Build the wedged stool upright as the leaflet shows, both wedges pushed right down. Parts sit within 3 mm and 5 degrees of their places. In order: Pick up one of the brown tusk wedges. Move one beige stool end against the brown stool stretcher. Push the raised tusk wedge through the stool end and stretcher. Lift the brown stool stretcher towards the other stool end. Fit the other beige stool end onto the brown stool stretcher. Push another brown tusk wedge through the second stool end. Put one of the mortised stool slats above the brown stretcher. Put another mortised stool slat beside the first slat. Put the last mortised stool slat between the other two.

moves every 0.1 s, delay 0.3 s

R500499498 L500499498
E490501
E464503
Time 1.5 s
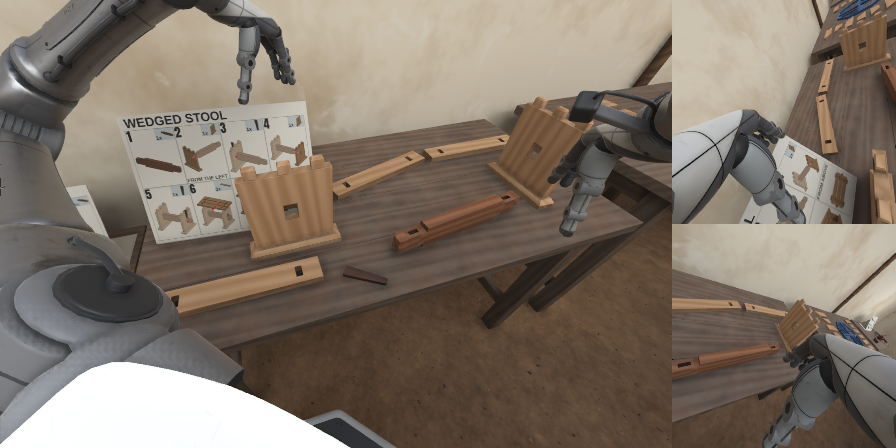C548 R583567323500600500550500586104t509490633i525612635m507613635r489613631e638532248 L467548384500600500450500414104t509510633i525388635m506387635r489387631e384545334 E530546

E432505
E407507
E402508
E419507
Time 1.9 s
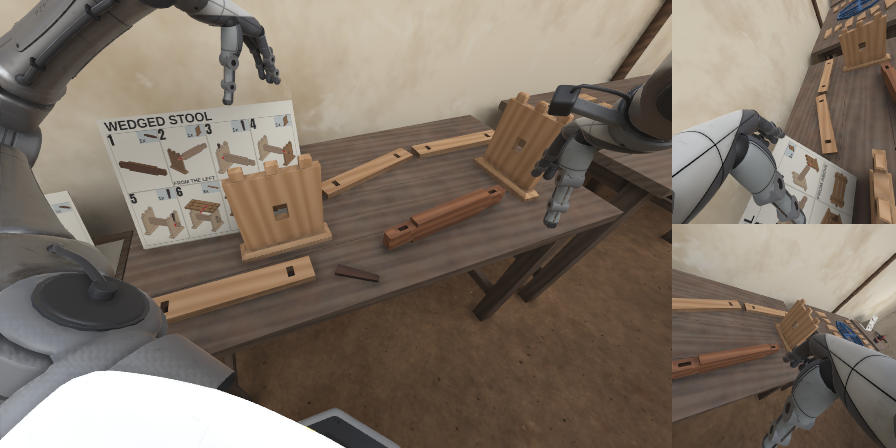C548 R570567333500600500540500592104t509490633i525612635m507613635r489613631e634532265 L448548379500600499461499408104t509510633i525388635m506387635r489387631e371545320 E523547

E450504
hold
hold
hold
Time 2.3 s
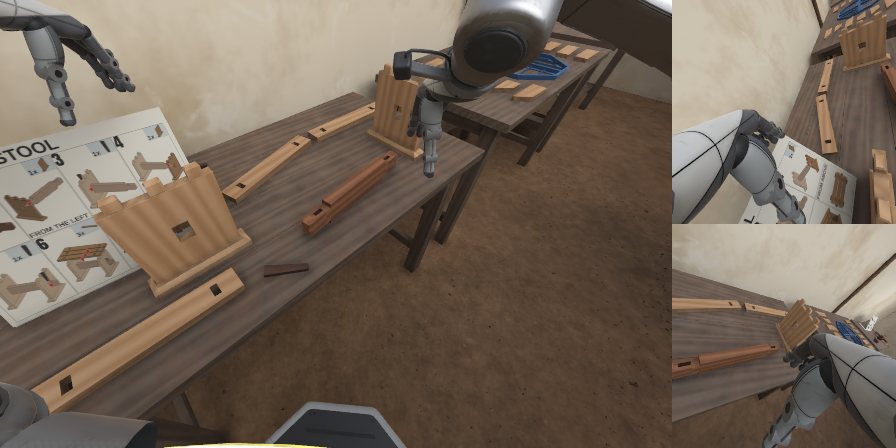C550 R529566352500600500504500600104t509490633i525612635m507613635r489613631e612532312 L397548352500600499496499400104t509510633i525388635m506387635r489387631e347544270 E502549

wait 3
R501499499 L501498499
R501495499e500497500 L501495499e501497503
R501490499e500491500 L501489499e501491502
R501484499e500486501 L501483498e501486503
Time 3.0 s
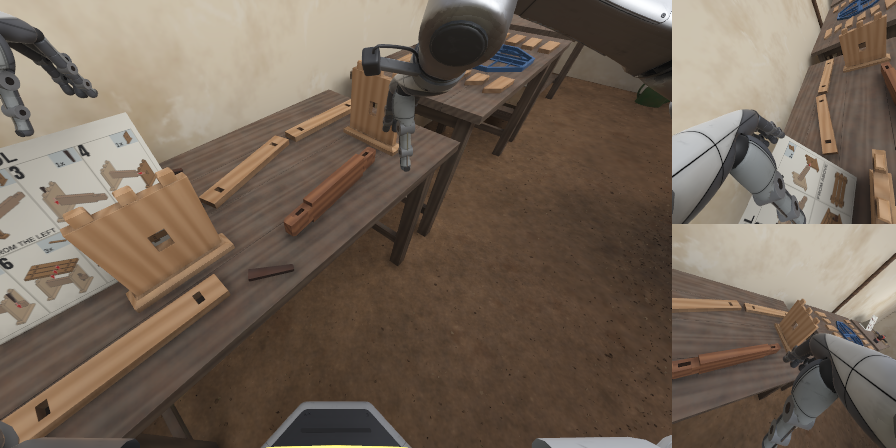C550 R525566353500600500501500600104t509490633i525612635m507613635r489613631e610531316 L394547349500600499499499400104t509510633i525388635m506387635r489387631e346544265 E500549

R501478499e500481501 L501478498e501481503
R501474499e499478500 L501474499e501477504
R501477499e499481500 L501477499e501480503
R501482499e500485501 L501481498e501485503
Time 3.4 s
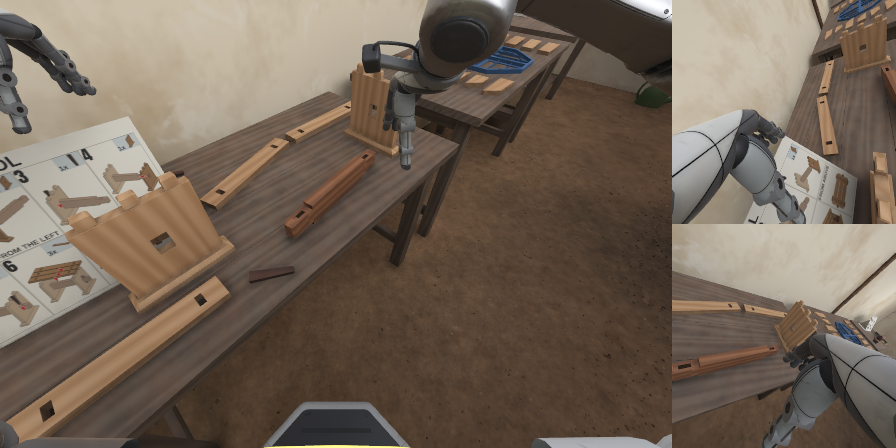C550 R525566353500600500501500600104t509490633i525612635m507613635r489613631e610530316 L394547349500600499499499400104t509510633i525388635m506387635r489387631e346543265 E500549

R501480499e500482501 L501480499e501483503
R501478499e500479500 L501478499e501480502
R501481498e500483500 L501480498e500482502
R501483498e500485501 L501483498e500485502
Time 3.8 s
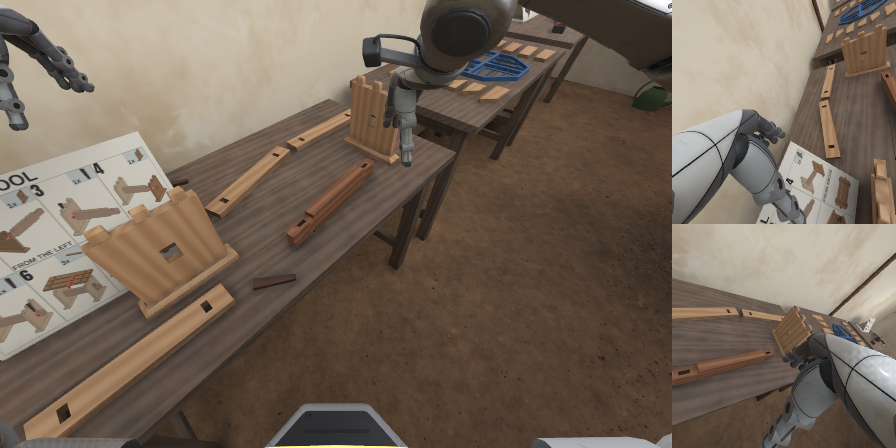C550 R525565353500600500501500600104t509490633i525612635m507613635r489613631e609529316 L394546349500600499499499400104t509510633i525388635m506387635r489387631e346542266 E500549

R501481499e500482501 L501481499e500482502
R501477499e500479500 L501477499e500478503
R501477499e500480500 L501476498e501479503
R501480499e500483500 L501480498e501483503
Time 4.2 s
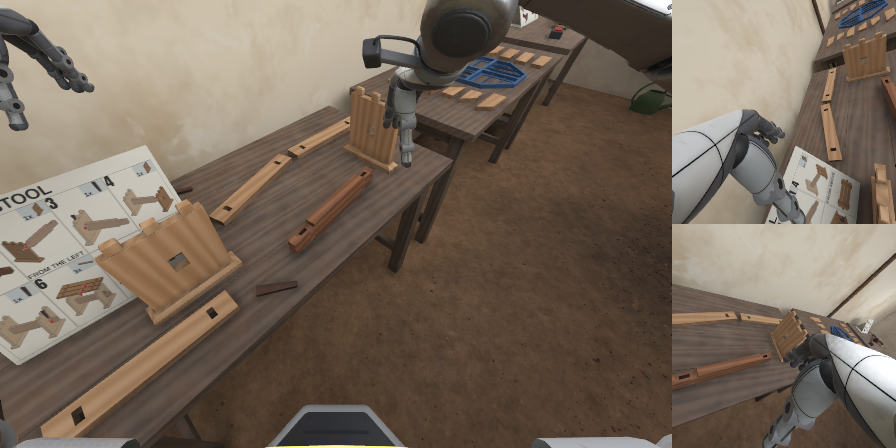C550 R525565353500600500501500600104t509490633i525612635m507613635r489613631e609530316 L394546349500600499499499400104t509510633i525388635m506387635r489387631e346542266 E500549

R501485499e500486501 L501485498e500486502
R501482499e500483501 L501482499e500483503
R501478499e500479500 L501477499e501479503
R502479498e500481500 L502478498e501481503
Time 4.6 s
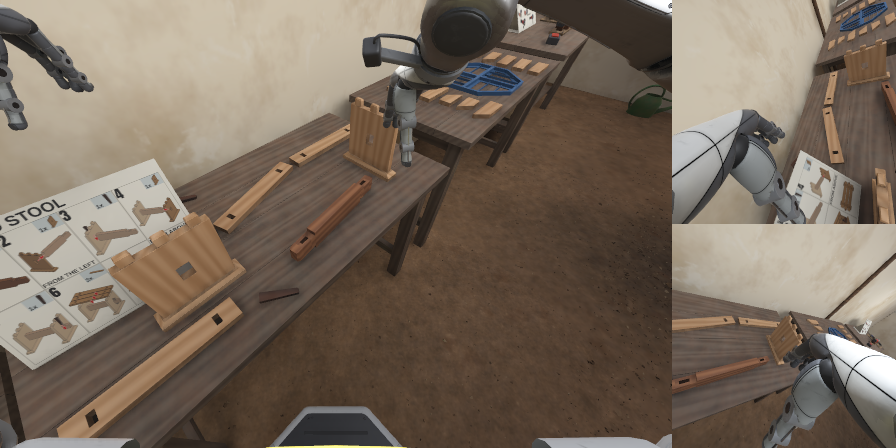C550 R525564353500600500501500600104t509490633i525612635m507613635r489613631e609529316 L394545349500600499499499400104t509510633i525388635m506387635r489387631e346542266 E500549

R502482498e500484501 L502481498e500483502
R501485499e500485501 L501486499e500485500
R501492499e500491501 L501491499e500491501
R501497499
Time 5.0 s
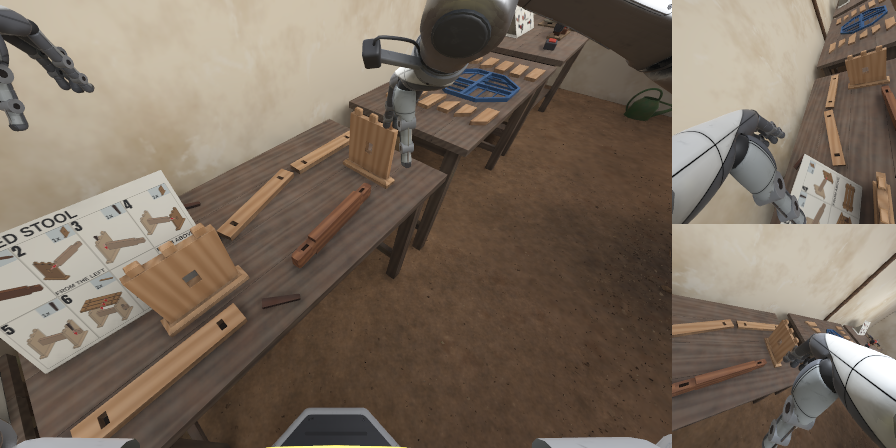C550 R525565353500600500501500600104t509490633i525612635m507613635r489613631e610530315 L394546349500600499499499400104t509510633i525388635m506387635r489387631e346542266 E500549

hold
hold
L501498498
hold
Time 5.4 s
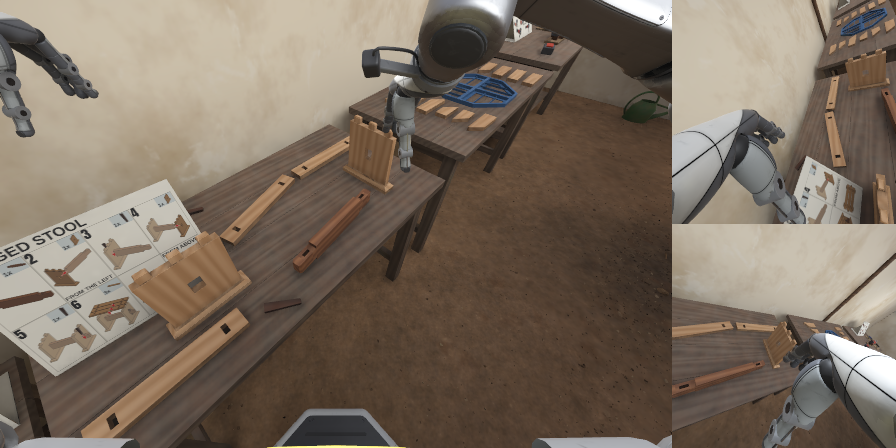C550 R525567353500600500501500600104t509490633i525612635m507613635r489613631e610532316 L394548349500600499499499400104t509510633i525388635m506387635r489387631e346545265 E500549

B501499500
B503496502
B507492504
B512487506
B516482507
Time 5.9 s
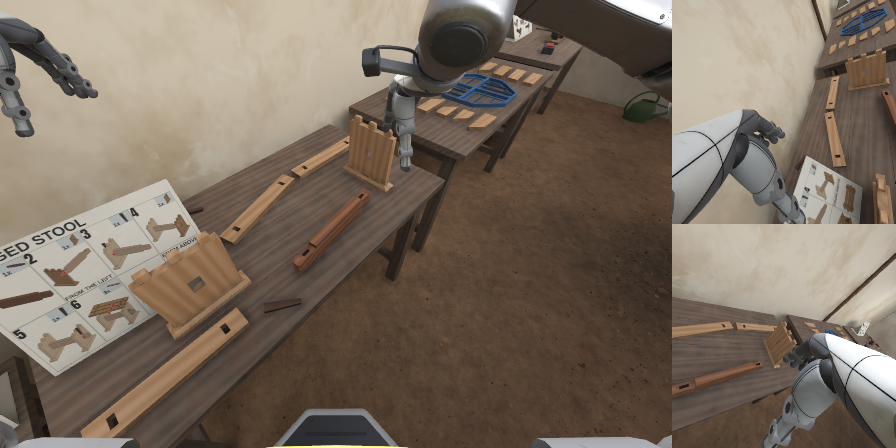C550 R525566353500600500501500600104t509490633i525612635m507613635r489613631e610532316 L394548349500600500499500400104t509510633i525388635m506387635r489387631e347544265 E500549

B520478509
B524474511
B527470514
B531466515
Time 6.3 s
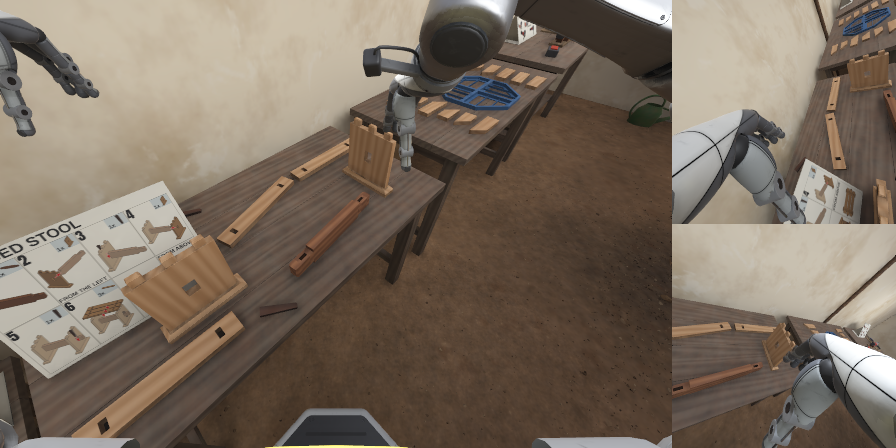C550 R526566354500600500501500600104t509490633i525612635m507613635r489613631e611532317 L394548350500600500499500400104t509510633i525388635m506387635r489387631e348544267 E500549

B534462516
B537459518
B540456520
B543454520
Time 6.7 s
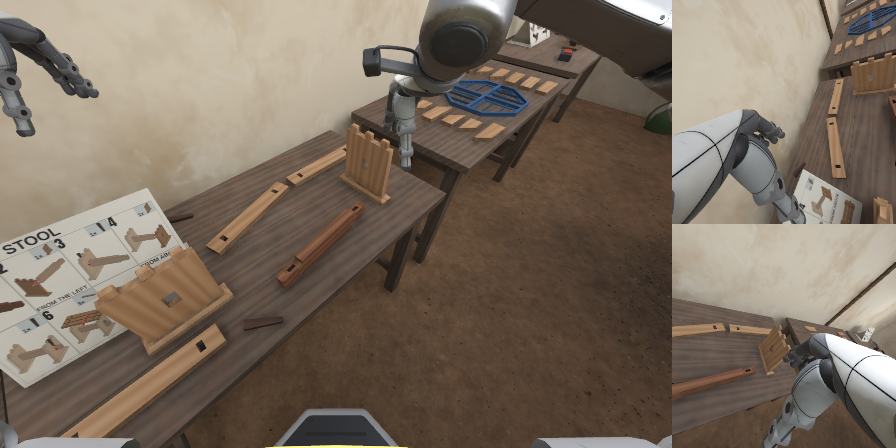C550 R525566354500600500501500600104t509490633i525612635m507613635r489613631e612532319 L394548349500600500499500400104t509510633i525388635m506387635r489387631e349544267 E500549

B545452521
B546450522
B548448523
B549447523
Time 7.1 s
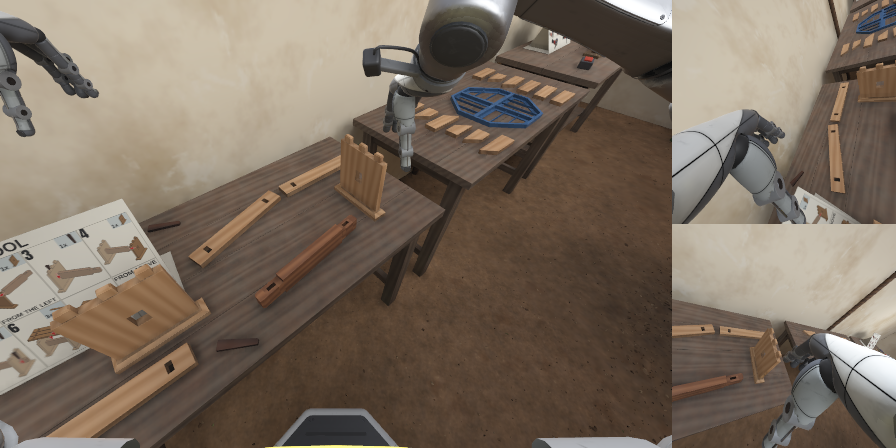C550 R525566354500600500501500600104t509490633i525612635m507613635r489613631e612532319 L394548349500600500499500400104t509510633i525388635m506387635r489387631e349544267 E500549

B549446524
B550446524
B550446524
B549447523
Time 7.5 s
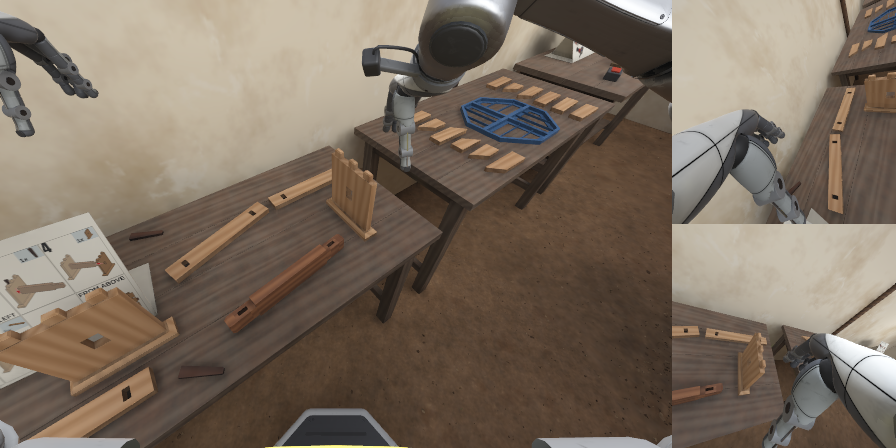C550 R525566354500600500501500600104t509490633i525612635m507613635r489613631e612532319 L394548349500600500499500400104t509510633i525388635m506387635r489387631e349544266 E500549

B548448523
B547449523
B546450522
B544452521
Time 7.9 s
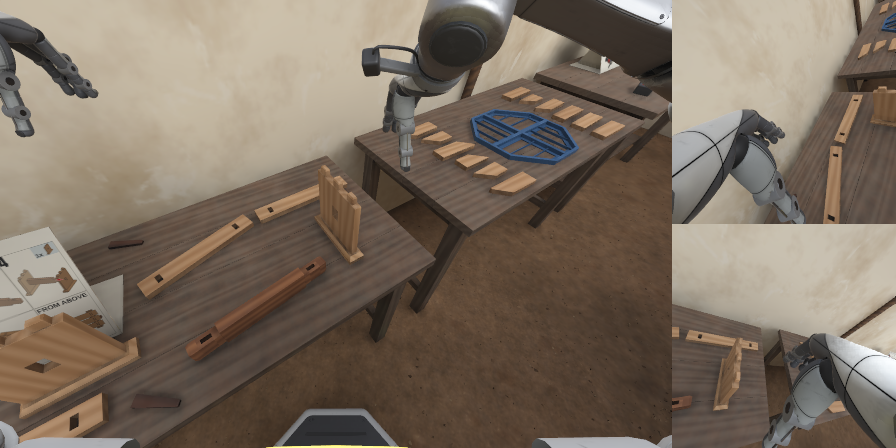C550 R525566353500600500501500600104t509490633i525612635m507613635r489613631e609532315 L394548349500600499499499400104t509510633i525388635m506387635r489387631e346544265 E500549

B542455520
B539458519
B536460517
B533463516
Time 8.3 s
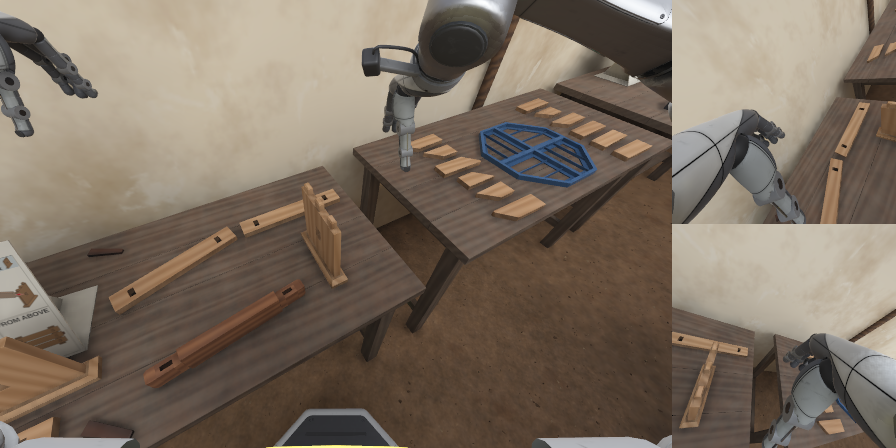C550 R525566353500600500501500600104t509490633i525612635m507613635r489613631e611532318 L394547349500600499499499400104t509510633i525388635m506387635r489387631e348544266 E500549

B530467514
B526472512
B522476511
B518479509
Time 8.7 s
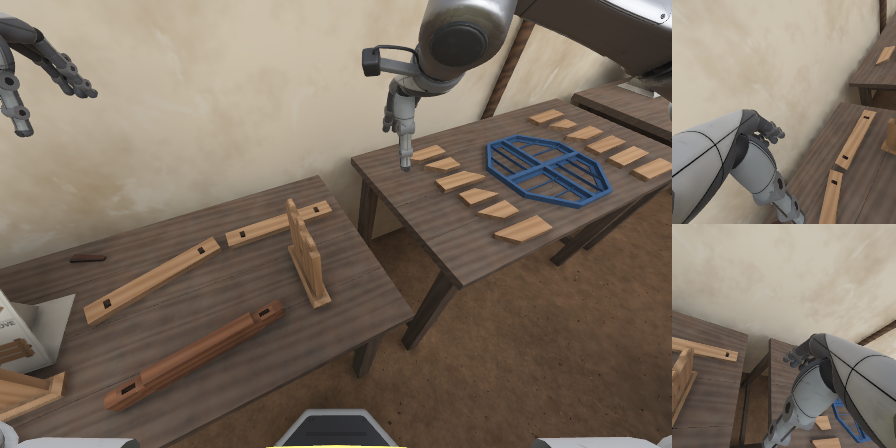C550 R525566353500600500501500600104t509490633i525612635m507613635r489613631e609532315 L394547349500600499499499400104t509510633i525388635m506387635r489387631e346544265 E500549

B514484507
B510489505
B506493503
hold
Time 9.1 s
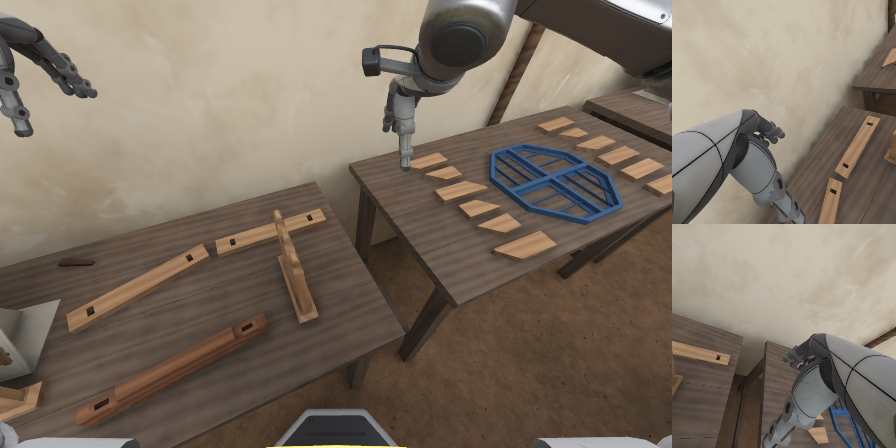C550 R525566353500600500501500600104t509490633i525612635m507613635r489613631e610532316 L394548349500600499499499400104t509510633i525388635m506387635r489387631e346544264 E500549

hold
hold
R500500498
R499502497498500502500
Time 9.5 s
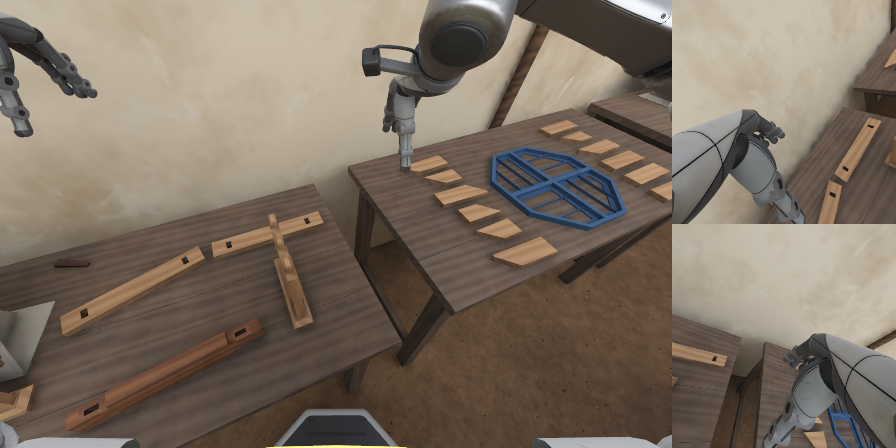C550 R525566353500600500501500600104t509490633i525612635m507613635r489613631e609532315 L394547349500600499499499400104t509510633i525388635m506387635r489387631e346544264 E500549

R496505492495499505500e502506500
R491507487493498509500e504505498
R487508481490498512500e505509498
R483509476486499515500e506512498
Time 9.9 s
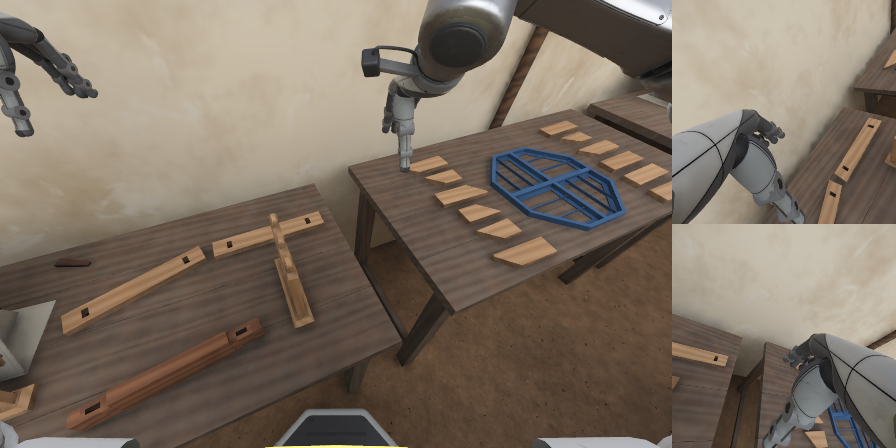C550 R525567353499600499501501600104t509490633i525612635m507613635r489613631e610532316 L394548349500600499499499400104t509510633i525388635m506387635r489387631e346544265 E500549

R480508471483499519500e508514496
R477503468479500522500e510514495
R475497465475503525500e512516494
R474489464472505528500e511518493
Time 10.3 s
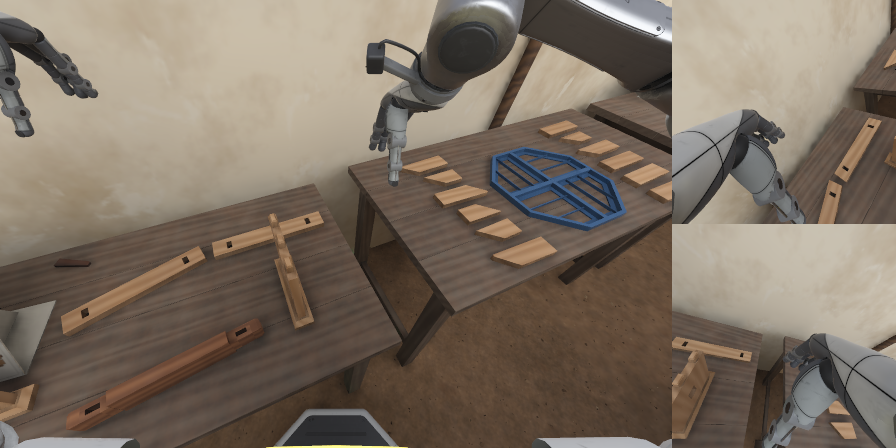C550 R516571343480596481497519598104t509490633i525612635m506613635r489613631e613537314 L394548349500600500499500400104t509510633i525388635m506387635r489387631e346544265 E500549

R474479466468508531500e513520491
R476468473464512533500e513523490
R480459483460515533500e514524489
R487452498457518534500e514524488
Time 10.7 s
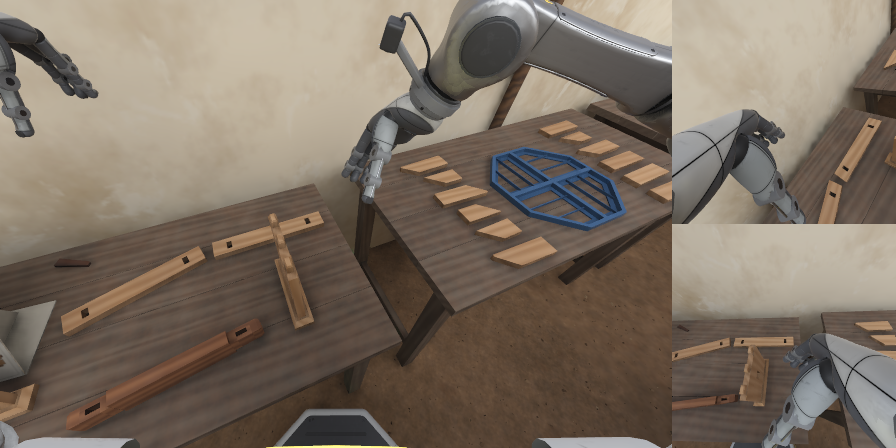C550 R503567328446569452488550586104t509490633i525612635m506613635r489613631e617543311 L394548349500600499499499400104t509510633i525388635m506387635r489387631e346544265 E500549

R495448516453522534500e516525485
R506448535448526534500e514525485
R518452555444530533500e514524484
R532461571439532533500e516524481
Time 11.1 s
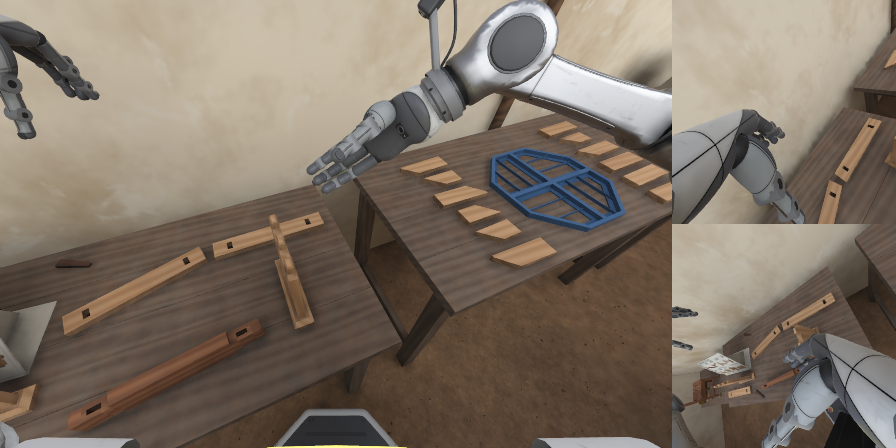C550 R494547324414502448472582550104t509490633i525612635m506613635r489613631e623552306 L394548349500600499499500400104t509510633i525388635m506387635r489387631e346545265 E500549

R546474582434534534500e514521482
R557489583432534535500e513519482
R564502573432532537500
R566514558433529538500
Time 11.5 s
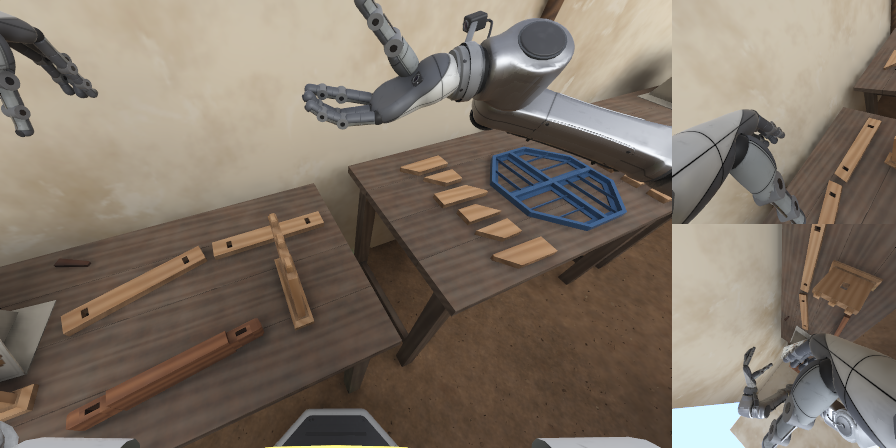C550 R503525352421441517440580496104t509490633i525612635m506613635r489613631e630558299 L394547349500600499499500400104t509510633i525388635m506387635r489387631e346544265 E500549

R563523542437527539500
R558529527442526539500
R552534514447525538500e506508489
R546537503451525537500e506506489
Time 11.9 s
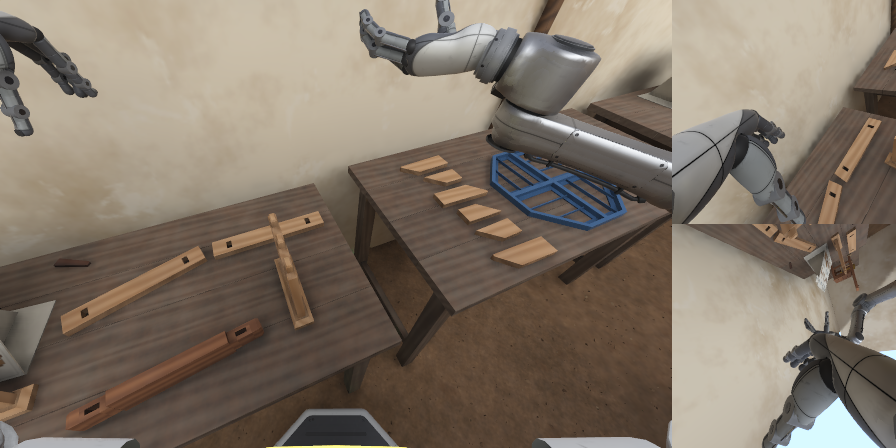C550 R532528385475471592404518479104t509490633i525612635m506613635r489613631e635562291 L394547349500600499499499400104t509510633i525388635m506387635r489387631e346544265 E500549

R540538494455525534500
R534537487459525531500
R529534481463525527500
R524531478467523524500e504503493
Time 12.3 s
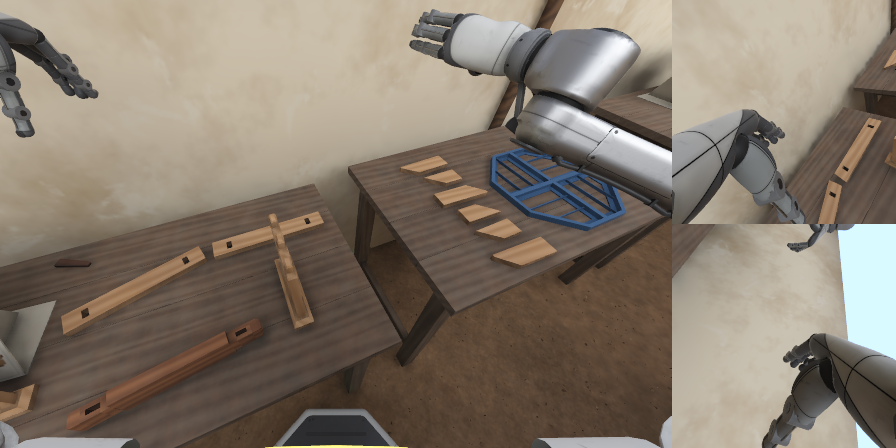C550 R555547390506542590411461524104t509490633i525612635m506613635r489613631e638565286 L394548349500600499499499400104t509510633i525388635m506387635r489387631e346544265 E500549

R521527476472522520500e503503494
R517524476475520516500e503501495
R514519477479518513500e501500498
R512515480482516510500e502500497
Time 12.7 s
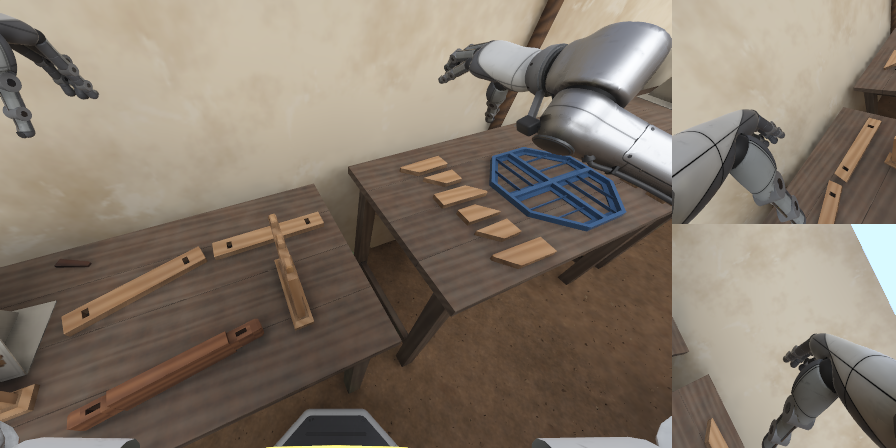C550 R567563381505584554446457572104t509490633i525612635m506613635r489613631e640566282 L394548349500600499499499400104t509510633i525388635m506387635r489387631e346544265 E500549

R509512483486513508500e501500498
R506508487490509505500
R504505491493506503500
R502501495
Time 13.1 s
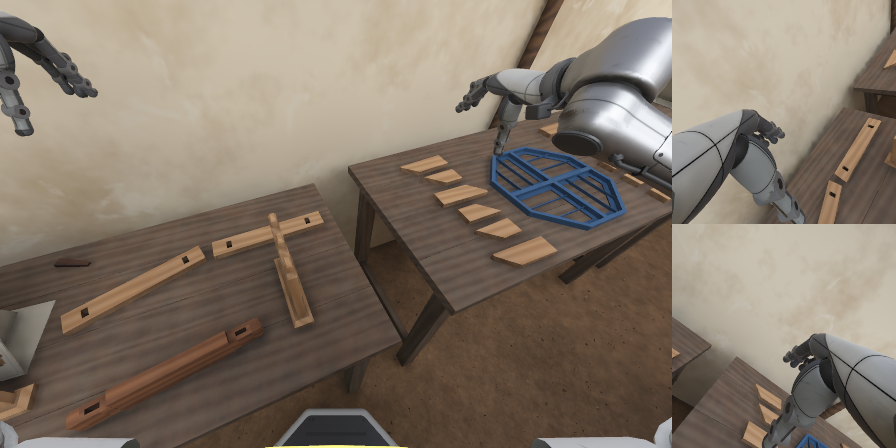C550 R572572371498596527473473593104t509490633i525612635m506613635r489613631e641566279 L394548349500600499499499400104t509510633i525388635m506387635r489387631e346544265 E500549

hold
hold
hold
hold
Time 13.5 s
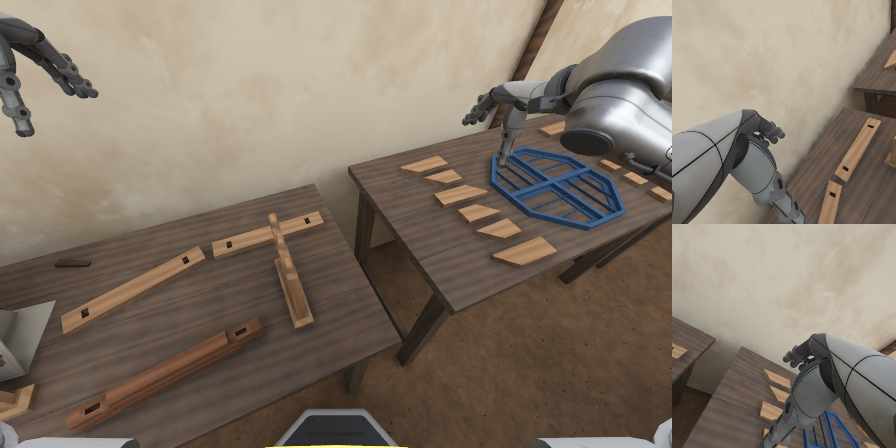C550 R573574368496598520481480596104t509490633i525612635m506613635r489613631e641565279 L394548349500600499499499400104t509510633i525388635m506387635r489387631e346544265 E500549

R501499498
hold
R501498498
hold
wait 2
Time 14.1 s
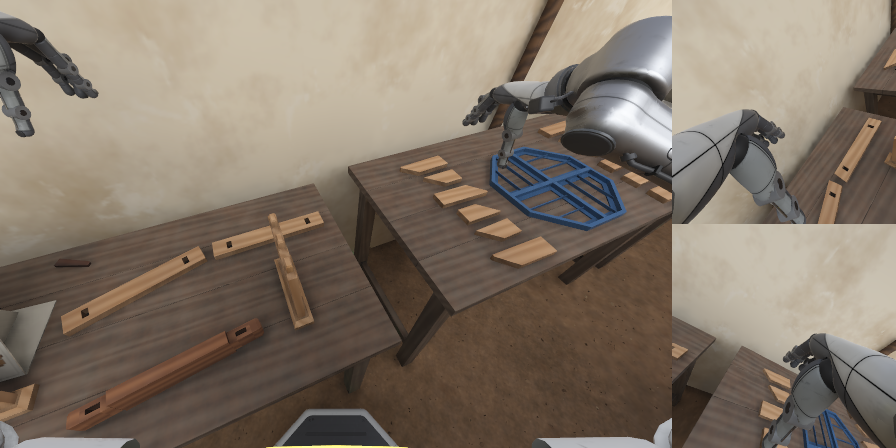C550 R574574368496598520481480596104t509490633i525612635m506613635r489613631e642565279 L394548349500600499499499400104t509510633i525388635m506387635r489387631e346544265 E500549

Lm500501500
Li497500500m499516499r500509501
Li494500500m498543486r499540495
Li493500500m500557462r500565467
Li495500500m502543450r501554447
Lm502519464r502524454
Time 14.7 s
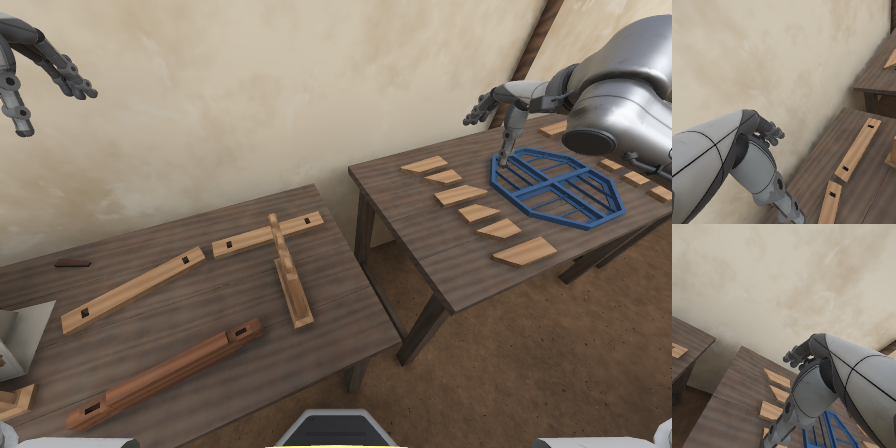C550 R574574368496598520481480596104t509490633i525612635m506613635r489613631e642565279 L394548349500600499499499400095t509510633i522388635m505410632r488404632e346544265 E500549

hold
Lm500501495r500501492
Lm500500498r500499495
Lr500499496
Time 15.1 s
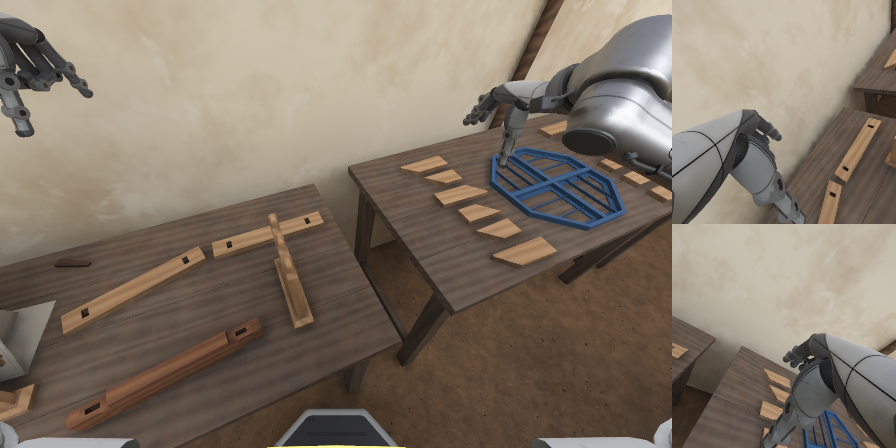C550 R574574368496598520481480596104t509490633i525612635m506613635r489613631e642565279 L394548349500600499499499400073t509510633i517388634m507453582r489457577e346544265 E500549

hold
hold
hold
hold
hold
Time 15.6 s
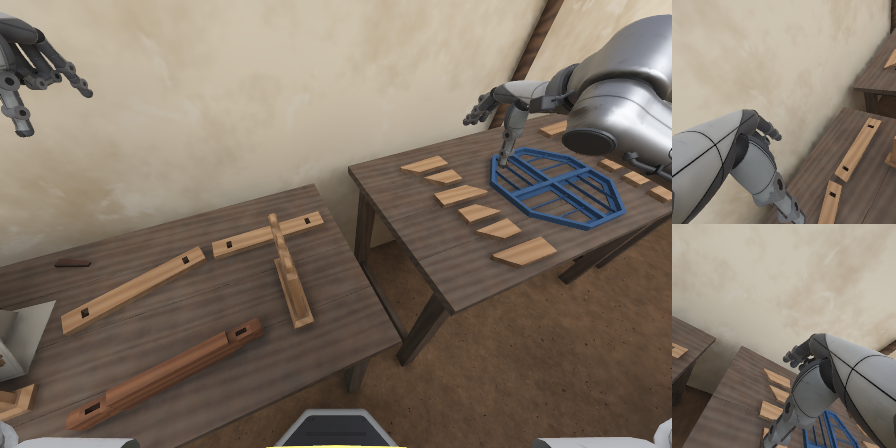C550 R574574368496598520481480596104t509490633i525612635m506613635r489613631e642565279 L394548349500600499499499400073t509510633i517388634m507453580r489457572e346544265 E500549

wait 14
L489501501500500503500t501495501i500507501
L476502504500501505500t501492501i499511501
L463502507500501507500t502490500i500512500
L454502509500501509500t502490500i500510500
L450500510500502511500t502490499i500510496
L449496510501504511500t502490496i500510493
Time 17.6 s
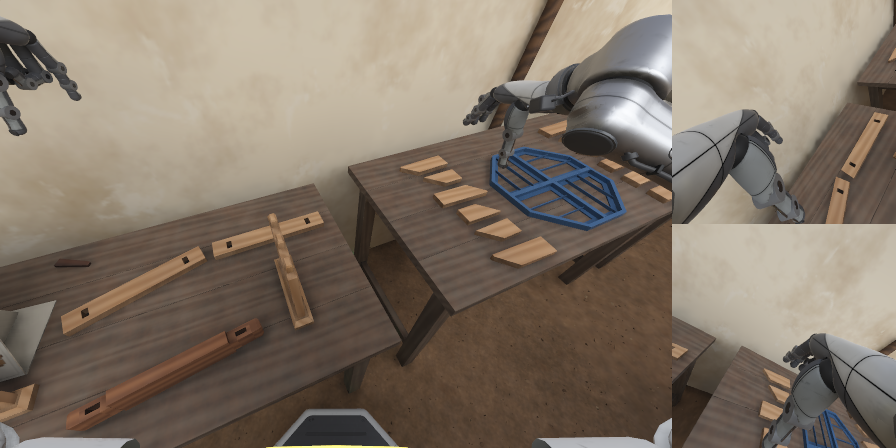C550 R574574368496598520481480596104t509490633i525612635m506613635r489613631e642565279 L384548352494600499498499400059t510502634i516400635m507453580r489457572e345544263 E500549

R501500499 L450490510501505510500t502490492i500510490
L451485510502505510500t502491490i500509492
L452481509502506510500t502491493i500509496
L452482509502507509500t502491496i500504499
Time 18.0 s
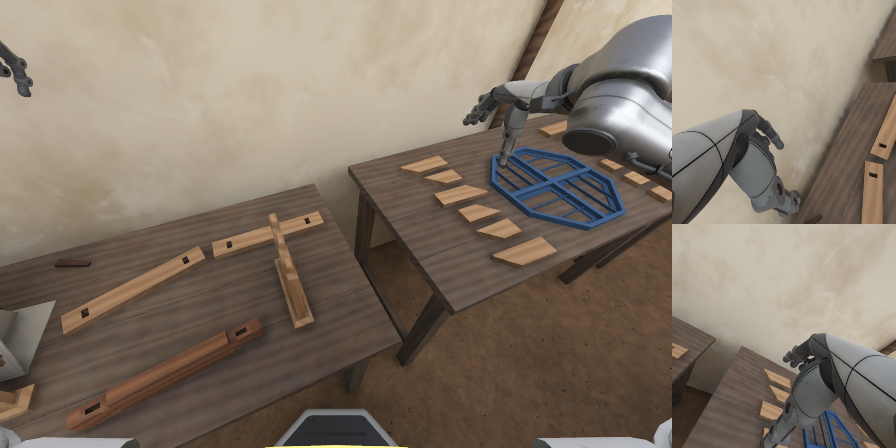C550 R574574368496598520481480596104t509490633i525612635m506613635r489613631e642565278 L362547357480598500493499400037t513487630i517414628m507453580r489457572e345542260 E500549

L454496508502506509500t501493499i500504500
L457516507502503509500t499500502i501505498m500500499r500500499
L465533504502500508500t499507502i500501500m500499500r501500500
L474544502501498507500t500503499i500500501m500500501r501500500
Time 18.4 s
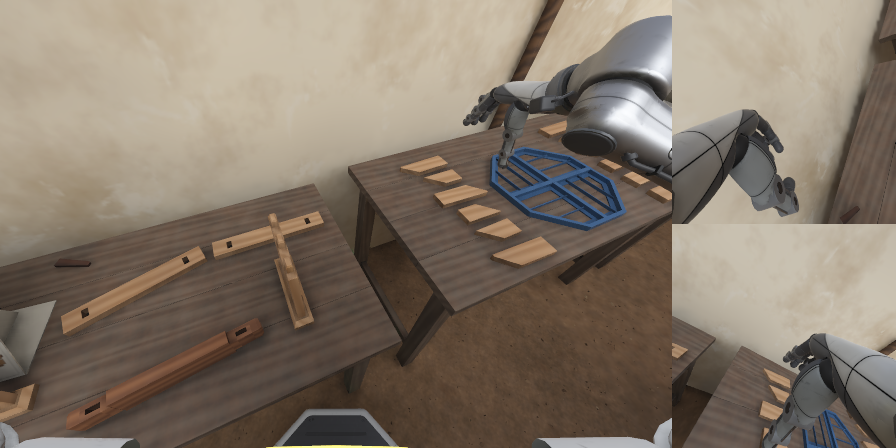C550 R574574368496598520481480596104t509490633i525612635m506613635r489613631e642565278 L343541361470595505484500401024t515477622i517422624m507453580r489457572e345540262 E500549

L481550500501497506500t501498498i500499501m500500501r500500501
L486552499501496505500r499500500
L488553499501495505500t501495500
L489552499500495504500t500493499i501507498m500500498r500500499
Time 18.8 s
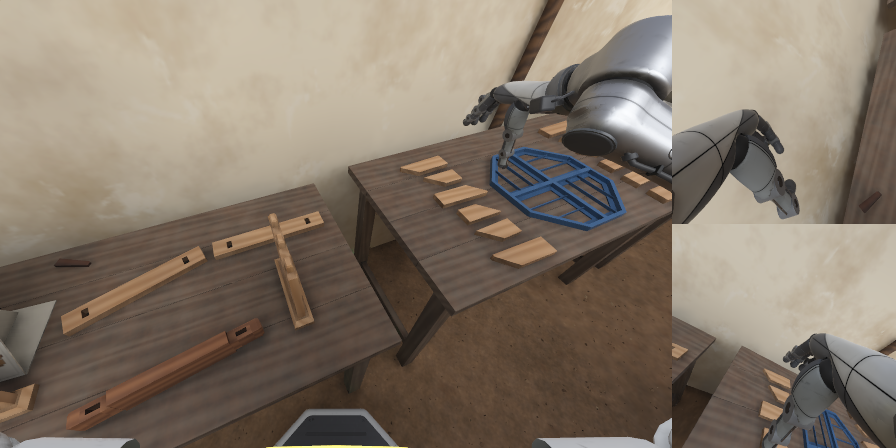C550 R574574368496598520481480596104t509490633i525612635m506613635r489613631e642565278 L327559364459591506486500401025t515480623i517424624m507453581r490457571e344547256 E500549

L490553499500495504500t501486497i502515495m500500496r500500497
L490553499500495504500t500499500i500499500m500500501r501500500
L490553498500496504500t499504501i499493502m500500502r500500501
L489552498500496504500
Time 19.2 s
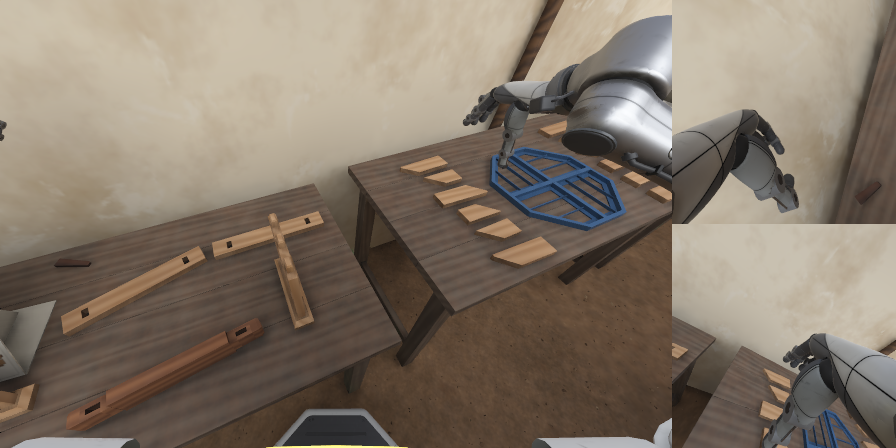C550 R574574368496598520481480596104t509490633i525612635m506613635r489613631e642565278 L322583364454589503493499400012t516471621i518432621m507453578r489457570e343559253 E500549

L489553499500495504500
L490553499501495504500
L490552499501495505500
L489552499500495505500
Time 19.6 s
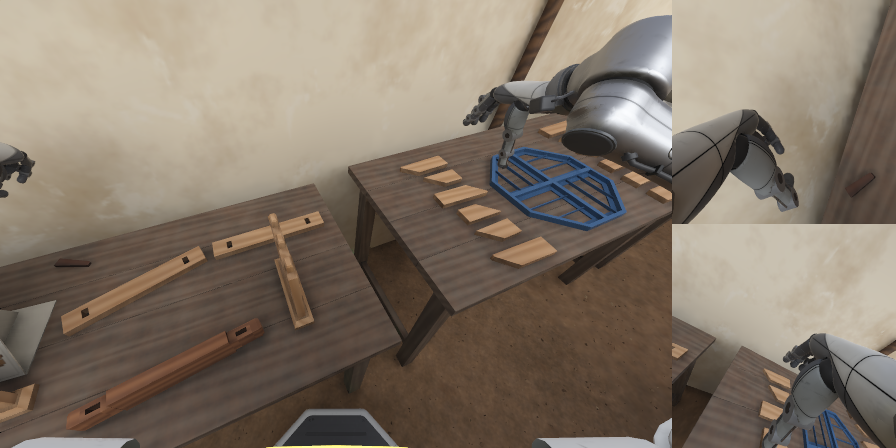C550 R574574368496598520481480596104t509490633i525612635m506613635r489613631e642565279 L316606364449586499500499400019t516474622i517425623m507453580r489457571e345572252 E500549

L489553499500496504500
L489553499500496504500
L489553499500495504500
L489552500501495504500
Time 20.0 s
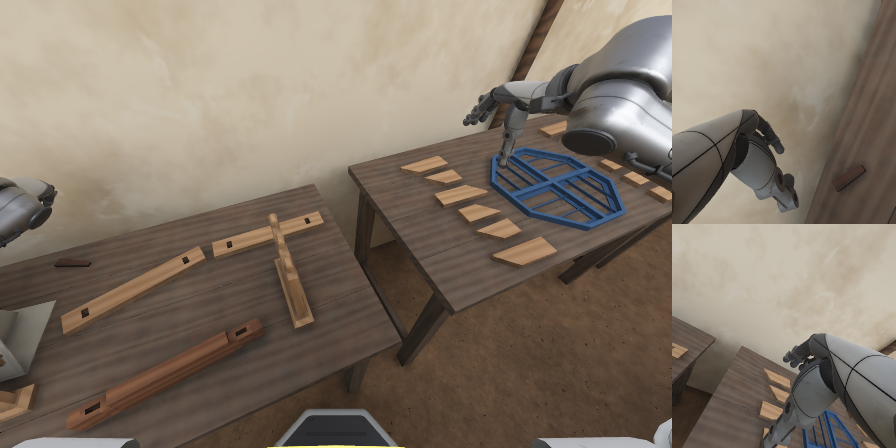C550 R574574368496598520481480596104t509490633i525612635m506613635r489613631e642565278 L311629364444583495507499400019t516474622i517425623m507453580r489457571e349587254 E500549

L491550500501496504500
L492546499500497504500
L496535499
L499523499501499501500
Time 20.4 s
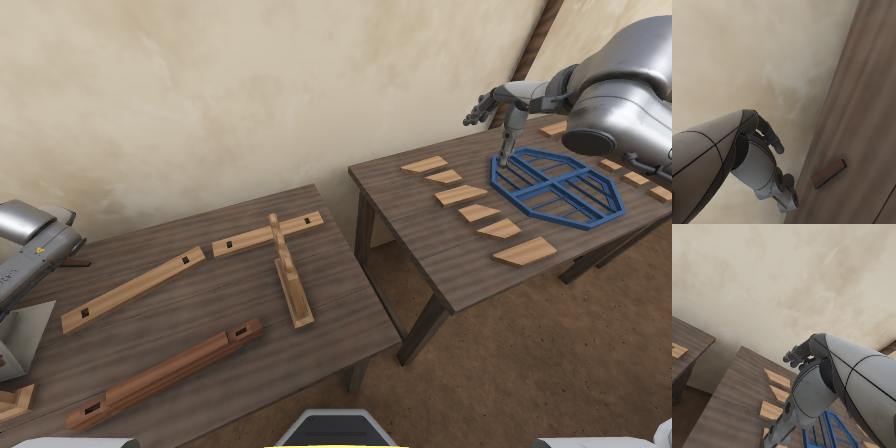C550 R574574368496598520481480596104t509490633i525612635m506613635r489613631e642565278 L306652364441580491514499401019t516475622i517425623m507453580r489457571e357601258 E500549

L500510499
L501502499
hold
hold
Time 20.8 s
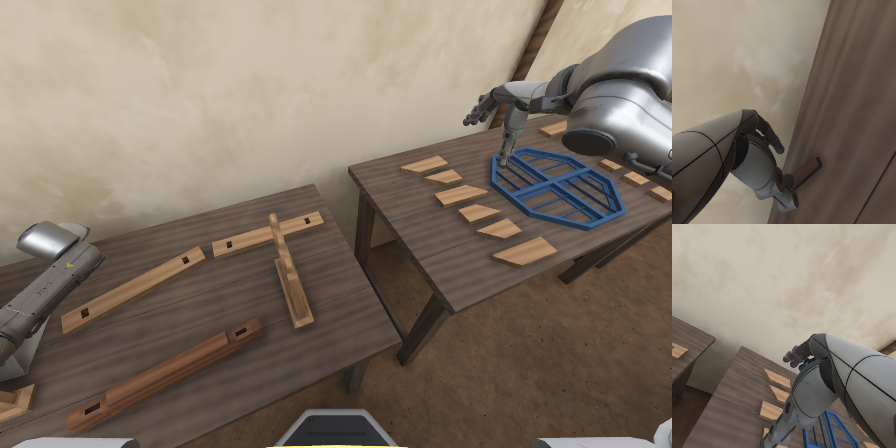C550 R574574368496598520481480596104t509490633i525612635m506613635r489613631e642565278 L305664364440579490516500401019t516475622i517425623m507453580r489457571e362607261 E500549

hold
hold
L500498499
L500497498
hold
L501498499
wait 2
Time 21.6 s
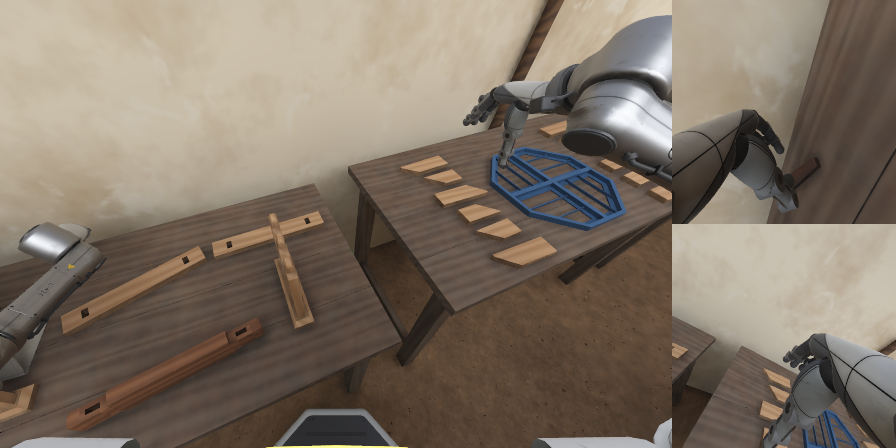C550 R574574368496598520481480596104t509490633i525612635m506613635r489613631e642565278 L305664363439579490516500401019t516475622i517425623m507453580r489457571e362607260 E500549

L498507498
L495515497500501501500
L494517497
L495515497
L496513498
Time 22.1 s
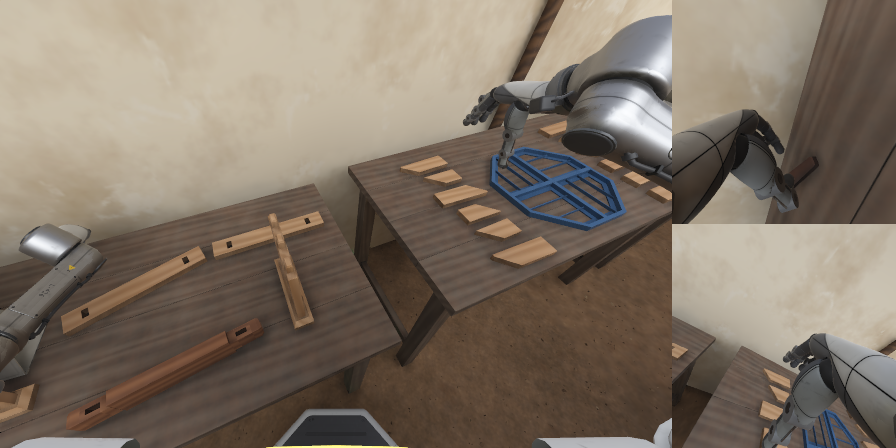C550 R574574368496598520481480596104t509490633i525612635m506613635r489613631e642565278 L304666363439579490516500401019t516475622i517425623m507453580r489457571e362607261 E500549

L497511498
L499506499
hold
hold
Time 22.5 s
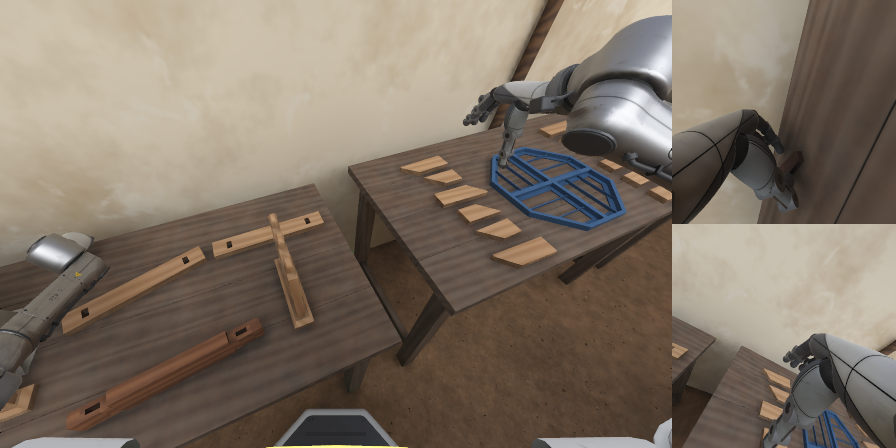C550 R574574368496598520481480596104t509490633i525612635m506613635r489613631e642565278 L302674363439579491515500401019t516475622i517425623m507453580r489457571e366610263 E500549

Li500499501
Lt500498500i500501501
Lt501495500i501504501
Lt501495500i501505500
Lt501495500i501506500
L499500498t501495500i501506500
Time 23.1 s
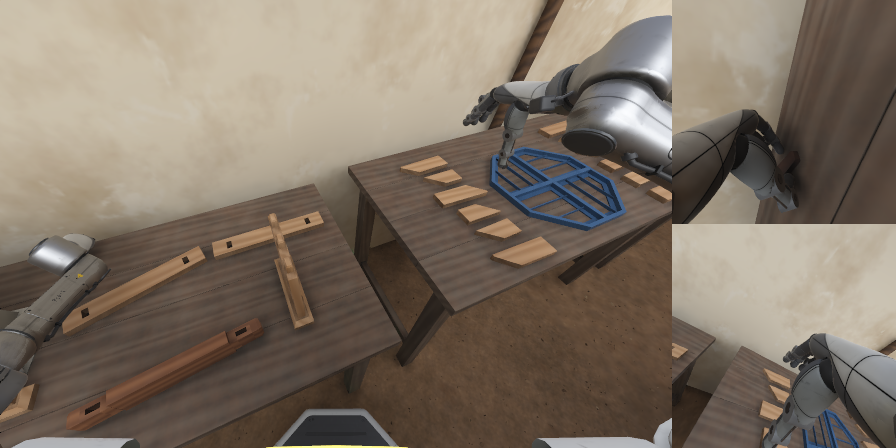C550 R574574368496598520481480596104t509490633i525612635m506613635r489613631e642565279 L302674363439578491515500401018t516473622i517425624m507453580r489457571e366611264 E500549

Lt501495500i501506500
Lt501495500i501506500
Lt501495500i501506500
Lt500499500i500502499
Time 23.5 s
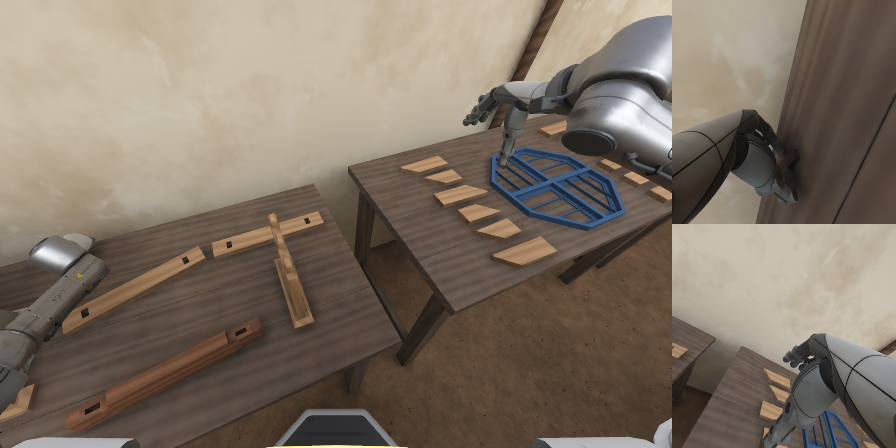C550 R574574368496598520481480596104t509490633i525612635m506613635r489613631e642565278 L301674363439578491515501401009t517467622i518431624m507453580r489457571e366610264 E500549

Lt500497498i500505497m500500498r500500499
L500501498t500495497i501507496m500500496r500500497
Lt500495498
Lt500495499i501506498m500500497r500500497
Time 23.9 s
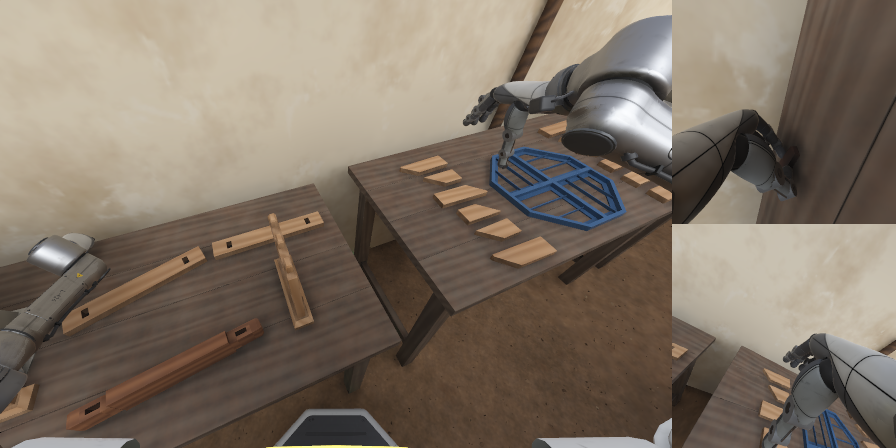C550 R574574368496598520481480596104t509490633i525612635m506613635r489613631e642565279 L301674363439578491515501401005t517464623i518432624m507453580r489457571e366610264 E500549

Lt500495499m500500497r500500497
Lt500495499m500500497r500500497
L500499498t500495499m500500497r500499497
R501500503499496499500 L500494498t500495499m500500497r500499497
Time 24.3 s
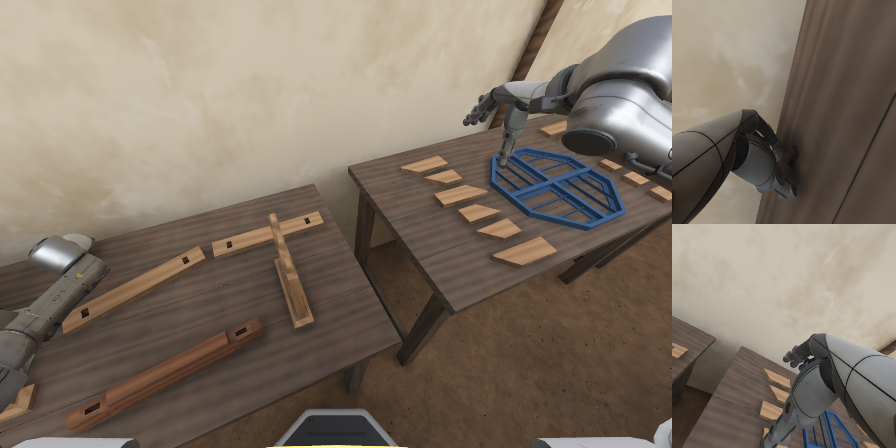C550 R574574368496598520481480596104t509490633i525612635m506613635r489613631e642565278 L301674363439578491515500401004t517464622i518433623m507453576r489457568e366610264 E500549

R502501508499491499500 L501488499
R502502513499487499500 L504481500t500497499i501504499m500499497r500499498
R503503516499484498500 L509476501t500498499i501503499m500499499r500499499
R503503518499482498500 L518469504501499499500t500498499m500500501r500500501
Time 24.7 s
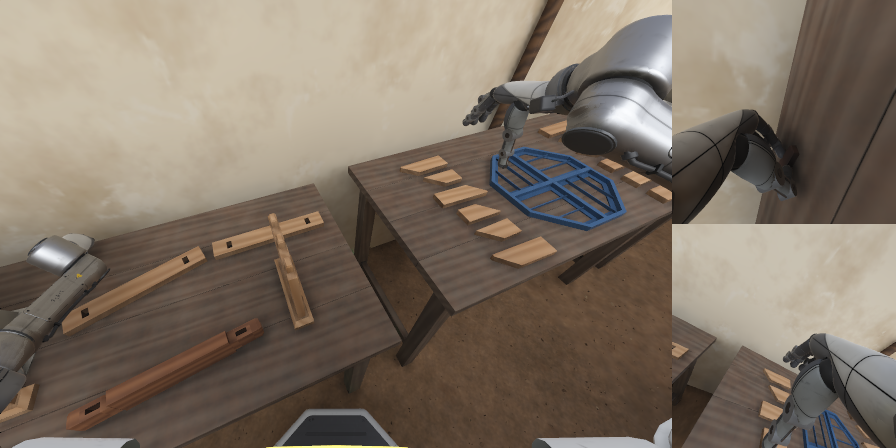C550 R574574369496598518477481596104t509490633i525612635m506613635r489613631e642565279 L301672362439578491515500401004t517464622i518434624m507453571r489456563e365610263 E500549

R503503519498482498500 L527464507501499498500m500500503r500500502
R504503519498482498500 L536463510501499497500t500496499m500500502
R504503519499482498500 L540464512502498496500t500496499i500504498
R503503518499482498500 L542464512502498495500t500495499i500505498m500500499r500500499
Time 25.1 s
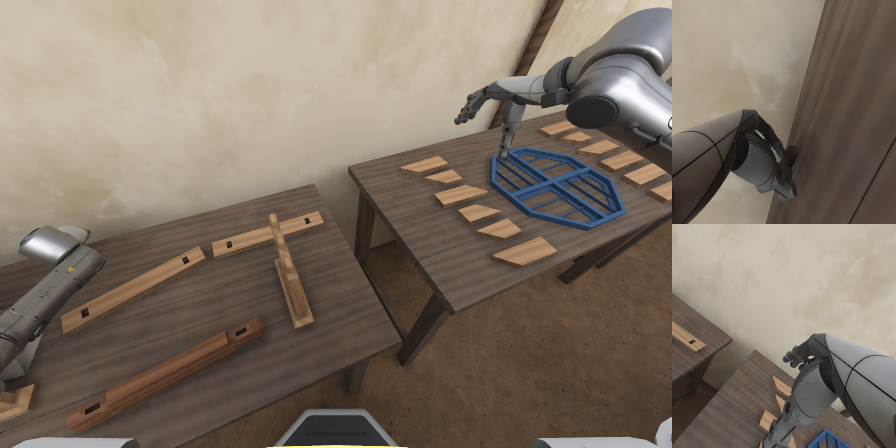C550 R575576376495599515454485587104t509490633i525612635m506613635r489613631e639564284 L307662364439579491516501401005t517464622i519433624m507452571r489455563e361606259 E500549

R503502516499484498500 L543464510502499495500t500495499m500500498r500499498
R502501512499488499500 L543464507502500495500t500495499i501506498m500500497r500499498
R501501507500492499500 L543464505502500495500t500495499r500499498e499495507
R501500502500496499500 L543463501503501494500t500495499m500499498
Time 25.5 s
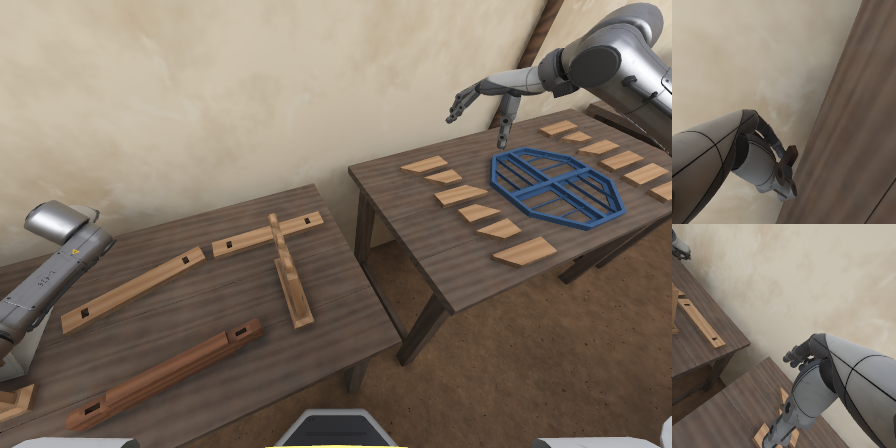C550 R576578385495599510431489572104t509490633i525612635m506613635r489613631e634563291 L324646369444583493518503402005t517464622i518434624m507452572r489455563e360605260 E500549

R501499500 L543463498503502493500
L542463494502503492500
L542463491502504492500
L541464487502505492500
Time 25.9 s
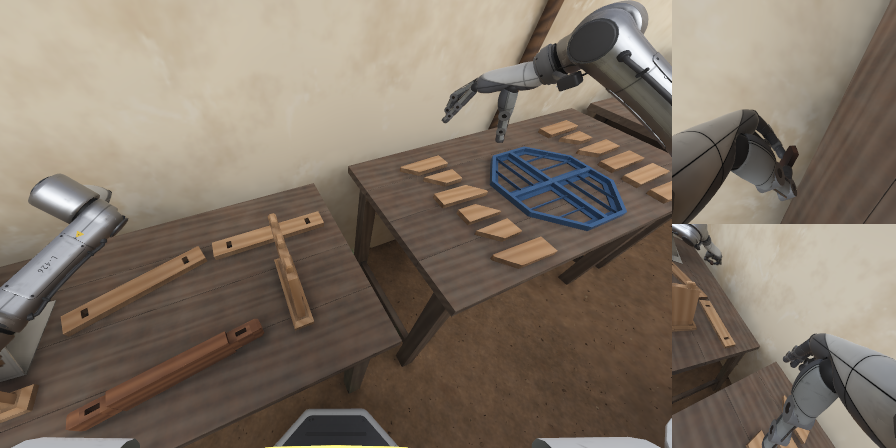C550 R576578388495599509424490564104t509490633i525612635m506613635r489613631e632563294 L343631370451587497516506402005t517464622i518434624m507452569r489454561e360603260 E500549

L540464484502506492500
L541465485502507491500t500494498m500500499r500500499
L542466488502508490500
L543466492502508490500
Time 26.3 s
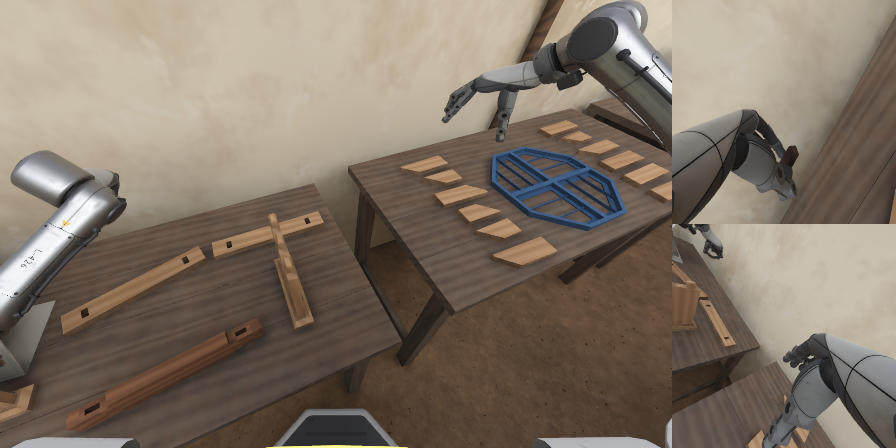C550 R576578388495599509424490564104t509490633i525612635m506613635r489613631e632563294 L361616366461592504511509401005t517464622i518434624m507451568r489454561e358601260 E500549

L544466496502508490500
L545467501502509490500
L545468504502509490500
L545468507502509490500
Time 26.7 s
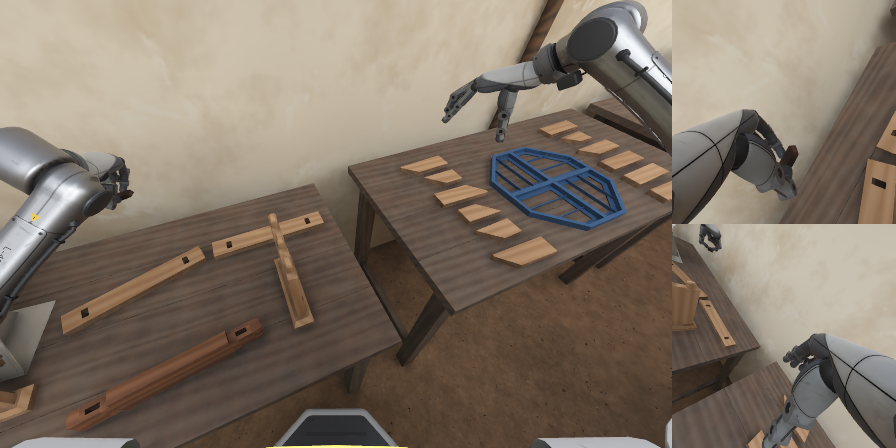C550 R576578388495599509424490565104t509490633i525612635m506613635r489613631e632563295 L380602362474596511500512401005t517464622i518434624m507451567r489454560e359600264 E500549

L544469509502509490500
L543472511502509490500
L539475512502509490500
L530480510502507492500
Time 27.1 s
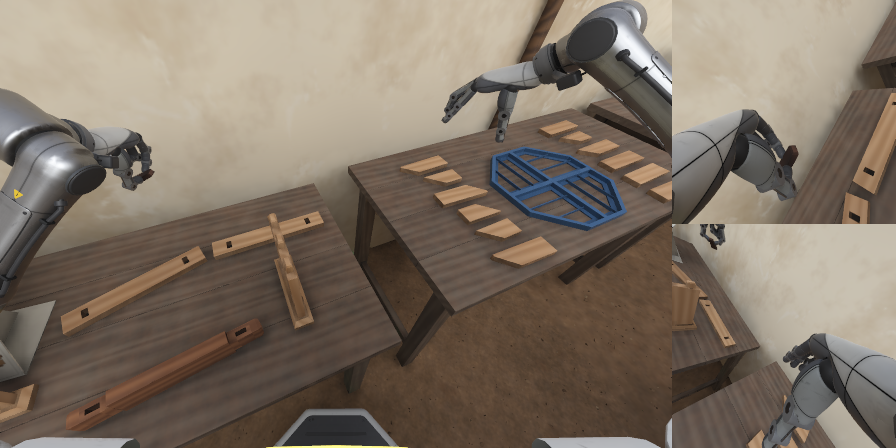C550 R576578388495599509424491565104t509490633i525612635m506613635r489613631e632563295 L397590364487598516491515402005t517464622i518434624m507451567r489454560e361598273 E500549

L521486506501505495500
L511493502t500496499i501505498
L503497500t500497499i501503499m500501502r500500502
L500499499501500499500t499498499m500501504r500501503
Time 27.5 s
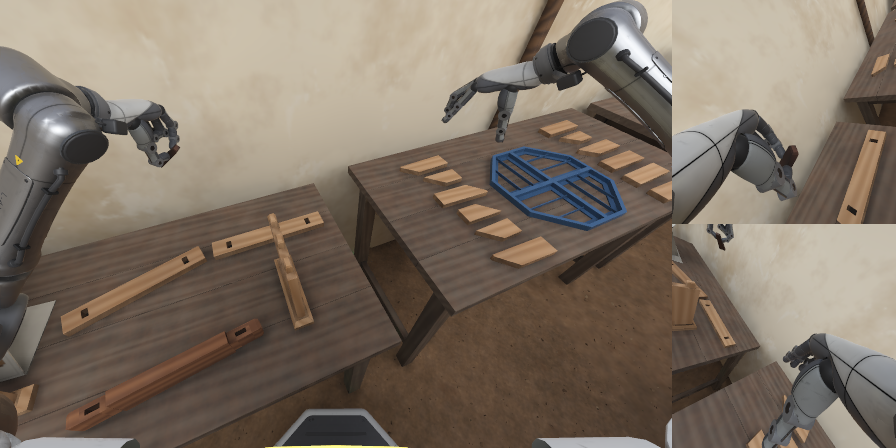C550 R576578388495599509424490565104t509490633i525612635m506613635r489613631e632563294 L415580369502598519480519404005t517464622i518434624m507451567r489454560e367595286 E500549

Lt499497499i500503499m500501504r500501503
Lt500497499m500500503r500501503
B497504504
B490512511
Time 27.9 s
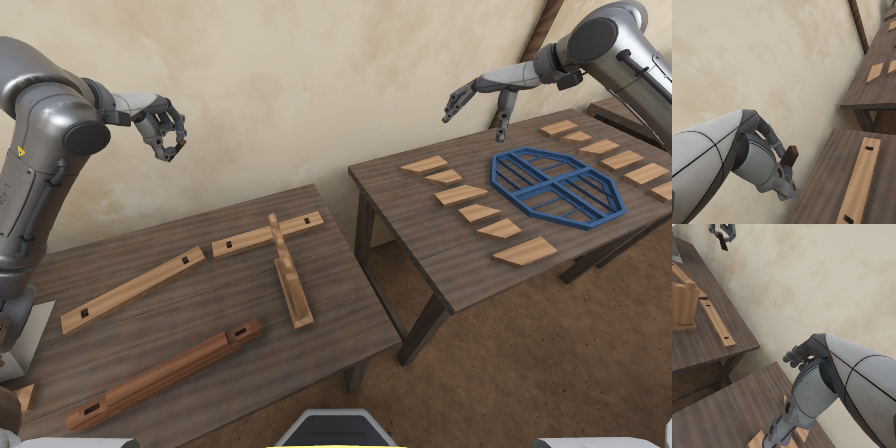C550 R576578388495599509424490565104t509490633i525612635m506613635r489613631e632563294 L417579369504598520479520404005t517464622i519434624m507452570r489454562e368595287 E500549

B483521519
B476529526
B470535533
B465541538
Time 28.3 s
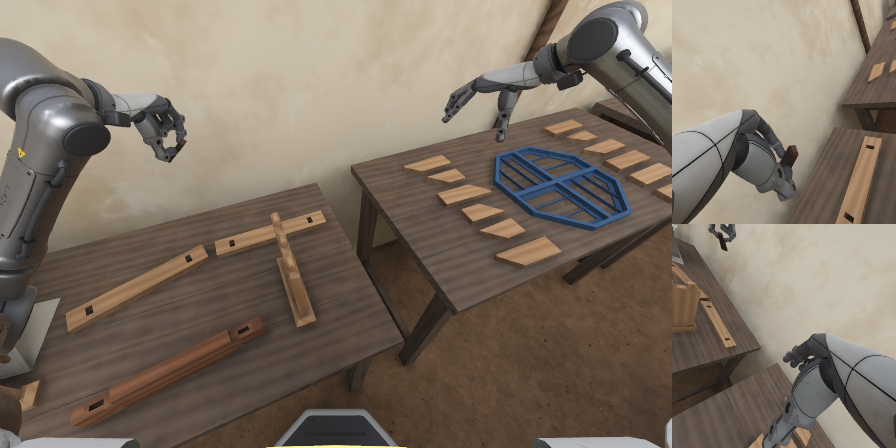C550 R576579387494599509424490565104t509490633i525612635m506613635r489613631e628562293 L416579369504598519479520404005t517464622i518433624m507452572r489455565e363595283 E500549

B461546542
B458549545
B457550547
B456550547
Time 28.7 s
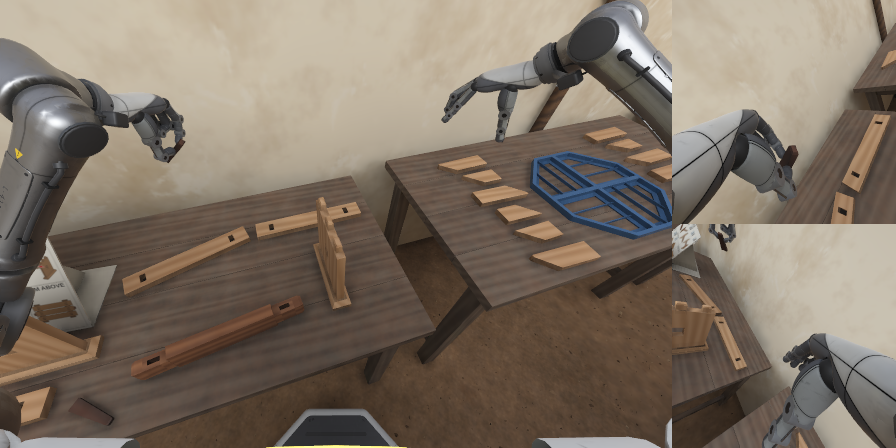C550 R576578387495599509424490564104t509490633i525612635m506613635r489613631e628563294 L416579369504598520479520404005t517464622i518433624m507452572r489455565e363595282 E500549

B458548545
B461546543
B465542539
B469536533
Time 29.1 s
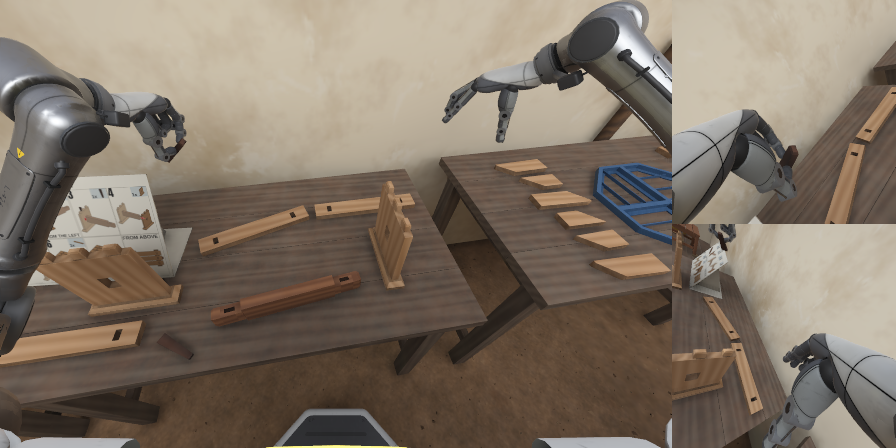C550 R576578388495599509424491565104t509490633i525612635m506613635r489613631e629563294 L417579369504598520480520404005t517464622i518433624m507452572r489455565e365595282 E500549

B475529527
B483521519
B490512511
R504502501500500501500
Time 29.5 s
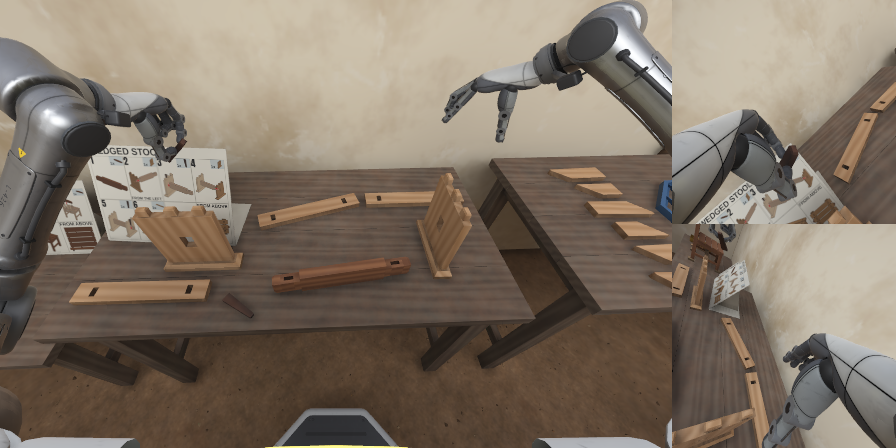C550 R577578388495600509424491565104t509490633i525612635m506613635r489613631e631563295 L417579370505598520480520404005t517464622i518433624m507452572r489455565e367595285 E500549

Lt499497499m500500501
hold
Lt499497499
L497499496500500500500t499497500
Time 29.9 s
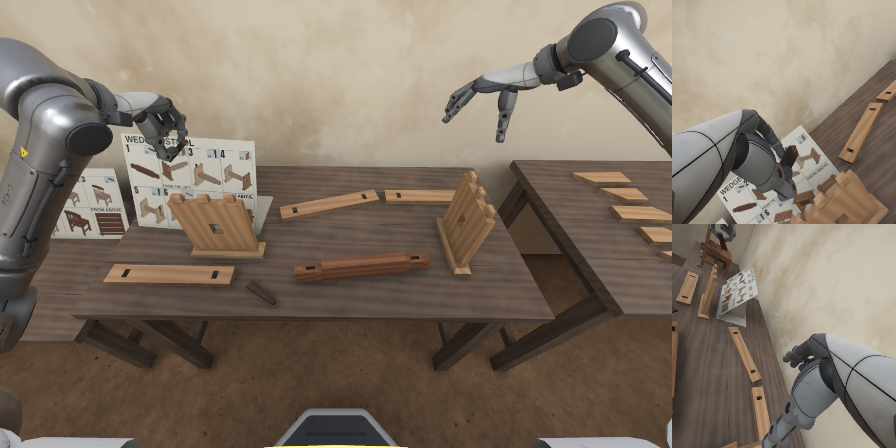C550 R577578388495599509424490565104t509490633i525612635m506613635r489613631e633563295 L417579370505598520479520404005t517464622i518433624m507452572r489455565e369596288 E500549

R498497497 L498499497t499497500
Lt499497499
Lt499497499
Lt499497499
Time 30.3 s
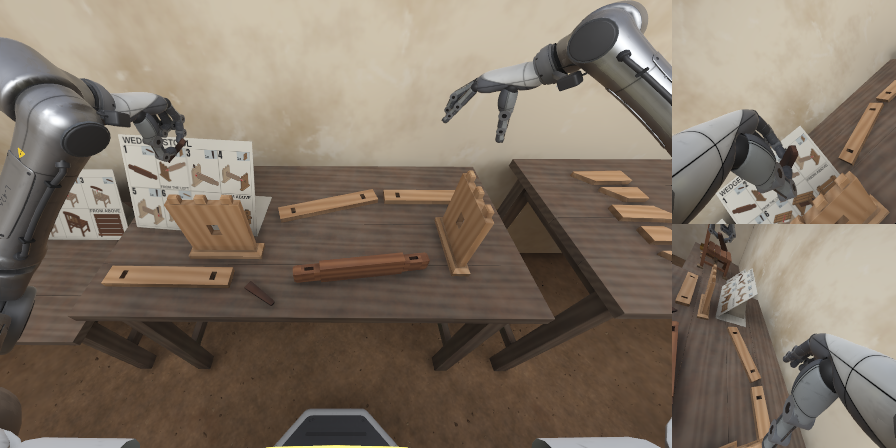C550 R576578388495599509424490565104t509490633i525612635m506613635r489613631e632563294 L416579369504598520479520404005t517464622i518433624m507452573r489455565e368595287 E500549

Lt499497499
R500500497500499500500t500502501i500498501m500498500r500498500 Lt499497499
R503504496500496499500t501506501i500494501m500494500r500494500 Lt499497499
R507509494499492499500t501508500i500491500m500491500r500491500 Lt499497499
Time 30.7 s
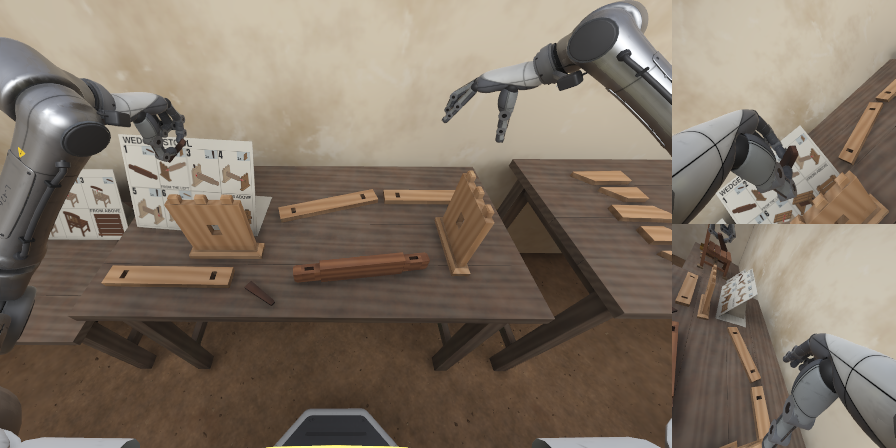C550 R576578388495599509424490565104t509490633i525612635m506613635r489613631e632563294 L417579369504598519479520404005t517464622i518433624m507452573r489455565e368595287 E500549

R510513492499488499500t502509500i500493499m500490500r500490500 Lt499497499
R512516490499485498500t502509500i500495498m500490500r500490500 Lt499497499
R513518489498483498500t502510500i500495499m500490500r500490500 Lt499497499
R512519489498483498500t502511500i500493500m500489500r500490500 Lt499497499
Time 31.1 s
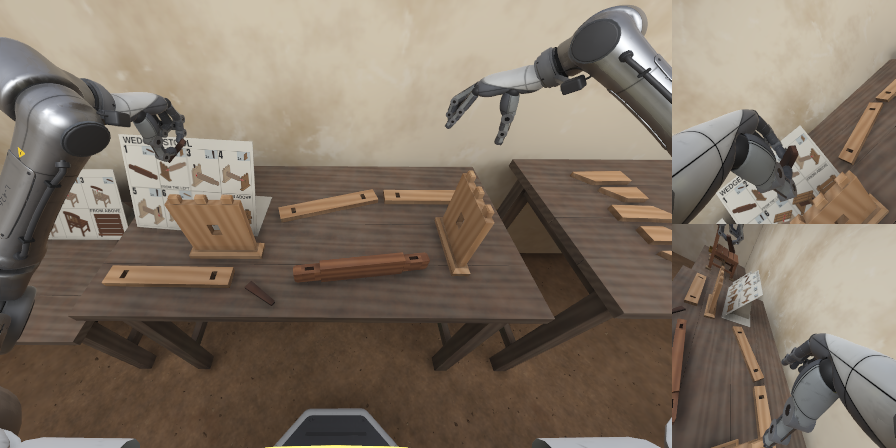C550 R578581386495600508419492558090t510498634i525602637m506605635r489605631e633564293 L417579369504598520479520404005t517464622i518433624m507452573r489455565e368595287 E500549

R512520489498483498500t502511500i500491500m500489500r500489500 Lt499497499
R513519488498483498500t502510500i500490500m500489500r500489500 Lt499497499
R513519488498483497500t501504500i500489500m500495500r500495500 Lt499497499
R513520489498484497500t500502500i500495500m500496500r500496500 Lt499497499
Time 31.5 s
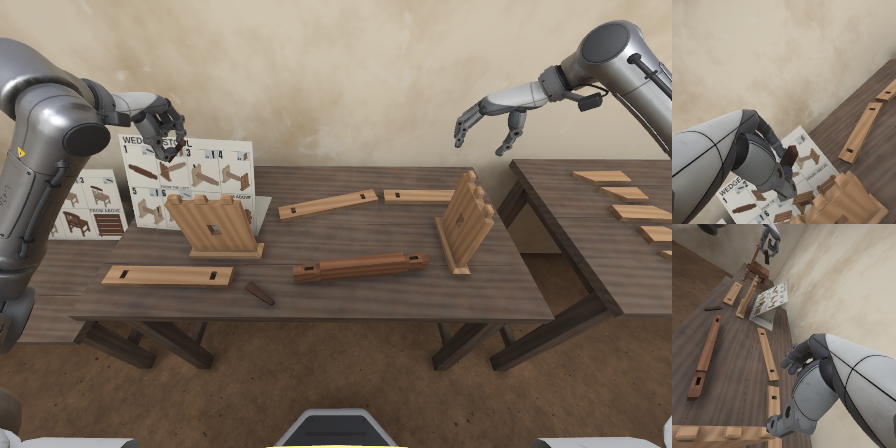C550 R584590382496600505407495536066t512511634i525595635m506591635r489592631e632566293 L417579369504598519479520404005t517464622i518433624m507452573r489455565e368595287 E500549

R511522490498485498500t500503500i500496500 Lt499497499
R508523492498488498500t500505500m500497500 Lt499497499
R504521495t500499500i501500500m500499500 Lt499497499
R502515498t500499500i500499500m500501500r500501500 Lt499497499
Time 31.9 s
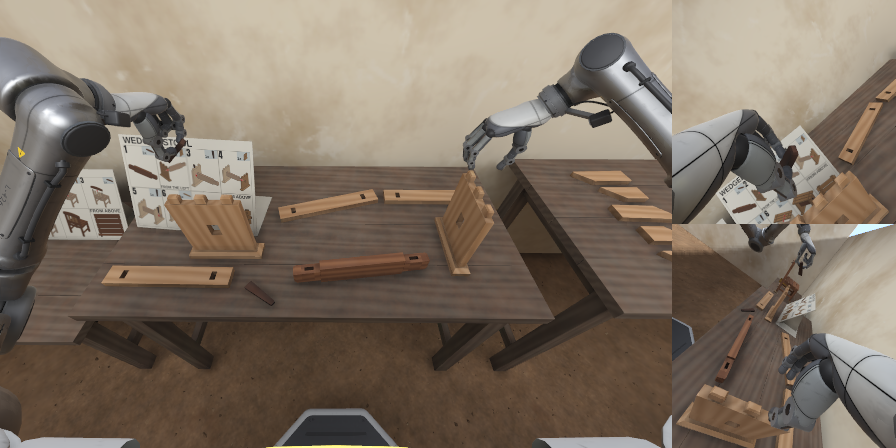C550 R589599377499600502401498512050t513517634i525584635m506583635r489583631e631569294 L417579369504598519479520404005t517464622i518433624m507452573r489455565e368595287 E500549

R500507499500500500500t500499500m500501500r499500500 Lt499497499
Rt500501500r500499500 Lt499497499
Rr500499500 Lt499497499
Lt499497499
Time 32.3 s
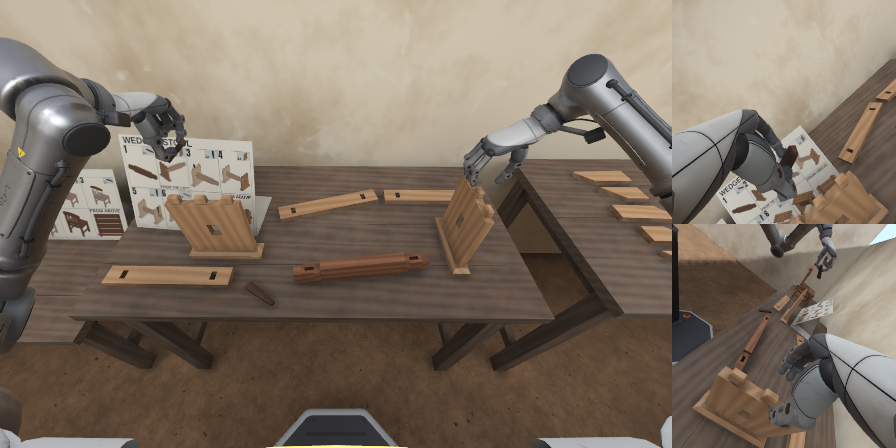C550 R591607376500600500400500504047t513519634i525582635m506582635r489583631e630572294 L417579369504598519479520404005t517464622i518433624m507452573r489455565e368595287 E500549

Lt499497499
Lt499497499
R499499498 Lt499497499
Lt499497499
Lt499497499
R499499499 Lt499497499
Lt499497499
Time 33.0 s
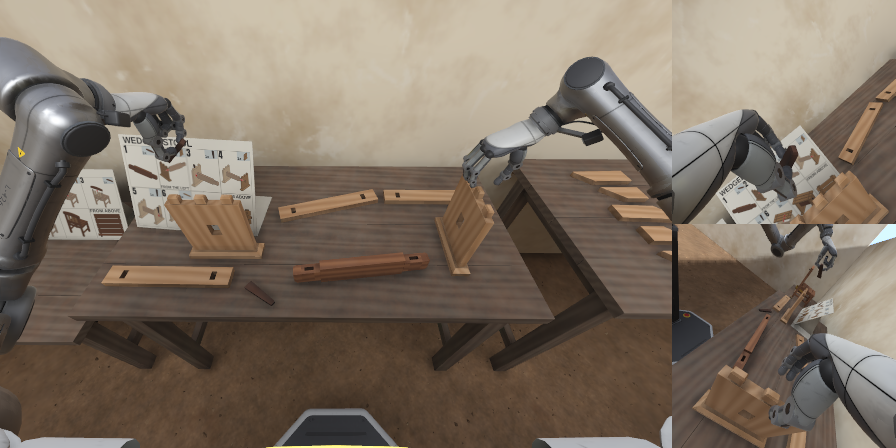C550 R591607375500600500400500504047t513519634i525582635m506582635r488582631e630572294 L417579369504598519479520404005t517464622i518433624m507452573r489455565e368595287 E500549

Lt499497499
R500506498 Lt499497499
R500515497 Lt499497499
R499522498 Lt499497499
R499526498 Lt499497499
R500527498 Lt499497499
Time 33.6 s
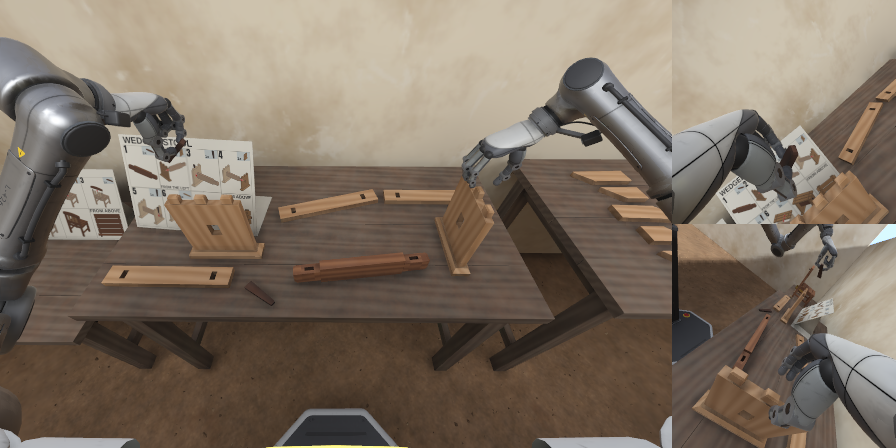C550 R591609375500600500400500504046t513519634i525582635m506582635r488582631e630574293 L417579369504598519479520404005t517464622i518433624m507452573r489455565e368595287 E500549

R500525499m500499500r500499500 Lt499497499
R500521499t501504500i500496500m500496500r500496500 Lt499497499
R500517498i500495500m500495500r500495500e497506501 Lt499497499
R500510499t501504500i500495500m500495500r500495500e498502502 Lt499497499
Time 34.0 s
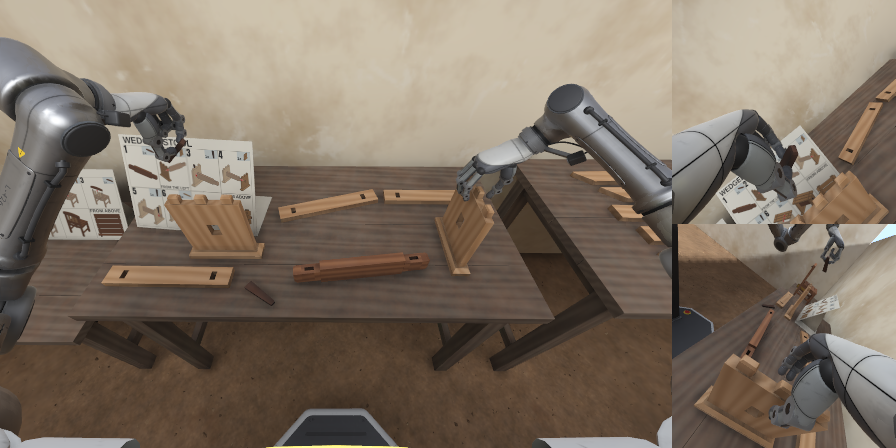C550 R591621375500600500400500504046t513519634i525582635m506582635r488582631e629579292 L417579369504598519479520404005t517464622i518433624m507452573r489455565e368595287 E500549

R500503499t501504500i500495500m500495500r500496500 Lt499497499
Lt499497499
Rt501503500r500498500 Lt499497499
Rt501503500i500495500m500496500r500496500 Lt499497499
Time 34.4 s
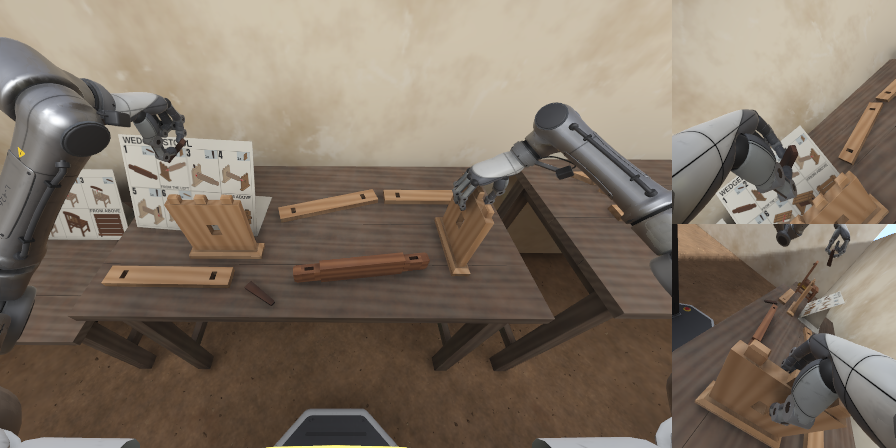C550 R591627375500600500400500504037t514524634i525576635m506576635r489576631e629580292 L417578369504598519479520404005t517464622i518433624m507452573r489455565e368595287 E500549

Rt501503500m500495500r500495500 Lt499497499
Rt501504500i500495500m500495500r500495500 Lt499497499
Ri500495500m500495500r500495500 Lt499497499
Rt501503500i500495500m500495500r500495500 Lt499497499
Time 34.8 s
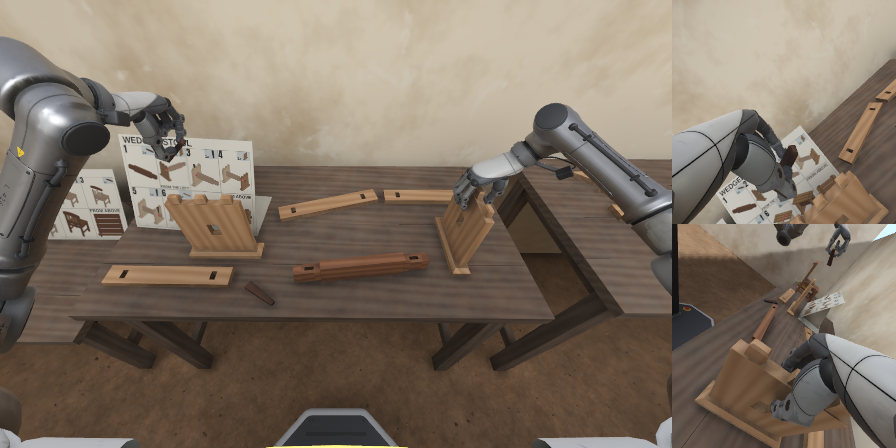C550 R591627375500600500400500504028t515528634i525571635m506571635r489572631e629580292 L417578369504598519479520404005t517464622i518433624m507452573r489455565e368595287 E500549

Rt501503500i500495500m500495500r500495500 Lt499497499
Rt501504501i500499500m500500499r500495500 Lt499497499
Rt501508498i499495498m500498498r500498499 Lt499497499
Rt502522492i498489495m500494497r500496499 Lt499497499
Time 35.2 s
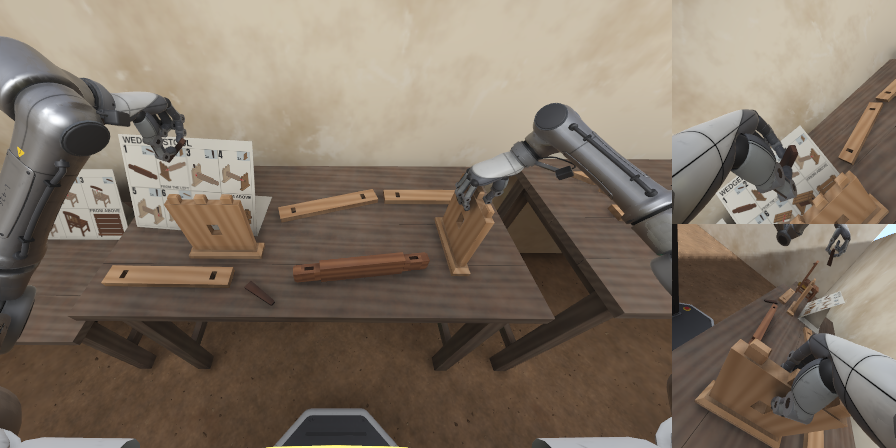C550 R591627375500600500400500504018t515531634i525565636m506566636r489566632e629580292 L417578369504598519479520404005t517464622i518433624m507452573r489455565e368595287 E500549

Rt504533486i498482492m500490496r500494498 Lt499497500
Rt503533486i498482492r500494498 Lt499497500
Rt503533486i497481492m499490496r500493497 Lt499497499
Rt503533486i497482493 Lt499497499
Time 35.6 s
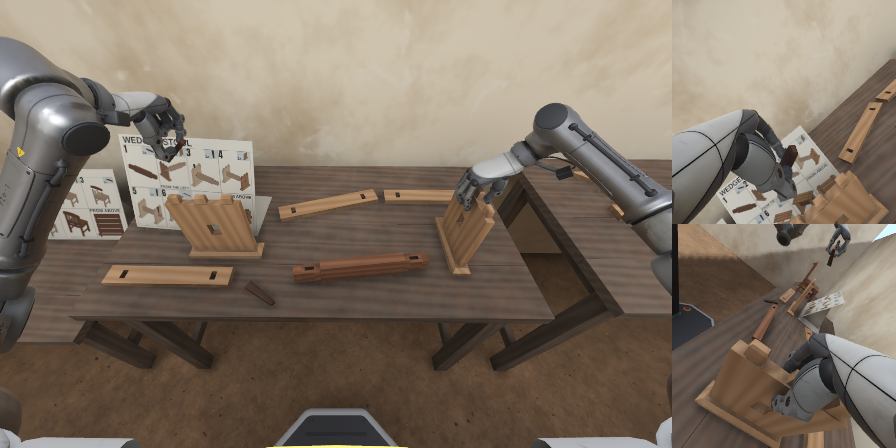C550 R591627375500600500400500504015t516533634i524564635m507565635r488564632e629580292 L417578369504598519479520404005t517464622i518433624m507452573r489455565e368595287 E500549

Rt503533486 Lt499497499
Rt503533486r501494498 Lt499497499
R500490498t503533486 Lt499497499
R499478498t503533486r500494498 Lt499497499
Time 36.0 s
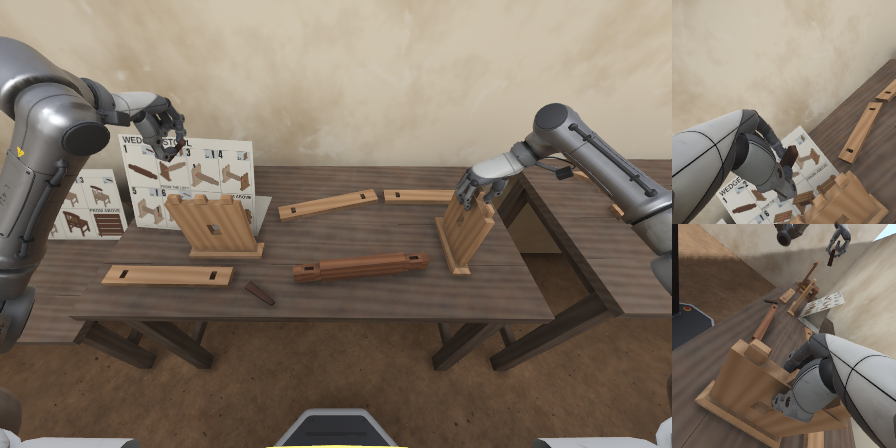C550 R591627375500600500400500503014t516534634i524564635m506564635r488564632e629580292 L417578369504598519479520404005t517464622i518433624m507452573r489455565e368595287 E500549

R492472487t503533486i497481492m500490496 Lt499497499
R482472472500499499500t503533486 Lt499497499
R477485463t503533486 Lt499497499
R477502462500499500500t503533486m500491496 Lt499497499
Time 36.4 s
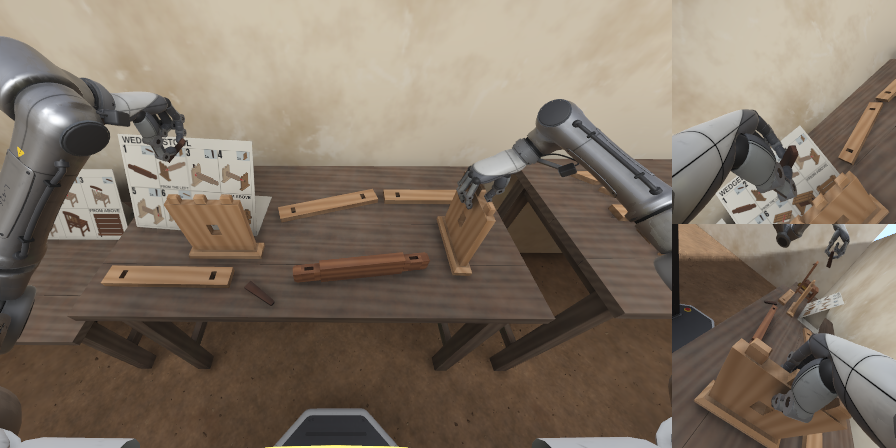C550 R590622374500600500400500504014t516533634i525564635m506564635r489564632e631578290 L416578369504598519479520404005t517464622i518433624m507452573r489455565e367595286 E500549

R484515473500499501500t503533486 Lt499497499
R493520488t503533486 Lt499497499
R498518498t503533485 Lt499497499
R500511500t503533486 Lt499497499
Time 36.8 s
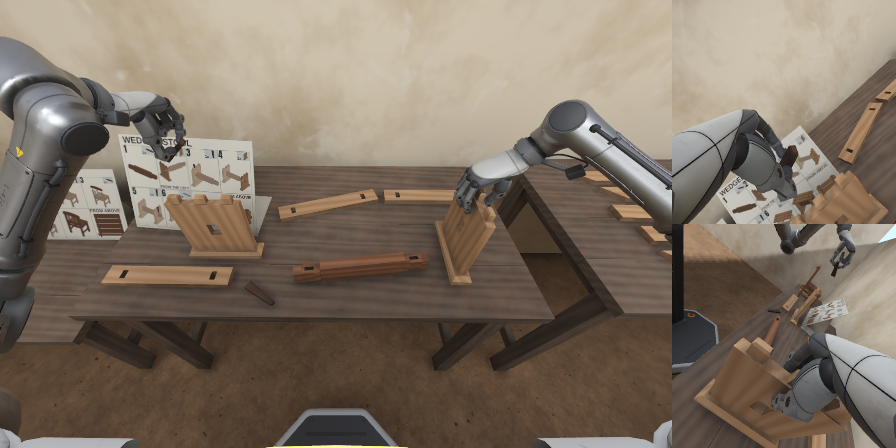C550 R581620360501600501400501502014t516533634i524564635m507564635r488563631e636579282 L417578369504598520479520404005t517464622i518433624m507452573r489455565e368595287 E500549

R499504498t503533486 Lt499497499
Rt503533486 Lt499497499
Rt503533485 Lt499497499
Rt502533485 Lt499497499
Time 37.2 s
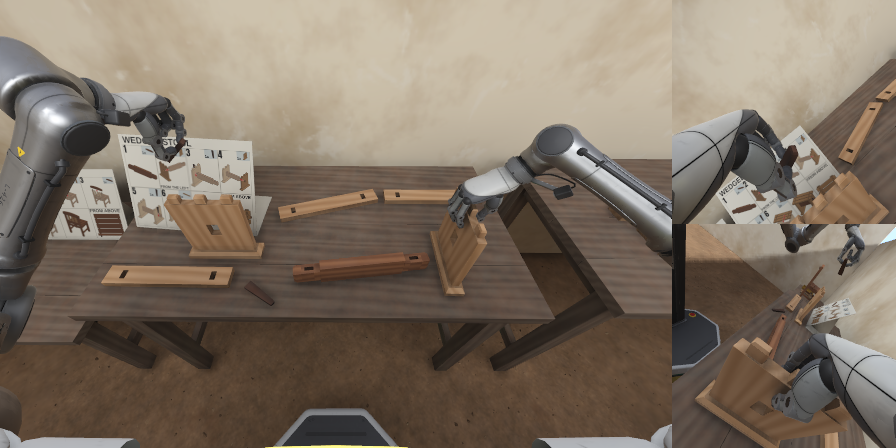C550 R581627359500600500400500502014t516533634i524564635m507564635r488563631e636582280 L417578369504598519479520404005t517464622i518433624m507452573r489455565e368595287 E500549

R500497499t502533486 Lt499497499
Rt502533486 Lt499497499
Rt502533486 Lt499497499
Rt502533486 Lt499497499
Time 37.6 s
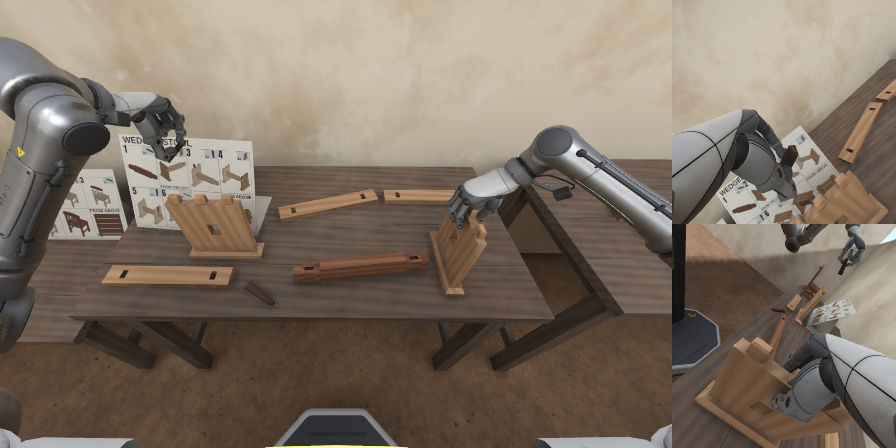C550 R581627359500600500400500502014t516534634i524564635m507564635r488563631e636582281 L417578369504598519479520404005t517464622i518433624m507452573r489455565e368595287 E500549

Rt502533486 Lt499497499
Rt502533486 Lt499497499
Rt502533486 Lt499497499
Rt502533486 Lt499497499
Rt502533486m499491497 Lt499497499
R499499499t501521493i499489496m499495498r500497499 L503500498501500501500t499497499
R499501498t500504499i500498499m500499499r500499500 L511501498503500504500t499497499
R499502498t500499500i500501500m501500500r500501500 L520502498506501508500t499497499
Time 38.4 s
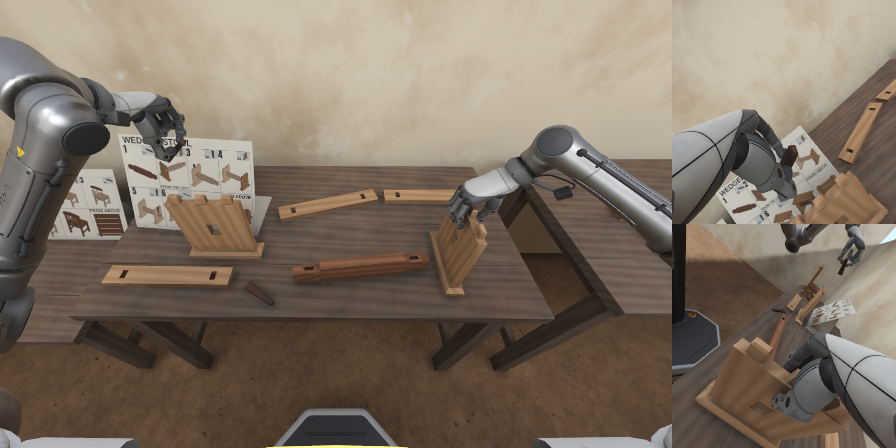C550 R581627359500600500400500502014t516533634i524564635m507564635r488563631e636582280 L417578369504598519479520404005t517464622i518433624m507452573r489455565e368595287 E500549

Rm501501500 L529504498508501511500t499497499
R500501499t500501499i500501500m500502500r500502500 L536505497509501514500t499498499
Rt500501500i500501500r500502500 L539506497510502515500t499497499i501504498
R500495499t500497500i500504500m500504500r500504500 L540506497511502515500t499496499i501505498
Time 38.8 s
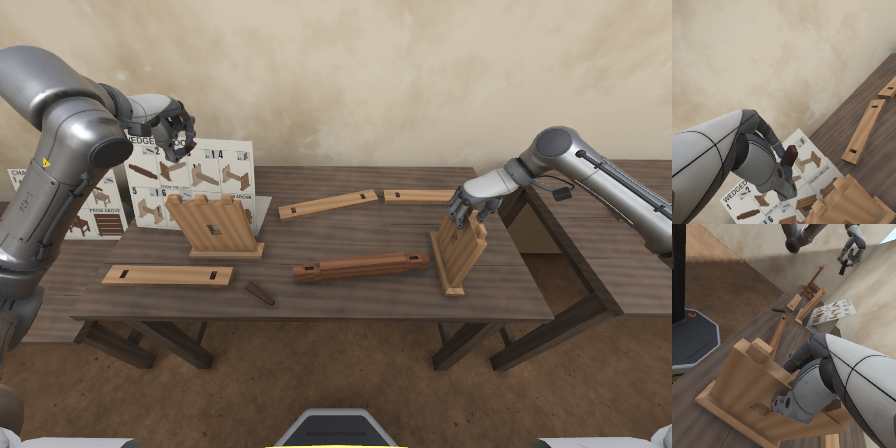C550 R580627359500600500400500502018t515530634i524565635m507564635r488564631e636583281 L424580369494596527476525406005t517464622i518433624m507452573r489455565e370596290 E500549

R499484499t499494500i500508500m500508500r500510500 L539507496510502514500t499495499m500500499r500500499
R499473499t499491499i501511500m500511500r500510500 L539507496510502514500t499495499i501505498m500500498r500500498
R499464499t498490499i501511500m500511500r500511500 L539507497510502515500t499494499i501506498m500500497r500499497
R497460499500502500500t499495500r500507500 L538507497510502515500t499494498m500500497
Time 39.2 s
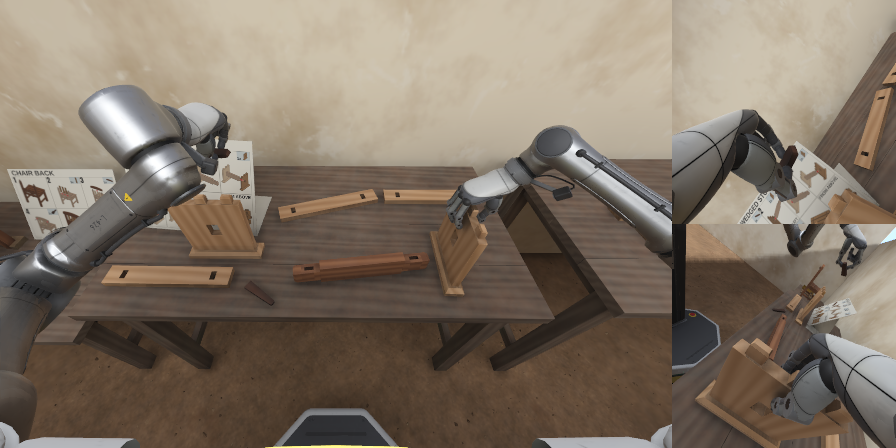C550 R580625359500600500400500502027t515527634i524570635m507570635r488570631e636581281 L440582369474587542468533411005t517464622i519434624m507452573r489455564e379597298 E500549

R492461500499506501500t500500501 L538507497510502514500t499494498m500499497r500499498
R486466501499511502500 L538508497510502514500t499495498i501506497
R481473502498515502500 L538508497511502515500t499495498
R478477502498517502500 L538508497511502515500t499495498
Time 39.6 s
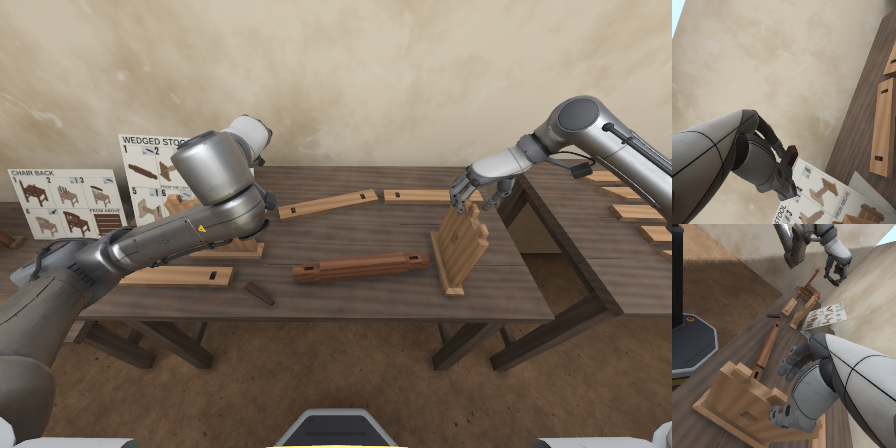C550 R579609359500600500400500506045t513519634i525580635m507580635r488580631e637574282 L457585368457572555457538418005t517464622i519434624m507452569r489454561e391598308 E500549

R478479503499517502500 L538508498510502515500t499494499e531496517
R478479502499517503500 L537508498510502514500t499494499e531495516
R478479502499517503500 L537508498510502514500t499494499e533504510
R477479502499517502500 L536508498510502515500t499496499i501504499e536515502
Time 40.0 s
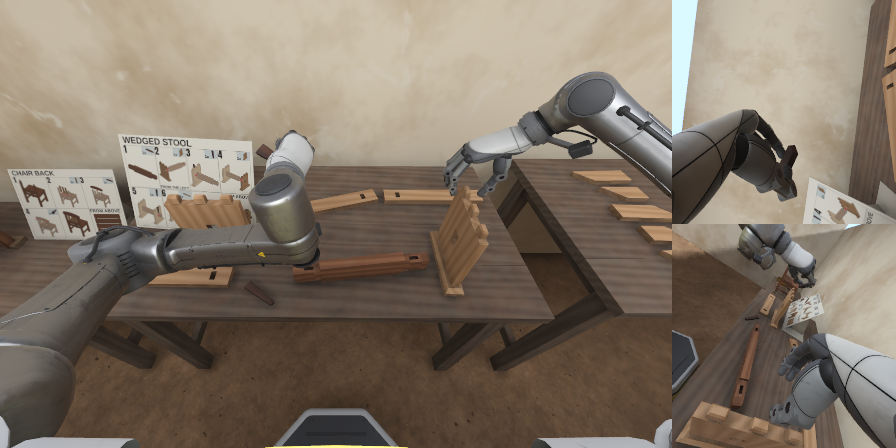C550 R570599361497600498405498530044t514521634i525580635m507580635r488581631e637571283 L473588368445550567446540426005t517464622i519434623m507451568r489454561e405599315 E500549

R477479502498518502500 L536508498510502515500t499497499i500502499m500501502r500501501e536521496
R477479502498518503500 L536509498510502514500t499497499m500501503r500501503e534522493
R478479502499517503500 L536509498510502514500t499496499i500503499m500501503e533520491
R478479502499517503500 L536509498510502515500t499496498i501504498e530515492
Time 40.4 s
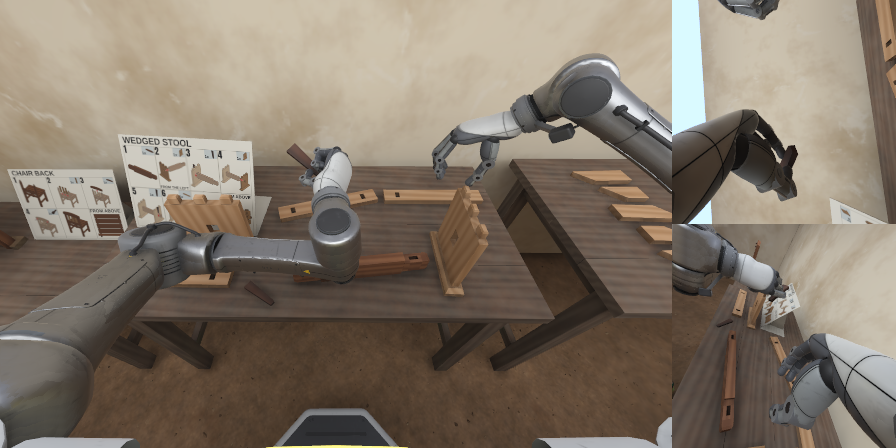C550 R561590362493600496416496554044t514521634i525580635m507580635r488581631e636568286 L489591367438525574436538433005t517464622i519434624m507452569r489454561e421603317 E500549

R477479502499517502500 L535508498510502515500t499495498i501505498
R477480502499517502500 L535508498510502515500t499495498i501506498m500499499r500500499
R479480502499516502500 L535508499511502515500t499494498m500499498r500499498
R482483502499514502500 L535508499510503515500t499494498m500499497r500499498
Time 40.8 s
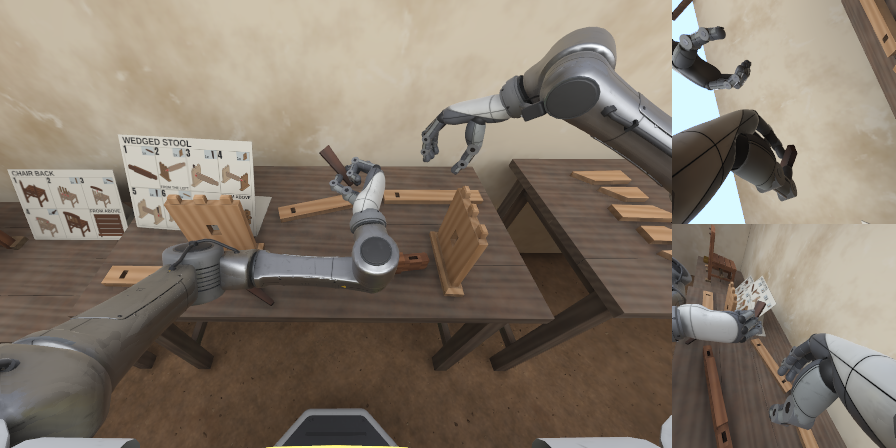C550 R551582364489599496433495574044t514521634i525580635m507580635r488581631e633566291 L506594367437500577427532440004t517464622i519434623m507453571r489455564e434610314 E500549

R486487501499510501500 L535507499510503514500t499494499r500499498
R491492499500506501500 L535508499510502514500t499495499e527491504
L534508500510502515500t499495499m500500499e528490504
R499498499500501500500 L534507500509502515500t499495498e527492501
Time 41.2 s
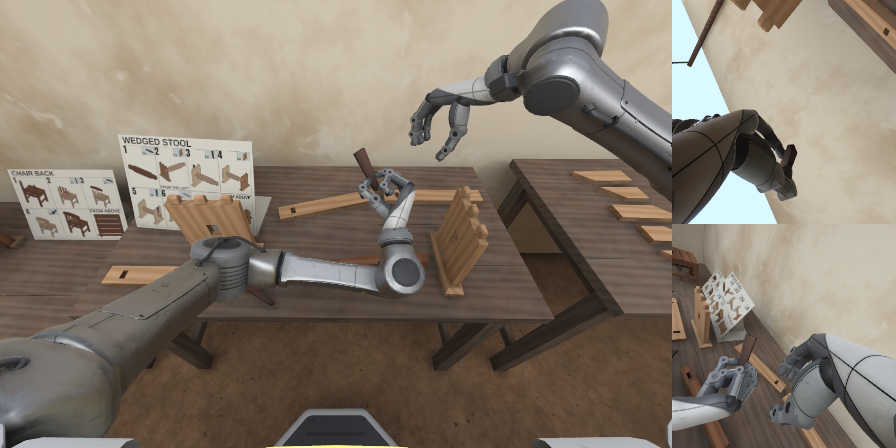C550 R544575365486599497450495586044t514521634i525580635m507580635r488581631e629563297 L522597366442473577419524447004t517464622i519434623m507451569r489454561e446607315 E500549

L532507500508502513500t499495498e526493498
L527505500508502511500t499495498
R498499498 L519504500505502509500t499494498
L511502499503502506500t499494498
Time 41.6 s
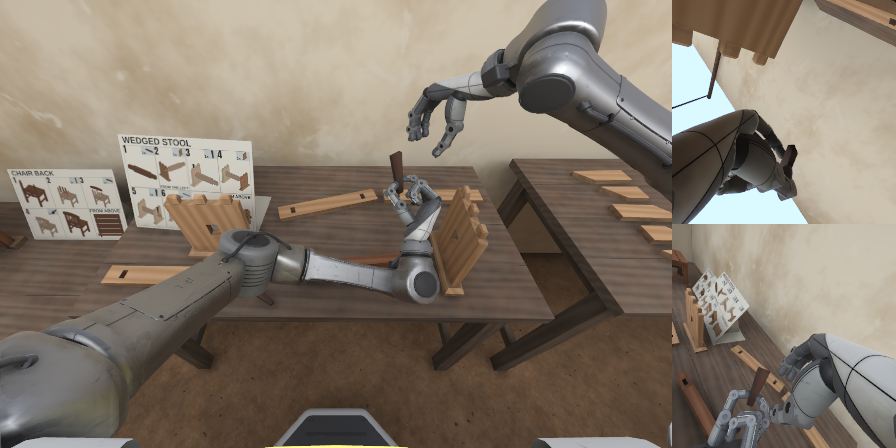C550 R543574366485599497452495588044t514521634i525580635m507580635r488581631e628563298 L538599366452450571414514451005t517464622i519434624m507451568r489453561e459604315 E500549

L504500499t499495498i501504498
Lt498497499i500502499m500500501r500501501
Lt498498499m500501503r500501502
Lt498498499m500501504r500501503
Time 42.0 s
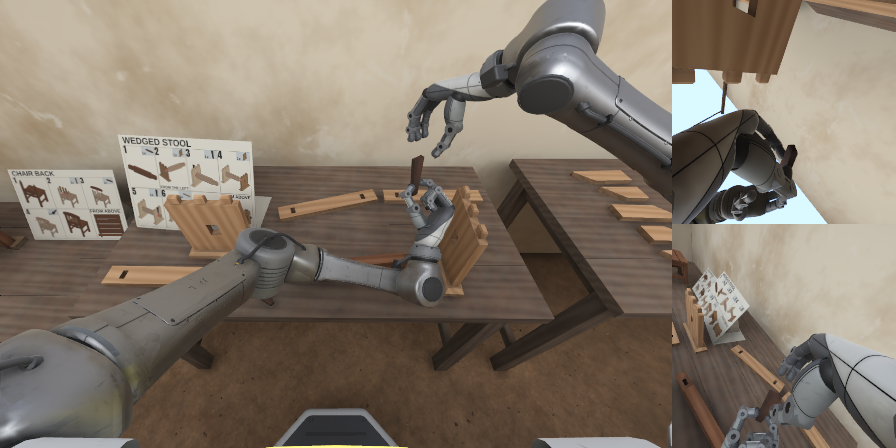C550 R543574365485599497452495588044t514521634i525580635m507580635r488581631e628563298 L544600366458441569412509454005t517464622i519434624m507451568r489453561e463603314 E500549

Lt499497499r500501503
Lt499497499m500500502
L497499498t499497499m500500502
Lt499497499r500500501
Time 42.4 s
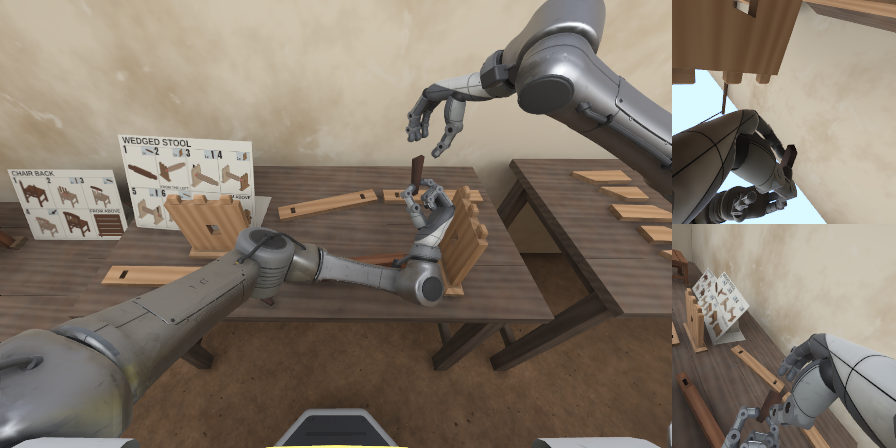C550 R543574365485599497452495588044t514521634i525580635m507580635r488581631e628563298 L544600366458441569412509454005t517464622i518434624m507452571r489455563e463603315 E500549

Lt499497499
L499499499t499497500
L499499499500499500500t499497500
Lt499497499
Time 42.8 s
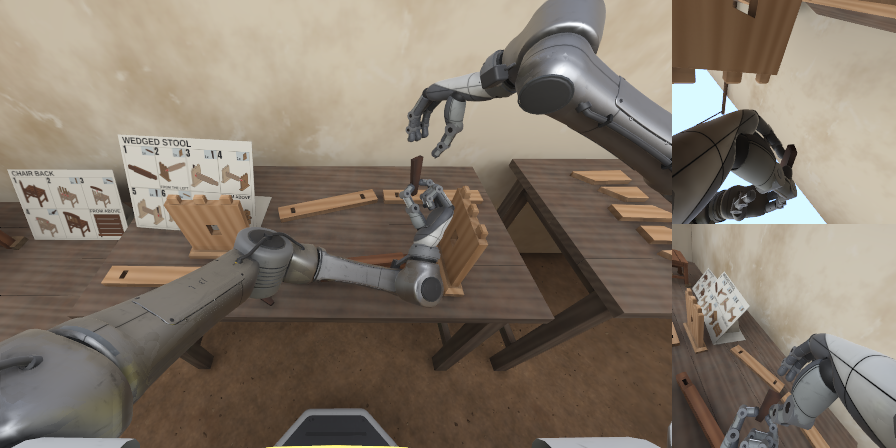C550 R543574365485599497452495588044t514521634i525580635m507580635r488581631e628563298 L544600366458441569412509454005t517464622i518434624m507452573r489455565e463603315 E500549

Rt500498500i500503501m499498499 Lt499497499
Rt498490501i497513502m499483490r500492497 L499499499t499497499
Rt496479501i495520502m499473473r500474481 Lt499497499
Rt496477499i494524498m500472457r501463455 Lt499497499
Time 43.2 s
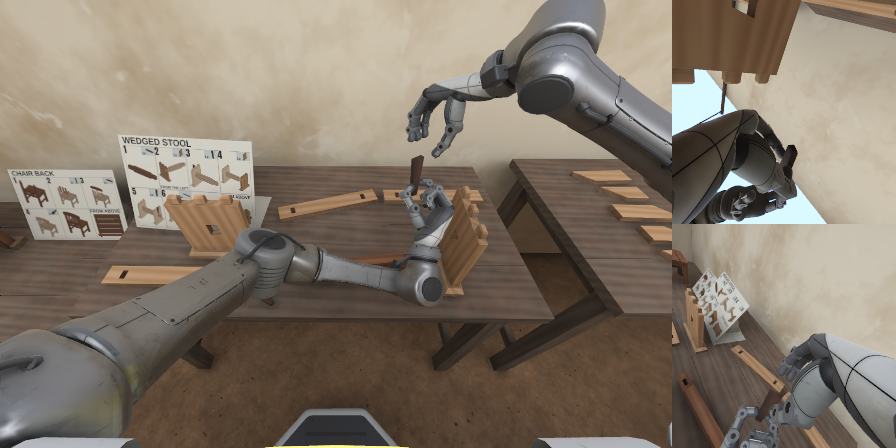C550 R543574365485599497452495588044t514520634i525581636m507580635r488581631e628563298 L544601366458441569412509453005t517464622i518434624m507452573r489455565e463603314 E500549

Rt497480497i494517497m499486464r500475449 Lt499497499
Ri495511497m501495480r501492465 Lt499497499
Rt499495499m501498492r501499488 Lt499497499
Rm501500494r501501496 Lt499497499
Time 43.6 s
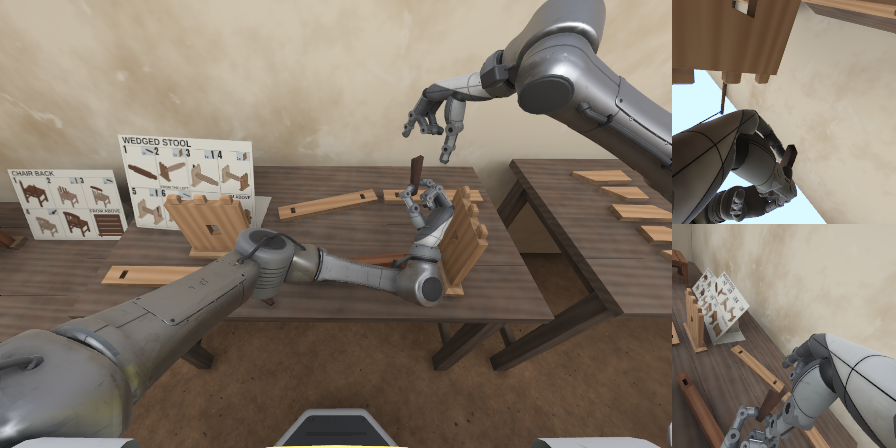C550 R543574365485599497452495588067t509495634i519608635m505548591r489543586e628563298 L544601366458441569412509453005t517464622i518434624m507452573r489455565e463603314 E500549

Rt501504501i500499500 Lt499497499
R498500500t501508501i500496501r500501498 Lt499497499
R498501501499500500500t502510501i500493501m500500499 Lt499497499
R498502501498499499500t502510500i500491501 Lt499497499
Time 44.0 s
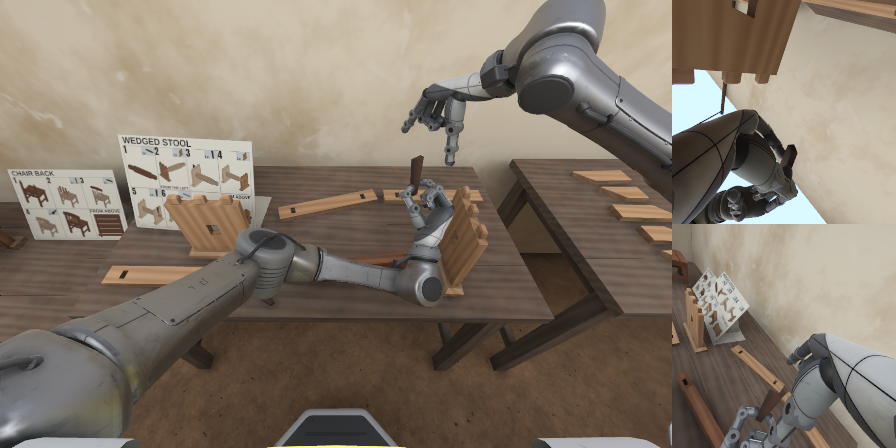C550 R543574365485599497452495588072t509491633i517611635m507547581r490543572e628563298 L544601366458441569412509453005t517464622i518434624m507452573r489455565e463603314 E500549

R498503502497499499500t502509500i500490500 Lt499497499
R498503502497500499500t502509500i500490500 Lt499497499
R498504502497500499500t502510500i500490500 Lt499497499
R498505503496500499500t502510500i500490500 Lt499497499
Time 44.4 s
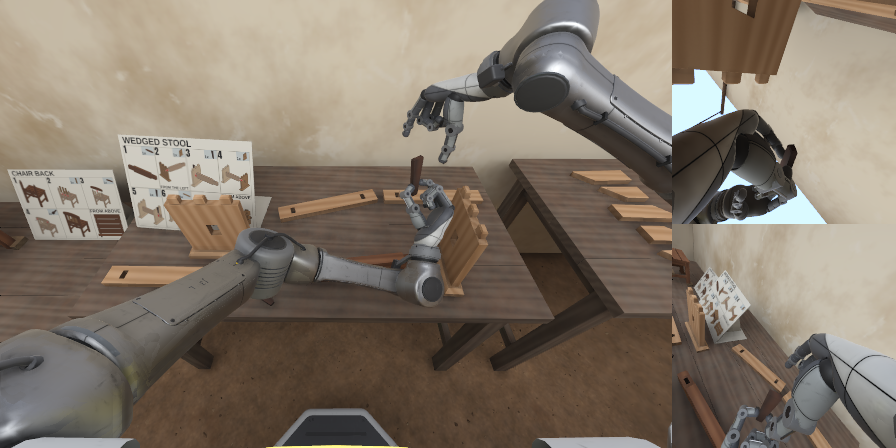C550 R542575366486599494451498587053t511504634i517600636m507547580r489543571e627563300 L544601366458441569412509453005t517464622i518434624m507452573r489455565e463603314 E500549

R498505503496499499500t502509500i500490500 Lt499497499
R497503503497499499500t502509500i500490500 Lt499497499
R498502502498500499500t501508500i499490500 Lt499497499
R498502501498500499500t501507500i499489500 Lt499497499
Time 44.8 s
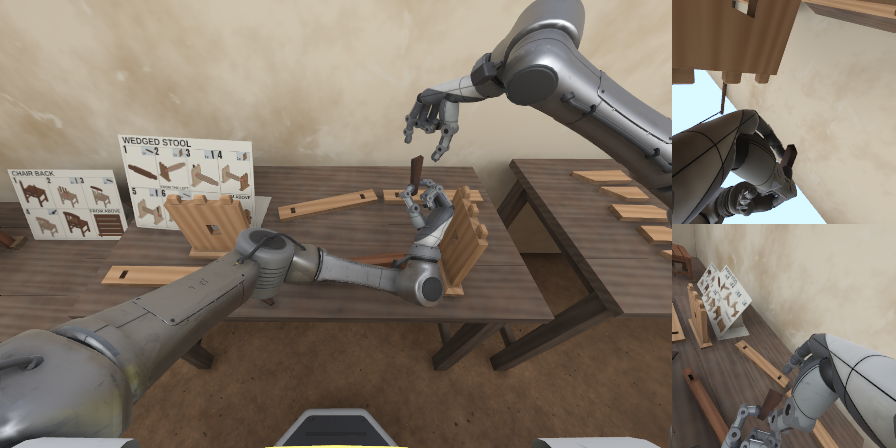C550 R542578368487598488451504587035t513516634i517587636m507547580r489543571e625563302 L544601366458441569412509453005t517464622i518434624m507452573r489455565e463603314 E500549

R498503501498500499500t501507500i500494500 Lt499497499
R499507500t500502500i500494500 Lt499497499
R500511498t500503500 Lt499497499
R500512497t500504499i501493498 Lt499497499
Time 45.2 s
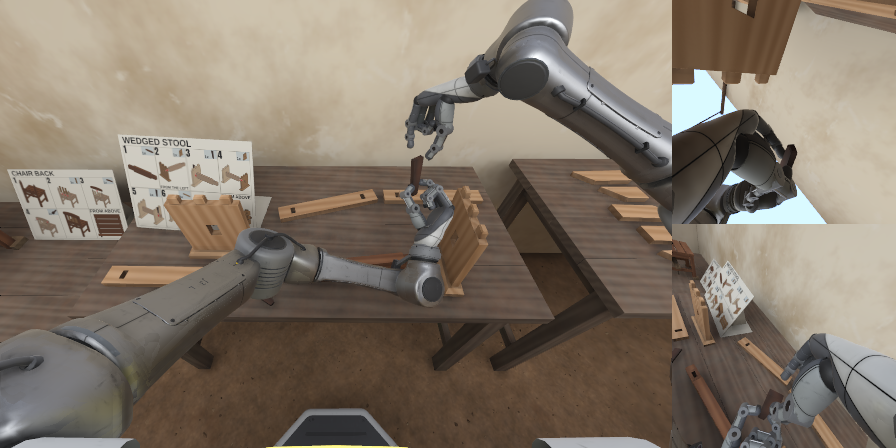C550 R542579369488598485451507587019t514526634i516575636m507547580r489543571e624563303 L544601366458441569412509453005t517464622i518434624m507452573r489455565e463603314 E500549

R500511498t500501500i500499500 Lt499497499
R500507498t500501500i500501500 Lt499497499
R499502498 Lt499497499
Lt499497499
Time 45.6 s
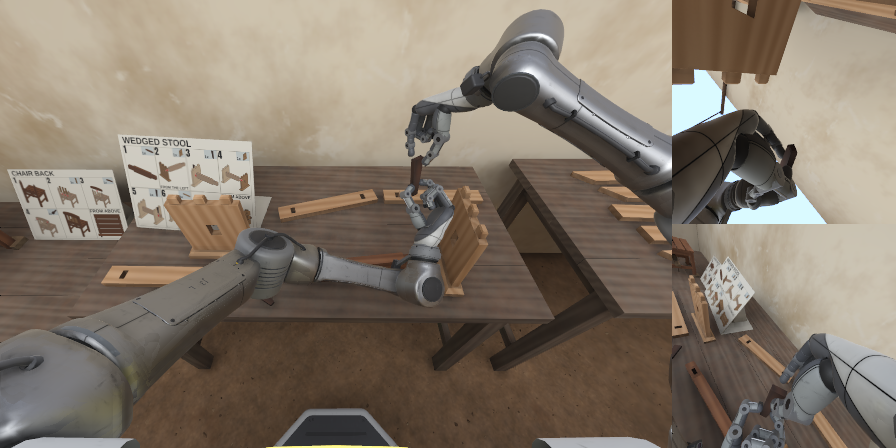C550 R542584369488598485451508587013t515529634i517569635m507547580r489543571e624566302 L544601366458441569412509453005t517464622i518434624m507452573r489455565e463603314 E500549

Ri500499500 Lt499497499
Rt501504500i500496500 Lt499497499
R499499499i500496500 Lt499497499
Rt501504500i500495500 Lt499497499
Rt500504500i500495500 Lt499497499
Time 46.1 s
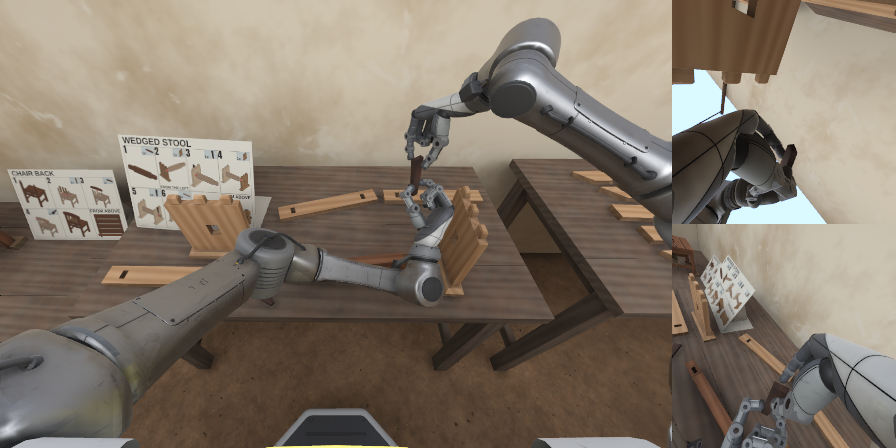C550 R542585368488598485451508587012t515530634i517570635m507547580r489543571e624566302 L544601366458441569412509453005t517464622i518434624m507452573r489455565e463603314 E500549

Ri500495500 Lt499497499
Rt501504500i501495500 Lt499497499
Rt501504500i501495500 Lt499497499
Ri501495500 Lt499497499
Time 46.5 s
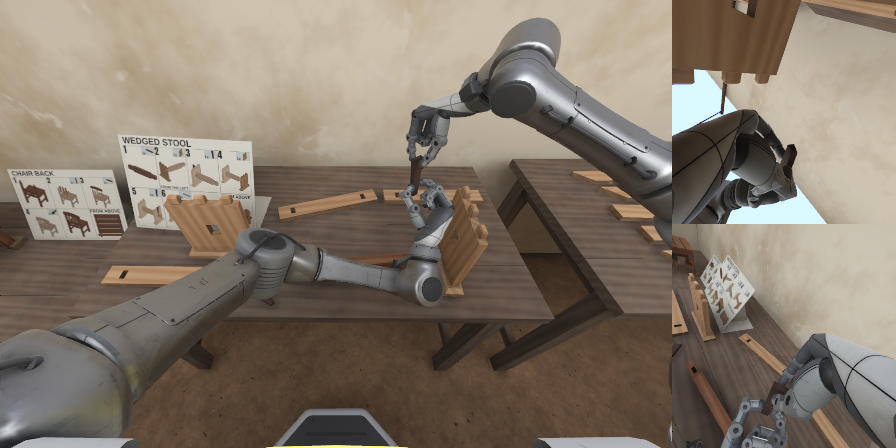C550 R542585369488598485451508587004t516535634i517564636m507547580r489543571e624566302 L544601366458441569412509453005t517464622i518434624m507452573r489455565e463603314 E500549

Rt500503499i500495498 Lt499497499
Rt502516494i503483493m500500498r500500498 Lt499497499
Rt503529487i505473485m500500496r500500497 Lt499497499
Rt504534484i506469483r500500497 Lt499497499
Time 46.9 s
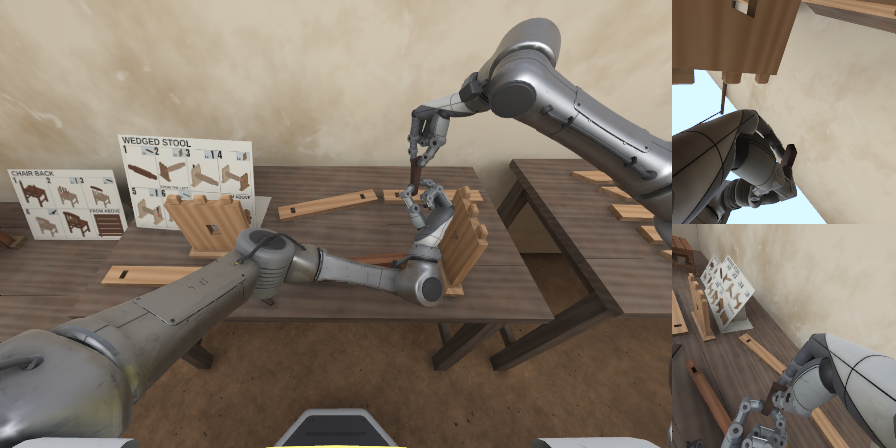C550 R542585369488598485451508587000t516537634i517560636m507547580r489543571e624566302 L544601366458441569412509453005t517464622i518434624m507452573r489455565e463603314 E500549

Rt504533485i506468483m500500497r500500497 Lt499497499
Rt504532485m500500497r500500497 Lt499497499
Rt504532485m500500497r500500497 Lt499497499
Rt504533484m500500497r500500497 Lt499497499
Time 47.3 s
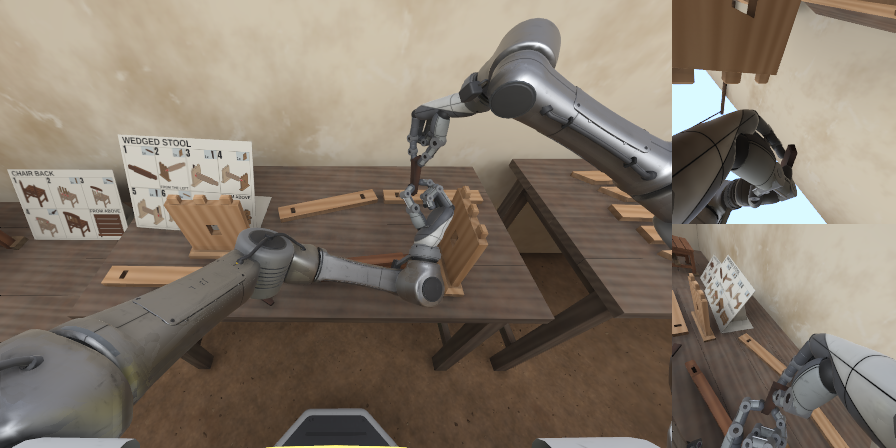C550 R542585369488598485451508587000t517539634i518559635m507547576r489543568e624566302 L544601366458441569412509453005t517464622i518433624m507452573r489455565e463603314 E500549

Rt504533484m500500497r500501497 Lt499498499
Rt504533484m500500497r500501497 Lt499499500i500501500
Rt504532484m500500497 Lt500501500i500499500
Rt504532484m500501497r500501498
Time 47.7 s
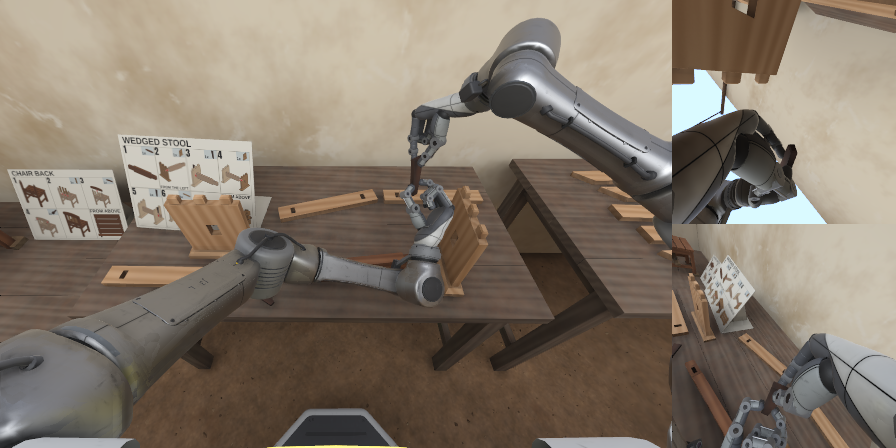C550 R542585369488598485451507587000t517539634i518559635m507548572r489544564e624566302 L544601366458441569412509453005t517464622i518433624m507452573r489455565e463603314 E500549

Rt504532485i507468482 Lt500501500i500499500
Rt504532485r499501499 Lt500501500i500499500
Rt504532485r499501499 Lt500502500i500498500
Rt504532485 Lt499506500i499495500m500500501r500500501
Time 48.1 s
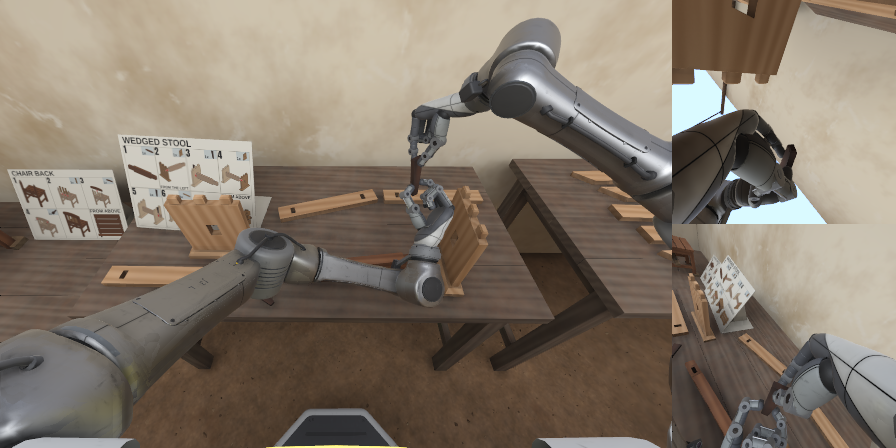C550 R542585369488598485451507587000t517539633i518559635m507548569r489545561e624566302 L544601366458441569412509453007t517465622i518432624m507452573r489455565e463603314 E500549

Rt504532485 Lt499509500i499492500m500501504r500501503
Rt504532485 Lt499508500i499493499m500501505r500501504
Rt504532485 Lt499505500m500500504r500501504
Rt504532485 Li500498500m500500503
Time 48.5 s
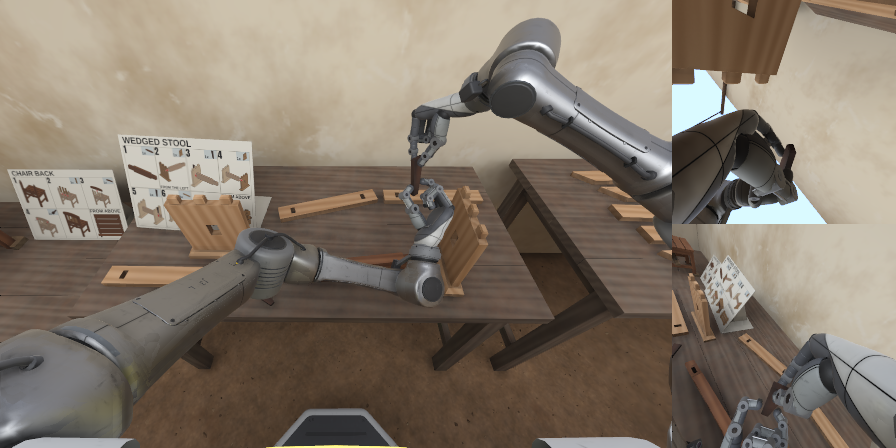C550 R542585369488598485451508587000t517539634i518559635m507549568r488546560e624566302 L544601366458441569412509453015t516471622i517427624m507453575r489455567e463603314 E500549

Rt504532485 Lr500500502
Rt504532485 Lr500500501
Rt504532485
Rt504532485 L499499498
Rt504532485 L499500498
Rt504532485 L503505492
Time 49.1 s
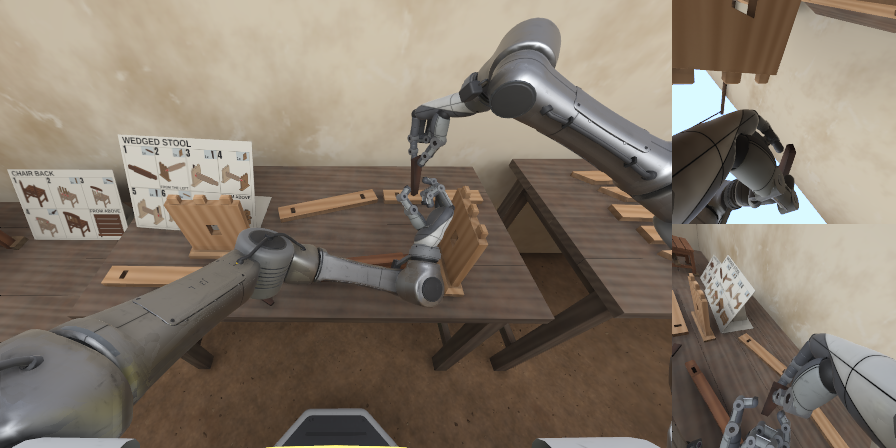C550 R542585369488598485451508587000t517539634i518559635m507549568r488546560e624566302 L544601366458441569412509453022t515476622i517422624m507453580r489456571e463603314 E500549

Rt504532485 L508512484
Rt504532485 L511517478499500498500
Rt504532485 L511518476497500495500
Rt504532485 L504514482495499490500
Rt504532485 L496507491492498485500
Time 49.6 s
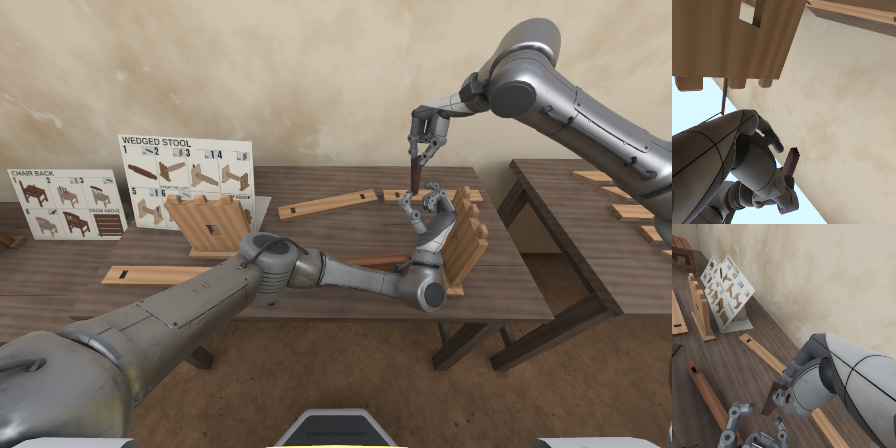C550 R542585368488598485451508587000t517539634i518559635m507549568r488546560e625566301 L546604362458441569412509453022t515476622i517422624m507453580r489456571e467607310 E500549

R506494500500502500500t504532485 L492503497491497483500
R516489502500505501500t504532485 L491503497491497483500
R529484503501508502500t504532485 L492503496491498483500e504506493
R538480503502510502500t504532485 L492502497492498484500
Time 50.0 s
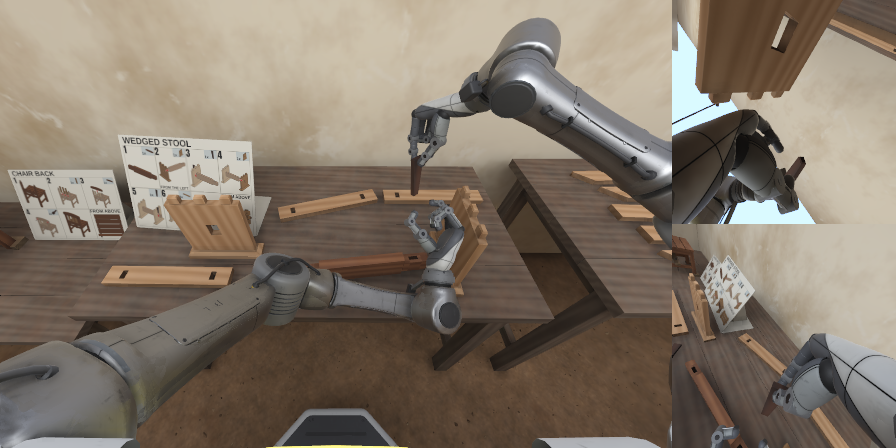C550 R543585369488598485451508587000t517539634i518559635m507549568r488546560e625566301 L547610356447456573415519450022t515476622i517422624m507453580r489456571e471612304 E500549

R544480504502512503500t504532485 L491502497492497484500
R547484505502513503500t504532485 L490502497491497483500e502500499
R548493505502513503500t504532485 L490502498491498483500e501496504
R548502506503513503500t504532485 L490502498492498483500e500495505
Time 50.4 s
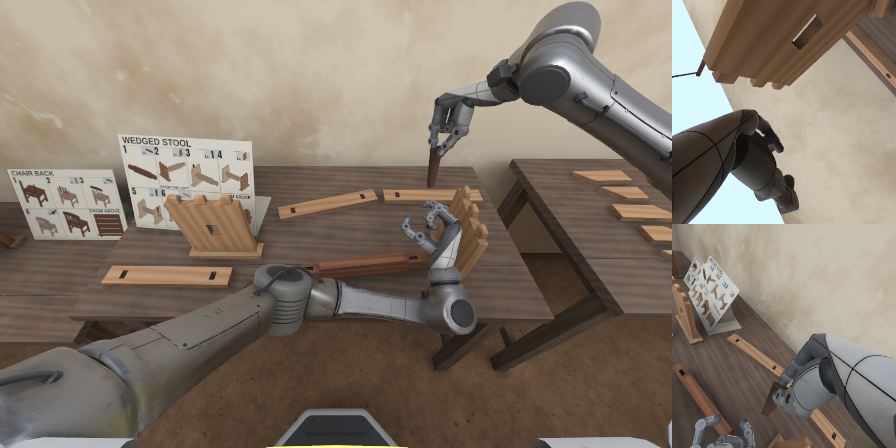C550 R556578371483598489462504593000t517539634i518559635m507549568r488546560e633561293 L543613355437481575424532444022t515476622i517422624m507453580r489456571e471615301 E500549

R546513505502513503500t504532485 L490502498492497484500e499493507
R544522504502512502500t504532485 L491502498491497484500e498491509
R541528504502511502500t503532485 L491502498491498483500e497491510
R538532503502511502500t503532485 L490502498491498483500e495491510
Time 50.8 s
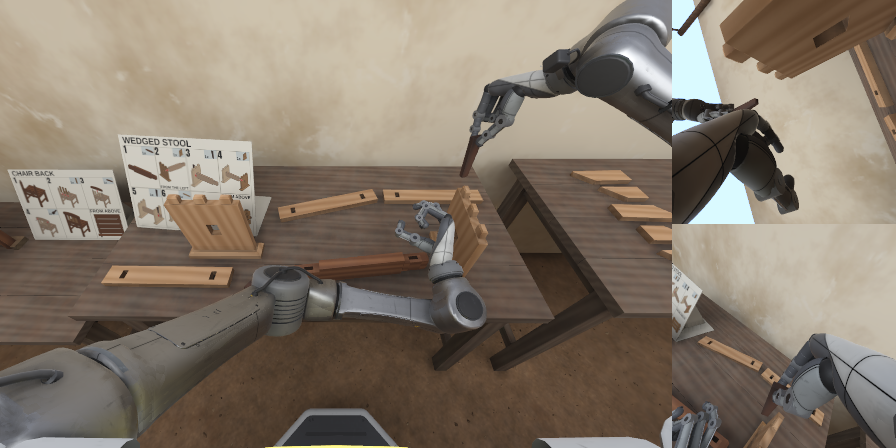C550 R578577374476597496481500598000t517539634i518559635m507549568r488546560e641561280 L539616355433508574435542437022t515476622i517422624m507453580r489456571e470613304 E500549

R534532503502510502500t503532485 L489502498491497484500e493492510
R531530503502509502500t503532485 L489502498491497484500e493492510
R524525502501507501500t503532485 L489502498491497483500e491494509
R516517501501505500500t503532485 L489502498491497483500e489499505
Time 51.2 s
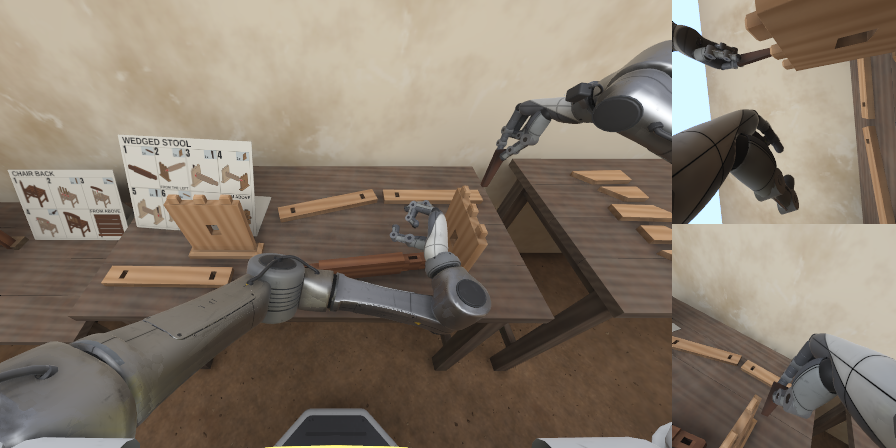C550 R595590376472596502498497600000t517539634i518559635m507549568r488546560e645565269 L535618355436534569448546428022t515476622i517422624m507453580r489456571e467609308 E500549

R507508500t503532485 L488502499491497483500e488503502
Rt503532485 L488503499491497484500e487506499
Rt503532485 L488503498492498484500e486510496
Rt503532485 L489503498492498484500e486512494
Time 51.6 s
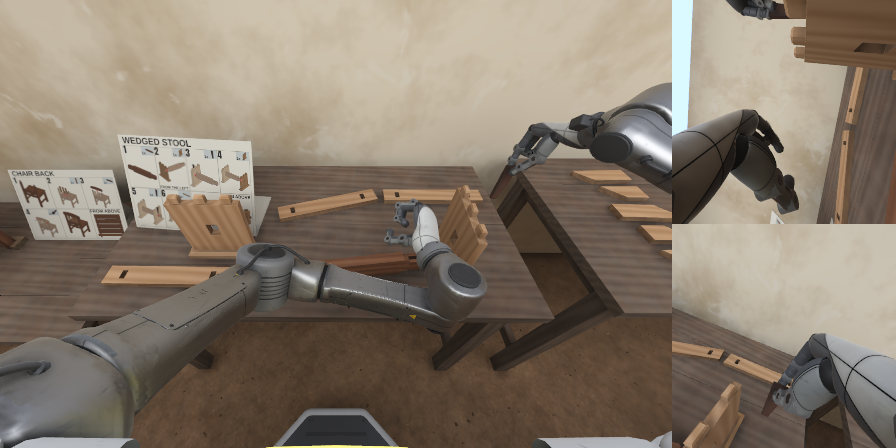C550 R605599377471595506507496600000t517539634i518559635m507549568r488546560e645568265 L531620354445558560463547420022t515476622i517422624m507453580r489456571e461609311 E500549

Rt503532485 L488503499491497484500
Rt503532485 L488503499491497483500
Rt503532485 L488504499492498483500
Rt503532485 L487504499492498484500
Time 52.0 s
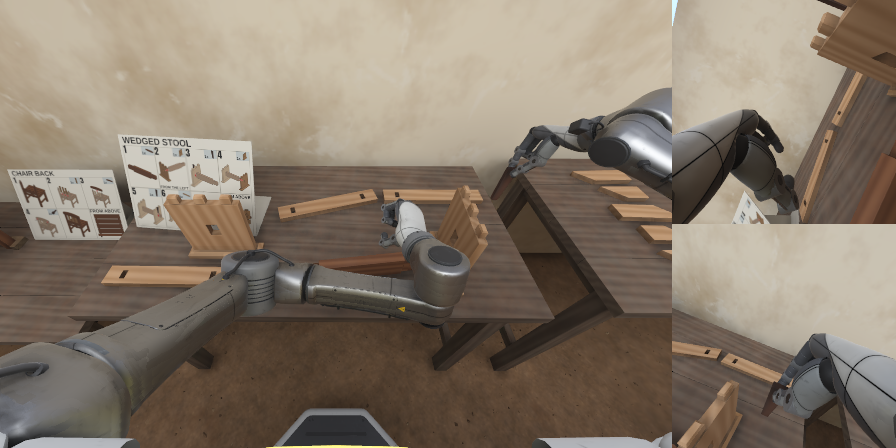C550 R605600377471596507507495600000t517539634i518559635m507549568r488546560e646568265 L527623353460578549477543413022t515476622i517422624m507453580r489456571e455614309 E500549

Rt503532485 L487504499492498484500e482509494
Rt503532485 L487504499492497484500e481508494
Rt503532485 L488504499491497483500e483511490
Rt503532485 L488505499491498483500
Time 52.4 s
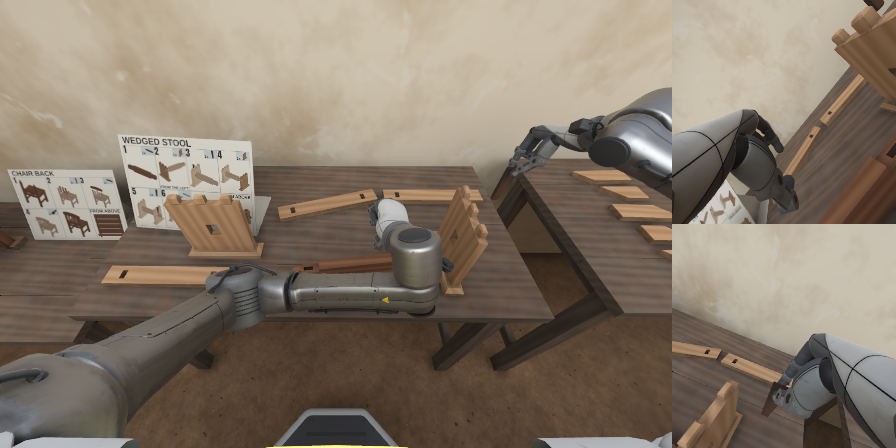C550 R605600377471596507507495600000t517539634i518559635m507549568r488546560e646568265 L523625353477590537488536407022t515476622i517422624m507453580r489456571e449619305 E500549

R499499498t503532485 L487505499491498484500
Rt503532485 L487505499492498484500
Rt503532485 L487505499492497483500e484512484
Rt503532485 L487506499492497483500e477506491
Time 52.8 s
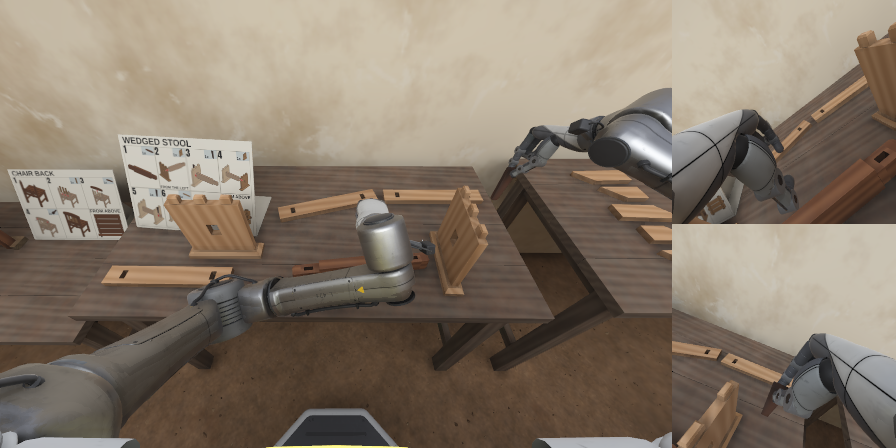C550 R605600377471596507507495600000t517539634i518559635m507549568r488546560e646568265 L519629352503597522500522402022t515476622i517422624m507453580r489456571e440626299 E500549

Rt503532485 L488508499492498484500e475505492
Rt503532485 L489511499492498485500e481509486
Rt503532485 L492515499495499490500
Rt503532485 L496518499
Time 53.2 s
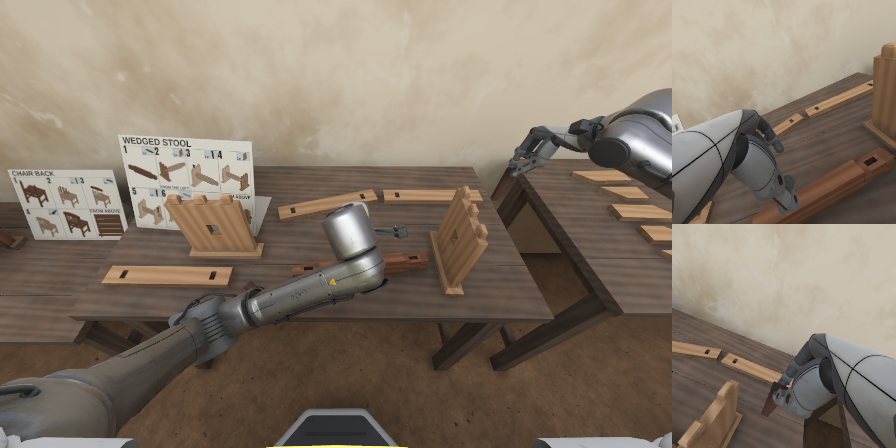C550 R605600377471596507507495600000t517539634i518559635m507549568r488546560e646569265 L515631352526596510508508401022t515476622i517422624m507453580r489456571e430630293 E500549

Rt503532485 L499513499
Rt503532485 L500504499500500500500
Rt503532485 L499500499
Rt503532485
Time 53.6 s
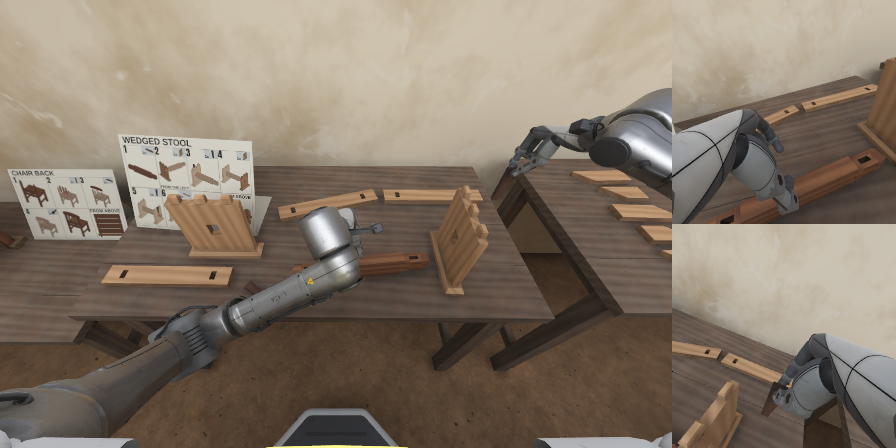C550 R605599377471596507507495600000t517539634i518559635m507549568r488546560e646568265 L513638352537593504510500400022t515476622i517422624m507453580r489456571e426633288 E500549

Rt503532485
Rt503532485
Rt503532485
Rt503532485
R498498499t503532485
Rt503532485
Rt503532485
Rt503532485
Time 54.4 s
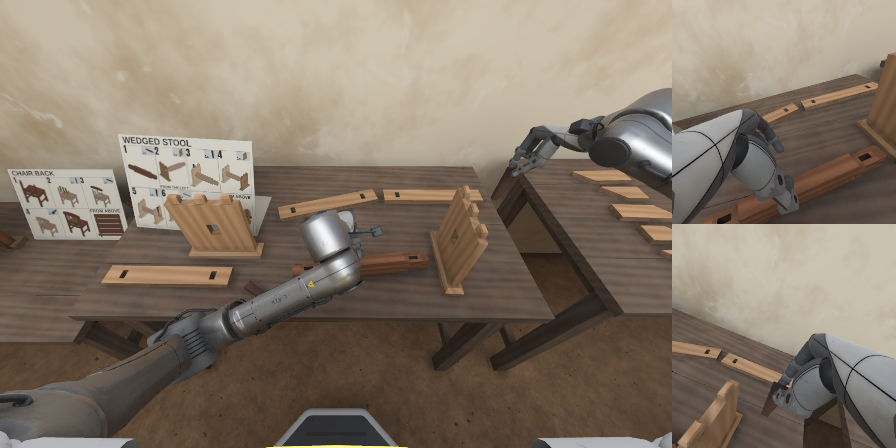C550 R605600377471596507507495600000t517539634i518559635m507549568r488546560e646568265 L513639352537593504510500400022t515476622i517422624m507453580r489456571e426633288 E500549

Rt503532485 Lt500501501i500499501
Rt503532485 Lt499505505i500493506m499499508r500501503
Rt503532485 Lt497515511i502481512m498489532r500503520
Rt503532485 Lt495526511i505475510m499460550r498480549
Rt503532485 Lt495526505i505479504m500445541r498443554
Rt503532485 Li505490500m501455518r498430533
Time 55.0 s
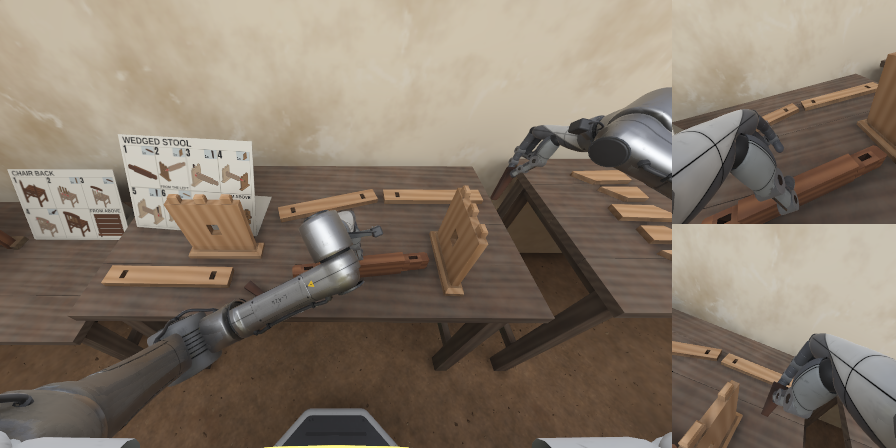C550 R605599377471596507507495600000t517539634i518559635m507549568r488546560e646568265 L513639352537593504510500400029t514480626i517416629m506453586r489458574e426633288 E500549

Rt503532485 Lt499508498i504494499m501476503r502459508
Rt503532485 Lm501486500r502483498
Rt503532485 Lr501493499
Rt503532485 L499501499t500497500i500504500m500506500r500501500
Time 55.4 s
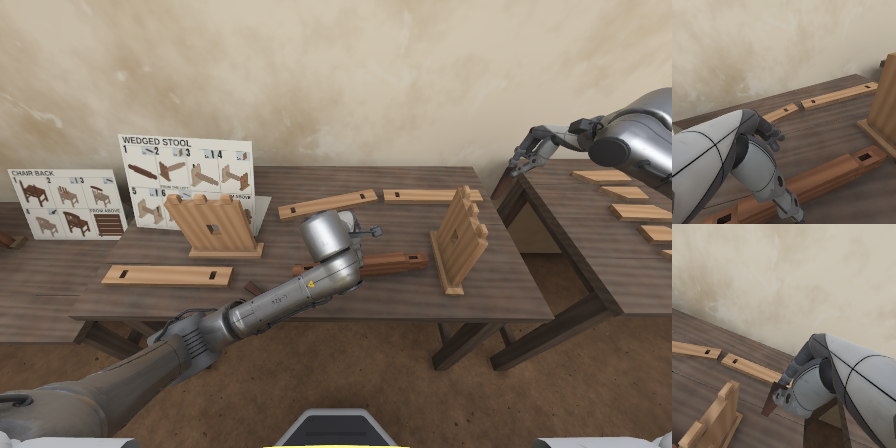C550 R605599377471596507507495600000t517539634i518559635m507549568r488546560e646568265 L513639352537593504510500400097t509508634i523391636m506398635r487397633e426633288 E500549

Rt503532485 L500506499t501493500i500508500m500513500r500508500
Rt503532485 L500512499t501491500i500509500m500512500r500512500
Rt503532485 L501518499t502491500i500509500m500509500r500511500
Rt503532485 L501520499t502490500i500510500m500509500r500510500
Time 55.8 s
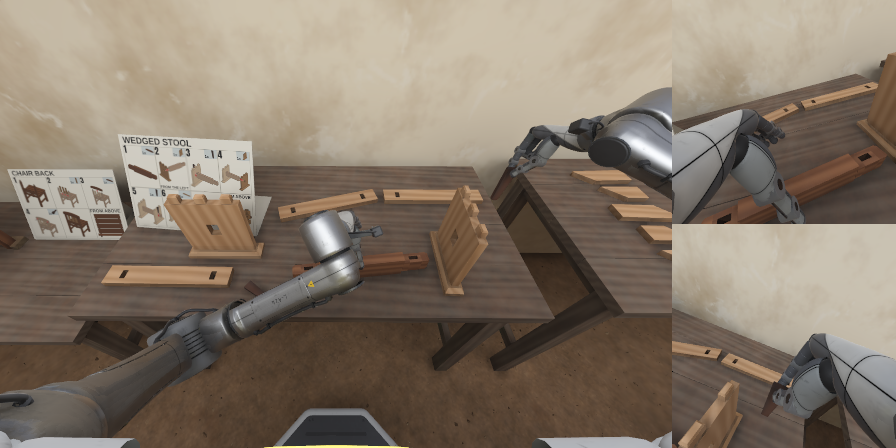C550 R605599377471596507507495600000t517539634i518559635m507549568r488546560e646568265 L513639352537593504510500400098t509507634i525392635m506394635r489391632e426633287 E500549

Rt503532485 L501519499500499499500t502490500i500510500m500510500r500510500
Rt503532485 L500516499t502490500i500510500m500505500r500505500e498502495
Rt503532485 L500512499t501495500i500506500m500505500r500505500
Rt503532485 L500510499t501495500i500505500r500504500
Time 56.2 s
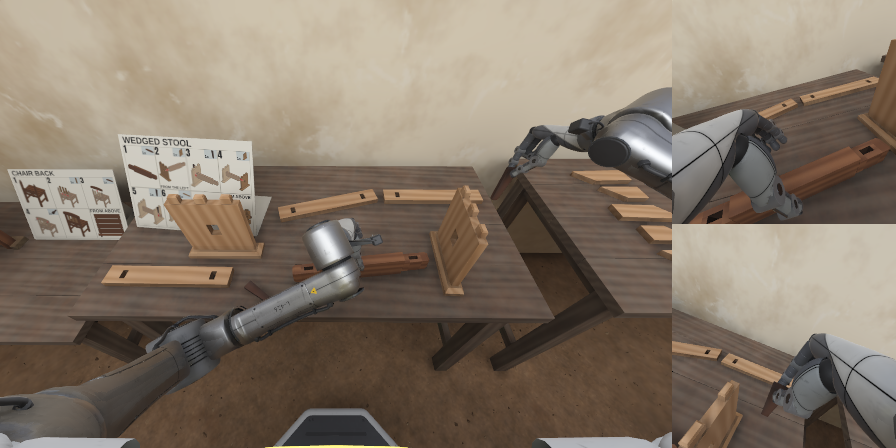C550 R605599377471596507507495600000t517539634i518559635m507549568r488546560e646568265 L514647352537593504510500400072t511495633i525405635m506408635r489406631e426636283 E500549

Rt503532485 L501512499i500501500m500501500
Rt503532485 L502514499t501486499i499507499m500503499r500502500
Rt503532485 L502516500t500499500i500501500m500501500
Rt503532485 L502516499t500495500i500504500m500503500r500503500
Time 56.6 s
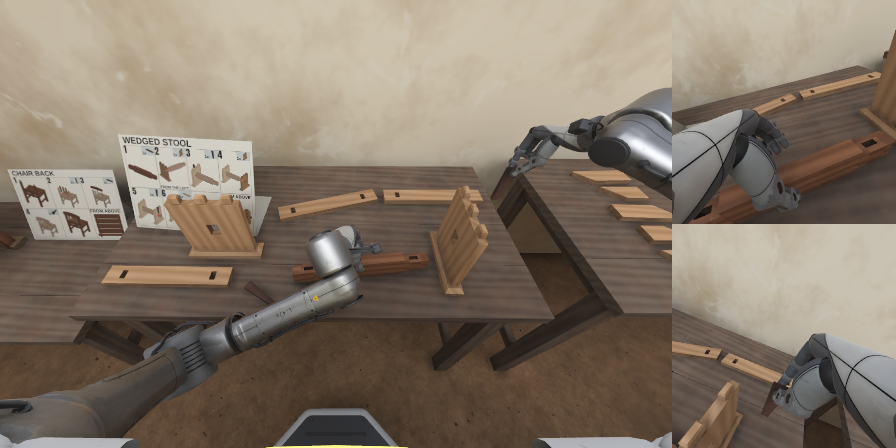C550 R605600377471596507507495600000t517539634i518559635m507549568r488546560e646569265 L514653352537593504511500401058t512487633i525413635m506413635r489412631e425636282 E500549

Rt503532485 L502513499t500502501i500499501m500500501r500501500
Rt503532485 L501509499t500497500i500503500m500503500r500504500
Rt503532485 L500505499t500497500i500504500m500505500r500505500
Rt503532485 Lr500505500
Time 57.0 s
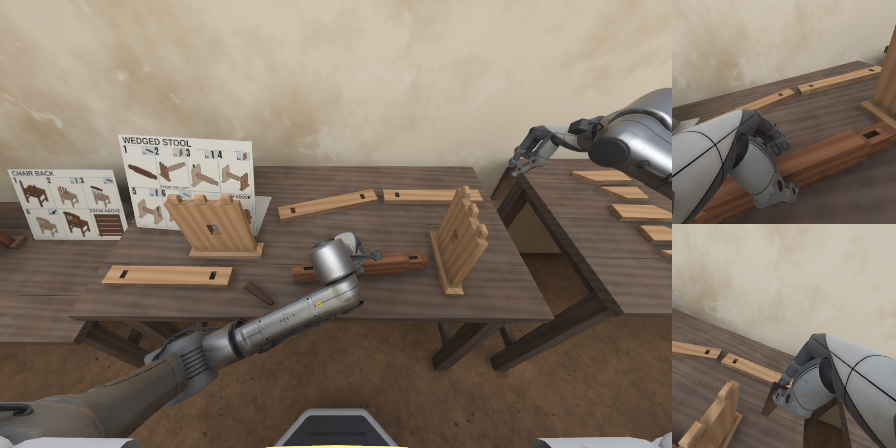C550 R605600377471596507507495600000t517539634i518559635m507549568r488546560e646569265 L516660352537593504511500401047t514480633i525417635m506416635r489415632e426638279 E500549

Rt503532485 Lt501489498i500506499
Rt503532485 Lt500501500i500501500
Rt503532485 Lt500501501i500502500m500503500r500504500
Rt503532485 Lt499504501i500503500m500504500r500506500
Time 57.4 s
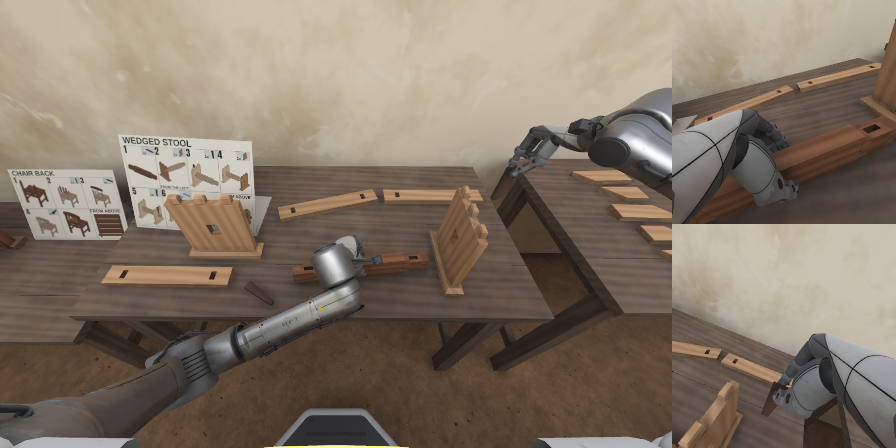C550 R605600377471596507507495600000t517539634i518559635m507549568r488546560e646569265 L516662352537593504511500401040t514477634i525421635m506421635r489420632e426638279 E500549

Rt503532485 Li500504500m500505500
Rt503532485 Li500504500m500504500r500506500
Rt503532485 Li500503500m500504500r500506500
Rt503532485 Li500504500m500504500r500506500
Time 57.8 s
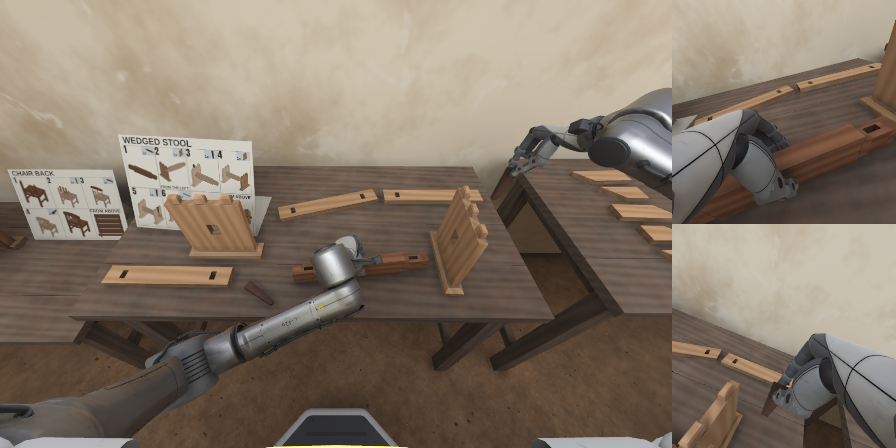C550 R605600377471596507507495600000t517539634i518559635m507549568r488546560e646569265 L516662352538593504511500401036t514477634i525425635m506424635r489425632e426638279 E500549

Rt503532485 Li500504500m500504500r500501500
Rt503532485 Li500504500m500505500
Rt503532485 Li500501500m500505500
Rt503532485 Lt501488498i499505499m500502499r500503499
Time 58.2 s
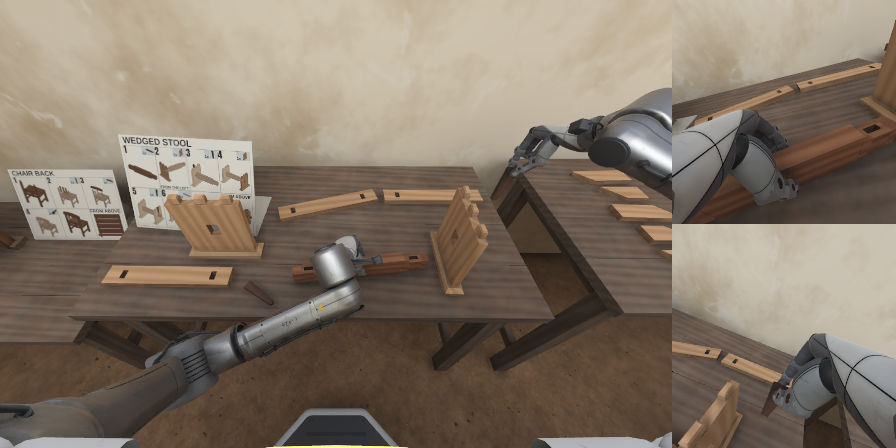C550 R605600377471596507507495600000t517539634i518559635m507549568r488546560e646569265 L516662352538593504511500401032t514478634i525429635m506429635r489430632e426638279 E500549

Rt503532485 Lt502475494i499511496m500505497r500504499
Rt503532485 Lt503466488i498517493m500509495r500505498
Rt503532485 Lt503468489i498518493r500506498
Rt503532485 Lt503467489i498519493m499511496
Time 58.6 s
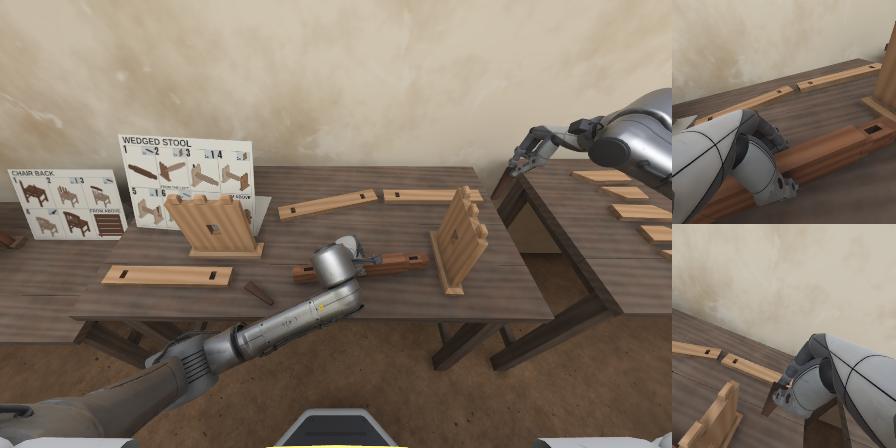C550 R605600377471596507507495600000t517539634i518559635m507549568r488546560e646569265 L516662352537593504511500401026t515474634i524432635m506431635r489431631e426638279 E500549

Rt503532485 Lt503468489
Rt503532485 Lt503467488
Rt503532485 Lt503467488
Rt502532485 Lt503467488
Rt502532485 L499495499t503467488
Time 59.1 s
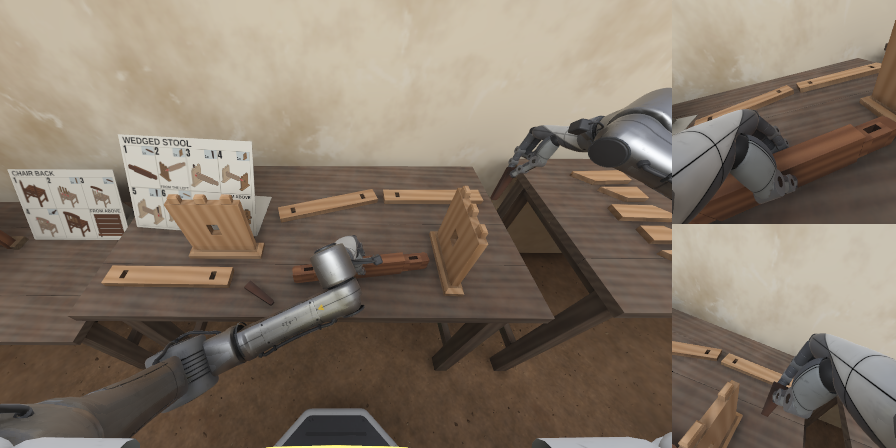C550 R605600377471596507507495600000t517539634i518559635m507549568r488546560e646569265 L516662352538593504510500401024t515472634i525432635m506432635r489432631e426638279 E500549

Rt502532485 L499486499t503467488e500496508
Rt502532485 L501476502500501500500t503467488
Rt502532485 L503466508500503500500t503467488
Rt502532485 L506462515500506500500t503467488
Rt502532485 L510465523500509500500t503467488
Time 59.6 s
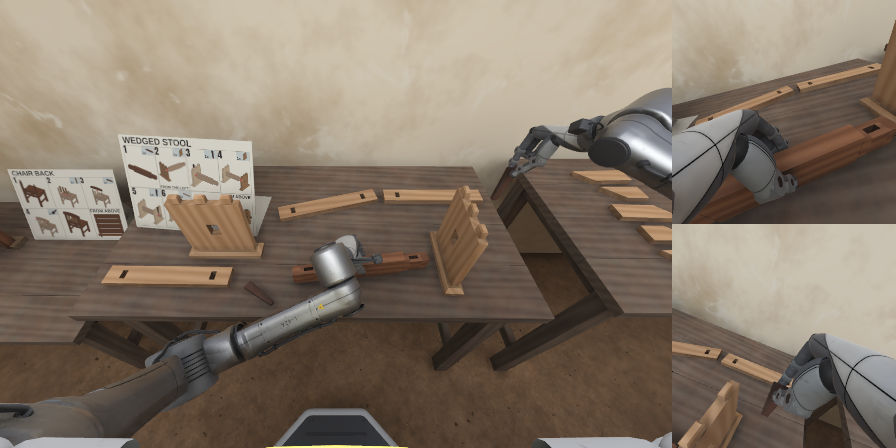C550 R605600377471596506507495600000t517539634i518559635m507549568r488546560e646568265 L516659352537593504510500401024t515473634i525433635m506432635r489432631e426637281 E500549

Rt502532485 L513472525499510500500t502467488e507477535
Rt502532485 L514479520499508500500t502467488e506478531
Rt502532485 L514485512500505500500t502467488e503479526
Rt502532485 L513492505t502467488m500510496e502484519
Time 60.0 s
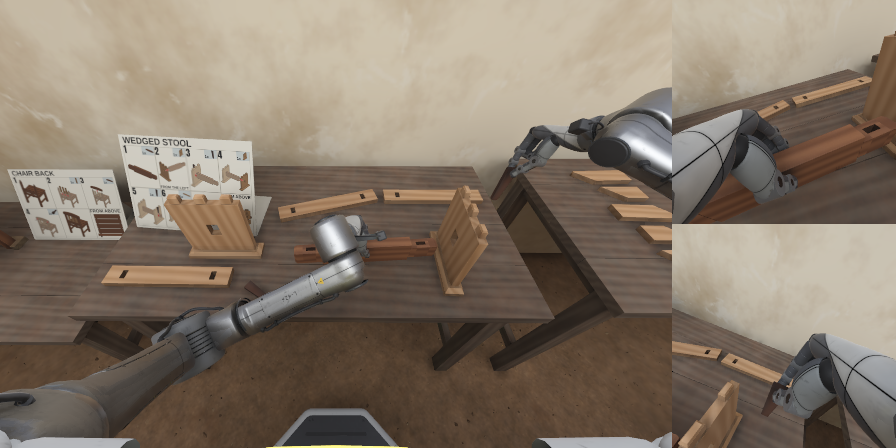C550 R605599377471596507507495600000t517539634i518559635m507549568r488546560e646568265 L520645359538593500500499400024t515473634i525433635m506432635r489432631e429629294 E500549

R497500494t502532485 L511496500t502467488e504491510
R492505485500500501500t502532485 Lt502467488
R486509474t502532485 Lt502467488
R481514464501500501500t502532485 Lt502467488
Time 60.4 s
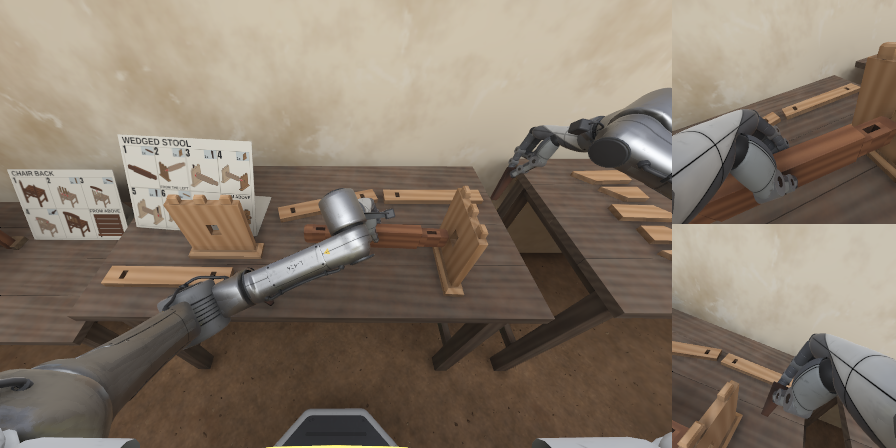C550 R605600377471596507507495600000t517539634i518559635m507549568r488546560e646568264 L526641364537593497494499400024t515473634i525433635m506432635r489432631e431623301 E500549

R478516463501500502500t502532485 Lt502467488
R479516473t502532485 Lt502467488
R480515486t502532485i507468481 Lt502467488
R482514494t502532485 L499498500t502467488
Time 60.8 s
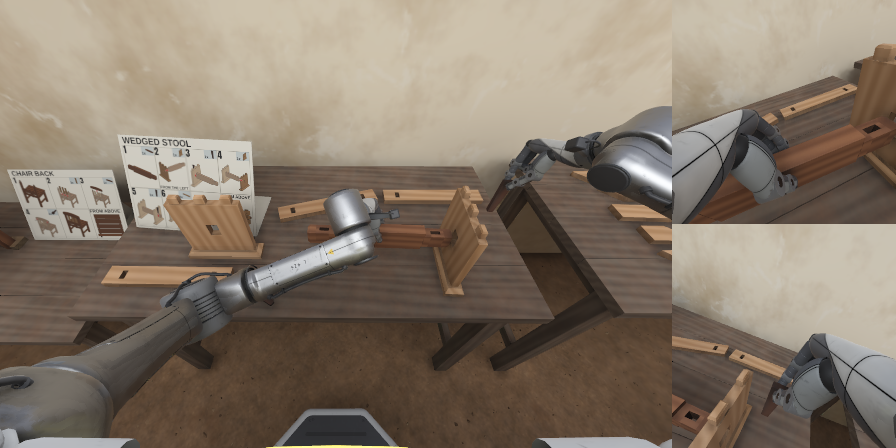C550 R599605365470595508507494600000t517539634i518559635m507549568r488546560e648570253 L527641364537593497494499400024t515473634i525433635m506432635r489432631e431623301 E500549

R486510499499500500500t502532485 Lt502467488
R492504499t502532485i507468482 Lt502467488
R497500498t502532485 Lt502467488
Rt502532485 Lt502467488
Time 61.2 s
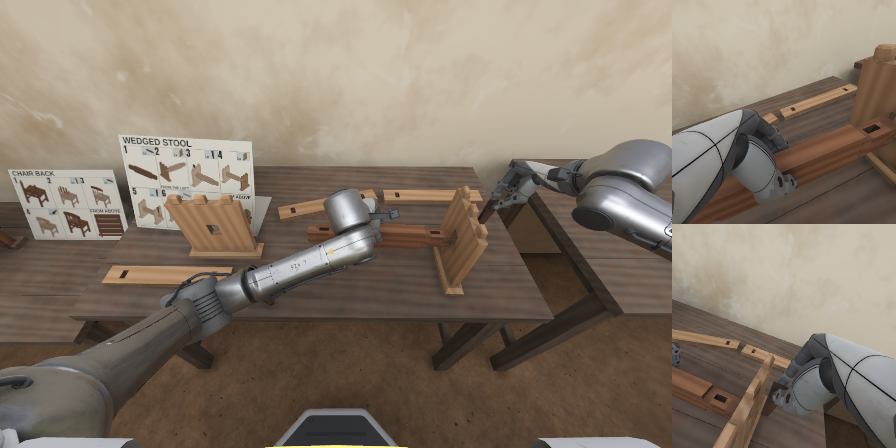C550 R591612360469595508507495600000t517539634i518558635m507549568r488546560e647576253 L527641364537593497494499400024t515473634i525433635m506432635r489432631e431623302 E500549

Rt502532485 Lt502467488
Rt502532485 L501498499500501499500t502467488
R497499499t502532485 L504498499499501499500t501467488e501495506
R496500498t502532485 L507498499498501499500t501467488e502491510
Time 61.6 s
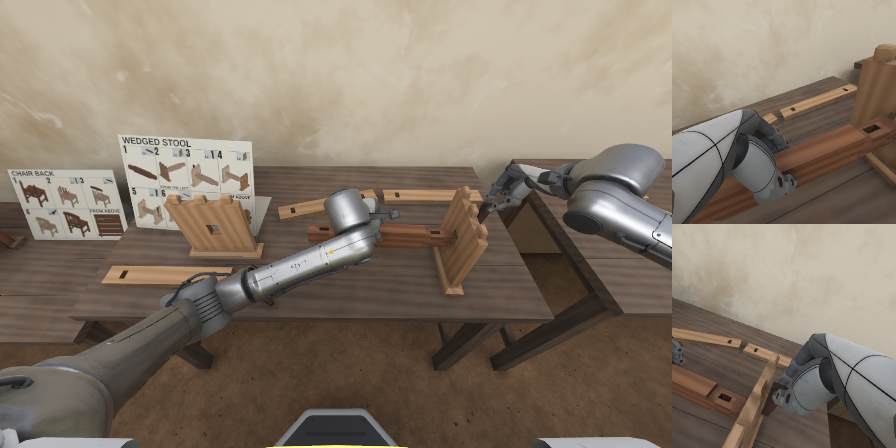C550 R590612360469595507508495600000t517539634i518558635m507549568r488546560e647576253 L527641364537593497494499400024t515473634i525433635m506432635r489432631e431623302 E500549

Rt502532485 L509497499t501467488e503491511
Rt502532485 L511497498t501467488e507492509
Rt502532485 L515497498t501467488e513494506
Rt502532485 L519496498t501467488e518495505
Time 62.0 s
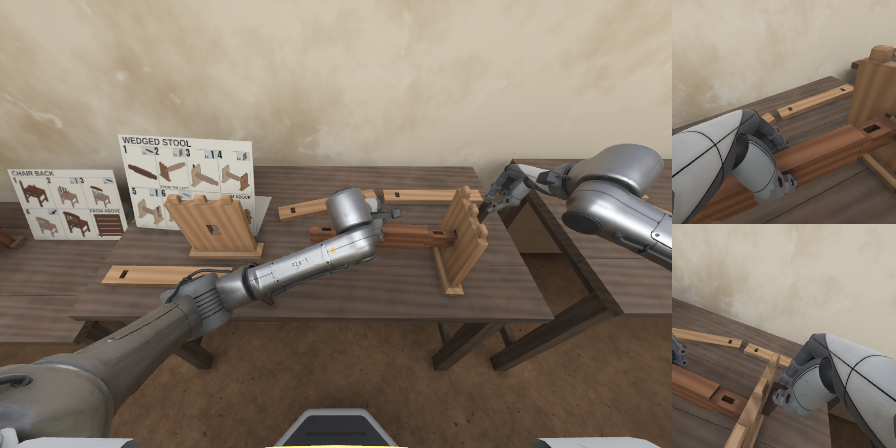C550 R589613360469595507507495600000t517539634i518558635m507549568r488546560e647577253 L530641364538592495492497400024t515473634i525433635m506432635r489432631e432620304 E500549

Rt502532485 L522498497t501467488e521496504
Rt502532485 L524498497t501467487e523496504
Rt502532485 L523497497t501467487e523496503
Rt502532485 L520497497t501467488e520496503
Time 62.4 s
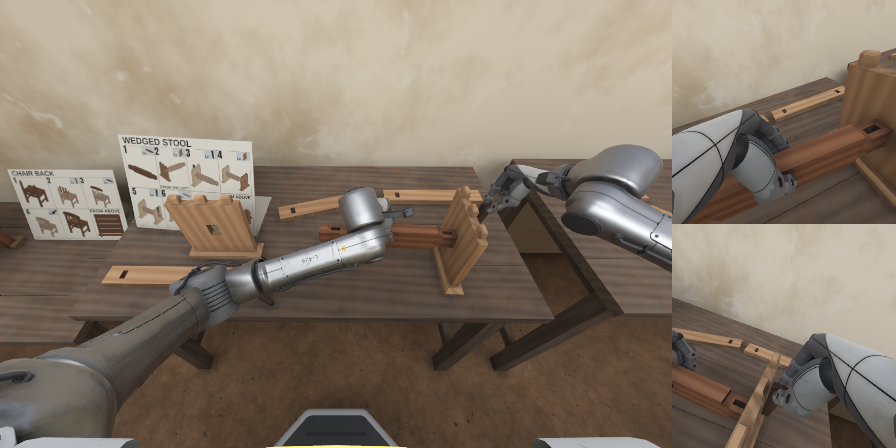C550 R589613360469595507507495600000t517539634i518558635m507549568r488546560e647576253 L536641363538592494493497400024t515473634i525433635m506432635r489432631e436619306 E500549

Rt502532485 L514497498t501467488
Rt502532485 L509497498t501467488
Rt502532485 Lt501467488
Rt502532485 Lt501467488
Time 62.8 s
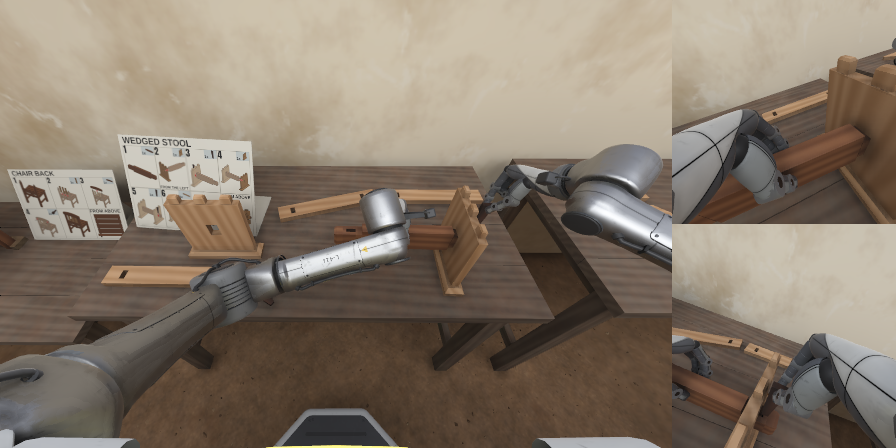C550 R589612360469595507507495600000t517539634i518558635m507549568r488546560e647576253 L547641362538592494493497400024t515473634i525433635m506432635r489432631e446617307 E500549

Rt502532485 Lt501467488
Rt502532485 Lt501467488
Rt502532485 Lt501467488
Rt502532485 Lt501467488
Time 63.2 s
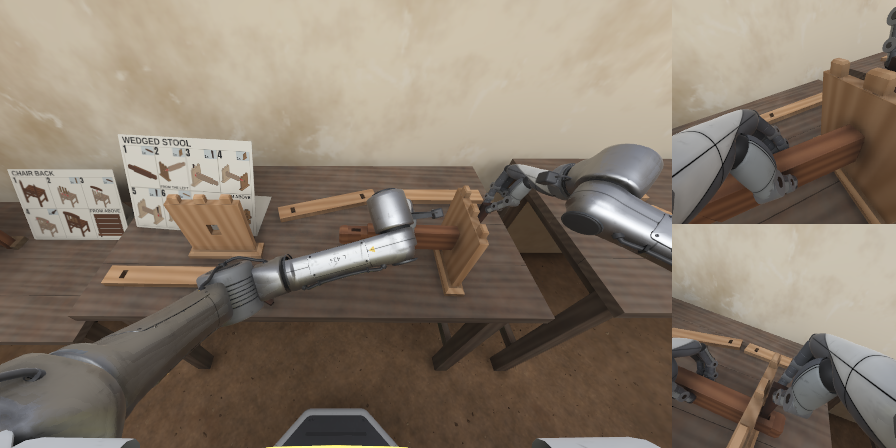C550 R589612360469595507507495600000t517539634i518558635m507549568r488546560e647576253 L549641362538592495493497400024t515473634i525433635m506432635r489432631e447617307 E500549

R499500499501500499500t502532485 Lt500467488
R499503499t502532485 Lt500467488
R499504499t502532485 Lt500467488
R499504499t502532485 Lt500467488
R499505499500499499500t502532485 Lt500467488
R499505498t502532485 Lt500467488
R498504498t502532485 Lt500467488
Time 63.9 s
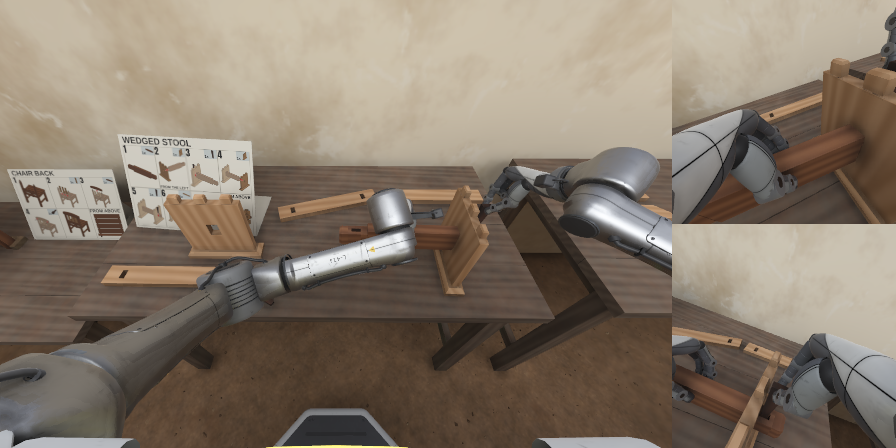C550 R589614360470595508507494600000t517539634i518558635m507549568r488546560e646578253 L549641362538592495493497400024t515473634i525433635m506432635r489432631e447617307 E500549

R498504499t502532485 Lt500467488
R499503499t502532485 Lt500467488
Rt502532485 Lt500467488m500509497
Rt502532485 Lt500467488
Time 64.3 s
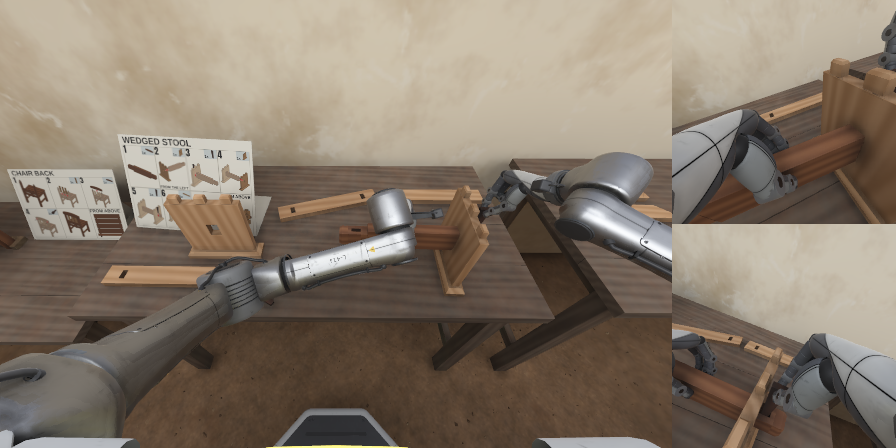C550 R589617360470595507506494600000t517539634i518558635m507549568r488546560e646579253 L549641362538592495493497400024t515473634i525433635m506432635r489432631e447617307 E500549

Rt502532485 Lt500467488
Rt502532485 Lt500467488i497519493
R498503499501500499500t502532485 Lt500467488
R496511499500500497500t502532485 Lt500467488
R496517499500500496500t502532485 Lt500467488
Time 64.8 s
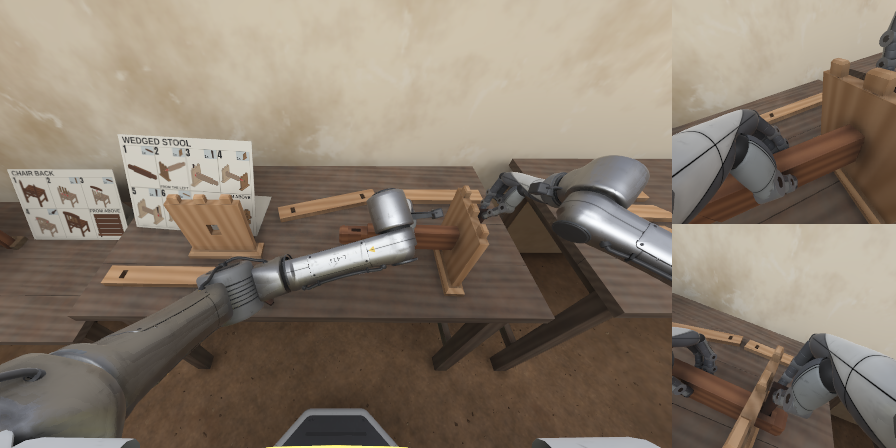C550 R589618360470595507506494600000t517539634i518558635m507549568r488546560e646580253 L549641362538592495493497400024t515473634i525433635m506432635r489432631e447617307 E500549

R497519499t502532485 Lt500467488
R499518499t502532485 Lt499467488
R499516499500500501500t502532485 Lt499467488
R499514498500500502500t502532485 Lt499467488
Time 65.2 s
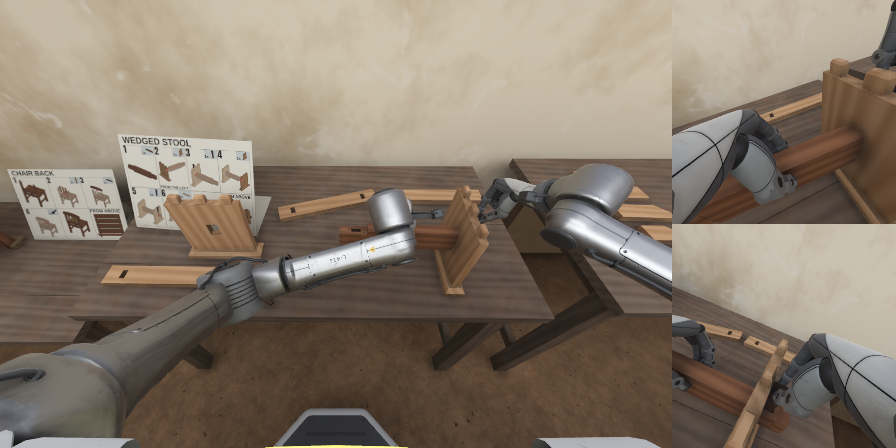C550 R588624360474596507506494600000t517539634i518558635m507549568r488546560e644585254 L549641362538592495492497400024t515473634i524432635m506432635r489432631e447617307 E500549

R500512498501500503500t502532485 Lt499467488
R500509499t502532485 Lt499467488
R500507499t502532485 Lt499467488
R500504499500500501500t502532485 Lt499467488
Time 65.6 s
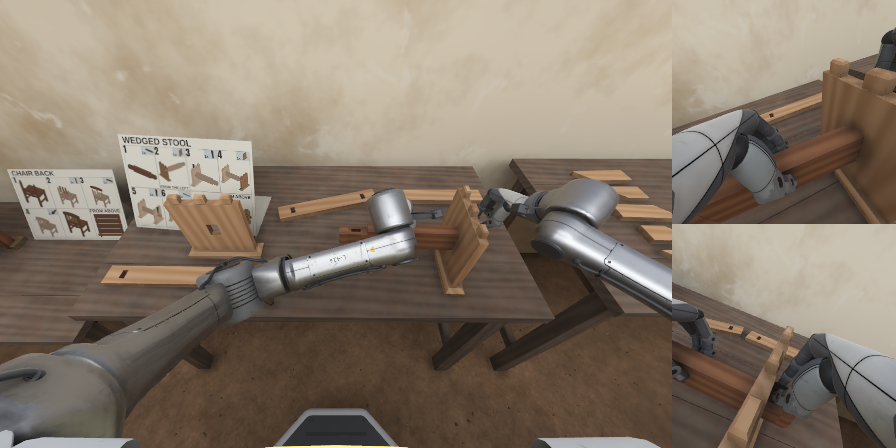C550 R588631360471596507506494600000t517539634i518558635m507549568r488546560e643589252 L549641362538592495492497400024t515473634i524432635m506432635r489432631e447617307 E500549

Rt502532485 Lt499467488
Rt502532485 Lt499467488
Rt502532485 Lt499467488
Rt502532485 Lt498467488
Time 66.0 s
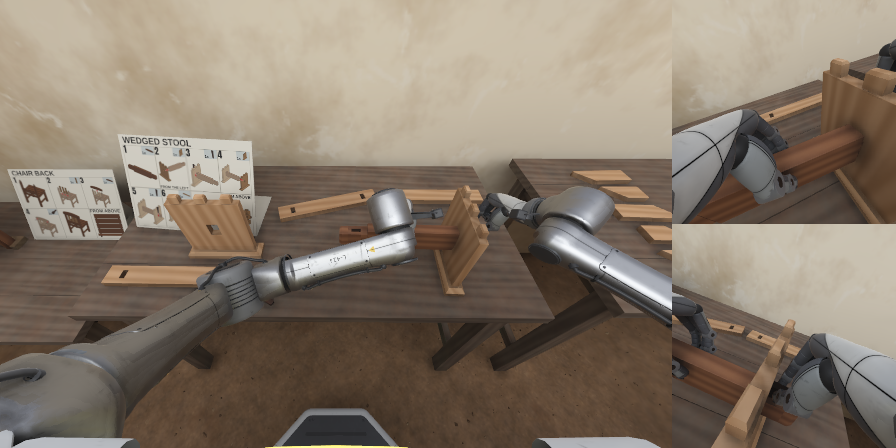C550 R589633360470595508506494600000t517539634i518558635m507549568r488546560e643590251 L549641362538592495492497400024t515473634i524432635m506432635r489432631e448617307 E500549

R499500499t500517494i503483493 Lt498467488
R500500499t500499500i500499500 Lt498467488
Ri500501500 Lt498467488
Lt498467488
R500499498t500500499i500500499 Lt498467488i499519493
R501499498499500499500i500501500 Lt498467488
R502499499498500499500t499496500i499505500m500500501r500500501 Lt498467488
R504499499498500499500t499492501i499511500m500501504r500498505 Lt498467488
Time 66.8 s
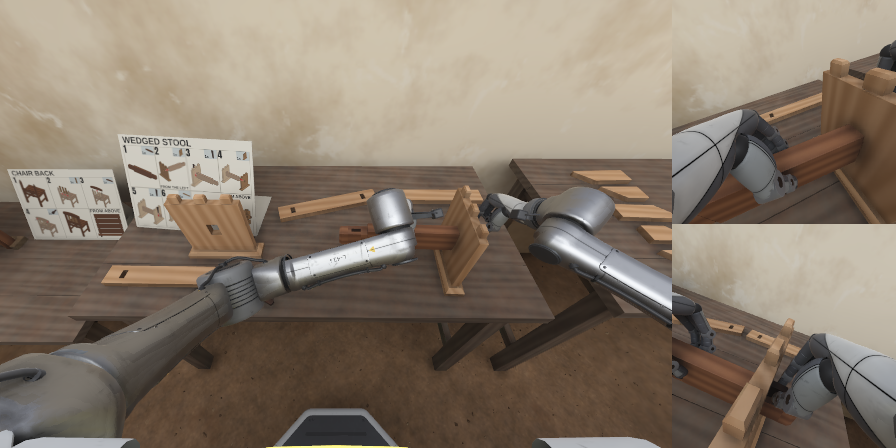C550 R589634360470595508506494600002t516537634i517561635m507549568r488546560e643590251 L549641362538592495492497400024t515473634i524432635m506432635r489432631e447617307 E500549

R505499499498500499500t498490501i499513500m500499507r501497507 Lt498467488
R505499498498499499500t498490500i499512500m500499504r501498507e503489505 Lt498467487
R505498498497499499500t499492500i500509500m500497505r500500506e503489505 Lt498467488
R505498499497500499500t499496500i500505500m500498504r500500504e501494505 Lt498467488
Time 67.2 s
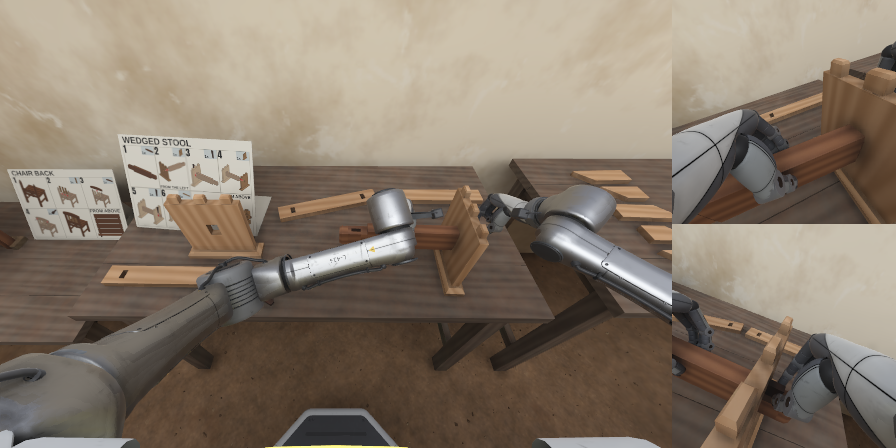C550 R591634360471596505506497600012t515531634i517568635m507549571r489545563e643588252 L549641362538592495493497400024t515473634i525433635m506432635r489432631e447617307 E500549

R503503499m500500505e499500504 Lt498467488
R501511499 Lt497467488
R500515499t501503500i500497500 Lt497467488
R499515498t501508499i501494499 Lt497467488
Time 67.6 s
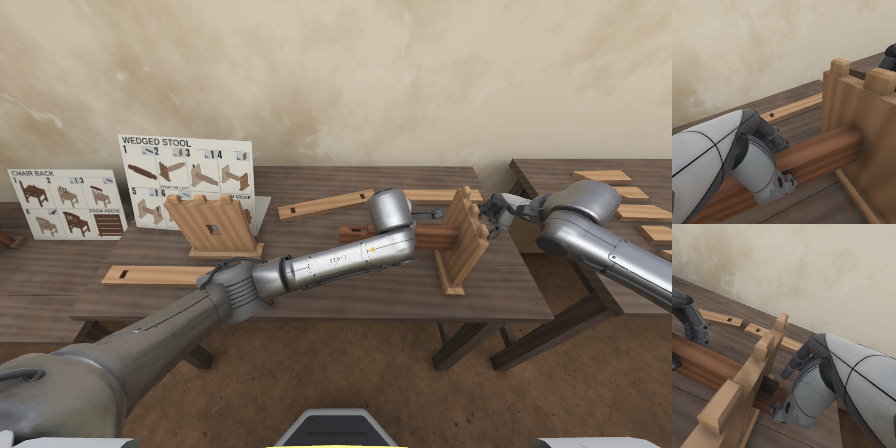C550 R593634360472596501506501600025t514522634i516579635m507546578r489543571e644585253 L549641362538592495493497400024t515473634i525433635m506432635r489432631e447617307 E500549

R499510498t500502500i500499500 Lt497467488r500504499
R499504499t500502500i500499500 Lt497467488
Rt501510498i501490498m500500498r500500498 Lt497467488
Rt501519495i502481495m500500496r500500497 Lt497467488r500505499
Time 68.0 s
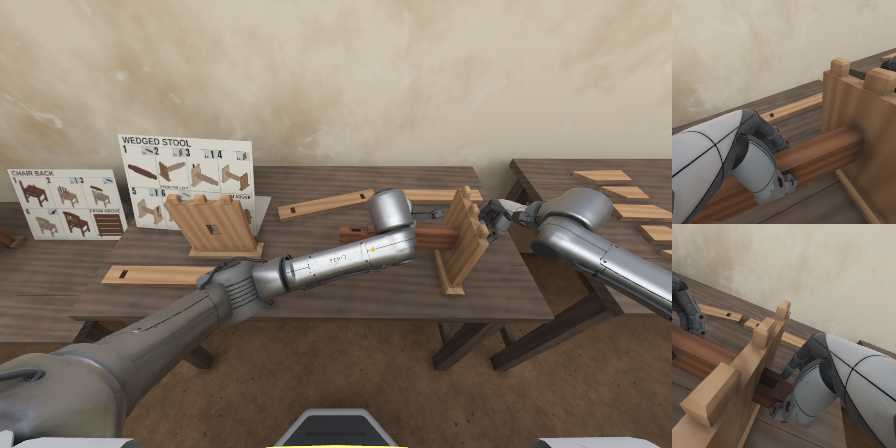C550 R593641360472596501506501600019t515527634i517576635m507547580r489543571e643589252 L549641362538592495493497400024t515473634i525433635m506432635r489432631e447617307 E500549

Rt502522493i502480494r500500497 Lt497467488
Rt503531488i504473489m500500497r500500497 Lt497467488
R499499499t503531489m500500497r500500497 Lt497467488r500506498
R499501499t503532488i504472489m500500497r500500497 Lt497467488
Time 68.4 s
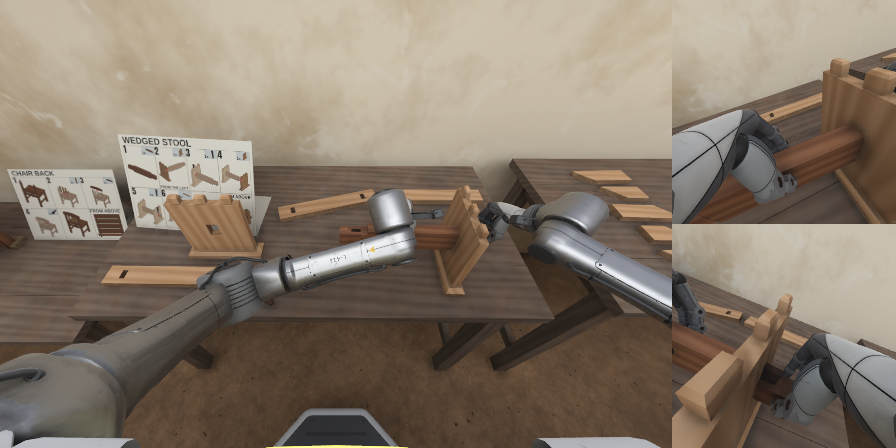C550 R593642360472596501506501600013t515529633i517570634m507547577r489543569e643589252 L549641362538592495493497400024t515473634i525432635m506432635r489432631e447617307 E500549

R498503499t503532488m500500497r500501497 Lt497467488
R498505499t503532488m500500497r500501497 Lt497467488r500505498
R498506499t503532488i503471488m500500497r500501497 Lt497467488
Rt503532488m500500497r500501498 Lt497467488
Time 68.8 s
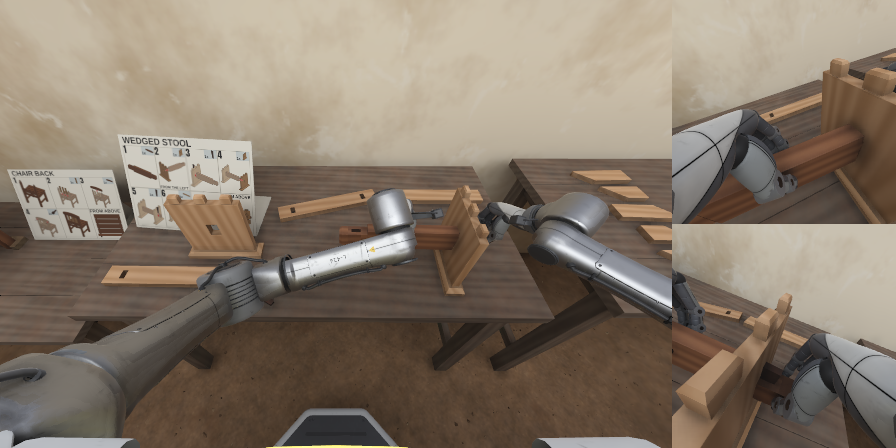C550 R594642360472596501506501600012t515530633i519570634m507547573r489543565e643590252 L549641362538592495493497400024t515473634i525433635m506432635r489433631e447617307 E500549

Rt503532488m500501498r500501498 Lt497467488
Rt503532488i505472489m500501498r500501499 Lt497467488
Rt503532488m500501499r500501499 Lt497467488
Rt503532488 L500499499t498482495i499510497m500505498r500502499
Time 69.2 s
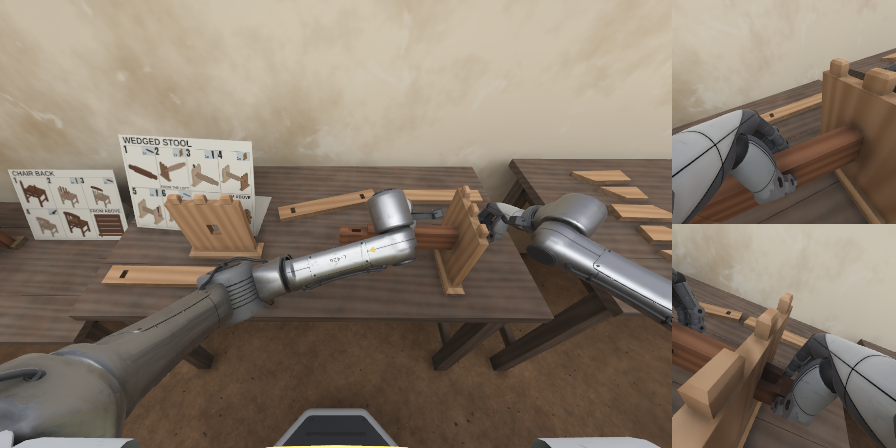C550 R594642360472596501506500600012t515530633i516569634m507548569r489545561e643590253 L549641363538592495493497400024t515473634i525433635m506432635r489433631e448617307 E500549

Rt503532488 Lt500499500i500500501m500500501r500499500
Rt504532488 Lt500501500i500499500m500499500
Rt504532488 L499499500r500499500
Rt504532488 Li500499499m500499499r500499500
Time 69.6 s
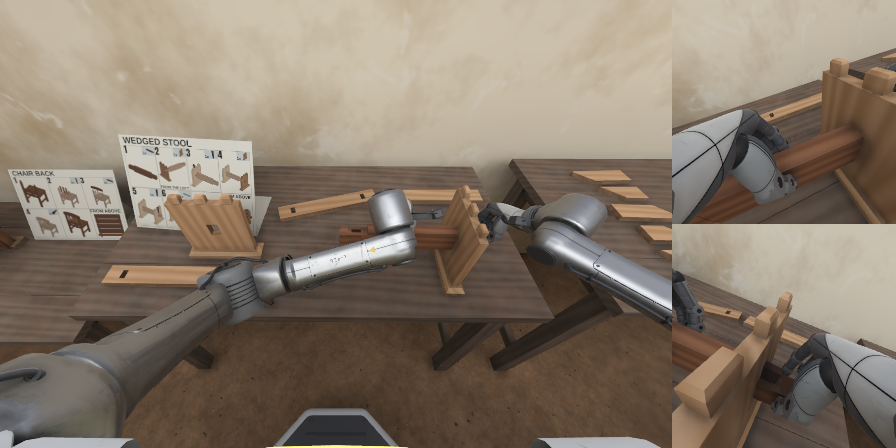C550 R594642360472596501506500600013t515530633i521570634m507548568r489546560e643590253 L549641363538592495493497400026t515474634i525432636m507432636r489432631e448617308 E500549

Rt504532488 Lt500500499m500499500r500498500
Rt504532488 Lt499503499i500495500m500495500r500495500
Rt505532488 Lt499506500i500491500m500490500r500490500
Rt505532488 Lt499508501i500489501m500488500r500488500
Rt505532488 Lt499507501i500489501m500489500r500488500
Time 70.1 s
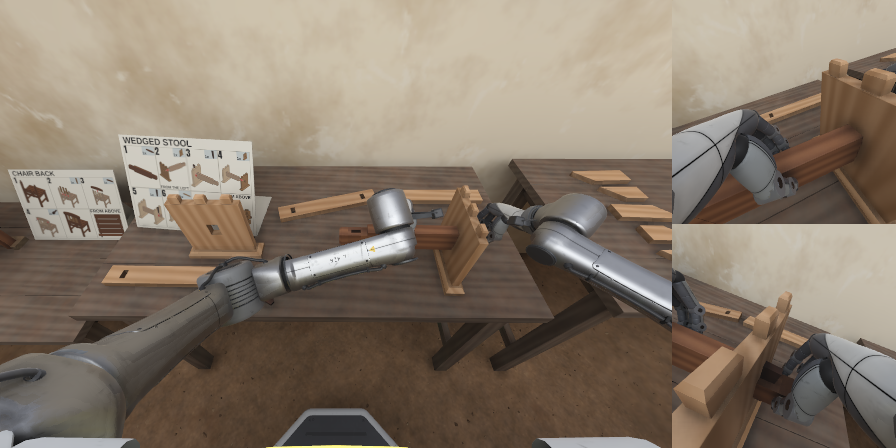C550 R594642360472596501506500600013t515530633i521570634m507548568r489546560e642590253 L549641363538592495492497400030t514476633i525430635m507430635r489430631e448617308 E500549

Lt499503500i500493500
hold
hold
hold
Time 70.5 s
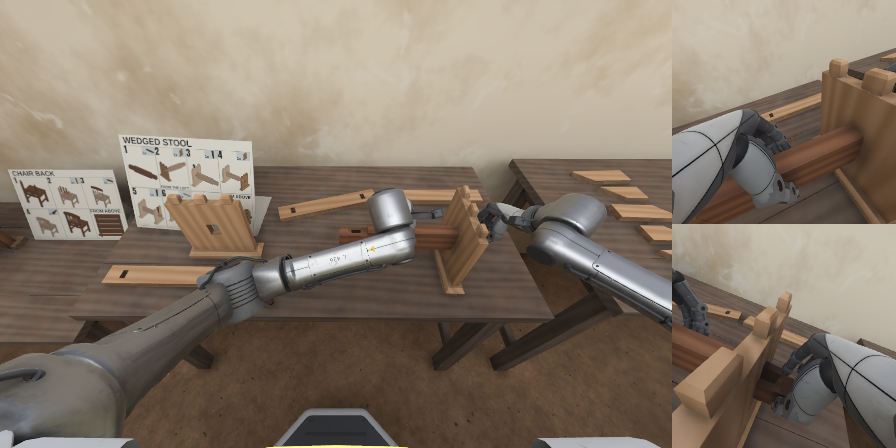C550 R594642360472596501506500600013t515530633i521570634m507548568r489546560e642590253 L549641363538592495492497400052t513484634i525416636m507416636r489416631e448617308 E500549

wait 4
L499498499
hold
Rt508532488 L496493500
Rt508532488 L492482501
Rt508532488 L487471501
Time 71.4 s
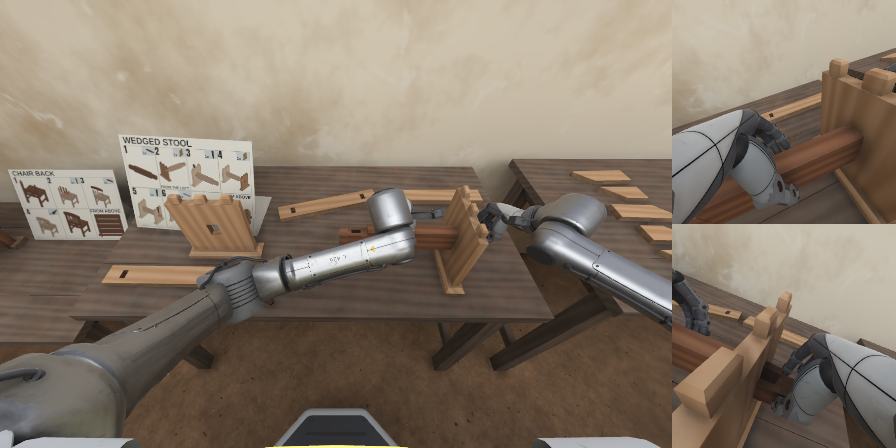C550 R594642360472596501506500600013t515530633i521570634m507548568r489546560e642590253 L549641363538592495492497400053t513484634i525415635m507414635r489414631e447617308 E500549

Rt508532488 L482464502e485481518
Rt508532488 L473464502500500501500t501496500i500504500m500504500r500503500e474474523
Rt509532488i501471488 L461469503500500503500t500494500i499503500m500502500r500504500e468479517
Rt509532488 L452475503500500504500t501483498i499509499m500505499e466487509
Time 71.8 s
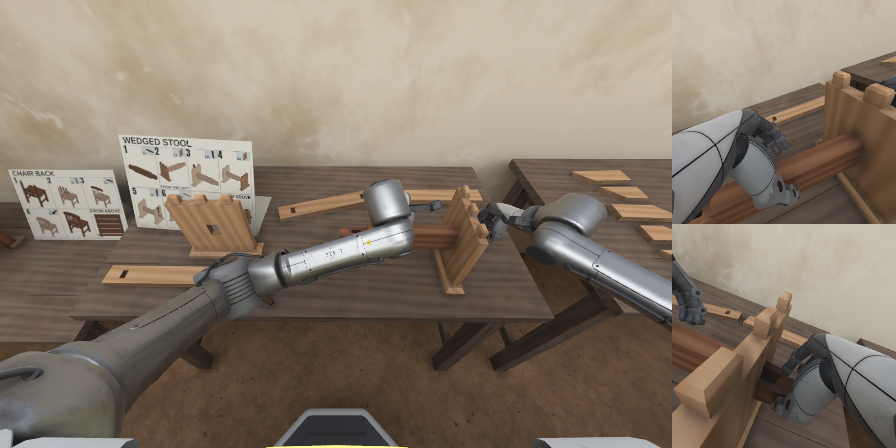C550 R594642360472596501506500600013t515530633i521570634m507548568r489546560e642590253 L545632363538592495492497400054t513484634i525414635m507414635r489414631e443613312 E500549

Rt509533487i504473489 L448478503500500505500t500499500i500501500m500501500e464489505
Rt509533487 L447481503500500505500e463489503
Rt509532487 L447482503500500505500e462488501
Rt509532488i503472489 L446482503500500505500e462487500
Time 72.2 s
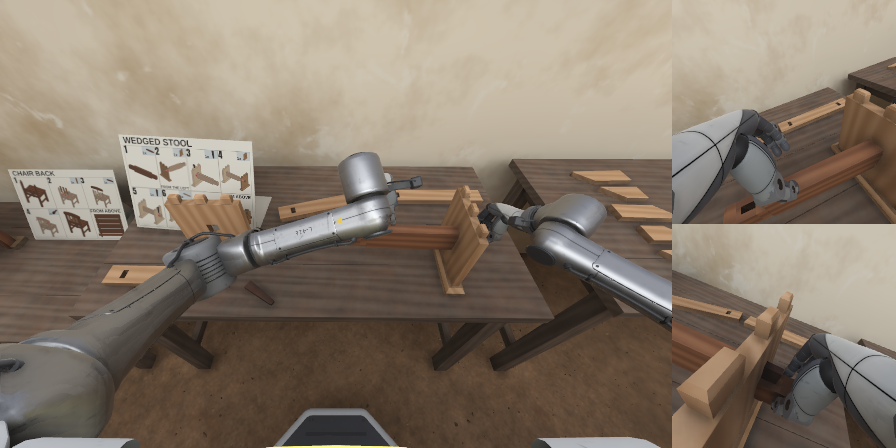C550 R594642360472596501506500600013t515530633i516570634m507548568r489546560e643590253 L528620365535594496493498400037t515473633i524421635m507419635r489417631e428607316 E500549

Rt509531488i503471488 L445483503500499506500e462486498
Rt509532488 L445485503500499506500e462486495
Rt509532488i505472489 L445485504500500505500e461485493
Rt509532488 L445486504500500505500
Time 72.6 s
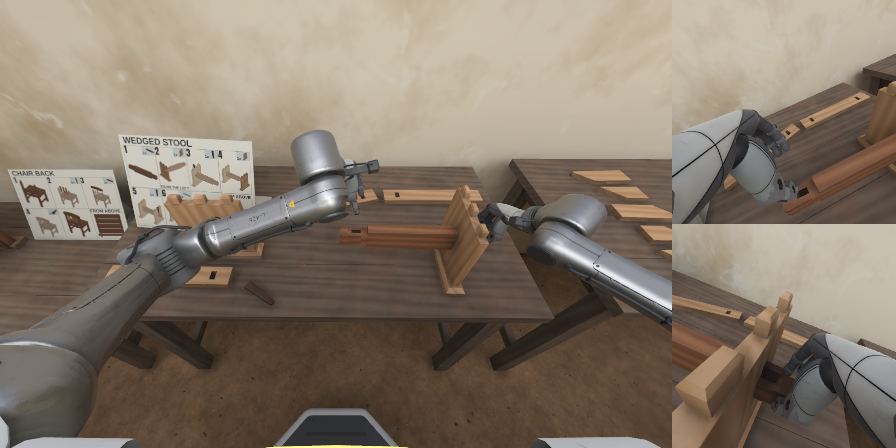C550 R594642360472596501506500600013t515530633i517570634m507548568r489546560e643590253 L505612367528596497494499400045t514480634i525418635m507418635r489417631e411602316 E500549

Rt509532488 L444488503500499505500
Rt508532488 L444490503500499505500
Rt509532488 L445491503500499506500
Rt508532488 L445492503500499506500
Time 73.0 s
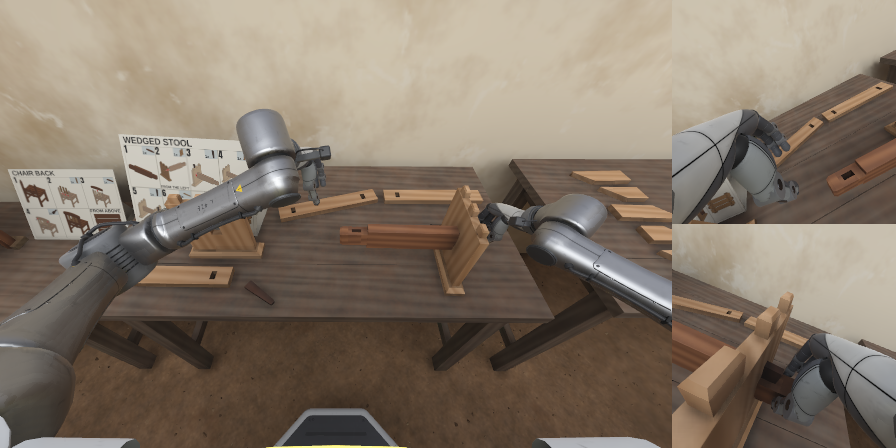C550 R594642360472596501505500600013t515530633i517570634m507548568r489546560e643590253 L482606369521598498495499400045t514480634i525418635m507418635r489417631e394596311 E500549

Rt508532488 L444494503500500505500
Rt508532488 L444495503500500505500e465483477
Rt508532488 L444496503500499505500e467482476
Rt508532488 L445497503501499505500
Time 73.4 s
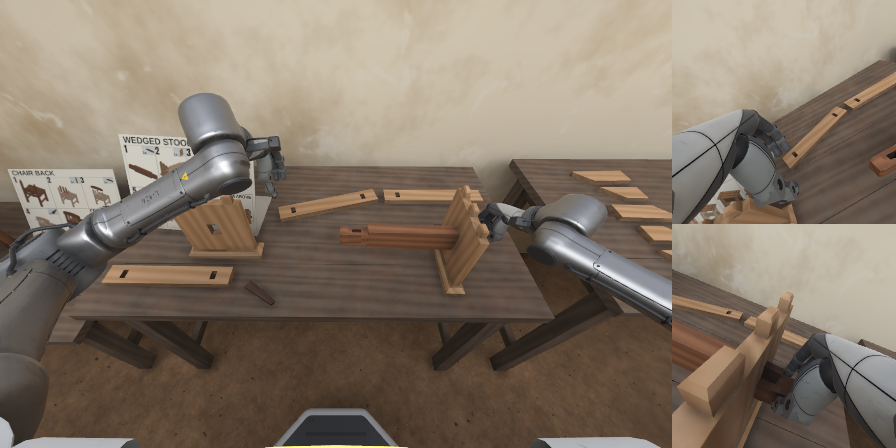C550 R594642360472596501506500600013t515531633i517570634m507548568r489546560e643590253 L458603370513599499496499400045t514480634i525418635m507418635r489417631e378591303 E500549

Rt508532488 L445498503501499505500
Rt508532488 L447500503500499505500
Rt508532488 L449503503500499505500
Rt508532488 L462509502501500504500
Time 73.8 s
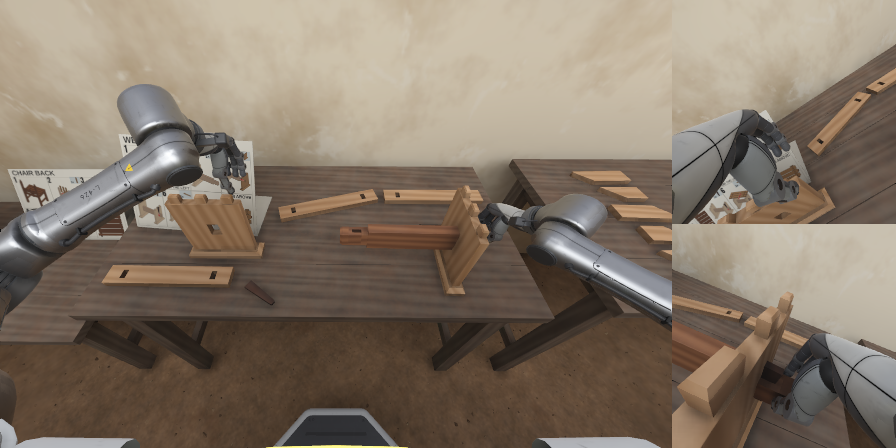C550 R594642360472596501506500600013t515531633i517570634m507548568r489546560e643590253 L433601372506600500497500400045t514480634i525418635m507418635r489417631e365584292 E500549

Rt508532488 L482516501
R500504499t508532488 L496515500
Rt508531488 L501508499
Rt508532488 L501502499
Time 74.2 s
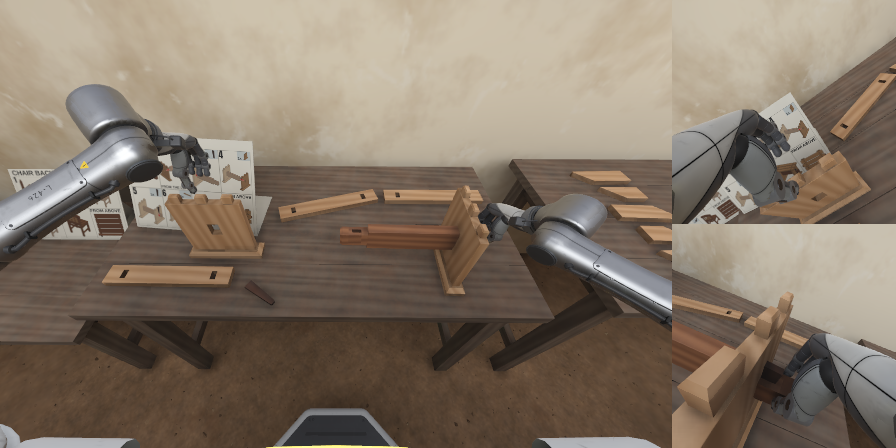C550 R594642360472596501506500600013t515531633i517570634m507548568r489546560e643590253 L415604374500600500497500400045t514480634i525418635m507418635r489417631e358582283 E500549

Rt508532488
hold
hold
hold
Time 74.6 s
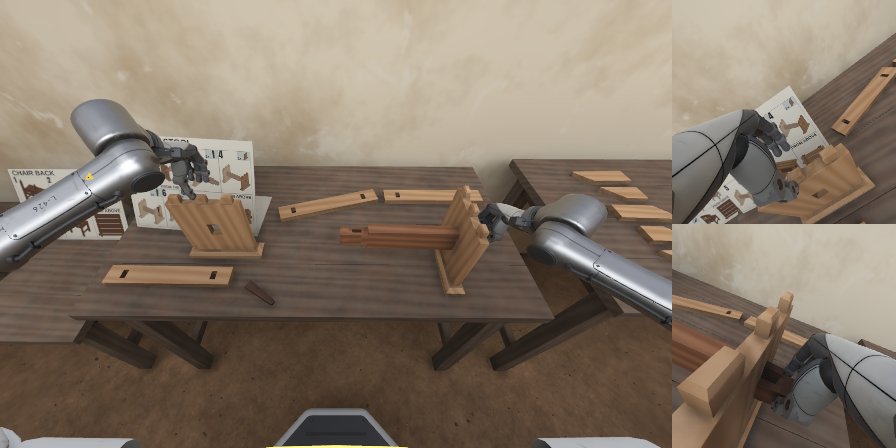C550 R594642360472596501506500600013t515531633i517570634m507548568r489546560e643590253 L414607374500600500497500400045t514480634i525418635m507418635r489417631e358583283 E500549

L501500500
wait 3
L500509499
L500519498
L500525498500499500500
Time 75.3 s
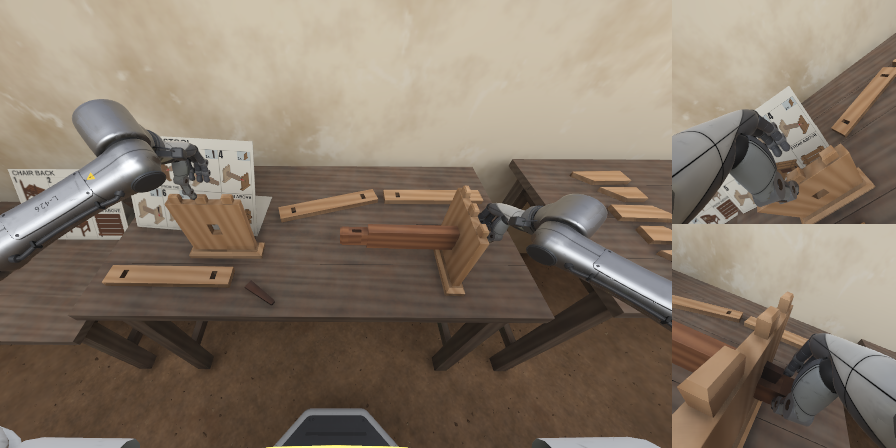C550 R594642360472596501506500600013t515531633i517570634m507548568r489546560e643590253 L415608374500600500497500400045t514480634i525418635m507418635r489417631e359583283 E500549

L499526498
L499526499
L500525499t500499500i500502500m500502500r500502500
L501520499t501496500i500505500m500505500r500505500
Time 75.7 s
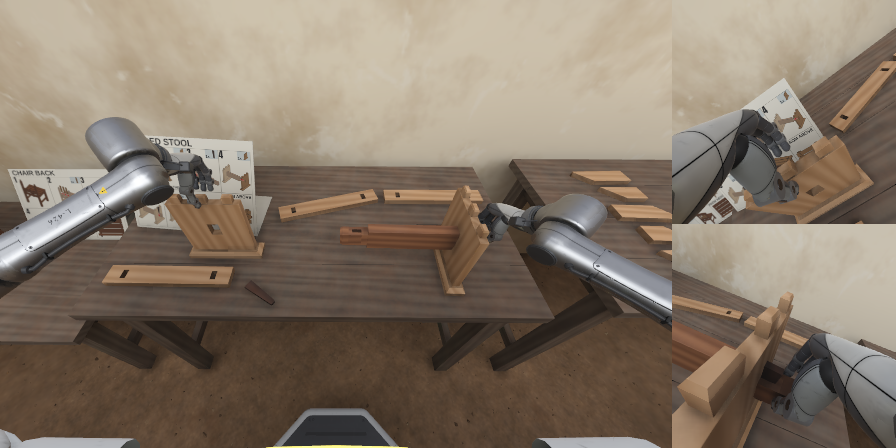C550 R594642360472596501506500600013t515531633i517570634m507548568r489546560e643590253 L414617373500600500498500400045t514480634i525418635m507418635r489417631e359588280 E500549

L500516499i500505500m500505500
L500509499t501496500i500505500m500505500r500505500
Lt500497500i500504500m500504500r500504500
Lt500497500
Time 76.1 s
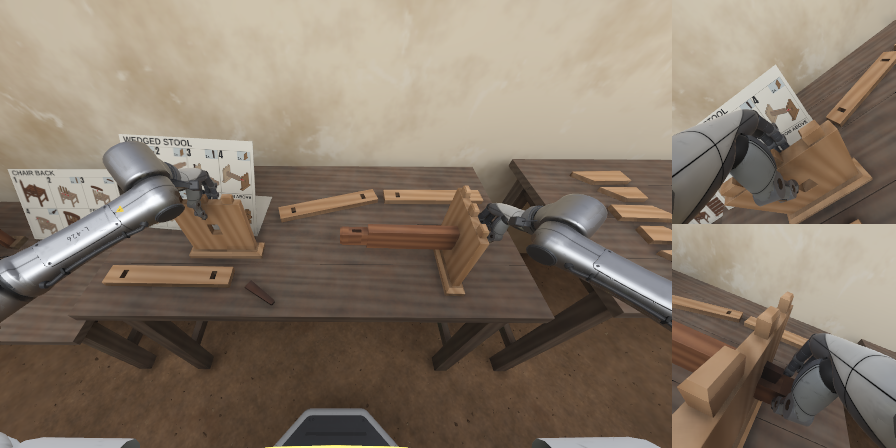C550 R594642360472596501506500600013t515531633i517570634m507548568r489546560e643590253 L414627373500600500498500400038t514477634i525423635m507422635r489422631e361593278 E500549

Lt500497500i500502500r500504500
Lt501486497i499508498m500505499r500506500
Lt500499500i500503500m500503500r500502500
Lt500499501i500503501m500505500r500503500
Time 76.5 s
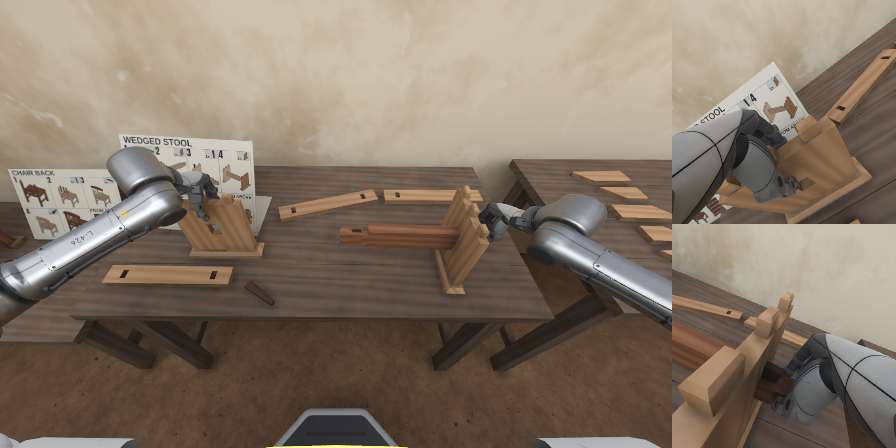C550 R594642360472596501506500600013t515531633i517570634m507548568r489546560e643590253 L415627373500600500498500400030t515473634i525427635m507426635r489426631e361594278 E500549

Lt499506501i500502501m500504500r500505500
Li500505500m500505500
Li500506500m500505500r500505500
Li500505500m500505500r500505500
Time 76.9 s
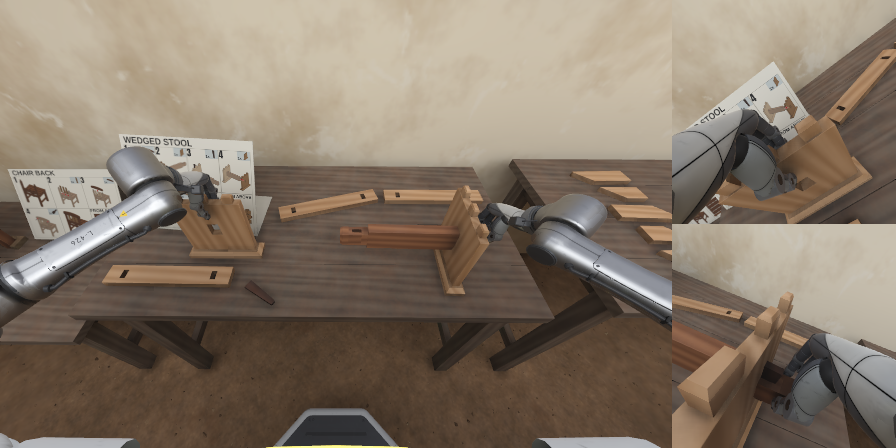C550 R594642360472596501506500600013t515531633i517570634m507548568r489546560e643590253 L415627373500600500498500400022t515470634i525432636m507432635r489432631e361594278 E500549

Li500500499m500505500r500505500
Lm500505500r500505500
Lt500497500i500502500m500501500r500505500
Rt506531488i505471488 Lt501483497i499510498m500503498r500503499
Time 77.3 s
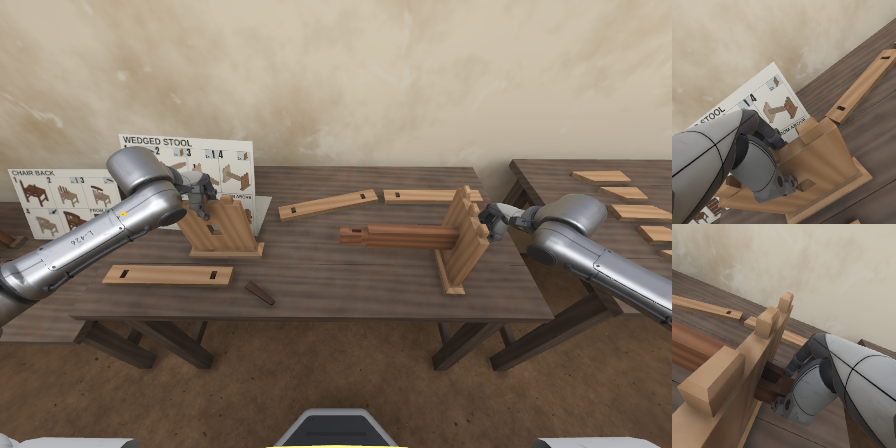C550 R594642360472596501506500600013t515531633i517570634m507548568r489546560e643590253 L415627373500600500498500400019t515473634i525437635m507438635r489438631e361594278 E500549

Lt503470491i498517494m499507496r500505498
Lt504465487i497518492m499510495r500507497
Lt503467487
Lt504465487i497519492m500512495
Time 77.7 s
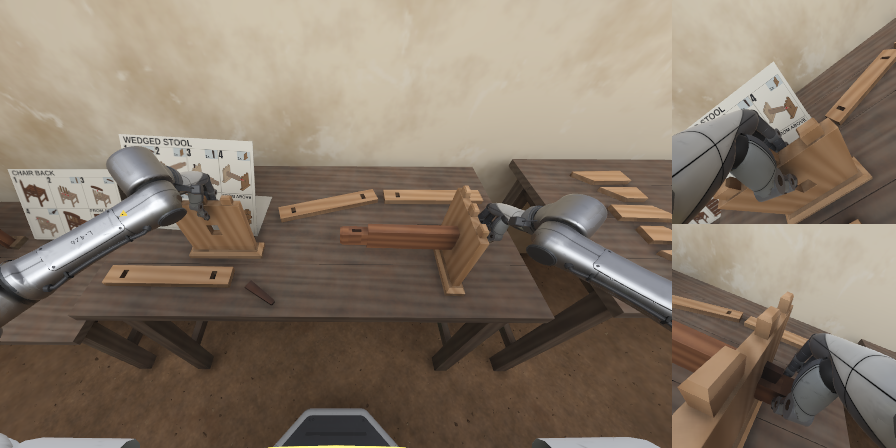C550 R594642360472596501505500600013t515530633i516570634m507548568r489546560e643590253 L415627373500600500498500400015t515470634i525439635m506439635r489439632e361594278 E500549

Lt503466487
Lt503466487
Lt504465486
L500498500t504464486
L500488500t504464486
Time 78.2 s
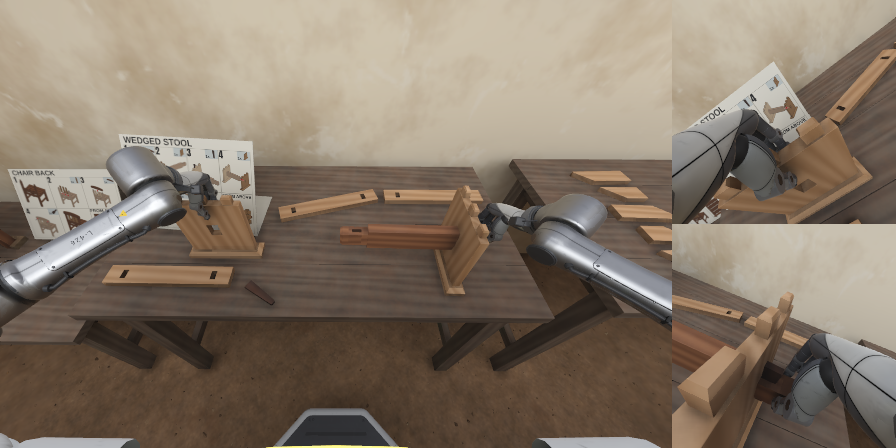C550 R594642360472596501505500600013t515530633i517570634m507548568r489546560e643590253 L414627373500600500498500400014t515470634i528441635m507440635r488440632e361594278 E500549

L502475499500501500500t504464486
Rt505531488 L511464498500507500500t504464486r500508497
Rt505531488 L521460497500513501500t504464486m499510495
Rt505531488 L528465497500516501500t504464486i493518492
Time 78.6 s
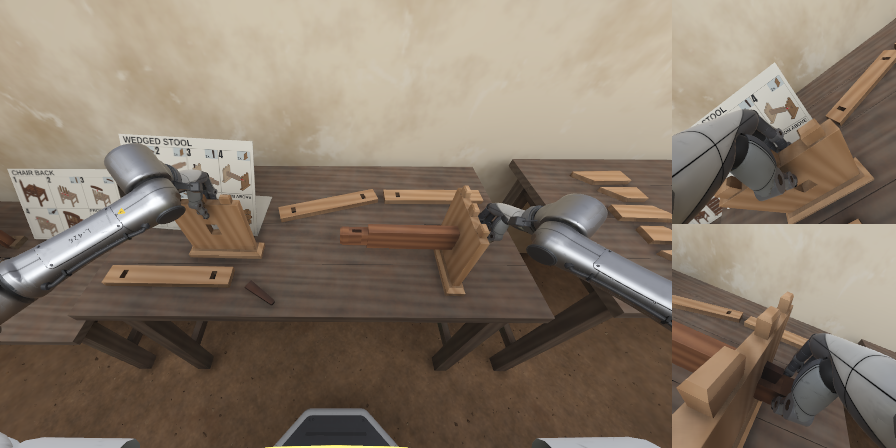C550 R594642360472596501506500600013t515530633i517570634m507548568r489546560e644590253 L415623373500600500498500400014t515471634i528441635m507440636r488440632e360592279 E500549

Rt505531489 L531472496500518500500t504464485
Rt505531489 L532477495499519500500t504464485i494519491
Rt505531488 L531478496499519500500t504464486
Rt505531488 L532480496500519499500t504465486
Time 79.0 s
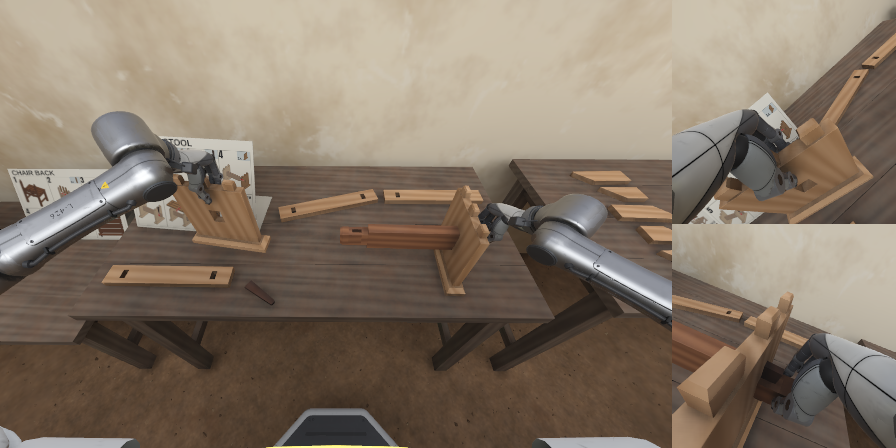C550 R594642360472596501506500600013t515530633i517570634m507548568r489546560e643590253 L426610371499600500475500403014t515470634i524440636m507440636r488441632e361584285 E500549

Rt505531488 L532482496500519499500t504465486m500510495
Rt505531488 L532485495500519500500t503465486
Rt504531488 L531488495499519500500t503465486
Rt504531488 L531491496499519500500t503465486i503521491
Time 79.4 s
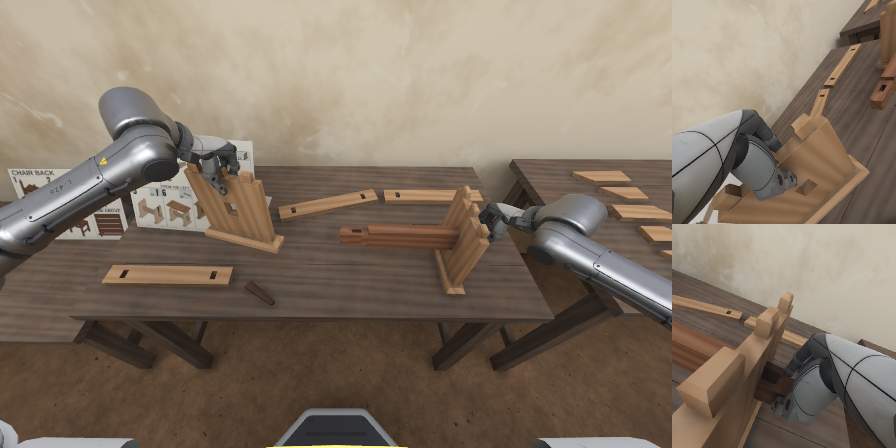C550 R594642360472596501506500600013t515530633i517570634m507548568r489546560e643590253 L438603370499600500452499412014t515470634i518439635m506440635r488443631e363581290 E500549

Rt504531489 L532494496500519500500t502465486r501504498
Rt504531489 L532498495500519500500t502465486
Rt504531488 L531502495500519500500t502465486
Rt504531488 L531505495500519499500t502465486
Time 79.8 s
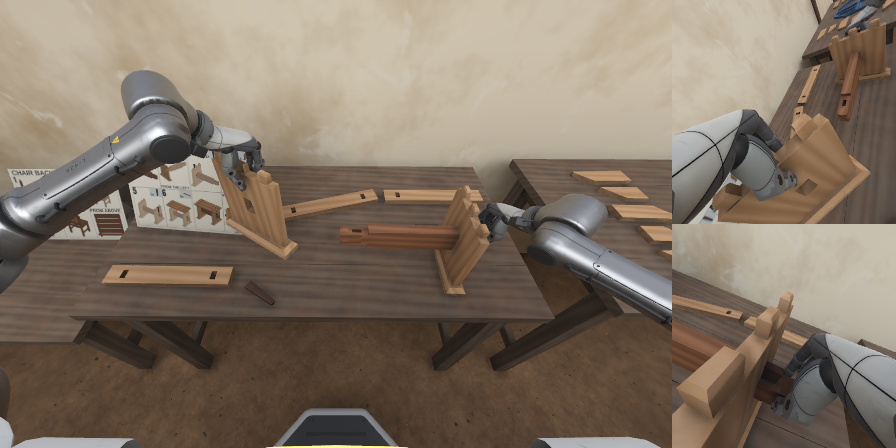C550 R594642360472596501506500600013t515530633i517570634m507548568r489546560e643590253 L453600368498600499427498432014t515470634i519439635m507440635r488443631e370579300 E500549

Rt504531489 L531508496499519499500t501465486
Rt504531489 L531511496499518500500t501465486
Rt504531489 L531513495500518500500t501465486r500504498
Rt504531489 L531514495500519500500t501465486
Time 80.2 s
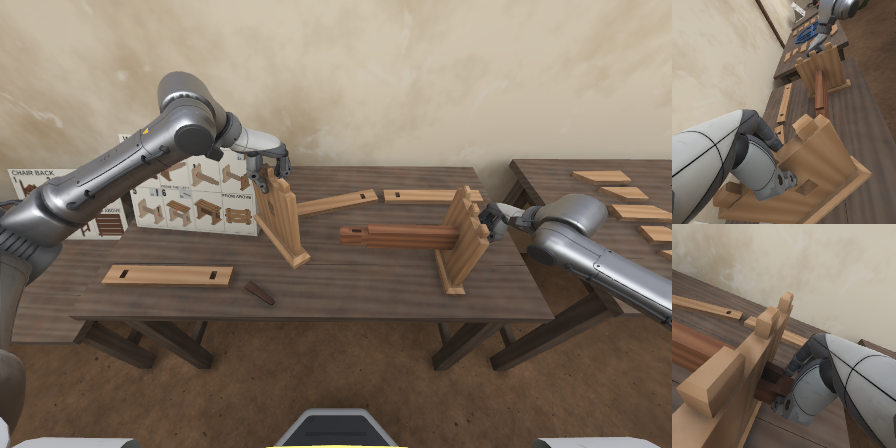C550 R594642360472596501506500600013t515530633i517570634m507548568r489546560e643590253 L467603366499600499410498456014t515470634i520439635m507440635r489442631e378581307 E500549

Rt504531488 L530515495500519500500t500465486i502521490
Rt504531488 L531517495500518500500t500465486
Rt504531488 L532520495500517500500t500465486i502522490
Rt504531489 L530521496500512500500t500465486i503522490r500503499
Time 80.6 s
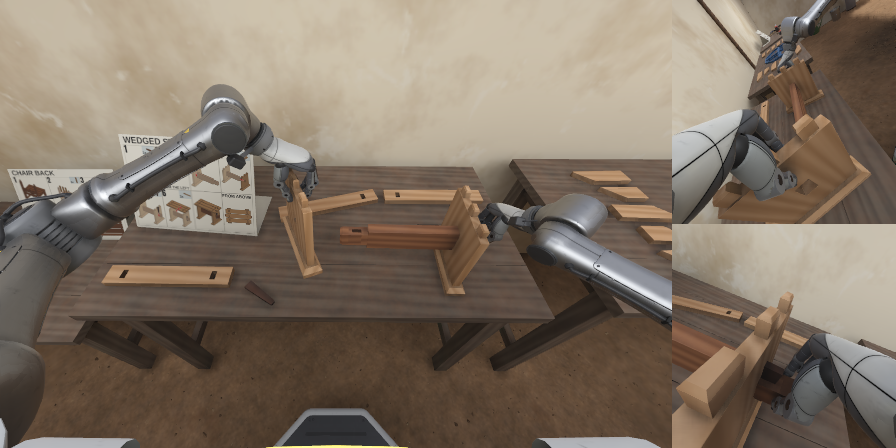C550 R594642360472596501506500600013t515530633i517570634m507548568r489546560e643590252 L480610364498600499401498483014t515470634i519440635m507440635r489442631e388584314 E500549

Rt504531489 L526520498500506500500t500465485i501521490
Rt504531489 L519517499t500464485i497514493
Rt504531489 L512512499t500464485i498516493r500507497
Rt504531489 L505505498t499465486i500520491r500505498
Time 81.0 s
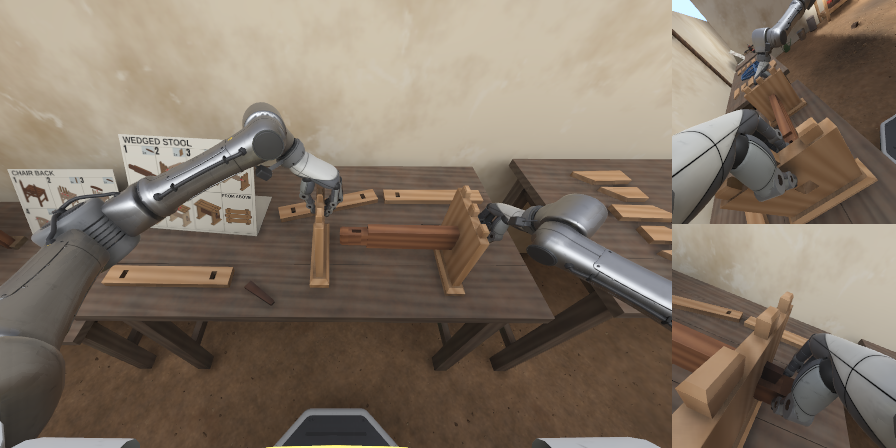C550 R594642360472596501506500600013t515530633i517570634m507548568r489546560e643590252 L493620363498600499400498502014t515471634i524441635m507441635r489440632e399588318 E500549

Rt504531488 Lt499465486i498517493
Rt504531488 L499497499501500500500t499465486
Rt503531488 Lt499464485i497515493
Rt503531489 Lt499464485
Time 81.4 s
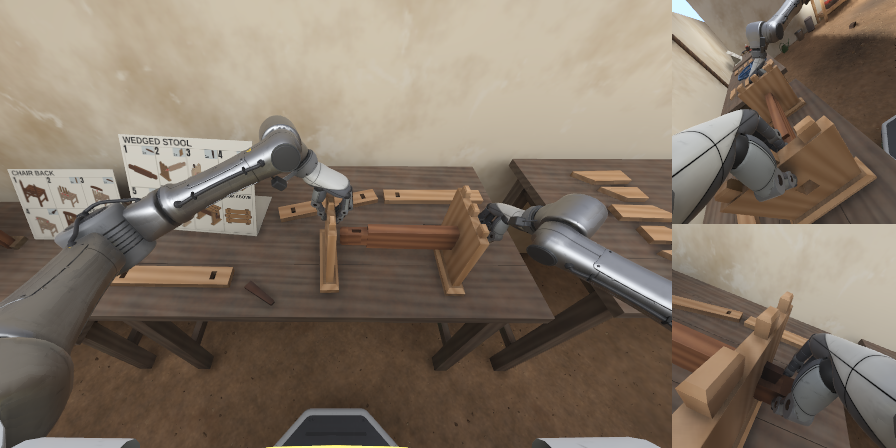C550 R594642360472596501506500600013t515530633i517570634m507548568r489546560e643590252 L496624362498600499400498502014t515471634i526440635m507440635r489441632e402591318 E500549

Rt503531489 L500498499501501499500t499464485
Rt503531489 L501499499501502497500t499464486
Rt503531488 L502500498502503497500t499465486r500507497
Rt503531488 L502500498502503497500t499465486
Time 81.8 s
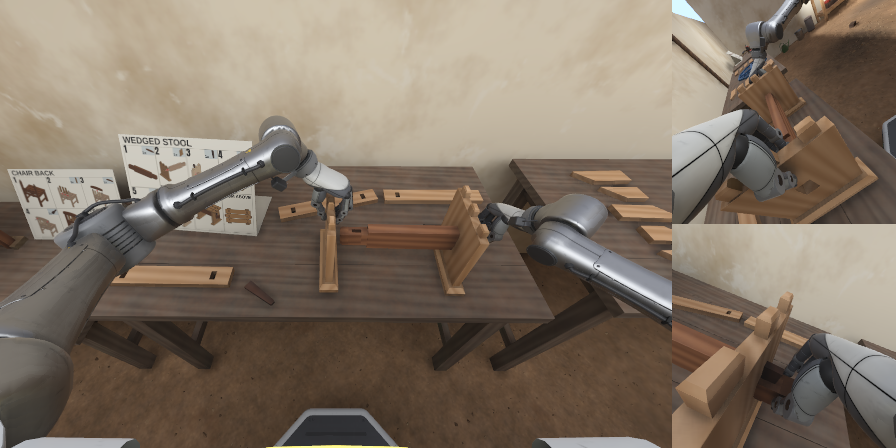C550 R594642360472596501506500600013t515530633i517570634m507548568r489546560e643590252 L497624363499600500400499502014t515470634i527440635m507440635r489441632e401591318 E500549

Rt503531488 L504500499501502498500t500464486
Rt503531489 L506500499t500464486
Rt503531489 L507500499t500464485
Rt503531488 L505500499t500464485
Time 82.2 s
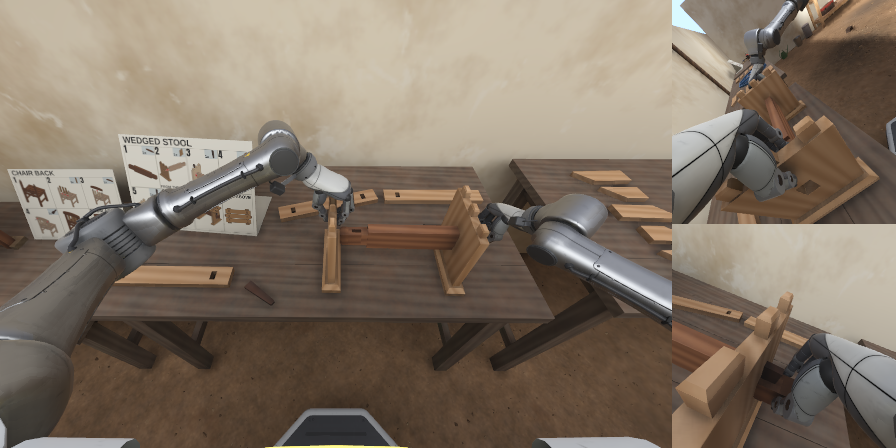C550 R594642360472596501506500600013t515530633i517570634m507548568r489546560e643590252 L498626362503600502400503506014t515470634i527440635m507440635r489441632e402593317 E500549

Rt503531488 L502500499t500464485
Rt503531488 L500501499t500464486
Rt503531489 L500502499t500464485i495516493
Rt503531489 L499502499t500464485
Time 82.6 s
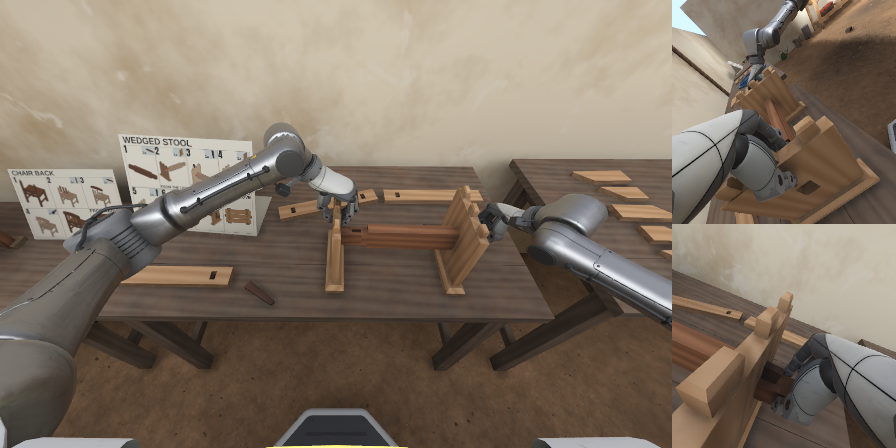C550 R594642360472596501506500600013t515530633i517570634m507548568r489546560e643590252 L501627362503600502400503506014t515471634i527440635m507440635r489441632e403593318 E500549

Rt503531488i505470487 L499502500t500464486i496517493
Rt503531488 L499502500t500464486m499509496
Rt503531488 Lt500464486
Rt502531488 Lt500464486
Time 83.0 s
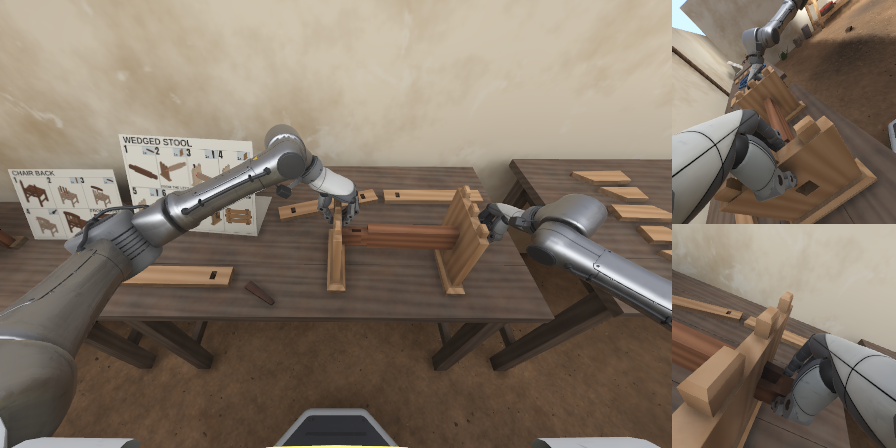C550 R594642360472596501506500600013t515530633i517570634m507548568r489546560e643590253 L501627363503600502400503506014t515470634i525440635m507440635r489441632e404594318 E500549

Rt502531488 Lt500464486
R496503499t502531488 L499504500t500464486
R492503500499499499500t502531488 L499505500t500464486
R488503501t502531488 L499505499500500500500t500464486
R484502502500499500500t502531488 Lt500464486
R479502503500499501500t502531488 Lt500464486r500506498
R476502504500498500500t502531488 Lt499464486
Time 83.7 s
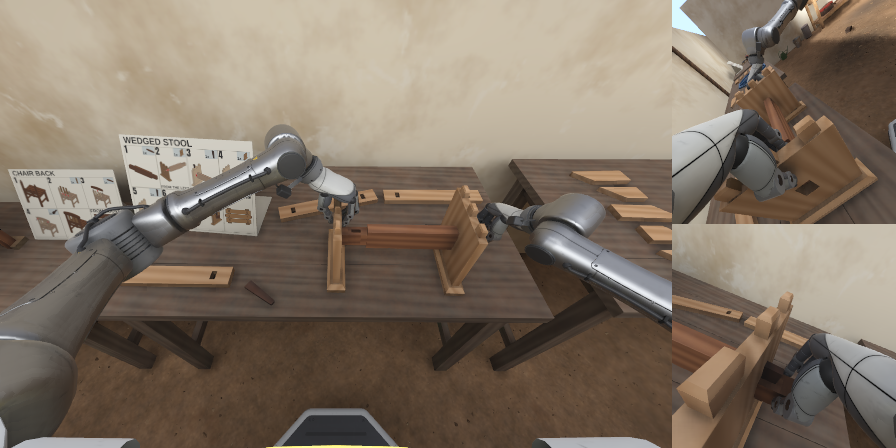C550 R593642361473596501505500600013t515530633i517570634m507548568r489546560e642591254 L501627363503600502400503506014t515471634i525440635m507440635r489441632e403594318 E500549

R474502503t502531488 Lt499464486
R473502501t502531488 Lt499464486
R474502499t502531488 Lt499464486
R477502499t502531489 Lt499464486
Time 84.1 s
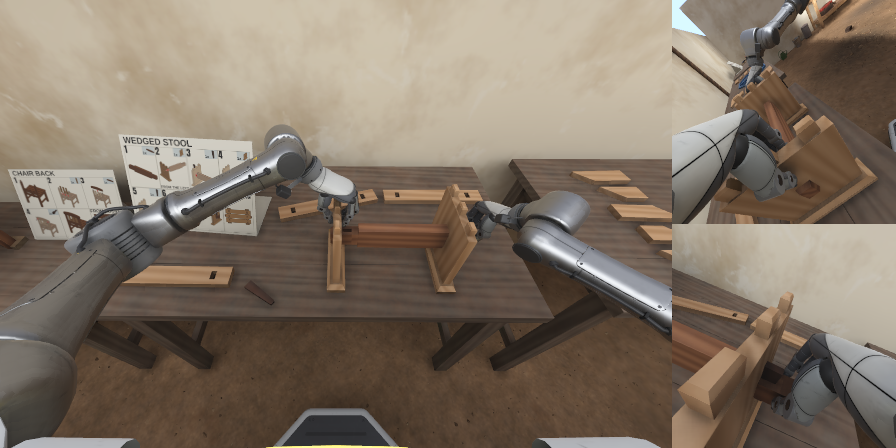C550 R585642363473596501503500600013t515530633i517570634m507548568r489546560e639595259 L500627363503600503400503506014t515470634i525440635m507440635r489441632e403594318 E500549

R482502499t502531489 Lt499464486
R488502499t502531488 Lt499464485
R493502498t502531488 Lt499464485m499508496r500506497
R494502498t502531488 Lt499463485
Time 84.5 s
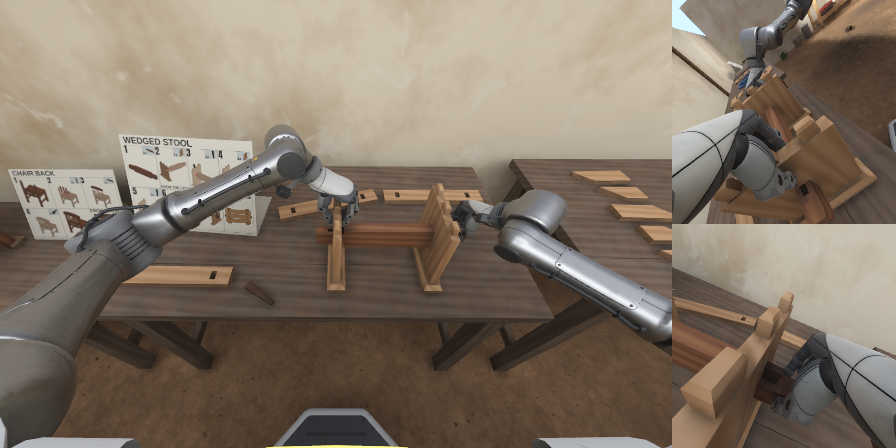C550 R576642363473596501503500600013t515530633i517570634m507548568r489546560e636600262 L501627363503600503400503506014t515470634i525440635m507440635r489441632e403594318 E500549

Rt502531488 Lt499463485m500507497
Rt502531488 Lt499463485m500506497r500504498
Rt502531488 L500506500t498472491i498512495m500505498r500503499
R496501499t502531488 L499505499t499490498i499504498m499502499r500501500
R498501499t502531489 L498503498t500501500i500499500m499500500r500499500
Rt502531489 Lm500499500
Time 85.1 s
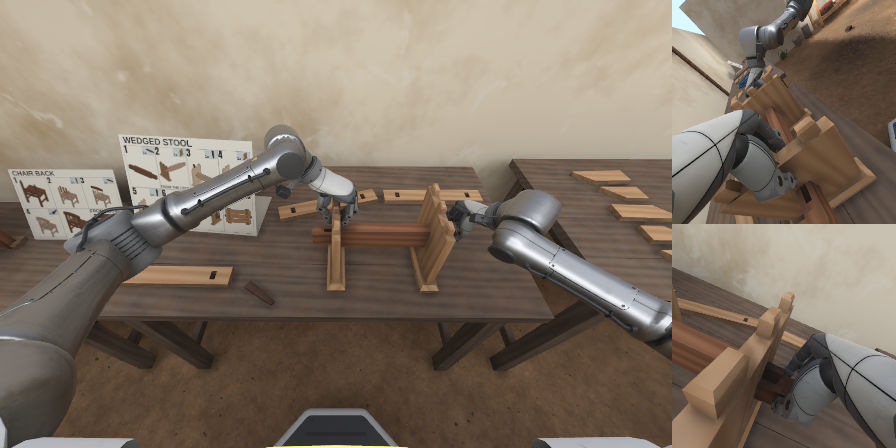C550 R575642363473596501503500600013t515530633i517570634m507548568r489546560e635600262 L500627363503600503400502506014t515472634i525441635m506441635r488442631e403594318 E500549

Rt502531488 Li500499500m500499500r500499500
Rt502531488 L498500498500500499500t500500499m500499500r500499500
Rt502531488 L498497498t500502500i500497500m500497500r500497500
Rt502531488 L498487499t499504500i500491500m500491500r500492500
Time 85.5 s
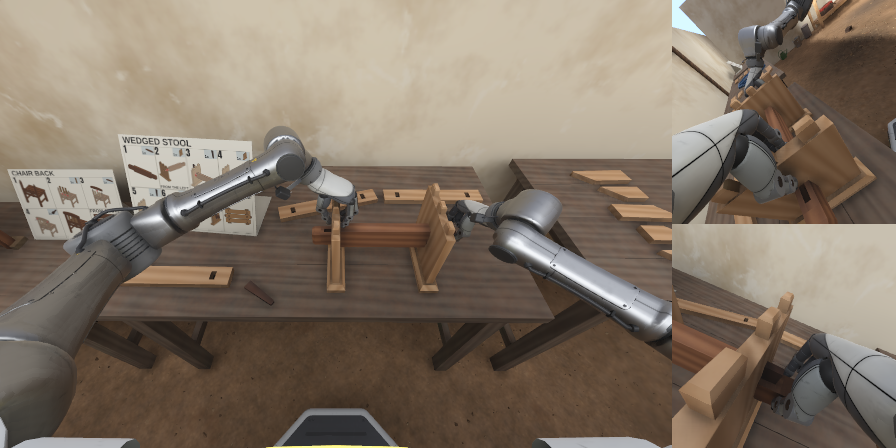C550 R575642363473596501503500600013t515530633i517570634m507548568r489546560e635600261 L500628362503600502400503506018t515474634i525439635m506440635r488441631e403594317 E500549

Rt502531488 L499475499t499505500i500486500m500487500r500485500
Rt502531488 L499465499t499506500i500486500m500486500r501489500
R498499498t502531488 L496460499500499500500t499505500i500489500m500489500r501489500
R501489498t502531488 L486463500500494499500t500502500r500492500
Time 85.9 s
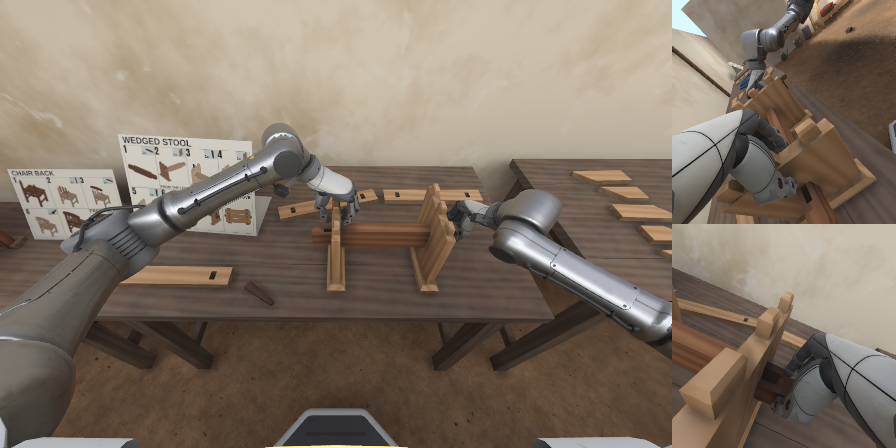C550 R575642363473596501503500600013t515530633i517570634m507548568r489546560e635600261 L500623362504600502400503506031t514478634i525430635m506431635r488432631e402592318 E500549

R505476499t502531488 L475471501501488499500
R508461500500500500500t502531488 L468479501501484498500t500498500
R509450500t501531488 L465484501501482497500t500498500
R506445502501501500500t501531488 L464488501501482498500t500498500
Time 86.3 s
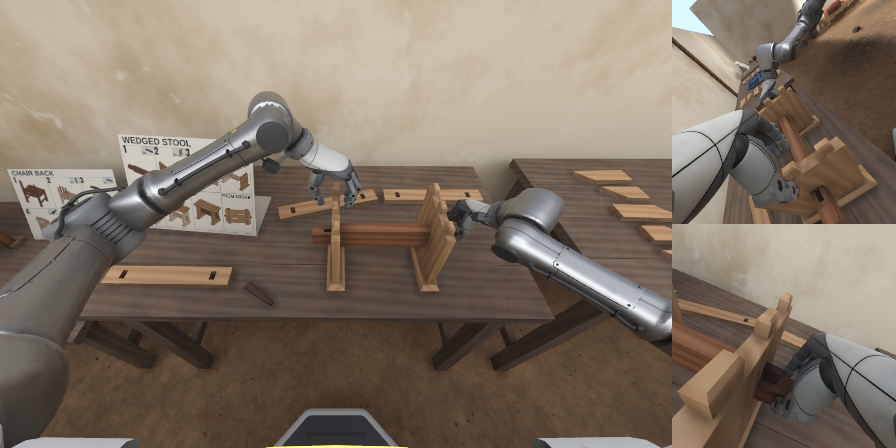C550 R576639362473596500503501600013t515530633i517570634m507548568r489546560e637597261 L494608362504600504400504497046t513482634i525419635m506420635r489420631e396585318 E500549

R498443506502503499500t501531488 L464489502501482498500
R486445507502505499500t501531488 L464489502501481498500
R474448506502505499500t501531488 L463489502501481498500
R462457502501505500500t501531488 L463489502501482498500
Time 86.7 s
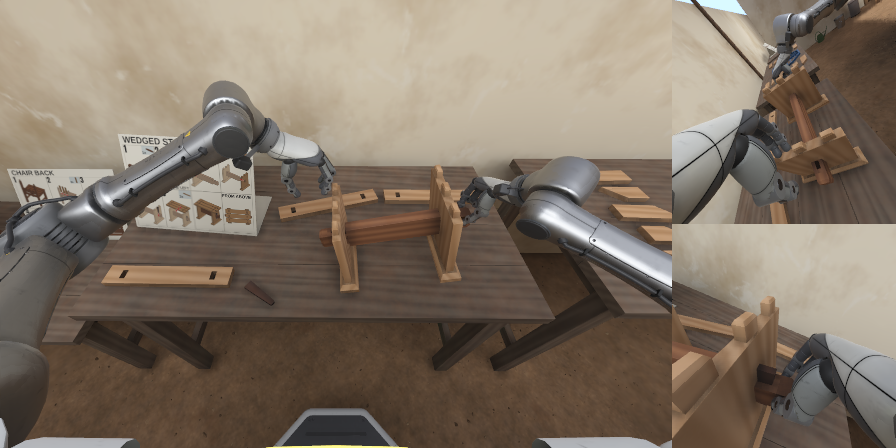C550 R578618364473596502506499600013t515530633i518569634m507548568r489546560e641586265 L480602364506600507405508470044t514479634i525419635m506420635r488419631e383584310 E500549

R453466498501506500500t502532488 L464488502501482498500
R448476495501506501500t502532488 L464488502501482498500
R447484494501506501500t502532488 L464488501501482498500
R444494492500505501500t502532488 L465488501501482498500
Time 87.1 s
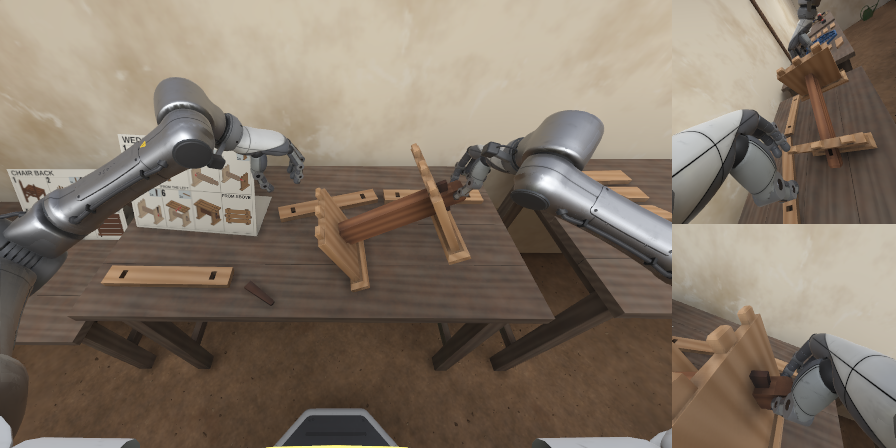C550 R563601365474596506514498599013t515530634i518569634m507548568r489546560e635584280 L465597366508599510417512445043t514479634i525419635m506420635r488419631e373584301 E500549

R441503491500504501500t502531488 L465489503501481498500
R440506491500504501500t501531489e455516536 L464490504501481498500
R439510489499504501500t503532487i503471488e452515534 L464489503501482498500
R438517489497504502500t503532487e448519530 L464489503501482498500
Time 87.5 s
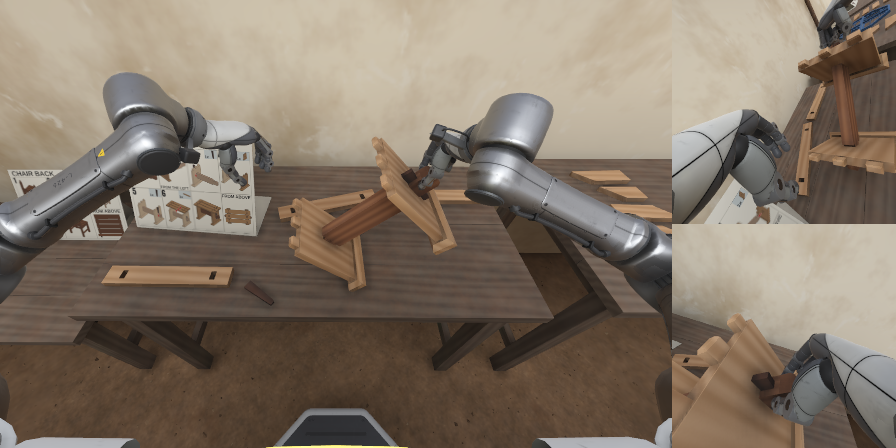C550 R541595364473596511522495597013t515530633i518570634m507549567r489546560e620588298 L449592368508599514436515424043t514479634i525419635m506420635r488419631e365582293 E500549

R437523489496504502500t503531488e445519526 L464490504501482498500
R436528488496503502500t503531488i487476490e449511523 L466490505501483499500
R507499502500499500500t503531488i485478491e508500496 L510504501499505501500
Rt503531488i490474489
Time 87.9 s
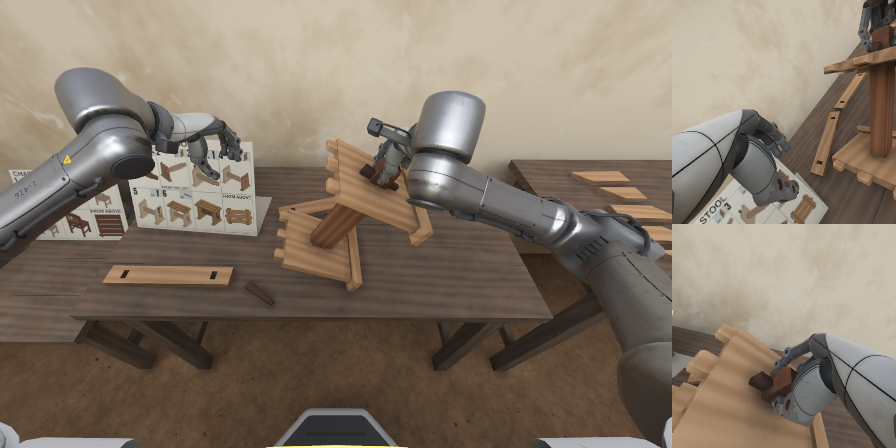C550 R518590363473595517529491595012t515531633i536566634m506551567r489546560e599589315 L434588370507598517460519410043t514479634i525419635m506420635r488419631e359581287 E500549

R527503504499500504500t503530488i499470487
Rt503529488i501469486
Rt503530488
Rt502530488
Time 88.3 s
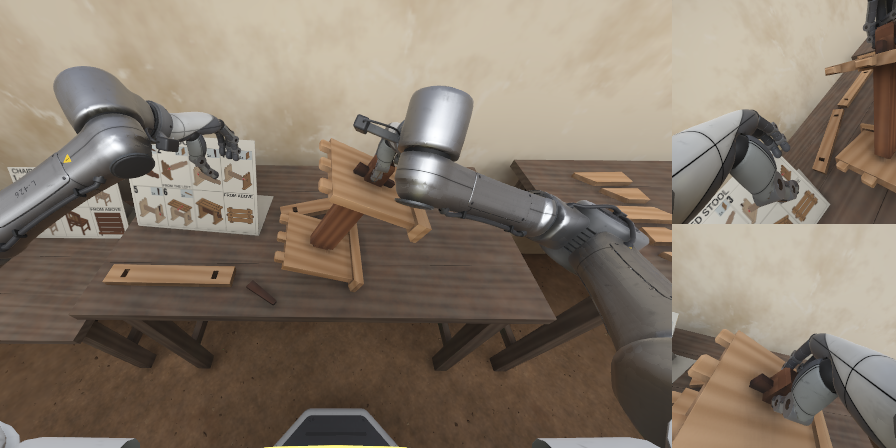C550 R520589362474595517528491595012t516532633i522572636m507549568r489546560e601587313 L437588369507598516456517412043t514479634i525419635m506420635r488419631e360580287 E500549

Rt502532488
Rt502532488
R503502499t501532488
Rt501532488
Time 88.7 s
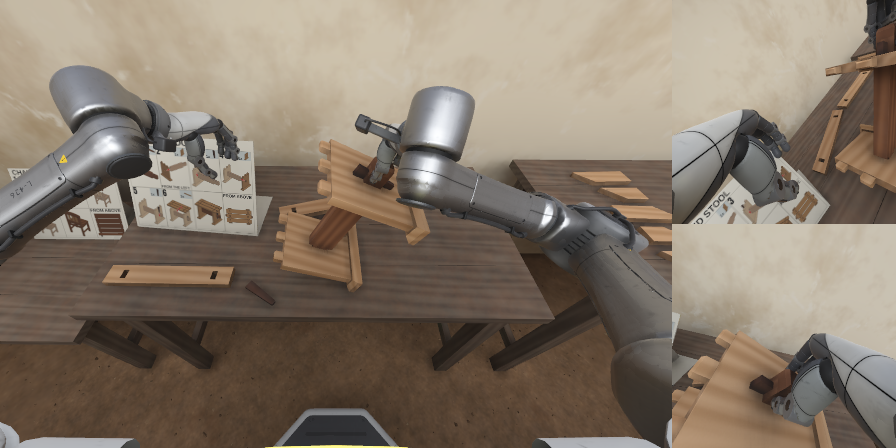C550 R520589362473595516528491596013t515530633i516571635m507549568r489546560e602588313 L437589369507598516456518412043t514479634i525419635m506420635r488419631e361580287 E500549

Rt500532488
Rt500532488i506469487
R504502499t499532488
R509503499499501500500t499532488
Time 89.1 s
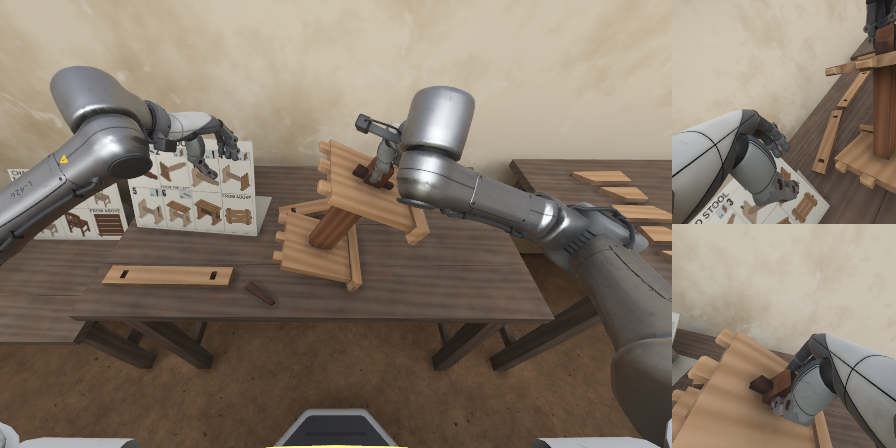C550 R520589362473595516528492596014t515530633i516571635m507549568r489546560e601588313 L437588369507598516456518412043t514479634i525419635m506420635r488419631e360580287 E500549

R516504499499500500500t498532488
R521505499499499500500t498532488
R525506500499498500500t497532487
R529507500499498499500t497532487i506469486
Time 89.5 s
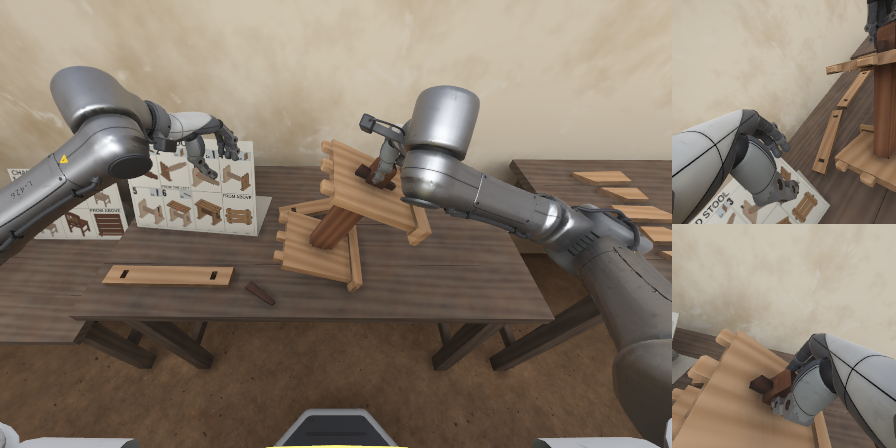C550 R523589362473595515527492596013t515530633i516571635m507549568r489546560e605588311 L437589369507598516456518412043t514479634i525419635m506420635r488419631e361580286 E500549

R530509500499498499500t496532487
R529510500499498499500t496531488i506468486e527500477
R529510500499497499500t495531488e526500476
R529511500499497500500t494531488e525501474
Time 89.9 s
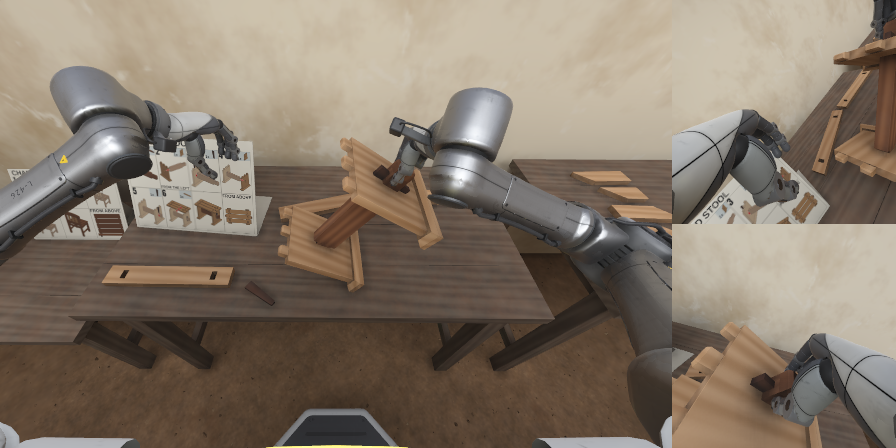C550 R534592362472595513523494597013t515531633i516571635m507549568r489546560e615589303 L437589369507598516456518412043t514479634i525419635m506420635r488419631e360580286 E500549

R528512500499497500500t494531488e523501474
R527513500499497499500t493531488e520500476
R526513499500497499500t493531488e518500476
R525514499500497499500t492531488e517500476
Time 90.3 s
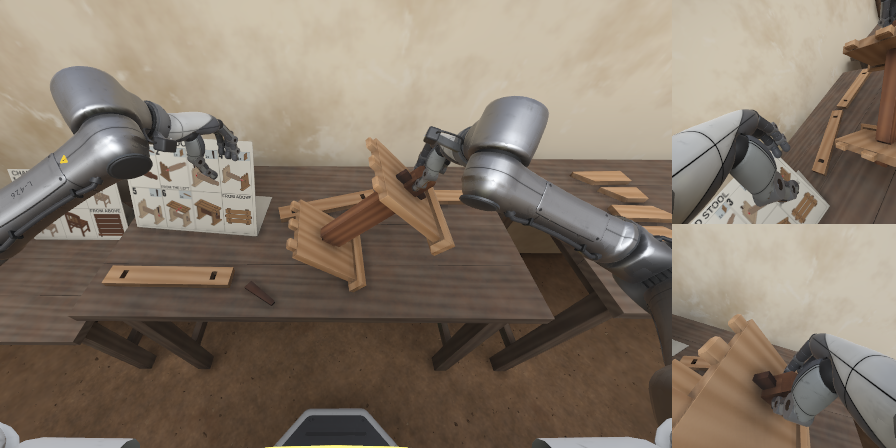C550 R546596363472595509518496598013t515531633i517571635m507549568r489546560e625588292 L437589369507598516456518412043t514479634i525419635m506420635r488419631e360580286 E500549

R524515499499497499500t492531487e515499478
R523516500499497499500t491531487e513498480
R522517500499497499500t491531487
R522518499499496499500t491531487
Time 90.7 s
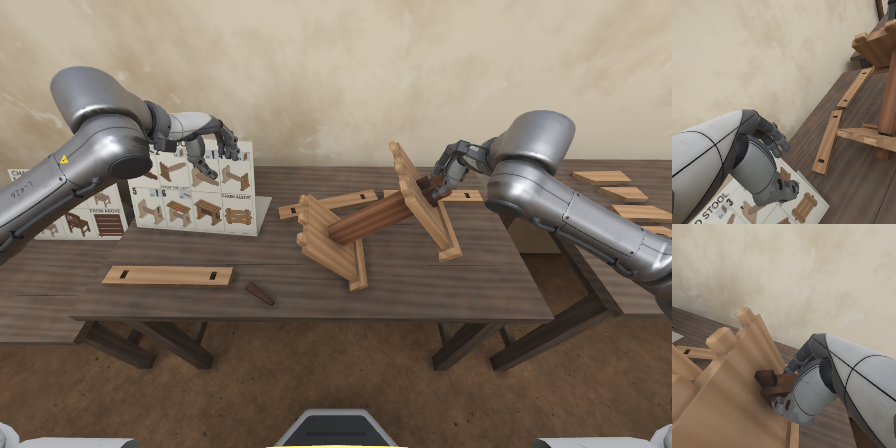C550 R557602363472596507514497599013t515531633i517571635m507549568r489546560e633588281 L437589369507598516456518412043t514479634i525419635m506420635r488419631e360580286 E500549

R521519499499496499500t491531487
R520518499499496499500t490531487
R519519500499497499500t491531487 L499499498
R518519500499497499500t491531487
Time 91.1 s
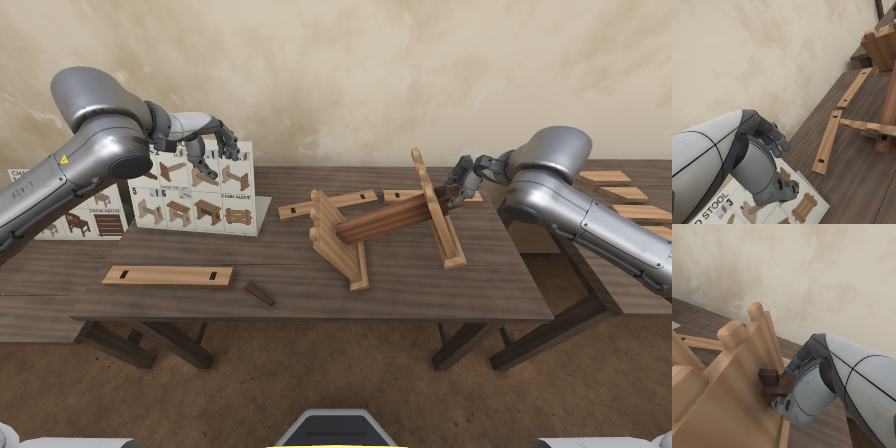C550 R567611363472596504509498600013t515531633i516570635m507549568r489546560e638587272 L437589369507598516456517412043t514479634i525419635m506420635r488419631e360580286 E500549

R518520499499497499500t491531487
R517520499500497499500t491531487
R516520499t491531487
R515521499500499500500t491531487
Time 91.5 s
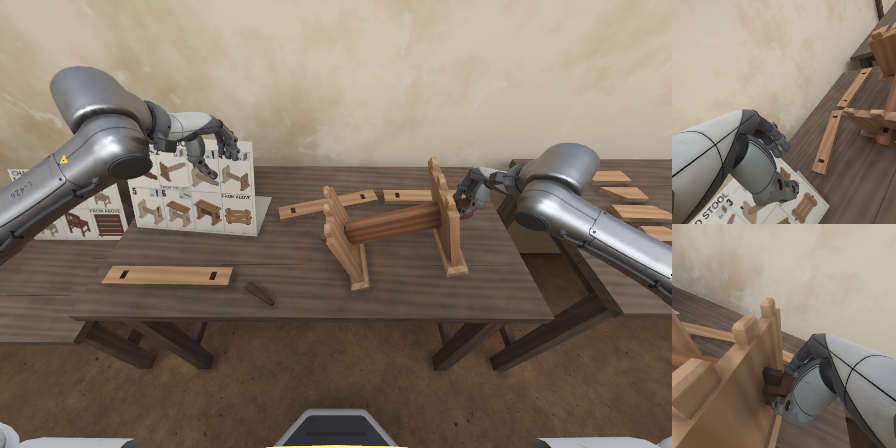C550 R576620363473596501504500600013t515531633i516570635m507549568r489546560e640587265 L437588369507598516456517412043t514479634i525419635m506420635r488419631e360580286 E500549

R513520499t491531487
R511517499t491531487
R508513499t491531487
R505509500t491531487
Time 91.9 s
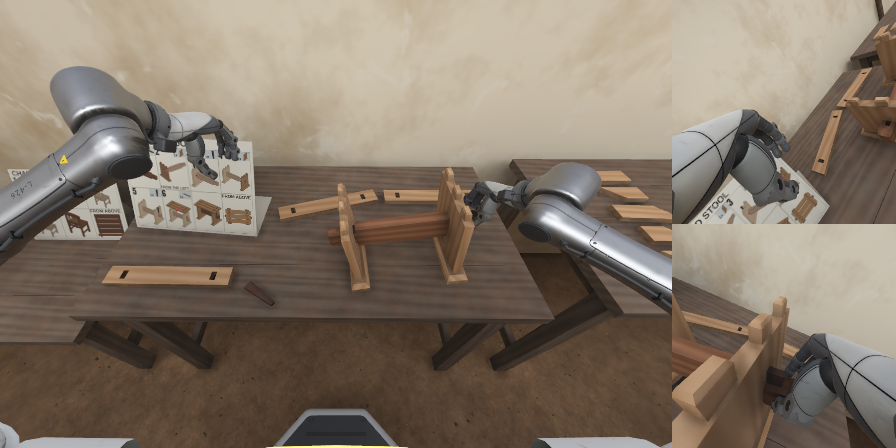C550 R583630363473596500502500600013t515531633i516570635m507549568r489546560e641589260 L437588369507598516456517412043t514479634i525419635m506420635r488419631e360580286 E500549

R502505500t491531487
Rt491531487
R498496499t491531487
Rt491531487
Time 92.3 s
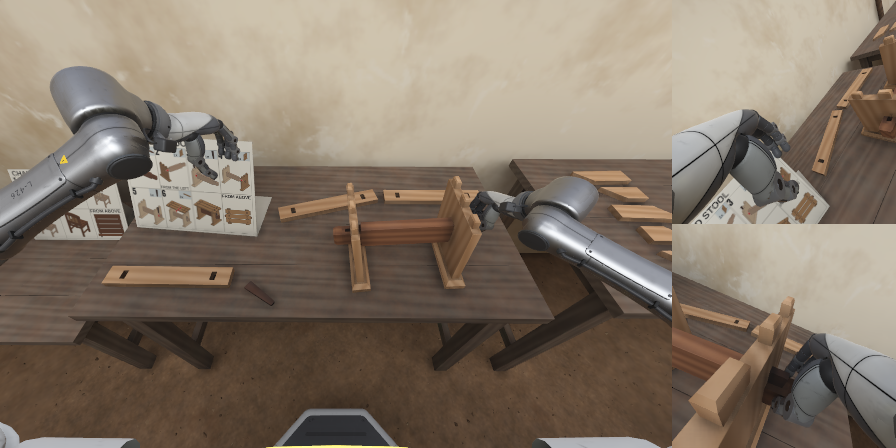C550 R587636363473596500502501600013t515530633i516570635m507549568r489546560e641591258 L437588369507598516456517412043t514479634i525419635m506420635r488419631e360580286 E500549

Rt491531487
R498496499t491531487 L502498498501502500500t500501500i500499500m501498500r500499500
R499499499t491531487 L512494498500506500500
R500501500t491531487 L523490497499510501500
R500502500t491531487 L534486497499513502500
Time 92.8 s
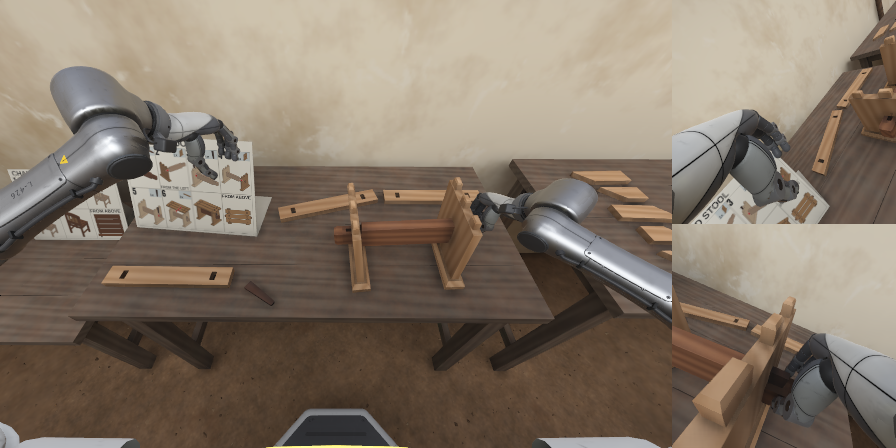C550 R587637363473596500502500600013t515530633i516570635m507549568r489546560e641591258 L437588369507598516455518413044t514479634i525419635m506419635r488419631e360580286 E500549

R500502500t491531487 L542484496498516502500
R500502500t491531487 L545485496498519502500
R500502500t491531487 L546488495499519502500
R499501499t491531487 L546493495499519502500
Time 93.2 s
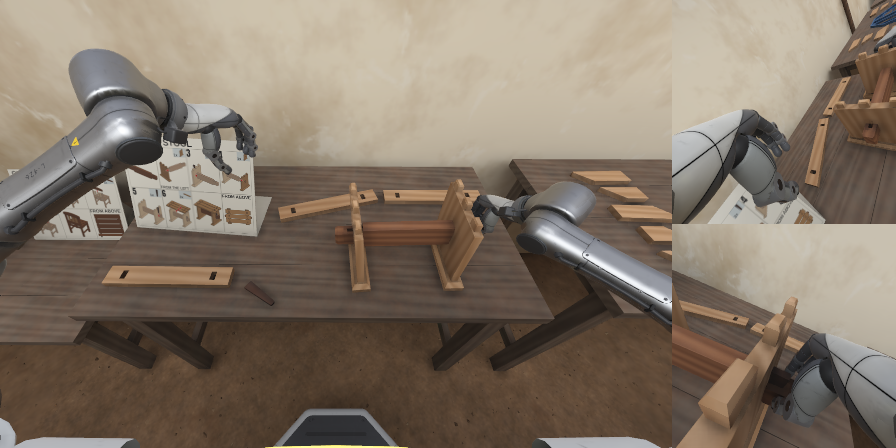C550 R588639363473596500502501600013t515530633i516570635m507549568r489546560e641592257 L451583368507599513439514422046t514480634i525418635m507418635r488418631e366577297 E500549

R499500499t491531487 L546498495498519502500
R499500499t491531487 L546506496498519502500
R499500500t491531487 L546513496499519502500
Rt491531487 L545521496499519502500
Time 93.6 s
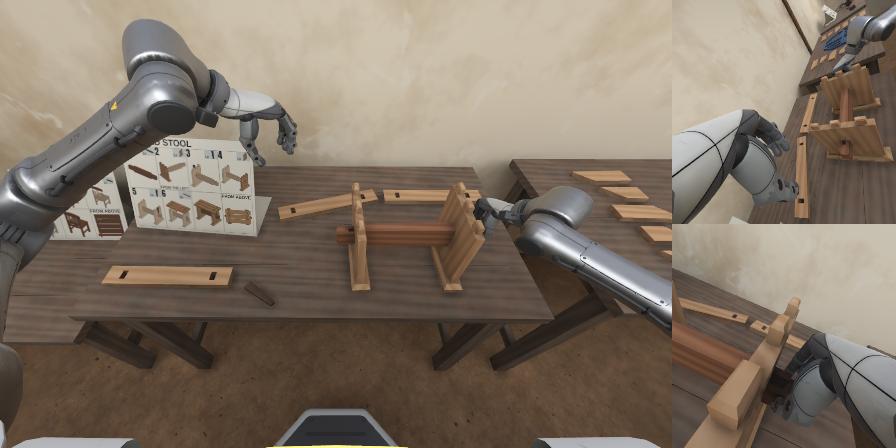C550 R589642363473596500502501600013t515530633i516570635m507549568r489546560e640593256 L472581366506600508419509443046t514480634i525418635m507418635r488418631e379573311 E500549

Rt491532487 L545527496498518502500
Rt491532488 L544531497498518502500
Rt491532488 L543533497499517501500
Rt491532487 L539532497499516501500
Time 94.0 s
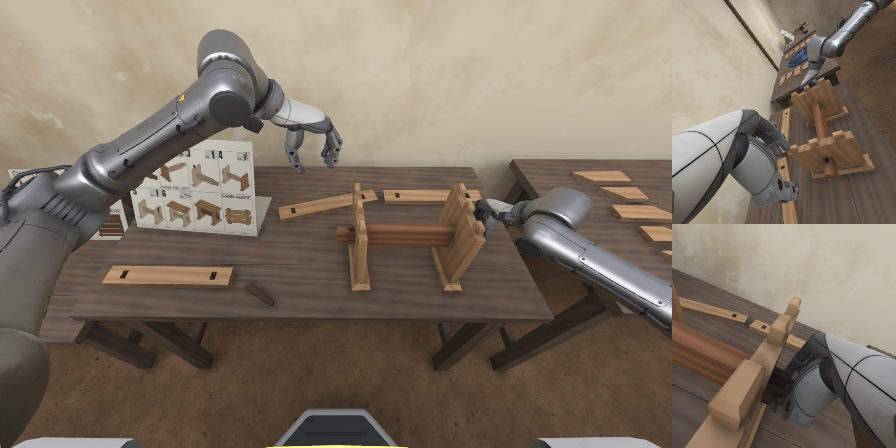C550 R589642363473596500502500600013t515530633i517570634m507549568r489546560e640594257 L492589364503600504405504468046t514480634i525418635m507418635r488418631e394576321 E500549

Rt491532487 L534529497499514501500
Rt491532487 L525523497500510501500
Rt491532487 L516515497500506500500
Rt491532487 L507506498500503500500
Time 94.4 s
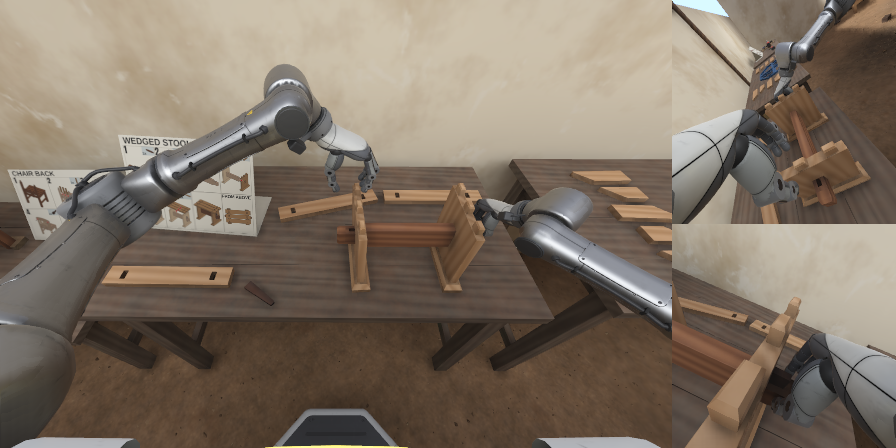C550 R589642363473596500502500600013t515530633i517569634m507549568r489546560e640594257 L510603363501600501400501492046t514480634i525418635m507418635r488418631e410580326 E500549

Rt491532487
Rt491532487
Rt491532487
Rt491532487
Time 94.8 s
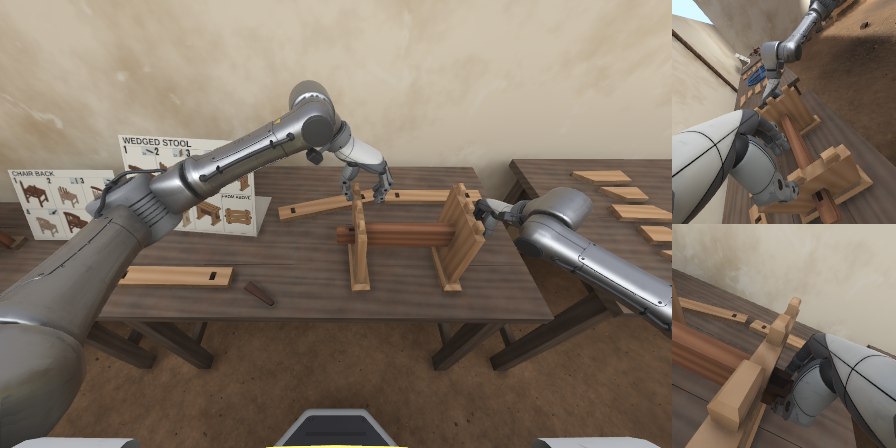C550 R589642363473596500502500600013t515530633i517569634m507549568r489546560e640594257 L514608363500600500400500498046t514480634i525418635m507418635r488418631e414581326 E500549

Rt491532487
Rt491532487 L498499499
Rt491532487
Rt491532487
Rt491532487
Rt491532487
Rt491532487
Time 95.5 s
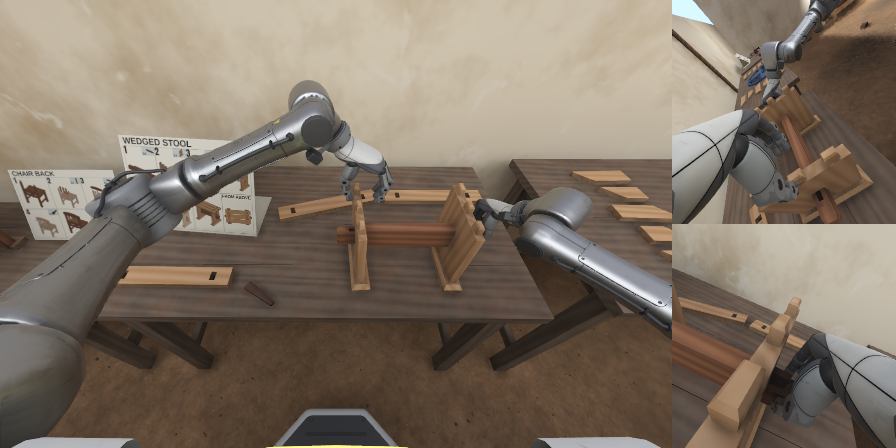C550 R589642363473596500502500600013t515530633i517569634m507549568r489546560e640594257 L514608363500600500400500498046t514480634i525418635m507418635r488418631e414582326 E500549

Rt491532487 L497506498500500498500
Rt491532487 L496515499500500497500
Rt491532487 L496523499500500497500
Rt491532487 L497526499500500498500
Rt491532487 L498526499500500498500
Rt491532487 L499525499r500501500
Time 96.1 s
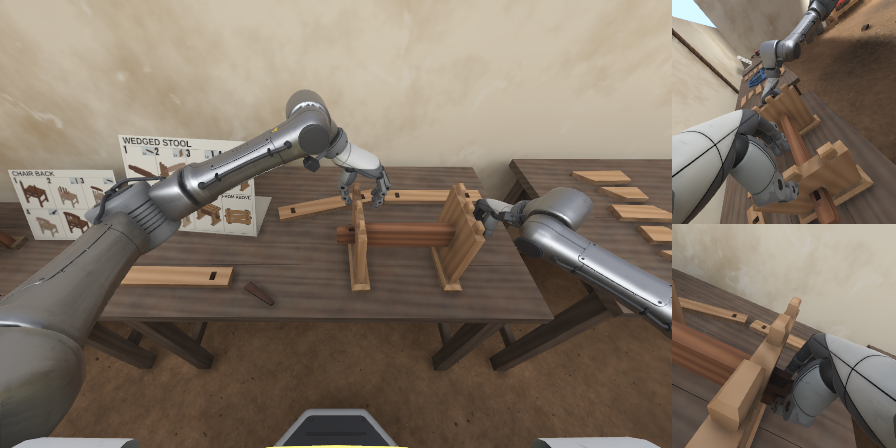C550 R589642363473596500502500600013t515530633i517569634m507549568r489546560e640594257 L513614363503600500400503498046t514480634i525418635m507418635r488418631e412586324 E500549

Rt491532487 L499522499t501496500i500504500m500504500r500504500
Rt491532487 L499518499m500505500r500505500
Rt491532487 L499509499t501496500i500504500m500505500r500505500
Rt491532487 L499503499t501497500i500504500m500505500r500504500
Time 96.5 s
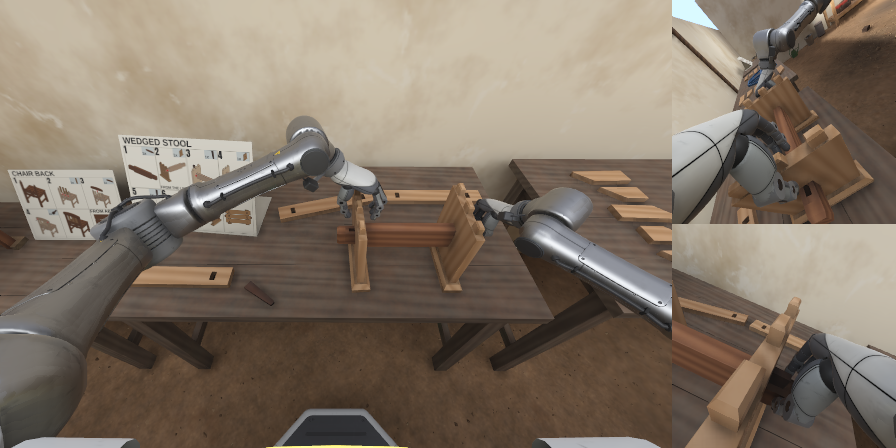C550 R589642363473596500502500600013t515530633i517569634m507549568r489546560e640594257 L513625363505600500400505498044t514479634i525419635m507419635r488420631e412593321 E500549

Rt491532487 Lt500497500i500504500
Rt491532487 Lt500497500i500504500m500503500r500502500
Rt491532487 Lt500497500i500504500m500505500r500505500
Rt491532487 Lt501497500i500504500m500505500
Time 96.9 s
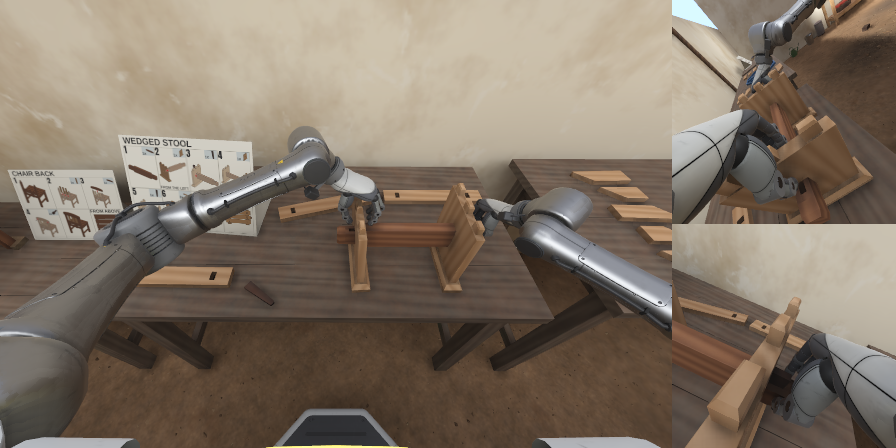C550 R589642363473596500502500600013t515530633i517569634m507549568r489546560e640594257 L514628363505600500400505498033t514475634i525425635m507426635r488425631e412594320 E500549

Rt491532487 Lt501497500i500504500m500505500r500505500
Rt491532487 Lt501496500i500504500m500505500r500505500
Rt491532487 Li500504500m500505500r500505500
Rt491532487 Lt501497500i500504500m500505500r500505500
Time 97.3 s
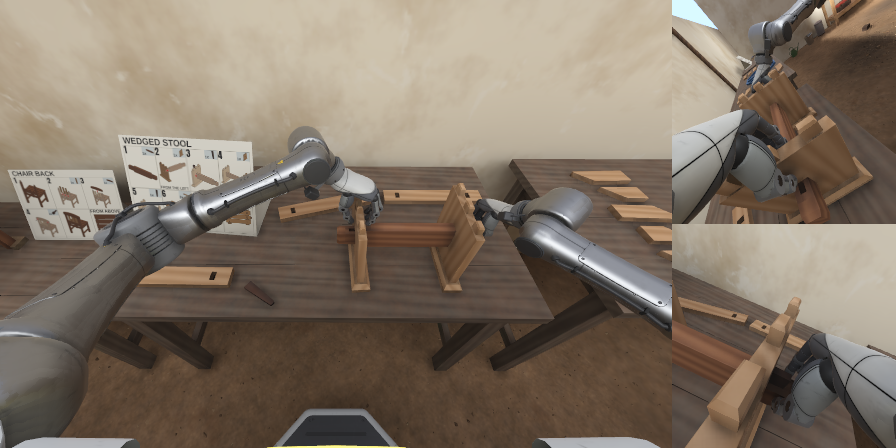C550 R589642363473596500502500600013t515530633i517569634m507549568r489546560e640594257 L514628363505600500400505498024t515471634i525430635m507431635r488431631e412594320 E500549

Rt491532487 Lt500501500i500504500m500501500r500505500
Rt491532487 Li500505500r500501500
Rt491532487 Li500503500r500499499
Rt491532487 Lt501489498i499504498m499504499r500503499
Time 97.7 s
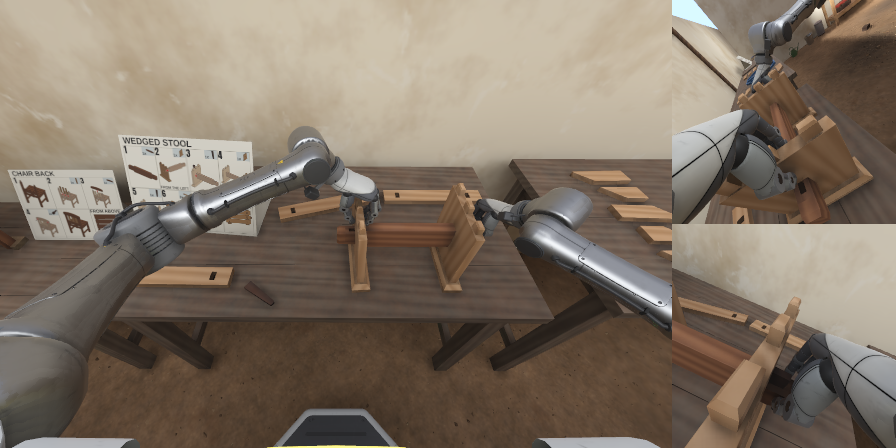C550 R589642363473596500502500600013t515530633i517569634m507549568r489546560e640594257 L514627363505600500400505498018t515469634i525435635m507435636r488436632e412594320 E500549

Rt491532487 Lt502476493i498511495m499508497
Rt491532487 Lt504466487i497518492m499511495r500505498
Rt491532487 Lt504467486i497518492m500511495r500506498
Rt491532487 Lt503467486i497519492m500512495
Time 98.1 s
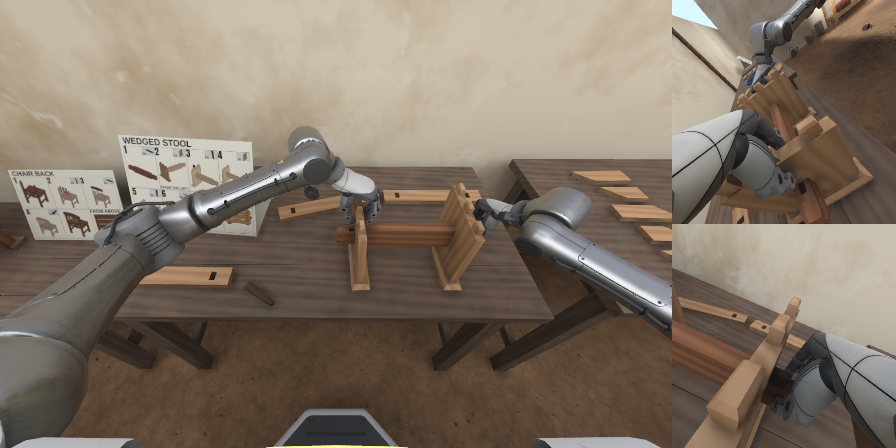C550 R589642363473596500502500600013t515530633i517569634m507549568r489546560e640594257 L513628363505600500400505498014t516467634i525437635m506436635r488436632e412594320 E500549

Rt491532487 Lt503467486
Rt491532487 Lt503467486
Rt491532487 Lt503467486
Rt491532487 L499499499500500501500t503467486
R498498499t491532487 L501500499t503467486
R497499499t491532487 L502500499500501501500t503467486r501506498
R496499499t491532487 L501501499500501501500t502467486
Rt491532487 L501501499500501501500t502467486
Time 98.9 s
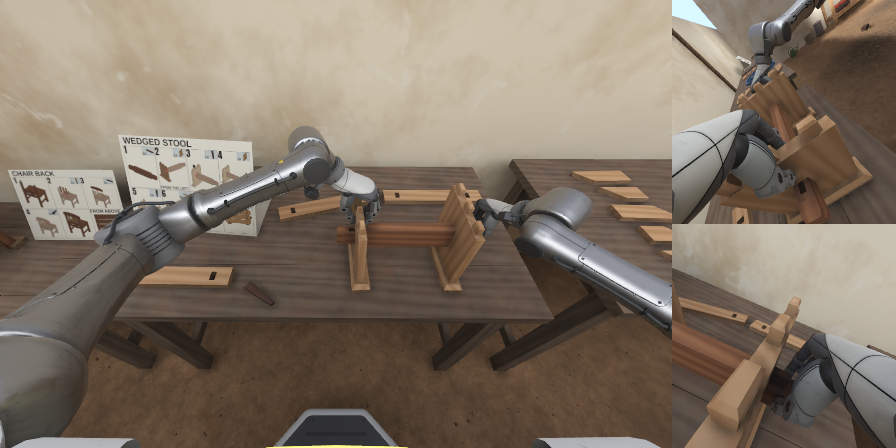C550 R589642363473596500502500600013t515530633i517569634m507549568r489546560e640594257 L514628363504600500400504499014t516467634i523437635m507436636r488436632e413594321 E500549

R496498499t491532487 L501501499500501501500t502467486
R496498499t491532487 L501502499500501501500t502467486
R495499499t491532487 L501502499500501501500t502467486
R495499499t491532487 L501502499t502467486i499518493
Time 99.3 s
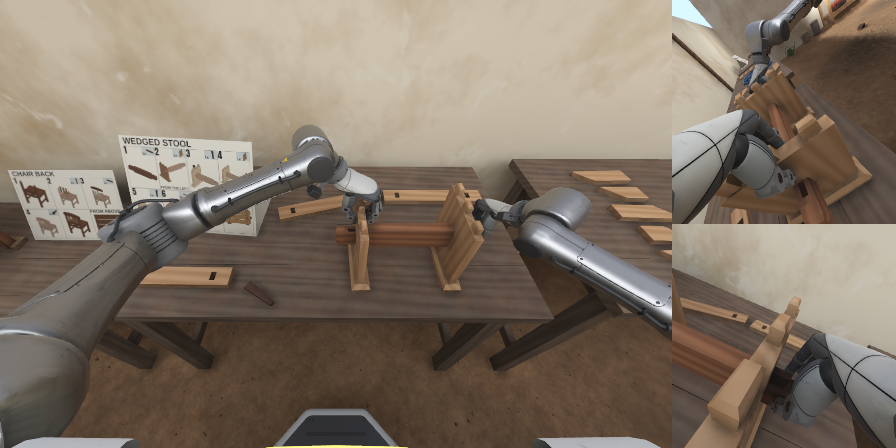C550 R588642363473596500502500600013t515530633i517570634m507549568r489546560e639594257 L515628363502600500400502501014t516467634i523437635m507437635r489437631e414593322 E500549

Rt491532487 Lt502467486
Rt491532487 L500502499500500500500t502466486i499517493r500505498
Rt491532487 Lt502466486
Rt491532487 Lt502466486
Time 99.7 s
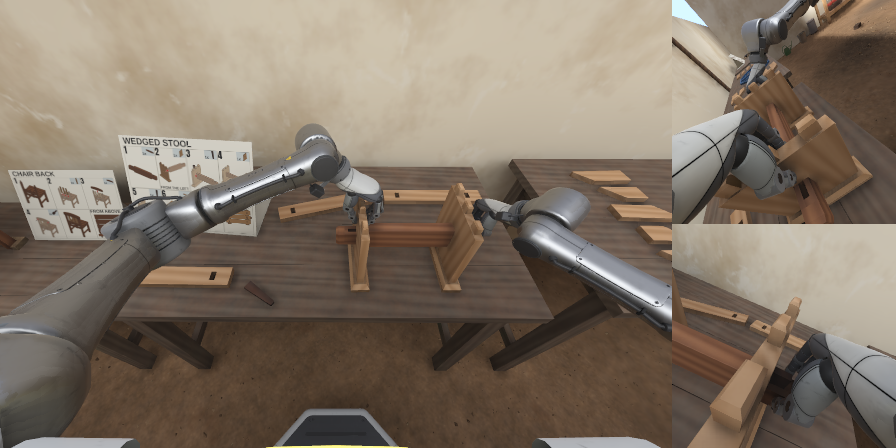C550 R588642363473596500502500600013t515530633i516570634m507549568r489546560e639594257 L515628363501600500400501502014t516468634i524437635m507437635r489438631e415592322 E500549

R495498501500499500500t491532487 L499503499t502466485i498516493
R495498504500498500500t491532487 L499504499t502466485
R495498506500498500500t491532487 L499505499t502466486
R494498506500498500500t491533487 Lt501466486i498516494
Rt491533487 Lt501466486i498515494
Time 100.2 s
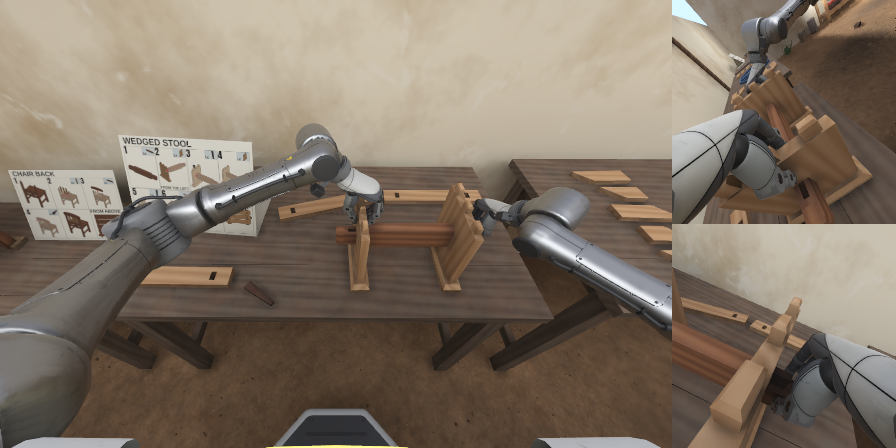C550 R588642364473596500502500600013t515530633i516569634m507549568r489546560e639594258 L515628363500600500400500501014t516468634i525438635m507438635r489438631e415592322 E500549

Rt491533487 Lt501465486
Rt491533487 Lt501465486
Rt491533487 Lt501465486
R495501501t497529490i505473488 Lt501469489i498514495m499509496
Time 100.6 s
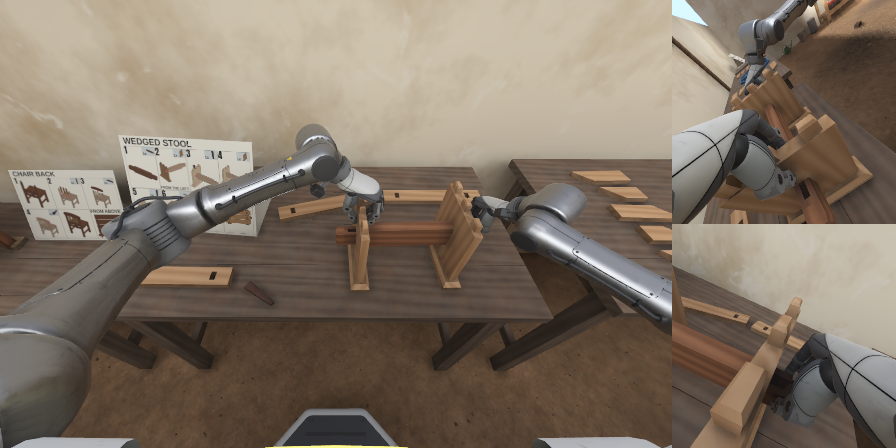C550 R587642366473596499500501600013t515530633i516569634m507549568r489546560e639594260 L515628363500600500400500501014t516468634i525438635m507438635r489438631e415592323 E500549

R496501500t495514496i502487496 L499503499t500485496i499506498m500504498r500502499
R498500499t500501500i500501500 L498502498t500500499i499500500m501500500r500499500
Rt500500499 L498501498t500501500i500499500m500499500
Rt500500499i500501500 Lr500499500
Ri500501500 Li500500499m499500500r500499500
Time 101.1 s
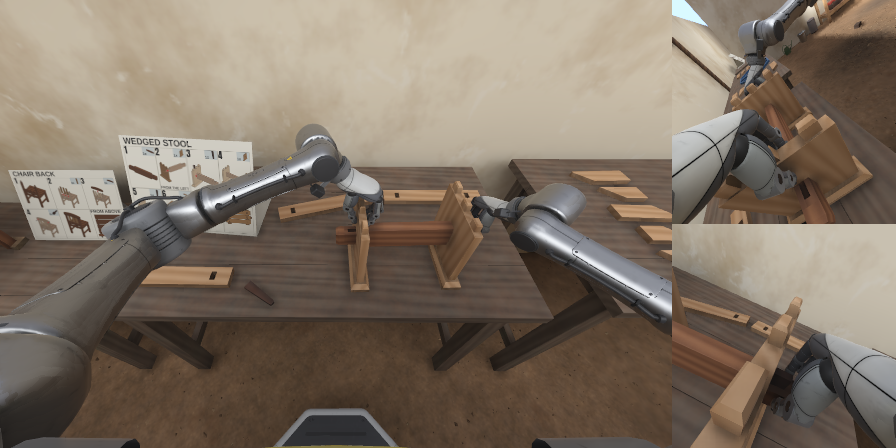C550 R587642366473596499500501600015t515528633i516570634m507549568r489546560e639594260 L515628363501600500400501501016t515469634i525437635m507437635r489437631e415592322 E500549

R500498499t500499500i500502500 L499498499t500501500i500499500m500499500r500498500
R502489499t499495500i500506500m500499502r500499502 L499490499t499505500i500494500m500493500r500494500
R505478499t499492501i500509501m500499506r500499505 L499478499t499507500i500489500m500489499r500490500
R508467499t499494501m500498508r500499506 L498467498t499508500i499487500m500487500r500489500
R510459498m500499508r500499506e512470502 L498459498t499506500i499490500m500490500r500489500
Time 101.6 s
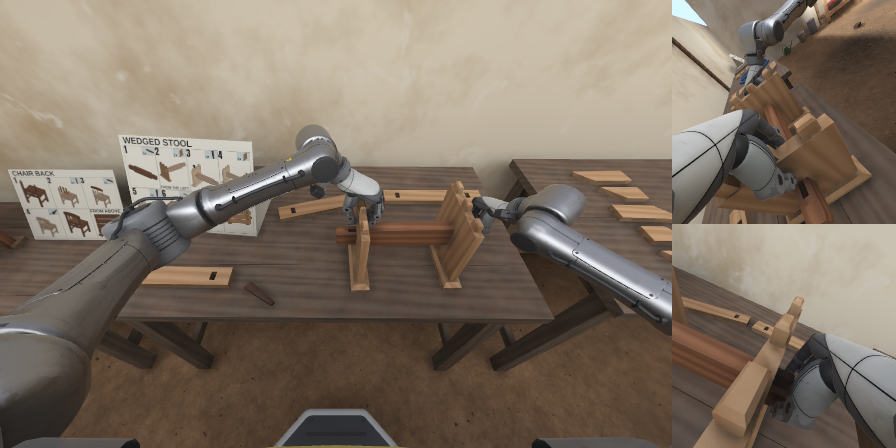C550 R588642365473596499500501600019t515526633i516572634m507549568r489546560e640593259 L515628363501600500400501502020t515471634i525434635m506434636r489435631e415592322 E500549

R511452496500503499500t500500501m499500506r500499505e512467501 L489457500500496500500t500503500i500495500m500495500
R509449494499507499500i500501500r500499504e510469500 L477460501501492499500
R501446491499510499500r500499503 L464464501501488498500
R489447489499511499500 L455468501501484498500
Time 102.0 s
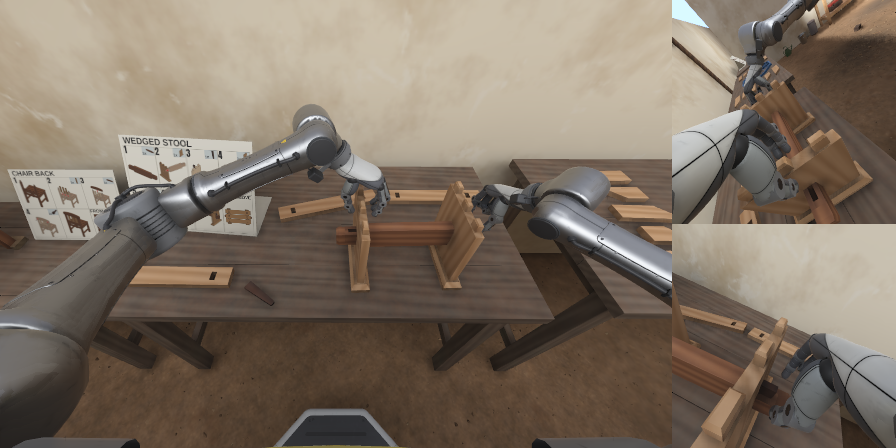C550 R592627365473596500500500600028t513519634i516581635m507546577r489544568e644581259 L515613363501600500400501501043t514479634i525420635m507420635r489421631e413584325 E500549

R474455488498509499500 L452471501501483498500
R461464488498507499500m500500501 L452473502501483498500
R452475489499505499500 L451475503501483498500
R447484489 L450477502501482498500e466494480
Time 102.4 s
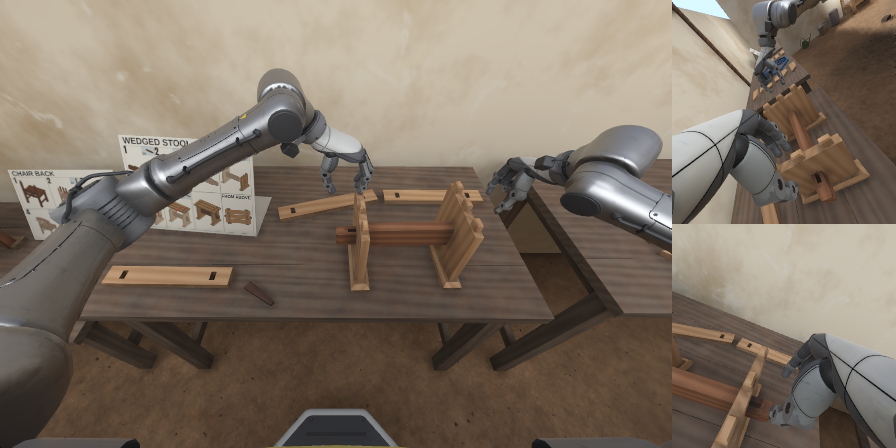C550 R590605362475597503515501599028t513520634i516582635m506547580r489543571e646571261 L499598364503600503402504481044t514480634i525419635m506419635r489419631e397579321 E500549

R444491490 L450479502502482498500
R443495490 L449482502502482499500
R443497490 L449486501501482498500
R444498490500499501500 L449490502501481498500
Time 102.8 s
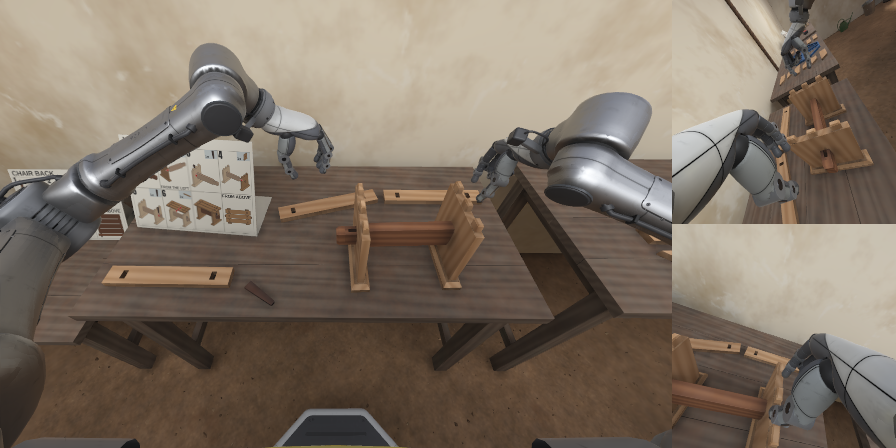C550 R570596358476597504521502598028t513520634i516582635m506547580r489543571e640574276 L478588366506600506411508455044t514480634i525419635m506419635r489419631e381576312 E500549

R444497491 L450495502501481498500
R444497491500499500500 L450499502502482499500
R444498492 L450504502502482499500
R444499493e454500540 L450507501502482498500
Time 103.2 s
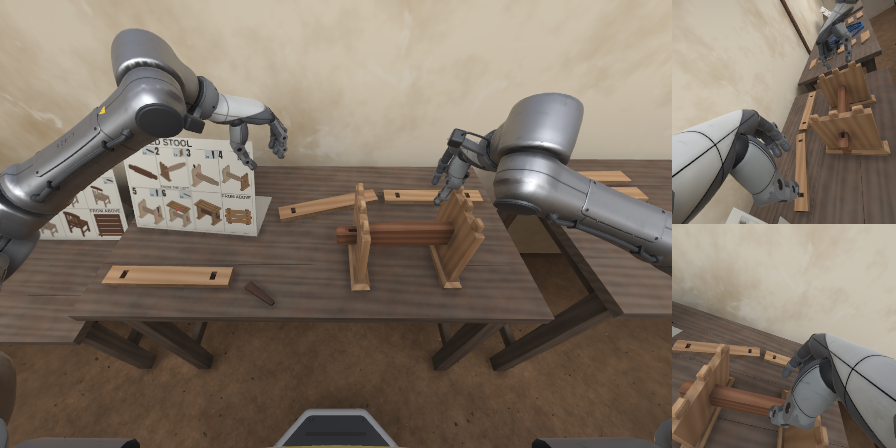C550 R546595354475597504521502598028t513520634i516582635m506547580r489543571e626581295 L456582367507599510427512433044t514480634i525419635m506419635r489419631e367574299 E500549

R444499494500501501500e458483538 L450509501502482498500
R444499496500502501500e460468537 L450511501501481498500
R445499500500504501500e456460536 L453512502501482499500
R446500503500506501500e454461532 L457513502502484499500
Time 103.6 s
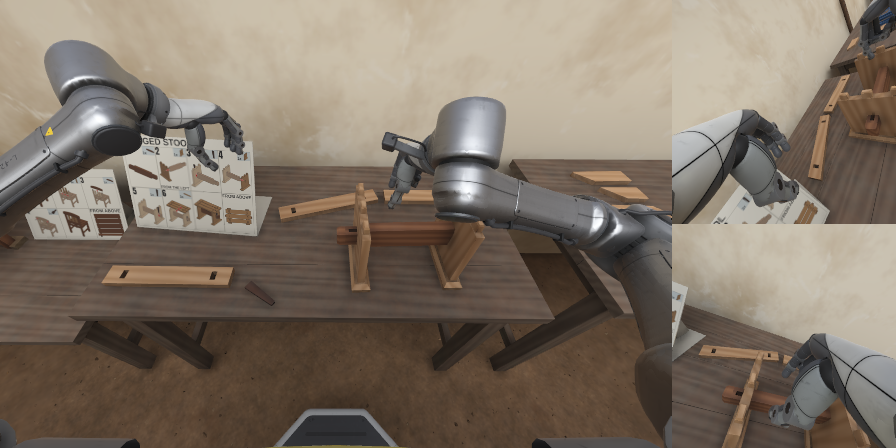C550 R522594352476597503520502598028t513520634i516582635m506547580r489543571e607579313 L434584369507599515448516416044t514480634i525419635m506419635r489419631e357575284 E500549

R446502506500507501500e448458528 L465511501502487499500
R446502509501509501500e446458523 L474507500501490500500
R448503513501511501500e441464518 L487504500501494500500e500507495
R450505516501512501500e438481512 L497501499
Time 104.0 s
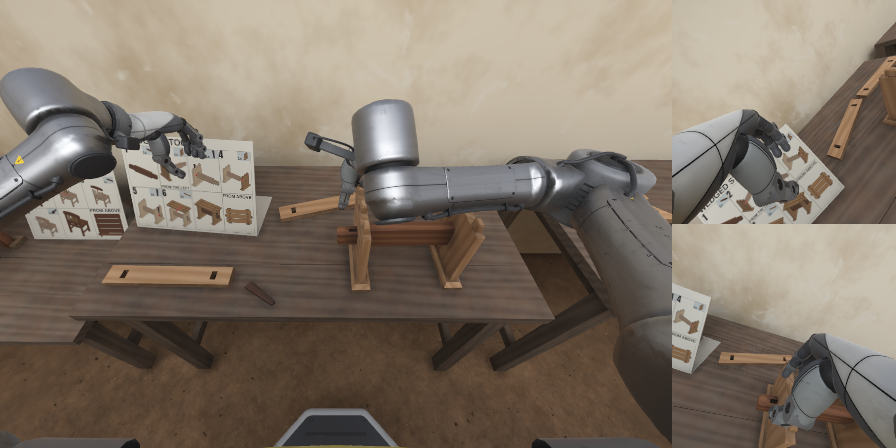C550 R497595353475597505528502596028t513520634i516582635m506547580r489543571e587562328 L414590370506598518472519406044t514480634i525419635m506419635r489419631e352577272 E500549

R451512513501513501500e436489507 L501500499
R452519508502513501500e436496502
R458528498502511501500e445511497
R465536487501509501500e453523494
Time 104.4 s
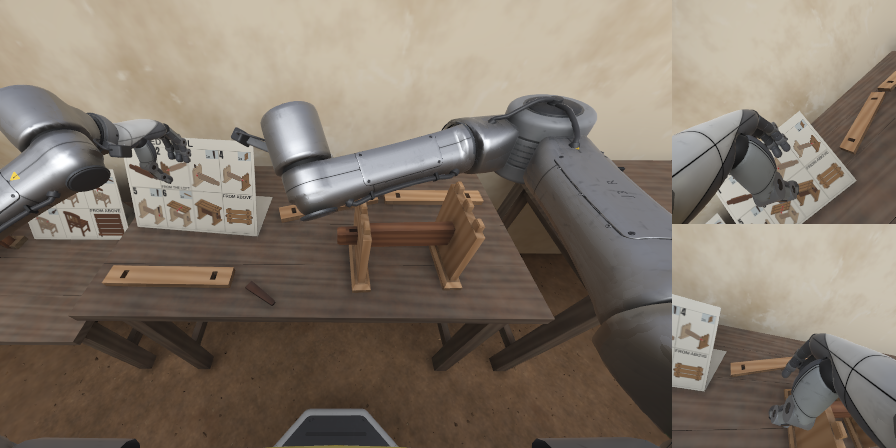C550 R474598359477597511543500590028t513520634i516582635m506547580r489543571e560551334 L409592371505598520479520404044t514480634i525419635m506419635r489419631e352578270 E500549

R475542478500506501500e463531492
R483545474500504501500e474532492
R488545470e480531491
R493545468e484533490
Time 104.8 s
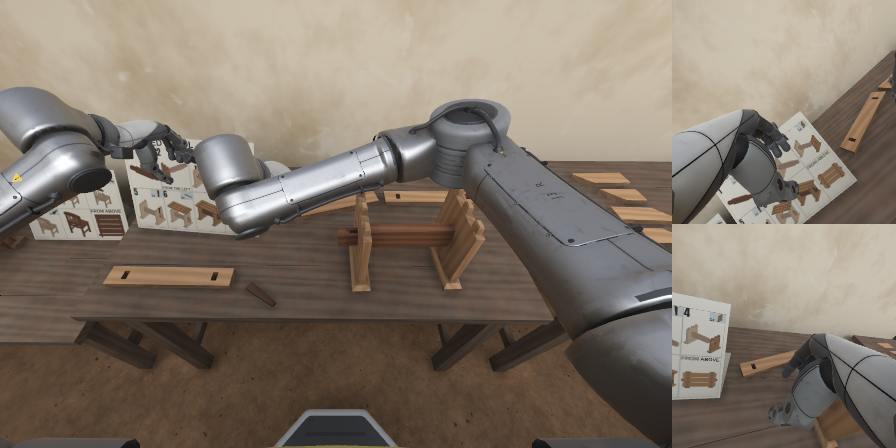C550 R457612358479597515557499582028t513520634i516582635m506547580r489543571e540559332 L409592371505598520479520404044t514480634i525419635m506419635r489419631e352578270 E500549

R495544467e486532489
R496545466e486531488
R496544468e488533486
R497542472e491535485
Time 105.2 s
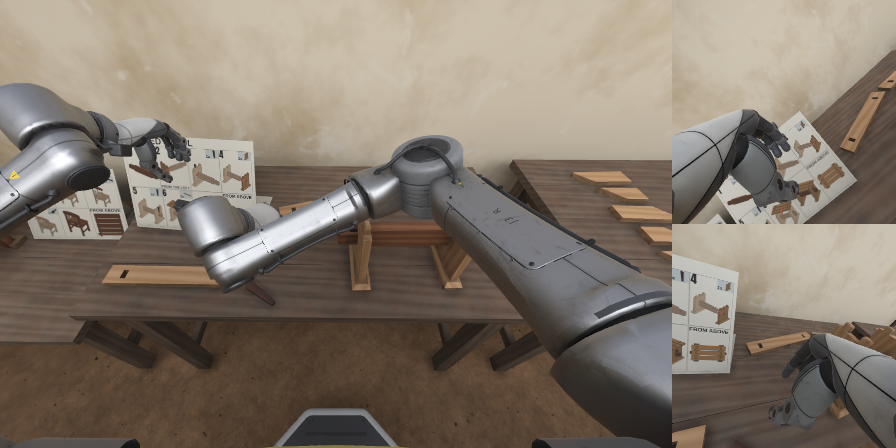C550 R452631345479596516559499581028t513520634i516582635m506547580r489543571e533572328 L409592371505598520479520404044t514480634i525419635m506419635r489419631e352578270 E500549

R499536481e493527487
R500527491
R501515497
R501505499
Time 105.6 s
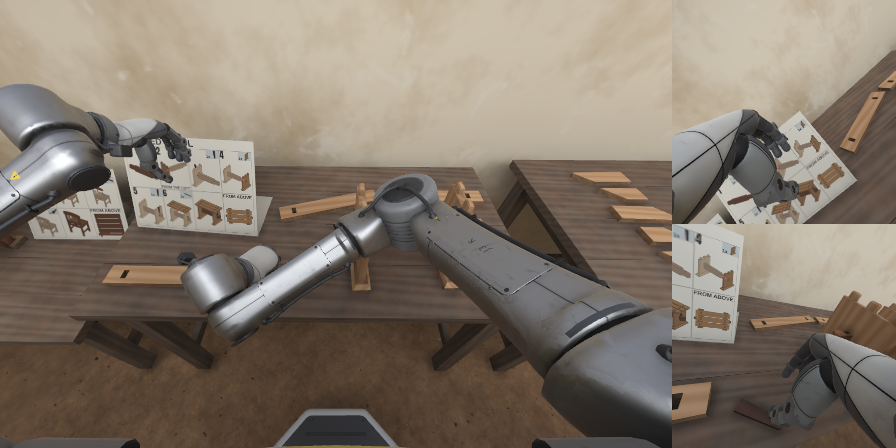C550 R450650333479596516559499581028t513520634i516582635m506547580r489543571e529585322 L409592371505598520479520404044t514480634i525419635m506419635r489419631e352578270 E500549

hold
hold
hold
hold
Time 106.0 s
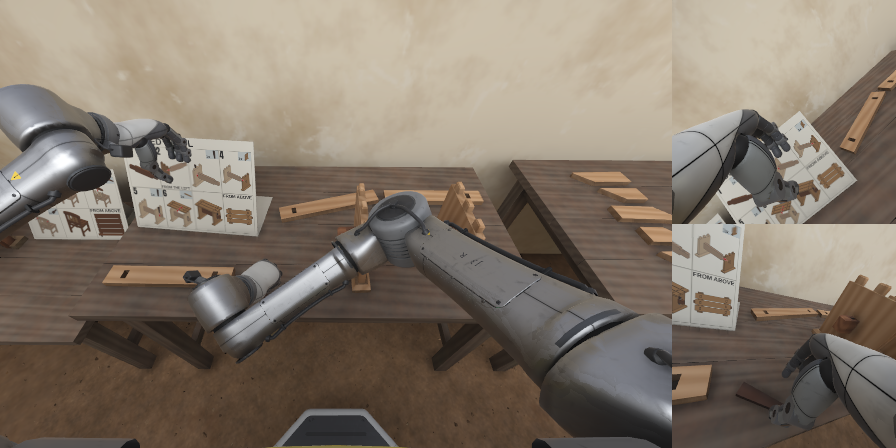C550 R450656332479596516559499581028t513520634i516582635m506547580r489543571e528588321 L409592371505598520479520404044t514480634i525419635m506419635r489419631e352578270 E500549

hold
R503499500 L503499499
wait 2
L502498498
hold
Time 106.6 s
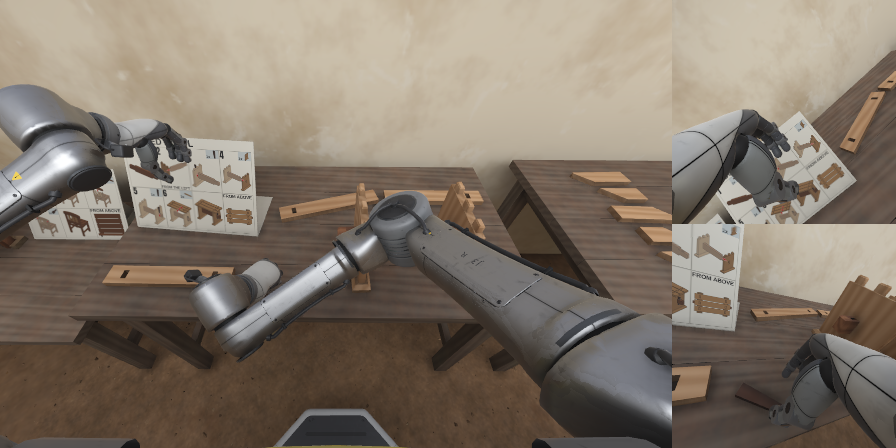C550 R450656332479596516559500581028t513520634i516582635m506547580r489543571e529588321 L410592371505598520479520404044t514480634i525419635m506419635r489419631e352578270 E500549

hold
Rt500498500i500504501 L501499499
Rt498489501i499513502
Rt497479501i500519501
Rt496477499i500524498
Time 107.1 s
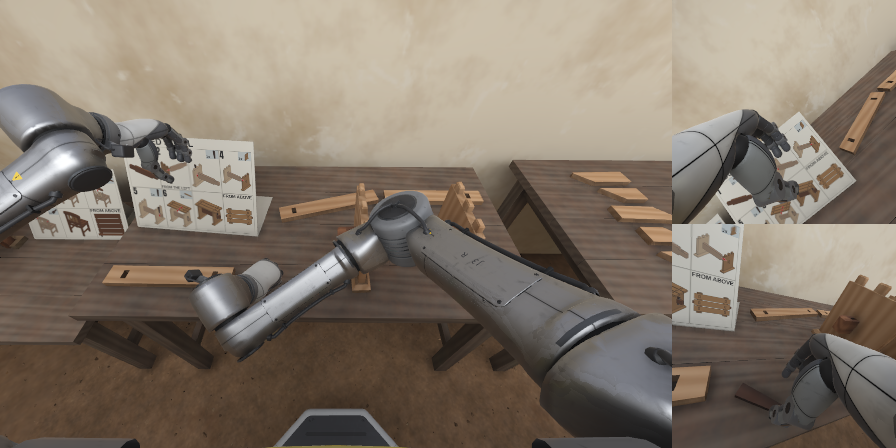C550 R450656332479596516559500581029t513520634i516582635m506547580r489543571e529588321 L410592371505598520479520404044t514480634i525419635m506419635r489419631e352578270 E500549

Rt497482497
hold
hold
hold
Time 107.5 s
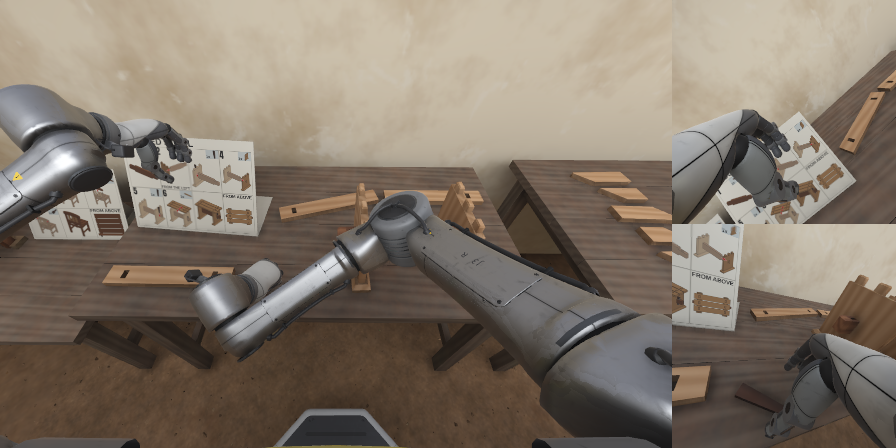C550 R450656332479596516559500581065t510497635i516608636m506547580r489543571e529588321 L410592371505598520479520404044t514480634i525419635m506419635r489419631e352578270 E500549

hold
Lt500502501i499496501m500503499r500501500
Lt498511502i497486502m499518488r499510497
Lt496521501i495478501m499530469r499532477
Lt496524499i494479499m500525458r500536455
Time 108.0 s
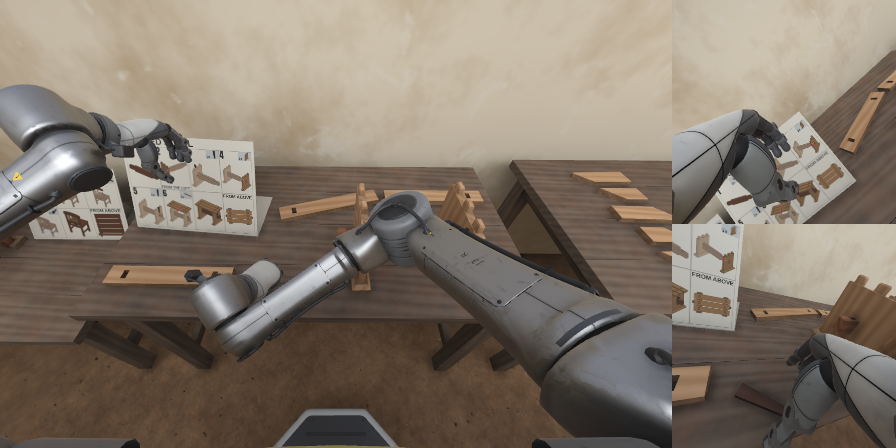C550 R450656332479596516559500581072t509490633i516610635m506547580r489543571e529588321 L410592371505598520479520404045t513480634i525418636m506420635r489419631e352578270 E500549

Lt497518497i494484497m501513466r502522452
Lm501503482r501504471
Lm501502492r501501489
Lm500500494r500500494
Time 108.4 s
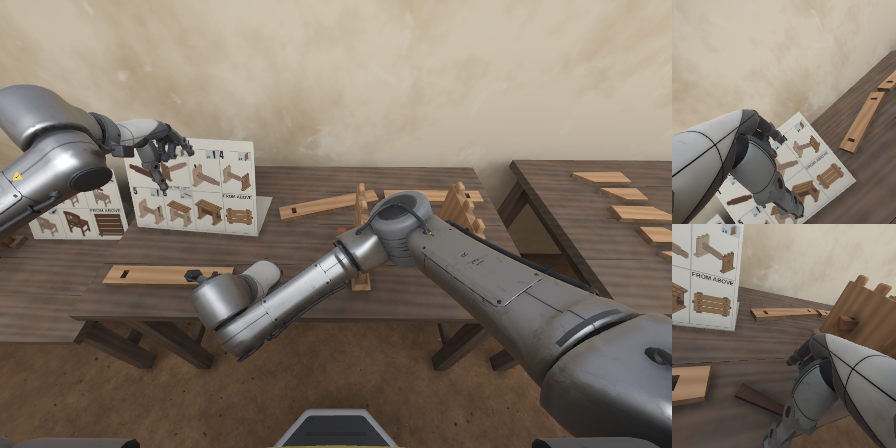C550 R450656332479596516559500581072t509490633i516610635m506547580r489543571e529588321 L410592371505598520479520404068t509506634i518392636m506452591r489457586e352578270 E500549

Lm500500496
R501500499t501506501i500498500 Lr500499497
R501503499t501509501i500495500
R501505499t502511501i500493500
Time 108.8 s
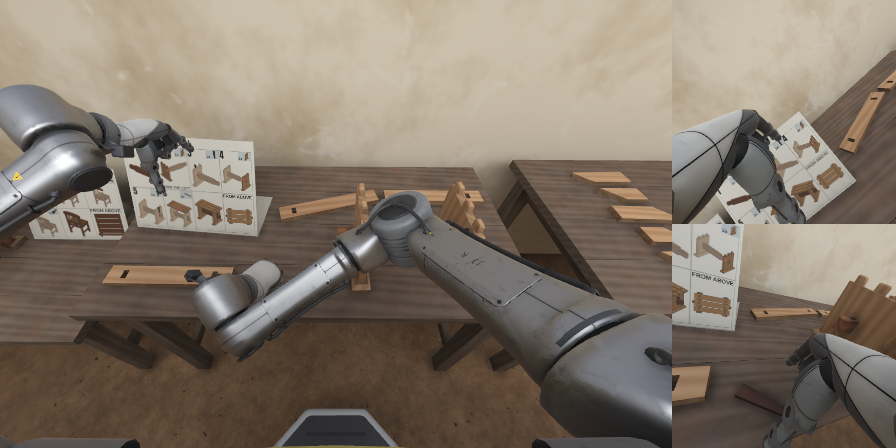C550 R450656332479596516559500581072t509490633i516610635m506547580r489543571e529588321 L410592371505598520479520404073t509510633i516388634m507453581r489457572e352578270 E500549

R501507499t502510500i500494499
R501508499t502510498e501511495
R501510500t502510495i500495499e502516493
R501511500t502510492i500493496e502515493
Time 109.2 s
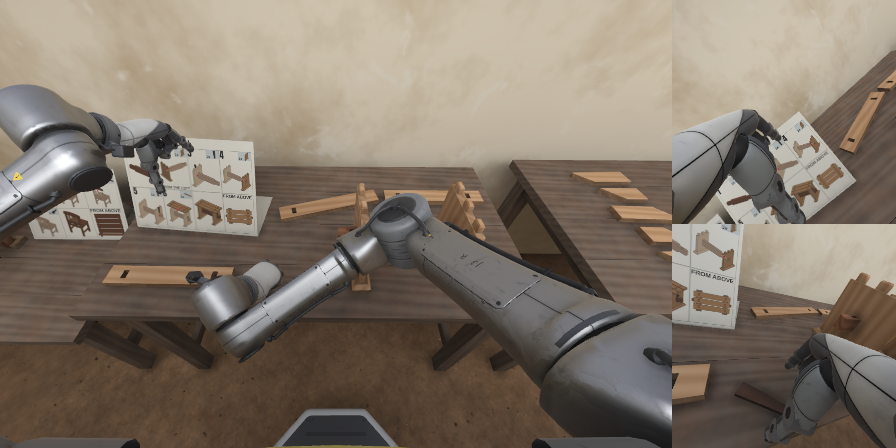C550 R450659332479596516559500581055t511503634i516600636m506547580r489543571e529589320 L410592371505598520479520404073t509510633i516388634m507453580r489457571e352578270 E500549

R501511499500500500500t502509491i500490493e501513493
R501510499t502509493i500490490e501513493
R501508499500500500500t502509497i500491492e501513493
R501506499i501491496e501511494
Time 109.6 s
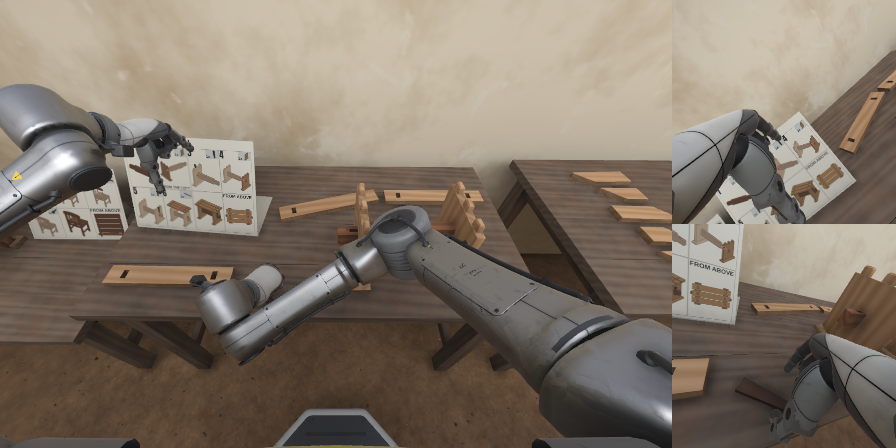C550 R450664332479597516559500581036t514516626i516590631m506547580r489543571e530596317 L410592371505598520479520404073t509510633i516388634m507453580r489457571e352578270 E500549

R501505499i501496499
R500505500i500497500
R500509500t498494503i500496499
R499514500t499503500i502488496m500500497r500501498
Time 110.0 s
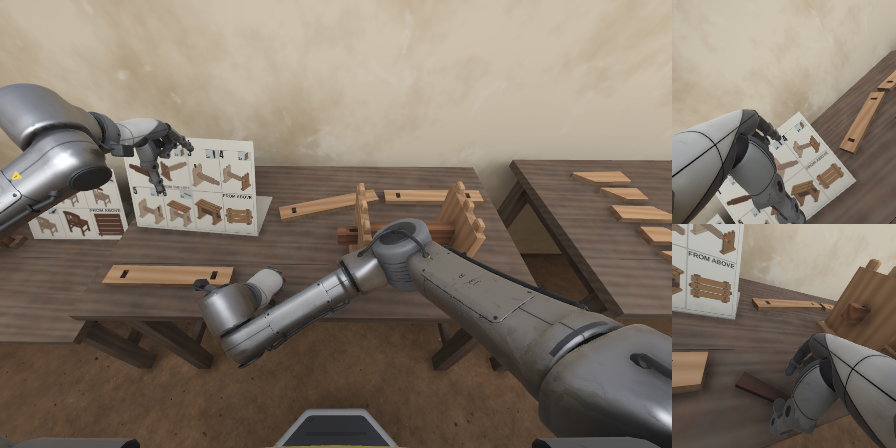C550 R450667332479597515559500581022t515525623i517578624m506547580r489543571e530600315 L410592371505598520479520404073t509510633i516388634m507453580r489457571e352578270 E500549

R499515500t500498499i500499500m501500500r500501500
R500512500t500500498m500500501r500500501e499510492
R501506500t500501499
hold
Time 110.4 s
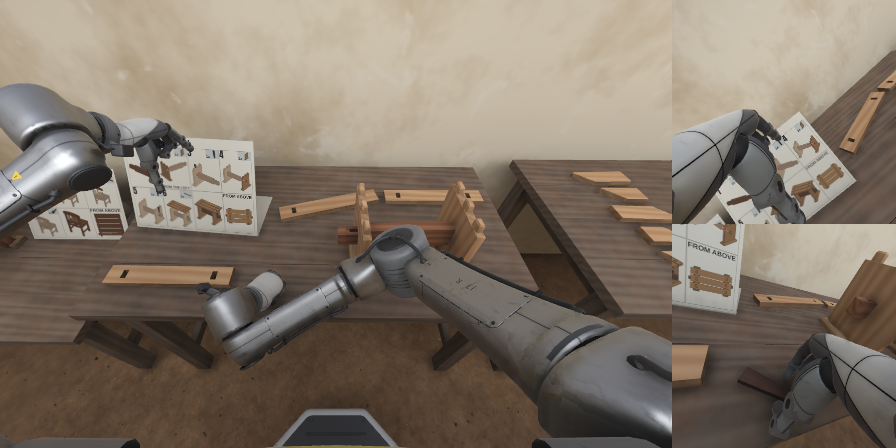C550 R449672333479597515559500581018t515524623i518571622m507547579r489544570e529602313 L410592371505598520479520404073t509510633i516388634m507453580r489457571e352578270 E500549

Rt501503500
hold
hold
R500500499
hold
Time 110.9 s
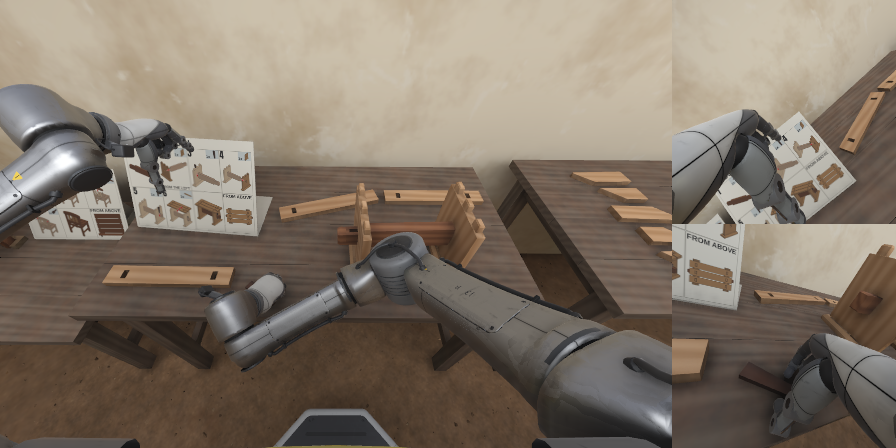C550 R449674333479597515559500581019t516526622i517576624m506547580r489544572e529604312 L410592371505598520479520404073t509510633i516388634m507453580r489457571e352578270 E500549

R501501499
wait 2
Rt500503500i500497500
R501500499t501505500i501495500
hold
Rt501504500i501495500
Rt501504500i500496500
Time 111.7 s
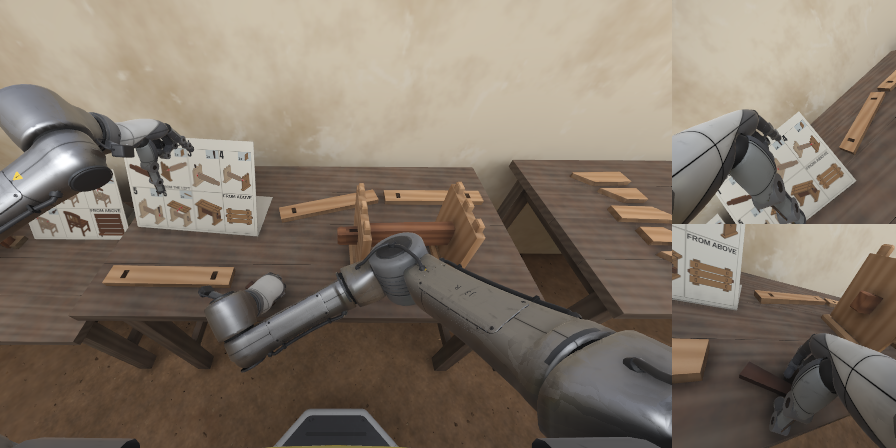C550 R449675333479597516559500581017t516527622i517575623m506547580r489544572e529604312 L410592371505598520479520404073t509510633i516388634m507453580r489457571e352578270 E500549

Rt501504500i500496500
Rt501504500i500496500
Rt500504500i500496500
Rt500501500i500498500
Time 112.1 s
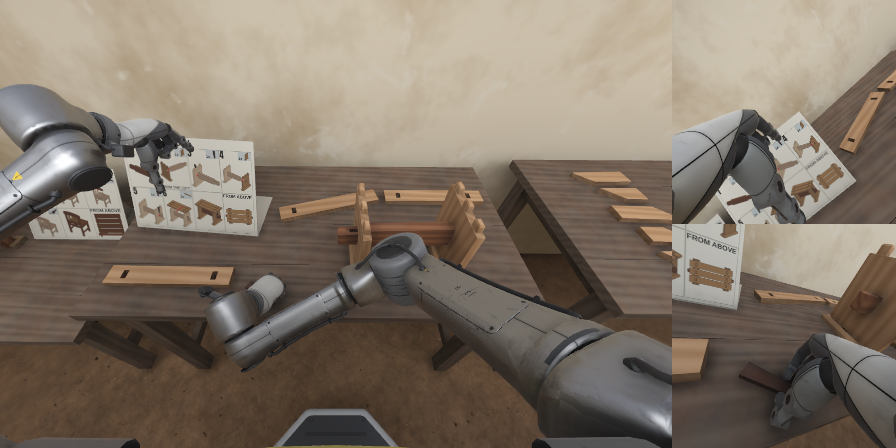C550 R449675333479597516559500581008t517534622i518569623m506547580r489544572e529604312 L410592371505598520479520404073t509510633i516388634m507453580r489457571e352578270 E500549

Rt500502499i500498499m500500499r500500499
Rt500505498i501495498m500500497r500500497
Rt500505499m500500496
R501500499t500504499r500500497
Rt500502500i500498500m500500497r500500497
Rm500500497r500500497
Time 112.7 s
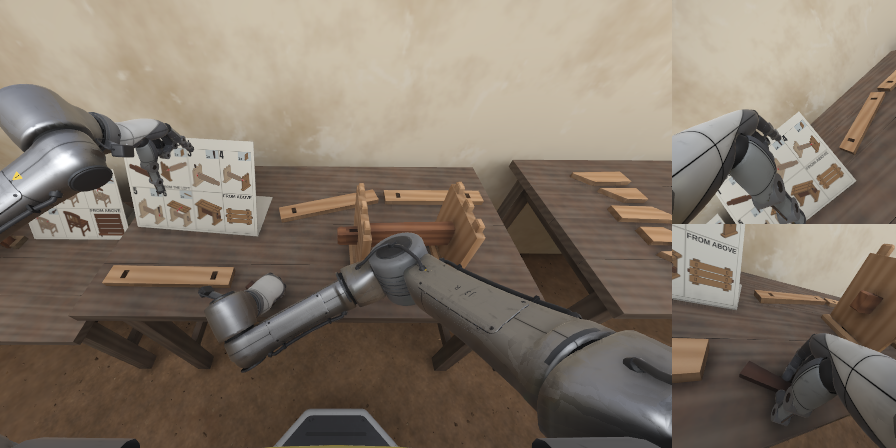C550 R449675333479597515559500581005t517536622i518567623m507547579r489544570e529605312 L410592371505598520479520404073t509510633i516388634m507453580r489457571e352578270 E500549

Rm500500497r500501497
Rt500503499i500497499m500501498
Rt500504499i500496499m500501498r500501498
Rt500504499m500501498r500501498
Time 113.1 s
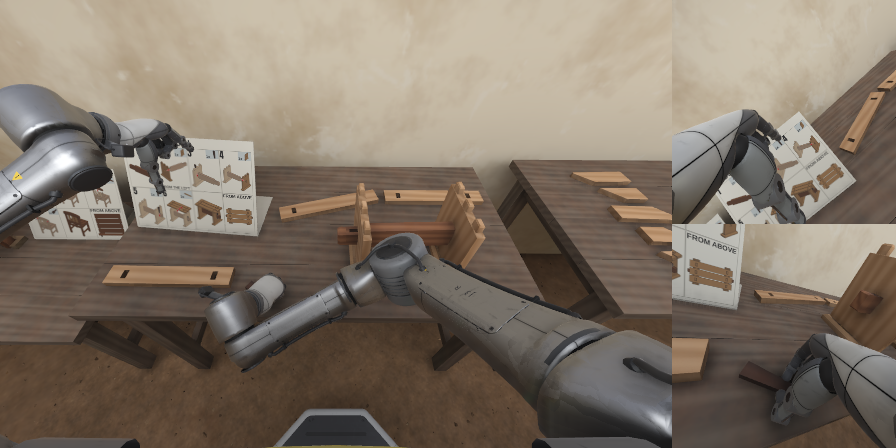C550 R449675333479597516559500581005t517536622i519567623m507547574r489544566e529605312 L410592371505598520479520404073t509510633i516388634m507453580r489457571e352578270 E500549

Rt500505498i501495498m500501497r500501498
Rt500505498r500501498
Rm500500498r500501498
Rt500505499
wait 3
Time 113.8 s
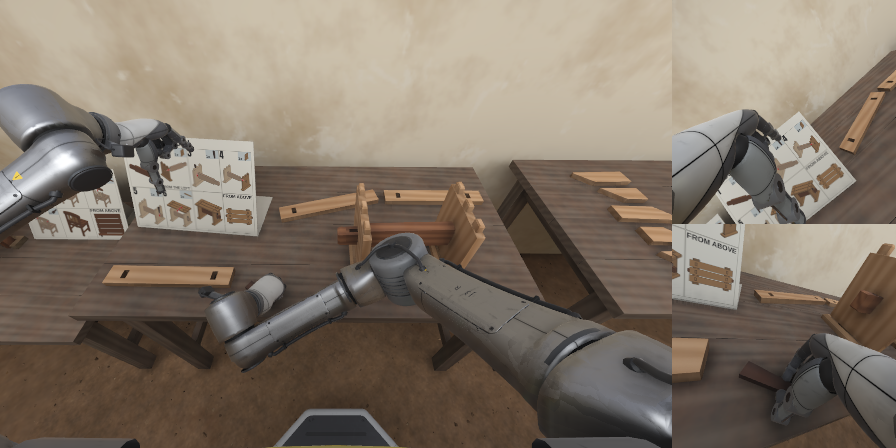C550 R449675333479597516559500581005t517536622i519566623m507548569r489546561e529605312 L410592371505598520479520404073t509510633i516388634m507453580r489457571e352578270 E500549

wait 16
R501494499
R501488499
R502481499t500504499i500497499
R503476497499500501500t500502500i500498500m500500502r500499502
R505469491497498504500m500500503r500499503e513490511
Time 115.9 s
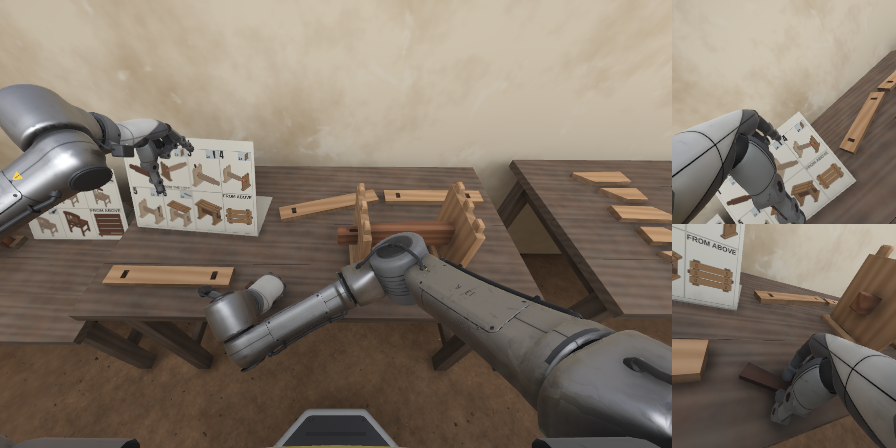C550 R449673333479597515559500581005t517536622i519566623m507548569r489546561e530604312 L410592371505598520479520404073t509510633i516388634m507453580r489457571e352578270 E500549

R508465485494496507500t500503499i501497499e522490514 Lt501496501i500505501
R509466483492494511500t500504498i501496498e531493513 L507498497499501497500t501492501i500509501
R509469484490492513500t500505498i501495498e536496510 L513498495499503493500t502490501i500510501
R509471487489491514500t500505499m500500499r500500499e538496508 L519499493499505489500t502490500i500510500
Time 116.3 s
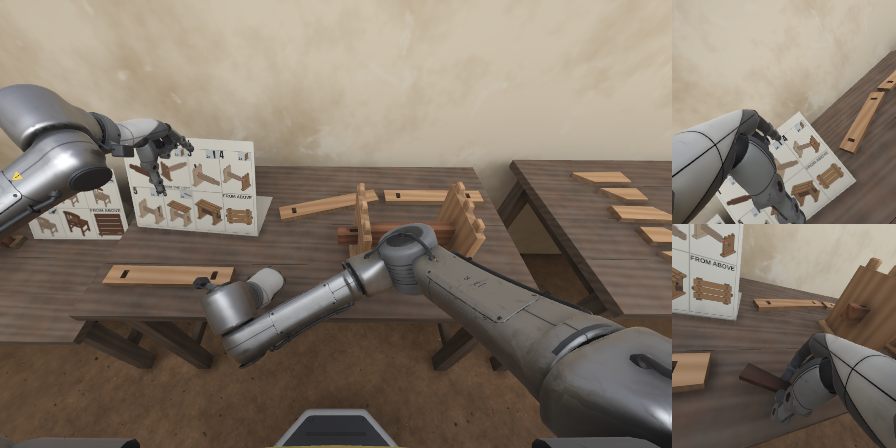C550 R451660329473596510556507583006t517536622i518567624m507548571r489545563e536600317 L410592371505598520479520404071t509509633i516390635m507453580r489457571e352578270 E500549

R510473491489492514500t500505499i501495498m500500498r500501498e539496507 L522500492499507485500t502490500i500510500
R510474496489491513500t500505499m500500497r500501498 L525500491498507483500t502490500i500510500
R510474502489491513500t500505498r500501498 L526499491498507483500t502490500i500510500
R510475510488491513500t500505498i500494498 L526499491498508483500t502490500i500510500
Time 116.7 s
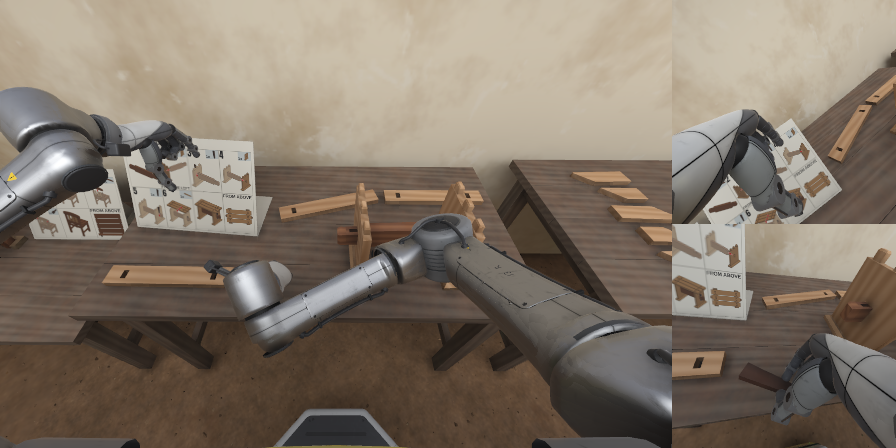C550 R454647323454589493543529586005t517536622i519566623m507548570r489546563e552599320 L418592368521596517475522406050t511495634i516404636m507453580r489457571e352581269 E500549

R511476516488490513500 L526500491498508483500t502490500i500510500
R513476521489489513500e540485502 L526501492498507483500t501491500i500511500
R514475524489489513500e538482502 L526501492499507483500t501493500i500506500
R517475525490489513500e536482500 L526501491499508484500t501493500i500506500
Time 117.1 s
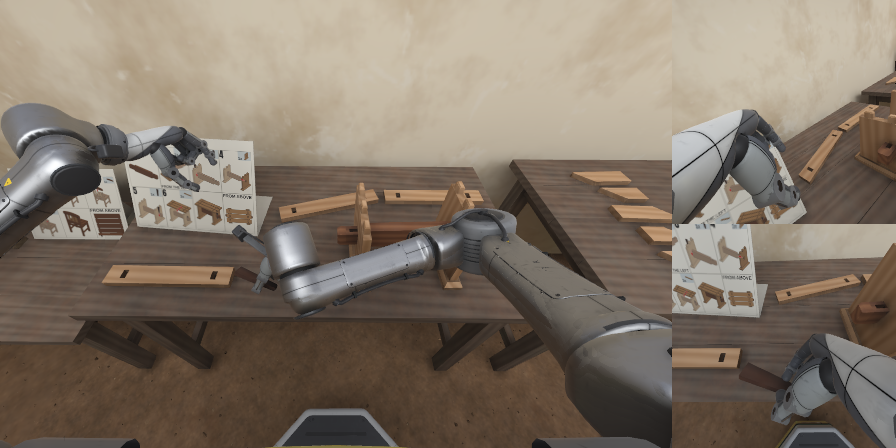C550 R457636326441576471523550584005t517536622i518566623m507548568r489547561e569596321 L429591365546588510471525408031t513483634i516417636m507453580r489457571e354588267 E500549

R519475525490489513500e533482499 L526501491498508483500t500495499i501510498m500500499r500500499
R521475524490489513500e528481499 L527501491498507483500t500501500i500502500m500499500r499500500
R522475524491489513500 L527501491498507483500t500500501m500500501r500500501
R523475524491488513500 L527501491498508483500t500496499i500503499m500500501r501500500
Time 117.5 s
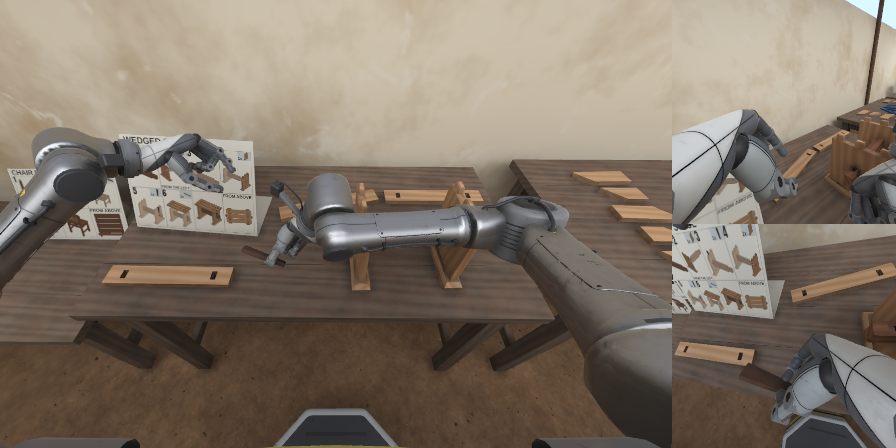C550 R463625335435558451499564577005t517536622i518566624m507548568r489547561e584588321 L441592361567574501468531411017t515474634i517427635m507453580r489457571e358597267 E500549

R524475523491488512500 L527501492498508484500t501483496i502516495m500500497r500500497
R524476521492488512500 L525501493499507485500t500499500i499499500m500500499r500500499
R523477518493489511500 L524501493499506485500m500500501r500500501
R519481514494491509500 L519501493499505488500
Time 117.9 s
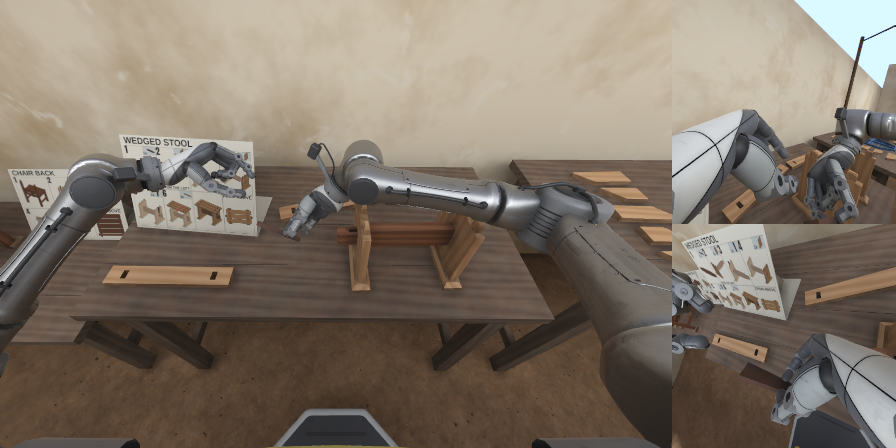C550 R473614345436538433475571565005t517536622i518566624m507548568r489547561e592582321 L453592357583555490466536413008t516468633i518434633m507453580r490457570e365607267 E500549

R513487509496494507500 L512500495499503493500r500500501
R507493503498497504500 L506499497499502497500
Rt500503499i501496498 Li500499500
Rt500502500i501497499m500500502r500499502
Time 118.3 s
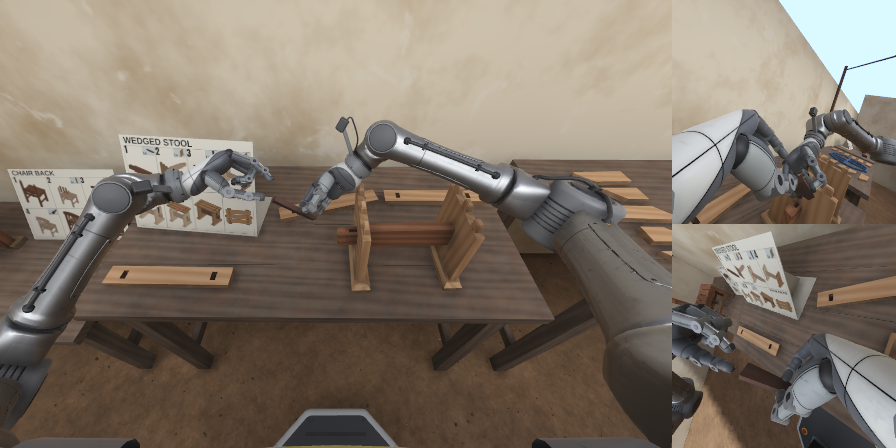C550 R480606350441524423457571555005t517536622i518566624m507548568r489547561e593581320 L461592354590540484466540415016t515472634i516427635m507453581r490457571e372615267 E500549

Rt500502500m500500503r500498503
Rt500503500m500499504
Rt500503499r500499502
R501500499
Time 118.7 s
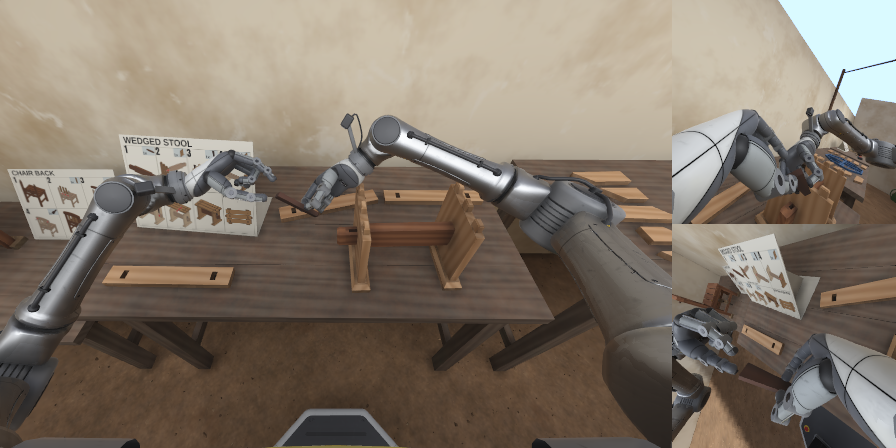C550 R481606350442523422456571554005t517536622i519566624m507548569r489546562e593581320 L462592354590539482466540415016t515472634i516427635m507453581r489457571e372615268 E500549

hold
R501500499
hold
hold
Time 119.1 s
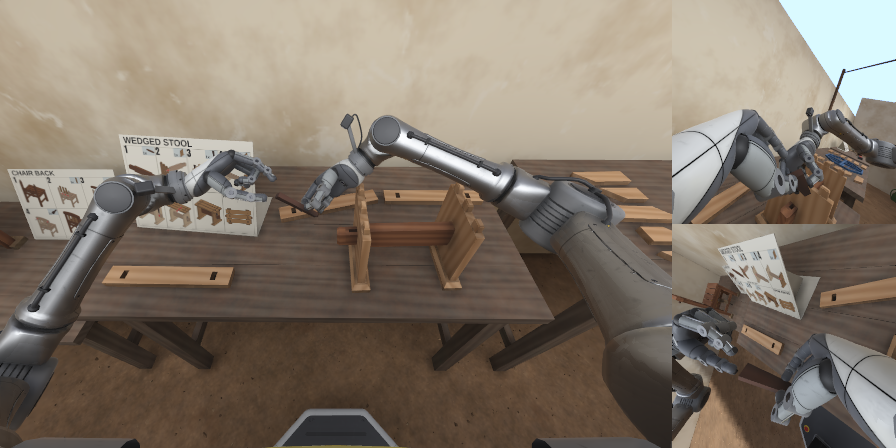C550 R481606351442523422456571554005t517536622i519566624m507547573r489545564e593582320 L462592354590539482466540415016t515472634i516427635m507453581r489457571e372615268 E500549

hold
L505502496502497500500t500499500
L509505493503496500500t501493499i501506499m500500499r500500499
L512506493502497500500t500498500i500501500r499500500
L513507496t500496499i500503499r499500500
L512508498t499502501i499499501m500500501r500500501
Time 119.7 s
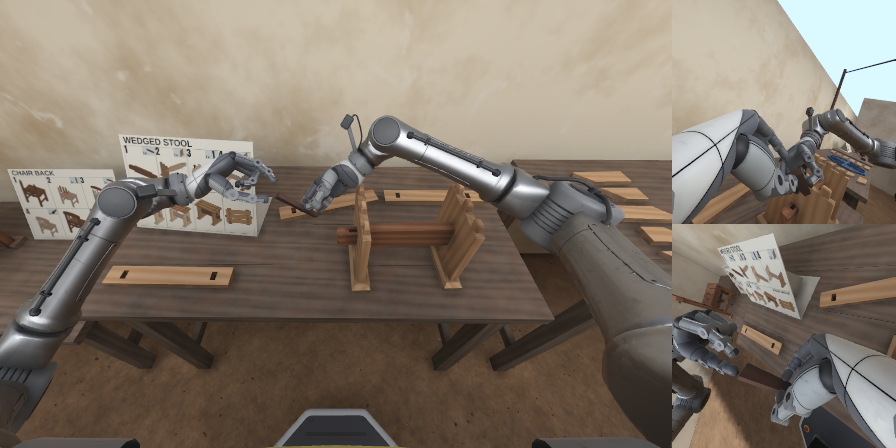C550 R481606351442523422456571554005t517536622i519566624m507547573r489545564e593582320 L463593353591540486469542415014t515470634i517428635m507453580r489457571e373617265 E500549

L510506499
L507503499t500502500
hold
hold
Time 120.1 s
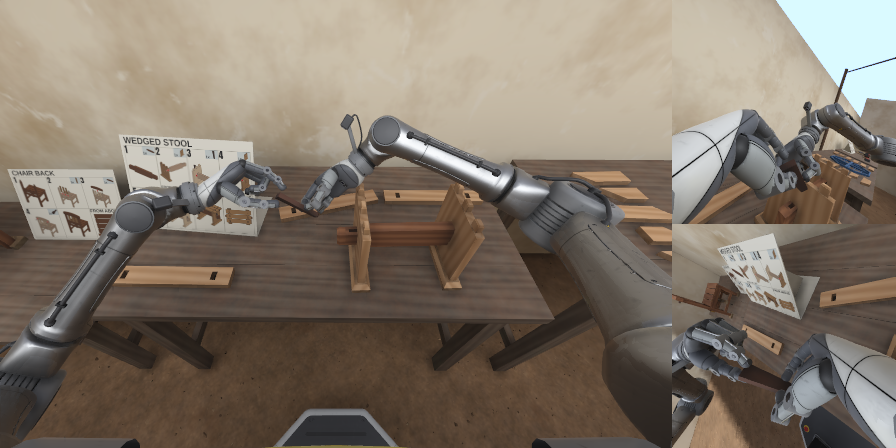C550 R481606351442523422456571554005t517536622i519566624m507547573r489545564e593582320 L468597352591540487469542415012t515469634i516429635m507453580r489457572e374619265 E500549

Lt500498500i500503499
Lt501496501i501507500
Li501506500
Lt501495500i501505500
Lt501494500i500506500
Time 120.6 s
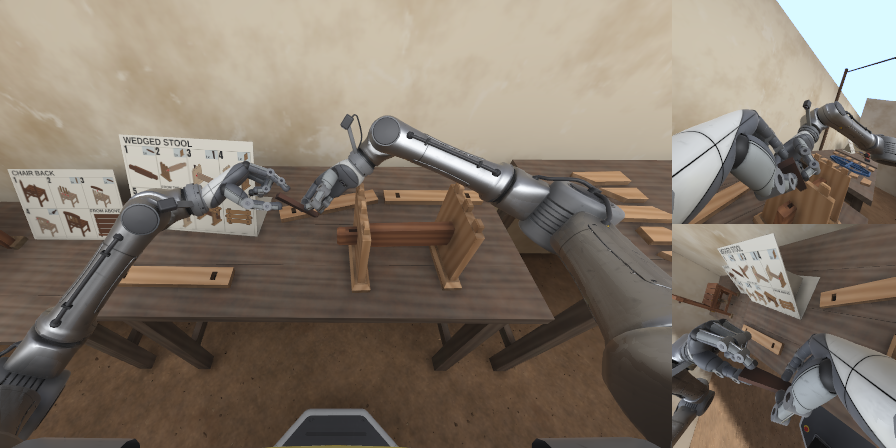C550 R481606351442523422456571554005t517536622i519566624m507547573r489545564e593582320 L469597352591540487470543415012t515470634i516429636m507453580r489457572e375620265 E500549

Lt501494500i500505500
Lt501495500i501506500
Lt500494498i501507498m500500499r500500499
Lt502481492i504520491m500500497r500500497
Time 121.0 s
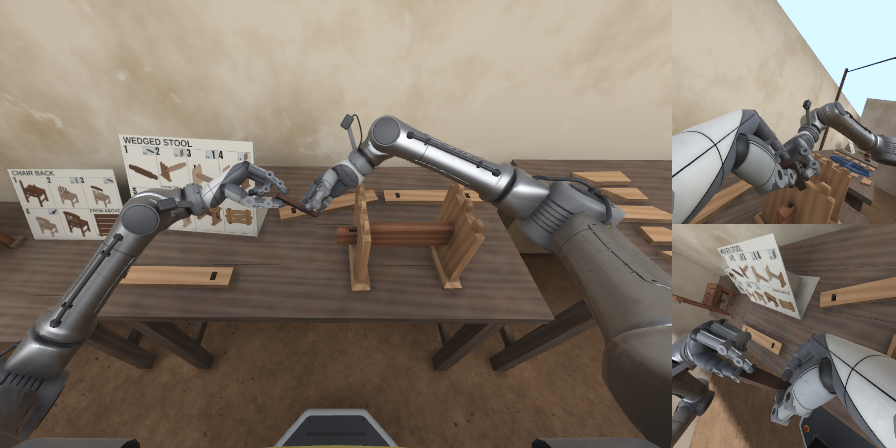C550 R481606351442523422456571554005t517536622i519566624m507547573r489545564e593582320 L469597352591540487470542415001t516463635i517438636m507453581r489457572e375620265 E500549

Lt504469486i506530484m500500496
Lt504466483i506533481r500500497
Lt504466484i505533482m500500497r500500497
Lt504467484m500500497r500500497
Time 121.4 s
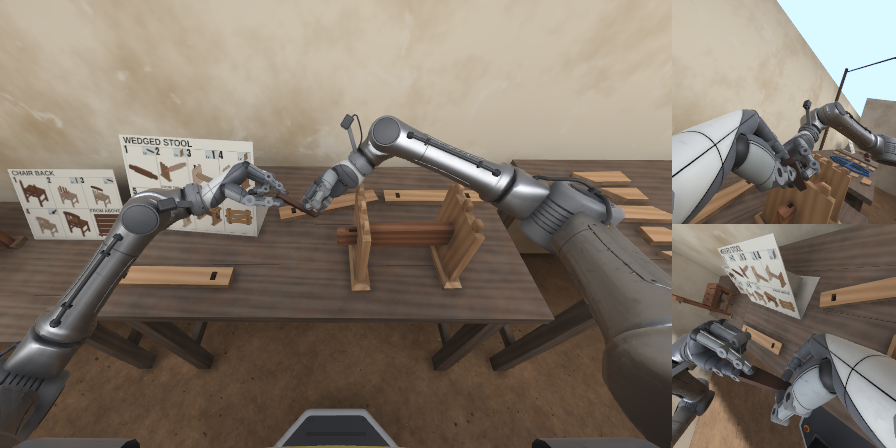C550 R481606351442523422456571554005t517535622i519566624m507547573r489545564e593582320 L469597352591540487470542415000t517461634i519440636m507453578r489457570e375620265 E500549

Lt504467484m500500497r500500497
Lt504467484m500500497r500499497
Ri500498499m500500501r500500501 Lt504467484m500500497r500499497
Rt500501500i500499500m500500501r500500501 Lt504467484m500500497r500499497
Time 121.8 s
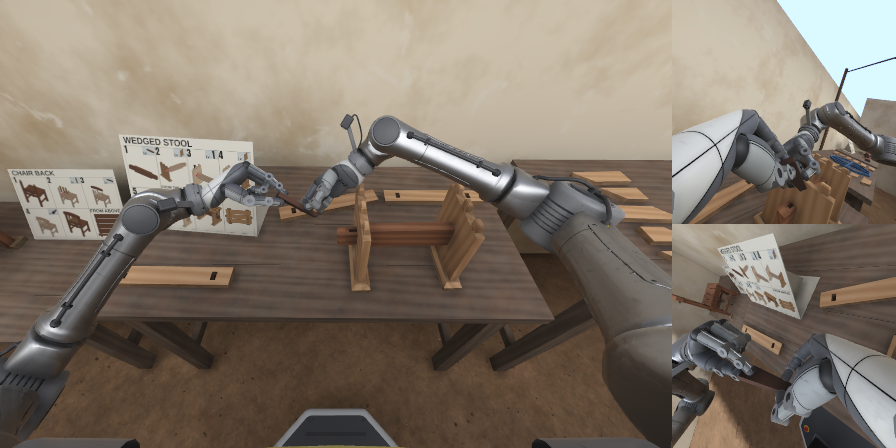C550 R481606351442523422456571554005t517536622i519566624m507547573r489545564e593582320 L469597352591540487470542415000t517460634i518441635m507453575r489457566e375620265 E500549

Rt500499500i500501500m500500499r500500499 Lt504467484m500500497
Rm500500499r500500499 Lt504467484m500500497r500499498
Rt500499500i500501500 Lt504467484m500499498
Rt500499500i500501500 Lt504467484m500499498r500498499
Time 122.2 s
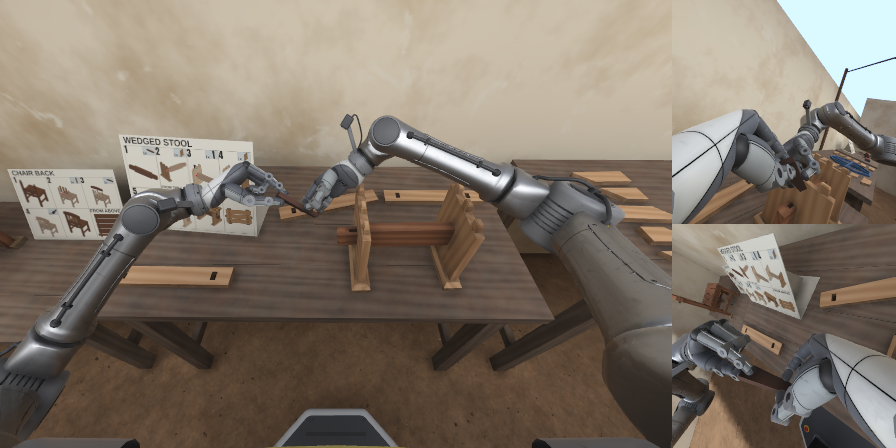C550 R481606351442523422456571554006t517535622i519567624m507547573r489545565e593582320 L469597352591540487470543415000t517460634i518441635m507453571r489455562e375620265 E500549

Rt500497500i500503500 Lt504467484
Rt499493500i499506500m500500503r500500502 Lt504467484
Rt498491500i498509500m500500505r500499504 Lt504467484
Rm500500505r500499505 Lt504467484
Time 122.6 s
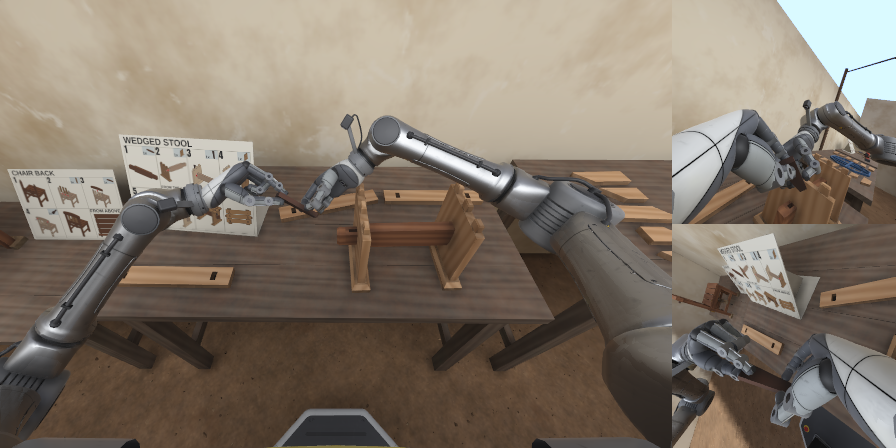C550 R481606351442523422456571554008t517534622i519568624m507547572r489545564e593582320 L469597352591540487470542415000t517460634i518441635m507451568r489454560e375620265 E500549

Rm500500504r500499504 Lt504467484
Rt500498500r500500503 Lt504467484
Rm500500502 Lt504467484
Lt504467484
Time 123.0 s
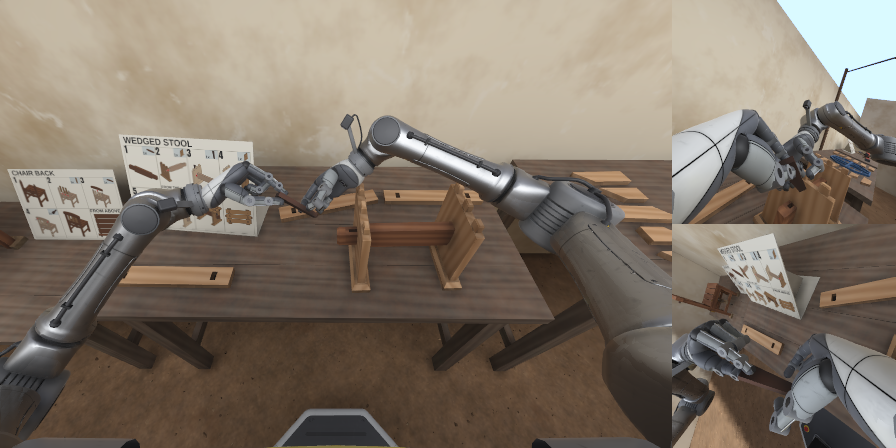C550 R481606351442523422456571554021t515525622i517578624m507547578r489543569e593582320 L469597352591540487470542415000t517460634i518441635m507451567r489453560e375620265 E500549

Lt504467484
Lt504467484
R502498501 Lt504467484
R507496508 Lt504467484
R514494516 Lt504467484
R522490523 Lt504467484
R529486524 Lt504467484
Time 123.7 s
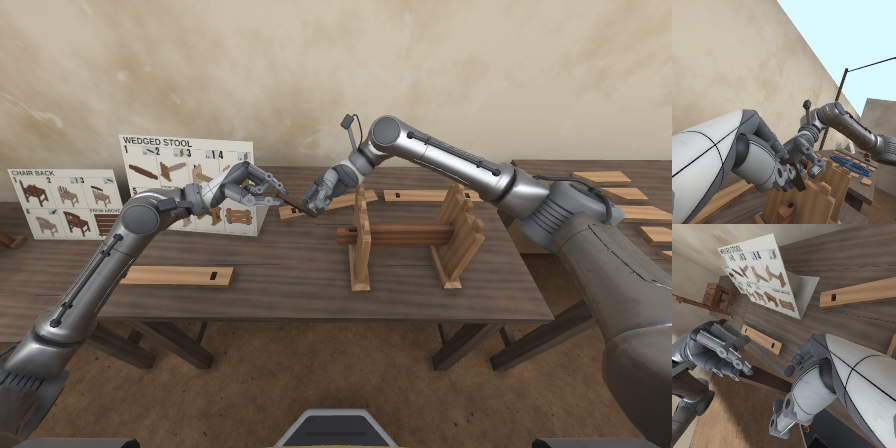C550 R482606351442523422456571554023t515524622i517578624m507547580r489544571e593581320 L469597352591540487470542415000t517460634i518441635m507451567r489453560e375620265 E500549

R538482515 Lt504467484
R545478504 Lt504467484
R549477499 L506499499499498503500t504467484
R551479499500499500500 L510499501498495507500t504467484
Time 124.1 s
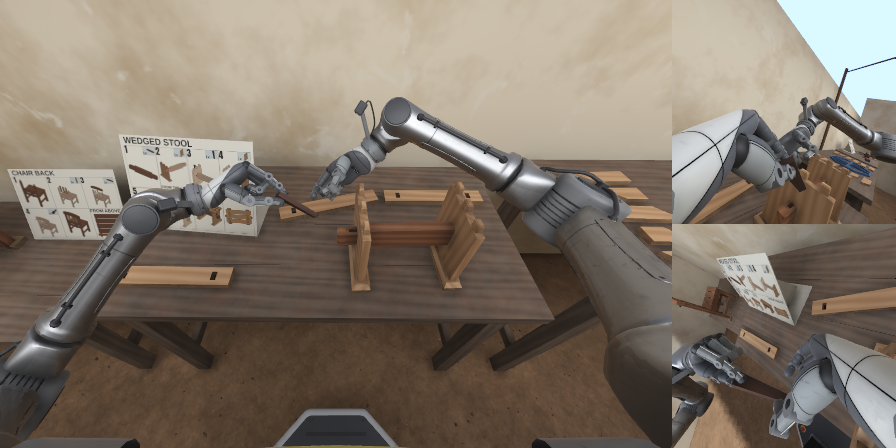C550 R490602360442523422456571554023t515524622i517578624m507547580r489544571e594578321 L469597352591540487470542415000t517460634i518441635m507451567r489453560e375620265 E500549

R552484499 L515499503497493511500t504467484
R552490499e524490487 L519500504497492514500t504467484
R553496499e523491486 L521499505497490515500t504467484
R553500500 L521498505496489516500t504467484
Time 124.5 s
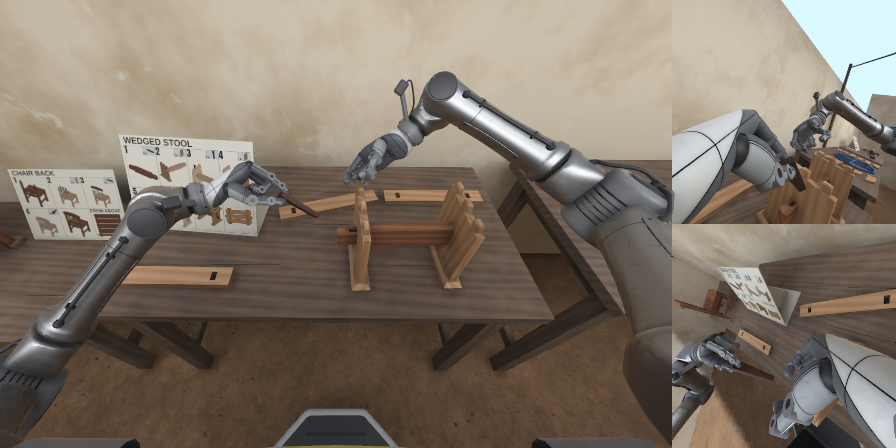C550 R513592361441523422456571555023t515524622i517578624m507547580r489544571e609572314 L471598353588546491471538412000t517460634i518441635m507451567r489453560e375618268 E500549

R550504499 L521499505496490516500t504467484
R545507499 L521499506496490516500t504467484
R534506499 L521499506496490516500t504467484
R523504499 L521500505496490516500t504467484
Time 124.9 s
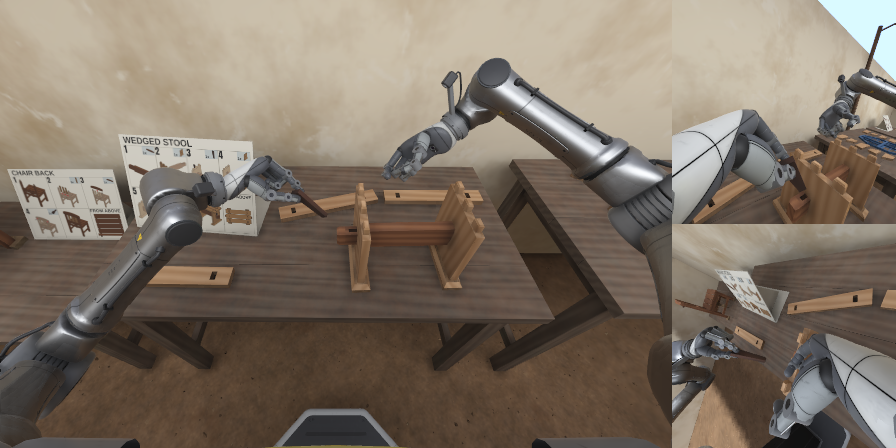C550 R535591361441523422456571555023t515524622i517578624m507547580r489544571e619569307 L479598356576565499476527407000t517460634i518441635m507451567r489453560e384620279 E500549

R511502499 L520500505496490516500t504467484
L520499506496490516500t504467484
R499499498 L521500506496490516500t504467484
L521501506496491516500t504467484
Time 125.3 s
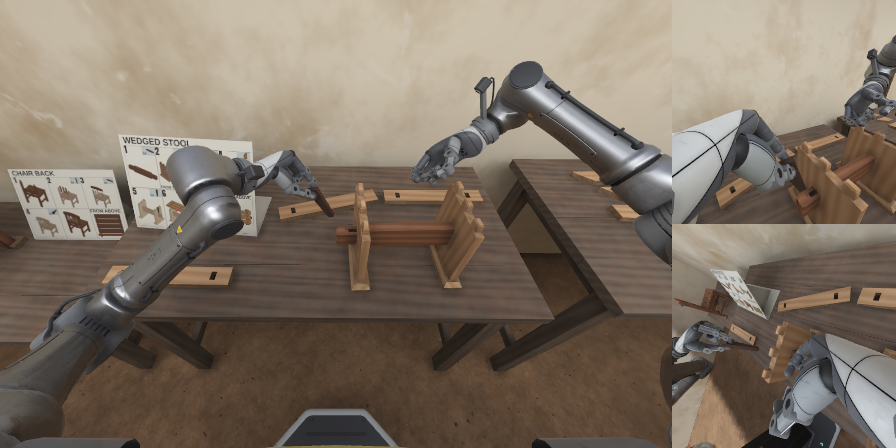C550 R548593361442523422455571554023t515524622i517578624m507547580r489544571e622569303 L487599359559581505485517402000t517460634i518441635m507451567r489453560e395616295 E500549

L524504505496491515500t504467484
R499499499 L526510505497492514500t504467484
L525519503498495509500t505467484
L522526500t505467484
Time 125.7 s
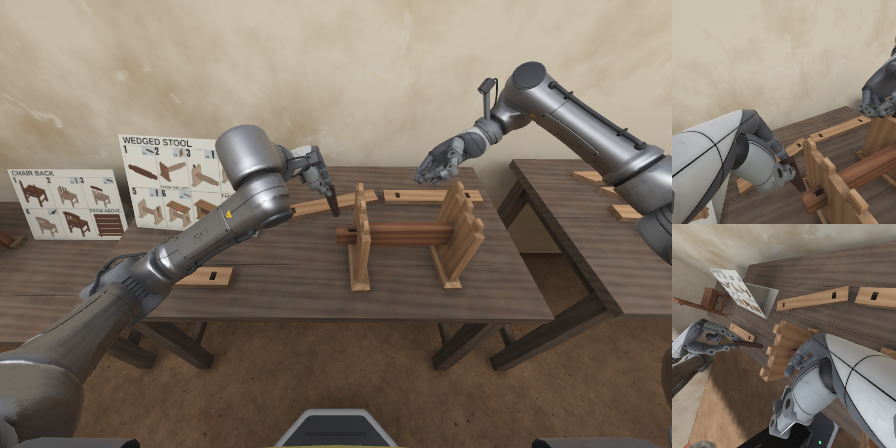C550 R549593361442523422455571554023t515524622i517578624m507547580r489544571e623569303 L496600362538592507497509400000t517460634i518441635m507451567r489453560e410608310 E500549

L516524499t505467484
L510517499t505467484
L504509499t505467484
Lt505467484
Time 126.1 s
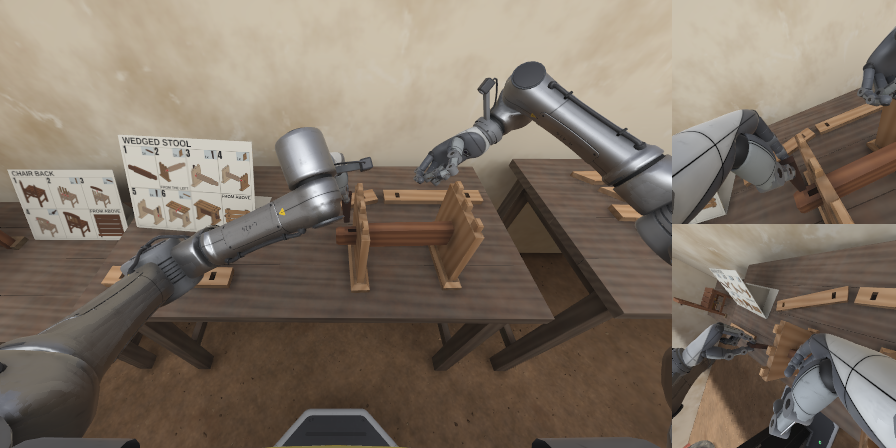C550 R549594361442523422455571554023t515524622i517578624m507547580r489544571e622569303 L506610363527596506503506400000t517460634i518441635m507451567r489453560e420609312 E500549

Lt505467484
Lt505467484
Lt505467484
Lt505467484
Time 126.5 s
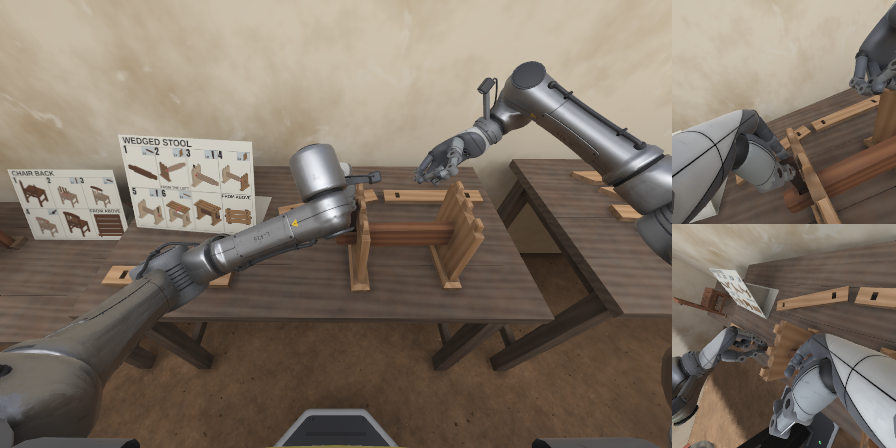C550 R549594361442523422455571554023t515524622i517578624m507547580r489544571e622569303 L508613364528596507502506400000t517460634i518441635m507451567r489453560e421611311 E500549

R498499498 L498499498t505467484
R497498498 L497499499t505467484
L497499499t505467484
Lt505467484
Lt505467484
R499499499 Lt505467484
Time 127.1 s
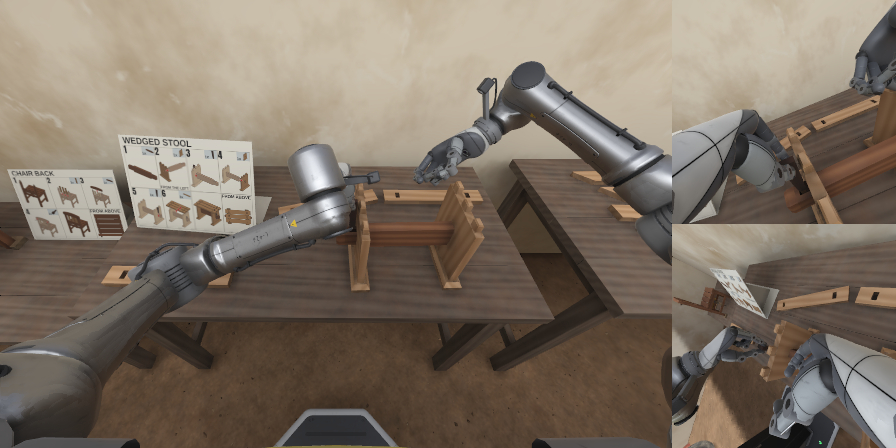C550 R548593361442523422455571554023t515524622i517578624m507547580r489544571e622569303 L507613364528596507502506400000t517460634i518441635m507451567r489453560e420611311 E500549

L499500499t505467484
L499502499t505467484
L499504499500500499500t505467484
L500504500t505467484
L500504500500500498500t505467484
L500505499t505467484
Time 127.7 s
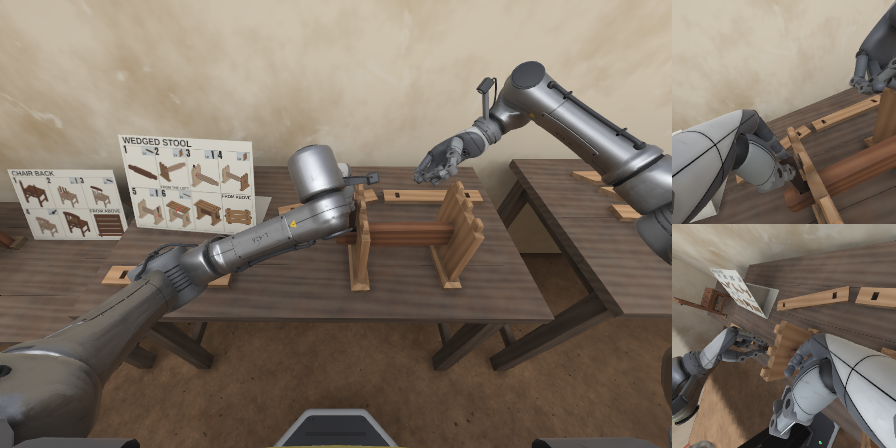C550 R548593361442523422455571554023t515524622i517578624m507547580r489544571e622569303 L507614364528596507503506400000t517460634i518441635m507451567r489453560e420612310 E500549

L499505499t505467484
L499505499t505467484
L499505499t505467484
L499504498t505467484
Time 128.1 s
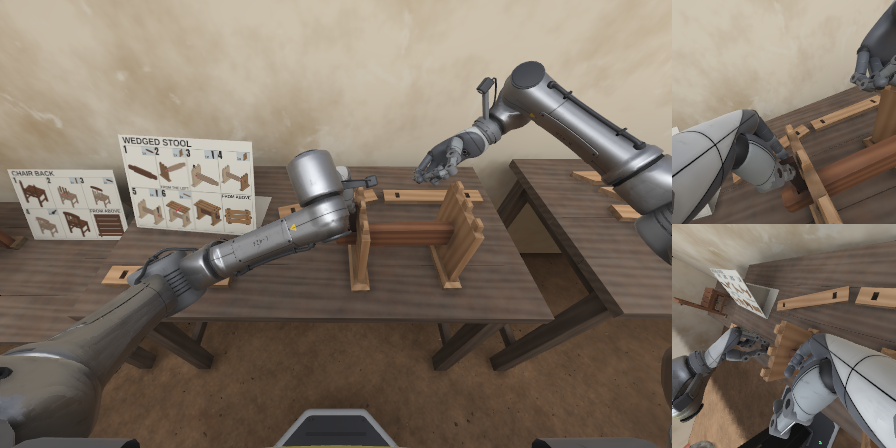C550 R548593361442523422455571554023t515524622i517578624m507547580r489544571e622569303 L508617364529595506503506400000t517460634i518441635m507451567r489453560e420613309 E500549

L499502498t505467484
L499500499t505467484
Lt505467484
Lt505467484
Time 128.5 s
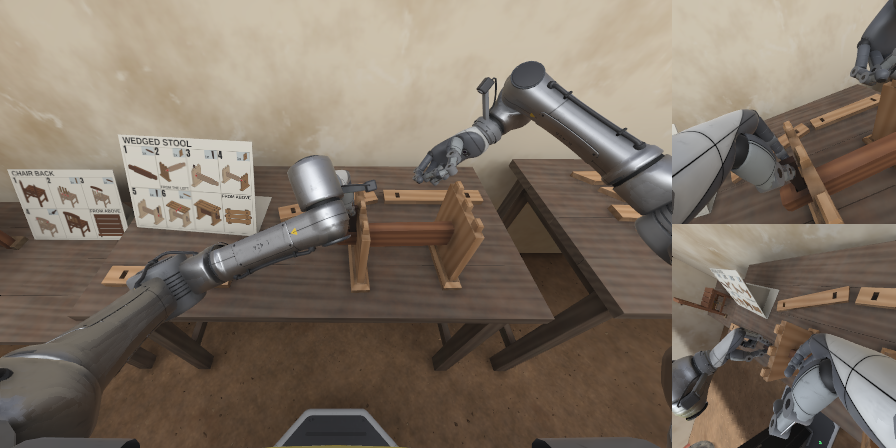C550 R548593361442523422455571554023t515524622i517578624m507547580r489544571e622569303 L508619364530595506503506400000t517460634i518441635m507451567r489453560e419614308 E500549

L499501499t505467484
L501508499499500502500t505467484
L502515499499500504500t505467484
L502518499500500503500t505467484e500502498
L501519499t505467484
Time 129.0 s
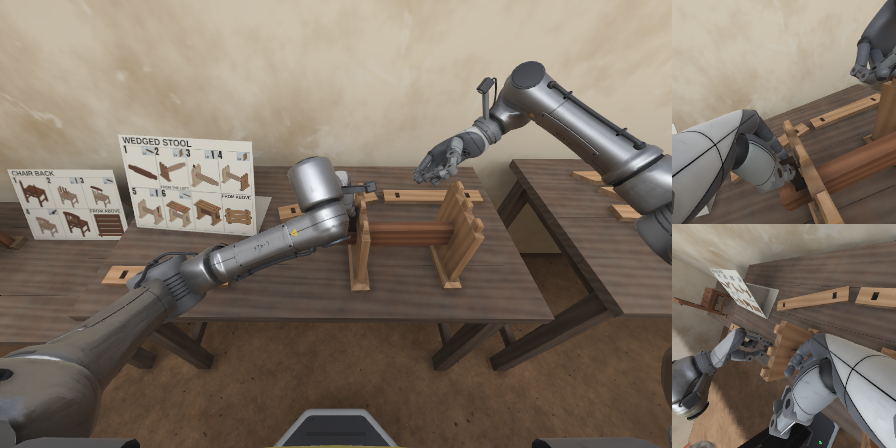C550 R548593361442523422455571554023t515524622i517578624m507547580r489544571e622569303 L508620364529595506503506400000t517460634i518441635m507451567r489453560e420614308 E500549

L499518499500500499500t505467484
L498516498500500498500t505467484
L498513499501500497500t505467484
L498510499t505467484
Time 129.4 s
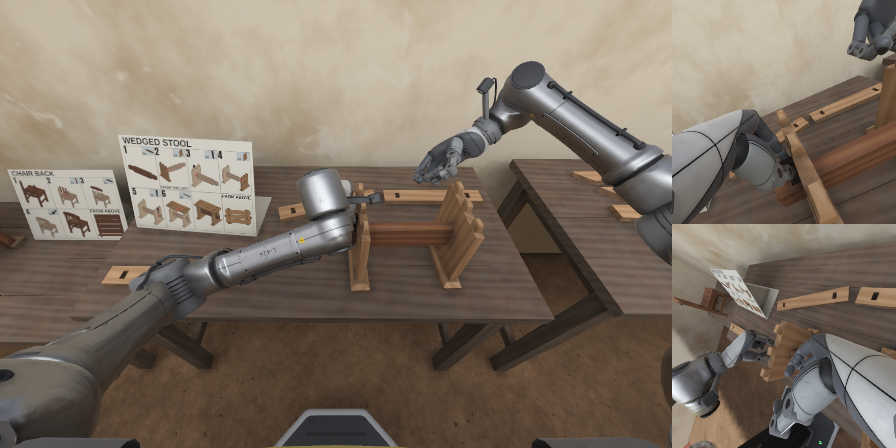C550 R548593361442523422455571554023t515524622i517578624m507547580r489544571e622569303 L509628364526596506502505400000t517460634i518441635m507451567r489453560e419617306 E500549

L498508499500500498500t505467484
L498506499t505467484
L498503499t505467484
Lt505467484
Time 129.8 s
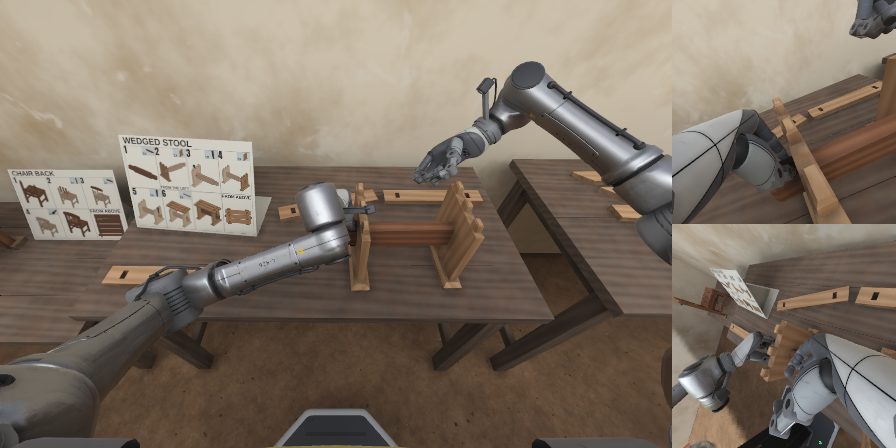C550 R548593361442523422455571554023t515524622i517578624m507547580r489544571e622569303 L508634364529596506502506400000t517460634i518441635m507451567r489453560e418620302 E500549

Lt505468484
Lt505468484
R499500500501500499500 Lt503476490i505524488
R500503505503500497500 Lt501493498i501507497
R500506511507501494500 Lt500501500i501500500
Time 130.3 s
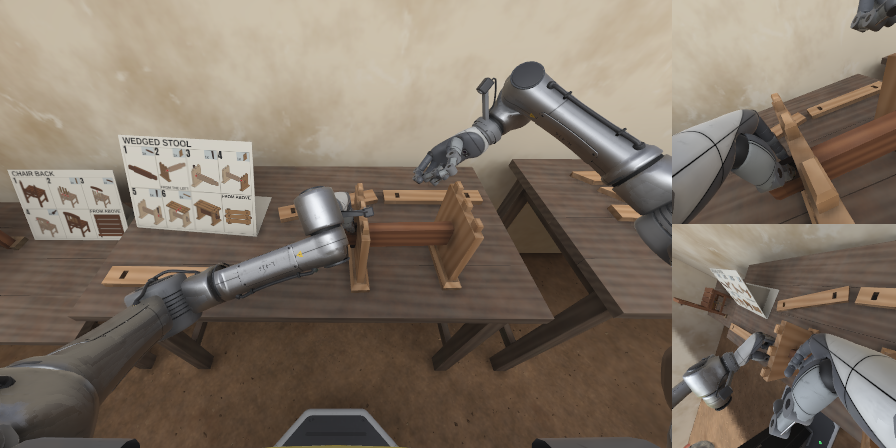C550 R548593361442523422455571554023t515524622i517578624m507547580r489544571e622569303 L508635364530595506503505400000t517460634i518441635m507451567r489453560e417620302 E500549

R501510517511501491500 Li500499500
R502513521513501489500 L498496499
R502514524514502488500 L495487499t500500499
R502514524515502488500 L492476498t500503500i500498500
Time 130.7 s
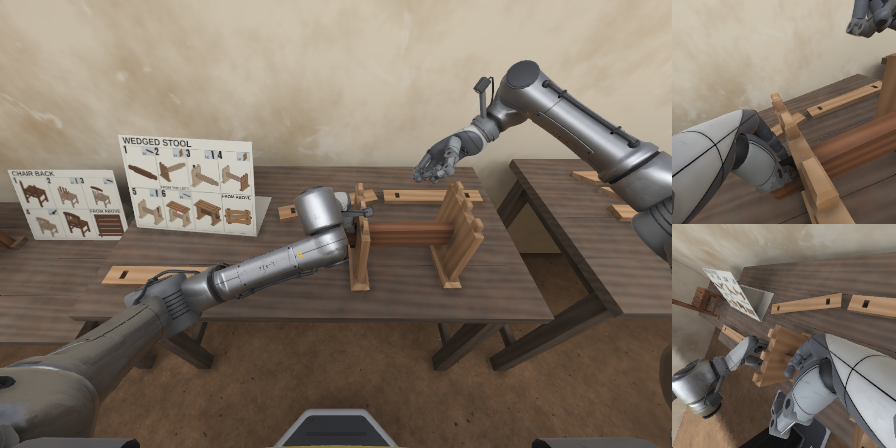C550 R549597366444535425462569561023t515524622i517578624m507547580r489544571e620568305 L508635364530595506503505400001t516462634i518438636m507451567r489453560e417620302 E500549

R502515523515501488500 L488468497500502500500t499507500i499493500m500500502r500502503e490485512
R502515523515501488500 L486466499501505500500t499510500i499489499m500501508r500501505
R502515523515502488500 L486477504502511501500i499491500m500501505r500501506
R501514520514502489500e494498506 L488491507502516501500t499504500m500503505r500501506
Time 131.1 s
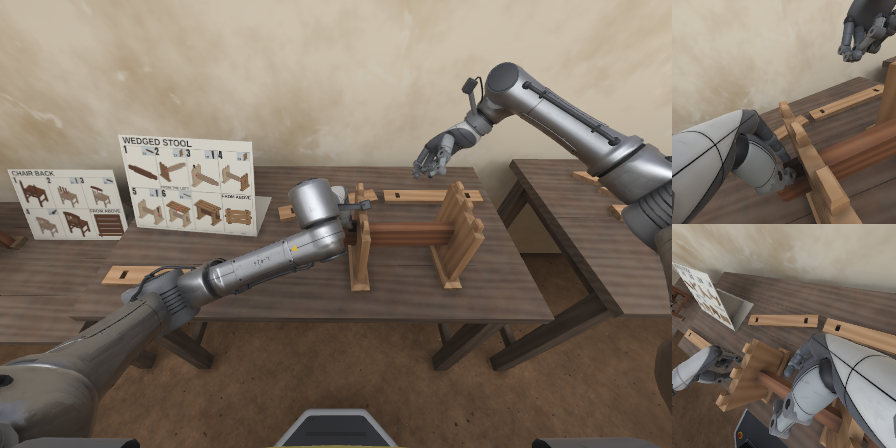C550 R551605377451558435474561575023t515524622i517578624m507547580r489544571e617567308 L505626363530595506502505400006t516465634i517435636m507451568r489454561e415617304 E500549

R500510514511501492500 L488498509502518501500m500502504r500501505
R500506509507501494500 L488500509503518500500m500501504r500502504
R500503504504501497500 L488500509503518500500r500501502
L487500509503518500500t500499500m500499502
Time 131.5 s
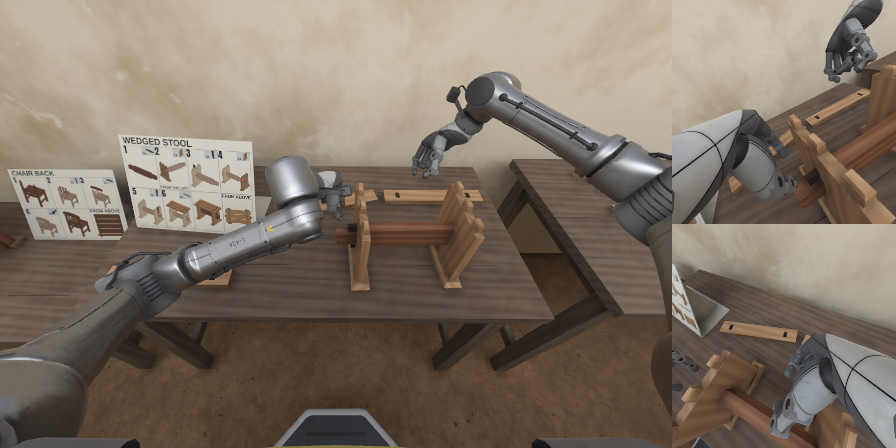C550 R553611386459575447484551585023t515524622i517578624m507547580r489544571e616566310 L501621366529596503484508402016t515473634i516427636m507454575r489455568e408612306 E500549

L487499509503518500500
L488499509502518501500m499499502
L488499509502518501500
L488500510503518500500
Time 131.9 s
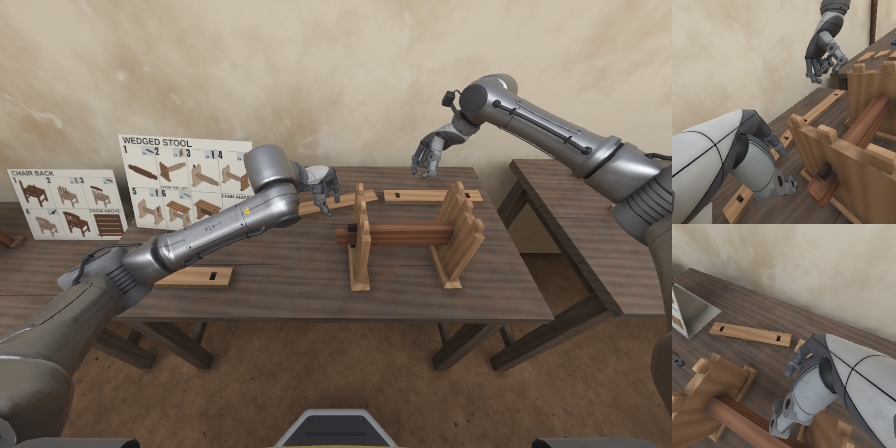C550 R553613388461578451486547587023t515524622i517578624m507547580r489544571e616566310 L495621370528596499455512411016t515472634i516426636m507454579r489457571e396604306 E500549

L488499510503519500500
L488499509503518500500
L488499509503518500500
L488500509502518501500
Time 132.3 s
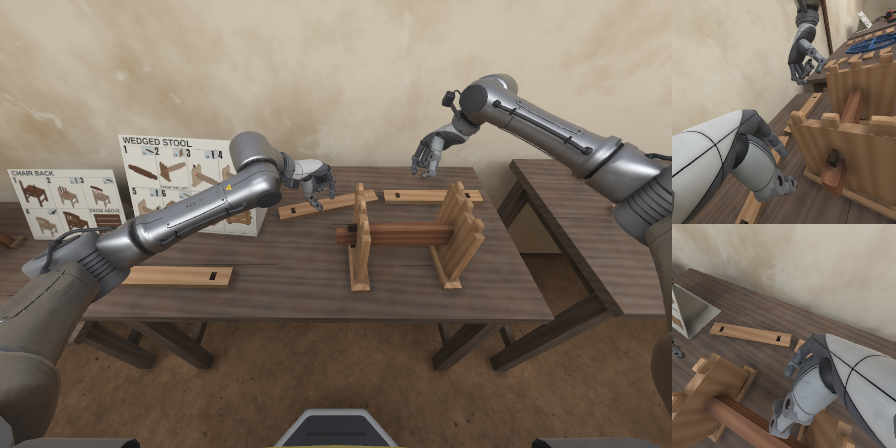C550 R553613388461578452486547587023t515524622i517578624m507547580r489544571e616566310 L491621375526597495432514428016t515472634i516426636m506453580r489457571e390595308 E500549

L488499509502518501500
L489499509503518501500
L489498509503518501500
L489498509502517501500
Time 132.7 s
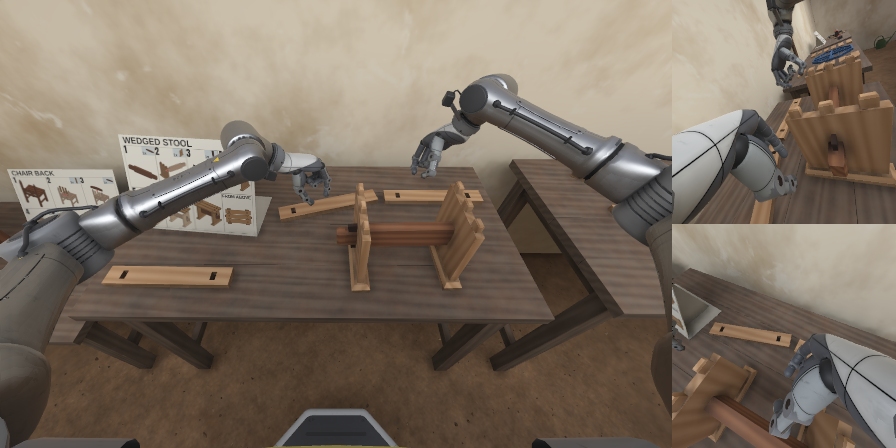C550 R553613388461578452486547587023t515524622i517578624m507547580r489544571e616566310 L486621379523597492415516449016t515472634i516426636m506453580r489457571e388586312 E500549

L490499508502517501500
L491499507502515501500
L493499505502512501500
L495499502501508501500
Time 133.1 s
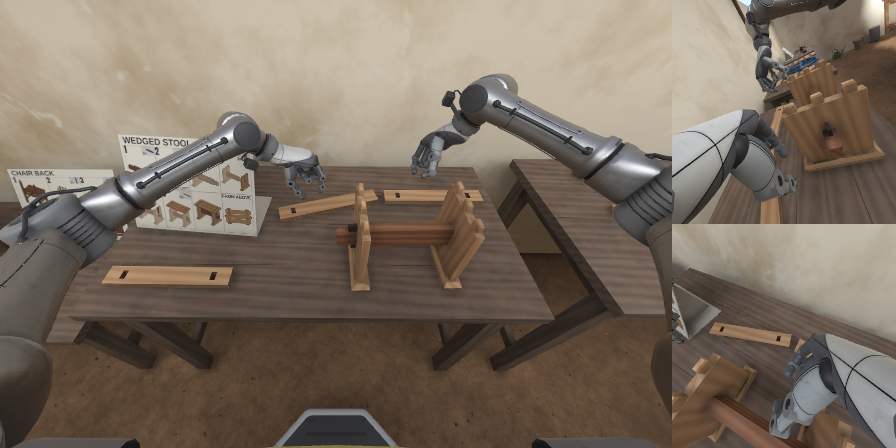C550 R553613388461579452486547587023t515524622i517578624m507547580r489544571e616566310 L481621383520598490405516473016t515472634i516426636m506453580r489457571e391582316 E500549

L497499500
L499499499501501500500
L500499499
L499499499500500500500
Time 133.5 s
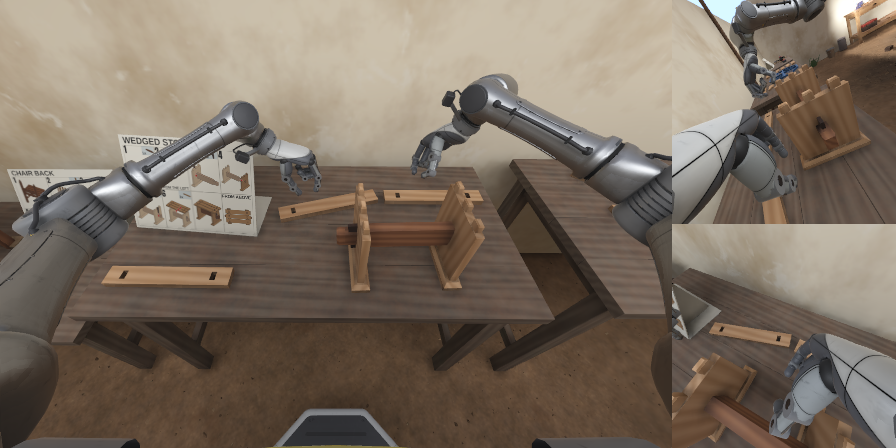C550 R553613388461578452486547587023t515524622i517578624m507547580r489544571e616566310 L479621385517598489402516486016t515472634i516426636m506453580r489457571e394581318 E500549

hold
hold
hold
L500499499
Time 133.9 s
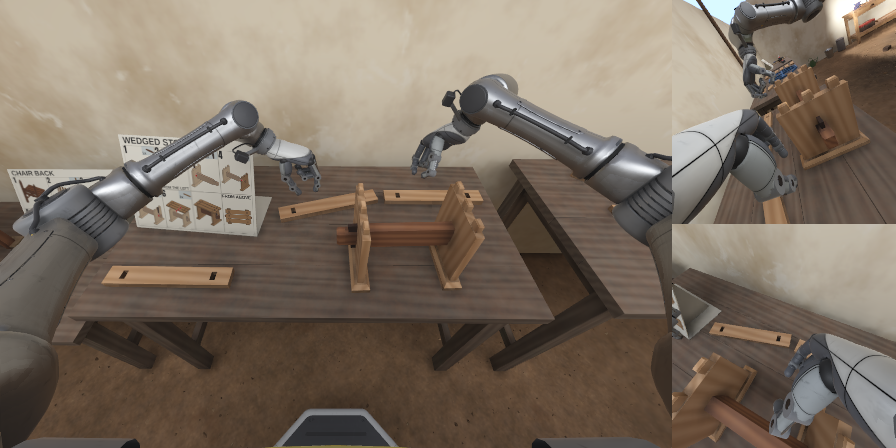C550 R553613388461578451486547587023t515524622i517578624m507547580r489544571e616566310 L479621385518598490402516486016t515472634i516426636m506453580r489457571e394581318 E500549

R500499499 L501499499
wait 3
B503498500
B509492500
B517485500
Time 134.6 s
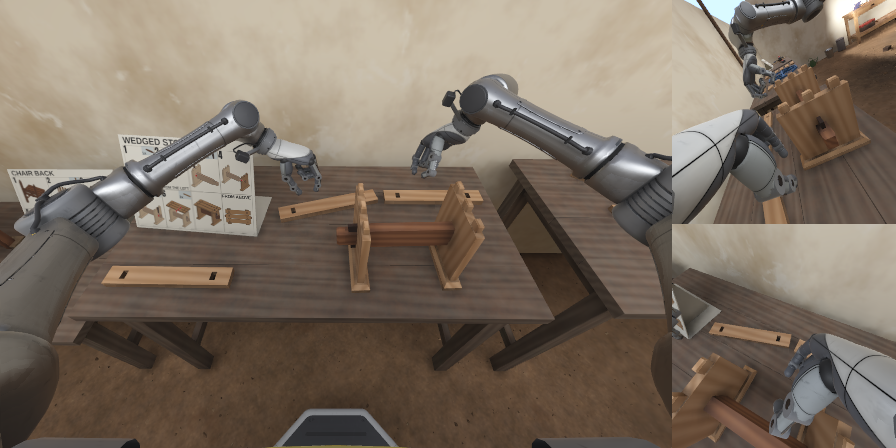C550 R553613388461578451486547587023t515524622i517578624m507547580r489544571e616566310 L479621385517598490402516486016t515472634i516426636m506453580r489457571e395581318 E500549

B525478500
B532471500
B538466500
B543463500
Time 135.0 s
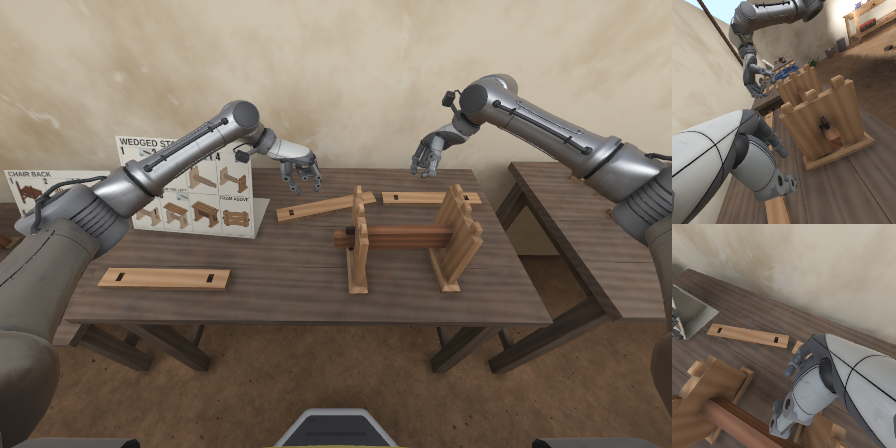C550 R554612389462579452486547587023t515524622i517578624m507547580r489544571e618567313 L479621386518598490402516486016t515472634i516426636m506453580r489457571e398581321 E500549

B545461500
B545460500
B545461500
B542463500
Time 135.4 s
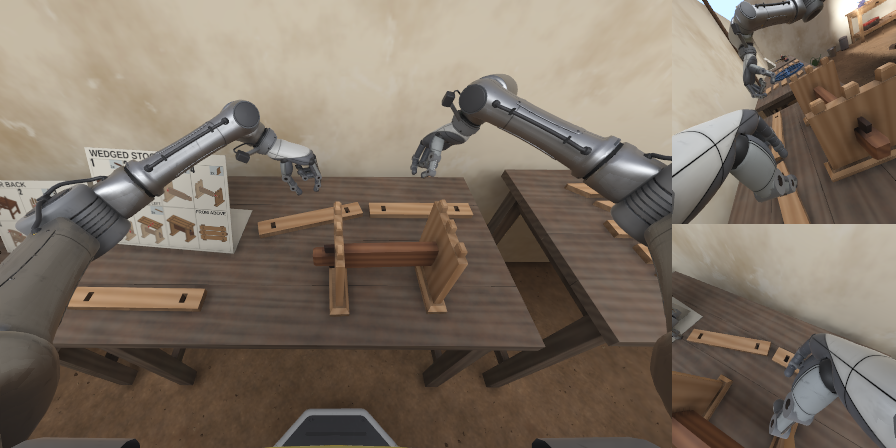C550 R553613389461579452486547587023t515524622i517578624m507547580r489544571e618566312 L479621385518598490402516486016t515472634i516426636m506453580r489457571e397581321 E500549

B537467500
B531472500
B525478500
B517486500
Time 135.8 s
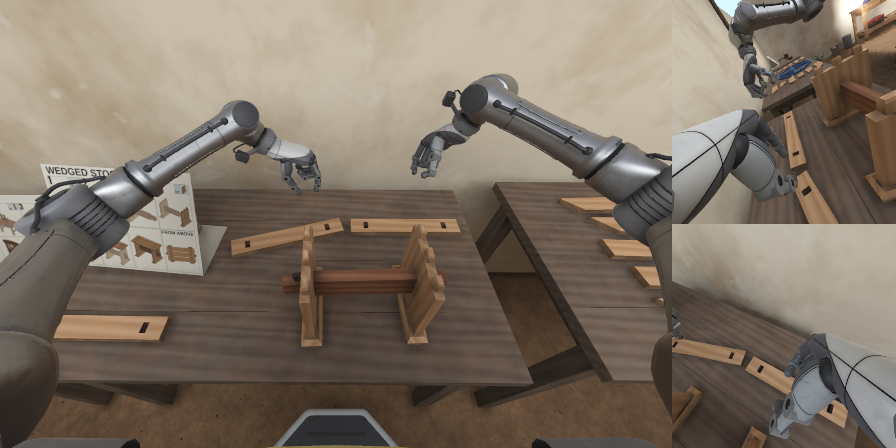C550 R553613388461578451486547587023t515524622i517578624m507547580r489544571e616566309 L479621385517598490402516486016t515472634i516426636m506453580r489457571e394581318 E500549

B508494500
R497498497
hold
hold
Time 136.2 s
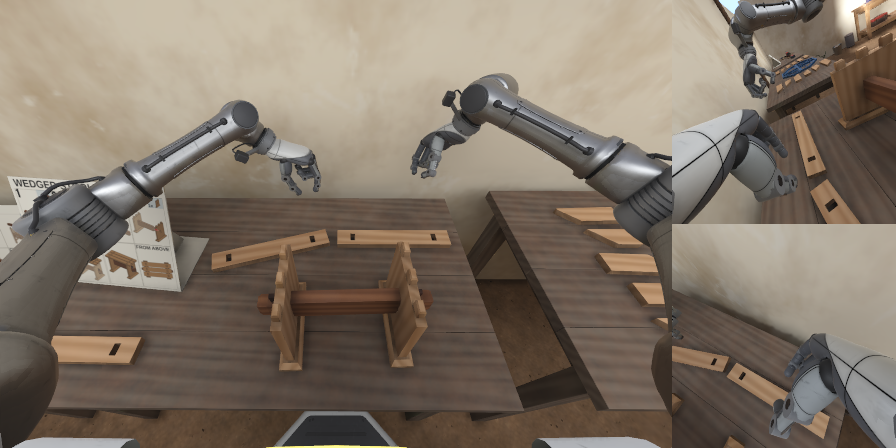C550 R553613388461578451486547587023t515524622i517578624m507547580r489544571e615566309 L478621384517598490402516486016t515472634i516426636m506453580r489457571e393581317 E500549

L501500500
hold
hold
hold
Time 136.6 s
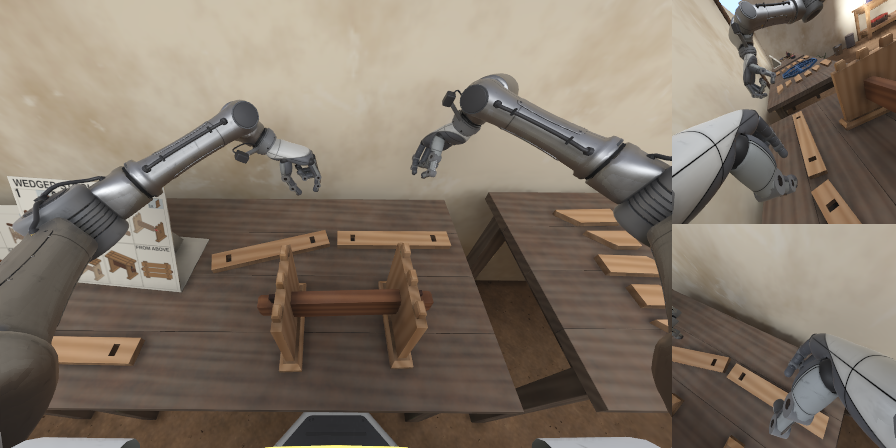C550 R553612388461579452486547587023t515524622i517578624m507547580r489544571e617566310 L479621385518598490402516486016t515472634i516426636m506453580r489457571e395581319 E500549

hold
hold
hold
Rt500499502i500503503m500500503
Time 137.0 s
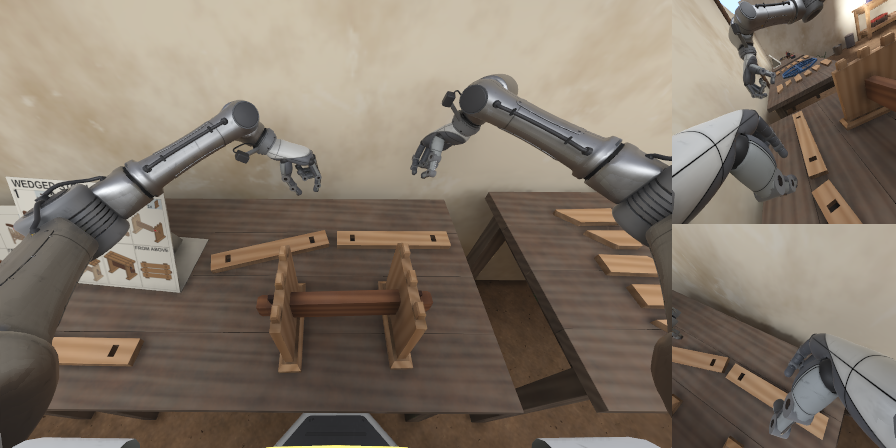C550 R553613388461578451486547587023t515524622i517578624m507547580r489544571e616566309 L479621385517598490402516486016t515472634i516426636m506453580r489457571e394581318 E500549

Rt498491508i501512509m499503519r500498510
Rt495479512i502524511m498517540r499505535
Rt495472508i506526507m499550548r497540556
Rt496477502i506518501m501560532r495566546
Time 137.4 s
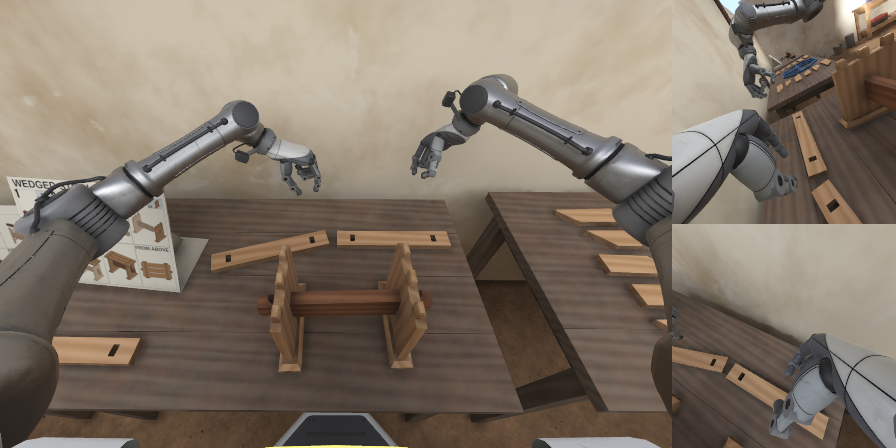C550 R553613388461578451486547587025t515523624i517581626m507547583r489543572e616566310 L479621385517598490402516486016t515472634i516426636m506453580r489457571e395581318 E500549

Ri505508499r499554520
Rm501520500r503525501
Rr503512498
Rt500499500
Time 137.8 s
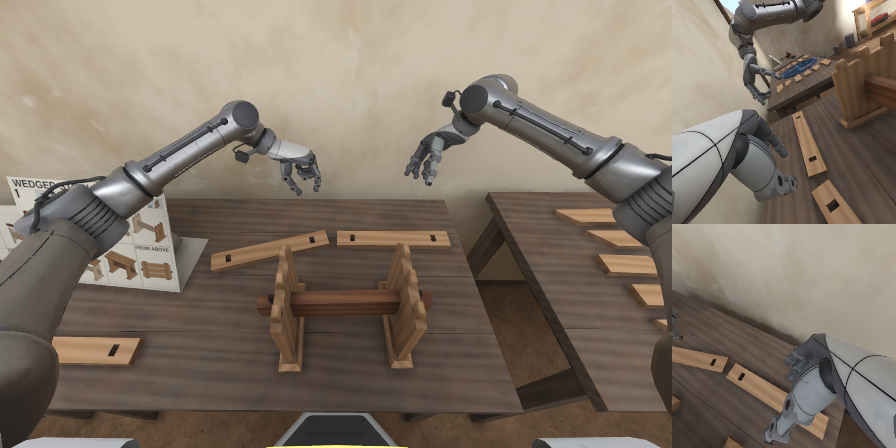C550 R553613388461578451486547587097t509493634i523610636m506602636r485594633e616566310 L479621385517598490402516486016t515472634i516426636m506453580r489457571e395581318 E500549

Lt499503501i500496501m500500503r500500501
Lt498513502i500486502m499498518r500502510
Lt496526501i503473501m499478542r499495534
Lt496528499i506473499m499454547r498460556
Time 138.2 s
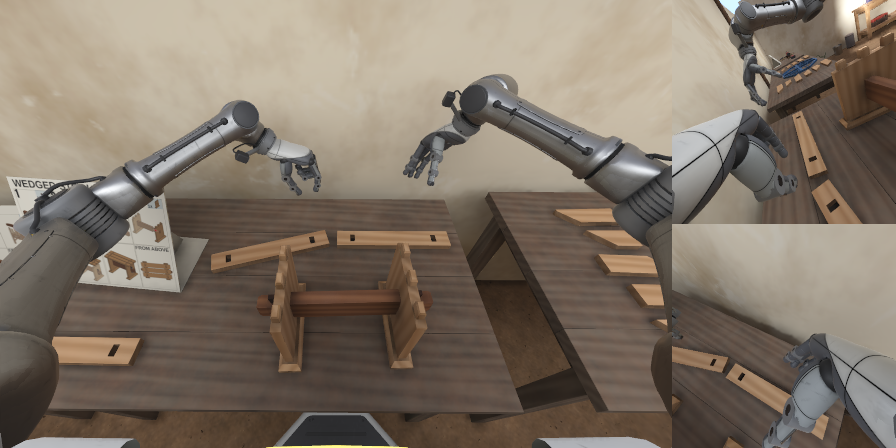C550 R553613388461578451486547587104t509490633i524612635m506613635r488612631e616566310 L479621385517598490402516486016t515472634i516426636m506453580r489457571e395581318 E500549

Lt496524497i507479497m501445533r496434546
Li505488498m501459512r499445521
Lm501478502r503473502
Lm500490499r503488498
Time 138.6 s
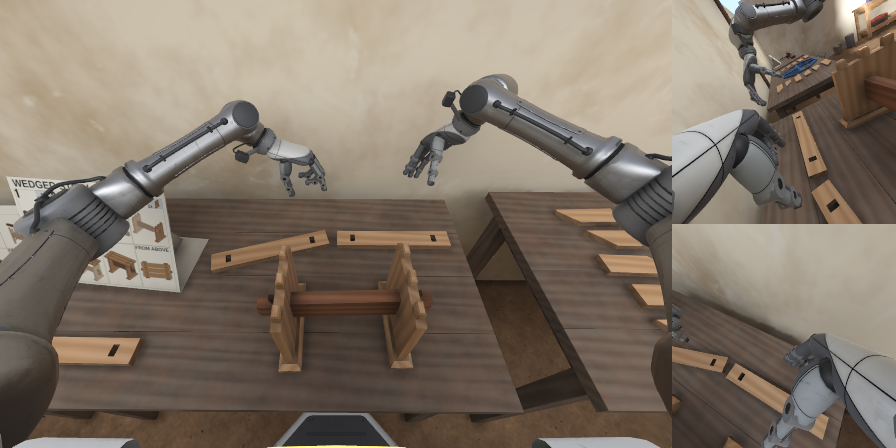C550 R553613388461578451486547587104t509490633i524612635m506613635r488613631e616566310 L479621385517598490402516486076t510500635i521396637m505420630r486435624e395581318 E500549

Rt500502501i501499500m500499500r500499500 Lt500497501i500501500m500500499r502496498
R500500497502500498500t501505501i501496501m500495500r500495500 L497501497501503500500t501493501i500503500m500506499r500503499
R501501495505501496500t501509501i500493500m500492500r500492500 L494504496501507500500t502490501i500505500m500509500r500508500
R501502493509501493500t502510500i500491500m500490500r500490500 L492508495502512501500t502490500i501506499m500510500r500510500
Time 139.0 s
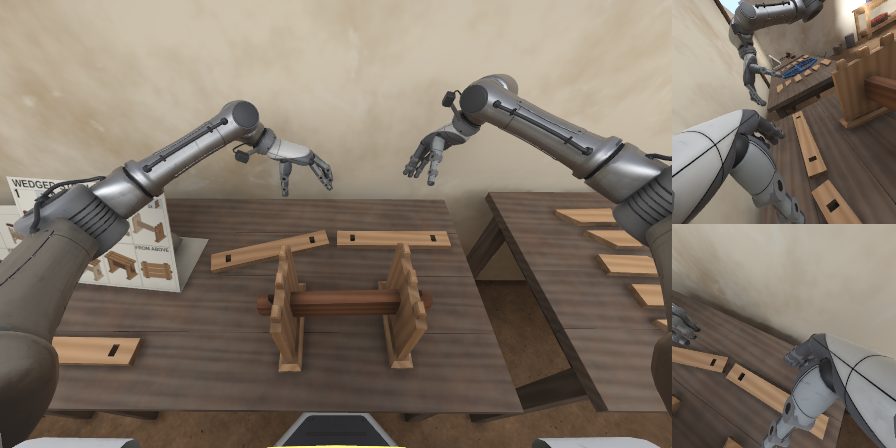C550 R553613388461578452486547587104t509490633i524612635m506613635r488613631e616566310 L479621385517598490402516486104t509510633i525389635m506388636r489389632e395581318 E500549

R502504492511501491500t501507500i500491500m500490500r500495500 L489510493502516501500t501492499m500505500r500505500
R502506491512501490500i500496500m500495500r500495500 L488511492502518501500t500498500i500502498m500505500r500504500
R502506491513501489500i500496500m500496500r500495500 L487512493503518501500t500498500r500503500
R502506490513501489500t500502500 L487513493503518501500i500503500
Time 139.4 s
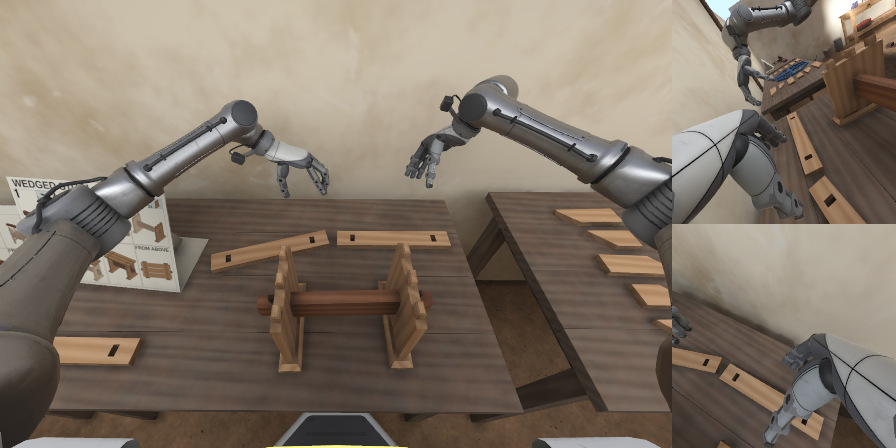C550 R554614387468586460490539591085t510501636i525602636m506603635r488603631e620566306 L476624384516598490401516500082t511498634i525400637m506399635r489399631e396582319 E500549

R502506490513502490500i500499500m500499500 L487513492502518502500t500494500i500502500
R501506490513501490500t500507500i500498500m500498500 L487512492502518502500t500501500i500499500
R502507490513501489500t500501500i500499500m500499500 L488512492503518502500t500501500i500501500
R502509491512501490500t500501500 L487512492503519502500
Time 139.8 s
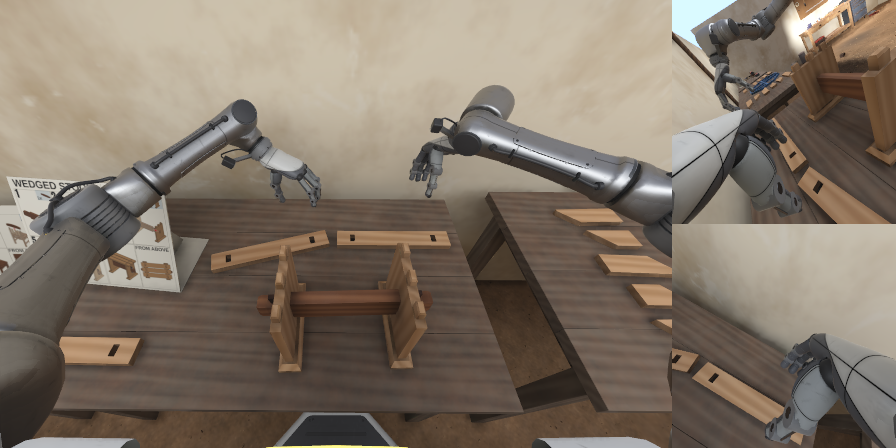C550 R556617384482596478497522598079t511502634i525597636m506597635r488597631e625568301 L470630381512599490405514527076t511495634i525402636m506403635r489402631e400582320 E500549

R501513492510501492500t500499500 L487512492502519501500
R500517494506501495500 L487512493502518501500
R500517497 L487513493503518502500
R500512499500500499500 L487513492503518502500
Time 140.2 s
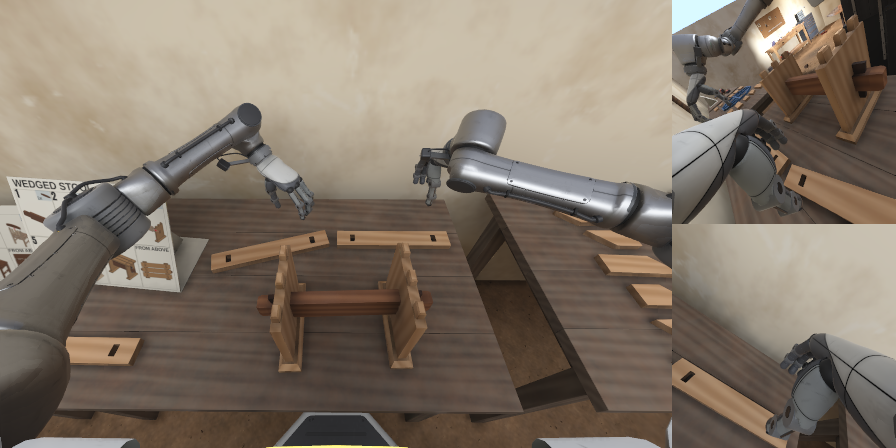C550 R557621381497600497501503600075t511505634i525596636m506596635r488597631e627573298 L464636378508599492416511553076t511495634i525403636m506403635r489402631e403583322 E500549

L487512492503518502500e509498504
L487512492503518502500e508498504
L487511492503518501500e507500503
L487512492502518501500e507500503
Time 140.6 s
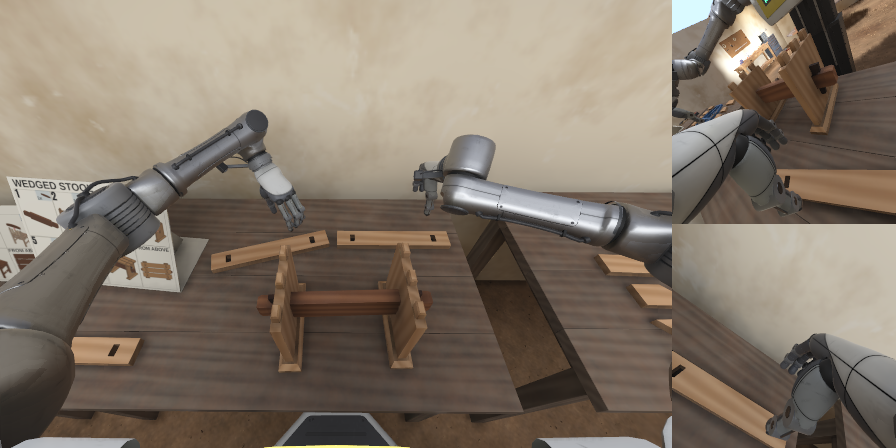C550 R557627381500600500502500600075t511505634i525596636m506596635r488597631e626576297 L459642375504600494433507574076t511495634i525403636m506403635r489402631e405583322 E500549

L487512492502518502500e505494504
L488514492503517502500e504496503
L489517493503516501500e505502501
L492519495501510501500
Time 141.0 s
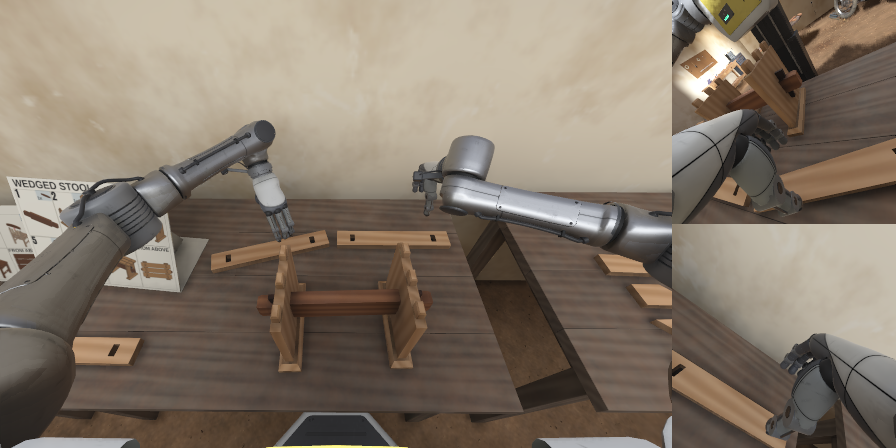C550 R558627381500600500502500600075t511505634i525596636m506596635r488597631e626576297 L453647373502600497456503590076t511495634i525403636m506403635r489402631e406582323 E500549

L497519497
L499512498
L499504498501500500500
hold
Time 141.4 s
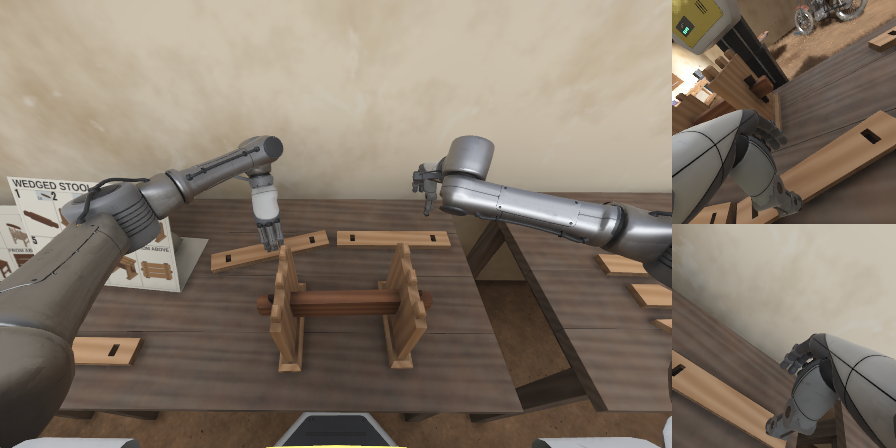C550 R558627381500600500502500600075t511505634i525596636m506596635r488597631e626576297 L449655371500600500474500596076t511495634i525403636m506403635r489402631e408584323 E500549

hold
Re499498502 L500499499500500500500
Re501485505
Re502471508
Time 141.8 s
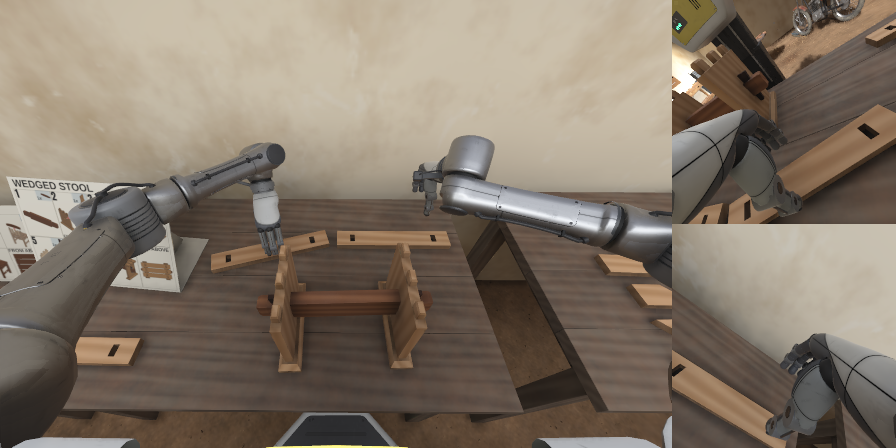C550 R558627381500600500502500600075t511505634i525596636m506596635r488597631e626576297 L449657371500600500474500597076t511495634i525403636m506403635r489402631e407585322 E500549

Re501465509
Re499464509
Re497463510
Re494465511
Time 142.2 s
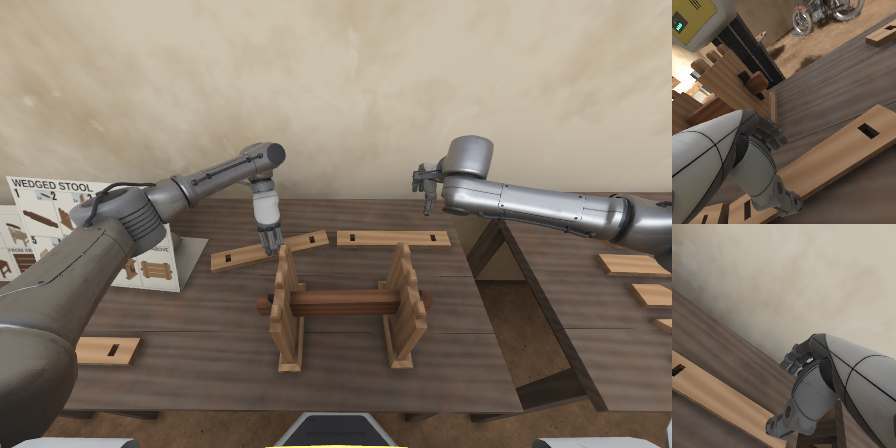C550 R557627381500600500502500600075t511505634i525596636m506596635r488597631e627566299 L449657371500600500474500597076t511495634i525403636m506403635r489402631e408585322 E500549

Re494467510
Re492467509
Re490470509
hold
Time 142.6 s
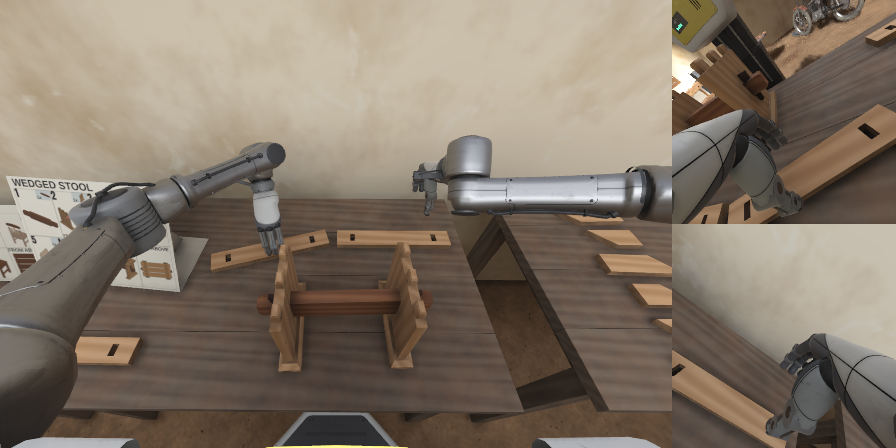C550 R557627381500600500502500600075t511505634i525596636m506596635r488597631e626553302 L449657371500600500474500597076t511495634i525403636m506403635r489402631e407585323 E500549

hold
hold
R500509499 L499508499
R500521499 L499518498
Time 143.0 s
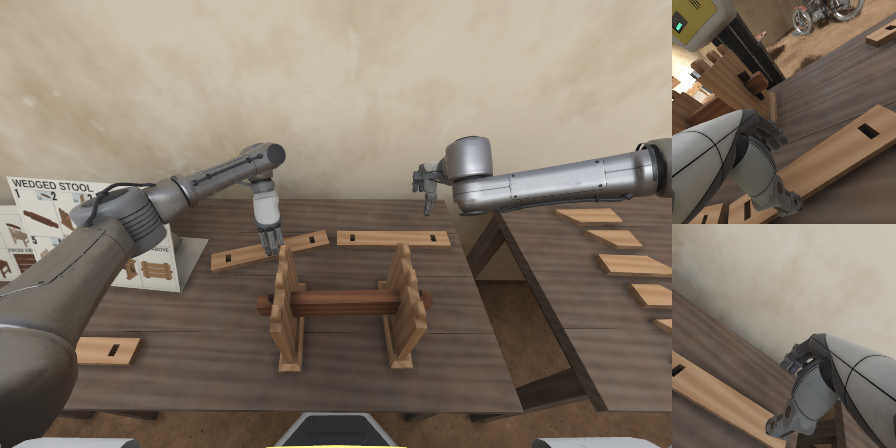C550 R558627381500600500502500600075t511505634i525596636m506596635r488597631e624542305 L449657371500600500474500597076t511495634i525403636m506403635r489402631e408585322 E500549

R499533499e495522507 L500523498
R499540499 L500523499t500499500m500502500r500502500
R499544499 L499520498t501496500i500504500m500504500r500504500
R500546499e491535505 L499515498m500505500r500505500
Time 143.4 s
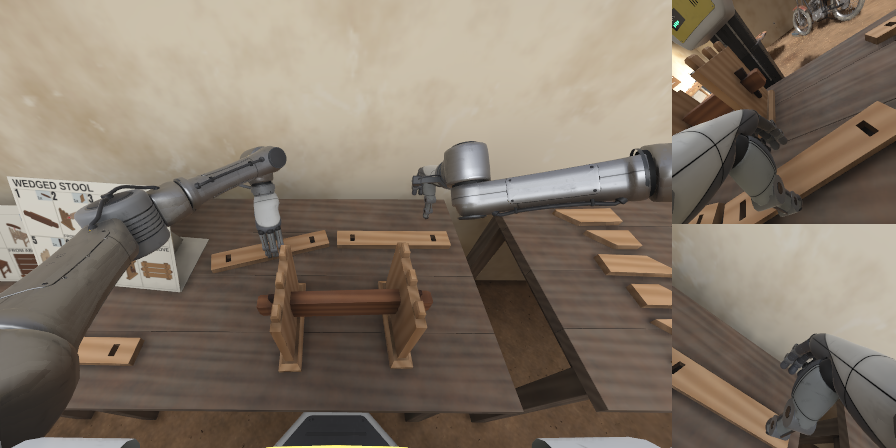C550 R558633381500600500502500600075t511505634i525596636m506596635r488597631e623548306 L449663371500600500474500597076t511495634i525403636m506403635r489402631e410588322 E500549

R500544499e490534504 L500508498t501496500i500504500m500505500r500505500
R500541498e490532503 Lt501496500i500504500m500505500r500505500
R500535498e492529501 Lt501496500i500504500m500505500r500505500
R499527499i500499500m500498500r500498500e493522501 Lt501496500i500504500m500505500r500505500
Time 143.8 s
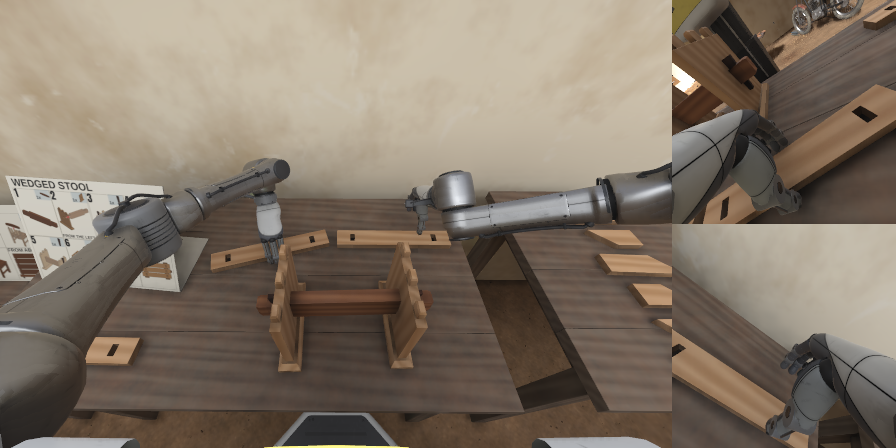C550 R558653381500600499502501600075t511505634i525596636m506596635r488597631e620562307 L449671371500600500474500597068t512491634i525406636m506407635r489407631e414591322 E500549

R499520499t501504500i500497500m500496500r500496500e493518501 Lt500501500i500504500m500505500r500505500
R500515499501500500500i500497500e494514501 Lt500501500i500505500m500505500r500505500
R500508499t500503500m500499500 Li500505500m500505500r500505500
Rt500512500i500492500m500496500 Li500505500m501500500r500505500
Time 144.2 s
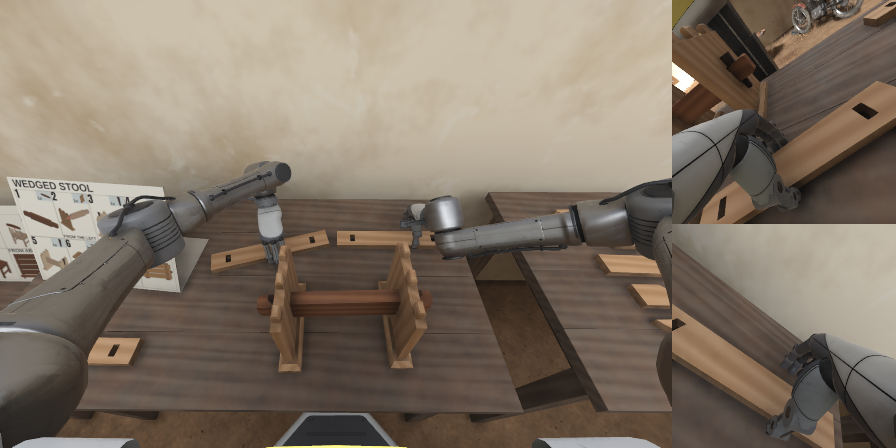C550 R557667381500600499502501600074t511505634i525596636m506595635r488596631e617571308 L449671371500600500474500597059t512488634i525411636m506414635r489413631e414591322 E500549

R499499499t500502500i500499500m500499500 Li500506500r500499500
Rt500509500i500495500m500496500r500495500 Li500506500m500498500r500499500
Rt501518497i499491499m500494499r500493500 Lt500492499i500504499m500503499r500502500
Rt502532493i499481497m500489498r500492500 Lt502477498i499511498m500507499r500503499
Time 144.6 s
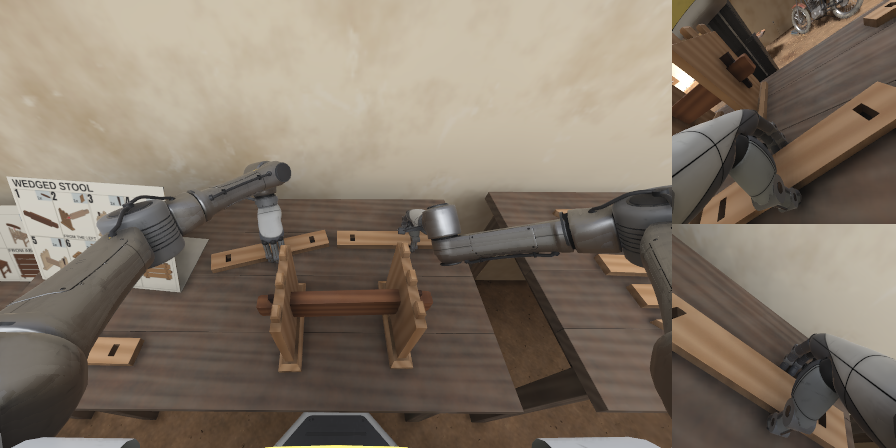C550 R558671381500600500502500600061t512513634i525589636m506591635r488593631e616573308 L449671371500600500474500597057t512490634i525417636m507417635r489418632e414591322 E500549

Rt502532492i499481497m500489498 L499499499t503465494i499518496m500511498r500505499
Rt503534491i499478496m500486498r500495499 Lt503463492i498520495m499510498r500505499
Rt503534491 Lt503462491i498523494m499512497
Rt503534490 Lt503462491
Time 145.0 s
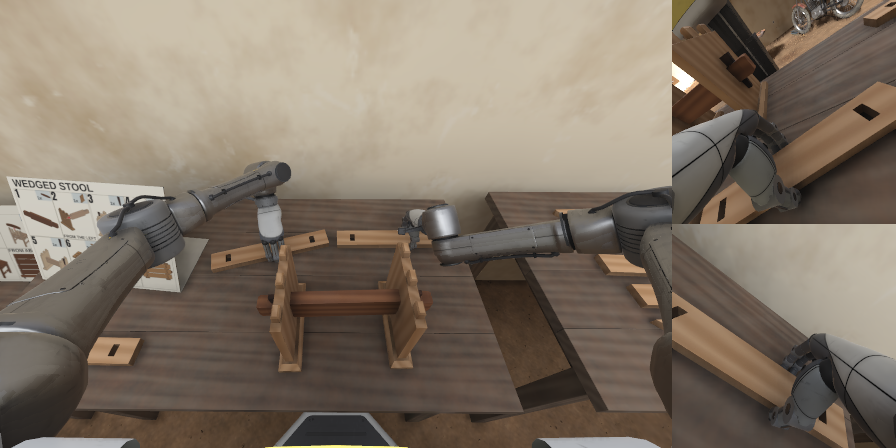C550 R558671381500600500502500600053t513518634i525587635m506588635r488588631e616573307 L449671371500600500474500597053t512488634i525419636m507418635r489418631e414591322 E500549

Rt503534490r500495500 Lt503462491
Rt503534490 Lt503462491
Rt503534490 Lt503462491
Rt503534490 Lt503462491
R499498499t503534490 Lt503462491
Rt503534491 Lt503462491
Rt503535491 Lt503462491
Rt503535490 Lt503462491
Rt503535490 Lt503462491m500512497
Rt503535490 Lt502462491
R499491499t503535490 Lt502462491
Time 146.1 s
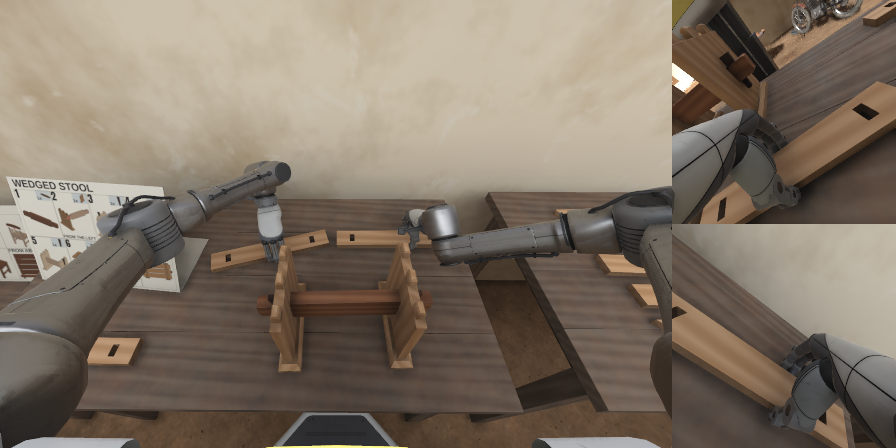C550 R557671381500600500502500600052t513518634i525586635m506586635r488587631e616573307 L449671371500600500474500597052t512487634i525419636m506419635r489418631e414591322 E500549

R499479499t502535490 Lt502462491
R499465499501501500500t502535490 L499492497t502462491
R499452497502502501500t502535490e508471500 L499481497t502462491
R498444496503503501500t502535490e509465499 L500468496t502462491
R497442496503504501500t502535490e508467498 L500455492t502462491
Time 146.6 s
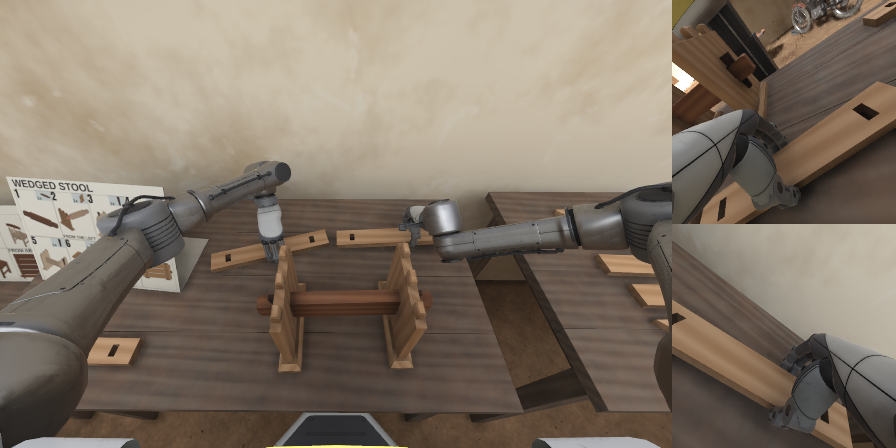C550 R557663381500600501503499600052t513518634i525586635m506586635r488587631e618568307 L449670370500600500474500597052t512487634i525419636m507419635r489418631e413591321 E500549

R495442497503505501500t502535490e505470499 L499449488t502462491e475472502
R492442500503506502500t502535490e501470500 L499448484t502462491e475465502
R489443504503506502500t502535490e497471504 L499448482t502462491e477468500
R485445509503506502500t502535490e491473508 L500448481t502462491e480467500
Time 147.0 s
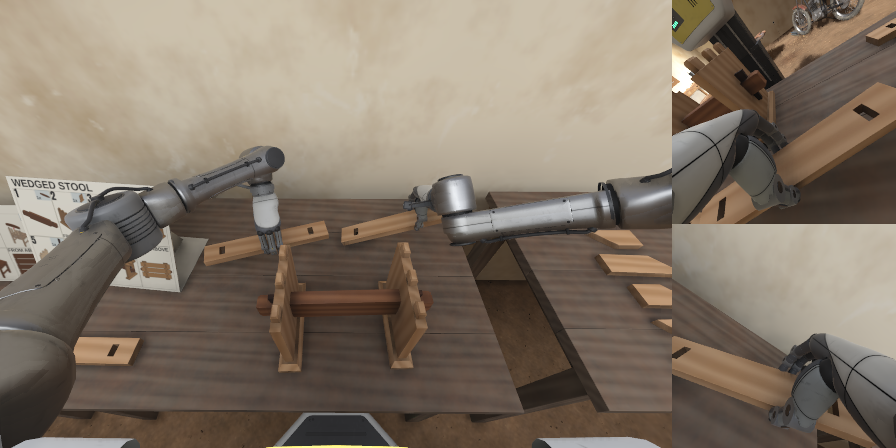C550 R556639380499600506509494599052t513518634i525585635m506586635r488587631e623554305 L449653368500600501474499597052t512487634i525419636m507419635r489418631e402583321 E500549

R480450515502506502500t502535490e484476513 L500448480t502462491e481462499
R475455522501505502500t502535490e476480519 L499449479t502462491e484468498
R470463529500504502500t502535490e469485523 L499450478t502462491e485473495
R466470534499504502500t502535490e463489526 L500450477t502462491e487476495
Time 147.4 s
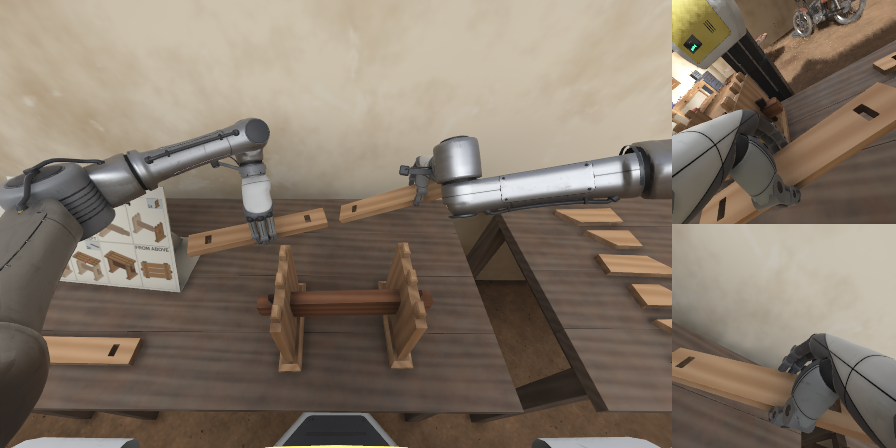C550 R550617384497599510518490598052t513518634i525585635m506586635r488587631e620542308 L449632360500600501474499597052t512487634i525419636m507419635r489418631e391567320 E500549

R463473534498501502500t502535491r501495499e459490526 L500452473t502462491e486476493
R461472530497496500500t502535491e459488523 L500455468t502462491e484476492
R465471521497491498500t502535490e464486517 L500461463t501462491e484479488
R471471510497487497500t502535490e474485510 L500467460t501462491e485483488
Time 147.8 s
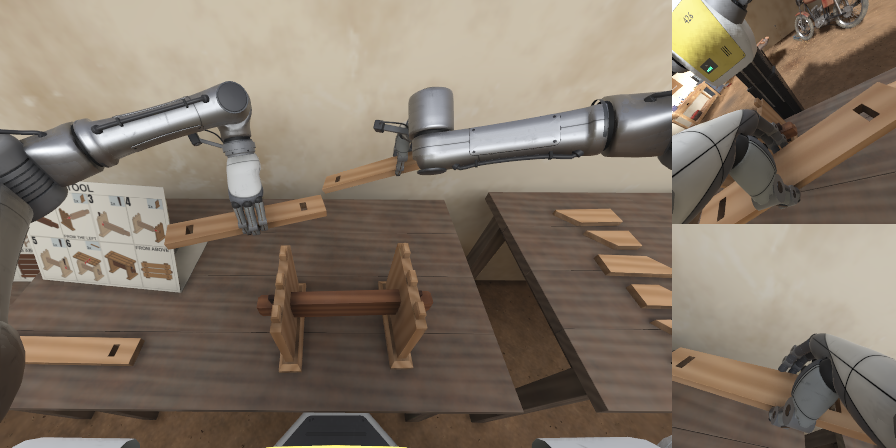C550 R536604398494600508522494597052t513518634i525585635m506586635r489587631e606536318 L449611350500600501474499597052t512487634i525419636m507419635r489418631e383556316 E500549

R480476502498487497500t503535490e482487506 L501476463t501462491e488488489
R489484497499490497500t503535490 L501485472t501462491e492492493
R496491497499494498500t503535490 L502492483t501462491
Rt503535490 L502496493t501462491
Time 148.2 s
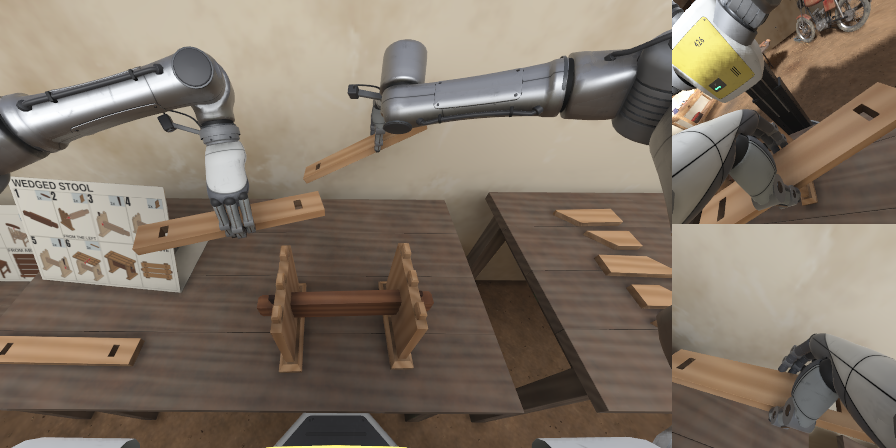C550 R524594405498600501506499600052t513518634i525585635m506586635r489587631e594529323 L448598335500600501474499597052t512487634i525419636m507419635r489418631e375547311 E500549

Rt503535490 Lt501462491
R501499498501500501500t503535490 Lt501462491
Rt503535490i498480496 Lt501462491
Rt503535490 Lt501462491
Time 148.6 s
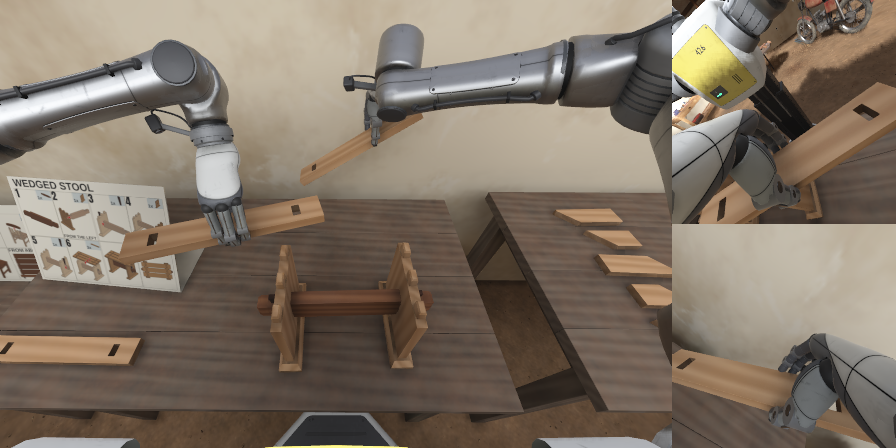C550 R522592404500600500501500600052t513518634i525585635m506586635r489587631e593528323 L448596331500600500474500596052t512487634i525419636m507419635r489418631e374546309 E500549

Rt503535490 Lt501462491
Rt503535490 Lt501462491
R502499499t503535490 L502499499t501462491
Rt503535490 Lt501462491i498522495
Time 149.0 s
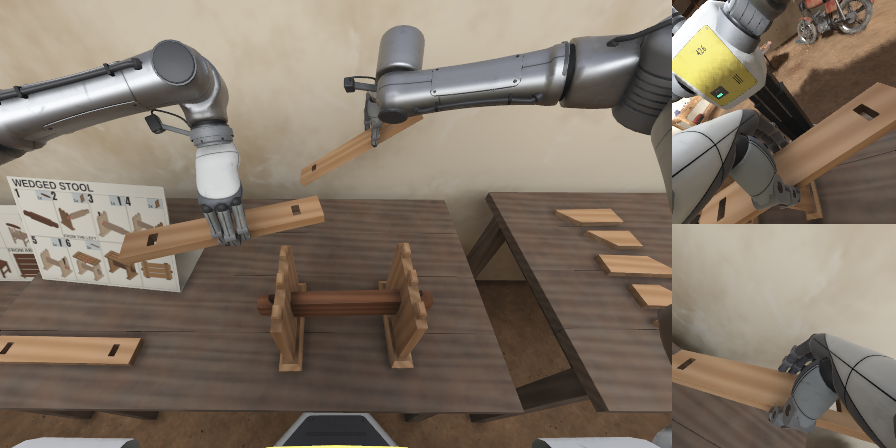C550 R522592404500600501501499600052t513518634i525585635m506586635r489587631e594528323 L448596331500600500474500596052t512487634i525419636m507419635r489418631e374546309 E500549

Rt503535490 Lt501462491
Rt503535490 Lt501462491
Rt503535491 Lt501462491
Rt503535491r500496500 Lt501462491
Rt503535490m500488497 Lt500462491 B494497500
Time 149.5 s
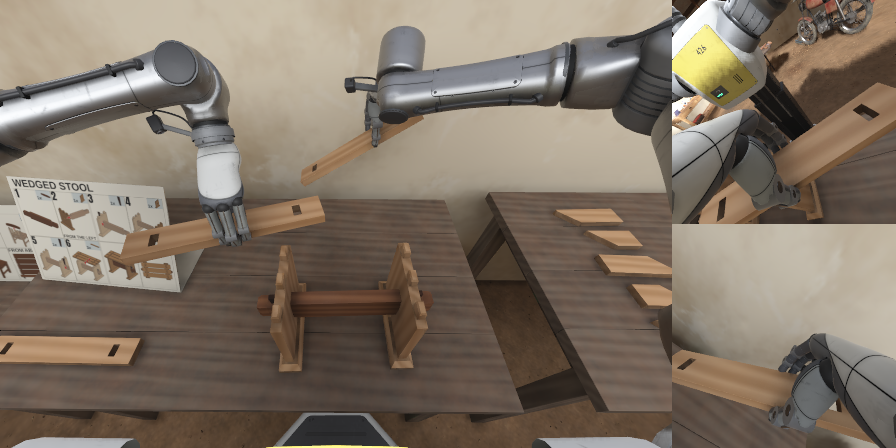C550 R523592404500600501501499600052t513518634i525585635m506586635r489587631e594528323 L449596331500600500474500596052t512487634i524419636m507419635r489418631e374546309 E500549

Rt503535490 Lt500462491 B484492500
Rt503535490 Lt500462491 B473487500
Rt503535490 Lt500462491 B464482500
Rt503535490 Lt500462491 B455478500
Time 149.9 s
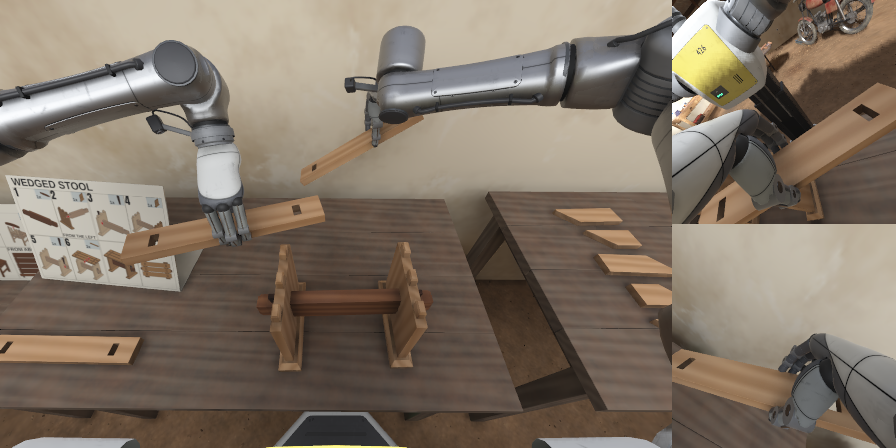C550 R523593403500600500501500600052t513518634i525585635m507586635r489587631e595528321 L449597330501600500474501596052t512487634i524419636m507419635r489418631e375546307 E500549

Rt503535490 L502497498t500462491 B448474500
R501499499t503535490 Lt500462491 B444472500
Rt503535490 Lt500462491 B442472500
Rt503535490 Lt500462491 B443472500
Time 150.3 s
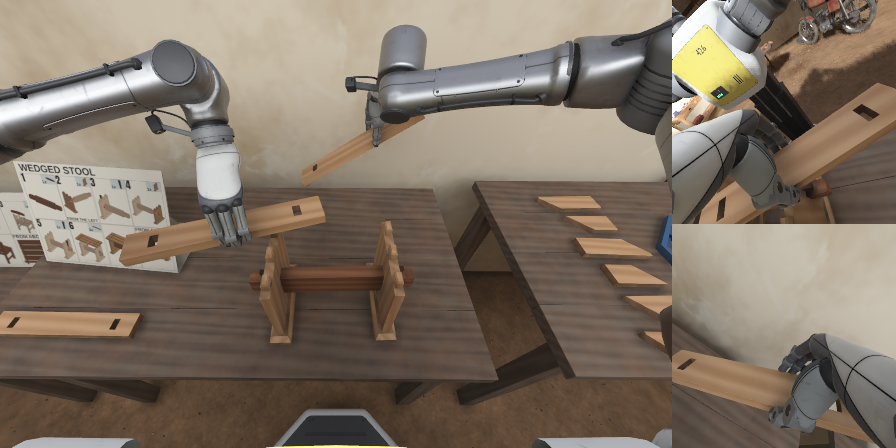C550 R523592404500600501501499600052t513518634i525585635m507586635r489587631e594528322 L449596330500600500474500597052t512487634i524419636m507419635r489418631e374546309 E500549

Rt503535490 Lt500462491 B446473500
Rt503535490 Lt500462491 B451475500
Rt503535490 Lt500462491 B458479500
Rt503535490 Lt500462491 B466484500
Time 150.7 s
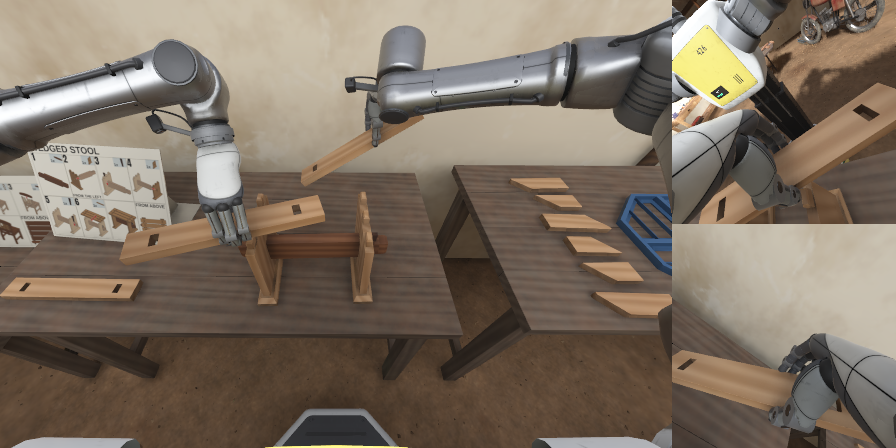C550 R523592404500600501501499600052t513518634i525585635m507586635r489587631e594528324 L449596331500600500474500596052t512487634i524419636m507419635r489418631e374546310 E500549

Rt503535490 Lt500462491 B476489500
Rt503535490 Lt500462491 B488494500
Rt503535490 Lt500462491
Rt503535490 Lt499462491
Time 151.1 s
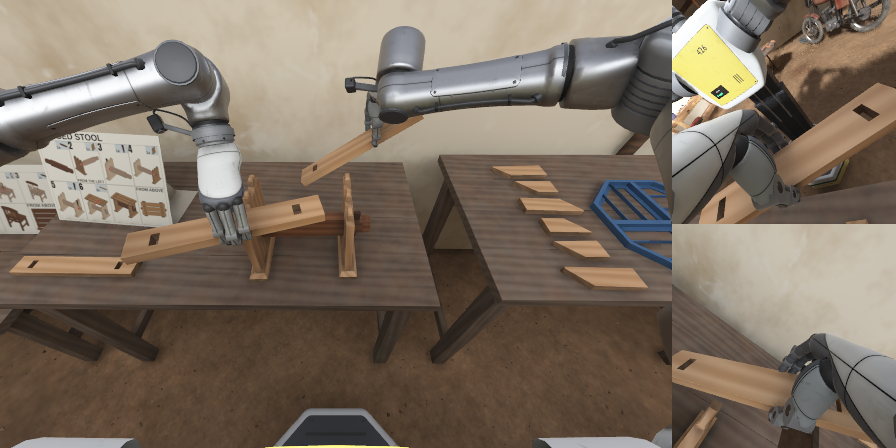C550 R523592405500600501501499600052t513518634i525585635m507586635r489587631e593528325 L449596331500600500474500596052t512487634i524419636m507419635r489418631e373546311 E500549

Rt503535491 Lt499462491
Rt503535491 Lt499462491
Rt503535490 Lt499462491
Rt503535490r499495499 Lt499462491
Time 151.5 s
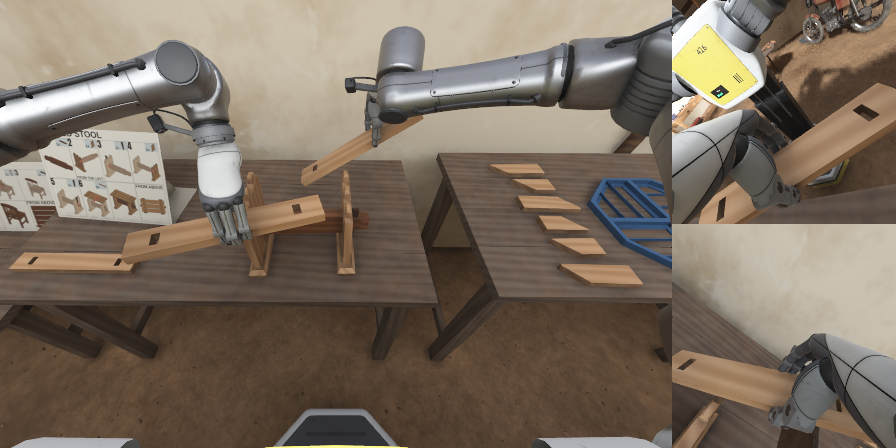C550 R523592404500600500501500600052t513518634i525585635m507586635r489587631e594528322 L449597331500600500474500596052t512487634i524419636m507419635r489418631e374546309 E500549

Rt503535490 Lt499462491
Rt503535490 Lt499462491
Rt503535490 Lt499462491
Rt503535490r500496500 Lt499462491
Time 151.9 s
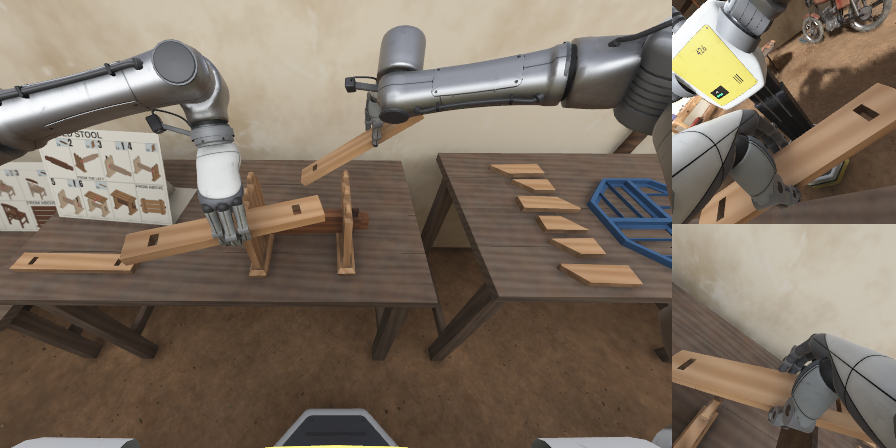C550 R523592404500600501501499600052t513517634i525585635m507586635r488587631e594528323 L449596331500600500474500596052t512487634i524419636m507419635r489418631e374546310 E500549

R497499502499498502500t503535490 L498494498500497500500t499462491
R491502508498495504500t503535490 L493488499500493499500t499462491
R478511507497493504500t503535491 L487483501500489499500t499462491
R465520499496492502500t503535491 L481480501500485498500t499462491
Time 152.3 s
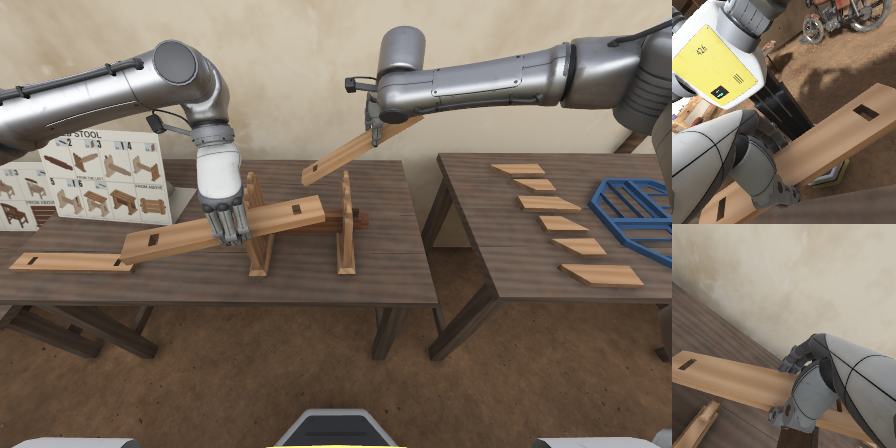C550 R522592405499600500499500600052t513517634i525585635m506586635r488587631e593528323 L448595331500600500472500596052t512487634i524419636m507419635r489418631e373546309 E500549

R456523488t503535490 L476480500500483498500t499462490
R453519479500499499500t503535490e468510511 L473480498500482498500t499462490
R454506473502502498500t503535490e467502509 L472482496500481498500t499462491
R456491472503505498500t503535491e466496507 L471484494501481498500t498462491
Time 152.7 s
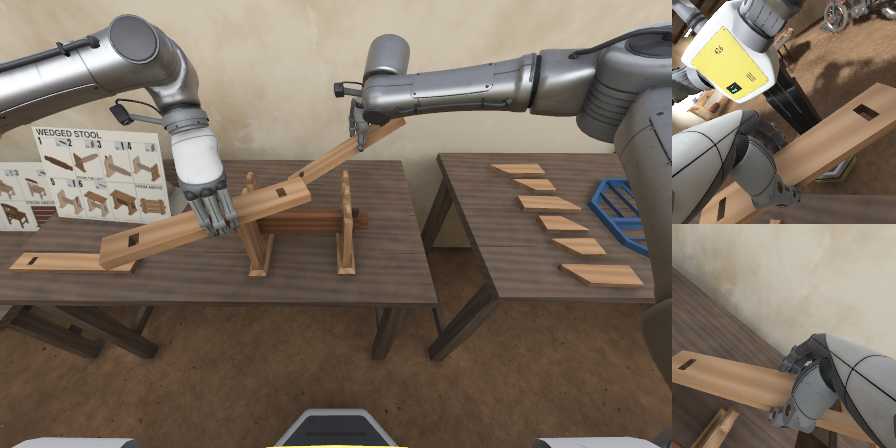C550 R511599406496600495490505599052t513518634i525585635m506586635r488587631e587532326 L442589331502600500456501590052t512487634i524419636m507419635r489418631e368542303 E500549

R464491476504507499500t503535491e468497506 L470487492500481499500t498462491
R475501483503506500500t503535490e477502504 L468489491500482499500t498462491
R487512491502503500500t503535490 L466492490500482498500t498462491
R496516496t503535491 L465494489500482498500t498462491
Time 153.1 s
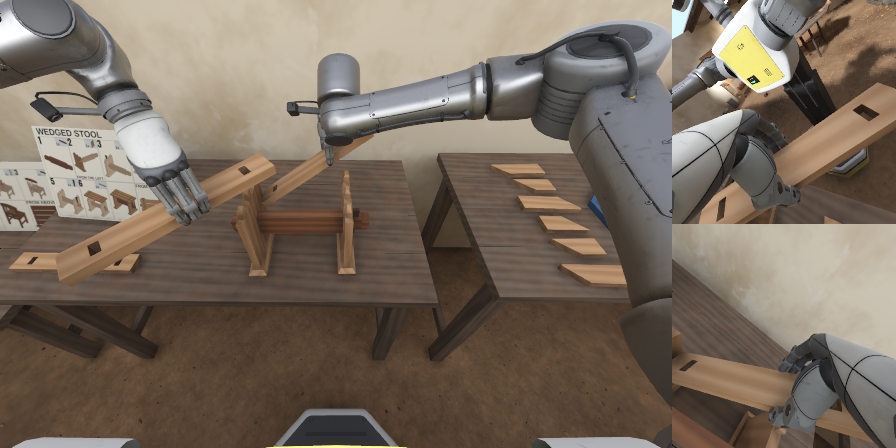C550 R490600395500600499497501600052t513517634i525585635m507586635r488587631e572533331 L428582330505600502430502571052t512487634i524419636m507419635r489418631e356535284 E500549

R501513498t503535491 L463497486500481498500t498462491
Rt503535490r501496499 L462498484500481499500t498462491
Rt503535490 L461498483500482499500t498462491
Rt503535490 L460499484500482499500t498462491
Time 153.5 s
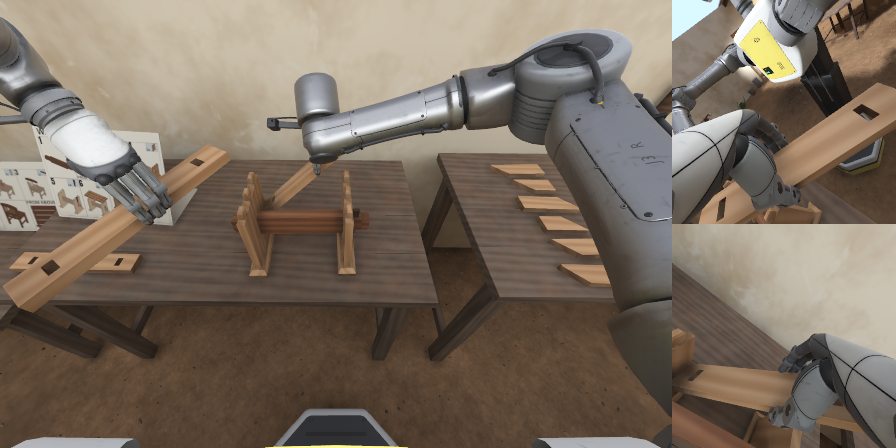C550 R486607393500600500500500600052t513517634i525585635m507586635r488586631e568537332 L412580326508600504413505549052t512487634i524419636m507419635r489418631e349528263 E500549

Rt503535491r500496500 L459500484500482499500t498462491
Rt503535490 L460500484500482499500t498462491
Rt503535490 L460499484500481498500t498462491
Rt503534491i498487498m500486497r500495499 L461500484500481498500t498462491
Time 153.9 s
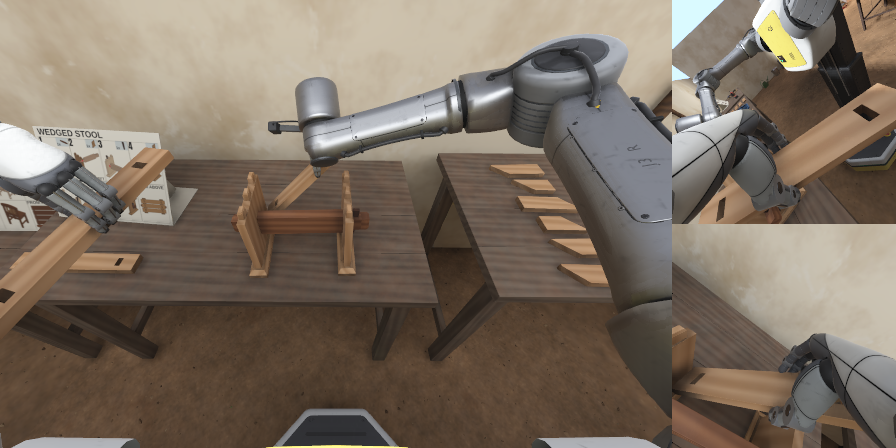C550 R487607393500600500500500600052t513518634i525585635m507586635r489586631e568537332 L394581320509599506403507523052t512487634i524419636m507419635r489418631e348519243 E500549

Rt502530492i499497500m500482496r501493499 L460499484500481499500t498462491e507489475
Rt502530492 L461499484500482499500t498462490
Rt502530492 L464499486500482499500t498462490
Rt501530492 L467500489500481499500t497462491
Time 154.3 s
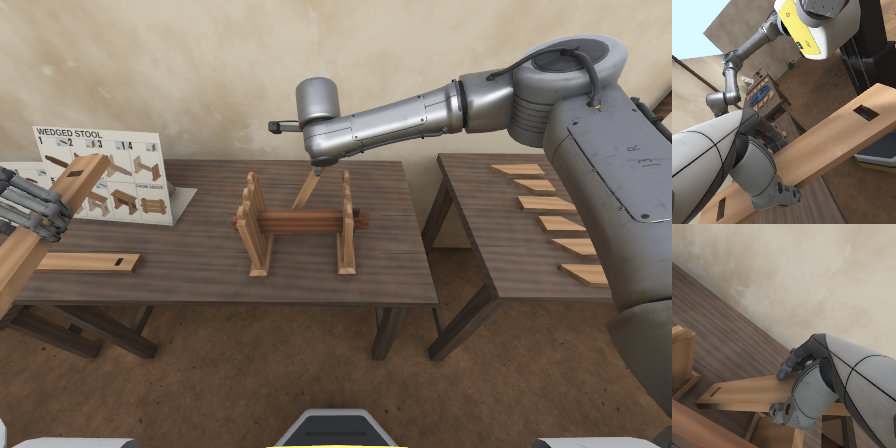C550 R487607394500600500500500600042t514522634i524570633m505589636r488588631e568537332 L376581314510599509401511494052t512487634i524419636m507419635r489418631e352511229 E500549

Rt501530492 L473501493500481499500t497462491
Rt501530492i500499500 L479501498500482499500t497462491
Rt501530492 L486501503500482499500t497462491e500503494
Rt501530491m501481495 L492501507500481498500t497462491e498507493
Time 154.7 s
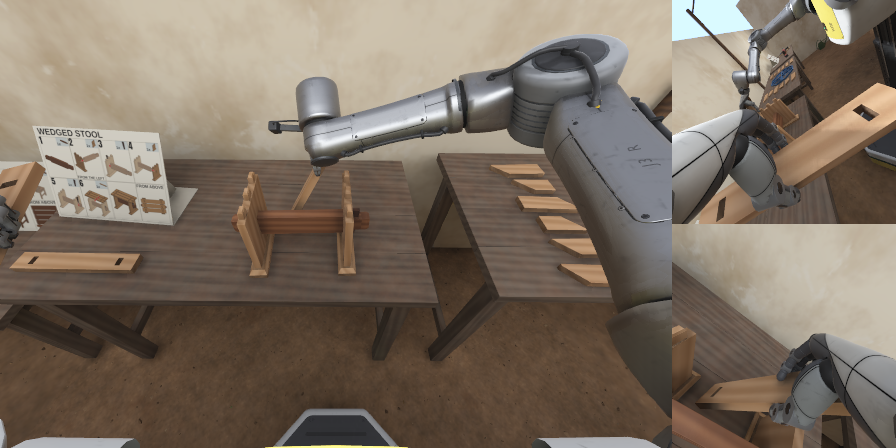C550 R487607394500600500500500600042t514522634i524570633m505589636r488588631e569537332 L361582310510599512407513466052t512487634i524419636m507419635r489419631e355507221 E500549

Rt501530491 L499502512500481498500t497462491e497509494
Rt500530491 L506503517500482499500t497462491r500504500e497507498
Rt500530491 L514503523501482499500t497462491
Rt500530491 L521504528501481499500t497462490m500512496
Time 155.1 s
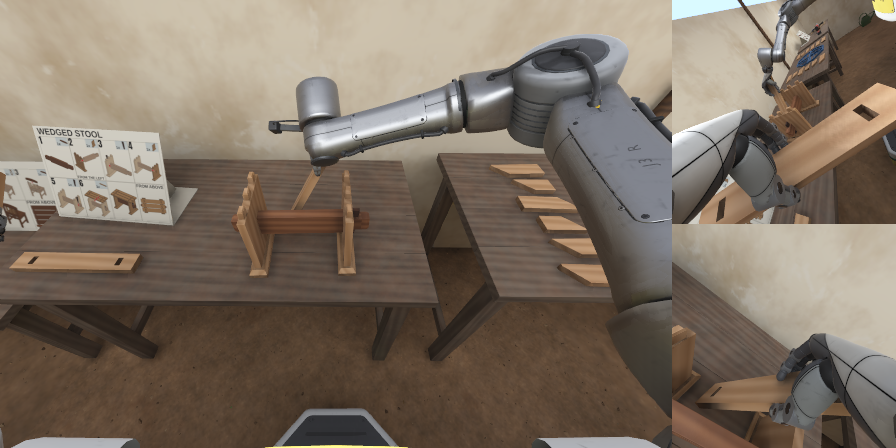C550 R487607394500600500500500600042t514522634i524570633m505589636r488588631e569537332 L357584314509599514420516442052t512487634i524419636m507419635r489419631e355509217 E500549

Rt500529491 L528504532501481499500t497462490r500505499
Rt500529491 L533504536501481499500t497462491i499522495
Rt500529492 L532503533501484499500t497462491
Rt499529492 L527502525502489499500t497462491i499521495
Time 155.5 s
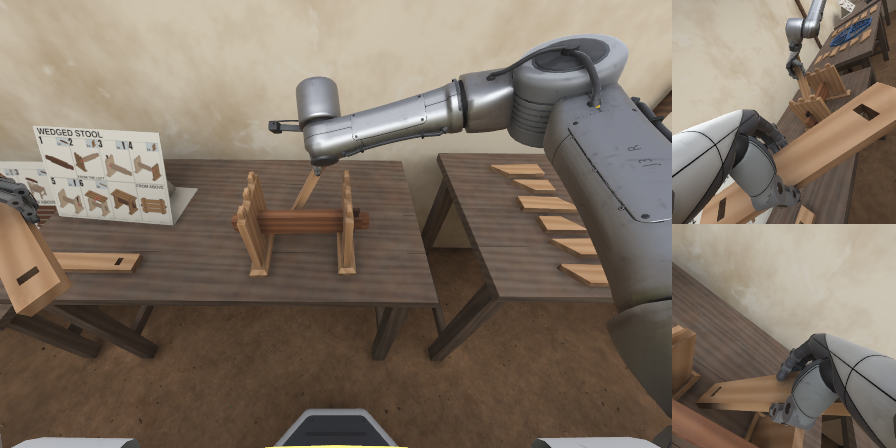C550 R487607394500600500500500600042t514522634i524570633m505589636r488588631e569537332 L364586326507599516440517422052t512487634i524419636m507419635r489419632e355508220 E500549

Rt499529492 L521501520502491499500t497461491
Rt499529492 L518501518502491499500t497461491m499512497e499498520
Rt499529492m501481495 L519500517502492499500t497461491e498502519
Rt499529492 L521500516502494499500t497461491
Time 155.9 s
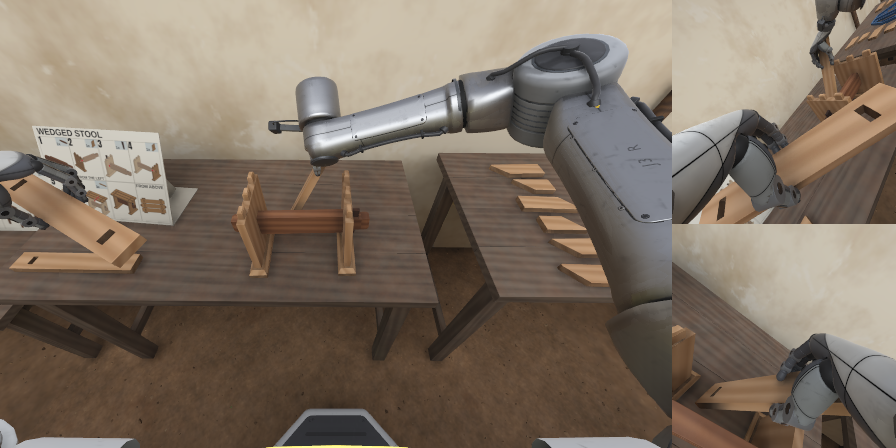C550 R487607394500600500500500600042t514522634i524570633m505589636r488588631e568537332 L374589338505598517457517411052t512488634i526420636m507419635r489419631e355505229 E500549

Rt499529492 L520501514501494499500t497461491
Rt498529492 L518500514501494499500t497461491
Rt498529492 L516500514502493499500t497461491
Rt498529492 L515501514502493499500t497461491
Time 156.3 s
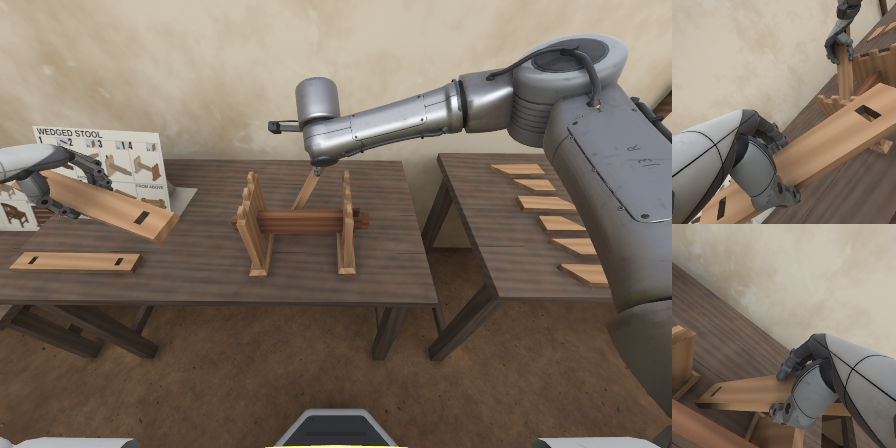C550 R486607394500600500500500600042t514522634i524570633m506589636r488588631e568537332 L381590346504598517467518407052t512488634i526420636m507419635r489419631e353508235 E500549

Rt498529492 L516500515501494499500t497461491
Rt498529492 L512499510501495499500t497461491
Rt498529492 L506498503t497461491
Rt498529492i499500500 L503498499t497461491
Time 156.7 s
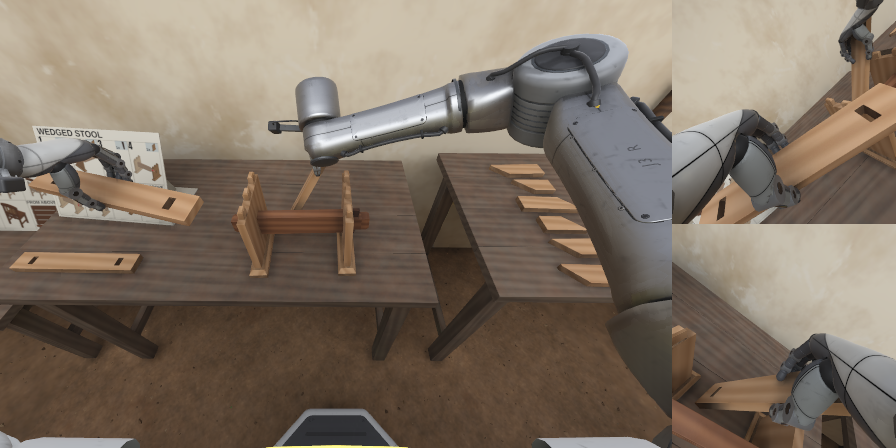C550 R487607394500600500500500600042t514521634i524570633m506589636r488588631e568537332 L387591352504598519476519405052t512488634i526420636m507419635r489419631e349516238 E500549

Rt497529492 Lt497461490
Rt497529492 Lt497461490
Rt497529492 Lt497461491
R501500499t497529492 Lt497461491
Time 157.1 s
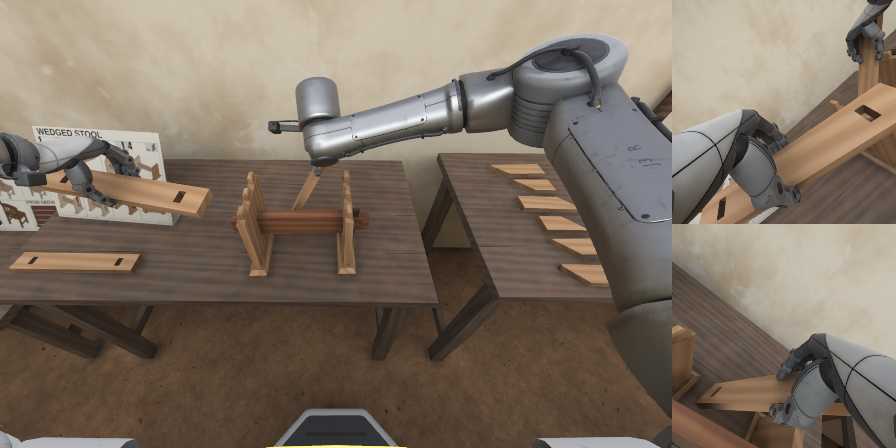C550 R487607393500600500500500600042t514521634i524570633m505589636r488588631e568537332 L389591354504598520479520404052t512488634i526420636m507419635r489419631e348521242 E500549

R502503499t497529492 Lt497461490i497521494
R503507498t497529492 Lt497461490
R502510498t496529492 Lt497461491r501505500
R501512499t496529492 Lt497461491
R501511499t496529492 Lt497461491
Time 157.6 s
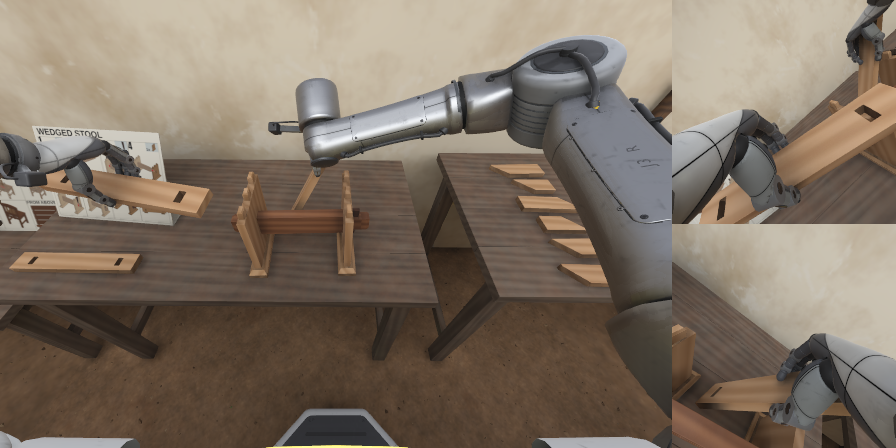C550 R487608394500600500499500600042t514521634i524570633m505589636r488588631e569538332 L389591354504598520479520404052t512488634i525420636m507419635r489419631e348521241 E500549

R502509499t496529492 Lt497461491r500506499
R502507499t496529492 Lt497461491
R501505498t496529492i500501500 Lt497461491
R501504498t495529492 Lt497461491
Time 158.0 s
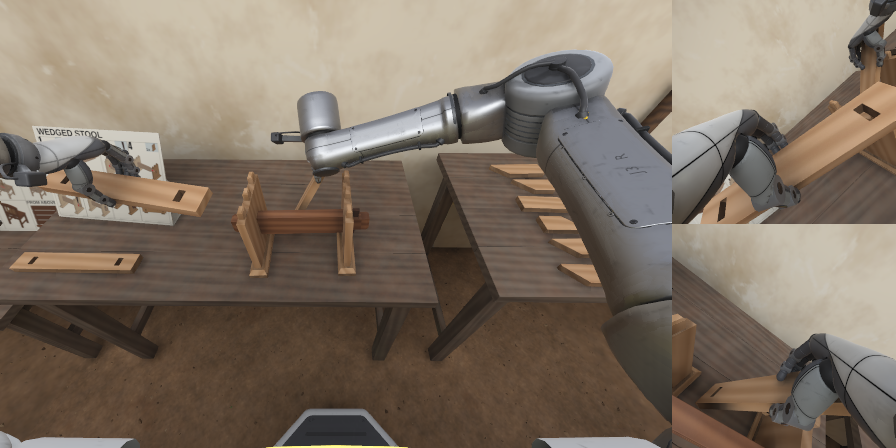C550 R487614393500600500499500600042t514521634i524570633m505589636r488588631e568542333 L389591354504598520479520404052t512488634i525420636m507419635r490419632e348521241 E500549

R501505498t495529491 Lt497461491
R501505499t495529491 Lt497461491
R501505499t495529491 L501498498t497461491
R501505498t495529492 Lt497461491
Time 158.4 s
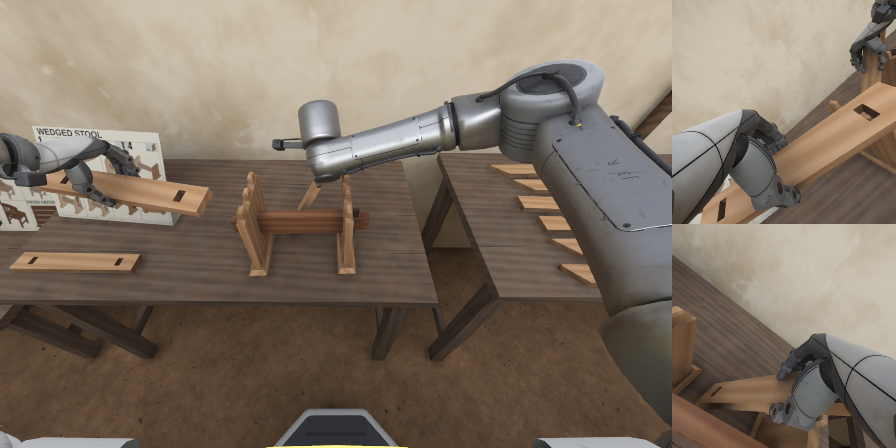C550 R487617393500600500500500600042t514522634i524570633m506589636r488588631e568544333 L389591354504598520479520404052t512488634i525420636m507419635r489419632e348521241 E500549

R501506498t495529492 Lt497461491
R500507498t494529492 Lt497461491
Rt494529492 Lt497461491
R500506499t494529492 Lt497461491
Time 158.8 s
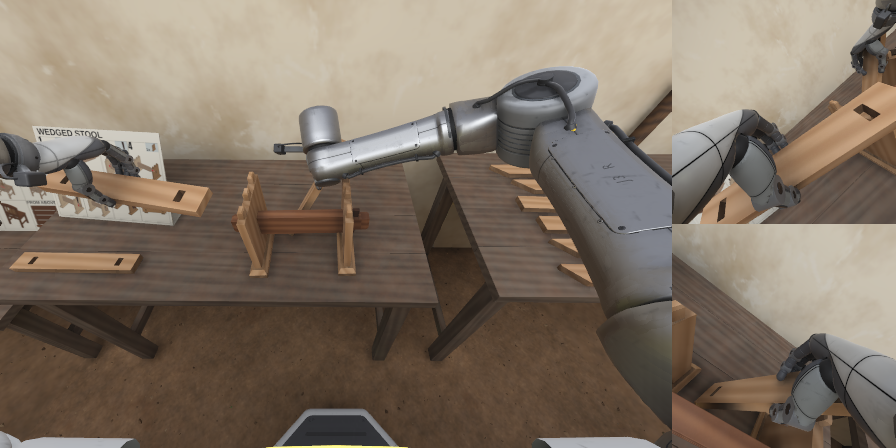C550 R487619394500600501500499600042t514521634i524570633m505589635r488588631e568546333 L389591354504598520479520404052t512488634i525420636m507419635r489419632e347521242 E500549

Rt494529492 Lt497461491
R501501498t494529492 Lt497461491
Rt494529492 Lt497461491
R501498499500500500500t494529492m502481495 Lt497461491
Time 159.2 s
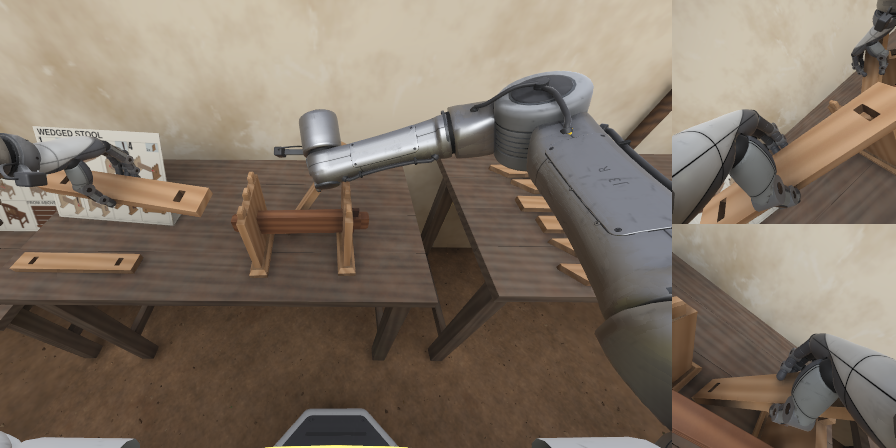C550 R487621394500600501500499600042t514521634i524571633m505589635r488588631e568547333 L389591354504598520479520404052t512488634i525420636m507419635r489419632e347521242 E500549

Rt493529492 Lt497461491
R502498499t493529492m501481495 Lt497461491
Rt493529492 Lt497461491
Rt493529492 Lt497461491
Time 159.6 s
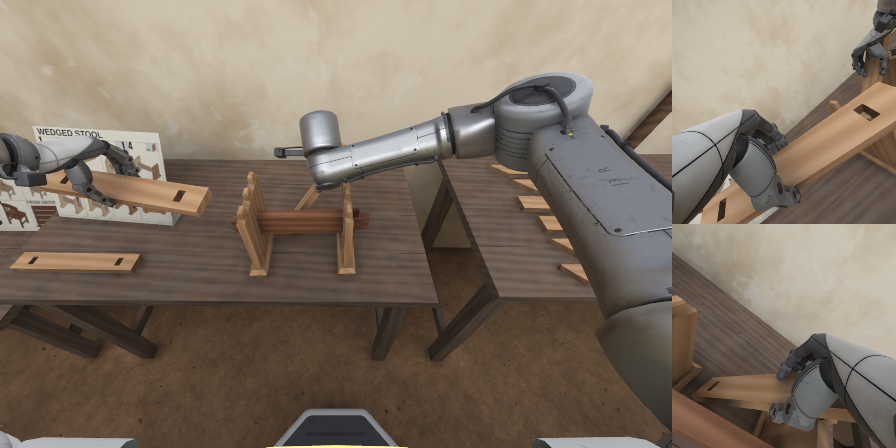C550 R487621394499600501500499600042t514521634i525571633m506589635r489588631e568547333 L389591354504598520479520404052t512488634i525420636m507419635r489419632e347521242 E500549

Rt493529492 Lt497461491
R501499498t495520495m501486497r500495499 L502499501499499500500t497461491
R501500498t498506499m500496499r500499500 L505503510497498502500t497461491
Rt500499500m500501500r500501500 L512508520495497504500t497461491
Ri500501500 L526513527494495504500t497461491i499520495
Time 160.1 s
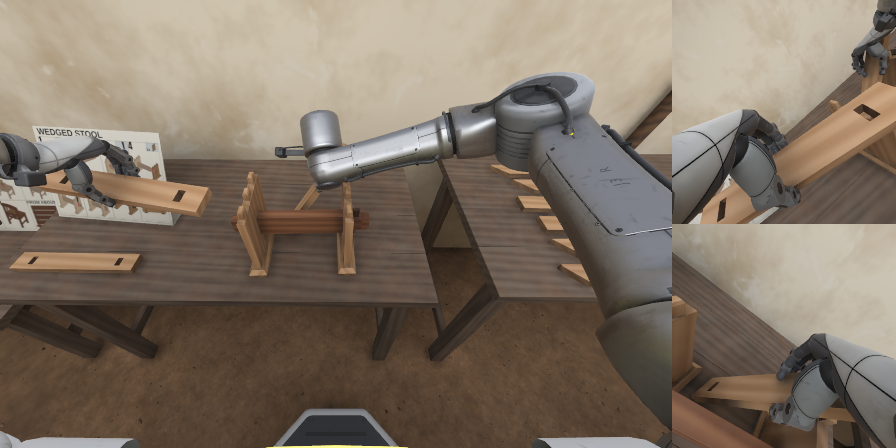C550 R487621394499600501500499600042t514521634i525571633m506589635r489588631e568547333 L389591354504598520479520404052t512488634i525420635m507419635r489419632e347522242 E500549

Ri500502500r500501500 L539514528493494503500t497461491
Rt500500499i501502500m500501500r500501500 L549512522494494502500t497461491
R501496498t499497500i500506501m500503500r500503500 L555509514496495501500t497461491
R501485498500501500500t499492500i500514502m500507500r500507500 L557507507498495500500t497461491e520536551
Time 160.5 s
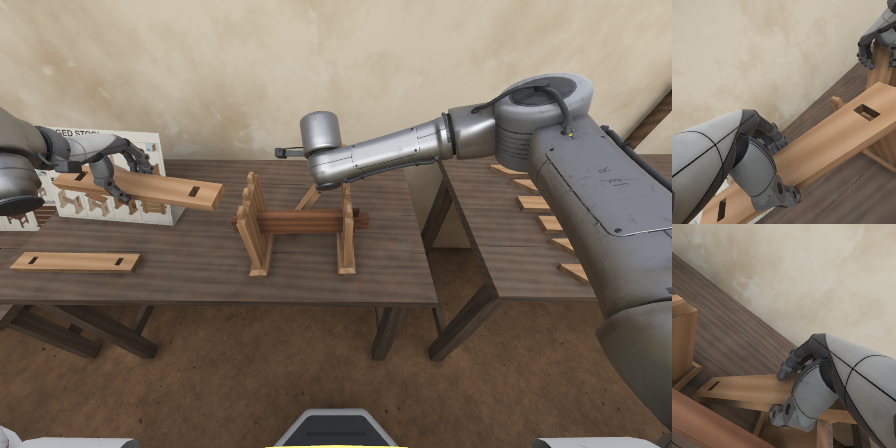C550 R487621394500600501500499600046t513519634i524571633m506591635r488589631e568547333 L396596363499599512485511402052t512488634i525420636m507419635r489419632e346543260 E500549

R502472498t498490501i500517502m500509500r500509500 L557506504498495499500t497461491e523531548
R503460499500503500500t498490500i500516501m500510500r500510500 L557504502498496499500t497461491e526525547
R508454502501505500500m500505500r500505500 L557502500498497499500t497461491
R517455513500505500500m500501500r500501500 L557499497499497498500t497461491
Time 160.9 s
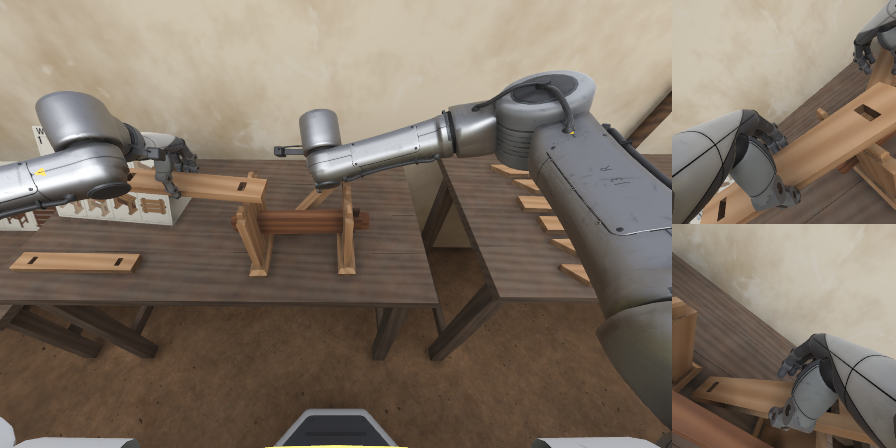C550 R487617393500600501500499600059t513514634i524582635m507596635r488595631e568544332 L418601369498600505493505400052t512488634i525420636m507419635r490419632e353559282 E500549

R526462524499504500500i500502500m500498500e506480497 L557497495499497498500t497461491
R533471532498502500500m500498500r500498500e508486497 L556495492498497499500t497461491r499506499
R537478535498500501500m500497500r500497500e510492497 L555492489498497499500t497461491
R540478531498498501500m500497500r500497500 L553489487498498499500t497461491
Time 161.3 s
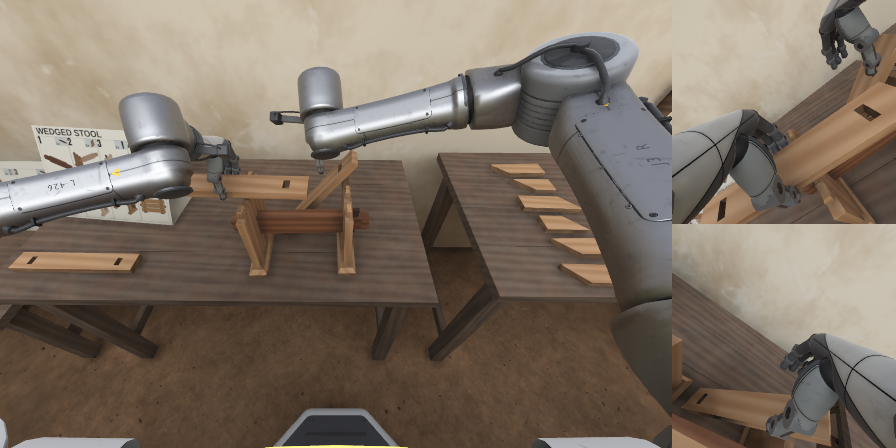C550 R492599397500600501507499600076t511506634i525595636m507602635r488601631e572533331 L442602368500600503498503400052t512488634i525420636m507419635r490419632e367567300 E500549

R541473522499497500500m500497500r500497500 L547490486t497461491
R540468508501497500500m500497500 L534500488499500500500t497461491
R535468497503496499500 L520513491t497461491
R525474492503496499500m500498500 L509518495t497461491
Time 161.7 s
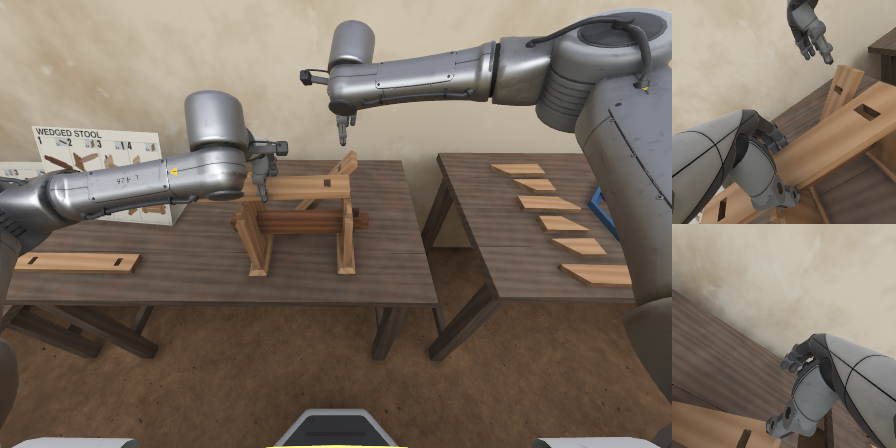C550 R507589411499600497506503600075t511506634i525596636m506599635r488598631e578529329 L465599364501600500502500400052t512488634i525420636m507419635r489419632e383569314 E500549

R515482492 L502516497t497461491
R507491496 L499509499t497461491
Lt497461491
Lt497461491
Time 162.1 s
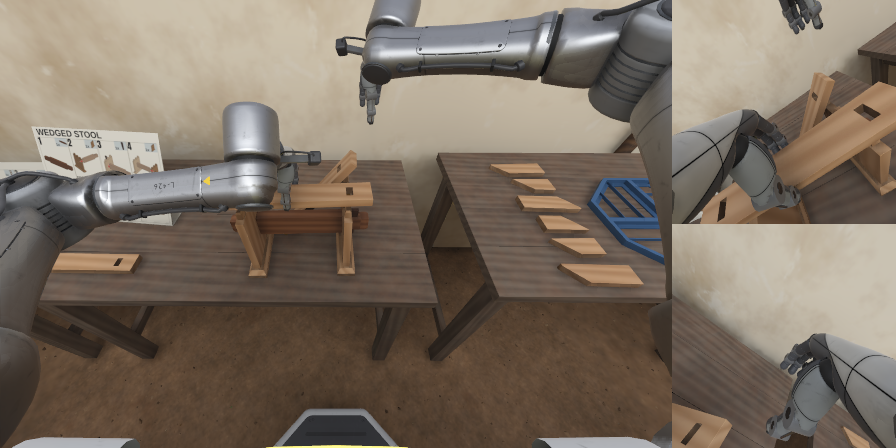C550 R520578411500600500501500600074t511506634i525596636m506596635r488597631e587524325 L472604361501600499502499400052t512488634i525420636m507419635r489419632e387573316 E500549

R500499498 Lt497461491
Lt497461491
Lt497461491
R500499498 Lt497461491
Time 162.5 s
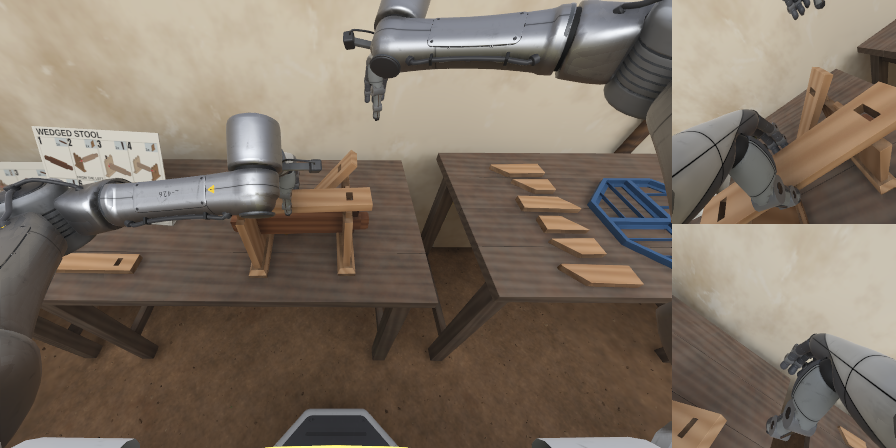C550 R522576411500600500500500600074t511506634i525596636m506596636r488597631e589523324 L472607361501600499502499400052t512488634i525420636m507419635r489419632e387575316 E500549

R499499498 Lt497461491
Lt497461491
Lt497461491
Lt497461491
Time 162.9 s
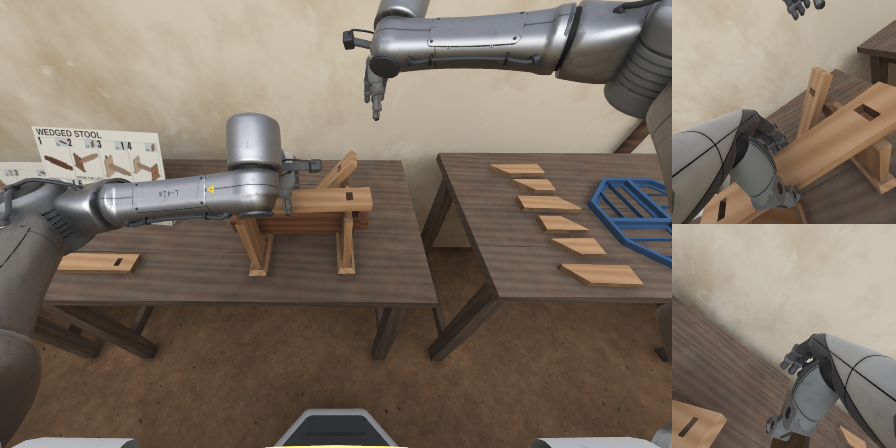C550 R521576410500600500500500600074t511506634i525596636m506596636r488597631e589523324 L472607361501600499502499400052t512488634i525420636m507419635r489419632e387575316 E500549

Lt497461491
L500502499t497461491
L500506500500500501500t497461491
L500508499t497461491
L500509499t497461491
L500508499t497461491r500506499
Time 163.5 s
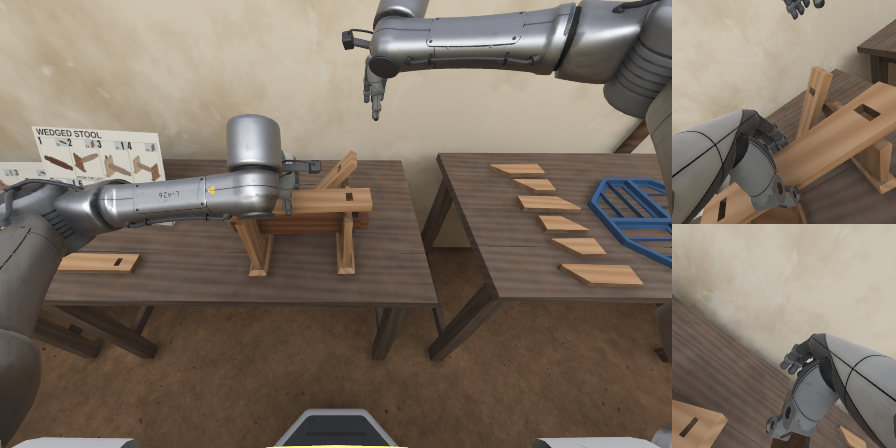C550 R521576410500600500500500600074t511506634i525596636m506596636r488597631e589523324 L472608361500600499502499400052t512488634i525420636m507419635r489419632e387576316 E500549

L500507499t497461491
L501506498t497461491
L501504498t497461491
L500502499t497461491
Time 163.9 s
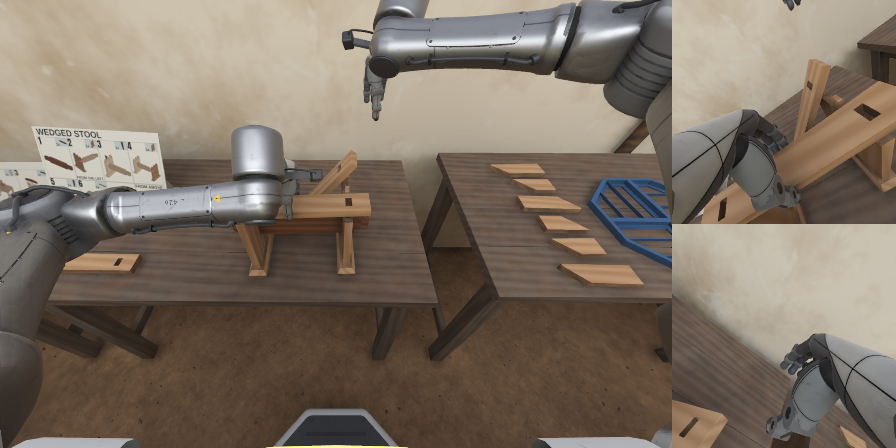C550 R521576410500600500500500600074t511506634i525596636m506596636r488597631e589523324 L472612361500600499502499400052t512488634i525420636m507419635r489419632e387578315 E500549

L500503499t497461491
L500504499t497461491
L500503499t497461491
L500503499t497461491
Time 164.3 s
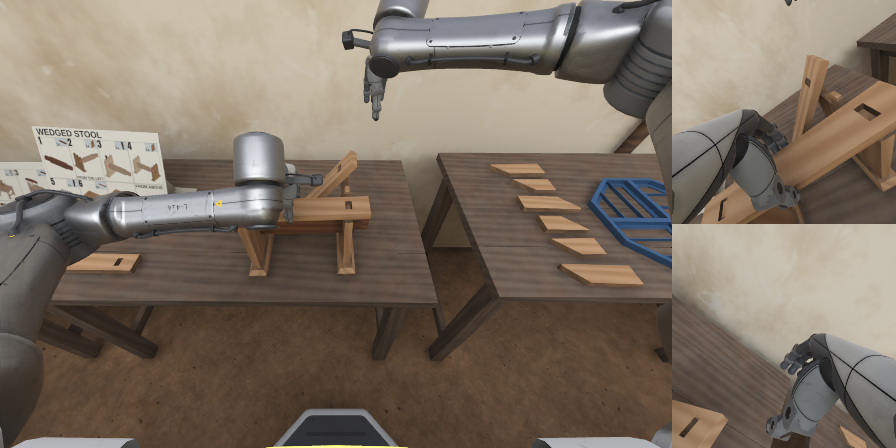C550 R521576410500600500500500600074t511506634i525596636m506596636r488597631e589523324 L472615361500600499502499400052t512488634i525420636m507419635r489419632e387580314 E500549

L500504499t497461491
L500504499t497461491i498520495m500511497
L500506499t497461491
Lt497461491
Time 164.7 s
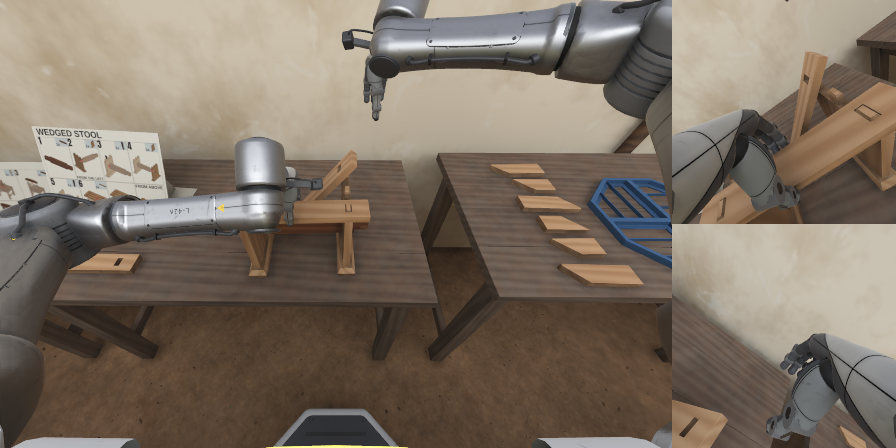C550 R521576410500600500500500600074t511506634i525596636m506596636r488597631e589523324 L472616361500600499502499400052t512488634i525420636m507420635r489419632e387581314 E500549

Lt497461491
Lt497461491
Lt497461491
Lt498463492i498519495
R506495501 L500505498t498482498i499509499m500505499r500503499
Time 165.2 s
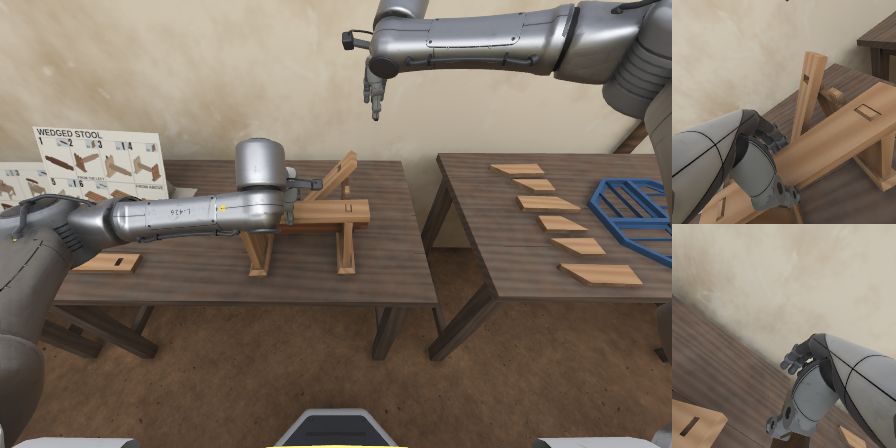C550 R521576411500600500500500600074t511506634i525596636m506596636r488597631e589524325 L472617362500600499502499400052t512488634i525420635m507420635r489419632e387581314 E500549

R515488503e505493496 L500503498t500501500i500500501m500500501r500499500
R526480505 L500502497i500499500m500499500
R534473507 Lr500499500
R540469508 Lt500500499i500500499m500499499r500499500
R542468508 Lt500501500i500499500m500499500r500498500
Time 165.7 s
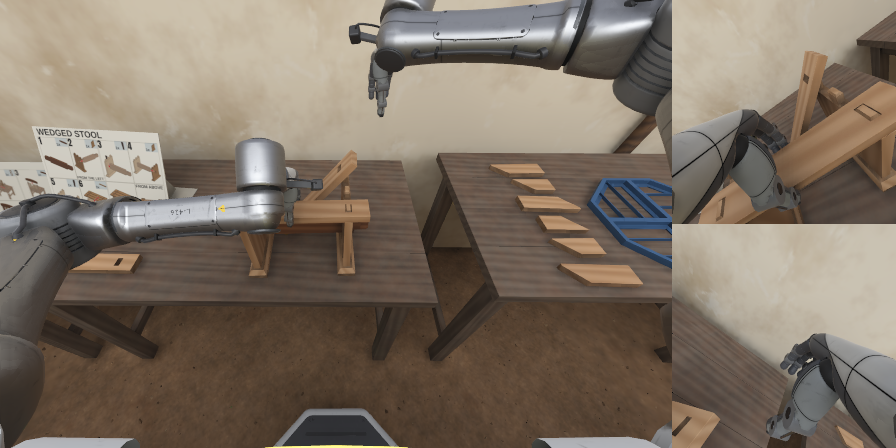C550 R526573412500600500500500600074t511506634i525596636m506596636r488597631e590522323 L472617361500600499502499400055t512490634i525419636m507419636r489418632e387581314 E500549

R540469509 L500491499t499504500i500495500m500495500r500494500
R538471509e505491494 L500478499t500500501i500494500m499495500
R531475507e502492496 L499471506499501497500t500500501i500492500m499493500r500494500
R522482504501500499500e500496498 L498473516498502491500t500502500i500492500m500493500r500493499
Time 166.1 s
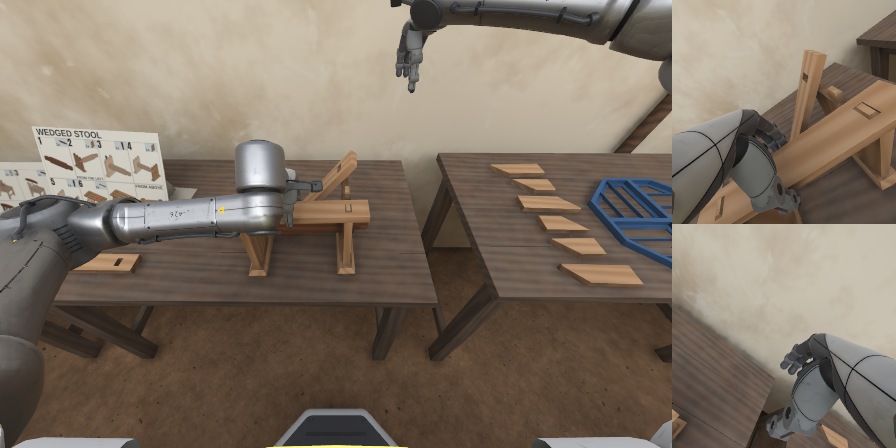C550 R545559416499600500500500600074t511506634i525596636m506596636r488597631e598517318 L472616361500600499502499400060t512492634i525416636m507416635r489415632e387581314 E500549

R512490502 L497479526498503486500t500502500m500494500r500494499
L495486532498503483500t500501500
R500498499500500500500 L495494535498503481500
L495501536499503480500t500499500
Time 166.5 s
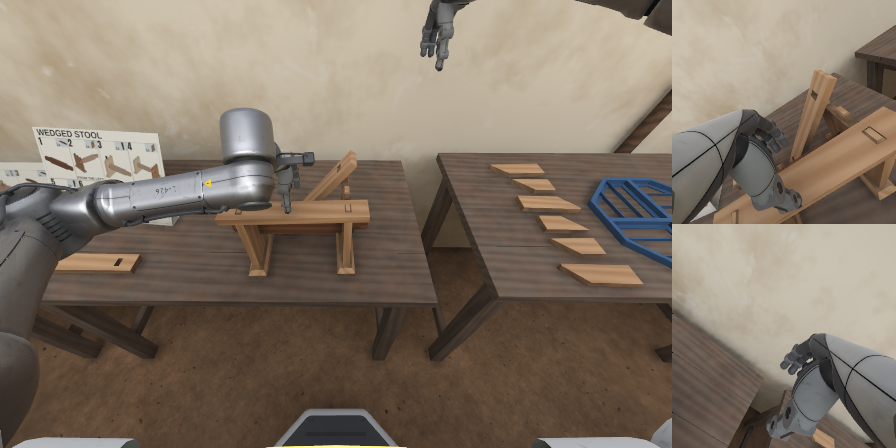C550 R555551419500600500500500600074t511506634i525596636m506596636r488597631e599514316 L472605368511599496499496400071t511493634i525406636m507407635r489406631e384576314 E500549

L495508536499503480500
L495516535498503480500
L496523533499502481500e504520494
L498527531499502482500
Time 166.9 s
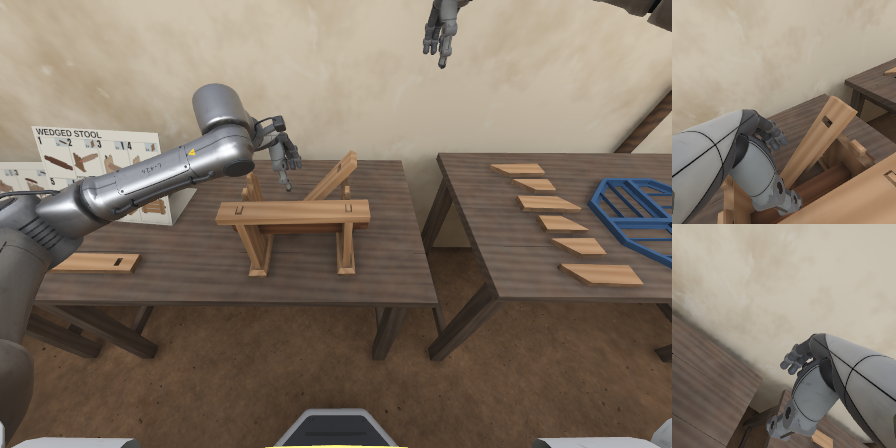C550 R555551419500600500500500600074t511506634i525596636m506596636r488597631e600514316 L472605383538592491492493401071t511493634i525406636m507406635r489405631e381580309 E500549

L503527522500501486500
L509526510500500492500
L514523501
L514518497
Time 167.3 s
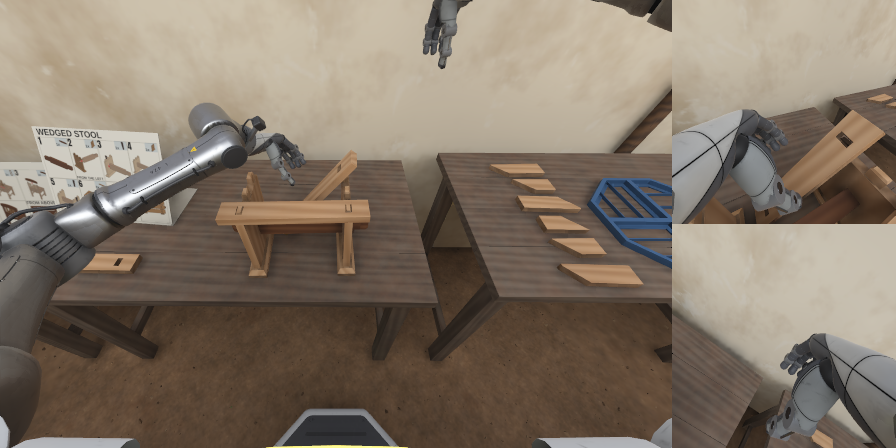C550 R555551419500600500500500600074t511506634i525596636m506596636r488597631e600514315 L472615396559580486487492401071t511493634i525406636m507405635r489405631e384588308 E500549

L510512497
hold
hold
hold
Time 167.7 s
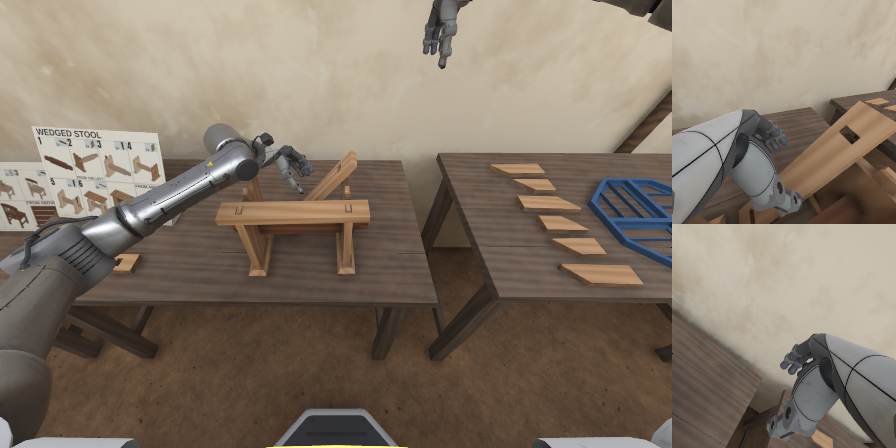C550 R555551419500600500500500600074t511506634i525596636m506596636r488597631e600514315 L477623396561578486486492401071t511493634i525406636m507405635r489405631e387593308 E500549

L500499498
hold
L501501498
L507506498501500499500
L513512497
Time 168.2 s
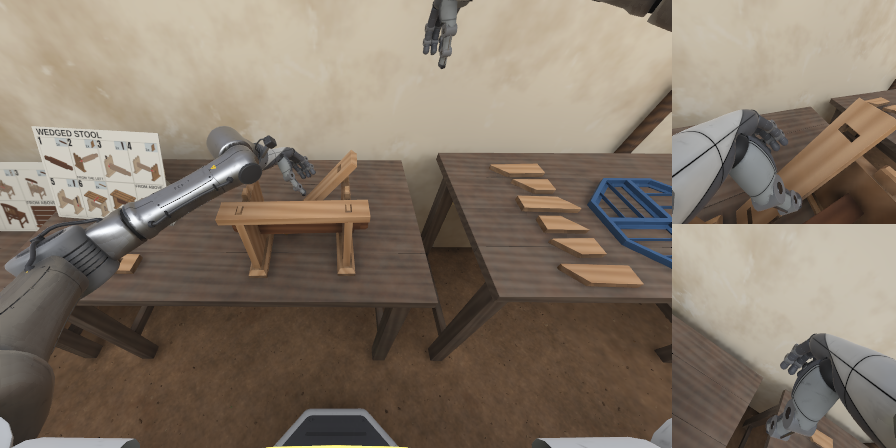C550 R555551419500600500500500600074t511506634i525596636m506596636r488597631e600514315 L478623396561578486487493401071t511493634i525406636m507405635r489405631e388594308 E500549

L514515497
L513515496
L511512497
L509509497
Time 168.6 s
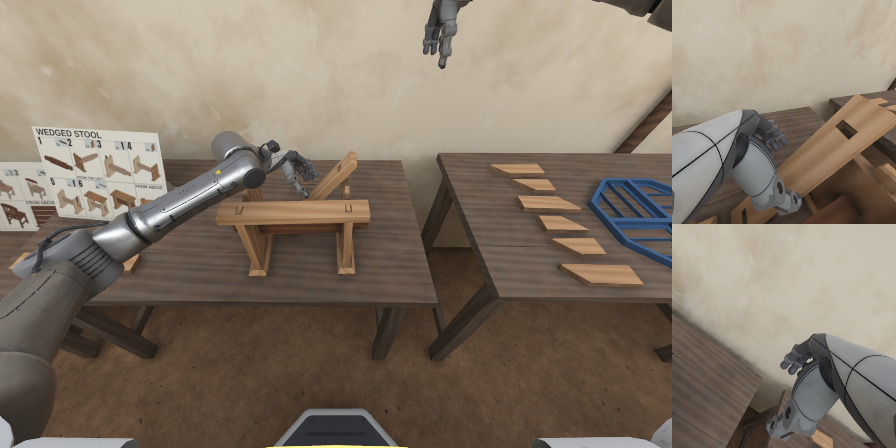C550 R555551419500600500500500600074t511506634i525596636m506596636r488597631e600514316 L482627395562578487487494401071t511493634i525406636m507405635r489405631e391598307 E500549

L505505498
hold
hold
Lt500499500i500502500m500502500r500503500
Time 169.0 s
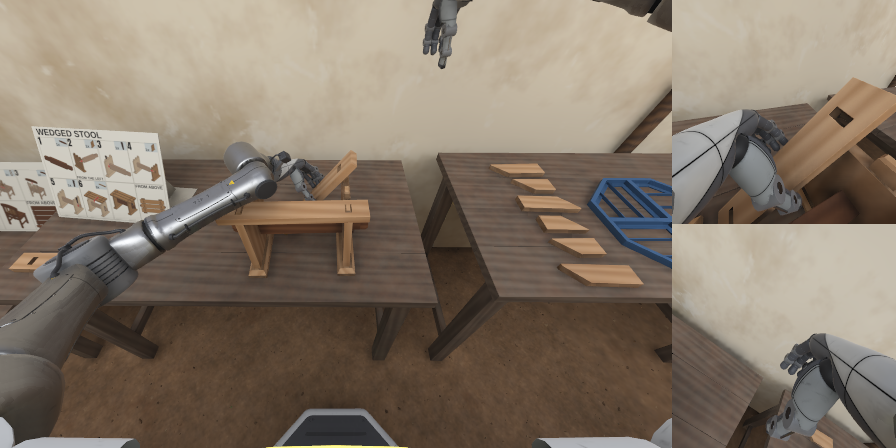C550 R555551419500600500500500600074t511506634i525596636m506596636r488597631e600514315 L486632394562578487487493401071t511493634i525406636m507405635r489405631e394601307 E500549

Li499500500m500501500
Lt500489500i499506500m500503500
Lt500499500i500501500m500502500
Lt500497500i500502500m500502500
Lt500503500i500499500m500500501
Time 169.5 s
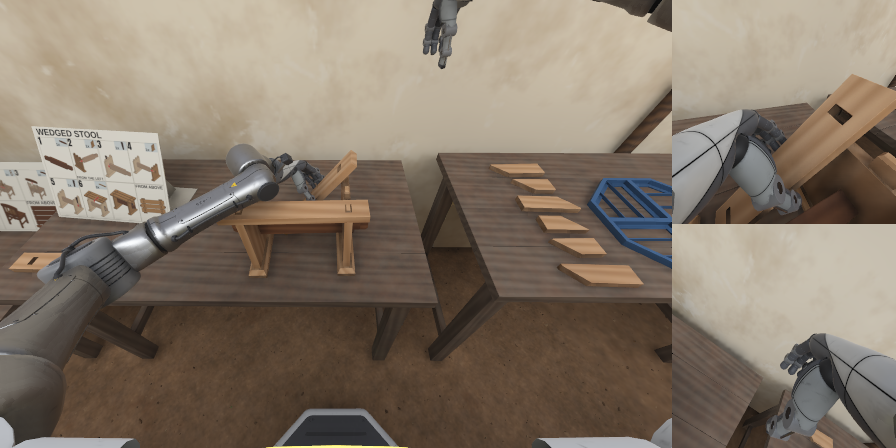C550 R555551419500600500500500600074t511506634i525596636m506596636r488597631e600514315 L486633395562578487487494401069t512492634i525406636m507407635r489408631e394601307 E500549

Lt500499500i500502500m500502500r500502500
Lt501496500i500504500m500505500r500505500
Lt501496500i500504500m500505500r500505500
Lt501496500i500505500m500505500r500505500
Lt500501500i500505500m500505500r500505500
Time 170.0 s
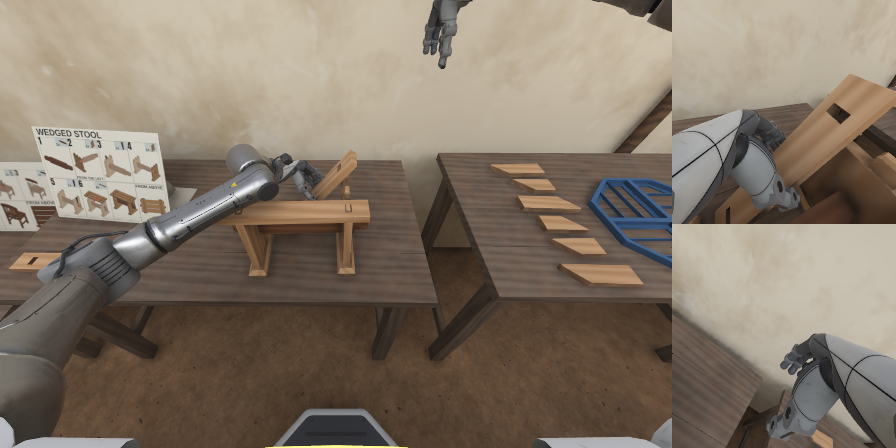C550 R555551419500600500500500600074t511506634i525596636m506596636r488597631e600514315 L486633395562578487487494401062t512488634i525410636m506410635r489409631e394601307 E500549

Lt500499500i500501500m500501500r500505500
Lt501484498i500507499m500503499
Lt503469494i499513498m500506498r500503500
Lt503462491i499518497m500509498r500505499
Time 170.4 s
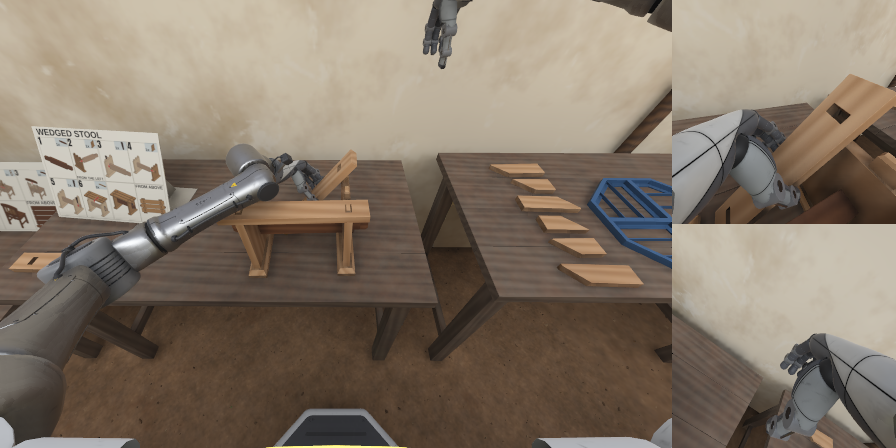C550 R555551419500600500500500600074t511506634i525596636m506596636r488597631e600514315 L486633395562578487487494401057t512488634i525414636m506415636r489416631e394601307 E500549

Lt503465492
Lt503463491i499521496m500513498r500506499
Lt503463490
Lt503463490
L500498498501500500500t503463490m499512497
L500495498501499500500t503463490
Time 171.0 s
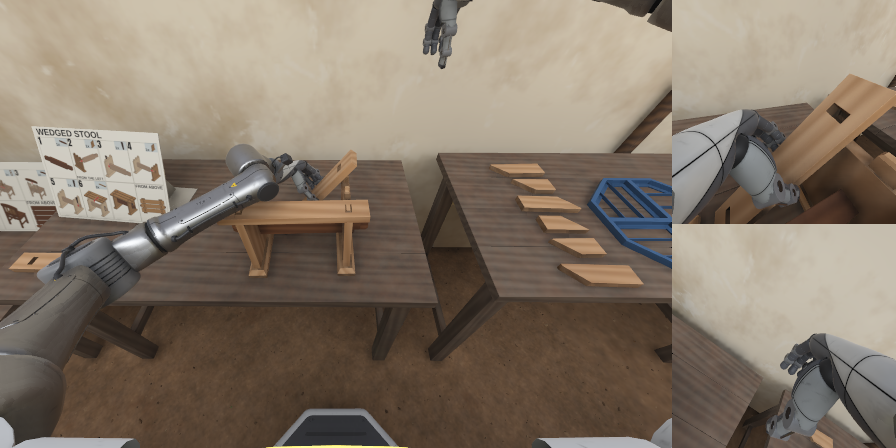C550 R555551419500600500500500600074t511506634i525596636m506596636r488597631e600514315 L486633395562578487487494401052t513484634i525415635m507416636r489416631e394601307 E500549

L499491498501497500500t503463490
L499489498501497500500t503463490m500512497
L500489498501497501500t503463490
L502487499500498504500t503463490
L504485499500499506500t503463490
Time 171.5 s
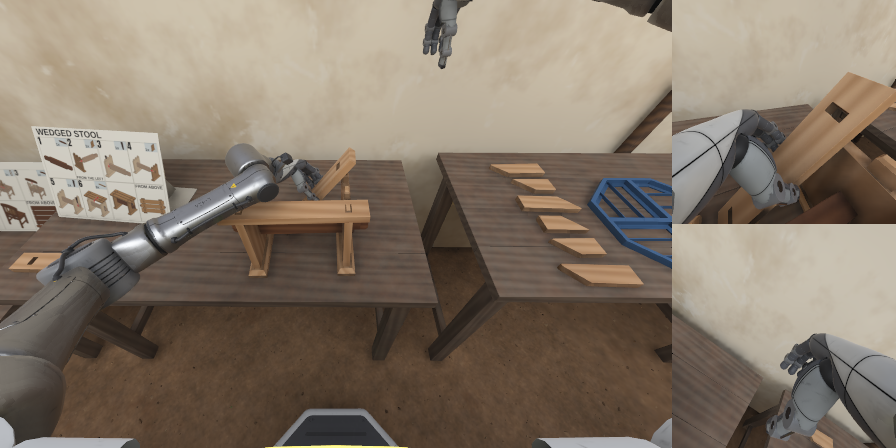C550 R555551419500600500500500600074t511506634i525596636m506596636r488597631e600514315 L486631394562578490490495401052t513484634i525415635m506415636r489416631e393601306 E500549

L506483499500500508500t503463490
L507482499500500509500t503463490
L508481499500500510500t503463490
L507481499500500510500t503463490
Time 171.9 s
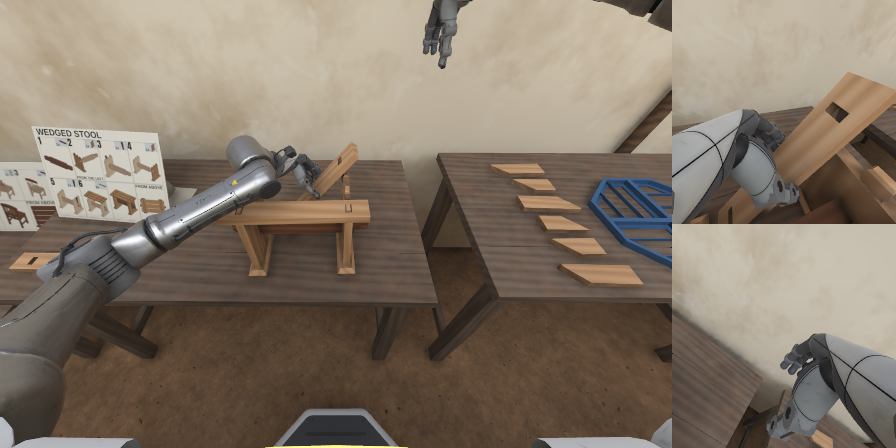C550 R555551419500600500500500600074t511506634i525596636m506596636r488597631e600514315 L486626394557582491493495400052t513484634i525415635m507415636r489416631e395598309 E500549

L507481500500500510500t503463490
L508482499500500510500t503463490
L508483499499500510500t503463490
L508483499499500511500t503463490e515476517
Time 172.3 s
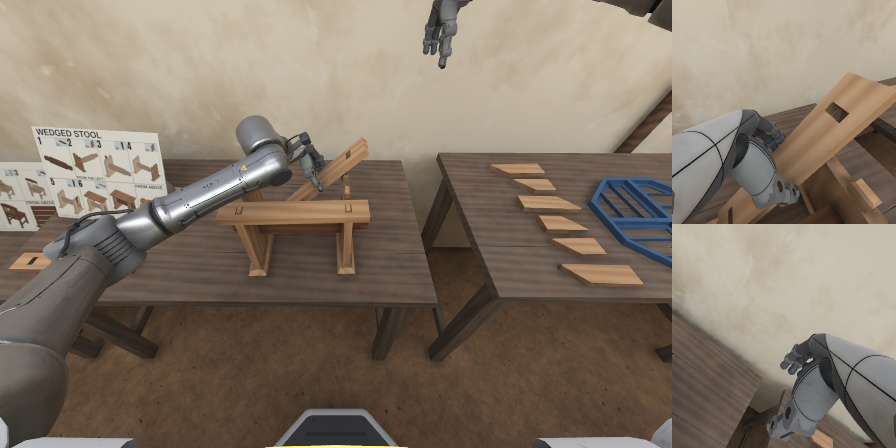C550 R555551419500600500500500600074t511506634i525596636m506596636r488597631e600514315 L489619395545589492494494400052t513484634i525415635m507415636r489416631e399591316 E500549

L508483499500500511500t503463490i498521496
L507483498500500511500t503463490
L507484498500500511500t503463490
L508484498500500511500t503463490
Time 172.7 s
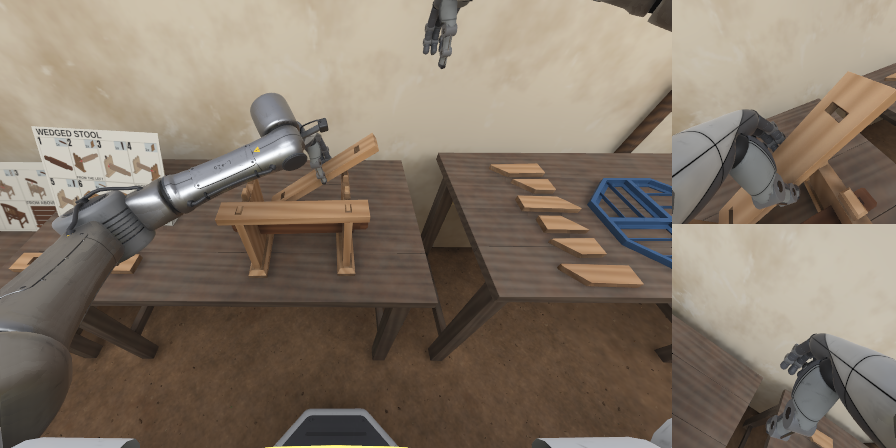C550 R555551418500600500500500600074t511506634i525596636m506596636r488597631e600514315 L492612395530595491495492400052t513484634i525415635m507415636r489416631e405582322 E500549

L508485498500500511500t503463490
L508485498500500511500t503463490
L507486498500501511500t503463490
L505486498500500511500t503463490
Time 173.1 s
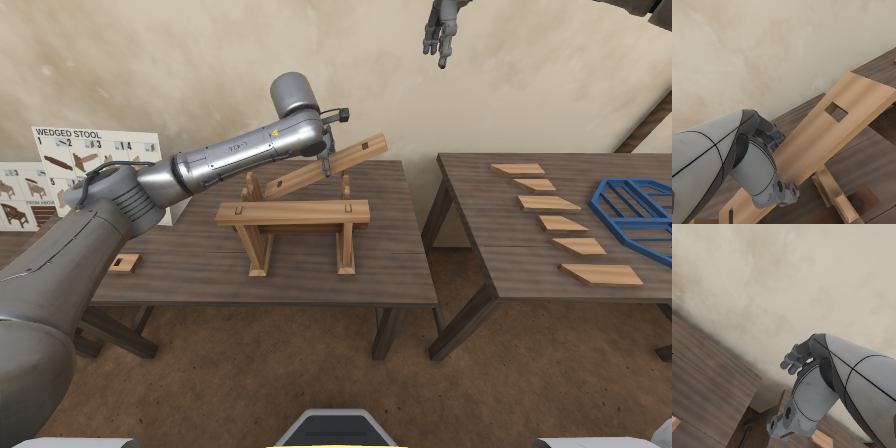C550 R555551418500600500500500600074t511506634i525596636m506596636r488597631e600514315 L495607394515599491497492400052t513484634i525415635m507415636r489416631e412574327 E500549

L502489498499500510500t503463491
L500491498499500510500t503463491
L498492498500500511500t503463490
L497493497500500511500t503463490
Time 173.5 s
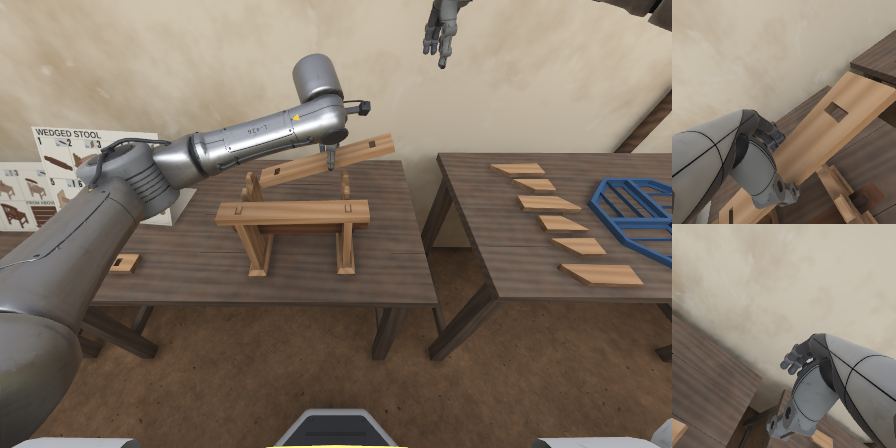C550 R555551418500600500500500600074t511506634i525596636m506596636r488597631e600514315 L497602394499600491498491400052t513484634i525415635m507415636r489416631e420567331 E500549

L492495498500500510500t503463490
L487498498500500509500t503463490
L481501497500500505500t503463490
L476505497500500502500t503463490
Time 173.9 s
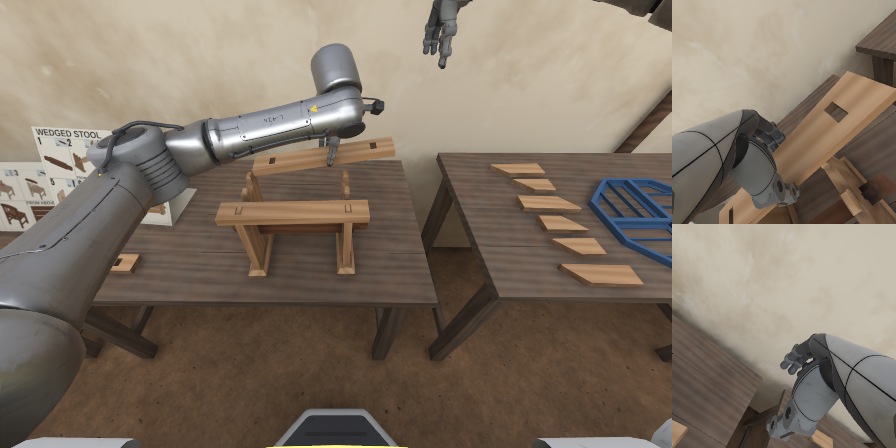C550 R555551418500600500500500600074t511506634i525596636m506596636r488597631e600514315 L495599394483598490499490400052t513484634i525415635m507415636r489416631e424562332 E500549

L473506498t503463490e479503495
L475506498t502463490e480501495
L480505498t502463490
L486503498t502463490
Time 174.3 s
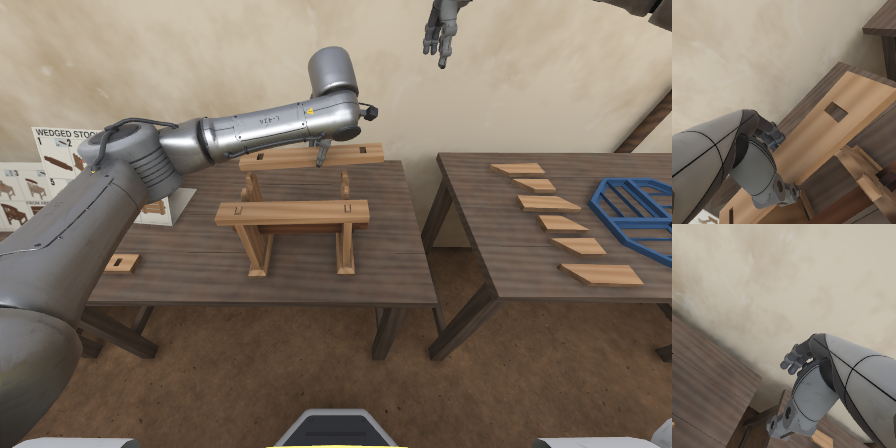C550 R555551418500600500500500600074t511506634i525596636m506596636r488597631e599514315 L488600393477597490500490400052t513484634i525415635m507415636r489416631e420562332 E500549

L493500498499500501500t502463490
L498498498t502463490
Lt502463490
Lt502463490
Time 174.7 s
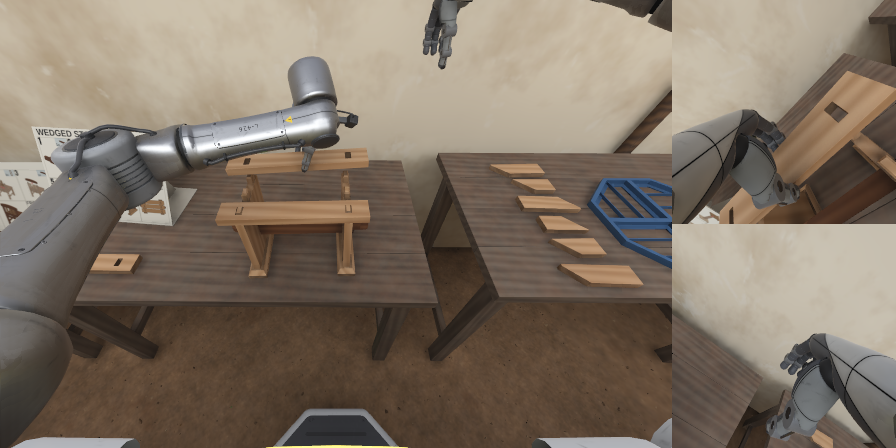C550 R555551418500600500500500600074t511506634i525596636m506596636r488597631e600514315 L479603393477597491500490400052t513484634i525415635m507415636r489416631e413563330 E500549

Lt502463490
Lt502463490
L499498499t502463490
L498498499t502463490
Lt502463490
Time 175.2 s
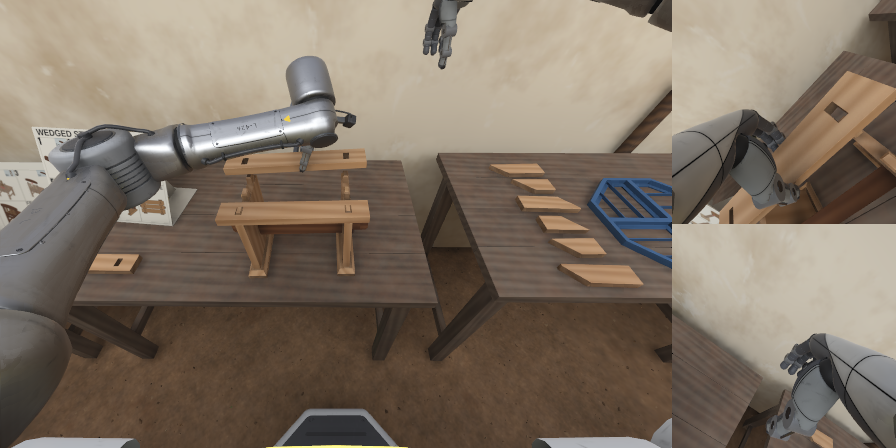C550 R555551418500600500500500600074t511506634i525596636m506596636r488597631e600514315 L479603393476597490500489401052t513484634i525415635m507415636r489416631e412563330 E500549

Lt502463490
Lt502463490
Lt502463490
L500501499501500501500t502463490
L501505499501501503500t502463490
L501508499500501504500t502463490
L501510499t502463490
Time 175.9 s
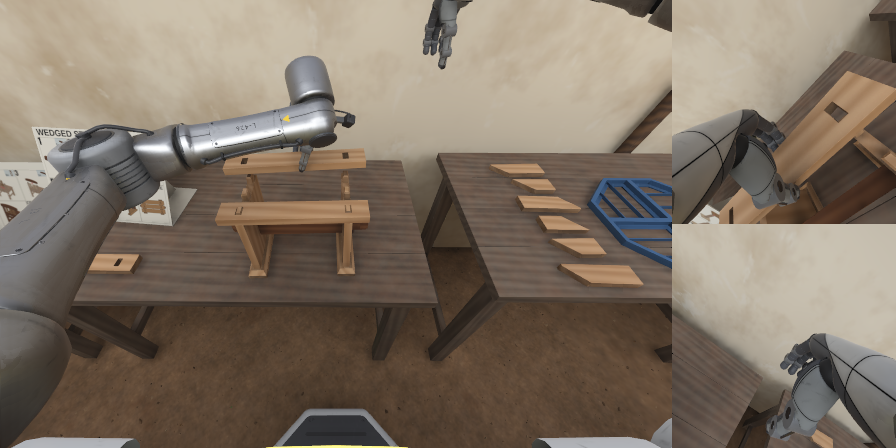C550 R555551418500600500500500600074t511506634i525596636m506596636r488597631e600514315 L478603393476597490500489401052t513484634i525415635m507415636r489416631e412563330 E500549

L500508499t502463490r501506499
Lt502463490
L499499498t502463490
Lt502463490
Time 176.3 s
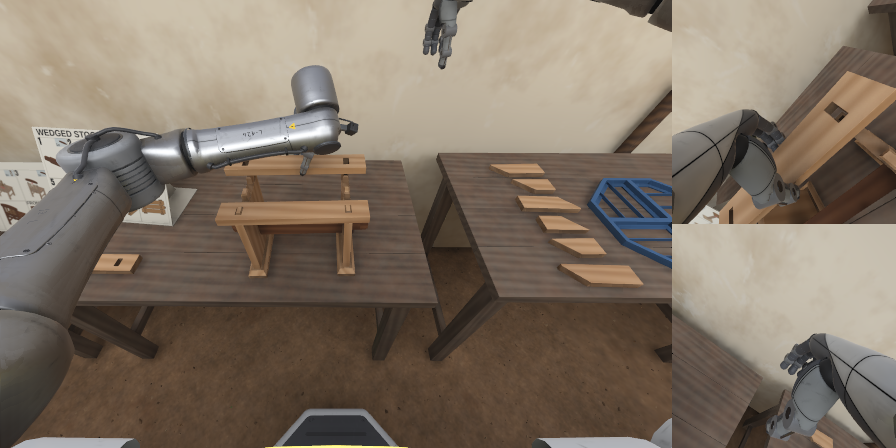C550 R555551418500600500500500600074t511506634i525596636m506596636r488597631e600514315 L479608393472596490500490401052t513484634i525415635m507415636r489416631e414565330 E500549

Lt502463490
L499501499t502463490
L499505499t502463490
L500508499t502463490
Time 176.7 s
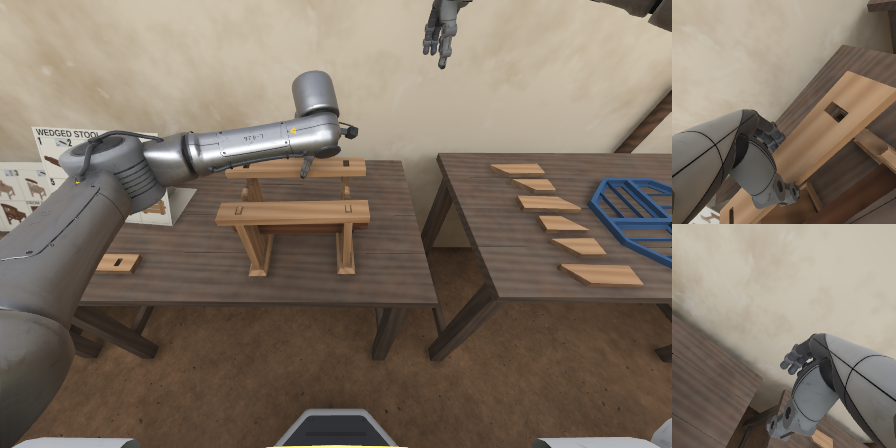C550 R555551418500600500500500600074t511506634i525596636m506596636r488597631e600514315 L479608393473596490500490401052t513484634i525415635m507415636r489416631e414566330 E500549

L500510498t502463490r500506499
L500510498t502463490
L500510498t502463490
L500508499t502463490
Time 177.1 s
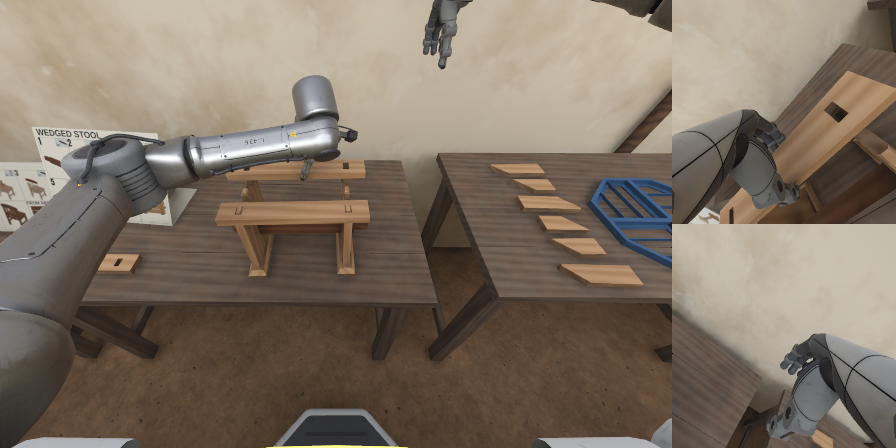C550 R555551418500600500500500600074t511506634i525596636m506596636r488597631e600514315 L479612393473596490500490401052t513484634i525415635m507415636r489416631e414568329 E500549

L500505499t502463490
L500502499t502463490
L500502498t502463490m500512496
L500503498t502463490
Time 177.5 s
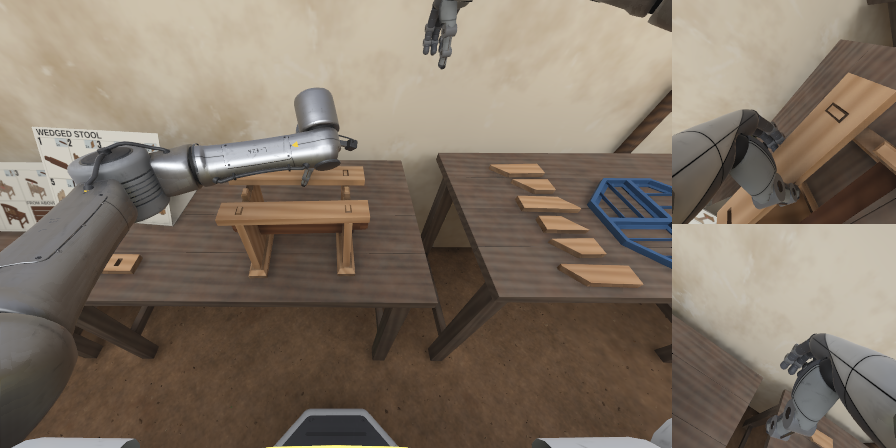C550 R555551418500600500500500600074t511506634i525596636m506596636r488597631e600514315 L479616393472596490500490401052t513484634i525415635m507415636r489417631e414570329 E500549

L500503499t502463490
L500505499t502463490
L500506499t502463490
Lt502463490i499520496
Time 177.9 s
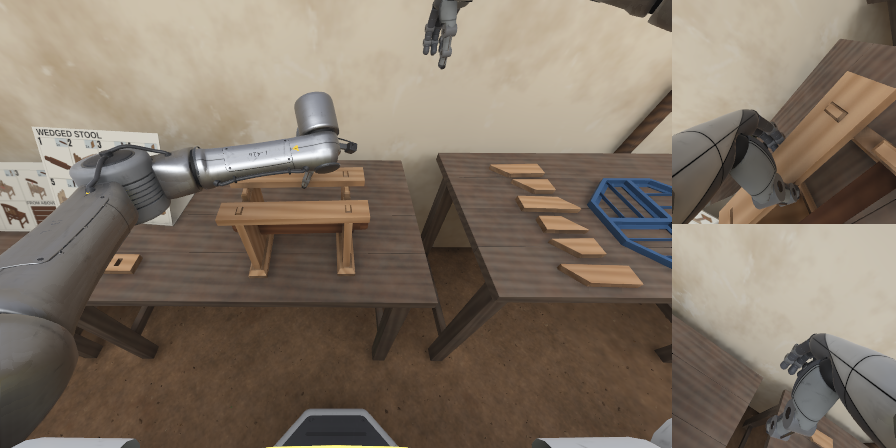C550 R555551419500600500500500600074t511506634i525596636m506596636r488597631e600514315 L479617393473596490500490401052t513484634i525415635m507416635r489417631e414571329 E500549

L500506498t502462490
L500507498t502462490
Lt502462490
Lt502462490
Lt502462491m500511498
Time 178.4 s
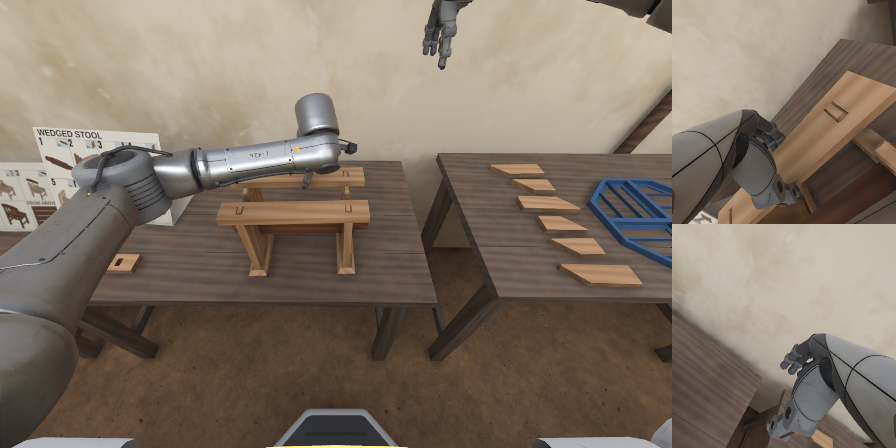C550 R555551419500600500500500600074t511506634i525596636m506596636r488597631e600514316 L479618394472596491500491400052t513485634i525416635m507416635r489417631e415571329 E500549

L500499500500500500500t502464492i499518497m500510498
L499500499t500482497i499509499m500505499r500502500
L498502498t500500499i499500500m500500499r499500500
L498502498499500500500t500501500i500499500m500499500r500499500
hold
Li501499500m500499500r501499500
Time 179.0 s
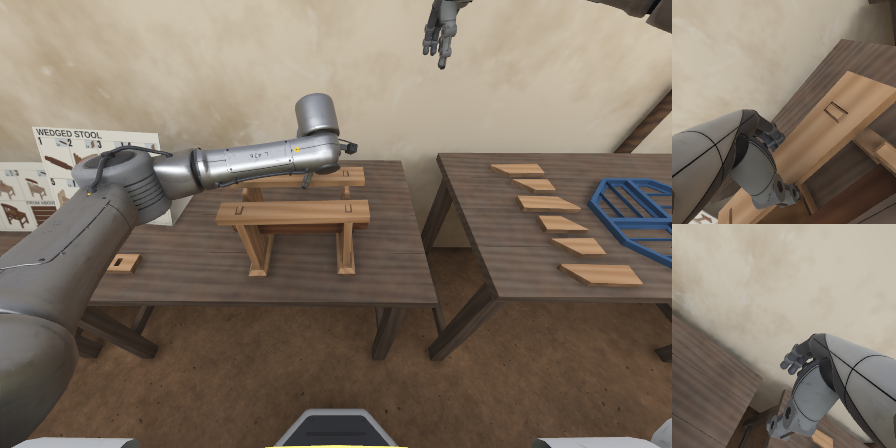C550 R555551419500600500500500600074t511506634i525596636m506596636r488597631e600514316 L479617394472596491500491400054t513486634i524415635m507416635r489417631e414571329 E500549

Lt500501500i500499500m500499500r500498500
L499491498t499504500i500495500m500495500r500494500
L499479498t499507499i500492500m500491500r500492500
L491471493500499499500t499507500i500491500m500491500r500491500
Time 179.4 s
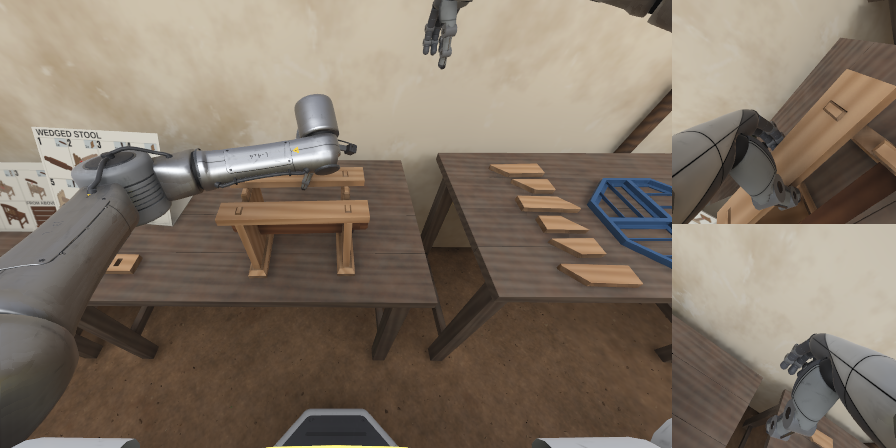C550 R555551418500600500500500600074t511506634i525596636m506596636r488597631e600514315 L479618393472596490500490400058t512487634i525414635m507414635r489415631e414571329 E500549

L478471485501498498500t499503500i500495500m500495500
L465475477502497497500r499497500
L456481472502496496500e456495483
L452486471501496496500e451496477
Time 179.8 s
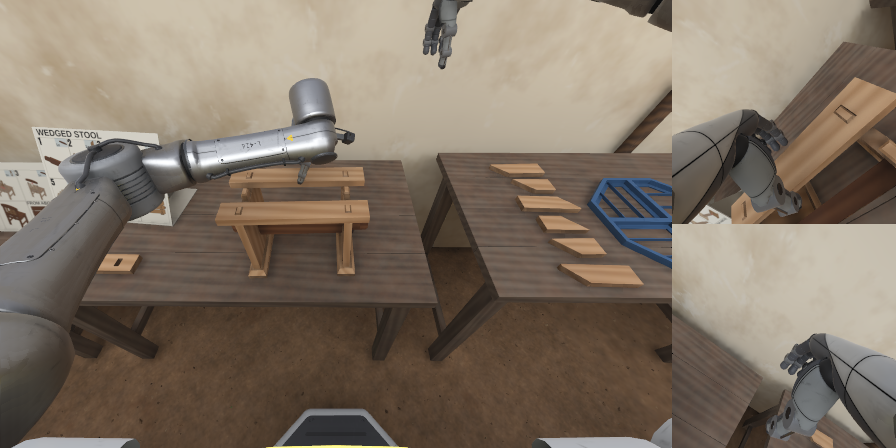C550 R555551418500600500500500600074t511506634i525596636m506596636r488597631e599514315 L474608391474596491501491400074t511495634i525404635m507404635r489405631e408567328 E500549

L450488472501496496500e450497472
L449492474501496496500
L447495476501497495500
L446500480501498495500
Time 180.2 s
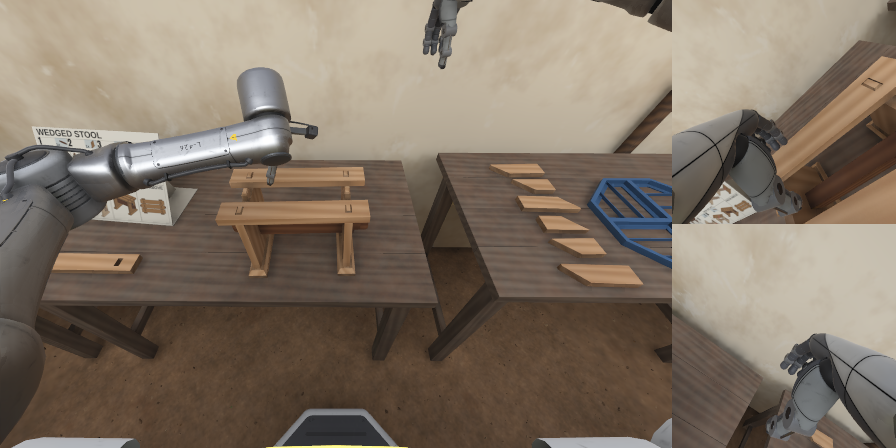C550 R555551419500600500500500600074t511506634i525596636m506596636r488597631e600514315 L455601380481598493506495400074t511494634i525404635m507404635r488404631e387566318 E500549

L445505484501499495500
L445512490502500494500e460497452
L446518495502501494500e465496452
L449522496502502494500e470496453
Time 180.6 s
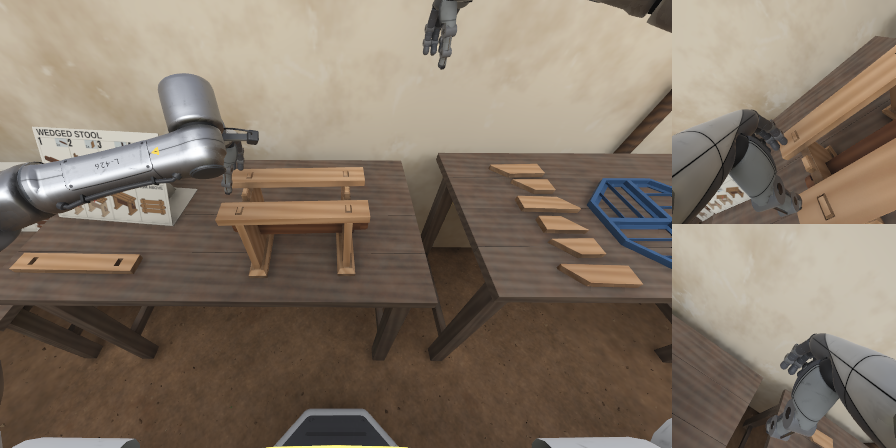C550 R555551419500600500500500600074t511506634i525596636m506596636r488597631e600514316 L436601372488599495509496400074t511494634i525404635m507404635r488404631e371565305 E500549

L451526493502502495500
L453528489502502496500
L456530483501502497500
L459530478501502498500
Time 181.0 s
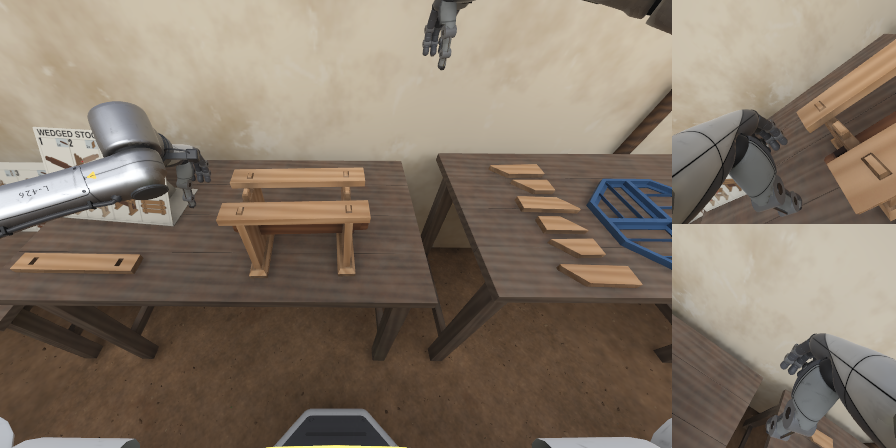C550 R555552419500600500500500600074t511506634i525596636m506596636r488597631e600514316 L411611370497600498506498400074t511494634i525404635m507404635r488404631e352563279 E500549

L462531474501502498500
L465531471
L468531468500501500500
L470532466500502500500
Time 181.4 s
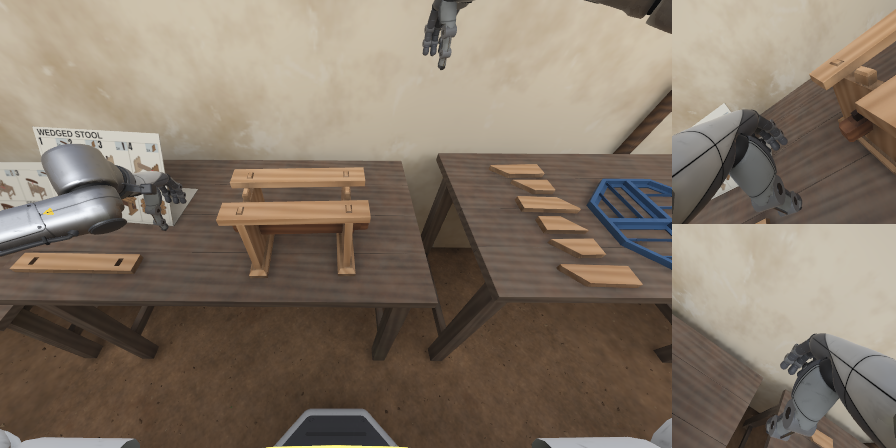C550 R555551419500600500500500600074t511506634i525596636m506596636r488597631e600514316 L392625362501600500502500400074t511494634i525404635m507404635r488404631e345559261 E500549

L471531465
L471531465500501501500
L472531464500501501500
L472531465e498499481
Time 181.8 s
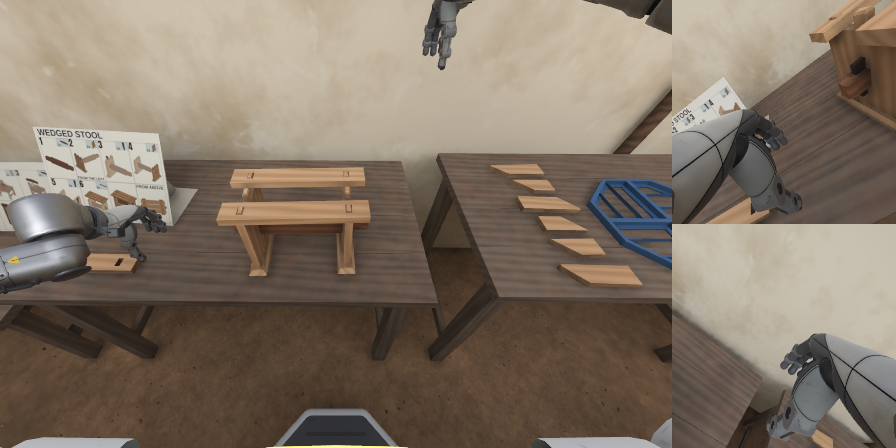C550 R555552419500600500500500600074t511506634i525596636m506596636r488597631e600514316 L378639348502600500500500400074t511494634i525404635m507404635r488404631e342555248 E500549

L473529466500501500500
L478524471
L485517479499501500500
L492509488
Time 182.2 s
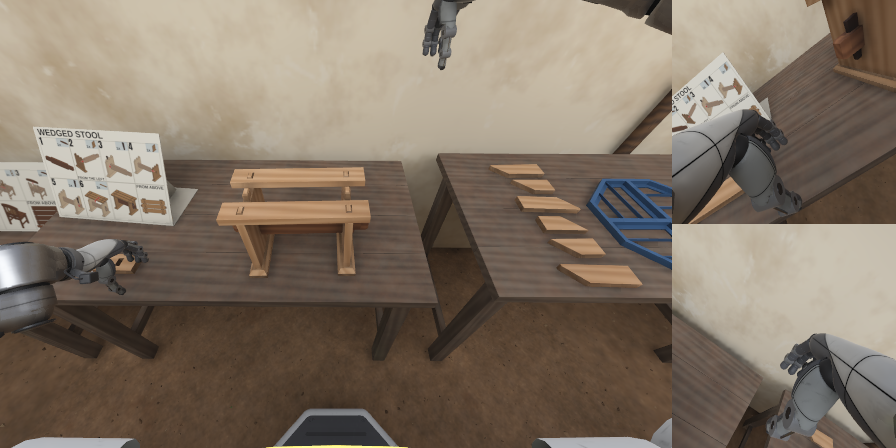C550 R555551419500600500500500600074t511506634i525596636m506596636r488597631e600514316 L366652334501600500498500400074t511494634i525404635m507404635r488404631e342553238 E500549

hold
hold
hold
L501499498
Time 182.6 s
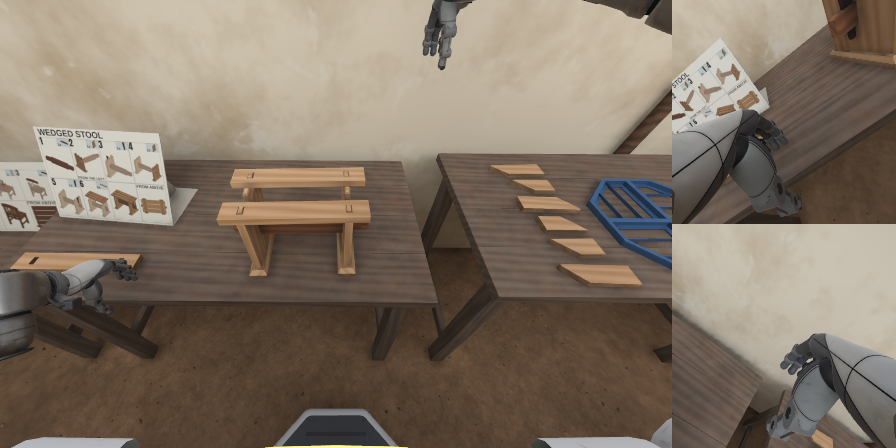C550 R555551419500600500500500600074t511506634i525596636m506596636r488597631e600514316 L361658328501600499497499400074t511494634i525404635m507404635r488404631e342555235 E500549

hold
B500501500
B504507500
B509516500
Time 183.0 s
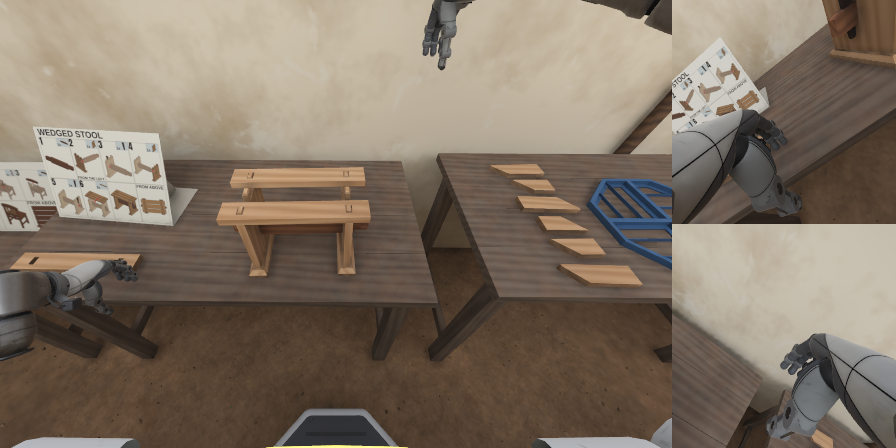C550 R555551419500600500500500600074t511506634i525596636m506596636r488597631e600514316 L361658328501600499497499400074t511494634i525404635m507404635r488404631e342555234 E500549

B515527500
L497502501500500500500 B520537500
B525545500
B528551500
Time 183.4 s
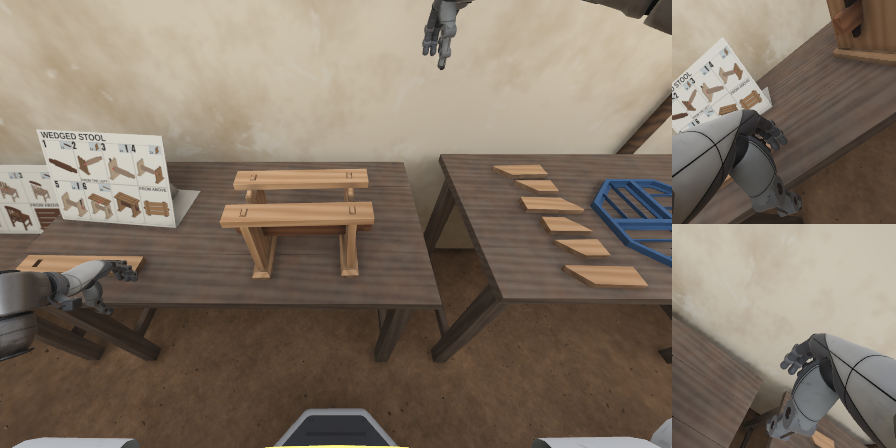C550 R555552420499600500500500600074t511506634i525596636m506596636r488597631e598515318 L360657329500600499497499400074t511494634i525404635m507404635r488404631e340555236 E500549

B530555500
B530557500
B530556500
B529552500
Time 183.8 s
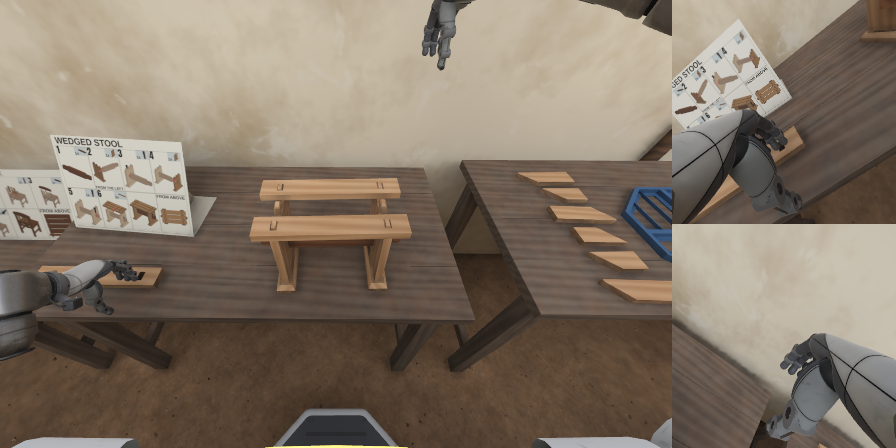C550 R555552419500600500500500600074t511506634i525596636m506596636r488597631e600514316 L361658328500600499497499400074t511494634i525404635m507404635r488404631e341555234 E500549

B526546500
B521539500
B516530500
B511520500
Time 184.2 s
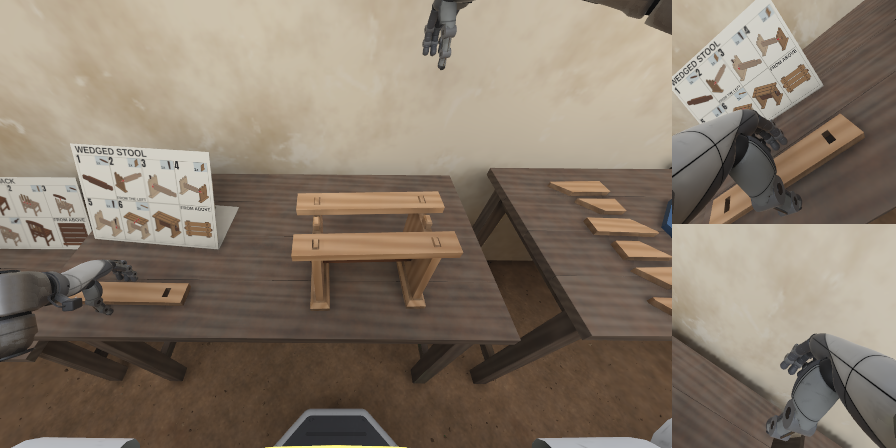C550 R556551419500600500500500600074t511506634i525596636m506596636r488597631e601514316 L362658328501600499497499400074t511494634i525404635m507404635r488404631e343555234 E500549

B505509501
hold
hold
hold
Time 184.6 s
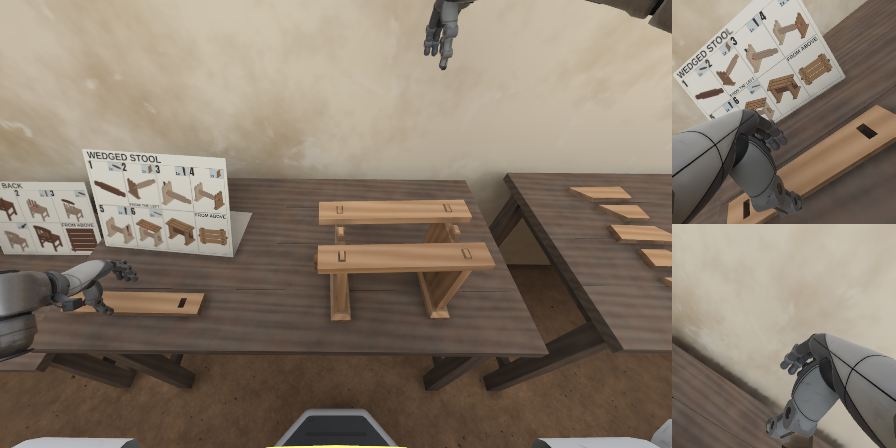C550 R556551419500600500500500600074t511506634i525596636m506596636r488597631e602514315 L362658328501600499497499400074t511494634i525404635m507404635r488404631e343554234 E500549

hold
hold
hold
hold
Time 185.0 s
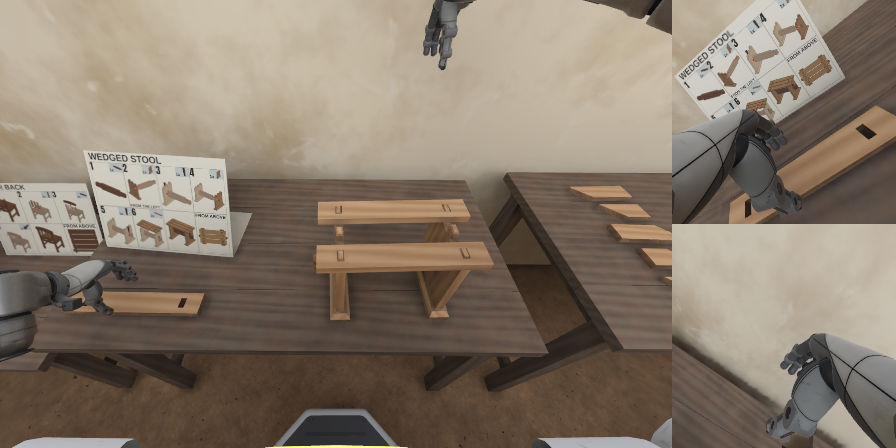C550 R555551419500600500500500600074t511506634i525596636m506596636r488597631e600514317 L361657328500600499497499400074t511494634i525404635m507404635r488404631e341555235 E500549

hold
L502507499i500499500m500499500r500499500
L501517501501500501500
L501521501
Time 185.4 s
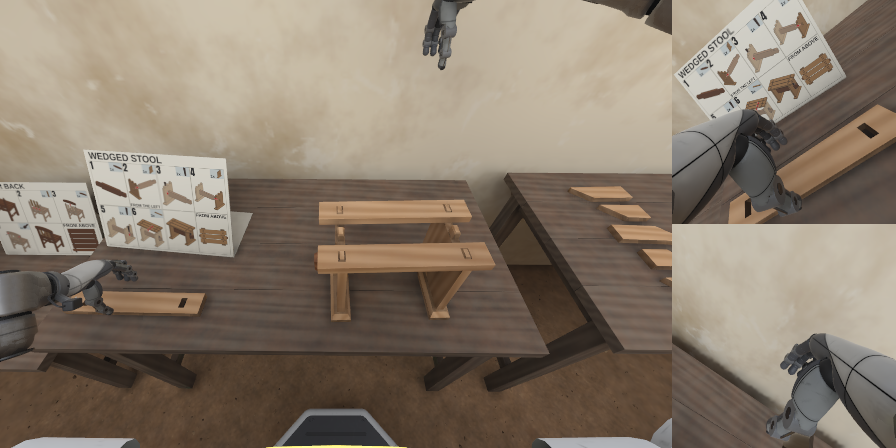C550 R555551419500600500500500600074t511506634i525596636m506596636r488597631e600514316 L361657328500600499497499400074t511494634i525404635m507404635r488404631e342555234 E500549

L501521500t500498500i500502500m500502500r500503500
L501518499t500496500m500501500
L501514498t501485500i500508500m500504500
L501507498t500498500i500502500m500503500
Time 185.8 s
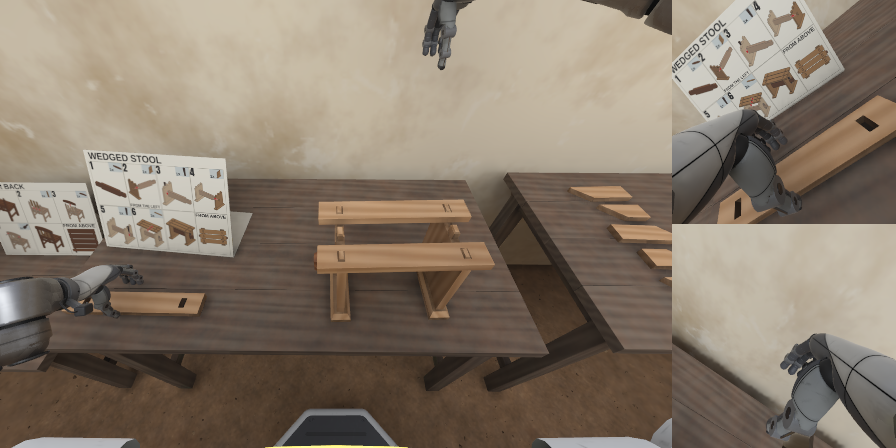C550 R555551419500600500500500600074t511506634i525596636m506596636r488597631e600514316 L361666329500600500497500400074t511494634i525404635m507404635r488404631e342565234 E500549

L501501499
Lt499506500i500498500
Lt500499500i500502500m500502500r500502500
Lt501496500i500505500m500505500r500506500
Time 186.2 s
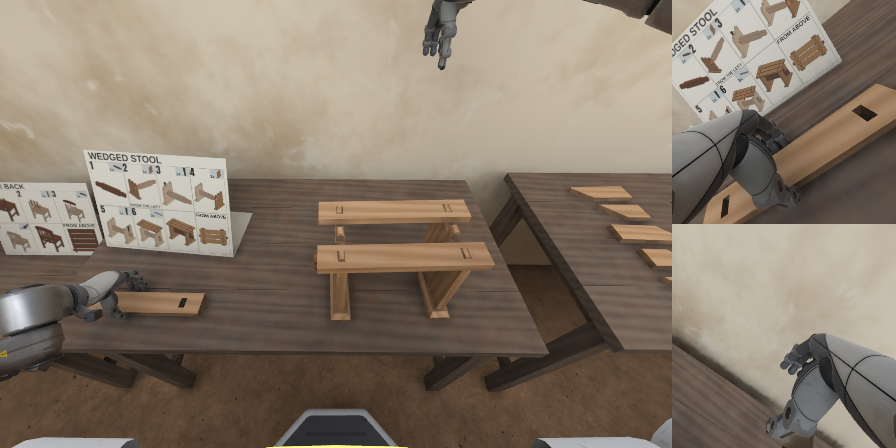C550 R555551419500600500500500600074t511506634i525596636m506596636r488597631e600514316 L361670329500600500497500400065t512489634i525408635m507407635r488406631e343569234 E500549

Li500505500
Lt501496500i500505500m500505500r500505500
Lt501496500i500505500m500505500r500505500
Lt500501500i500505500m500505500r500505500
Lt500499500i500501500m500499500r500505500
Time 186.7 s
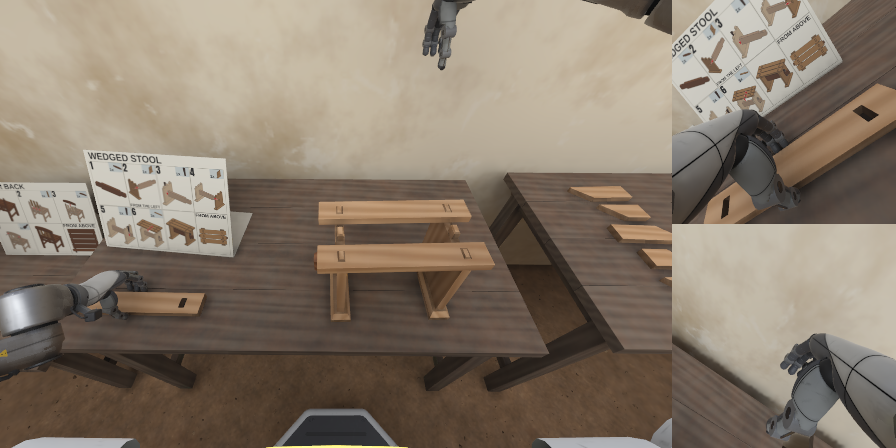C550 R555551419500600500500500600074t511506634i525596636m506596636r488597631e600514316 L361670329500600500497500400059t512487634i525412635m507412635r488412631e343569234 E500549

Lt501485498i500506499m500502499r500501500
Lt502470495i499513498m500506499r500502500
Lt503462491i499518497m500510498r500504500
Lt503464491i499519496
Lt503463491i498521496m500512498r500506499
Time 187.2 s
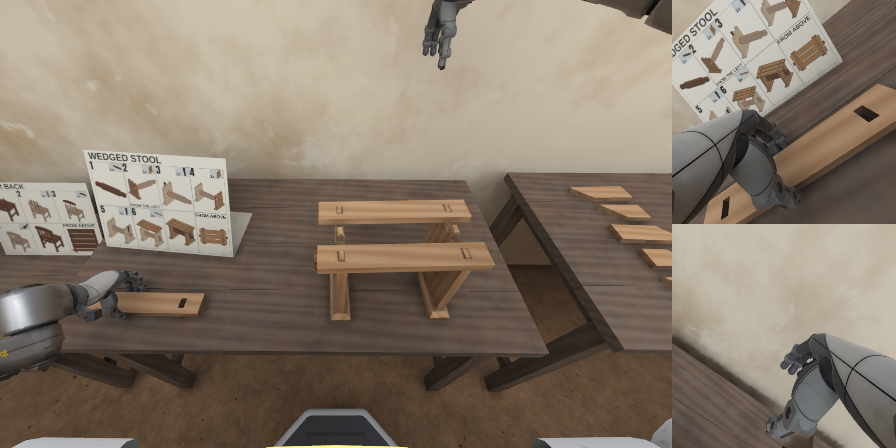C550 R555552419500600500500500600074t511506634i525596636m506596636r488597631e600514316 L361670329500600500497500400055t512487634i525416635m507415635r488416631e343569234 E500549

Lt503464491
Lt503463491
Lt503463490
Lt503463490
Lt503463490
Lt503463490
L502499499t503463490
Lt503463490m499512497
Lt503463490
Lt503463490i499521496
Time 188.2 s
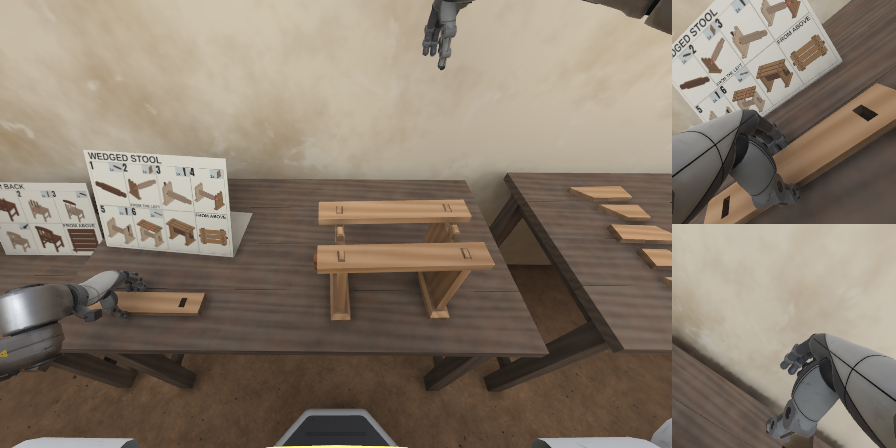C550 R555551419500600500500500600074t511506634i525596636m506596636r488597631e600514316 L361670329500600500497500400052t513484634i524416635m507416635r488416631e343569234 E500549

Lt503463490
L501492499t503463490
L501480499t503463490
L507467504500499500500t503463490
L516458511500497499500t503463490
L524455519500494499500t503463490
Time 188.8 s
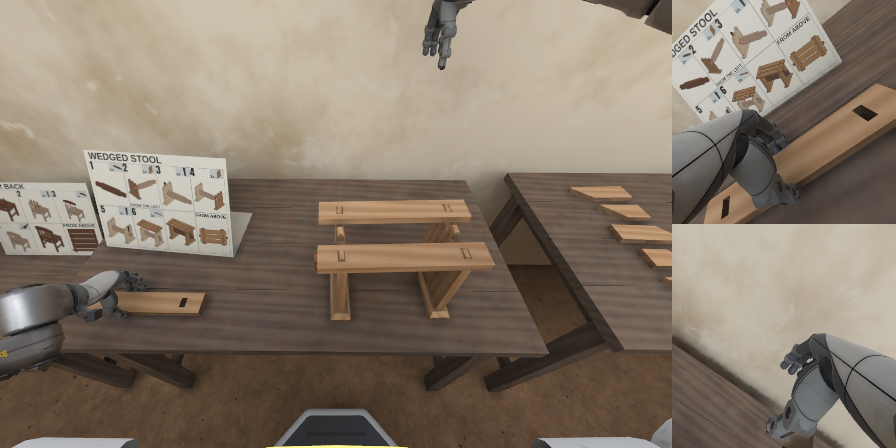C550 R555551419500600500500500600074t511506634i525596636m506596636r488597631e600514316 L362668329500600500497500400052t513484634i525416635m506416635r488416631e343566233 E500549

L530458524499493499500t503463490
L533461527499493499500t502463490
L533461527500493499500t502463490
L533461526500492498500t502463490
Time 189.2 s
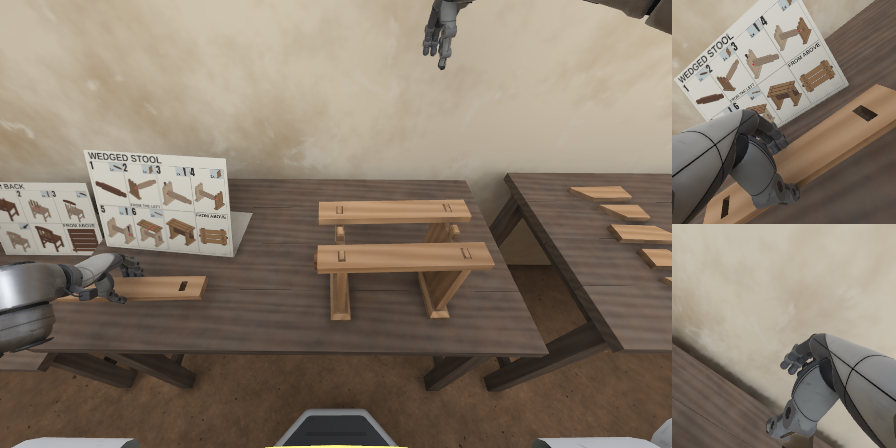C550 R555551419500600500500500600074t511506634i525596636m506596636r488597631e600514316 L369652335501600500504500400052t513484634i525416635m506416635r488416631e342556240 E500549

L533460526500492498500t502463490
L534461526500493499500t502463490
L534461527499493499500t502463490e508512539
L535462526499493499500t502463490
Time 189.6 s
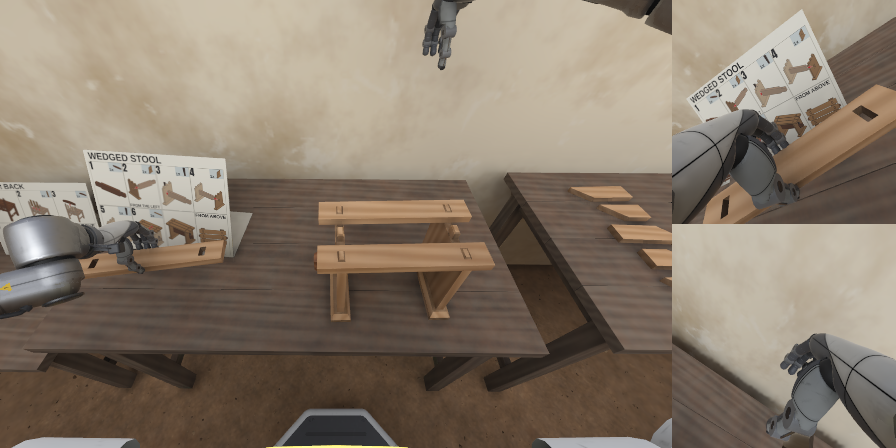C550 R555551419500600500500500600074t511506634i525596636m506596636r488597631e600514316 L383636347503600499515499401052t513484634i525416635m506416635r488416631e343558249 E500549

L537462524500494499500t502463490
L540464521500495499500t502463490
L543466518500495499500t502463490
R501499498 L547470514t502463490
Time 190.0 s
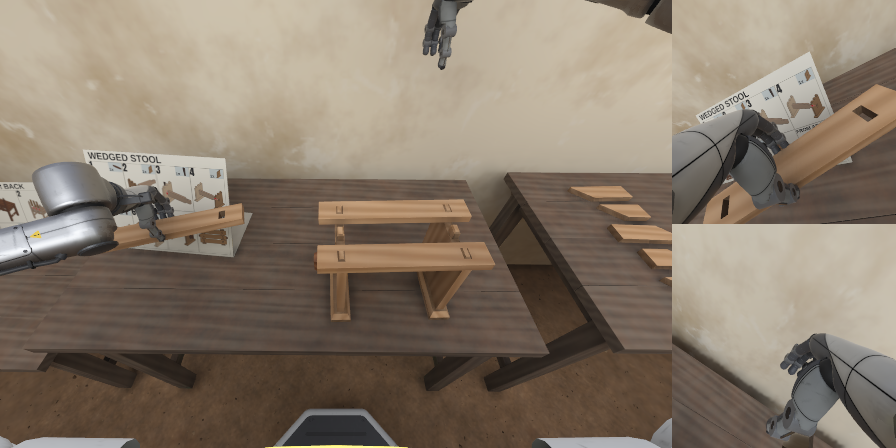C550 R555551419500600500500500600074t511506634i525596636m506596636r488597631e600514316 L398620358505600498526497404052t513484634i525416635m506416635r488416631e347563266 E500549

L550473510501498500500t502463490
L552477506t502463490
L554480502500501500500t502463490
L555484497500503501500t502463490m500512497e531504541
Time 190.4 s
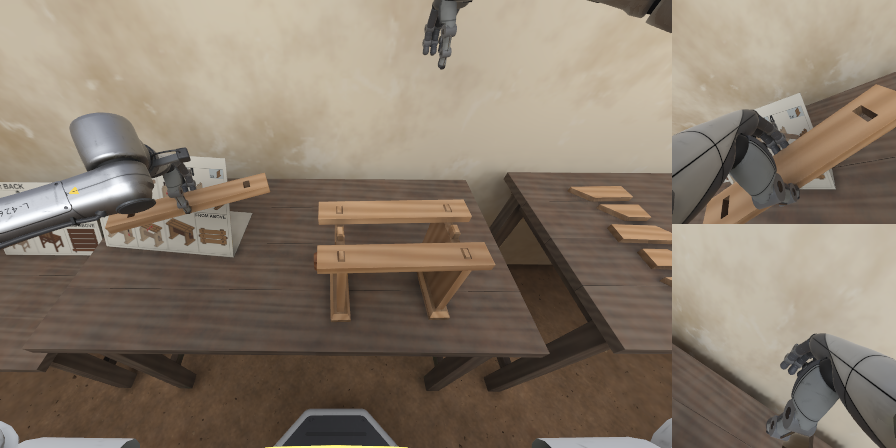C550 R555551419500600500500500600074t511506634i525596636m506596636r488597631e600514316 L417607365506600499532497405052t513484634i525416635m506416635r488416631e356568285 E500549

L555487493501504501500t502463490
L556490490501505501500t502463490
L556492489501505501500t502463490e536497535
L556494488501505501500t502463490e533478534
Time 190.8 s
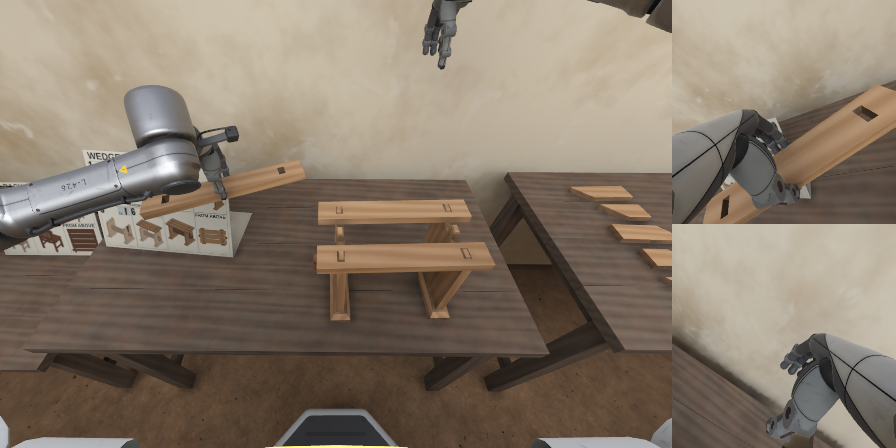C550 R555551419500600500500500600074t511506634i525596636m506596636r488597631e600514316 L440599366505600499530498405052t513484634i525416635m506416635r488416631e370570302 E500549

L556494487501506501500t502463490e531465532
L555493487500506500500t502463490e536469530
L555492487500506500500t502463490e540469528
L555493487501506501500t501463490e544465526
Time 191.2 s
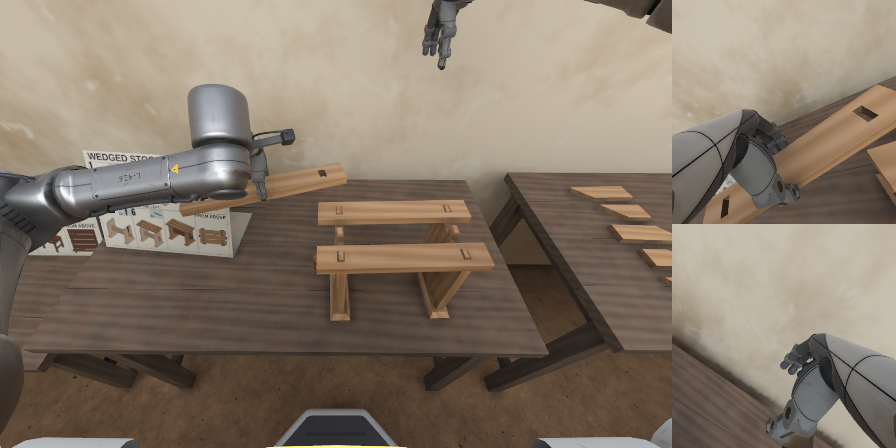C550 R555552419500600500500500600074t511506634i525596636m506596636r488597631e600514316 L464597361503600501523500403052t513484634i525416635m507416635r488416631e385563317 E500549

L554493487501505501500t501463490e548471524
L554494487500505500500t501463490e549475518
L554494487500506500500t501463490e549477515
L554495486500506500500t501463490e552474511
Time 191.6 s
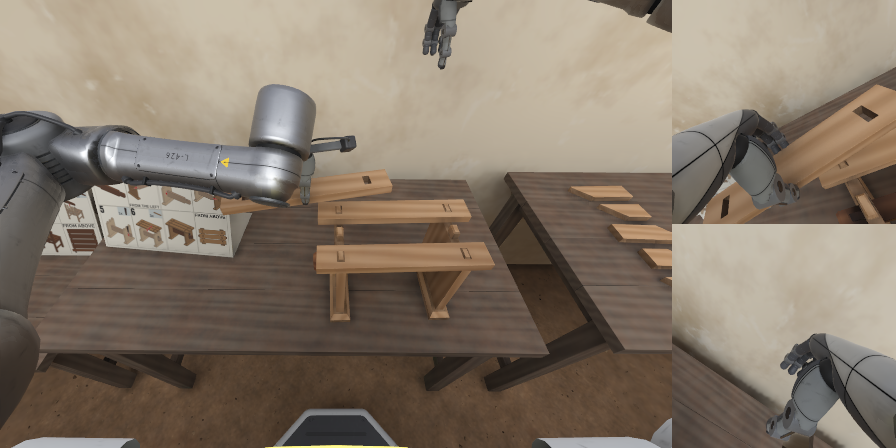C550 R555551419500600500500500600074t511506634i525596636m506596636r488597631e600514316 L488595356501600502515502401052t513484634i525416635m507416635r488416631e405549328 E500549

L554496485500505500500t501463490r501505499e551482509
L552500483500505500500t501463491e551495506
L550503482499504500500t501463491e547502504
L538511484498503499500t501463490e538510501
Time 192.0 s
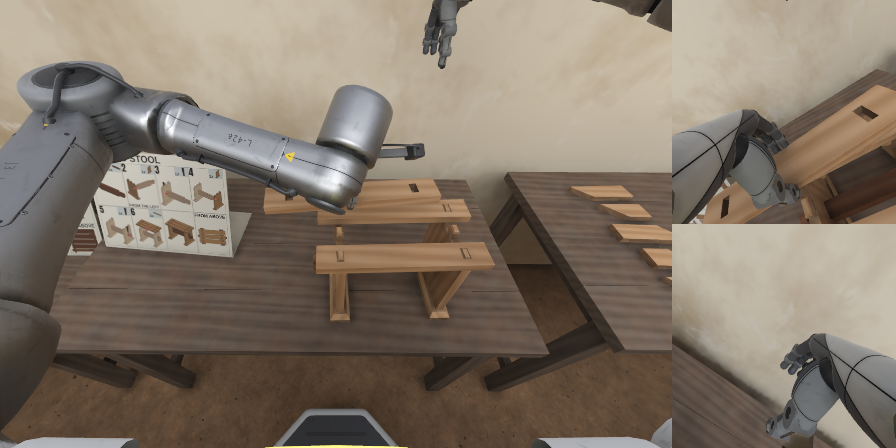C550 R555551419500600500500500600074t511506634i525596636m506596636r488597631e600514315 L511593350500600502507502400052t513484634i525416635m507416635r488416631e427539334 E500549

L521518490t501463490e519515501
L506523495499501499500t501463490e508517500
L499521498t501463490e500515501
L498515498t501463490e499513500
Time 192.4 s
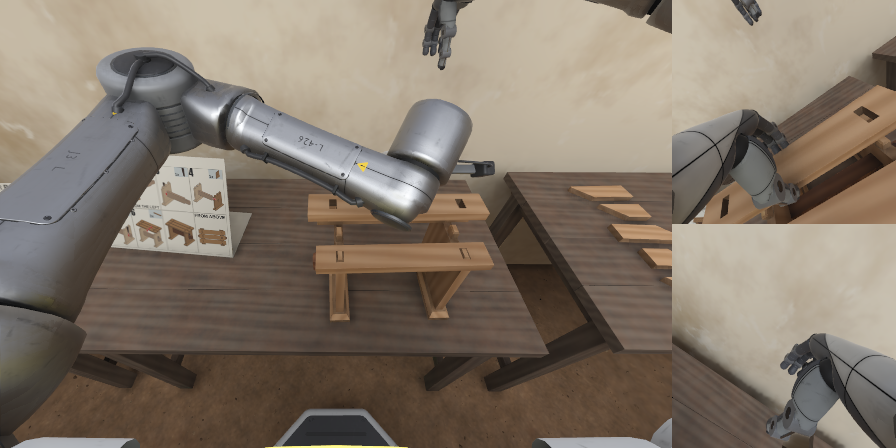C550 R555552419500600500500500600074t511506634i525596636m506596636r488597631e599514316 L530597344499600500502500400052t513484634i525416635m507416635r489416631e443542334 E500549

Lt501463490e498506501
Lt501463490
Lt501463490
Lt501463490
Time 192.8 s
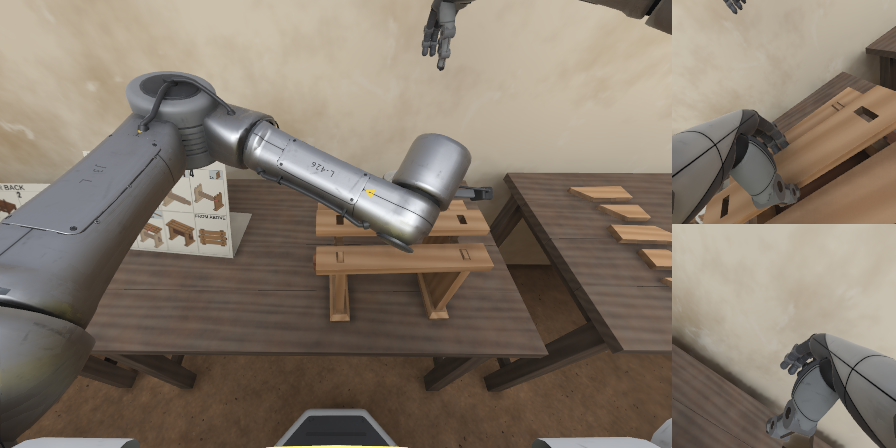C550 R555552419500600500500500600074t511506634i525596636m506596636r488597631e600514316 L531606343499600499501499400052t513484634i525416635m507416635r489416631e445547334 E500549

Lt501463490
Lt501463490
L497499499t501463490
Lt501463490
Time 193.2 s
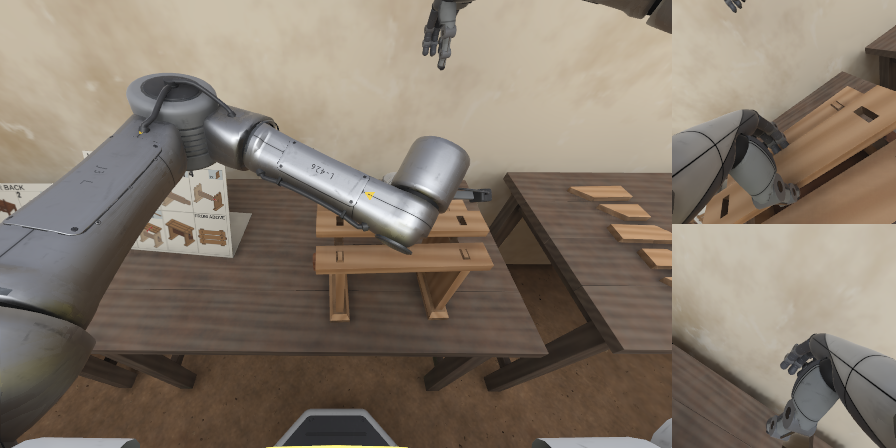C550 R555552419500600500500500600074t511506634i525596636m506596636r488597631e599514316 L531606343499600499501499400052t513484634i525416635m507416635r489416631e444547335 E500549

L498498499t501463490
Lt501463490
Lt501463490
Lt502463490
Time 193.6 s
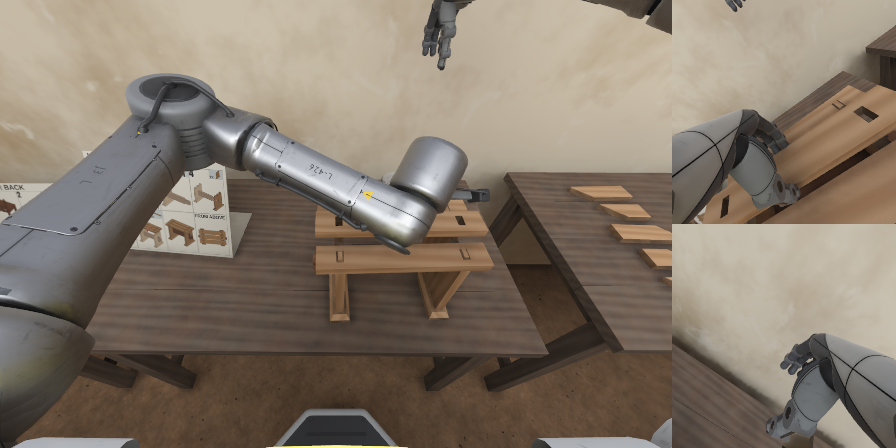C550 R555552419500600500500500600074t511506634i525596636m506596636r488597631e599514316 L531606343499600499501499400052t513484634i525416635m507416635r489416631e444547335 E500549

L499502499501500499500t502463490
L499507500501499498500t502463490
L499509500t502463490
L499508499t502463490
L499506499t502463490
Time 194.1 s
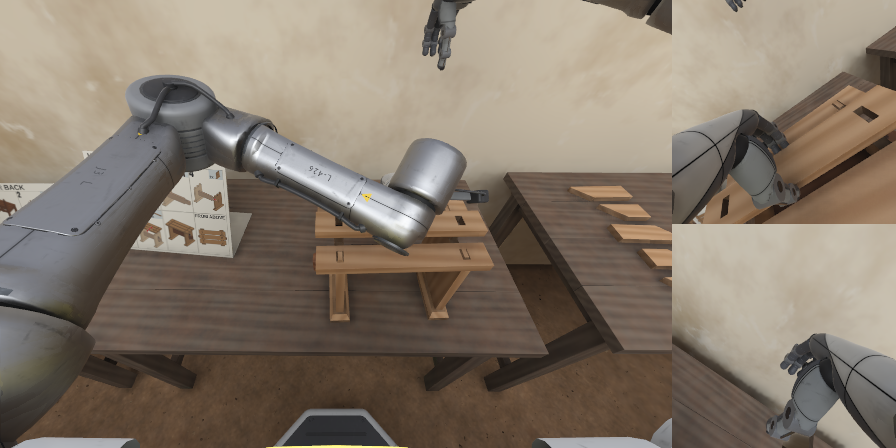C550 R555552419500600500500500600074t511506634i525596636m506596636r488597631e599514316 L531608343501600500502500400052t513484634i525416635m507416635r489416631e443549335 E500549

L499506499t501467492i498519496m500511497r500505500
Lt500484498i499508499m500505499r500502500
Lt500501500i501500500m499500500r500500499
Li500499500m500499500r500499500
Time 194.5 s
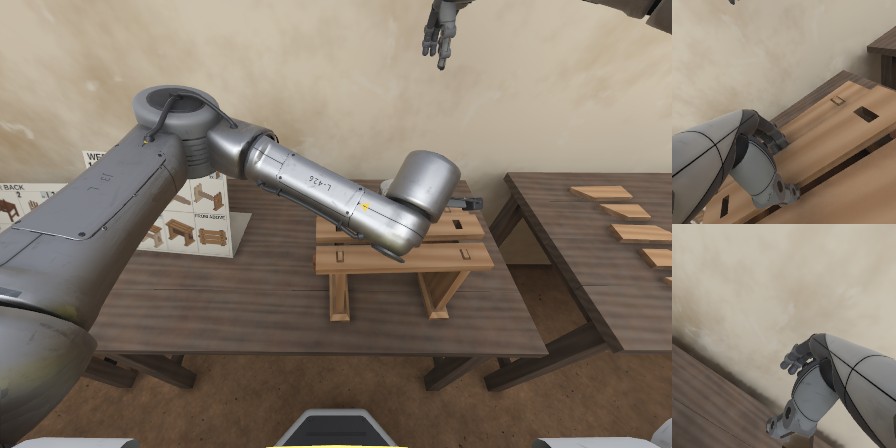C550 R555552419500600500500500600074t511506634i525596636m506596636r488597631e599514316 L531612343501600500502500400052t513484634i525416635m507416635r489416631e443551334 E500549

Li500499500
L499499498t500501500i500498500m500498500r500498500
Lt499503500i500495500m500495500r500495500
Lt499505500i500492500m500492500r500492500
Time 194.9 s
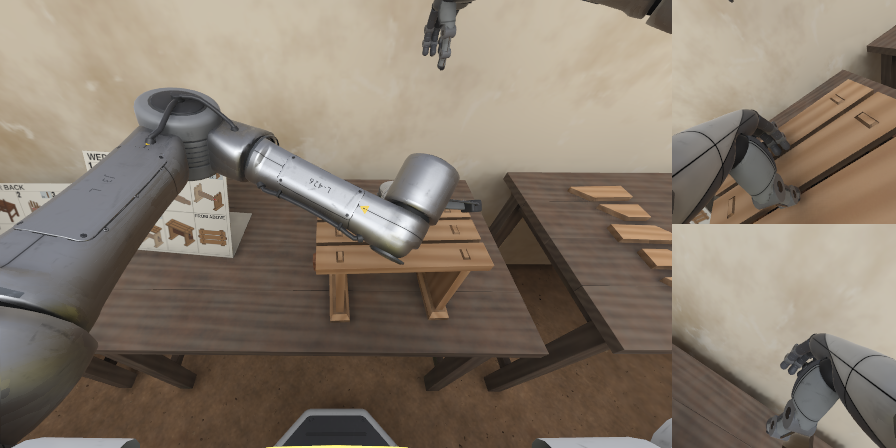C550 R555552419500600500500500600074t511506634i525596636m506596636r488597631e599514316 L531612344501600500502500400054t513486634i525415636m507415635r489414631e443551335 E500549

Li500495500m500495500r500494500
Lt500502500r500498500
hold
hold
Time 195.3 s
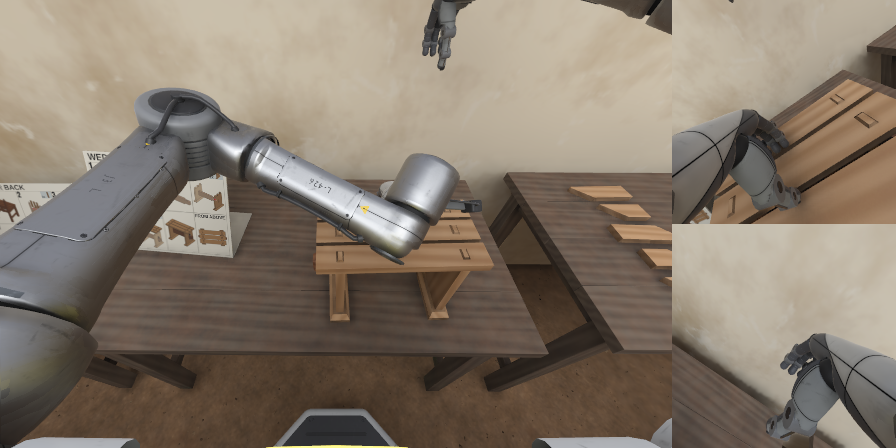C550 R555552419500600500500500600074t511506634i525596636m506596636r488597631e599514316 L531612343501600500502500400066t512490634i525408636m507408635r489407631e443552335 E500549

L499496498
L499494496
L499494489
L499496481e505499500
L499498477e507497500
L500501477e508492500
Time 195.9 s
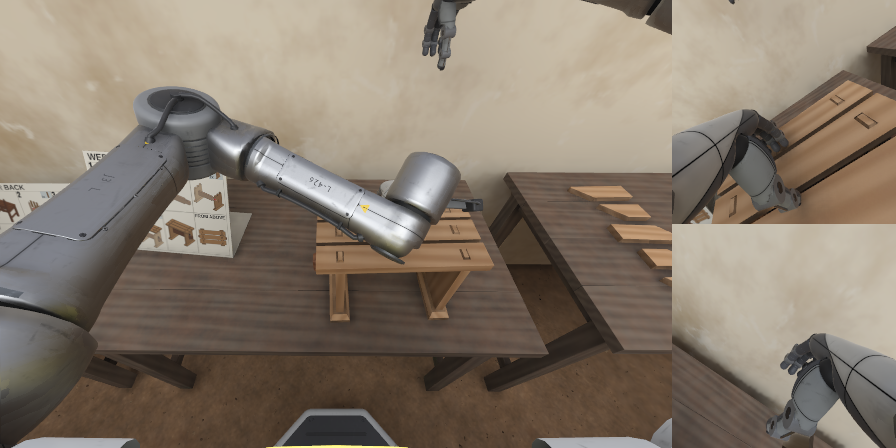C550 R555552419500600500500500600074t511506634i525596636m506596636r488597631e599514316 L531611342501600500502500400066t512490634i525408636m507408635r489407631e444551335 E500549

L500503485e506490500
L499506494e502492501
L499507498e501498500
L499507499
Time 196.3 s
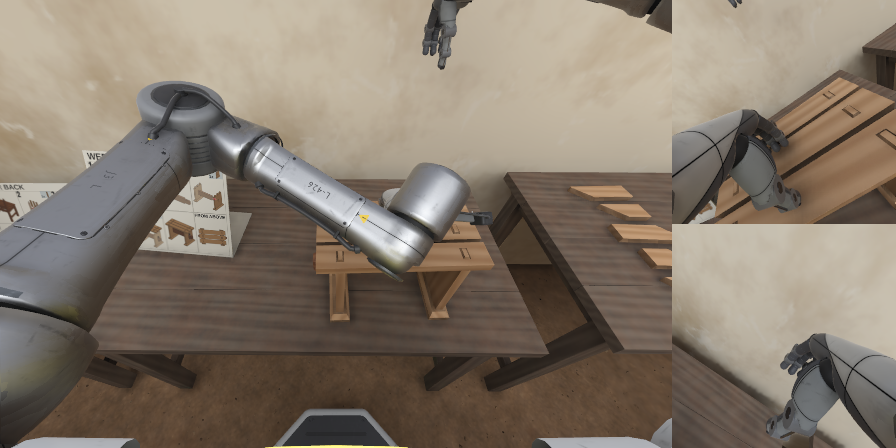C550 R555551419500600500500500600074t511506634i525596636m506596636r488597631e599514316 L531610334501600500502500400066t512490634i525408636m507408635r489407631e447548334 E500549

Lt500499500
Lm500501501
hold
Li499501500
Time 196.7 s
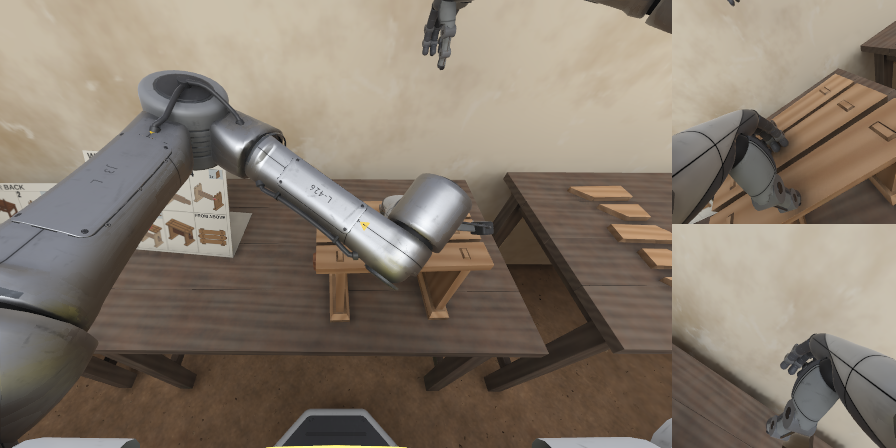C550 R555551419500600500500500600074t511506634i525596636m506596636r488597631e599514316 L531612334501600500502500400066t512490634i525408636m506408635r489407631e448547335 E500549

L498503499
L498491498
L499477500
L503469509500498500500
L507471518500496500500
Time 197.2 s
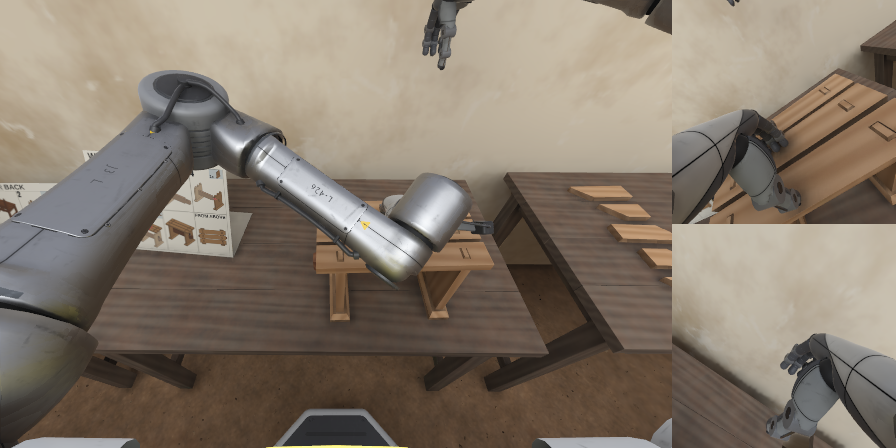C550 R555552419500600500500500600074t511506634i525596636m506596636r488597631e599514316 L531612333501600500502500400066t512490634i524409636m507408635r489407631e447546335 E500549

L505477529500499500500e497485499
L500480536501503500500e487487500
L493482530501503499500e483490500
L490485518
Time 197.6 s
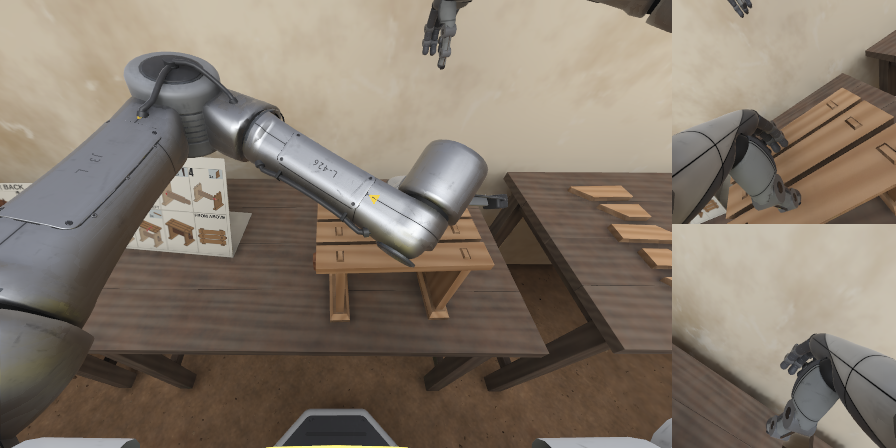C550 R555551419500600500500500600074t511506634i525596636m506596636r488597631e599514316 L533600339501600500505500400065t512490634i524409636m506409636r489407631e447538334 E500549

L493491508
L497496501
hold
hold
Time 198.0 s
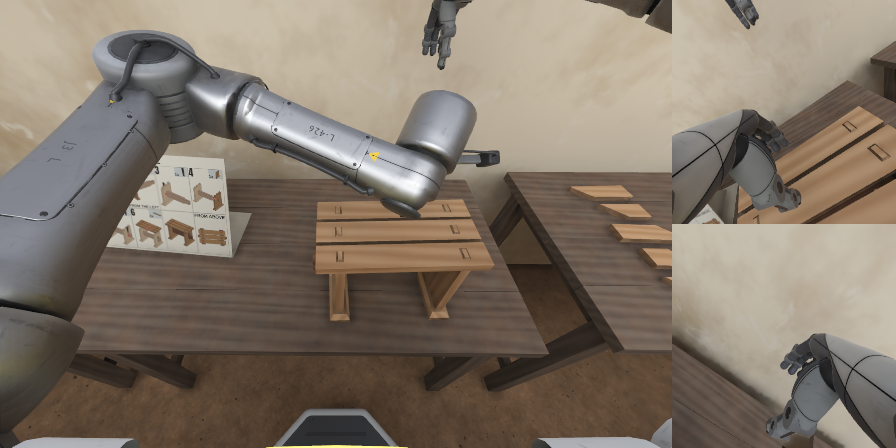C550 R555552419500600500500500600074t511506634i525596636m506596636r488597631e599514315 L531594350501600500502500400065t512490634i524409636m506409636r489407631e442535334 E500549

hold
hold
L487499503501499500500
L473498506501497499500
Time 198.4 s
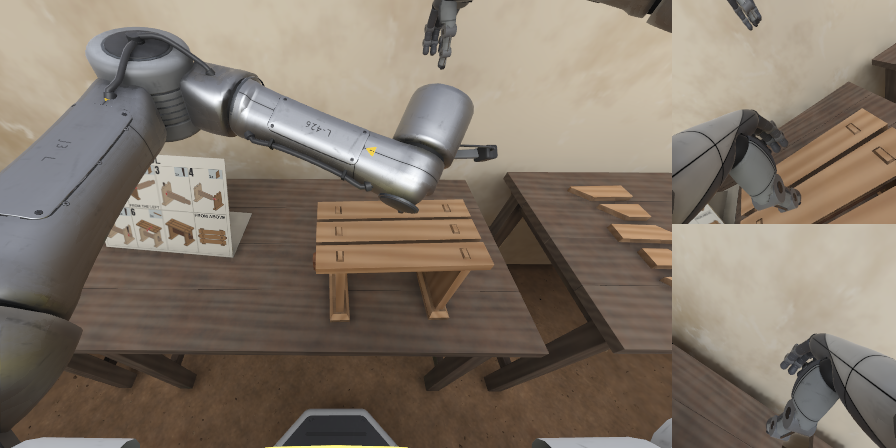C550 R555551419500600500500500600074t511506634i525596636m506596636r488597631e599514316 L531594351501600500502500400065t512490634i524409636m506409636r489407631e442535334 E500549

L460494506501496499500
L451490502500496500500e457493495
L449483492
L452477485498499501500
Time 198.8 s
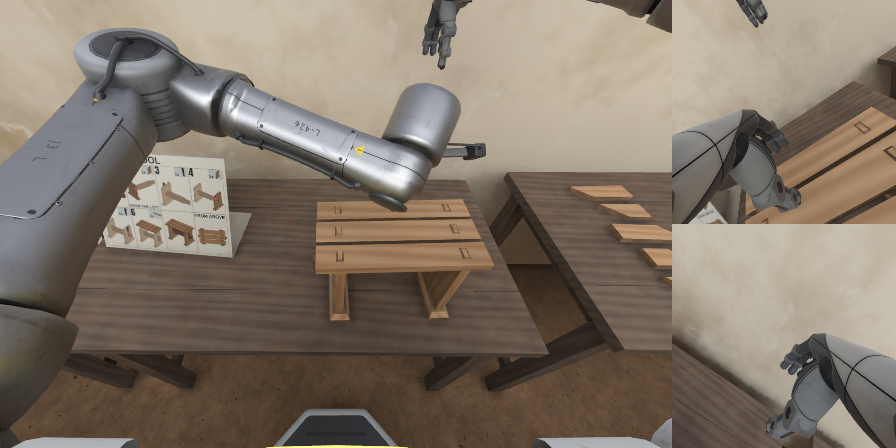C550 R555551419500600500500500600074t511506634i525596636m506596636r488597631e599514316 L523593353502600502505502400065t512490634i524409636m506409636r489407631e432535334 E500549

L453479488497501502500
L455484495498504501500
L463490501500504501500
L474495505501503501500
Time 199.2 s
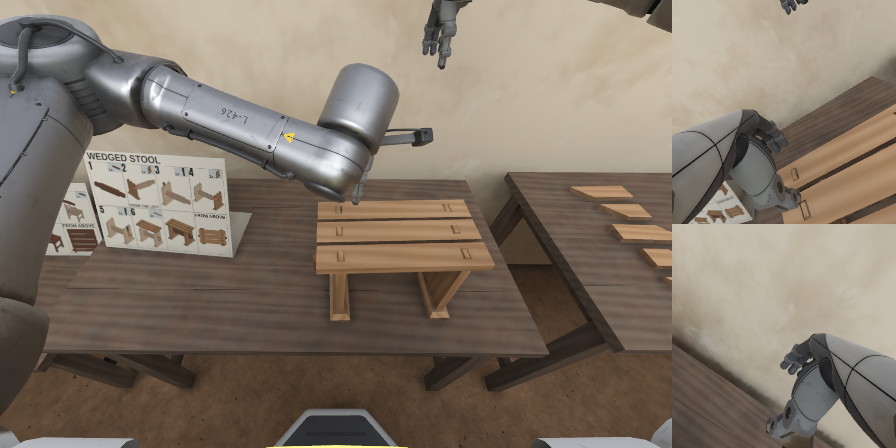C550 R555551419500600500500500600074t511506634i525596636m506596636r488597631e600514316 L503586350502600501508501400065t512490634i524409636m506409636r489407631e412529329 E500549

L487498503500502500500
L496499500
hold
hold
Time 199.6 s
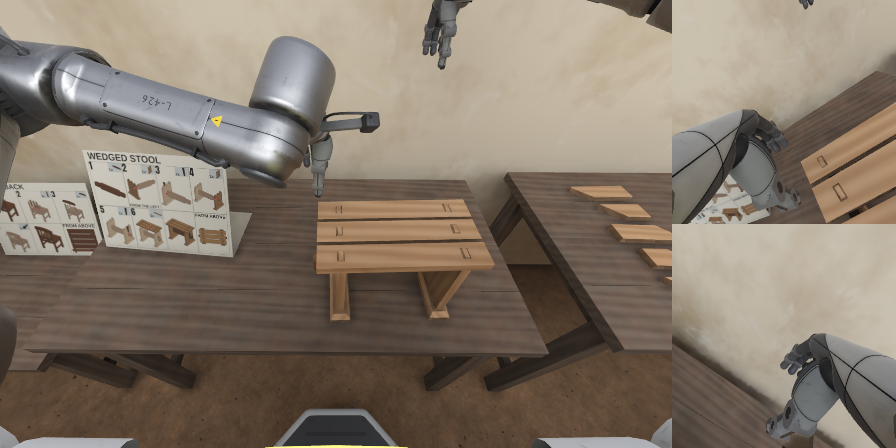C550 R555551419500600500500500600074t511506634i525596636m506596636r488597631e600514316 L489582351502600501503501400065t512490634i524409636m506409636r489407631e399529324 E500549

hold
hold
L500500499
hold
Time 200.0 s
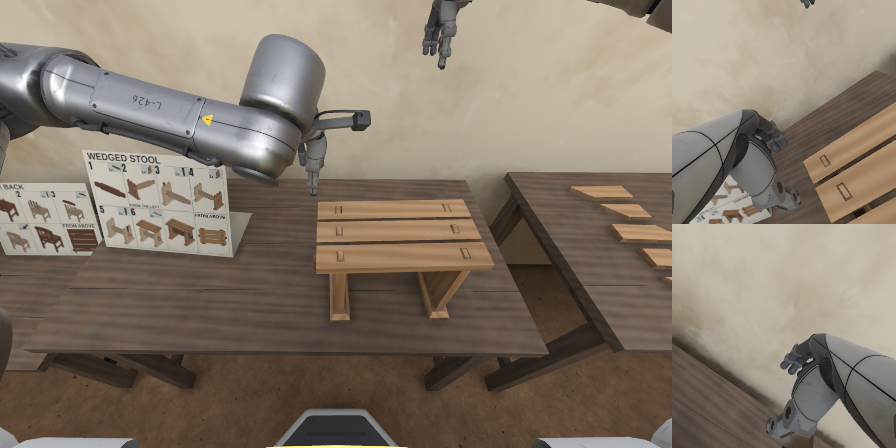C550 R555551419500600500500500600074t511506634i525596636m506596636r488597631e600514316 L488582351502600500502500400065t512490634i524409636m506409636r489407631e398529324 E500549

hold
hold
L500499498
hold
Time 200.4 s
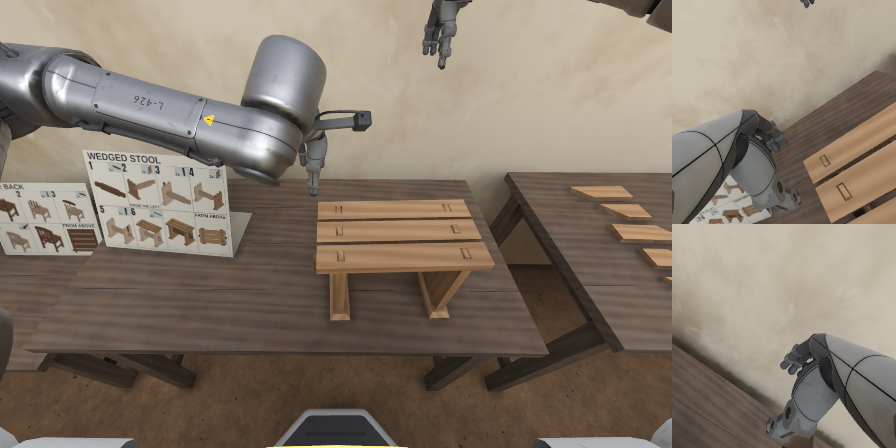C550 R555551419500600500500500600074t511506634i525596636m506596636r488597631e600514316 L489582351502600500502500400065t512490634i524409636m506409636r489407631e399529324 E500549

hold
hold
hold
hold
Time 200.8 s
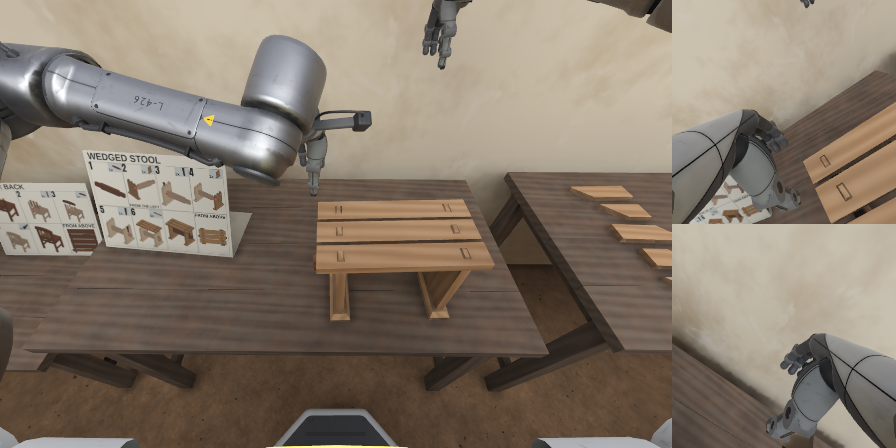C550 R555551419500600500500500600074t511506634i525596636m506596636r488597631e600514316 L489582351502600500502500400065t512490634i524409636m506409636r489407631e399529324 E500549

done
